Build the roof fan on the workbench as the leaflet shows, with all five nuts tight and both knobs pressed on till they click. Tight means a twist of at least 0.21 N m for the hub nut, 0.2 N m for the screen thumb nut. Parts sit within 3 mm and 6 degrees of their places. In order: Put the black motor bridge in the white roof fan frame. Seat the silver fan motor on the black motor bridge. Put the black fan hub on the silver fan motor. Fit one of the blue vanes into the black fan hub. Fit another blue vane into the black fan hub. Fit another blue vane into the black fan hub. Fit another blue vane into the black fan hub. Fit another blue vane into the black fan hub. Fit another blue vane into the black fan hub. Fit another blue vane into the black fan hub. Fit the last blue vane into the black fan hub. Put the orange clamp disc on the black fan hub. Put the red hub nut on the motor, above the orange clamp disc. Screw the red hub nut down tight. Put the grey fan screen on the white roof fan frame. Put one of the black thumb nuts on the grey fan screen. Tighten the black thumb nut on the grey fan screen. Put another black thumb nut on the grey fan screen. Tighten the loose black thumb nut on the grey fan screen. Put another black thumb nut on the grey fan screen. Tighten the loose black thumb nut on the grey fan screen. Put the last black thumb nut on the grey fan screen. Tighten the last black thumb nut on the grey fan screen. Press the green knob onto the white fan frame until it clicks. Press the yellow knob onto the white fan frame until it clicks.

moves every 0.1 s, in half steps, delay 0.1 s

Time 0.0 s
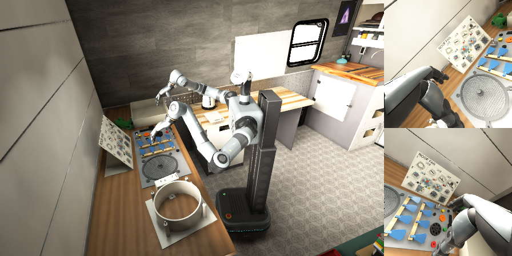C532 R438648589499600500400499498096t517487622i529606624m506607625r482607621e512649649 L445660489501600499600499502096t517513622i529394623m506393625r482393621e520663433

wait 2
Rr501490501
Rr504458495
Rr505437468
Rr503450449
Rr501479455
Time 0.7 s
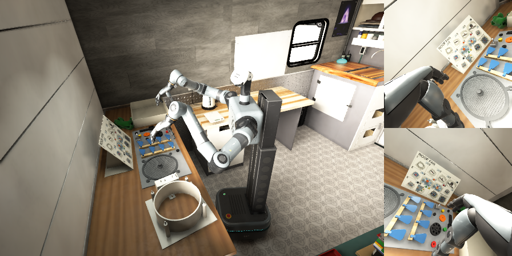C532 R438648589499600500400499499096t517487622i529606624m506607625r487549602e512649649 L445660489501600499600499502096t517513622i529394623m506393625r482393621e520663433

hold
Rr500500493
hold
R500496500r500500499 L500496500
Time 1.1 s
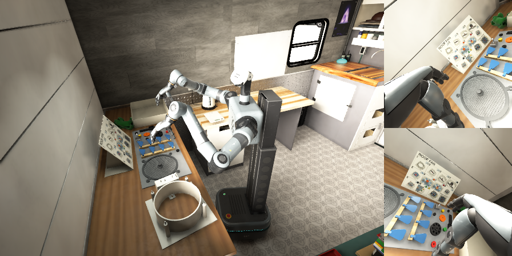C532 R438648589499600500400499499096t517487622i529606624m506607625r487540568e512649649 L445660489501600499600499502096t517513622i529394623m506393625r482393621e520663433

R500488500e500488500 L500488500e500488500
R500478500e500478500 L500478500e500478500
R502468500e500468500 L502468500e502468500
R502460500e500460500 L502460500e500460500
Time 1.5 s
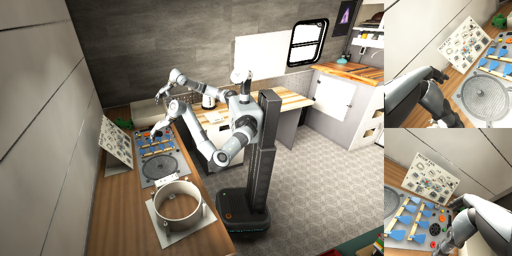C532 R438644589499600500400499499096t517487622i529606624m506607625r487540567e512644649 L445656489501600499600499502096t517513622i529394623m506393625r482393621e519658433

R502450500e500454498 L500450500e498454502
R500448500e498454498 L500448500e496454503
R500450500e500454498 L500450502e500452500
R500458500e500458500 L500456500e500456500
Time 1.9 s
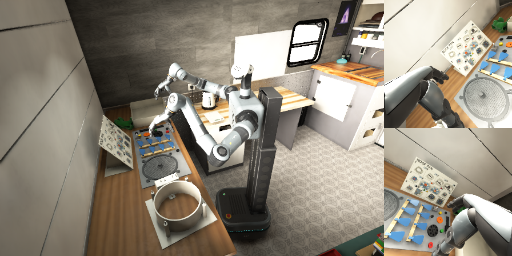C532 R438633589499600500400499499096t517487622i529606624m506607625r487540567e512634648 L445645489501600500600499502096t517513622i529394623m506393625r482393621e519648434

R500460500e500458500 L500458500e500460500
R500458500e500458500 L500458500e500460500
R500456500e500458500 L502458500e500458500
R502460500e500460502 L502460500e502460500
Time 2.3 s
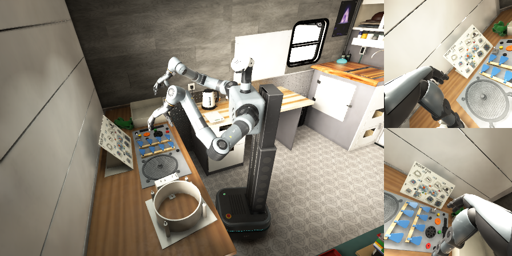C532 R438624589499600500400499499096t517487622i529606624m506607625r487540567e512625648 L445636489501600500600499502096t517513622i529394623m506393625r482393621e519638434

R502458500e500458500 L500458500e500458500
R500458500e500458500 L500458500e500458500
R500460500e500460500 L500460500e500460500
R500462500e500460500 L500462500e500460500
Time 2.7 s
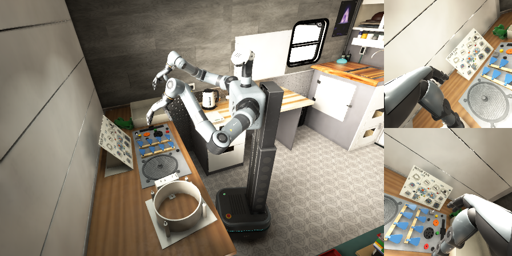C532 R438615589499600500400499499096t517487622i529606624m506607625r487540567e512616648 L446627489501600499600499502096t517513622i529394623m506393625r482393621e519629434

R500458500e500460500 L500458500e500460500
R500458500e500458500 L500458500e500458500
R502458500e500458500 L502458502e500458500
R502458500e500458500 L502458500e500458500
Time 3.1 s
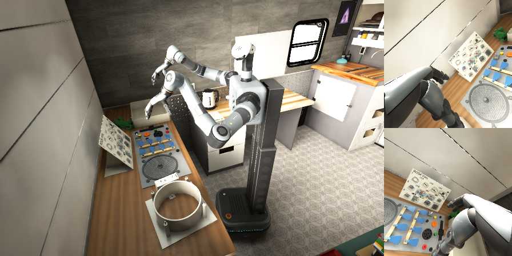C532 R438606589499600500400499499096t517487622i529606624m506607625r487540567e512607648 L445618489501600499600499502096t517513622i529394623m506393625r482393621e519620434

R500460500e500460502 L500460500e500460500
R500468500e503462504 L500468500e504462497
R500478500e503470504 L500478500e506470497
R500490502 L500490500
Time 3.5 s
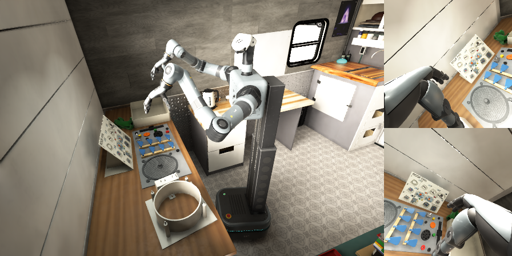C532 R438598589499600500400499498096t517487622i529606623m506607625r487540567e512599649 L446610489501600499600499502096t517513622i529394623m506393625r482393621e520612433

hold
hold
hold
hold
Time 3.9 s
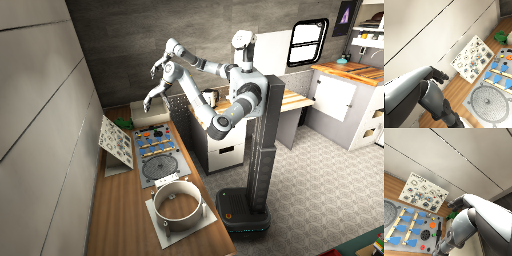C532 R438597589499600500400499499096t517487622i529606623m506607625r487540567e512598649 L445609489501600499600499502096t517513622i529394623m506393625r482393621e520612433

R502498502t500501500 L504498497
R513502514500502500500t500506502i499494501m500494500 L509498492500498500500
R526508530500504500500t500511502i499489501m500488500 L515500483500496500500
R540514547500504500500t500514501i499489500m500488500 L520500478500494500500
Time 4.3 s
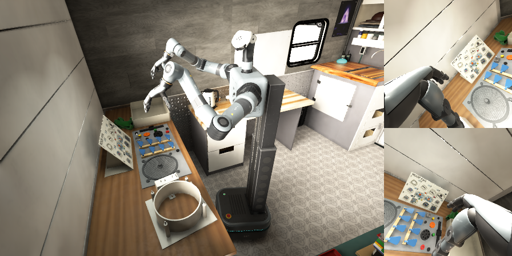C532 R440598591499600500400499500095t517491623i529601625m506603625r487540567e515599652 L446609488501600500600499503096t517513622i529394623m506393625r482393621e521612432

R551520564500506500500t500511500i499489500m500488500 L522500476500494500500
R564526580500508500500t500507499i499495500m500495500 L523500473500494500500
R569528587500510498500i500496500m500495500 L525502473500494500500
R558522572500508498500t500506500i500496500r500500499 L522502476500494500500e529492480
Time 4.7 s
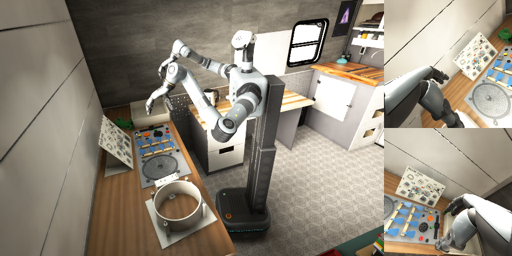C532 R451603606499600500400499505069t517505623i527590625m506591625r487540567e535599665 L451610482501600500600499507096t517513622i529394623m506393625r482393621e527613428

R543514553500506500500t500501500i500499500e593464527 L517500481e525484483
R534514542t500499500e587456518 L511500482500496500500e521484484
R531514537502504498500i500501500e561490513 L511502482500496500500e526484485
R541518547502506498500e533566512 L516504477500496500500e532484486
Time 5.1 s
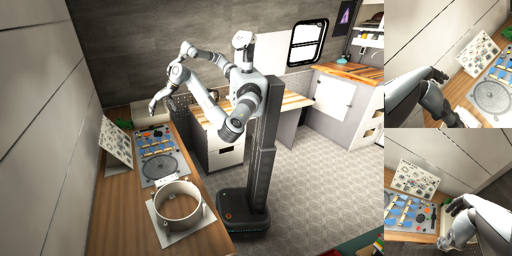C532 R461607618499600500400499509065t517506623i527588625m506588625r487540566e553594670 L455610478500600500599500510096t517513622i529394623m506393625r482393621e533610424

R556524571500508498500r500500501 L521504472500494498500
R566530591500510498500e550616505 L527502469500492500500
R574532600502510498500e562610496 L532500463500490500500
R577532597502510498500e567594487 L537502458500490500500
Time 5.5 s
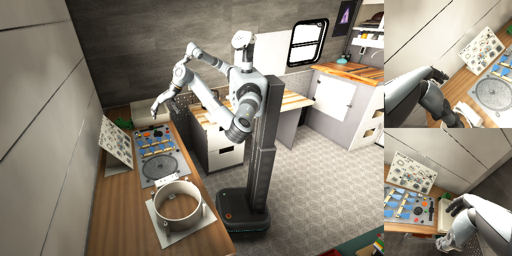C532 R473612634499600500401499515066t517505623i527588625m506588625r487540567e563619671 L460611471500600500599500515096t517513622i529394623m506393625r482393621e542609420

R577530595502512498500e587566486 L536502454500490500500
R575530594502512498500e590546481 L534504455500490500500
R575532596502512498500e593536476 L534504455500490498500
R574534598502510498500e582538470 L534504455500490498500e539520493
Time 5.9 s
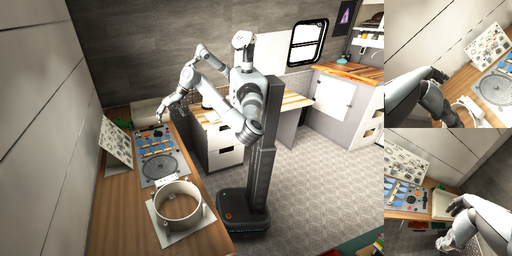C532 R490619655499600500403499523066t517505623i527588625m506588625r487540567e583632666 L467611462500600500597500523096t517513622i529394623m506393625r482393621e552613418

R575534598502510498500e566544463 L535504457498490500500e546512493
R575534598500512498500e554544461 L535504457498490500500e544514496
R575534598500512498500 L535504457500490498500e540514496
R575532596502510498500 L534504455500490498500e540510498
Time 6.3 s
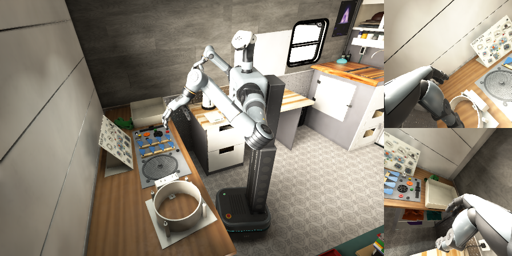C532 R507626677499600500405499531066t517505623i527588625m506588625r487540567e596641658 L475612452500600500595500530096t517513622i529394623m506393625r482393621e562617417

R573532594502510500500 L533504457500490498500e542512498
R573534596500510500500 L533504457500490500500e545514500
R573534596500510498500 L533504459498490500500e541510502
R575532596502512498500 L533502461498490498500e541506502
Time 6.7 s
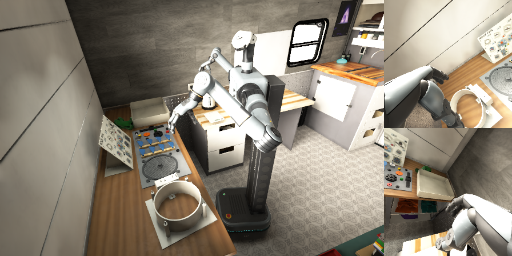C532 R524633698499600500408499538066t517505623i527588625m506588625r487540567e602644652 L483613443499600501593500537096t517513622i529394623m506393625r482393621e571620417

R575532596502512500500 L531504460500492498500e541504502
R573532594500510500500 L529504462500492500500e537510503
R573530594500510500500 L528502464500492500500e531510504
R573530594502510500500 L526502467500492498500e529504505
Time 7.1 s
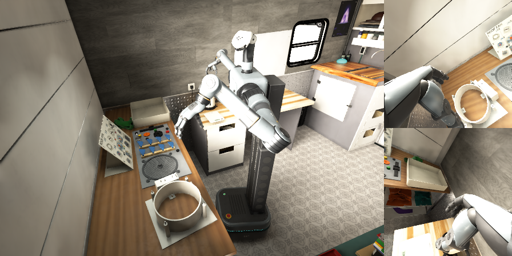C532 R540640719499600500411500546066t517505623i527588625m506588625r487540567e605644652 L490614434499600500590500543096t517513622i529394623m506393625r482393621e580622418

R571532594502510500500 L524502467500492498500e529502505
R565528587502510498500 L525502469498494500500e530504507
R559526576502510498500 L523502471498494500500e534498506
R551520566502508500500 L519504474500494500500e532496506
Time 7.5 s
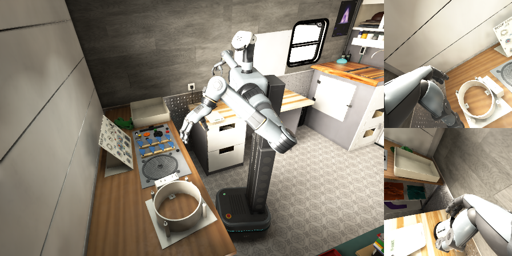C532 R556647738500600500415500552066t517505623i527588625m506588625r487540567e605639655 L495614427500600500588500548096t517513622i529394623m506393625r482393621e587623419

R541516553502506500500 L518504476500494500500
R527512536502504500500 L513502483
R509506517 L506500491500498498500
R501500504502502500500
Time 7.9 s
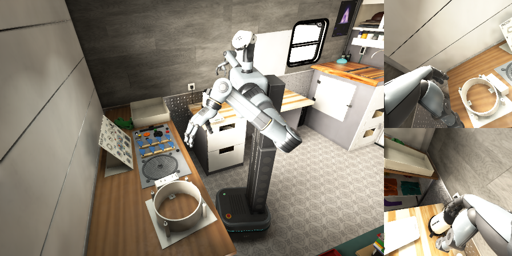C532 R564650748500600500417500555066t517505623i527588625m506588625r487540567e603635658 L499615423500600500586500551096t517513622i529394623m506393625r482393621e590624420

L498500500
hold
B500500502
B501500508
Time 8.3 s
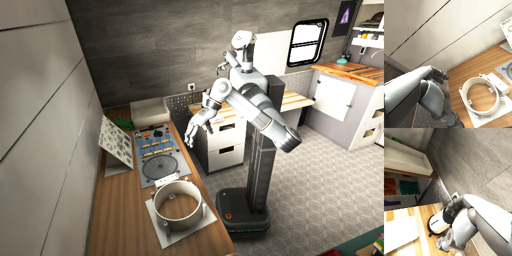C532 R564650748500600501417499556066t517505623i527588625m506588625r487540567e603636657 L499615423500600500586500551096t517513622i529394623m506393625r482393621e590623420

B503500518
B505500530
R494500499 L497502496 B507500540
R491500498 L499502496 B508500548
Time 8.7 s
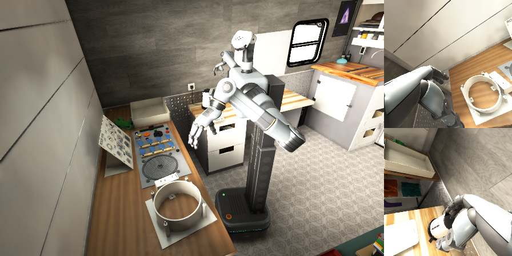C532 R550650747500600501414499550066t517505623i527588625m506588625r487540567e592636658 L505615418500600500583500556096t517513622i529394623m506393625r482393621e597623420

B510500555
B511501561
B512501568
R498500498 L500500498 B512501572
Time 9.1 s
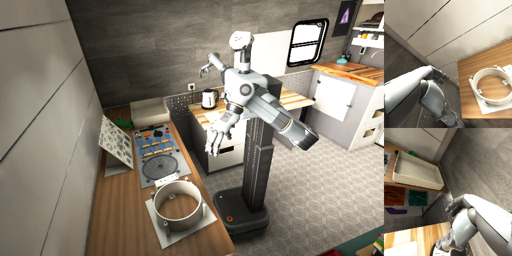C532 R510650736500600501406499535066t517505623i527588625m506588625r487540567e567636657 L524615405500600500572500570096t517513622i529394623m506393625r482393621e615624424

L502500498 B513501576
B514501579
R500498498 B514501580
B514501580
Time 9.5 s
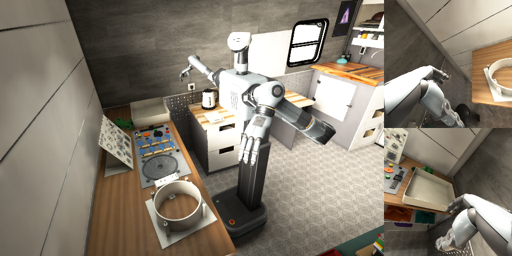C532 R461650712500600501401499512066t517505623i527588625m506588625r487540567e534636648 L552615393500600500553500584096t517513622i529394623m506393625r482393621e637624433

B513501579
B513501577
B513501572
B512501567
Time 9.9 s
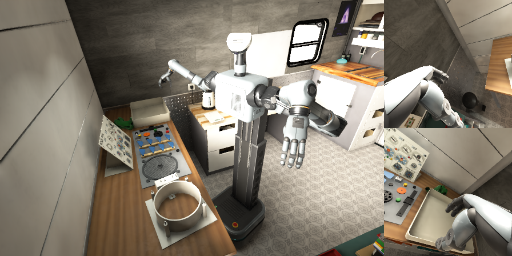C532 R419650677500600501401500488066t517505623i527588625m506588625r487540567e506636632 L583615389500600500532500595096t517513622i529394623m506393625r482393621e655624447

B510501560
R500500502 L500500500 B509501553
R503500504 L500500502 B508501544
B507501536
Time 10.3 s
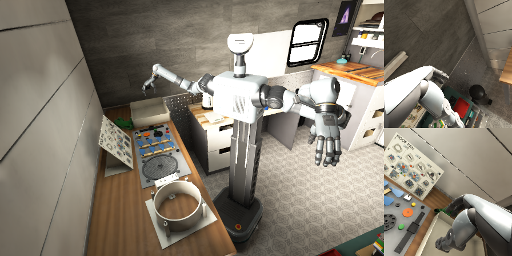C532 R394650645499600501404500471066t517505623i527588625m506588625r487540567e488636617 L606615390500600500515500599096t517513622i529394623m506393625r482393621e666624460

R503500504 B505501526
L498500500 B503500516
R503500504 L498498500 B501500506
hold
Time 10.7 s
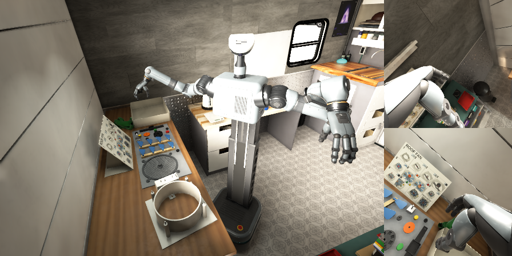C532 R385650631499600501407500464066t517505623i527588625m506588625r487540567e483636611 L615615391500600500508500600096t517513622i529394623m506393625r482393621e670624464

L500500502
hold
hold
L500500498
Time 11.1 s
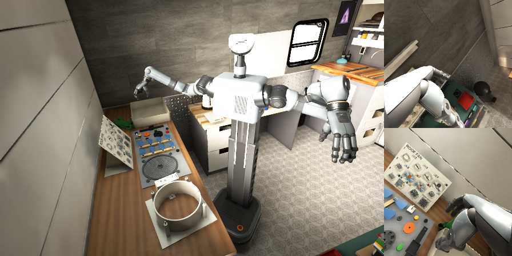C532 R386650632499600500407499464066t517505623i527588625m506588625r487540567e483636612 L615615391500600500508500600096t517513622i529394623m506393625r482393621e670624464

hold
hold
hold
R508506511500502500500
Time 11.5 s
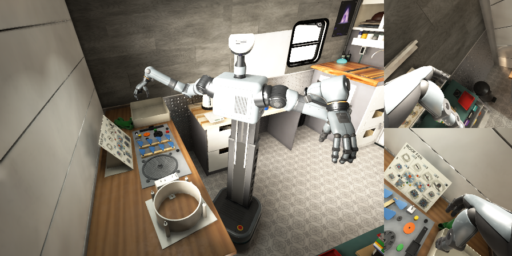C532 R386650631499600500407499464066t517505623i527588625m506588625r487540567e483636612 L615615391500600500508500600096t517513622i529394623m506393625r482393621e670624464

R514514520
R512530518500502500500
R507550513
R503574506
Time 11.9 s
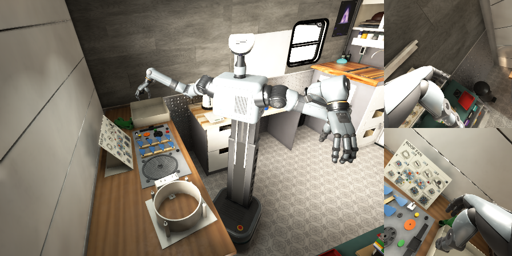C532 R388657635499600500406499466066t517505623i527588625m506588625r487540567e486638611 L615615391500600500508500600096t517513622i529394623m506393625r482393621e670624464

R500594502
R500610500
R500618500
R500620500
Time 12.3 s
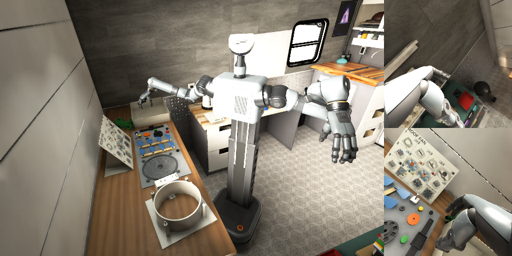C532 R388680635500600500406500465066t517505623i527588625m506588625r487540567e488646607 L615615391500600500508500600096t517513622i529394623m506393625r482393621e670624464

R500614500
R500602498
R500588498
R500572500
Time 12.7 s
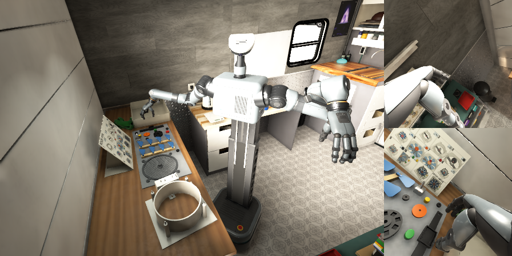C532 R388703635500600500406500465066t517505623i527588625m506588625r487540567e487651602 L615615391500600500508500600096t517513622i529394623m506393625r482393621e670624464

R502558500
R502542500
R500528500
R500512500
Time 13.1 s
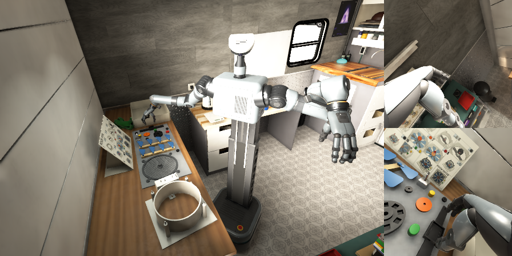C532 R388713635500600500406500465066t517505623i527588625m506588625r487540567e484652600 L615615391500600500508500600096t517513622i529394623m506393625r482393621e670624464

hold
hold
hold
hold
R502518502500502498500
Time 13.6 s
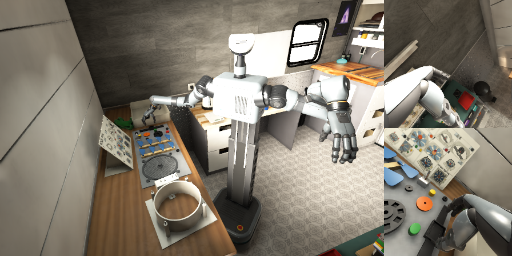C532 R388714635499600500406500465066t517505623i527588625m506588625r487540567e485653600 L615615391500600500508500600096t517513622i529394623m506393625r482393621e670624464

R505538503
R502548502500502500500
R500546500
R500536500
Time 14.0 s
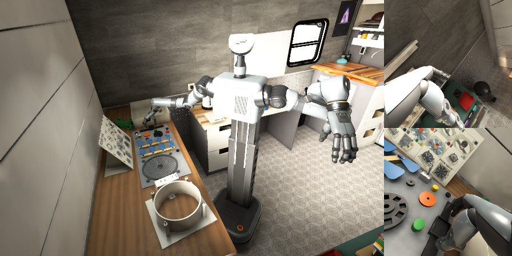C532 R389723635500600500406500467066t517505623i527588625m506588625r487540567e481653598 L615615391500600500508500600096t517513622i529394623m506393625r482393621e670624464

R500522500
R502510500
hold
hold
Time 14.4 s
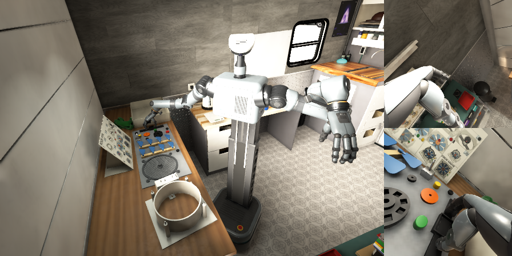C532 R389726635499600500406500466066t517505623i527588625m506588624r487540567e480652597 L615615391500600500508500600096t517513622i529394623m506393625r482393621e670623464

hold
Rt500504500i500497500m500497500
Rt500506500i499495500m500495500
Ri499495500
Rt500506500i499495500m500495500
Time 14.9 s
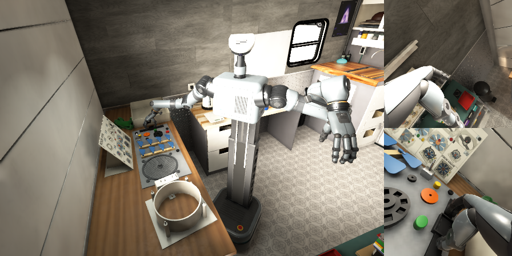C532 R389726635500600500406500466059t517508623i527584625m506585624r487540567e480653597 L615615391500600500508500600096t517513622i529394623m506393625r482393621e670624464

Rt500505500i500495500m500495500
Rt500505500i500495500m500495500
Rt500505500i500495500m500495500
Rt500500501i500495500m500495500
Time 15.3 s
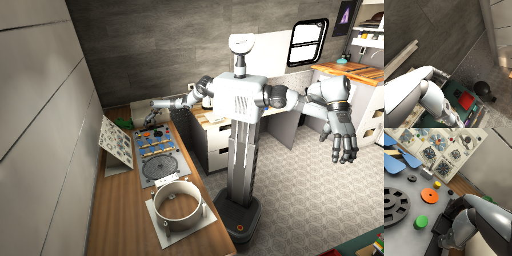C532 R389725635500600500406500466051t517512623i527580625m506579624r487540567e480652597 L615615391500600500508500600096t517513622i529394623m506393625r482393621e670624464

Rt500499500i500495500m500495500
Rt500499500i500495500m500495500
Ri500495500m500501500
Ri500495500
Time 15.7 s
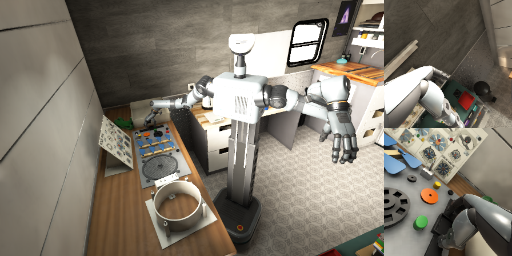C532 R389725635500600500406500466048t517510624i526575625m506575625r487540567e480652597 L615615391500600500508500600096t517513622i529394623m506393625r482393621e670624464

Ri500495500
Rt500506500i500498500m500497500r500500499
Rt501513499i500495499m500493499r500500497
Rt501520498i499492498m500491498
Rt501520498i499490498m500492498r500500497
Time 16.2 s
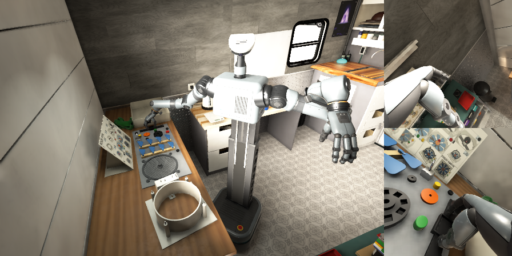C532 R389725635500600500406500466046t517512624i526574625m506574624r487540565e480653597 L615615391500600500508500600096t517513622i529394623m506393625r482393621e670624464

Rt501521497i499489498m500491498r500500497
Rr500500497
Rt502520497r500500497
Rr500500497
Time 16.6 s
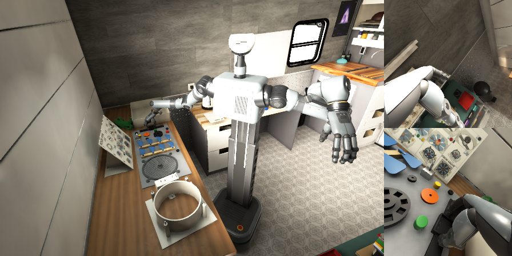C532 R389725635500600500406500466045t516513624i526574625m506574624r487540561e480652597 L615615391500600500508500600096t517513622i529394623m506393625r482393621e670624464

R500502502
R500482500r500501497
R500458500
R500434500
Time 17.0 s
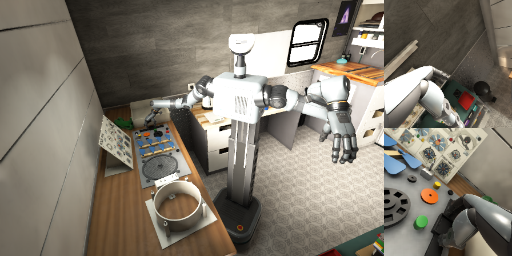C532 R389723635500600500406500467045t516513624i526574625m506574625r487541558e483653599 L615615391500600500508500600096t517513622i529394623m506393625r482393621e670624464

R502420500r500501499
R503424495
R500436488500498500500
R497454474500496500500
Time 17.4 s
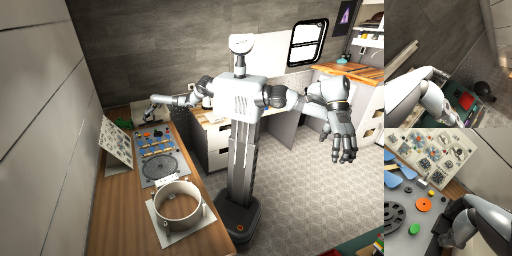C532 R389707634500600501406500467045t516513624i526574625m506574625r487542557e488652602 L615615391500600500508500600096t517513622i529394623m506393625r482393621e670623464

R498468456498492498500
R499478429498488498500
R499482407500484500500
R497482387500482500500
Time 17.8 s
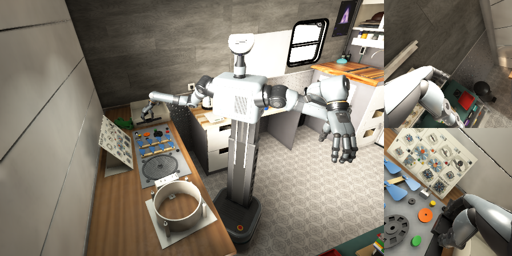C532 R389700622500600500408500460045t516513624i526574625m506574625r487542557e492656601 L615615391500600500508500600096t517513622i529394623m506393625r482393621e670623464

R497482374500478500500
R498484370498476500500
R498486370498476498500
R500488370498474498500
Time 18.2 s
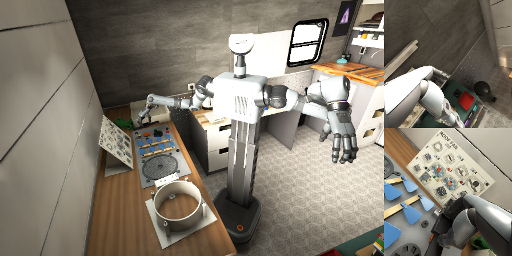C532 R388696594500600501416500445045t516513624i526574625m506574625r487542557e493660596 L615615391500600500508500600096t517513622i529394623m506393625r482393621e670623464

R502490371500474500500e487518472
R504490373500474500500
R508490368498472500500
R512492371498472500500
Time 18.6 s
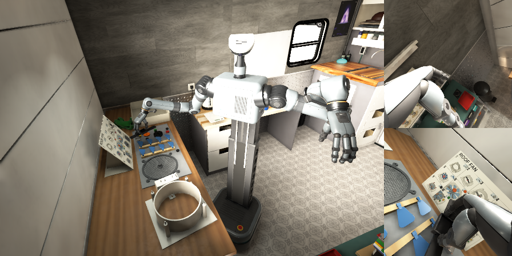C532 R389694566500600501429500430045t516513624i526574625m506574625r487542557e490663591 L615615391500600500508500600096t517513622i529394623m506393625r482393621e670624464

R516492371498472500500
R521494372500472500500
R526496371500472500500
R530496376498472498500
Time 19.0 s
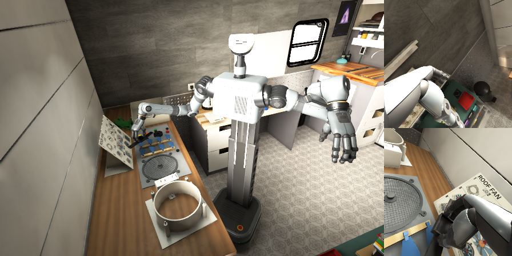C532 R392693537499600501446500416045t516513624i526574625m506574625r487542557e485665584 L615615391500600500508500600096t517513622i529394623m506393625r482393621e670624464

R535496375498470498500
R540496376500470500500
R544498378500472500500e479510453
R551498380498472500500
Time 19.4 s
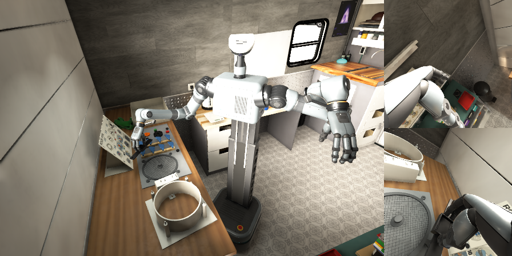C532 R400692510499600501466501406045t516513624i526574625m506574625r487542557e479666576 L615615391500600500508500600096t517513622i529394623m506393625r482393621e670624464

R557498379498470500500
R560498385498472500500
R562498388498472500500
R567500392500472500500
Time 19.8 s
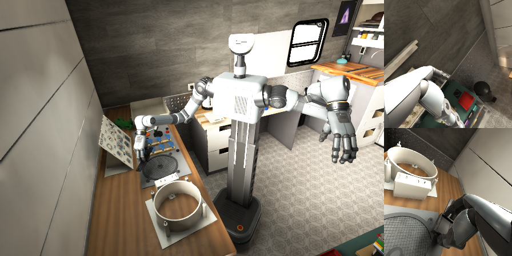C532 R413692483499600500487500401045t516513624i526574625m506574625r487542557e475668565 L615615391500600500508500600096t517513622i529394623m506393625r482393621e670624464

R571500391500470498500
R576498394498472498500e492504436
R578498398498472500500e498504435
R583498399500472500500
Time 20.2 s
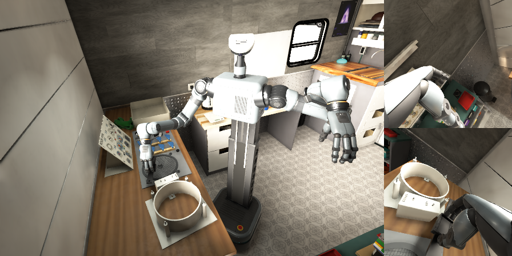C532 R429692459500600500509500400045t516513624i526574625m506574625r487542557e472668552 L615615391500600500508500600096t517513622i529394623m506393625r482393621e670623464

R585500400500474500500
R586500404498476500500
R583498409498476500500
R578498416498478500500
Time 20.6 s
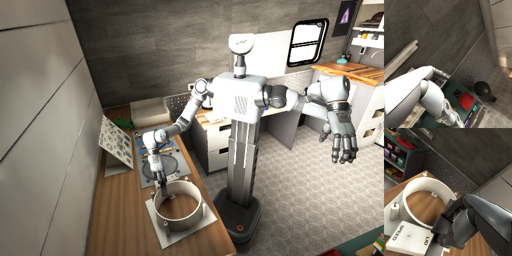C532 R448692438499600500529500404045t516513624i526574625m506574625r487542557e472667537 L615615391500600500508500600096t517513622i529394623m506393625r482393621e670623464

R571498425498480498500
R558500440500484498500
R546504451500488500500
R532516465498492500500
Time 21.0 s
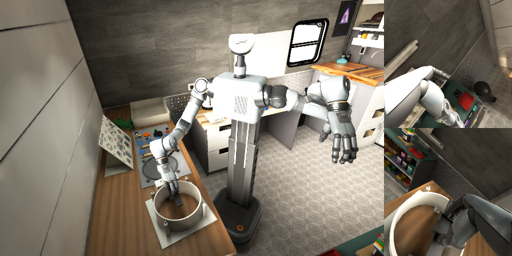C532 R462692422500600500542500409045t516513624i526574625m506574625r487542557e473664525 L615615391500600500508500600096t517513622i529394623m506393625r482393621e670623464

R521528480498496500500
R510530490
R502524498
R500514500
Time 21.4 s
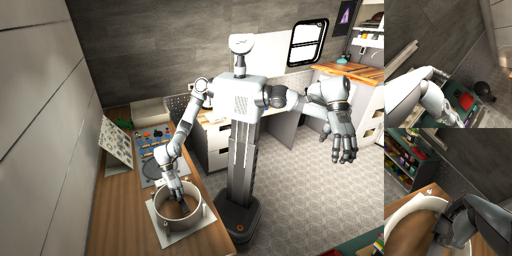C532 R466697418499600500545500410045t516513624i526574625m506574625r487542557e475664523 L615615391500600500508500600096t517513622i529394623m506393625r482393621e670623464

hold
hold
R494504503
R489512506
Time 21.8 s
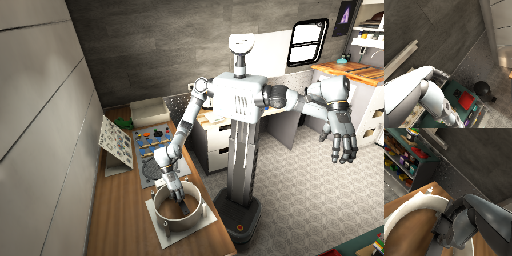C532 R466699418499600499545500410045t516513624i526574625m506574625r487542557e475664523 L615615391500600500508500600096t517513622i529394623m506393625r482393621e670623464

R491528506
R494542503500500498500
R498550502
R500550500
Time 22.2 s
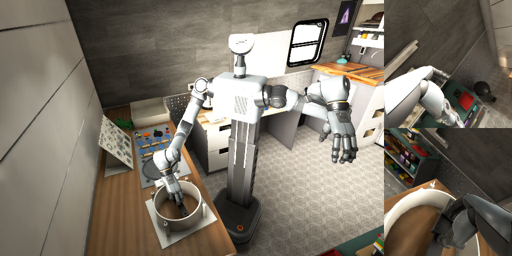C532 R464707419500600499545499411045t516513624i526574625m506574625r487542557e476665524 L615615391500600500508500600096t517513622i529394623m506393625r482393621e670623464

R502548500
R502546500
R500536502
R498522502
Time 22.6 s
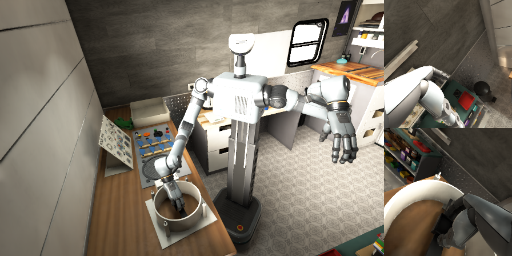C532 R465717418500600499545499411045t516513624i526574625m506574625r487542557e477666524 L615615391500600500508500600096t517513622i529394623m506393625r482393621e670623464

R500510500
hold
hold
hold
R500500500
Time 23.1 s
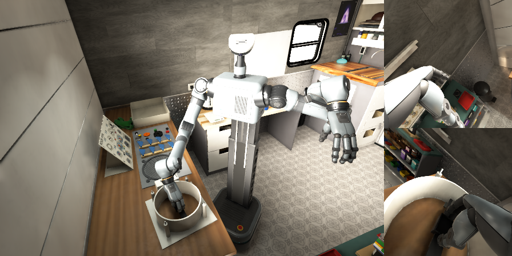C532 R465719418500600499545499411045t516513624i526574625m506574625r487542557e478666523 L615615391500600500508500600096t517513622i529394623m506393625r482393621e670623464

R500502500498498502500
R500506500
R500508500
R502506500
R500504500
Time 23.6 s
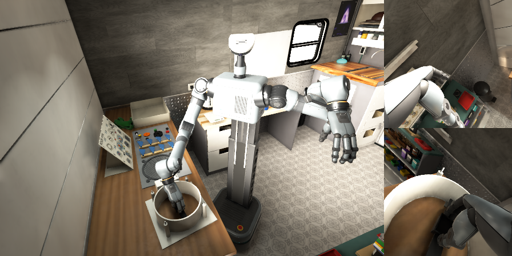C532 R465720418499600499545499411045t516513624i526574625m506574625r487542557e478666523 L615615391500600500508500600096t517513622i529394623m506393625r482393621e670623464

R500504500
R500504500
R500504500
R500504500
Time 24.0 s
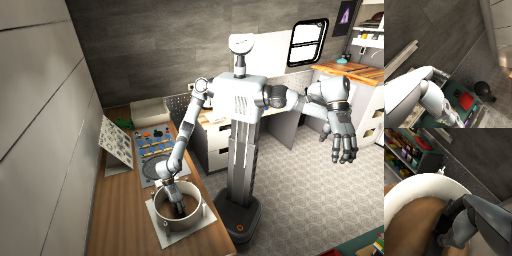C532 R465721418499600499546499411045t516513624i526574625m506574625r487542557e478666523 L615615391500600500508500600096t517513622i529394623m506393625r482393621e670623464

R500504500
R500508500
R500510500
R500510500
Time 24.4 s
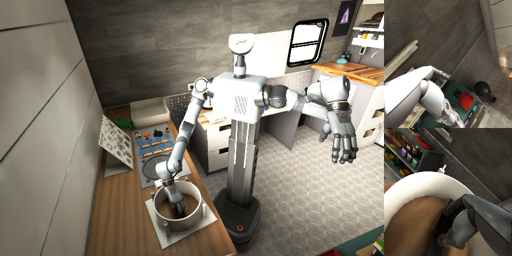C532 R465723418499600499546499411045t516513624i526574625m506574625r487542557e478666523 L615615391500600500508500600096t517513622i529394623m506393625r482393621e670623464

R500510500
R500510502
R500508502
hold
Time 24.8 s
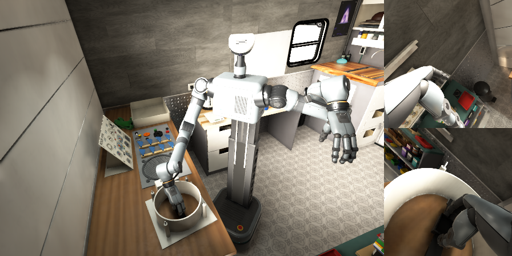C532 R465725418499600499546499411045t516513624i526574625m506574625r487542557e479666523 L615615391500600500508500600096t517513622i529394623m506393625r482393621e670623464

R500500500
Rt503520497m500490497r500501500
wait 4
Rt502517498i499491499m500492498
R500500500500502500500t501507499i500496499m500496499
Rt500499500i500501500m500501500
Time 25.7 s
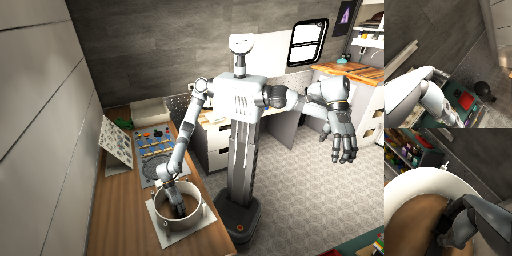C532 R465725418499600499546499411045t517513624i526574625m506574625r486543557e479666522 L615615391500600500508500600096t517513622i529394623m506393625r482393621e670623464

Rt500499500
R500496502t500499500i500502500m500502500
R500492502500498500500t500499500i500502500m500502500
R498478500t500496500i500505500m500505500
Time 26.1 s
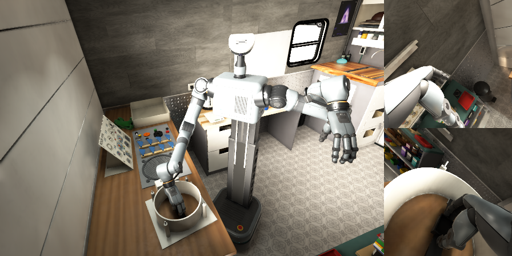C532 R465725418499600499545499411049t516510624i526576625m506576625r486543557e479666523 L615615391500600500508500600096t517513622i529394623m506393625r482393621e670623464

R498462498t500497500i501507500m500506500r500498504
R500438500t501500500m500505500r500499505
R502418500t500502500r500499505
R500408500t500503500r500499505
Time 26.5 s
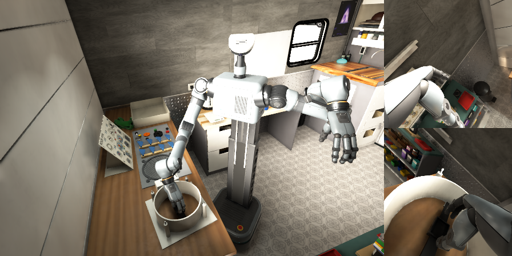C532 R465714418499600499546499411058t517508624i527583625m506582625r487542561e476666524 L615615391500600500508500600096t517513622i529394623m506393625r482393621e670623464

R498414502t500502500r500499505
R495428505500502500500
R490448510
R480468522502506500500
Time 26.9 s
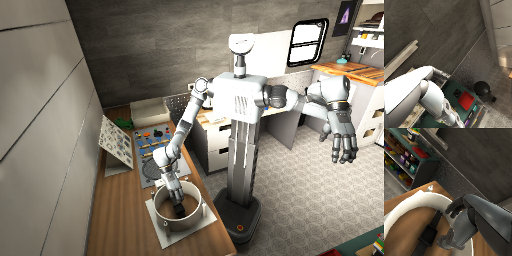C532 R464697419498600498545499411056t517510624i527583625m506583625r487541566e473664525 L615615391500600500508500600096t517513622i529394623m506393625r482393621e670623464

R468482537502510498500
R450492558500516498500
R435498575500520500500
R425500589500524500500e499514571
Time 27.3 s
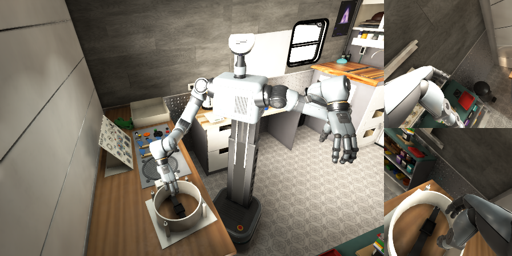C532 R455693429499600499536499407056t517510624i527583625m506583625r487541566e471666535 L615615391500600500508500600096t517513622i529394623m506393625r482393621e670623464

R419500597500526500500e504512575
R417502601502528500500e504508575
R417500601502530500500
R419500601502532500500
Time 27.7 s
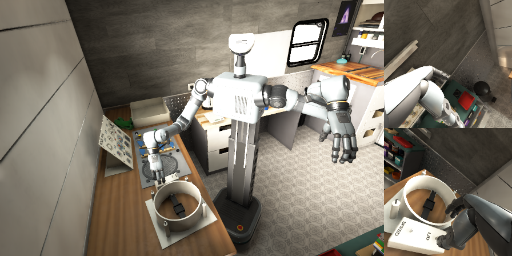C532 R437693451499600499516499401056t517510624i527583625m506583625r487541566e472668552 L615615391500600500508500600096t517513622i529394623m506393625r482393621e670623464

R422500604502532500500
R424500606500532500500
R425502608500532500500e519500556
R429502609502532500500e521500549
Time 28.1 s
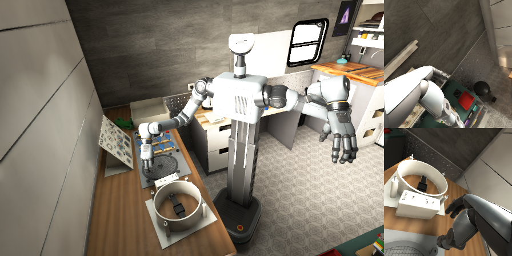C532 R420693474499600499491499400056t517510624i527583625m506583625r487541566e475668566 L615615391500600500508500600096t517513622i529394623m506393625r482393621e670624464

R431502611502534500500
R434502612502534500500
R436502614502534500500
R438504615500534502500
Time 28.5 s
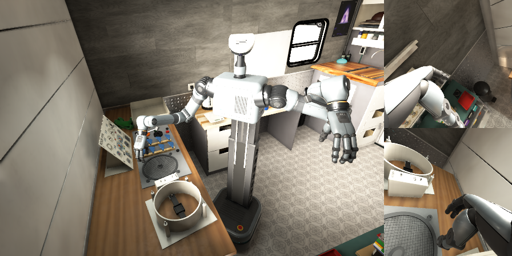C532 R405694498500600500466500406056t517510624i527583625m506583625r487541566e480667576 L615615391500600500508500600096t517513622i529394623m506393625r482393621e670623464

R441504617500532502500
R445506618502532500500
R447506620502532500500
R450508621502532500500
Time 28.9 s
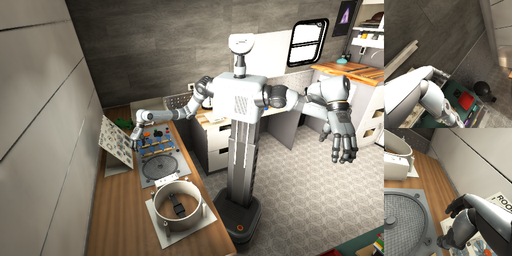C532 R392695525500600500444500417056t517510624i527583625m506583625r487541566e483665583 L615615391500600500508500600096t517513622i529394623m506393625r482393621e670624464

R453510619500530500500
R454512621500530500500e505494515
R456514622502528502500e500492512
R459514618502526502500
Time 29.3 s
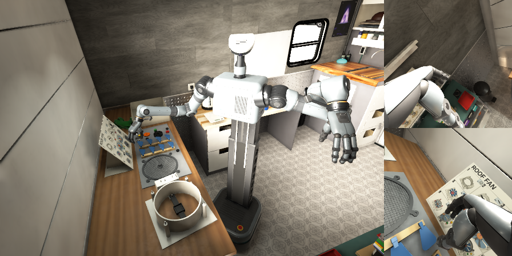C532 R382697551500600499426500432056t517510624i527583625m506583625r487541566e484663587 L615615391500600500508500600096t517513622i529394623m506393625r482393621e670624464

R459516618502526500500
R463516607500524500500
R469516593500520502500
R476516576502514502500
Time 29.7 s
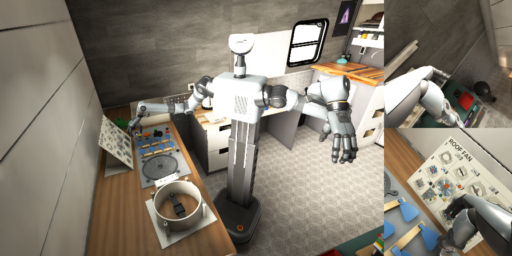C532 R374701576500600499415500447056t517510624i527583625m506583625r487541566e481659590 L615615391500600500508500600096t517513622i529394623m506393625r482393621e670623464

R480518557502510500500
R485518539500508500500
R492516522500506502500
R498510511
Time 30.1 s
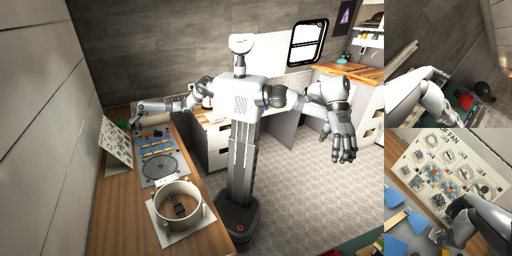C532 R370705588500600499411500454056t517510624i527583625m506583625r487541566e478657590 L615615391500600500508500600096t517513622i529394623m506393625r482393621e670623464

hold
hold
hold
R500518500
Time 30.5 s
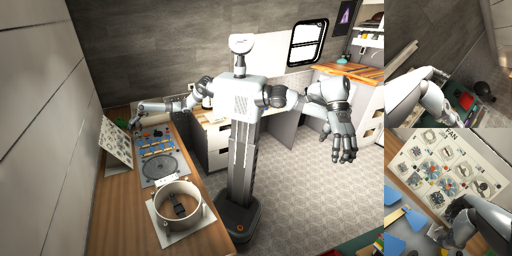C532 R370705588500600500411500454056t517510624i527583625m506583625r487541566e478657590 L615615391500600500508500600096t517513622i529394623m506393625r482393621e670623464

R498538500500504500500
R498554500
R498560500502504500500
R500556502
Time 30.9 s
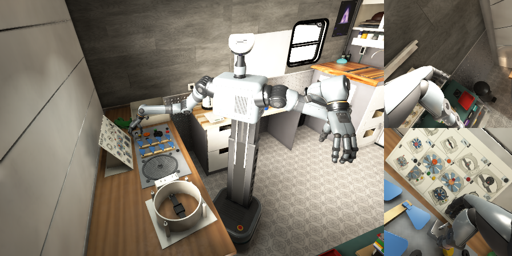C532 R369716589500600500410500457056t517510624i527583625m506583625r487541566e477659587 L615615391500600500508500600096t517513622i529394623m506393625r482393621e670623464

R500546500
R500534500
R502522500
hold
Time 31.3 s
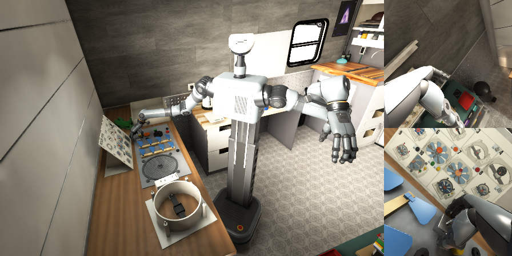C532 R369724589500600501410501457056t517510624i527583625m506583625r487541566e476659585 L615615391500600500508500600096t517513622i529394623m506393625r482393621e670623464

R500502500
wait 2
Rt500503500i500497500m500497500
Rt500505500i500495500m500495500
Rt500505500m500495500
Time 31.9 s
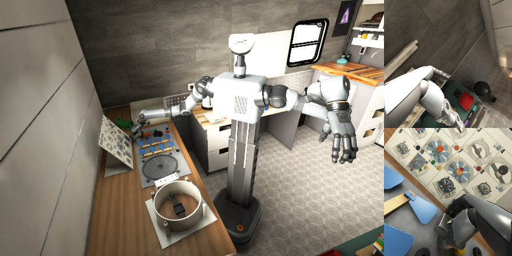C532 R369725589500600501410501457051t517513624i527581625m506580625r487541566e475659585 L615615391500600500508500600096t517513622i529394623m506393625r482393621e670623464

Rt500504500i500495500m500495500
Rt500504500i500495500m500495500
Rt500504500i500495500m500495500
Rt500504500i500495500m500495500
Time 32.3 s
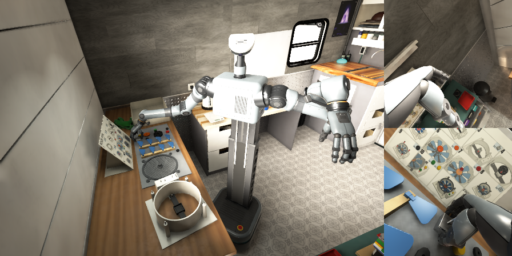C532 R369725589500600501410500457041t517518624i526575625m506574625r487541566e475659585 L615615391500600500508500600096t517513622i529394623m506393625r482393621e670623464

Rt500499500i500499500m500499500
Rt500506499i500497499m500497499
Rt501514498i500494499m500494498r500500497
Rt501519496i499491498m500491497
Rr500500497
Rt502518496i499490498m500490497r500500497
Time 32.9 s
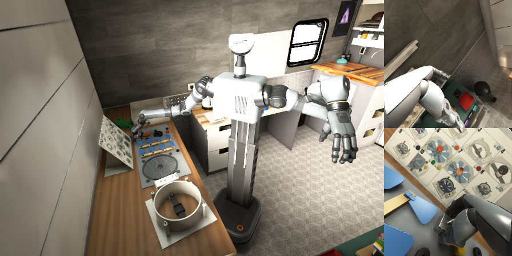C532 R370725589500600501410501457037t517520623i526573624m506573625r487541564e475659585 L615615391500600500508500600096t517513622i529394623m506393625r482393621e670623464

hold
Rr500500497
R500496500
R500480500r500501497
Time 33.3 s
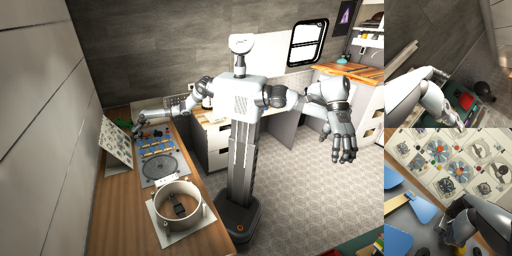C532 R370725589500600501410501457037t517520623i526573624m506573624r487541560e476659585 L615615391500600500508500600096t517513622i529394623m506393625r482393621e670623464

R500460498
R503446493
R507440484500498500500r500501498
R514444465500492500500
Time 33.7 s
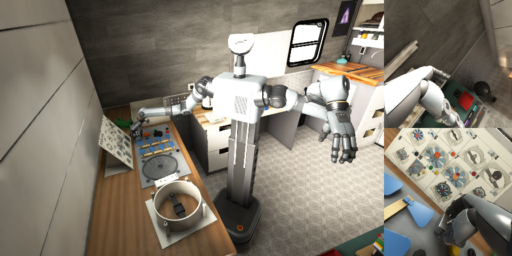C532 R370716588500600501410500457037t517520623i526573624m506573624r487542558e478659588 L615615391500600500508500600096t517513622i529394623m506393625r482393621e670623464

R520454443500488500500
R525458418500484500500
R534456398500478500500
R539458385500476498500
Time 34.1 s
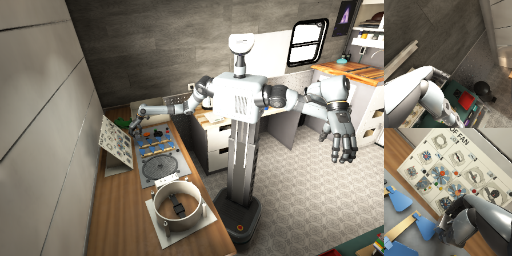C532 R374706573499600501415500448037t517520623i526573624m506573624r486543556e483662588 L615615391500600500508500600096t517513622i529394623m506393625r482393621e670623464

R540460380498474498500
R542462378498470500500
R544468378500470500500e498512478
R544474380500470498500
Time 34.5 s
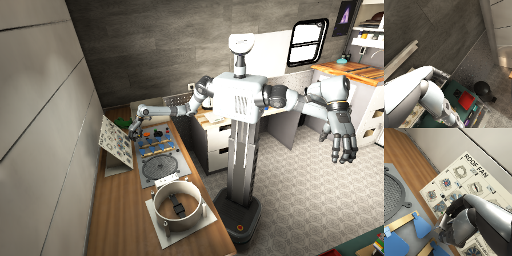C532 R384697547499600501427500431037t517520623i526573624m506573624r486543556e485664585 L615615391500600500508500600096t517513622i529394623m506393625r482393621e670623464

R546476379498468498500
R549480381498468500500
R553482380500466500500
R557484379500466498500
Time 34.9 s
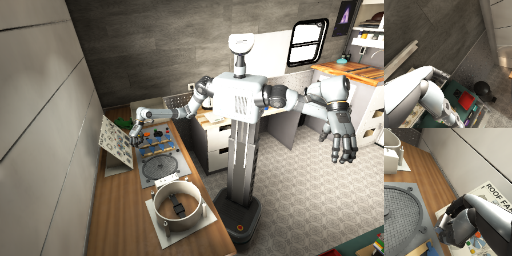C532 R394693521499600501446500416037t517520623i526573624m506573624r486543556e482666580 L615615391500600500508500600096t517513622i529394623m506393625r482393621e670623464

R559488381500466498500
R561492383498466500500
R564494386498466500500
R568494387498466498500e480508449
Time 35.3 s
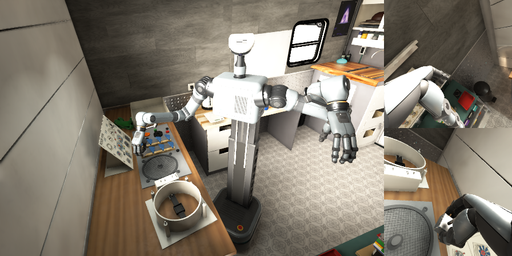C532 R407691494499600501469500405037t517520623i526573624m506573624r486543556e477666572 L615615391500600500508500600096t517513622i529394623m506393625r482393621e670623464

R569494389500466498500e481506444
R573496391500464500500e481504444
R575496392498464500500
R578498394498466500500
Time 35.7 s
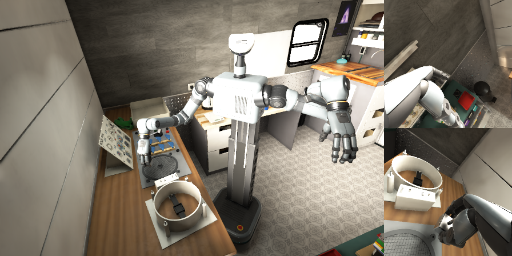C532 R423690470499600501496501400037t517520623i526573624m506573624r486543556e473667560 L615615391500600500508500600096t517513622i529394623m506393625r482393621e670624464

R580498395500468500500
R582498397500468500500
R583496399498470498500
R581496403498472498500
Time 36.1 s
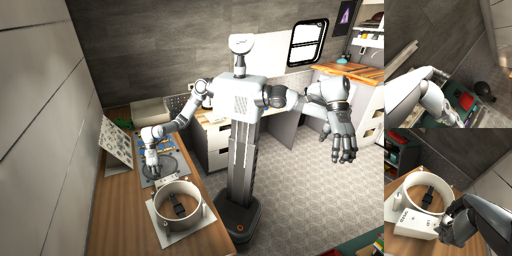C532 R440690446499600501521501402037t517520623i526573624m506573624r486543556e470666544 L615615391500600500508500600096t517513622i529394623m506393625r482393621e670623464

R580498407498472500500
R570498420498476500500e509490429
R560498432498480500500
R551502446498484500500
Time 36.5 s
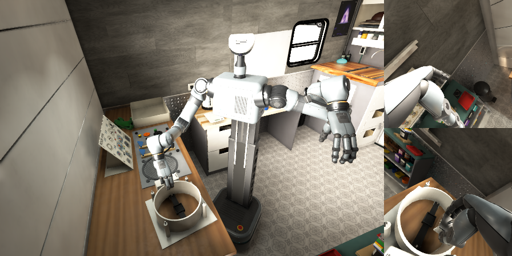C532 R457690427499600500540500408037t517520623i526573624m506573624r486543556e471664529 L615615391500600500508500600096t517513622i529394623m506393625r482393621e670623464

R537510458500490500500
R522526476500494500500
R513544485498496498500
R505564495
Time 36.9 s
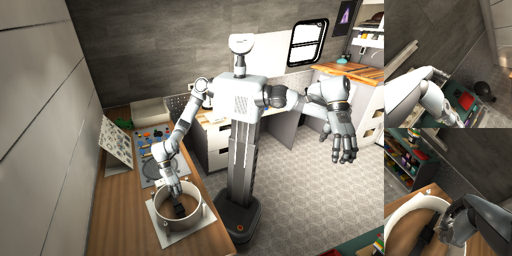C532 R464695419499600500547501412037t517520623i526573624m506573624r486543556e473663523 L615615391500600500508500600096t517513622i529394623m506393625r482393621e670623464

R502578500
R500574502
R500562502
R500544502
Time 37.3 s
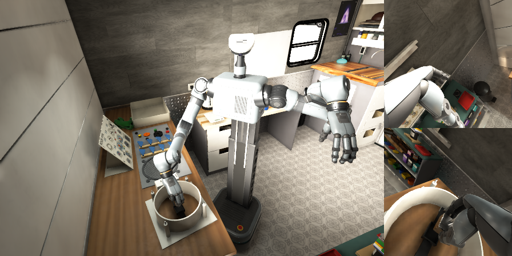C532 R465711418499600500547500412037t517520623i526573624m506573624r486543556e475665524 L615615391500600500508500600096t517513622i529394623m506393625r482393621e670623464

R500530502
R500514500
hold
hold
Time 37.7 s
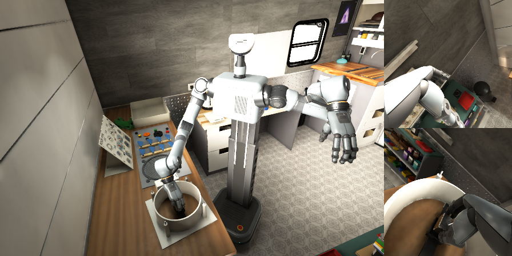C532 R465717418499600499547500412037t517520623i526573624m506573624r486543556e476665523 L615615391500600500508500600096t517513622i529394623m506393625r482393621e670623464

Rt501518496
R500498502
R500502502500496500500
R498506500500494500500
R498508500500496500500
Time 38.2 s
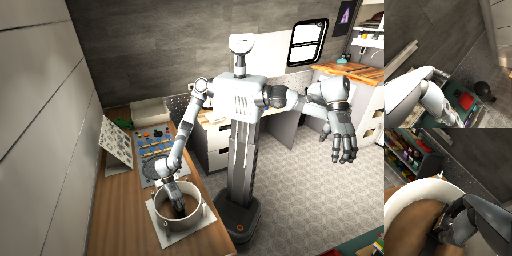C532 R465717418499600499549500413037t517520623i526573624m506573624r486543556e476665523 L615615391500600500508500600096t517513622i529394623m506393625r482393621e670623464

R500508500
R502508500
R502504500
R500502502
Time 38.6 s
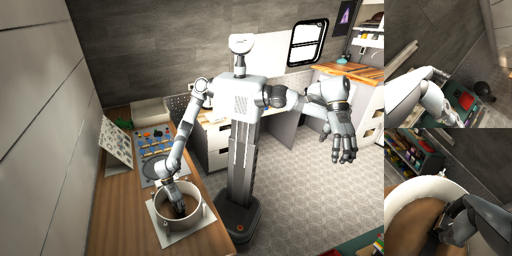C532 R465720418499600499550500413037t517520623i526573624m506573624r486543556e476665522 L615615391500600500508500600096t517513622i529394623m506393625r482393621e670623464

R500504502
hold
R500504500
R500506500
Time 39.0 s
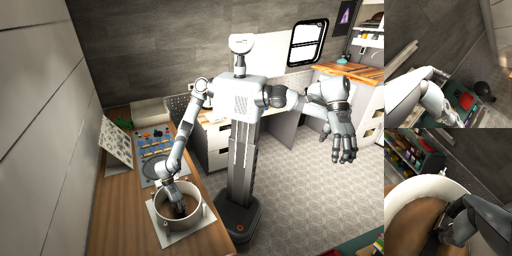C532 R465720418499600499550500413037t517519623i526573624m506572624r486543556e476665522 L615615391500600500508500600096t517513622i529394623m506393625r482393621e670623464

R500498500
hold
hold
hold
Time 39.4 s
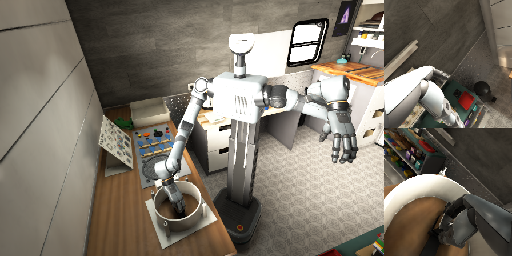C532 R465720418499600499550500413037t517519623i526573624m506572624r486543556e476665522 L615615391500600500508500600096t517513622i529394623m506393625r482393621e670623464

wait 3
R500500502
R500502502500498502500
hold
R501502504
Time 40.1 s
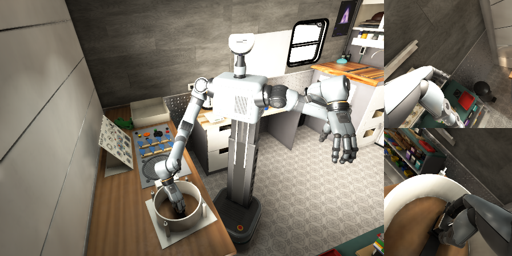C532 R465720418499600499550500414037t517519623i526573624m506572624r486543556e476665522 L615615391500600500508500600096t517513622i529394623m506393625r482393621e670623464

hold
R498502502
hold
hold
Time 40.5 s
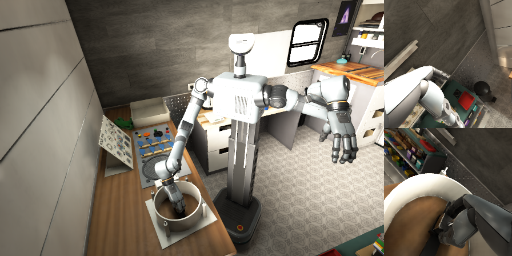C532 R464721419498600499550500414037t517519623i526573624m506572624r486543556e476665523 L615615391500600500508500600096t517513622i529394623m506393625r482393621e670623464

R500498498
hold
R500498498
R502498498
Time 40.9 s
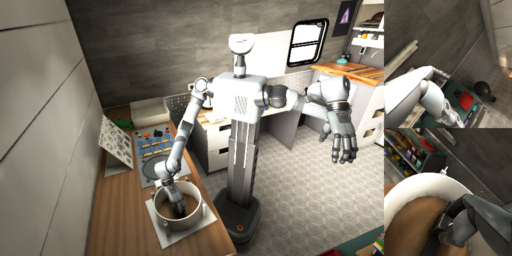C532 R464721418498600500550500414037t517519623i526573624m506572624r486543556e476665522 L615615391500600500508500600096t517513622i529394623m506393625r482393621e670623464

R502500500
R502502500
R500504500
R500504500
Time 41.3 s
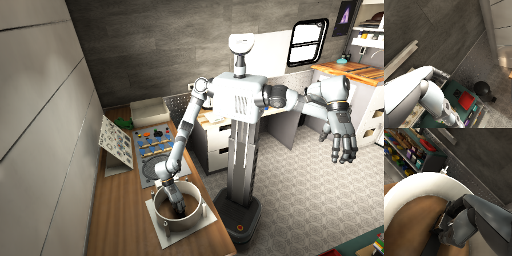C532 R464722418498600500550500414037t517519623i526572624m506572624r486543556e476665522 L615615391500600500508500600096t517513622i529394623m506393625r482393621e670623464

hold
R500500500
R500500500
hold
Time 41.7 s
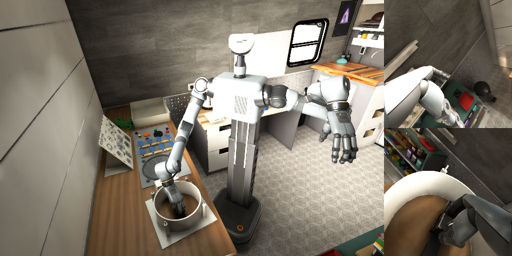C532 R464722418498600499550500414037t517519623i526572624m506572624r486543556e476665522 L615615391500600500508500600096t517513622i529394623m506393625r482393621e670623464

hold
R500500500t501513498i500494499m500494499
Rt500503500i500499500m500499500
R500500502500502500500t500499500i500501500m500501500
R500500502t500499500i500501500m500501500
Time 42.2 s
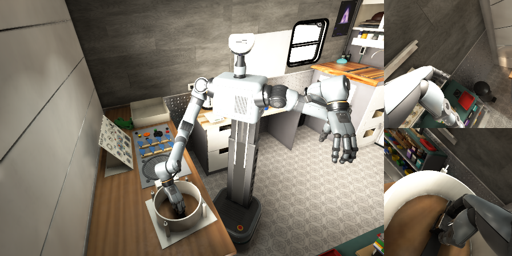C532 R464722418498600499550500413039t516518624i526574625m506573625r486543556e476665522 L615615391500600500508500600096t517513622i529394623m506393625r482393621e670623464

R500498502t500498500i500502500m500502500
R500492500500498500500t500498500i500502500m500502500
R500478500t500494500i501507500m500507500r500499503
R500462500t500489500i501512500m500512500r500498506
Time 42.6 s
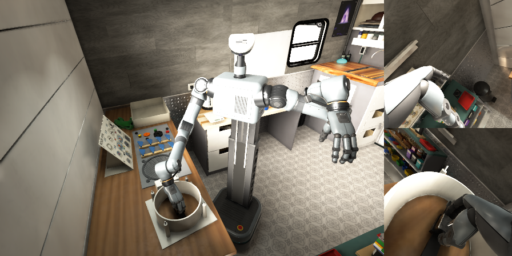C532 R464720418498600499550500414046t516515624i526577625m506577625r487542557e476665523 L615615391500600500508500600096t517513622i529394623m506393625r482393621e670623464

R500440502t501485500i501516500m500516500r500498506
R500418500t501483500i501515500m500517500r500499506
R498414500i501513500m500513500r500500505
R496422503t500493500
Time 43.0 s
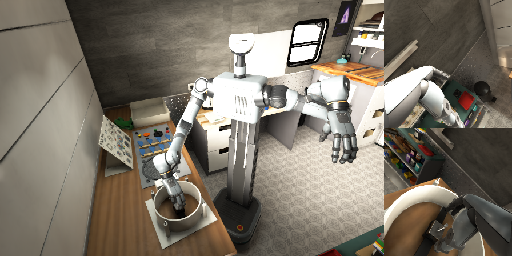C532 R464704419498600499550500413085t517495624i528597625m506597625r487540565e473663524 L615615391500600500508500600096t517513622i529394623m506393625r482393621e670623464

R493438507502500500500
R486458513502502500500
R470474526500506500500
R455488543500510498500
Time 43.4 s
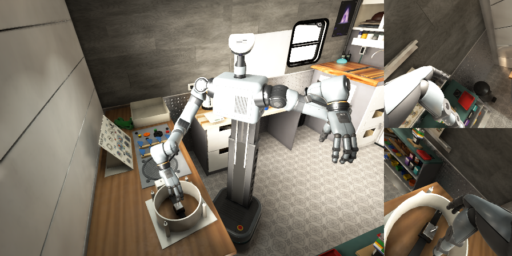C532 R461694422498600499548500412090t517493624i528600625m506600625r487541566e470662526 L615615391500600500508500600096t517513622i529394623m506393625r482393621e670623464

R436496561502512498500
R423498576502514500500
R414500585500518500500
R412500592500520500500e495506568
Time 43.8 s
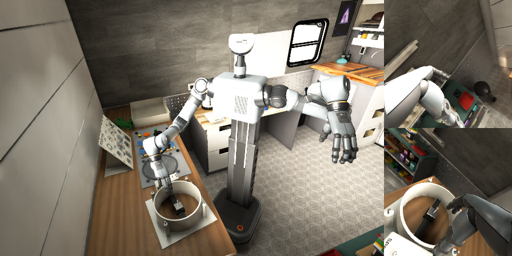C532 R444693438498600500538500407090t517493624i528600625m506600625r487541566e467664539 L615615391500600500508500600096t517513622i529394623m506393625r482393621e670623464

R412500596500520500500
R415500600502520500500
R417500601502520500500
R422500602500522500500
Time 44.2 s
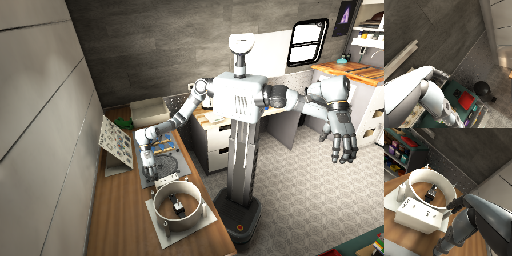C532 R426693460499600500523500403090t517493624i528600625m506600625r487541566e466663554 L615615391500600500508500600096t517513622i529394623m506393625r482393621e670623464

R427502607500522500500
R431500611502520500500e511496559
R436500614502522500500
R442502615500522500500
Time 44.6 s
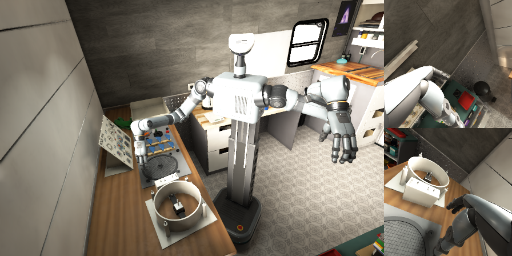C532 R410693484499600500506500400090t517493624i528600625m506600625r487541566e469663568 L615615391500600500508500600096t517513622i529394623m506393625r482393621e670623464

R447504620500522500500
R454504621502522500500
R459506626502524500500
R465506625502522500500
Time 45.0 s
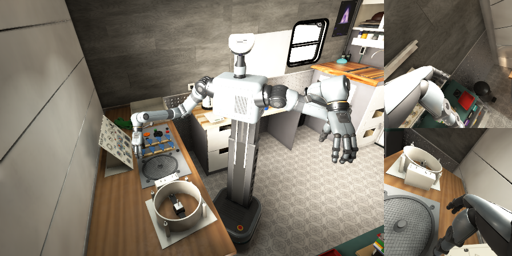C532 R400694511499600500489500401090t517493624i528600625m506600625r487541566e474661581 L615615391500600500508500600096t517513622i529394623m506393625r482393621e670623464

R473508627502522500500
R479510628500522500500
R488514629500522500500
R494514627502524500500e543498533
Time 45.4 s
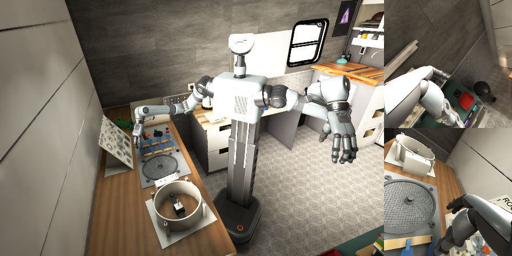C532 R395697540499600500472500404090t517493624i528600625m506600625r487541566e482659591 L615615391500600500508500600096t517513622i529394623m506393625r482393621e670623464

R500518628502524500500
R508520627500522500500
R514522628500522500500
R520526627502522500500
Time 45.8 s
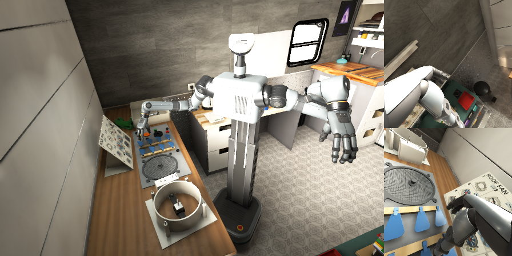C532 R396701568500600500455500410090t517493624i528600625m506600625r487541566e492658598 L615615391500600500508500600096t517513622i529394623m506393625r482393621e670623464

R527528621502522500500
R531530618500522500500
R532530606500520500500
R531528588502516500500
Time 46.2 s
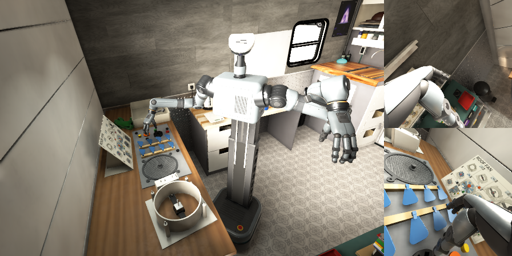C532 R403707594500600500442500419090t517493624i528600625m506600625r487541566e502657602 L615615391500600500508500600096t517513622i529394623m506393625r482393621e670623464

R528528572502514500500
R521526555500510500500
R515524536500506500500
R510520522502504500500
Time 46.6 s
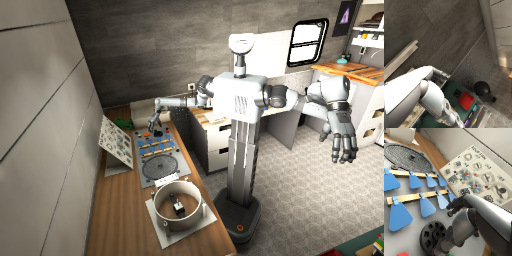C532 R408713607500600500435500424090t517493624i528600625m506600625r487541566e505657603 L615615391500600500508500600096t517513622i529394623m506393625r482393621e670623464

R504512509
hold
R500500498500500500500
hold
R500502500
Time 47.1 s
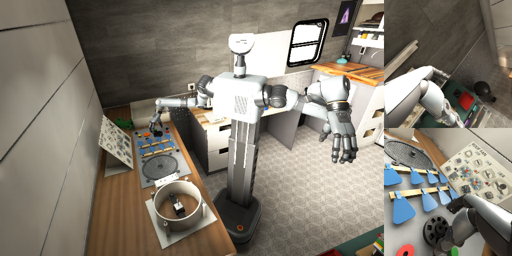C532 R408715608500600501435500424090t517493624i528600625m506600625r487541566e506657603 L615615391500600500508500600096t517513622i529394623m506393625r482393621e670623464

R500520500
R500538498
R500548498
R500550500
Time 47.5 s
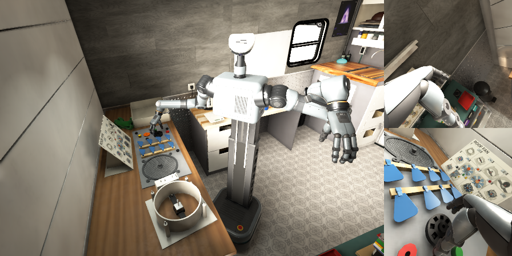C532 R408722607500600500435500424090t517493624i528600625m506600625r487541566e504658601 L615615391500600500508500600096t517513622i529394623m506393625r482393621e670623464

R500538500
R500524500
R500510500
Rm500501500
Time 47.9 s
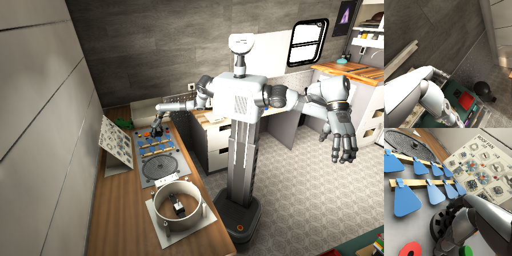C532 R408727607499600500435500424090t517493624i528600625m506600625r487541566e503659600 L615615391500600500508500600096t517513622i529394623m506393625r482393621e670623464

hold
hold
Rt500504500i500495500m500495500
hold
Rt500504500i500496500m500495500
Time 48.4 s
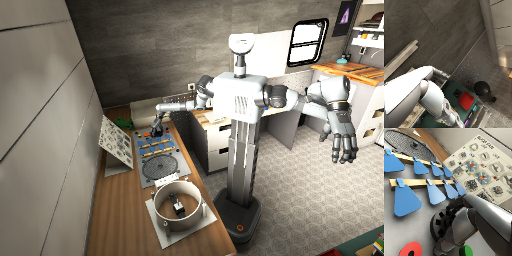C532 R408727607499600500435500424084t517496624i528596625m506599624r487541566e503659600 L615615391500600500508500600096t517513622i529394623m506393625r482393621e670623464

Rt500504500i500496500m500494501
Rt500504500i500496500
Rt500504500i500496500m500494501
Rt500499500i500501500m500495500
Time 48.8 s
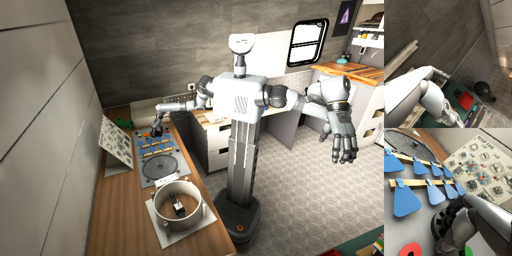C532 R408727607499600500435499424078t517500624i528592625m506596625r487541566e503659600 L615615391500600500508500600096t517513622i529394623m506393625r482393621e670623464

Rm500495500
Rm500495500
Rm500495500
Rm500495500
Rt500499500m500495501
Rm500495501
Rm500495500
hold
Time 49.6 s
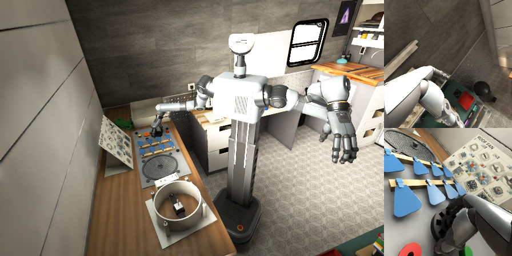C532 R408727607499600500435500424079t517497624i528594625m506592625r487541566e503659600 L615615391500600500508500600096t517513622i529394623m506393625r482393621e670623464

Rm500499500
Rt500507501i500497500m500498500r500500499
Rt500513501i500494500m500495500r500500497
Rt500516501i499493501m500492500
Ri500494501m500491500r500500497
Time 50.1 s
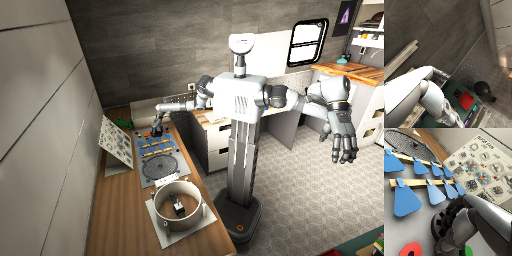C532 R408727607499600500435500424074t517500624i528591625m506591624r487541564e503659600 L615615391500600500508500600096t517513622i529394623m506393625r482393621e670623464

Rt501514500i500493500m500489499r500500497
Rr500500497
Rr500500497
Rt501514501m500490500r500500497
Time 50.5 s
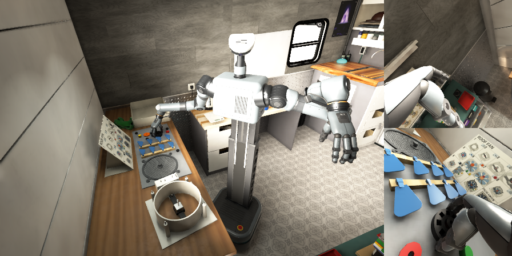C532 R408727607499600500435500424073t517501624i528590625m506590624r487541561e503659600 L615615391500600500508500600096t517513622i529394623m506393625r482393621e670623464

hold
R502492502r500501498
R500474500
R497454496500500500500
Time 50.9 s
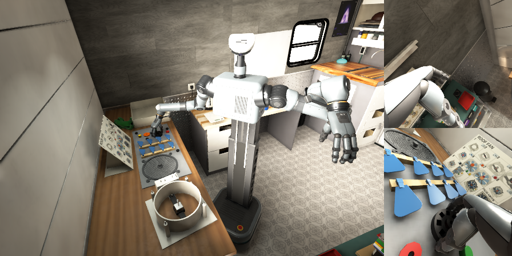C532 R408726607500600500435500424073t517500624i528590625m506590625r487541558e504659600 L615615391500600500508500600096t517513622i529394623m506393625r482393621e670623464

R496442491t501515501r500501499
R492446479500498500500
R485456462500494500500
R476462437500492500500
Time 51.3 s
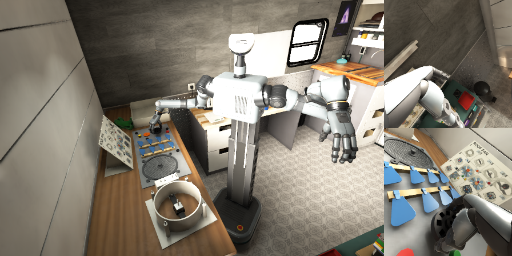C532 R407715604499600501435500424073t517500624i528590625m506590625r486542557e505657602 L615615391500600500508500600096t517513622i529394623m506393625r482393621e670623464

R468464415500492500500
R465464401500490500500
R467464388500488500500
R472464383498488500500e465512476
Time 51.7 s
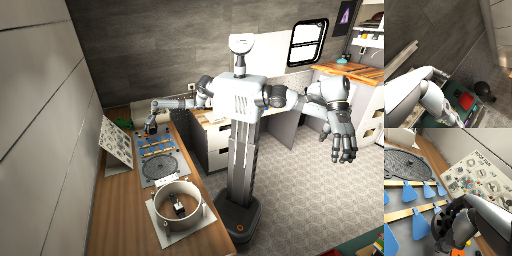C532 R400707585499600501441500419073t517500624i528590625m506590625r486542557e499658600 L615615391500600500508500600096t517513622i529394623m506393625r482393621e670623464

R477468380498488500500e464514472
R483472379500486500500e462512473
R489474378500486500500
R495478375498488500500
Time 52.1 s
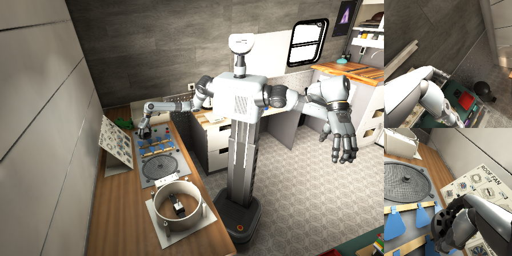C532 R395700558499600501449500414073t517500624i528590625m506590625r486542557e491661594 L615615391500600500508500600096t517513622i529394623m506393625r482393621e670623464

R501480376498488500500
R508482378500488500500
R513486377500488500500
R519488376498486500500
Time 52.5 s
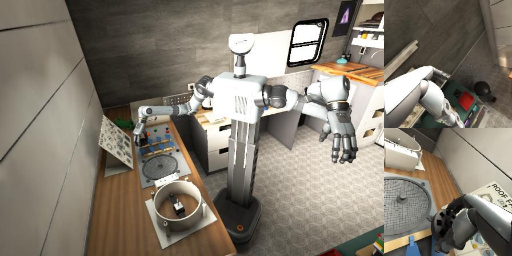C532 R396696531499600501457500410073t517500624i528590625m506590625r486542557e483663586 L615615391500600500508500600096t517513622i529394623m506393625r482393621e670623464

R526490377498486500500
R532492380500488500500
R540492378500488500500e482514446
R545494382498488500500
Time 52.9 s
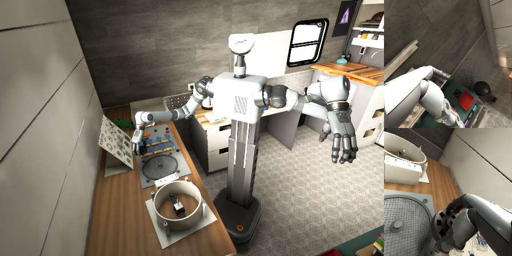C532 R402694504500600500467500406073t517500624i528590625m506590625r486542557e478666575 L615615391500600500508500600096t517513622i529394623m506393625r482393621e670623464

R549496385498488500500
R556498388498488500500
R561498391498488502500
R565498394500488500500
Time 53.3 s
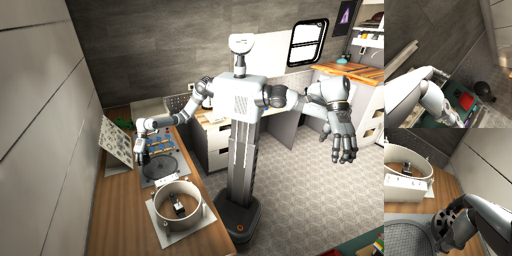C532 R413693478499600500475500403073t517500624i528590625m506590625r486542557e475668564 L615615391500600500508500600096t517513622i529394623m506393625r482393621e670623464

R572498395500486500500
R574498398498488500500e505510438
R577500402498488500500e510510437
R581498403500488500500
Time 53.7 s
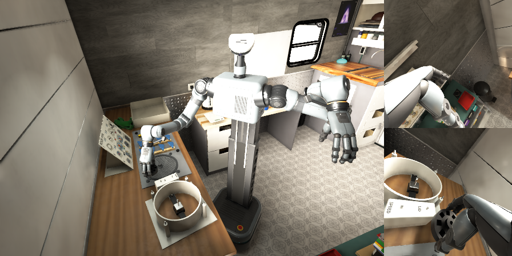C532 R429693455499600500484499401073t517500624i528590625m506590625r486542557e476670551 L615615391500600500508500600096t517513622i529394623m506393625r482393621e670623464

R586498406500488500500
R585498413498490500500
R580500420498490500500
R574498427498490500500
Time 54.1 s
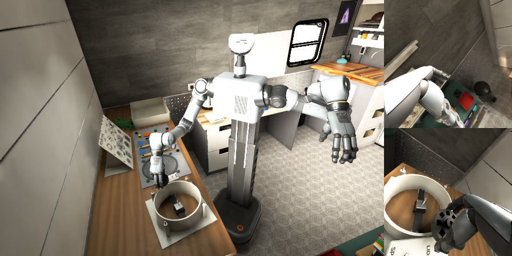C532 R447693435499600500493500400073t517500624i528590625m506590625r486542557e478670538 L615615391500600500508500600096t517513622i529394623m506393625r482393621e670623464

R564498439500492500500
R554504451500494500500
R540510464498496500500
R528520476
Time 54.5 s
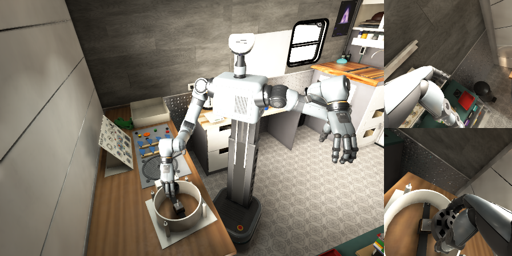C532 R461694422499600500499500400073t517500624i528590625m506590625r486542557e481669529 L615615391500600500508500600096t517513622i529394623m506393625r482393621e670623464

R516532487500498498500
R507538495
R504532497
R502520500
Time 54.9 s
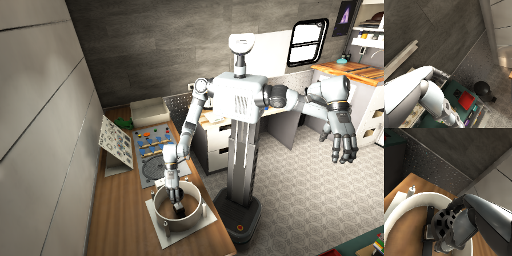C532 R464701419499600500500500400073t517500624i528590625m506590625r486542557e482670529 L615615391500600500508500600096t517513622i529394623m506393625r482393621e670623464

R500506502
R500502502
hold
hold
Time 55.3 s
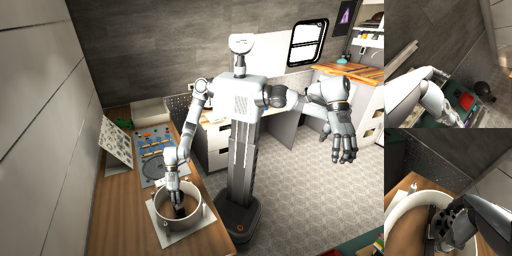C532 R464703419499600499500499400073t517500624i528590625m506590625r486542557e483670529 L615615391500600500508500600096t517513622i529394623m506393625r482393621e670623464

R500502500500500502500
R502504498499500504500
R502508500
R500510500
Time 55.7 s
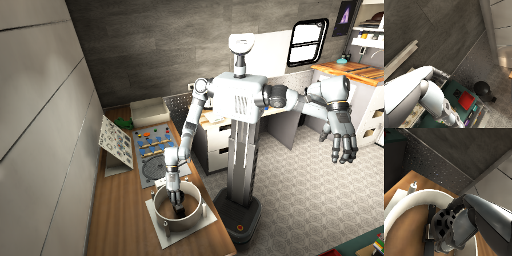C532 R464704419497600499500499400073t517500624i528590625m506590625r486542557e483670529 L615615391500600500508500600096t517513622i529394623m506393625r482393621e670623464

R500510500
R500506500
R500504502
R500504500
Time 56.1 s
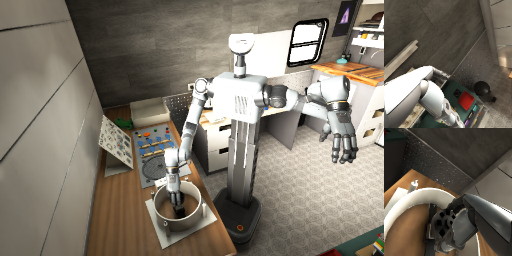C532 R464705419498600499500499400073t517500624i528590625m506590625r486542557e483670529 L615615391500600500508500600096t517513622i529394623m506393625r482393621e670623464

R500504500
hold
R500502502
R500504502
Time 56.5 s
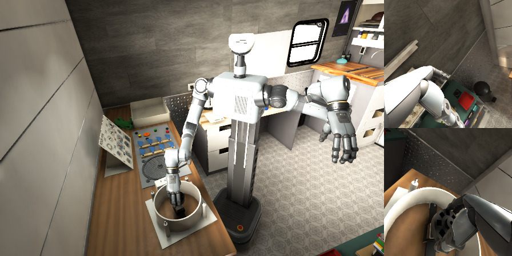C532 R464706419498600499500499400073t517500624i528590625m506590625r486542557e483671529 L615615391500600500508500600096t517513622i529394623m506393625r482393621e670623464

R500504500
R500506500
R500508500
R500510500
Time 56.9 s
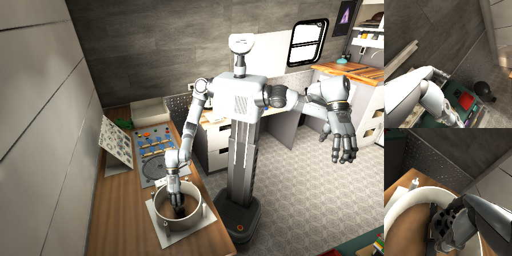C532 R464708419498600499500499400073t517500624i528590625m506590625r486542557e484671530 L615615391500600500508500600096t517513622i529394623m506393625r482393621e670623464

R500508500
R500508500
R500510500
R500510500
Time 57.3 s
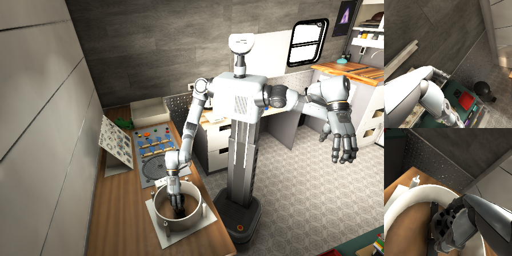C532 R464710419498600499500499400073t517500624i528590625m506590625r486542557e484671530 L615615391500600500508500600096t517513622i529394623m506393625r482393621e670623464

R500508502
R500508502
R500510500
R500510500
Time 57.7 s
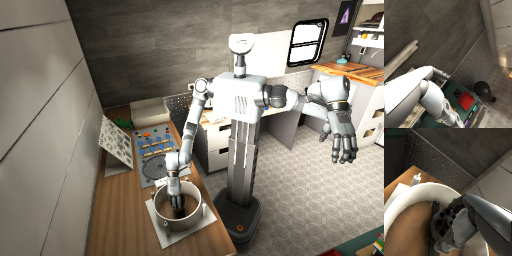C532 R464712419498600499500499400073t517500624i528590625m506590625r486542557e484671530 L615615391500600500508500600096t517513622i529394623m506393625r482393621e670623464

R500508500
R500508500
R500510500
R500510500
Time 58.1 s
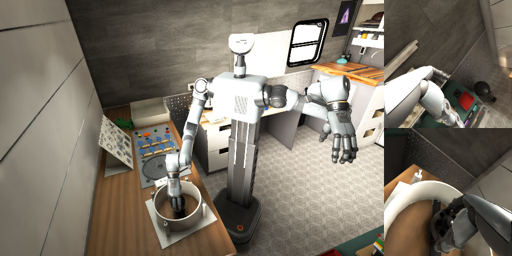C532 R464714419498600499500499400073t517500624i528590625m506590625r486542557e485671530 L615615391500600500508500600096t517513622i529394623m506393625r482393621e670623464

R500508500e492498501
R500508500
R498508502
R500510502
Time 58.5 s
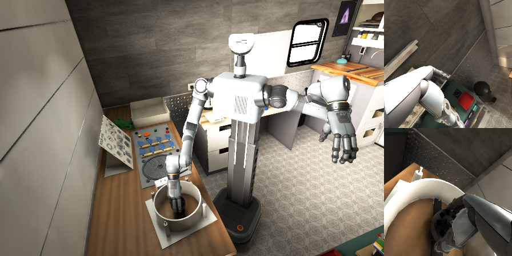C532 R464716419497600499500499400073t517500624i528590625m506590625r486542557e484671530 L615615391500600500508500600096t517513622i529394623m506393625r482393621e670623464

R500510500
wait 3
Rt500508501i500497501m500495500
Rt499500500i500499500m500499500
R500500500500502500500t500499500i500501500m500501500
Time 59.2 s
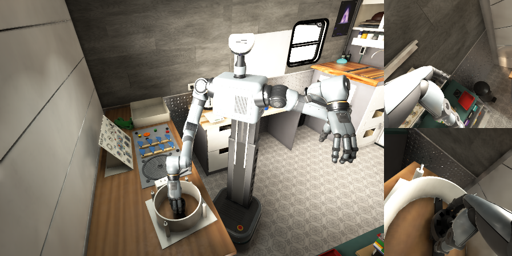C532 R464718419497600499500499400074t517499624i528590625m506590625r486542557e484671530 L615615391500600500508500600096t517513622i529394623m506393625r482393621e670623464

Rt500499500i500502500m500502500
R500498500t500499500i500503500m500502500
R500492500500498500500t500498500i500503500m500503500
R500480500
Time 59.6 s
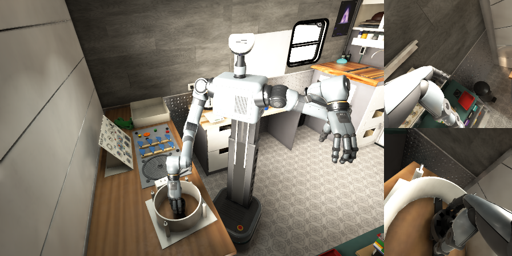C532 R464717419497600499500499400080t516497624i528593625m506593625r486542557e484671530 L615615391500600500508500600096t517513622i529394623m506393625r482393621e670623464

R498466502i500504500m500505500r500499504
R500448502t501501500r500499505
R500434500r500499505
R498432500r500499505
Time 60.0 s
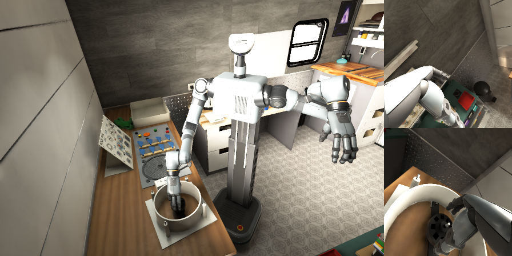C532 R464706419497600499500499400084t517497624i528597625m506597625r487541561e482670530 L615615391500600500508500600096t517513622i529394623m506393625r482393621e670623464

R498444500t500499500r500499505
R500468500t500499500
hold
hold
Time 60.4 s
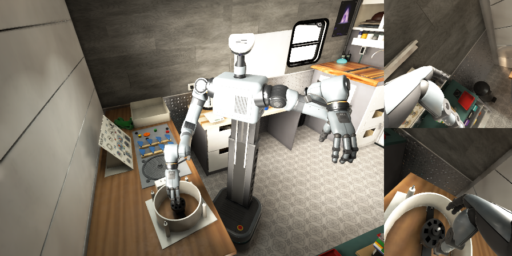C532 R464699419497600499500499400085t517496624i528597625m506598625r487540566e481669529 L615615391500600500508500600096t517513622i529394623m506393625r482393621e670623464

R500500500
hold
Rt500499500i500501500m500494499
Rt500496500i500504500m500473492
Rt500493499i501506499m500453472
Rt500493498i500506499m500457457
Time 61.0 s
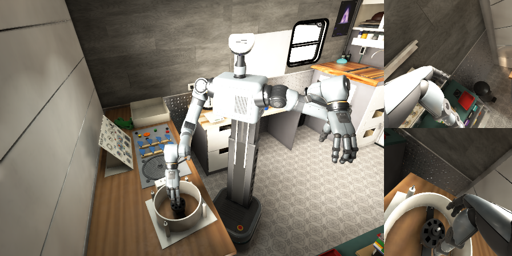C532 R464699419497600499500499400076t517492623i529601625m506567614r487540566e481669529 L615615391500600500508500600096t517513622i529394623m506393625r482393621e670623464

Rm500477465
hold
Rm500498493
Rm500499495
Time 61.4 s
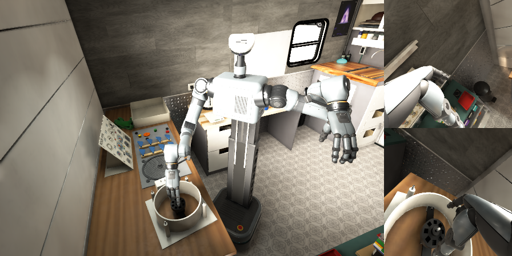C532 R464699419497600499500499400071t517487622i529605624m506544579r487540566e481669529 L615615391500600500508500600096t517513622i529394623m506393625r482393621e670623464

hold
Rt500502501
R499490504t500513502i499494501
R498474509500502500500t500517500i499489501
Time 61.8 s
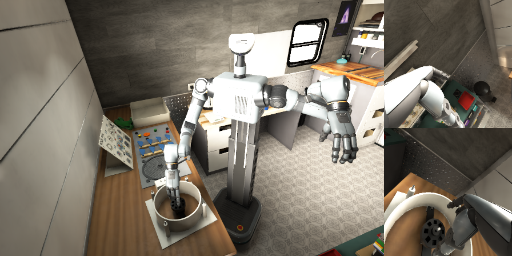C532 R464698419497600499500499400065t517491623i529603624m506543575r487540566e481669529 L615615391500600500508500600096t517513622i529394623m506393625r482393621e670623464

R494470522500504500500t500514497i499489501
R487478537500508500500t500511490i499488495
R479488561500512500500t500512485i499488490
R473496582502518498500t500511488i499488485
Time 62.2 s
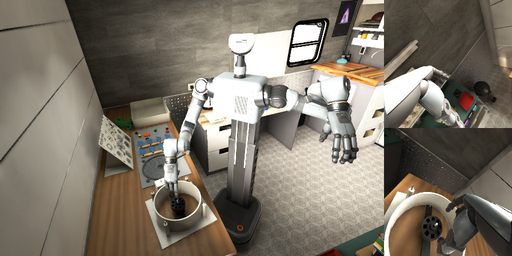C532 R461693427497600499494499400036t517511614i527585620m506543575r487540566e481671536 L615615391500600500508500600096t517513622i529394623m506393625r482393621e670623464

R466500600502524498500t500510494i499490489
R461500615502528498500t500510498i499490494
R458500620500532498500t500510499i499490498
R456498622502538500500t500506500i499492500
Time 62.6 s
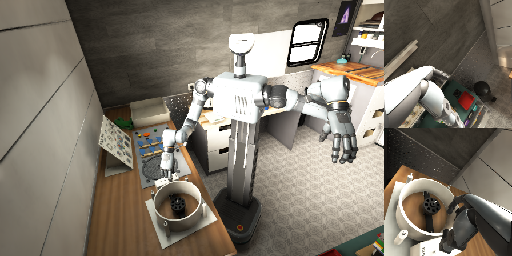C532 R453693452499600499473498404017t517524608i526571609m506543575r487540566e486674556 L615615391500600500508500600096t517513622i529394623m506393625r482393621e670623464

R458498622502540498500t501498499i500499499m500500499
R456498622502542498500t500495500i500498500m500501500e557500575
R456496620502546498500t500499500i500497500
R456496620502550498500t500502500
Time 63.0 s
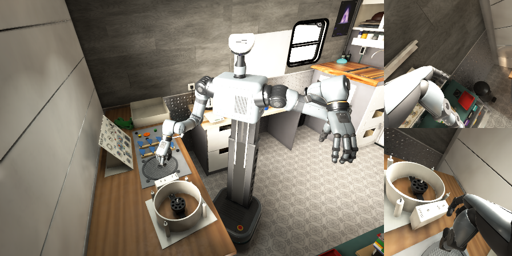C532 R444692479500600499444499417016t517523607i526567609m506544575r487540566e498674572 L615615391500600500508500600096t517513622i529394623m506393625r482393621e670623464

R456496622500554498500t500504500
R456496622500556498500t500501500i500498500
R460496620500556498500t501504499i500495498m500500498r500500498
R463498615500556498500t500501500i500499500m500499500r500500501
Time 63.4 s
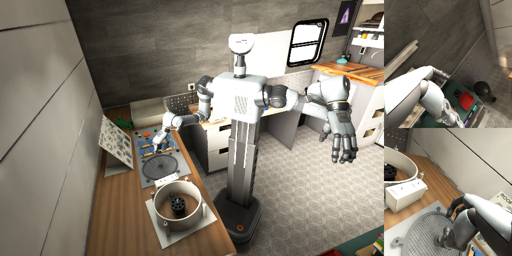C532 R434691505501600497415500447011t518527607i525563608m506544574r487540566e512672582 L615615391500600500508500600096t517513622i529394623m506393625r482393621e670623464

R467500606500552498500t500503499i500498499m500499499r500500499e531482535
R472502591502546500500t499500500i500503501m500500501r500500501e518482533
R477506574502538500500t500500501i500502501e519486523
R484516556500528500500e513484524
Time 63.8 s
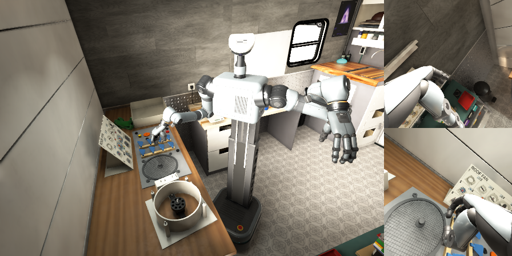C532 R428691526501600497402501479009t517528607i526564609m506544575r487540566e518668587 L615615391500600500508500600096t517513622i529394623m506393625r482393621e670623464

R491516536500518500500e506486523
Re500494510
hold
R500500498500500500500
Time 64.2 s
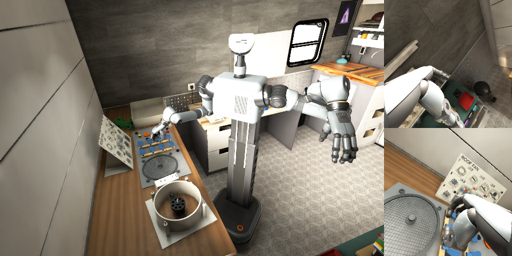C532 R427693530501600496401501487010t518528608i526564609m506544575r487540566e519667591 L615615391500600500508500600096t517513622i529394623m506393625r482393621e670623464

hold
hold
B499500500
B490500500
B474500500
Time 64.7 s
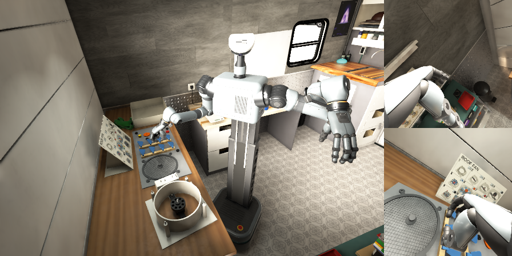C532 R427693530501600496401501487010t518528608i526564609m506544575r487540566e520667592 L615615391500600500508500600096t517513622i529394623m506393625r482393621e670623465

B460500500
B451500499
B450500499
B454500499
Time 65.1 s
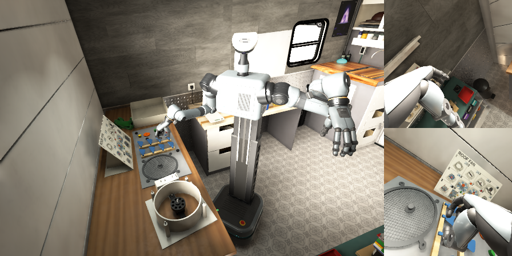C532 R438693546501600496401501487010t518528608i526564609m506544575r487540566e531667608 L625615407500600500508500600096t517513622i529394623m506393625r482393621e682623481

B466500500
B481500500
hold
hold
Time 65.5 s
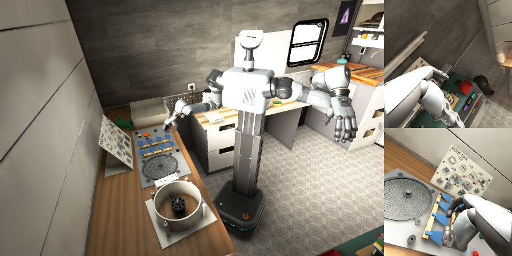C532 R445693557501600496401500488010t518528608i526564609m506544575r487540566e537667616 L633614418500600500508500600096t517513622i529394623m506393625r482393621e687624489

hold
hold
hold
R503518504
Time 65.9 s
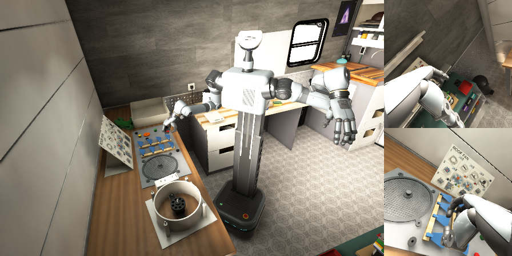C532 R444693555501600496401501488010t518528608i526564609m506544575r487540566e536667616 L632615416500600500508500600096t517513622i529394623m506393625r482393621e687623489

R500542500
R499564496e515494505
R499576496e508492513
R500574502e503492514
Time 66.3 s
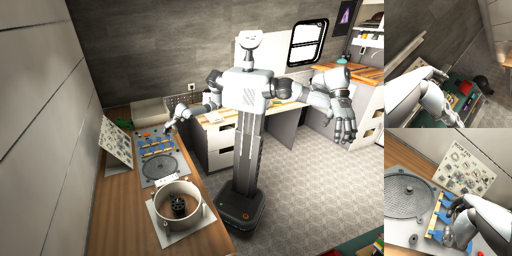C532 R445704555501600496401501487010t518528608i526564609m506544575r487540566e538666617 L632615416500600500508500600096t517513622i529394623m506393625r482393621e687623489

R501562504498500500500e503496506
R500544502e506500499
R502530500
R500514498
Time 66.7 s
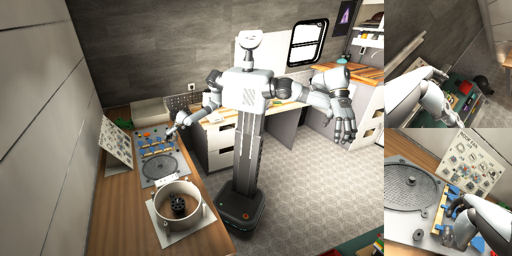C532 R445716556501600496401501487010t518528608i526564609m506544575r487540566e539666617 L632615417500600500508500600096t517513622i529394623m506393625r482393621e687623489

hold
hold
hold
R500500500
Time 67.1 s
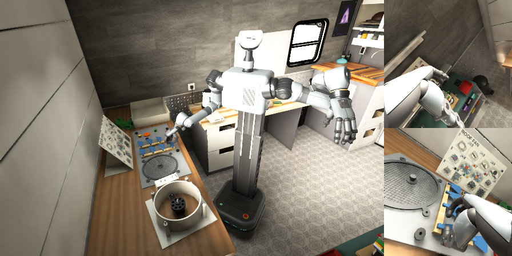C532 R445717555501600496401501487010t518528608i526564609m506544575r487540566e539666617 L632615416500600500508500600096t517513622i529394623m506393625r482393621e687623489

hold
R500508498
R500522498
R498534498
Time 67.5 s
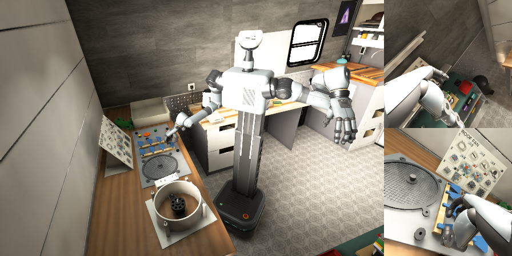C532 R444718555501600496401500487010t518528608i526564609m506544575r487540566e539666616 L632615417500600500508500600096t517513622i529394623m506393625r482393621e687623489

R500542500
R500536500e501504496
R500524500e494498503
R500514500e493496507
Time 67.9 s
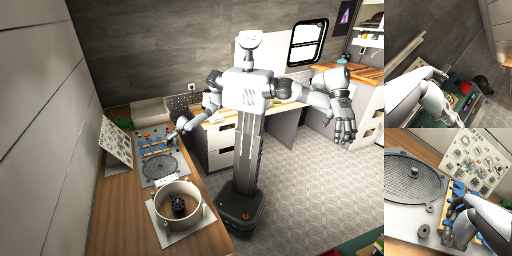C532 R444726555501600496401501487010t518528608i526564609m506544575r487540566e539667615 L632615417500600500508500600096t517513622i529394623m506393625r482393621e687623489

Re497498505
R500504502500502500500
hold
hold
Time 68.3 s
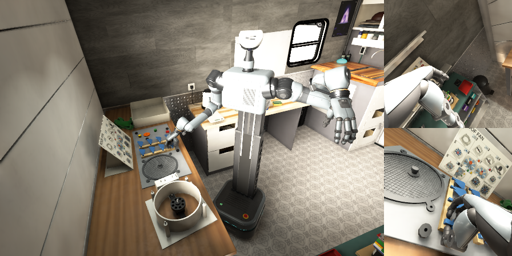C532 R444727555501600495401500488009t518528607i526564609m506544575r487540566e538667616 L632615417500600500508500600096t517513622i529394623m506393625r482393621e687623489

Rt500505500i500495500
hold
Ri500495500
Ri500495500
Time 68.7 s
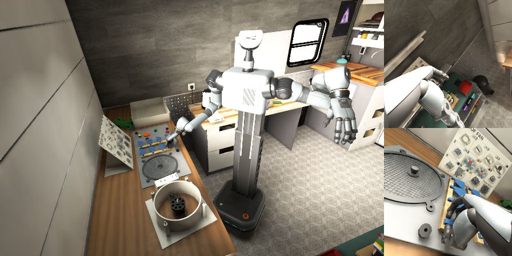C532 R444727555501600495401500488003t518532607i525560609m506544575r487540566e538667615 L632615417500600500508500600096t517513622i529394623m506393625r482393621e687623489

Ri500496500
Rt500497500i500500501
Rt500502499i500497498m500500499r500500499
Rt501507497i500494496m500500497r500500497
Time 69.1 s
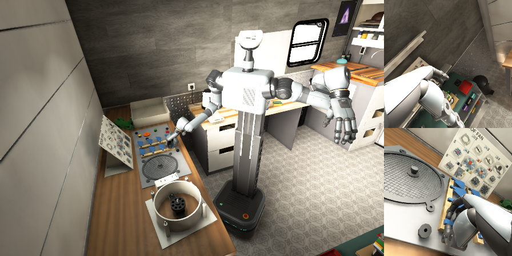C532 R444727555501600495401500488002t518532607i525557608m506544575r487540566e538667615 L632615417500600500508500600096t517513622i529394623m506393625r482393621e687623489

Rt501510496i499491495
Rm500500497r500500497
Rt501509497i499489495m500500497r500500497
Rm500500497r500500497
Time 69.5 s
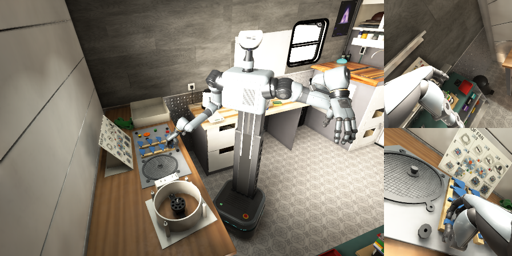C532 R444727555500600495401500488000t517534606i525557608m506544571r487540562e538667615 L632615417500600500508500600096t517513622i529394623m506393625r482393621e687623489

Rm500500497r500500497
R502504502m500500497r500500497
hold
R502492502m500500497r500501498
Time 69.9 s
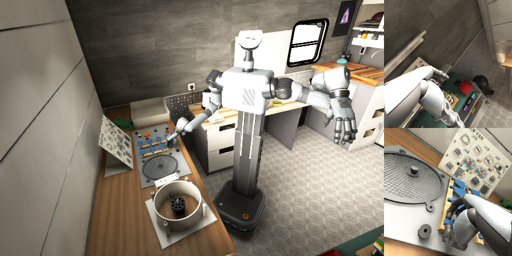C532 R444727555500600495401500488000t517534607i525557609m506544567r487540559e538667615 L632615417500600500508500600096t517513622i529394623m506393625r482393621e687623489

R502470502500500500500
R504448497
R506436491t502509496i499489493m500501498r500501499
R509434472500498500500
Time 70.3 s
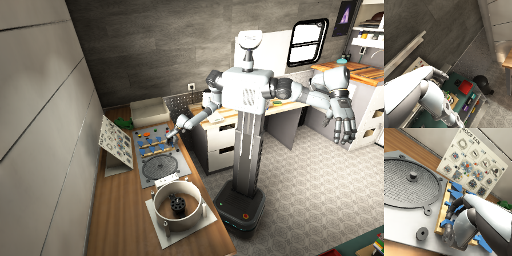C532 R445717554500600495401500488000t517534607i525557609m506545564r487542557e539666617 L632615417500600500508500600096t517513622i529394623m506393625r482393621e687623489

R513436449502498500500e478510490
R518438423502496500500
R525440404502494500500
R531444392502494500500
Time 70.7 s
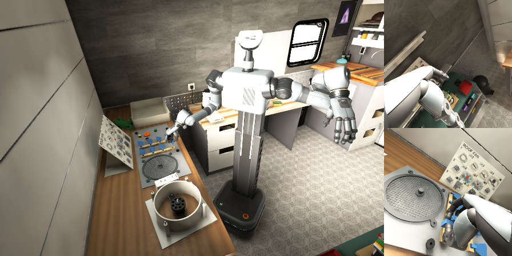C532 R449703538500600496401499485000t517534607i525557609m506545563r487542557e533670611 L632615417500600500508500600096t517513622i529394623m506393625r482393621e687623489

R535452385502496500500
R538460379502496502500
R538470379502494502500e453524413
R540476376502494500500e440514418
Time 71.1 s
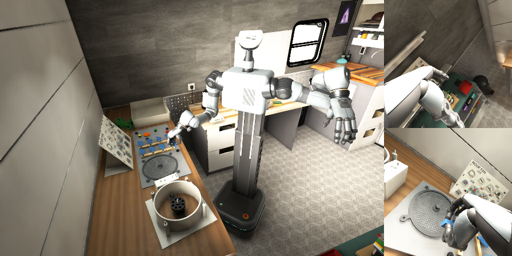C532 R457694512499600498402499482000t517534607i525557609m506545563r487542557e523676593 L632615417500600500508500600096t517513622i529394623m506393625r482393621e687623489

R540484376502494500500e441506413
R540490376e452500407
R542492376500496500500e452494407
R544492378500494500500e446484408
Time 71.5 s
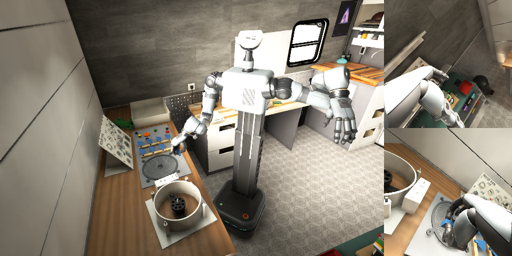C532 R466691485499600499402499479000t517534607i525557609m506545563r487542557e511677573 L632615417500600500508500600096t517513622i529394623m506393625r482393621e687623489

R541494382e454478409
R535496394e459472414
R531498407500496498500e469470424
R525504426e477472441
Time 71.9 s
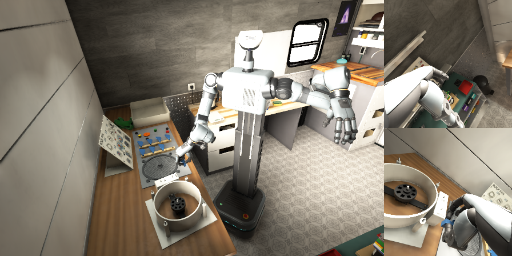C532 R474690461499600500403499476000t517534607i525557609m506545563r487542557e502671553 L632615416500600500508500600096t517513622i529394623m506393625r482393621e687623489

R520514445e484480458
R512516467
R505508485
hold
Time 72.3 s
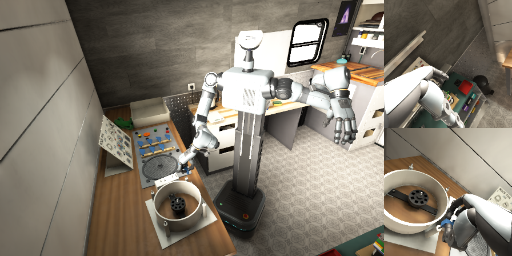C532 R477693452499600500403499475000t517534607i525557609m506545563r487542557e500668547 L632615416500600500508500600096t517513622i529394623m506393625r482393621e687624489

hold
R500500502
hold
B501500500
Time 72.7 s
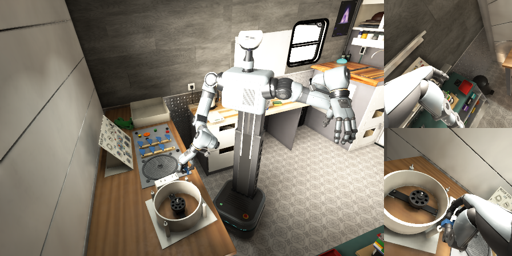C532 R477693452499600499403499475000t517534607i525557609m506545563r487542557e500668547 L632615417500600500508500600096t517513622i529394623m506393625r482393621e687623489

R500500500500500502500 B509500500
B524500499
B538500499
B548500500
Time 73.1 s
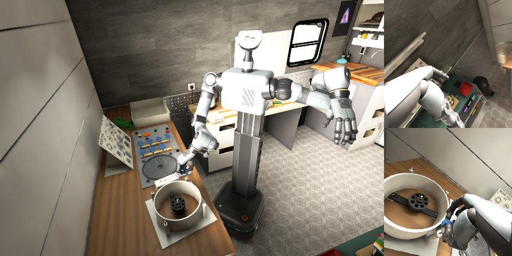C532 R473692446498600499403498476000t517534607i525557609m506545563r487542557e495668539 L628614411500600499508501600096t517513622i529394623m506393625r482393621e682624481

B551500500
B546500500
B535500500
B519500500
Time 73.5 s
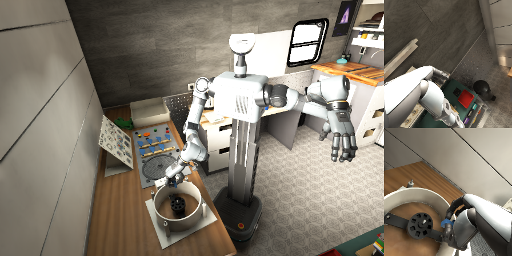C532 R460694427499600500403499476000t517534607i525557609m506545563r487542557e484668523 L614616390501600501508499600096t517513622i529394623m506393625r482393621e670623465

hold
hold
hold
hold
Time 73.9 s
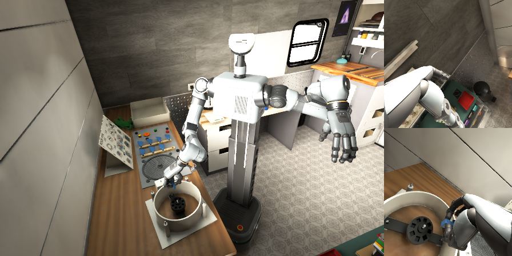C532 R461692428498600499403498476000t517534607i525557609m506545563r487542557e483668522 L615614392500600500508500600096t517513622i529394623m506393625r482393621e670623464

hold
hold
hold
hold
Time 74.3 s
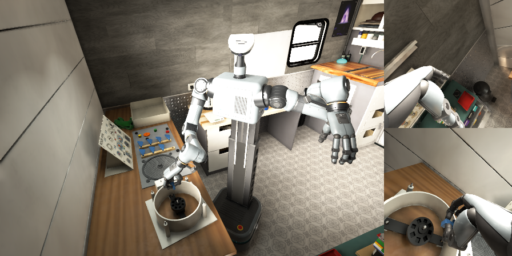C532 R460693427499600500403499476000t517534607i525557609m506545563r487542557e483668522 L614615391500600500508500600096t517513622i529394623m506393625r482393621e669623464

R507496495
R509500484e491490485
R509514482e482488491
R504530487e490494500
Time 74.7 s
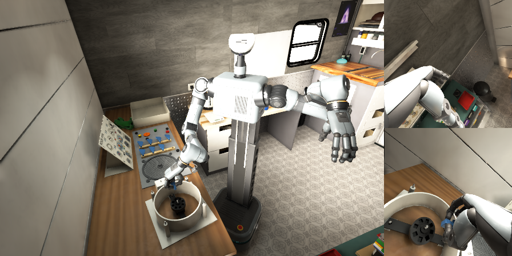C532 R462694425498600500403498476000t517534607i525557609m506545563r487542557e481666520 L615615391500600500508500600096t517513622i529394623m506393625r482393621e670624464

R500544500
R496554513
R495554515
R494544511t503509496i499488492r500501500
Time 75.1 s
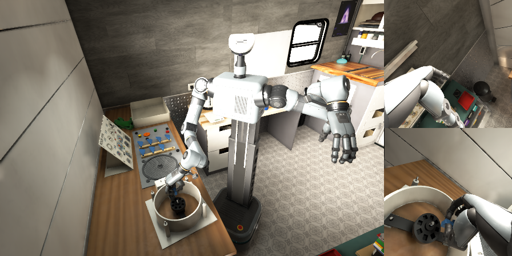C532 R461705426498600500403498475000t517534607i525557609m506545563r487542557e482668523 L615615391500600500508500600096t517513622i529394623m506393625r482393621e670623464

R495534507
R497524505
R499512504
hold
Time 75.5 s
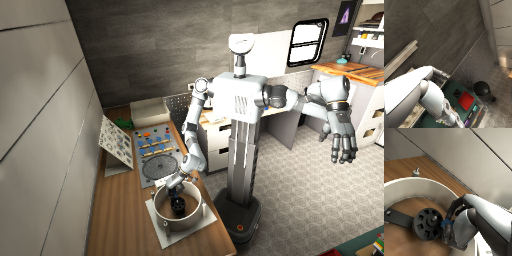C532 R460710427498600500403498476001t518534607i525556609m506545563r486543557e483669525 L615615391500600500508500600096t517513622i529394623m506393625r482393621e670623464

hold
hold
R498500500498498500500
R498504498496496503500
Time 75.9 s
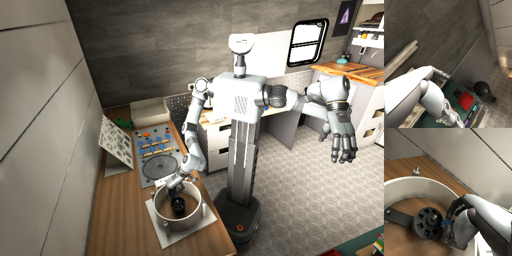C532 R460710427498600499403498475001t518534607i525556609m506545563r486543557e482669525 L615615391500600500508500600096t517513622i529394623m506393625r482393621e670623464

R498508498497494507500
R498510500
R500510500
R500510500
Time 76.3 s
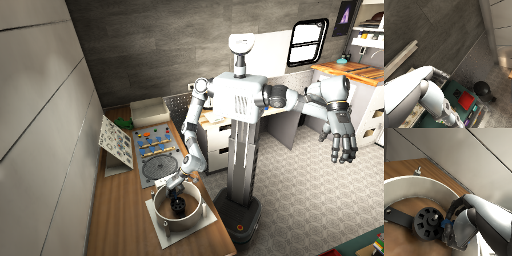C532 R460712427495600498404495472001t518534607i525556609m506545563r486543557e482669526 L615615391500600500508500600096t517513622i529394623m506393625r482393621e670623464

R500508500
R500506500
R500504500
R500504500
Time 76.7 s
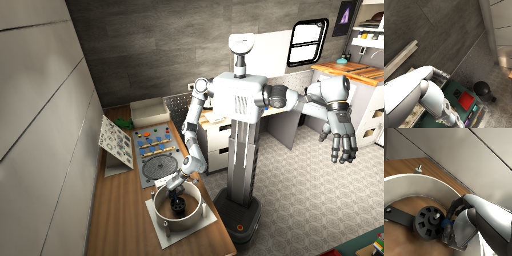C532 R460714427495600498404495472001t518534607i525556609m506545563r486543557e482669526 L615615391500600500508500600096t517513622i529394623m506393625r482393621e670623464

R500504500
R500506500
R500508502
R500510502
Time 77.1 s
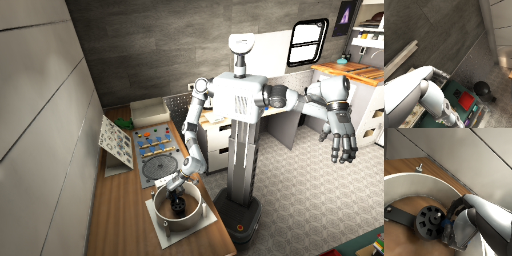C532 R460715427496600498404495472001t518534607i525556609m506545563r486543557e483669526 L615615391500600500508500600096t517513622i529394623m506393625r482393621e670623464

R500510500
R500510500
hold
hold
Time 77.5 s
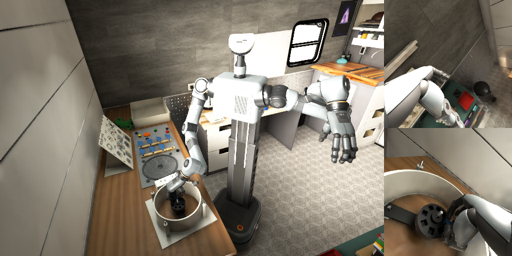C532 R460717427495600498404495472001t518534607i525556609m506545563r486543557e483669526 L615615391500600500508500600096t517513622i529394623m506393625r482393621e670623464

Rt501508497i499490493
Rt501504499i500495497
R500500502500502500500t500499500i500501500
hold
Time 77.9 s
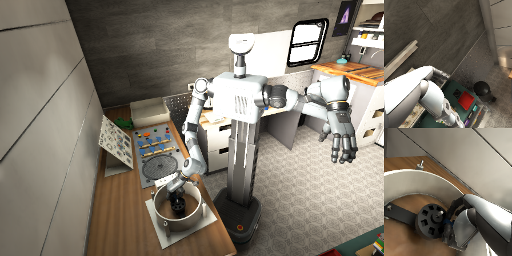C532 R460717427495600498404495473001t518533607i525557609m506545563r486543557e483669526 L615615391500600500508500600096t517513622i529394623m506393625r482393621e670623464

Rt500498500i500502500
R500498500t500498500i500502500
R500496500t500496500i500504500
R500492500498498500500t500496500i501506500m500499505r500498504
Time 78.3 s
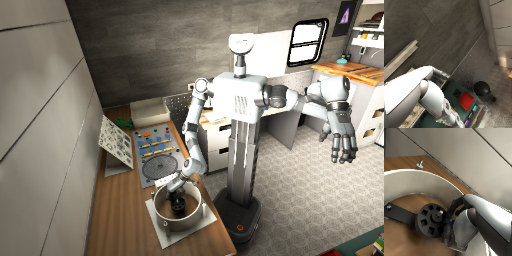C532 R460717427496600498404495473006t518530607i525560609m506545563r486543557e483669526 L615615391500600500508500600096t517513622i529394623m506393625r482393621e670623464

R498480500t500498500m500498507r500499505e488496502
R498464500m500498507r500499505
R500440500m500500506r500499505
R502426500m500501504r500499505
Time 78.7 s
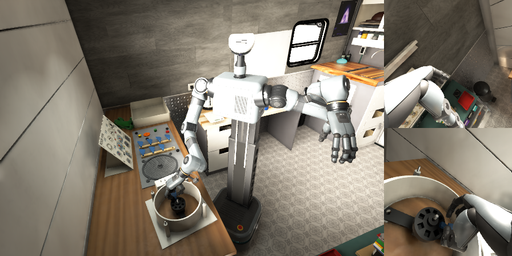C532 R460709427495600497404495472009t518528607i526565609m506543572r487541563e481669526 L615615391500600500508500600096t517513622i529394623m506393625r482393621e670623464

R500424502m500501503
R497434507
R492454520
R488472533
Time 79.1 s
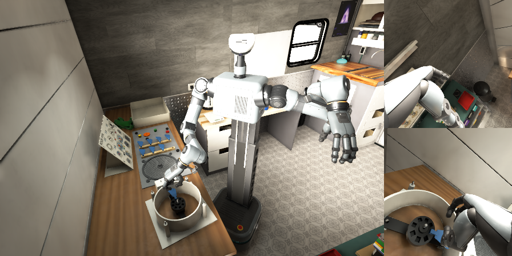C532 R459695429495600497404495472010t518528607i526565609m506544575r487541566e480668527 L615615391500600500508500600096t517513622i529394623m506393625r482393621e670623464

R480486555502502500500e484506544
R474494576e482510566
R467500596500502498500e487512590
R460500611e492508607
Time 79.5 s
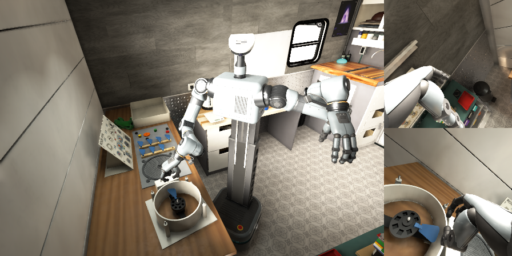C532 R453693445496600497404495474010t518528607i526565609m506544575r487541566e476670541 L615615391500600500508500600096t517513622i529394623m506393625r482393621e669624464

R458500620500504498500e497500615
R458502622e502490618
R458502624502504500500e509482621
R460502622502504500500e516474619
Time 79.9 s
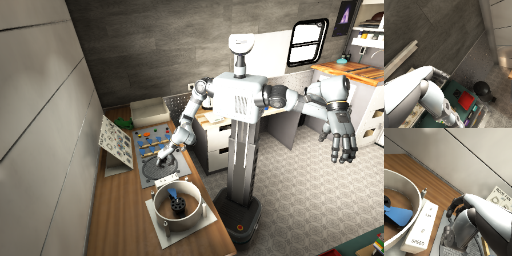C532 R444693472497600496403496476010t518528607i526565609m506544575r487541566e477668568 L615615391500600500508500600096t517513622i529394623m506393625r482393621e669624464

R462502621500506498500e524466618
R462504623500506498500
R464510623502504498500
R466516622500504498500
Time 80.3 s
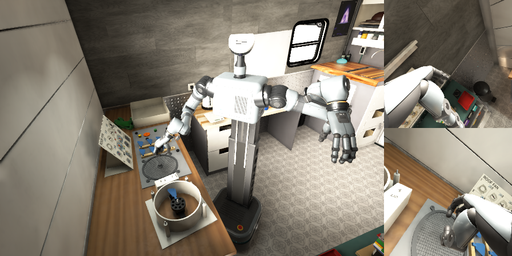C532 R436694499498600496402498479010t518528607i526565609m506544575r487541566e485659593 L615615391500600500508500600096t517513622i529394623m506393625r482393621e669624464

R468524622500506498500
R472532621500506500500
R476542619500506500500e565444565
R478548610500506498500
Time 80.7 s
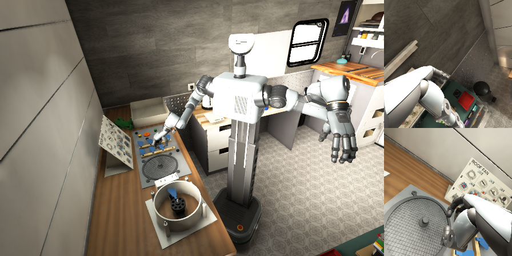C532 R429701526499600496401499483010t518528607i526565609m506544575r487541566e499647611 L615615391500600500508500600096t517513622i529394623m506393625r482393621e669624464

R482550597
R487550582500504500500
R492546563500504500500
R494542546
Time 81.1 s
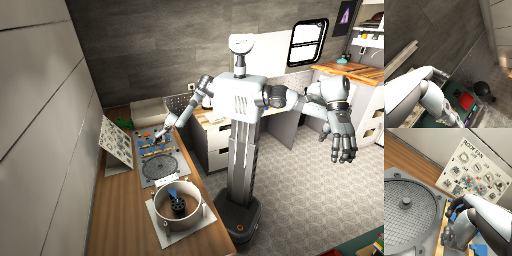C532 R426712544501600495401500486010t518528607i526565609m506544575r487541566e508641616 L615615391500600500508500600096t517513622i529394623m506393625r482393621e669624464

R495534529500502500500
R497526517e504502499
R499514506
hold
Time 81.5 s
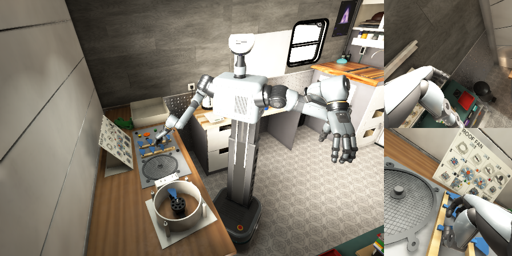C532 R426718548501600495401500486010t518528607i526565609m506544575r487541566e510642616 L615615391500600500508500600096t517513622i529394623m506393625r482393621e669624464

hold
hold
R502514500502500500500
R502530500502502500500
R500536500
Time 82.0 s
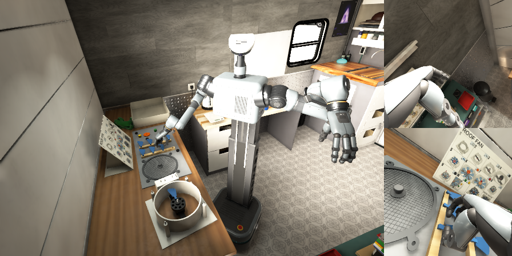C532 R426720548501600496401500487010t518528607i526565609m506544575r487541566e510644615 L615615391500600500508500600096t517513622i529394623m506393625r482393621e670624464

R500534500
R500528500
R500518500
R500508500
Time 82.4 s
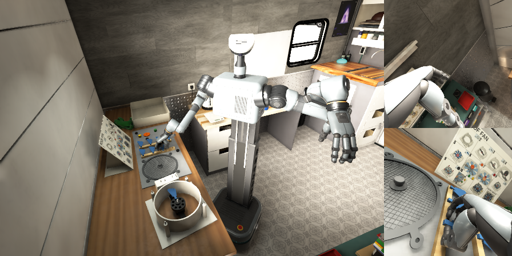C532 R426727548501600496401500487010t518528607i526565609m506544575r487541566e511647612 L615615391500600500508500600096t517513622i529394623m506393625r482393621e669624464

hold
hold
hold
Rt500504500i500495500
hold
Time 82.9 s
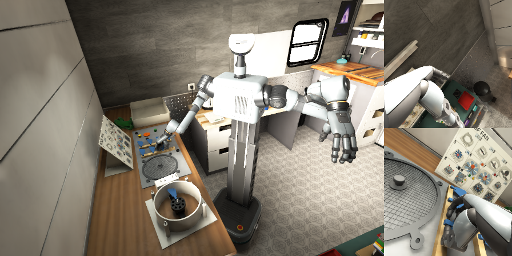C532 R426727548500600496401500487008t518529607i525564609m506544575r487541566e511647612 L615615391500600500508500600096t517513622i529394623m506393625r482393621e669624464

hold
Ri500496501
Ri500496501
Rt500501500i500496500
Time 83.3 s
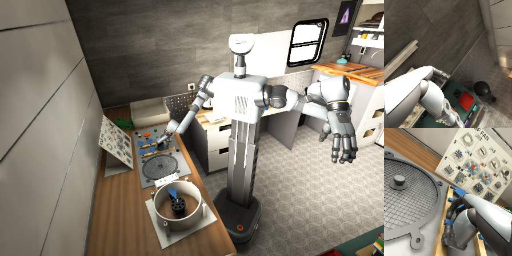C532 R426727548500600496401500487002t518532607i525558609m506544575r487541566e511647612 L615615391500600500508500600096t517513622i529394623m506393625r482393621e670624464

Rt500499500i500499500
Rt500503499i500497498m500500499r500500499
Rt501508497i500493496m500500497r500500497
Rt501511496i499491495
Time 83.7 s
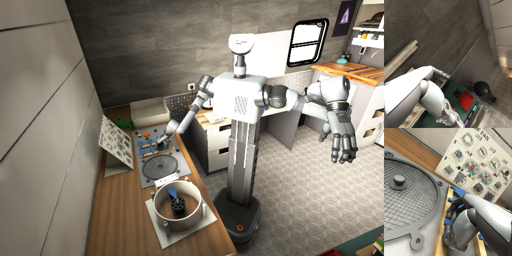C532 R426727548500600496401500487001t518533607i525556608m506544573r487541565e511647612 L615615391500600500508500600096t517513622i529394623m506393625r482393621e670624464

Rm500500497r500500497
Rt501510496i499490495m500500497r500500497
Rm500500497
Rm500500497r500500497
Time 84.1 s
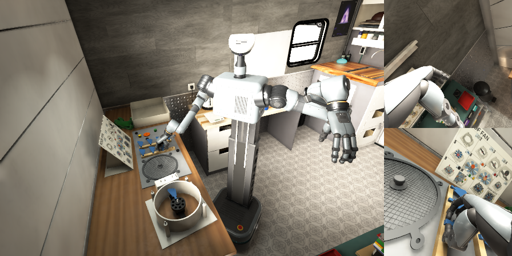C532 R426727548500600496401500487000t517533607i525556608m506544569r487541561e511647612 L615615391500600500508500600096t517513622i529394623m506393625r482393621e670624464

Rm500500497
R500492502m500500497r500501497
R500470500
R501448496500498500500i499489494m500500497r500501498e492470520
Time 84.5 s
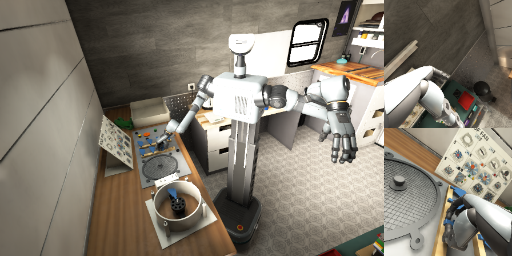C532 R426724548501600496401500487000t517534607i525556609m506544566r487542558e511646613 L614615391500600500508500600096t517513622i529394623m506393625r482393621e670624464

R502436489500494500500e484462523
R505434473500486500500e475462519
R507436450500476500500e462464515
R508440425502464500500e441466509
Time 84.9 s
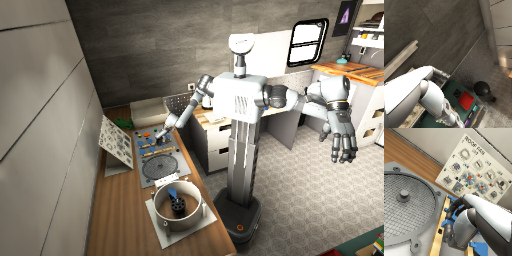C532 R427710542500600496403500477000t517534607i525556609m506544564r487542557e506638617 L615615391500600500508500600096t517513622i529394623m506393625r482393621e670623464

R512438404502452500500e421464501
R517440387500446500500e405464492
R522450380500444500500e396468477
R526462377500442502500e391472462
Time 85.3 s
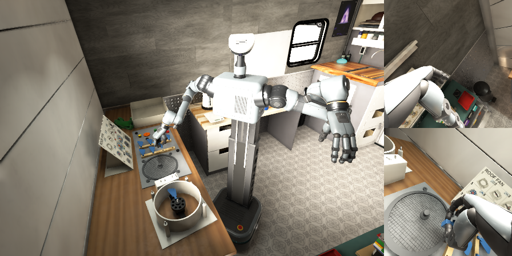C532 R431697518501600498419500441000t517534607i525556609m506544564r487542557e485631615 L615615391500600500508500600096t517513622i529394623m506393625r482393621e669624464

R528474377500442502500e390476446
R531482372500444500500e391484429
R533488374500446500500e403496419
R533494374498448500500
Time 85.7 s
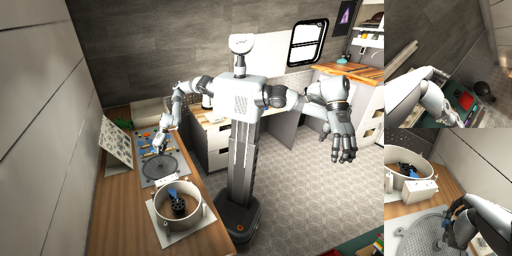C532 R438693491500600500451500413000t517534607i525556609m506544564r487542557e462628600 L615615391500600500508500600096t517513622i529394623m506393625r482393621e670624464

R537496371498452500500
R539498373498454500500
R541500372498456498500
R541500372498460498500
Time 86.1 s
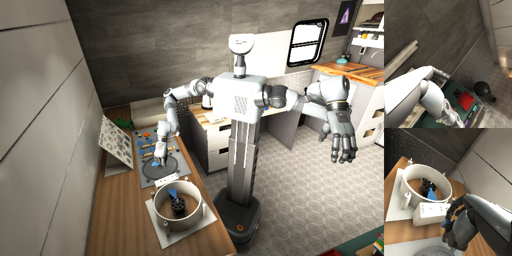C532 R446693464500600500484500401000t517534607i525556609m506544564r487542557e450635578 L615615391500600500508500600096t517513622i529394623m506393625r482393621e670624464

R543498370498462500500
R541498374498466500500
R540500378498470500500
R537500393498476500500
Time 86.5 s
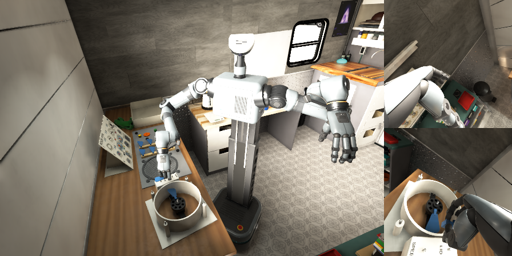C532 R454693437500600500509500400000t517534607i525556609m506544564r487542557e447642551 L615615391500600500508500600096t517513622i529394623m506393625r482393621e669624464

R533500406498480500500
R525504426498484500500t503510496i499489493m500501500r500501499
R518510444498488500500
R507526460498494500500
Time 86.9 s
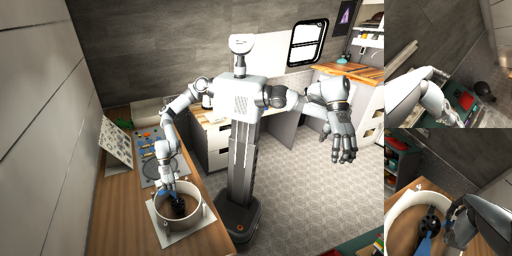C532 R460694420499600500522500402000t517534607i525556609m506545563r486543556e449643533 L615615391500600500508500600096t517513622i529394623m506393625r482393621e670624464

R497546474498496500500
R489558484
R486560490
R489550494
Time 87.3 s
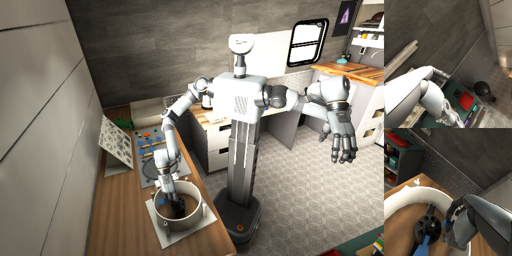C532 R458705416500600500524500403000t517534607i525556609m506545564r486543556e453646528 L615615391500600500508500600096t517513622i529394623m506393625r482393621e669624464

R491536496
R494522499
hold
hold
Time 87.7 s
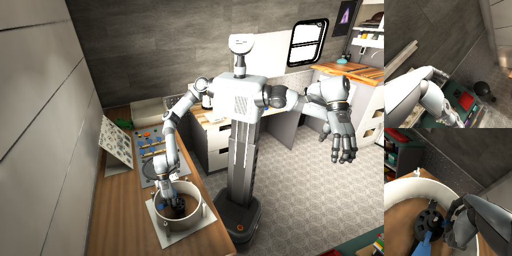C532 R457711415500600499524499403000t517534607i525556609m506545564r486543556e454648527 L615615391500600500508500600096t517513622i529394623m506393625r482393621e669624464

hold
R500502500498500500500
R500506498494502499500
R500510498492502500500
R500510500
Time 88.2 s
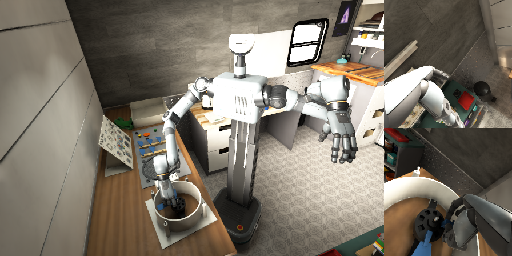C532 R457712415500600496523496403000t517534607i525556609m506545564r486543556e455649528 L615615391500600500508500600096t517513622i529394623m506393625r482393621e669624464

R500510500
R500508500
R500506500
R500506500
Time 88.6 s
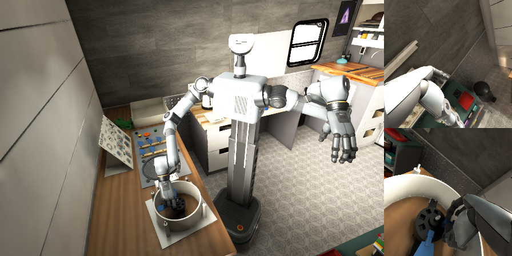C532 R457714415500600495523495403000t517534607i525556609m506545564r486543556e455650528 L615615391500600500508500600096t517513622i529394623m506393625r482393621e669624464

hold
R500504500
R500506500
R500508500
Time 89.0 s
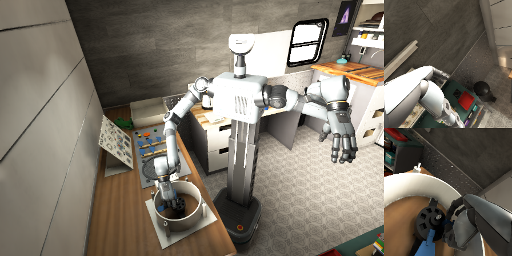C532 R457715415500600495523495403000t517534607i525556609m506545564r486543556e456650527 L615615391500600500508500600096t517513622i529394623m506393625r482393621e669624464

R500510500
R500510500
R500510502
hold
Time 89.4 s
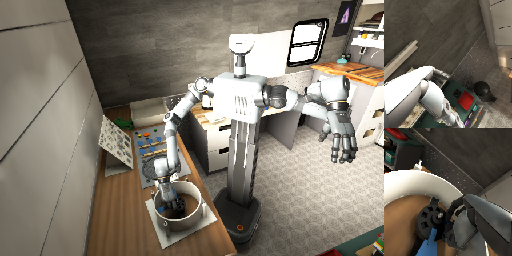C532 R457717415500600495523495403000t517534607i525556609m506545564r486543556e456651527 L615615391500600500508500600096t517513622i529394623m506393625r482393621e669624464

R500502500
hold
hold
R498502509500526500500
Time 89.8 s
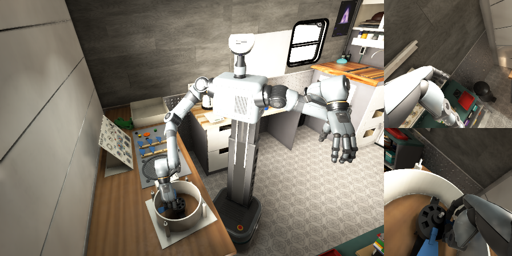C532 R457717415500600495523495403000t517534607i525556609m506545564r486543556e457651527 L615615391500600500508500600096t517513622i529394623m506393625r482393621e669624464

R495500515500554500500
R495498519500564500500
R497498519500566500500
R499500518498566502500
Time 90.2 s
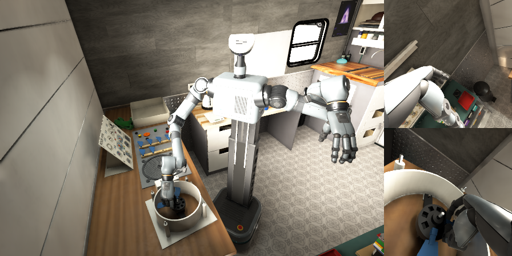C532 R456717419498600496479496402000t517534607i525556609m506545564r486543556e464660534 L615615391500600500508500600096t517513622i529394623m506393625r482393621e670624464

R501500516498560502500
R501498508500538502500
R500498502
R498500500
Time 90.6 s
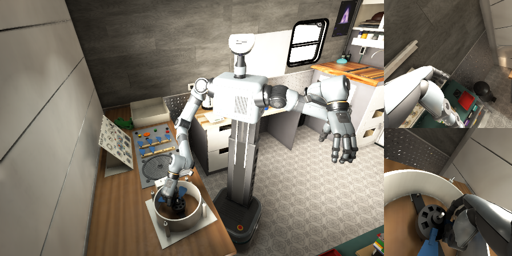C532 R456717421496600496452495412000t517534607i525556609m506545564r486543556e471665534 L615615391500600500508500600096t517513622i529394623m506393625r482393621e670624464

hold
hold
hold
Rt502505498i500494496
Rt499500500i500499500
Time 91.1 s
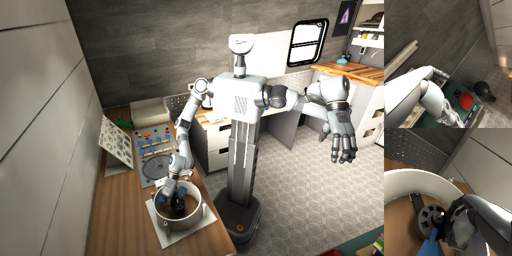C532 R456717421496600497452495412000t517534607i525556609m506545564r486543556e471665534 L615615391500600500508500600096t517513622i529394623m506393625r482393621e669624464

R500500500500502500500t500499500i500501500
Rt500498500i500502500
Rt500498500i500503500
Rt500497500i500503500
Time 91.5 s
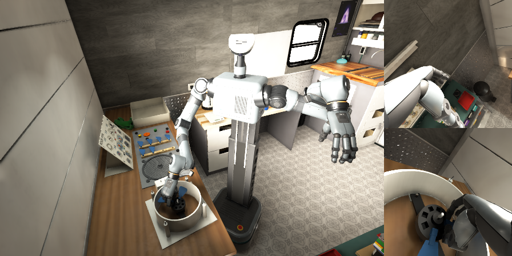C532 R455717421496600497451495413003t517532607i525558609m506545564r486543556e471666534 L615615391500600500508500600096t517513622i529394623m506393625r482393621e669624464

R500496500t501495500i501506500m500499504r500499504
R500492500500498500500m500500506r500497506
R500478500t500499500m500500506r500498507
R500462500m500500506r500499506
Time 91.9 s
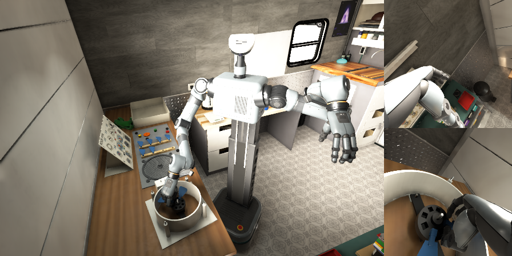C532 R456716421496600497452495412011t518527607i525564609m506545568r487541561e470665534 L615615391500600500508500600096t517513622i529394623m506393625r482393621e669624464

R500440500m500499505r500500504
R498424502m500499504r500500503
R498424502
R497436507m500500501e480484500
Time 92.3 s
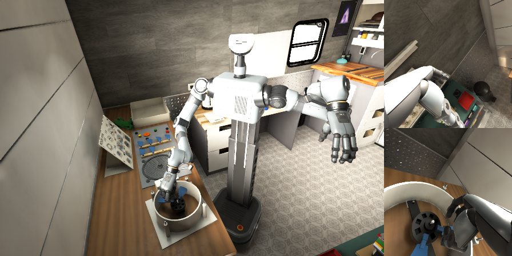C532 R455702421496600496452495412010t517528607i526564609m506544574r487540566e467663535 L615615391500600500508500600096t517513622i529394623m506393625r482393621e669624464

R489452518500504500500
R482472532500506498500
R472488554502508498500
R462496576502512498500
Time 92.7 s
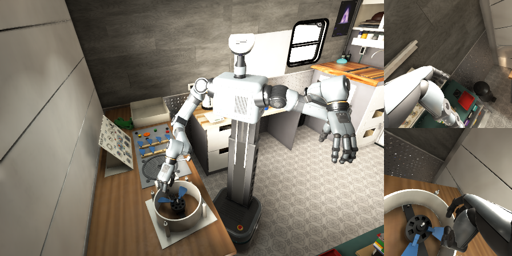C532 R453693426496600496449495414010t517528607i526564609m506544575r487540567e464662541 L615615391500600500508500600096t517513622i529394623m506393625r482393621e670624464

R451500597500518498500
R444500610500520500500
R441500617502522498500
R441500619502524498500
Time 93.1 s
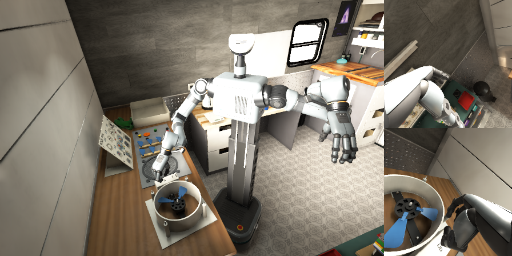C532 R441693448497600496438495422010t517528607i526564609m506544575r487540567e465661561 L615615391500600500508500600096t517513622i529394623m506393625r482393621e669624464

R443502619502526498500e512478597
R443502621502526498500
R447502618502528498500
R449506620502528498500
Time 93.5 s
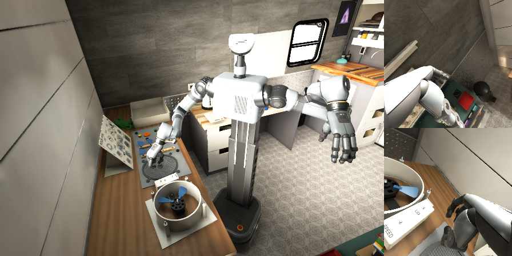C532 R429693475498600497424497435010t517528607i526564609m506544575r487540567e470657583 L615615391500600500508500600096t517513622i529394623m506393625r482393621e669624464

R452510621502528498500
R454514623500530498500
R458524622500532498500
R460532622502532498500
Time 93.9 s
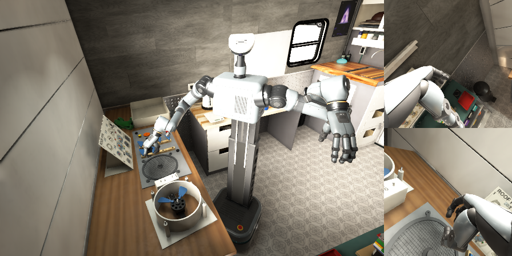C532 R418695502500600497411498454010t517528607i526564609m506544575r487540567e481652598 L615615391500600500508500600096t517513622i529394623m506393625r482393621e669624464

R465540618502530500500
R469548614500528500500e556490536
R476552600500526498500e548494526
R481550585500522498500e539500515
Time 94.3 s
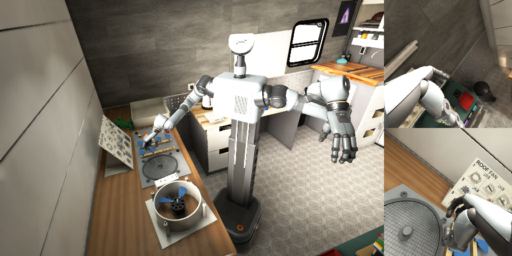C532 R411705527501600496403500474010t517528607i526564609m506544575r487540567e493650606 L615615391500600500508500600096t517513622i529394623m506393625r482393621e670624464

R486548568500516500500
R491544549500512500500
R493534530502508500500
R497526517502504500500
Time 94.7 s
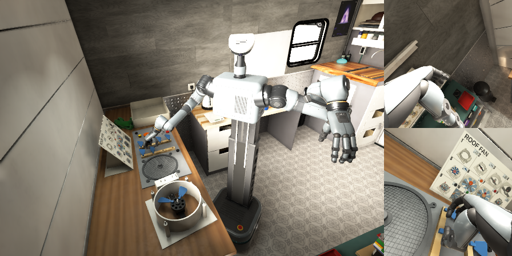C532 R409715541501600496401501486010t517528607i526564609m506544575r487540567e498652607 L615615391500600500508500600096t517513622i529394623m506393625r482393621e669624464

R499514506500502500500
hold
hold
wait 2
R500516500
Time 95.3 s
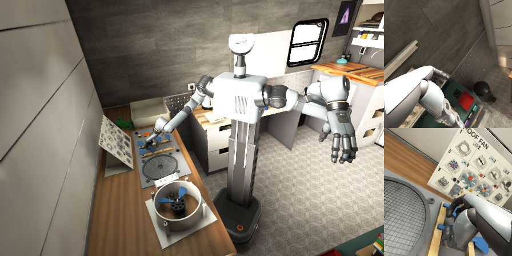C532 R408717542501600496401501487010t517528607i526564609m506544575r487540567e499652607 L615615391500600500508500600096t517513622i529394623m506393625r482393621e670624464

R500532500
R498538500
R498536500
R500528500
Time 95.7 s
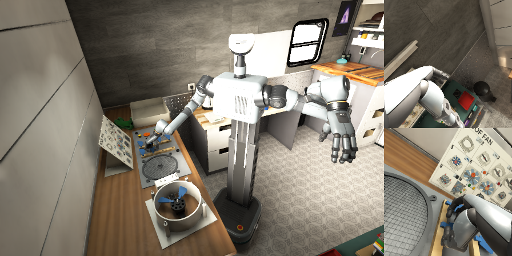C532 R408724542502600496401501487010t517528607i526564609m506544575r487540567e499655604 L615615391500600500508500600096t517513622i529394623m506393625r482393621e670624464

R502518500
R500508502
hold
hold
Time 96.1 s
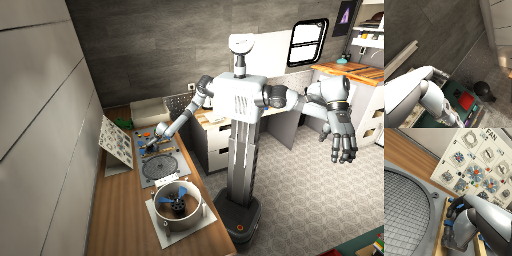C532 R408727542501600496401500487009t517528607i526564609m506544575r487540567e499656603 L615615391500600500508500600096t517513622i529394623m506393625r482393621e670624464

hold
Rt500502500i500498500
Rt500505500i499495500
hold
Ri499496500
Ri499496500
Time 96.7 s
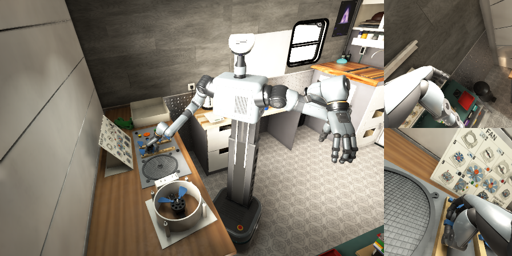C532 R408727542501600496401501487003t517532607i525560608m506544575r487540567e499656603 L615615391500600500508500600096t517513622i529394623m506393625r482393621e670624464

Rt500496501i499496501
Ri500498501
Rt501503499i500498499m500500499r500500499
Rt501508497i500495496m500500497r500500497
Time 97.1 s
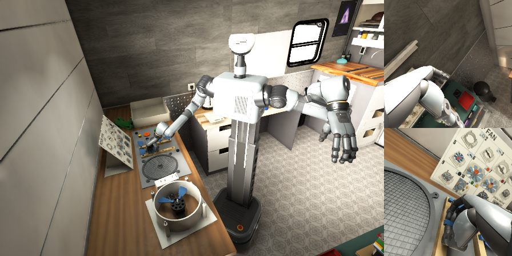C532 R408727542501600496401500487003t517530607i525556609m506544575r487540567e499656603 L615615391500600500508500600096t517513622i529394623m506393625r482393621e670624464

R502504502t501512495i499492494
Rt501509496m500500497r500500497
Rt501510497i499490495m500500497r500500497
Rm500500497r500500497
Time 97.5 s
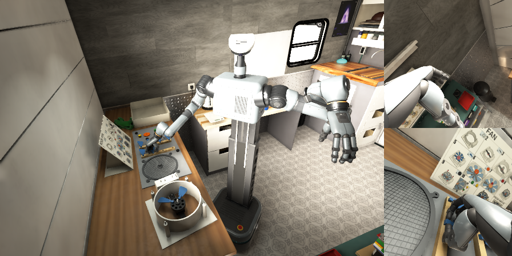C532 R408727542501600496401501487000t517533606i525556608m506544571r487540563e499656603 L615615391500600500508500600096t517513622i529394623m506393625r482393621e670624464

Ri499491495m500500497r500500497
Rm500500497r500500497
R500500502
R500482500m500500497r500501498
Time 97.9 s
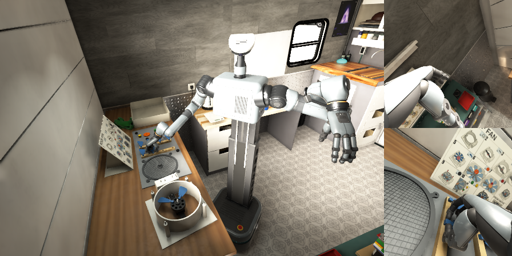C532 R408727542501600496401501487000t517534607i525556608m506544567r487540559e499656603 L615615391500600500508500600096t517513622i529394623m506393625r482393621e670624464

R500458498e493480516
R503440493e492476520
R505434483t502509496i499489494m500501498r500501499e488480514
R507436462500498500500
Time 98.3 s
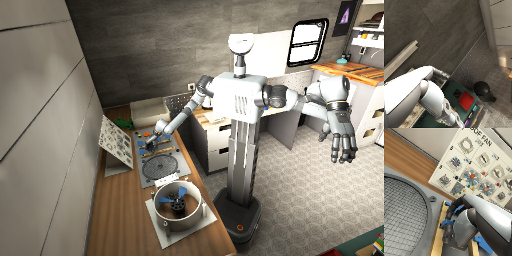C532 R408717541501600496401501487000t516534607i525557609m506544565r487541558e498652606 L615615391500600500508500600096t517513622i529394623m506393625r482393621e670623464

R511438439
R519440415502496500500
R525438396502494500500
R531444384502494502500
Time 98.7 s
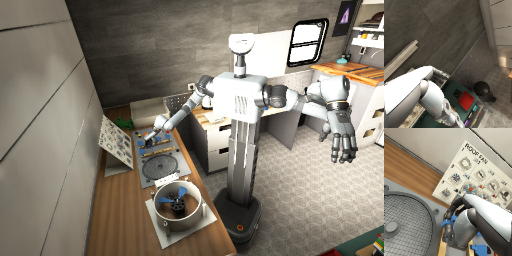C532 R412703526501600496401500485000t516534607i525556609m506545563r487542557e491655601 L615615391500600500508500600096t517513622i529394623m506393625r482393621e670623464

R535456383502494502500e442526440
R539468381502494500500e442526430
R542478380e450530418
R549488381500494500500e459532410
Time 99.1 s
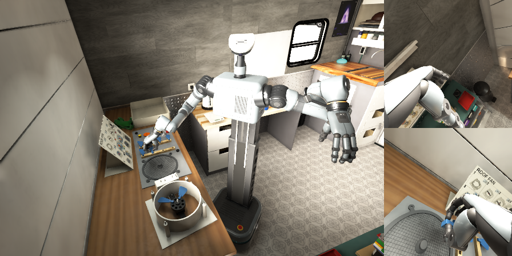C532 R420694500500600498402500481000t516534607i525556609m506545563r487542557e479661586 L615615391500600500508500600096t517513622i529394623m506393625r482393621e670623464

R551492382500494500500e468530406
R555496382500494500500e475526399
R557498383500494500500e485520397
R562500385500494500500e492518396
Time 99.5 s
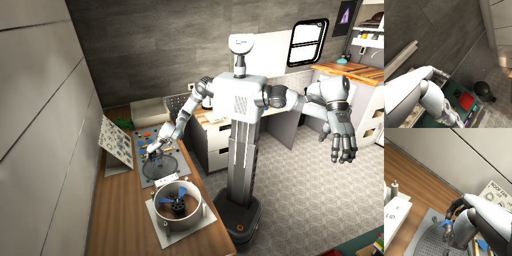C532 R432693473500600499403500477000t516534607i525556609m506545563r487542557e473667564 L615615391500600500508500600096t517513622i529394623m506393625r482393621e670623464

R564500384500494500500e498512393
R564500386500496500500e504506393
R565500390500496500500e511500396
R564500396500496500500e516494403
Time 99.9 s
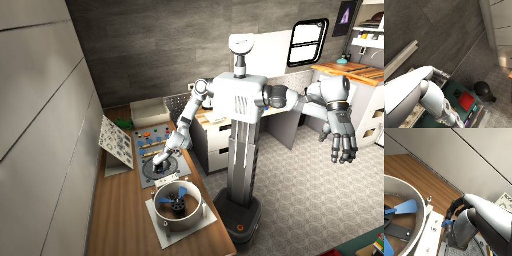C532 R445693448500600499404500473000t516534607i525556609m506545563r487542557e474668540 L615615391500600500508500600096t517513622i529394623m506393625r482393621e670624464

R558500408500496500500e518490413
R547500424500496500500e517490430
R537500440e516490444
R528508456498498500500
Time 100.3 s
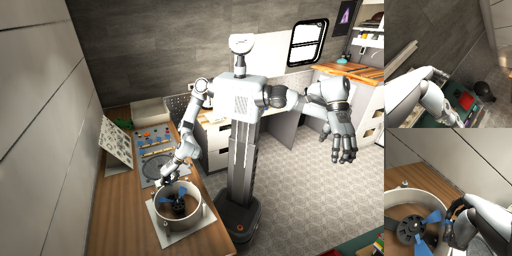C532 R457693429500600500404500471000t516534607i525556609m506545563r487542557e478666523 L615615391500600500508500600096t517513622i529394623m506393625r482393621e670624464

R519518472
R508536488
R500550502
R494558511
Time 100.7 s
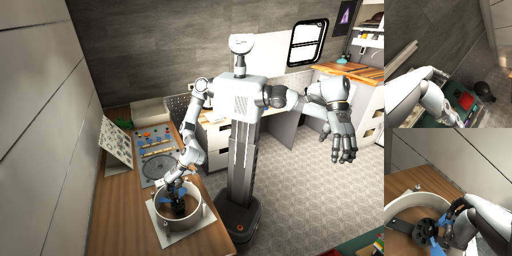C532 R461699423499600500405499470000t516534607i525556609m506545563r487542557e480666521 L615615391500600500508500600096t517513622i529394623m506393625r482393621e670624464

R493556516
R494544511
R495530507
R499514504
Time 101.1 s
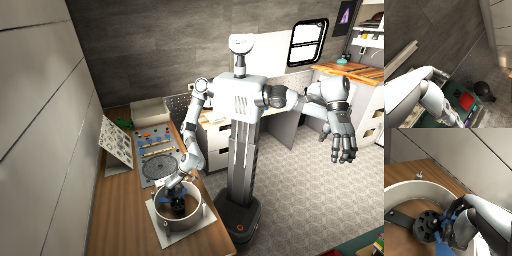C532 R460710426499600500405499470000t516534607i525556609m506545563r487542557e481668525 L615615391500600500508500600096t517513622i529394623m506393625r482393621e669624464

R500504502
hold
hold
R500502502500502502500
R500506502497504507500
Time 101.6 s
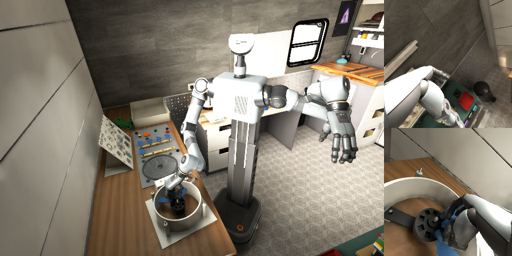C532 R459711426499600500405499470000t516534607i525556609m506545563r487542557e481668525 L615615391500600500508500600096t517513622i529394623m506393625r482393621e669624464

R500508500497504507500t503509496i499489492r500501499
R500510500
R500510500
R500508502
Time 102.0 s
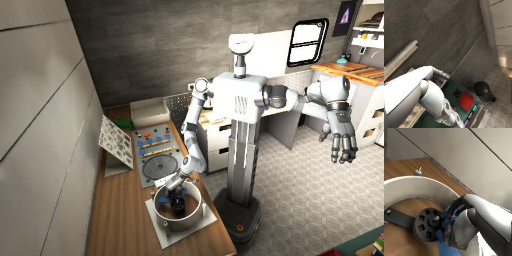C532 R459713426496600499404496472000t517534607i525556609m506545563r486543556e482668525 L615615391500600500508500600096t517513622i529394623m506393625r482393621e670624464

R500506500
R500504500
R500504500
R500504500
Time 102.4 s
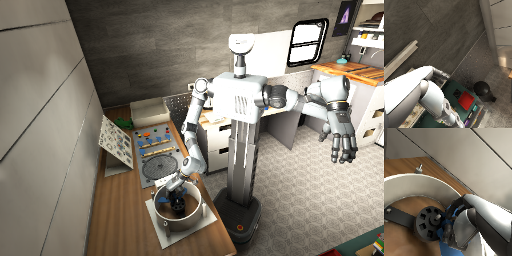C532 R459714426496600498404496472000t517534607i525556609m506545563r486543556e482669525 L615615391500600500508500600096t517513622i529394623m506393625r482393621e670624464

R500506500
R500506500
R500506502
hold
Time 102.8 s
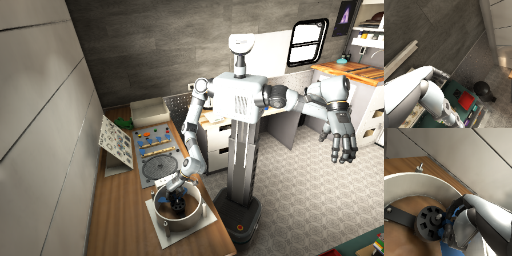C532 R459715426496600498404496472000t517534607i525556609m506545563r486543556e482669525 L615615391500600500508500600096t517513622i529394623m506393625r482393621e670624464

hold
hold
R498502500500502500500t502506498i500493496
Rt501501499i500498499
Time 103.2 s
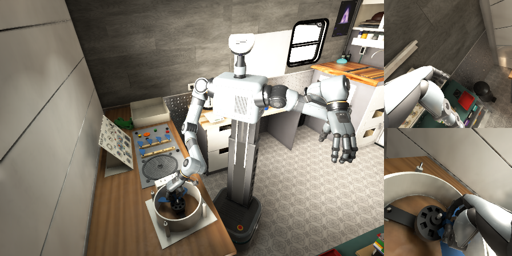C532 R459715426496600498404496473000t517534607i525556608m506545563r486543556e482669525 L615615391500600500508500600096t517513622i529394623m506393625r482393621e670624464

R500500500t500499500i500501500
Rt500498500i500502500e494496499
Rt500498500i500502500
R500500500500502500500t500497500i500503500
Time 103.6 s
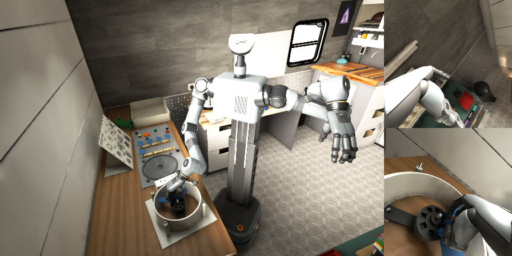C532 R459715426496600498404496473003t517532607i525558609m506545563r486543556e481668525 L615615391500600500508500600096t517513622i529394623m506393625r482393621e670623464

R500498500500500500500t500495501i501507500m500499503r500499503
R500494500t500494501i501507500m500499507r500498506
R500488500500498500500i500506500m500498507r500497506
R502484500i500501501m500500506r500498506
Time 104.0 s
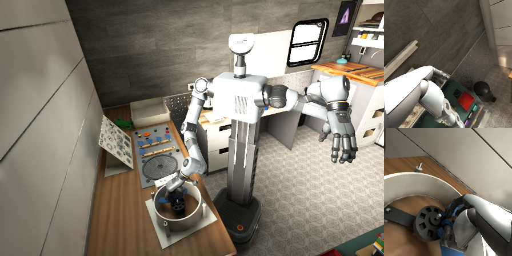C532 R459715426496600498404496473011t517527607i526564608m506543568r487541560e481668525 L615615391500600500508500600096t517513622i529394623m506393625r482393621e670623464

R511486504502500498500t500501500m500501505r500499505
R520492508503500495500t500503500
R520502508503500495500i500499500
R513508506501500496500m500500501
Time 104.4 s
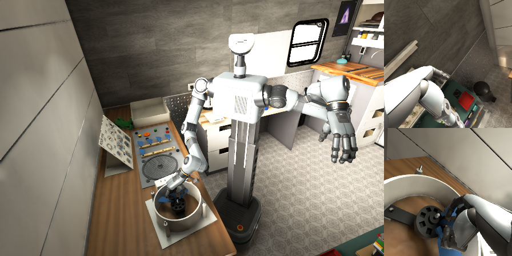C532 R462712427498600500404498473010t517528607i526565609m506544574r487540566e482669526 L615615391500600500508500600096t517513622i529394623m506393625r482393621e670623464

R507510503
R500512502
R500512500
R500512500
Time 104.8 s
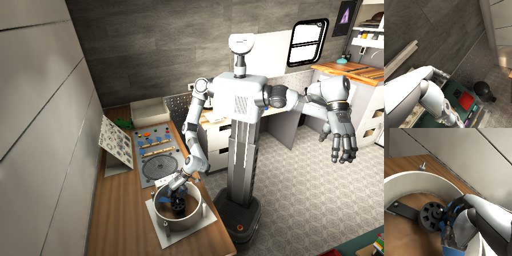C532 R464715428500600500404500473009t517529607i526564609m506544575r487540566e483669526 L615615391500600500508500600096t517513622i529394623m506393625r482393621e670623464

hold
hold
hold
Ri500501501
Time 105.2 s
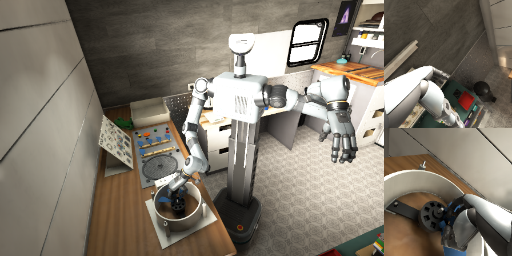C532 R464715428499600500404499473008t517529607i525564608m506544575r487540566e483669526 L615615392500600500508500600096t517513622i529394623m506393625r482393621e670623464

R500502502t500499500
R500484502i500502501
R500460500
R498436498
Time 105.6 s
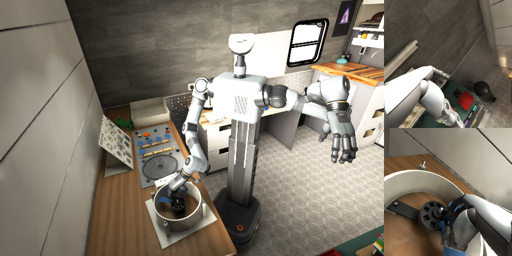C532 R464713428500600500404499473010t517528607i526565609m506544575r487540566e483669526 L615615391500600500508500600096t517513622i529394623m506393625r482393621e670623464

R498424500i500499500e486490490
R496428503e484490493
R491440508
R481460518500502500500
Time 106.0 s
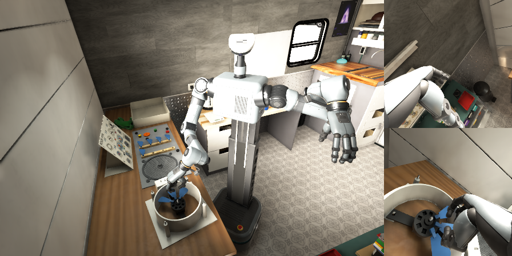C532 R463697429499600500404499473010t517528607i526564609m506544575r487540566e480668525 L615615391500600500508500600096t517513622i529394623m506393625r482393621e670623464

R467478529
R448490547500502500500
R433498564500502500500
R418500581500504500500e470502577
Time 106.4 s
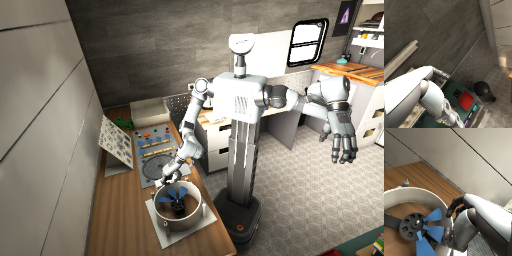C532 R454693436499600499403499474010t517528607i526564609m506544575r487540566e476668534 L615615391500600500508500600096t517513622i529394623m506393625r482393621e670623464

R411500590500504500500e469496585
R410500594498504498500e476494590
R414500596498504498500e484492588
R417500601500504500500e490488587
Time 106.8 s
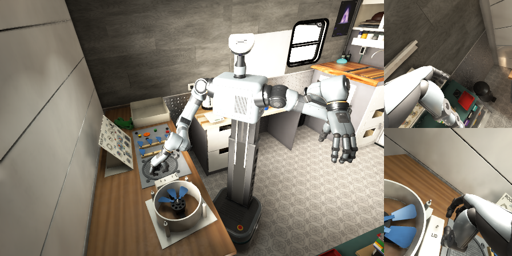C532 R435693456500600498403500477010t517528607i526564609m506544575r487540566e471667553 L615615391500600500508500600096t517513622i529394623m506393625r482393621e669624464

R420500603500504500500e496484586
R424502604500504500500e502480585
R427506607500506500500e505478582
R429510611500506500500
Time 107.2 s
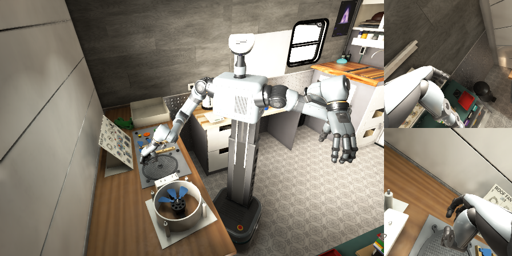C532 R417693479501600498402500480010t517528607i526564609m506544575r487540566e471663572 L615615391500600500508500600096t517513622i529394623m506393625r482393621e669624464

R434516612500504500500
R440522611498504500500
R444530612498504500500
R449540609500504500500e527476558
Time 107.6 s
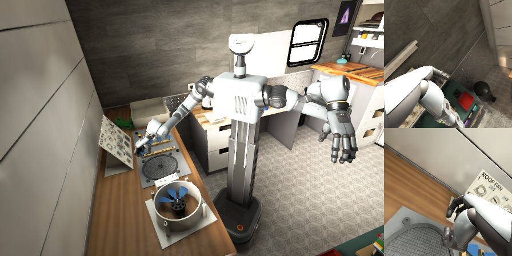C532 R403698504501600497401500483010t517528607i526564609m506544575r487540566e477658588 L615615391500600500508500600096t517513622i529394623m506393625r482393621e669624464

R455548608500506500500e526478550
R463548595
R469548581
R477544563500502500500
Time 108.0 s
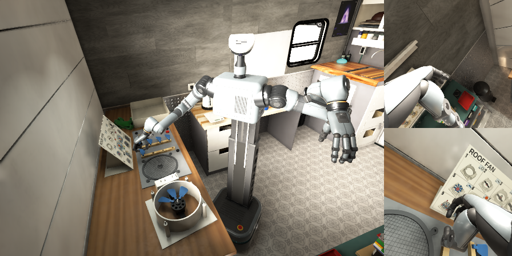C532 R394708526501600496401501485010t517528607i526564609m506544575r487540566e482654597 L615615391500600500508500600096t517513622i529394623m506393625r482393621e669624464

R484542546
R491534530500502502500
R495526517
hold
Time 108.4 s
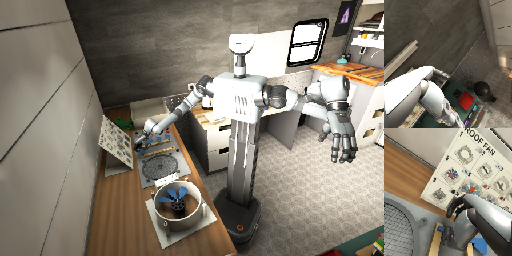C532 R391716535501600496401501486010t517528607i526564609m506544575r487540566e484655598 L615615391500600500508500600096t517513622i529394623m506393625r482393621e670624464

R500504500
hold
R500500500
R500502500
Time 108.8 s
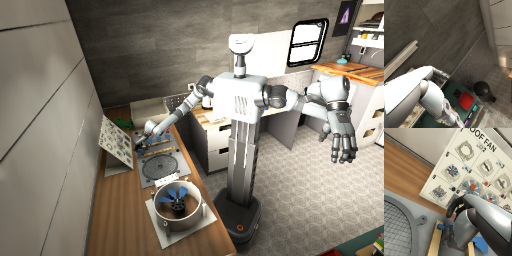C532 R390717536501600496401500487010t517528607i526564609m506544575r487540566e484655597 L615615391500600500508500600096t517513622i529394623m506393625r482393621e669624464

R500514500
R500530500
R500538500
R500538500
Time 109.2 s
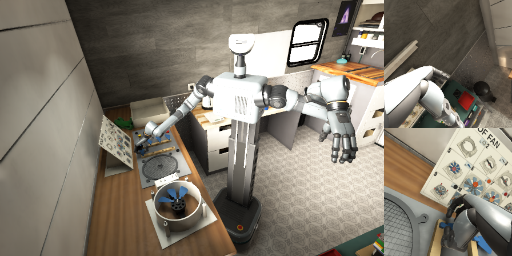C532 R390723536501600497401501487010t517528607i526564609m506544575r487540566e484657595 L615615391500600500508500600096t517513622i529394623m506393625r482393621e669624464

R500528500
R500516500
hold
R502504500i500501500
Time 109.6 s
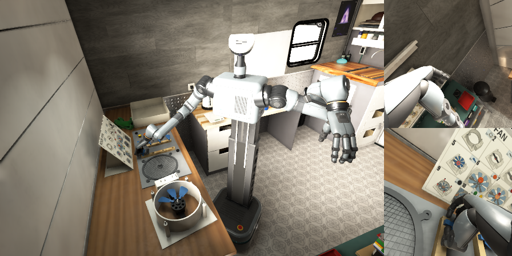C532 R390727536501600496401500486010t517528607i526564609m506544575r487540566e485659594 L615615391500600500508500600096t517513622i529394623m506393625r482393621e669624464

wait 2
Rt500504501i499496501
hold
Ri499495500
Rt500502500i499495500
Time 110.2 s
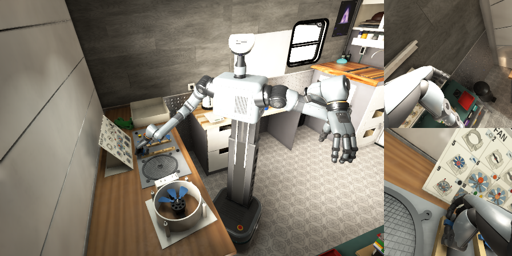C532 R390727535501600496401500486005t517531608i525561609m506544575r487540566e485659594 L615615391500600500508500600096t517513622i529394623m506393625r482393621e669624464

Ri499495500
Rt500502500i499495500
Rt501500499i500498499
R500506502t501505497i500495496m500500498r500501498
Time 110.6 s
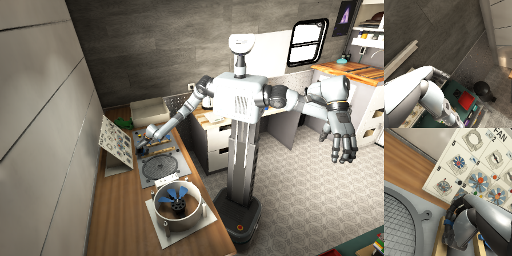C532 R390727535501600496401500486002t517532608i525556609m506544575r487540566e485659594 L615615391500600500508500600096t517513622i529394623m506393625r482393621e670624464

Rt502509495i500492494m500500497r500500497
Rt501510496i499492495m500500497r500500497
Rt501511496i499490495m500500497r500500497
Rm500500497r500500497
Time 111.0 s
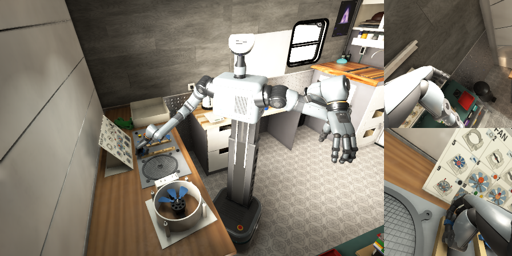C532 R390727535501600496401500486001t517533606i525556608m506544572r487540563e485659594 L615615391500600500508500600096t517513622i529394623m506393625r482393621e670624464

Rm500500497r500500497
Rt502510496m500500497r500500497
hold
R500492502m500500497r500501498
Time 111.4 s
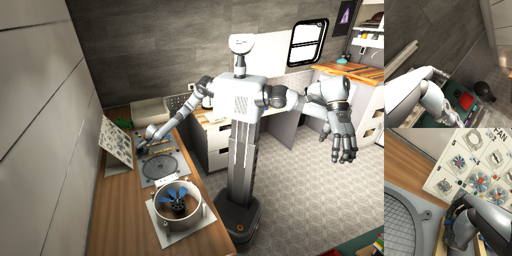C532 R390727535500600496401500487000t517533607i525556608m506544568r487540559e485659594 L615615391500600500508500600096t517513622i529394623m506393625r482393621e670624464

R500474500
R501452496500498500500m500500497r500501498e491480518
R502438491500496500500e490474522
R508436478500492500500e487476517
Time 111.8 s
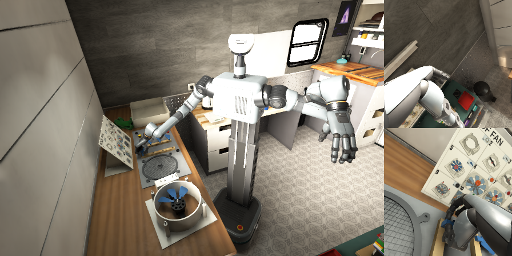C532 R390720535501600496401500486000t517534607i525556609m506544564r487542557e484655597 L614615391500600500508500600096t517513622i529394623m506393625r482393621e669624464

R515440459500484500500m500501499r500501499
R523442437500474500500
R531440415500466500500
R539444403502460500500
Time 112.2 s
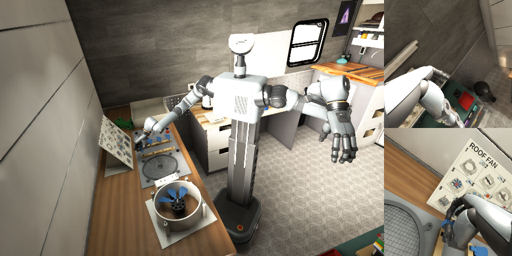C532 R394706524501600497404500471000t517534607i525556609m506545563r486542556e479651599 L615615391500600500508500600096t517513622i529394623m506393625r482393621e669624464

R545450396502456500500
R547458393500454500500
R552468388500452500500
R554478390500452500500
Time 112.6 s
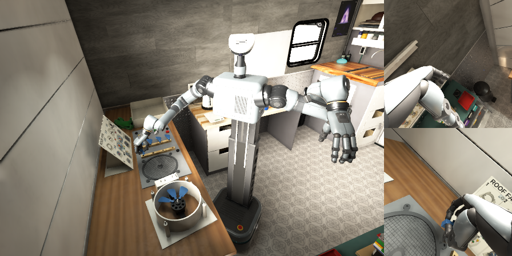C532 R404696501501600498419500441000t517534607i525556609m506545563r486543556e469648593 L615615391500600500508500600096t517513622i529394623m506393625r482393621e670624464

R557486392500452500500
R559490391500452500500
R563494392500452500500
R565498394498454500500
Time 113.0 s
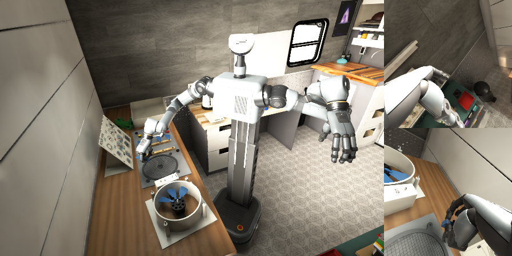C532 R417693477501600500446500416000t517534607i525556609m506545563r486543556e459648581 L615615391500600500508500600096t517513622i529394623m506393625r482393621e670624464

R568500396498454500500
R570500395498454500500
R572500395498454500500
R572500397498456500500
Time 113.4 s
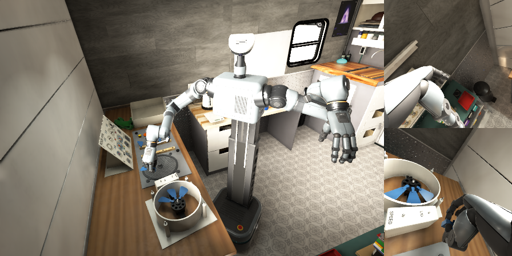C532 R433693454500600500479500402000t517534607i525556609m506545563r486543556e454649563 L615615391500600500508500600096t517513622i529394623m506393625r482393621e670624464

R574500398498458500500
R574500405500462500500
R569498414500466500500
R559498426498470500500
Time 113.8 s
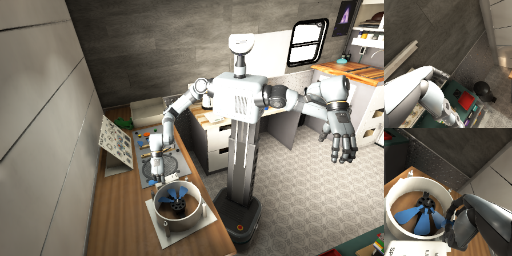C532 R449693432499600500510500400000t517534607i525556609m506545563r486543556e453650543 L615615391500600500508500600096t517513622i529394623m506393625r482393621e670624464

R551500435498476498500
R537506450498482498500
R526514465498488500500
R512528475498492500500
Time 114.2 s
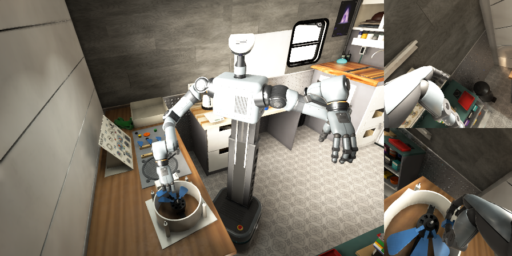C532 R459694419499600500527500404000t517534607i525556609m506545563r486543556e455650531 L615615391500600500508500600096t517513622i529394623m506393625r482393621e670624464

R499546482
R490556488500498500500
R488558492t502509497i499489493
R489548494
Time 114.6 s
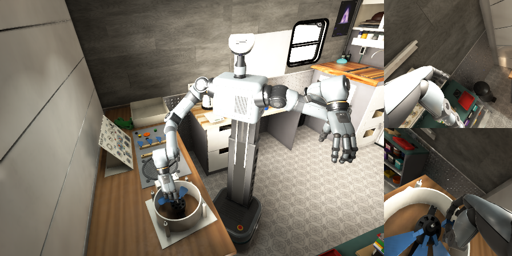C532 R458704415499600500530500405000t517534607i525556609m506545563r486543556e458652526 L615615391500600500508500600096t517513622i529394623m506393625r482393621e670624464

R491534496
R495518497
hold
hold
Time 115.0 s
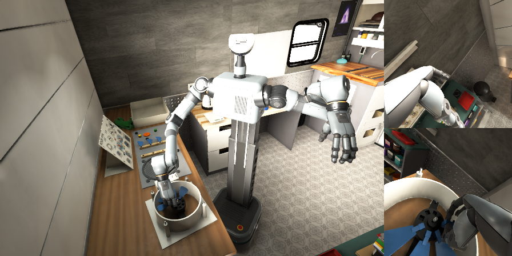C532 R457711414499600500530500405001t517533607i525556609m506545563r486543556e459652525 L615615391500600500508500600096t517513622i529394623m506393625r482393621e670624464

R498500502
hold
R500502500496502501500
R502506498492504501500
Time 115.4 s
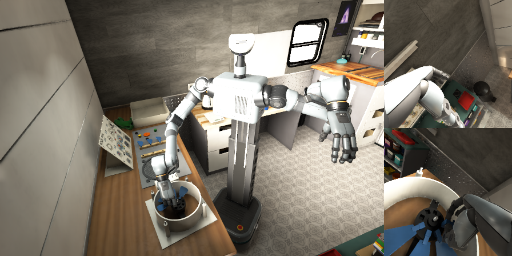C532 R457711414499600499530499405001t517533607i525556609m506545563r486543556e459653526 L615615391500600500508500600096t517513622i529394623m506393625r482393621e670624464

R500510500492502500500
R500510502
R500510500
R500510500
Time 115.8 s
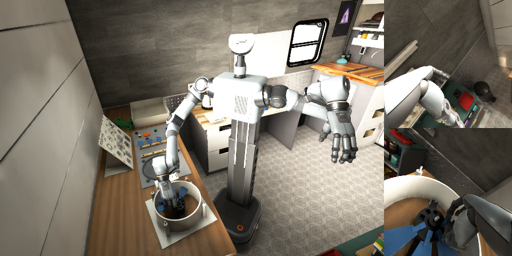C532 R457713414499600495529495404001t517533607i525556609m506545563r486543556e460654527 L615615391500600500508500600096t517513622i529394623m506393625r482393621e670624464

R500508500
R500506500
R500504500
R500504500
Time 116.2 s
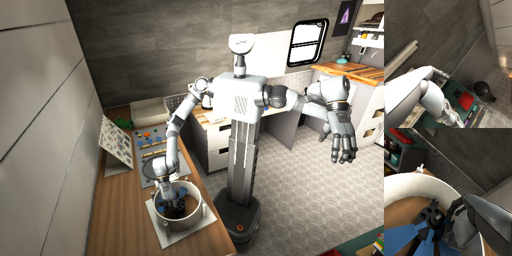C532 R457715414499600495529495404001t517533607i525556609m506545563r486543556e461655527 L615615391500600500508500600096t517513622i529394623m506393625r482393621e670624464

R500504500
R500506500
R500506500
R500506500
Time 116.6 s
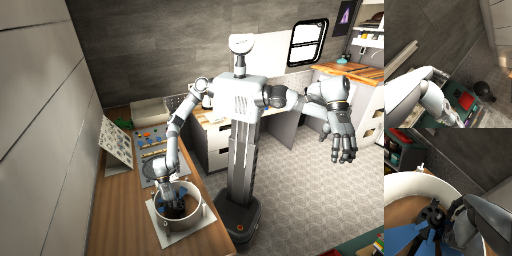C532 R457716414499600495529495404001t517533607i525556609m506545563r486543556e461655526 L615615391500600500508500600096t517513622i529394623m506393625r482393621e670624464

hold
R500500500
hold
hold
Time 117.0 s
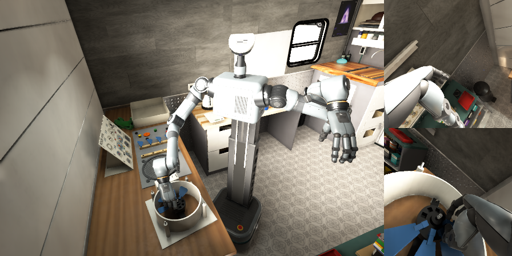C532 R457716414499600495529495404001t517533607i525556609m506545563r486543556e461655526 L615615391500600500508500600096t517513622i529394623m506393625r482393621e670624464

hold
hold
hold
R496500509500530500500
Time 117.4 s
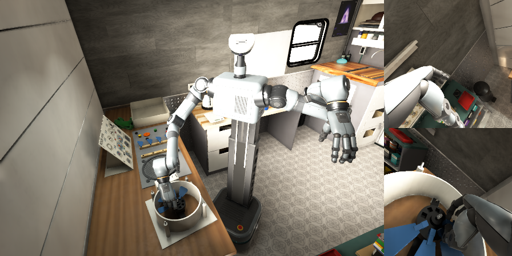C532 R457716414499600495529495404001t517533607i525556609m506545563r486543556e461655526 L615615391500600500508500600096t517513622i529394623m506393625r482393621e670624464

R493500516500558500500
R496500521500568500500
R498500521500570500500
R500500520498570502500
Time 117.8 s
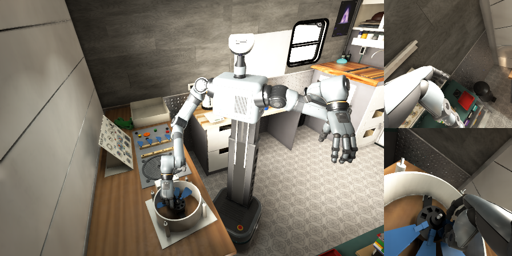C532 R455715418498600496482496402001t517533607i525556609m506545563r486543556e469664533 L615615392500600500508500600096t517513622i529394623m506393625r482393621e670623464

R501500518498570502500
R504502520500570502500
R506502519500568502500
R510500519500568502500
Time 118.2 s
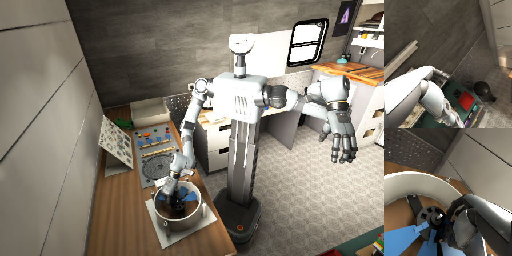C532 R456715422495600497436495424001t517533607i525556609m506545563r486543556e482671533 L615615391500600500508500600096t517513622i529394623m506393625r482393621e670623464

R514500518502570500500e529504470
R515502515502570500500e500490465
R512500512500564502500e491484461
R506500509500540502500e495488472
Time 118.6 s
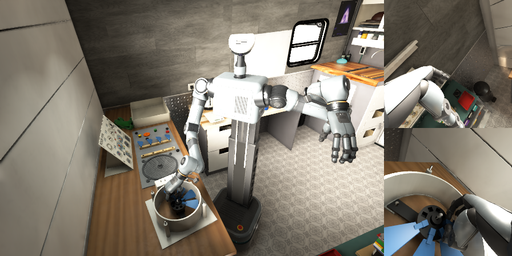C532 R459715426495600499407495465001t517533607i525556609m506545563r486543556e485670526 L615615391500600500508500600096t517513622i529394623m506393625r482393621e670624464

R501500504502516502500e498494488
R500500502
hold
Rt501508497i499491494
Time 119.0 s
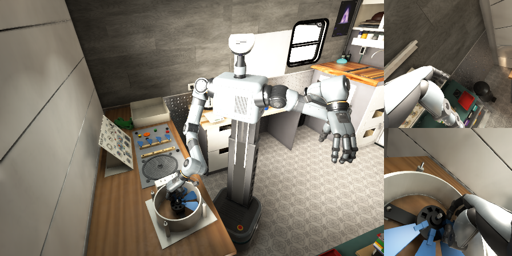C532 R459715426494600500404495471001t517533607i525556609m506545563r486543556e485670524 L615615391500600500508500600096t517513622i529394623m506393625r482393621e670624464

Rt501503499i500496498
Rt500499500i500501500e490496500
R500500500500502500500
Rt500498500i500502500
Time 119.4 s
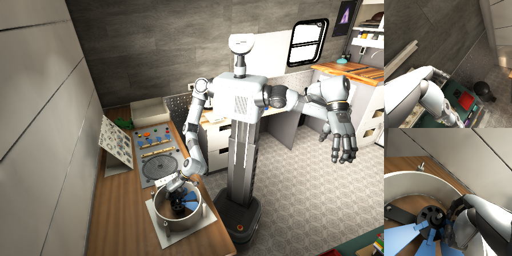C532 R459715426494600500404495472002t516532607i525557609m506545563r486543556e484669524 L615615391500600500508500600096t517513622i529394623m506393625r482393621e670624464

Rt500497500i500502500
R500500500500502500500t500494501i500505500m500500501r500500501
R500498500500500500500t501494502i501506500m500499505r500499505
R500496500500498500500t501495501m500500506r500498507
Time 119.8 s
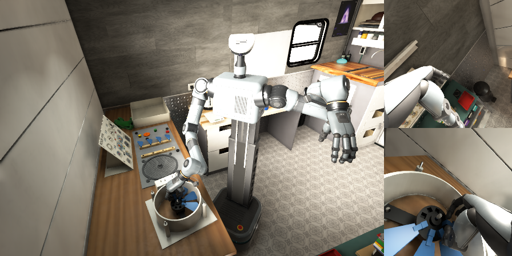C532 R459715426494600500404495472009t517528608i525562609m506545565r487542558e484669524 L615615391500600500508500600096t517513622i529394623m506393625r482393621e669624464

R500490500t501496500i500502500m500500506r500498507
R500484500500498500500m500500506r500499505
R509484504500498498500t500501500m500499505r500500503
R520492508499500494500t500504500r500500502
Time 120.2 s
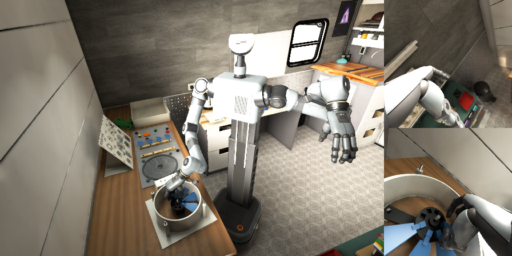C532 R460712427495600500404495471013t518525608i526564609m506544573r487540565e483669525 L615615391500600500508500600096t517513622i529394623m506393625r482393621e670624464

R522498508499500492500m500500502e500502508
R516504507501500494500r500500501e491498506
R507508505e492498501
R500510502
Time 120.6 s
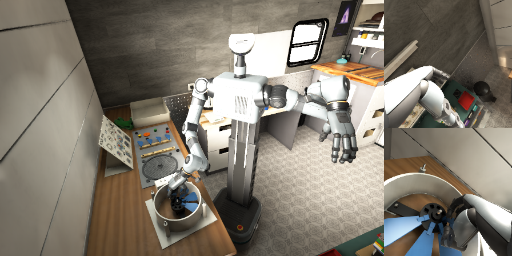C532 R464713428499600500404499471009t518528608i526564609m506544575r487540566e483669526 L615615391500600500508500600096t517513622i529394623m506393625r482393621e670624464

R500510500
R500510500
R500508500
R500508500
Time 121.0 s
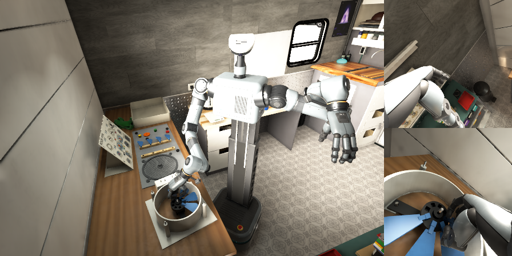C532 R464715428499600500404499471009t518529608i526564609m506544575r487540567e483669526 L615615391500600500508500600096t517513622i529394623m506393625r482393621e670624464

R500508502
hold
hold
R500484500t499499500i500501501
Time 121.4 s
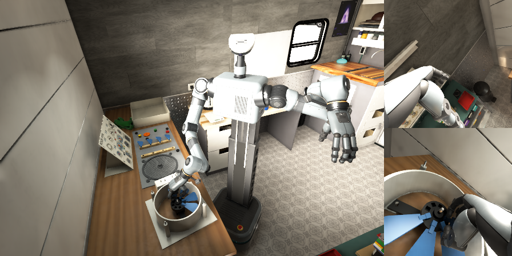C532 R464715428499600500404499471009t518529608i526564608m506544575r487540567e483669526 L615615391500600500508500600096t517513622i529394623m506393625r482393621e670624464

R500458500
R498434500
R498422502
R499428504
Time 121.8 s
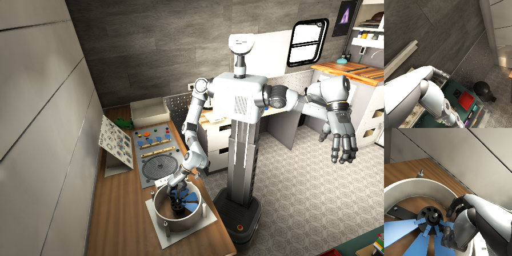C532 R463703428499600500404499471010t517528608i526565609m506544575r487540567e482669525 L615615391500600500508500600096t517513622i529394623m506393625r482393621e670624464

R496442509e486492499
R488462523
R479478539500502500500
R467492563
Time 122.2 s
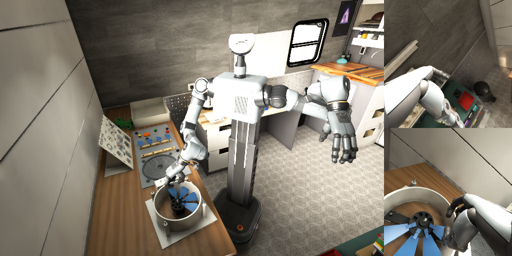C532 R461693433499600500404499472010t517528608i526565609m506544575r487540567e479668528 L615615391500600500508500600096t517513622i529394623m506393625r482393621e670623464

R457496585500502500500
R446498604500502500500
R442500613500502500500e484502609
R442500615500504500500e489494614
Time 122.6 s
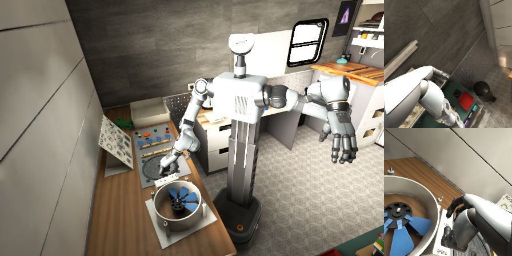C532 R450693455499600499404499473010t517528608i526565609m506544575r487540567e476670549 L615615391500600500508500600096t517513622i529394623m506393625r482393621e670624464

R443500617e497486615
R445500616500504500500e505480615
R445502620
R450502621500504498500
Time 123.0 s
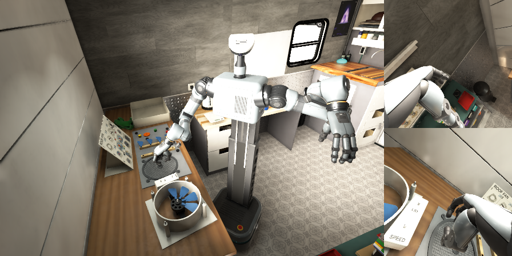C532 R437693481499600499403499476010t517528608i526565609m506544575r487540567e477666575 L615615391500600500508500600096t517513622i529394623m506393625r482393621e669624464

R454502623
R461504626500504500500
R467506624500506500500
R471508626e562446590
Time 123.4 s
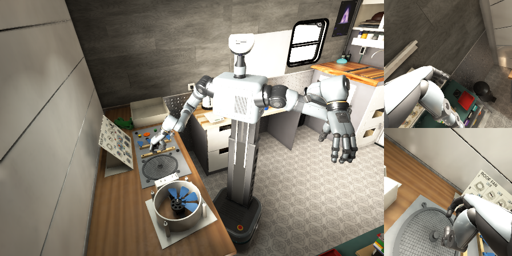C532 R428694508500600498402500479010t517528608i526565609m506544575r487540567e488657598 L615615391500600500508500600096t517513622i529394623m506393625r482393621e669624464

R477512628500504500500e571440582
R486518629500506500500e580442570
R494522629e585444559
R501526626500504500500e586446547
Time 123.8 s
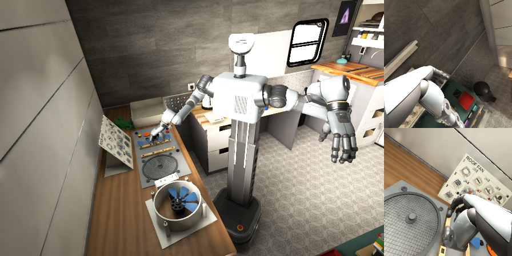C532 R425698537501600498402500481010t517528608i526565609m506544575r487540567e505644614 L615615391500600500508500600096t517513622i529394623m506393625r482393621e670624464

R507532625498506500500e584446535
R515538623e594466515
R522542618500504500500e606502488
R528542605500504500500e600520471
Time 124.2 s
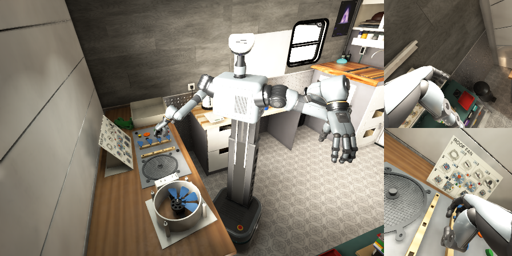C532 R428705564501600497401500484010t517528608i526565609m506544575r487540567e526637617 L615615391500600500508500600096t517513622i529394623m506393625r482393621e670623464

R529540586500504500500e583524464
R525538567e560524464
R519536549500502500500e543524467
R512530532500502500500e525516479
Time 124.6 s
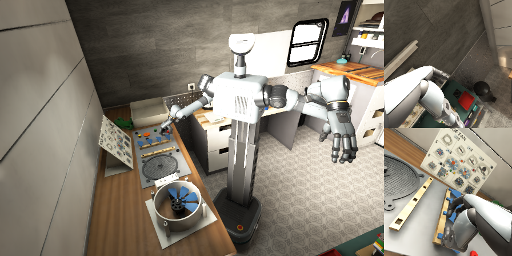C532 R434714580501600496401500486010t517528608i526565609m506544575r487540567e540642610 L615615391500600500508500600096t517513622i529394623m506393625r482393621e670624464

R508524519
R503514507
hold
hold
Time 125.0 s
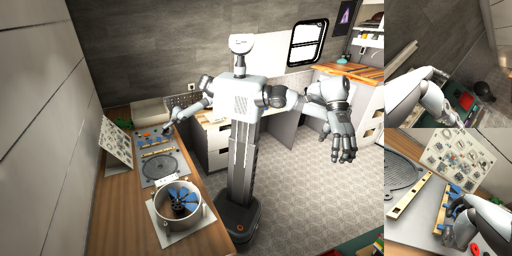C532 R435717582501600496401500487010t517528608i526565609m506544575r487540567e541643609 L615615391500600500508500600096t517513622i529394623m506393625r482393621e670624464

hold
hold
R500516500
R500532502500502500500
R500538502
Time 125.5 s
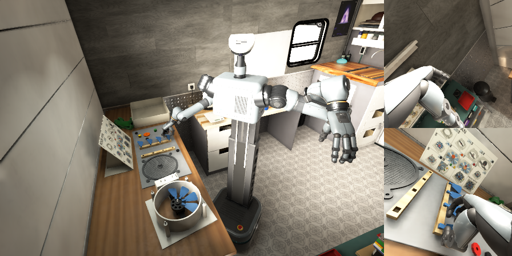C532 R435721582501600496401500487010t517528608i526565609m506544575r487540567e541645608 L615615391500600500508500600096t517513622i529394623m506393625r482393621e670624464

R500536500
R498528500
R500518500
R500510500
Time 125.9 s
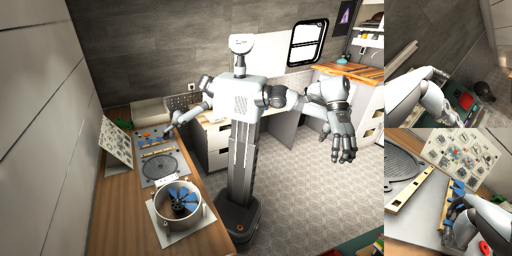C532 R434727582501600496401500487010t517528608i526564609m506544575r487540567e540648606 L615615391500600500508500600096t517513622i529394623m506393625r482393621e669624464

hold
Rt501500500
hold
Rt501503500i500497500
R502504500t500505500i500495500
hold
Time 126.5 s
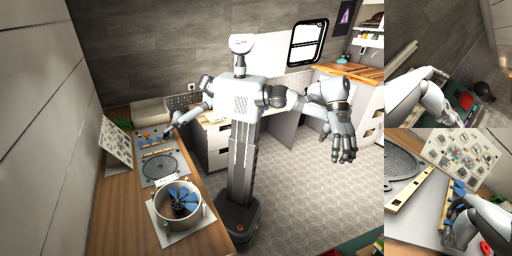C532 R434727582501600496401500487008t518529607i525563609m506544575r487540567e540648605 L615615391500600500508500600096t517513622i529394623m506393625r482393621e670624464

Ri500496500
Ri500496501
Ri500496501
Rt500498500i500501500
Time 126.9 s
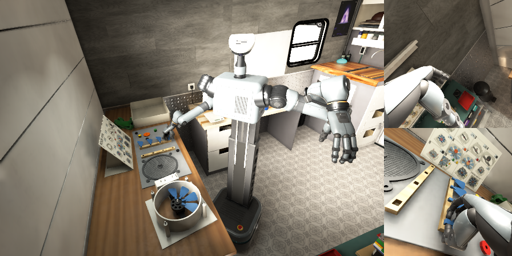C532 R434727582500600496401500487002t517532607i525557609m506544575r487540567e540648605 L615615391500600500508500600096t517513622i529394623m506393625r482393621e670624464

Rt501503499i500497498m500500499r500500499
Rt501508497i499494496m500500497r500500497
Rt501510496i499491495
Rm500500497r500500497
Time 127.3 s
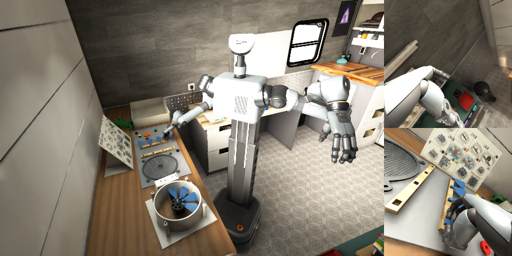C532 R435727582501600496401500487000t517534606i525557608m506544572r487540564e540648605 L615615391500600500508500600096t517513622i529394623m506393625r482393621e670624464

Rt501510496i499490495m500500497r500500497
Rm500500497r500500497
Rm500500497r500500497
Rm500500497r500500497
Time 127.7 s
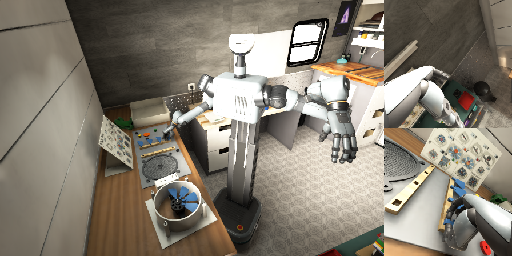C532 R435727582501600496401500487000t517534607i525557608m506544569r487540560e540648605 L615615391500600500508500600096t517513622i529394623m506393625r482393621e670624464

R500500502
R500482500m500500497r500501498
R500462500
R499446494500498500500
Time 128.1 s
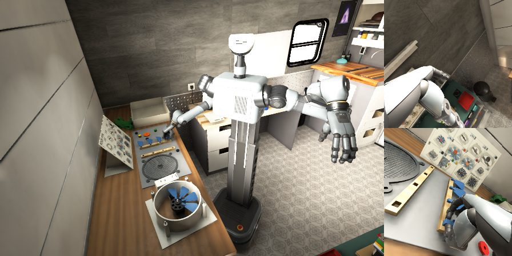C532 R434723582501600496401500488000t517534607i525557609m506544565r487541558e541646607 L614615391500600500508500600096t517513622i529394623m506393625r482393621e670624464

R497440486500494500500m500501498r500501499
R493444465500486500500e494490509
R488452445500478500500e486508501
R483452420500470500500e477530488
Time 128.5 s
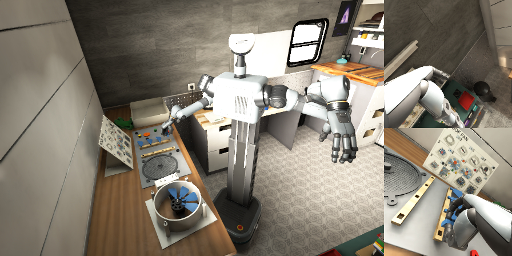C532 R433711575501600497403500478000t516534607i525557609m506545563r487542557e540644609 L615615391500600500508500600096t517513622i529394623m506393625r482393621e670624464

R481452402502462500500e463538487
R483454389502458500500e441526501
R488456382500454500500e423512514
R494464381500452500500
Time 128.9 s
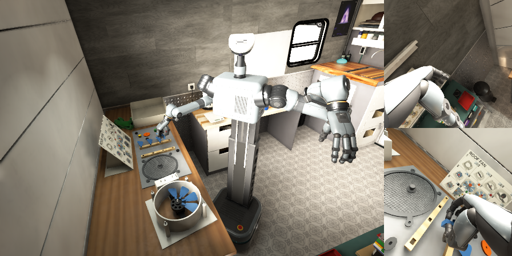C532 R430701551501600498414500449000t516534607i525557609m506545563r487542557e527650608 L615615391500600500508500600096t517513622i529394623m506393625r482393621e670623464

R497470378500454500500
R503476377498454500500
R509480374498454500500
R515484373500454502500
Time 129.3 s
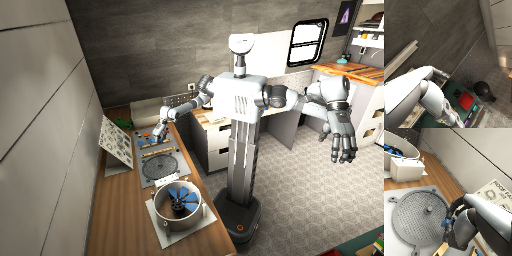C532 R430695524501600499438500422000t516534607i525557609m506545563r487542557e506653607 L615615391500600500508500600096t517513622i529394623m506393625r482393621e670623464

R519488374500456502500
R523492376498458500500
R528494377498460500500
R532496378498460500500
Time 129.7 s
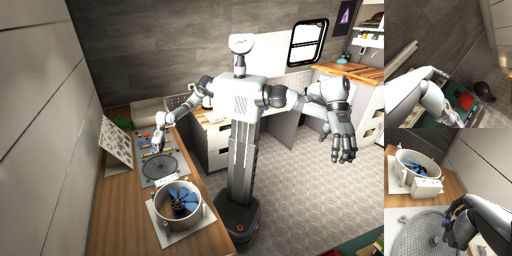C532 R435693496500600500466500406000t516534607i525557609m506545563r487542557e485656597 L615615391500600500508500600096t517513622i529394623m506393625r482393621e670623464

R536498377498462500500
R538500377498464500500
R538500379498466500500e447520402
R540500378498470500500
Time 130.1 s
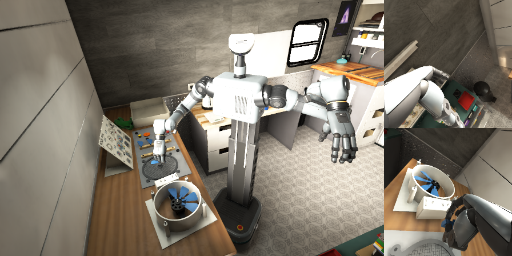C532 R443693469500600500494500400000t516534607i525557609m506545563r487542557e470660577 L615615391500600500508500600096t517513622i529394623m506393625r482393621e670624464

R542500380498472500500
R542498380498472500500
R542498380498474498500t503509496i499489493r500501499
R539500385498478498500
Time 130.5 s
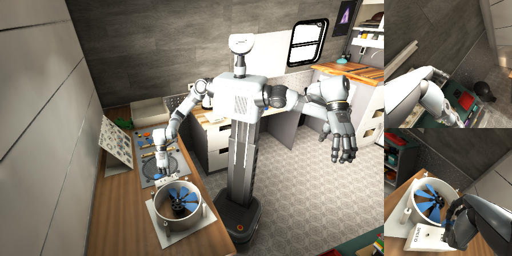C532 R452693443500600500515500401000t517534607i525557609m506545563r486542557e462661553 L615615391500600500508500600096t517513622i529394623m506393625r482393621e670624464

R537500393496482501500
R532500409496486501500
R526502424498488500500
R517510442498492500500
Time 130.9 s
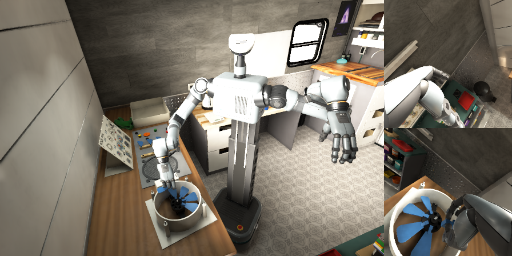C532 R459693423499600500527500404000t517534607i525557609m506545563r486543556e462658533 L615615391500600500508500600096t517513622i529394623m506393625r482393621e670624464

R508520458498496498500
R499538472498498498500
R491554483498498500500
R488558490
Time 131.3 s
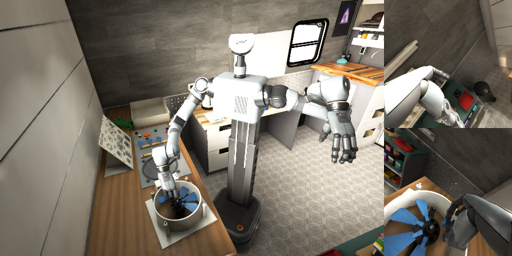C532 R459701416500600499530500404000t517534607i525557609m506545563r486543556e464658526 L615615391500600500508500600096t517513622i529394623m506393625r482393621e670624464

R488554492
R491542494
R493528497
hold
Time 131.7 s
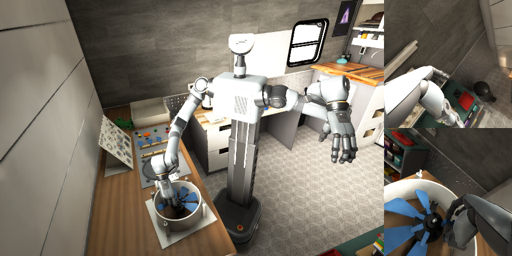C532 R457711414500600499530499405000t517534607i525557609m506545563r486543556e466658524 L615615391500600500508500600096t517513622i529394623m506393625r482393621e670624464

R498502500
hold
R500500500
R500500500500502500500
R498504502498510500500
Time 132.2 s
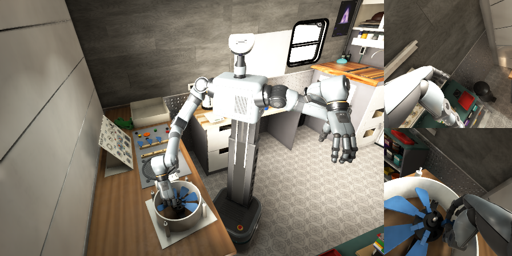C532 R457711414499600499530499404000t517534607i525557609m506545563r486543556e466658524 L615615391500600500508500600096t517513622i529394623m506393625r482393621e670624464

R497506507496518501500
R499510506496516501500
R500510502
R500512500
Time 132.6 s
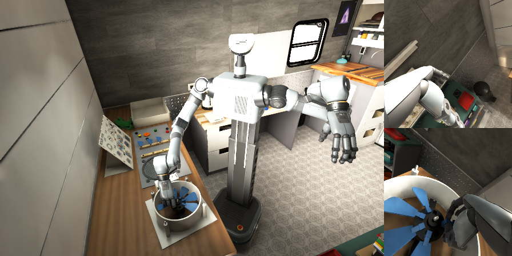C532 R456713415499600497520497402000t517534607i525557609m506545563r486543556e468661527 L615615391500600500508500600096t517513622i529394623m506393625r482393621e670623464

hold
R500506500
R500504500
R500506500
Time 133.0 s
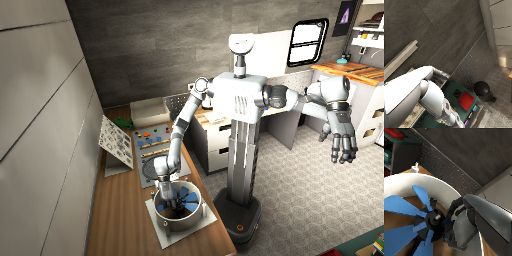C532 R456714415499600497520497402000t517534607i525557609m506545563r486543556e468661527 L615615391500600500508500600096t517513622i529394623m506393625r482393621e670623464

R500506500
R500504500
R500508500
R500510500
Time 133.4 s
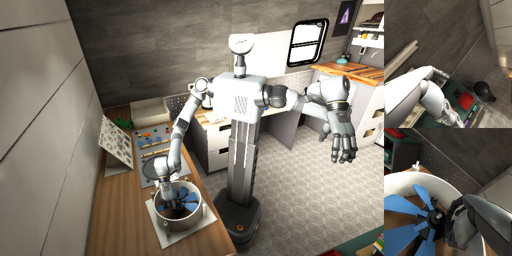C532 R456715415499600497520497402000t517534607i525557609m506545563r486543556e469661527 L615615391500600500508500600096t517513622i529394623m506393625r482393621e670624464

R500510500
R500510500
hold
hold
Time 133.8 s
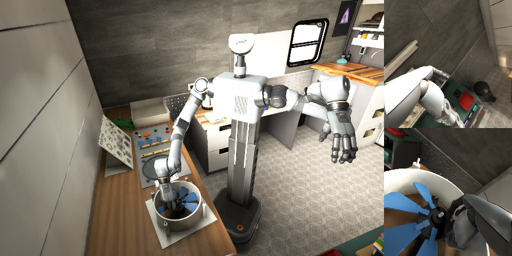C532 R456717415499600496520497402001t517534607i525557609m506545563r486543556e469662526 L615615391500600500508500600096t517513622i529394623m506393625r482393621e670623464

R498502509502526500500
R495500515500552500500
R495500519500562500500
R497500519500562500500
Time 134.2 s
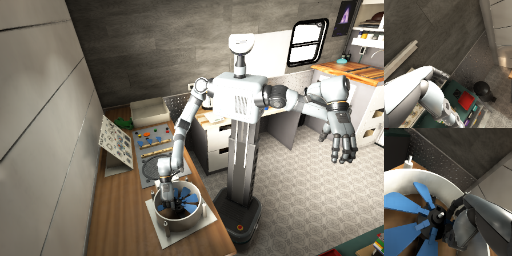C532 R455717417499600497495497400001t517534607i525557609m506545563r486543556e475667531 L615615391500600500508500600096t517513622i529394623m506393625r482393621e670623464

R501500518500562502500
R501500518500558502500
R502500510500536502500
hold
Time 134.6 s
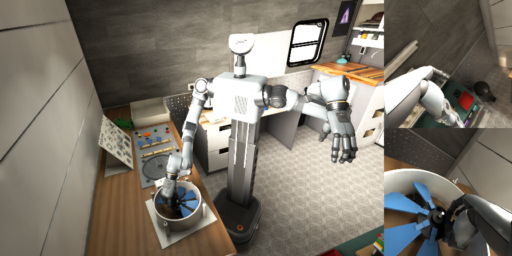C532 R456717421498600498454497411000t517534607i525557609m506545563r486543556e485672532 L615615391500600500508500600096t517513622i529394623m506393625r482393621e670623464

R498500502500502500500
hold
hold
Rt501505498i499494496
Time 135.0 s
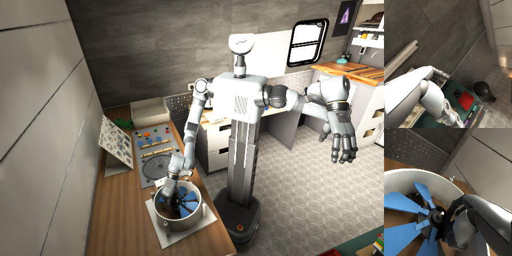C532 R455717421498600498452497412001t517534607i525557609m506545563r486543556e485672532 L615615391500600500508500600096t517513622i529394623m506393625r482393621e670623464

R502500500t500501500i500499500
R502500500500502500500t500499500i500501500
Rt500498500i500502500
Rt500498500i500502500
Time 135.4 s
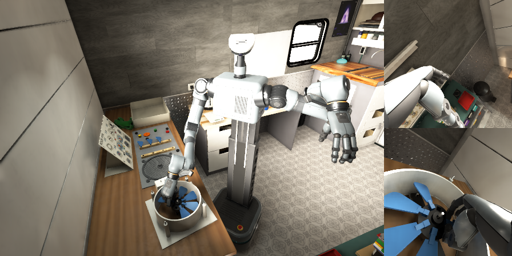C532 R456717421498600498451497413002t517533607i525558609m506545563r486543556e486672532 L615615391500600500508500600096t517513622i529394623m506393625r482393621e670624464

Rt500497500i500503500
R500498500t500494502i500506500m500499504r500499503
R500492500500498500500t500495501m500500506r500499505
R500478500m500500506r500499505
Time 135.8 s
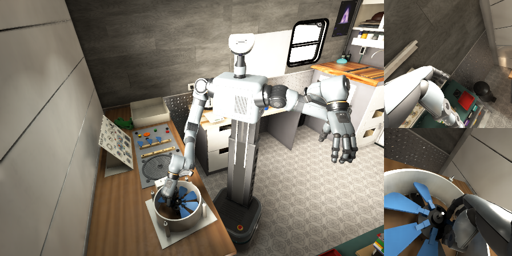C532 R456717421498600498451497413009t517528608i525563609m506544566r487542558e485672532 L615615391500600500508500600096t517513622i529394623m506393625r482393621e670624464

R498462500t500500499m500500506r500499505
R498438498m500499505r500499505
R500422500m500499504r500499504
R498424502t500501500r500499503
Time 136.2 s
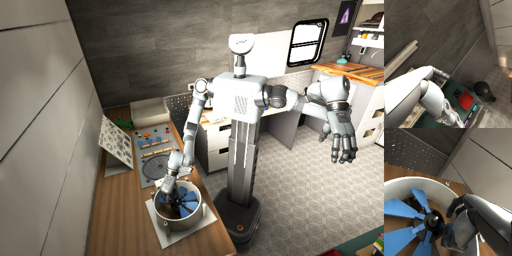C532 R455706421498600498452497412010t517527607i526565609m506544573r487541564e484671531 L615615391500600500508500600096t517513622i529394623m506393625r482393621e670624464

R495436507
R491454518502502500500
R484472534502504500500
R472488558500506500500
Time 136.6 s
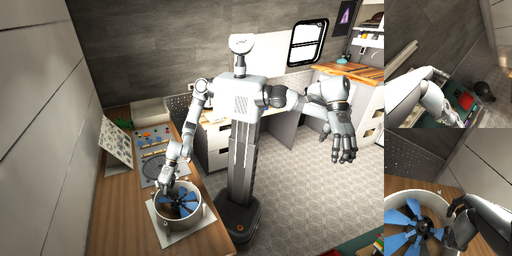C532 R454694424498600498451497413010t517528607i526565609m506544574r487540566e482671533 L615615391500600500508500600096t517513622i529394623m506393625r482393621e670624464

R464496578500510500500
R453498598500514500500
R446500614502516498500
R445502618502516498500
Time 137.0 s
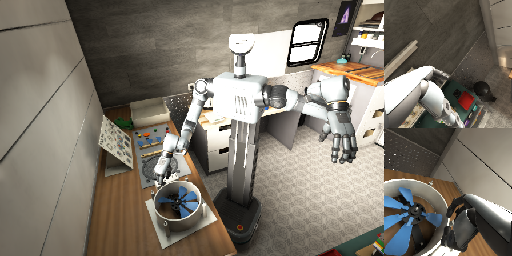C532 R445693443497600498443497418010t517528607i526565609m506544575r487540566e483673549 L615615391500600500508500600096t517513622i529394623m506393625r482393621e670623464

R445500618500518498500
R445500620502520498500
R447500620502520500500
R451502619502520500500
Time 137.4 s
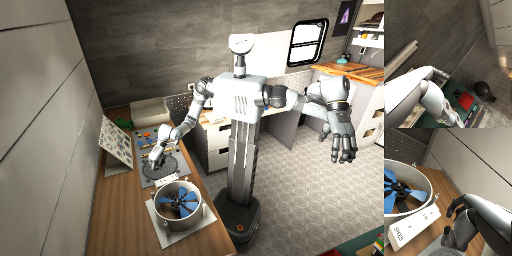C532 R433693469499600498432498426010t517528607i526565609m506544575r487540566e488673568 L615615391500600500508500600096t517513622i529394623m506393625r482393621e670623464

R452502623502522498500
R457504626500522498500
R461506626500522500500
R465508625500524500500
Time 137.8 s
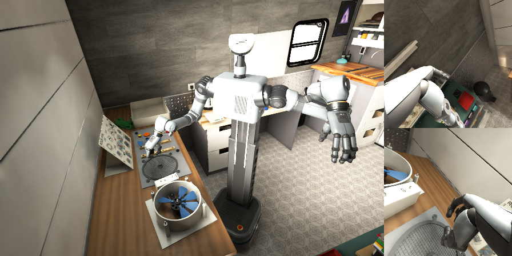C532 R423694497499600498421498438010t517528607i526565609m506544575r487540566e496669584 L615615391500600500508500600096t517513622i529394623m506393625r482393621e670624464

R467512628502526498500
R475516627502524498500
R480522630500526498500
R485526627500526498500
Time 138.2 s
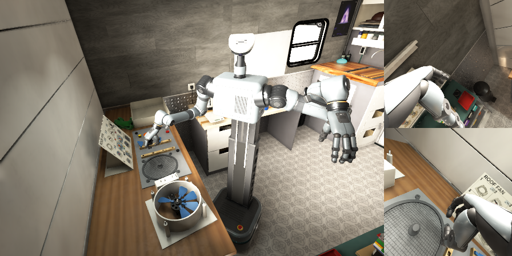C532 R417697525501600498411500454010t517528607i526565609m506544575r487540566e508665594 L615615391500600500508500600096t517513622i529394623m506393625r482393621e670624464

R489532626500524500500
R496538627500524500500
R501542622500524498500
R504542607500522498500
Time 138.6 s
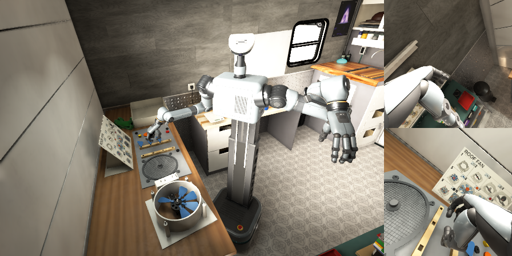C532 R415704553501600497404500471010t517528607i526565609m506544575r487540566e520660599 L615615391500600500508500600096t517513622i529394623m506393625r482393621e670624464

R505542593500518500500
R506540572500514500500
R506536556502512500500
R505530536502508500500
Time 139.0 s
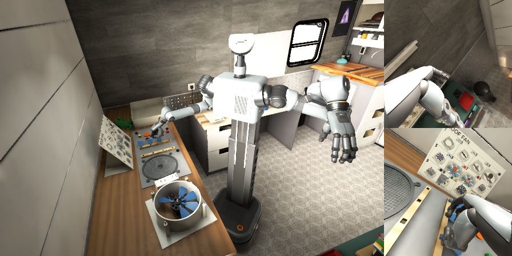C532 R416713572502600496401501484010t517528607i526565609m506544575r487540566e526659600 L615615391500600500508500600096t517513622i529394623m506393625r482393621e670624464

R502524520500504500500
R501514508
R500504502
hold
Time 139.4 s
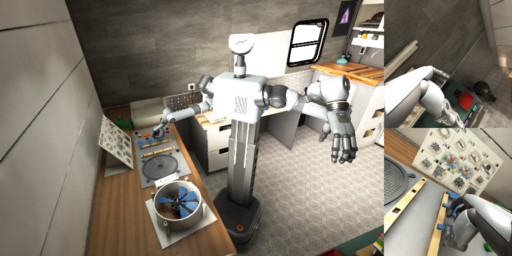C532 R417717576502600496401501487010t517528607i526565609m506544575r487540566e527659600 L615615391500600500508500600096t517513622i529394623m506393625r482393621e670624464

hold
R500516500
R500532498
R500538498
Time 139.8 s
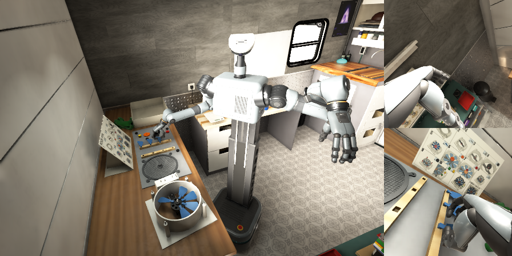C532 R417721576502600496401501487010t517528607i526565609m506544575r487540566e527660599 L615615391500600500508500600096t517513622i529394623m506393625r482393621e670624464

R500536500
R500528500e495504497
R500518500e495498505
R500508500e497496505
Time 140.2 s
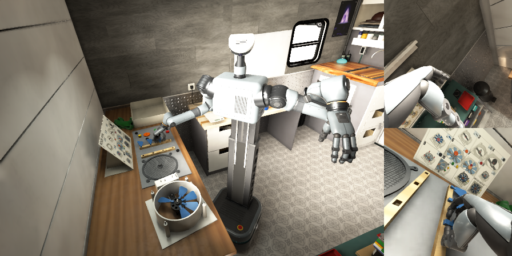C532 R417727576502600496401501487009t517528607i526564608m506544575r487540566e526661598 L615615391500600500508500600096t517513622i529394623m506393625r482393621e670624464

Re500498502
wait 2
Rt501502501i500498501
Rt500504501i499496501
Ri499495500
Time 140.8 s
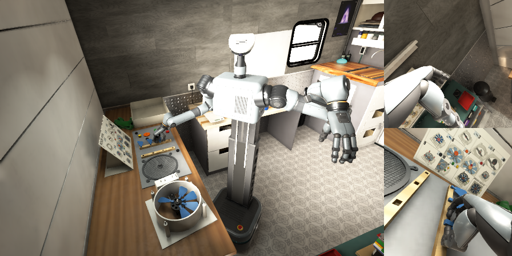C532 R417727576501600496401501487008t517529607i525564609m506544575r487540566e526660598 L615615391500600500508500600096t517513622i529394623m506393625r482393621e670624464

Rt500503500i500495500
Ri499495500
Ri500495500
Rt500498500i500499500
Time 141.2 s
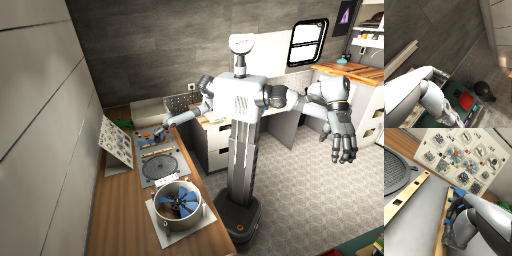C532 R417727576501600496401501487002t517532608i525558609m506544575r487540566e526660598 L615615391500600500508500600096t517513622i529394623m506393625r482393621e670624464

Rt501503498i500497498m500500499r500500499
Rt501508497i499494496m500500497r500500497
Rt501510496i499491495
Rm500500497r500500497
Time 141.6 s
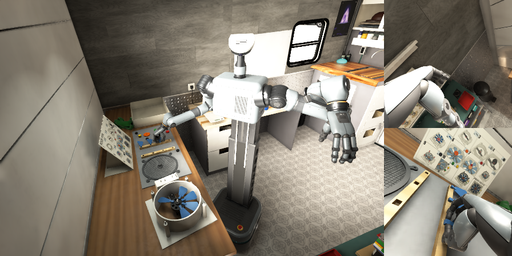C532 R417727576501600496401501487000t517533607i525556608m506544573r487540565e526660598 L615615391500600500508500600096t517513622i529394623m506393625r482393621e670624464

Rt501510496i499490495m500500497r500500497
Rm500500497r500500497
Rm500500497r500500497
Rt502510496m500500497r500500497
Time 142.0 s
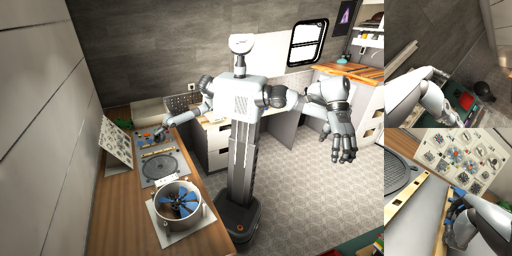C532 R417727576501600496401501487000t517534607i525556608m506544569r487540561e526660598 L615615391500600500508500600096t517513622i529394623m506393625r482393621e670624464

R500500502
R500482502m500500497r500501498
R500460500
R499444492
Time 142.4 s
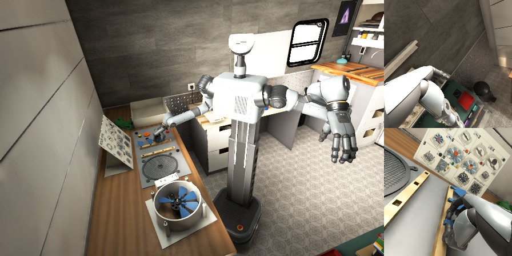C532 R417724576502600496401501487000t517534607i525557609m506544565r487541558e526659599 L614615391500600500508500600096t517513622i529394623m506393625r482393621e670624464

R499438482i499489494m500501498r500501499
R496442460
R494448436500498500500
R491452410502496500500
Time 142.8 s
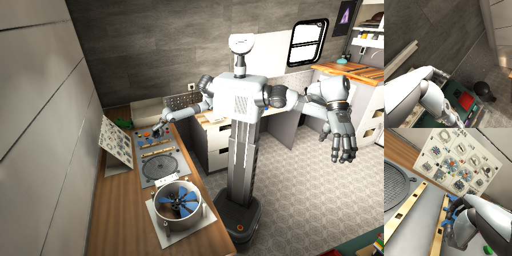C532 R416712569501600496401501487000t517534607i525556609m506545563r487542557e525659600 L615615392500600500508500600096t517513622i529394623m506393625r482393621e669624464

R491450390502496500500
R498454380500496500500
R503458375500494500500
R509464374
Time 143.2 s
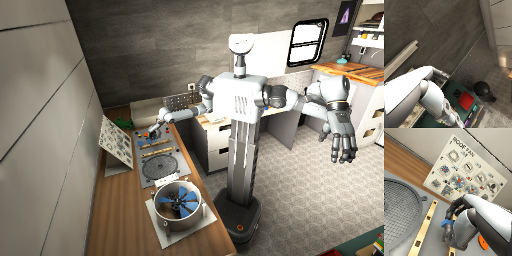C532 R415701545501600497401501484000t517534607i525556609m506545563r487542557e516666592 L615615391500600500508500600096t517513622i529394623m506393625r482393621e670624464

R512468371500496502500
R519478372502494500500
R525484373502494500500
R531488374500496500500
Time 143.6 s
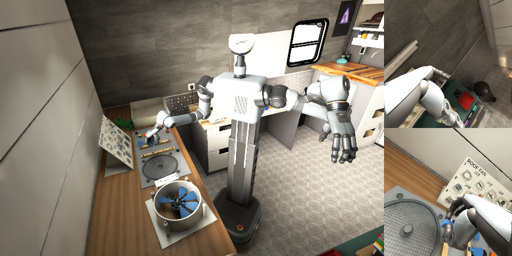C532 R418695517501600498402500480000t517534607i525556609m506545563r487542557e505673579 L615615391500600500508500600096t517513622i529394623m506393625r482393621e670624464

R537492373500496500500e465518433
R542494376500494500500
R546496377500494500500
R550498377500496500500
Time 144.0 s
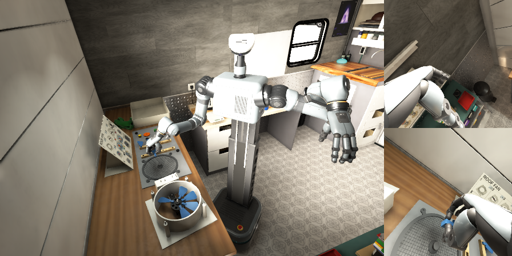C532 R427693489500600499403500477000t517534607i525556609m506545563r487542557e499677563 L615615391500600500508500600096t517513622i529394623m506393625r482393621e670623464

R555500380500496500500e476504425
R557500383500496500500e463496436
R560500385500496500500e466492429
R562500385500496500500e465488425
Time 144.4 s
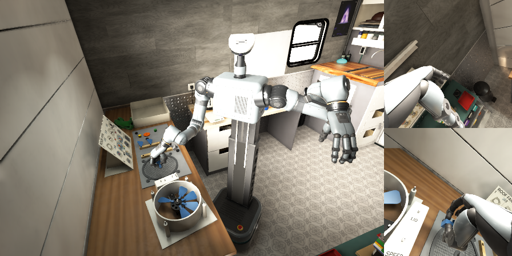C532 R439693462500600499403500474000t517534607i525556609m506545563r487542557e492676547 L615615391500600500508500600096t517513622i529394623m506393625r482393621e670623464

R562500386500496500500e463482424
R558500395500496500500e465476425
R553500404e468472429
R546500420e476472437
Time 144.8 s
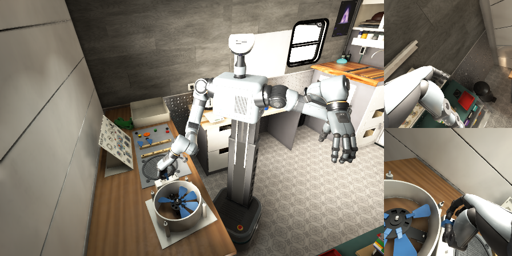C532 R452693438499600500404499472000t517534607i525556609m506545563r487542557e485671530 L615615391500600500508500600096t517513622i529394623m506393625r482393621e670624464

R538502434498498498500e480472447
R528506452e489480461
R517516470500498500500i499489492r500501500e492488477
R508534488e495496497
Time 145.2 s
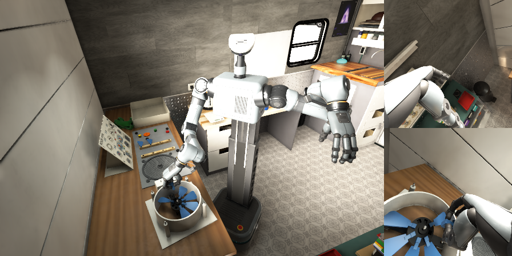C532 R460694425500600500404500471000t517534607i525556609m506545563r487542557e482667520 L615615391500600500508500600096t517513622i529394623m506393625r482393621e670624464

R498550502
R496558511
R494556513
R494546511
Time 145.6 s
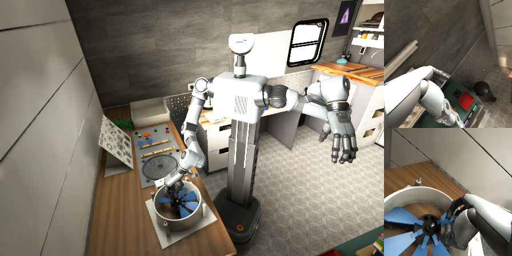C532 R460705425500600500405500470000t517534607i525556609m506545563r486543557e482668524 L615615391500600500508500600096t517513622i529394623m506393625r482393621e670623464

R495528507
R497516505
hold
hold
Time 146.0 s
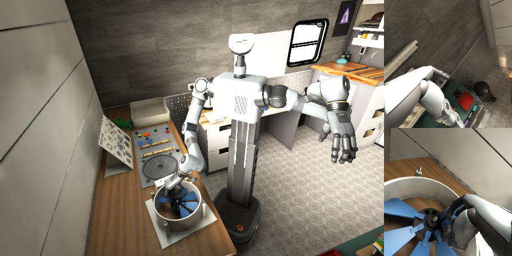C532 R459711426500600500405500470000t517534607i525556609m506545563r486543557e483669525 L615615391500600500508500600096t517513622i529394623m506393625r482393621e670623464

hold
R500500502498500502500
R500504502497502505500
R500508500497504505500
R500510500
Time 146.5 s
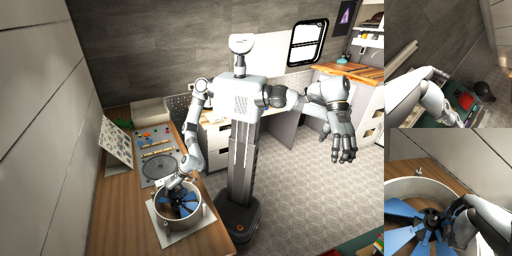C532 R459712427497600499404497471000t517534607i525556609m506545563r486543557e483669525 L615615391500600500508500600096t517513622i529394623m506393625r482393621e670623464

R502512500
R500510500
R500506500
R500504500
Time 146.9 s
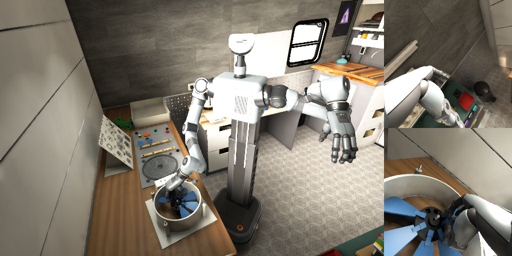C532 R459714426497600498404496472000t517534607i525556609m506545563r486543557e483669525 L615615391500600500508500600096t517513622i529394623m506393625r482393621e670623464

R500504502
R500504502
R500506500
R500506500
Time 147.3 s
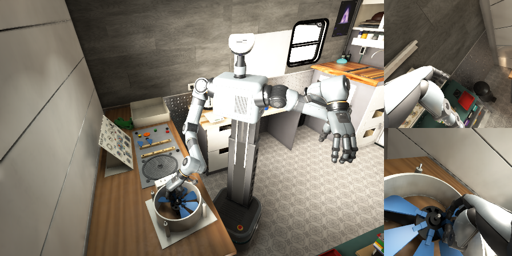C532 R459715426497600498404496472000t517534607i525556609m506545563r486543557e484669526 L615615391500600500508500600096t517513622i529394623m506393625r482393621e670623464

R498504500
hold
hold
R500502500
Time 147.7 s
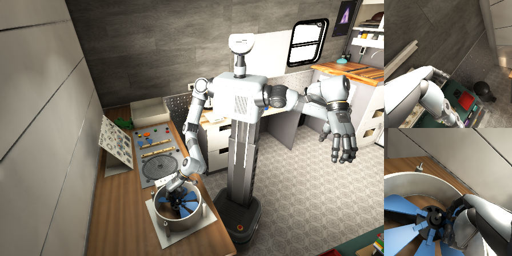C532 R459715426497600498404496472000t517534607i525556609m506545563r486543557e484669526 L615615391500600500508500600096t517513622i529394623m506393625r482393621e670623464

hold
Rt501506498i499493496
Rt500501500i500499500
R500500500t500499500i500501500
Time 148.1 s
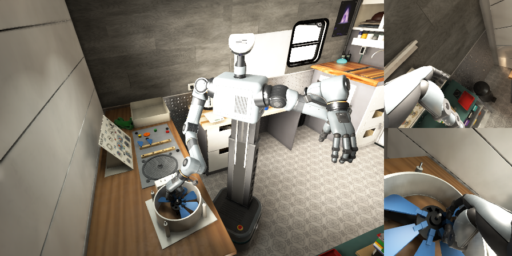C532 R459715426497600498404496472001t517533607i525556609m506545563r486543557e484669526 L615615391500600500508500600096t517513622i529394623m506393625r482393621e670623464

R500500500500502500500t500498500i500502500
Rt500498500i500502500
Rt500497500i500503500
R500500500t501495500i501507500m500499503r500499503
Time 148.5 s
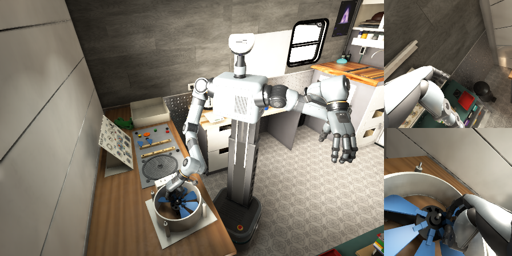C532 R459715426497600498404496473004t517531607i525558609m506545563r486543557e484669525 L615615391500600500508500600096t517513622i529394623m506393625r482393621e670623464

R500496500t501494500i501508500m500500506r500499505
R500492500500498500500t501495501i501507500m500501507r500499505
R500486500t500496501m500500506r500499505
R503484504t500500501i500499501m500500505r500499505
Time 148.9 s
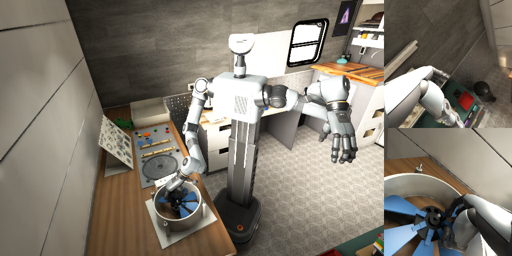C532 R459714426497600498404496472014t517525607i526567609m506545570r487541563e484669526 L615615391500600500508500600096t517513622i529394623m506393625r482393621e670623464

R513488506502500498500t500503500i500498500m500499504r500499504
R520496508503500495500i500498500
R520502506503500495500i500499500e500502502
R513508504m500500501
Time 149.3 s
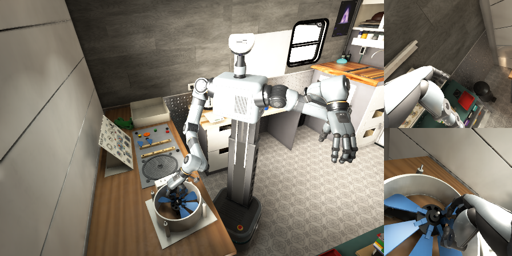C532 R463713428499600500404499472010t518528608i526565609m506544574r487540566e484670526 L615615391500600500508500600096t517513622i529394623m506393625r482393621e670624464

R504512501
R500512502
R500512500
R500510500
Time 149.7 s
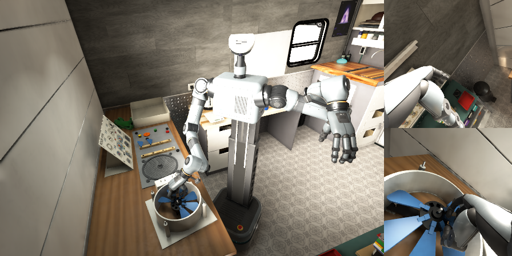C532 R463715428499600500404499472009t518528608i526564609m506544575r487540567e485670526 L615615391500600500508500600096t517513622i529394623m506393625r482393621e670624464

hold
hold
hold
R500484500
R500458500i500501501
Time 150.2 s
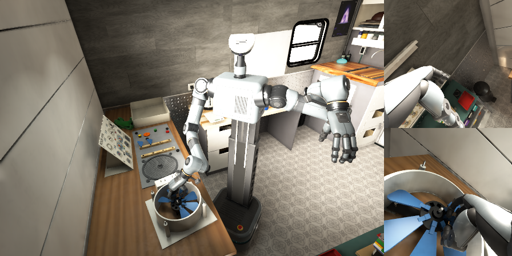C532 R463715428499600500404499472009t518528608i526564609m506544575r487540567e485670526 L615615391500600500508500600096t517513622i529394623m506393625r482393621e670624464

R500434500
R498424502
R497430505
R491442508e485492497
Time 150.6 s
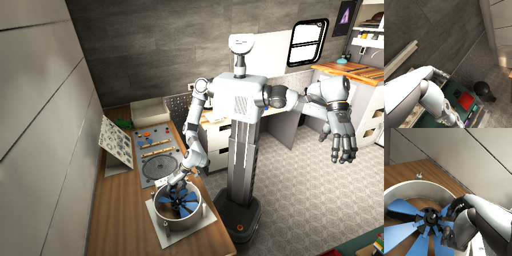C532 R463701428500600499404499472009t518528608i526565609m506544575r487540567e483669525 L615615391500600500508500600096t517513622i529394623m506393625r482393621e670624464

R481460516
R467478529500502500500
R450490546
R435496563500502500500
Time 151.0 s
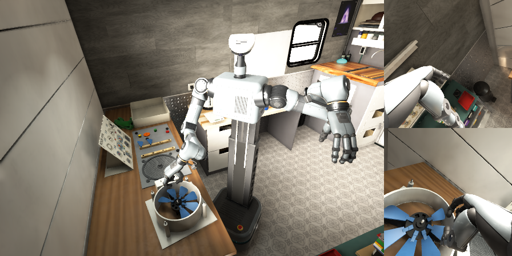C532 R458693433500600499404499473010t518528608i526565609m506544575r487540567e479669530 L615615391500600500508500600096t517513622i529394623m506393625r482393621e670624464

R422500580
R414500592500504498500e471498585
R412500596
R415500598498504500500
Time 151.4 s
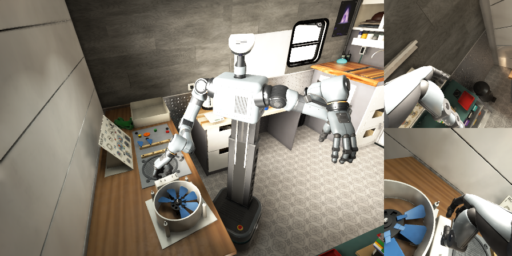C532 R440693451500600499403500475010t518528608i526565609m506544575r487540567e474669548 L615615391500600500508500600096t517513622i529394623m506393625r482393621e670624464

R420500603
R426500604500504500500
R429502607500504500500e498480588
R433502610500504500500e505476589
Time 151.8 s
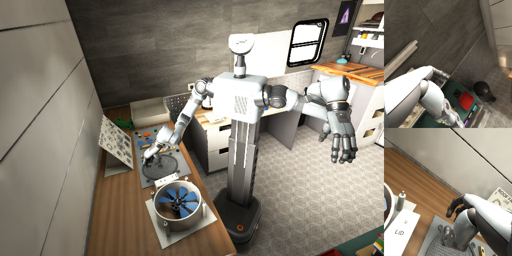C532 R423693474500600498403500477010t518528608i526565609m506544575r487540567e474666568 L615615391500600500508500600096t517513622i529394623m506393625r482393621e670624464

R436504616500504500500e516476586
R441506619500504500500e524474583
R449510620500504500500e529474580
R456512620500504500500e536474575
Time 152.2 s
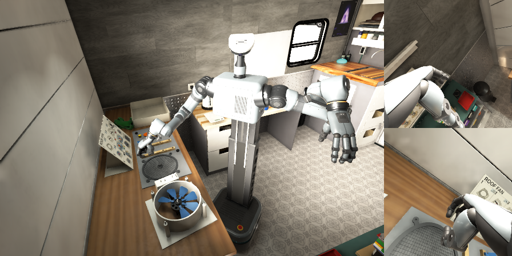C532 R409694500501600498402500480010t518528608i526565609m506544575r487540567e478660586 L615615391500600500508500600096t517513622i529394623m506393625r482393621e670624464

R462516621500504500500e542474569
R468522622500504500500e544472563
R474528623500504500500e550472558
R479532624500504500500e550474552
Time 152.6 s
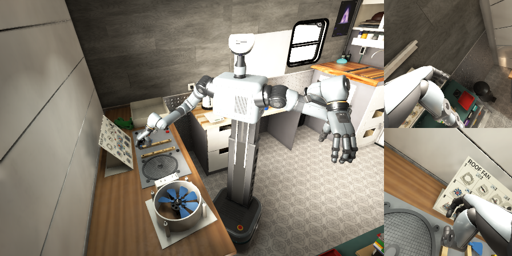C532 R401698527501600497402501482010t518528608i526565609m506544575r487540567e488654600 L615615391500600500508500600096t517513622i529394623m506393625r482393621e670623464

R487538623500504500500e551476543
R492540618500504500500e548476538
R496542607498504500500e540480529
R499542592500504500500e532486520
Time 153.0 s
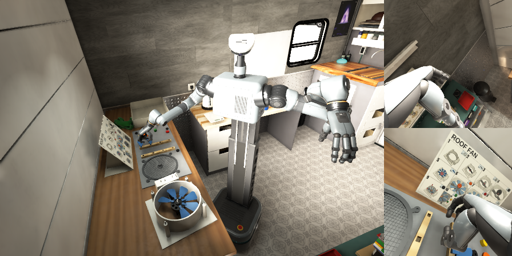C532 R398707553501600497401501485010t518528608i526565609m506544575r487540567e498649609 L615615391500600500508500600096t517513622i529394623m506393625r482393621e670624464

R502538573e525490514
R502536555500502500500e518494507
R502530534e511500502
R502522520
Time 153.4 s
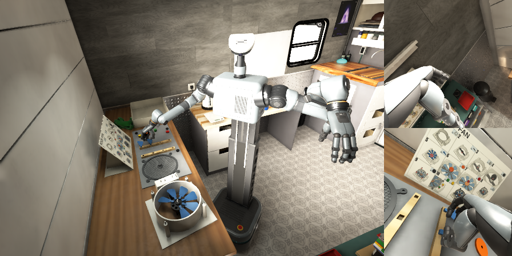C532 R399715568502600496401501486010t518528608i526565609m506544575r487540567e502648611 L615615391500600500508500600096t517513622i529394623m506393625r482393621e670623464

R501512508
hold
hold
R500500500
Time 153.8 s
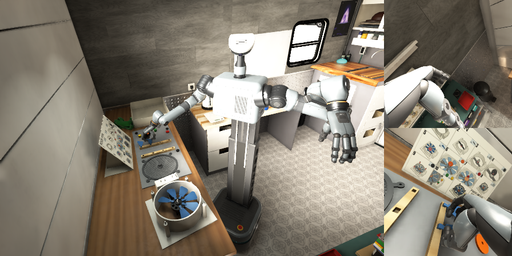C532 R399717569501600496401501486010t518528608i526565609m506544575r487540567e502648611 L615615391500600500508500600096t517513622i529394623m506393625r482393621e670624464

R500502500
R500516500
R500530498
R500538500
R498538500
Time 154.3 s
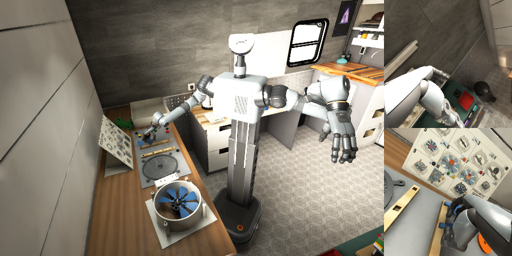C532 R399722569502600496401501486010t518528608i526565609m506544575r487540567e502650609 L615615391500600500508500600096t517513622i529394623m506393625r482393621e670624464

R500528500
R500516500
R500508500
hold
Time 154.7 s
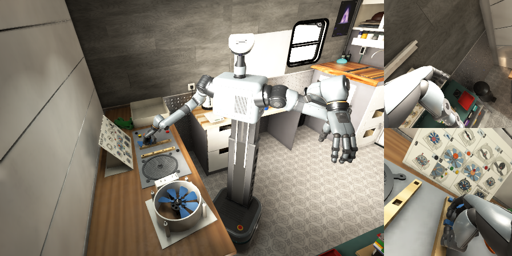C532 R399727569501600496401501486009t518528607i526564609m506544575r487540567e502652607 L615615391500600500508500600096t517513622i529394623m506393625r482393621e670623464

hold
hold
Rt500504500i500496500
hold
Ri500496500
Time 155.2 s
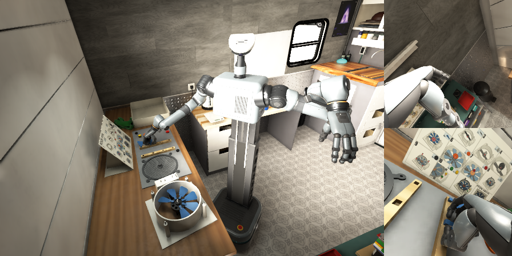C532 R399727569501600496401501486005t518531607i525562608m506544575r487540567e502652607 L615615391500600500508500600096t517513622i529394623m506393625r482393621e670624464

Ri500496501
Ri500496501
Rt500502501i500496501
Rt500497500i500495500
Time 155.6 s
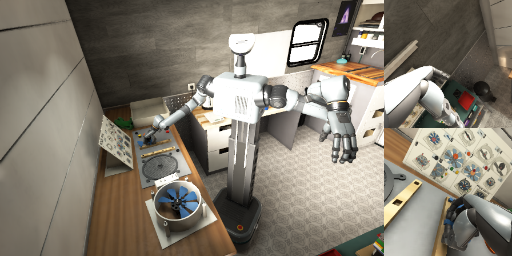C532 R399727569501600496401500486002t518532607i525557609m506544575r487540567e502652607 L615615391500600500508500600096t517513622i529394623m506393625r482393621e670624464

Rt500501499i500498499
Rt501506498i500496497m500500497r500500498
Rt501512496i499493495r500500497
Rt501511496i499492495m500500497r500500497
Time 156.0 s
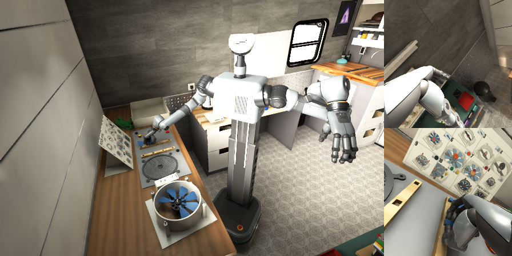C532 R399727569501600496401501486001t517533607i525556608m506544573r487540565e502652607 L615615391500600500508500600096t517513622i529394623m506393625r482393621e670624464

Rt501511496i499490495m500500497r500500497
Rm500500497r500500497
Rm500500497r500500497
Rm500500497r500500497
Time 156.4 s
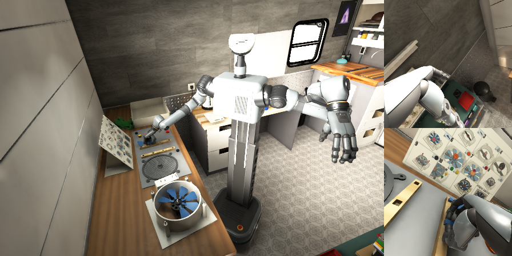C532 R399727569501600496401501486000t517533607i525556608m506544569r487540561e502652607 L615615391500600500508500600096t517513622i529394623m506393625r482393621e670624464

R500494502
R500472500m500500497r500501497
R499452496500498500500
R500440490500496500500i499489493m500500497
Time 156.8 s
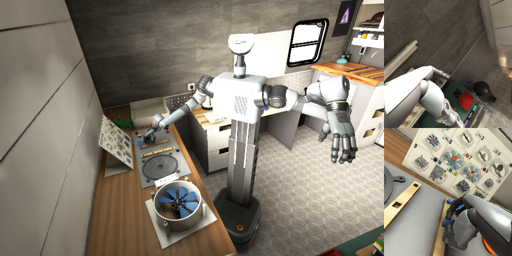C532 R398722569501600496401501486000t517534607i525557609m506544566r487541557e502650609 L614615391500600500508500600096t517513622i529394623m506393625r482393621e670624464

R501442475500492500500m500501498r500501499
R499448453500486500500
R497454431500478500500
R497452409500470500500
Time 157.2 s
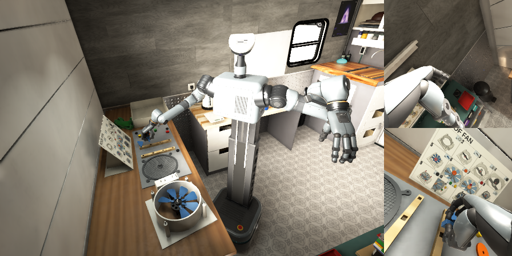C532 R398710559501600496403500476000t516534607i525557609m506545564r486542557e498646611 L615615391500600500508500600096t517513622i529394623m506393625r482393621e670623464

R502452392502466500500e443476499
R507456385502464500500
R512460380500462500500
R518466379498460500500
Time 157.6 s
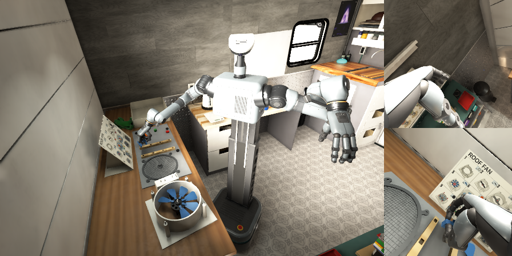C532 R400700534502600498413501450000t516534607i525557609m506545564r486542557e485642609 L615615391500600500508500600096t517513622i529394623m506393625r482393621e670624464

R522472380500460500500
R526476381500460500500
R532482378498460500500
R537488381498460500500
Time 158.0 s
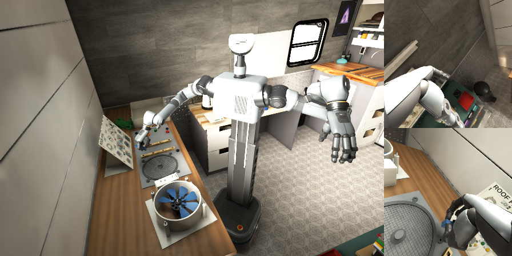C532 R406695508502600499432500426000t516534607i525557609m506545564r486542557e471640601 L615615391500600500508500600096t517513622i529394623m506393625r482393621e670624464

R542490380500460500500
R547492383500462500500
R551496384498462500500
R556498386498462500500
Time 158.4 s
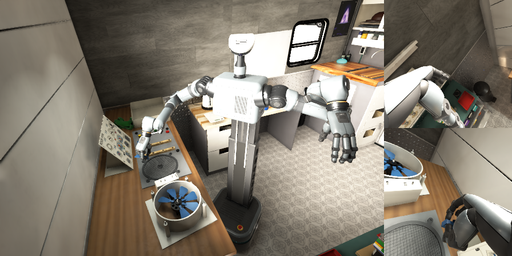C532 R416693482501600500457501410000t516534607i525557609m506545564r486542557e459642587 L615615391500600500508500600096t517513622i529394623m506393625r482393621e670624464

R560500387498462500500
R565500390498462500500
R569500391498464500500t503510496r500501500
R572498395498464500500
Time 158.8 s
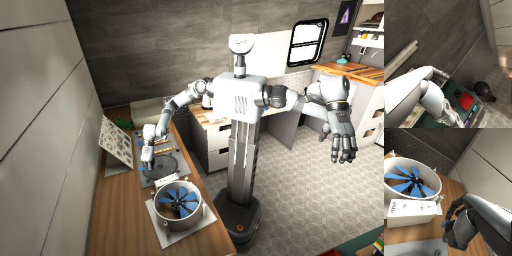C532 R430693457501600500485500401000t516534607i525557609m506545564r486543557e453646568 L615615391500600500508500600096t517513622i529394623m506393625r482393621e670624464

R574498396498466500500
R576498398498466500500
R574500405498468500500
R569500412498472500500
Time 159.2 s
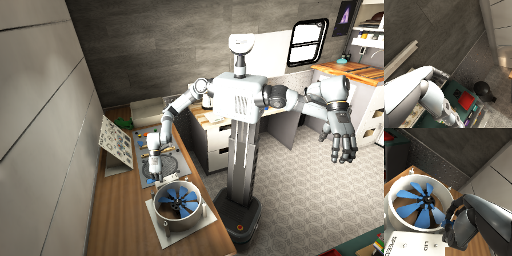C532 R446693435500600500511500401000t517534607i525556609m506545564r486543557e452649547 L615615391500600500508500600096t517513622i529394623m506393625r482393621e670624464

R561500425498478500500
R553498437498480500500
R540504452498484500500
R527512462500490500500
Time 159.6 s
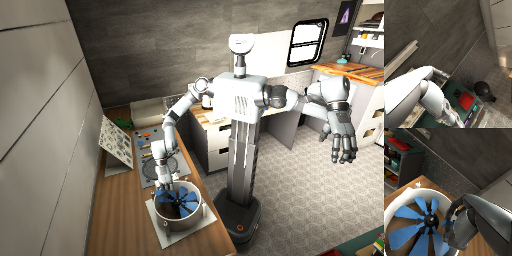C532 R458694420500600500526500403000t517534607i525556609m506545564r486543557e454650533 L615615391500600500508500600096t517513622i529394623m506393625r482393621e670624464

R513528473500494500500
R499546482498496500500
R490558488
R486556490
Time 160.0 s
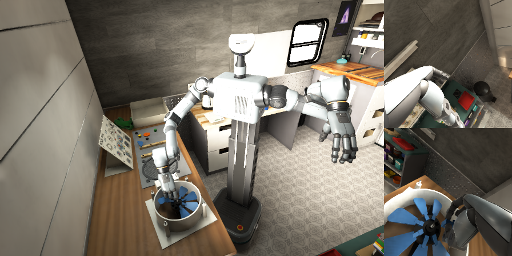C532 R458703416500600500530500404000t517534607i525556609m506545564r486543557e457651527 L615615391500600500508500600096t517513622i529394623m506393625r482393621e670624464

R489546494
R491534498
R496520499
hold
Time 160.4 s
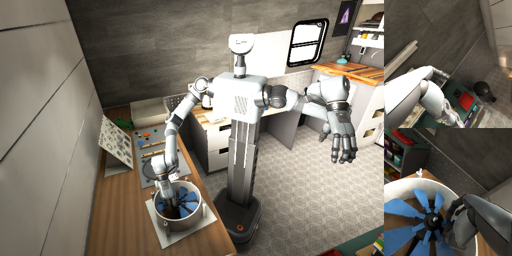C532 R456711415500600500529500404000t517534607i525556609m506545564r486543557e459652525 L615615391500600500508500600096t517513622i529394623m506393625r482393621e670624464

R500500500
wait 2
R500502500498502500500
R502506500494506501500
R502510500494506501500
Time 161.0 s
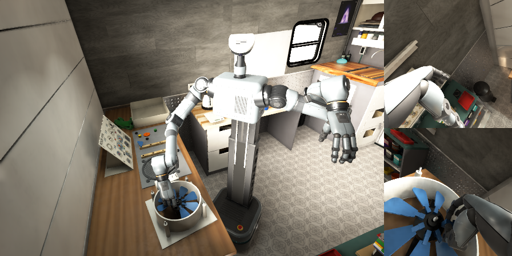C532 R456711414499600498528499404000t517534607i525556609m506545564r486543557e460653526 L615615391500600500508500600096t517513622i529394623m506393625r482393621e670624464

R500512500
R500512500
R500508500
R500506500
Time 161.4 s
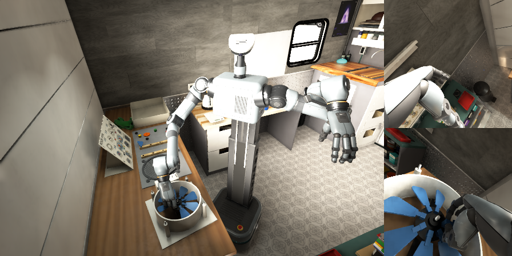C532 R457714414499600496526497404000t517534607i525556609m506545564r486543557e460654526 L615615391500600500508500600096t517513622i529394623m506393625r482393621e670624464

R500504500
R500504500
R500506500
R500506500
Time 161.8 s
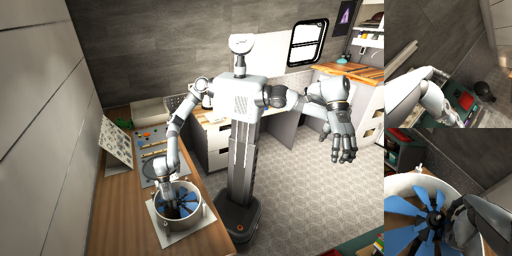C532 R457715414499600496526497404000t517534607i525556609m506545564r486543557e461655526 L615615391500600500508500600096t517513622i529394623m506393625r482393621e670624464

R500506500
R500506500
R500504500
R500500500
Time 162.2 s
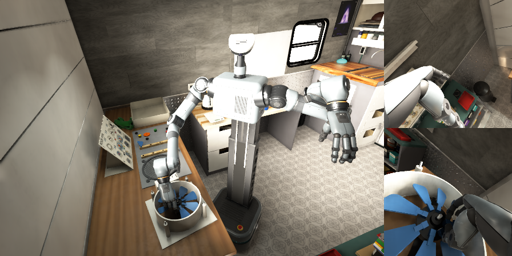C532 R457716414499600496526497404000t517534607i525556609m506545564r486543557e461655526 L615615391500600500508500600096t517513622i529394623m506393625r482393621e670624464

hold
hold
hold
hold
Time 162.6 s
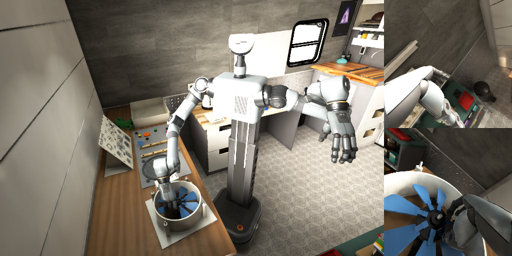C532 R457716414499600497526497404000t517534607i525556609m506545564r486543557e461655526 L615615391500600500508500600096t517513622i529394623m506393625r482393621e670624464

hold
R496500509500528500500
R493500516500558500500
R495500519500566500500
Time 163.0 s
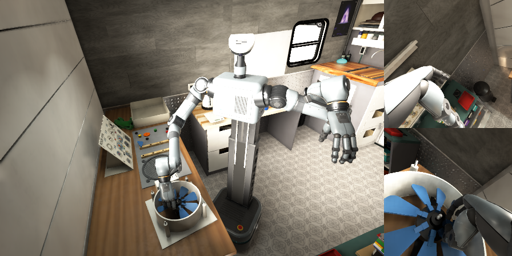C532 R456715416498600497505497400000t517534607i525556609m506545564r486543557e463658530 L615615391500600500508500600096t517513622i529394623m506393625r482393621e670624464

R498500521500568500500
R500500520498570500500
R501500518498564502500t504510496
R502500512500540502500
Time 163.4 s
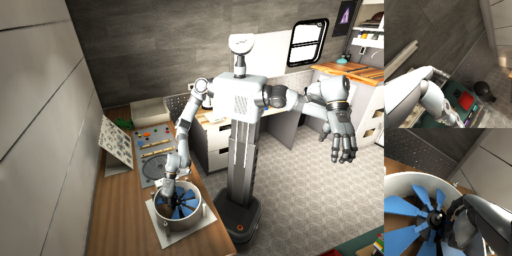C532 R455715420498600497457496410000t517534607i525556609m506545564r486543557e474667534 L615615391500600500508500600096t517513622i529394623m506393625r482393621e670623464

hold
hold
hold
hold
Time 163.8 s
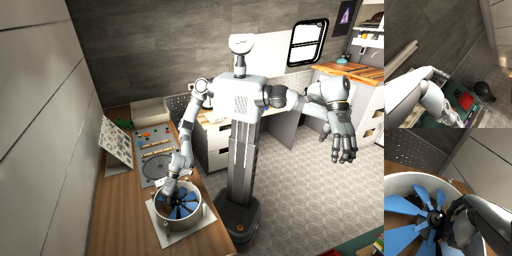C532 R456715421497600498451496413000t518534607i525556609m506545564r486543557e476668533 L615615391500600500508500600096t517513622i529394623m506393625r482393621e670624464

Rt502508496i499490494
R500500500500502500500t501504499i500496498
Rt500499500i500501500
hold
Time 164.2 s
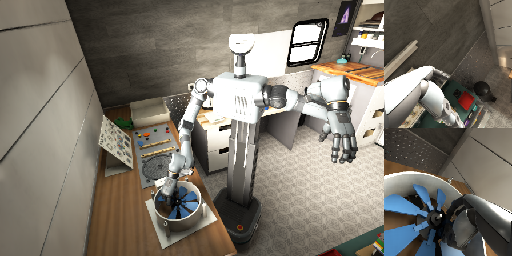C532 R456715421497600498451496413001t518533608i525557609m506545564r486543557e476668533 L615615391500600500508500600096t517513622i529394623m506393625r482393621e670624464

Rt500498500i500502500
R500500500500502500500t500498500i500502500
R500498500500500500500t500495500i500505500m500500501
R500494500500498500500t500494500i500506499m500499505r500498504
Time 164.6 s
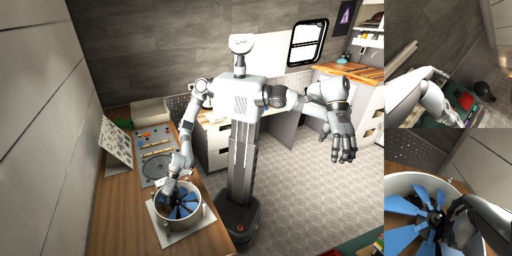C532 R456715421497600498450497413005t518531607i525560609m506545564r486543557e476668533 L615615391500600500508500600096t517513622i529394623m506393625r482393621e670624464

R500488500500498500500m500498507r500499505
R500482502i500502500m500499507r500499505
R504486511502500498500t500501500m500500506r500499505
R508494521503500495500t500502500r500499505
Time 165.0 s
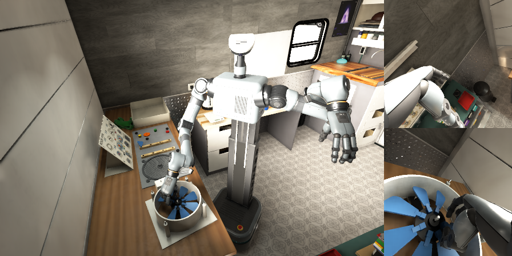C532 R456712422498600498451497413011t518526607i526565609m506543572r487541563e475668534 L615615391500600500508500600096t517513622i529394623m506393625r482393621e670624464

R508500519r500499504
R505504513502500498500m500500501
R503508507502500500500
R500510502
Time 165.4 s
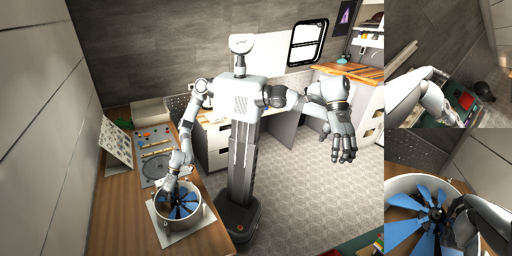C532 R457713425499600500451499413009t518528607i526565609m506543574r487540567e476669537 L615615391500600500508500600096t517513622i529394623m506393625r482393621e670624464

R500510500
R500510500
R500510500
R500508500
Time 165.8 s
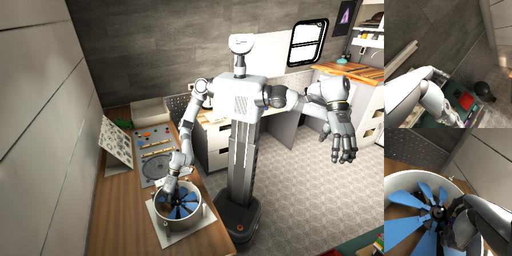C532 R457715425499600500451499413009t518528607i526564609m506543575r487540567e476669537 L615615391500600500508500600096t517513622i529394623m506393625r482393621e670624464

hold
hold
hold
R500484500i500501501
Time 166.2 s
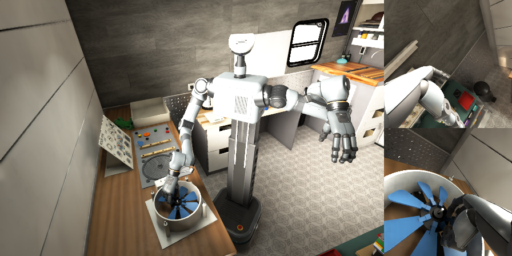C532 R457715425499600499451499413009t518528607i526564608m506543575r487540567e476669537 L615615391500600500508500600096t517513622i529394623m506393625r482393621e670624464

R500460500
R500434500
R498424502
R497430505
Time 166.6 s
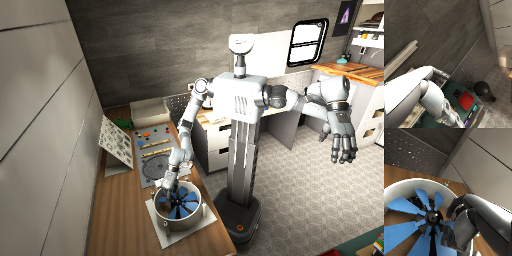C532 R457703425499600499451499413009t518528607i526565609m506543575r487540567e474668536 L615615391500600500508500600096t517513622i529394623m506393625r482393621e670624464

R493442507500502500500
R485460517500504500500
R473476530500506500500
R457490551500508500500
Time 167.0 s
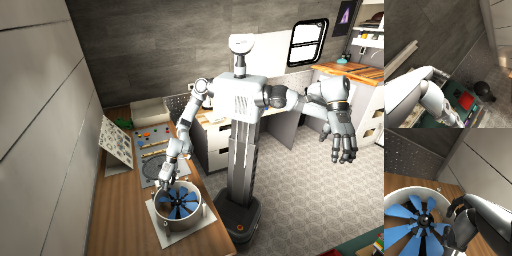C532 R454693429499600499449499414009t518528607i526565609m506543575r487540567e472667538 L615615391500600500508500600096t517513622i529394623m506393625r482393621e670624464

R444496570500512500500
R431500586502518498500
R423500596502520498500e490494577
R421500600500520500500
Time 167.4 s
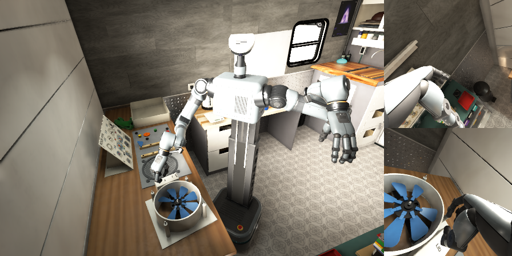C532 R439693447500600499438499421009t518528607i526565609m506543575r487540567e470667553 L615615391500600500508500600096t517513622i529394623m506393625r482393621e670624464

R423500600500520500500
R426500602500522498500
R426500606500522498500
R429502609502522500500
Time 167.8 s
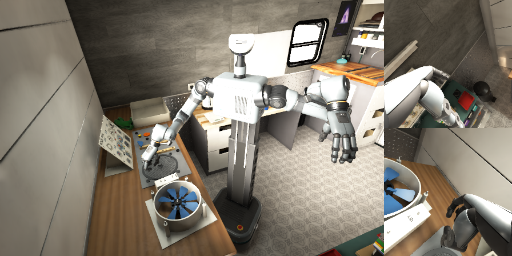C532 R422693470501600498427499432009t518528607i526565609m506543575r487540567e472664570 L615615391500600500508500600096t517513622i529394623m506393625r482393621e670624464

R431502609502524500500
R432504613500524500500
R438508612500524500500
R442510613500524500500
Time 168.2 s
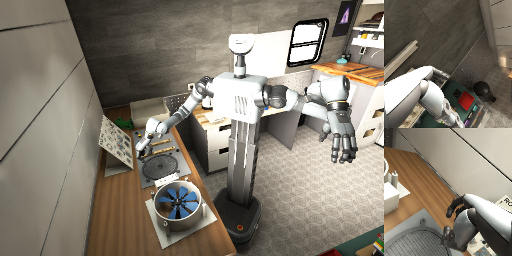C532 R408694495501600498416500446009t518528607i526565609m506543575r487540567e477662583 L615615391500600500508500600096t517513622i529394623m506393625r482393621e670624464

R444512614500522500500
R446518614500522500500e525482544
R449522618500524498500
R451526617500522500500
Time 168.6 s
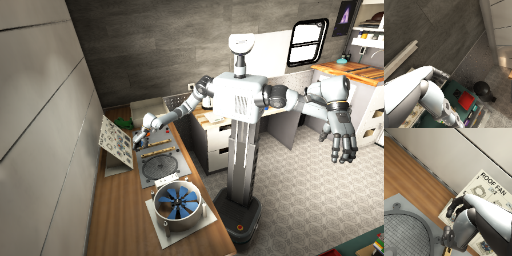C532 R396698520502600497408501462009t518528607i526565609m506543575r487540567e483658593 L615615391500600500508500600096t517513622i529394623m506393625r482393621e670623464

R455532616500522500500
R460538613500520500500
R462542609500520500500
R468542598500518500500
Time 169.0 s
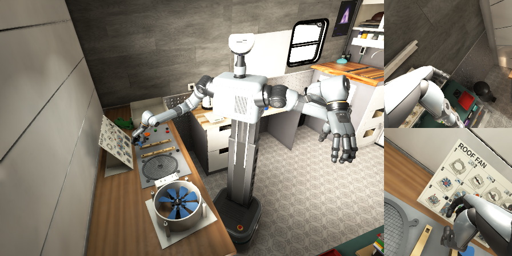C532 R386706545502600496403501477009t518528607i526565609m506543575r487540567e488657598 L615615391500600500508500600096t517513622i529394623m506393625r482393621e670623464

R473540582500514500500
R480538567500510500500
R485534550500508502500
R490528532502506502500
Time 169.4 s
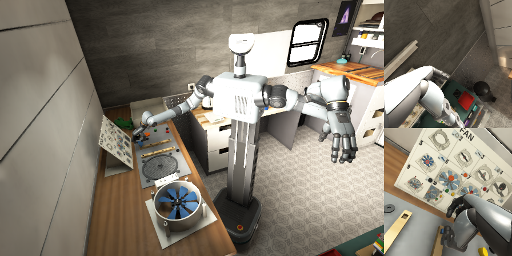C532 R382714561502600496401501485009t518528607i526565609m506543575r487540567e489657598 L615615391500600500508500600096t517513622i529394623m506393625r482393621e670623464

R495522517
R500512508500502500500
R500504502
hold
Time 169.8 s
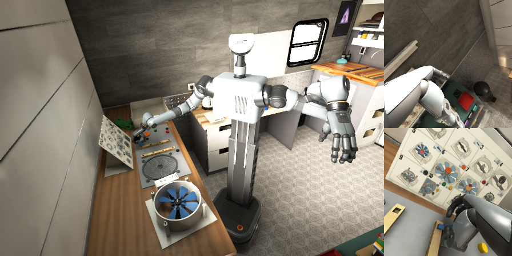C532 R381718563502600496401501487009t518528607i526565609m506543575r487540567e489657598 L615615391500600500508500600096t517513622i529394623m506393625r482393621e670623464

hold
R500514500
R500530498
R500538498
R498538500
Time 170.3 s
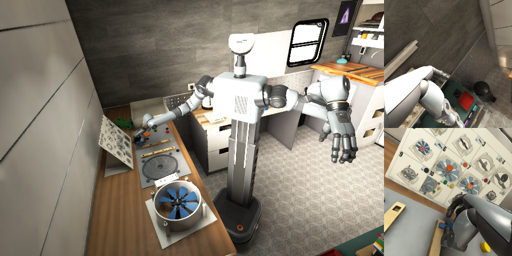C532 R381722563502600496401501487009t518528607i526565609m506543575r487540567e488659596 L615615391500600500508500600096t517513622i529394623m506393625r482393621e670623464

R500528502
R500516500
R500508500
R502504500
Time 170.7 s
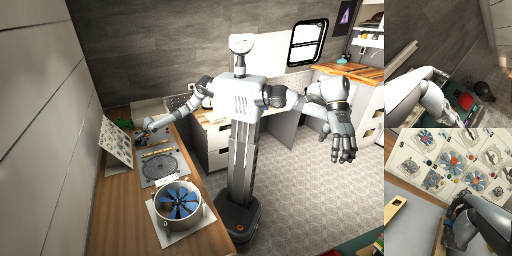C532 R381727563501600496401501487009t518528607i526564609m506543575r487540567e488660594 L615615391500600500508500600096t517513622i529394623m506393625r482393621e670623464

hold
hold
Rt500502500i500498500
Rt500505500i500495500
hold
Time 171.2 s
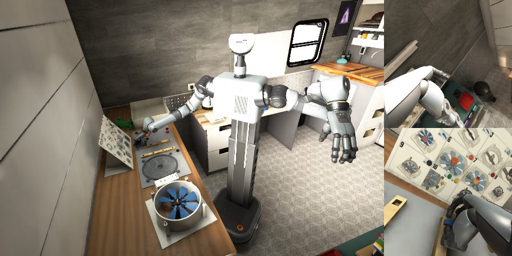C532 R381727563501600496401501487008t518529607i525563609m506543575r487540567e488660594 L615615391500600500508500600096t517513622i529394623m506393625r482393621e670623464

Ri500496500
Rt500497500i500496500
Ri500496500
Ri500496501
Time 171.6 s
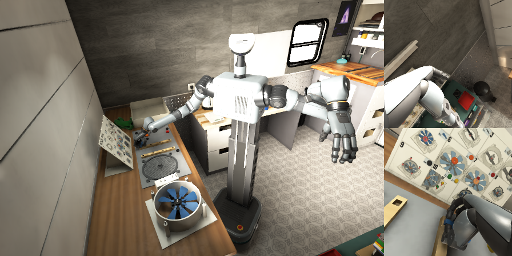C532 R381727563501600496401501487003t518531607i525558608m506543575r487540567e488660594 L615615391500600500508500600096t517513622i529394623m506393625r482393621e670623464

Ri500496501
Rt500502500i500499500
Rt501507498i500496497m500500498r500500497
Rt501511496i499493494m500500497
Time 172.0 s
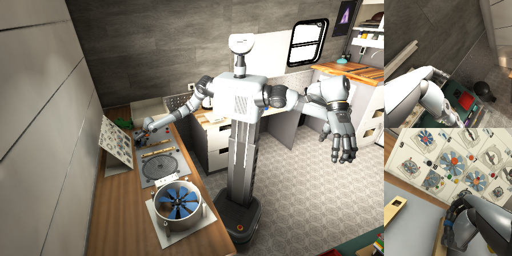C532 R381727563501600496401501487003t518530607i525555609m506543574r487540567e488660594 L615615391500600500508500600096t517513622i529394623m506393625r482393621e670623464

Ri499492494m500500497r500500497
Rt501510496i499489494m500500497r500500497
Rt501510497m500500497r500500497
Ri499490495m500500497r500500497
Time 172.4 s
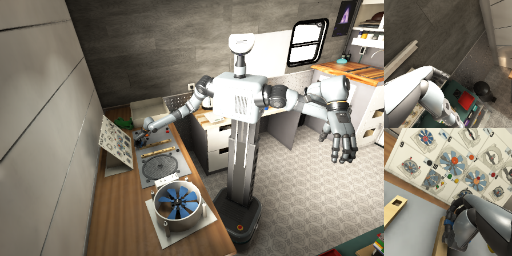C532 R381727563501600496401501487001t517533606i525556608m506544570r487540562e488660594 L615615391500600500508500600096t517513622i529394623m506393625r482393621e670623464

Rm500500497r500500497
hold
R500500502m500500497r500501498
R500484500
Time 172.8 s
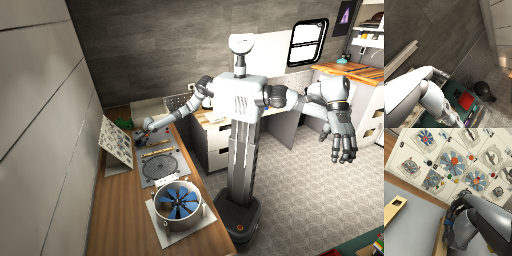C532 R381727563501600496401501487000t517533607i525556609m506544567r487540559e488660594 L615615391500600500508500600096t517513622i529394623m506393625r482393621e670623464

R500462498
R501444494500498500500i499488493m500501498r500501499
R505440485500494500500
R512444467500490500500
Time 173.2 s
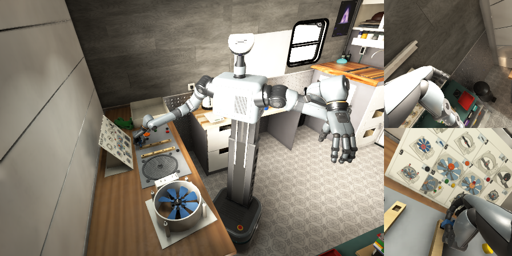C532 R381718562501600496401501486000t517533607i525556609m506544564r487542557e489657597 L615615391500600500508500600096t517513622i529394623m506393625r482393621e670623464

R516450446500484500500e495484515
R524452422500478500500e490484512
R531450405500472500500
R537452393502466500500
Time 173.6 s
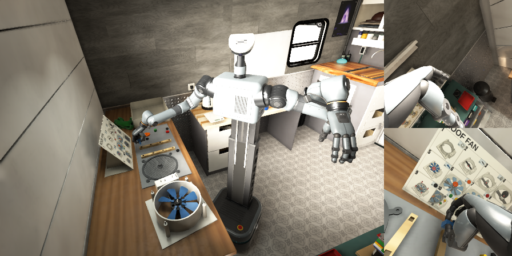C532 R385707548501600497404500472000t517533607i525556609m506545564r487542557e487654600 L615615391500600500508500600096t517513622i529394623m506393625r482393621e670623464

R538458389502464500500
R542464388500464500500
R544470388500462500500
R546476386500460500500
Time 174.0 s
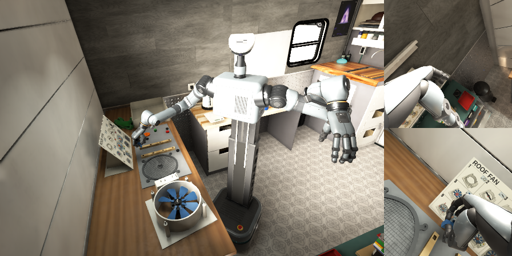C532 R394698524501600499415500447000t517533607i525555609m506545564r487542557e480653597 L615615391500600500508500600096t517513622i529394623m506393625r482393621e670623464

R548480387500460500500
R552484386498460498500
R554488388498460498500
R558492389500458500500
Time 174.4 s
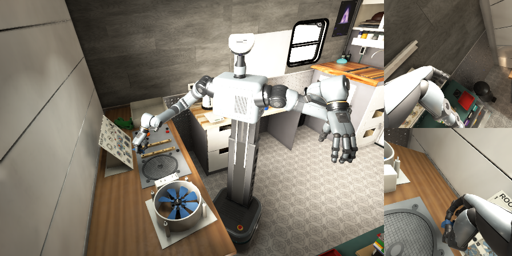C532 R405694499502600499435500424000t517533607i525555609m506545564r487542557e471653589 L615615391500600500508500600096t517513622i529394623m506393625r482393621e670623464

R562496388500458500500
R563498390498460500500
R565498392498460500500
R568500396498460500500
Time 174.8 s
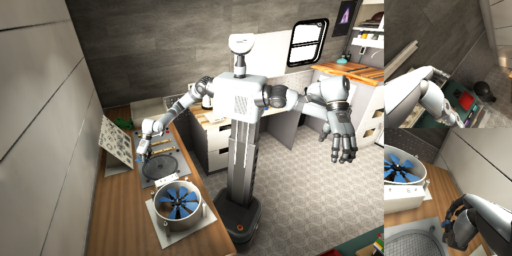C532 R419693474501600500462501408000t517533607i525555609m506545564r487542557e463654576 L615615391500600500508500600096t517513622i529394623m506393625r482393621e670623464

R570500395498460500500
R572500397498462500500
R572498399498464500500
R575498400500464500500t503509496i499488492r500501499
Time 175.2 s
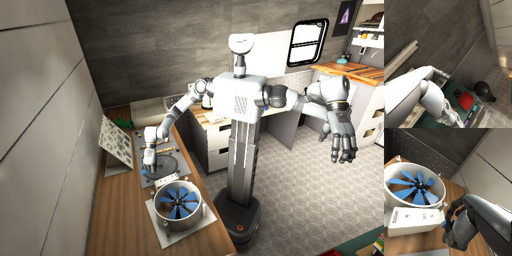C532 R435693451500600500491500400000t517533607i525555609m506545564r487542557e458655559 L615615391500600500508500600096t517513622i529394623m506393625r482393621e670623464

R575500400500466500500
R570500407498470500500
R564498417498472500500
R554500433498478500500
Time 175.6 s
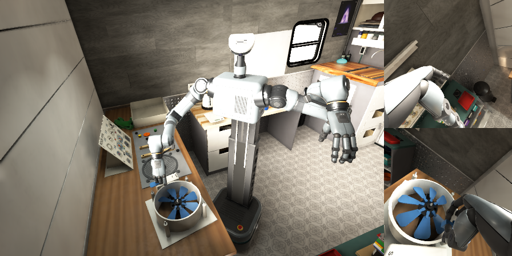C532 R451693430500600501516501401001t517533607i525555609m506545564r486543556e457655539 L615615391500600500508500600096t517513622i529394623m506393625r482393621e670623464

R546502444498482500500
R533508457498486500500
R518518468498492500500
R504538479498496500500
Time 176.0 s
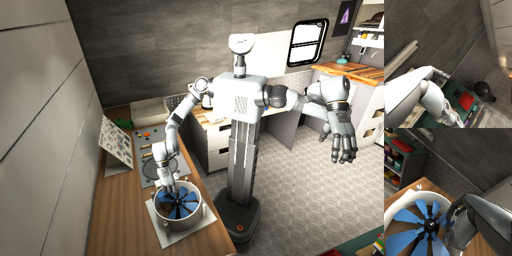C532 R459695418499600500529500404001t517533607i525555609m506545564r486543556e459654529 L615615391500600500508500600096t517513622i529394623m506393625r482393621e670623464

R495552483
R488558490500498500500
R487554494
R489540496
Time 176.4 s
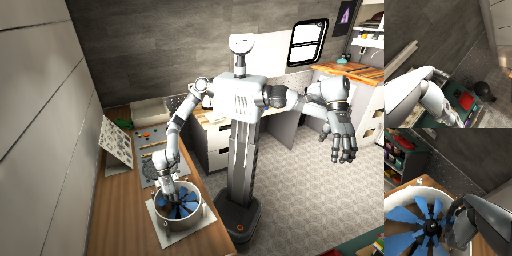C532 R458706415499600500531500405001t517533607i525555609m506545564r486543556e462655525 L615615391500600500508500600096t517513622i529394623m506393625r482393621e670623464

R495526497
R498512498
R498504500
hold
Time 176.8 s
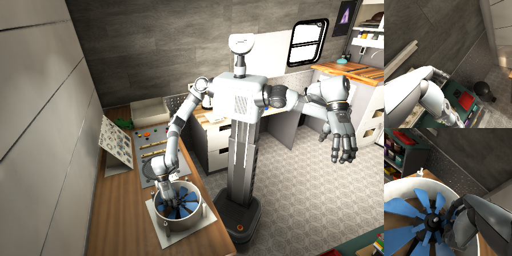C532 R457711414499600500531500405001t517533607i525555609m506545564r486543556e463656524 L615615391500600500508500600096t517513622i529394623m506393625r482393621e670623464

hold
R500500500498502500500
R498504500494506501500
R498506502492510500500
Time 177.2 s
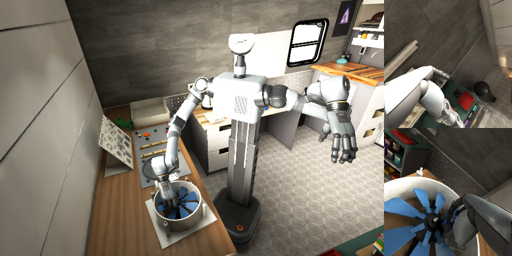C532 R457712414499600498529498404001t517533607i525555609m506545564r486543556e463657525 L615615391500600500508500600096t517513622i529394623m506393625r482393621e670623464

R498508502494508499500
R500510500
R500510500
R500508500
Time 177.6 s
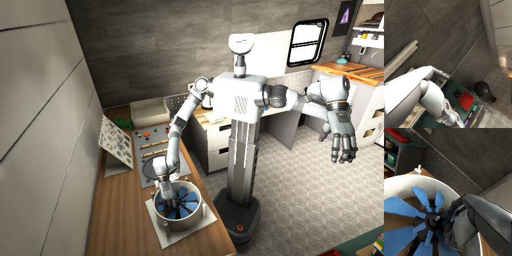C532 R457714414499600495525495403001t517533607i525555609m506545564r486543556e464658527 L615615391500600500508500600096t517513622i529394623m506393625r482393621e670623464

R500506500
R500504500
R500504500
R500506500
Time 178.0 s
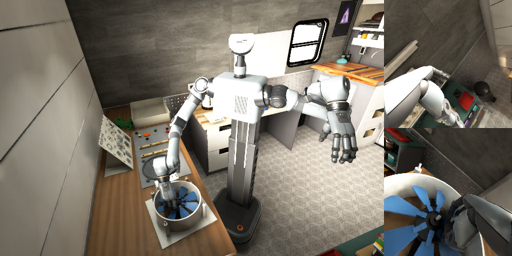C532 R457714414499600495525496403001t517532607i525555609m506545564r486543556e465658526 L615615391500600500508500600096t517513622i529394623m506393625r482393621e670623464

R500508500
R500506500
R500504500
hold
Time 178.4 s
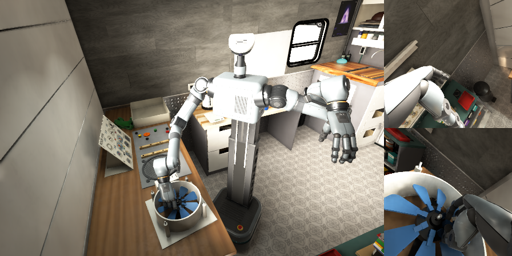C532 R457715414499600495525495403001t517532607i525555609m506545564r486543556e465658526 L615615391500600500508500600096t517513622i529394623m506393625r482393621e670623464

R500500500
hold
hold
hold
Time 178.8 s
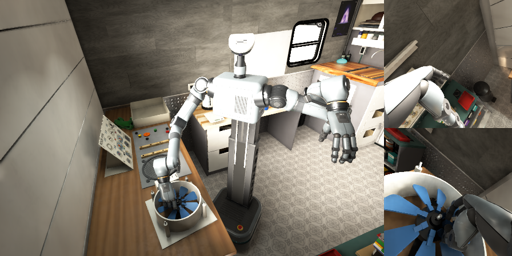C532 R457715414499600495525495403001t517532607i525555609m506545564r486543556e465658526 L615615391500600500508500600096t517513622i529394623m506393625r482393621e670623464

hold
hold
Rt502508497i499491494
Rt501503499i500497498
R500500500500502500500t500499500i500501500
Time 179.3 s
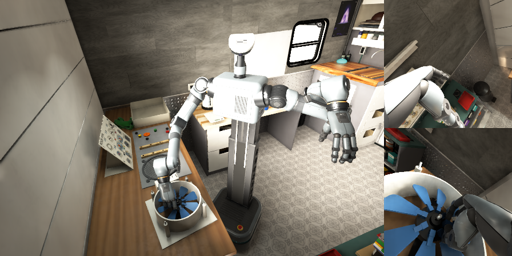C532 R457715414499600495525496403001t517532607i525555609m506545564r486543556e465658526 L615615391500600500508500600096t517513622i529394623m506393625r482393621e670623464

Rt500498500
R500500500t500498500i500502500
Rt500497500i500503500
R500498500t500494501i501508500m500500502r500499502
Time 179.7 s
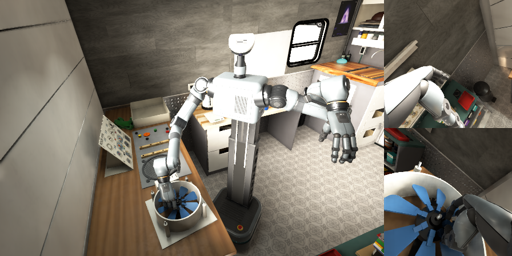C532 R457715414499600495525496403004t517530607i525557609m506545564r486543556e465658526 L615615391500600500508500600096t517513622i529394623m506393625r482393621e670623464

R500494500500498500500i501509500m500499506r500499505
R500488500t501495501i501509500m500500506r500499505
R498482502i500503500m500500506r500499505
R494486513504500499500t500501500i500499500m500500505r500499505
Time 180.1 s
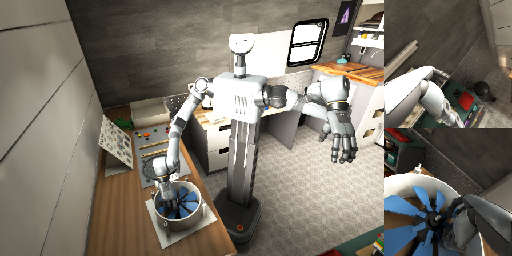C532 R457713414499600495526495403015t518524608i526567609m506544570r487542562e464658527 L615615391500600500508500600096t517513622i529394623m506393625r482393621e670623464

R492494522506500499500t500504500m500500504r500499504
R490500520506500501500m500500503r500499503
R493504516i500499500
R497508507502500500500
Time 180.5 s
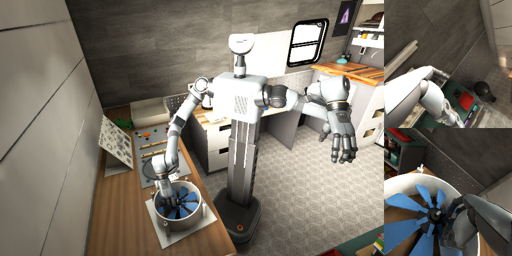C532 R455713418499600499526499403010t518528608i526564609m506544575r487540566e463658529 L615615391500600500508500600096t517513622i529394623m506393625r482393621e670623464

R500510502
R500510500
R500510500
R500508500
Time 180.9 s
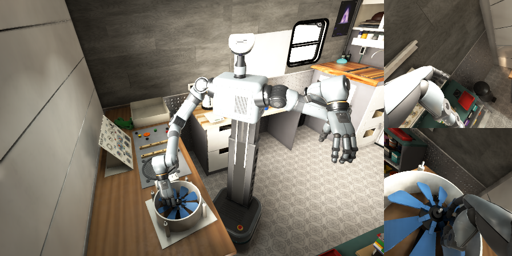C532 R455715419499600500525500403009t518528608i526564609m506544575r487540566e463658529 L615615391500600500508500600096t517513622i529394623m506393625r482393621e670623464

R500508500
hold
R500506502
Ri500501501
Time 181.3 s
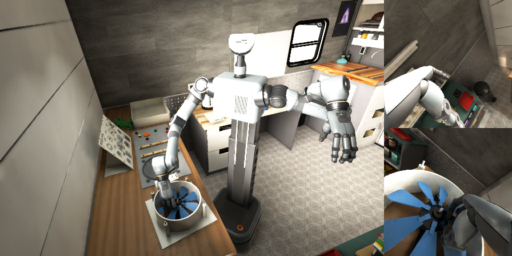C532 R455715419499600499525499403009t518529608i525563608m506544575r487540566e463658529 L615615391500600500508500600096t517513622i529394623m506393625r482393621e670623464

Rt499500500
hold
R498496500
R498484498i500502502
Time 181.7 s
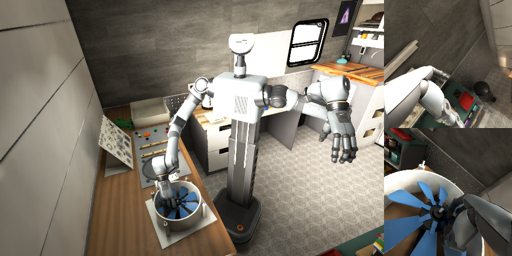C532 R455715419500600499526500403009t517529608i526564609m506544575r487540566e463658529 L615615391500600500508500600096t517513622i529394623m506393625r482393621e670624464

R491482494i500501501
R482490489500502500500
R473496485i500499499
R470500483500502500500t501500500
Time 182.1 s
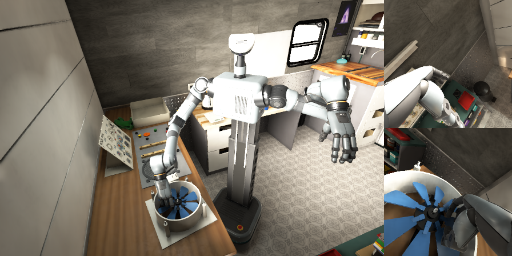C532 R451713417500600500525500403009t517529608i526565609m506544575r487540566e462656526 L615615391500600500508500600096t517513622i529394623m506393625r482393621e670623464

R477508486
R486516492
R495514497
R500510500
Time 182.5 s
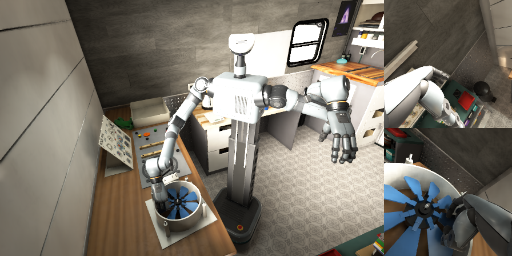C532 R448715414500600500524500403009t518529608i526564609m506544575r487540566e463655522 L615615391500600500508500600096t517513622i529394623m506393625r482393621e670623464

R500506502
hold
R502502498500494500500
R503502493500488500500t499500500
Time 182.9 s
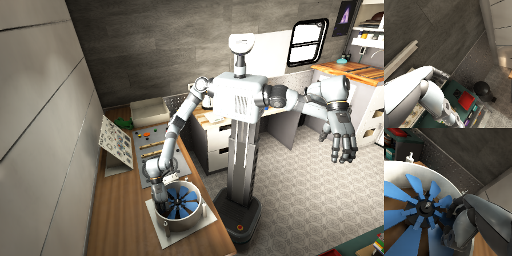C532 R448716414500600500526500403008t518529607i525564609m506544575r487540566e463655522 L615615391500600500508500600096t517513622i529394623m506393625r482393621e670623464

hold
Rt499499500i500501501
Rt500499500
hold
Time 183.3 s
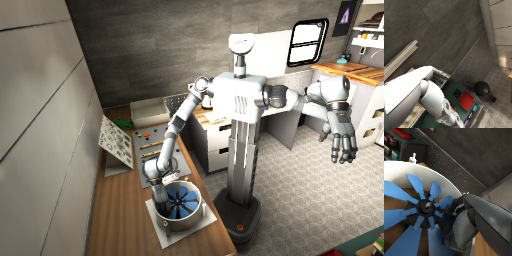C532 R448716414500600500529500404008t517529607i525563609m506544575r487540566e463654521 L615615391500600500508500600096t517513622i529394623m506393625r482393621e670623464

R500500500i500502501
R500486500
R500468500
R498450500
R498438500i500499499
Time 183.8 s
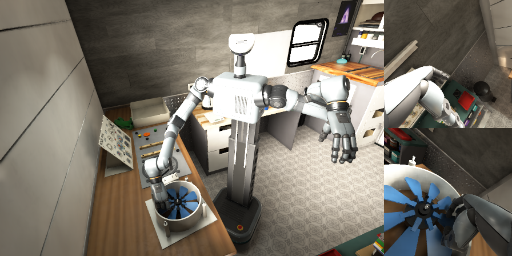C532 R448711414500600500529500404010t517528607i526565609m506544575r487540566e461653522 L615615391500600500508500600096t517513622i529394623m506393625r482393621e670623464

R500438500
R500448500i500499500
R500470500
R500490500
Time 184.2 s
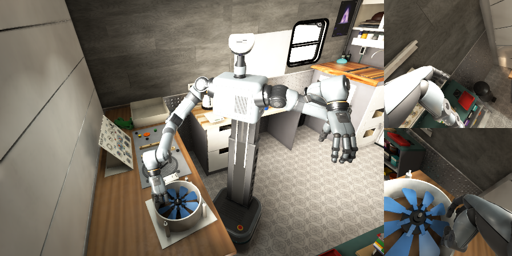C532 R448699414499600499529500404009t517528607i526564609m506544575r487540566e459651523 L615615391500600500508500600096t517513622i529394623m506393625r482393621e670623464

hold
hold
R497486505t500498500i500503500
R494472511500504500500t500492502i501508500
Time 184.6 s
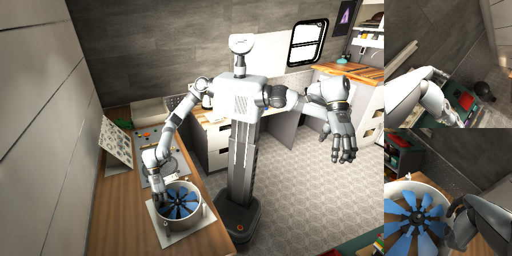C532 R448698414500600500529500404010t517528607i526564609m506544575r487540566e458651524 L615615391500600500508500600096t517513622i529394623m506393625r482393621e670623464

R486472525500508500500t500487501i501513500
R477484541500512500500t501488505i501515506
R463492562500518500500t500490505
R454498580500524500500t500494504
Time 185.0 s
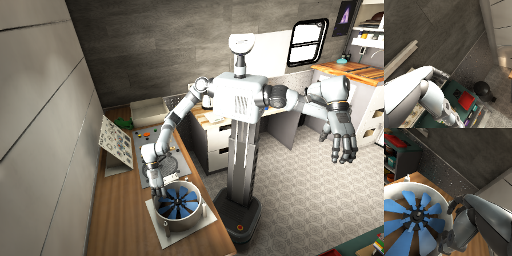C532 R444693421499600499522500402030t517515611i527580613m506544575r487540566e456652533 L615615391500600500508500600096t517513622i529394623m506393625r482393621e670623464

R447500596500530500500
R441500607502534500500
R438500612502536500500
R438500612500538500500
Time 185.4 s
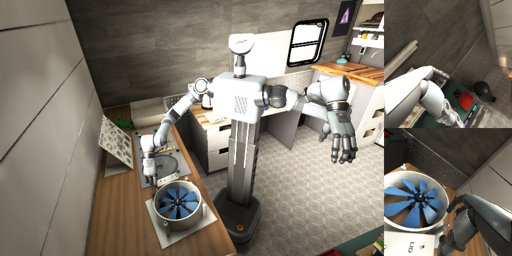C532 R432693442499600500498500400036t517510614i527582615m506544575r487540566e455653555 L615615391500600500508500600096t517513622i529394623m506393625r482393621e670623464

R440500611500542500500
R441500609502542500500
R442502613502542500500
R446502612502544500500
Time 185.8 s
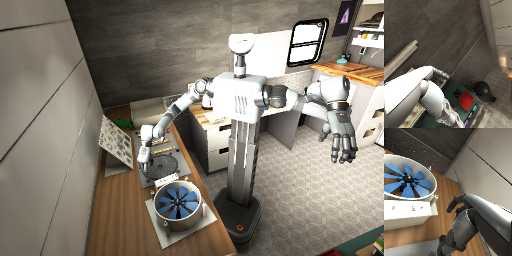C532 R418693467499600500467499406036t517510614i527582615m506544575r487540566e460652576 L615615391500600500508500600096t517513622i529394623m506393625r482393621e670623464

R448502614502546500500
R449502616500546500500
R453504615500546500500
R454506614502546500500
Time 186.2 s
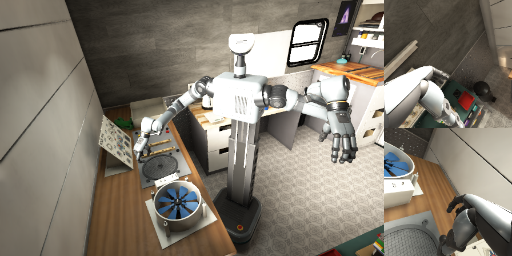C532 R407693493499600499437499423036t517510614i527582615m506544575r487540566e470651590 L615615391500600500508500600096t517513622i529394623m506393625r482393621e670623464

R457506616502548500500
R460508620502548500500
R462510621502548502500
R466512622502548502500
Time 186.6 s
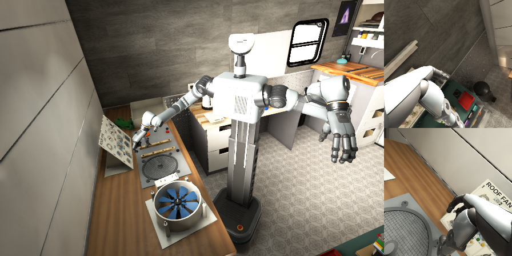C532 R397694519500600500413500450036t517510614i527582615m506544575r487540566e481652599 L615615391500600500508500600096t517513622i529394623m506393625r482393621e670623464

R470516624502548500500
R472518621500548500500
R474520623500548500500
R478522622502546500500
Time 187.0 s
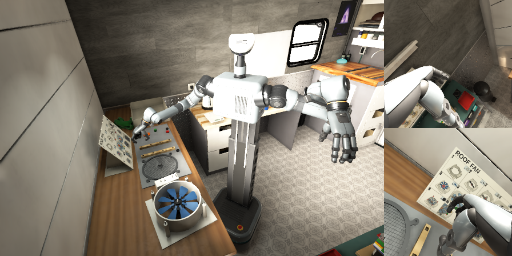C532 R391697546499600500401499485036t517510614i527582615m506544575r487540566e490653603 L615615391500600500508500600096t517513622i529394623m506393625r482393621e670623464

R480524620502544500500
R482528621502542500500
R484530621502542500500
R486532621502540500500e510504500
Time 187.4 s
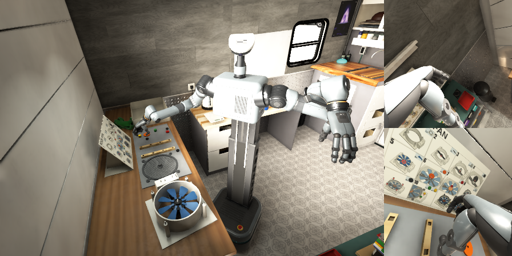C532 R387702573500600500402500518036t517510614i527582615m506544575r487540566e496655603 L615615391500600500508500600096t517513622i529394623m506393625r482393621e670623464

R487534616500538500500e504502499
R488536610500536500500e499504494
R490536598502530500500e495506493
R491532581502524502500e490504492
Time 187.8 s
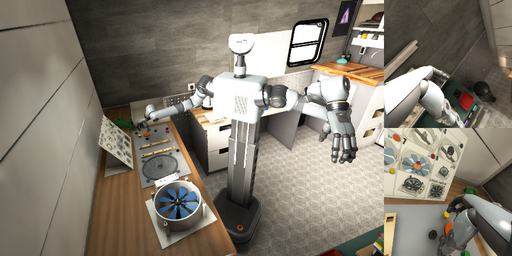C532 R384710599501600500411501545036t517510614i527582615m506544575r487540566e495656602 L615615391500600500508500600096t517513622i529394623m506393625r482393621e670624464

R493534562502518502500e490504492
R496534543500514500500
R498530523500508500500
R498524511
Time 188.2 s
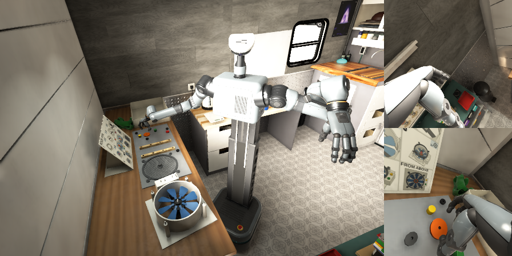C532 R383717611501600500417501556036t517510614i527582615m506544575r487540566e493657600 L615615391500600500508500600096t517513622i529394623m506393625r482393621e670623464

R501516504
hold
hold
hold
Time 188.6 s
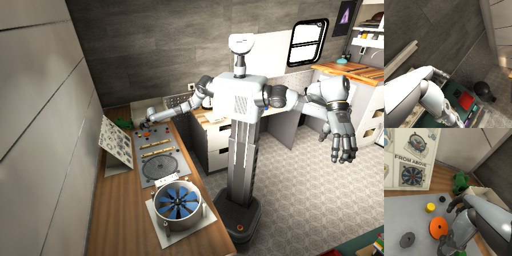C532 R383720612500600500417500556036t517510614i527582615m506544575r487540566e493657600 L615615391500600500508500600096t517513622i529394623m506393625r482393621e670623464

R500514500
R500532500
R500538500
R500538500
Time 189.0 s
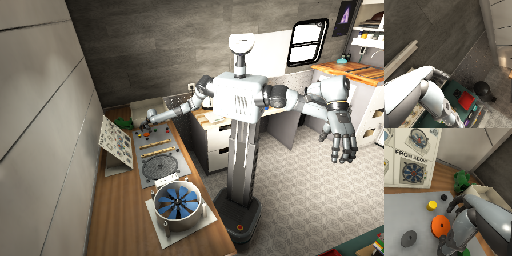C532 R383725612501600500417500556036t517510614i527582615m506544575r487540566e492658598 L615615391500600500508500600096t517513622i529394623m506393625r482393621e670623464

R500528500
R502518502
R500508500
hold
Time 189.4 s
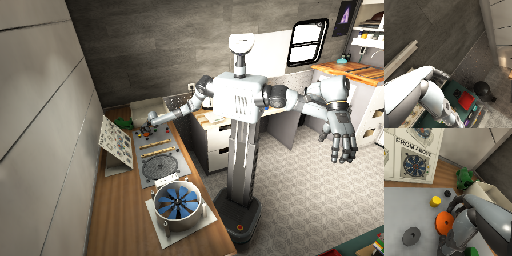C532 R383729612500600500417500556036t517510614i527582615m506544575r487540566e491660596 L615615391500600500508500600096t517513622i529394623m506393625r482393621e670623464

hold
R500504500
Rt500503496i500497496
R500502500t501505494i500495494
R500498500500502500500t500505495
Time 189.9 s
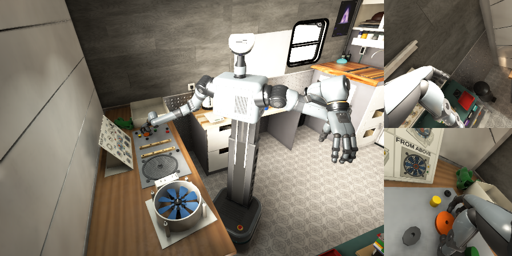C532 R383730612500600500417500556032t517513610i527579611m506544575r487540566e491660596 L615615391500600500508500600096t517513622i529394623m506393625r482393621e670623464

Rt500500501i500500501
Rt500503501i500496500m500500499r500500499
Rt500504499i500496498m500500497r500500498
R500500500500502500500r500500497
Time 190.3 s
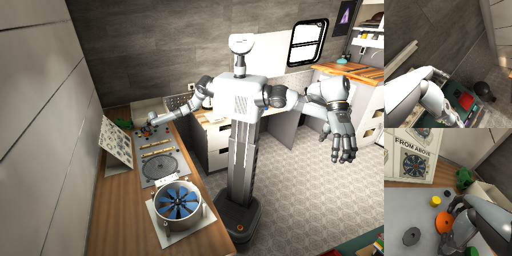C532 R383729612500600500418500557029t517515609i527577610m506544574r487540565e491660596 L615615391500600500508500600096t517513622i529394623m506393625r482393621e670623464

Ri500497499m500500497
Rt501505499i500496499r500501498
R500498500500502500500i500495499m500500498r500501498
Rt501506498i500494498m500500498
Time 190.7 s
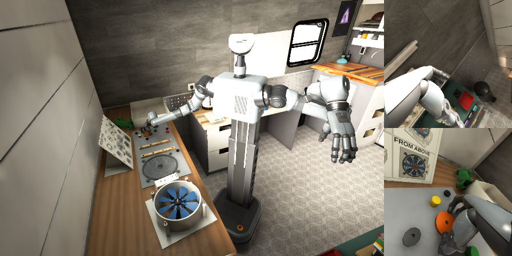C532 R383729612500600500419500558029t517515609i527577609m506544571r487541563e491660596 L615615391500600500508500600096t517513622i529394623m506393625r482393621e670623464

hold
Rt500508498i499492498m500500498r500500498
R498500500500502500500
Rt500508498i499490497m500500498
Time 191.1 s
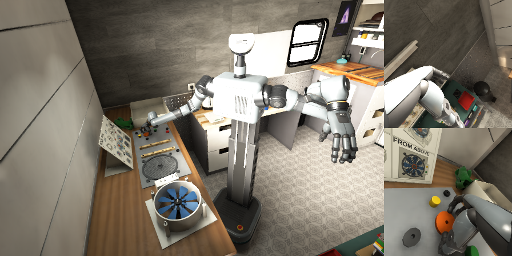C532 R383729612500600500419500559029t517516608i527578609m506544568r487541560e491660595 L615615391500600500508500600096t517513622i529394623m506393625r482393621e670623464

R500500500t501509498r500501499
hold
R502500500500502500500t501510498i499488497m500500498r500501498
Rt501511498i499487496
hold
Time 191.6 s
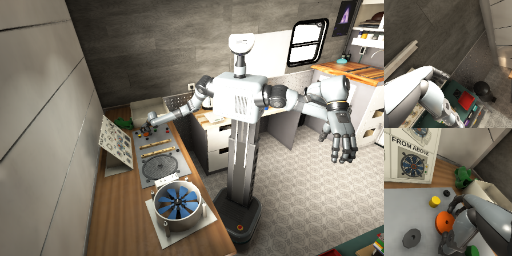C532 R383729612500600500420500560029t517516608i527578610m506544566r487542559e491660595 L615615391500600500508500600096t517513622i529394623m506393625r482393621e670623464

Rt502513497i499487495m500501499r500500499
R500496500
R500480500
R500460500
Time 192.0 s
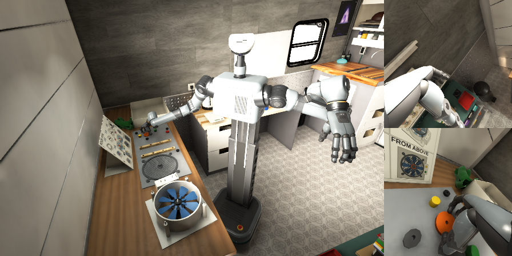C532 R383729612500600500420500560029t517516609i527577609m506545565r487542557e491660596 L615615391500600500508500600096t517513622i529394623m506393625r482393621e670623464

R500444498
R502438489500498500500
R503446473500494500500
R504458455500490500500i499486495m500500499r500501499e508492513
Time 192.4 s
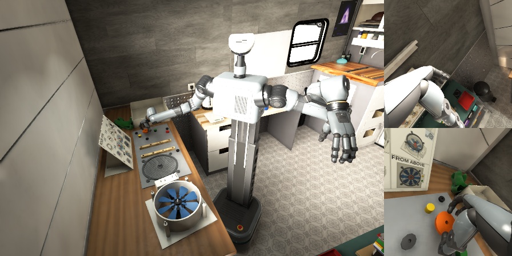C532 R383717610500600500419499559029t517516609i527577609m506545565r487542557e494658599 L615615391500600500508500600096t517513622i529394623m506393625r482393621e670623464

R505462428500484498500e508494511
R506464405500478498500e505498503
R507464389500474500500e502502500
R510464378500470500500e497502496
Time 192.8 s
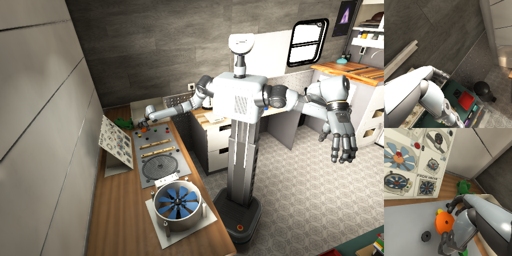C532 R384708593500600501412499547029t517516609i527577609m506545564r486543556e495657600 L615615391500600500508500600096t517513622i529394623m506393625r482393621e670623464

R511466376500468498500e491502494
R513468373498466498500e484502491
R515474375498466498500e482502489
R518476370498466500500e477502488
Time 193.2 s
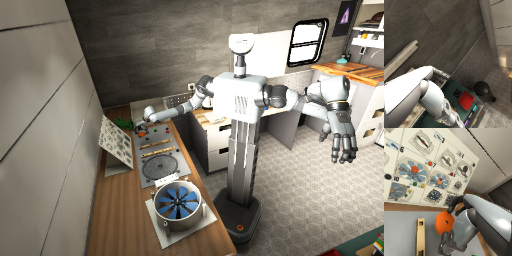C532 R387701565500600500403500524029t517516609i527577609m506545564r486543556e492658598 L615615391500600500508500600096t517513622i529394623m506393625r482393621e670623464

R521478374500466500500
R525482375500464500500
R529484374498462498500
R533486376498462498500
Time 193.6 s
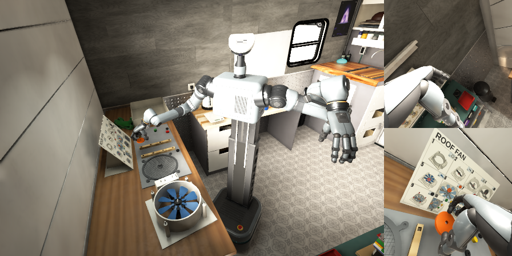C532 R392696537499600501400499498029t517516609i527577609m506545564r486543556e486659594 L615615391500600500508500600096t517513622i529394623m506393625r482393621e670623464

R536488377498464500500
R542492376498462500500e464502470
R546492377498462498500
R549494383498462498500
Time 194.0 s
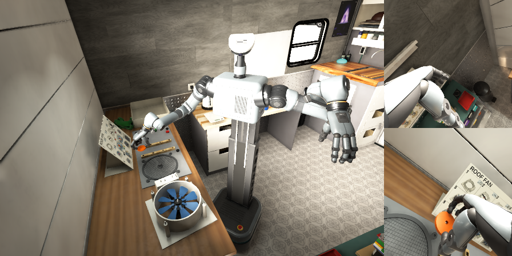C532 R401694510499600500405499469029t517516609i527577609m506545564r486543556e478660587 L615615391500600500508500600096t517513622i529394623m506393625r482393621e670624464

R555496384498462500500
R561498383498462500500
R562498386500462498500
R566498388500462498500
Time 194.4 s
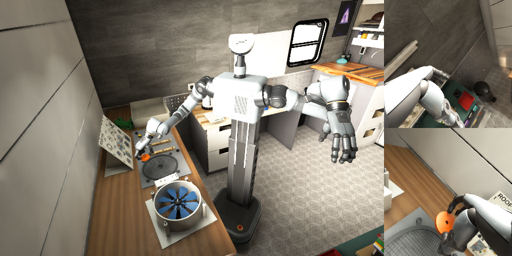C532 R413693484499600500418499443029t517516609i527577609m506545564r486543556e472662577 L615615391500600500508500600096t517513622i529394623m506393625r482393621e670623464

R571500391498464498500
R574500394498464498500
R578500396498464500500
R578500398498464500500
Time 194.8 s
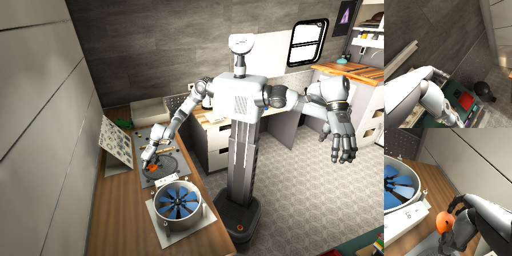C532 R429693459500600500437500422029t517516609i527577609m506545564r486543556e468663562 L615615391500600500508500600096t517513622i529394623m506393625r482393621e670623464

R581498399498466498500
R581500403500468498500e490498427
R580500407500470498500
R572498417498472498500
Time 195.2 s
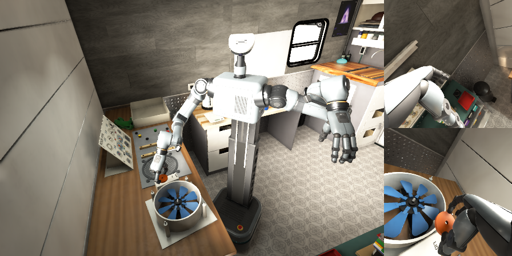C532 R447693438500600500459500409029t517516609i527577609m506545564r486543556e466663546 L615615391500600500508500600096t517513622i529394623m506393625r482393621e670623464

R562500429498476500500
R552502443498482500500
R539510460498488498500
R527522472500492498500
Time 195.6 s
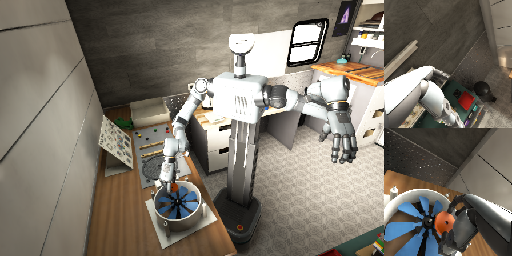C532 R460693423500600499474499403029t517516609i527577609m506545564r486543556e467663535 L615615391500600500508500600096t517513622i529394623m506393625r482393621e670623464

R513536483500494500500
R505546493
R502542500
R500530502
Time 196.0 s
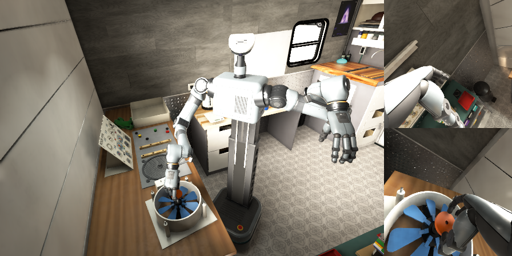C532 R463702419501600500478500402029t517516609i527577609m506545564r486543556e469664533 L615615391500600500508500600096t517513622i529394623m506393625r482393621e670623464

R500516502
R500504500
hold
hold
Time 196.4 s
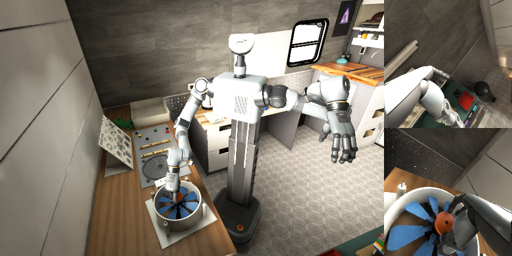C532 R463705419501600500478500403029t517516609i527577609m506545564r486543556e470664533 L615615391500600500508500600096t517513622i529394623m506393625r482393621e670623464

R500500500
R500504500
R500508498
R500508498500500502500
R500508500
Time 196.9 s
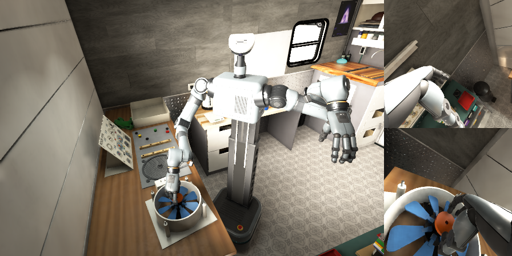C532 R463706419500600500478500403029t517516609i527577609m506545564r486543556e470665533 L615615391500600500508500600096t517513622i529394623m506393625r482393621e670623464

R500508500
R500506500
R498504500
R498504502
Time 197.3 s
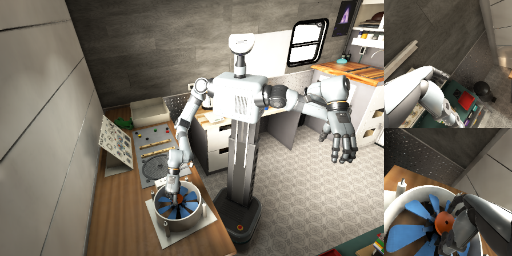C532 R463708419500600500478500403029t517516609i527577609m506545564r486543556e471665533 L615615391500600500508500600096t517513622i529394623m506393625r482393621e670623464

R500504502
R500504500
hold
R500502500
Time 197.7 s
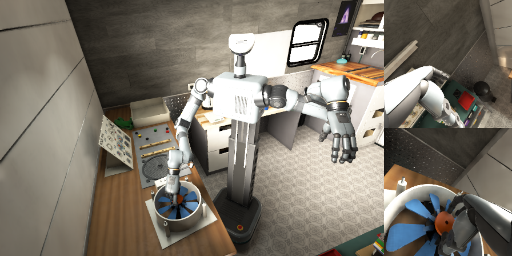C532 R463709419500600500478500403029t517516609i527577609m506545564r486543556e471665533 L615615391500600500508500600096t517513622i529394623m506393625r482393621e670623464

R500504500
R500508500
R500510500
R500510500
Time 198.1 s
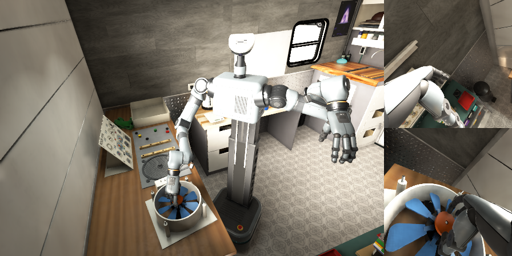C532 R463710419500600500478500403029t517516609i527577609m506545564r486543556e471665533 L615615391500600500508500600096t517513622i529394623m506393625r482393621e670623464

R500508502
R500508502
R500510500
R500510500
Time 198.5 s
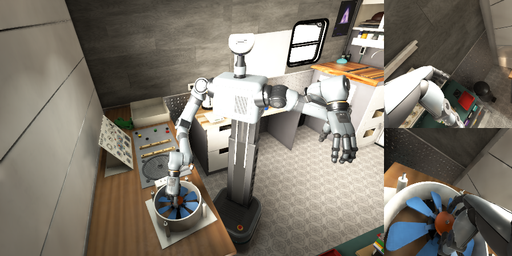C532 R463712419500600500478500403029t517516609i527577609m506545564r486543556e472666533 L615615391500600500508500600096t517513622i529394623m506393625r482393621e670623464

hold
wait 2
Rt501509498i499491498
Rt500502500i500498500
R500500500500502500500t500499500i500501501
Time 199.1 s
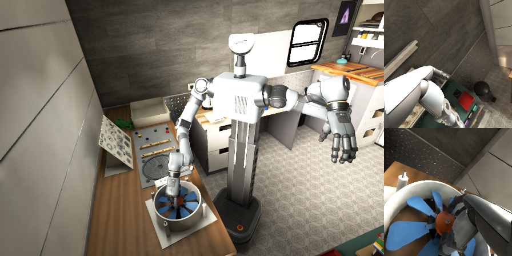C532 R463713419500600500478500403029t517516609i527577610m506545564r486543556e472666533 L615615391500600500508500600096t517513622i529394623m506393625r482393621e670623464

Rt500498500i500502502
R500498500t500497501i500503504
R500492500500498500500t500497502i500503505
R500478500t500495504i500503505m500500501
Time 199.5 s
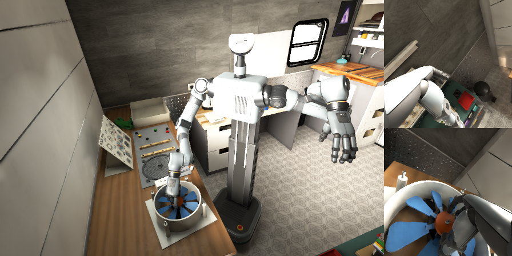C532 R463713419500600500477500403033t517513609i527580613m506545564r486543556e472666533 L615615391500600500508500600096t517513622i529394623m506393625r482393621e670623464

R500464502t500496504i500501501m500499505r500498504
R498446502t500498503m500498507r500499505
R498432500i500500499m500499507r500499505
R497434505m500500506r500499505
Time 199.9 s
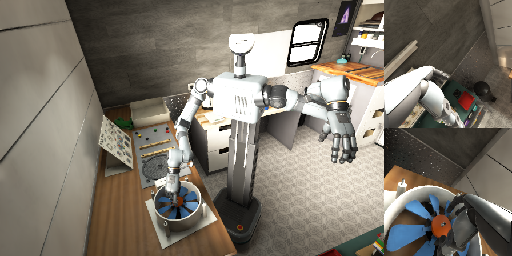C532 R463703419500600499478499403037t517509614i527582615m506543570r487542561e469664533 L615615391500600500508500600096t517513622i529394623m506393625r482393621e670623464

R492450512r500499505
R481468526502502500500r500499504
R469484542502506500500m500500501
R455494563500508500500e483496560
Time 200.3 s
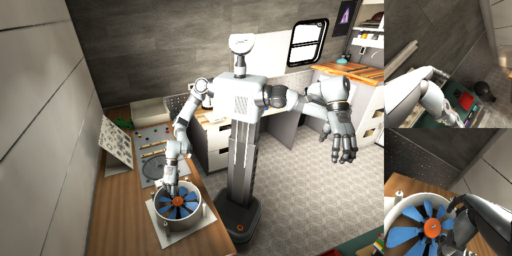C532 R460693424500600500476500403037t517510614i527582615m506544574r487541566e467663537 L615615391500600500508500600096t517513622i529394623m506393625r482393621e670623464

R442498582500508500500
R430500595500510500500
R426500602500512500500
R426500604500514500500
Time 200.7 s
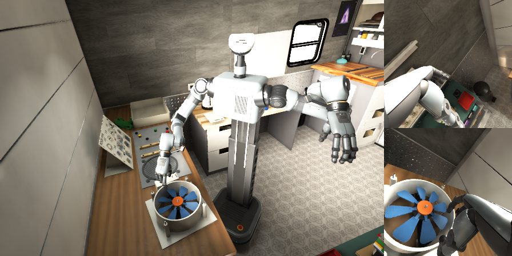C532 R446693442500600499469499405037t517510614i527582615m506543575r487540567e464661556 L615615391500600500508500600096t517513622i529394623m506393625r482393621e670623464

R426500606502514500500
R429500607502514500500
R431500611500514500500
R435502610500516500500
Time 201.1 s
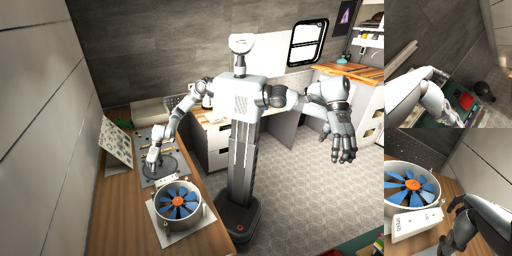C532 R430693466500600499459499409037t517510614i527582615m506543575r487540567e465656577 L615615391500600500508500600096t517513622i529394623m506393625r482393621e670623464

R438502614502516500500
R443502617502516500500
R449502616502516500500
R454502621502516500500
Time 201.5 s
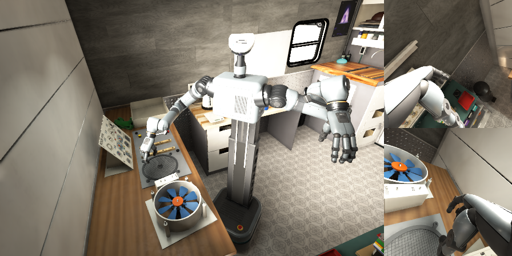C532 R417693491500600500448500414037t517510614i527582615m506543575r487540567e472650594 L615615391500600500508500600096t517513622i529394623m506393625r482393621e670623464

R458504624500516502500
R466506622500516502500
R472506623502516500500
R479508626502518500500
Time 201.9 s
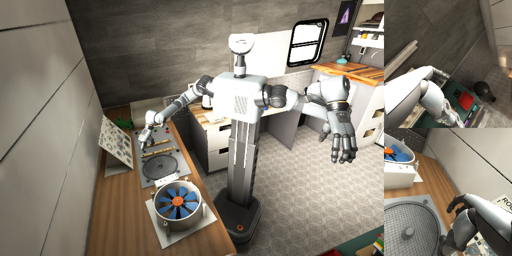C532 R409694518499600500439499421037t517510614i527582615m506543575r487540567e483643607 L615615391500600500508500600096t517513622i529394623m506393625r482393621e670623464

R485512627502518500500
R494514627500516500500
R500514628500516500500
R508518629502518500500
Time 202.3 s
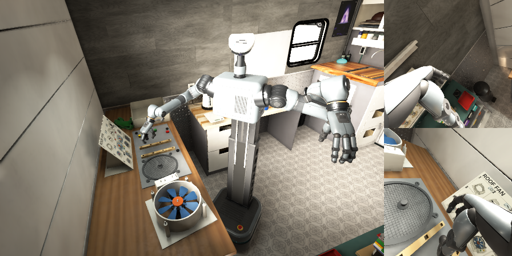C532 R406697547500600500429499430037t517510614i527582615m506543575r487540567e498638616 L615615391500600500508500600096t517513622i529394623m506393625r482393621e670623464

R514520626502518500500e572502513
R519522625500518500500e584536490
R527526621500516500500e583548476
R535530620502516500500e574544470
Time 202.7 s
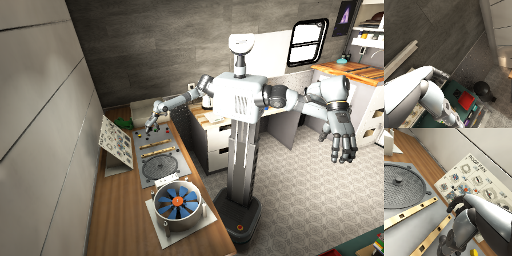C532 R410701575499600500420499440037t517510614i527582615m506543575r487540567e515643615 L615615391500600500508500600096t517513622i529394623m506393625r482393621e670623464

R538532617502516500500e564534472
R543534610502516500500e555532467
R546536603502516500500e546522473
R543534586500512500500e534506487
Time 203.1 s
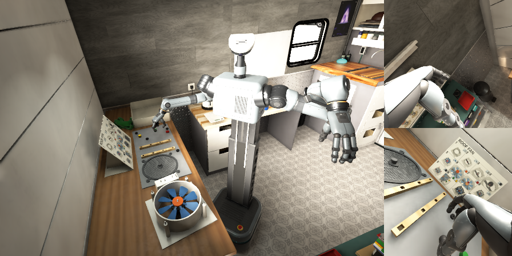C532 R419709600499600500413500450037t517510614i527582615m506543575r487540567e528649609 L615615391500600500508500600096t517513622i529394623m506393625r482393621e670623464

R536532573500510500500
R528534554502508498500
R519536535502506500500
R512534518
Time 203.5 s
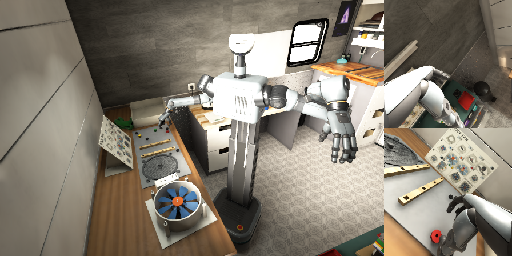C532 R426716614500600500410500456037t517510614i527582615m506543575r487540567e532649608 L615615391500600500508500600096t517513622i529394623m506393625r482393621e670624464

R505528507500502500500
R500514502
hold
hold
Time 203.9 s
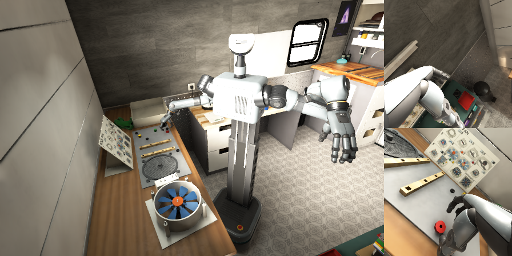C532 R428721616499600500409500458037t517510614i527582615m506543575r487540567e532651607 L615615391500600500508500600096t517513622i529394623m506393625r482393621e670624464

R500506500500474500500t500503496i500498496
R500514498500452500500t500508494i499492494
R498518500500458498500t500503499i500499500
R498518500500474498500t501503500i500498500m500500499r500500499
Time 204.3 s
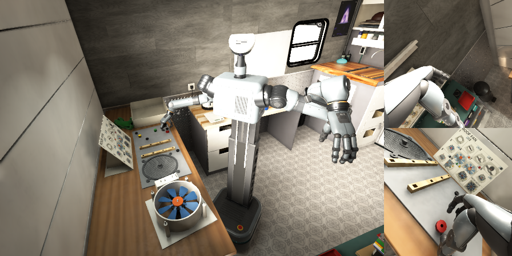C532 R428723616499600500421500439029t517515610i527577611m506543575r487540567e525649610 L615615391500600500508500600096t517513622i529394623m506393625r482393621e670624464

R498518498500486500500t501502498i500498498m500501500r500500501
R500518498i500497496r500500501
R502518500i500498498m500500501
R502518500t500503499i500497499
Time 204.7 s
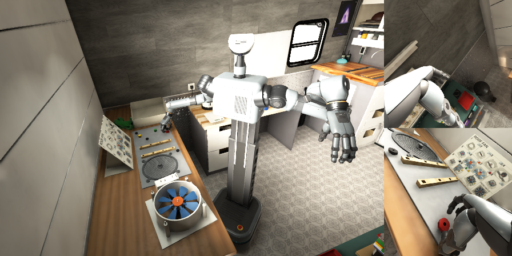C532 R427727616500600500427500432026t518517608i527575609m506544575r487540567e522650610 L615615391500600500508500600096t517513622i529394623m506393625r482393621e670624464

R500518500t500502499r500500499
R498516500t500504499i500495499m500500497r500500497
Rt499499500i500499500m500500499r500500499
R500502500t500502500i500498500
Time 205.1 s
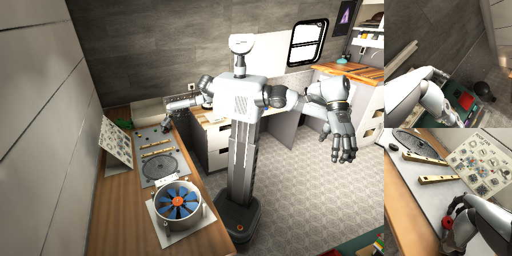C532 R427731616500600500427500432021t518520607i526571608m506544573r487540565e521651609 L615615391500600500508500600096t517513622i529394623m506393625r482393621e670624464

Rt499500501i500501501m500500502r500500501
Rt500501500m500500501r500500501
Rt500502500i500498500
Rt500505500i500495500
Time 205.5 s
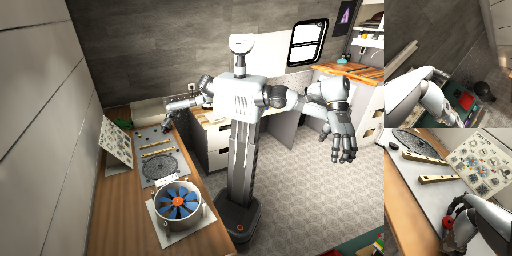C532 R427731615500600500427500432020t517521608i526571609m506544575r487540566e521651609 L615615391500600500508500600096t517513622i529394623m506393625r482393621e670624464

hold
Rt500504500i500495500
Rt500500499i500498499
Rt501503498i500496497m500500497r500500497
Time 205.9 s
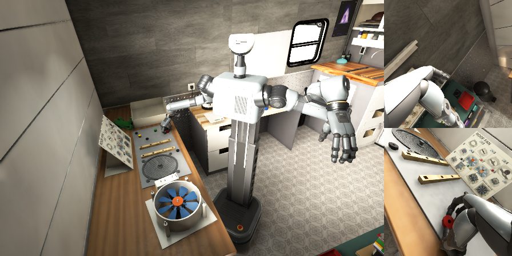C532 R427731615500600500427500432015t517524608i526567610m506544575r487540567e521651609 L615615391500600500508500600096t517513622i529394623m506393625r482393621e670624464

Rt501506498i500494497
Rm500500497r500500497
Rt501507498i500493498m500500497r500500497
Rm500500497r500500497
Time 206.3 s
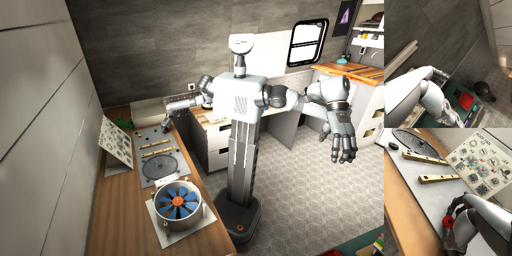C532 R427731616500600500427500432014t517524607i526567608m506544571r487540563e521651609 L615615391500600500508500600096t517513622i529394623m506393625r482393621e670624464

Rm500500497r500500497
R500496500m500500497r500500497
R500480500
R500462500t501503499i499495498m500500497r500501497
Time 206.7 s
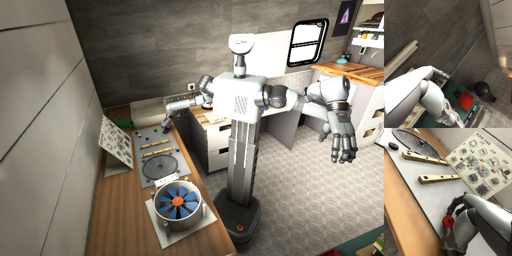C532 R427730615500600500427500432013t517525607i526567609m506544567r487540559e522650609 L615615391500600500508500600096t517513622i529394623m506393625r482393621e670624464

R500446498t501501500i499497499r500501499
R497438494500498500500r500501500
R491444483500494500500m500500501
R482454469500490500500t501502499i499495499
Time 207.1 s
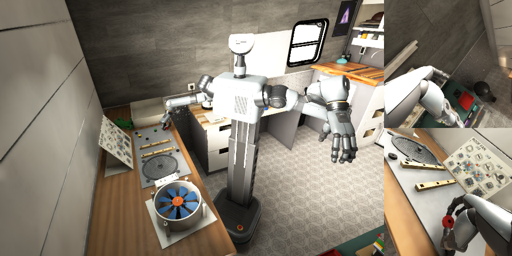C532 R427718615499600501427500431014t517525608i526567609m506544565r487542558e525646612 L615615391500600500508500600096t517513622i529394623m506393625r482393621e670624464

R470462447500482498500
R460464426500476498500
R454464407498470500500
R454464395498466500500
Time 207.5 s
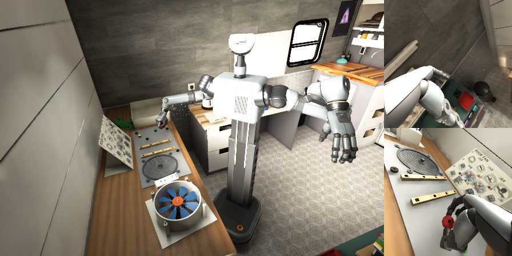C532 R420709601500600501439501421014t517525608i526567610m506544566r487542558e517645614 L615615391500600500508500600096t517513622i529394623m506393625r482393621e670624464

R456466386500464500500
R462468383500464500500
R467472382500464500500
R471474377500464500500
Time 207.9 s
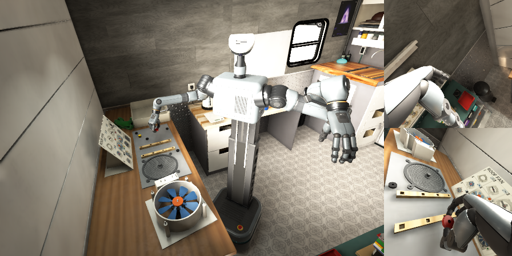C532 R410702576500600501462500407014t517525608i526567610m506544566r487542558e502645612 L615615391500600500508500600096t517513622i529394623m506393625r482393621e670624464

R479476376500464500500
R487480376498464498500t501503499
R495482375498464498500m500500499
R501484374500464500500i499495498
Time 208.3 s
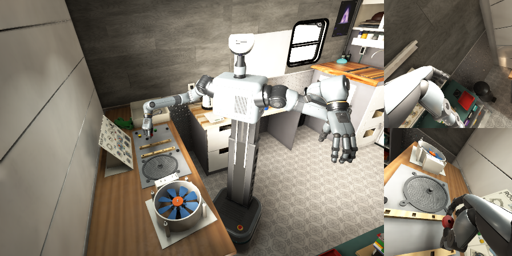C532 R406697549500600500490500401014t517525608i526567610m506544566r487542558e485646606 L615615391500600500508500600096t517513622i529394623m506393625r482393621e670624464

R507488375500464500500t501504499i499494497m500501498r500501499
R513490373498464500500
R521490376498464500500t501505498i499493497r500501499
R526492379498466500500t502506498m500500499
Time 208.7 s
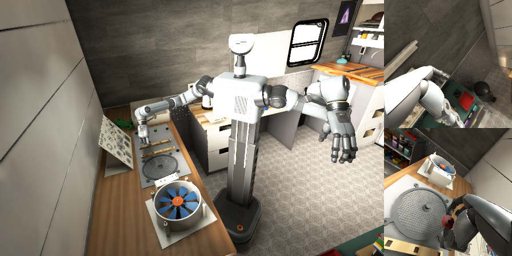C532 R408695521500600501517501402015t517525608i526567609m506545564r486543557e470647595 L615615391500600500508500600096t517513622i529394623m506393625r482393621e670624464

R534494378498466500500r500500499
R539496381500466500500
R544496380500466500500
R551498384498466500500
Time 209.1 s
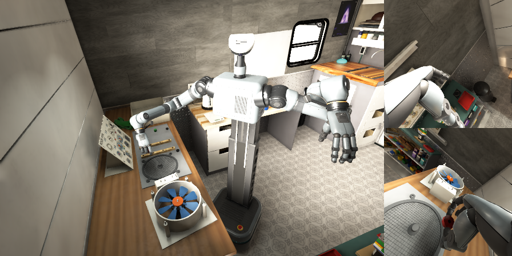C532 R416694494500600501543501410014t517525608i526566609m506545564r486543556e459649578 L615615391500600500508500600096t517513622i529394623m506393625r482393621e670624464

R556498388498466500500
R560498387498466500500
R565498390498468500500
R567500394498470500500
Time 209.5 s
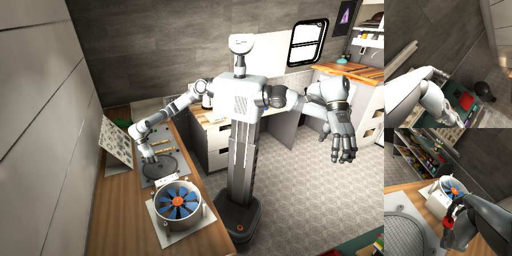C532 R428693469499600501565501424014t517525608i526566609m506545564r486543556e454651559 L615615391500600500508500600096t517513622i529394623m506393625r482393621e670624464

R571500393500470500500
R572498397500470500500
R572498399498472500500
R573498401498474500500
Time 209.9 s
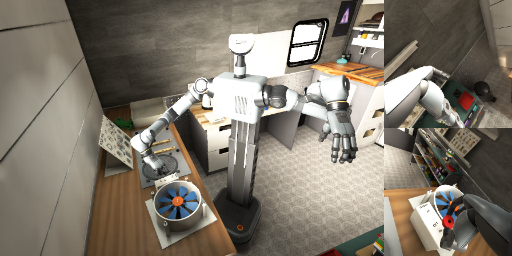C532 R444693445499600501581501441014t517525608i526566609m506545564r486543556e454651536 L615615391500600500508500600096t517513622i529394623m506393625r482393621e670624464

R568498410498476500500
R558500422498480500500
R549502434500484500500
R539504448500488500500
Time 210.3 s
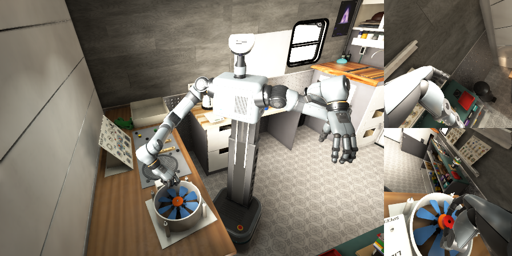C532 R458693426499600501590501456014t517525608i526566609m506545564r486543556e459647516 L615615391500600500508500600096t517513622i529394623m506393625r482393621e670624464

R527514462498492500500
R518528476498496500500
R508542488498498500500
R501550496t501503499i500496498
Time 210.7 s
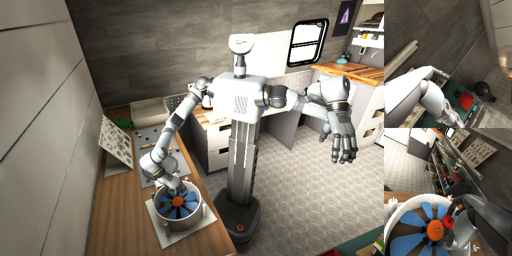C532 R464698418499600501592501461014t517525608i526566609m506545564r486543556e463646509 L615615391500600500508500600096t517513622i529394623m506393625r482393621e670624464

R500542500t501502500i500497499m500500501r500500501
R500528500m500500502r500499502
R500514500t501502499
hold
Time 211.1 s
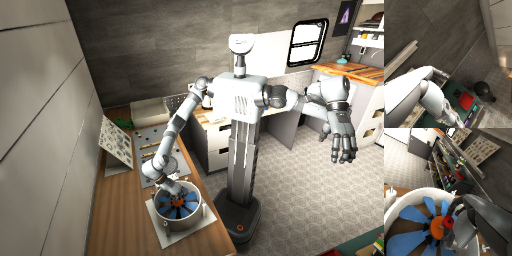C532 R464706418499600500592501461015t517525608i526567609m506545565r487542558e465647508 L615615391500600500508500600096t517513622i529394623m506393625r482393621e670624464

R500500502m500499501r500500501
hold
R500500500
R500504498
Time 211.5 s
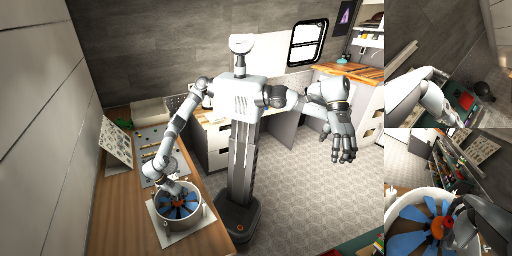C532 R464706418499600500592501461014t517525608i526567609m506544566r487542559e465647508 L615615391500600500508500600096t517513622i529394623m506393625r482393621e670624464

R502508498
R502510500
R500510500
R498508500
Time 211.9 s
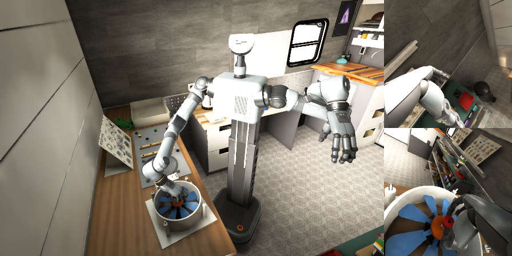C532 R464708418499600500592501461014t517525608i526567609m506544566r487542559e466647507 L615615391500600500508500600096t517513622i529394623m506393625r482393621e670624464

R500504500
R500504500
R500504502
R500504500
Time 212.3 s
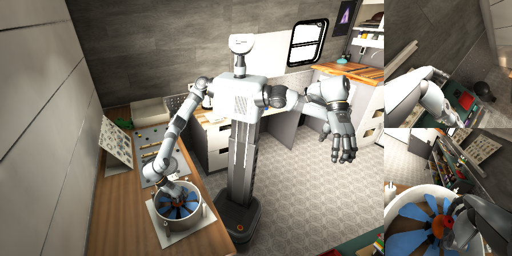C532 R464710418499600500592501461014t517525608i526567609m506544566r487542559e466647507 L615615391500600500508500600096t517513622i529394623m506393625r482393621e670624464

hold
R500502500
R500504500
hold
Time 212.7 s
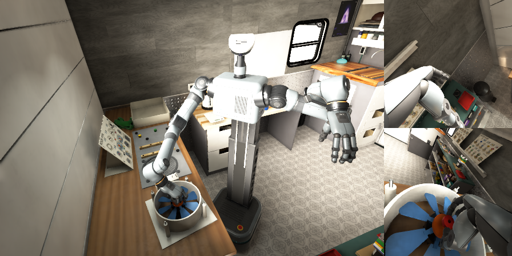C532 R464710418499600500592501461014t517525608i526567609m506544566r487542559e466647507 L615615391500600500508500600096t517513622i529394623m506393625r482393621e670624464

R500504502
R500506502
R500508500
hold
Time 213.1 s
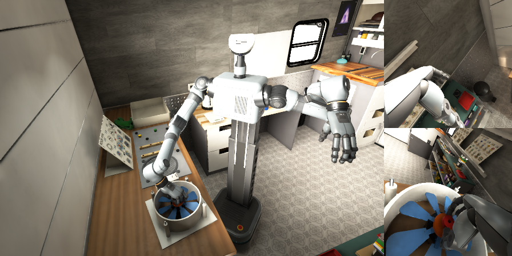C532 R464712418499600500592501461014t517525608i526567609m506544566r487542559e467647506 L615615391500600500508500600096t517513622i529394623m506393625r482393621e670624464

R502502500
Rt500503499i499495498
Rt500504499m500501499r500500499
Rt501505499i500494498m500501498
R500502500500528500500i499493498r500501498
R496502503500574500500t501506498i499493497
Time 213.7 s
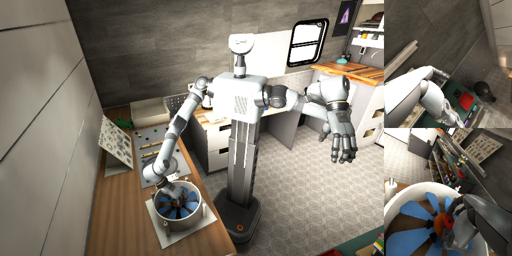C532 R464712418499600500591501459014t517525608i526566609m506545565r487542558e466649509 L615615391500600500508500600096t517513622i529394623m506393625r482393621e670624464

R495502505500600500500m500500499
R497502507498606500500
R499502506498610500500
R499500504498610500500e563560553
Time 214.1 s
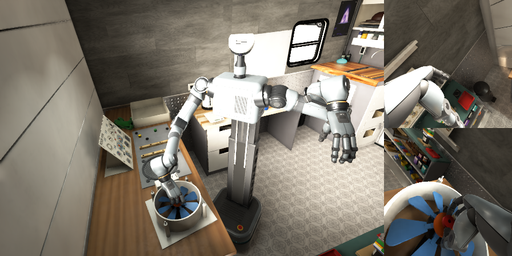C532 R463712418499600501540501408013t516526607i526566608m506545564r486543557e469663528 L615615392500600500508500600096t517513622i529394623m506393625r482393621e670624464

R501502504498608502500
R501502504500608502500
R501500504500610502500e567524487
R503502504500606502500e522500476
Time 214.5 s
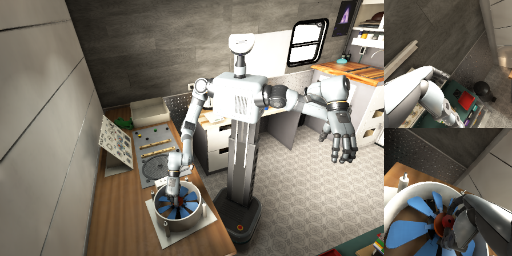C532 R463712419501600501460501408013t516526607i526566608m506545564r486543557e486671530 L615615391500600500508500600096t517513622i529394623m506393625r482393621e670623464

R503502504500606502500e492484459
R501502504501608504500e484470438
R500502502501610504500e489460419
R502500500502610502500e519460407
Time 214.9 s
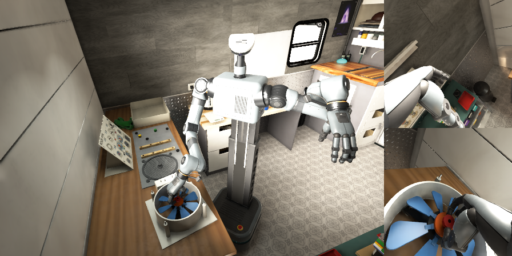C532 R464712420501600500406500465013t516526607i526566608m506545564r486543557e484666518 L615615391500600500508500600096t517513622i529394623m506393625r482393621e670623464

R502500502502586502500
R504500501502542502500
hold
R500500502
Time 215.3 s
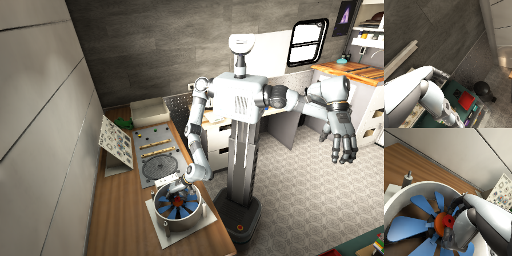C532 R464712420500600500401500514013t516526607i526566608m506545564r486543557e489662508 L615615391500600500508500600096t517513622i529394623m506393625r482393621e670624464

hold
Rt503503499i500496499
Rt501501500i500498500
Rt499500500i500499500
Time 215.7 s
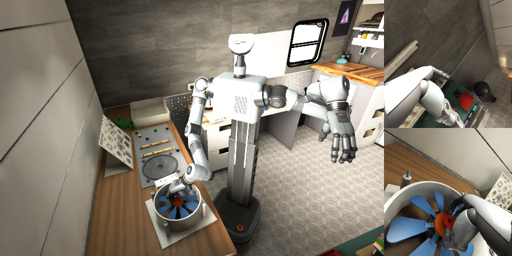C532 R464712420500600500401500514013t517526607i526567608m506545564r486543557e489662507 L615615391500600500508500600096t517513622i529394623m506393625r482393621e670624464

R500500500500502500500t499499500i500500499
Rt500498500i500501499
R498498500500474500500t500497500i500502499
R496494499498430500500t500496501i500502500e444514561
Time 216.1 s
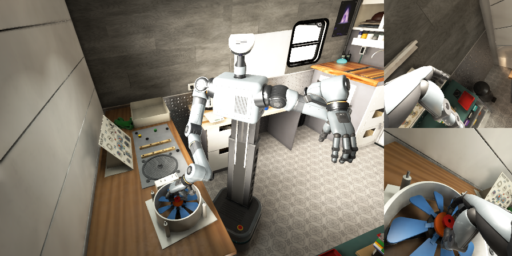C532 R464712420500600500401500512016t516524607i526569608m506545564r486543557e488663509 L615615391500600500508500600096t517513622i529394623m506393625r482393621e670624464

R496494499498404500500t500498500
R496496503500398500500i500501500m500500502r500499501e422500580
R496498501500398500500t501500500i500501501m500499505r500499505
R495500497500396498500m500498507r500499505
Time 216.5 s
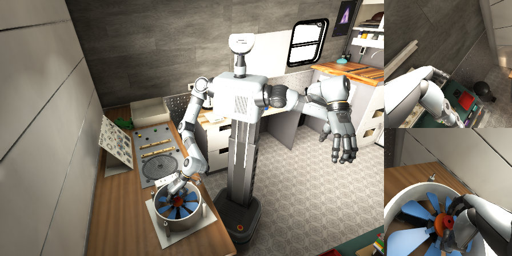C532 R463711420499600501416499446019t516522608i526570608m506545565r487542558e471663525 L615615392500600500508500600096t517513622i529394623m506393625r482393621e670624464

R499500494500396498500m500499507r500499505e428462548
R499498494498398498500i500501500m500500505r500499505
R499496496498402498500m500501504r500499504
R499496496499408496500
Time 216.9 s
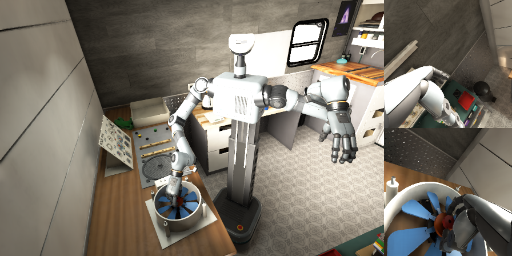C532 R463711419498600501479500402019t517521608i526571609m506543573r487541565e457653532 L615615391500600500508500600096t517513622i529394623m506393625r482393621e670624464

R497496496499414496500r500500501
R497496496500420498500
R499496496500424498500
R501496494500426498500
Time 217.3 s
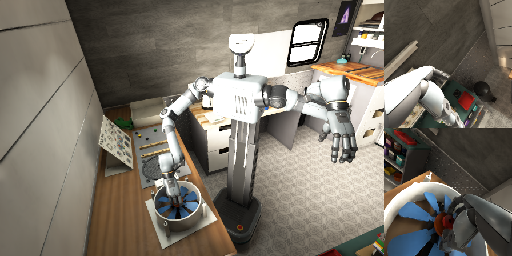C532 R464711419498600500542501409020t517521608i526572609m506544575r487541566e450640525 L615615391500600500508500600096t517513622i529394623m506393625r482393621e670624464

R501496496500422498500
R503496495500414498500
R506496497500434498500
R506496497502468498500
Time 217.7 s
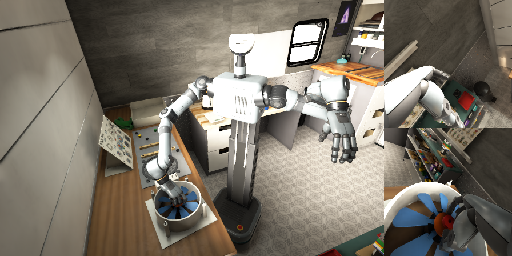C532 R464711418499600499586500448020t517521608i526572609m506544575r487541566e456638511 L615615391500600500508500600096t517513622i529394623m506393625r482393621e670624464

hold
Rt501500500
hold
hold
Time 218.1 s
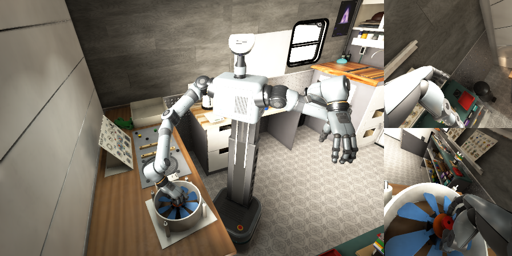C532 R464711418500600500589500455020t517521608i526572609m506544575r487541566e457637509 L615615391500600500508500600096t517513622i529394623m506393625r482393621e670624464

R500498500t500503500i500497500
R500498500500502500500t500505500i500495500
Rt500500499
Ri500495500
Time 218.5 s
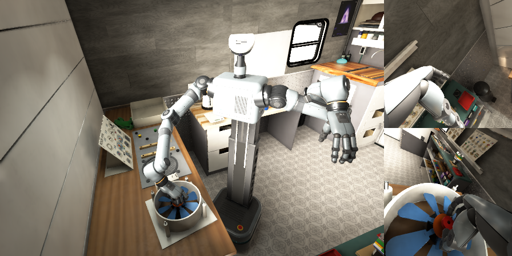C532 R464711418500600500589500454016t517523608i526568609m506544575r487541566e456637509 L615615391500600500508500600096t517513622i529394623m506393625r482393621e669624464

R500500500i500495500
R498500500500508502500i500499500
R496500501500540502500t500503500i500499499
R494502503500572502500t501506499i500497498m500500497r500500497
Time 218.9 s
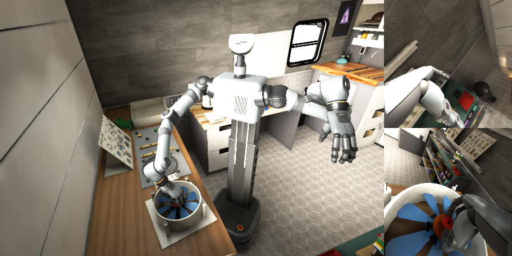C532 R464711418499600500586501449017t517521607i526566609m506544575r487541566e454638513 L615615391500600500508500600096t517513622i529394623m506393625r482393621e670624464

R495500505498582500500t501506499i500495498
R497500505498578498500t501505498i500494497m500500497r500500497
R498500502498574500500m500500497r500500497
R500502500498574500500t500506499i499491497m500500497
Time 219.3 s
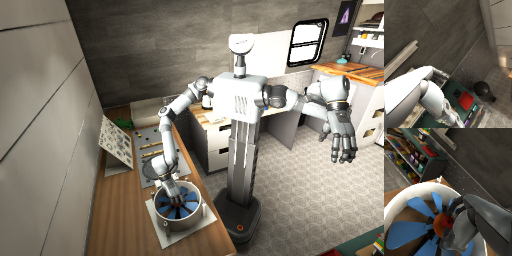C532 R463711419499600501542501409014t517525607i526566609m506544571r487541563e449641527 L615615392500600500508500600096t517513622i529394623m506393625r482393621e670624464

R500500500498582500500i499492497m500500497r500500497
R500500502500592500500
R499500504498600502500m500500497r500501497
R499500504498604502500
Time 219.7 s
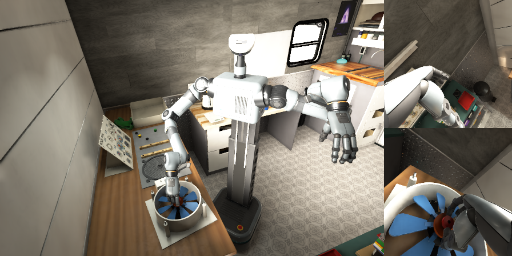C532 R463711419500600501479501402014t516525608i526566609m506544568r487541560e457653532 L615615391500600500508500600096t517513622i529394623m506393625r482393621e670624464

R501500504500608502500
R500500502500608502500t502505498m500500497r500501498e573536445
R502500502500608502500
R502500502503606504500
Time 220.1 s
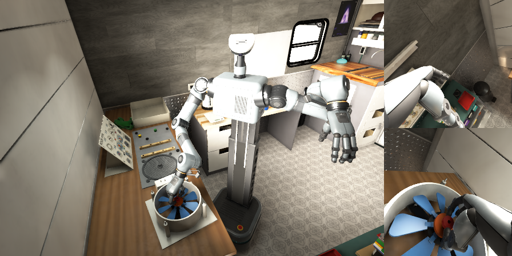C532 R463711420501600499414500448014t516525608i526566609m506544564r487542557e473662522 L615615391500600500508500600096t517513622i529394623m506393625r482393621e670623464

R503500504502608502500
R503500504502608502500e572474405
R504500501504606501500
R504500501504600501500e547434404
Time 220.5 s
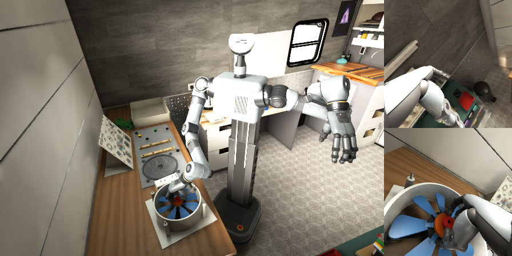C532 R464711420500600499404501527014t516525607i526566609m506544563r486542556e489658502 L615615391500600500508500600096t517513622i529394623m506393625r482393621e670623464

R505500503502562502500
hold
R501498504t502504499m500501500
Rt502503499i499493498
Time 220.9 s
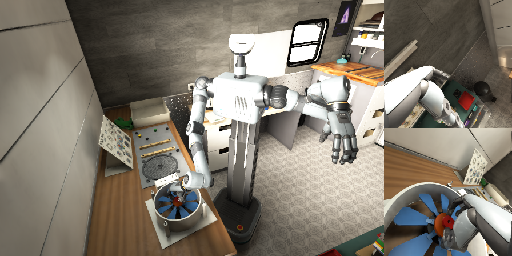C532 R465711420500600500420500561014t516525607i526566609m506544563r486542556e492651494 L615615391500600500508500600096t517513622i529394623m506393625r482393621e670624464

Ri500494498
Rt501502499i499495498m500500501r500500501
Rt501501499i500496498
R500500500500502500500t500501500i500499500
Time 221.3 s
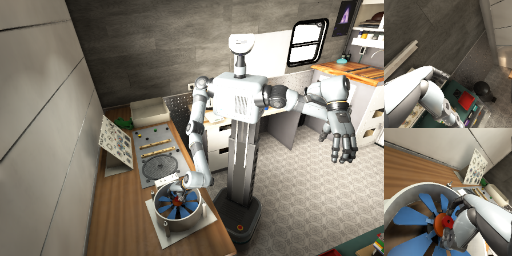C532 R465711420500600500420500560015t517525608i526567610m506545564r486542557e492652494 L615615391500600500508500600096t517513622i529394623m506393625r482393621e670624464

R498500500t500499500i500501500m500500499r500500499e493492495
Rt500499500r500500499e489492498
R498500500500494500500t500498500i500501500
R498500500500456500500t500497500i500502500e463528542
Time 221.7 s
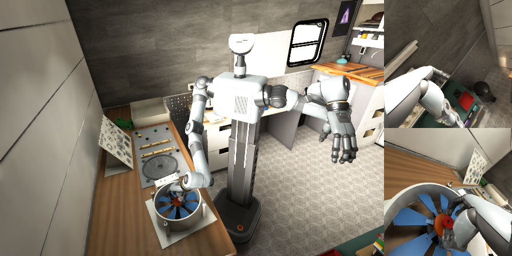C532 R465711420500600500420500560017t517523608i526568610m506545563r486542556e491650494 L615615391500600500508500600096t517513622i529394623m506393625r482393621e670623464

R496500503500416500500t500496500i501503499
R497502505500398498500t500498500i500504500m500500503r500499502
R496500503500396498500i500502500m500500506r500499505
R496498501500396500500t500501500m500500506r500498508
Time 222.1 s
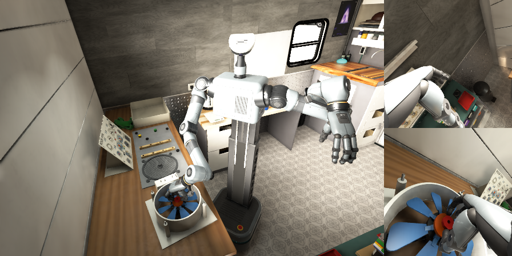C532 R464711420500600500400500503022t517520608i526572610m506545565r487542557e476658512 L615615391500600500508500600096t517513622i529394623m506393625r482393621e670623464

R498500498500396500500m500500506
R499500496500394498500m500500505r500499505
R499500496500394498500m500499504e428464562
R497498496498396498500m500499503r500500502
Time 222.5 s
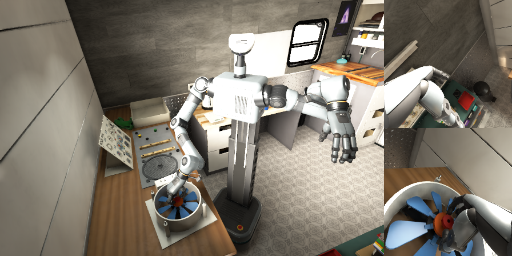C532 R464711420499600501428500430021t517521608i526572610m506544573r487540565e460654527 L615615391500600500508500600096t517513622i529394623m506393625r482393621e670623464

R497498494497398496500
R497498494499400496500
R499496494500404498500e450418483
R499496494500416498500
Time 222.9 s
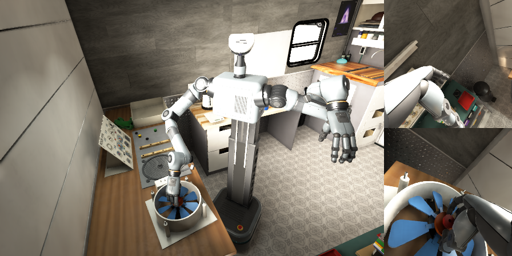C532 R463711419498600501497501400020t517521608i526572610m506544575r487540567e449641529 L615615392500600500508500600096t517513622i529394623m506393625r482393621e670623464

R497494493499428496500
R497494494499434496500
R499494494500434498500
R501496496500428500500
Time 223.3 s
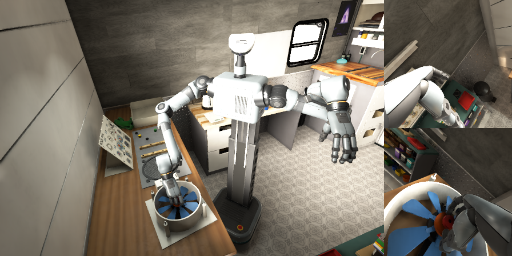C532 R463712419498600500550501414020t517521608i526572610m506544575r487540567e447631520 L615615391500600500508500600096t517513622i529394623m506393625r482393621e670623464

R505494495500426498500
R505496495499452496500
R503496495500482498500
hold
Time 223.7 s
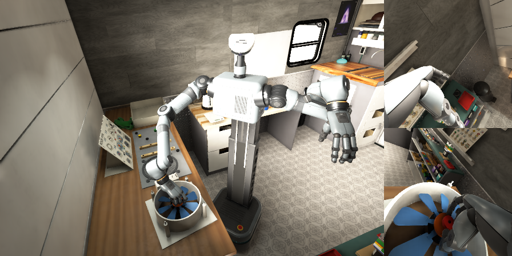C532 R464712418499600499581500442020t517521608i526572610m506544575r487540567e452633513 L615615391500600500508500600096t517513622i529394623m506393625r482393621e670623464

hold
hold
hold
Rt500505500i500494500
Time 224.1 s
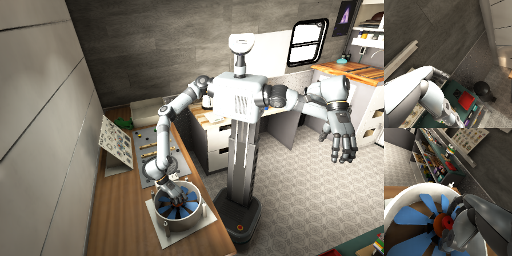C532 R464711418499600499582500442020t517521608i526572610m506544575r487540567e452632512 L615615392500600500508500600096t517513622i529394623m506393625r482393621e670623464

hold
R500500500500502500500i500494500
Rt500498499i500499499
R500500500500502500500t500501499i500497498m500500499r500500499
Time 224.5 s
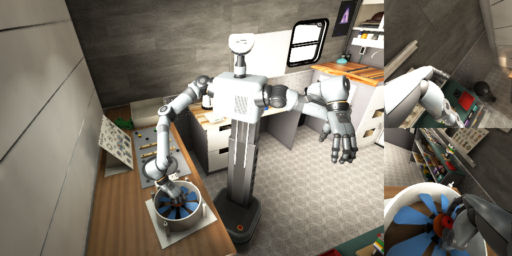C532 R464711418499600499581500441015t517523608i526567610m506544575r487540567e452632513 L615615391500600500508500600096t517513622i529394623m506393625r482393621e670623464

R500500500500508500500t501504498i500495497m500500497r500500497
R498500500502534500500
R496500501502562500500t501501499i500498499m500500497r500500497
R496500503500570500500t500501500m500500497r500500497
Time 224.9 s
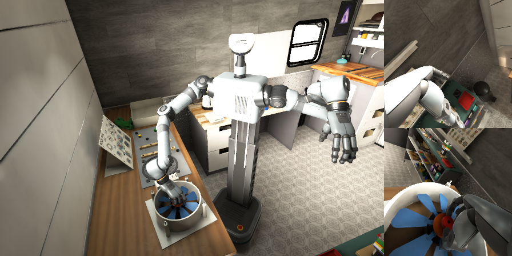C532 R464711418499600501569501428015t517524607i526567609m506544572r487540564e448631518 L615615391500600500508500600096t517513622i529394623m506393625r482393621e670623464

R499500504498564500500i500497499m500500497r500500497
R500500502498562500500t500502499i500496498m500500497r500500497
R502500502500562500500t501503499i500495498m500500497r500500497
R502500502500572500500t501503499i500494498m500500497
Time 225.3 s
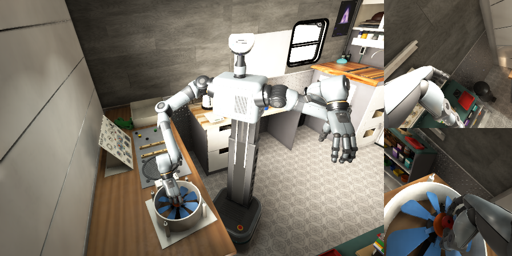C532 R463711418499600501526501404014t517524607i526567609m506544568r487540560e446633526 L615615391500600500508500600096t517513622i529394623m506393625r482393621e670623464

R500500502498586500500t501504499m500500497r500501498
R499498504498598500500i500494497
R499498504498606502500t501506498i499492497m500501498r500501499
R500500502498608502500r500501499
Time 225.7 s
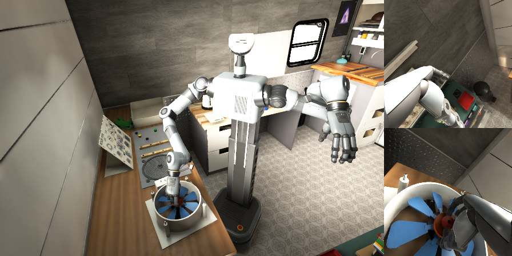C532 R463711419500600500461500408014t517525608i526567609m506544565r487541558e454649529 L614615391500600500508500600096t517513622i529394623m506393625r482393621e670623464

R500500502500606502500r500501499e562546450
R500500502502608502500
R501498504502608502500
R503498504502606502500e580508418
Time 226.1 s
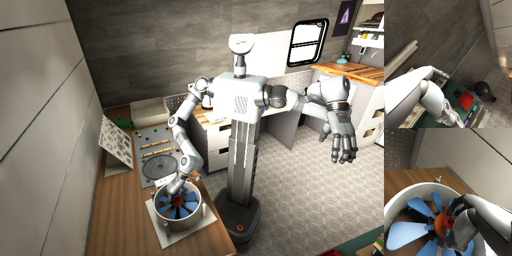C532 R463711419501600499406500465014t516525607i526566609m506545564r487542557e469657516 L615615391500600500508500600096t517513622i529394623m506393625r482393621e670624464

R505498503502606502500
R504498501502608502500
R504498501502600502500
R507500503504560501500
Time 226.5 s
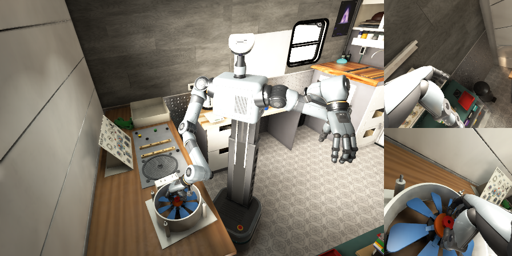C532 R464711420500600499410501543014t516525607i526566609m506545564r487542557e487653497 L615615391500600500508500600096t517513622i529394623m506393625r482393621e670623464

R505498503502520500500
R501498504r500501500
Rt502503499i500495498
Rt502502499m500500501r500500501
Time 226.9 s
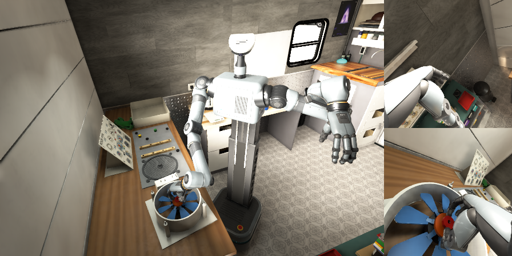C532 R464711420500600500419500558014t516525608i526566609m506545564r486543557e489651495 L615615391500600500508500600096t517513622i529394623m506393625r482393621e670623464

Rm500500502
Rr500499502
R502498502
hold
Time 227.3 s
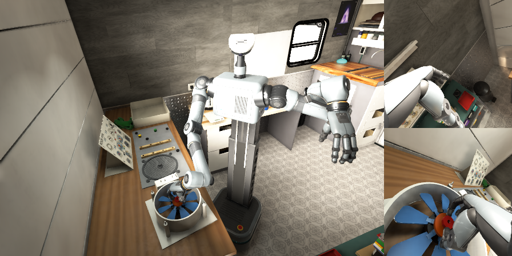C532 R465711420500600500419500558014t517525608i526567610m506545566r487542558e489651495 L615615391500600500508500600096t517513622i529394623m506393625r482393621e670623464

hold
hold
hold
R500498502500502500500t500501499i500497499
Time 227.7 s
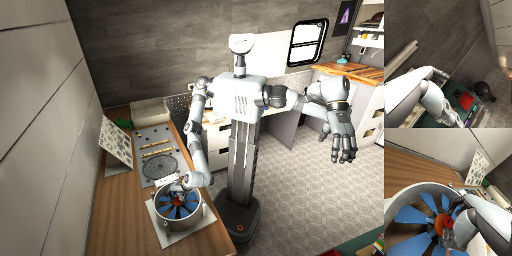C532 R465711420500600500419500558014t517525608i526567610m506545566r487542559e489651495 L615615391500600500508500600096t517513622i529394623m506393625r482393621e670623464

Rt500500499i500499500
Rt500499500i500501500
R500500500500494500500t500498500i500502500
R498500500500454500500t500498500i500502500e461522540
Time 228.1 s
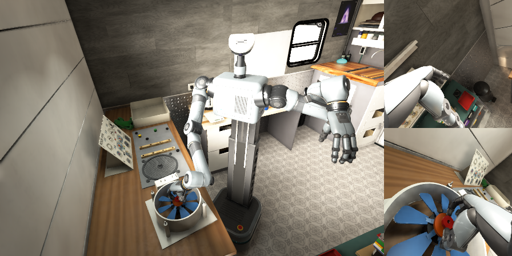C532 R465711420500600500418500557017t517523608i526568610m506545566r487542559e489651495 L615615391500600500508500600096t517513622i529394623m506393625r482393621e670623464

R494500501500412500500t500497500i500503500
R494502503500394500500
R496500503500390500500t500499500i500502499m500499503r500499502e413512590
R496500501500392498500m500499505r500499505
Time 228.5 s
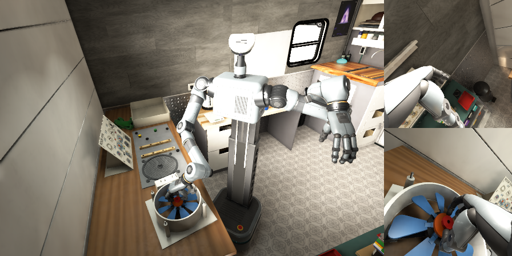C532 R464711420499600500401499487021t517520608i526571610m506544566r487541559e473657513 L615615391500600500508500600096t517513622i529394623m506393625r482393621e670623464

R497500496500390498500m500500506r500499505
R497500494500390498500m500500505r500499505e424466569
R497500496500390498500m500500504
R497498496498390498500r500500502
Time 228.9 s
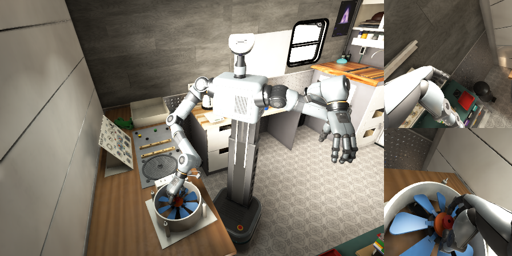C532 R464711420498600501443500418021t517521608i526572609m506544573r487540566e456651527 L615615391500600500508500600096t517513622i529394623m506393625r482393621e670624464

R499496494497394496500e444432517
R499496494499402496500
R497496494499412496500
R497496494499424496500
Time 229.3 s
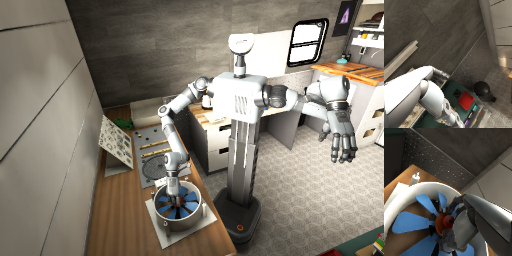C532 R464712419499600501515501401021t517521608i526572609m506544574r487540566e447635527 L615615391500600500508500600096t517513622i529394623m506393625r482393621e670624464

R495494493498434498500
R497496494500436498500
R499496494500434498500
R503494493500424498500
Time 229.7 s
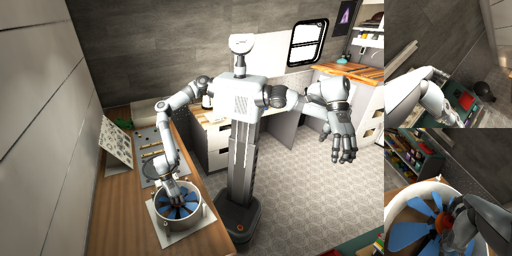C532 R463712418499600500561501421021t517521608i526572609m506544574r487540566e447629518 L615615391500600500508500600096t517513622i529394623m506393625r482393621e670624464

R505496495502420498500
R505496495500444498500
R504496497
R500496500502496500500
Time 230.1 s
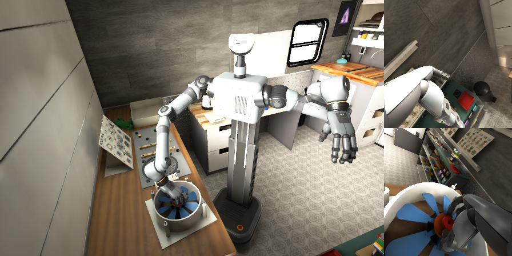C532 R464712418499600499587500451021t517520608i526572609m506544574r487540566e453632509 L615615391500600500508500600096t517513622i529394623m506393625r482393621e670624464

hold
hold
hold
hold
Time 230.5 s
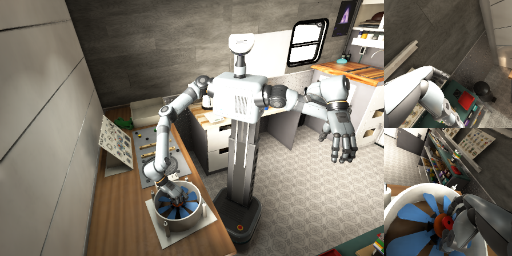C532 R464711418500600500587500451021t517520608i526572609m506544574r487540566e454631509 L615615391500600500508500600096t517513622i529394623m506393625r482393621e670624464

hold
R500500498
hold
R500500500
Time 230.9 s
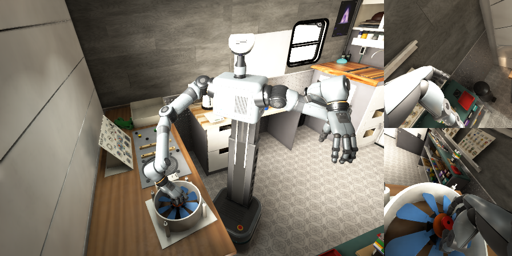C532 R464711418500600500587500451021t517520608i526572609m506544574r487540566e454631508 L615615391500600500508500600096t517513622i529394623m506393625r482393621e670624464

hold
hold
R500500500500504500500t500505500i499495500
R500500500500508500500
R498500502t500502500i499495500
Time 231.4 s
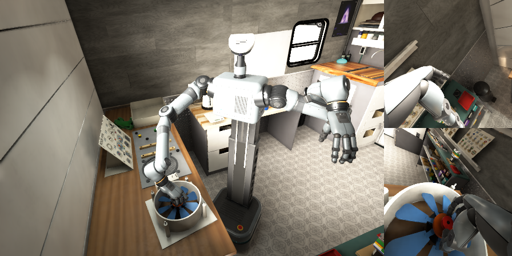C532 R464711418500600500586500449016t517523608i526568609m506544574r487540566e453632509 L615615391500600500508500600096t517513622i529394623m506393625r482393621e670624464

R500500502498502500500t500498500i499495500
R500500500t501499499i500499499
R498500500500508500500t501503498i500498498m500500499r500500499
R496500501500538502500t501506498i500497498m500500497r500500497e475488531
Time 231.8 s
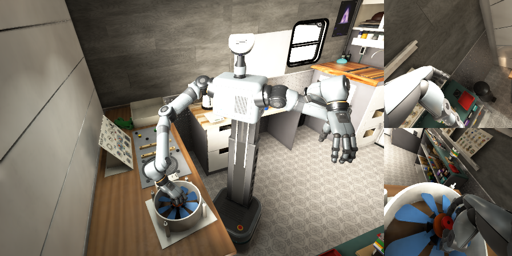C532 R464711418499600500584500446016t517522607i526566609m506544574r487540566e452632510 L615615391500600500508500600096t517513622i529394623m506393625r482393621e670624464

R496500501500568502500t500502500i500498500
R496498503500574500500t500502500i500497499m500500497r500500497
R499500504498568498500t500503500i499496499m500500497r500500497
R500500502498564498500t501503499i500495498m500500497r500500497
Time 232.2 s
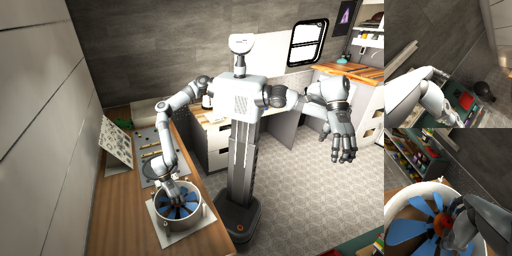C532 R463711418499600500547501412014t517524608i526567609m506544570r487540562e446627520 L615615392500600500508500600096t517513622i529394623m506393625r482393621e670623464

R500500502500560498500t501504499i500494498m500500497r500500497
R502500502500566500500t501504498i499493497m500500497r500500497
R500500502500576500500t501505498m500500497
R501500504498590500500m500500497r500501498
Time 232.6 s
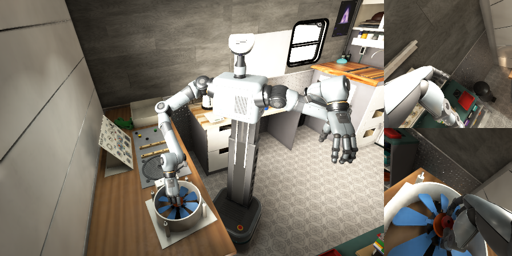C532 R463711419500600501498501400014t516525607i526566609m506544566r487540559e446635527 L614615391500600500508500600096t517513622i529394623m506393625r482393621e670623464

R498500502498602502500
R498500502500610502500m500501498r500501499
R498500502500614502500e561556456
R500500502500614502500r500501499
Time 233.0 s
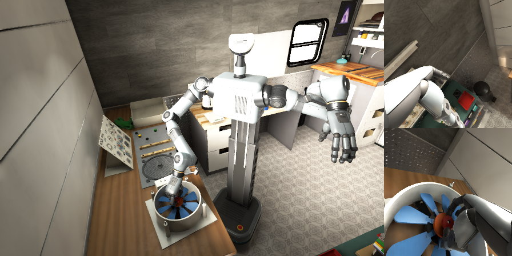C532 R463711419501600499427500432014t516525607i526566609m506545564r487542557e457650524 L615615391500600500508500600096t517513622i529394623m506393625r482393621e670623464

R502498502503612504500
R503498504502612502500e584518417
R503498504502612502500
R502500502504612501500
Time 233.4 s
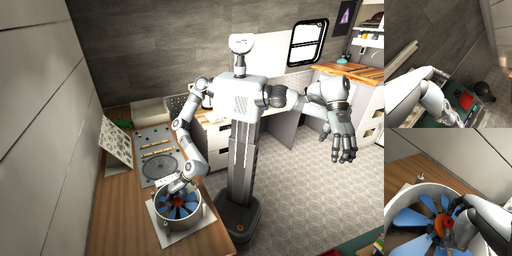C532 R464711419500600498400501509014t516525607i526566609m506545563r486542556e475655508 L615615391500600500508500600096t517513622i529394623m506393625r482393621e670623464

R506500501504608501500
R507500505504576501500
R505500505504530499500
Rt502503499r500501500
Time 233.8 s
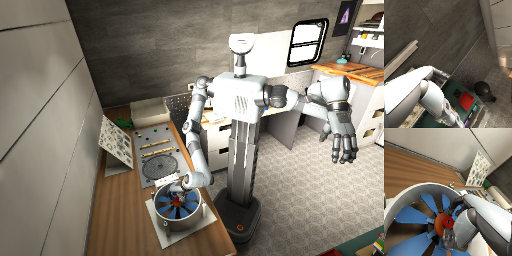C532 R465711419500600500419500559014t516525607i526566609m506545563r486542556e488650494 L615615391500600500508500600096t517513622i529394623m506393625r482393621e670623464

Rt502501499i500496498
Rt502500500i500497499m500500501r500500501
Rm500500502r500499502
R502498502
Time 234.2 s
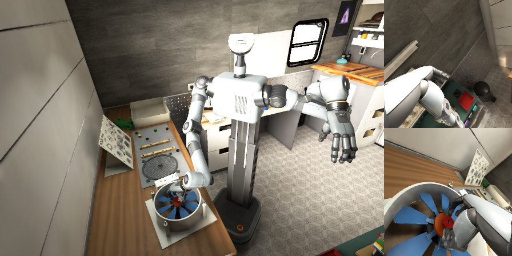C532 R465711420500600500419500559015t517525608i526567609m506545564r486543557e488650494 L615615391500600500508500600096t517513622i529394623m506393625r482393621e670623464

R501498504m500499502
hold
hold
hold
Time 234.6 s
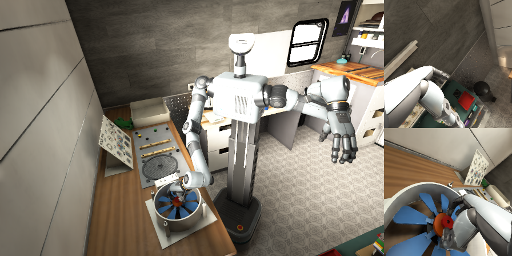C532 R464711420500600500419500559015t518524608i526567609m506544566r487542558e488650495 L615615391500600500508500600096t517513622i529394623m506393625r482393621e670623464

hold
Rt500501499i500498499
R500498502500502500500t500501500i500499500
Rt500499500i500501500
R500500502500494500500t500498500i500502500
R498500500500454500500t500497500i500502500e457522541
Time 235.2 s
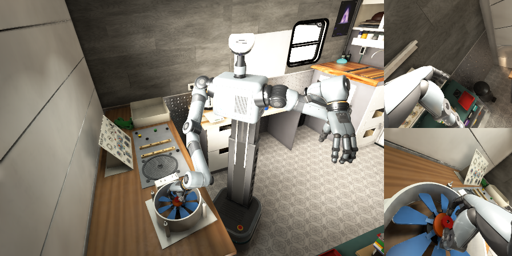C532 R465711420500600500419500559016t518523608i526568610m506544566r487542558e488650495 L615615391500600500508500600096t517513622i529394623m506393625r482393621e670623464

R496500501498412500500t500497500i500503500
R494502503498394500500
R494500503500392500500i500502500m500500503r500499503e412504586
R496500501500392500500t500500499i500501499m500500506r500499505
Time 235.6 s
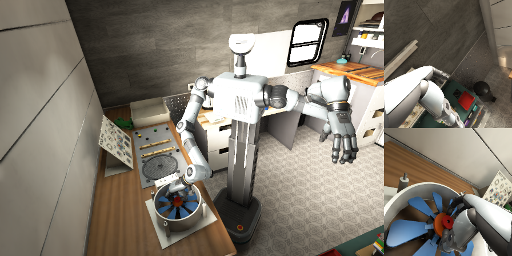C532 R464711420499600500400499499021t518520608i526571610m506544566r487542558e470655512 L615615391500600500508500600096t517513622i529394623m506393625r482393621e670623464

R498500498500390498500m500500506r500499505
R499500496500390498500t500501500m500500505r500499505e426464569
R499500496500390498500
R497500496500392498500
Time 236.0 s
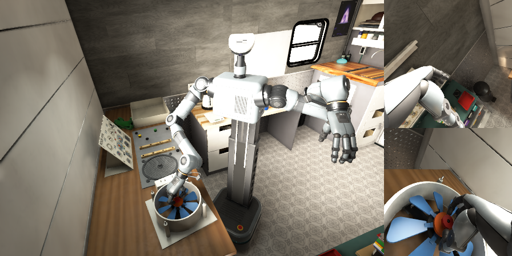C532 R463711420499600501433500425020t518521608i526572609m506544574r487540565e455648526 L615615391500600500508500600096t517513622i529394623m506393625r482393621e670624464

R497498496500392498500m500500501r500500501e446430518
R499498496499402496500
R499496494497412496500
R497496494498426498500
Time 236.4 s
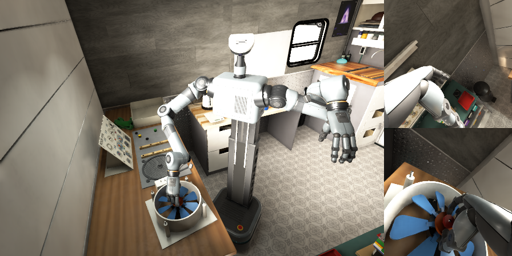C532 R464712419499600501505501400020t518521608i526572609m506544575r487540566e445633526 L615615391500600500508500600096t517513622i529394623m506393625r482393621e670624464

R495494495500436498500
R497496494500440498500
R501496494500440498500
R503496495500432500500
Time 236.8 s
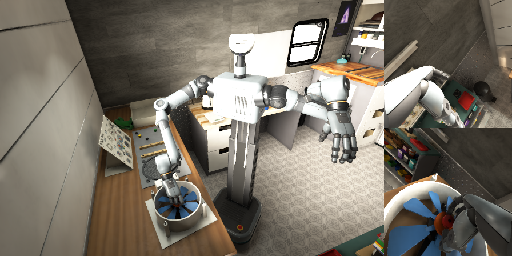C532 R463712419499600500552501415020t518521608i526572609m506544575r487540566e446625518 L615615391500600500508500600096t517513622i529394623m506393625r482393621e670624464

R504496497500426500500
R504498497500448498500
R504498497502478498500
hold
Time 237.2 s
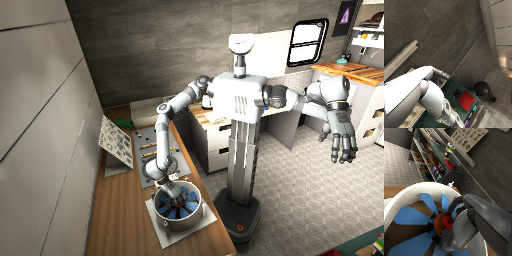C532 R464712418499600499583500444020t518521608i526572609m506544575r487540566e451630511 L615615391500600500508500600096t517513622i529394623m506393625r482393621e670624464

hold
hold
hold
hold
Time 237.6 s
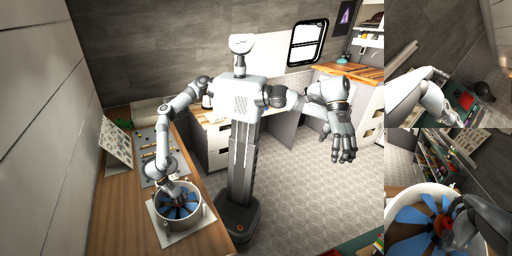C532 R464711418499600500583500445020t518521608i526572609m506544575r487540566e451629510 L615615391500600500508500600096t517513622i529394623m506393625r482393621e670624464

R498500498
hold
hold
R500500500500506500500t500502499i500499500
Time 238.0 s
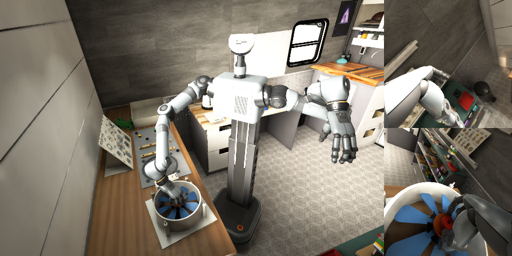C532 R464711418499600500583500445020t518521608i526572609m506544575r487540566e452629510 L615615391500600500508500600096t517513622i529394623m506393625r482393621e670624464

R500500500500510500500t500505499i500495500
R500500500500508500500t500505500
R500500500t500499500i500495500
Ri500499500
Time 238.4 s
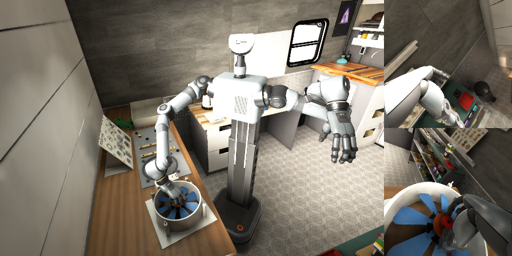C532 R464711418499600500580500440015t517524608i526568609m506544575r487540566e451629511 L615615391500600500508500600096t517513622i529394623m506393625r482393621e670624464

R500500500500506500500t500501499i500498499m500500499
R498500500500536502500t501505499i500496498m500500497r500500497e479480526
R494500503500564502500t500503499i500498499
R497500505498568500500t501503499i500497499m500500497r500500497
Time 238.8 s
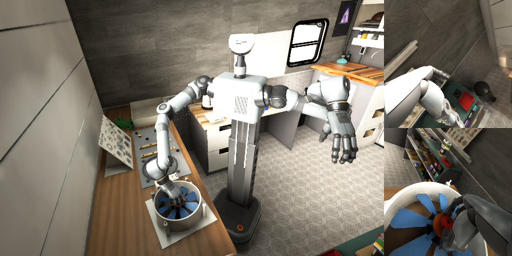C532 R463711418498600500568502427015t517524607i526567608m506544573r487540565e447626516 L615615391500600500508500600096t517513622i529394623m506393625r482393621e670624464

R499500504498562498500i500496499m500500497r500500497e481490530
R500500502498556498500t501503499i500495498m500500497r500500497e491518536
R502502502500558500500t500504499i499494498m500500497r500500497
R500500502500568500500i499493498m500500497r500500497
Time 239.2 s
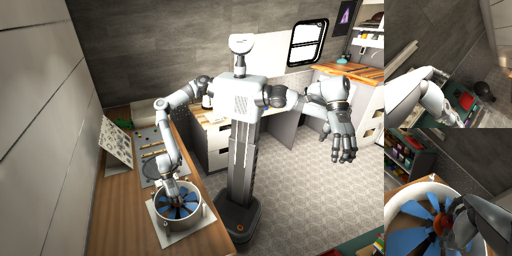C532 R463711418499600500528500404014t517525607i526567609m506544569r487540561e444627523 L615615391500600500508500600096t517513622i529394623m506393625r482393621e670624464

R500500502498580500500t501505499m500500497
R501500504498594502500m500500497r500501498
R499502504498606502500t502505498i499493497m500500497
R498502502498612502500m500501498r500501499
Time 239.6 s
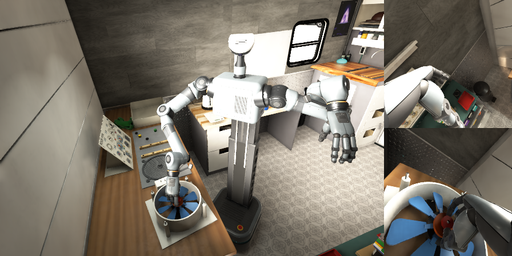C532 R463711419500600500465500406014t516525608i526567609m506544565r487541558e451644528 L614615391500600500508500600096t517513622i529394623m506393625r482393621e670623464

R500502502500614502500e564554451
R503500504502614502500m500501499r500501499
R503500504502614502500
R503502504502614502500e582512415
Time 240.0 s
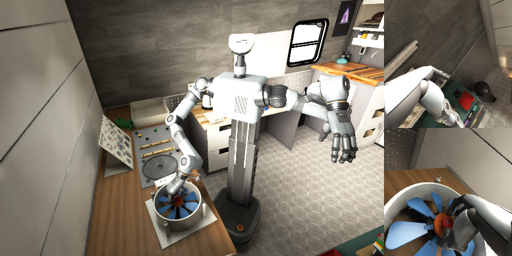C532 R463711420501600499406500465014t517525607i526567609m506545563r487542557e467654515 L615615391500600500508500600096t517513622i529394623m506393625r482393621e670623464

R504500501502612502500
R504500501502612502500
R506500501504610499500e588458404
R507500503504574499500
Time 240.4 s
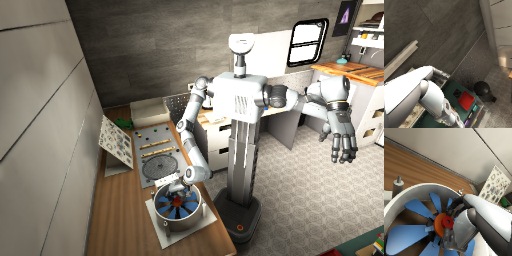C532 R464711420500600498412501547014t517525607i526567609m506545563r486542557e485650496 L615615391500600500508500600096t517513622i529394623m506393625r482393621e670624464

R505500503504530499500
hold
Rt502504499i500494498r500501500
Rt502501499i500496498
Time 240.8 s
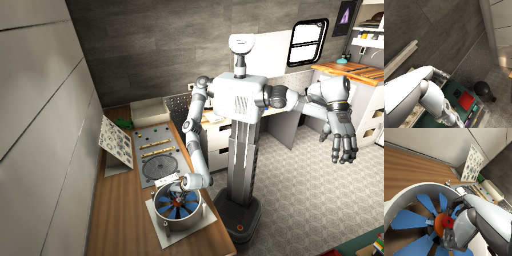C532 R465711420500600500425500566014t517525607i526567609m506545563r486542557e488647492 L615615391500600500508500600096t517513622i529394623m506393625r482393621e670624464

Rm500500501r500500501
Rt501501500i500498499
Rt499500500i500499500m500499500r500499500
R498500502500502500500t499499500i500501500m500500499r500500499
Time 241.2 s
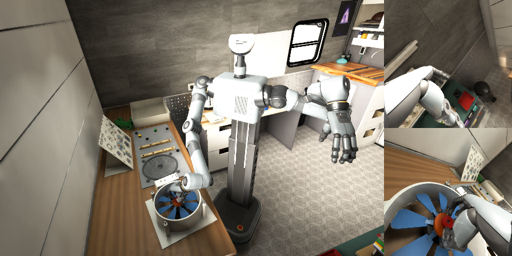C532 R465711420500600500425500566015t518525608i526568609m506545564r486543557e488647492 L615615391500600500508500600096t517513622i529394623m506393625r482393621e670624464

Rt500498500i500501500
R498500500500484500500t500498500i500502500
R496500501500440500500t500497500i500503500
R494500501498404500500
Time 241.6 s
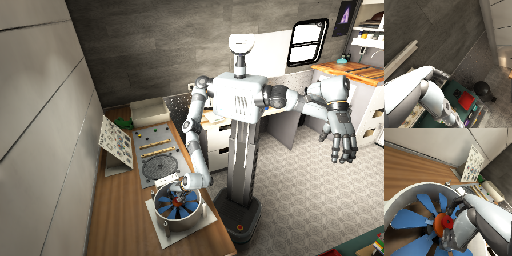C532 R464711419500600500418500558018t517522608i526569609m506545563r486543557e483650497 L615615391500600500508500600096t517513622i529394623m506393625r482393621e670624464

R495502505500392500500t500499500i500502500m500499504r500499504
R497502505500388500500m500498507r500498506
R498500500500386500500m500499508r500498507
R499500496500386498500m500500506r500499505
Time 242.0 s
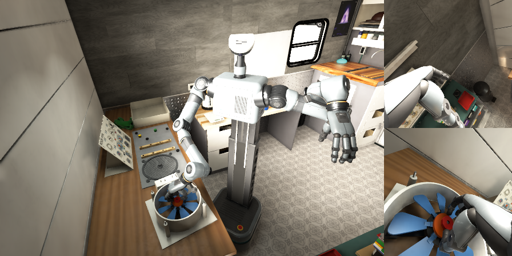C532 R463711420499600500402499479020t517521608i526572609m506543568r487541561e465653516 L615615392500600500508500600096t517513622i529394623m506393625r482393621e669624464

R499500494500386498500m500501504r500500504e426460571
R497500496500388498500m500500503
R497498496500388498500m500500502e440440538
R499500496499390496500
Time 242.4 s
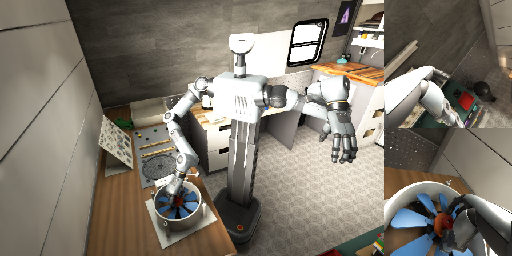C532 R463712419498600501452500412020t517521608i526572609m506544574r487541566e451643528 L615615391500600500508500600096t517513622i529394623m506393625r482393621e670624464

R499498496499402496500
R499496494497418496500e470418471
R499496494498430498500
R495496495500440498500
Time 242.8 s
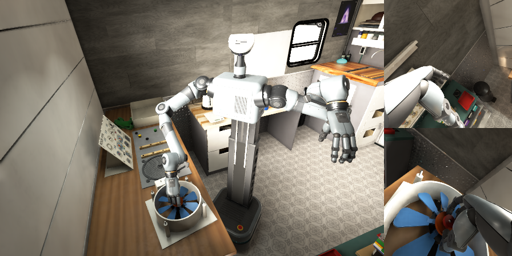C532 R464712419498600500521500402020t517521608i526572609m506544574r487541566e444627523 L615615391500600500508500600096t517513622i529394623m506393625r482393621e670624464

R497496496500444498500
R501494494500444500500
R503496495502434500500e529542470
R504498497502426498500
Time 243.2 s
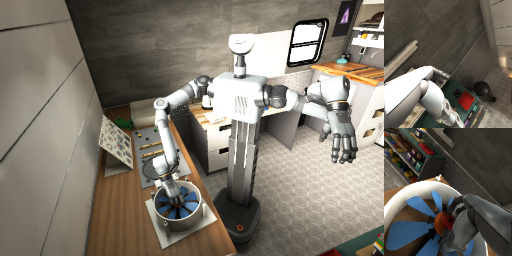C532 R463712418498600500561501421020t517521608i526572609m506544574r487541566e447627516 L615615391500600500508500600096t517513622i529394623m506393625r482393621e670624464

R502500500500446498500
R504498497500478498500
hold
hold
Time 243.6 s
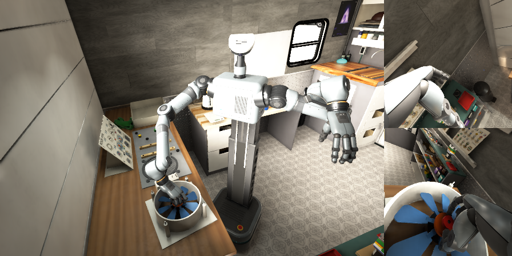C532 R464712418500600499583500444020t517521608i526572609m506544574r487541566e451630511 L615615391500600500508500600096t517513622i529394623m506393625r482393621e670624464

hold
R498500500
R498500500500504500500t501505500i500495500
R500500500500512500500
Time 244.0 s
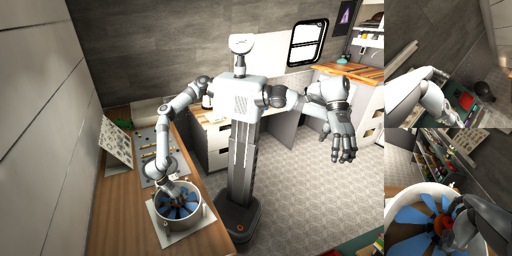C532 R464711418500600499582500443020t517521608i526572609m506544574r487541566e451630511 L615615391500600500508500600096t517513622i529394623m506393625r482393621e670624464

R500500500500516500500t500504500i499495500
R500498500500512500500t500498500i500494500
Rt500499499i500498499
Rt501503498i500496497m500500498r500500498
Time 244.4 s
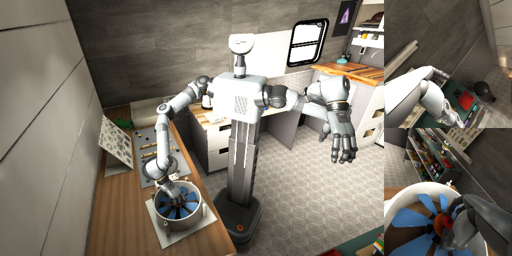C532 R464711418500600499577500436016t517523608i526566610m506544574r487541566e450630513 L615615391500600500508500600096t517513622i529394623m506393625r482393621e670624464

R500500500500512500500i500498498m500500497r500500497
R496500501500542502500i500497499m500500497
R496500503500562502500t501502500m500500497r500500497
R499500504498562500500t501502500i500495499m500500497r500500497
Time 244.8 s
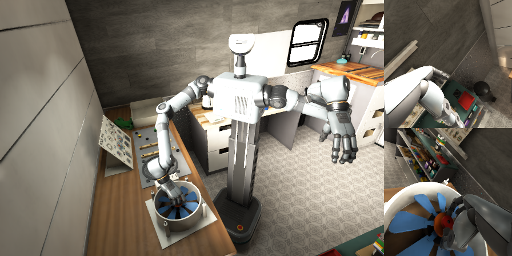C532 R463711418498600500562501421014t517525607i526567609m506544571r487541563e446627518 L615615391500600500508500600096t517513622i529394623m506393625r482393621e670624464

R500500502500558498500t501503499i500494498m500500497
R500502502500556498500t501504498m500500497r500500497
R500502502500564500500i500493497m500500497
R501502504500576500500t501505498i500492496m500500497r500501497
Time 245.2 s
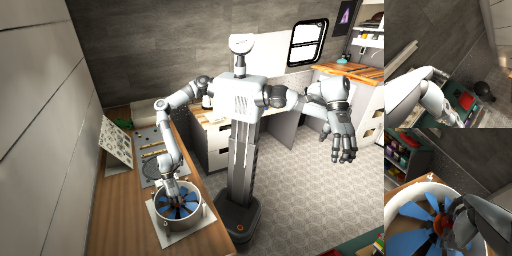C532 R463711418499600500522501402014t517525607i526567609m506544567r487541560e445630524 L615615391500600500508500600096t517513622i529394623m506393625r482393621e670624464

R501500504498588500500t501506498m500500497
R499500504498598502500m500501498
R498502502500606502500r500501499e550566482
R498502502500610502500m500501499
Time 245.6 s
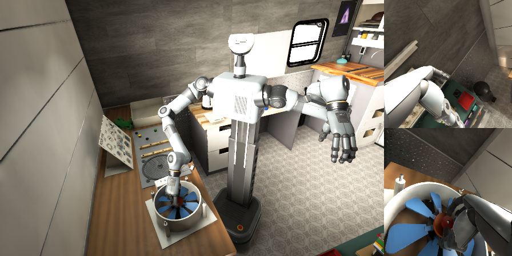C532 R463711419500600500455500411014t517525607i526567609m506544564r487542557e453645527 L615615391500600500508500600096t517513622i529394623m506393625r482393621e670623464

R501500504500610502500
R503500504502612502500e572536429
R503500504502610502500
R503500504502610502500
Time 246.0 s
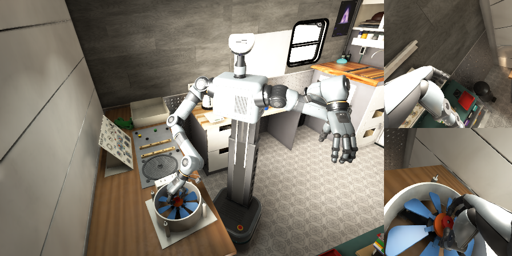C532 R464711420500600499404500473014t517525607i526567609m506545563r486542557e468654513 L615615391500600500508500600096t517513622i529394623m506393625r482393621e670624464

R504500501502610502500
R504500501504610499500e592472405
R507500503504596499500
R507500505504556499500
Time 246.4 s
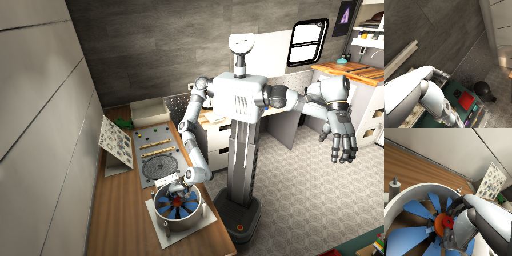C532 R464711419500600499414501551014t517525607i526567609m506545563r486542557e486650495 L615615391500600500508500600096t517513622i529394623m506393625r482393621e670623464

hold
R501500504502502500500
Rt501503499i499493497
Rt501502499i500496498
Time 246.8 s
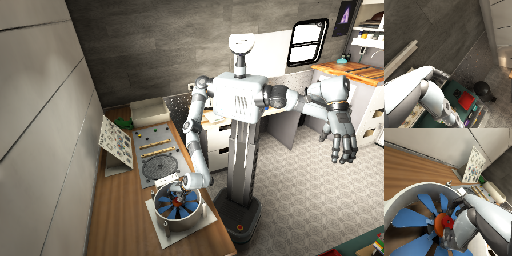C532 R464711420500600500423500564014t517525607i526567609m506545563r486542557e488648493 L615615391500600500508500600096t517513622i529394623m506393625r482393621e670623464

R500500500500502500500t500501500i500499500
Rt500499500i500501500
Rt500498500i500501500
R498500502500488500500t500497500i500502500
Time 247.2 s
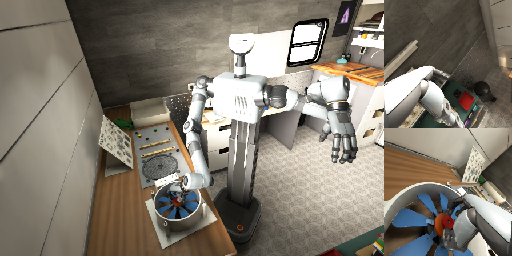C532 R465711420499600500423500564016t517524608i526568610m506545563r486542557e489648493 L615615391500600500508500600096t517513622i529394623m506393625r482393621e670623464

R496500503500450500500t500497500i500503500
R494500503500414500500e425536575
R497500505500396500500m500499505r500499504
R496502503500392500500i500501499m500498507r500499505
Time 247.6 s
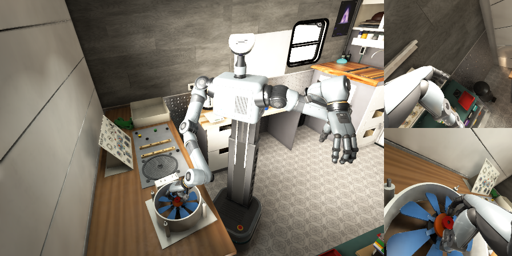C532 R464711420499600500403499524020t517521608i526571610m506545564r486542557e475654506 L615615391500600500508500600096t517513622i529394623m506393625r482393621e670623464

R496502501502390498500m500498507r500499505e414492581
R498500498502390498500m500500506r500499505
R499500496500388498500m500501504r500499505e424464569
R499500496500390498500t501500500m500501503
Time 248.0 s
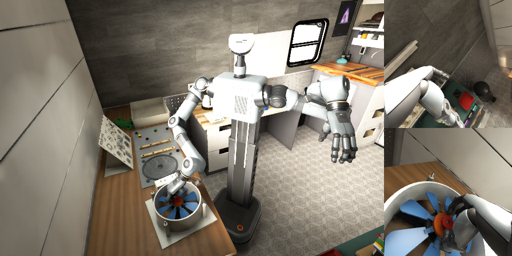C532 R463711420499600501417500444020t517521608i526572609m506543573r487541564e458650523 L615615391500600500508500600096t517513622i529394623m506393625r482393621e670623464

R497498496500390498500e441444542
R497498494499392496500
R499498494497402496500
R499498494497414496500e467418478
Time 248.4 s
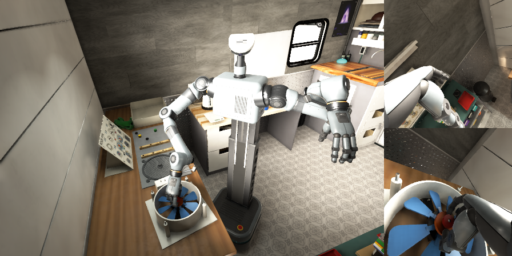C532 R463712419498600501485501401020t517521608i526572609m506544575r487540566e447637528 L615615392500600500508500600096t517513622i529394623m506393625r482393621e670624464

R497496494500426498500
R495494493500438498500
R497496494500444498500e503462461
R499494496500446498500
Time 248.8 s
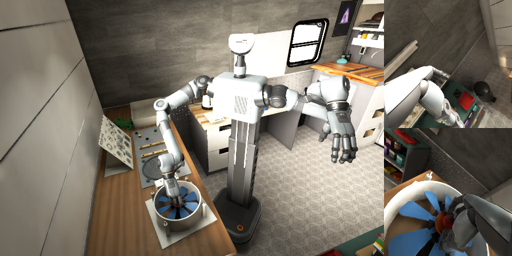C532 R463712419498600500539501408020t518521608i526572609m506544575r487540566e445623519 L615615391500600500508500600096t517513622i529394623m506393625r482393621e670624464

R503494495500462498500
R504496497500484498500
R500498498500496500500
hold
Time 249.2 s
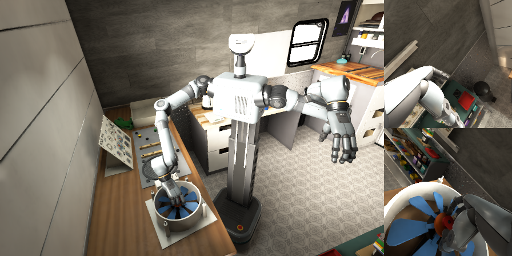C532 R464712418499600499558500419020t518521608i526572609m506544575r487540566e446625517 L615615391500600500508500600096t517513622i529394623m506393625r482393621e670624464

Rt500501500i500499500
R500500500500510500500t500505500i500495500
R498500500500524500500
R498498500500522500500i500495500
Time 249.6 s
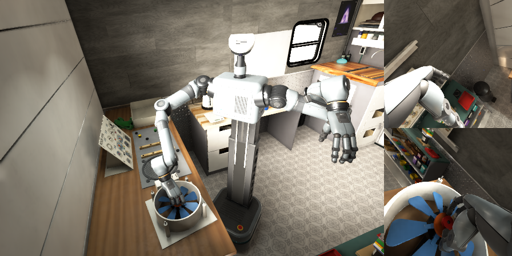C532 R464712418499600500554500416017t518523608i526569609m506544575r487540566e445623517 L615615391500600500508500600096t517513622i529394623m506393625r482393621e670624464

R500498500500510500500t500499500i500499500
R502500500500504500500t501506498i500493497m500500498r500500499
Rt502514495i499486493m500500497r500500497
Rt502519493i499483491m500500497
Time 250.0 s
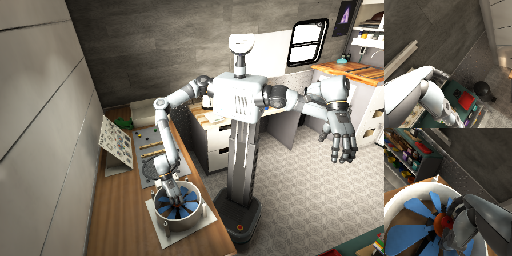C532 R464712418499600500547500412014t517525608i526566608m506544573r487540566e445623518 L615615391500600500508500600096t517513622i529394623m506393625r482393621e670624464

R500498500500502500500m500500497r500500497
R498498502500512500500t504520492i499482491m500500497r500500497
R498500500500526500500m500500497r500500497
R498500500500540500500m500500497r500500497
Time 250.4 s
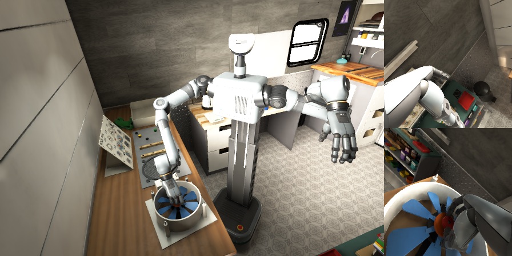C532 R464712418499600500541500409012t515526608i526566609m506544569r487540562e444622519 L615615391500600500508500600096t517513622i529394623m506393625r482393621e670624464

R501500504500548500500m500500497r500500497
R501502504500560500500
R498502502500574500500m500500497r500501498
R498500502498584500500
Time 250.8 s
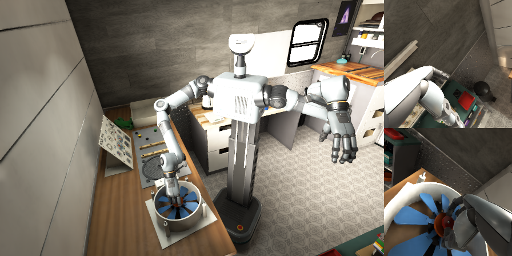C532 R464711419500600500501500400012t515527608i526566609m506544566r487540558e446633526 L615615391500600500508500600096t517513622i529394623m506393625r482393621e670624464

R498500502498590502500e533562502
R498500502500582502500i499481489m500501499r500501499
R499500504500568502500
R499500504500558502500
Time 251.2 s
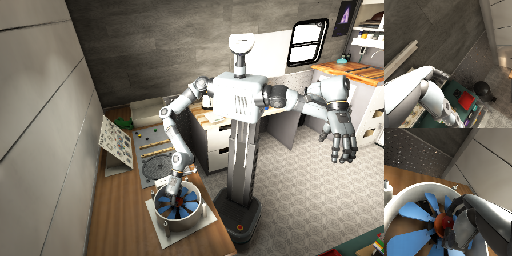C532 R463711419500600499443499418012t514527608i526566609m506545564r487542557e453644525 L615615391500600500508500600096t517513622i529394623m506393625r482393621e670623464

R501500504502554500500
R501500504502554500500e530518466
R501500504502554502500
R501500504502554502500
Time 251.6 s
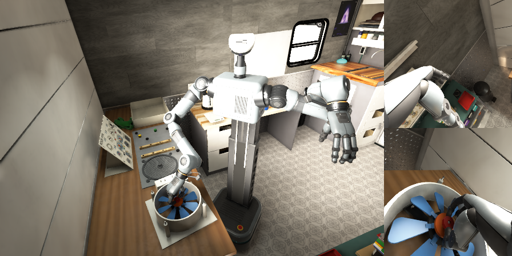C532 R463711419500600499414499448012t514527608i526566609m506545564r487542557e459649518 L615615391500600500508500600096t517513622i529394623m506393625r482393621e670623464

R503500504500554500500t508518491r500501500
R501500504500544500500
R500500502502528500500
R502500502502522500500
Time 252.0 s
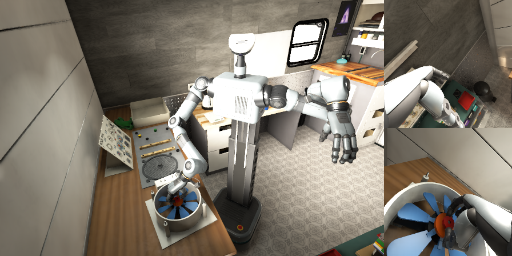C532 R464711420499600500402499481012t513527608i526566609m506545564r486543557e466652513 L615615391500600500508500600096t517513622i529394623m506393625r482393621e670623464

R502500502500520500500e511498484
R502500502500518500500
R500500502500518500500
R500500502500520500500
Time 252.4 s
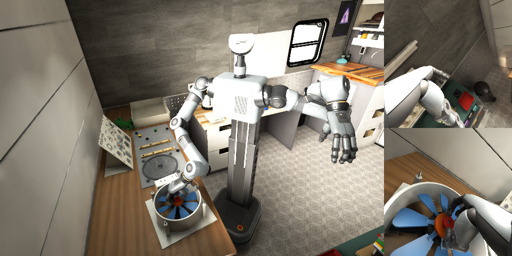C532 R464711420499600500400499494012t513527607i526566609m506545564r486543557e469652510 L615615391500600500508500600096t517513622i529394623m506393625r482393621e670624464

R500500500500496500500
hold
hold
hold
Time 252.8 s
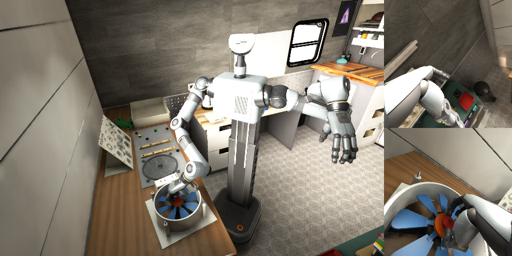C532 R464711420499600499400499493012t515527608i526566609m506545564r486543557e468652510 L615615391500600500508500600096t517513622i529394623m506393625r482393621e670624464

Rt508519491
Rt506514495i499486493
Rt502504499i500495499
R500498502500504500500t500499500i500501500
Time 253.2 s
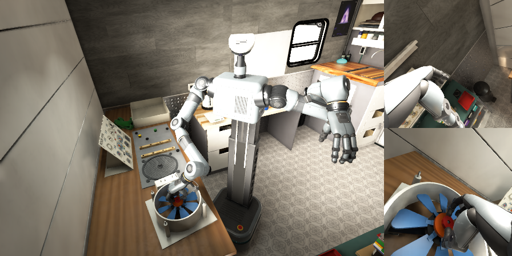C532 R464711420499600500400499494013t515526608i526566609m506545564r486543557e468652510 L615615391500600500508500600096t517513622i529394623m506393625r482393621e670624464

Rt500498500
R500500500t500498500i500502500
Rt500497500i500502500
Rt501495501i501505500m500499502r500499502
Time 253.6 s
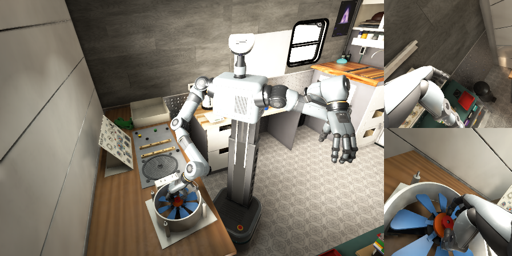C532 R464711420499600500400499495017t514524608i526568609m506545564r486543557e469652510 L615615391500600500508500600096t517513622i529394623m506393625r482393621e670624464

R500496500t502497500m500500506r500499505
R500492500500498500500m500500506r500499505
R498486500i500500499m500500506r500499505
R498478500t501500499m500499505r500499505
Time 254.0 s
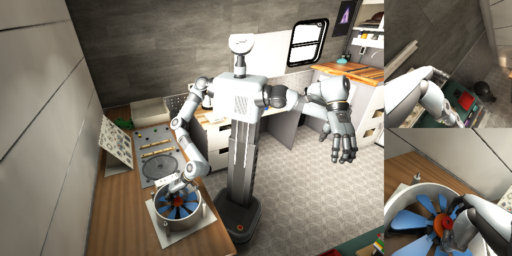C532 R464710420499600500400499494021t516521608i526572609m506544570r487542562e468652510 L615615391500600500508500600096t517513622i529394623m506393625r482393621e670624464

R500464500m500499504r500499504
R500454500t501500500m500500503
R502454500
R500460500e487486498
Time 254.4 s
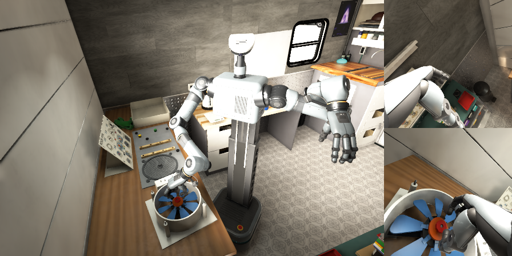C532 R464701420499600499400499494021t517521608i526572608m506544575r487541566e466650510 L615615391500600500508500600096t517513622i529394623m506393625r482393621e670624464

R500480500
R500494500r500500501
hold
hold
Ri500501501
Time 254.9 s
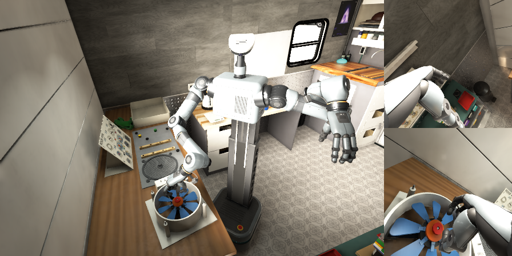C532 R464698420499600500400499494021t517520608i526572609m506544575r487541567e465649510 L615615391500600500508500600096t517513622i529394623m506393625r482393621e670624464

Rt500498504i500505507m500500505
Rt499489512i501516514m500503522
Rt499476515i502526514m500525542
Rt500472509i502524507m500557541
Rt501480502i501513501m500558524
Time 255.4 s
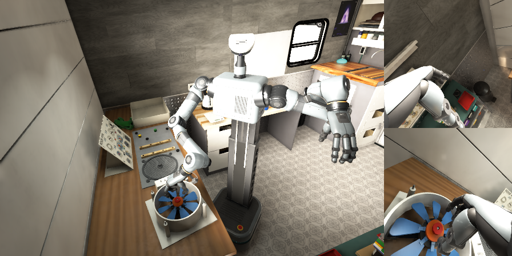C532 R464698420499600500400499494070t516498623i528600625m506569619r487541567e465649510 L615615391500600500508500600096t517513622i529394623m506393625r482393621e670624464

Ri501506498m500532505
Rt500496499m500514499
hold
Rm500504500
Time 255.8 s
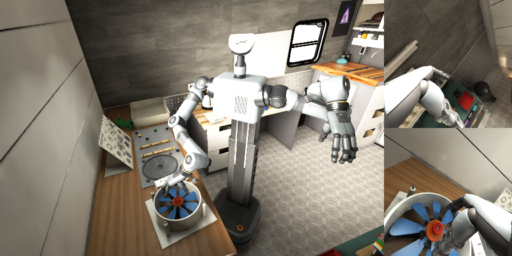C532 R464698420499600500400499494096t517488622i529602625m506606624r487541567e465649510 L615615391500600500508500600096t517513622i529394623m506393625r482393621e670624464

Rt500499500e513514504
Re532536508
Re549548509
R502500500e554546508
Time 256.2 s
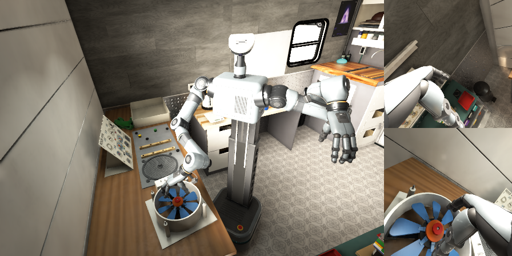C532 R464698420499600500400499494096t517487622i529602625m506607624r487541567e471655511 L615615391500600500508500600096t517513622i529394623m506393625r482393621e670624464

Re558540505
Re560536503
Re555530502
hold
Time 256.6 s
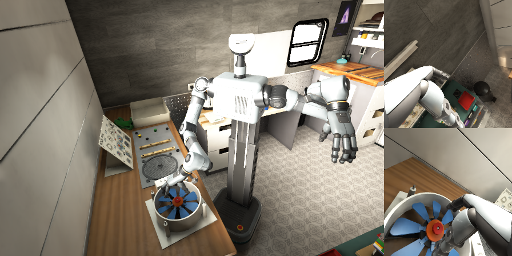C532 R464698420500600500400500495096t517487622i529602625m506607624r487541567e484663511 L615615391500600500508500600096t517513622i529394623m506393625r482393621e670624464

hold
hold
R497486507500498500500t500504501i500499500m500497500
R495472515500494500500t500510502i499494500m500491500
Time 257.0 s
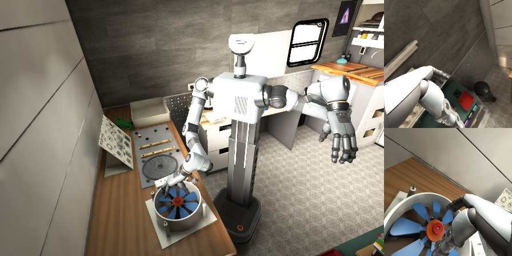C532 R464697420499600500400499494096t517488622i528600625m506606624r487541567e484663512 L615615391500600500508500600096t517513622i529394623m506393625r482393621e670624464

R488476531500488500500t500515501i499491499m500487500
R478484547500484500500t500512501i499492499m500488500
R468494569500474500500i499492499m500488500
R460500589500464500500i499489500m500488500
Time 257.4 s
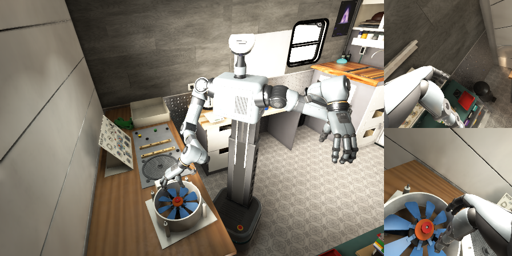C532 R459693430499600499402499480070t517504625i527589625m506591624r487541567e479667524 L615615391500600500508500600096t517513622i529394623m506393625r482393621e670624464

R453502605500456498500t500503498i499488500m500488500
R451500615500450498500t500508499i499488500m500488500
R449500618500444500500t500510500i500495500m500489500e460472666
R451500615500440500500t500511500i500495500m500495500
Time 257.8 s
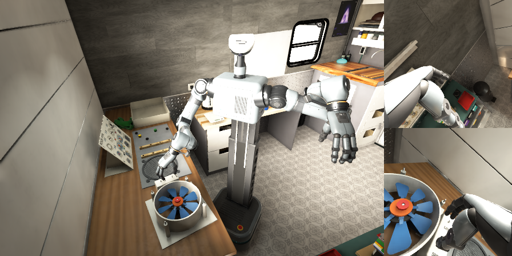C532 R448693455499600499416499446049t517510624i526576625m506575624r487541567e470666557 L615615391500600500508500600096t517513622i529394623m506393625r482393621e669624464

R452500611500438500500t500511500i500496500m500497500
R455502604502438500500t500506499i500495499m500496499r500500499
R457504598502440500500t499500500i500499500m500499500r500499500
R459510595500438500500t500502500
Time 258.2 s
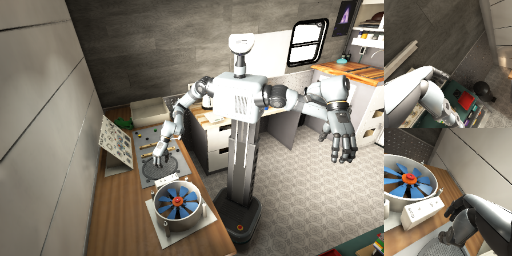C532 R438694478499600500450499413035t517519623i526571624m506571624r487540567e466648589 L615615391500600500508500600096t517513622i529394623m506393625r482393621e670624464

R459520593500438498500t500510498i500495499m500496499r500500499
R460532589500440498500t500502500i500499500m500500501r500501500
R462542578500446500500t500499500i500501500m500501500
R464550568500452500500t500497501e475436497
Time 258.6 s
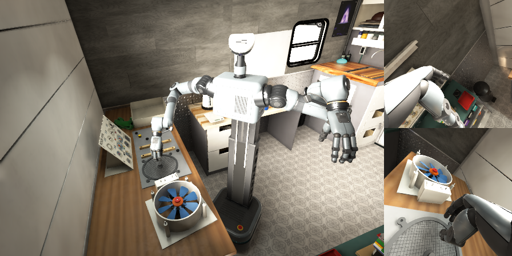C532 R431700497499600499494499400031t517523623i526570624m506571625r487541567e460622600 L615615392500600500508500600096t517513622i529394623m506393625r482393621e670624464

R473550550500462500500m500501500
R482546536500474500500
R490536524502484500500
R494526513502490500500
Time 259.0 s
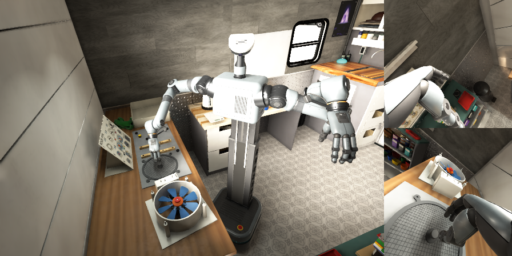C532 R426710505499600499516499401034t517522623i526572624m506572624r487541567e459623599 L615615391500600500508500600096t517513622i529394623m506393625r482393621e670623464

R499514506
R500504502
hold
hold
R500518500
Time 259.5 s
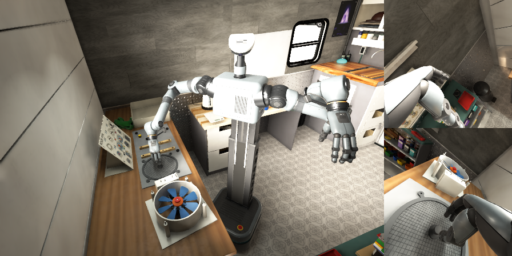C532 R426712506499600499518499402034t517522623i526572624m506572625r487541567e459624598 L615615391500600500508500600096t517513622i529394623m506393625r482393621e670623464

R500538502
R500546502
R500546500
R500536500
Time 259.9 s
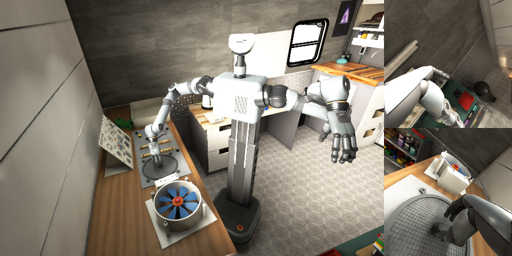C532 R426720506499600499518500402034t517522623i526572624m506572625r487541567e460631596 L615615391500600500508500600096t517513622i529394623m506393625r482393621e670623464

R502522500
R502508500
hold
hold
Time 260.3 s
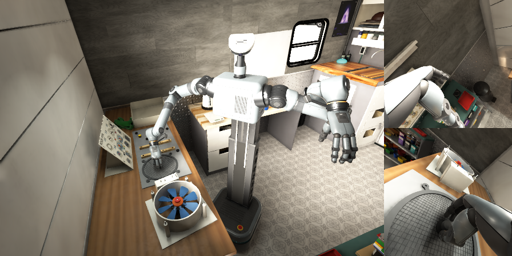C532 R426724506499600499518500402034t517522623i526572624m506572625r487541567e461633596 L615615391500600500508500600096t517513622i529394623m506393625r482393621e670623464

hold
Rt500505500i500496500m500495500
hold
R500500500t500505500i500496500m500495500
Rt500504500i500496500m500495500
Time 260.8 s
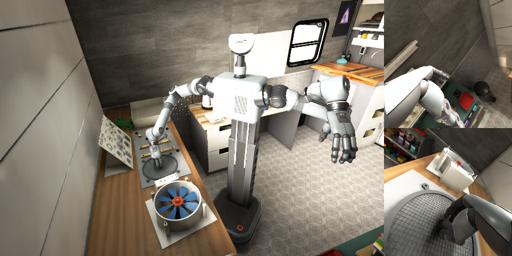C532 R426724506499600499518500402025t517526623i525568624m506567625r487541567e461633596 L615615391500600500508500600096t517513622i529394623m506393625r482393621e670623464

Rt500504500i500496500m500495500
Rt500504500i500496500m500495500
Rt500504500i500496500m500495500
Rt500499500i500496500m500499500
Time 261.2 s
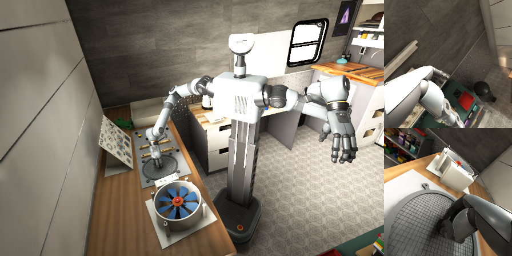C532 R426724506499600499518499402016t517529624i525563625m506562625r487541567e461633596 L615615391500600500508500600096t517513622i529394623m506393625r482393621e670623464

Rt500501500i500499500m500499500
Rt501508498i500498499m500496498r500500499
Rt501516496i500495498m500493497r500500497
Rt501514496
Ri500494498m500493497r500500497
Rr500500497
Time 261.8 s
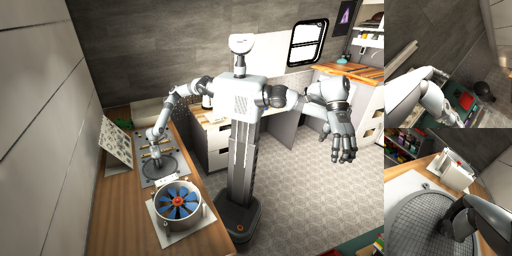C532 R426724506499600499518500402014t517531623i525562624m506561625r487541564e461633596 L615615391500600500508500600096t517513622i529394623m506393625r482393621e670623464

Rr500500497
Rr500500497
hold
R500488500r500501497
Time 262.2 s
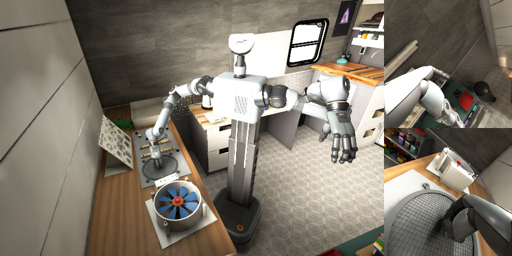C532 R426724506499600499518500402014t517531623i525562624m506561625r487541560e461633596 L615615391500600500508500600096t517513622i529394623m506393625r482393621e670623464

R500470500
R500446500
R500420500r500501498
R503404495t501514496i499493498m500492497e488428514
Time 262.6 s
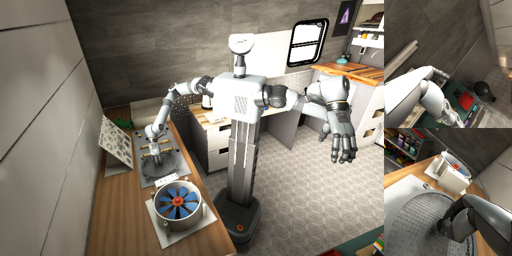C532 R426713506499600499518499402014t517531623i525562624m506561625r487542557e460625599 L615615391500600500508500600096t517513622i529394623m506393625r482393621e670623464

R506398491t501516495
R507404482t502518494i499492497m500491496
R510424478502498498500
R514446467
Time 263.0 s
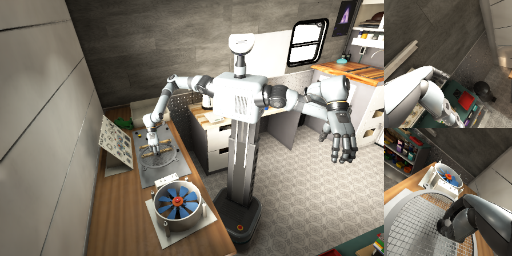C532 R428693503499600500519500402013t517532623i525562624m506561625r486543556e458612600 L615615391500600500508500600096t517513622i529394623m506393625r482393621e670624464

R518466454500498500500i499492498
R526484434500496500500
R536492412500494500500
R543498394498494500500
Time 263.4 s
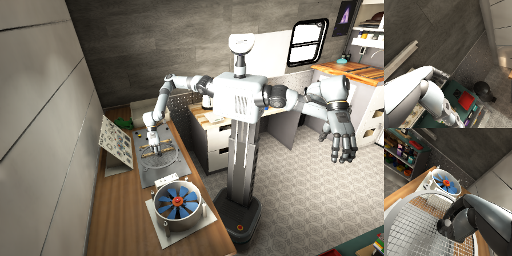C532 R434688489499600500522500402013t517532623i525562624m506561625r486543556e452612592 L615615392500600500508500600096t517513622i529394623m506393625r482393621e670624464

R549500385498494500500
R554498378498494500500
R554498376498494500500
R554500378
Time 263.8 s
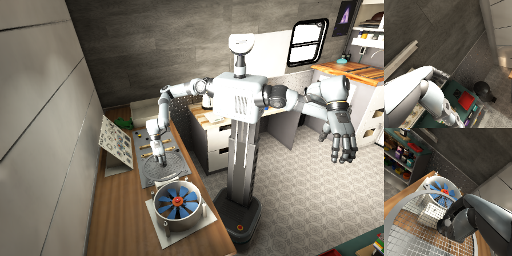C532 R445688463499600500526500403013t517532623i525562624m506561625r486543556e446630574 L615615391500600500508500600096t517513622i529394623m506393625r482393621e670624464

R554500378498496500500
R553498380498494500500
R552498386
R546500400498498500500
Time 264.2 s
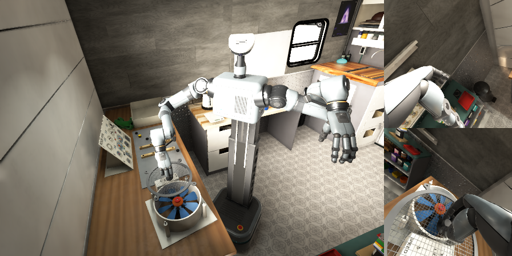C532 R456688437499600500529500404013t517532623i525562624m506561625r486543556e446641549 L615615391500600500508500600096t517513622i529394623m506393625r482393621e670623464

R539500415498498500500
R530504433498498500500
R521514451498498500500
R514522469
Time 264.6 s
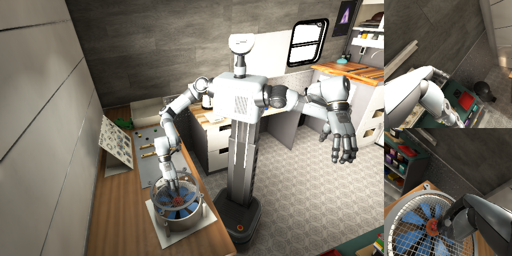C532 R463689421499600500531500405013t517532623i525562624m506561625r486543556e450644533 L615615391500600500508500600096t517513622i529394623m506393625r482393621e670624464

R509524484
R503518493
R500508500
hold
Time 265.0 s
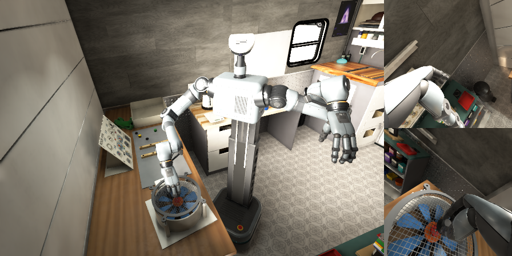C532 R464693419499600499531500405013t517532623i525562624m506561625r486543556e451645531 L615615391500600500508500600096t517513622i529394623m506393625r482393621e670624464

R500500500
R500500500
R500502500498498498500
R500504500495496497500
R498508502
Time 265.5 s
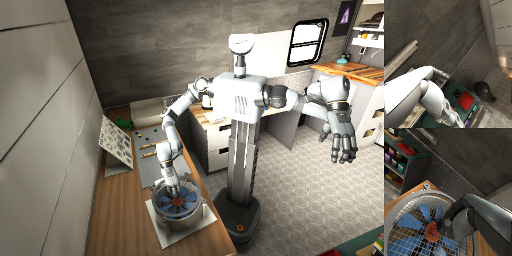C532 R464694419500600498532498405013t517532623i525562624m506561625r486543556e451646532 L615615391500600500508500600096t517513622i529394623m506393625r482393621e670624464

R498510502500498498500
R500510502
R502508500
R500506500
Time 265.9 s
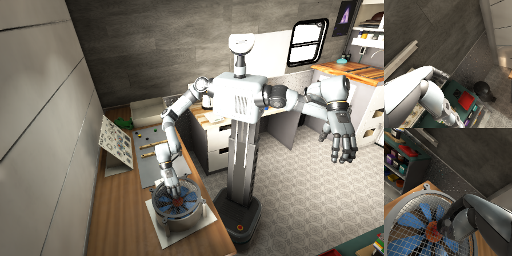C532 R464696419501600497533497406013t517532623i525562624m506561625r486543556e452647532 L615615391500600500508500600096t517513622i529394623m506393625r482393621e670624464

R500504500
R500504500t501517495i499491497
R500504502
R500504502
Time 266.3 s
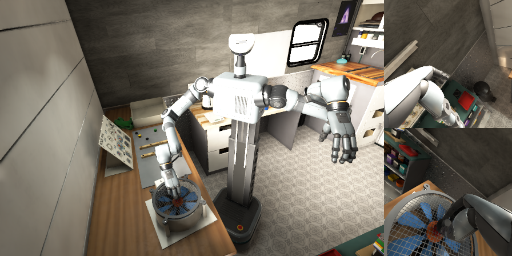C532 R464697419501600497533497406013t517532623i525562624m506561625r486543556e452647532 L615615391500600500508500600096t517513622i529394623m506393625r482393621e670624464

R500506500
R500506500
R500506500
R500508500
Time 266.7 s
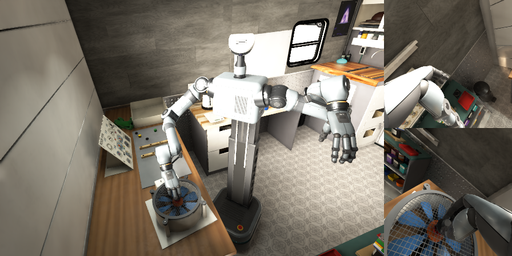C532 R464698419501600497533497406013t517532623i525562624m506561625r486543556e452647532 L615615391500600500508500600096t517513622i529394623m506393625r482393621e670624464

R500508500
R500508500
R500508500
R500506502
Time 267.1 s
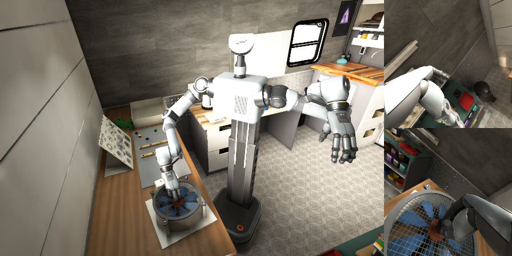C532 R464700419501600497533497406013t517532623i525562624m506561625r486543556e453648532 L615615391500600500508500600096t517513622i529394623m506393625r482393621e670624464

R500504502
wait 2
Rt500509498i500495499m500495499
Rt500499500i500499500m500499500
R500502500500502500500i500501500m500501500
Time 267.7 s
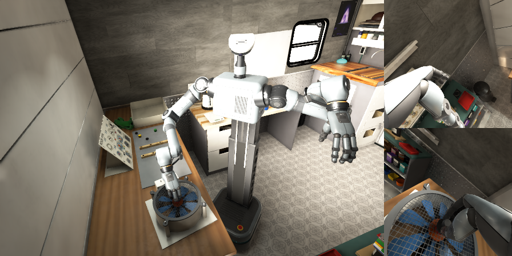C532 R464701419501600497533497406014t517531624i525563625m506561625r486543556e453648532 L615615391500600500508500600096t517513622i529394623m506393625r482393621e670624464

R500502500t500499500i500502500m500502500
R500498500t500499500i500502500m500502500
R500492500500498500500t500498500i500503500m500503500
R500480500t500495500i500504500m500505500r500499504
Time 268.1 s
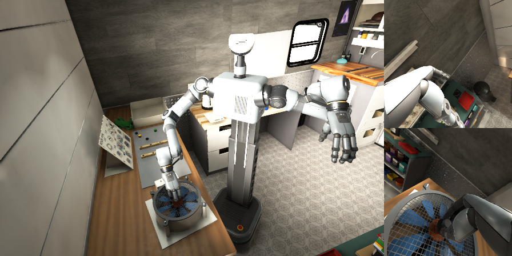C532 R464701419501600497533497406019t517529624i525565625m506564625r486543556e453648532 L615615391500600500508500600096t517513622i529394623m506393625r482393621e670624464

R500470500t500496500i500503500r500499505
R500460500t500498500r500499505
R500456500r500499505
R500470500r500499505
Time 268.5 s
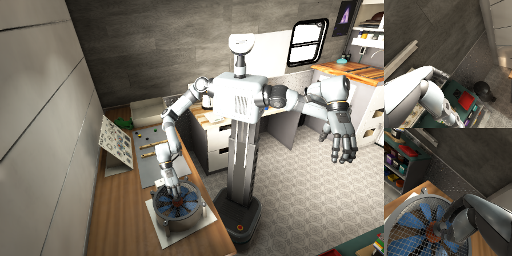C532 R464692419501600497533497406026t517525624i525568625m506568625r487541562e451646532 L615615391500600500508500600096t517513622i529394623m506393625r482393621e670624464

R498490500r500499504
hold
R500500500
hold
hold
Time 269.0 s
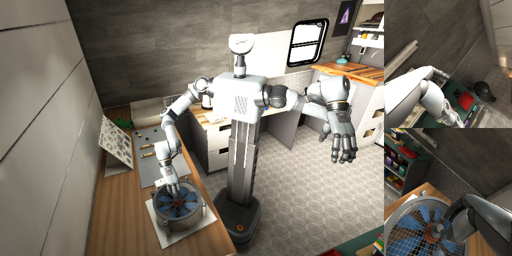C532 R464691419501600497533497406026t517525624i525568625m506568625r487540566e451645532 L615615391500600500508500600096t517513622i529394623m506393625r482393621e670624464

hold
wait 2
Re508510500
R502500500e524532498
Re540548495
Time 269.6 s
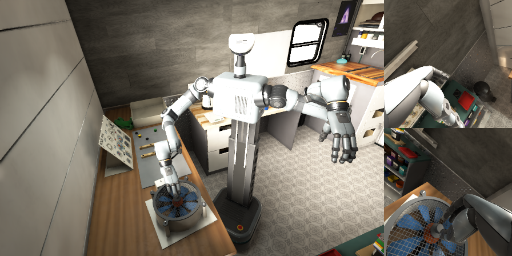C532 R464691419501600497533497406026t517525624i525568625m506568625r487540566e453648532 L615615391500600500508500600096t517513622i529394623m506393625r482393621e670623464

Re548552493
Re551548488
Re546540487
hold
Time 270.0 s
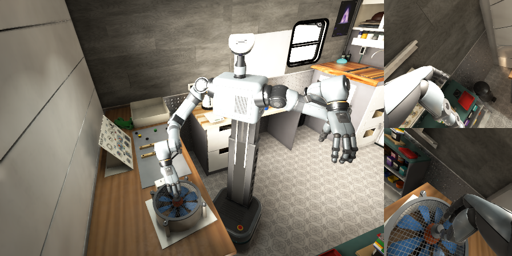C532 R464691419501600497533497406026t517525624i525568625m506568625r487540566e464659530 L615615391500600500508500600096t517513622i529394623m506393625r482393621e670624464

hold
hold
R488490512500502500500t500499500i500501500m500501500
R477484527500504500500t500497500i500503500m500503500
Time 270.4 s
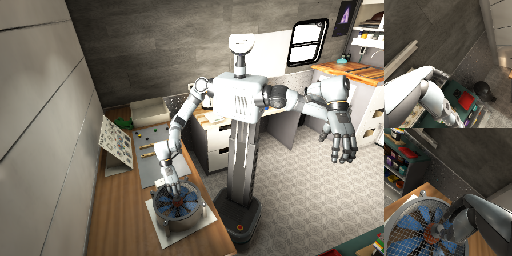C532 R463691420501600497532497405027t517525624i525568625m506568625r487540566e464659530 L615615391500600500508500600096t517513622i529394623m506393625r482393621e670624464

R459488542500506500500
R444494557500510500500
R429498575500514500500
R420502584500516500500
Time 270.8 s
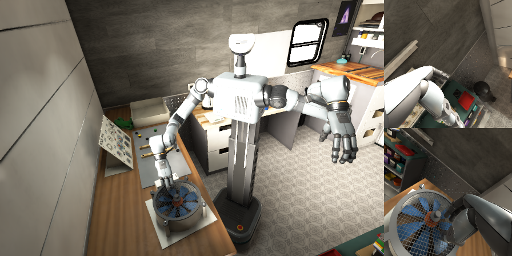C532 R451689432501600497525497403032t517522624i526571625m506571625r487540566e461659542 L615615391500600500508500600096t517513622i529394623m506393625r482393621e670624464

R415504589502516500500e496498574
R414502594502516500500e499496571
R418502595502518500500
R423504596502518500500
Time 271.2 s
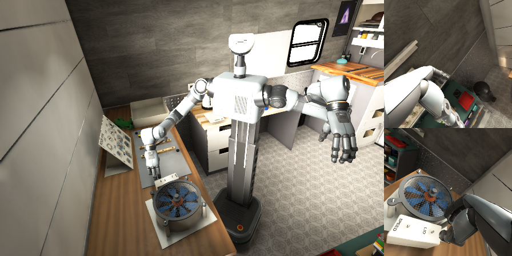C532 R433689453500600497512497401032t517522624i526571625m506571625r487540566e460658559 L615615391500600500508500600096t517513622i529394623m506393625r482393621e670624464

R423504600500518500500
R428504601500520500500
R430504605502520500500
R435504608502518500500
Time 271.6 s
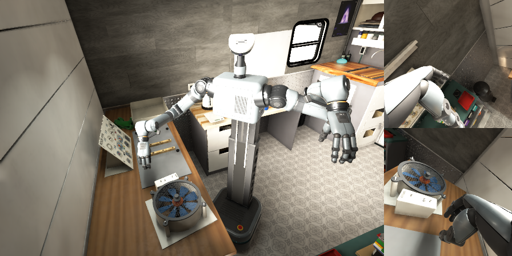C532 R417690475500600497497497400032t517522624i526571625m506571625r487540566e463655574 L615615391500600500508500600096t517513622i529394623m506393625r482393621e670624464

R440506611502520502500
R446506612502520502500
R454506612502520500500e534494553
R459506616502520500500
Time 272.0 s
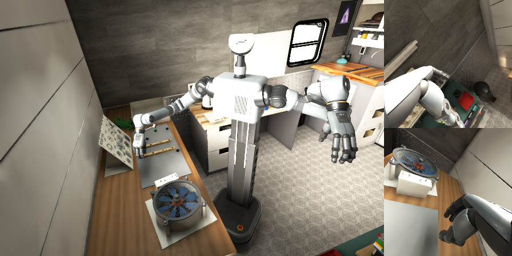C532 R404692500500600498482498402032t517522624i526571625m506571625r487540566e469653588 L615615391500600500508500600096t517513622i529394623m506393625r482393621e670624464

R465508618500520500500
R468510622500520500500
R476510623502520500500
R482510621502520500500
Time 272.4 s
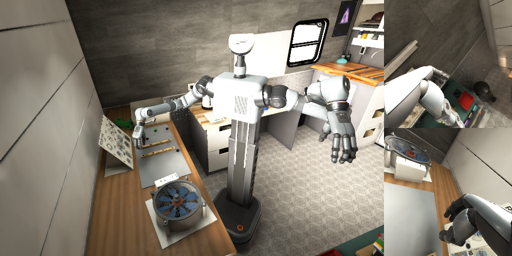C532 R398693527499600498467498406032t517522624i526571625m506571625r487540566e479651598 L615615391500600500508500600096t517513622i529394623m506393625r482393621e670624464

R489512624502520500500
R497512623502520500500
R503514624502520500500
R509516624502520500500
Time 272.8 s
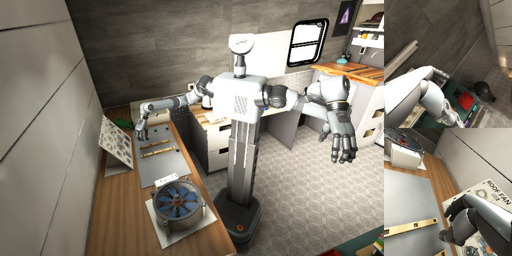C532 R397696555499600499453499412032t517522624i526571625m506571625r487540566e490649606 L615615391500600500508500600096t517513622i529394623m506393625r482393621e670624464

R515516623502520500500
R523518620502520500500
R531520618502520500500
R537520619500520500500
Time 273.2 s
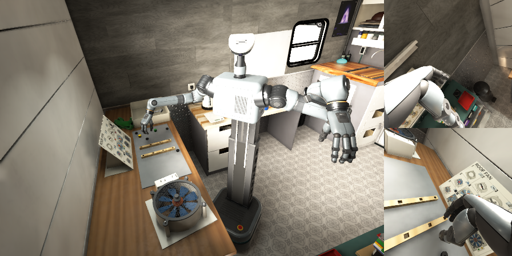C532 R401700582499600500440499420032t517522624i526571625m506571625r487540566e502647611 L615615391500600500508500600096t517513622i529394623m506393625r482393621e670624464

R542522614500520500500
R546524611502520500500
R551526606502520500500
R553526600500520498500
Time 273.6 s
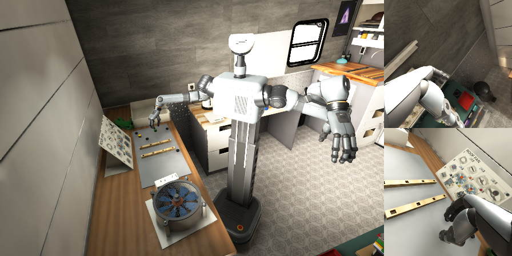C532 R412705607499600500428499430032t517522624i526571625m506571625r487540566e514646613 L615615391500600500508500600096t517513622i529394623m506393625r482393621e670624464

R551526588500516498500
R547524577502514500500
R540524560502512500500
R531524545500508500500
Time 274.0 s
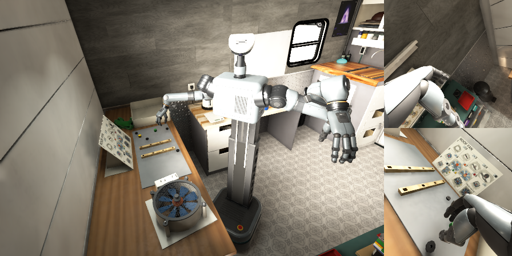C532 R422711624500600500421500439032t517522624i526571625m506571625r487540566e521646613 L615615391500600500508500600096t517513622i529394623m506393625r482393621e670624464

R522522530500506500500
R514518518
R505512507502502500500
hold
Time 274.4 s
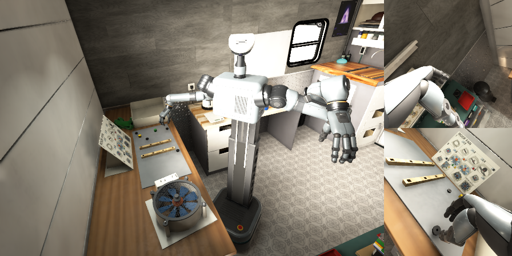C532 R426715629499600500419500441032t517522624i526571625m506571625r487540566e523647612 L615615391500600500508500600096t517513622i529394623m506393625r482393621e670624464

hold
hold
R502518498500502500500
R504536497
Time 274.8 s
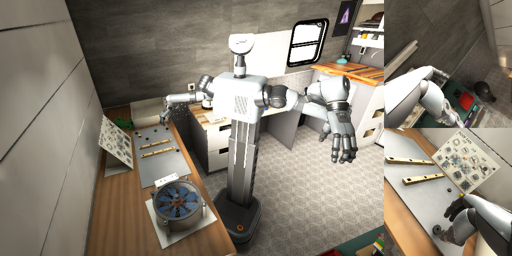C532 R426717628499600501419500442032t517522624i526571625m506571625r487540566e523647611 L615615391500600500508500600096t517513622i529394623m506393625r482393621e670624464

R504546497500502498500
R500546500
R498534500
R500522500
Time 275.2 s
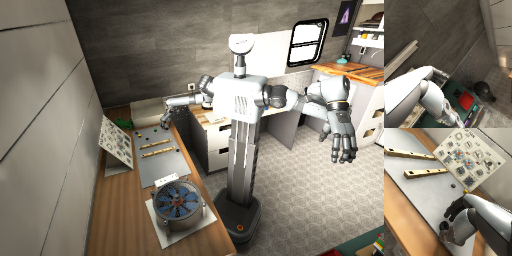C532 R426726628500600500418500443032t517522624i526571625m506571625r487540566e520650609 L615615391500600500508500600096t517513622i529394623m506393625r482393621e670624464

hold
R502502500
hold
hold
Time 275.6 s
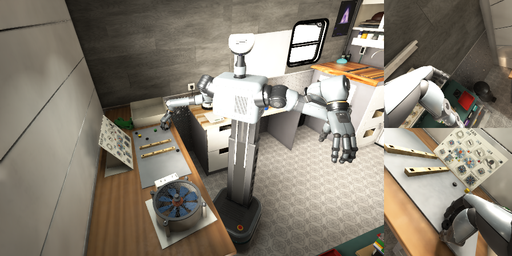C532 R426727628500600500418500443032t517522624i526571625m506571625r487540566e520651609 L615615391500600500508500600096t517513622i529394623m506393625r482393621e670624464

Rt500505500i500497500m500496500
Rt500507500i500495500m500494500
Ri500495500m500494500
R500500500t500505500i500495500m500494500
Rt500505500i500495500m500493499
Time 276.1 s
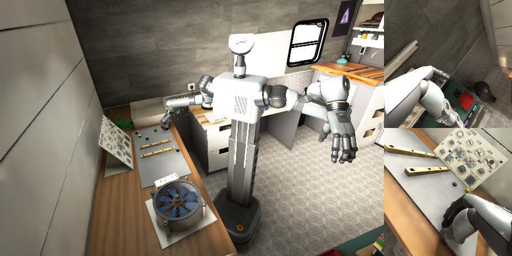C532 R426727628500600500418501443021t517528624i525566625m506566625r487540566e520651609 L615615391500600500508500600096t517513622i529394623m506393625r482393621e670624464

Rt500500499i499495500m500499499
Rt500503499i500499500m500497499
Rt501508498i500498499m500496498
Rt501513497i500497498m500494498r500500497
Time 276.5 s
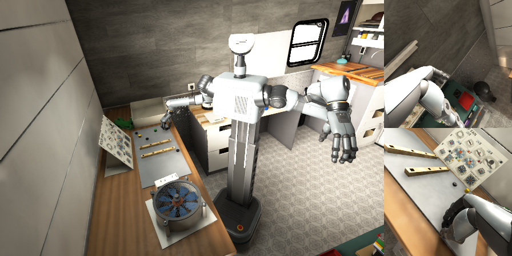C532 R426727628500600500418500443019t517528624i525563625m506564625r487540566e520651609 L615615391500600500508500600096t517513622i529394623m506393625r482393621e670624464

Rt501512498
Rt501510498i500496499r500500497
Rm500494498r500500497
Rr500500497
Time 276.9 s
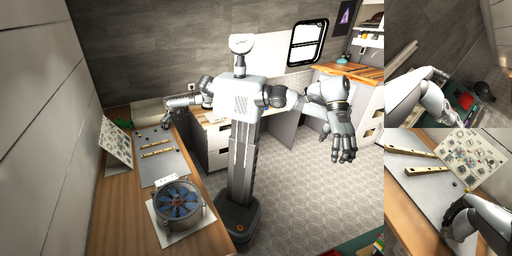C532 R426727628500600500418500443017t517530624i525563624m506564625r487540563e520651609 L615615391500600500508500600096t517513622i529394623m506393625r482393621e670624464

hold
Rt500510497r500500497
R500498500
R500482500
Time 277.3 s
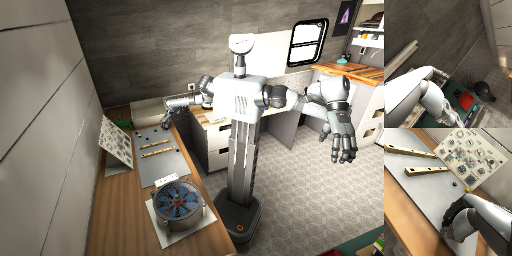C532 R426727628500600500418500443017t517530624i525563625m506564625r487540559e520651609 L615615391500600500508500600096t517513622i529394623m506393625r482393621e670624464

R498462498r500501498
R497450494500498500500
R493446487500494500500
R486454468500486500500r500502499
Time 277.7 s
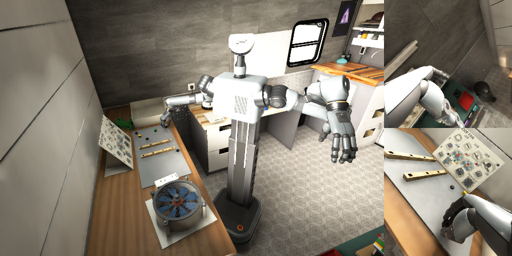C532 R426719627500600501419501442017t516530624i525563625m506564625r487541557e522648611 L615615391500600500508500600096t517513622i529394623m506393625r482393621e670624464

R476464450500478500500
R466468427498470500500
R456466409498462500500
R456464394500456500500
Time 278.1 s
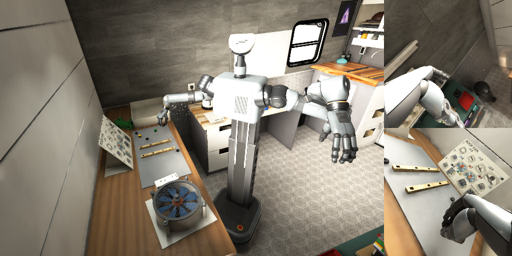C532 R420710614500600500431500427017t516530624i525563625m506564625r486543556e517646613 L615615391500600500508500600096t517513622i529394623m506393625r482393621e670624464

R458466386500452500500
R462468383500450500500
R465470380500450498500
R473474381500450498500e425492492
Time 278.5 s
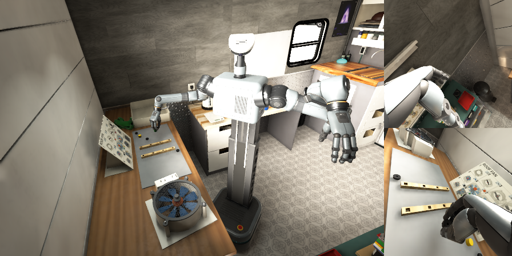C532 R411703589500600501462501407017t516530624i525563625m506564625r486543556e502646612 L615615391500600500508500600096t517513622i529394623m506393625r482393621e670624464

R479476378500448500500
R487480378498448500500t501511498i500495499m500493498
R493482375498448500500t501512497m500492497
R499484376500448500500t502513497i500494499
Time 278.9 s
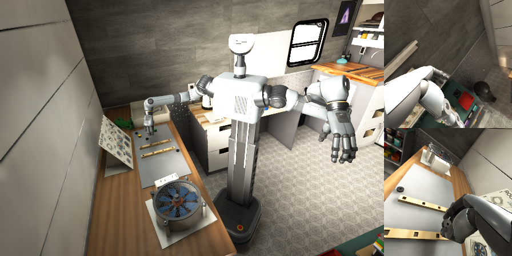C532 R407698562500600501501501400017t516530624i525563625m506564626r486543556e486645608 L615615391500600500508500600096t517513622i529394623m506393625r482393621e670624464

R507486375500446500500t502513496i500494498
R515488373500446500500
R521490376498448500500t501513496
R530490378498448500500
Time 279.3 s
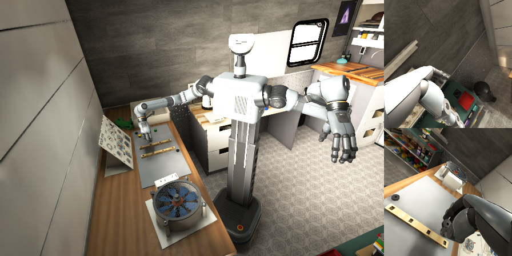C532 R409695534499600501541501409017t517530624i525563625m506564625r486543556e470645597 L615615391500600500508500600096t517513622i529394623m506393625r482393621e670624464

R539492381500446498500
R545494384500446498500
R552496386498448500500
R560496389498448500500
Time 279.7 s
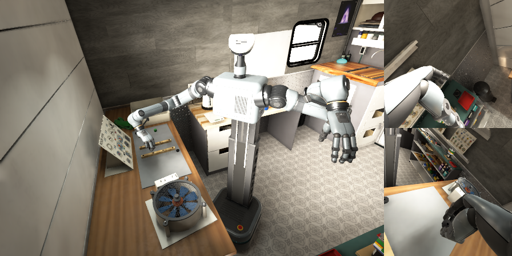C532 R417694508499600501575501433017t517530624i525563624m506564625r486543556e458646581 L615615391500600500508500600096t517513622i529394623m506393625r482393621e670624464

R569496391500446500500
R574498398500446500500
R579500404498446500500
R586500408498446498500e480496414
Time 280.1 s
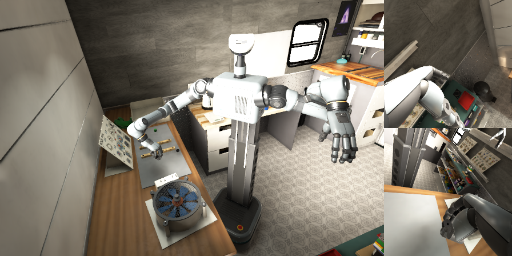C532 R433693484499600501595501470017t517530624i525563624m506564625r486543556e452648562 L615615391500600500508500600096t517513622i529394623m506393625r482393621e670624464

R592498413500446498500e478484415
R595498421500446500500e482480416
R596500429498448500500e488480417
R591498442498454500500e498484423
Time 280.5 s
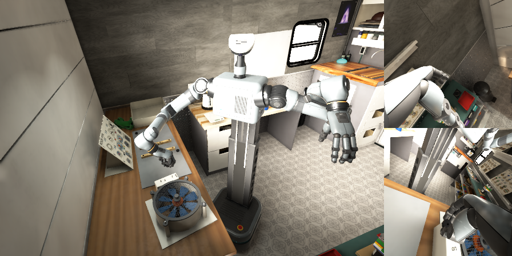C532 R453693466498600500599502511017t517530624i525563624m506564625r486543556e448644543 L615615391500600500508500600096t517513622i529394623m506393625r482393621e670624464

R582500452500460498500e501484431
R568502463500466498500e501482441
R554506473500474500500
R537510483500482500500
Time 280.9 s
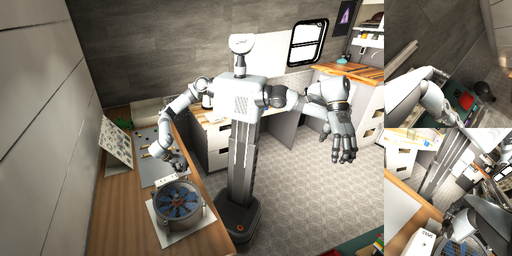C532 R470693456499600500592501540017t517530624i525563624m506564625r486543556e449642529 L615615391500600500508500600096t517513622i529394623m506393625r482393621e670624464

R522512490498490498500t500511497i500496499m500493497
R511508496498496498500t500509498m500494498
hold
R500500500500500500500
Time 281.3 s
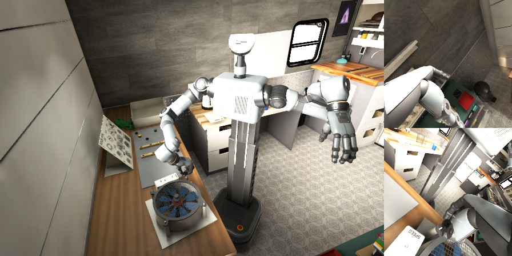C532 R475696453499600499589501546017t516529624i525563625m506564625r486543556e451643527 L615615391500600500508500600096t517513622i529394623m506393625r482393621e670624464

hold
hold
R498504502
R498508502
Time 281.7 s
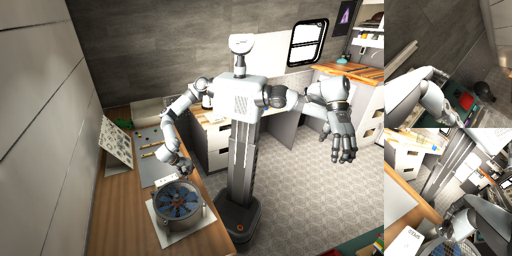C532 R475696453499600499589501546017t516529624i525563625m506564625r486543556e451643527 L615615391500600500508500600096t517513622i529394623m506393625r482393621e670624464

R500510502
R500510500
R500508500
R500506500
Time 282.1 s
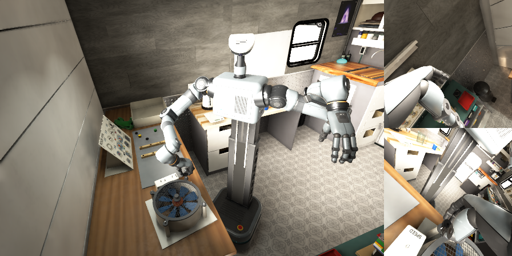C532 R475698454499600499589501546017t516529624i525563625m506564625r486543556e451643527 L615615391500600500508500600096t517513622i529394623m506393625r482393621e670624464

R500504500
R500504500
hold
R500504502
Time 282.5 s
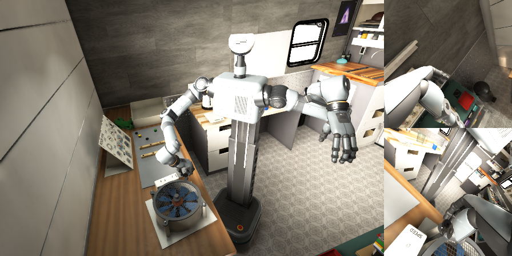C532 R475699454499600499589501546017t516529624i525563625m506564625r486543556e451644526 L615615391500600500508500600096t517513622i529394623m506393625r482393621e670624464

hold
R500504500
R500508500t502511497m500493497
R500510500t502512497i500495499
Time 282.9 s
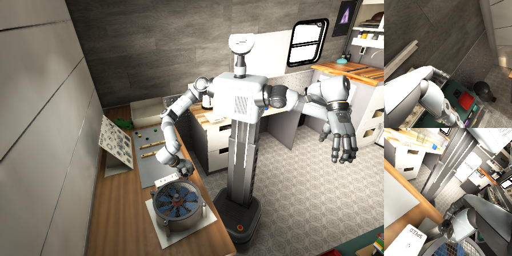C532 R475700454499600499589501546017t516529624i525563625m506564625r486543556e452644526 L615615391500600500508500600096t517513622i529394623m506393625r482393621e670624464

R500508500
R498506500
R498506502t501512497
hold
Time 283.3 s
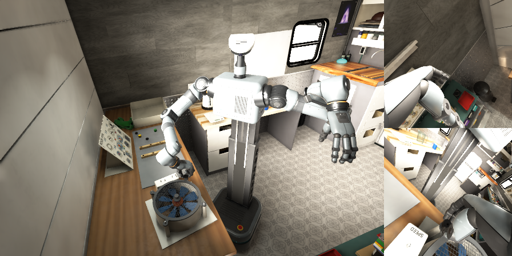C532 R475701453499600499589501546017t517530624i525563625m506564625r486543556e452644526 L615615391500600500508500600096t517513622i529394623m506393625r482393621e670624464

Rt501513496i500495498m500492497
R498500500
hold
Rt501513497
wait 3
R498502502500546500500
R501502504500592500500
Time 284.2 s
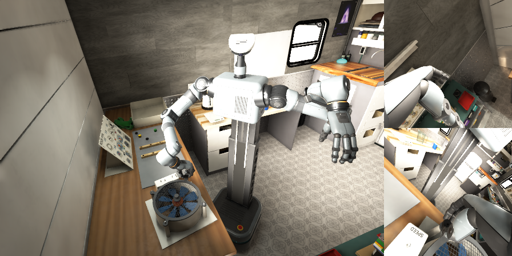C532 R475702453499600500594501533017t517530624i525563624m506564625r486543556e452645530 L615615391500600500508500600096t517513622i529394623m506393625r482393621e670624464

R501502504498608500500
R501502504498610498500
R500502502500612498500
R500502502500610500500
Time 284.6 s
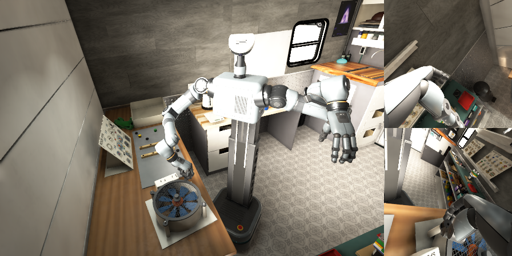C532 R475702454499600500588501453017t516530624i525563624m506564625r486543556e452650551 L615615391500600500508500600096t517513622i529394623m506393625r482393621e670624464

R500502500498610500500e537530587
R500502500498610500500
R500502500498610500500e577562551
R502502500498610500500
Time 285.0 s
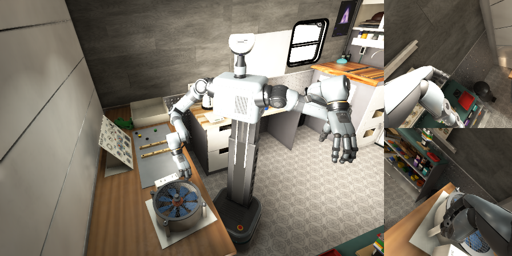C532 R475701454499600500525500403017t516530624i525563624m506564625r486543556e463659565 L615615391500600500508500600096t517513622i529394623m506393625r482393621e670624464

R500502498498612500500
R500502498500610502500
R498502498500612502500
R498502498500612502500
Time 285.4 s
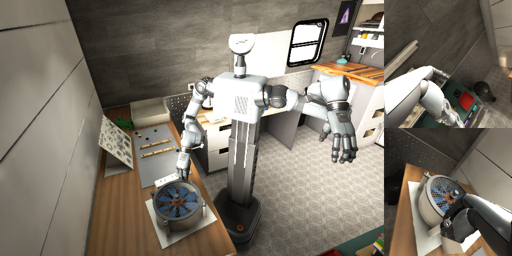C532 R475701453500600500444500417017t517530624i525563624m506564625r486543556e487674562 L615615391500600500508500600096t517513622i529394623m506393625r482393621e670623464

R498502498500610502500e584530425
R498502498500610502500e535512416
R496502499500610502500e519502409
R496502501500602502500
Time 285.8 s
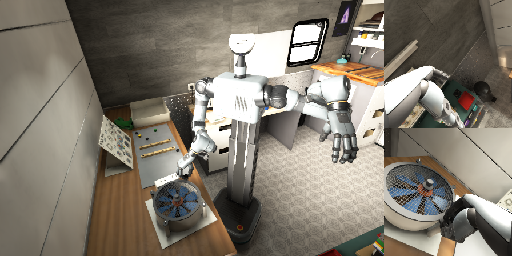C532 R475701453500600499401499486017t517529624i525562624m506563625r486543556e498678544 L615615391500600500508500600096t517513622i529394623m506393625r482393621e670624464

R498500500502564500500
hold
R498500502500504500500
hold
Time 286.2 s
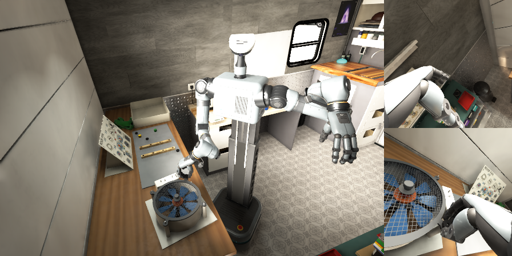C532 R475701453500600500401500514017t516529624i525562624m506563625r486543556e503677537 L615615391500600500508500600096t517513622i529394623m506393625r482393621e670624464

hold
Rt502510497i500497499m500495498
Rt501504499i500499499m500498499
R498500502500502500500t500499500i500501500m500501500
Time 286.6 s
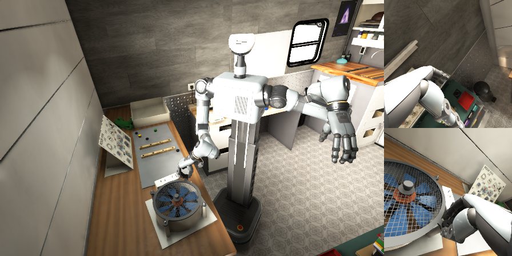C532 R475701453500600500401500514018t517529624i525562624m506563625r486543556e503677537 L615615391500600500508500600096t517513622i529394623m506393625r482393621e670624464

R498500502500494500500t500499500i500501500m500501500
R498500500500452500500t500499500i500502500m500502500e461502544
R498500500500408500500t500498500i500503500m500503500
R499500504500390500500t499495500i500505501m500505500r500499502
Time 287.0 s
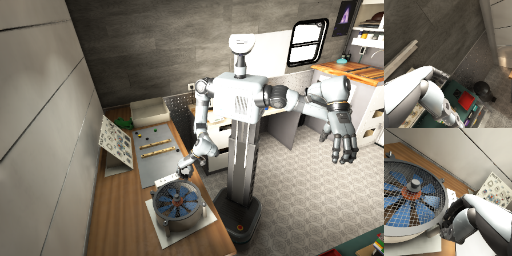C532 R475701453499600500402499480023t517525624i525565624m506566625r486543556e496677546 L615615391500600500508500600096t517513622i529394623m506393625r482393621e670624464

R501500504500386500500r500499505e414472596
R502500502500386498500t500499499r500497506
R502498500500384498500i500501500r500498506
R502498500498384498500t501502500r500499505e396430552
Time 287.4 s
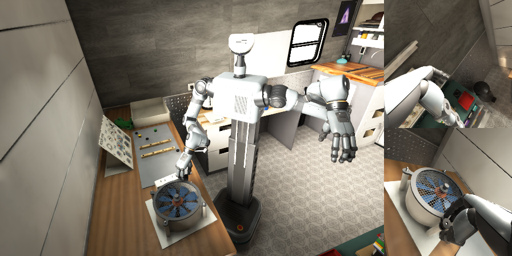C532 R475702454498600501452500412030t516523623i525569625m506570625r487540563e477669563 L615615392500600500508500600096t517513622i529394623m506393625r482393621e669624464

R502498500498386498500
R500498500500386498500r500500502
R500498500499388496500
R498496500499390496500e426420455
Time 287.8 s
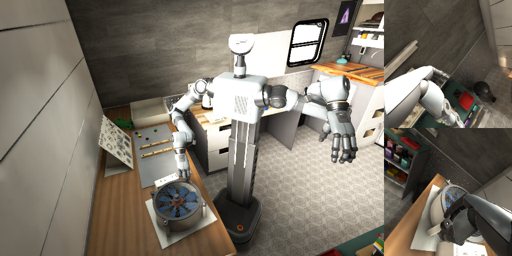C532 R475702454498600500536501407028t517524624i526569625m506569625r487540566e454650564 L615615392500600500508500600096t517513622i529394623m506393625r482393621e670624464

R498498500499394496500
R500498498502392498500
R502496500502390498500
R502494498501386496500
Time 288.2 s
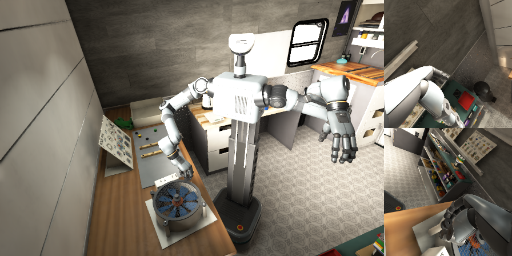C532 R475702454498600499593502462028t517524624i526569625m506570625r487540566e446641548 L615615391500600500508500600096t517513622i529394623m506393625r482393621e670623464

R500498498502384498500
R500498498500384498500
R502498498502394500500
R502496500502434500500
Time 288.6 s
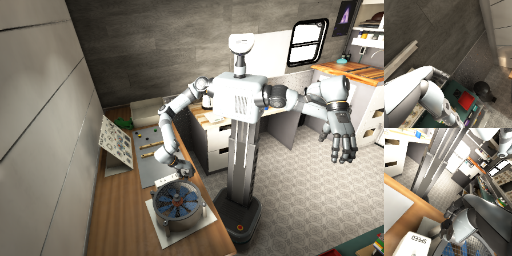C532 R475702454500600499590501544028t517524624i526569625m506570625r487540566e449639527 L615615391500600500508500600096t517513622i529394623m506393625r482393621e670623464

hold
hold
hold
R500500500t500504500i500497500m500496500
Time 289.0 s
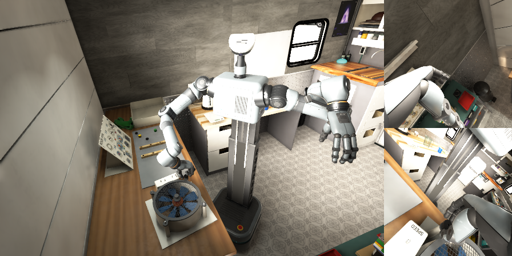C532 R475702454500600499585501553028t517524624i526569625m506570625r487540566e450639524 L615615392500600500508500600096t517513622i529394623m506393625r482393621e670623464

R502500498t500506500i499494500m500494500
R504500497m500494500
R502500500500502500500t500505500i499494500m500494500
Rt500500499i499494499m500499499
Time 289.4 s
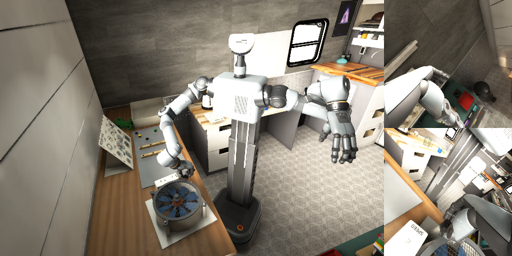C532 R475702454500600499585501552019t517528624i525563625m506564626r487540566e450639524 L615615391500600500508500600096t517513622i529394623m506393625r482393621e670623464

R500500500500508500500t500504499i500498500m500497499
R500500500500546500500t500509498i500498499m500495498r500500499
R500500500500584500500t501514497i500496499m500493498r500500497
R500500500500602500500t501511497i500496498m500495498
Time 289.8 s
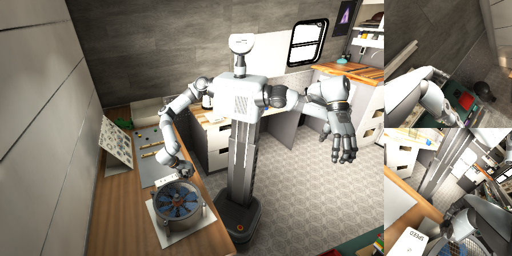C532 R475702454499600500598501521017t517529624i525562625m506564625r487540565e448641532 L615615391500600500508500600096t517513622i529394623m506393625r482393621e670623464

R502500500498606500500t501511497i500495498m500494498r500500497
R502500500498608500500t501512497r500500497
R500500500500608500500t501513496i500494498m500493497r500500497
R500500498500604500500r500500497
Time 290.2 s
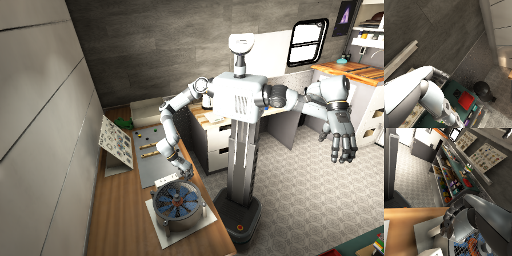C532 R475702454499600500582501443017t517530624i525562624m506564625r487540561e447643553 L615615391500600500508500600096t517513622i529394623m506393625r482393621e670623464

R500500498498600500500r500500497
R500500498498600500500t501512497
R500500498498602500500e565572545
R500500498498606502500r500501499
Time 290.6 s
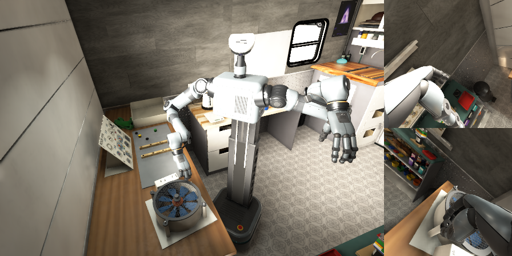C532 R476702453500600500519500402017t517530624i525562624m506564625r487540558e456652565 L615615391500600500508500600096t517513622i529394623m506393625r482393621e670623464

R498500498500608502500
R498500498500610502500
R498500498500610502500t502513497r500501499
R496500499500610502500
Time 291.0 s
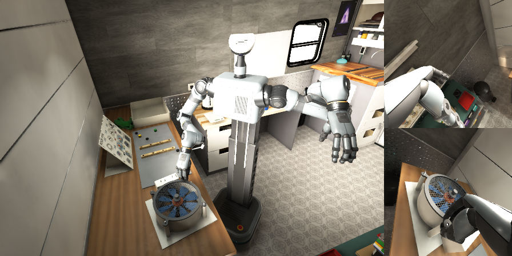C532 R475702453500600500440500420017t517529624i525562624m506564625r487541557e478670562 L615615391500600500508500600096t517513622i529394623m506393625r482393621e670623464

R496500499500608502500e583544421
R496500501502608502500
R498500500502602502500
R498498500502564502500
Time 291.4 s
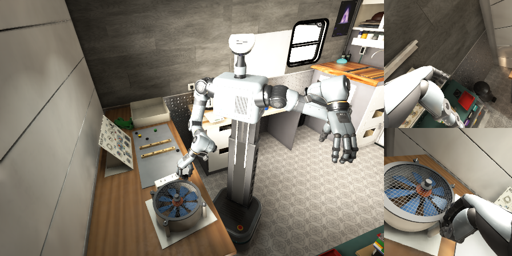C532 R475702453500600499401500488017t518529624i525562624m506563625r487542557e496677544 L615615391500600500508500600096t517513622i529394623m506393625r482393621e670624464

hold
hold
hold
R498500502500500500500t500510497i500496499m500496498r500501500
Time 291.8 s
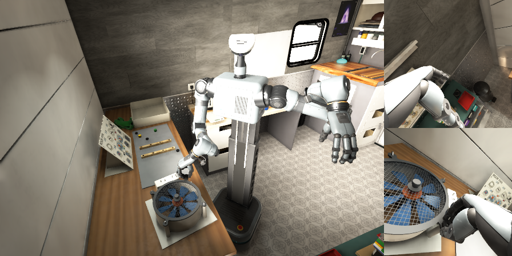C532 R475702453500600500400500497017t518529624i525562624m506563625r487542557e498677541 L615615391500600500508500600096t517513622i529394623m506393625r482393621e670624464

Rt500504499i500499499m500499499
R498500500500502500500t500499500i500501500m500501500r500499500
R498500502500494500500t500499500i500501500m500501500r500499500
R500500502500452500500t500499500i500502500m500502500e461494542
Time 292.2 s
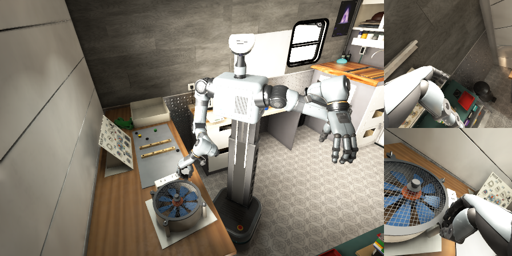C532 R475701453500600500400500497020t518527624i525563624m506564625r487542557e498677542 L615615391500600500508500600096t517513622i529394623m506393625r482393621e670624464

R500500502502408500500t500498500i500503500m500503500
R500500502500390500500t500495500i500505500m500505500r500500502
R501500504500386500500t499496499r500499505e411460588
R502500502500386498500t499498499i500503500r500499505
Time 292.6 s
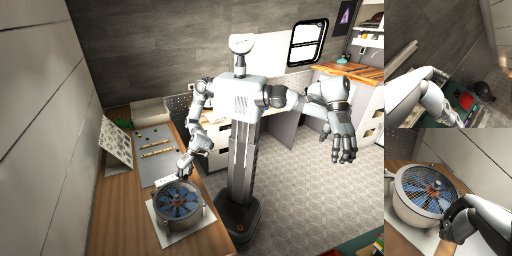C532 R475702453498600501429499429029t518523624i525568624m506569625r487541559e481672559 L615615391500600500508500600096t517513622i529394623m506393625r482393621e669624464

R504500501500386498500t499501500r500499506
R502498500500388498500r500500505
R502498500500388498500r500500504
R500498502499390496500t500501500
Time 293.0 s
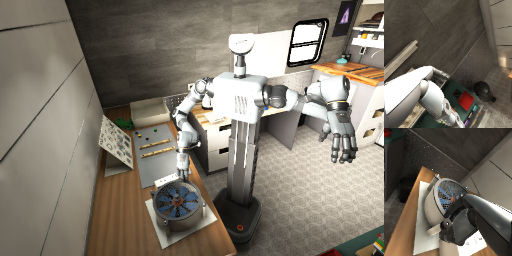C532 R475702453497600501507501400029t517524624i526569624m506570625r487540566e460656566 L615615391500600500508500600096t517513622i529394623m506393625r482393621e670624464

R498498502499394496500
R498498500499396496500
R500498500499396496500
R500496500502394498500
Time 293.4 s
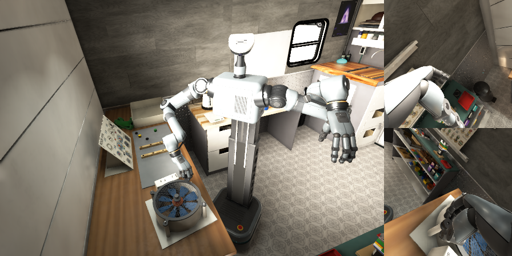C532 R475702454498600500577501436029t517524624i526569624m506569625r487540566e446640555 L615615391500600500508500600096t517513622i529394623m506393625r482393621e670624464

R500496500502390498500
R502498500501388496500
R502498500502388498500
R502498498502388500500
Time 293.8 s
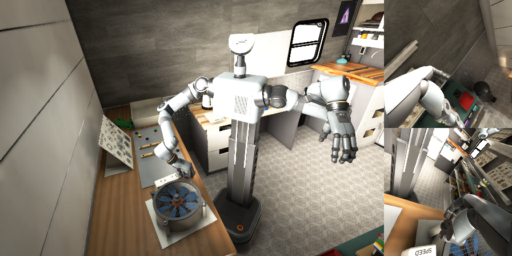C532 R475702454499600499599501514029t517524624i526569624m506570625r487540566e446639534 L615615391500600500508500600096t517513622i529394623m506393625r482393621e670624464

R500498498502394500500
R502496500502432498500
hold
R500500502
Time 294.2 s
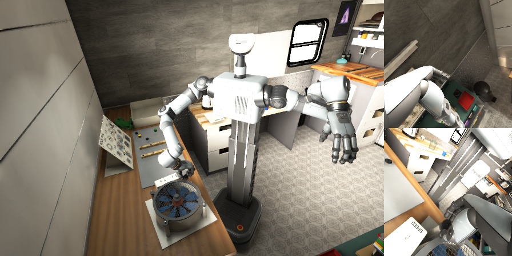C532 R475702453500600500580500560029t517524624i526569624m506570625r487540566e450638522 L615615391500600500508500600096t517513622i529394623m506393625r482393621e670624464

hold
Rt500504500i500499501m500497500
Rt500506500i500496501m500495500
Rt500506500i500495500m500495500
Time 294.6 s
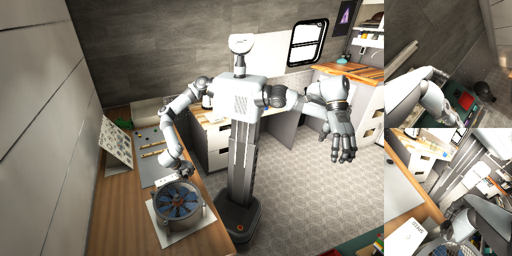C532 R475702454500600500580500560024t517527624i525568625m506567625r487540566e450638522 L615615391500600500508500600096t517513622i529394623m506393625r482393621e670624464

Rt500501500i499493500m500495500
R500500502498502500500i499493500m500495500
Rt500503499i500499499m500499499
R500500500500510500500t500509498i500498499m500499499
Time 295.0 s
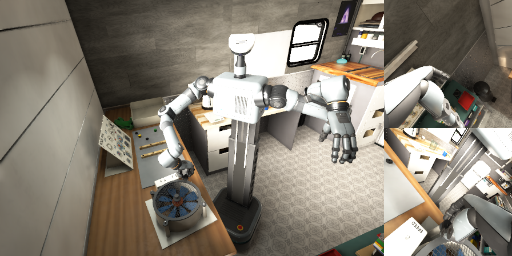C532 R475702454500600499581501559020t517526624i525563625m506563625r487540566e449638522 L615615391500600500508500600096t517513622i529394623m506393625r482393621e670624464

R500500500500546500500t501514496i500497498m500497498r500500497
R500500502500586500500t502515496i500495498m500495498
R502500502500606500500i500494498r500500497
R502498502500610500500m500495498r500500497
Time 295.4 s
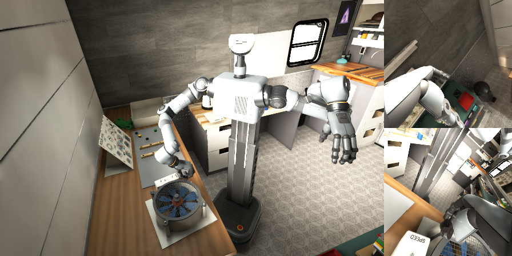C532 R475702454499600500600501508018t517529623i525564624m506563624r487540563e447640535 L614615391500600500508500600096t517513622i529394623m506393625r482393621e670624464

R502498502498612500500r500500497e489498602
R502500500498610500500t502512497r500500497
R500500500498608500500
R500500500498604500500r500501497e521520577
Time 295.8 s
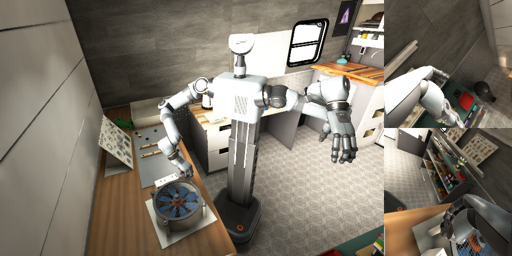C532 R475702454498600500572501431018t517530623i525564625m506564624r487540560e446640555 L615615391500600500508500600096t517513622i529394623m506393625r482393621e670624464

R500500500498600500500
R502500498498600500500e558570550
R502500498498606500500i499492498r500501499
R500500498498612502500
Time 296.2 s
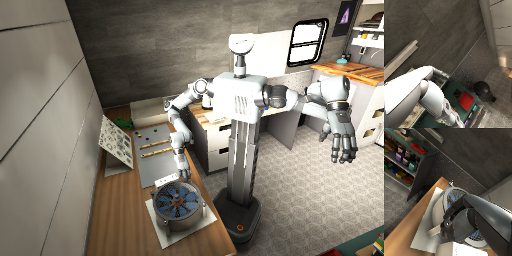C532 R475702453500600500503500400018t517530623i525564625m506564624r487542557e458654566 L615615391500600500508500600096t517513622i529394623m506393625r482393621e670624464

R498500498499614504500
R498500498501612504500
R498500498500614502500
R496500499500612502500e589550420
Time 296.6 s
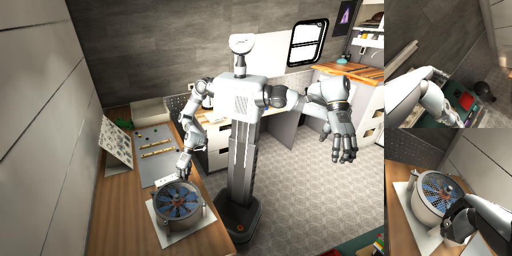C532 R475702453501600499426500432017t517529624i525564625m506563624r487542557e480671559 L615615391500600500508500600096t517513622i529394623m506393625r482393621e670623464

R496500499501612504500
R496498501503606504500
R498498500502566502500
hold
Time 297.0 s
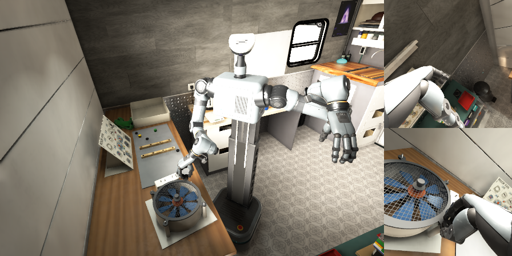C532 R475702453500600499400500496018t517529624i525563625m506563624r487542557e495677542 L615615391500600500508500600096t517513622i529394623m506393625r482393621e670623464

R498498502
hold
Rt501510498i500496499m500497499
Rt500504500i500498500m500499500
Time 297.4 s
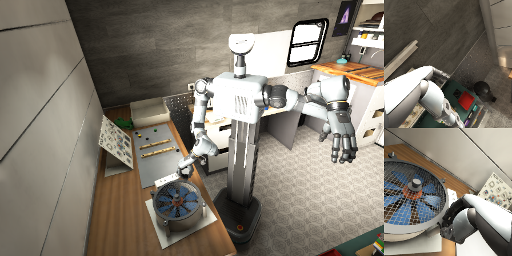C532 R475702453500600499400500497018t517528624i525563625m506562624r487542557e496677542 L615615391500600500508500600096t517513622i529394623m506393625r482393621e670624464

R498500500500502500500t499500500i500501500m500501500
Rt500499500i500501500m500502500
R500500502500492500500t500499500i500502500m500502500
R500500500502454500500t500498500i500503500m500503500e460494538
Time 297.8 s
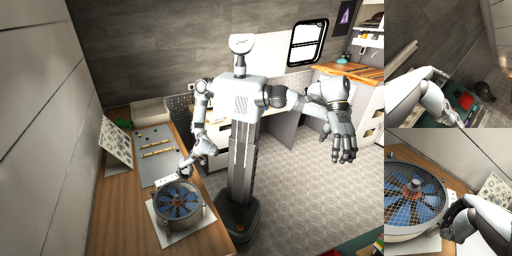C532 R475702453499600499400499496022t517526624i525565625m506564624r487542557e495677542 L615615391500600500508500600096t517513622i529394623m506393625r482393621e670624464

R500500500502414500500t500496499i500504500m500504500
R501500504500394500500t500497499
R501498504500392500500i500502500r500499503e414458583
R503498504500392500500t500501500m500501500r500499505
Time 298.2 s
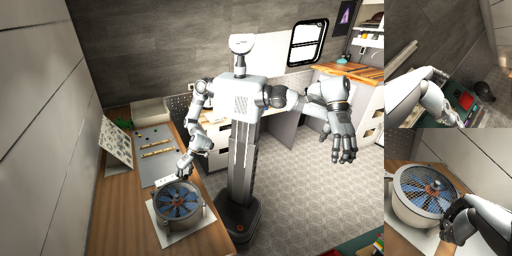C532 R475702453499600501428499431029t517523623i525569625m506568624r487542558e479671558 L615615391500600500508500600096t517513622i529394623m506393625r482393621e670624464

R504500499500392498500t500501500m500501500r500499505
R502500500500390498500r500499505
R502498500500392498500r500499504
R500498502499394496500i500501500
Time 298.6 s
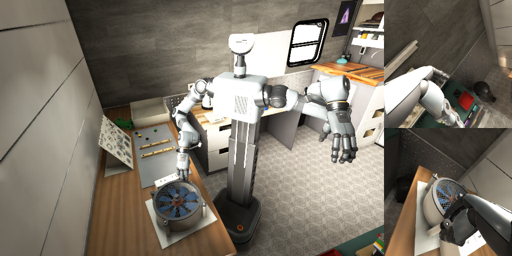C532 R476702453498600501501501400028t517524623i525569625m506569624r487540565e459655566 L615615391500600500508500600096t517513622i529394623m506393625r482393621e670624464

R498498502499396496500r500500502
R498498500500402498500
R498498500500404498500
R500498500502400498500
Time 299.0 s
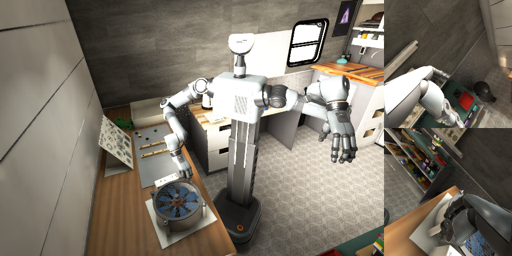C532 R475702454498600500569501428029t517524623i526570625m506569624r487540566e446639556 L615615391500600500508500600096t517513622i529394623m506393625r482393621e670624464

R500496500502398498500
R502498500502394498500
R500498500502392498500
R500498498502390498500
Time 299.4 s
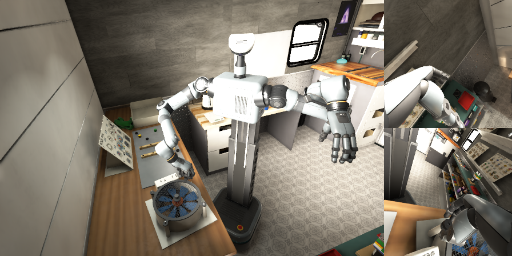C532 R475702454499600499600501498029t517524623i526570625m506569624r487540566e445637538 L615615391500600500508500600096t517513622i529394623m506393625r482393621e670623464

R502498498502398498500
R502498500502436500500
hold
hold
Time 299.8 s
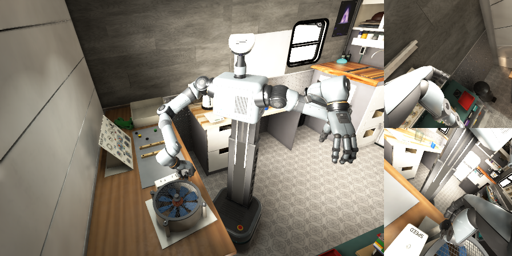C532 R475702453500600499589501545029t517524623i526570625m506569624r487540566e448637525 L615615391500600500508500600096t517513622i529394623m506393625r482393621e670623464

hold
hold
hold
R501500496
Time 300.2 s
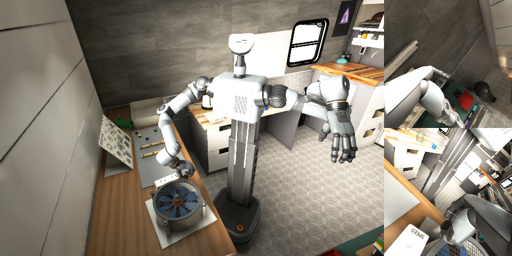C532 R475702454499600500589501545029t517524623i526570625m506569624r487540566e448637525 L615615391500600500508500600096t517513622i529394623m506393625r482393621e670623464

hold
hold
hold
Rt500503500i500496500m500498500
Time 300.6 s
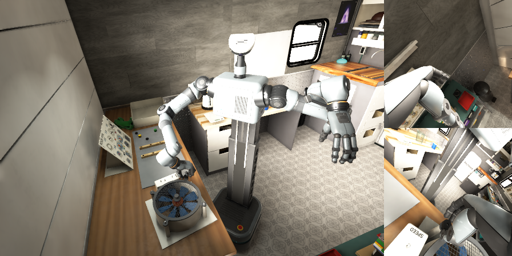C532 R475702454499600500589501545029t517524623i526570625m506569624r487540566e448637525 L615615391500600500508500600096t517513622i529394623m506393625r482393621e670623464

Rt500505500i499494500m500496500
Ri499494499m500496500
R502500500500502500500t500504500i499494499m500496500
Rt500499500i500495500m500496500
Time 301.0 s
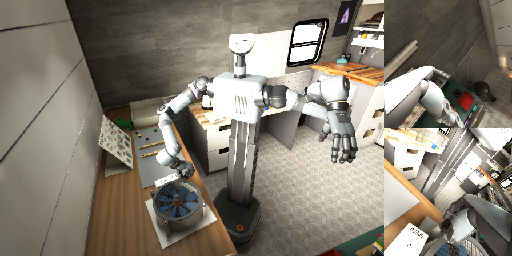C532 R475702453499600500589501545020t517528624i525563624m506565624r487540566e448637525 L615615391500600500508500600096t517513622i529394623m506393625r482393621e670623464

R500500500500508500500i500501500m500496500
R500500500498544500500t500503500i500500499m500500499
R500500500498584500500t501509498i500498499m500499499r500500499
R500500500500604500500t501512497i500495499m500497499r500500497
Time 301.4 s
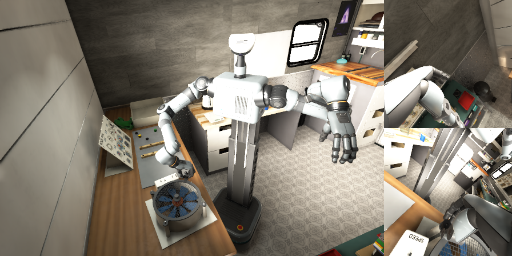C532 R475702453499600499599502513019t516528624i525563624m506563624r487540566e446638533 L615615391500600500508500600096t517513622i529394623m506393625r482393621e670623464

R500500502500606498500t501512497i499493499m500496499
R502500502498608498500r500500497
R502502500498606500500t502511497i499493498m500495498r500500497
R502502500498600500500r500500497
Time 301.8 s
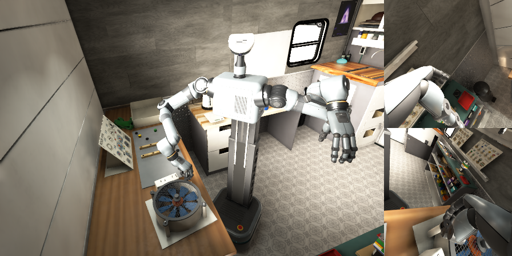C532 R475702453499600500578501438017t516529623i525563625m506563624r487540562e445639553 L615615391500600500508500600096t517513622i529394623m506393625r482393621e670623464

R502500500498594500500r500500497
R502500498498592500500
R502500498498598500500t503511497r500501497
R502500498498604500500
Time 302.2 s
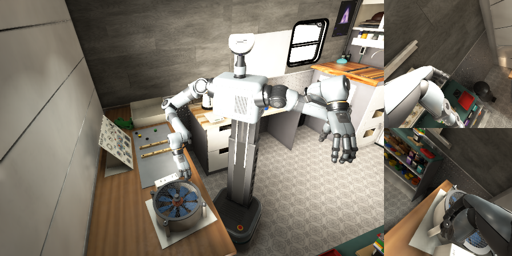C532 R475702453499600500517500401017t516529623i525562625m506562624r487541559e453648565 L614615391500600500508500600096t517513622i529394623m506393625r482393621e670623464

R502500498498606500500
R500500498498608502500r500501499
R500500498500610502500
R500500498500608502500
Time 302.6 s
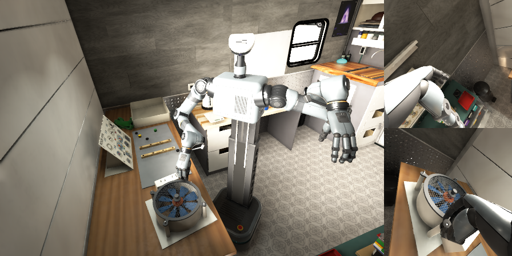C532 R475702453500600500440500420017t517529623i525563625m506562624r487542557e473667561 L615615391500600500508500600096t517513622i529394623m506393625r482393621e670623464

R500500498500608502500
R500500498500608502500e581538411
R500500498502602502500
R500500498502562502500
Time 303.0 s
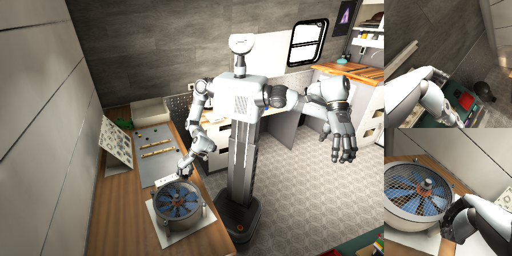C532 R475702453500600499401500487017t516529623i525562624m506562624r487542557e491676544 L615615391500600500508500600096t517513622i529394623m506393625r482393621e670624464

R500498498502524502500
R500498500
R500500500500500500500
Rt503510498m500497499r500501499
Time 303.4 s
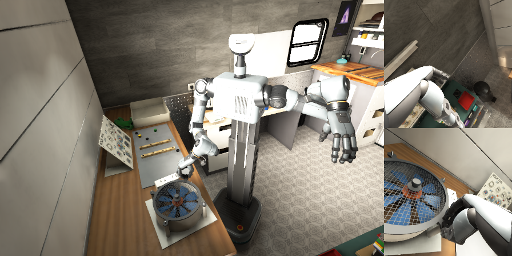C532 R475702453500600500400500498017t516529623i525562624m506562624r487542557e493676541 L615615391500600500508500600096t517513622i529394623m506393625r482393621e670624464

Rt502506499i500497499m500499500
Rt501502500i500499500r500500501
Rt500499500i500501500m500501500r500499501
R498500500500502500500i500501500
R500500500500494500500t500498500i500502500m500502500
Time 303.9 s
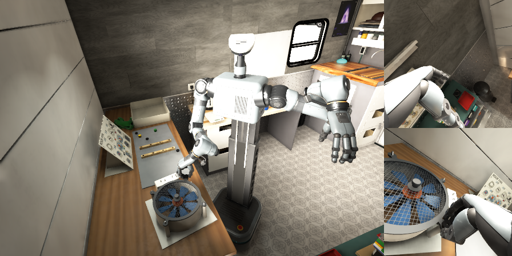C532 R475702453499600500400499497020t516527624i525564625m506563624r487542557e493676541 L615615391500600500508500600096t517513622i529394623m506393625r482393621e670624464

R500500500500454500500t500498500i500502500m500503500
R500500500500410500500t500497500i500503500m500504500e431480574
R500500502500392500500t500499500i500504500r500500501
R501500504500390498500m500502500r500499503
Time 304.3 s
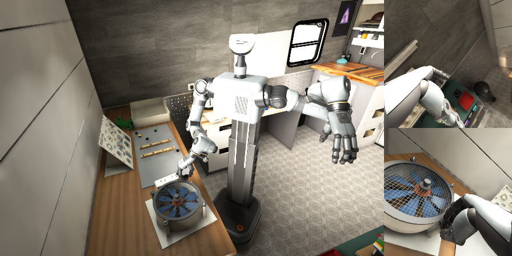C532 R475702452499600500411499455026t516524624i525566625m506567624r487542557e481672554 L615615391500600500508500600096t517513622i529394623m506393625r482393621e670624464

R500500502500388498500e408438572
R502500500500388498500r500499504
R502500500500390498500r500499504
R502500502500390498500
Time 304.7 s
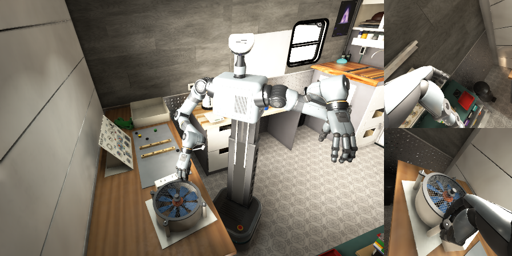C532 R475702453498600500475500403027t516525624i525569625m506568624r487541561e461657565 L615615392500600500508500600096t517513622i529394623m506393625r482393621e670624464

R500498502500394498500i500501500
R496498503500398498500t501500500m500501500r500500501
R496498501499402496500r500500501
R498498500499404496500r500500502e468456437
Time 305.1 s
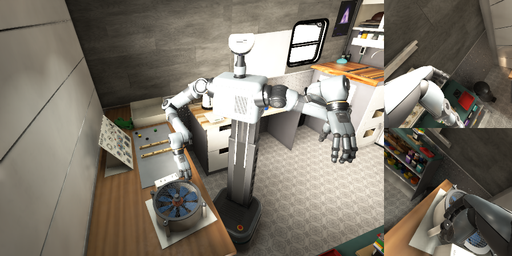C532 R475702453498600500552501414028t517525624i526569625m506569624r487540564e445638558 L615615391500600500508500600096t517513622i529394623m506393625r482393621e670624464

R500498500502400498500
R500498500502394498500
R500496498502390498500r500500501
R502498500502390498500
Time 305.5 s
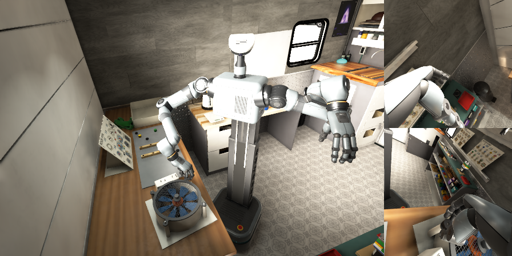C532 R475702454499600499597501475028t517525624i526570625m506569624r487540566e444636540 L615615391500600500508500600096t517513622i529394623m506393625r482393621e670624464

R500498500502388500500r500500501
R500498498502394500500
R500496498502436500500
hold
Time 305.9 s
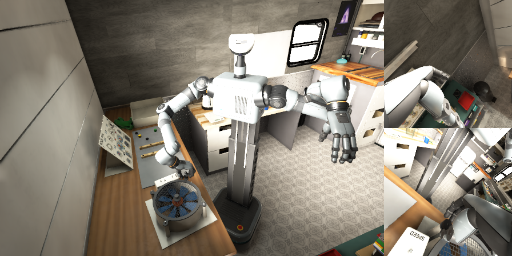C532 R475702453500600499587500549028t517525624i526570625m506569624r487540567e448636523 L615615391500600500508500600096t517513622i529394623m506393625r482393621e670624464

hold
R500500502500498500500
hold
hold
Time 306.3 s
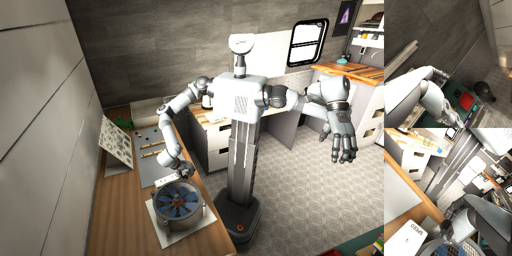C532 R475702454500600499585500553028t517525624i526570625m506569624r487540567e448636523 L615615392500600500508500600096t517513622i529394623m506393625r482393621e670624464

Rt500503500i500497500m500498500
R500500502500502500500t500505500i500495500m500496500
R500500502i500495500m500496500
R500500502500502500500t500499500i500495500m500496500
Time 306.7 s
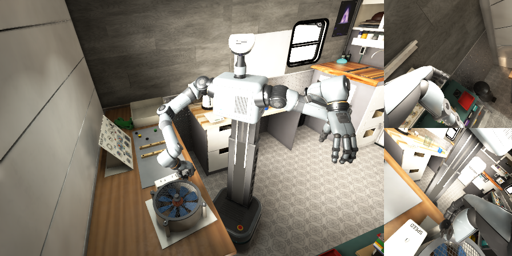C532 R475702453500600499585501552023t517527624i525566625m506566624r487540567e448636523 L615615391500600500508500600096t517513622i529394623m506393625r482393621e670624464

Rt500499500i500495500m500496500
R500500502500508500500i500499500m500496501
R500500500500544500500m500496501
R500500500500584500500t501503500i500498500m500500499e480502569
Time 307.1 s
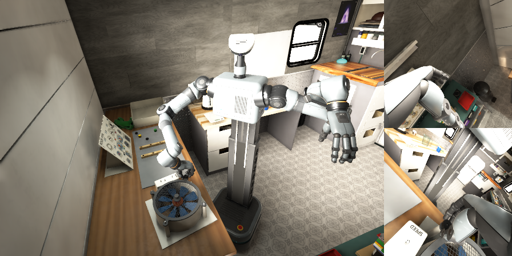C532 R476702453500600499589501546021t516525624i525563625m506562625r487540567e447636526 L615615391500600500508500600096t517513622i529394623m506393625r482393621e670624464

R498500502500604500500t501507498i500495499m500499498r500500499
R498500502498610500500t501512497i499494498m500496497r500500497
R500500500498610500500t501513497i499493498m500494498
R500500500500606500500t502511497r500500497
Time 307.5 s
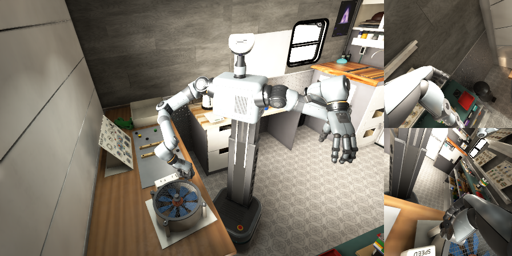C532 R475702453499600500596501471018t516528623i525562625m506563624r487540565e444636546 L614615391500600500508500600096t517513622i529394623m506393625r482393621e670623464

R500500500498602500500r500500497
R500500500498596500500m500493498r500500497
R500500500498592500500m500494498r500500497
R500500500498594500500e548566550
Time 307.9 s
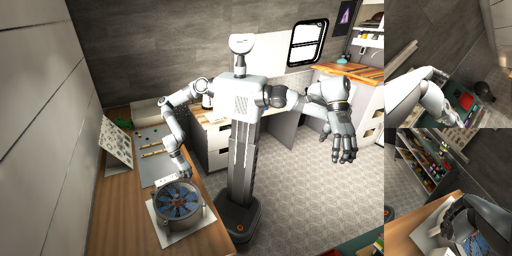C532 R476702453499600501550501414017t516529623i525562625m506562624r487540561e446639560 L615615391500600500508500600096t517513622i529394623m506393625r482393621e670623464

R502500500498600500500r500501497
R502500500498606500500
R500500498498608502500
R500500498498610502500r500501499
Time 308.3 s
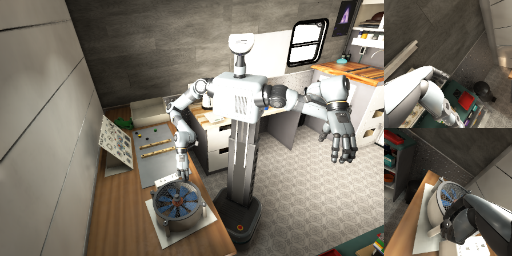C532 R475702453500600500476500403017t516529623i525562625m506562624r487541558e463659564 L615615391500600500508500600096t517513622i529394623m506393625r482393621e670623464

R500500500500610502500
R500500500500610502500e586562427
R500500498502608502500
R500500500502604502500
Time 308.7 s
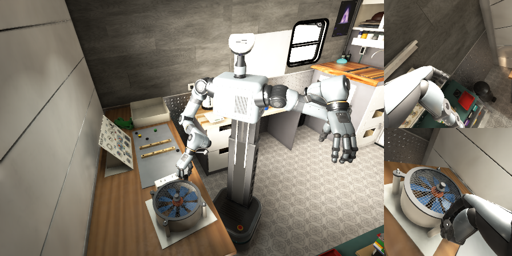C532 R475702453500600499412500452017t516528623i525561625m506562624r487542557e483673551 L615615391500600500508500600096t517513622i529394623m506393625r482393621e670624464

R502498500502564502500
hold
hold
hold
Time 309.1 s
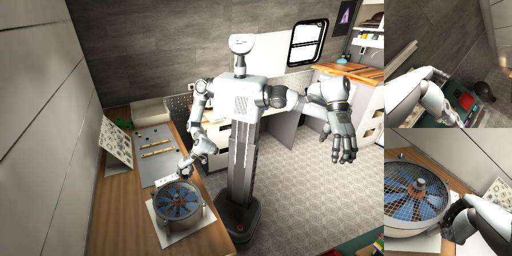C532 R475702453500600500401500488017t516528623i525561625m506562625r487542557e489675543 L615615391500600500508500600096t517513622i529394623m506393625r482393621e670624464

hold
hold
Rt502507499i500496499m500496498r500501499
Rt502508499i500495499m500495498
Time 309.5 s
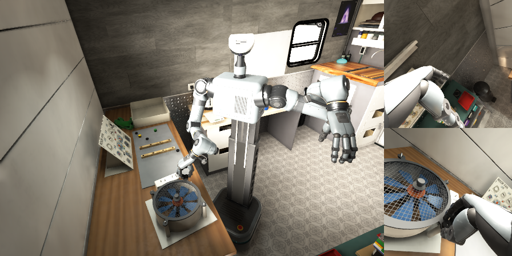C532 R475702453500600500401500488017t516528623i525562625m506562624r486543556e489675543 L615615391500600500508500600096t517513622i529394623m506393625r482393621e670624464

Rt502510498i500494498
Rt502511497m500494497
Rt502507498i500495498m500496498
hold
Rt501504499i500497499m500498499
Rt500501500i500500501m500499500
R502498500500502500500t500499500i500501500m500501500
Rt500498500i500501500m500501500
R500498500500488500500t500498500i500502499m500502499
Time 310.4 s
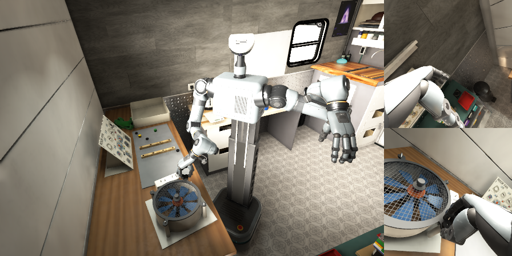C532 R475702453500600500401500489020t516527623i525564625m506564625r486543556e489675543 L615615391500600500508500600096t517513622i529394623m506393625r482393621e670624464

R500498500500464500500t500497500i500502500m500502500e465490531
R500500502500446500500i501506500m500505500r500499504
R501500504500442500500t501499500r500497506
R501500504500428500500i500503500r500497507
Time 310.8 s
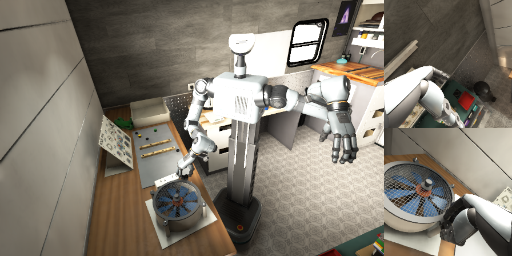C532 R475702453499600500408499460027t516524623i525568625m506568625r487542558e481673551 L615615391500600500508500600096t517513622i529394623m506393625r482393621e670624464

R500500502500406500500r500499505e424452569
R500500500500390498500r500500504
R500500502500384498500
R498500502498386498500m500499500r500500502
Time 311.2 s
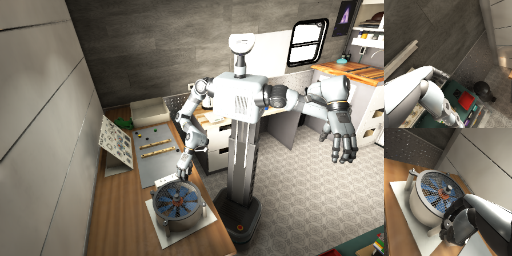C532 R476702453498600501459500409029t517524623i526570625m506570625r487540565e463659564 L615615391500600500508500600096t517513622i529394623m506393625r482393621e670623464

R498500502500390498500
R498498500500394498500
R498498500499400496500
R496498501502404498500
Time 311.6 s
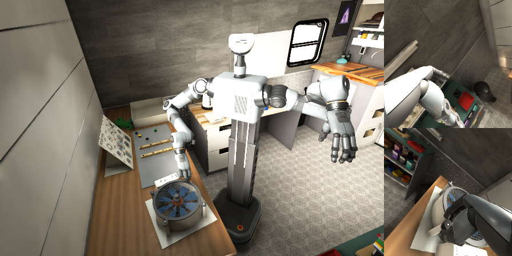C532 R476702453498600500539501408028t517524623i526569625m506569625r487540567e446638560 L615615391500600500508500600096t517513622i529394623m506393625r482393621e670623464

R496498501502404498500
R498498500502400498500m500501500
R500498498502392498500
R500498498502384498500
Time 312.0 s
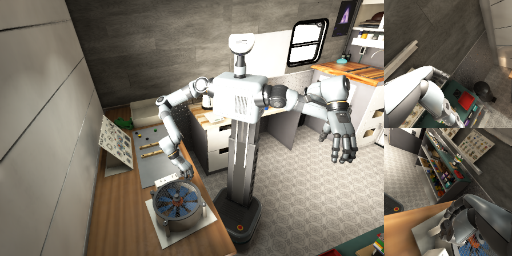C532 R475702454498600499591502459029t517524623i526569625m506569625r487540567e443633544 L615615391500600500508500600096t517513622i529394623m506393625r482393621e670623464

R502498498502384498500
R500498498502384500500
R500498500502384502500
R500498500502386502500
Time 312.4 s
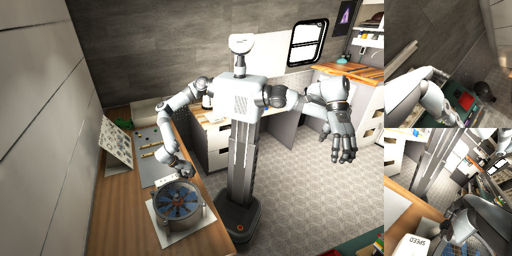C532 R475702453500600498589501545029t517524623i526569625m506570625r487540567e447634523 L615615391500600500508500600096t517513622i529394623m506393625r482393621e670623464

R500498498502384502500e523466418
R500498498502402502500e513442428
R498498498502446502500
R498498500
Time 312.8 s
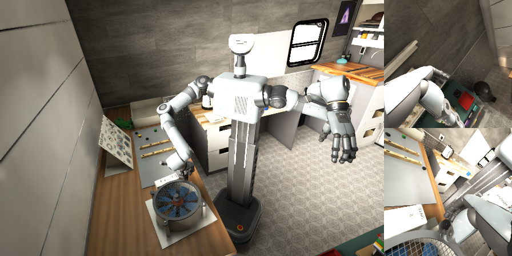C532 R476702453500600499534501594029t517524623i526569625m506570625r487540567e451626509 L615615391500600500508500600096t517513622i529394623m506393625r482393621e670624464

hold
hold
hold
R500500500
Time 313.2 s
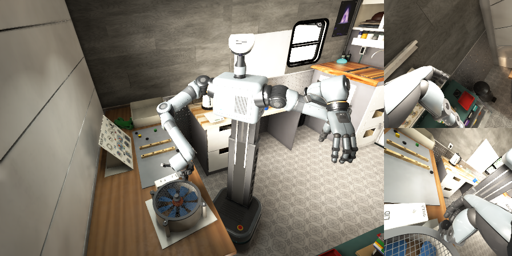C532 R475702453500600500532500595029t517524623i526569625m506570625r487540567e451626509 L615615391500600500508500600096t517513622i529394623m506393625r482393621e670624464

hold
R498502500
hold
hold
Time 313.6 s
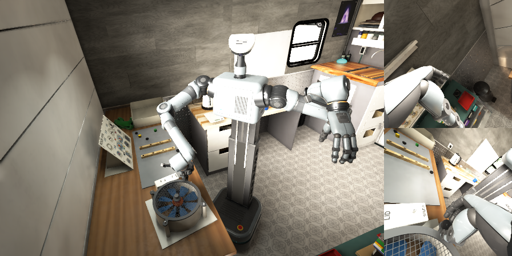C532 R475702453500600500532500595029t517524623i526569625m506570625r487540567e451627509 L615615391500600500508500600096t517513622i529394623m506393625r482393621e670624464

hold
R500500500500520500500t500501500i500497500m500498500
R502500500500536500500t500504500i499494500m500495500
R500500502500528500500t500504500i499494500m500495500
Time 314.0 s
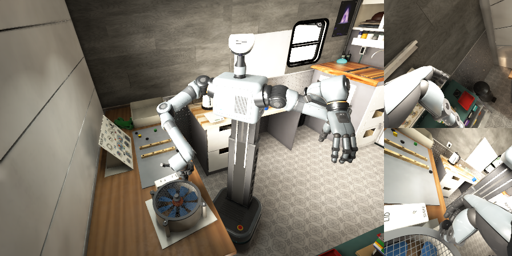C532 R475702453500600500542500591027t517525623i525568625m506569625r487540567e450627511 L615615391500600500508500600096t517513622i529394623m506393625r482393621e670624464

Rt500504500i499493500m500495500
Rt500499500i499493500m500495500
R500500500500508500500m500499500
R500500500500546500500t501512497i500494498m500495498r500500499e486496523
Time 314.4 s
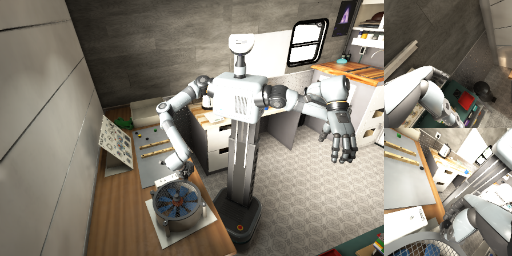C532 R475702454500600500550500587020t516526624i525561626m506563625r487540567e449627512 L615615391500600500508500600096t517513622i529394623m506393625r482393621e670624464

R500500500498586500500t503526492i499489495m500490495r500500497
R500500500498604500500t504534487i499484493m500485493
R500500500500606498500r500500497
R502498500500608498500t505532487i499482493m500484493r500500497e472492589
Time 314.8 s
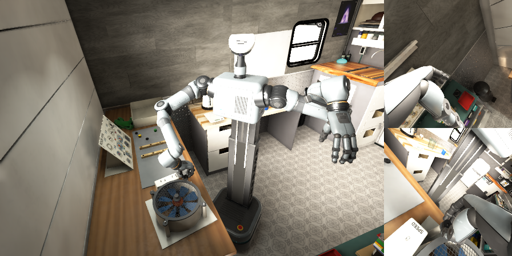C532 R475702454499600499592501540015t516530623i525560625m506563624r487540564e444628526 L614615391500600500508500600096t517513622i529394623m506393625r482393621e670624464

R502498500498610500500r500500497
R500500500498610500500r500500497
R500500500498604500500
R498500498498588500500r500501497
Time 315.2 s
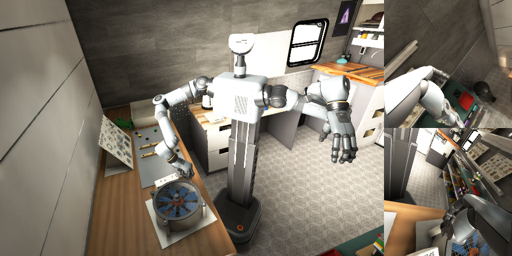C532 R476702454499600500591501459015t515530623i525560625m506563625r487540560e439625545 L615615391500600500508500600096t517513622i529394623m506393625r482393621e670623464

R498500498498572500500
R498500498498566500500
R498500498498562500500r500501499
R498498498498562500500
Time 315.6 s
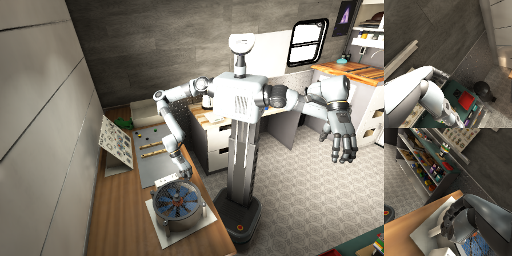C532 R476702453499600500556501417015t515530623i525560625m506563625r487541558e440625555 L615615391500600500508500600096t517513622i529394623m506393625r482393621e670623464

R498498498498564500500
R498498498498564500500
R498498498498564500500
R498498498500564500500
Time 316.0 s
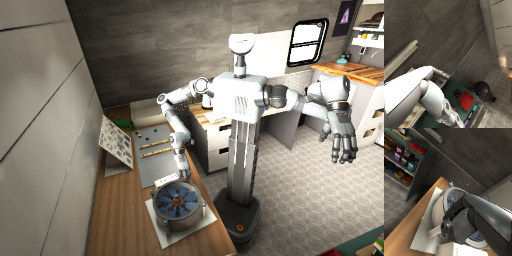C532 R476702453499600499511499401015t515530623i525560625m506563625r487542557e446638562 L615615391500600500508500600096t517513622i529394623m506393625r482393621e670623464

R498498498500564500500t508531487r500501499
R496498499500564502500
R496498501500564502500e535554483
R496498501500564502500
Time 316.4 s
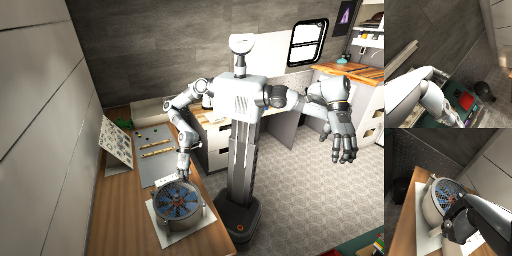C532 R476702453500600500464499407015t513530623i525560625m506563625r486543556e454651561 L615615391500600500508500600096t517513622i529394623m506393625r482393621e670623464

R496498501500560502500t511532487m500483492
R494498503500538500500
R496498503
Rt513532487
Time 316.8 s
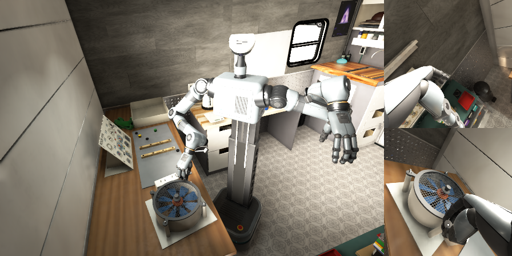C532 R476702453500600499434499425015t512530623i525559625m506563625r486543556e460658558 L615615391500600500508500600096t517513622i529394623m506393625r482393621e670623464

R498500502500500500500
hold
Rt514532486
hold
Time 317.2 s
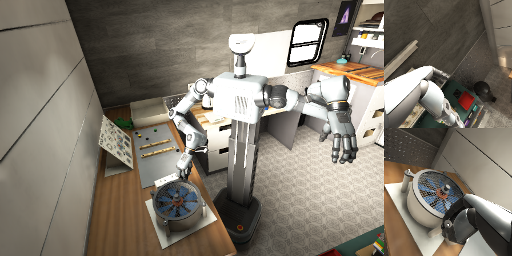C532 R476702453500600499434499425015t514529623i525559625m506563625r486543556e460658558 L615615391500600500508500600096t517513622i529394623m506393625r482393621e670624464

hold
R498500502500500500500
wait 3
Rt510524492i499488495m500488494
Rt503507499i500497499m500496499
Rt500499500i500501500m500501500
R498500502502502500500t500499500i500501500m500501500
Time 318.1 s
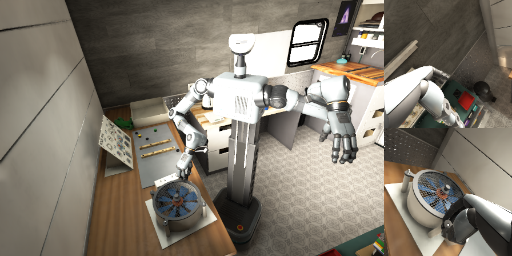C532 R476702453500600499434499425018t513528623i525560625m506564625r486543556e460658558 L615615391500600500508500600096t517513622i529394623m506393625r482393621e670624464

Rt501499500i500502500m500502500
R500500502500502500500t501499500i500502500m500502500
R500498502500500500500t501495500i501507500m500506500r500499502
R500494502500496500500t502493500i501510499r500498506
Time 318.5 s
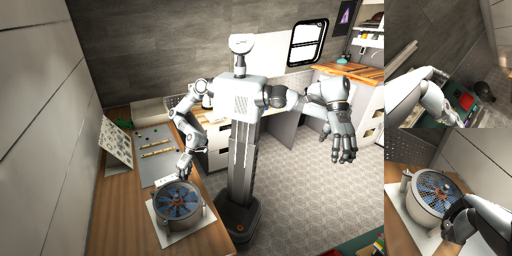C532 R475702453500600499433499426025t514525623i525565625m506567625r486543557e460658557 L615615391500600500508500600096t517513622i529394623m506393625r482393621e670624464

R500480500t502496500i501508499r500497507
R498466500500496500500t502500500i500503500r500498506
R488462502500492500500r500500504
R474468505500484500500i500499500r500500503
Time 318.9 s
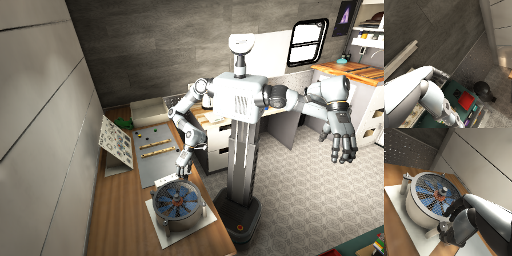C532 R474696453499600499436499423033t516522623i526572625m506571625r487540564e458656558 L615615391500600500508500600096t517513622i529394623m506393625r482393621e670624464

R452480507502468498500i500499500
R435490510502452498500
R425492512500442500500
R423492513498438500500e454400539
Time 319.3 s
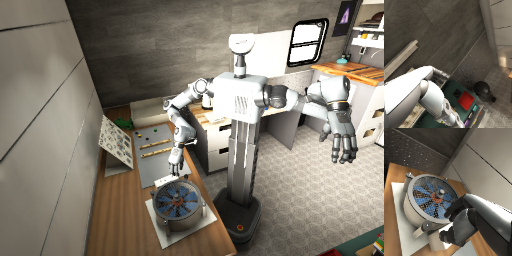C532 R461693455500600500465500406032t516522623i526571625m506571625r487540566e449642567 L615615391500600500508500600096t517513622i529394623m506393625r482393621e670624464

R423492513500436498500
R423492513500440498500
R432500509498454498500
R446510506498468500500
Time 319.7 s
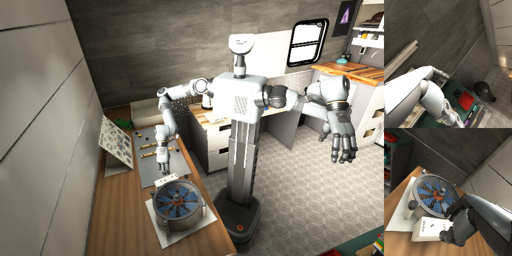C532 R446692458500600500508500400032t516522623i526571625m506571625r487540566e442623569 L615615391500600500508500600096t517513622i529394623m506393625r482393621e670624464

R470510504500482500500
hold
hold
hold
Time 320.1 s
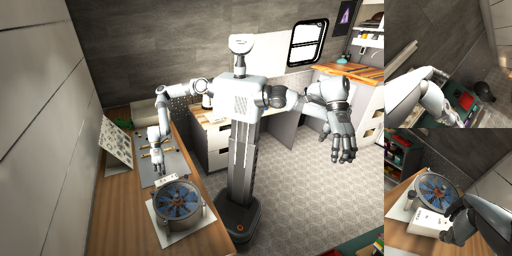C532 R442693458500600500516500401032t516522623i526571625m506571625r487540566e441621568 L615615391500600500508500600096t517513622i529394623m506393625r482393621e670624464

hold
hold
Re507522507
Re518552511
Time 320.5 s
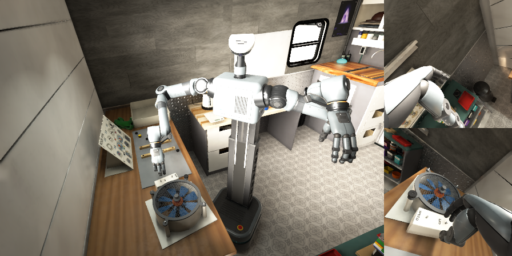C532 R442693458500600500515500401032t516522623i526571625m506571625r487540566e442623568 L615615391500600500508500600096t517513622i529394623m506393625r482393621e670624464

Re525564512
R500500500e528566507
Re531568504
Re537572501
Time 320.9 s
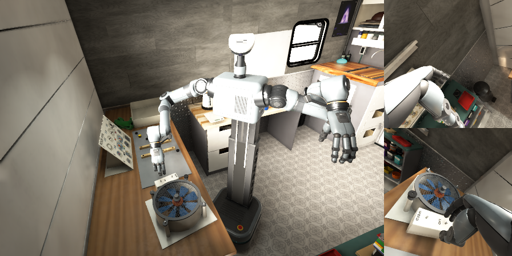C532 R442693458500600499515499401032t516522623i526571625m506571625r487540566e448637570 L615615391500600500508500600096t517513622i529394623m506393625r482393621e670624464

R502500500e542574494
Re547572489
Re550568482
Re553566478
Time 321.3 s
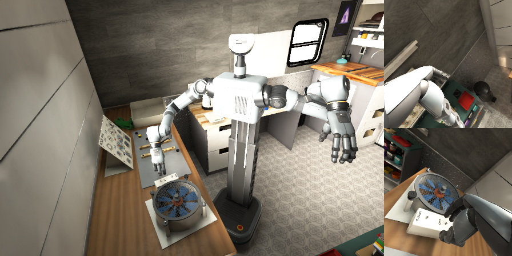C532 R442693458500600500515499401032t516522623i526571625m506571625r487540566e458653568 L615615391500600500508500600096t517513622i529394623m506393625r482393621e670623464

Re539544482
hold
hold
hold
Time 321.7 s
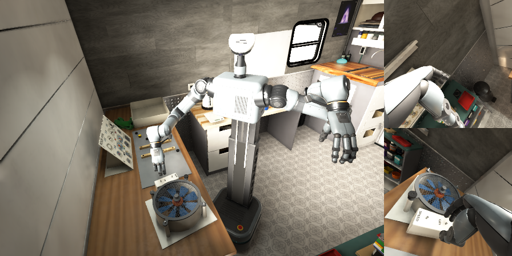C532 R442693458500600500515500401032t516522623i526571625m506571625r487540566e463659566 L615615391500600500508500600096t517513622i529394623m506393625r482393621e670623464

hold
R501490518498498500500
R505484538
R510488565500498500500
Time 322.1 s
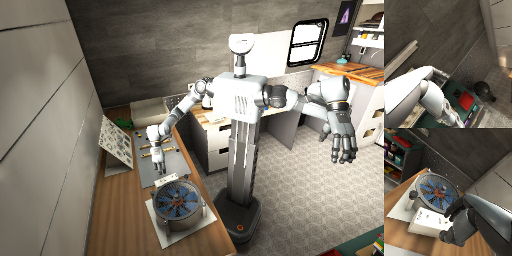C532 R442691462500600499516499401032t516522623i526571625m506571625r487540566e464658570 L615615391500600500508500600096t517513622i529394623m506393625r482393621e670623464

R513496589502496500500
R517504609500494500500e541482596
R519508625500492500500e557476605
R519512631502490500500e566468603
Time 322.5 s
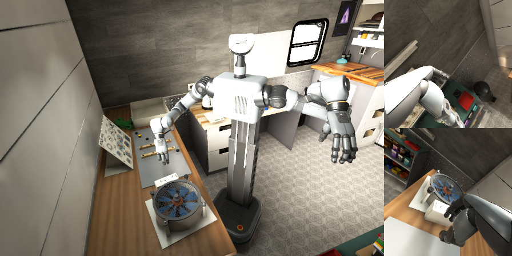C532 R446692485499600499520499402032t516522623i526571625m506571625r487540566e473654590 L615615391500600500508500600096t517513622i529394623m506393625r482393621e670624464

R519516631502490500500
R519524631502490498500
R519530631502488498500
R518538625502486500500
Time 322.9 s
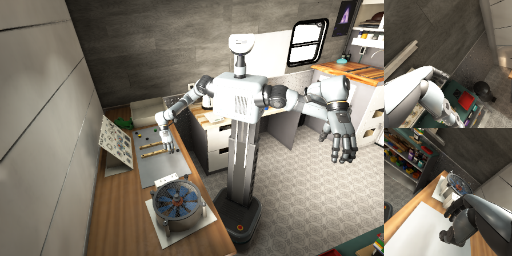C532 R450696514499600499527499404032t516522623i526571625m506571625r487540566e490645610 L615615391500600500508500600096t517513622i529394623m506393625r482393621e670624464

R516544619502484500500
R514548607500486500500
R513550591500486500500
R512548573502488500500
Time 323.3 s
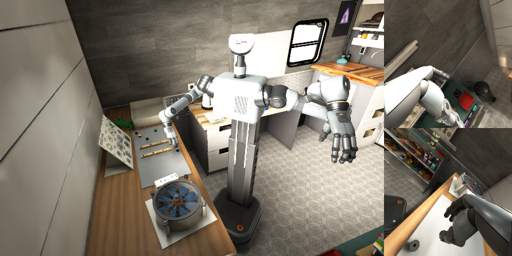C532 R453707537499600499538499408032t516522623i526571625m506571625r487540566e504638617 L615615391500600500508500600096t517513622i529394623m506393625r482393621e670624464

R508542553502492500500
R504534534502496500500
R502526520502496500500
R501514508
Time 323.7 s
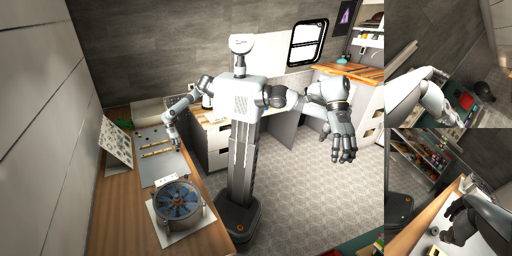C532 R455714546499600499542500409032t516522623i526571625m506571625r487540566e507637618 L615615391500600500508500600096t517513622i529394623m506393625r482393621e670624464

R500504502500500500500
R500500500
hold
R500502500
R500518500500504500500
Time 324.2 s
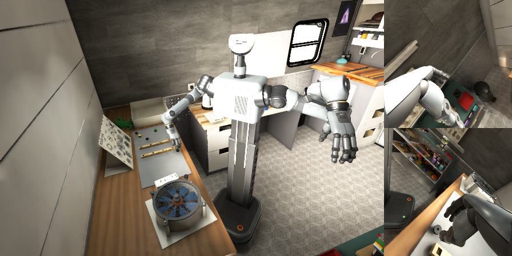C532 R455715546499600499542500409032t516522623i526571625m506571625r487540566e507637618 L615615391500600500508500600096t517513622i529394623m506393625r482393621e670624464

R502536500502508500500
R502544500
R500544500
R500534500
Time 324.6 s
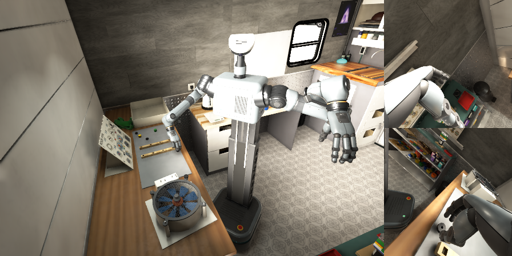C532 R455723546499600500539500408032t516522623i526571625m506571625r487540566e507641616 L615615391500600500508500600096t517513622i529394623m506393625r482393621e670624464

R500522500
R500510500
hold
hold
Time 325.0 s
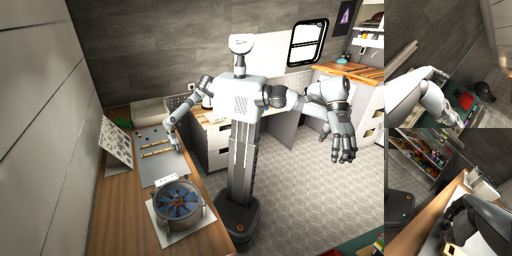C532 R455727546499600500539500408032t516522623i526571625m506571625r487540566e506642615 L615615391500600500508500600096t517513622i529394623m506393625r482393621e670624464

R500500500t500503500i500497500m500497500
Rt500505500i500495500m500494500
Ri500495500
Rt500504500i499495500m500494500
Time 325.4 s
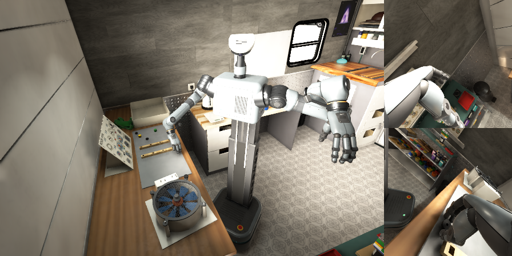C532 R455727546499600500539501408023t516526623i525567625m506566625r487540566e506642615 L615615391500600500508500600096t517513622i529394623m506393625r482393621e670624464

Rt500504500i499495500m500494500
Ri499494500m500494500
Rt501501499i500498499m500498499
Rt501507498i500498499m500498498r500501499
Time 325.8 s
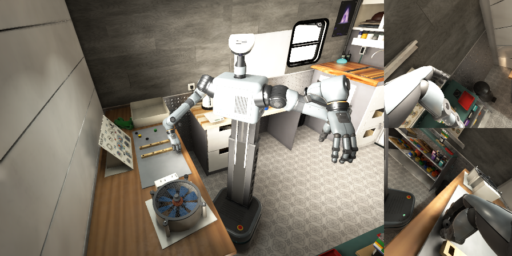C532 R455727546499600500539501408019t516526624i525563625m506561625r487540566e506642615 L615615391500600500508500600096t517513622i529394623m506393625r482393621e670624464

Rt501512497i500496498m500496497r500500497
Rt501513497m500495498
Ri500494498r500500497
Rr500500497
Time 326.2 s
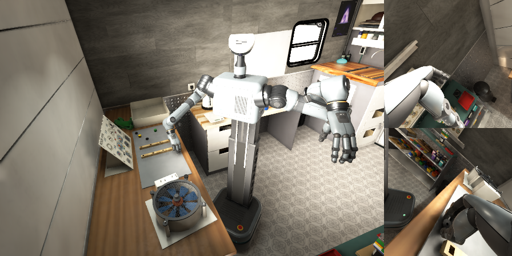C532 R455727546499600500539501408017t517529623i525563624m506562625r487540563e506642615 L615615391500600500508500600096t517513622i529394623m506393625r482393621e670624464

Rm500494498r500500497
Rr500500497
hold
R500496500r500501498
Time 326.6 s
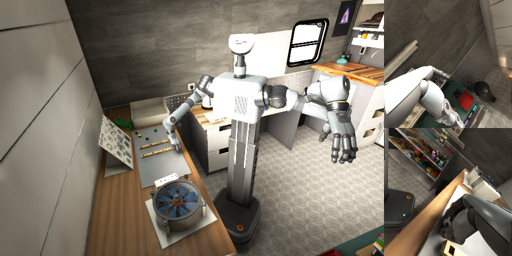C532 R455727546499600500539501408017t517529623i525563624m506562625r487540559e506642615 L615615391500600500508500600096t517513622i529394623m506393625r482393621e670624464

R500480500
R500462498
R500446492500494500500r500501498
R501436484500486500500
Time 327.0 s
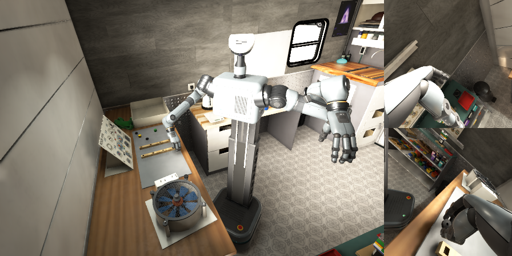C532 R455719545499600500541501409017t517529623i525563624m506562625r487541558e506639617 L615615391500600500508500600096t517513622i529394623m506393625r482393621e670624464

R497436464500470500500
R497440443500454498500
R496444427500444498500
R495450418500440500500
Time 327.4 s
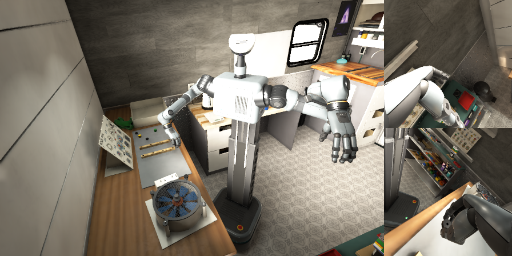C532 R455706534499600500568501426017t517529623i525563624m506562625r487542556e492638614 L615615391500600500508500600096t517513622i529394623m506393625r482393621e670624464

R495454411500440500500
R496456405500438500500
R495462397500438500500
R495466389500440500500
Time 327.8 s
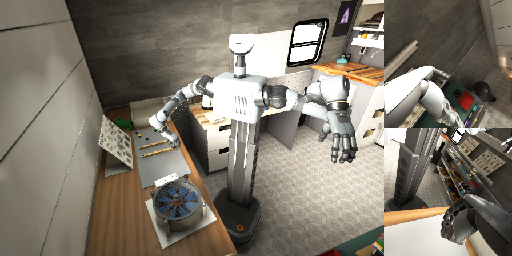C532 R454696513499600500594501466017t517529623i525563624m506562625r487542556e466639597 L615615391500600500508500600096t517513622i529394623m506393625r482393621e670624464

R494472381500442500500e415526363
R495478375500446500500e435532349
R496482372498452500500e443508350
R498488380498458500500e451482361
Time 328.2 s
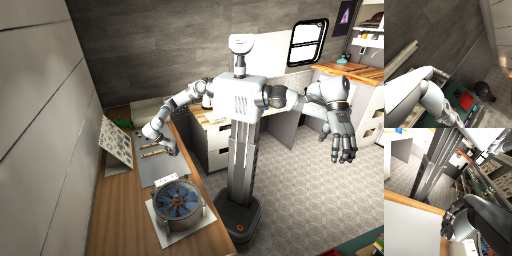C532 R453692486499600500600501506017t517529623i525563624m506562625r487542556e450643566 L615615391500600500508500600096t517513622i529394623m506393625r482393621e670624464

R497492397498468500500e469478380
R498496415498476500500e483480399
R500506433498482500500e491482420
R499514451498488500500e499492441
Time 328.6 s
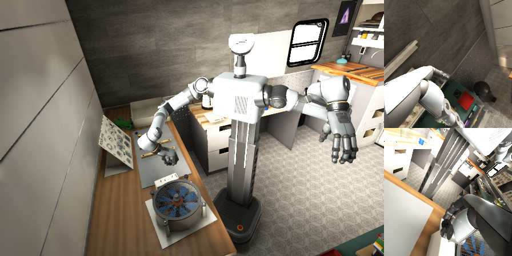C532 R452692467499600501596500527017t517529623i525563624m506562625r487542556e445639542 L615615391500600500508500600096t517513622i529394623m506393625r482393621e670624464

R499510472498494500500
hold
R500500502498500502500
hold
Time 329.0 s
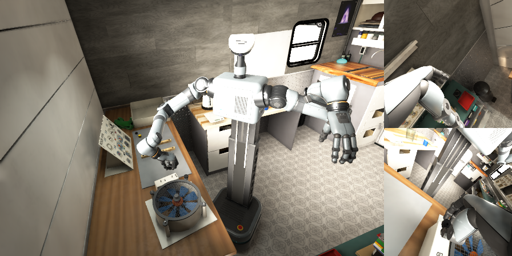C532 R452693463499600500595501530017t517529623i525563624m506562625r487542556e446639538 L615615391500600500508500600096t517513622i529394623m506393625r482393621e670624464

hold
B501500500
R500500498 B508500500
B522500500
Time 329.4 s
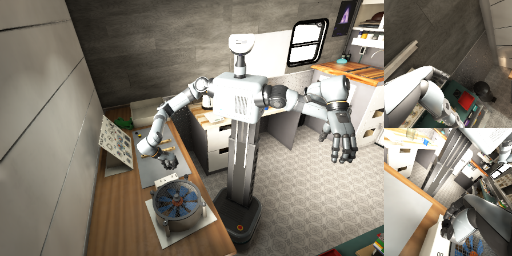C532 R452693463498600499596502529017t517529623i525563624m506562625r487542556e445639538 L614615391500600500508500600096t517513622i529394623m506393625r482393621e668624462

B536500503
B548501507
B554501507
B555501505
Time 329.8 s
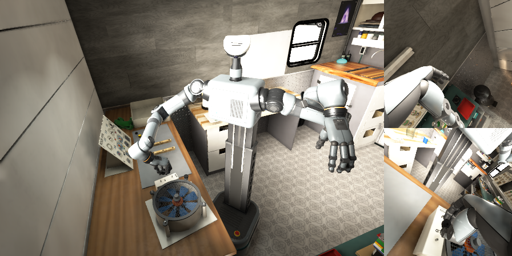C532 R440693447499600499596502529017t517529623i525563624m506562625r487542556e434639522 L602615374500600500509500600096t517513622i529394623m506393625r482393621e657624446

B550501504
B541501503
B528501502
B514501501
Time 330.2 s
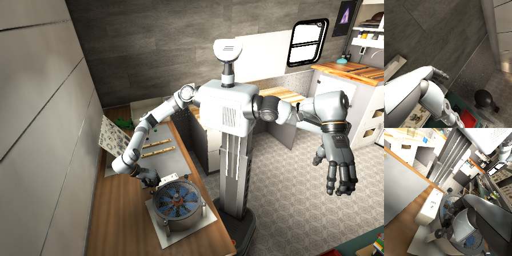C532 R429693430499600500596501530017t517529623i525563624m506562625r487542556e423639506 L592615358501600501508499600096t517513622i529394623m506393625r482393621e647624432

hold
Rt500511497i500495499r500501500
hold
hold
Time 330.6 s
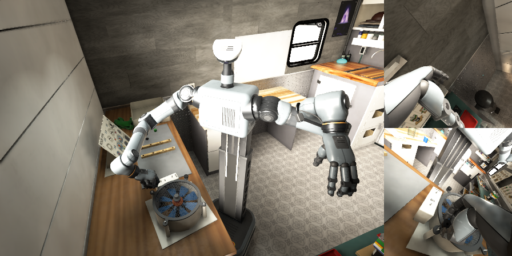C532 R430693431498600500595502530017t516529623i525563625m506562625r486543556e423639505 L593615359500600500508500600096t517513622i529394623m506393625r482393621e647624431

hold
hold
hold
hold
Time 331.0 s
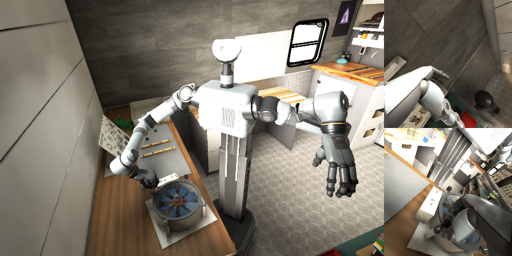C532 R429693430499600500596501530017t516529623i525563625m506562625r486543556e423639506 L592615358500600500508500600096t517513622i529394623m506393625r482393621e647624431

hold
hold
R500502498
R499512496
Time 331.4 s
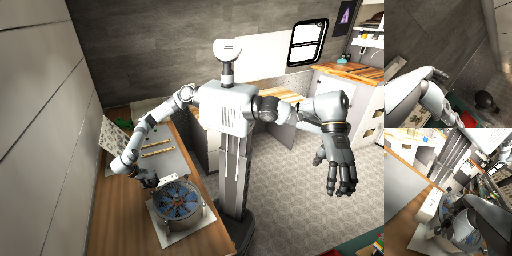C532 R429693431499600500596502529017t516529623i525563625m506562625r486543556e423639506 L592615359500600500508500600096t517513622i529394623m506393625r482393621e647624431

R502518498
R502512500
R500504502
hold
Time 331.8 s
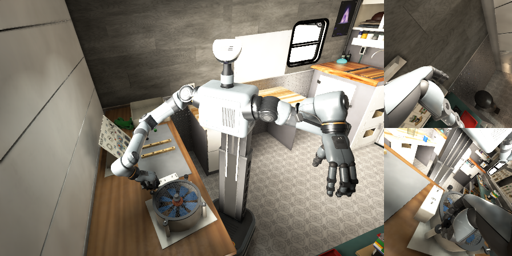C532 R430696430499600500596501529017t516529623i525563625m506562625r486543556e423640505 L592615359500600500508500600096t517513622i529394623m506393625r482393621e647624431

hold
hold
R500504500
R498508500500498498500
R500510500
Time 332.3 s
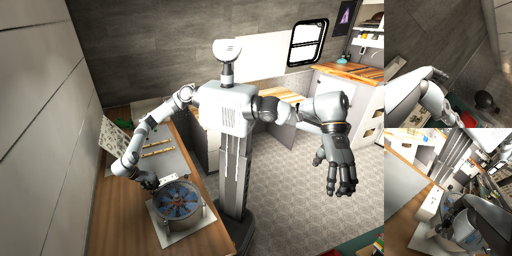C532 R429697430499600500595501530017t516529623i525563625m506562625r486543556e424640505 L592615359500600500508500600096t517513622i529394623m506393625r482393621e647624431

R500510500500500500500
R500510500
R500506500
R500504502
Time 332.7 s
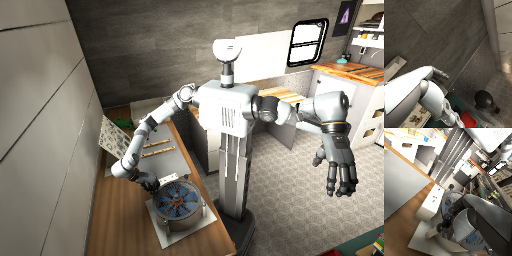C532 R429698430499600500595501530017t516529623i525563625m506562625r486543556e424641505 L592615359500600500508500600096t517513622i529394623m506393625r482393621e647624431

R500504502
R500504500t502511497
hold
R500502500
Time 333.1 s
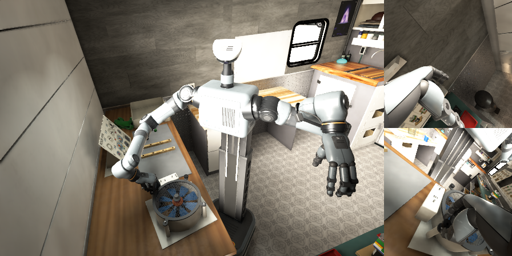C532 R429699430499600500595501530017t516529623i525563625m506562625r486543556e424641505 L592615359500600500508500600096t517513622i529394623m506393625r482393621e647624431

R500504500
R500506500
R500506500
R500506500
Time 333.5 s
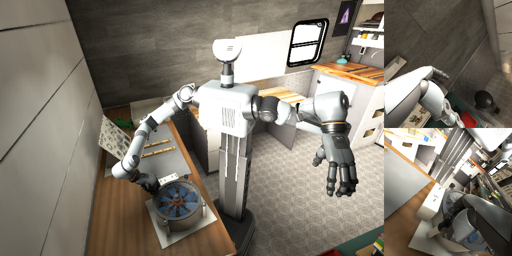C532 R429700430499600500595501530017t516529623i525563625m506562625r486543556e424641504 L592615359500600500508500600096t517513622i529394623m506393625r482393621e647624431

R500508500
R500506500
hold
hold
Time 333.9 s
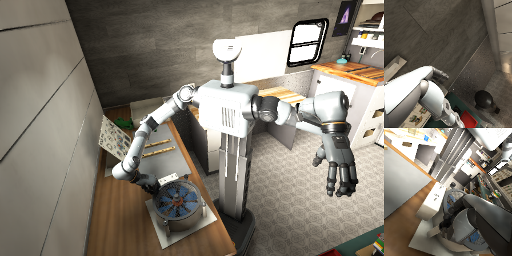C532 R429702430499600500595501530017t516529623i525563625m506562625r486543556e425642504 L592615359500600500508500600096t517513622i529394623m506393625r482393621e647624431

R500502502498546500500
R498502502498592500500
R498500502500608498500
R498502502500608498500
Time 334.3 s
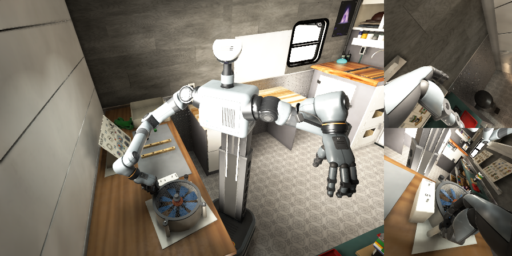C532 R429702430499600500597501476017t516529623i525563625m506561625r486543556e425644518 L592615359500600500508500600096t517513622i529394623m506393625r482393621e647624431

R498502502500608500500
R498502502498608500500
R498502502498608500500
R498502502498604500500
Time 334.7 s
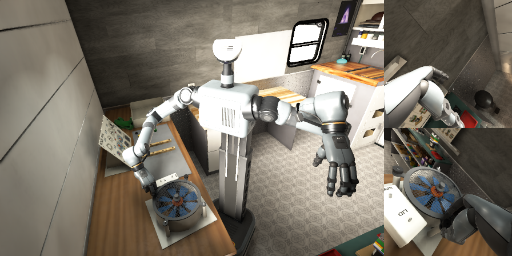C532 R429702430499600500549500413017t516530623i525564625m506562625r486543556e430645537 L592615359500600500508500600096t517513622i529394623m506393625r482393621e647624431

R498502502498602500500e556546548
R500502502500604500500
R500502502500606500500e592588503
R498502500500608502500
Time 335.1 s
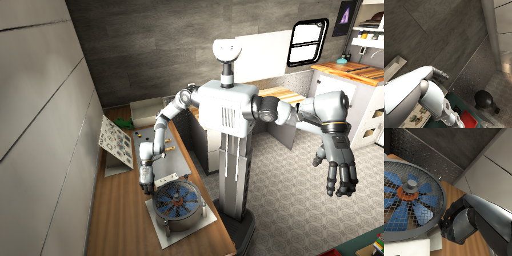C532 R429702430500600500473500404017t517530623i525564625m506562625r486543556e445659543 L592615359500600500508500600096t517513622i529394623m506393625r482393621e647624431

R498502502500610502500
R498502502500610502500
R498502502500610502500t501509498i500493498
R498502502502610502500e563538405
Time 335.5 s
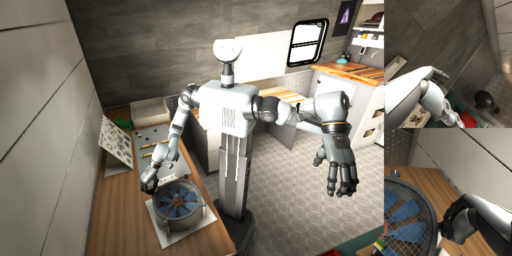C532 R429702431500600499411499455017t517529623i525564625m506561625r486543556e464674530 L592615359500600500508500600096t517513622i529394623m506393625r482393621e647624431

R498502502502610500500
R500500502502602500500
R502500502502560502500t500511497m500496498
R500500502502520502500
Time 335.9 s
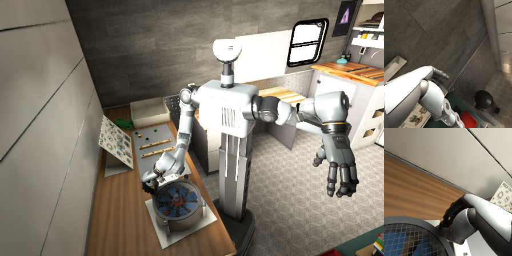C532 R429702431500600500402500521017t517529623i525564625m506561624r486543556e474677511 L592615358500600500508500600096t517513622i529394623m506393625r482393621e647624431

hold
R501500504500500500500
hold
R500500500 B500500500
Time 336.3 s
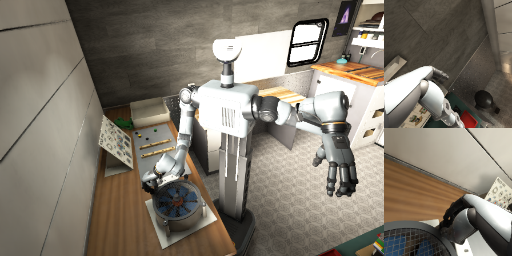C532 R429702431499600500403500523017t517529623i525564625m506561624r486543556e474677510 L592615359500600500508500600096t517513622i529394623m506393625r482393621e647624431

hold
hold
hold
hold
hold
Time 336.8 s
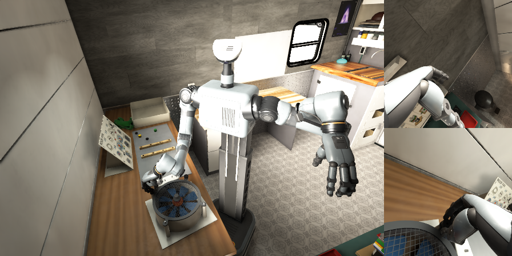C532 R429702430499600500403500522017t516529623i525564625m506561624r486543556e474677510 L592615359500600500508500600096t517513622i529394623m506393625r482393621e647624431

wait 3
Rt500505499i500497499m500498499
Rt500499500i500501500m500501500
R500500500500502500500
R500500500500494500500t500498500i500501500m500502500
R498500498500454500500t500498500i500502500m500502500
R498500498500410500500t500497500i500503500m500503500
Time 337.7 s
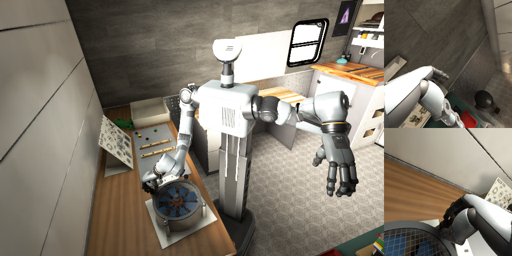C532 R429702430499600500401500516021t516527623i525566625m506563625r486543556e473677514 L592615359500600500508500600096t517513622i529394623m506393625r482393621e647624431

R498498500500390500500t500497500i500503500m500503500e443480606
R500498502500388498500
R502498502498390498500i500501500
R502498500498388498500t500501500i500501500m500503500r500499505e420440580
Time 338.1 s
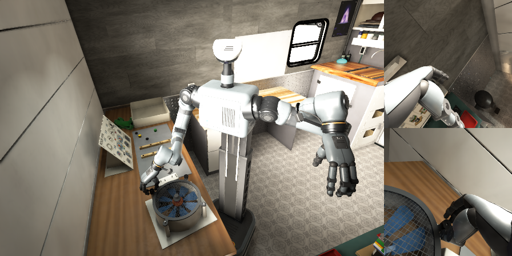C532 R429702430499600501420500440027t516524623i525569625m506567625r486543556e460671535 L592615359500600500508500600096t517513622i529394623m506393625r482393621e647624431

R502498500498388498500t500501500r500497506
R500498500498390498500r500498507
R498498500498392498500r500499505
R498496500498392498500r500500504e412414484
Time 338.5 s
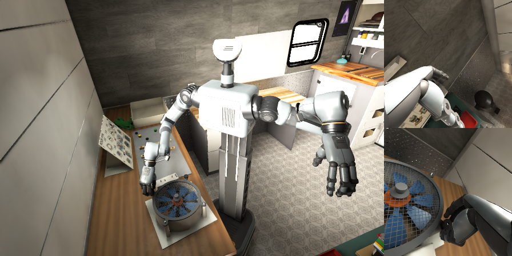C532 R430702430498600501492500400028t516525623i526569625m506569625r487540563e439653543 L592615359500600500508500600096t517513622i529394623m506393625r482393621e647624431

R498496500500394498500
R498498500500394498500e448460441
R498498500500392498500
R500496498499392496500
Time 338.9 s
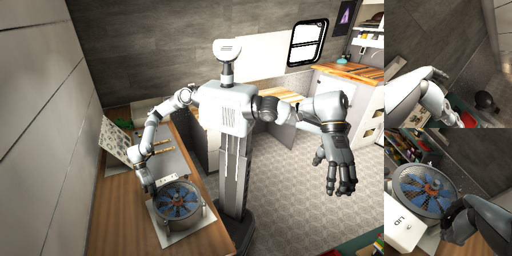C532 R429702431498600499567501426028t516525623i526569625m506570625r487540566e427643531 L592615359500600500508500600096t517513622i529394623m506393625r482393621e647624431

R500496498502390498500
R500498498502386500500
R500498498502388500500
R500496498502396500500
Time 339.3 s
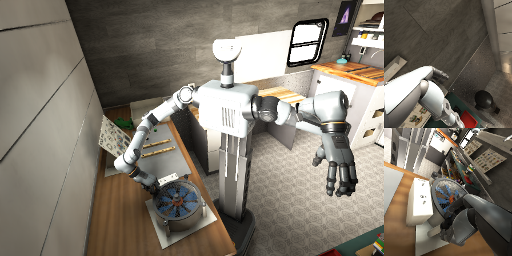C532 R429702431499600499600501500028t516525623i526569625m506570625r487540566e424642510 L592615359500600500508500600096t517513622i529394623m506393625r482393621e647624431

R500496498502434500500
hold
R500498502500496500500
hold
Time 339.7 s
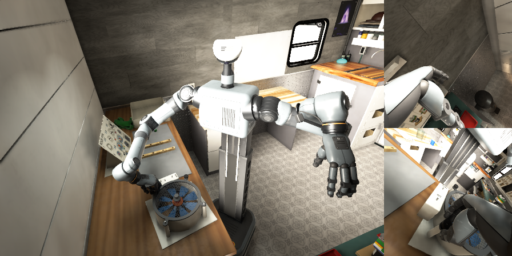C532 R429702430500600499592501538028t516525623i526569625m506570625r487540566e424641503 L592615358500600500508500600096t517513622i529394623m506393625r482393621e647624431

hold
R500500500t500502500i500497500m500497500
Rt500504500i500495500m500495500
R500500502500502500500i500495500m500495500
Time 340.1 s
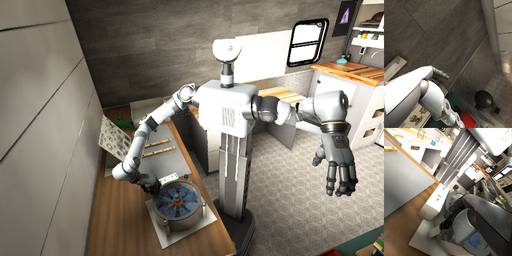C532 R429702431500600499592501538026t516526623i525568625m506568625r487540566e424641503 L592615359500600500508500600096t517513622i529394623m506393625r482393621e647624431

R500500502t500503500i500495500m500495500
R500500502500502500500t500498500i500495500m500495500
R500500500502510500500i499494500m500499500
R500500500502546500500t501505499i500498499m500498499
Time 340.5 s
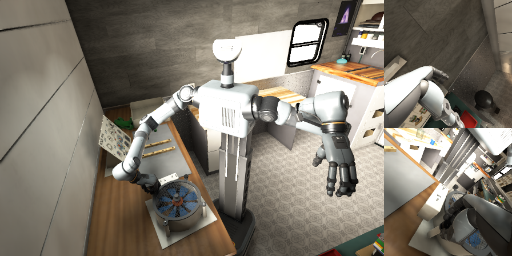C532 R429702431500600499593500536021t516526623i525562625m506563625r487540566e424641504 L592615359500600500508500600096t517513622i529394623m506393625r482393621e647624431

R500502500500586500500t502511498i500498498m500497498r500500498
R500502500498606500500t502514497i500496498m500495498r500500497
R500500502498610500500m500495498r500500497
R500500502500612500500i500495499m500494498r500500497
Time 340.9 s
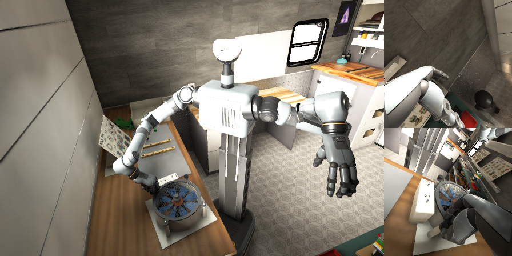C532 R429702431499600500596501473018t516528623i525563624m506563625r487540564e425643522 L592615359500600500508500600096t517513622i529394623m506393625r482393621e647624431

R500500500500612500500t501510498r500500497
R500500500498608500500i500494498m500493497r500500497
R500500500498604500500
R500500500498604500500r500501497e551540553
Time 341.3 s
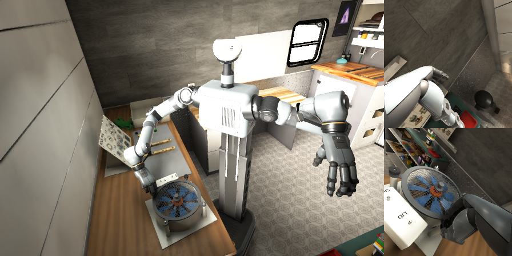C532 R430702431499600501545501411017t516529623i525563625m506564625r487540560e430645540 L592615359500600500508500600096t517513622i529394623m506393625r482393621e647624431

R500500498498602500500
R498500498498606502500
R498500498500612502500r500501498
R498500500500614502500
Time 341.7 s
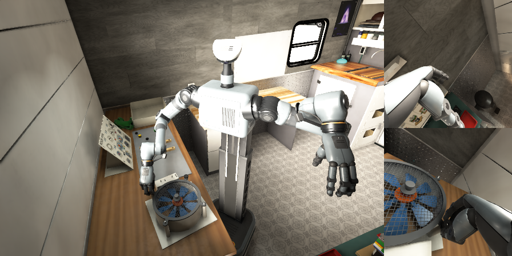C532 R430702430500600500468500405018t516529623i525563624m506563624r487541558e447661542 L592615359500600500508500600096t517513622i529394623m506393625r482393621e647624431

R496500501500614502500
R496500501500612502500
R496500501500612502500
R496500501502610502500
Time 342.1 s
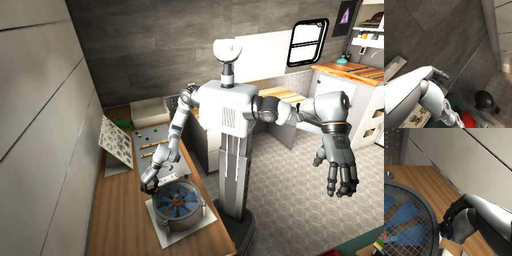C532 R429702430501600499407500462018t517528623i525562624m506563624r487542556e465675525 L592615359500600500508500600096t517513622i529394623m506393625r482393621e647624431

R498500502502604502500
R498500502502564502500
R500498502502522502500
Rt501509497i500497499m500495498r500501500
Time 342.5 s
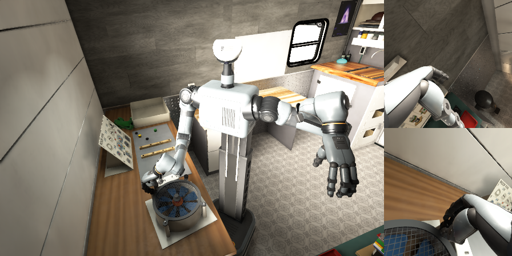C532 R429702430500600500403500522017t516528624i525562624m506563624r487542556e473677510 L592615358500600500508500600096t517513622i529394623m506393625r482393621e647624431

Rt501507498i500498500m500496499
Rt501506499m500497499
R498500502500500500500t500502500i500499500m500499500
R498500500t499500500i500500499m500500499r500499500
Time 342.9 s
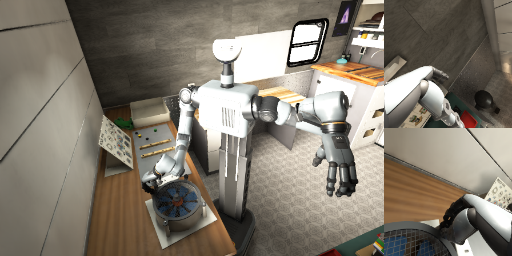C532 R429702430499600500403499523019t517528623i525562625m506563625r486543556e473677510 L592615359500600500508500600096t517513622i529394623m506393625r482393621e647624431

R498500500500500500500t500499500i500501500m500501500
R500500500500494500500t500499500i500502500m500502500
R500500502500452500500t500498500i500503500m500503500e473496552
R498500502500408500500t500497500i500504500m500504500
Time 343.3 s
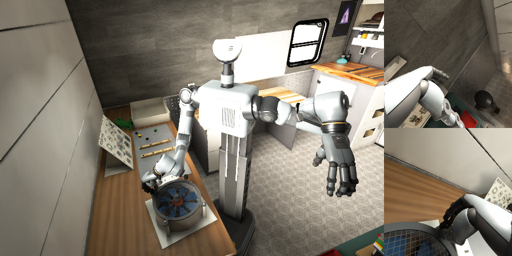C532 R429702430500600500401499517022t516526624i525564624m506565624r487542556e470677514 L592615359500600500508500600096t517513622i529394623m506393625r482393621e647624431

R501500504500392498500
R503500504500386498500t500499500m500502500e437462606
R502500502498386498500t500501500i500502500m500502500r500499505
R502498502498388498500
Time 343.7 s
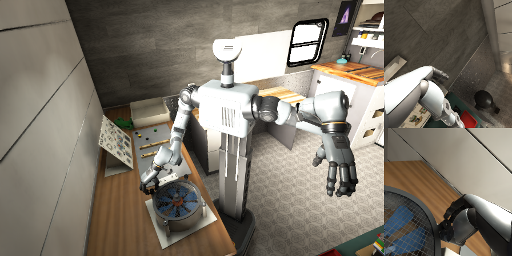C532 R429702430499600501420500440028t516523624i525567624m506568624r487542557e457669536 L592615359500600500508500600096t517513622i529394623m506393625r482393621e647623431

R502498500498388498500r500499505
R502498500498386498500r500499505
R502498502498388498500r500499505
R498496502498394498500
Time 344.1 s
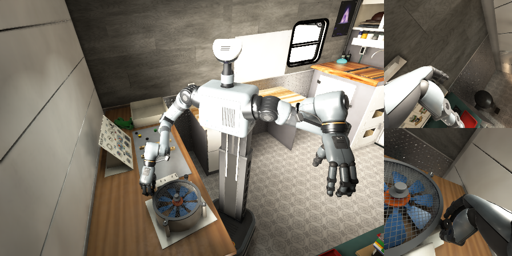C532 R430702431498600501492501400028t516524624i526569624m506569624r487540564e437651544 L592615359500600500508500600096t517513622i529394623m506393625r482393621e647624431

R498498500500396498500e431432460
R498498500500396498500
R500498500499392496500i500501500
R502498500501390496500
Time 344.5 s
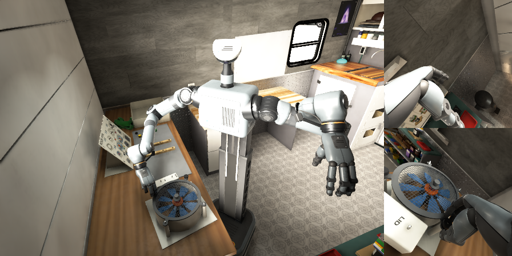C532 R429702431498600500565501424028t516524624i526569624m506569624r487540566e425641532 L592615359500600500508500600096t517513622i529394623m506393625r482393621e647624431

R502498500502388498500
R500496498500388498500
R500498498500386498500
R502498500502394500500
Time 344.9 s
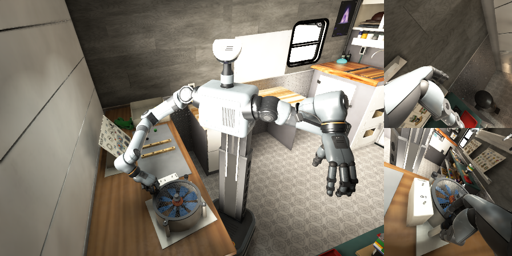C532 R429702431499600498600501499029t516524624i526570624m506569624r487540566e423640510 L592615359500600500508500600096t517513622i529394623m506393625r482393621e647624431

R502496500502434500500
hold
R500500502
hold
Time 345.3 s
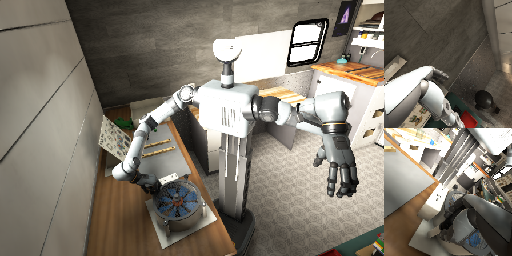C532 R429702431500600499593500538029t516524624i526570624m506569624r487540566e424640503 L592615358500600500508500600096t517513622i529394623m506393625r482393621e647624431

hold
R500500498
Rt501506500i500496500m500495500
hold
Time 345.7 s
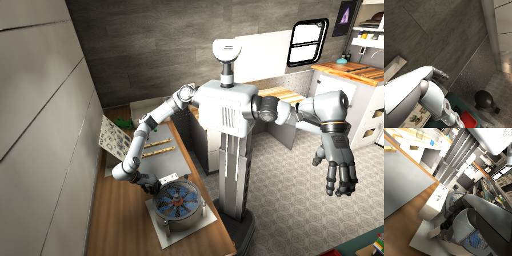C532 R429702431500600499593500537028t516524624i526570624m506569624r487540566e424640503 L592615359500600500508500600096t517513622i529394623m506393625r482393621e647624431

Rt500505500i500496500m500495500
R500500502500502502500t500500499i500496500m500495500
Rt500499500i500496500m500500499
Ri500496500m500501499
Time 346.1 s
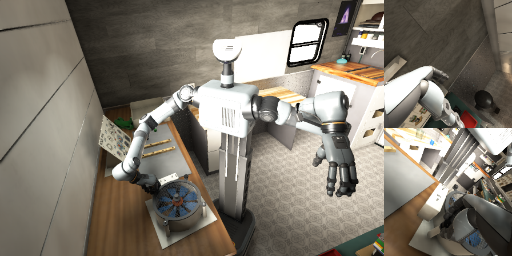C532 R429702431499600499593501537020t517527624i525564624m506564625r487540566e424640503 L592615359500600500508500600096t517513622i529394623m506393625r482393621e647624431

R500500500500526500500i500496500m500501500
R500500500500570500500i500495500
R500500500498598500500t500505499i500499500m500499500
R500500500498608500500t501509498i500498499m500497499r500500498
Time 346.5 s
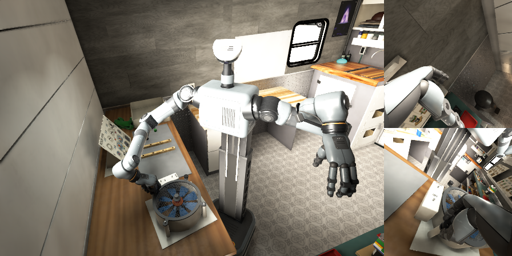C532 R429702431499600500600501503020t517527624i525561625m506566625r487540566e424641514 L592615358500600500508500600096t517513622i529394623m506393625r482393621e647624431

R500500498498612498500t501510497i500497498m500496498r500500497
R500500498498612500500i500495498r500500497
R500500498498612500500t501509498m500495498r500500497
R498500498498604500500t501510498i499493498m500494498r500500497
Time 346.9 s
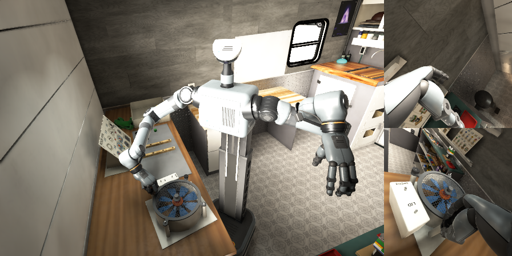C532 R430702431499600501568501427017t517530623i525562624m506565624r487540563e427641535 L592615359500600500508500600096t517513622i529394623m506393625r482393621e647624431

R498500498498600500500r500500497
R497500496498600500500r500500497e555552543
R497500496498604500500r500501497
R496500499498608502500
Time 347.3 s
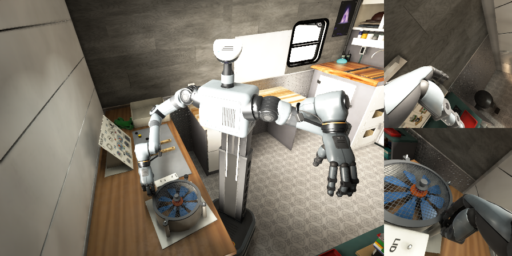C532 R430702430500600500498500400017t517530623i525562624m506565624r487540559e438652544 L592615359500600500508500600096t517513622i529394623m506393625r482393621e647623431

R496500499500614502500
R494500499500614502500r500501499
R494500501501612504500
R494500503501612504500
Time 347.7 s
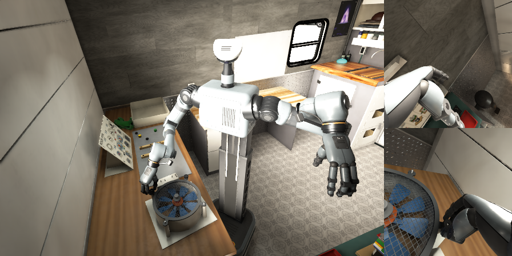C532 R430702430500600500423500436017t517530624i525562625m506564624r487542557e457670533 L592615359500600500508500600096t517513622i529394623m506393625r482393621e647623431

R493500503500612502500r500501499e558540399
R493500503502612502500e551526391 L496498503
R497498505502586502500e539512413
R499498504502540502500t500512497i500495499m500497499
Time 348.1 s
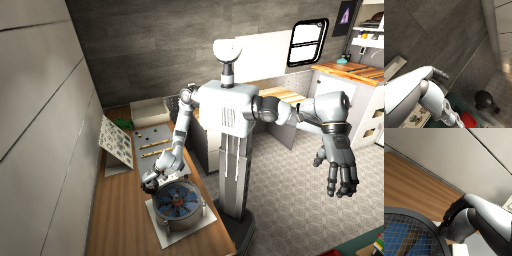C532 R429702430500600499401500513017t517529624i525561624m506564624r486543556e469676512 L592615358500600500508500600096t517513622i529394623m506393625r482393621e647624431

hold
R499498506500500500500
hold
R499500504
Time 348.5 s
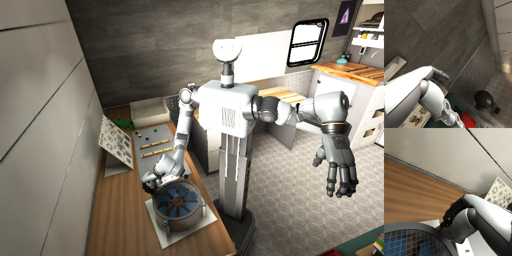C532 R429702430499600499403500524017t517529624i525561625m506564624r486543556e470676511 L592615359500600500508500600096t517513622i529394623m506393625r482393621e647624431

Rt500506498i500497499m500498499
R500500502500500500500t500499500i500501500m500499500
R500500500m500501500
R500498500500500500500t500498500i500502500m500502500
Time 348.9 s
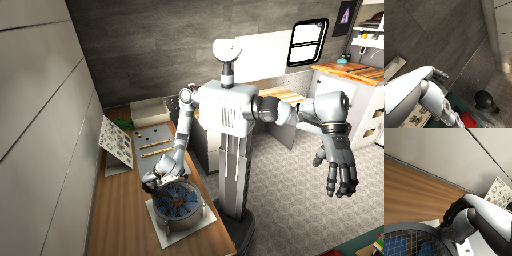C532 R429702430499600500403499525019t517528624i525562625m506564624r486543556e470676510 L592615359500600500508500600096t517513622i529394623m506393625r482393621e647624431

R500500502500474500500t500498500i500502500m500503500
R498500502500426500500t500498500i500503500m500503500
R499500504500394498500t500497500i501506500m500504500r500499504e445480608 L500500502
R501500506500386498500t500498500m500502500r500499505
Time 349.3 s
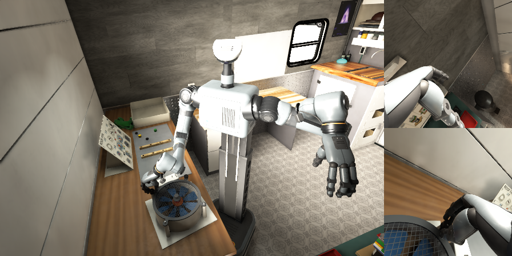C532 R429702430499600500401499489025t517525624i525565625m506568624r486543556e463674524 L592615358500600500508500600096t517513622i529394623m506393625r482393621e647624431

R501500504500386500500r500499505
R502498500498386500500i500501500r500499505e425436586
R504498497498388498500r500499505
R504498499500388498500r500499504
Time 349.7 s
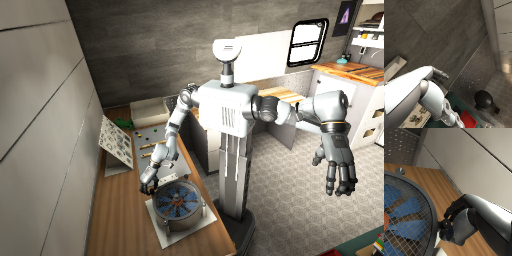C532 R429702431498600501443500418029t517524624i526570625m506569624r487541563e447661542 L592615359500600500508500600096t517513622i529394623m506393625r482393621e647624431

R502496500500388498500
R498496502497394496500t500501500
R498498502497398496500e429418471
R500498500499400496500
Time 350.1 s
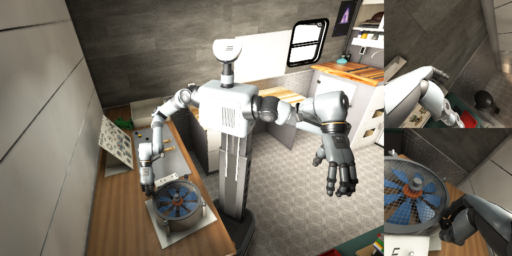C532 R429702431498600500522501403029t517524624i526569625m506569624r487540566e429641541 L592615359500600500508500600096t517513622i529394623m506393625r482393621e647624431

R504498501502398498500i500501500
R502498500500394500500
R500498500500388498500
R498500500502388498500
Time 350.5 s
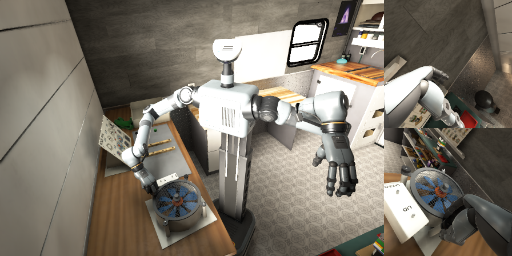C532 R430702431498600499585501447028t517524624i526569625m506569624r487540566e423639524 L592615359500600500508500600096t517513622i529394623m506393625r482393621e647624431

R498500498502388500500
R498498498502388500500
R498496498502412502500
R500498498502458502500
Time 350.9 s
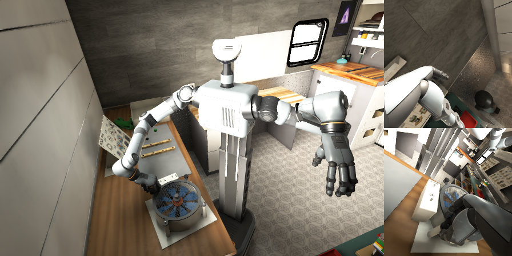C532 R429702431500600499596500527028t517524624i526569625m506569624r487540566e423638504 L592615359500600500508500600096t517513622i529394623m506393625r482393621e647624431

hold
hold
hold
hold
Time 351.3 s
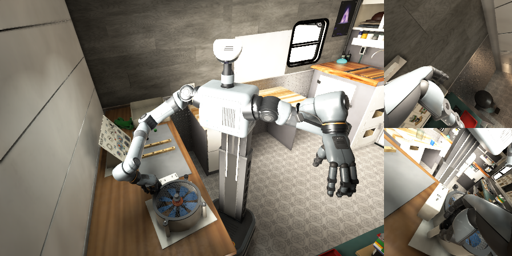C532 R429702431500600500593500537028t517524624i526569625m506569624r487540566e423638503 L592615359500600500508500600096t517513622i529394623m506393625r482393621e647624431

R500500500t500503500i500497500m500498500
Rt500505500i500495500m500495500
R500498502500502500500t500505500
Rt499500500i500495500m500495500
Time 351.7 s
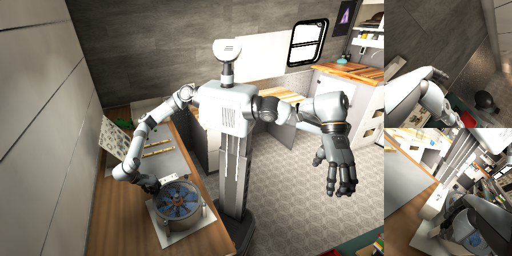C532 R429702431500600500593500537022t517527624i525566625m506566624r487540566e423638503 L592615359500600500508500600096t517513622i529394623m506393625r482393621e647624431

R500500502500502500500i500495500m500495500
R500500500500510500500i500495500m500501500
R500500500498546500500t501504499i500499499m500499499
R500502500498586500500t501509498i500498499m500497499r500500499
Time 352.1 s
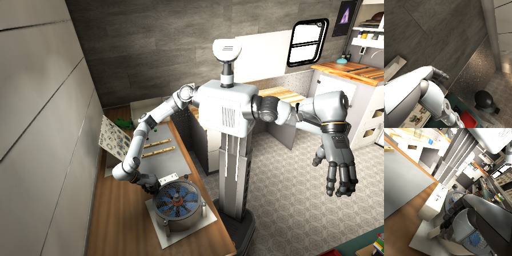C532 R429702431500600500596501530021t516526624i525562625m506564625r487540566e423639507 L592615359500600500508500600096t517513622i529394623m506393625r482393621e647624431

R500500500500606500500t501512497i500496498m500495498r500500497
R498500500500608500500m500495498
R498500500498610500500t501511498i500495499m500494498r500500497
R498500500498610500500i499494499m500493498r500500497
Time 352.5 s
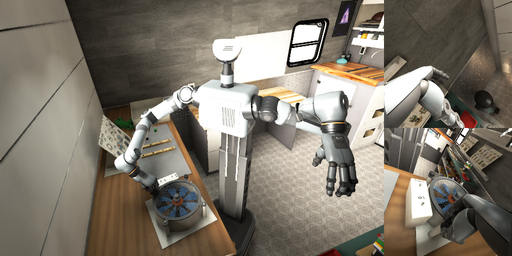C532 R429702431499600500588501453017t516530623i525563624m506565625r487540564e424640527 L592615359500600500508500600096t517513622i529394623m506393625r482393621e647624431

R498500498498606500500m500492497r500500497
R498500498498598500500i499493498r500500497
R498500498498594500500
R498500498498596500500t501510497r500501497e554560539
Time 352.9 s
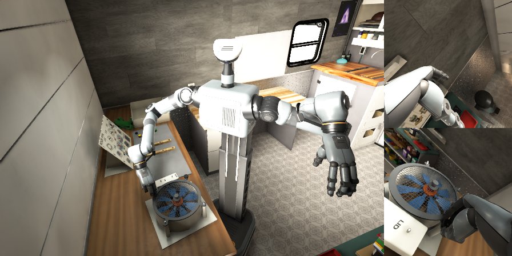C532 R430702431499600500530501405017t517530624i525562625m506564625r487540560e429641542 L592615359500600500508500600096t517513622i529394623m506393625r482393621e647624431

R498500498498602502500
R496500499500606502500
R494500501500610502500r500501499
R494500501500612502500
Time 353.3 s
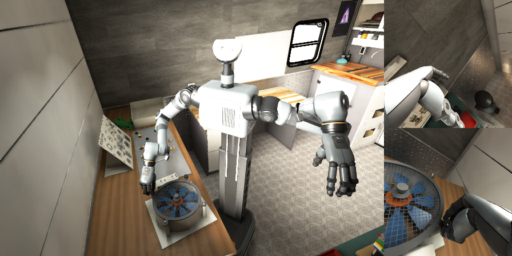C532 R430702430500600500454500411017t517530624i525562625m506564624r487541557e446661541 L592615359500600500508500600096t517513622i529394623m506393625r482393621e647624431

R494500501500612502500
R493500503500610502500
R493500503500610502500 L496498503
R495500505503604504500i500495498m500495498r500501499
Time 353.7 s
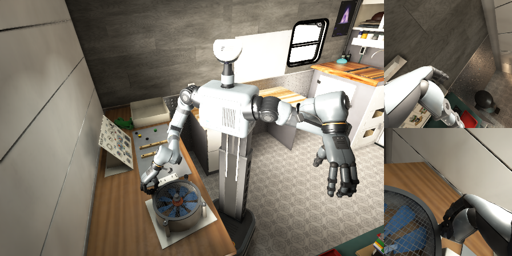C532 R429702430501600499403500476017t518528624i525561624m506562624r487542557e463674522 L592615359500600500508500600096t517513622i529394623m506393625r482393621e647624431

R499498504502562502500e527508436
R499498504502520502500
R499498504
hold
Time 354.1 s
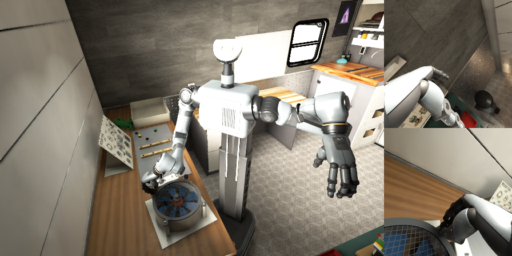C532 R429702430499600500401499515017t517528624i525561624m506563624r486543556e466675514 L592615358500600500508500600096t517513622i529394623m506393625r482393621e647623431

Rt500509498i500497499m500496499
R498500502500500500500t500503500i500499500m500499500
R498500500t500499500i500501500m500501500
R498500500500500500500t500499500i500501500
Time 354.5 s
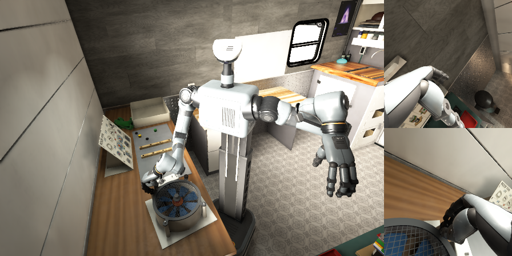C532 R429702430499600500401499516018t517527624i525562624m506563625r486543556e466675513 L592615358500600500508500600096t517513622i529394623m506393625r482393621e647623431

R500500502500494500500t500498500i500502500m500502500
R498500502500456500500t500498500i500503500m500503500 L500500500
R498500502500414500500t500497500i500504500m500504500
R501500506500396500500t500497500e440468603
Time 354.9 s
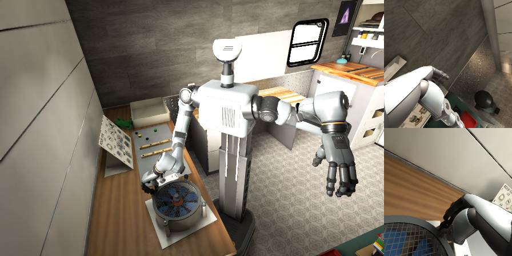C532 R429702430499600500400499494024t518524624i525565624m506566624r486543556e462674523 L592615358500600500508500600096t517513622i529394623m506393625r482393621e647624431

R501500506500394498500t499498499
R502500502500394498500
R502498500498394498500t499500500i500501500r500499503e430428570
R502498500498394498500t500501500i500502500m500501500r500499505
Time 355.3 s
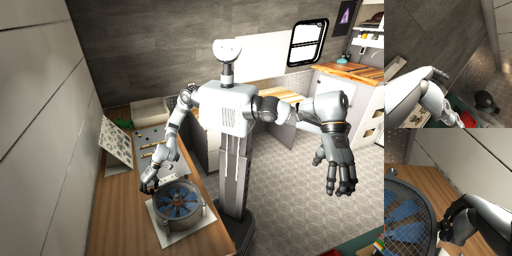C532 R429702431499600501435500424029t517522623i525567624m506568624r486543556e447662541 L592615359500600500508500600096t517513622i529394623m506393625r482393621e647624431

R504498499498394498500t500502500r500499505
R502498500498398498500r500499505
R500496502498402498500r500499505
R498496502500408498500r500499504e439426467
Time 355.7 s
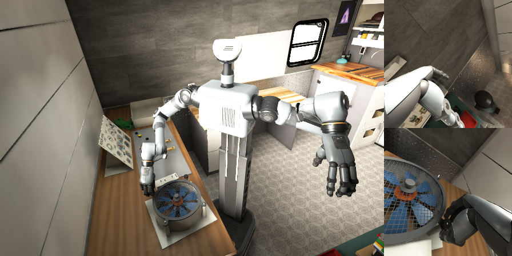C532 R429702431498600500507500400029t517524623i526569624m506569624r487541563e430642543 L592615359500600500508500600096t517513622i529394623m506393625r482393621e647624431

R500498500500412498500
R502500500500406498500
R500498500500402498500i500501500
R500498500502398498500i500501501
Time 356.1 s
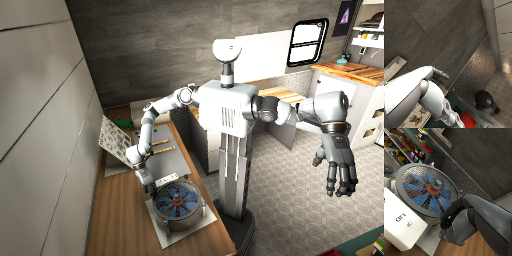C532 R429702431498600499569501428029t517524623i526569624m506569624r487540566e423636531 L592615359500600500508500600096t517513622i529394623m506393625r482393621e647624431

R500498500502396498500
R502498500500394498500r500500501
R502500500500392498500i500499500
R500500498502394500500
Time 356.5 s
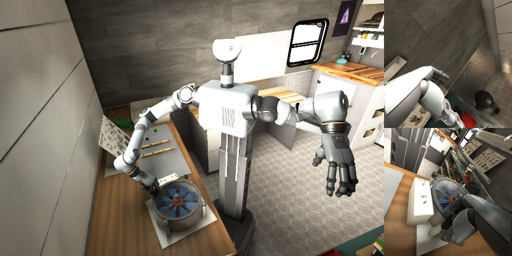C532 R429702431499600498600501498029t517524623i526570625m506569624r487540566e422638511 L592615359500600500508500600096t517513622i529394623m506393625r482393621e647624431

R500498498502404502500
R502496500502440502500
R502498500500478500500
hold
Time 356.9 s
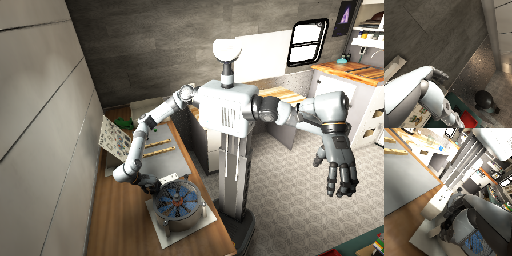C532 R429702431499600499586501552029t517524623i526569625m506569624r487540567e423637500 L592615358500600500508500600096t517513622i529394623m506393625r482393621e647624431

R498500502
hold
hold
Rt500505500i499493499m500495500
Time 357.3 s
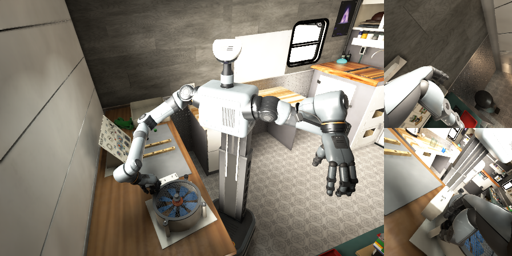C532 R429702431500600499585501552029t517524623i526569625m506569624r487540567e423637500 L592615359500600500508500600096t517513622i529394623m506393625r482393621e647624431

hold
Ri499494500m500495500
R500500500500502500500t500504500i500496500m500499500
Rt500499500i500495500m500501500
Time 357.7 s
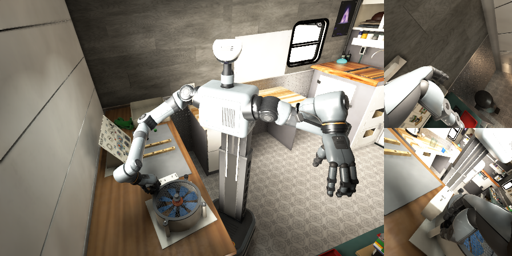C532 R429702431500600499586501552019t517528624i525562625m506565625r487540567e423637500 L592615359500600500508500600096t517513622i529394623m506393625r482393621e647624431

R500500500502508500500t500501500i500499500m500498500
R500500500500544500500t501506499i500498499m500496499r500500499
R500502500500582500500i500498499r500500497
R500500500500598500500i500497499e491498581
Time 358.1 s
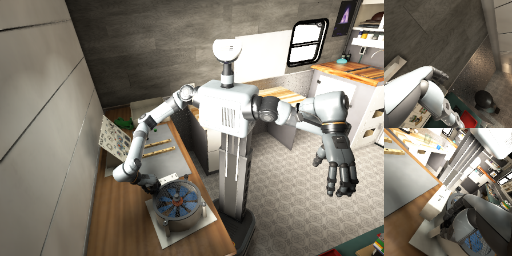C532 R429702431499600500595501530018t517529624i525562625m506565625r487540566e422638507 L592615358500600500508500600096t517513622i529394623m506393625r482393621e647624431

R500500500498602500500i500496499r500500497
R500500500498606500500t501507498m500495498r500500497
R498500500500606500500t501508498i500495499r500500497
R498502498500604500500t501509497i500494498r500500497
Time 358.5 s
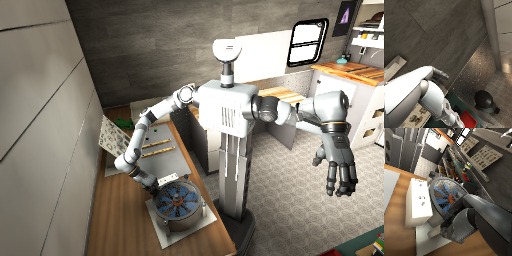C532 R430702431499600500589501454017t517530623i525562625m506565625r487540562e422637527 L592615359500600500508500600096t517513622i529394623m506393625r482393621e647624431

R498502498498600500500t501510497m500493497r500500497
R496502501498594500500i499493498
R496500499498588500500m500494498r500501498e528518554
R498500498498588502500t500509498
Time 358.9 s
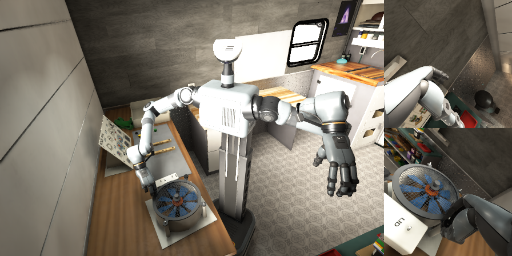C532 R430702431500600501536501407017t517530623i525562625m506565624r487541559e426637540 L592615359500600500508500600096t517513622i529394623m506393625r482393621e647624431

R496500499498592502500
R496500499498598502500r500501499e576596512
R496500499498602502500
R494500501500606502500
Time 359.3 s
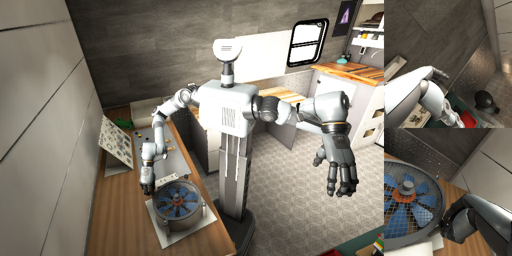C532 R430702430500600500466500406017t517530623i525562625m506564625r487542557e441656543 L592615359500600500508500600096t517513622i529394623m506393625r482393621e647624431

R494502501500606502500
R492500501500606502500e563564425
R493500503502604502500e555550412 L496498503
R493500503502604502500e555540402
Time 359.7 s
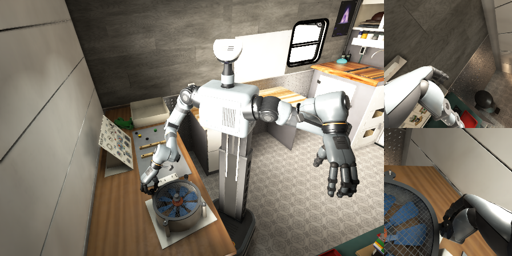C532 R429702430500600499408500460017t517529624i525561625m506564624r487542557e456671528 L592615358500600500508500600096t517513622i529394623m506393625r482393621e647624431

R496500503502598502500e551528403
R499500504502560502500
R499500504502520502500t500512496i500495498r500501499
hold
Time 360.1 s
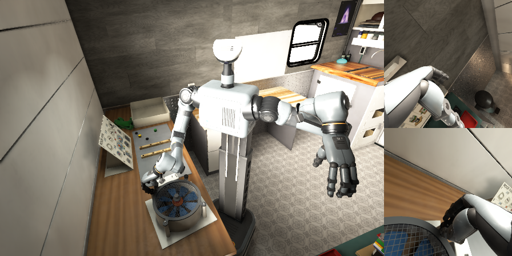C532 R429702430500600500401500516017t517528624i525560625m506563624r486542557e464675514 L592615358500600500508500600096t517513622i529394623m506393625r482393621e647623431

hold
hold
R498500502500500500500t500508498i500497499m500497499
R500500500t500502500i500499500m500499500
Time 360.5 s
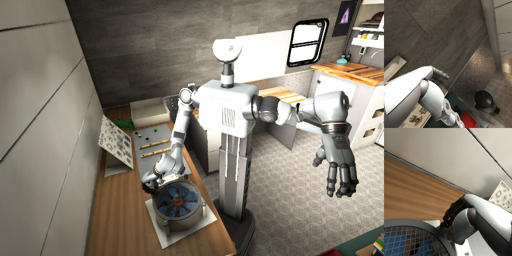C532 R429702430499600500401499516017t517528623i525561624m506563624r486543556e464675514 L592615358500600500508500600096t517513622i529394623m506393625r482393621e647624431

R500500500500500500500t500499500i500501500m500501500
R500500502500492500500t500499500i500502500m500501500
R500500502500454500500t500498500i500502500m500502500
R499500504500412498500t500498500i500503500m500503500
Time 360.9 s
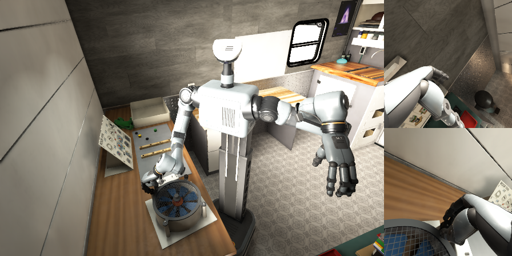C532 R429702430499600500401499511021t517526623i525562624m506564625r486543556e462674517 L592615359500600500508500600096t517513622i529394623m506393625r482393621e647624431

R499500506500394498500t500496500i500503500m500504500e439462607
R501500506500392500500 L499498504
R502500502500392498500
R502500500498392498500t500501500e428422571
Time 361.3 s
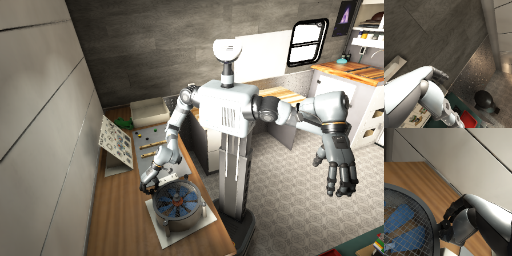C532 R429702431499600501421500438028t517523623i525566625m506568625r486543556e449664537 L592615359500600500508500600096t517513622i529394623m506393625r482393621e647624431

R504498499498390498500t500502500
R504498501500392498500i500501500r500499501
R502496502498398498500
R500496502497404496500
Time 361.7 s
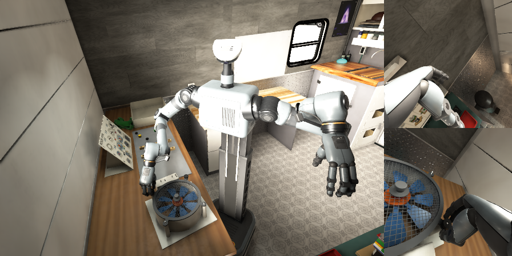C532 R429702431498600501491501400027t517524623i525567625m506569625r486543556e431643544 L592615359500600500508500600096t517513622i529394623m506393625r482393621e647624431

R498498500499410496500i500502500r500499502e448432463
R500498500500414498500r500499503
R507500503500410498500i500501500
R511500506502402498500
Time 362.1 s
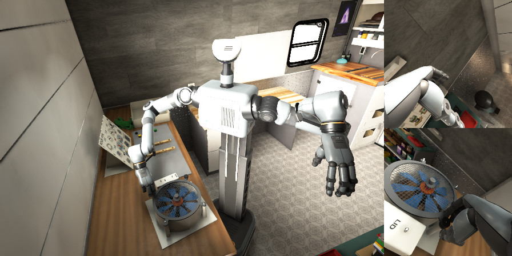C532 R428702430498600499556501417028t517524623i526570625m506569625r487541559e422633533 L591615358500600500508500600096t517513622i529394623m506393625r482393621e647624431

R514500510502396498500
R512500510502392498500
R501500504502392500500
R498500498502394500500r500500501
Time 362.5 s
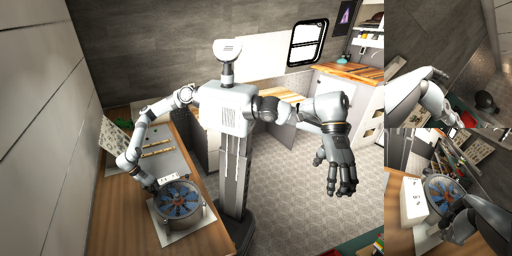C532 R430702431499600499598500482028t517524623i526569625m506569625r487541560e421636514 L592615359500600500508500600096t517513622i529394623m506393625r482393621e647624431

R495500497502394502500r500499504
R498500498500400502500r500499505
R500498500502438502500m500501500
R498498502502478502500
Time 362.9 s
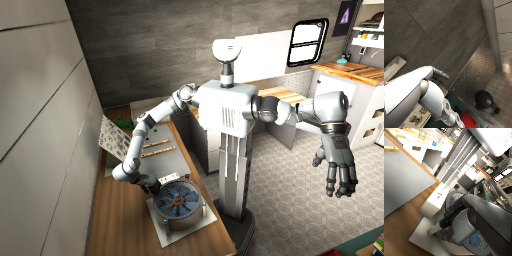C532 R429702431501600499585500553029t517524623i526571625m506569624r487540564e423636499 L592615358500600500508500600096t517513622i529394623m506393625r482393621e647624431

Ri500497499
hold
hold
hold
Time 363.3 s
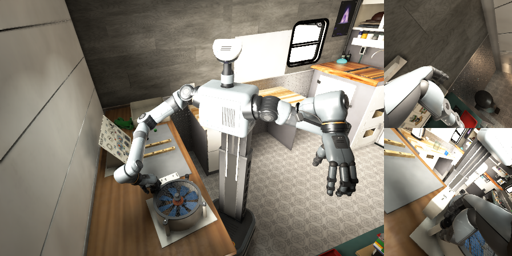C532 R429702431500600500583500556029t517524623i526569624m506570625r487540565e423636499 L592615359500600500508500600096t517513622i529394623m506393625r482393621e647624431

R502500498500504500500t500504500i500501500r500500502
R502500498500508500500
R500500500500508500500t500504500
Rt500503500i500501500
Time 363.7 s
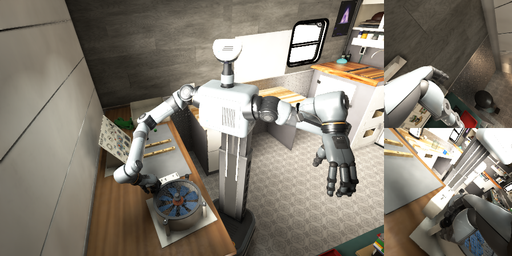C532 R429702431500600500585500553026t517528623i526571624m506570625r487540567e423636499 L592615359500600500508500600096t517513622i529394623m506393625r482393621e647624431

R500500500498502500500t499503500
R502500498500508500500t499503500
R502500500500542500500t500503500
R500500500500578500500t500503500e489498559
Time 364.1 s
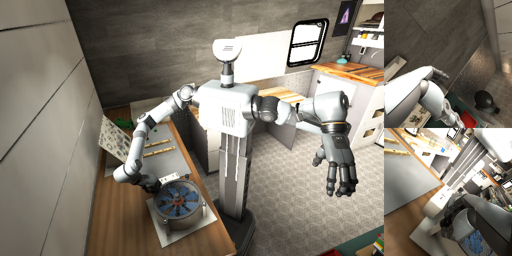C532 R429702430500600500589500546023t517531623i526572624m506570625r487540567e423637502 L592615359500600500508500600096t517513622i529394623m506393625r482393621e647624431

R499500504500596500500t500503500
R499500504500600500500t500501500i500499500m500499500
R500500502498600500500t502511496i500494499m500494498r500500498
R502500502498602500500t504523491i499488497m500489496r500500497
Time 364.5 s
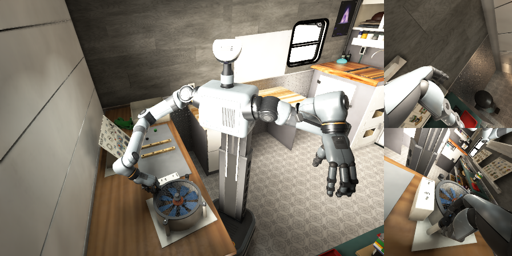C532 R429702430499600500597501476021t516533624i526571624m506569624r487540567e421636520 L592615359500600500508500600096t517513622i529394623m506393625r482393621e647624431

R504500501498600498500t505530486i499485496m500486494r500500497
R506500501498598498500m500491496r500500497
R508500499498590500500t508528487i499485496m500494498r500500497
R511500496498580500500t510524489i499484495r500500497
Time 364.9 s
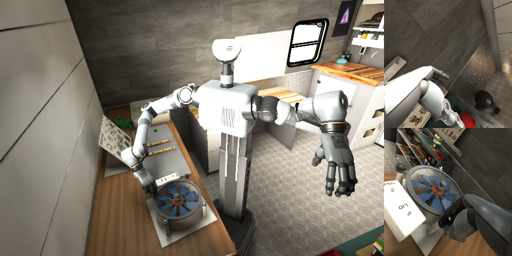C532 R428702431499600500555501417005t511540620i525568624m506555619r487540563e423633537 L591615359500600500508500600096t517513622i529394623m506393625r482393621e647624431

R511498494498574498500r500500497
R513498493498566498500t511524489i499485496r500500497
R513498492498564500500t512525489m500499500
R513498492498564500500t510527488m500497500r500501498 L506502497
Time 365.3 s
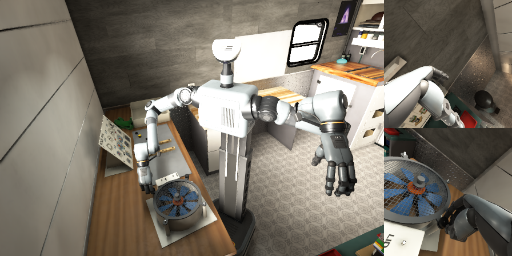C532 R428702431499600500504500400002t511541621i525564623m506554619r487540559e429640544 L591615359500600500508500600096t517513622i529394623m506393625r482393621e647624431

R515498493498564500500i499488496m500496499
R518498497498564500500t509523489i499490497m500494498r500501499 L508502499
R516498499500564500500m500492497r500501499
R516500499500564500500m500490497r500501499
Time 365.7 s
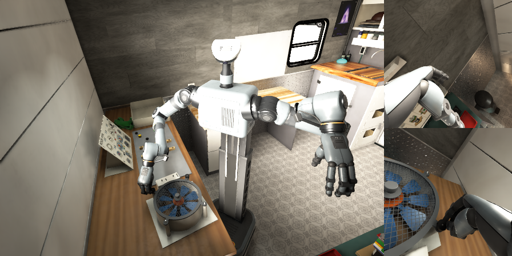C532 R427702430499600500457499410000t512550618i524555621m506559621r487542557e439654543 L591615359500600500508500600096t517513622i529394623m506393625r482393621e647624431

R514500499500564500500i500494498m500488496r500501499
R514500497500564500500t508517491
R514498497500564500500i499493498
R514498497500564500500m500487494
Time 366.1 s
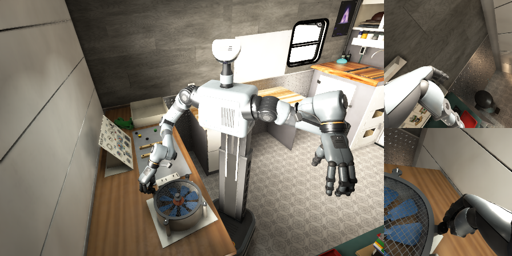C532 R427702430499600500420499440000t514554617i524556622m506560623r486543556e449665535 L591615359500600500508500600096t517513622i529394623m506393625r482393621e647624431

R512500498500564500500i499492497m500486494
R510500500502550500500t506515492
R508502500502524500500
hold
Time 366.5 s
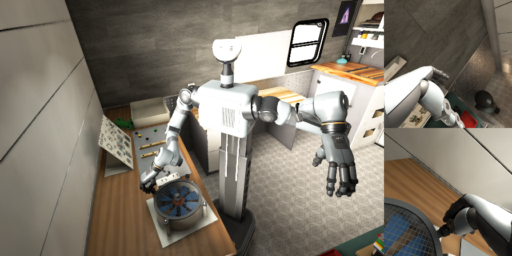C532 R428701430499600499403499477000t514555617i524556622m506560623r486543556e455671525 L592615359500600500508500600096t517513622i529394623m506393625r482393621e647624431

Rt502485506i500506502m500502501r500499502 L500500502
R509504502t502488506i500502502m500497501r500497511 L502500502
Rt502488505i500501502m500497501
Rt501488505i500498501m500495500
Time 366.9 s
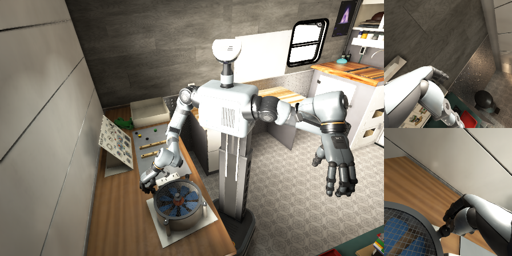C532 R428701430499600499402499478000t515554619i525560624m506561625r487540563e455671525 L592615359500600500508500600096t517513622i529394623m506393625r482393621e647624431

R502498500500500500500i500496500m500494499
Ri499495500m500493499
Ri499495500m500493499
Rt501495501i500496499m500495498r500500499
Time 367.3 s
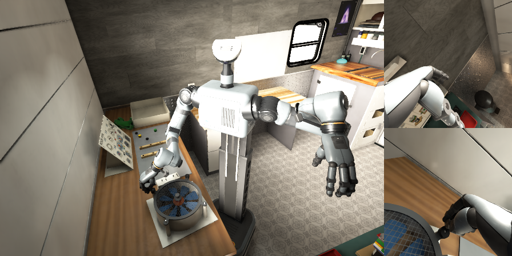C532 R427701430498600499402498478000t515550620i524557626m506557626r487540567e455671525 L592615359500600500508500600096t517513622i529394623m506393625r482393621e647624431

Rt502508495i499490496m500489494r500500498
R511504502t504519489i499485493m500484491r500500497
R517508505502506498500t504517490m500486492r500500497
R522512506504510497500t502509495i499492497m500490495r500500497
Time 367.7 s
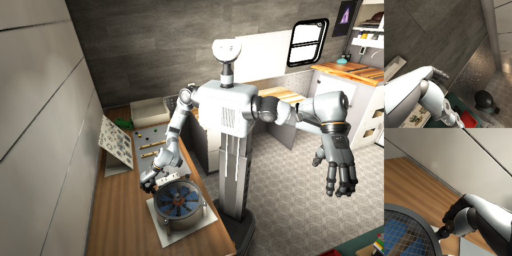C532 R427701430498600499402498479000t515551619i524554625m506555625r487540564e456671525 L592615359500600500508500600096t517513622i529394623m506393625r482393621e647624431

Rt501500499i500496499m500493497r500500497
Rt499493501i500498500m500496498r500500497
R517510503502500498500t500504496i499491497m500490495r500500497
Rt502514491i499485494m500484492r500500497
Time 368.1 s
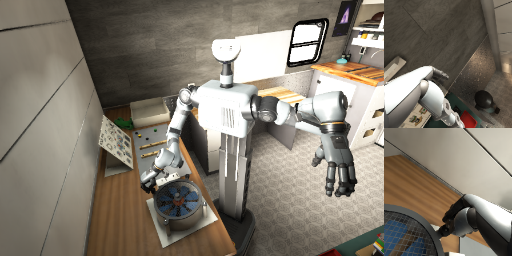C532 R428701430499600500401499483000t516553617i524558626m506557625r487540561e457672524 L591615359500600500508500600096t517513622i529394623m506393625r482393621e647624431

R515506503t502515490i499484493m500483491r500501498
R506502501t501514490i499485494m500484492r500501498
R500496500t502514491i499485494r500501499
R498490500500500500500t498484506i500501501m500502501r500501501
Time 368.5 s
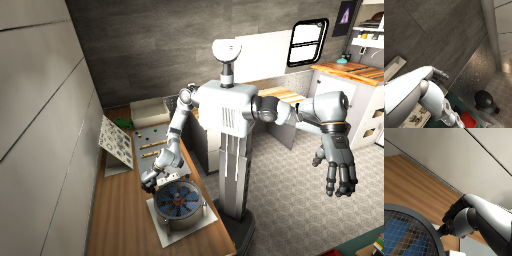C532 R428701430499600500401499483000t516553616i524556625m506554624r487541558e456672523 L592615359500600500508500600096t517513622i529394623m506393625r482393621e647624431

R500484500t499487506i500498501m500502501r500499509
R500480500
R498480500t500494503
R498482498t501499501i500498499
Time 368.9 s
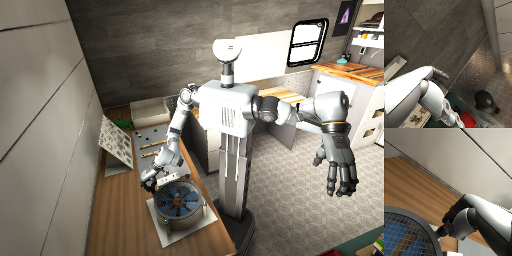C532 R428697430499600500401499483000t515540622i524554626m506556625r487540566e456671523 L592615359500600500508500600096t517513622i529394623m506393625r482393621e647624431

R500486498
Rt501501501i500499500
R500498500t501499500i500498499m500499499
Rt502513495i499491496m500492496r500500498
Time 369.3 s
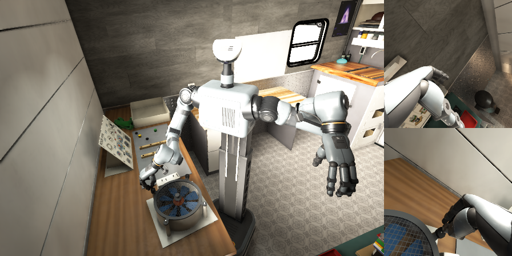C532 R428695430499600500401499483000t516539623i524553626m506556625r487540566e456671522 L592615359500600500508500600096t517513622i529394623m506393625r482393621e647624431

Rt504525489i499485493m500486493r500500497
R500500502500492500500t504525488
R504502501500470500500t502510494i500498498m500500499r500500499
R507504503500450500500t501490500i501511501m500514502r500500502e473478552
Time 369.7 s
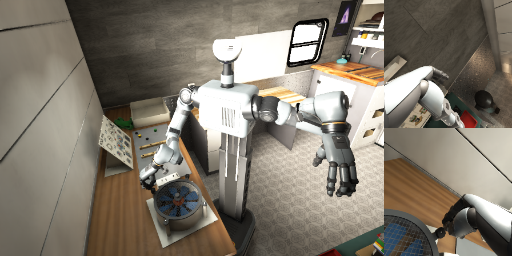C532 R428695430499600500403499478000t516544621i524551625m506550622r487540564e455670525 L592615359500600500508500600096t517513622i529394623m506393625r482393621e647624431

R507502505500442500500t500478502i502518501m500520503r500500503
R505500505500440498500m500518503
R503502504500440498500i501511500m500509501
R502502502500440500500
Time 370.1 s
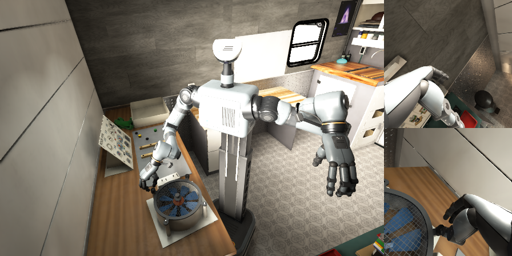C532 R429695431499600500421500438028t516525623i525568625m506570625r487540566e448664537 L592615359500600500508500600096t517513622i529394623m506393625r482393621e647624431

R502500502498442500500t500499500
R505500503498440498500i500500499
R505502503500440498500
R502502502500440498500i500499500e455444519
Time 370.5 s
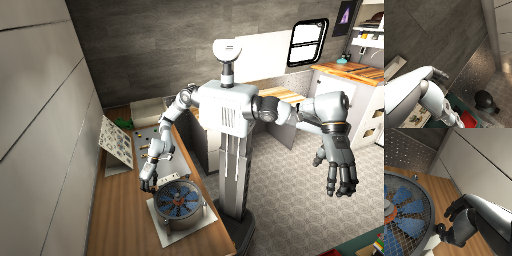C532 R430696431499600500456499410032t516522623i526571625m506571625r487540567e441655544 L592615359500600500508500600096t517513622i529394623m506393625r482393621e647624431

R500502502500440498500
R500502502500442498500
R502504502500442500500
R504508501500446500500
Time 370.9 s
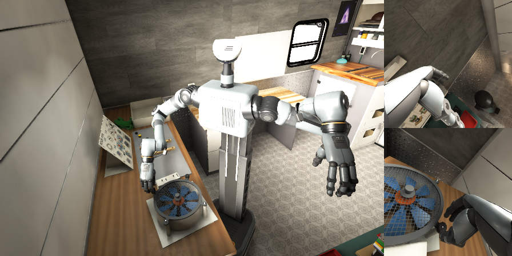C532 R431697431499600500500500400032t516522623i526571625m506571625r487540567e431642545 L592615359500600500508500600096t517513622i529394623m506393625r482393621e647624431

R502516502500458498500
R500522502500474498500
R500524502500488498500
R500518500
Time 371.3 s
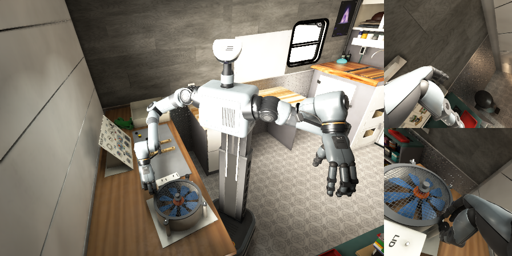C532 R432701432499600500528500404032t516522623i526571625m506571625r487540567e428639543 L592615359500600500508500600096t517513622i529394623m506393625r482393621e647624431

R500508500
hold
hold
R500502500500504502500i500498500m500498500
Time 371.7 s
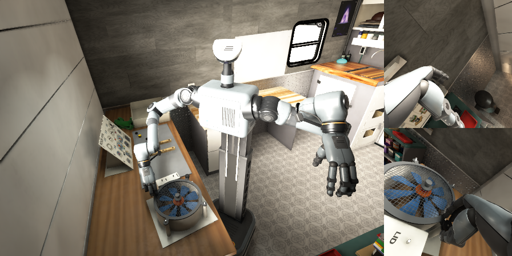C532 R432702432500600500528500404032t516522623i526570625m506571625r487540567e428639542 L592615359500600500508500600096t517513622i529394623m506393625r482393621e647624431

R498502500500508502500t501504501i499495500m500495500
R498502500500506500500i499495500m500495500
Rt500504500i499494500m500495500
R500502500500502500500t500505500i499494500m500495500
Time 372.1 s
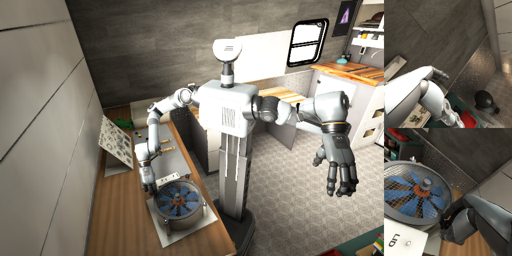C532 R431702431499600499524499403023t517526624i525565625m506565625r487540567e429640543 L592615359500600500508500600096t517513622i529394623m506393625r482393621e647624431

Rt500501500i499494500m500495500
Ri499493500m500494500
R498502500502504500500m500500499
R498502502502524500500t501515496i499493497m500494497r500500499
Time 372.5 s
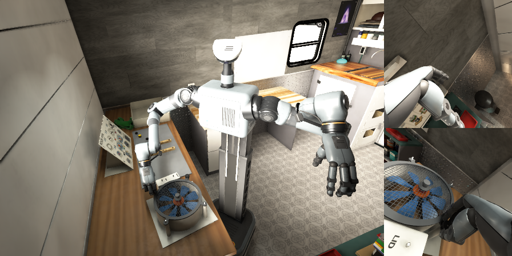C532 R432702431500600499522499403020t516525624i525560626m506562625r487540567e429640543 L592615359500600500508500600096t517513622i529394623m506393625r482393621e647624431

R498504502500544502500t503528491i499489495m500489494r500500497
R498502502500552502500t504536485i499484492m500484492
R496502501500556500500t505534486r500500497
R496502501500558500500t505532487m500482492r500500497
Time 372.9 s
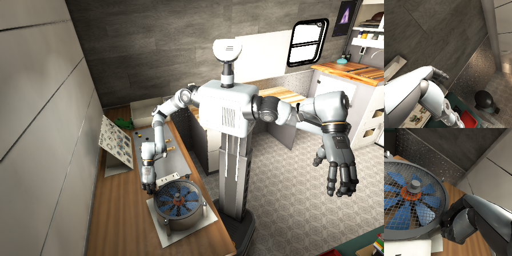C532 R432702431500600499486499401014t516530623i525559624m506562624r487540563e437650545 L592615359500600500508500600096t517513622i529394623m506393625r482393621e647624431

R496500501500560502500t505531487i499485494r500500497
R496500501500560502500i499484494r500500497
R496500503500558502500
R496500503502556500500r500501497
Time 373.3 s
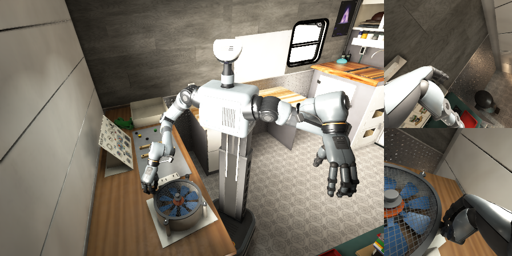C532 R431702431499600499444499417014t517530623i525560625m506563625r487540560e448662542 L592615359500600500508500600096t517513622i529394623m506393625r482393621e647624431

R496500503502554500500
R498500502500532502500
Rr500501499
R499500504502502500500
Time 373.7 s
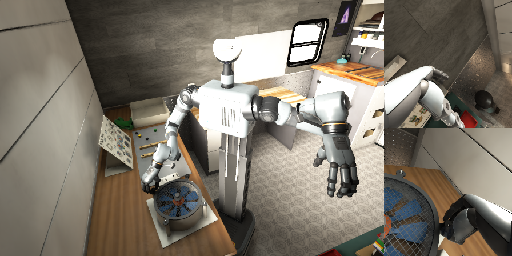C532 R431702431499600499425499434014t517530623i525560625m506562625r487541557e453667538 L592615358500600500508500600096t517513622i529394623m506393625r482393621e647624431

hold
hold
R499500504500498500500
R499500504500510500500
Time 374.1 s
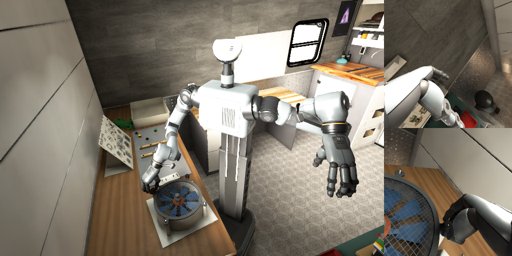C532 R431702431499600500424499435014t517530623i525560625m506562625r487542557e453667537 L592615358500600500508500600096t517513622i529394623m506393625r482393621e647624431

R499500504500536500500
R499500504502556500500t502530488m500482491r500501499
R499500504502562500500
R499500504502562500500e530522443
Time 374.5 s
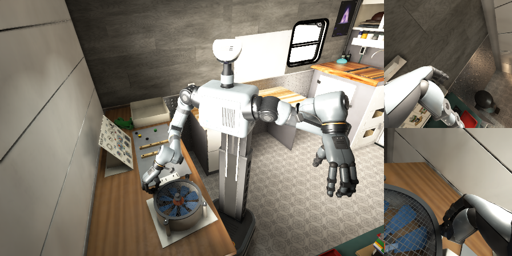C532 R431702431499600500406499466014t517530623i525560625m506562625r486543556e460673529 L592615358500600500508500600096t517513622i529394623m506393625r482393621e647624431

R499500506500564500500
R501500506500562500500
R501500506502562500500
R503500506502550498500
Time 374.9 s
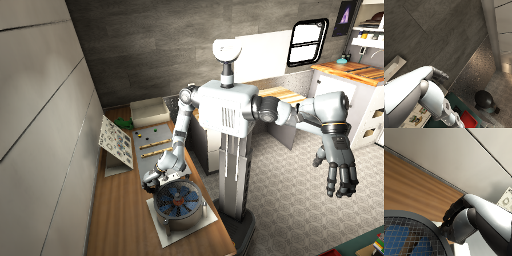C532 R430702431499600499401499514014t516530623i525559625m506563625r486543556e468676515 L592615358500600500508500600096t517513622i529394623m506393625r482393621e647624431

R503500506502526498500
hold
R505500505
hold
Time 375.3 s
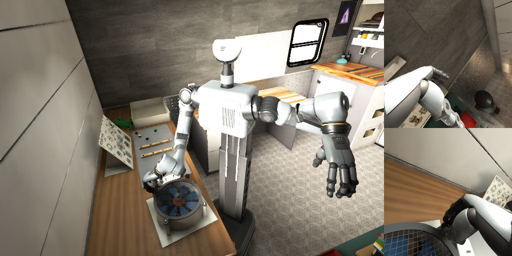C532 R430702431499600500403499525014t515530623i525559625m506563625r486543556e470676512 L592615358500600500508500600096t517513622i529394623m506393625r482393621e647624431

hold
R504500501t503519494i499491497m500488495
R502502502500500500500t501503499i500498499m500498499
R502502502t500499500i500501500m500501500
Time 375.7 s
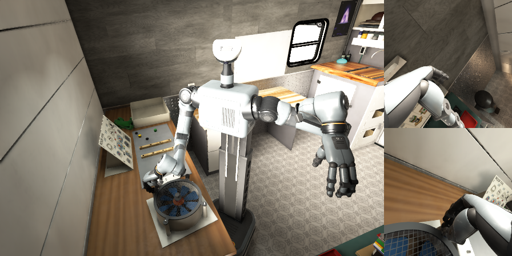C532 R430702431499600500403499526016t515529623i525559625m506563625r486543556e470676511 L592615359500600500508500600096t517513622i529394623m506393625r482393621e647624431

R502502502500500498500t500499500i500502500m500501500
R502502500t500499500i500502500m500501500
R502502500502492498500t500498500i500502500m500502500
R501502504502454500500t501493500i501509500m500507500r500499503e471494550
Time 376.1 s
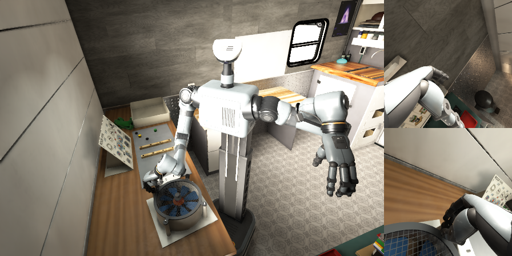C532 R431702431500600500403500524020t515528623i525563625m506566625r486543556e470676512 L592615359500600500508500600096t517513622i529394623m506393625r482393621e647624431

R501500508500412500500t501492500i501510499m500507499r500499505
R501500508500396498500t501493500i501506499m500503499r500499505e441472609
R501500504500392498500t501496501i500501500r500499506e436458604
R500500500498394498500t501499501r500499505
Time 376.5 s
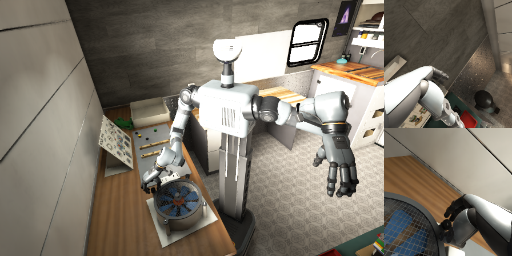C532 R431702432499600501411500454035t517520623i526571624m506572624r487541562e457671532 L592615359500600500508500600096t517513622i529394623m506393625r482393621e647624431

R500500500498394498500t500501500m500499500r500499504
R502500500498394500500t500503500e420420562
R502498498498394500500
R500498500498396498500t500502500
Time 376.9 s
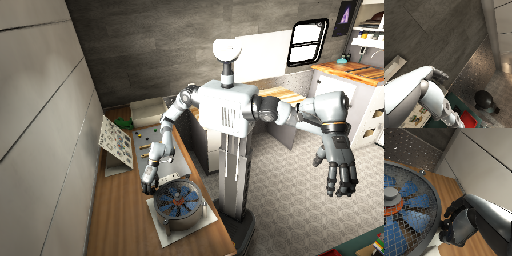C532 R431703432498600501470500404032t517522624i526570625m506571624r487540566e441654545 L592615359500600500508500600096t517513622i529394623m506393625r482393621e647624431

R498496500497398496500
R498496500500406498500e431414470
R504498499500412498500
R508500500500410498500i500503501
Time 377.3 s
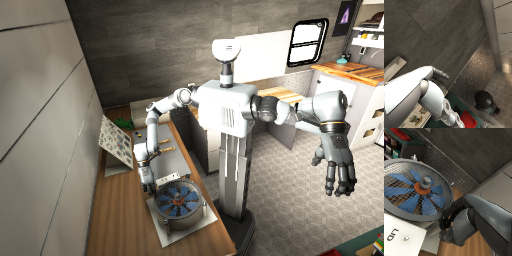C532 R430702432498600500542500409030t517523624i525568624m506571624r487540566e425636540 L591615359500600500508500600096t517513622i529394623m506393625r482393621e647624431

R511500502502410498500
R504500501500442498500i500504501
R498500500500480498500
Ri500501500
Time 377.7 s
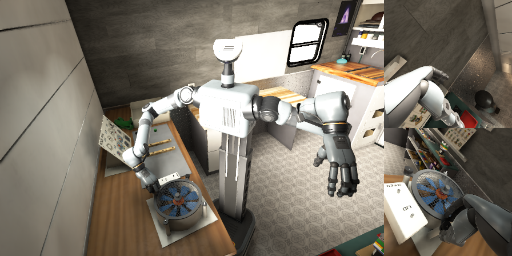C532 R432702432500600499576500435032t517523624i526572625m506571624r487540566e423635532 L592615359500600500508500600096t517513622i529394623m506393625r482393621e647624431

R498500500i500499500
Rt500503500i500496500m500498500
R500500500500504500500t500505500i499494500m500495500
R498502500500508500500t500505500i499493499
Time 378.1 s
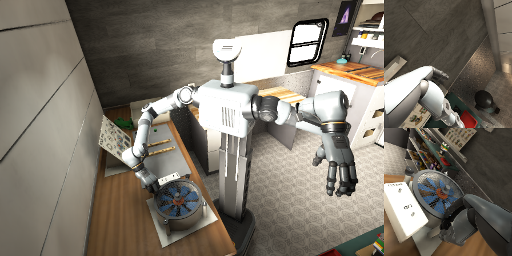C532 R431702432500600499575500434027t517525624i525569625m506568624r487540566e423635532 L592615359500600500508500600096t517513622i529394623m506393625r482393621e647624431

R498502500500508502500t500499500i499493499m500495500
Rt500499500i499494500m500495500
R500500502500502500500m500495500
Ri500501500m500495500
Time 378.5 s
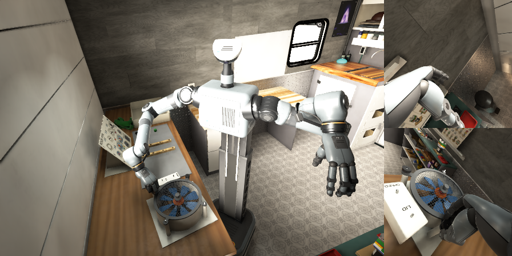C532 R431702432499600499573500431021t517525624i525563625m506562625r487540566e423635533 L592615359500600500508500600096t517513622i529394623m506393625r482393621e647624431

Rt500502500i500498499m500499500
R498502502500506500500t501514497i499492498m500495498r500500499
R496502503500532500500t502524493i499487496m500491495r500500497
R498502500500556500500t502520494i499489497
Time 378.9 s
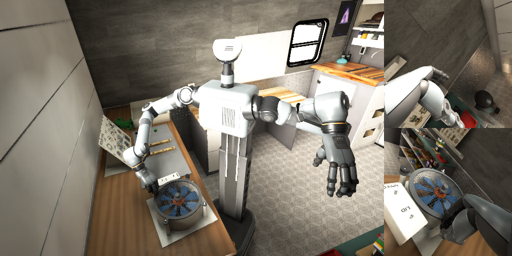C532 R431702432500600500565500424017t516528623i525561625m506561624r487540565e423634535 L592615359500600500508500600096t517513622i529394623m506393625r482393621e647624431

R498502500500564502500t503522493i499488496m500489495r500500497e516506540
R498500498500564502500t505525491i499487495m500487494r500500497
R496500499500564500500t505527490i499487495m500484493
R494500499498564500500t507530488i499487494m500482491r500500497
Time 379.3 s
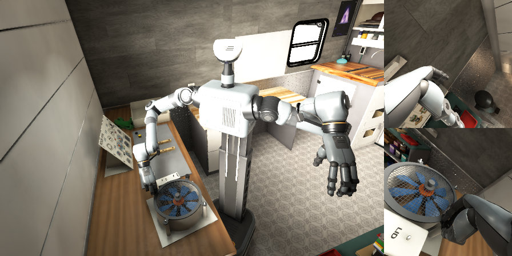C532 R432702432500600500522500403015t515529623i525559624m506563624r487540561e427637543 L593615359500600500508500600096t517513622i529394623m506393625r482393621e647624431

R494500499498564502500t506526490i499488495m500484492e547560522
R494500499500566502500t506529488i499486494m500482491r500501497
R494500501500566502500i499486495m500482492
R494500501500562502500
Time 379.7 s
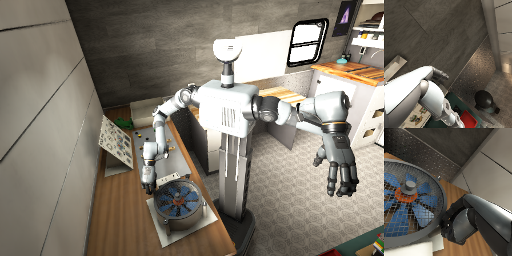C532 R432702432500600500474500403015t515529623i525559624m506563624r487541558e438651546 L592615359500600500508500600096t517513622i529394623m506393625r482393621e647624431

R494500501500546502500m500482491r500501499
R494500503500530500500
R494500503500524500500t510530488i499488495r500501499
R493500503500524502500
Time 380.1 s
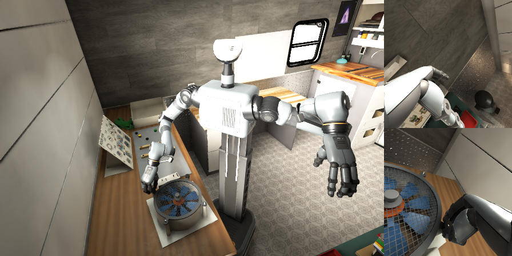C532 R432702431500600499449499414015t512529623i524557624m506563625r487542557e444658544 L592615359500600500508500600096t517513622i529394623m506393625r482393621e647624431

R494500503502522502500
R494500503502522500500
R494500503500522500500
R495500505500522500500t512530488
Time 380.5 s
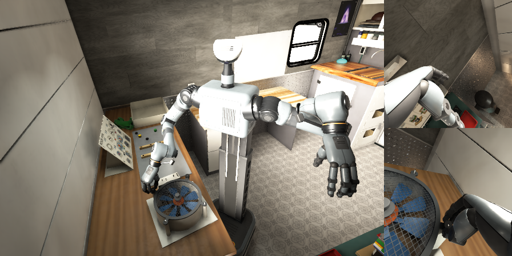C532 R431702431500600499436499423015t513529623i524558624m506563624r486543556e448662542 L592615358500600500508500600096t517513622i529394623m506393625r482393621e647624431

R495500505502524500500
R498500502500500500500
hold
hold
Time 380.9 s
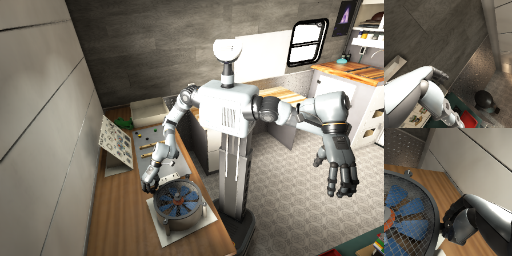C532 R431702432499600499433499425015t515529623i524558624m506563624r486543556e449663541 L592615359500600500508500600096t517513622i529394623m506393625r482393621e647624431

hold
hold
Rt511529489
Rt505514496i499494498m500491497
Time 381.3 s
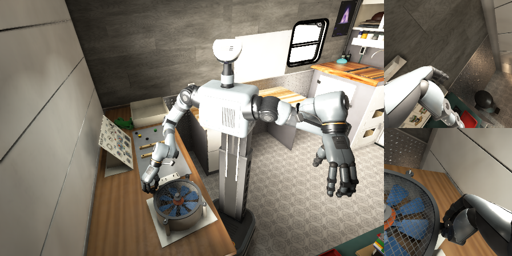C532 R431702431500600499434499425015t515529623i525558624m506563625r486543556e449663541 L592615359500600500508500600096t517513622i529394623m506393625r482393621e647624431

R500500502500502500500t499500500i500501500m500499500
Rt500499500m500501500
Rt501499500i500502500m500501500
R498500502500502500500t501499500i500502500m500501500
Rt501497500i500503500m500503500
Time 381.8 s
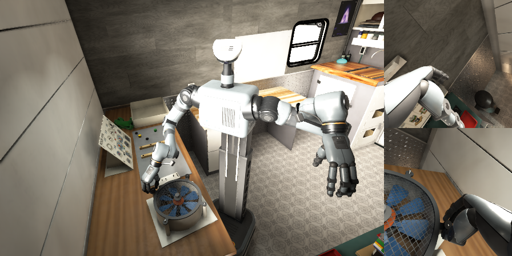C532 R431702432499600499433499426020t514526623i525561624m506566625r486543556e449663541 L592615359500600500508500600096t517513622i529394623m506393625r482393621e647624431

R500498500t502494500i501510500m500507499r500499504
R500494500500498500500t502496500i501511500m500506499r500499505
R500482500m500503499r500499505
R500470500t501500500i500502500r500499505
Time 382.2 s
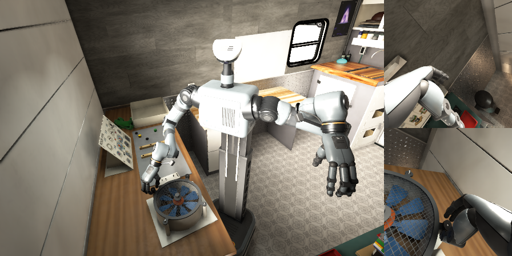C532 R431700432499600499433499426033t516522623i526572624m506572624r487541561e449663541 L592615359500600500508500600096t517513622i529394623m506393625r482393621e647624431

R502458500m500499500r500499505
R500456500
R500472500t500501501r500500502
R500490500
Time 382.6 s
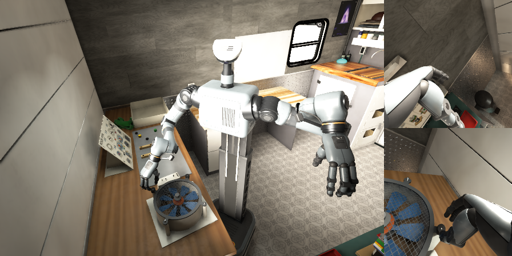C532 R431692432499600499433498425033t517522623i526571624m506571624r487540566e447662540 L592615359500600500508500600096t517513622i529394623m506393625r482393621e647624431

R500498500
hold
hold
Re521518494
R500500498e546536487
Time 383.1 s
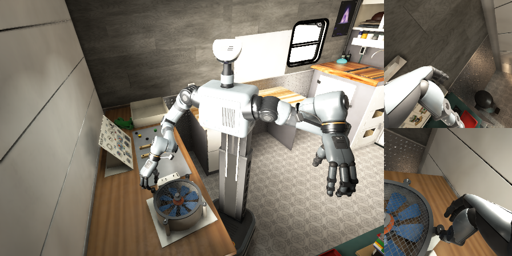C532 R431692432499600499433498425032t517523624i526571624m506571624r487540566e449663540 L592615359500600500508500600096t517513622i529394623m506393625r482393621e647624431

Re560542483
Re565540479
Re567536477
Re566532473
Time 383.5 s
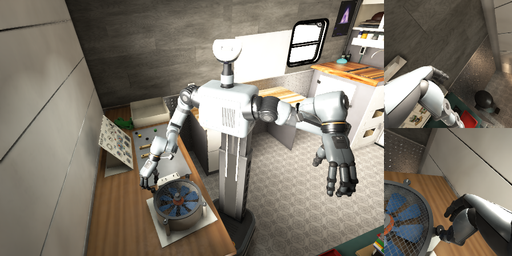C532 R431692432500600499433499426032t517523624i526571624m506571624r487540566e463672535 L592615359500600500508500600096t517513622i529394623m506393625r482393621e647624431

R500500500e562526472
Re541516480
hold
hold
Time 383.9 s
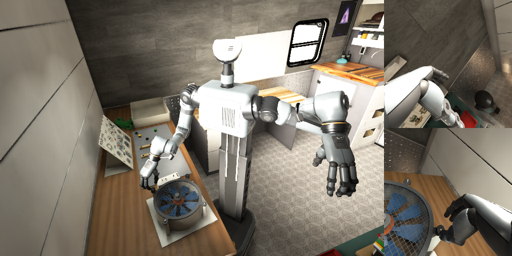C532 R431692432500600499433499426032t517523624i526571624m506571624r487540566e472676531 L592615359500600500508500600096t517513622i529394623m506393625r482393621e647624431

hold
R488490510
R472484526
R453488543500502500500
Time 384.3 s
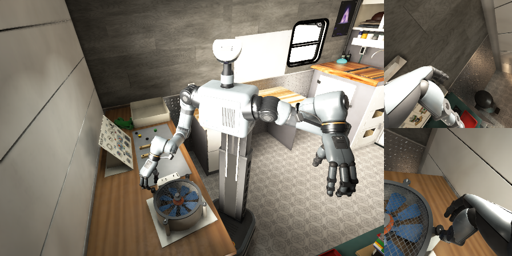C532 R429691433499600499433499426032t517523624i526571624m506571624r487540566e471675533 L592615359500600500508500600096t517513622i529394623m506393625r482393621e647624431

R436496559500504500500
R423500576500506500500
R415502591
R417502599500504500500
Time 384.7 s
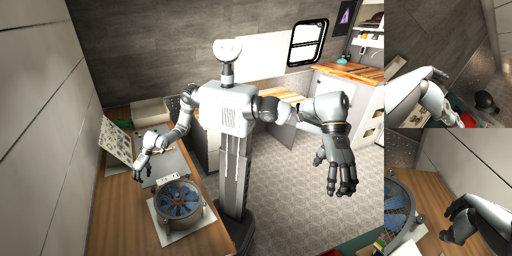C532 R414690448500600499431499428032t517523624i526571624m506571624r487540566e470672543 L592615359500600500508500600096t517513622i529394623m506393625r482393621e647624431

R422504604500506500500
R427504609502506500500
R433504610502506500500
R438506615500506502500
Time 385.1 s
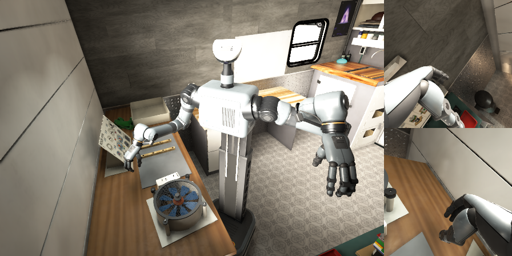C532 R398691471500600499429500430032t517523624i526571624m506571624r487540566e471667555 L592615359500600500508500600096t517513622i529394623m506393625r482393621e647624431

R447510618500506502500
R456510622500506500500
R461510626502506500500
R469512626
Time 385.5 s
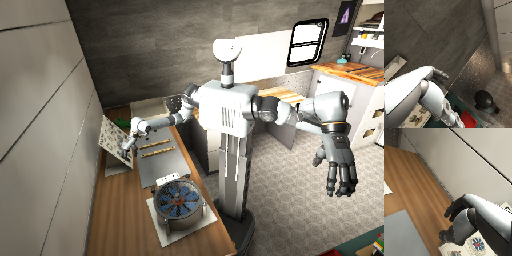C532 R386693498500600499426499433032t517523624i526571624m506571624r487540566e477661566 L592615359500600500508500600096t517513622i529394623m506393625r482393621e647624431

R475514627500504500500
R481516628500506500500
R486518631502506500500
R492520630502506500500
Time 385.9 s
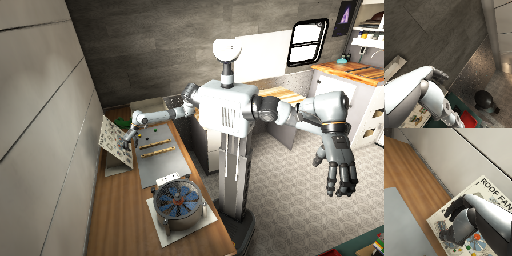C532 R381696526500600500423500436032t517523624i526571624m506571624r487540566e483654574 L592615359500600500508500600096t517513622i529394623m506393625r482393621e647624431

R500522628
R506524627500504502500
R508526627500506500500
R512528626
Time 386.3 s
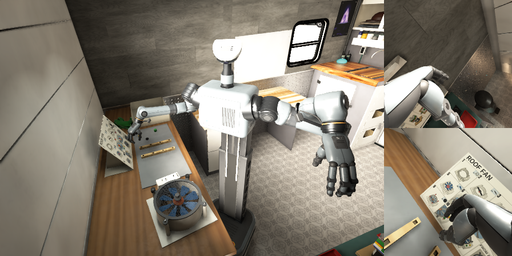C532 R382701555500600500421500438032t517523624i526571624m506571624r487540566e488650578 L592615359500600500508500600096t517513622i529394623m506393625r482393621e647624431

R515530621502504500500
R516530607
R516530595500504500500
R513528577
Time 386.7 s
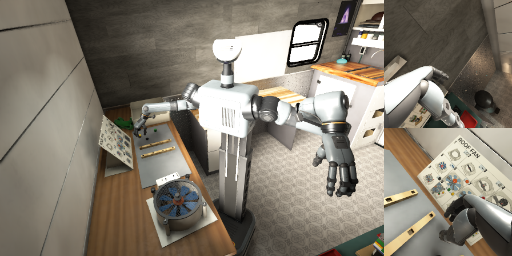C532 R385708580500600500420500440032t517523624i526571624m506571624r487540566e488648580 L592615359500600500508500600096t517513622i529394623m506393625r482393621e647624431

R511526559
R507524537502502500500
R504520522
R501512508
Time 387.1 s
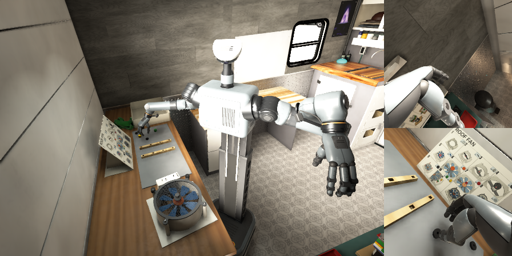C532 R387714591500600500419500442032t517523624i526571624m506571624r487540566e486648579 L592615359500600500508500600096t517513622i529394623m506393625r482393621e647624431

hold
R500500500
hold
hold
hold
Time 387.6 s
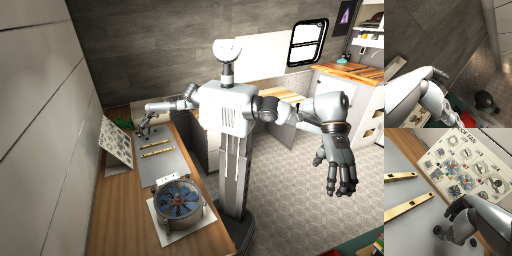C532 R387715592500600500419500442032t517523624i526571624m506571624r487540566e486648579 L592615359500600500508500600096t517513622i529394623m506393625r482393621e647624431

R500518500
R500538500500498500500
R500548500
R500546500
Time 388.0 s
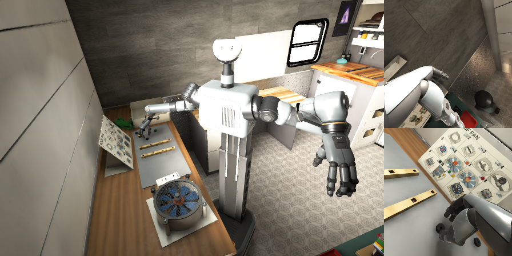C532 R387722592500600500419500441032t517523624i526571624m506571624r487540566e484650577 L592615359500600500508500600096t517513622i529394623m506393625r482393621e647624431

R500536500
R500522500
R500510498
hold
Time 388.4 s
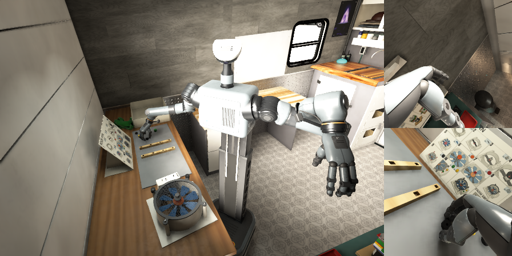C532 R387727592500600500419500441032t517523624i526571624m506571624r487540566e482652576 L592615359500600500508500600096t517513622i529394623m506393625r482393621e647624431

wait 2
Rt501500499
hold
Rt500506500i500497501m500496501
Rt500504500
Rt500504500i500495500m500495500
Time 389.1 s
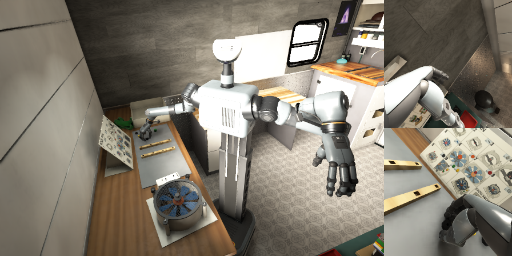C532 R387727592500600500419500441028t517525624i526570625m506569625r487540566e482652576 L592615359500600500508500600096t517513622i529394623m506393625r482393621e647624431

Rt500504500i499493500m500494500
Ri499493500m500494500
Rt500499500i499494500m500499500
Ri499493499
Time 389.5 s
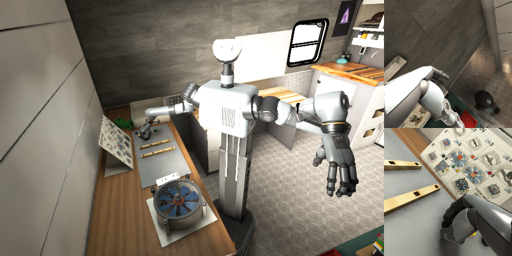C532 R387727592500600500419500441019t517528624i525564625m506564625r487540566e482652576 L592615359500600500508500600096t517513622i529394623m506393625r482393621e647624431

Rt500504499i500497499m500497499
Rt501510498i500497499m500495498r500500499
Rr500500497
Rt501508498
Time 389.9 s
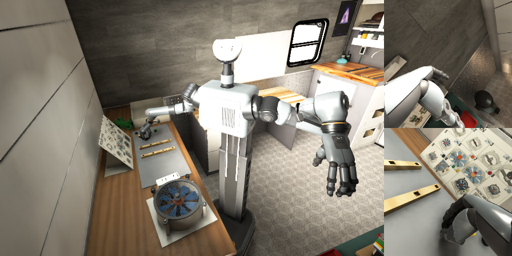C532 R387727592500600500419500441018t517528624i525561625m506563625r487540566e482652576 L592615359500600500508500600096t517513622i529394623m506393625r482393621e647624431

Rt501509498i500497499r500500497
Rt501510498i500496499m500495499r500500497
Rr500500497
Rm500495498r500500497
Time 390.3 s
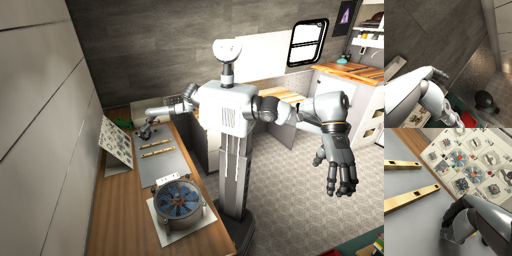C532 R387727592500600500419500441017t517528624i525562625m506563625r487541562e482652576 L592615359500600500508500600096t517513622i529394623m506393625r482393621e647624431

R500490500r500500497
R500472500
R502456498r500501498
R504446491500498500500
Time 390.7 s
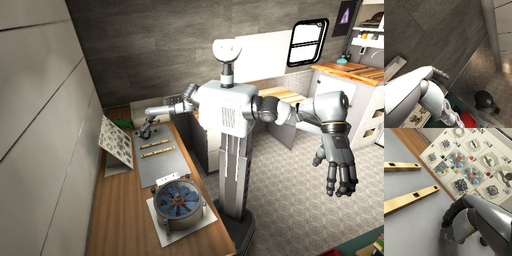C532 R387723592500600500419500441017t517528624i525562625m506563625r487541558e485650577 L592615359500600500508500600096t517513622i529394623m506393625r482393621e647624431

R508446476500494500500
R514454457500490500500r500501499
R520458433498484500500t501511497i500495498m500494498
R526460412498476500500t500509498r500501499
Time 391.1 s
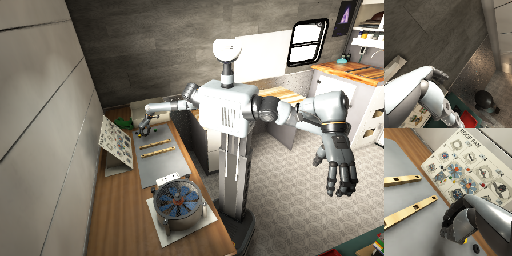C532 R390712585500600501423500436017t517528624i525562625m506563625r487542557e492648579 L592615359500600500508500600096t517513622i529394623m506393625r482393621e647624431

R527460395500470500500t501511497
R527460385500464498500t501512497i500495499
R526464381498460498500i500494499m500493498
R524468379498454498500m500493497
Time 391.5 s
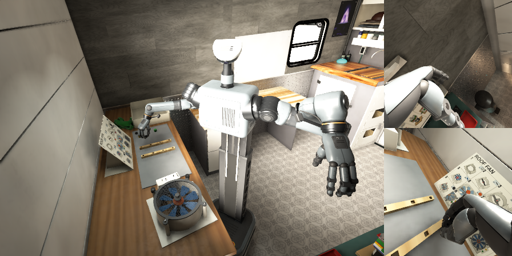C532 R396703561499600501440501420017t517529623i525562625m506563625r486543556e496646580 L592615359500600500508500600096t517513622i529394623m506393625r482393621e647624431

R522472378500450498500
R521476374500446500500
R523480376498444500500
R525482375498442498500
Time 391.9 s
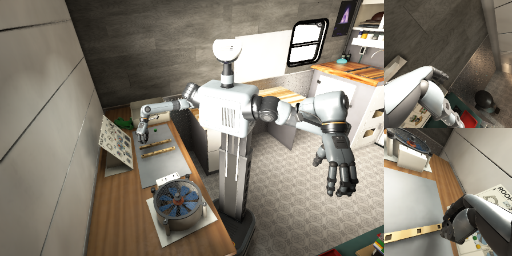C532 R401697534499600501475501403017t517528624i525561625m506563625r486543556e488646581 L592615359500600500508500600096t517513622i529394623m506393625r482393621e647624431

R528486379500438498500
R531490382500438500500
R533492386498438500500
R536494391498438498500
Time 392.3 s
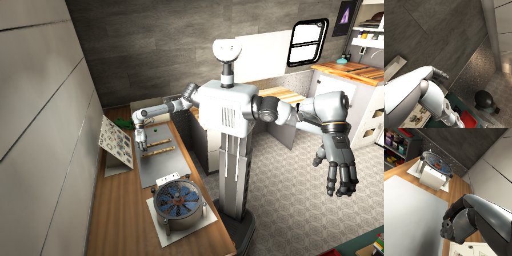C532 R407694508499600501521501402017t517528624i525561625m506563625r486543556e471647577 L592615359500600500508500600096t517513622i529394623m506393625r482393621e647624431

R543494392500438498500
R548496397500440500500
R551496403498440500500
R555498404498438500500
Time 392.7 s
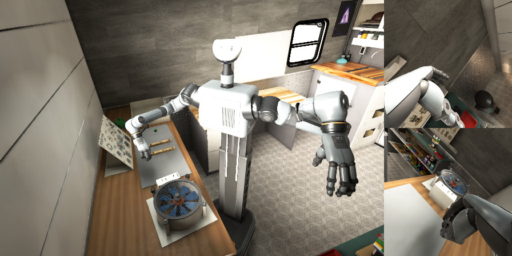C532 R417694484499600500563501423017t517528624i525561625m506563625r486543556e453647567 L592615359500600500508500600096t517513622i529394623m506393625r482393621e647624431

R562498407500438498500
R564498410500440498500
R569500414498440500500
R576500416498440500500
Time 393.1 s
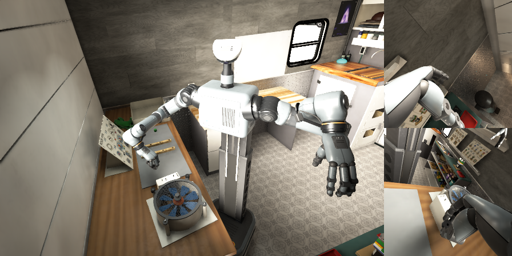C532 R431693464499600500592501461017t517528624i525561625m506563625r486543556e438649549 L592615359500600500508500600096t517513622i529394623m506393625r482393621e647624431

R580498420500440498500
R587498420500438498500e471512389
R589500424498440500500e473500389
R594498427498440500500e474488383
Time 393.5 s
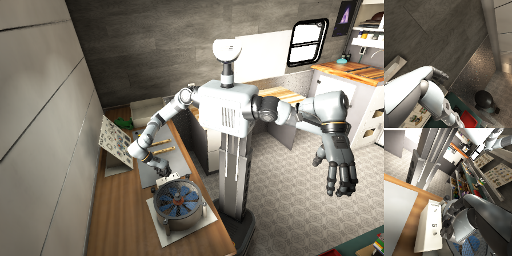C532 R449693446499600500600501507017t517528624i525561625m506563625r486543556e431651525 L592615359500600500508500600096t517513622i529394623m506393625r482393621e647624431

R598498426500440500500e480476372
R602498428500440498500e492470363
R602500428500444498500e511472364
R601500430498448500500e525468365
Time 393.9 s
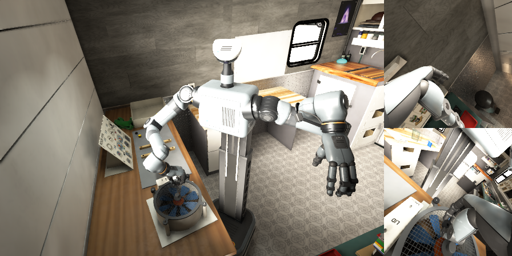C532 R471693430499600500586501551017t517528624i525561625m506563625r486543556e430646495 L592615359500600500508500600096t517513622i529394623m506393625r482393621e647624431

R595498433498454500500e542472378
R584498439500462498500e549472393
R570500448500472498500e546470412
R555502457498478500500e547478434
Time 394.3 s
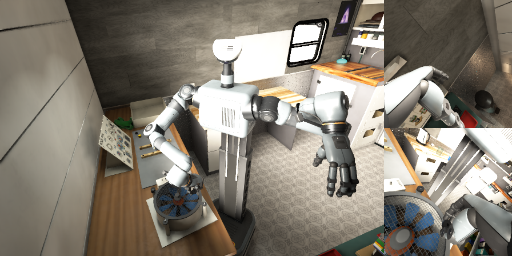C532 R491693415499600500565500576017t517528624i525561625m506563625r486543556e440639470 L592615359500600500508500600096t517513622i529394623m506393625r482393621e647624431

R541506468498484500500e542492455
R527512479498490498500e530500474
R514512489t500510497i500495498
Rt500508498i500496498m500495498
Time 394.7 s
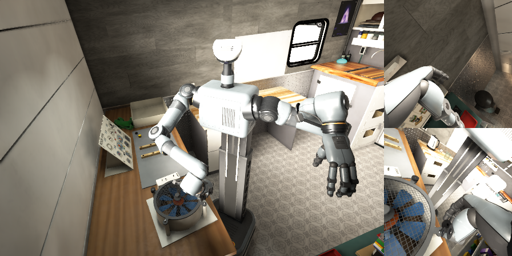C532 R499695409499600499556501583017t517528624i525561625m506563625r486543556e447638463 L592615359500600500508500600096t517513622i529394623m506393625r482393621e647624431

Rt500509498
Ri500497499
R500500500
R500502498
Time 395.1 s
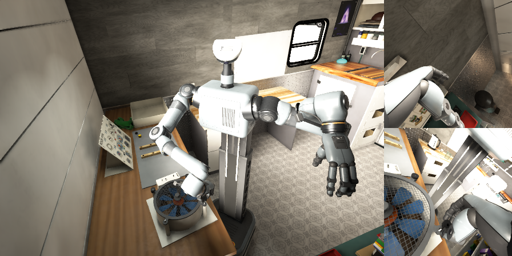C532 R499696409500600499556501583017t516528624i525561624m506562625r486543556e447638463 L592615359500600500508500600096t517513622i529394623m506393625r482393621e647624431

R499506496
R497510496
R498510498500498502500
R500510500
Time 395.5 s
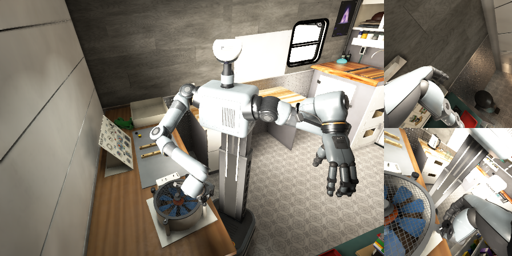C532 R499697408499600499556501583017t516528624i525561625m506563625r486543556e448638463 L592615359500600500508500600096t517513622i529394623m506393625r482393621e647624431

R500506500500500500500
R500504502
R500504500
R500504500
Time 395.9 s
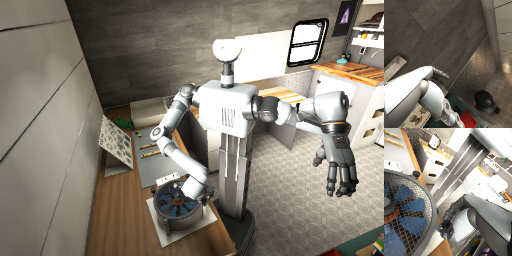C532 R499699408499600499556501583017t516528624i525561625m506563625r486543556e448639463 L592615359500600500508500600096t517513622i529394623m506393625r482393621e647624431

R500504500
hold
R500504502
R500504502
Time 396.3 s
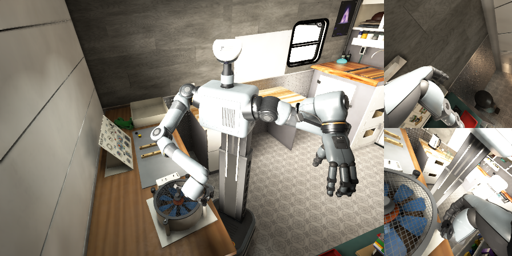C532 R499699408499600499556501583017t516528624i525561625m506563625r486543556e449639463 L592615359500600500508500600096t517513622i529394623m506393625r482393621e647624431

R498506500t502509498
R498506500
R500508500
R500508500
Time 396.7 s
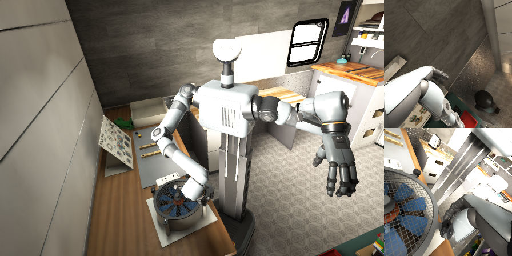C532 R499701408499600499556501583018t517528624i525561625m506563625r486543556e449640463 L592615359500600500508500600096t517513622i529394623m506393625r482393621e647624431

hold
hold
R500500500500546500500
R500500500498592498500
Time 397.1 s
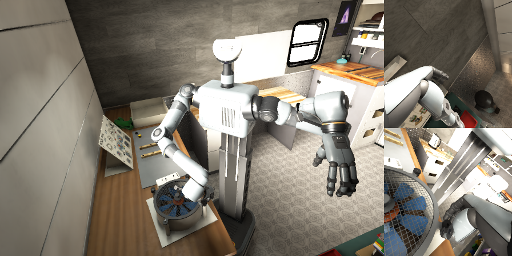C532 R499701408499600499559501581017t518528624i525562625m506562625r486543556e447641465 L592615359500600500508500600096t517513622i529394623m506393625r482393621e647624431

R500500502498610498500
R500500502500610498500t500511498i500495499m500494498
R502502500500610498500t500512497m500493497
R502502500500612500500t501512497m500492497
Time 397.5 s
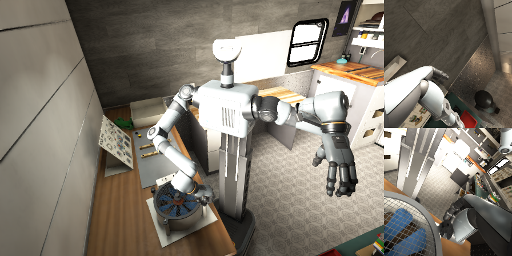C532 R499701408499600499599501512017t517529624i525562625m506563625r486543556e437649484 L592615359500600500508500600096t517513622i529394623m506393625r482393621e647624431

R502500498500612500500
R502502498498610498500i500495498
R502502498498608498500e540562580
R502500498498610500500
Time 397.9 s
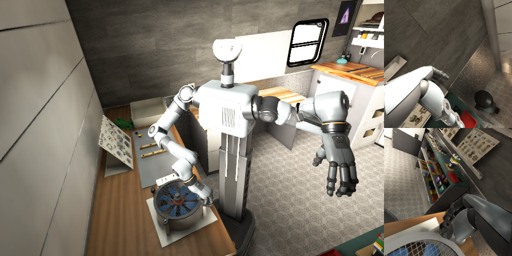C532 R499701408499600500575501434017t517529624i525561625m506563625r486543556e440659503 L592615359500600500508500600096t517513622i529394623m506393625r482393621e647624431

R502500498498610500500
R501500496498610500500
R499500496498610502500
R499500496498610502500
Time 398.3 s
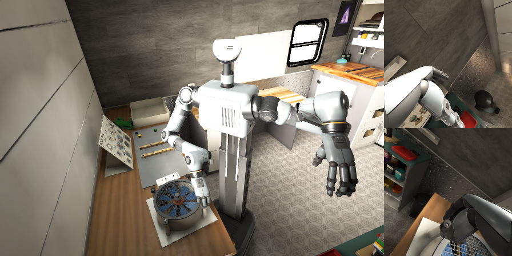C532 R499701407500600500502500400017t517528624i525561624m506562625r486543556e461673510 L592615359500600500508500600096t517513622i529394623m506393625r482393621e647624431

R499502496500612502500e591524466
R497500496500612502500e582510448
R498500498500612502500
R498500498500602502500e576494441
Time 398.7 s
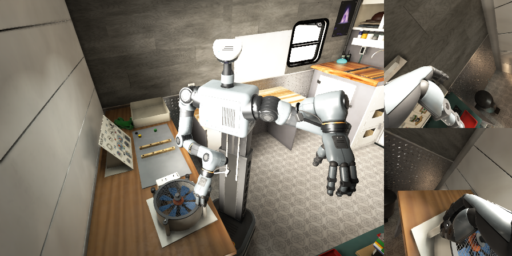C532 R499701407500600500427500432017t517528624i525561624m506562624r486543556e482677502 L592615359500600500508500600096t517513622i529394623m506393625r482393621e647624431

R500500500500564502500
R500500500500522502500e508494480
hold
hold
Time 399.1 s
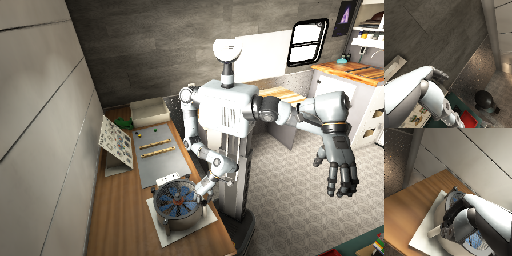C532 R499701407500600500406500465017t516528624i525561624m506562625r486543556e486676496 L592615359500600500508500600096t517513622i529394623m506393625r482393621e647624431

Rt502510498i500497500m500495498
R500500500500502500500t500503499i500499500m500498499e487498494
Rt500499500i500500499m500501500e482498491
R500500500500494500500t500498500i500501499m500501500
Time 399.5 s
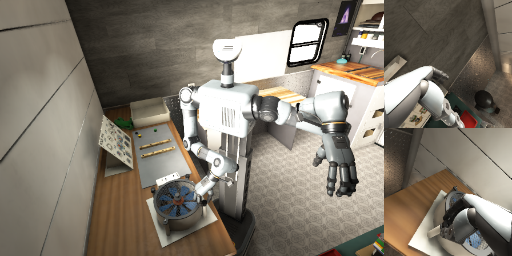C532 R499701407500600500406499465018t516528624i525562625m506563625r486543556e484675495 L592615359500600500508500600096t517513622i529394623m506393625r482393621e647624431

R500500500500454500500t500498500i500502500m500502500e444500519
R500498502500412500500t500498500i500503500m500502500
R499498504500394500500t500495500i501507501m500506500r500499502
R499498504500392500500r500499505
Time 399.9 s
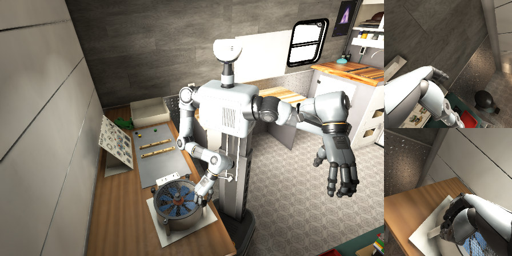C532 R499701407499600500430499428024t516525624i525564624m506566625r486543556e467674502 L592615359500600500508500600096t517513622i529394623m506393625r482393621e647624431

R498498502500392498500t500499500r500498506
R500498500500390498500i500502500r500498506
R502498498500390498500r500499505
R502498500500390498500
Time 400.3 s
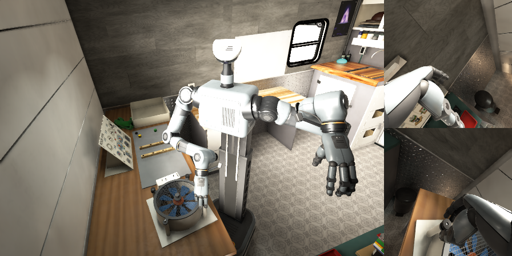C532 R499702408498600500505500400031t516523624i526570625m506570625r487540564e445664506 L592615359500600500508500600096t517513622i529394623m506393625r482393621e647624431

R500498500500392498500r500500502
R498498500500392498500
R496498499500396498500r500500501
R498498498502398498500
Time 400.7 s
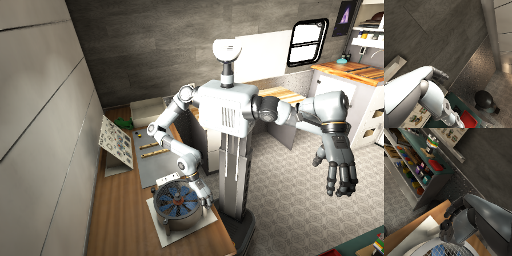C532 R499702408498600499577501436031t516523624i526570625m506570625r487540566e430645494 L592615359500600500508500600096t517513622i529394623m506393625r482393621e647624431

R500496498502398498500e505452418
R502496500502394498500
R502496500502392498500
R502496500502390500500
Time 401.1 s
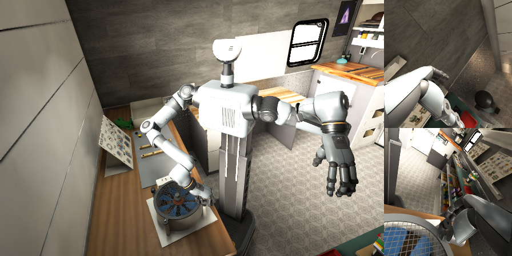C532 R499702408499600498600501509031t516523624i526570625m506570625r487540567e434638477 L592615359500600500508500600096t517513622i529394623m506393625r482393621e647624431

R502498500502390500500
R502498500502398500500
R502498500502438500500
R502498500500476500500
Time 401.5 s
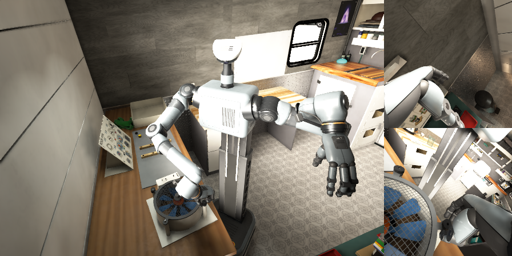C532 R499702408500600499566501575031t516523624i526570625m506570625r487540567e445634462 L592615359500600500508500600096t517513622i529394623m506393625r482393621e647624431

hold
R496500503500500502500
hold
Rt500504500i500496500m500497500
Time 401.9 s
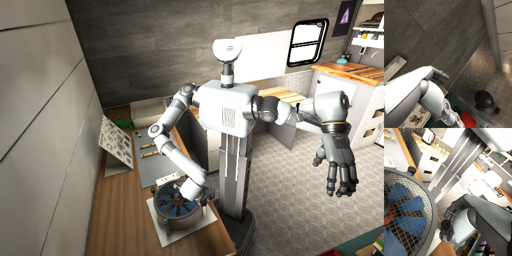C532 R499702408500600499562501578031t516523624i526570625m506570625r487540567e446634462 L592615359500600500508500600096t517513622i529394623m506393625r482393621e647624431

Rt500506500i499494500m500494500
R500500500500502500500i499494500
Rt500505500i499494500m500494500
Rt501500500i500499500m500494500
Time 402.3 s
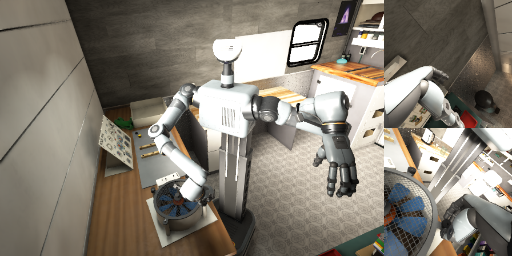C532 R499702408500600499563501578021t516528624i525565625m506565625r487540567e446634462 L592615359500600500508500600096t517513622i529394623m506393625r482393621e647624431

Rm500494500
R500500500500508500500t501505499i500496499m500499499
R500500500500546500500t501510498i499493499m500498498r500500498e471504528
R498500500500584500500t501513497i499493498m500496497r500500497
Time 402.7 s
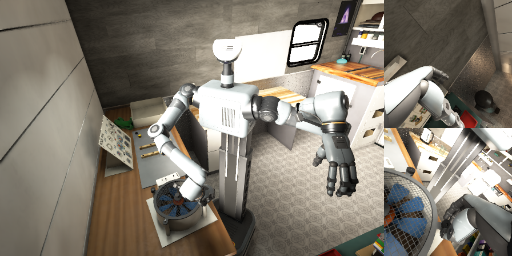C532 R499702408499600499569501573019t517527624i525564625m506562625r487540567e443635465 L592615359500600500508500600096t517513622i529394623m506393625r482393621e647624431

R498500502500600500500t501511497m500497498r500500497
R498500502498606498500t502511497m500496498r500500497
R500500502498606498500t503512497i499492498r500500497
R500500502500604500500m500495498r500500497
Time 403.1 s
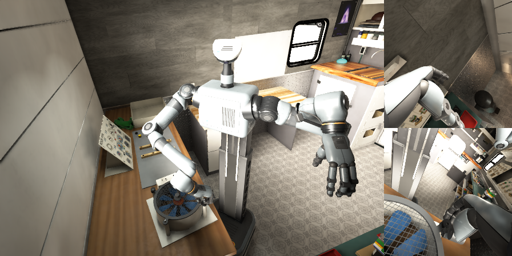C532 R499702408499600499600501505017t515530623i525564625m506562624r487540563e431639482 L592615359500600500508500600096t517513622i529394623m506393625r482393621e647624431

R500500500500598500500r500500497
R502500502498594498500r500500497
R502500502498598498500r500501497
R502500502498602500500e545586567
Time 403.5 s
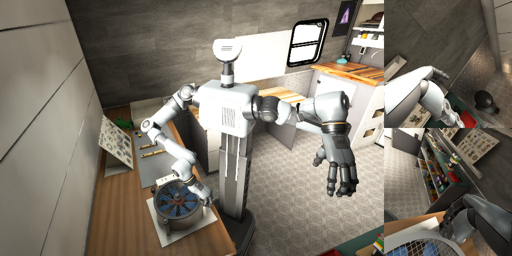C532 R499702408499600500577501436017t516529623i525564625m506562624r487540559e430647497 L592615359500600500508500600096t517513622i529394623m506393625r482393621e647624431

R502500500498604500500
R502500500498606500500r500501499
R502500500498608502500
R502500498498608502500
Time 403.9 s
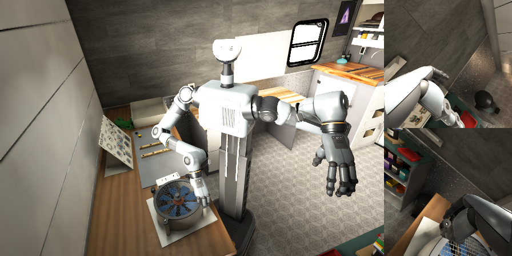C532 R499701408500600500508500400017t516529623i525564625m506562624r487542557e447666506 L592615359500600500508500600096t517513622i529394623m506393625r482393621e647624431

R500500498498608502500e608552480
R500500498500608502500
R500500498500610502500e613526454
R500498498500602502500
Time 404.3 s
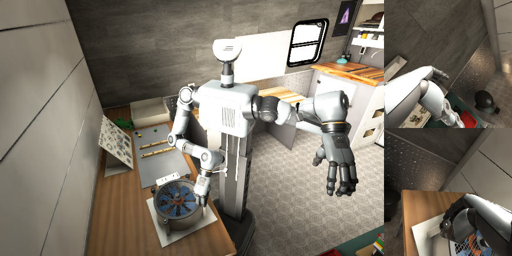C532 R499701408501600499433500426017t516529624i525563625m506561624r487542557e471675500 L592615359500600500508500600096t517513622i529394623m506393625r482393621e647624431

R500498498500562502500
R500498500500522502500
hold
hold
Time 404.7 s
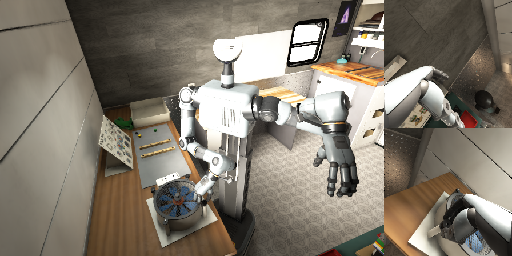C532 R499701408500600499410499457017t516529624i525563625m506561624r487542557e480676497 L592615359500600500508500600096t517513622i529394623m506393625r482393621e647624431

Rt502509498i500494498m500498500r500501500
Rt502510498
Rt501505499i500497499m500499500
Rt500501500i500499500m500500499r500499500
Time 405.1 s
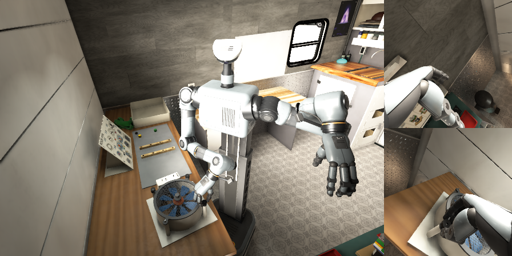C532 R499701408499600499410499457018t516528624i525563625m506562625r486543557e480675496 L592615359500600500508500600096t517513622i529394623m506393625r482393621e647624431

R500500500500502500500t500499500i500501500m500501499
Rt500499500i500502500
R500500500500476500500t500498500i500502500m500502500
R500500498502430500500t500498500i500503500m500503500e426494528
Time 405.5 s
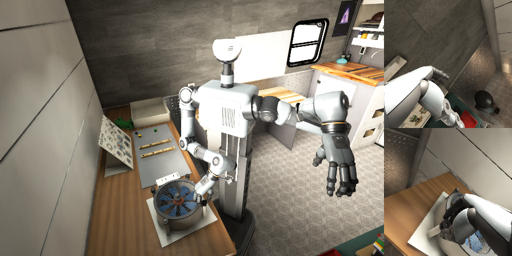C532 R499701408499600499413499451022t515526624i525565625m506563624r487542557e478675497 L592615359500600500508500600096t517513622i529394623m506393625r482393621e647624431

R500500500502398500500t501495500i501506500m500507501r500499504
R498500502500390500500t501497500r500499505e385472540
R498500502500390500500i500503499m500504500r500500506
R500500502500390498500t501501500r500500506
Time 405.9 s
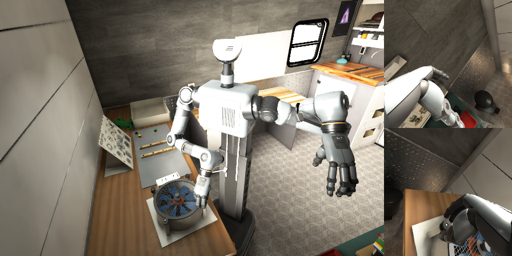C532 R499702407498600500475499403031t516522624i526571625m506570625r487541562e454670504 L592615359500600500508500600096t517513622i529394623m506393625r482393621e647624431

R502498502500390498500r500499505e395432504
R502498502502390498500
R500500500502392498500
R498500500502394498500
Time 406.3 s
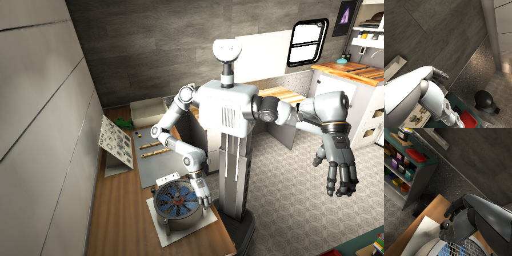C532 R499702408498600499555501416031t517523624i526571624m506570624r487540566e434653501 L592615359500600500508500600096t517513622i529394623m506393625r482393621e647624431

R496498501502398498500
R498498500502402498500
R500498498502402498500e506456426
R502498498502398498500
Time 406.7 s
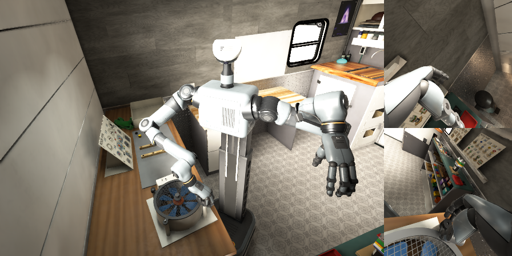C532 R499702408498600498597502477031t517523624i526571624m506570624r487540566e429637485 L592615359500600500508500600096t517513622i529394623m506393625r482393621e647624431

R502498500502394498500
R500498502504390499500
R500498502504390499500
R502498500502390500500
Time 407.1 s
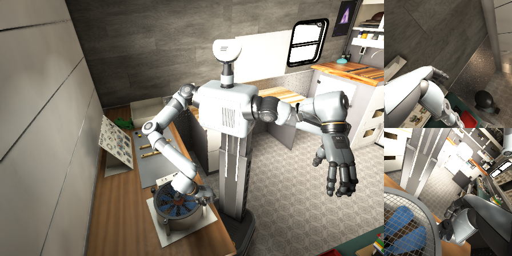C532 R499702408500600498583501556031t517523624i526571624m506570624r487540566e440634467 L592615359500600500508500600096t517513622i529394623m506393625r482393621e647624431

R502498500502416500500e556480441
R500498502502458502500
R498500502
hold
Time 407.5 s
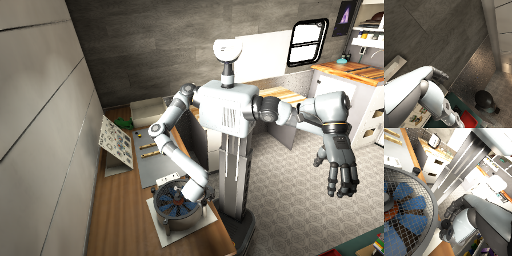C532 R499702408500600499556501583031t517523624i526571624m506570624r487540566e447632459 L592615359500600500508500600096t517513622i529394623m506393625r482393621e647624431

hold
hold
Rt500504499i500499500m500498500
R500500502500502500500t500506499i500496500m500496500
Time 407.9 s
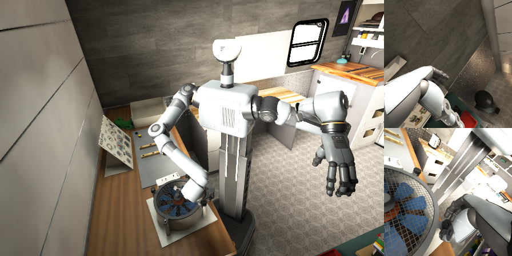C532 R499702408500600500556501583030t517524624i526571624m506570624r487540566e447632459 L592615359500600500508500600096t517513622i529394623m506393625r482393621e647624431

Rt500505500
Rt500501500i500496500m500496500
R498500502500502500500t500498500i500496500m500496500
R500500502500508500500i500496500m500496500
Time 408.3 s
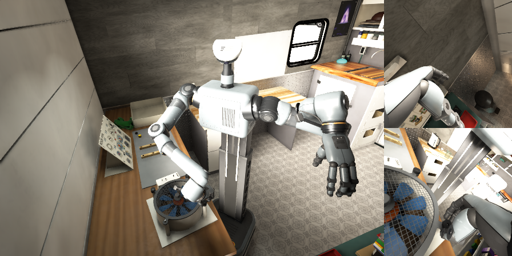C532 R499702408500600500557501582022t517527624i525566624m506565624r487540566e446632460 L592615359500600500508500600096t517513622i529394623m506393625r482393621e647624431

R502500500500544500500i500496500m500496500
R500500500498584500500i500496500m500501500
R496500501498602500500t500501500i500501500m500499500
R496500501500608498500t500506499i500499499m500498499r500500499e438512581
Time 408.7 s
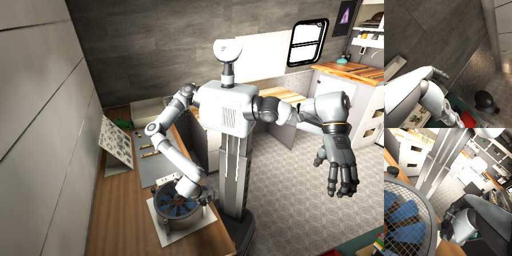C532 R499702408499600499590502543022t517525624i525563625m506564625r487540566e437635470 L592615359500600500508500600096t517513622i529394623m506393625r482393621e647624431

R498500500500608498500t501510498i500496499m500495498r500500497
R500500498498606500500t501511498i500495499m500493498
R500500498498602500500i500495499r500500497
R500500498498596498500i500494499r500500497
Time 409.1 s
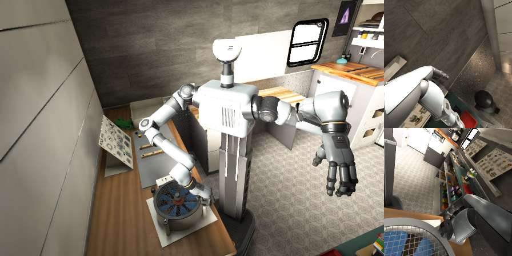C532 R499702408498600500594502465017t517529623i525563624m506564625r487540563e427637487 L592615359500600500508500600096t517513622i529394623m506393625r482393621e647624431

R498500498498592498500m500492497r500500497e507556570
R498500498498596498500t500509497m500493497r500500497
R498500498498602500500r500500497
R498500498498606502500
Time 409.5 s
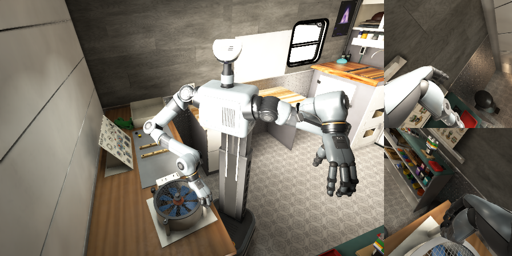C532 R499702408500600500546500411017t517529623i525562625m506563625r487540559e433652501 L592615359500600500508500600096t517513622i529394623m506393625r482393621e647624431

R498500498498608502500
R496500499498608502500t500509498i500495498r500501499
R496500499500608502500
R496500499500608502500e606548470
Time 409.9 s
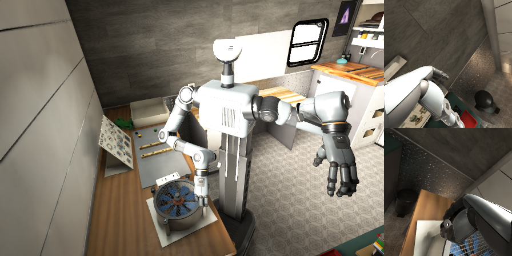C532 R499702408500600500466500406017t517529623i525562624m506563625r487541558e455670504 L592615359500600500508500600096t517513622i529394623m506393625r482393621e647624431

R496500501500608502500r500501499
R496500501500600502500
R496498503500562502500
R497498505500520502500
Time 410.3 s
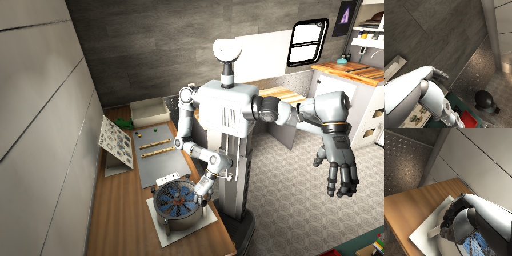C532 R499702407500600500414500448017t517528623i525561624m506563625r487542557e475675497 L593615358500600500508500600096t517513622i529394623m506393625r482393621e647624431

hold
hold
R498500502500500500500t500508498i500497499m500496498r500501500
R500500500t500503500i500499500m500499500
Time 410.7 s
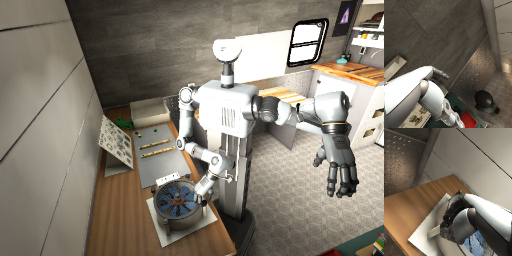C532 R499702407500600499413499450017t517528623i525562624m506563624r487542557e476675496 L592615359500600500508500600096t517513622i529394623m506393625r482393621e647624431

R500500500500500500500t500499500i500501500m500501500r500499500
R500500500500492500500t500499500i500501500m500501500r500499500
R498500500500450500500t500498500i500502500m500502500e442492517
R498500500500406500500t500498500i500502500m500502500
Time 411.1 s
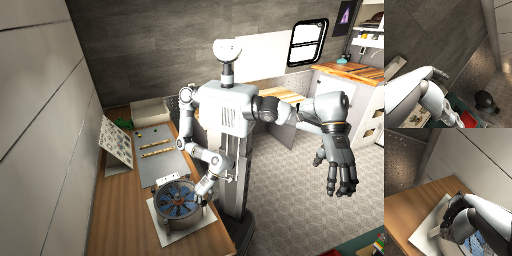C532 R499702407499600500421499438021t517526624i525563624m506565625r487542557e471674498 L592615359500600500508500600096t517513622i529394623m506393625r482393621e647624431

R499500504500388500500t500495500i501506500m500506500r500500502e382466541
R499498504500386498500t499496500r500499505
R500498502500386498500t499498500i500504500r500498506
R502498502500384498500t500501500i500502500r500499506e393424502
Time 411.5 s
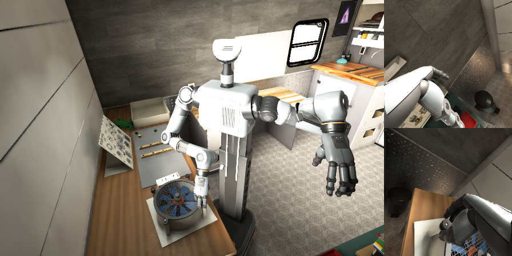C532 R499702408498600500495499400031t517522624i526569624m506570625r487540561e447665504 L592615359500600500508500600096t517513622i529394623m506393625r482393621e647624431

R502498502502386498500r500500505
R500498502502388498500t500501500
R500498500499392496500
R498498500499398496500
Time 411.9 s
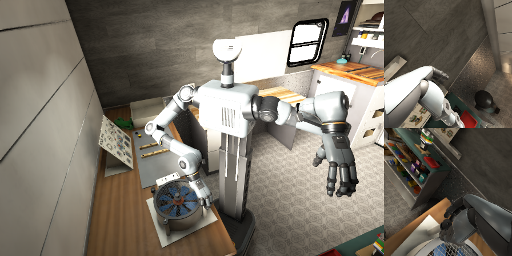C532 R499702408498600499571501430030t517523624i526570624m506570625r487540566e429644496 L592615359500600500508500600096t517513622i529394623m506393625r482393621e647624431

R496498501502400498500e486428425
R498498500502400498500
R502498500502396498500
R502498500502390498500
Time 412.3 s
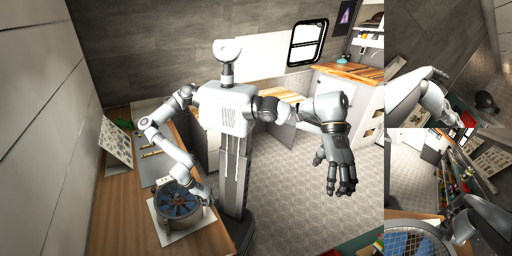C532 R498702408498600499600502499030t517523624i526570624m506570625r487540566e430634479 L592615359500600500508500600096t517513622i529394623m506393625r482393621e647624431

R502498500502386498500
R502498500502386498500
R502498500502386500500
R502498500502392500500e571478434
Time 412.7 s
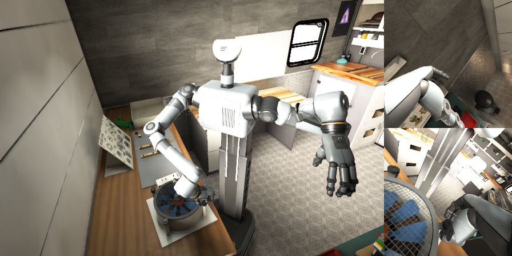C532 R498702408500600499566501575030t517523624i526570624m506570625r487540566e444632462 L592615359500600500508500600096t517513622i529394623m506393625r482393621e647624431

R502496502500432500500
R500498502500476502500
R498500502
hold
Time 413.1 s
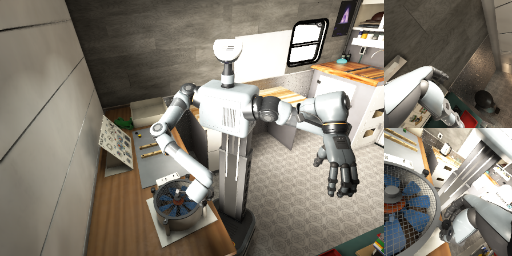C532 R499702408499600499541501591030t517523624i526570624m506570625r487540566e449630457 L592615359500600500508500600096t517513622i529394623m506393625r482393621e647624431

hold
hold
Rt500505500i500496500m500495500
R500500500
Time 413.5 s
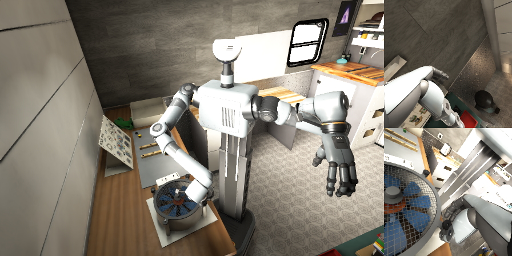C532 R499702408499600499541501591028t517524624i526569624m506569625r487540566e449630457 L592615359500600500508500600096t517513622i529394623m506393625r482393621e647624431

R498500500500502498500t500505500i500496500m500494500
Rt500504500i500496500m500494500
Rt500499500i500496500m500497500
R500500502500508500500t500499500i500496500m500500499
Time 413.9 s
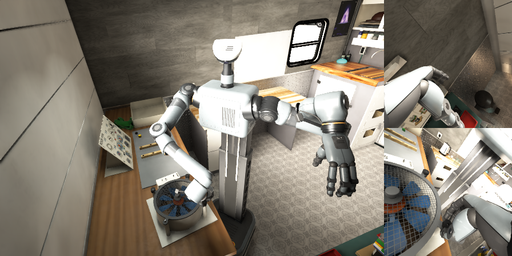C532 R499702408500600499542501591020t517528624i525564624m506564626r487540566e449630457 L592615359500600500508500600096t517513622i529394623m506393625r482393621e647624431

R500500500500548500500i500496500
R500500500500588500500t500502499i500500501m500498499e444512549
R498500500500606500500t501506498i500499499m500496499
R498500500500612500500t501510497i500496498m500494498r500500497
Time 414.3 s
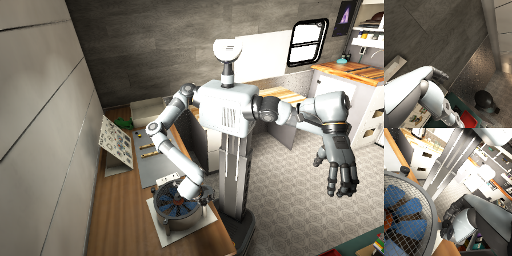C532 R499702408499600499584501554019t516528623i525563625m506564625r487540566e439632467 L592615359500600500508500600096t517513622i529394623m506393625r482393621e647624431

R500500498500614500500t501512498i500494498m500493498
R500500498498612500500r500500497e443504584
R500500498498606500500i499493498r500500497
R500500498498600498500m500493497r500500497
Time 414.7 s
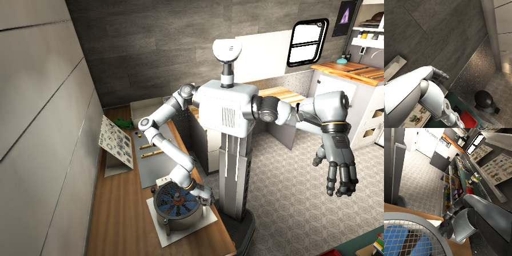C532 R499702408498600500597502474017t517530624i525563625m506564625r487540562e427634484 L592615359500600500508500600096t517513622i529394623m506393625r482393621e647624431

R500502498498596498500r500500497e493544572
R500500498498596498500t501510497r500500497
R500500498498602500500
R499502496498610502500r500501498
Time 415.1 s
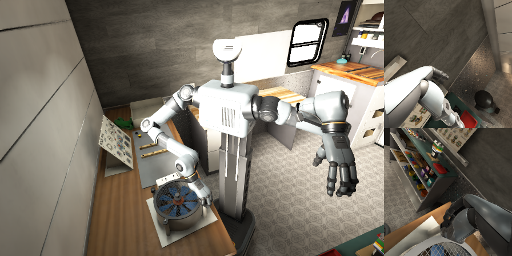C532 R499702408500600500553500415017t517530623i525563624m506563624r487540559e430648498 L592615359500600500508500600096t517513622i529394623m506393625r482393621e647624431

R497500496498614502500
R497500496498616502500
R495500497498616502500r500501499
R495500497498614502500e611558473
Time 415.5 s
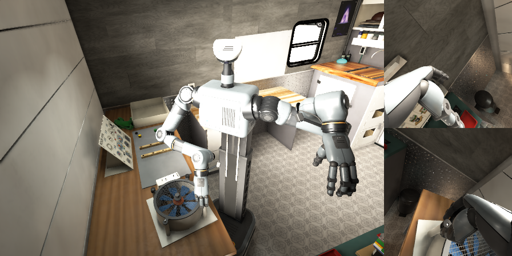C532 R499702408500600500469500405017t517529623i525562624m506563624r487542557e451667502 L592615359500600500508500600096t517513622i529394623m506393625r482393621e647624431

R496500499500614502500
R496500499500606502500
R498500500500566502500
R498498502500522502500t500512497i500496499m500495499r500501499
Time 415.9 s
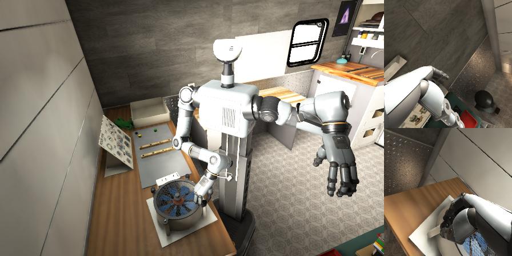C532 R499702407500600500414500449017t517528623i525562624m506562624r487542557e473674495 L593615359500600500508500600096t517513622i529394623m506393625r482393621e647624431

Rt500510498i500497499m500496499
Rt501508498m500496499
Rt500507499i500498500m500497499
R500500500500500500500t500502500i500499500m500499500
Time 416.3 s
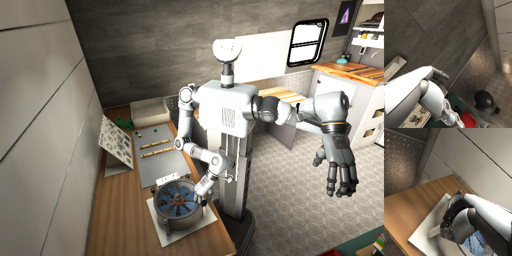C532 R499702407500600500413500450018t517528624i525562625m506562625r486543556e473674495 L592615359500600500508500600096t517513622i529394623m506393625r482393621e647624431

Rt499500500i500500499m500501500
R500500500500500500500t500499500i500501500m500501500
R500500500500494500500t500498500i500502500m500502500e487496498
R500500500500452500500t500498499i500503500m500503499e444490517
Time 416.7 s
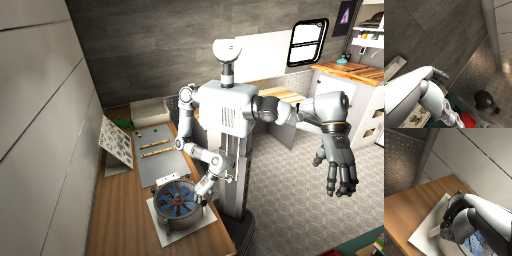C532 R499702407500600500414499449021t516526624i525564625m506564625r486543556e473674494 L592615359500600500508500600096t517513622i529394623m506393625r482393621e647624431

R498500500500408500500t500495500i501506500m500507500r500499502
R498500502500390500500t500497500m500506500r500498506e385466540
R499500504500388498500t500499500m500503500r500497506
R498498502500388498500r500498506e392438522
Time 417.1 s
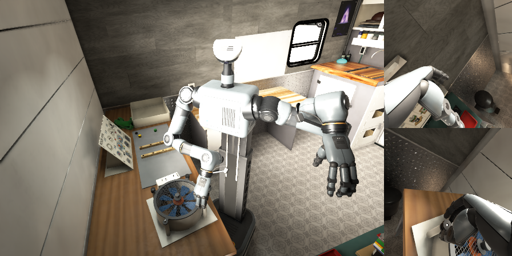C532 R499702407498600500472499404031t516523624i526569625m506571625r487541561e450667502 L592615359500600500508500600096t517513622i529394623m506393625r482393621e647624431

R500498502500388498500i500501500r500500505
R502498502500388498500r500500504
R502498502502388498500
R500498500501394496500
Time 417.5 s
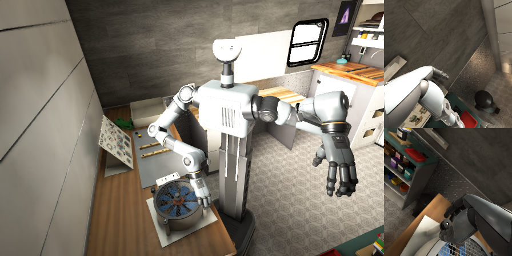C532 R499702408497600499554501416031t517523624i526570625m506570624r487540566e431649499 L592615359500600500508500600096t517513622i529394623m506393625r482393621e647624431

R496498499501402496500
R496498499500406498500
R498498500500406498500
R500498500502400498500
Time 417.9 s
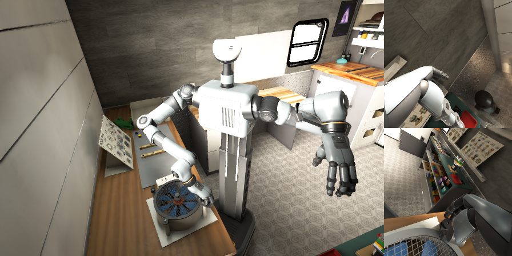C532 R498702408498600498596501473030t517524623i526570625m506570624r487540566e426631484 L592615359500600500508500600096t517513622i529394623m506393625r482393621e647624431

R502498500502392498500
R502498500502390498500
R502498500502390500500
R502498500502386500500
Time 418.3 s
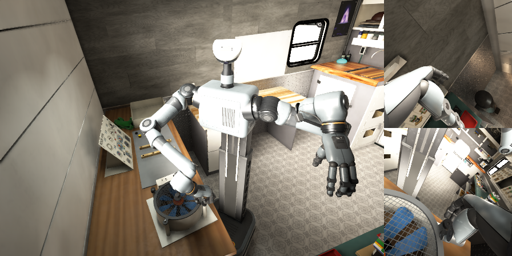C532 R498702408500600498585501552030t517523624i526570625m506570624r487540566e438630467 L592615359500600500508500600096t517513622i529394623m506393625r482393621e647624431

R502498502502394500500e572484429
R502498502502434502500
R500498500500476502500
hold
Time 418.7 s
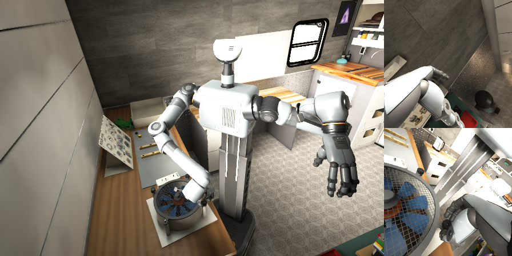C532 R499702408500600499549501587030t517523624i526570625m506570624r487540566e447628457 L593615359500600500508500600096t517513622i529394623m506393625r482393621e647624431

hold
hold
R502500500
hold
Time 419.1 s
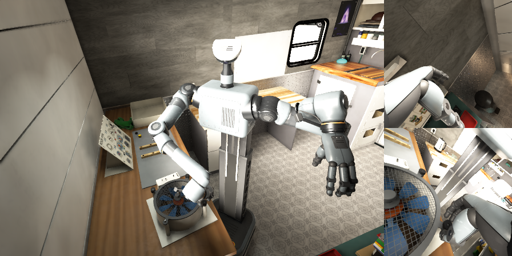C532 R498702408500600499549501587030t517523624i526570625m506570624r487540566e447628457 L592615359500600500508500600096t517513622i529394623m506393625r482393621e647624431

hold
R500500502
R500500502
hold
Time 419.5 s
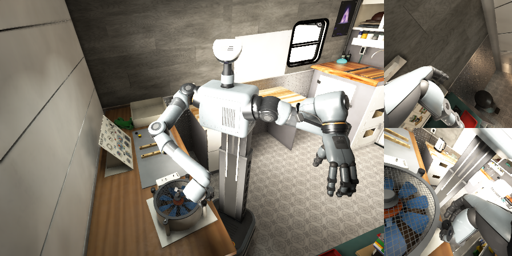C532 R499702408500600499549501587030t517523624i526570625m506570624r487540566e448628457 L592615359500600500508500600096t517513622i529394623m506393625r482393621e647624431

hold
Rt500505500i500495500m500495500
R502500500500502500500
Rt500505500i500495500m500495500
Rt500499500i500495500m500495500
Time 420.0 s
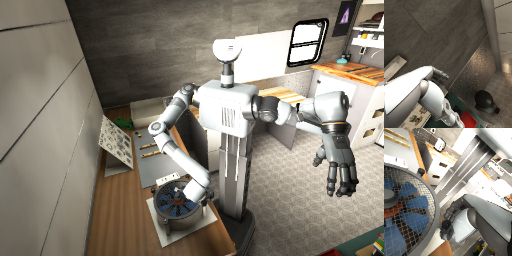C532 R499702408500600499550501587023t517526624i525566625m506566624r487540566e448628457 L592615359500600500508500600096t517513622i529394623m506393625r482393621e647624431

Ri500495500m500495500
R500500502500510500500i500495500m500495500
R500500500500548500500t500505499i500499499m500500499
R500502498500586500500t501510498i500499499m500499499r500500498
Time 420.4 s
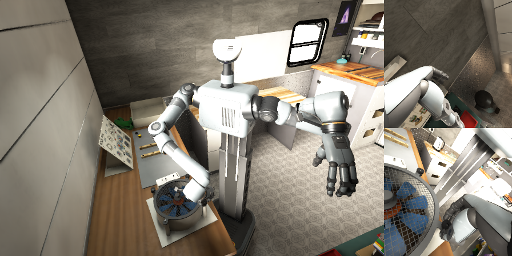C532 R499702408500600499557501582020t517525624i525562625m506562625r487540566e445629460 L592615359500600500508500600096t517513622i529394623m506393625r482393621e647624431

R498502500500606500500t502514497i500497499m500497498r500500497e431510568
R498500502500612498500i500495499m500495498r500500497
R500500502500610498500i500494499m500494498r500500497
R500500500498608500500i499494498r500500497
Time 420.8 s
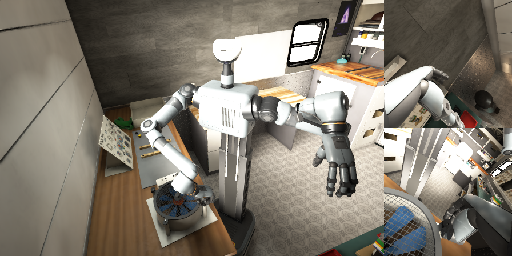C532 R499702408499600499599501517018t516529623i525563625m506563625r487540563e431631476 L592615359500600500508500600096t517513622i529394623m506393625r482393621e647624431

R502502500498600500500r500500497
R502500500498592498500r500500497
R500500500500588498500
R502500500500592498500r500501498
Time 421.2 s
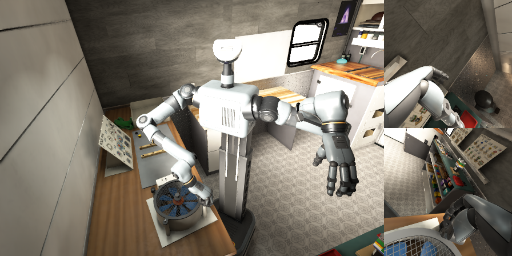C532 R499702408499600500584501446018t517528623i525563624m506563625r487540560e425635490 L592615359500600500508500600096t517513622i529394623m506393625r482393621e647624431

R502500500498602500500e542604569
R504500499496610501500
R502500500498612502500r500501499
R502500498498614502500
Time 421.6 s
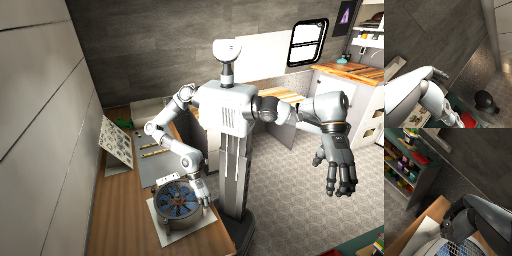C532 R499702408500600500522500402018t516528623i525562624m506563625r487541558e438657501 L592615359500600500508500600096t517513622i529394623m506393625r482393621e647624431

R502500498498616502500e603574487
R502500498500614502500r500501499
R502500498500612502500
R502500498500606502500e612532456
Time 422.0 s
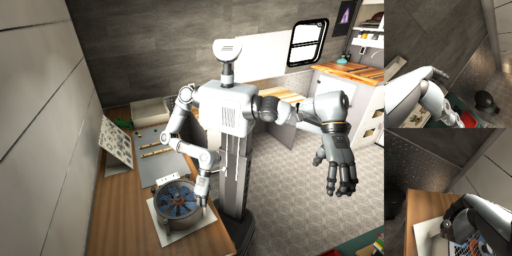C532 R499702407501600500440500420018t516528623i525562624m506562624r486542557e461671497 L592615359500600500508500600096t517513622i529394623m506393625r482393621e647624431

R502498500501566504500
R502498500501524504500
hold
R502498500500500500500
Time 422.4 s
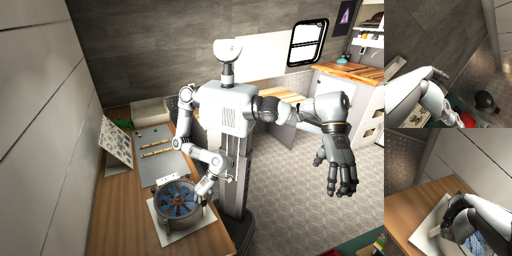C532 R499702407500600500413499450018t516528623i525562624m506563625r486543557e470673493 L592615359500600500508500600096t517513622i529394623m506393625r482393621e647624431

Rt502509498i500497499m500495498
R502500500t500503500i500499500m500498500
Rt500499500i500501500m500501500
R502500500500502500500t500499500i500501500m500501500
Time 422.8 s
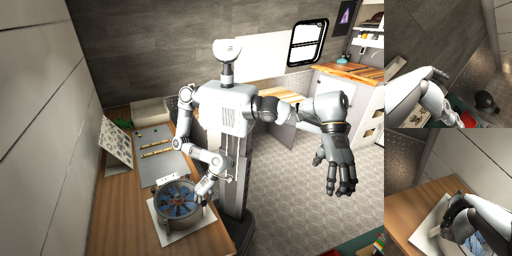C532 R499702407500600499413499450019t516527624i525563624m506563625r486543557e470673493 L592615359500600500508500600096t517513622i529394623m506393625r482393621e647624431

R500500500500494500500t500498500i500502500m500502500
R500500500500454500500t500498500i500502500m500502500
R500500500500412500500t500495500i500505500m500506500r500499502e406478532
R498500502500396500500t501497500i500505500m500507499r500499505
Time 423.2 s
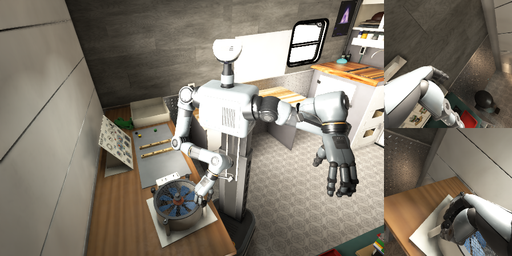C532 R500702407499600500427499432024t516525624i525565624m506566625r486543557e460671496 L592615359500600500508500600096t517513622i529394623m506393625r482393621e647624431

R497500505500392500500m500504499r500498506e390448533
R498498502500390498500i500502500m500501500r500499506
R500498502500392498500m500499500r500499505
R500498500500390498500
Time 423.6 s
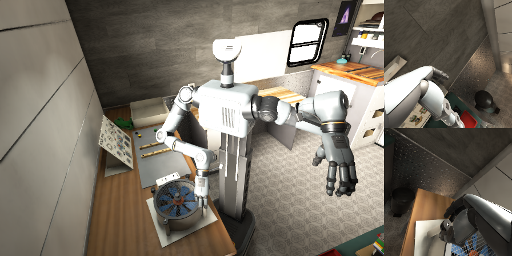C532 R499702408499600499500499400031t517523624i526570624m506571624r487541564e439658501 L592615359500600500508500600096t517513622i529394623m506393625r482393621e647624431

R498500500500392498500r500500502e420396464
R496498501500398498500
R494498501502404498500
R494498499502412500500e485416432
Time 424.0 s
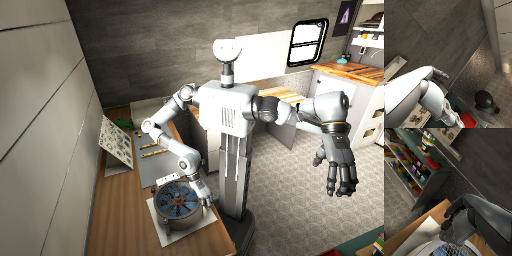C532 R500702408499600499572500430030t517523623i526570624m506570624r487540566e425635490 L592615359500600500508500600096t517513622i529394623m506393625r482393621e647624431

R495500497502418500500
R498500498502412498500
R498500500502406498500
R500500500502398498500
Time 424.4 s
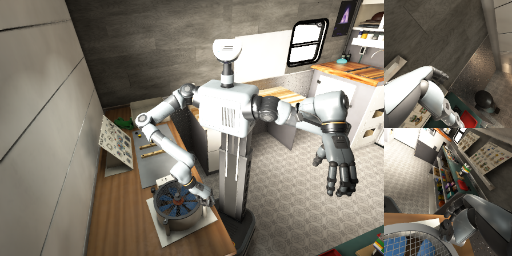C532 R499702408499600499599501489030t517523623i526570624m506570624r487540567e429628477 L592615359500600500508500600096t517513622i529394623m506393625r482393621e647624431

R500500498500392500500
R500500500500392500500
R500500500502392500500e573490425
R500498500502392502500
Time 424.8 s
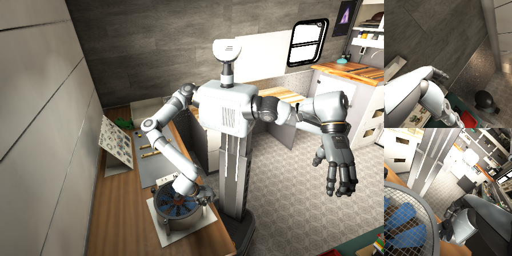C532 R499702408500600498577501564031t517523624i526570624m506570624r487540567e442628461 L592615359500600500508500600096t517513622i529394623m506393625r482393621e647624431

R500498500500390502500
R500498500500390502500e566484453
R500498500500400502500
R498498500500436502500
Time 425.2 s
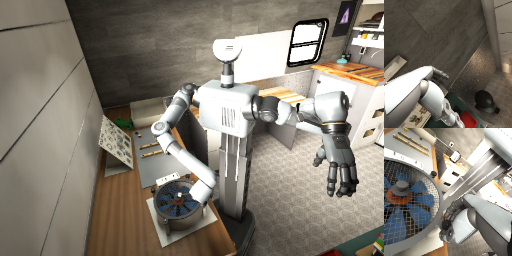C532 R499702408501600499506501600031t517523624i526570624m506570624r487540567e456625451 L592615359500600500508500600096t517513622i529394623m506393625r482393621e647624431

hold
R498500498500496502500
hold
R500500500
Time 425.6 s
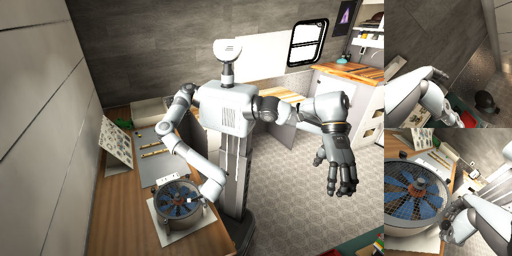C532 R499702408500600499487501599031t517523624i526570624m506570624r487540567e457624450 L592615359500600500508500600096t517513622i529394623m506393625r482393621e647624431

hold
hold
Rt500505500i500496500m500496500
R500500500500502500500
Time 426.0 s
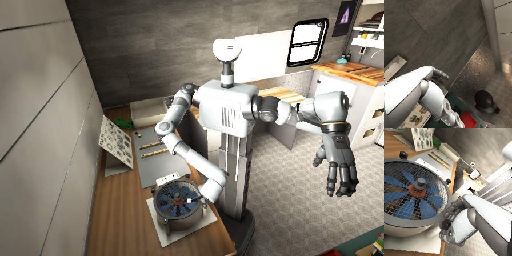C532 R499702408500600499487501599030t517523624i526570624m506570624r487540567e457624450 L592615359500600500508500600096t517513622i529394623m506393625r482393621e647624431

Rt500505500i500496500m500496500
Rt500499500i500496500m500495500
Rt500499500i500496500
R500498502500508500500i500495500m500495500
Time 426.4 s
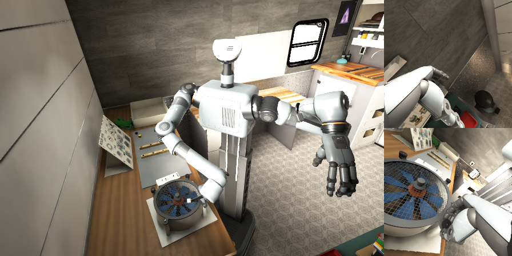C532 R499702408500600499488501599022t517526624i525565625m506564624r487540567e457625450 L592615359500600500508500600096t517513622i529394623m506393625r482393621e647624431

R500498502500542500500i500501500m500495500
R500500500500578500500i500501500m500495500e464510523
R498502500500596498500t501507499i500496499m500498499
R496500501500602498500t502520495i499489497m500492496r500500498e435510545
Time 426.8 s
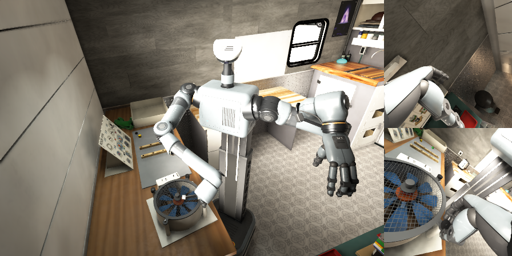C532 R499702408500600499528501596021t516525624i525564625m506561625r487540567e450627455 L592615359500600500508500600096t517513622i529394623m506393625r482393621e647624431

R496500501500600500500t503530489i499484495m500487493r500500497
R498500500500602500500t504532487i499483494m500485492r500500497
R500500500500602498500r500500497e431504568
R500498500500602498500m500485492r500500497
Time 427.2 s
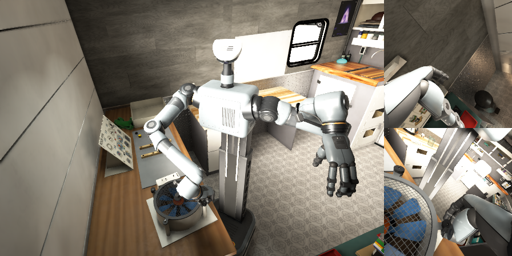C532 R499702408499600499587501549015t515530623i525562625m506560624r487541563e436628468 L592615359500600500508500600096t517513622i529394623m506393625r482393621e647624431

R500498500500600500500r500500497
R500500500498596500500i499483493r500500497
R500500500498588500500
R500500500498580498500t506530488r500501497
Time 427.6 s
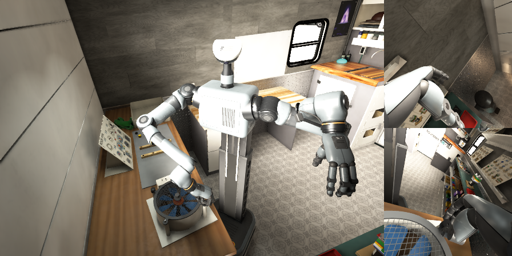C532 R499702408498600500598501478015t515530623i525562625m506560624r487541560e426627481 L592615359500600500508500600096t517513622i529394623m506393625r482393621e647624431

R500498500498572498500
R502498500498566498500
R502498500498564498500m500485493r500501499
R502498500498562500500
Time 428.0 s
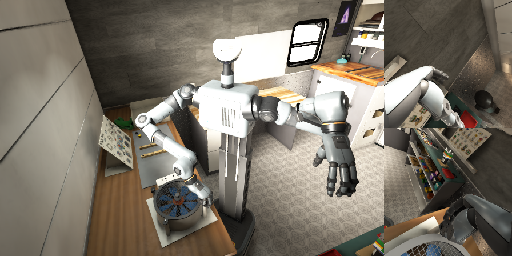C532 R499702408500600500572500431015t516530623i525562624m506560624r487542557e425636492 L592615359500600500508500600096t517513622i529394623m506393625r482393621e647624431

R502498500498564500500
R502498500498564500500
R502498500500564502500
R502498500500564502500
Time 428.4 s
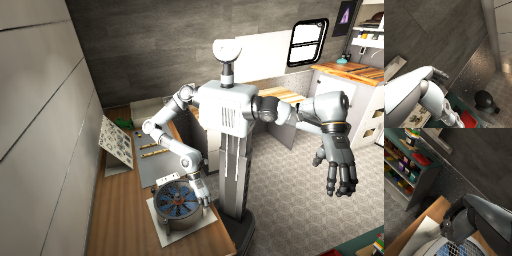C532 R499702408500600499532500405015t517530623i525562624m506560624r486542557e432651499 L592615359500600500508500600096t517513622i529394623m506393625r482393621e647624431

R502498498498564500500
R502498498498564500500
R502498498500564502500
R502498498500564502500e558538483
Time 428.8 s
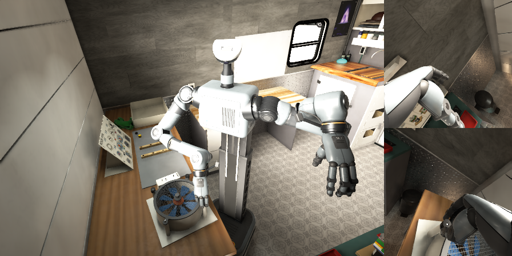C532 R499702408500600499484499401015t516529623i525562624m506560624r486542557e444662500 L592615359500600500508500600096t517513622i529394623m506393625r482393621e647624431

R502498498500564502500
R502498498500560502500
R502498500498536502500
R502498500498514502500
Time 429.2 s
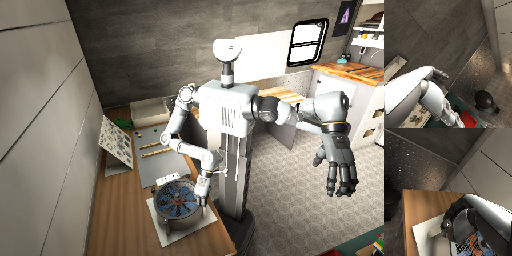C532 R499702407500600500443500418015t513529623i525561624m506561625r486542557e455668497 L592615359500600500508500600096t517513622i529394623m506393625r482393621e647624431

Rt510531487
hold
R500498500
Rt512531487
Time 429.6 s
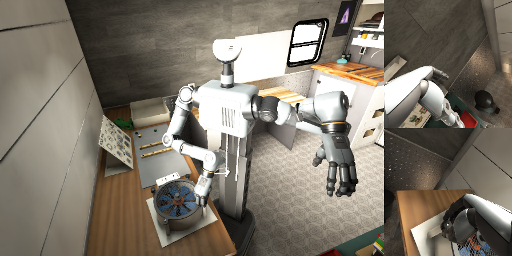C532 R499702407499600499441499419015t512529623i525561624m506561625r486542557e455668496 L592615359500600500508500600096t517513622i529394623m506393625r482393621e647624431

R500496500
R498496500
hold
hold
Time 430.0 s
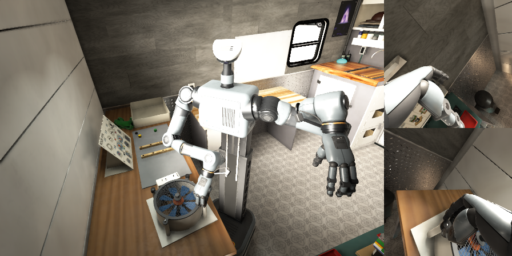C532 R499702407499600499441499419015t514529623i525561624m506560624r486542557e455668496 L592615359500600500508500600096t517513622i529394623m506393625r482393621e647624431

Rt508524492i499487496m500489495
Rt503509498i500496499m500496498
R500498500500502500500t500499500i500501500m500501500
Rt500499500m500501500
R500498502500502500500t501499500i500502500m500502500
R500498502500496500500t501499500i500502500m500502500
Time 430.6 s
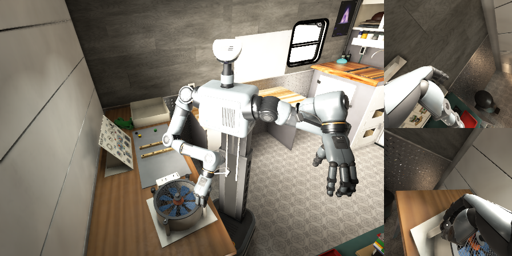C532 R499702407499600499441499420020t514526623i525564625m506562625r486542557e455668496 L592615359500600500508500600096t517513622i529394623m506393625r482393621e647624431

R500500500502460500500t501496500i501506500m500507500r500499502e455478509
R500500500502420500500t502496500i501507500m500507500r500499505
R498500502500404498500t502498500i500504500r500498506
R498500502500400498500r500499506e413430514
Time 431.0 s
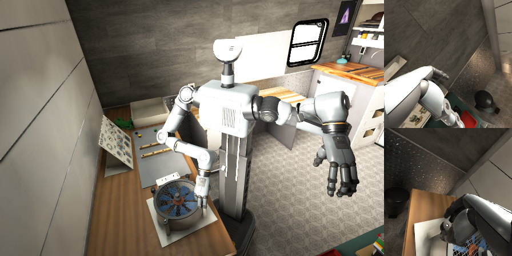C532 R499702407499600499486499401031t516523623i526570625m506570625r487541561e442661499 L592615359500600500508500600096t517513622i529394623m506393625r482393621e647624431

R498500502500402498500r500499505
R498498502500402498500
R500498502502406498500r500500502
R500500500502414498500
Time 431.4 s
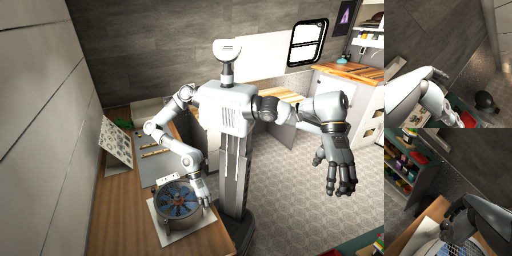C532 R500702408499600499556500417031t516523623i526570625m506570625r487540566e427642495 L592615359500600500508500600096t517513622i529394623m506393625r482393621e647624431

R498498498500448498500
R496498499500482498500
hold
hold
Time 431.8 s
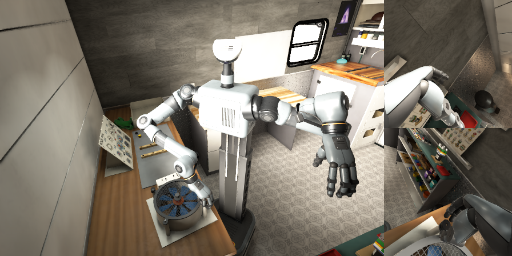C532 R499702408500600499574500433031t516523623i526570625m506570625r487540566e425634491 L592615359500600500508500600096t517513622i529394623m506393625r482393621e647624431

hold
R500500500
hold
R500502500
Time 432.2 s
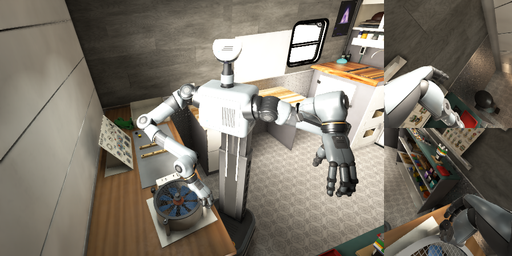C532 R499702408500600499574500433031t516523623i526570625m506570625r487540566e425634491 L592615359500600500508500600096t517513622i529394623m506393625r482393621e647624431

hold
hold
hold
hold
Rt501505500i500495500m500494500
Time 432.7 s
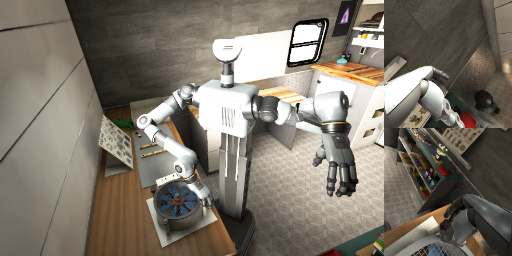C532 R499702408500600499574500433031t516523623i526570625m506570625r487540566e425634491 L592615359500600500508500600096t517513622i529394623m506393625r482393621e647624431

hold
R502500502500502500500i500495500m500494500
Rt500499500i500495500m500494500
Ri500495500m500494500
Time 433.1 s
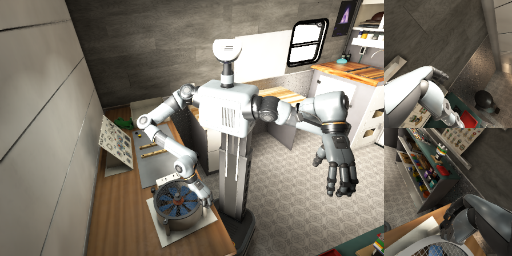C532 R499702408500600499573500432021t517526624i525564625m506563625r487540566e425635491 L592615359500600500508500600096t517513622i529394623m506393625r482393621e647624431

R500500500500502500500i500497500m500499499
Rt501513497i500495498m500494497r500500499
R498500502500506500500t503526492i499490496m500489494r500500497
R498500500500524500500t503529490i499488495m500487494
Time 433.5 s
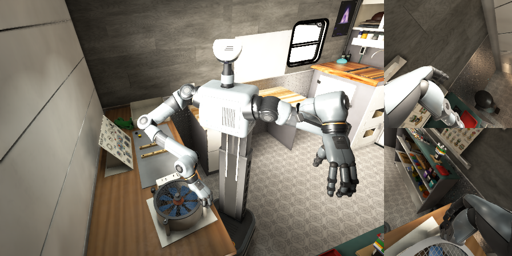C532 R499702408500600499572500430017t516527623i525562624m506561624r487540565e425636492 L592615359500600500508500600096t517513622i529394623m506393625r482393621e647624431

R500498500500542500500t503522493i499490496m500489495r500500497
R500498500498552500500r500500497
R500498498498556502500i499491497r500500497
R498498498500558502500t505524492i499490497m500486494r500500497e532550518
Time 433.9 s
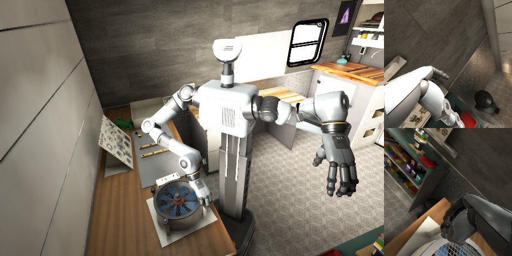C532 R500702408499600499542500409016t515529623i525560623m506563625r487540561e430647498 L592615359500600500508500600096t517513622i529394623m506393625r482393621e647624431

R496498499500558500500t506527490i499490496m500483492r500500497
R496500499500558500500t507530488i499489496m500481491
R496500499500556500500t508530488r500501498
R496498499498542502500
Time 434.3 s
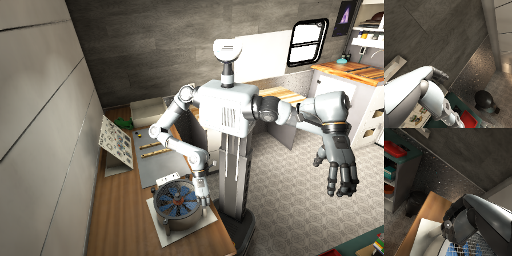C532 R500702408500600499500499400015t512529622i525559623m506563625r487540558e439657500 L592615359500600500508500600096t517513622i529394623m506393625r482393621e647624431

R496498499498528502500t510530489r500501499
R496498501500522500500
R496498501500520500500t512530488r500501499
R496500501500520502500
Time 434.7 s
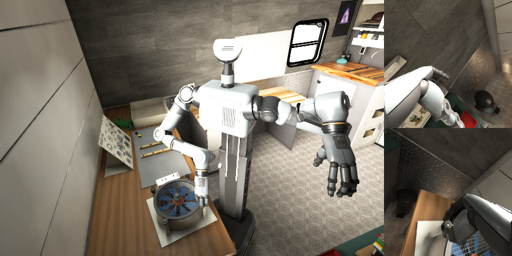C532 R500702407500600499482499402015t512530622i525559624m506563625r487542557e443661500 L592615359500600500508500600096t517513622i529394623m506393625r482393621e647624431

R498500502500496500500
hold
hold
hold
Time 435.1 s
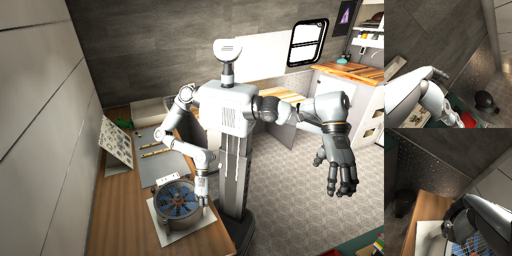C532 R500702407500600499483499401015t514530623i525559624m506563625r487542557e443661500 L592615359500600500508500600096t517513622i529394623m506393625r482393621e647624431

hold
Rt511530488r500501500
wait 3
Rt509523492i499491496m500486493
Rt503508498i500497499m500495498
Rt500499500i500501500m500501500
R500500502500502500500i500501500m500501500
Rt500498500i500502500m500501500
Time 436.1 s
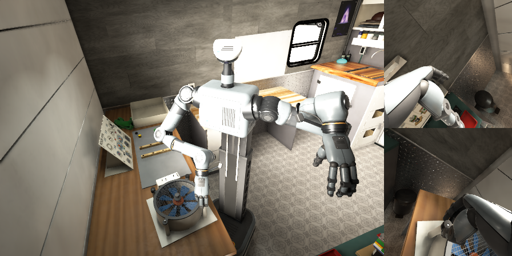C532 R500702407500600498483498401019t514528623i525561624m506565625r486543557e443661500 L592615359500600500508500600096t517513622i529394623m506393625r482393621e647624431

Rt500498500i500502500m500501500
R498498500t501495500i501506500m500505499r500499501
R500492500500498500500t502495500i501509500m500507499r500499505
R500480500t502497500i501509500m500505499r500499505
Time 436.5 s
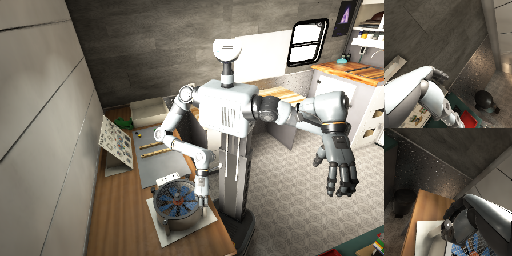C532 R499701407500600499482498402026t515524623i525566624m506568625r486542557e443661500 L592615359500600500508500600096t517513622i529394623m506393625r482393621e647624431

R498466500i500504501m500502500r500499505
R488452502502502500500m500499500r500499505
R476442502502504500500r500499504
R450440503500510500500t501500501i500499500r500499503
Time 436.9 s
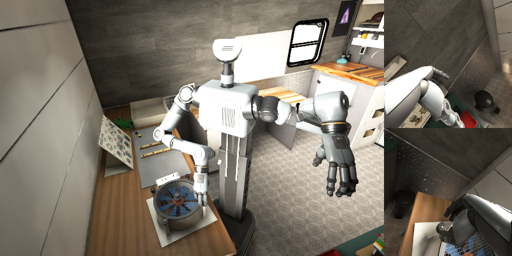C532 R498693408500600499482499402033t516522623i526572625m506571624r487541564e441659499 L592615359500600500508500600096t517513622i529394623m506393625r482393621e647624431

R424444506500516500500e467476518
R402452510500522500500e461472532
R385458514500526500500e463472544
R378470521500528500500e468472555
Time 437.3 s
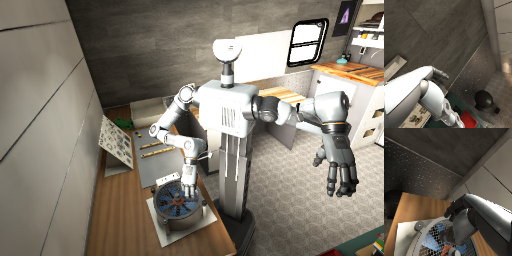C532 R480681409500600498468499405032t517522624i526571625m506571624r487540566e433654507 L592615359500600500508500600096t517513622i529394623m506393625r482393621e647624431

R379480527502528502500e473472560
R380486533502530502500e477472561
R379490539500530502500e480470567
R383492547500530500500e483468572
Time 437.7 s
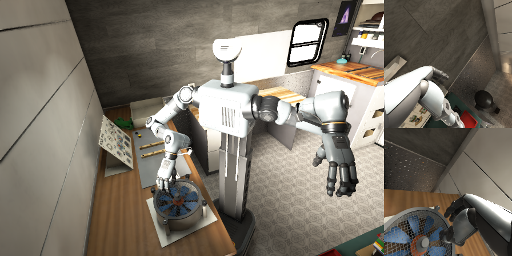C532 R453677416500600499448499414032t517522624i526571625m506571624r487540566e428648521 L592615359500600500508500600096t517513622i529394623m506393625r482393621e647624431

R384494553500530500500
R387496558500530502500
R392498565500528502500
R396498573500528502500
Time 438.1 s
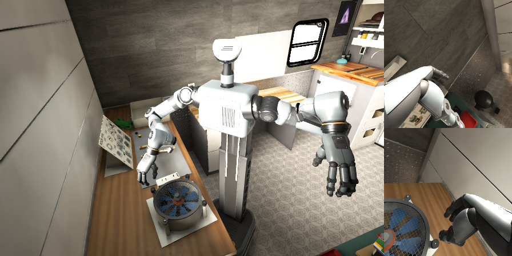C532 R427676428500600499431499428032t517522624i526571625m506571624r487540566e427640537 L592615359500600500508500600096t517513622i529394623m506393625r482393621e647624431

R399498578500530502500e507456570
R405500581500530500500e511454567
R410500586502528500500
R416500593502528502500
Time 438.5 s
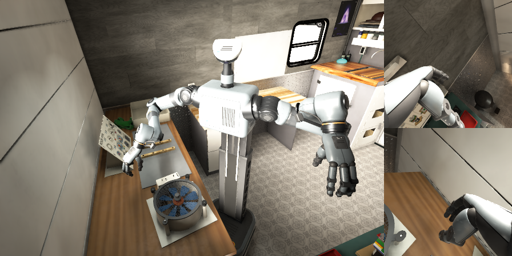C532 R405676445500600499416500445032t517522624i526571625m506571624r487540566e429630553 L592615359500600500508500600096t517513622i529394623m506393625r482393621e647624431

R419500599500528502500
R424500602500528502500
R431500607502528502500
R437502610502530502500
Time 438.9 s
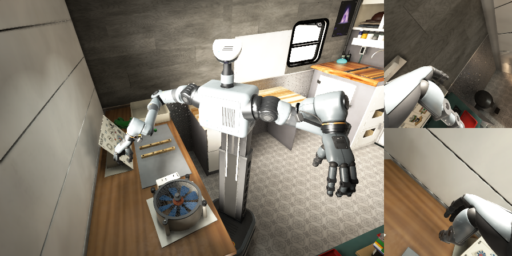C532 R388676468500600499407499464032t517522624i526571625m506571624r487540566e438626567 L592615359500600500508500600096t517513622i529394623m506393625r482393621e647624431

R444504610502528500500
R449504616502528500500
R455506618502528502500e552506539
R462506621502528502500e551504535
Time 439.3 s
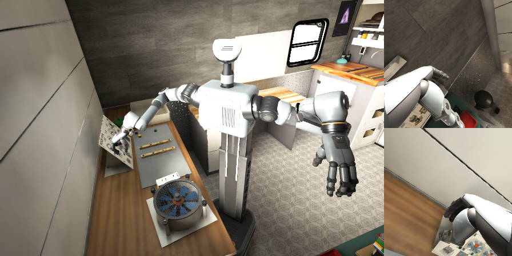C532 R375676493500600500401500485032t517522624i526571625m506571624r487540566e449627576 L592615359500600500508500600096t517513622i529394623m506393625r482393621e647624431

R466508622500528500500e551504531
R470508622500526500500
R474510623502526500500
R481512624502526500500
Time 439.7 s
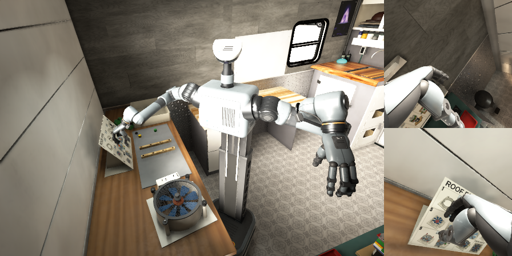C532 R368678520500600500400500505032t517522624i526571625m506571624r487540566e461628583 L592615359500600500508500600096t517513622i529394623m506393625r482393621e647624431

R483512623502524502500e547518513
R487512623502524502500e546528506
R491516626500524500500
R491518624500522500500e533518502
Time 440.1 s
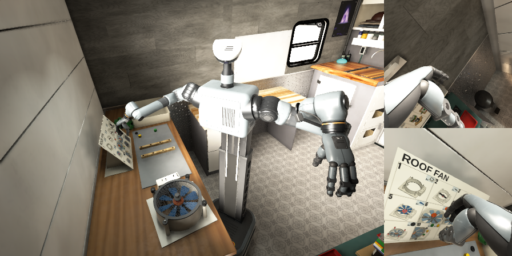C532 R365680548500600500403500524032t517522624i526571625m506571624r487540566e471633585 L592615359500600500508500600096t517513622i529394623m506393625r482393621e647624431

R491520626502522500500e528530495
R491526624502522500500
R492530620502520500500
R490536620502518502500
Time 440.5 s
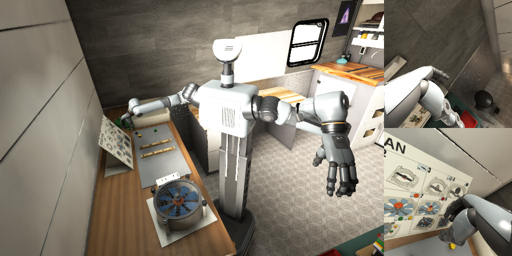C532 R363686576501600500408500540032t517522624i526571625m506571624r487540566e475637584 L592615359500600500508500600096t517513622i529394623m506393625r482393621e647624431

R487544614500518502500
R486554609500516500500
R484562599502512500500
R483564583502510502500
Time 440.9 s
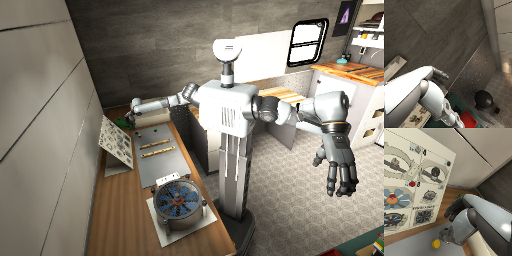C532 R361696601501600500414501551032t517522624i526571625m506571624r487540566e470639582 L592615359500600500508500600096t517513622i529394623m506393625r482393621e647624431

R484562568502508502500
R487556549500506502500
R490548532500504502500
R494536520
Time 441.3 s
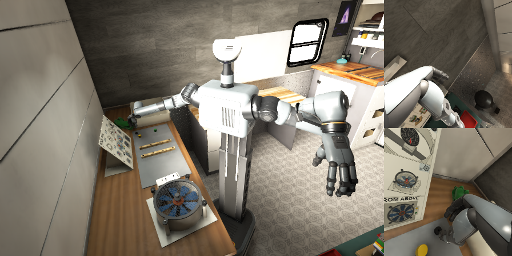C532 R358710615501600499417501556032t517522624i526571625m506571624r487540566e462642576 L592615359500600500508500600096t517513622i529394623m506393625r482393621e647624431

R496526509
R498514502
hold
hold
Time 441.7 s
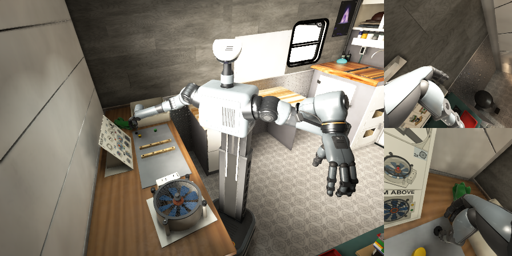C532 R357715617501600500417500556032t517522624i526571625m506571624r487540566e460643574 L592615359500600500508500600096t517513622i529394623m506393625r482393621e647624431

hold
R500518502500494500500
R503538504500490500500
R502548502500492500500
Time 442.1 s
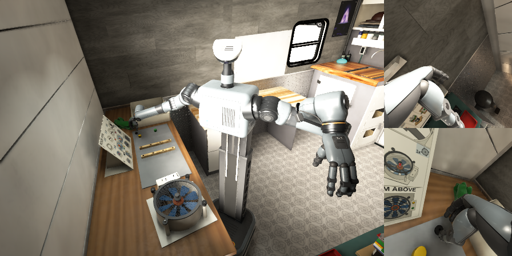C532 R358719617501600500415500553032t517522624i526571625m506571624r487540566e458644573 L592615359500600500508500600096t517513622i529394623m506393625r482393621e647624431

R500546500
R500536500
R500522500
hold
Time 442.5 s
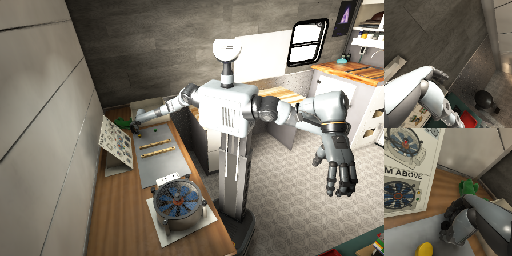C532 R358727617501600500414501551032t517522624i526571625m506571624r487540566e454646568 L592615359500600500508500600096t517513622i529394623m506393625r482393621e647624431

R500502500
hold
hold
Rt500503500i500497500m500498500
Rt500506500i499495500m500495500
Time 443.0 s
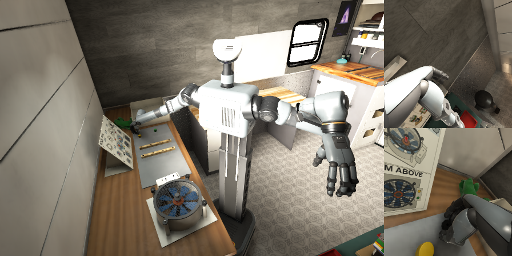C532 R358727617501600500414501551031t517522624i526570625m506570624r487540566e454646568 L592615359500600500508500600096t517513622i529394623m506393625r482393621e647624431

Ri499495500
Rt500506500i499494500m500495500
Rt500505500i499494500m500495500
Rt500505500i499494500m500495500
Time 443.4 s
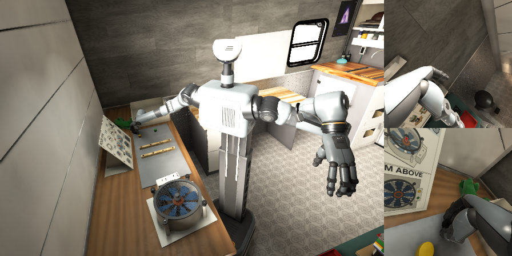C532 R358727617501600500414501551020t517528624i525564625m506564625r487540566e454646568 L592615359500600500508500600096t517513622i529394623m506393625r482393621e647624431

Rt500504499i500498500m500499500
Rt500509497i500497498m500498498r500500499
Rt501513496i500495498m500496498r500500497
Rt501513496m500495498
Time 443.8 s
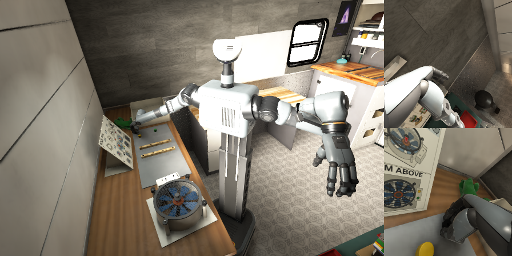C532 R358727617501600500414501551018t517530624i525563625m506564624r487540565e454646568 L592615359500600500508500600096t517513622i529394623m506393625r482393621e647624431

Ri499494498m500494498r500500497
Rr500500497
Rt502511497r500500497
R500500500r500500497
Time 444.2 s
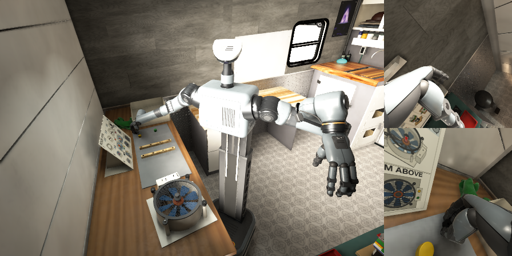C532 R358727617501600500414500551017t516530623i525563624m506564624r487540561e454646568 L592615359500600500508500600096t517513622i529394623m506393625r482393621e647624431

hold
R500496500r500501497
R500480500
R500462500
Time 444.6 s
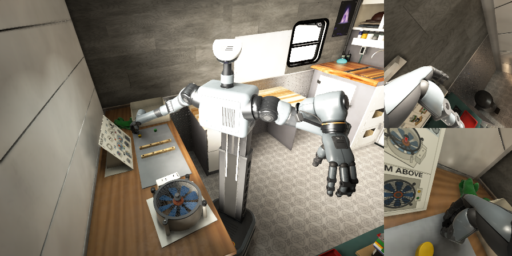C532 R358726617501600500414500551017t517530623i525563624m506564624r487541558e455646569 L592615359500600500508500600096t517513622i529394623m506393625r482393621e647624431

R503450493500498500500r500501499e531478535
R505446483500496500500
R509454464500492500500
R516464442500488500500
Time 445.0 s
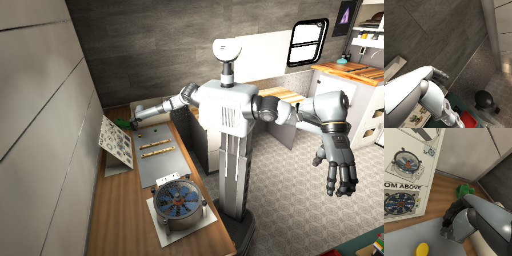C532 R359715613500600501412500548017t517530623i525563624m506564624r487542557e464642577 L592615359500600500508500600096t517513622i529394623m506393625r482393621e647624431

R523468416500480500500
R527466395498474498500
R531466384498470498500
R530468378500466500500
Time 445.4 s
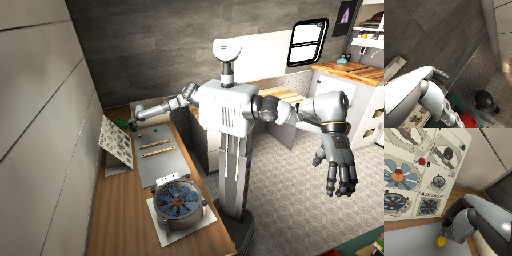C532 R364707592500600501405500532017t517530623i525563624m506564624r487542557e476641582 L592615359500600500508500600096t517513622i529394623m506393625r482393621e647624431

R529472374498462498500
R529474372498460498500e519478517
R527478375498458498500e511478514
R529480372498454498500e506500501
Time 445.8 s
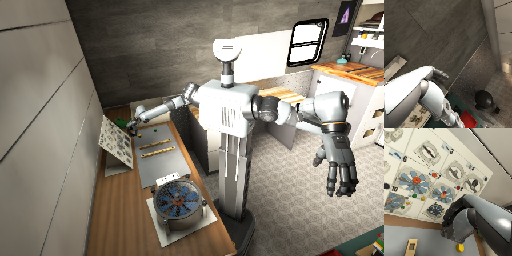C532 R371701564500600501400500503017t517530623i525563624m506564624r487542557e482637585 L592615359500600500508500600096t517513622i529394623m506393625r482393621e647624431

R528480370500450498500e499506496
R529482372500446498500
R529486372498444498500
R529488372498442498500
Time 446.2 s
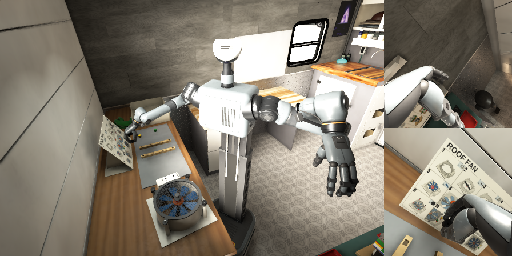C532 R377696536500600501407500464017t517530623i525563624m506564624r487542557e479636585 L592615359500600500508500600096t517513622i529394623m506393625r482393621e647624431

R533490372498438498500
R535492373498436500500
R535494375500436500500
R536494377500436498500
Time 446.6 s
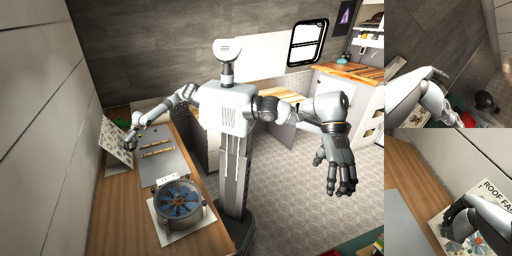C532 R385695509499600502433500426017t517530623i525563624m506564624r487542557e467631584 L592615359500600500508500600096t517513622i529394623m506393625r482393621e647624431

R539494381498436498500
R541496384498436498500
R544498386498434500500
R546496388498434500500
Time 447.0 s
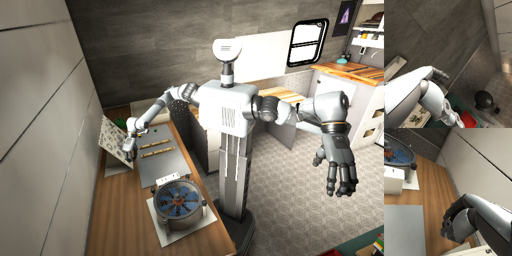C532 R394694483499600501476501403017t517530623i525563624m506564624r487542557e450626577 L592615359500600500508500600096t517513622i529394623m506393625r482393621e647624431

R548496387498436498500
R548498389498436498500
R553498390498436500500
R557498392498436500500
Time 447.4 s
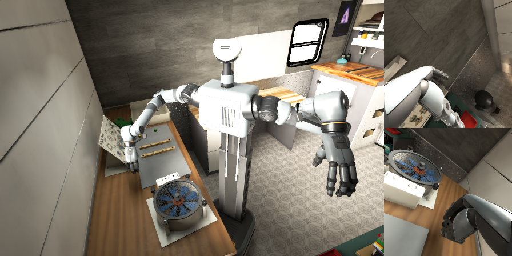C532 R406694459499600501524501403017t517530623i525563624m506564624r487542557e434628561 L592615359500600500508500600096t517513622i529394623m506393625r482393621e647624431

R560498389500436500500
R564498388500436500500
R568498387498436498500
R571498389498440498500
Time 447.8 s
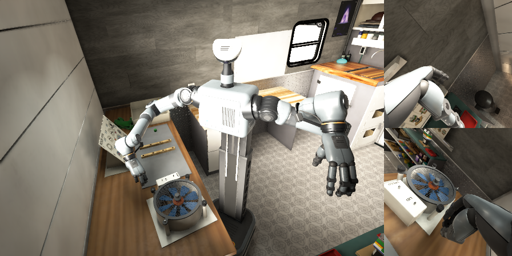C532 R420694435499600500567501426017t517530623i525563624m506564624r487542557e425639535 L592615359500600500508500600096t517513622i529394623m506393625r482393621e647624431

R573498391498442500500m500493497r500501500
R573498391498444500500
R571498393500448500500
R570498395500452500500
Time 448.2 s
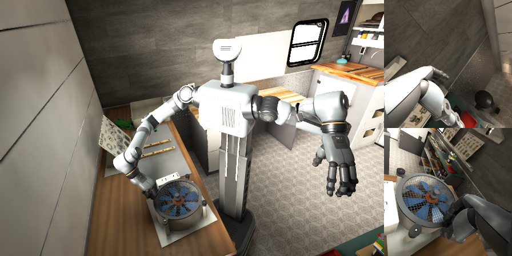C532 R436694410500600500592500461017t517530623i525563624m506564624r486543557e426643503 L592615359500600500508500600096t517513622i529394623m506393625r482393621e647624431

R563498405498460500500
R557498416498466500500
R546502432498474502500
R535506447498480502500
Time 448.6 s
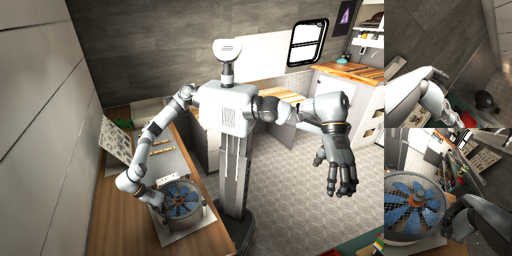C532 R449694391499600500599501488017t517530623i525563624m506564624r486543557e435640478 L592615359500600500508500600096t517513622i529394623m506393625r482393621e647624431

R524510465498486500500
R514512479500492500500
R506508489
hold
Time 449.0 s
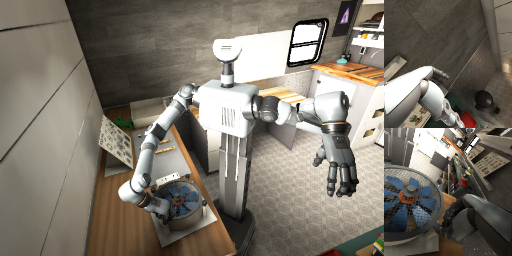C532 R453696385499600500600501495017t517530623i525563624m506564624r486543557e440638470 L592615359500600500508500600096t517513622i529394623m506393625r482393621e647624431

hold
hold
hold
R500502500
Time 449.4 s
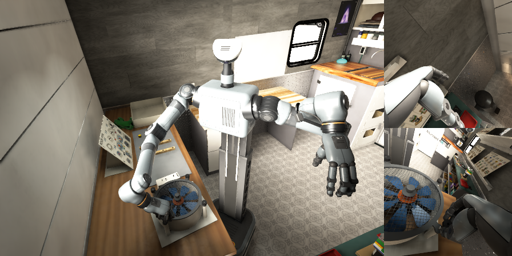C532 R453696386499600500600501495017t517530623i525563624m506564624r486543557e440638470 L592615359500600500508500600096t517513622i529394623m506393625r482393621e647624431

R498504502
R499506504
R499510504
R498510502
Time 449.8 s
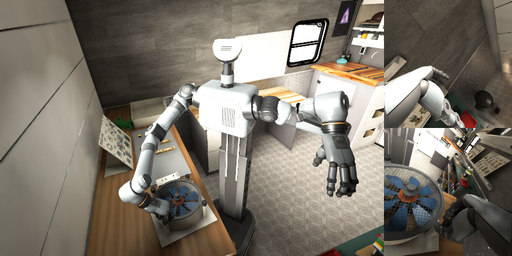C532 R452697386499600500600501495017t517530623i525563624m506564624r486543557e440639470 L592615359500600500508500600096t517513622i529394623m506393625r482393621e647624431

R500508500
hold
R500504500
R500504500
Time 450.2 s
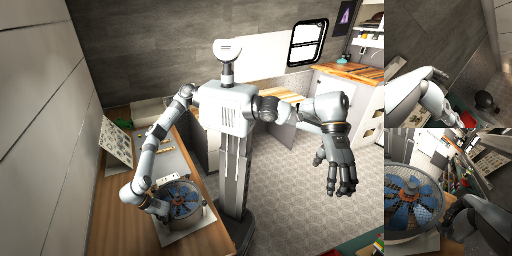C532 R452699386499600500600501495017t517530623i525563624m506564624r486543557e441639470 L592615359500600500508500600096t517513622i529394623m506393625r482393621e647624431

R500504500
hold
R500504502
R500506500
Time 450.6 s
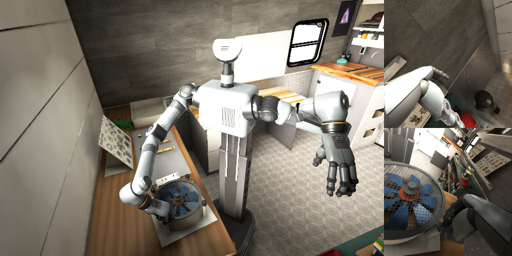C532 R453699386499600500600501495017t517530623i525562624m506563624r486543557e441639470 L592615359500600500508500600096t517513622i529394623m506393625r482393621e647624431

R500500500
hold
hold
hold
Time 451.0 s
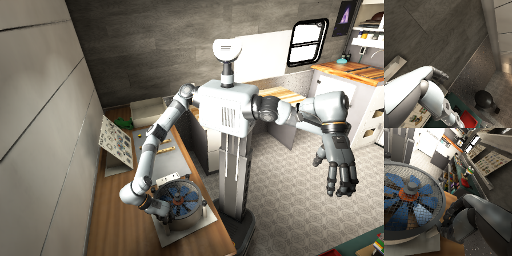C532 R453699386499600500600501495017t517530623i525562624m506563624r486543557e441639470 L592615359500600500508500600096t517513622i529394623m506393625r482393621e647624431

hold
hold
hold
R496500503
hold
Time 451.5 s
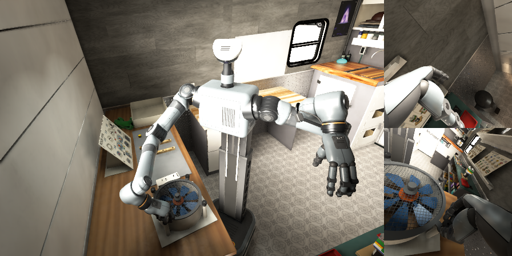C532 R453699386499600500600501495017t517530623i525562624m506563624r486543557e441639470 L592615359500600500508500600096t517513622i529394623m506393625r482393621e647624431

R497500505
R501500504
hold
R498500502500500498500
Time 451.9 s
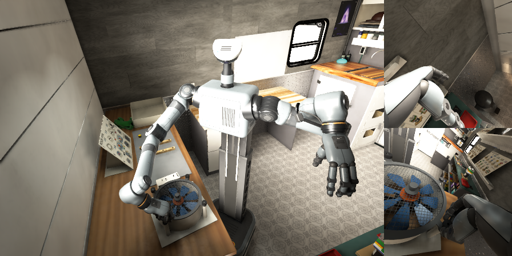C532 R452699387499600500600501495017t517529623i525562624m506563624r486543557e440639471 L592615359500600500508500600096t517513622i529394623m506393625r482393621e647624431

R498500500
R498502498
hold
R498500498
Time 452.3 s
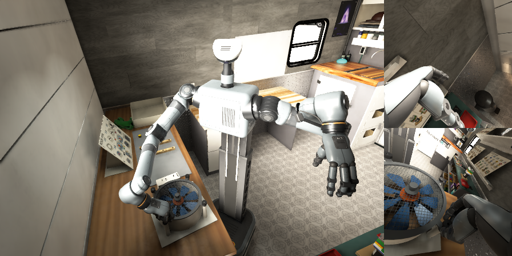C532 R452699387500600500600500495017t517530623i525562624m506563624r486543557e440639470 L592615359500600500508500600096t517513622i529394623m506393625r482393621e647624431

hold
R500502498
R502504500
R500506502
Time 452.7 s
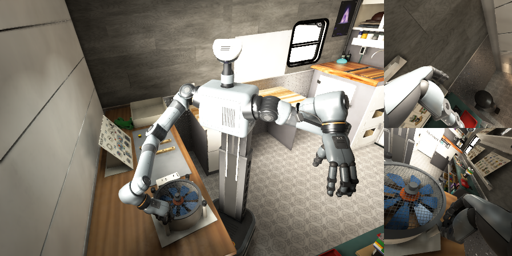C532 R452699386500600500600500495017t517529623i525562624m506563624r486543557e441639470 L592615359500600500508500600096t517513622i529394623m506393625r482393621e647624431

R498508502
R500506500
R500506500
R500508500
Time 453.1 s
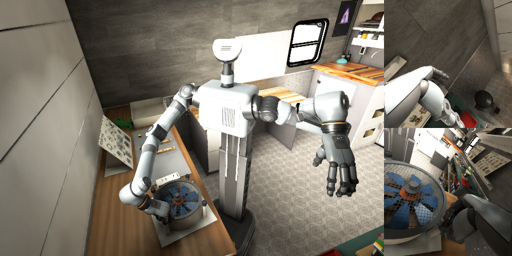C532 R452701387500600500600500495017t517529623i525562624m506563624r486543557e441640470 L592615359500600500508500600096t517513622i529394623m506393625r482393621e647624431

hold
hold
R498502500498546502500
R500502500498594502500
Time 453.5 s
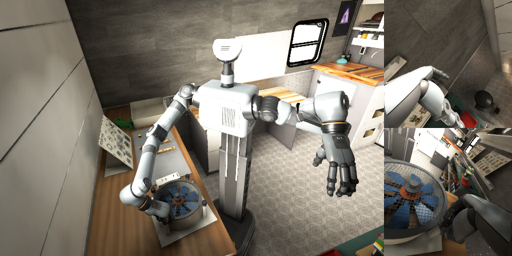C532 R452702386500600500600500490017t518530623i525563624m506563624r486543557e439642474 L592615359500600500508500600096t517513622i529394623m506393625r482393621e647624431

R500500502498610500500
R498502502500610498500
R500502500500606498500
R500502500498604500500e526552562
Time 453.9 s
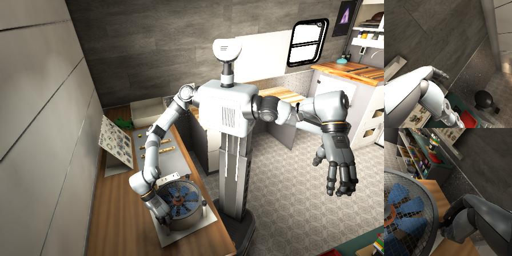C532 R452702386499600500561501421017t517530623i525563624m506564624r486543557e436653494 L592615359500600500508500600096t517513622i529394623m506393625r482393621e647624431

R500500498498604500500
R500500498498608500500
R500502498498612500500
R500502498500612500500
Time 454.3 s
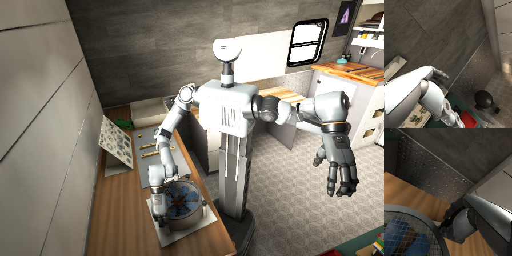C532 R453701386500600500486500401017t517530623i525563624m506564624r486543557e449665499 L592615359500600500508500600096t517513622i529394623m506393625r482393621e647624431

R498500498500612502500
R500502498500612502500e543500439
R500502498502612502500e498466423
R496502499502614502500e508460411
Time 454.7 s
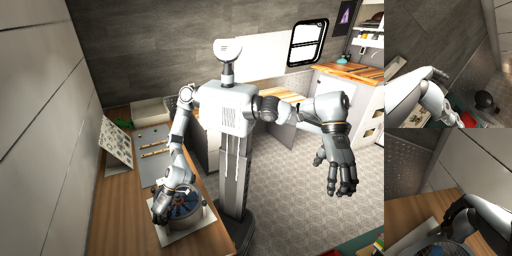C532 R453701386501600499417500445017t517530623i525563624m506564624r486543557e459666487 L592615359500600500508500600096t517513622i529394623m506393625r482393621e647624431

R494500499500612502500
R496500501500604502500
R500500502502564502500
hold
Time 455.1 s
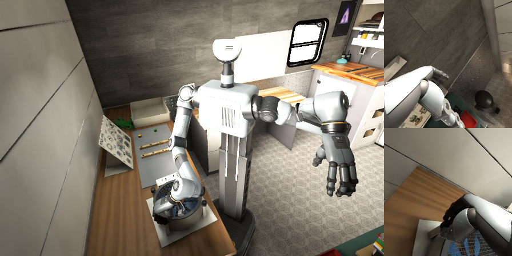C532 R452701385500600499402500519017t517529623i525562624m506563624r486543557e470660471 L592615359500600500508500600096t517513622i529394623m506393625r482393621e647624431

hold
R498500502500500500500
hold
Rt500509498i500497499m500496498
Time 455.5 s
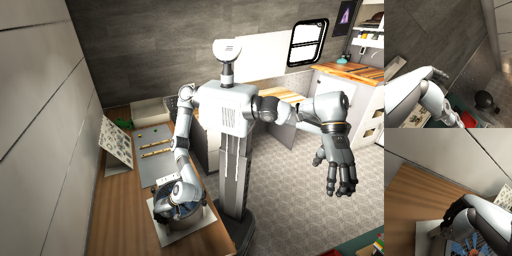C532 R452701385500600500403500523017t517529623i525562624m506563624r486543557e470660470 L592615359500600500508500600096t517513622i529394623m506393625r482393621e647624431

Rt500503500i500499500m500498500
Rt500499500i500501500m500501500
Rt500499500i500501500m500501500
R498502500500494500500t500498500i500502500m500502500
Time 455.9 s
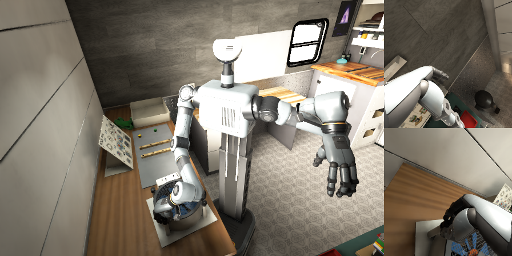C532 R452701385500600500403500523020t517527624i525563624m506564624r486543557e470660470 L592615359500600500508500600096t517513622i529394623m506393625r482393621e647624431

R498500500500452500500t500498500i500503500m500503500e461514540
R498498502500406500500t500496500i501505500m500504500r500499501
R501500504500386500500i500505500m500504500r500499505
R501500504500384498500r500498506e410502586
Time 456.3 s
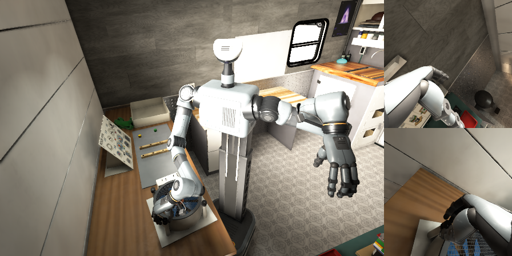C532 R452702385499600500403499477027t517524624i525567624m506568624r487542558e458663483 L592615358500600500508500600096t517513622i529394623m506393625r482393621e647624431

R501498504500384498500i500502500r500498506
R502500502500384498500r500499505
R504500499498384498500e420456552
R502498500498384498500r500500502
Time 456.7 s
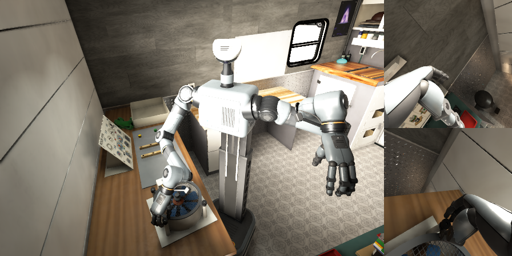C532 R452702386499600501456500410030t517523624i526570624m506570624r487540565e440657497 L592615359500600500508500600096t517513622i529394623m506393625r482393621e647624431

R500496500500392498500
R498496500500398498500
R498498500500402498500
R498498498499408496500
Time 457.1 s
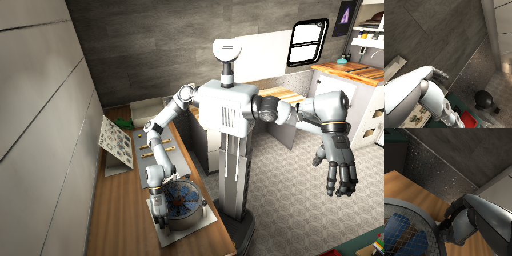C532 R452702386498600500535501406031t517523624i526570624m506570624r487540566e428642495 L592615359500600500508500600096t517513622i529394623m506393625r482393621e647624431

R500496498500408498500
R502496498500404498500
R504496497500396498500
R504496499500390498500
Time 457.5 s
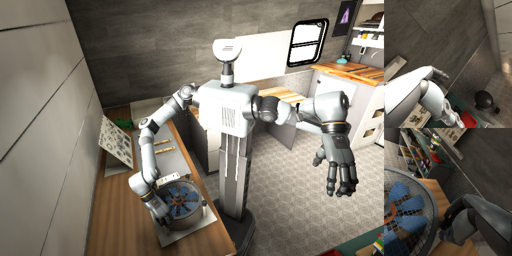C532 R452702386498600499588501452031t517523624i526570624m506570624r487540566e431636479 L592615359500600500508500600096t517513622i529394623m506393625r482393621e647624431

R504494499502424498500
R504496499502468498500
hold
hold
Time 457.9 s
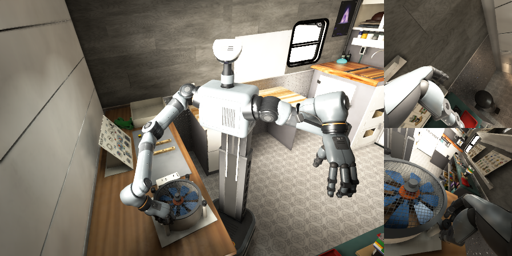C532 R452702386500600499600500495031t517523624i526570624m506570624r487540566e437634469 L592615358500600500508500600096t517513622i529394623m506393625r482393621e647624431

hold
hold
Rt500505499i500497500m500496500
R502498500500502500500t500506499i500496500
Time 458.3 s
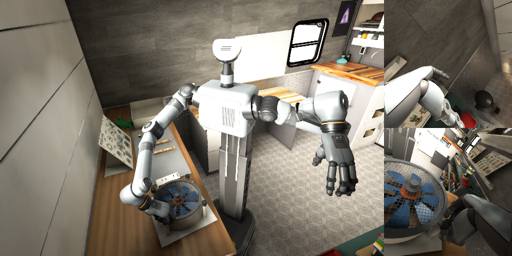C532 R452702386500600499600500495030t517523624i526570624m506570624r487540566e437634469 L592615359500600500508500600096t517513622i529394623m506393625r482393621e647624431

Rt500505500i500496500m500496500
R500500502t500498500i500496500m500496500
R500500502500502500500t500498500i500496500m500496500
R500500500500510500500i500496500m500496500
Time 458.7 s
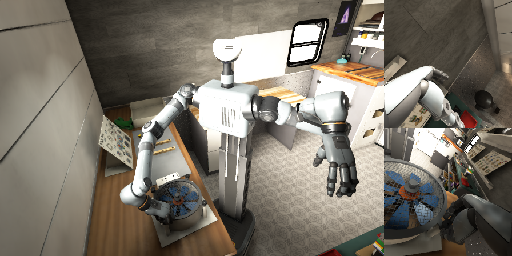C532 R453702386500600499600500494022t517526623i525565624m506564624r487540566e437634470 L592615359500600500508500600096t517513622i529394623m506393625r482393621e647624431

R500500498500546500500i500496500m500501500
R498500498500586500500t500502500i500499500m500499500
R496500503500600500500t500507499i500498499m500498499r500500499
R496500503498596500500t501511497i500496498m500495498r500500497
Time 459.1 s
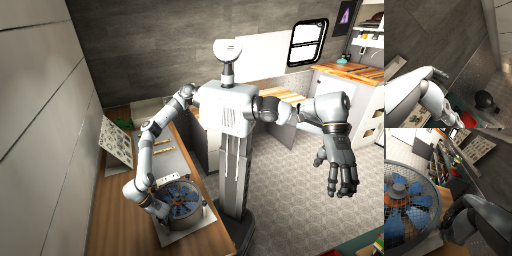C532 R453702386499600500588501452021t517526623i525563625m506563625r487540566e429638484 L592615358500600500508500600096t517513622i529394623m506393625r482393621e647624431

R498500500498592500500t501510498
R500500498498588500500i500494498m500494497r500500497
R500500498498586500500t501507499m500494498r500500497
R500500500498590498500r500500497
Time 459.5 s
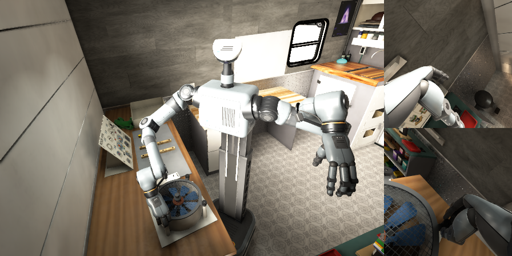C532 R453702386499600500537501407017t517529623i525563624m506563624r487540563e428643496 L592615359500600500508500600096t517513622i529394623m506393625r482393621e647624431

R500500500498600500500r500500497
R500500498500610500500r500500497
R498500498500612500500
R498500498500614502500
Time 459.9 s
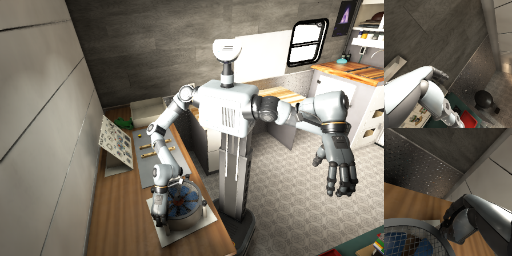C532 R453701386501600500462500408017t517529623i525563624m506563624r487540559e440657496 L592615359500600500508500600096t517513622i529394623m506393625r482393621e647624431

R498500500500616502500t500508498r500501499e579532434
R498500500500614502500
R498500500500614502500
R498498500502612502500i500496499m500496498r500501499
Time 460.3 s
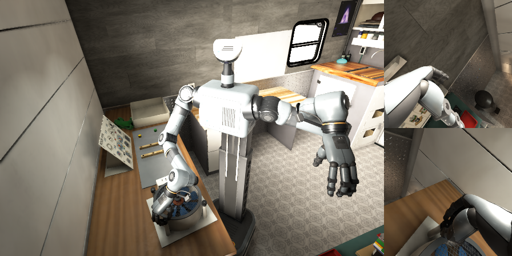C532 R452701386501600499405500470017t517528623i525562624m506562624r487541558e458662480 L592615359500600500508500600096t517513622i529394623m506393625r482393621e647624431

R500498502502576502500
R502500502503530504500
Rt501507498i500497499r500501499
Rt501505499i500498500m500497499
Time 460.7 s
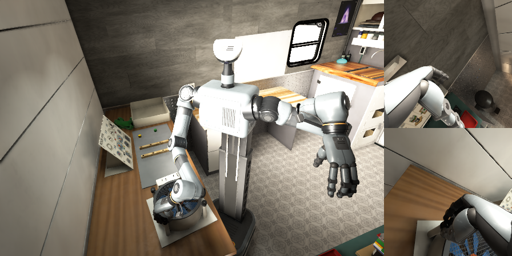C532 R452702386499600500401499515017t516529623i525562624m506563624r487542557e466660472 L592615358500600500508500600096t517513622i529394623m506393625r482393621e647624431

Rt501504499
Rt500502500i500499500m500499500
R500500500500502500500t499500500i500500499m500501500r500499501
Rt499499500i500501500
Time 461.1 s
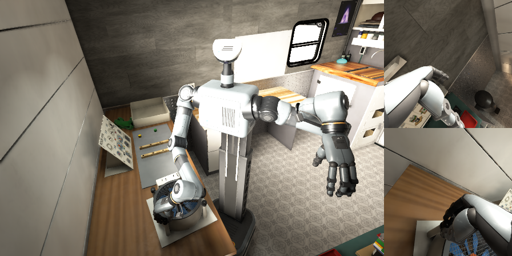C532 R452701386499600500401499515019t517528623i525563625m506563625r486543556e467660472 L592615359500600500508500600096t517513622i529394623m506393625r482393621e647624431

R500500500500498500500t500498500i500502500m500502500e492496501
R498500500500460500500t500498500i500502500m500502500e463508531
R498498500500414498500t500496500i500504500m500504500
R501500504500390498500t500498500m500504500e416510585
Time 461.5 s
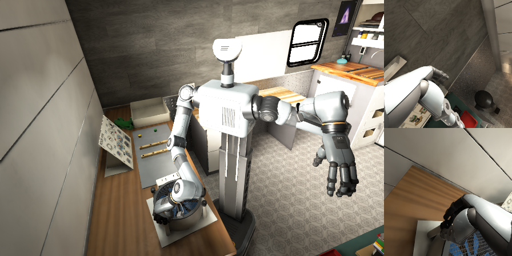C532 R452702385499600500400499494023t516526623i525565624m506566625r487542557e459662479 L592615358500600500508500600096t517513622i529394623m506393625r482393621e647624431

R501500506500386500500i500503500r500499503
R501500504500384500500i500502500m500502500r500499505
R502500502500384498500t501499500i500502500r500498506e417466567
R502498500500386498500m500501500r500499506
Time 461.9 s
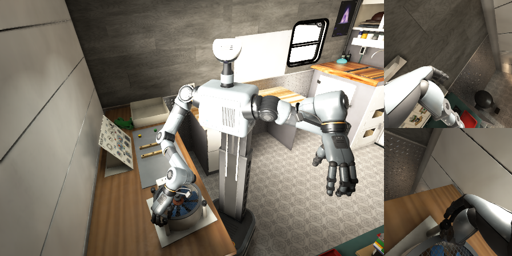C532 R452702386499600500440499420029t516524623i526569624m506570625r487541561e441658495 L592615359500600500508500600096t517513622i529394623m506393625r482393621e647624431

R500498500500388498500
R500498500499394496500
R498496500497400496500r500500501
R496498501500408498500
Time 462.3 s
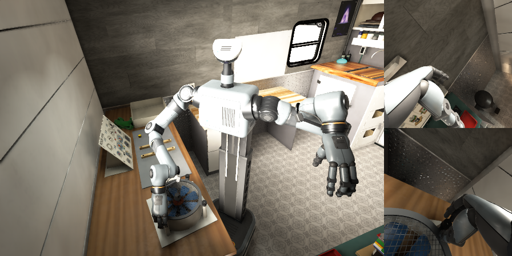C532 R453702386499600500518501402030t517523623i526570625m506570625r487540566e428644497 L592615359500600500508500600096t517513622i529394623m506393625r482393621e647624431

R498498498500414498500r500500501
R500496498500412498500
R502496498500408498500
R502496498500400498500
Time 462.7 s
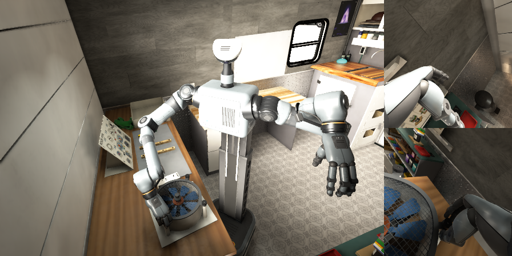C532 R452702386498600499576501434031t517523623i526570625m506570625r487540567e428635485 L592615359500600500508500600096t517513622i529394623m506393625r482393621e647624431

R502496500502392498500
R504496499502418498500
R504496499502462498500
hold
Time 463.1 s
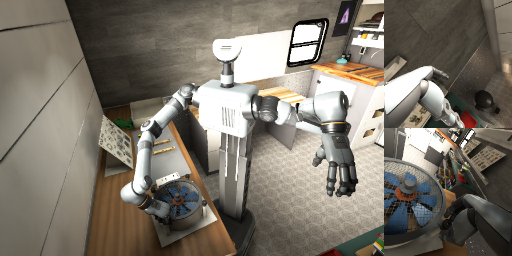C532 R453702386500600499600500493031t517523623i526570625m506570625r487540567e437633470 L592615358500600500508500600096t517513622i529394623m506393625r482393621e647624431

R500498502500498500500
hold
Rm500499500
Rt500504500i500495500m500495500
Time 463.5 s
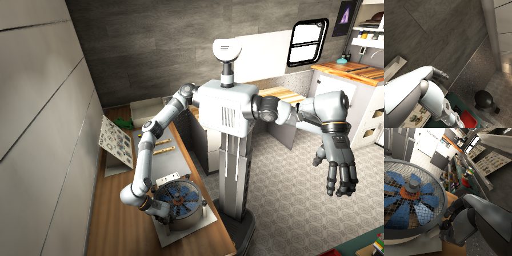C532 R452702387500600499600500495031t517523623i526570625m506570625r487540567e437633469 L592615359500600500508500600096t517513622i529394623m506393625r482393621e647624431

R502500498500502500500
Rt500504500i500495500m500495500
Rt500504500i500495500m500495500
R498500502500502500500t500499500i500495500m500495500
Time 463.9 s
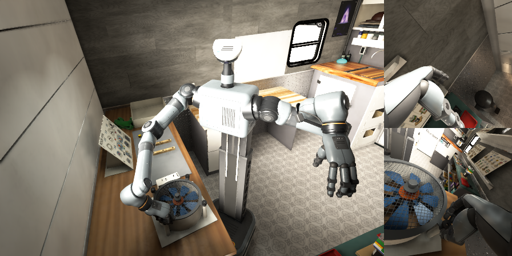C532 R453702386500600499600500494022t517527623i525565625m506565625r487540567e437633469 L592615359500600500508500600096t517513622i529394623m506393625r482393621e647624431

Ri500495500m500499500
R498500500500530502500t500503500i500499500m500498499
R498500498500576502500t500508499i500497499m500496498r500501498
R496500501500598500500t501513497i500495498m500494498r500500497e446512592
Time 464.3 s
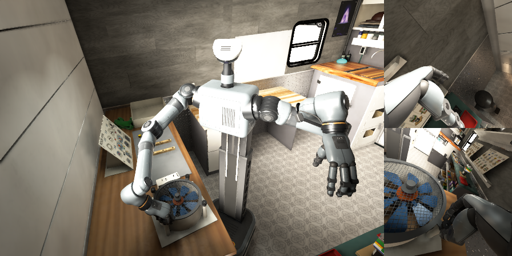C532 R453702386499600500597501477019t517527624i525562625m506563625r487540567e432635477 L592615358500600500508500600096t517513622i529394623m506393625r482393621e647624431

R496500503498598498500m500495498r500500497
R498502500498592500500i499493498r500500497
R500500500500588500500t501508497m500494497r500500497
R500500500498584498500t501508498r500500497
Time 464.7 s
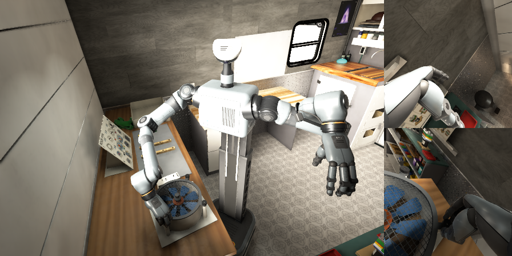C532 R453702386499600500557501418017t517530623i525563625m506563625r487540563e425636492 L592615359500600500508500600096t517513622i529394623m506393625r482393621e647624431

R500500500498586500500r500500497
R500500500500594500500
R498500500500604502500t502510498m500495498r500501497
R498500500498612502500
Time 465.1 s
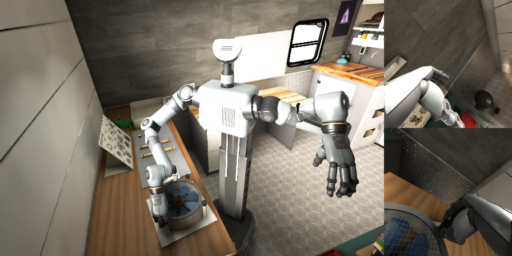C532 R453701386500600500492500400017t516529623i525562625m506562624r487540559e432649497 L592615359500600500508500600096t517513622i529394623m506393625r482393621e647624431

R498500500498616502500
R498500500500616502500r500501499
R498500498502616502500
R498500500502616502500e588512414
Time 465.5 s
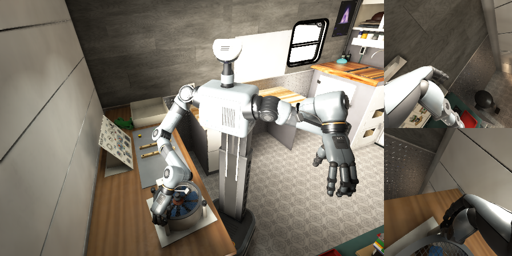C532 R452701386501600499418500442017t517528623i525562625m506562624r487542557e449660486 L592615359500600500508500600096t517513622i529394623m506393625r482393621e647624431

R498500500503616504500
R500500502503594504500
R502500502502546502500
hold
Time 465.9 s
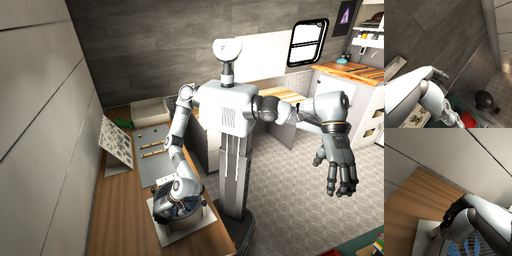C532 R452702386500600499401500513017t516528623i525562625m506562624r487542557e463659473 L592615358500600500508500600096t517513622i529394623m506393625r482393621e647624431

hold
R500500502502500500500t502509498i500496498m500496499r500501500
Rt501505499i500498499m500498500
Rt500501500i500499500m500500499r500499500
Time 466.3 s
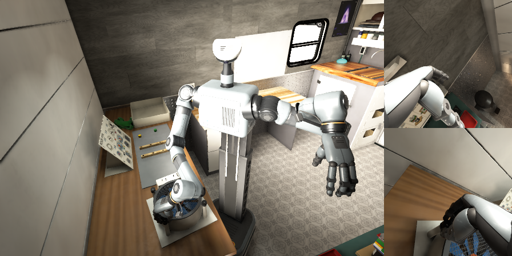C532 R452702386500600499401500514017t517528624i525562624m506562624r486543557e464659472 L592615359500600500508500600096t517513622i529394623m506393625r482393621e647624431

R498500500498502500500t500499500i500500501m500501499r500499500
Rt500498500i500501500m500501500
R498500500500480500500t500498500i500502500m500502500
R500500500502432500500t500498500i500503500m500503500e446510547
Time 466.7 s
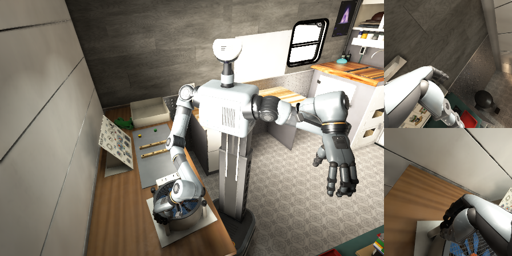C532 R452701386500600498401500513021t516526624i525563625m506564624r487542557e463659474 L592615359500600500508500600096t517513622i529394623m506393625r482393621e647624431

R502500502502398502500t500495500i501507500m500506500r500499503
R501500504502388502500t500497500r500499505
R501498504500386500500t500499500r500499507e413480578
R502498502500386498500r500499506
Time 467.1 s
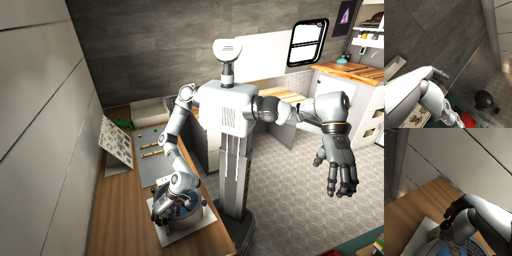C532 R452702386499600500418499443031t516522624i526570625m506570624r487541561e445659489 L592615359500600500508500600096t517513622i529394623m506393625r482393621e647624431

R502500502500386498500r500500504
R502500500500386498500r500500503e428442540
R500498500500392498500
R498498500499400496500
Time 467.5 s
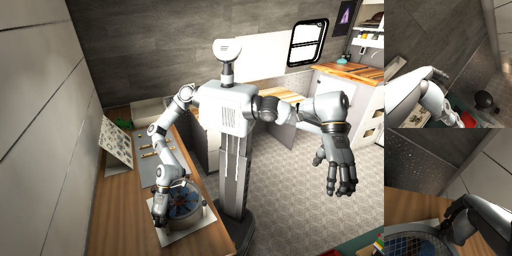C532 R453702386498600500489500401031t516523624i526571625m506570624r487540566e430647497 L592615359500600500508500600096t517513622i529394623m506393625r482393621e647624431

R496496501499408496500
R496498501500416498500
R498498498500418498500
R500498498502414498500
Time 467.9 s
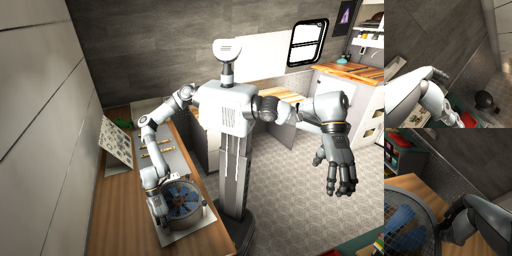C532 R452702386498600500555501416031t516523624i526571625m506570624r487540567e425634490 L592615359500600500508500600096t517513622i529394623m506393625r482393621e647624431

R502496498502408498500
R502496500500396498500
R502496500500408498500
R504496499502448498500
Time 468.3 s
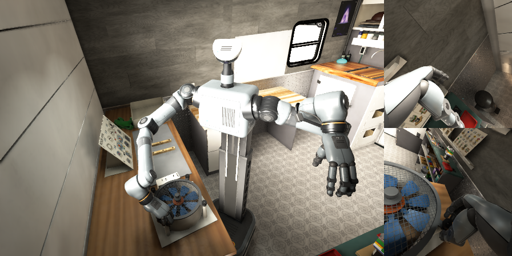C532 R452702386499600499596501473031t516523624i526571625m506570624r487540567e433632474 L592615359500600500508500600096t517513622i529394623m506393625r482393621e647624431

hold
hold
R498498502500500500500
hold
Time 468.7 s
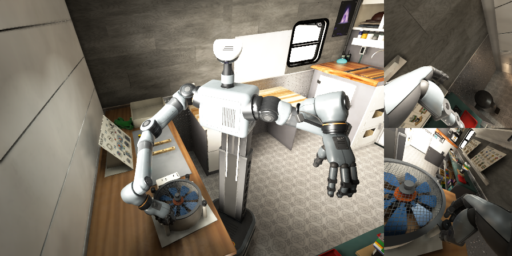C532 R453702386500600500599500486031t516523624i526571625m506570624r487540567e435632471 L592615359500600500508500600096t517513622i529394623m506393625r482393621e647624431

hold
Rt500505500i499494500m500496500
Rt500506500
R500498500500502500500i499494500m500495500
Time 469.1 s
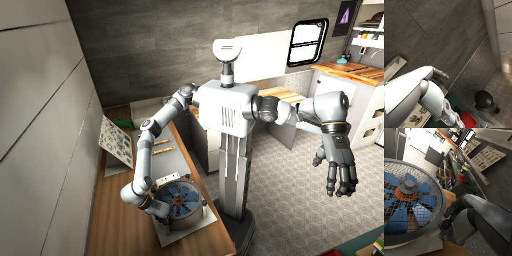C532 R452702386500600499599500486026t516525624i525568625m506568624r487540567e435632471 L592615359500600500508500600096t517513622i529394623m506393625r482393621e647624431

Rt500505500i499493500m500495500
R500500502500502500500t501500500i499494500
R500500500500510500500t501502499i500497499m500499500
R498502500500546502500t501507498i500497498m500499499r500500499
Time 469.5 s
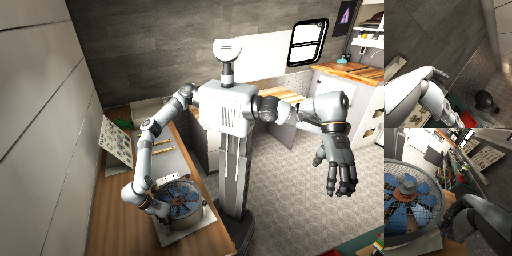C532 R453702386500600499599500484020t516527624i525562626m506564625r487540567e434632472 L592615359500600500508500600096t517513622i529394623m506393625r482393621e647624431

R498502500500584502500t501512497i500495498m500497498r500500497
R498500500498594500500t501512497i499493498m500496498e454500580
R498500500498588498500t501512497r500500497
R500500500500584498500m500495498r500500497
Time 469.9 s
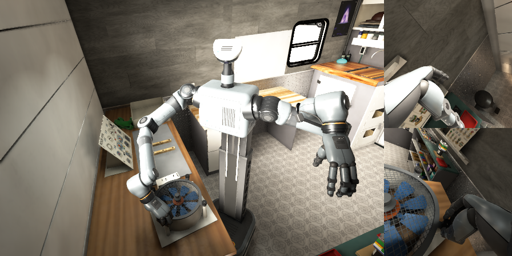C532 R452702386498600500573501432017t516530623i525564625m506564624r487540564e425633488 L592615359500600500508500600096t517513622i529394623m506393625r482393621e647624431

R502500498500580500500i499491497r500500497
R502500498498582500500r500500497e509546539
R500500500498586500500
R500500500498596500500i499493498m500496499r500501497
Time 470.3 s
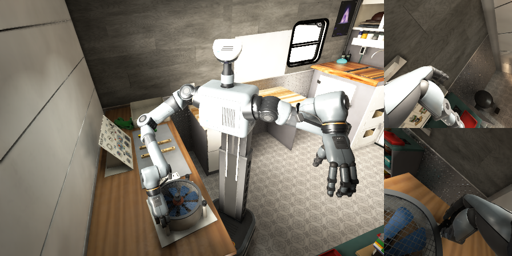C532 R453702386499600500519500402017t516530623i525563625m506563624r487540560e426641496 L592615359500600500508500600096t517513622i529394623m506393625r482393621e647624431

R498500498500608502500
R498500498500612502500
R498500498500616502500t502511497r500501498
R498500498500616502500e577536435
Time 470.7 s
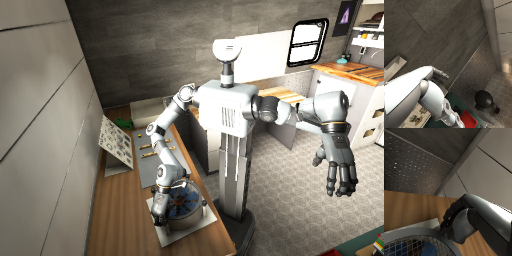C532 R453702386500600500443500418017t516530623i525563625m506563624r487541558e440656492 L592615359500600500508500600096t517513622i529394623m506393625r482393621e647624431

R498500498502616502500
R496500501502614502500
R498500500502612502500
R500500502502574502500
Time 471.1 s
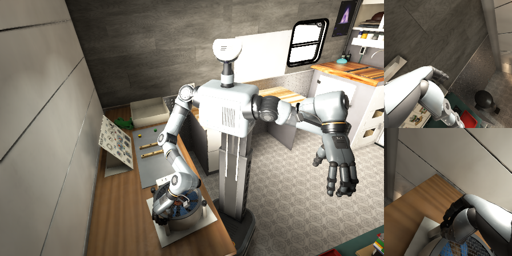C532 R452702385501600499400500491017t516529623i525562625m506562624r487542556e459659475 L592615359500600500508500600096t517513622i529394623m506393625r482393621e647624431

R500500502502528502500
hold
hold
Rt503510498i500495499r500501500
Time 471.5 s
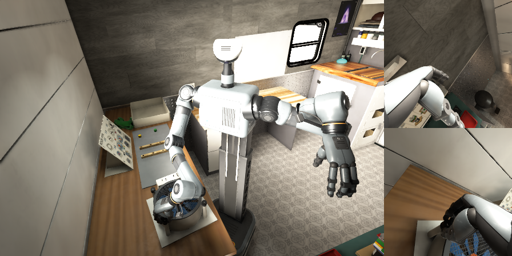C532 R452702386500600499401500514017t516529623i525562625m506563624r487542556e462658472 L592615359500600500508500600096t517513622i529394623m506393625r482393621e647624431

R500500500500502500500t501504499i500498499m500499499
Rt499500500i500500499m500501500r500499500
R500500500500494500500t499499500i500501500m500501500r500499500e488496502
R500500500502452500500t500498500i500501500m500502500
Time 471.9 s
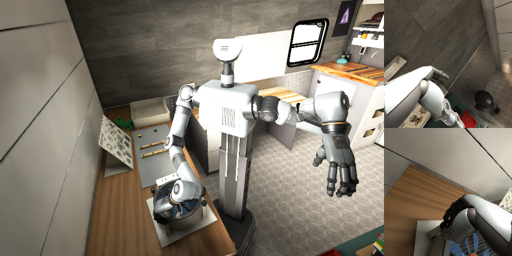C532 R452702386500600499401500514019t515528623i525564624m506564624r487542556e461658472 L592615359500600500508500600096t517513622i529394623m506393625r482393621e647624431

R498498502502408500500t500498500i500502500m500503500
R499500504502388500500t500496500i500505500m500504500r500500501e412498582
R501500504500386500500t501496500i501506500m500504500r500499505
R501500504500386498500t501496500m500503500r500500506
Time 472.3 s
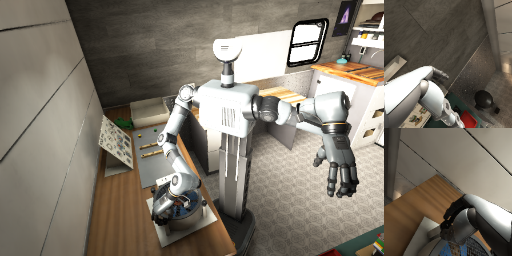C532 R452701385499600500414499449027t515524624i525567625m506568624r487542557e444657487 L592615359500600500508500600096t517513622i529394623m506393625r482393621e647624431

R502502502500386498500t501499500r500499505e422456562
R502500502500386498500t500501500r500499505
R500498502500388498500t500501500r500499504
R498498500499396496500r500500503
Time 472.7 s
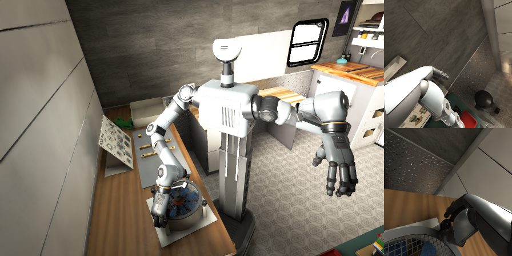C532 R453702386498600501483500401031t516523624i526570625m506570624r487540564e429645497 L592615359500600500508500600096t517513622i529394623m506393625r482393621e647624431

R498498500499408496500
R498498498500416498500
R498498498500420498500
R498498498502420498500
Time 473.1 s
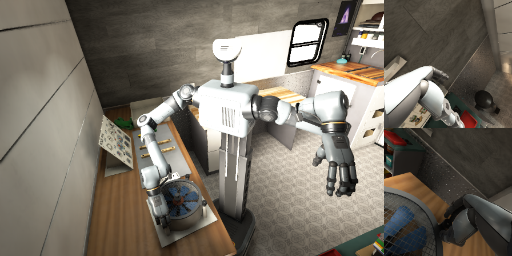C532 R453702386498600500550501413031t517523624i526570625m506570624r487541566e424632491 L592615359500600500508500600096t517513622i529394623m506393625r482393621e647624431

R500498500502414498500
R502496500502404498500
R502496500502398498500
R504496499500426498500
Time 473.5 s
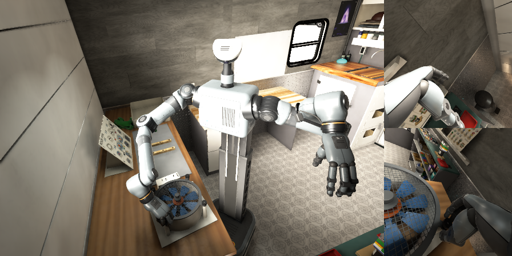C532 R452702387498600499593501464031t516523624i526570625m506570624r487541566e431631475 L592615359500600500508500600096t517513622i529394623m506393625r482393621e647624431

R506498499502470498500
hold
hold
hold
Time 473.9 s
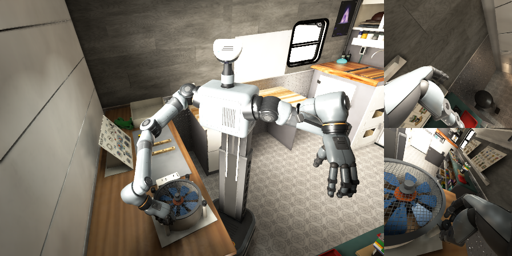C532 R453702386500600500599500487031t516523624i526570625m506570624r487541566e434631471 L592615359500600500508500600096t517513622i529394623m506393625r482393621e647624431

hold
Rt500505500i500496500m500496500
R500500498500502500500i500495500
R500500500t500505500m500496500
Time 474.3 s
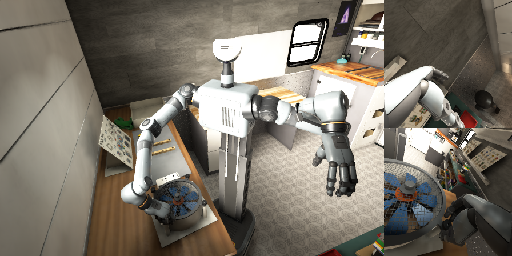C532 R453702386500600500599500486026t517525624i525568625m506568624r487541566e434631471 L592615359500600500508500600096t517513622i529394623m506393625r482393621e647624431

Rt500504500i500495500m500496500
Rt500499500i500495500m500496500
R500500500500510500500i500495500m500495500
R500500500500548502500t501504499i500499499m500499499
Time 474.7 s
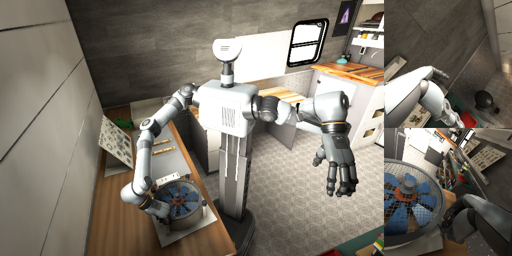C532 R453702386500600500599500485020t516527624i525563625m506564625r487541566e434631472 L592615359500600500508500600096t517513622i529394623m506393625r482393621e647624431

R496500501500586502500t501510498i500499499m500499499r500500498e448500579
R496500503498596500500t502514497i500496499m500498499r500500497
R498500502498590500500i500494498m500497499
R502500502498580498500i499492498m500495498r500500497
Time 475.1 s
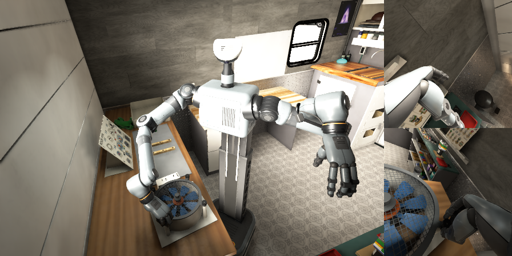C532 R452702386498600501573502432018t516530623i525565625m506564624r487541564e424630487 L592615359500600500508500600096t517513622i529394623m506393625r482393621e647623431

R504500499498578498500r500500497
R504500499498580500500i499491498
R504500499498584500500r500500497
R502500500498596500500
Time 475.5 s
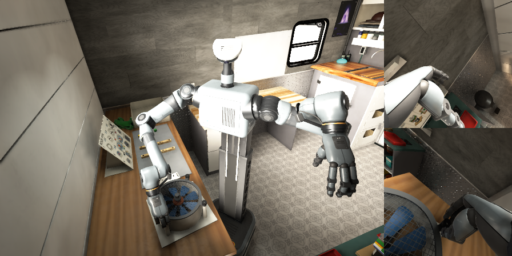C532 R452702386499600501521501402017t516530623i525564625m506563624r487541561e425637495 L592615359500600500508500600096t517513622i529394623m506393625r482393621e647623431

R502500498498608500500
R500500498498614502500r500501498
R500500498500616502500
R500500498500616502500e575542435
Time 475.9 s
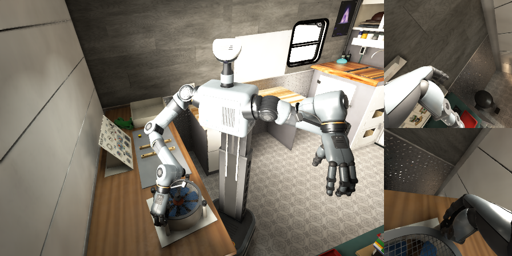C532 R452702386500600500443500418017t516530623i525564625m506563624r487541558e438653491 L592615359500600500508500600096t517513622i529394623m506393625r482393621e647623431

R498498498501616504500i499493498m500497499r500501499
R498498498501616504500
R498500498500612502500e588500416
R500500500502578502500
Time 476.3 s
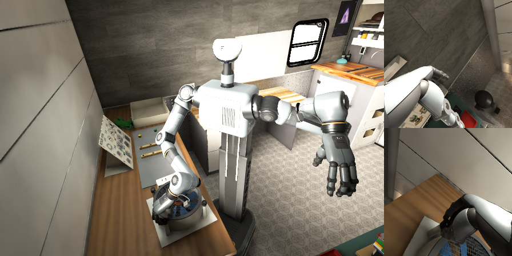C532 R452702386500600499400500490017t516529624i525563625m506562624r486542557e456657475 L592615359500600500508500600096t517513622i529394623m506393625r482393621e647624431

hold
hold
hold
R498498500500502500500t503510497i500495498
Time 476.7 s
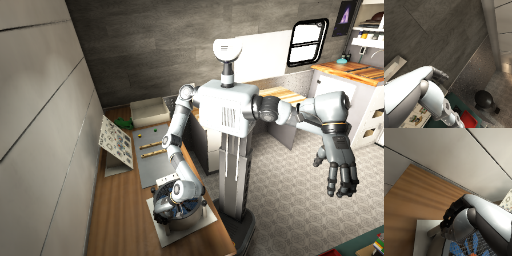C532 R453702386500600500401500513017t515529623i525563625m506562624r486542557e459656472 L592615359500600500508500600096t517513622i529394623m506393625r482393621e647624431

Rt501504499i500498499m500499499
Rt499500500i500501500m500501500
R500500500500494500500t500499500m500501500
R498498500500454500500t500498500i500502500m500502500
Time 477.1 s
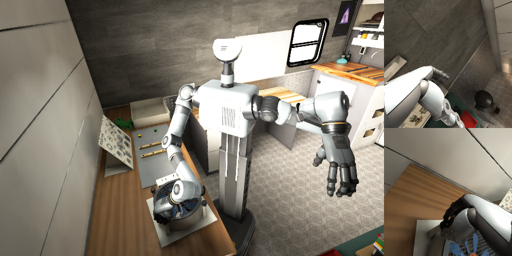C532 R452702386500600500401500514020t515528624i525565625m506563624r486542557e459656472 L592615359500600500508500600096t517513622i529394623m506393625r482393621e647624431

R498498500500410500500t500498500i500502500m500503500
R498500502500392500500t500496500i500505500m500505500e413492576
R501502504500390500500t501496500m500505500r500499505
R500502502500390498500t502496500r500498506
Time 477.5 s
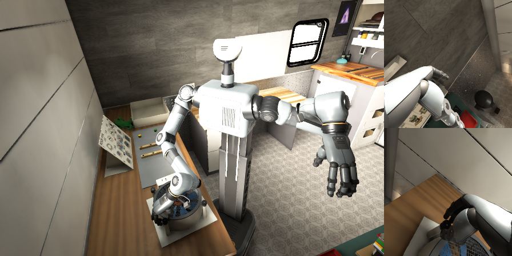C532 R452701386499600500413499451028t515524624i525568625m506568624r486542557e442655486 L592615359500600500508500600096t517513622i529394623m506393625r482393621e647624431

R502502502500390498500t501499500r500498507e426456561
R502500502500388498500t501501500r500499505
R502498502500390498500
R500498502500396498500t500501500m500500501r500500502
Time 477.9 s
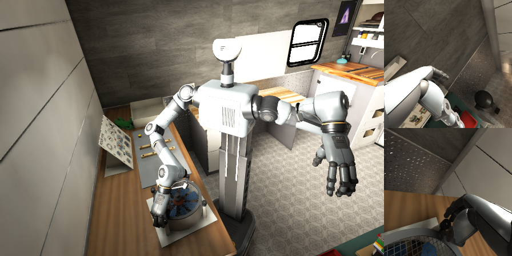C532 R452702386498600501478500402031t517523624i526570625m506570624r487540565e428644496 L592615359500600500508500600096t517513622i529394623m506393625r482393621e647624431

R498498500499404496500
R498500498501416496500
R498498498500426498500
R500498500500426498500
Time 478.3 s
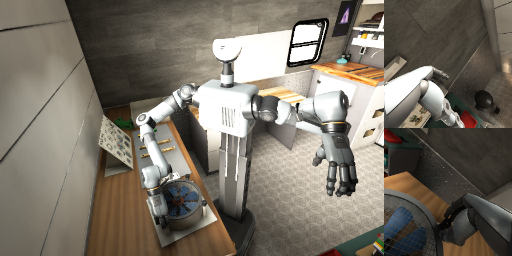C532 R452702386498600500545501411030t517523624i526570625m506570625r487540566e423630491 L592615359500600500508500600096t517513622i529394623m506393625r482393621e647624431

R500500500502424498500
R502498500502414498500
R504496499502410498500
R506496499502442498500
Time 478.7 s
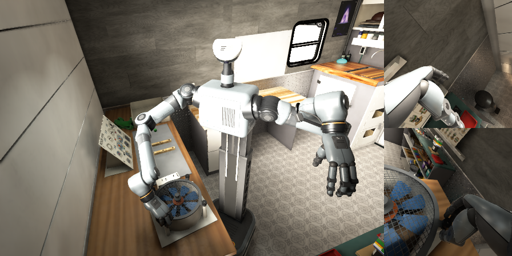C532 R452702386498600499588501453030t517523624i526570625m506570625r487540566e429629478 L592615359500600500508500600096t517513622i529394623m506393625r482393621e647624431

R504498499502478498500
hold
R500498502500500500500
hold
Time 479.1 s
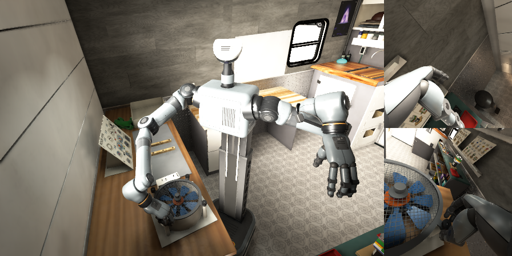C532 R453702386499600500595500470030t517523624i526570625m506570625r487540566e431630475 L592615359500600500508500600096t517513622i529394623m506393625r482393621e647624431

Rt500503500i500497500m500496500
Rt500505500i499495500m500494500
Rt500505500i499495500m500494500
R502500500500502500500t500504500i499494500m500494500
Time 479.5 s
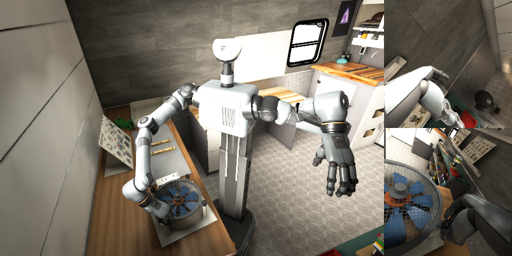C532 R452702386499600500595500470023t517527624i525566625m506565625r487540566e431630475 L592615359500600500508500600096t517513622i529394623m506393625r482393621e647624431

Rt500499500i499494500m500494500
Ri499494500m500499500
R498500500500508500500t500505499i500498499m500498498
R498502500500542500500t501511498i500498499m500496498r500500498
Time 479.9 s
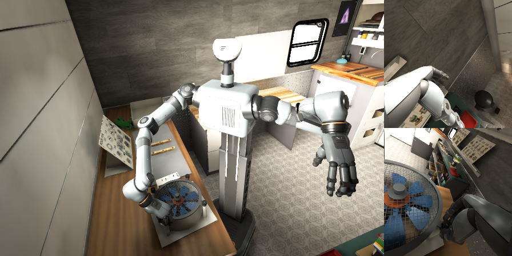C532 R453702386499600499595500468020t517525624i525562625m506562626r487540566e430630476 L592615359500600500508500600096t517513622i529394623m506393625r482393621e647624431

R496502501500578502500t501512498i500498499m500495498r500500497e459488563
R496500503498586500500i500496498r500500497
R498500502498580500500t501510497i500494498m500494497r500500497
R500500500500574500500t501510497m500492497r500500497
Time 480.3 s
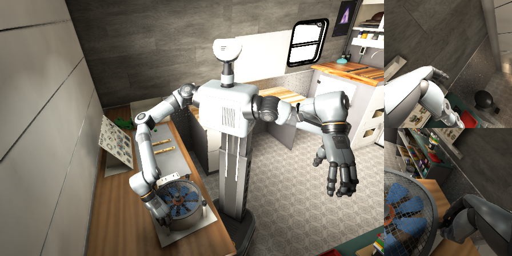C532 R452702386498600500565501424018t517529624i525564625m506564625r487540563e423627488 L592615359500600500508500600096t517513622i529394623m506393625r482393621e647624431

R502500500500572498500t501510497i499492498r500500497
R502500500498576500500i499493498r500500497
R500500500498584500500t502512497
R500500500498596500500r500501498
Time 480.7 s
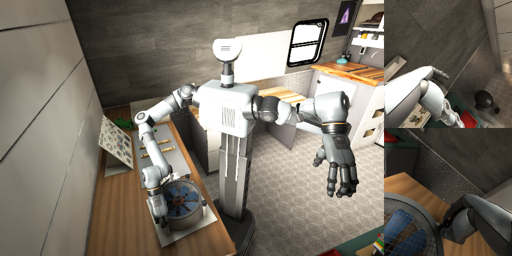C532 R453702386499600501514501401017t516528623i525562625m506563625r487540559e424636494 L592615359500600500508500600096t517513622i529394623m506393625r482393621e647624431

R500500500498606502500
R500500500498610502500
R500500498500612502500t502511497r500501499
R498500498500612502500e575542433
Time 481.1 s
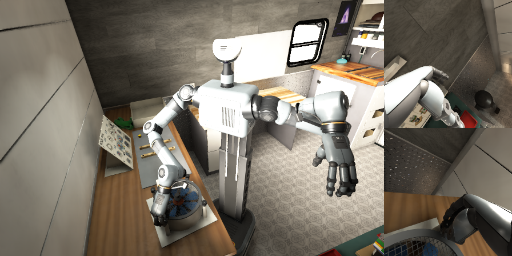C532 R453702386500600499439500421017t517528623i525562625m506562625r487541558e437651489 L592615359500600500508500600096t517513622i529394623m506393625r482393621e647624431

R498500500500612502500
R500500500500614502500t502512497i500495499r500501499
R500500500502608502500e587504420
R502498502502570502500
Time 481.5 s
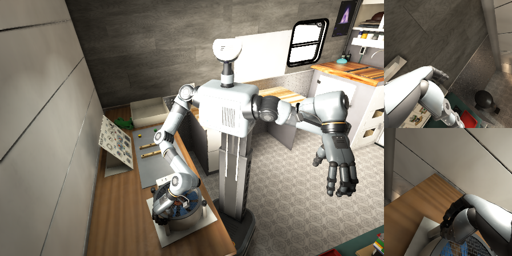C532 R452702386500600499400500493017t517528623i525562625m506562625r486542557e454655474 L592615359500600500508500600096t517513622i529394623m506393625r482393621e647624431

R502500502502526502500
hold
hold
R500500500t501510498i500496499m500495498
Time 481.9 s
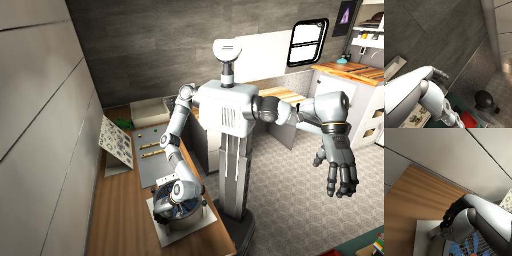C532 R452702386500600500401500514017t517528623i525562625m506562625r486543557e457655471 L592615359500600500508500600096t517513622i529394623m506393625r482393621e647624431

R500500500500502500500t500504499i500498499m500498499
Rt500499500i500501500m500501500
R500500500500494500500t500499500i500501500m500501500
R500500500500452500500t500498500i500502500m500501500
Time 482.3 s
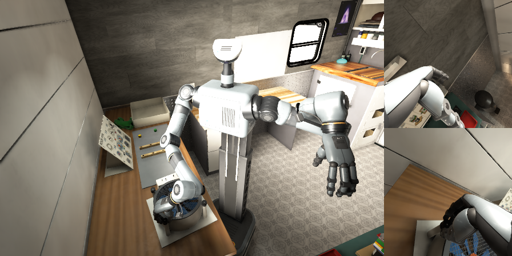C532 R452702386500600500401500514020t516527624i525563625m506563625r486543557e457655471 L592615359500600500508500600096t517513622i529394623m506393625r482393621e647624431

R500500500500408500500t500498500i500502500m500502500
R500500502500388500500t500495500i501506500m500506500r500500501e409486576
R501500504500384500500i501506500m500507499r500499505
R501500504502384498500t500498500m500504499
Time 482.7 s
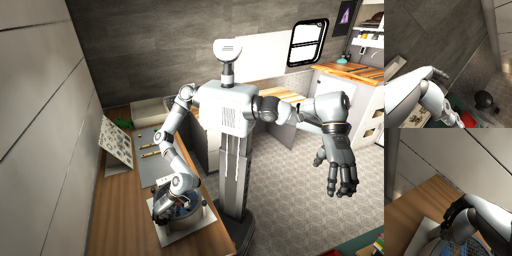C532 R453702385499600500414499449028t516523624i525568625m506568625r486543557e440652486 L592615359500600500508500600096t517513622i529394623m506393625r482393621e647624431

R500500502502384498500t500501500r500499505e428448560
R500500500500388498500t500501500r500499505
R500500500500390498500r500499504
R498500502500396498500r500499503e455420498
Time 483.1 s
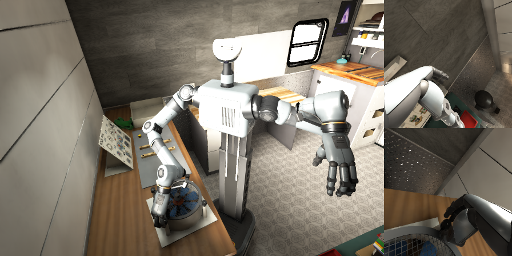C532 R453702386498600501484500401031t517523623i526571625m506570624r487541564e426640495 L592615359500600500508500600096t517513622i529394623m506393625r482393621e647624431

R496500501499410496500
R494500499499420496500
R494500499500428498500
R496500499500430500500
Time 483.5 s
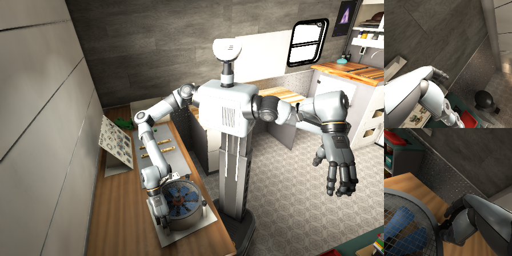C532 R453702386498600500549501413030t517524623i526571625m506570624r487540566e422625489 L592615359500600500508500600096t517513622i529394623m506393625r482393621e647624431

R500498498500426498500
R500496500502414498500
R502496500502404498500
R506496499502428498500
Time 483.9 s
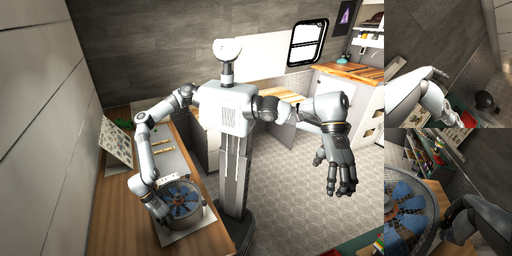C532 R452702387498600499590501456031t517523623i526571625m506570624r487540566e429627476 L592615359500600500508500600096t517513622i529394623m506393625r482393621e647624431

R506498499502470498500
hold
R498498502500500500500
R498498502t500501500i500498500
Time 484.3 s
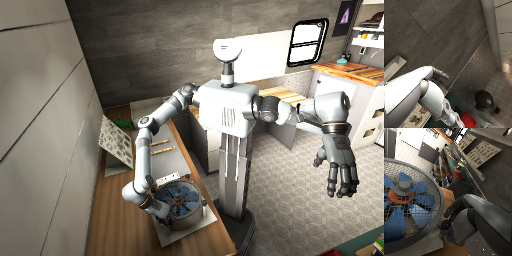C532 R453702386500600499598500478031t517523623i526571625m506570624r487540566e432628473 L592615358500600500508500600096t517513622i529394623m506393625r482393621e647624431

R498498500500508500500t500505500i499494500m500496500
R500500498500518500500
R502500500500516500500t500504500i499494500m500496500
R502500500500508500500t500504500i499494500m500496500
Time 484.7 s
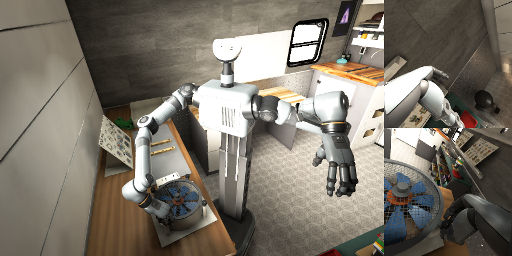C532 R453702386499600499595500470022t517527624i525565625m506567624r487540566e430628475 L592615359500600500508500600096t517513622i529394623m506393625r482393621e647624431

Rt500499500i499494500m500496500
R500500500500502500500i500499499m500496500
R498500500500530500500t501503499i500496499m500499500
R498500500500566500500t502518496i499491497m500495498r500500499e461484552
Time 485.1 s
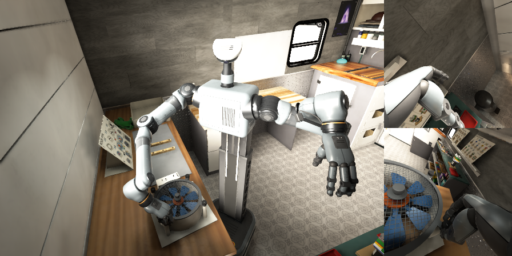C532 R453702386499600499594501465020t516526624i525562625m506563625r487540566e428628478 L592615359500600500508500600096t517513622i529394623m506393625r482393621e647624431

R496500501500580500500t503529490i499484495m500489495r500500497
R498500500498576500500t504534486i498481493m500486493
R498500500498568500500t504532487i498480492r500500497
R500500498500564500500r500500497
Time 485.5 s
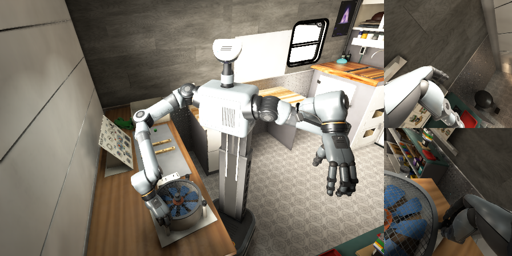C532 R453702386499600500560501420015t516531623i525562625m506562624r487540564e422623488 L592615359500600500508500600096t517513622i529394623m506393625r482393621e647624431

R500500498500566500500t505530487r500500497e498532535
R500498498498570500500r500500497
R500498498498570500500
R498498498498568500500t506531487r500501497
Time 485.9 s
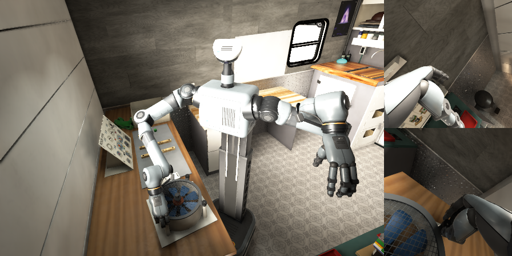C532 R453702386499600500514500401015t515530623i525562625m506562624r487540560e423633494 L592615359500600500508500600096t517513622i529394623m506393625r482393621e647624431

R498498498498566500500
R498498498500564500500
R498498498500564500500r500501499
R498498498500562502500e530530474
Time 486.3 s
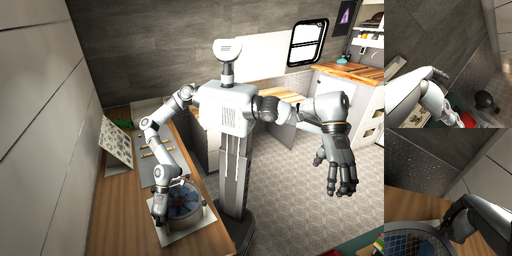C532 R453702386500600500464500407015t516530623i525562625m506562624r487541557e429643493 L592615359500600500508500600096t517513622i529394623m506393625r482393621e647624431

R498498500500562502500
R498498500500564502500t505528489i499482493m500488494r500501499
R498498500500564500500t505524491i499484494m500490495
R498498500500562500500t505522492i499485495m500491496e541516460
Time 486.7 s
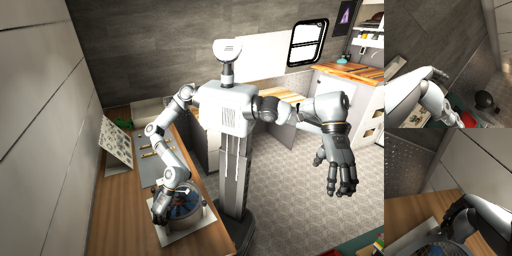C532 R453702385500600500425499434015t515530623i525562625m506562624r486543556e437650486 L592615359500600500508500600096t517513622i529394623m506393625r482393621e647624431

R498498500500564502500t506524492m500490496
R498498502500564502500t507528490i499483494m500488495
R498498502500564500500t508531488i499482493m500487494
R498498502502562500500t510532486m500486493e548504454
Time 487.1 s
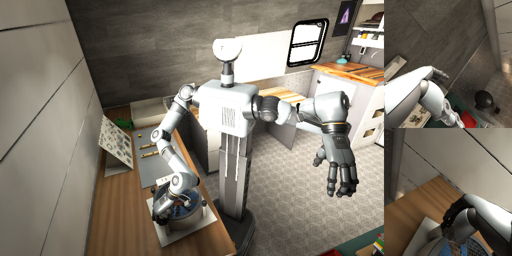C532 R453702385500600499403500477016t512529623i525561625m506562624r486543556e448653477 L592615358500600500508500600096t517513622i529394623m506393625r482393621e647623431

R501498504502546502500t512533486
R501498504500522502500
hold
hold
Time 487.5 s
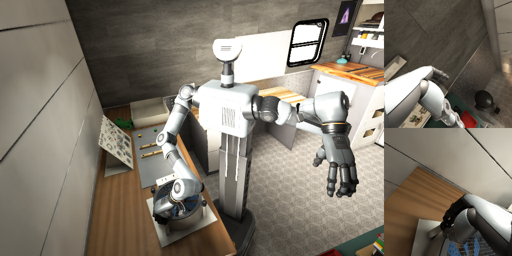C532 R452702386499600500400499503015t511530623i525561625m506562624r486543556e452653473 L592615358500600500508500600096t517513622i529394623m506393625r482393621e647624431

Rt514533486i498481492m500487494
hold
hold
Rt515533486
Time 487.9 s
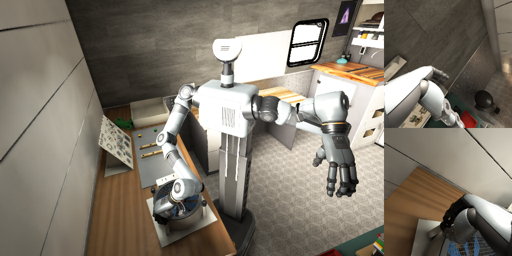C532 R452702386499600500400499503015t512530623i525561625m506562624r486543556e452653473 L592615359500600500508500600096t517513622i529394623m506393625r482393621e647624431

hold
Rt512527490i499485494m500490495
Rt504511497i499494498m500496498
Rt499500500i500499500m500501500
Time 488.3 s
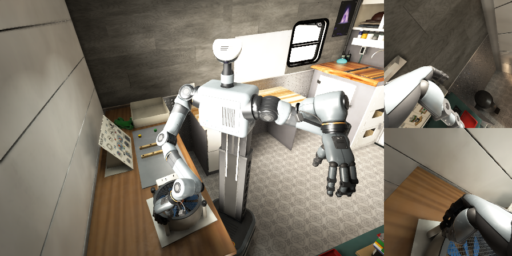C532 R452702386499600500400499503016t513529623i525562625m506562623r486543556e452653473 L592615359500600500508500600096t517513622i529394623m506393625r482393621e647624431

Rt499499500i500501500m500501500
R500500500500504500500t500499500i500501500m500502500
Rt501498500i500502500m500502500
Rt501496499i501506499m500505500r500500501
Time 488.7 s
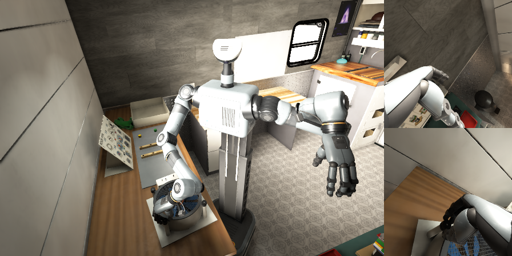C532 R452702386499600500400499505021t511527623i525564625m506564624r486543556e453653472 L592615359500600500508500600096t517513622i529394623m506393625r482393621e647624431

R500496500t504493500i501511499m500508501r500499505
R500492500500498500500t504495501i501508500m500506501r500498507
R498482502t503498501i500503500r500498507
R499470504500498500500t502500500r500499505
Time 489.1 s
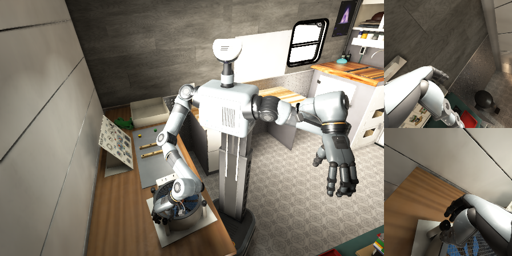C532 R452700386499600500400499504035t515521624i526573625m506571625r487541563e452653472 L592615359500600500508500600096t517513622i529394623m506393625r482393621e647624431

R496466511r500500504
R492468520r500500502
R481478538
R472488556500498500500
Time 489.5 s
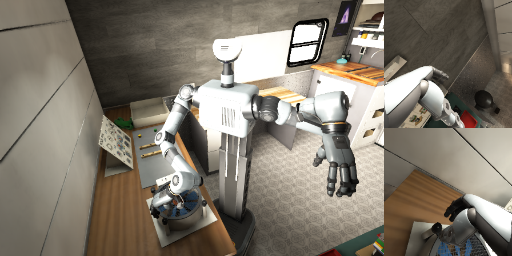C532 R450693390499600499400499503034t517521623i526572625m506571625r487540566e448653477 L592615359500600500508500600096t517513622i529394623m506393625r482393621e647624431

R460496579e453512576
R451500597500498500500e449510595
R445502608502496500500e451506609
R442500611502496500500e455498616
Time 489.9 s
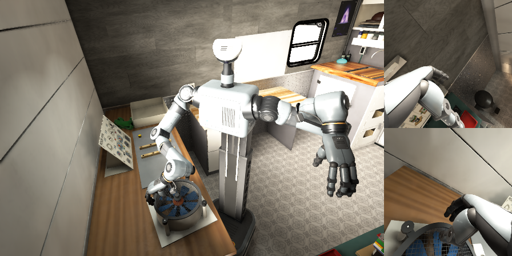C532 R440693410499600499400499501034t517521623i526572625m506571625r487540566e438655497 L592615359500600500508500600096t517513622i529394623m506393625r482393621e647624431

R440500611502496500500e460486622
R440500611502496500500e467476626
R438500612500494500500e474462629
R438502612500494500500e482448630
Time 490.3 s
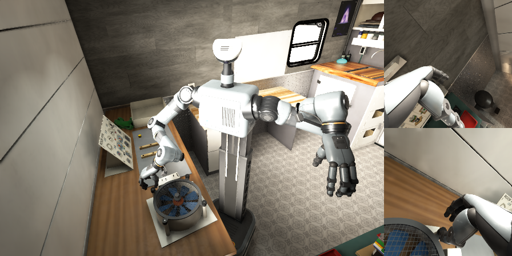C532 R426693435499600499400499497034t517521623i526572625m506571625r487540566e430650525 L592615359500600500508500600096t517513622i529394623m506393625r482393621e647624431

R440502613502494500500e490432628
R442500615502496500500e498418620
R444500614500496500500e506398617
R448500614500494500500e511376604
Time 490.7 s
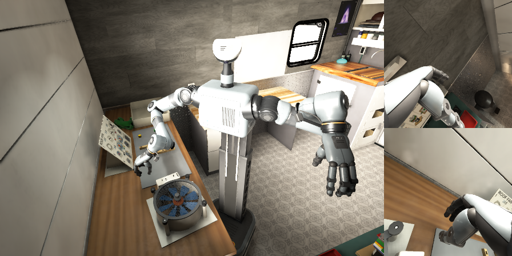C532 R413693460499600499400499493034t517521623i526572625m506571625r487540566e430631553 L592615359500600500508500600096t517513622i529394623m506393625r482393621e647624431

R461498593500494502500
R473500572
R475500564502498500500e507400525
R479502559502496500500e517420523 Le500498500
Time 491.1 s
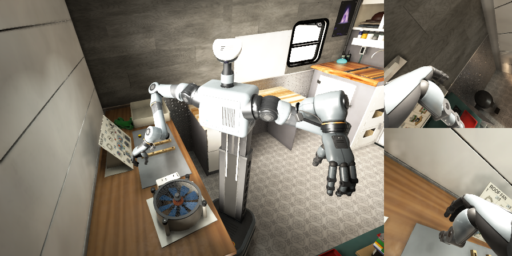C532 R406693478499600499401499489034t517521623i526572625m506571625r487540566e432607564 L592615359500600500508500600096t517513622i529394623m506393625r482393621e647623431

R481502563500496500500e544476549 Le500500498
R481502573500496500500e571526574
R478500579e588542579
R477502596500496502500e613550578
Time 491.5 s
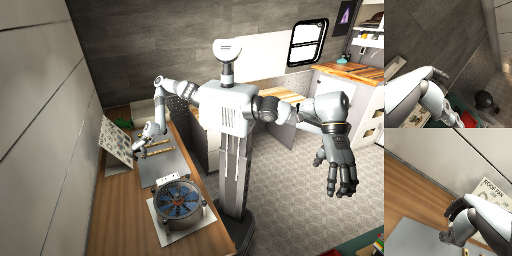C532 R402693493500600499401499486034t517521623i526572625m506571625r487540566e446608578 L592615359500600500508500600096t517513622i529394623m506393625r482393621e647623431

R476504612500494502500e636550574
R479504624502494502500e643544558
R483506627502494500500e640540539
R489508626500494500500e638550517
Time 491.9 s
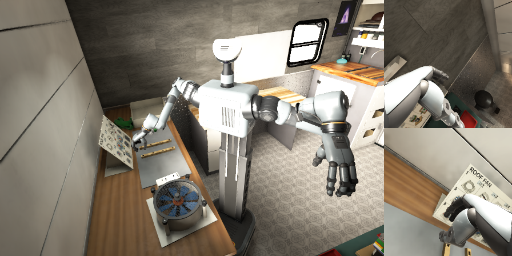C532 R397694519499600500402499481034t517521623i526572625m506571625r487540566e476618591 L592615359500600500508500600096t517513622i529394623m506393625r482393621e647624431

R493508625500492502500e632556499
R499510626500492502500e611552485
R503512626502494500500e588540481
R506514627502494500500e566528481
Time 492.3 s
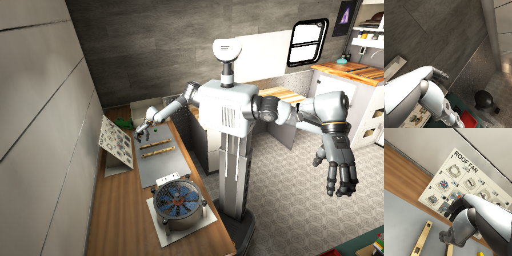C532 R397696548499600500403499476034t517521623i526572625m506571625r487540566e501628589 L592615359500600500508500600096t517513622i529394623m506393625r482393621e647624431

R505516625502494500500e548520483
R505516625502494500500e533526482
R507518625502494500500e522538477
R510520626502494500500e511552471
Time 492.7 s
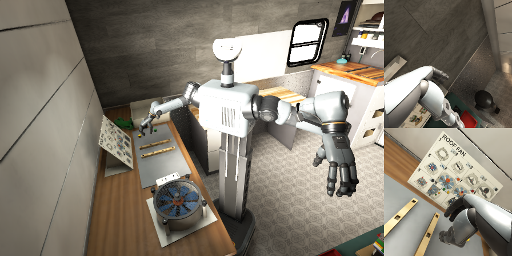C532 R398700575499600500404499472034t517521623i526572625m506571625r487540566e509634585 L592615359500600500508500600096t517513622i529394623m506393625r482393621e647624431

R509520624e494560469
R509524621500496500500e476564468
R506526617502494500500e456554474
R504528609502496500500e449526491
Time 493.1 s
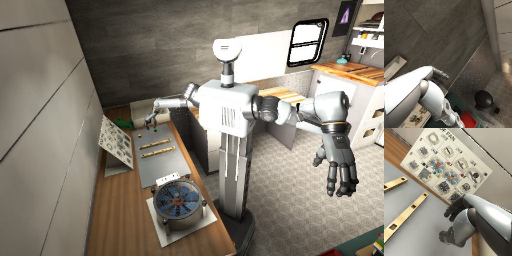C532 R401705603499600500405499469034t517521623i526572625m506571625r487540566e504647578 L592615359500600500508500600096t517513622i529394623m506393625r482393621e647623431

R504526595502498500500e451498511
R503522581502498500500e454490515
R502520565
R500520543
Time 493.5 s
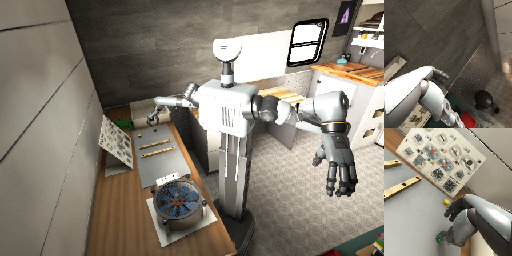C532 R401711620499600499406499467034t517521623i526572625m506571625r487540566e493646580 L592615359500600500508500600096t517513622i529394623m506393625r482393621e647623431

R499520527
R498514513
hold
hold
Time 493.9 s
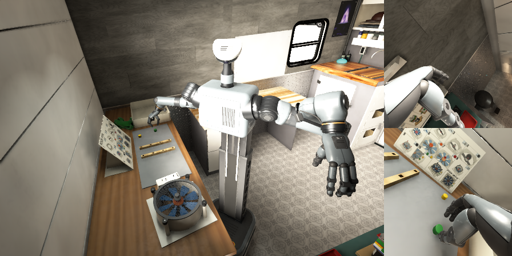C532 R401714624499600500406499467034t517521623i526572625m506571625r487540566e490646580 L592615359500600500508500600096t517513622i529394623m506393625r482393621e647623431

hold
hold
hold
R500500502
hold
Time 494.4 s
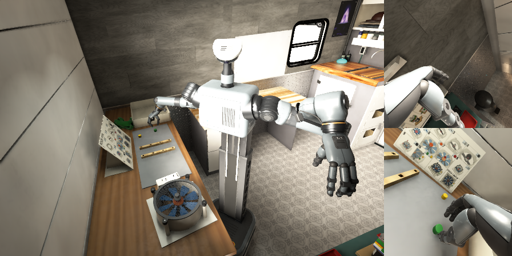C532 R401714624499600500406499467034t517521623i526572625m506571625r487540566e490646580 L592615359500600500508500600096t517513622i529394623m506393625r482393621e647623431

hold
R498518500500498500500
R494538499
R493548497
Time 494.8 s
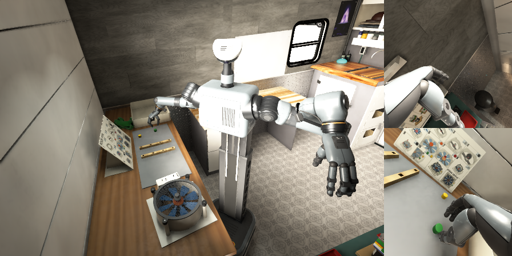C532 R401717624500600500406500466034t517521623i526572625m506571625r487540566e487647580 L592615359500600500508500600096t517513622i529394623m506393625r482393621e647623431

R496548499502500498500
R498536500
R500522500
R502510500
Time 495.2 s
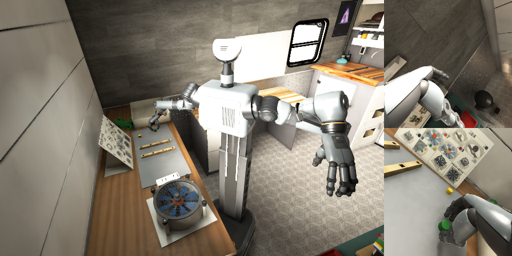C532 R400726624501600500406501466034t517521623i526572625m506571625r487540566e482649578 L592615359500600500508500600096t517513622i529394623m506393625r482393621e647623431

hold
hold
hold
Rt500502500i500497500m500497500
Rt500504500i500495500m500495500
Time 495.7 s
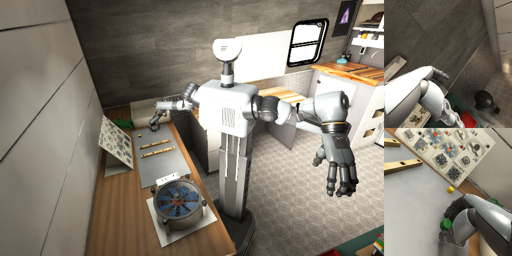C532 R400726624500600500406501466033t517522623i526572625m506571625r487540566e482649578 L592615359500600500508500600096t517513622i529394623m506393625r482393621e647623431

Rt500504500m500495500
Rt500504500i500495500m500495500
Rt500503500i500495500m500495500
Rt500503500i500495500m500495500
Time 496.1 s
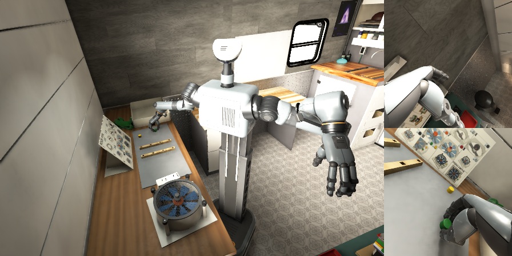C532 R400726624500600500406501466022t517526623i525565625m506564625r487540566e482649578 L592615359500600500508500600096t517513622i529394623m506393625r482393621e647623431

Rt500501500i500495500m500495500
Rt501505499i500497499m500497499
Rt502517495i499493497m500493496r500500498
Rt503529490i499488495m500489494r500500497
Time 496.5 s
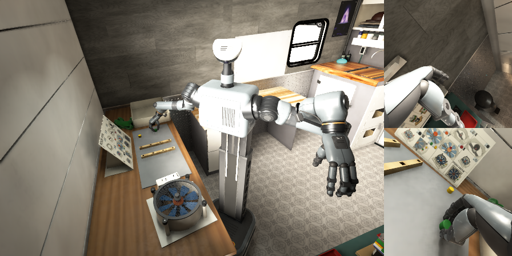C532 R400726624501600501406501466019t517527623i525563624m506561624r487540566e482649578 L592615359500600500508500600096t517513622i529394623m506393625r482393621e647623431

Rt503530489i499486495m500487494r500500497
Rt503529489r500500497
Ri499485495m500486494r500500497
Rr500500497
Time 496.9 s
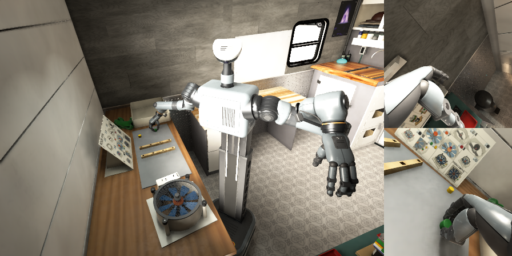C532 R400726624501600500406501466017t517529623i525563624m506562624r487541562e482649578 L592615359500600500508500600096t517513622i529394623m506393625r482393621e647623431

Rr500500497
R500496500
R500480500r500501498
R502462500
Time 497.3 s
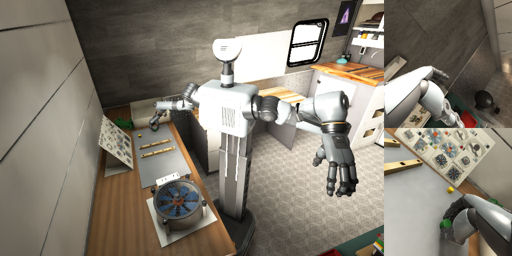C532 R400725624501600500406501466017t517529623i525563624m506562624r487541559e483648578 L592615359500600500508500600096t517513622i529394623m506393625r482393621e647623431

R503448493500498500500
R505446483r500501499
R507452460500494500500
R513460439500490500500
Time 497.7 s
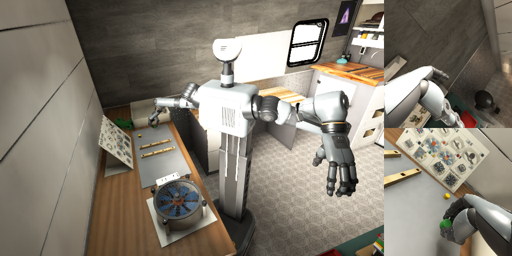C532 R401713620500600501407501464017t517529623i525563624m506562624r487542557e492647580 L592615359500600500508500600096t517513622i529394623m506393625r482393621e647623431

R516462413498484500500
R518462393498478500500
R520462378498474500500e552518476
R521464372498470500500e541524470
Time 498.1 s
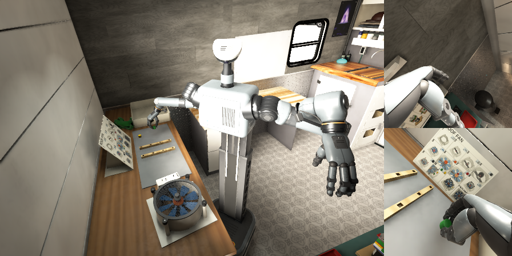C532 R405705598500600501413500451017t517529623i525563624m506562624r487542557e506649577 L592615359500600500508500600096t517513622i529394623m506393625r482393621e647623431

R516468371500466500500e528514478
R515474373500462498500
R514476371498458498500
R512478370498452498500
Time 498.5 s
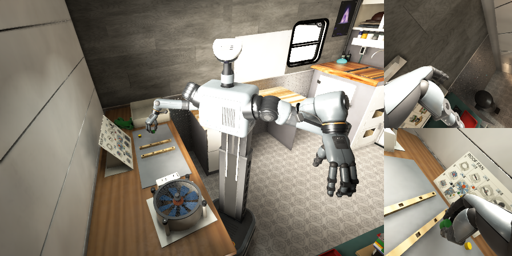C532 R409698569499600502430501429017t517529623i525563624m506562624r487542557e511650573 L592615359500600500508500600096t517513622i529394623m506393625r482393621e647623431

R512482370498446498500
R514484367498442500500
R516488371498440500500
R519488372498438498500
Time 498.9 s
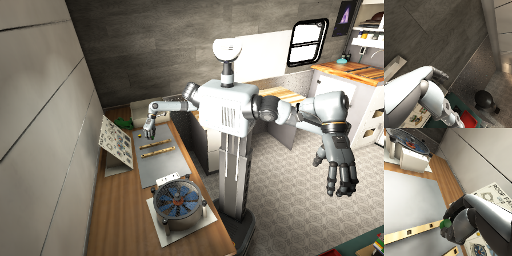C532 R412694541499600501466501406017t517529623i525563624m506562624r487542557e505650575 L592615359500600500508500600096t517513622i529394623m506393625r482393621e647623431

R520490380500436498500
R523494386500434500500
R530496390498434500500
R533496396498436498500
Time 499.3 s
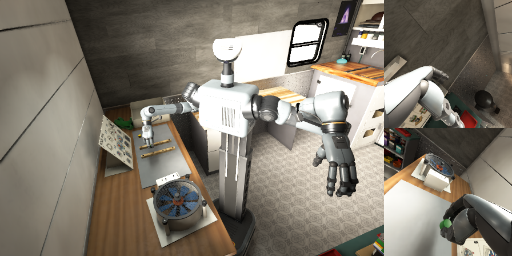C532 R417693515498600501515501401017t517529623i525563624m506562624r487542557e490651576 L592615359500600500508500600096t517513622i529394623m506393625r482393621e647623431

R536496400500436498500e415502492
R541496405500438500500e412496488
R546498408500436500500
R549498413498436500500
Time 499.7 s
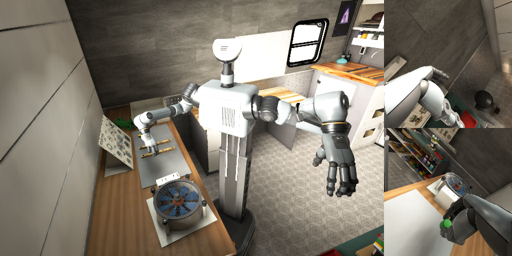C532 R426692493498600501560502420017t517529623i525563624m506562624r487542557e471651573 L592615359500600500508500600096t517513622i529394623m506393625r482393621e647624431

R553498417498438498500
R556500420500438498500
R561500423500436500500
R564498427500438500500
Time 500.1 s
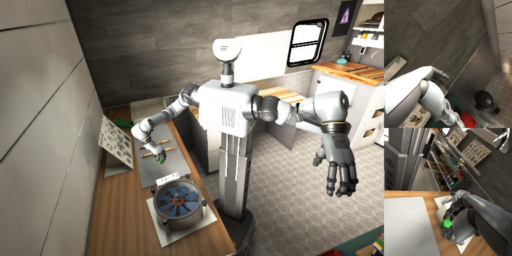C532 R439692475498600500591502458017t517529623i525563624m506562624r487542557e453652561 L592615359500600500508500600096t517513622i529394623m506393625r482393621e647623431

R565498433498440498500
R562500441498446498500e445504427
R554506453500454500500e449494436
R540512466500466500500e460488451
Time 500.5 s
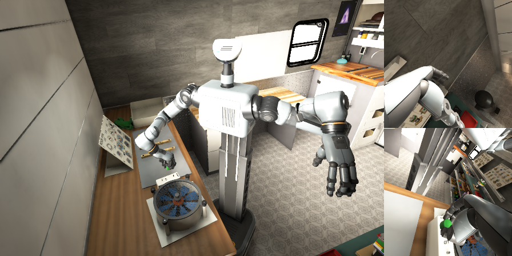C532 R452693462498600500600502499017t517529623i525563624m506562624r487542557e440653546 L592615359500600500508500600096t517513622i529394623m506393625r482393621e647624431

R525518479498480498500e478494470
R512520490498490498500e495504485
R506512497
R502504500
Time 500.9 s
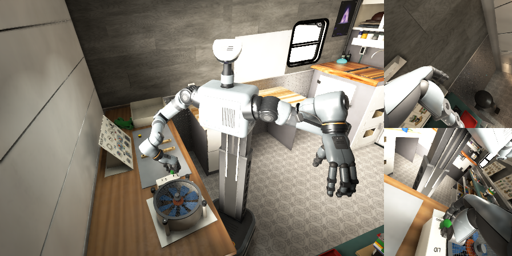C532 R456696459499600499600501510017t517529623i525563624m506562624r487542557e437652541 L592615359500600500508500600096t517513622i529394623m506393625r482393621e647624431

hold
hold
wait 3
R498498498
hold
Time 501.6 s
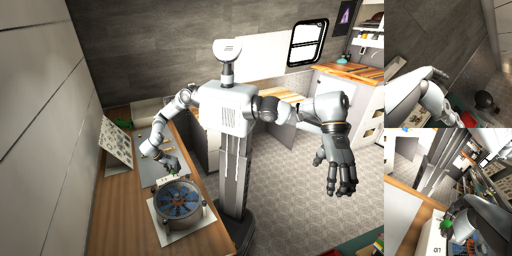C532 R456696459499600499600501509017t517529623i525563624m506562624r487542557e437653541 L592615359500600500508500600096t517513622i529394623m506393625r482393621e647624431

hold
hold
R500502500
R502506500
R502510500
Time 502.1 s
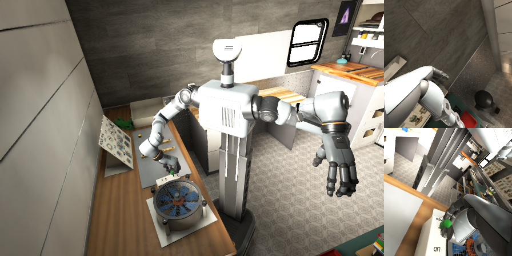C532 R456697458499600499600501509017t517529623i525563624m506562624r487542557e437653541 L592615359500600500508500600096t517513622i529394623m506393625r482393621e647624431

R500510500
R500510500
R500510500
hold
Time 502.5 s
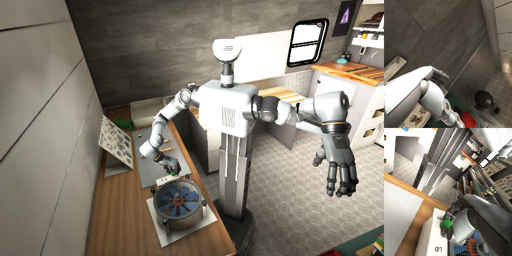C532 R456699458499600499600501509017t517529623i525563624m506562624r487542557e438653541 L592615359500600500508500600096t517513622i529394623m506393625r482393621e647624431

R500504502
R500506500
R500506500
R500504500
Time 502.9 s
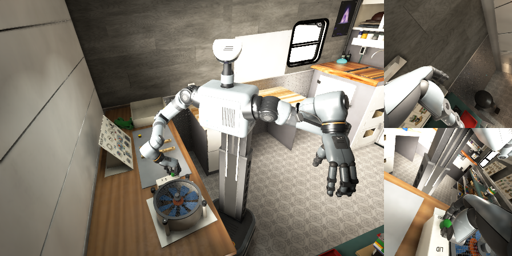C532 R456700458499600499600501509017t517529623i525563624m506562624r487542557e438653541 L592615359500600500508500600096t517513622i529394623m506393625r482393621e647624431

R500506500
R500506500
R500508500
R500508500
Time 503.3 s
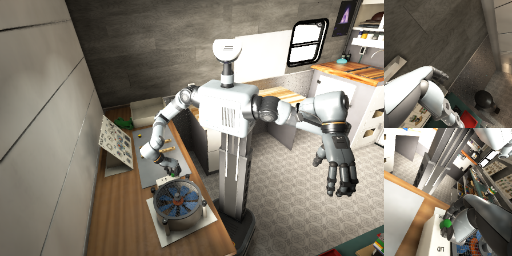C532 R456702458499600499600501509017t517529623i525563624m506562624r487542557e438654541 L592615359500600500508500600096t517513622i529394623m506393625r482393621e647624431

hold
R500502500
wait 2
R500502500
R500506500
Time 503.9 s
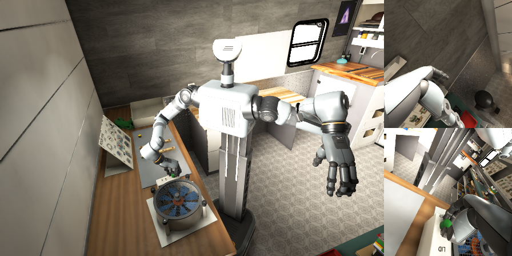C532 R456703459499600499600501509017t517529623i525563624m506562624r487542557e438654541 L592615359500600500508500600096t517513622i529394623m506393625r482393621e647624431

R500508500
R500512500
R500514500
R500516500
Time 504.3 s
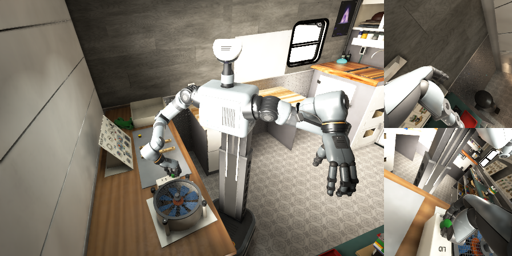C532 R456703458499600498600502509016t517529623i525562624m506561624r487542557e438654541 L592615359500600500508500600096t517513622i529394623m506393625r482393621e647624431

R500518500
R500520500
hold
hold
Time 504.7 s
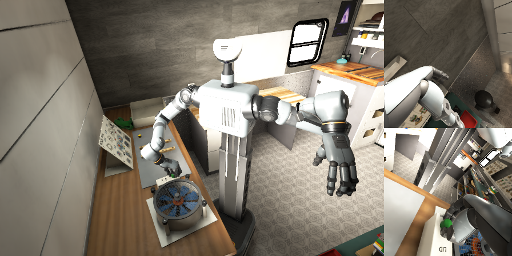C532 R456704459499600498600502509016t517529623i525562624m506561623r487542557e438654541 L592615359500600500508500600096t517513622i529394623m506393625r482393621e647624431

R498512498
R498504500
R498500500
R498496500
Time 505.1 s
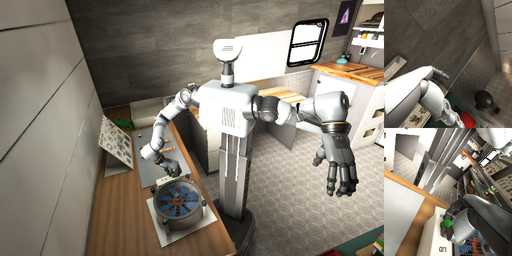C532 R456703459499600498600501509016t517529623i525562624m506561624r487542557e438654541 L592615359500600500508500600096t517513622i529394623m506393625r482393621e647624431

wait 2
Rt503522493i499488496m500489495
Rt501508499i500496499m500496499
Rt500499500i500501500m500501500
R500500500500502500500t500499500i500501500m500501500
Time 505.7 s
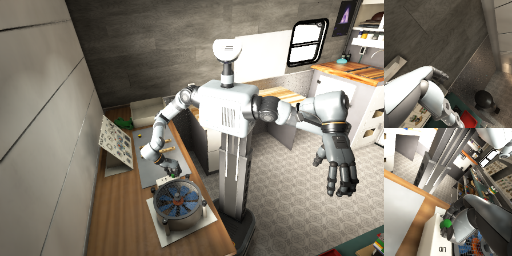C532 R456703459499600499600501509018t517528623i525563625m506562625r487542557e438654541 L592615359500600500508500600096t517513622i529394623m506393625r482393621e647624431

R500500500t500498500i500501500m500502500
Rt500498500i500502500m500502500
R500498500t500495500i501506500m500507500r500499501
R500492500500498500500t500494500i501507500m500508500r500499505
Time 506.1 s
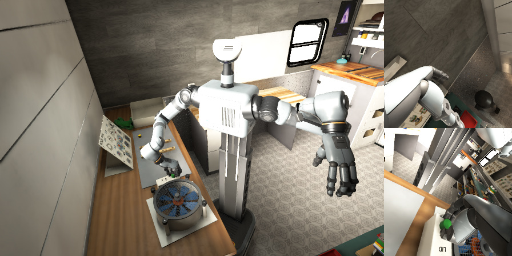C532 R456703459499600498600501508024t517526623i525566625m506565625r487542557e438654541 L592615359500600500508500600096t517513622i529394623m506393625r482393621e647624431

R500480500t500497500m500506500r500499505
R498468502500500500500i500502500m500502500r500499506
R491462508500506500500r500499505
R482464514500516500500
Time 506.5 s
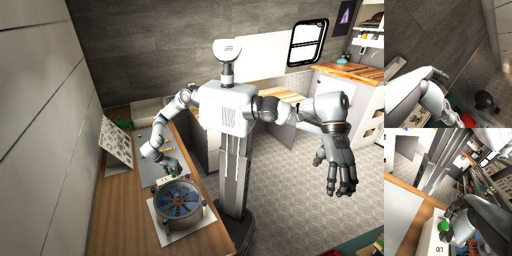C532 R456698459499600498600502508034t517522623i526572625m506572625r487541564e437652542 L592615359500600500508500600096t517513622i529394623m506393625r482393621e647624431

R468476526500530500500r500500502
R454490539502544500500e527484566
R444496549500554498500e541484578
R437500557500562500500e552482582
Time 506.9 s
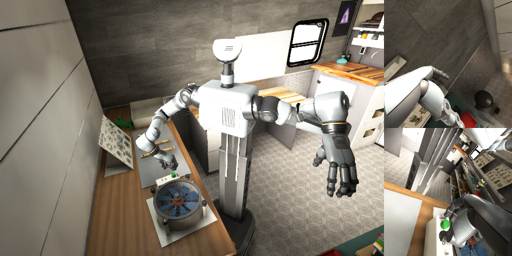C532 R448693465499600499598501482034t517522623i526572625m506572625r487540566e442648555 L592615359500600500508500600096t517513622i529394623m506393625r482393621e647624431

R440502560500564500500e559484576
R442500560500562500500e566488567
R442500562502562500500e570492558
R445502565502562502500
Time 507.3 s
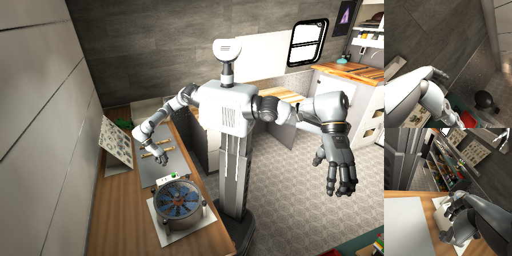C532 R434693479499600499578500438034t517522623i526572625m506572625r487540566e457645571 L592615359500600500508500600096t517513622i529394623m506393625r482393621e647623431

R446502569500562502500
R446502571500562500500
R447502575502562500500
R450502579502562500500
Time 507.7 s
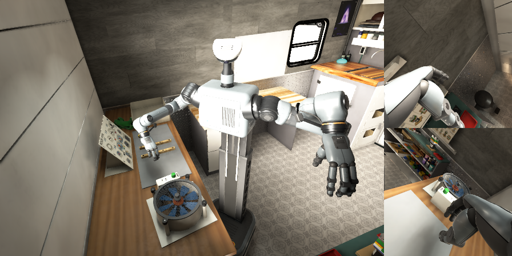C532 R422693495499600500540500408034t517522623i526572625m506572625r487540566e473644579 L592615359500600500508500600096t517513622i529394623m506393625r482393621e647623431

R450502583500562502500
R449504587500562502500
R449506595500562500500
R450506599500562500500
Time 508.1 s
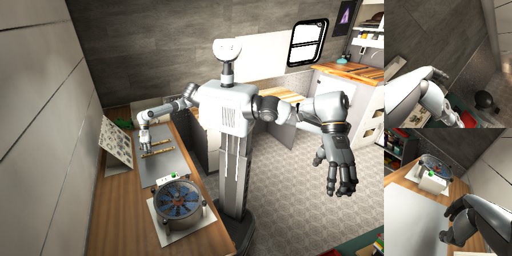C532 R411694514499600500493500400034t517522623i526572625m506572625r487540566e488644582 L592615359500600500508500600096t517513622i529394623m506393625r482393621e647623431

R449508607502562500500
R448510614502560500500
R445512616500556502500
R445514616500552502500
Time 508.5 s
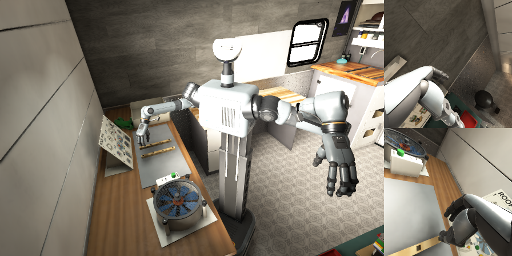C532 R399696538500600500449500414034t517522623i526572625m506572625r487540566e496645581 L592615359500600500508500600096t517513622i529394623m506393625r482393621e647623431

R447518616500548500500
R447518616502542502500
R445522616502538502500
R446524612502534500500
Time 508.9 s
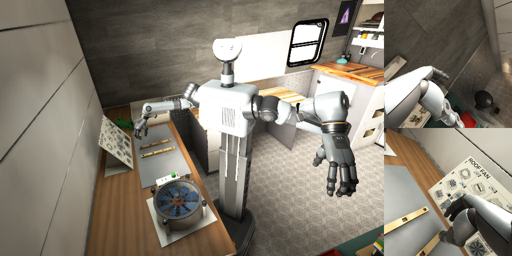C532 R388699564500600500422500437034t517522623i526572625m506572625r487540566e492646580 L592615359500600500508500600096t517513622i529394623m506393625r482393621e647623431

R445528608502530500500
R445528608502528502500
R451528597500522502500
R456526582500518502500
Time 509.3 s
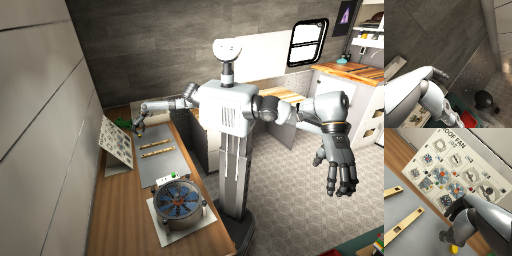C532 R377706589501600500410500457034t517522623i526572625m506572625r487540566e480646579 L592615359500600500508500600096t517513622i529394623m506393625r482393621e647623431

R463526564502512502500
R470524548502508502500
R480522532502506502500
R487520519
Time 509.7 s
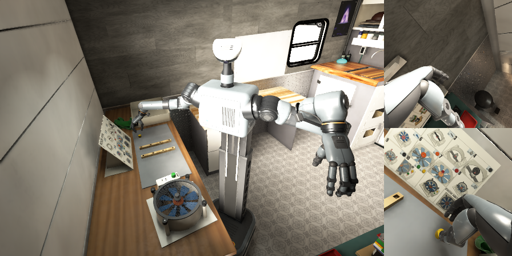C532 R370712602500600499406500465034t517522623i526572625m506572625r487540566e469645577 L592615359500600500508500600096t517513622i529394623m506393625r482393621e647623431

R495512507502502500500
hold
hold
R500518500
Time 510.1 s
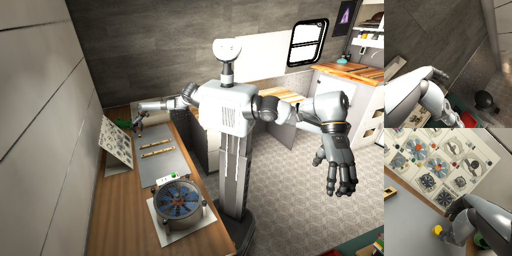C532 R369714604500600500406500467034t517522623i526572625m506572625r487540566e468645576 L592615359500600500508500600096t517513622i529394623m506393625r482393621e647623431

R500538500
R498548498
R498546498
R500536500
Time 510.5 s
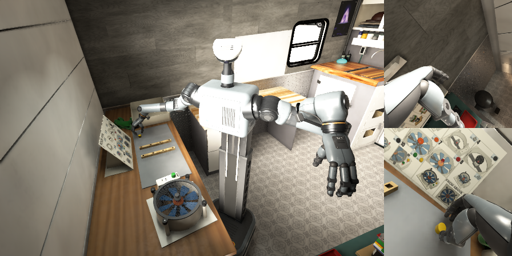C532 R369722604500600500406500466034t517522623i526572625m506572625r487540566e463648573 L592615359500600500508500600096t517513622i529394623m506393625r482393621e647623431

R502522500
R502510500
hold
hold
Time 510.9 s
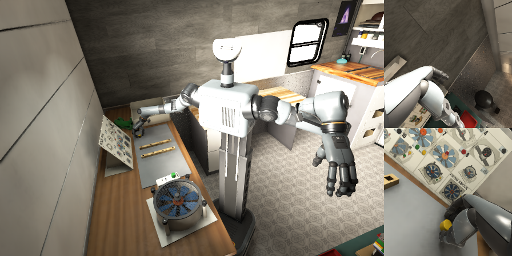C532 R369726604500600500406500467034t517522623i526572625m506572625r487540566e462648571 L592615359500600500508500600096t517513622i529394623m506393625r482393621e647623431

hold
Rt500502501i500496500m500497500
Rt500504501i499493500m500495500
Rt500505500m500495500
Rt500506500i499493500m500494500
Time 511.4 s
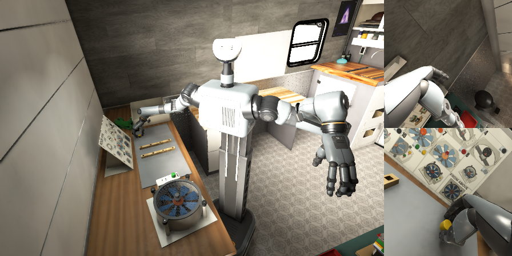C532 R369726604500600500406500466027t517524624i525567625m506568625r487540566e462648572 L592615359500600500508500600096t517513622i529394623m506393625r482393621e647623431

Rt500506500i499493500m500494500
Rt500505500i499493500m500494500
Rt501507498i500496498m500497498
Rt502519494i499491496m500493496r500500498
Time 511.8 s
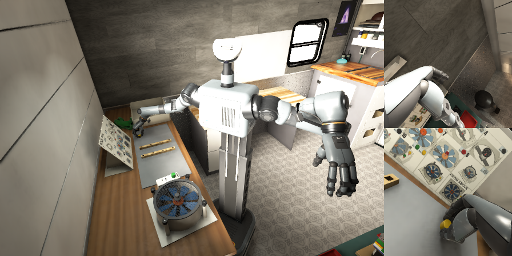C532 R369726604500600500406500466019t516527625i525562626m506563626r487540566e462648572 L592615359500600500508500600096t517513622i529394623m506393625r482393621e647623431

Rt503530488i499486494m500488494r500500497
Rt504531487i499484494m500486494r500500497
Rt504531488i499483494m500485494r500500497
Rt504530488r500500497
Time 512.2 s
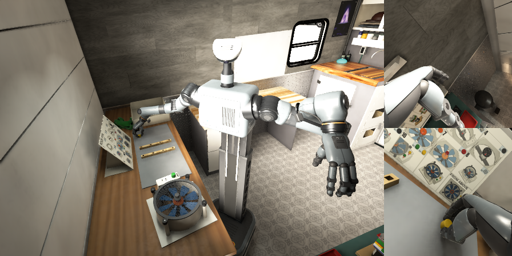C532 R369726604500600500406500466016t516530623i525562625m506563624r487540563e462648572 L592615359500600500508500600096t517513622i529394623m506393625r482393621e647623431

Rr500500497
Rr500500497
hold
R500496500r500501497
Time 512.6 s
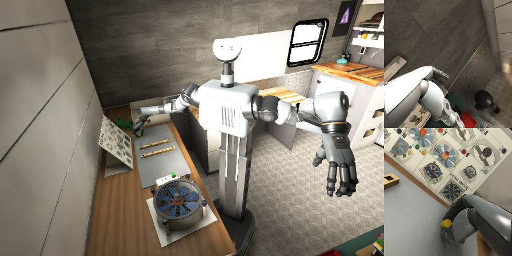C532 R369726604500600500406500466016t516529623i525562625m506563625r487540559e462648572 L592615359500600500508500600096t517513622i529394623m506393625r482393621e647623431

R500480500
R502464498
R503450493500498500500r500501499
R506446487500496500500
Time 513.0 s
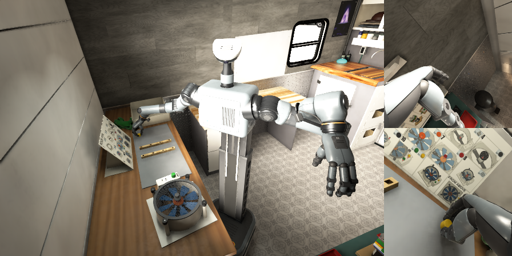C532 R369721603500600500406501466016t516529623i525562625m506563625r487541557e466647574 L592615359500600500508500600096t517513622i529394623m506393625r482393621e647623431

R511452470500494500500
R519462448500490500500
R524464424500484500500
R531462405498480500500
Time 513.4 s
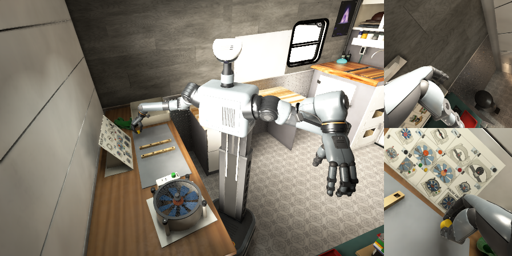C532 R372711595500600501408500461016t516529623i525562625m506563625r487542556e477647578 L592615359500600500508500600096t517513622i529394623m506393625r482393621e647623431

R534462392498476500500
R537464385500470498500
R539468383498468498500
R537472383498466498500
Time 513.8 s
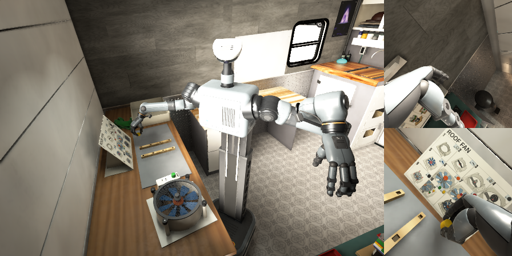C532 R380702571499600502418500443016t516529623i525562625m506563625r486542556e487647579 L592615359500600500508500600096t517513622i529394623m506393625r482393621e647623431

R537476381498462498500
R536478379498458498500
R537482381500456500500
R539484381500452500500
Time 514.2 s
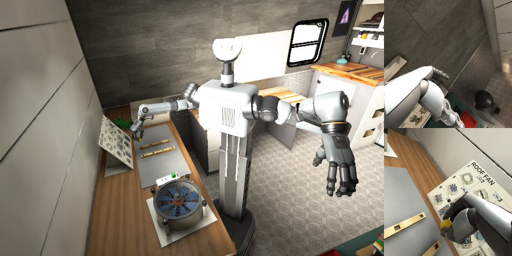C532 R388697545499600501437500422016t516529623i525561625m506563625r487542556e488647580 L592615359500600500508500600096t517513622i529394623m506393625r482393621e647623431

R540486380498450498500
R542488380498448498500
R545490382500444498500
R547492383500442498500
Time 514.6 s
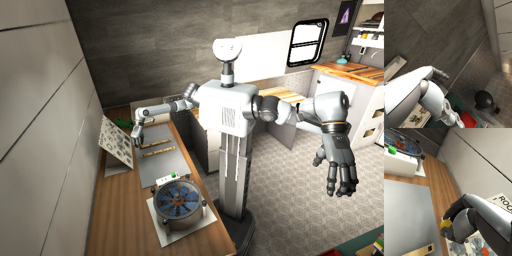C532 R397694518499600501471501404016t516529623i525561625m506563624r486542556e480647579 L592615359500600500508500600096t517513622i529394623m506393625r482393621e647623431

R551494384498440500500
R556496388498438500500
R557496394500438498500
R560496397500438498500
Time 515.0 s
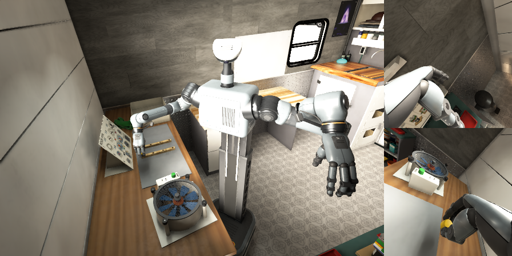C532 R409693493499600501517501402016t516529623i525561625m506563624r486542556e466647574 L592615359500600500508500600096t517513622i529394623m506393625r482393621e647623431

R563498403500438500500
R564500407498440500500
R567498412498442498500
R568498416500442498500
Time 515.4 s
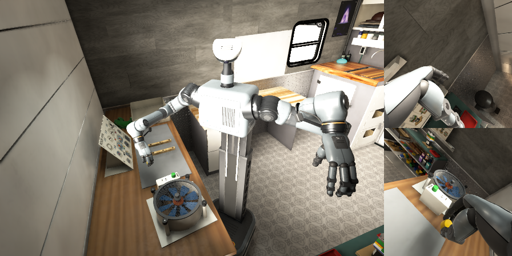C532 R423692472498600500560501420016t516529623i525561625m506563624r487542556e449648563 L592615359500600500508500600096t517513622i529394623m506393625r482393621e647623431

R562500427500446500500
R556500439498454500500
R546506451498466498500
R534512465500476498500
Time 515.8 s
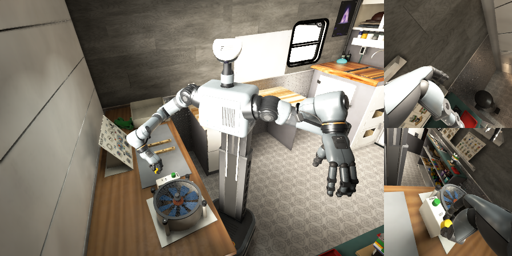C532 R436692456498600500586501449016t516529623i525561625m506563624r486542556e439650549 L592615359500600500508500600096t517513622i529394623m506393625r482393621e647623431

R521518480500484500500
R512520490498492500500
R505512495
hold
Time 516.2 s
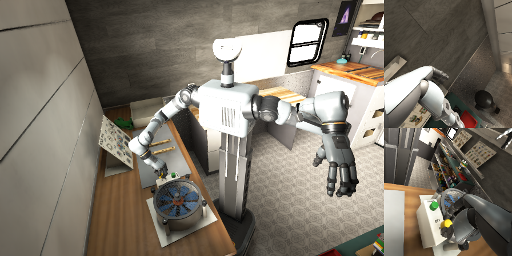C532 R440696452499600499591501458016t516529623i525561625m506563624r486542556e439652545 L592615359500600500508500600096t517513622i529394623m506393625r482393621e647623431

R500500500500500500500
hold
hold
R498504500
R498508500
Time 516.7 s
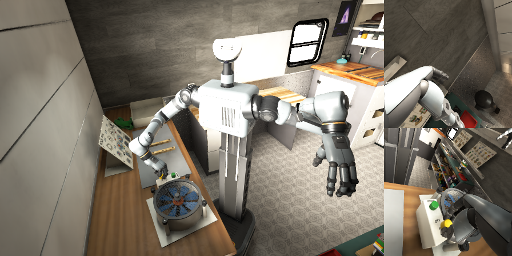C532 R440697452499600499591501458016t516529623i525561625m506563624r486542556e439652545 L592615359500600500508500600096t517513622i529394623m506393625r482393621e647623431

R500510500
R500510500
R500510500
R500508500
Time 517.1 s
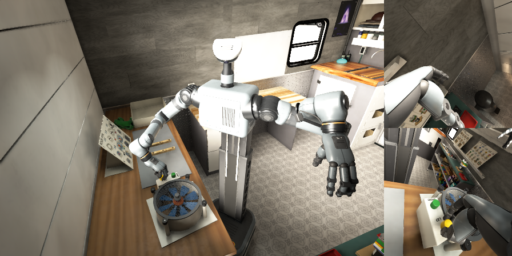C532 R440699452499600499591501458016t516529623i525561625m506563624r486542556e439652544 L592615359500600500508500600096t517513622i529394623m506393625r482393621e647623431

R500504500
R500504500
R500504500
R500504500
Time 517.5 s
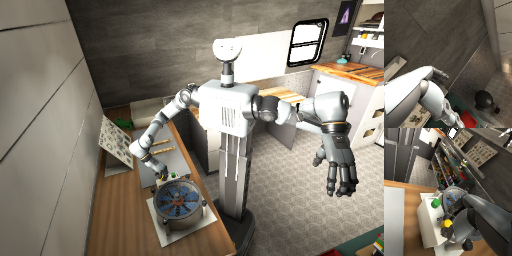C532 R440700452499600499591501458016t516529623i525561625m506563624r486542556e439652544 L592615359500600500508500600096t517513622i529394623m506393625r482393621e647623431

R500506500
R500508500
R500508500
R500508500
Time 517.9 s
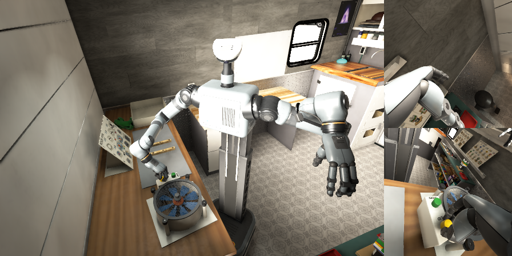C532 R440702452499600499591501458016t516529623i525561625m506563624r486542556e439653544 L592615359500600500508500600096t517513622i529394623m506393625r482393621e647623431

hold
R498502500
hold
R500500500
hold
R500502500
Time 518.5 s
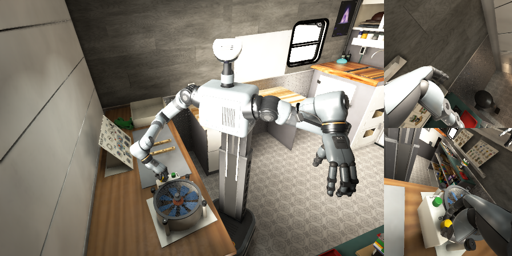C532 R440702452499600499591501458016t516529623i525562625m506563625r487542556e440653544 L592615359500600500508500600096t517513622i529394623m506393625r482393621e647623431

R500504500
R500508500
R500510500
R500512500
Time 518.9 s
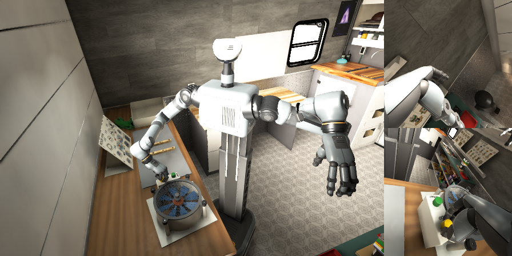C532 R440703452498600499591501458016t516530623i525561625m506563624r486542556e440653544 L592615359500600500508500600096t517513622i529394623m506393625r482393621e647623431

R500516500
R500518500
R498520500
R498520500
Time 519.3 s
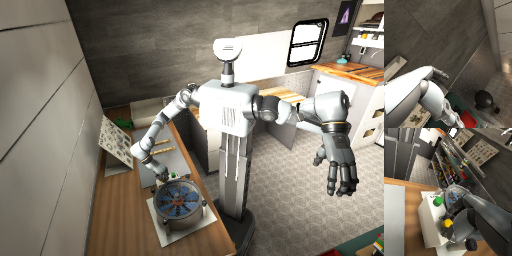C532 R440704452498600499591501458015t517530623i525561624m506562624r486542556e440653544 L593615359500600500508500600096t517513622i529394623m506393625r482393621e647623431

hold
R498514500
R498508500
R498502500
R498496500
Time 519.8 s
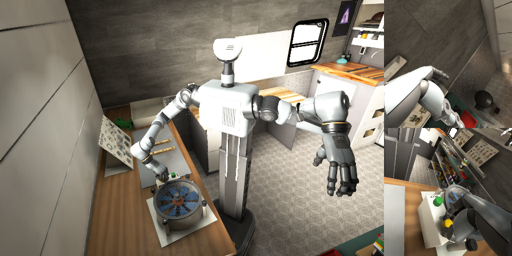C532 R440704452498600499591501458015t517530623i525561624m506562624r486542556e440653544 L592615359500600500508500600096t517513622i529394623m506393625r482393621e647623431

R498496500
R500496500
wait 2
R500498500t502516495i499491497m500492497
R500500500t501500500i500499500m500499500
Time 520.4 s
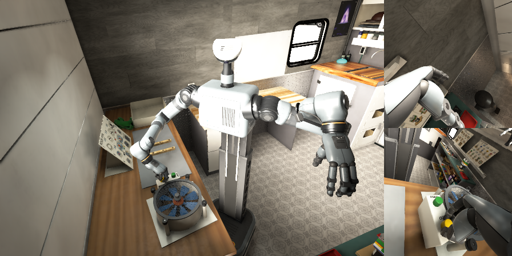C532 R440703452499600499591501458017t517529623i525562625m506563625r487542556e440653544 L592615359500600500508500600096t517513622i529394623m506393625r482393621e647623431

R500500500500502500500t500499500i500501500m500501500
Rt500499500i500502500m500502500
Rt500499500i500502500m500502500
Rt500498500i500502500m500502500
R500498500t500493499i501509499m500508499r500499504
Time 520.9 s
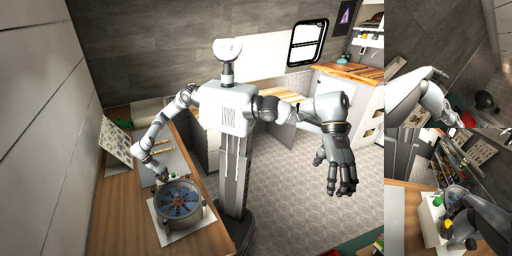C532 R440703452499600499590501457022t517527624i525565625m506566625r486542556e440653544 L592615359500600500508500600096t517513622i529394623m506393625r482393621e647623431

R500492500500498500500t500489500i501513500m500512500r500499505
R500482500i501511500m500509500r500499505
R500470502t500495500r500499506
R500454502r500499505
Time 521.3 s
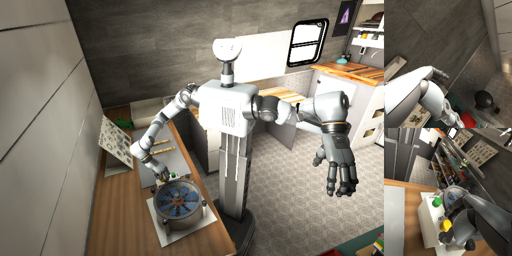C532 R440700452499600499591501458044t517517624i526577625m506577625r487541562e439652545 L592615359500600500508500600096t517513622i529394623m506393625r482393621e647623431

R498442502500502500500
R496444509500508500500
R492452520502518498500r500500501
R485462537502532498500
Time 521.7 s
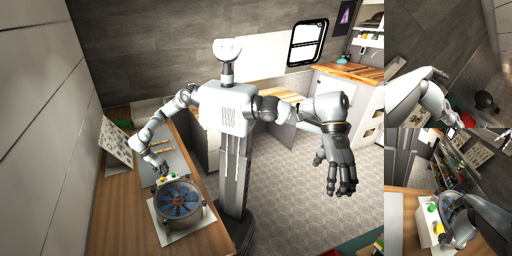C532 R440689453498600499589501454045t517516623i526578625m506577625r487540566e438649548 L592615359500600500508500600096t517513622i529394623m506393625r482393621e647623431

R477466551500544500500
R473470562500550500500e553490577
R473470564500554500500e567496573
R473472562500552500500
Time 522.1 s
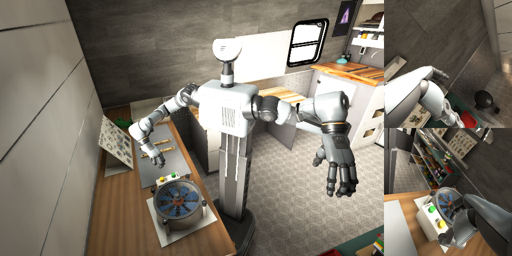C532 R434681465499600500568500427045t517516623i526578625m506577625r487540567e449646564 L592615359500600500508500600096t517513622i529394623m506393625r482393621e647623431

R474474556500548500500
R478478547500542500500
R484484536502530500500
R492492520502516500500
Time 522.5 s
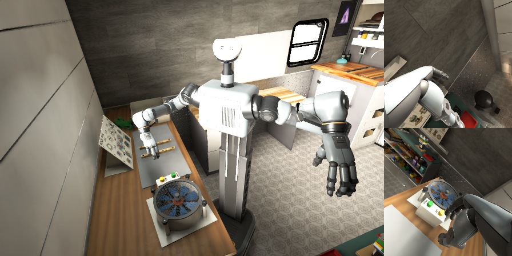C532 R429675477499600499539500408045t517516623i526578625m506577625r487540567e462646574 L592615359500600500508500600096t517513622i529394623m506393625r482393621e647623431

hold
hold
R500502498500500500500
hold
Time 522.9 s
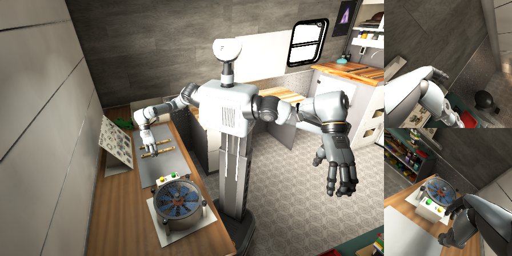C532 R429675478499600500535500406045t517516623i526578625m506577625r487540567e463645574 L592615359500600500508500600096t517513622i529394623m506393625r482393621e647623431

hold
hold
hold
hold
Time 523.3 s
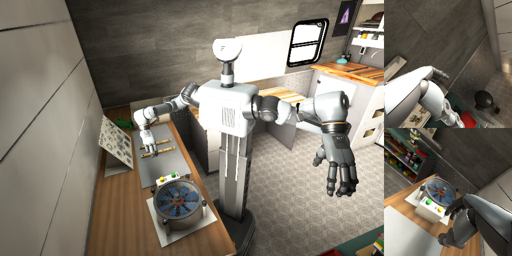C532 R429675478499600500535500406045t517516623i526578625m506577625r487540567e463646574 L592615359500600500508500600096t517513622i529394623m506393625r482393621e647623431

hold
hold
hold
hold
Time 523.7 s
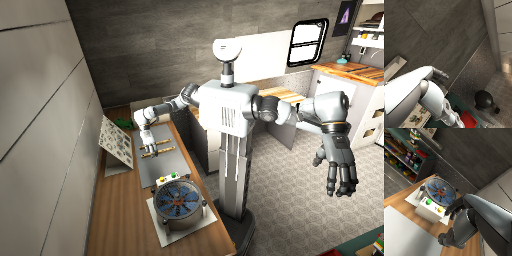C532 R429675478499600500535500406045t517516623i526578625m506577625r487540567e463646574 L592615359500600500508500600096t517513622i529394623m506393625r482393621e647623431

done
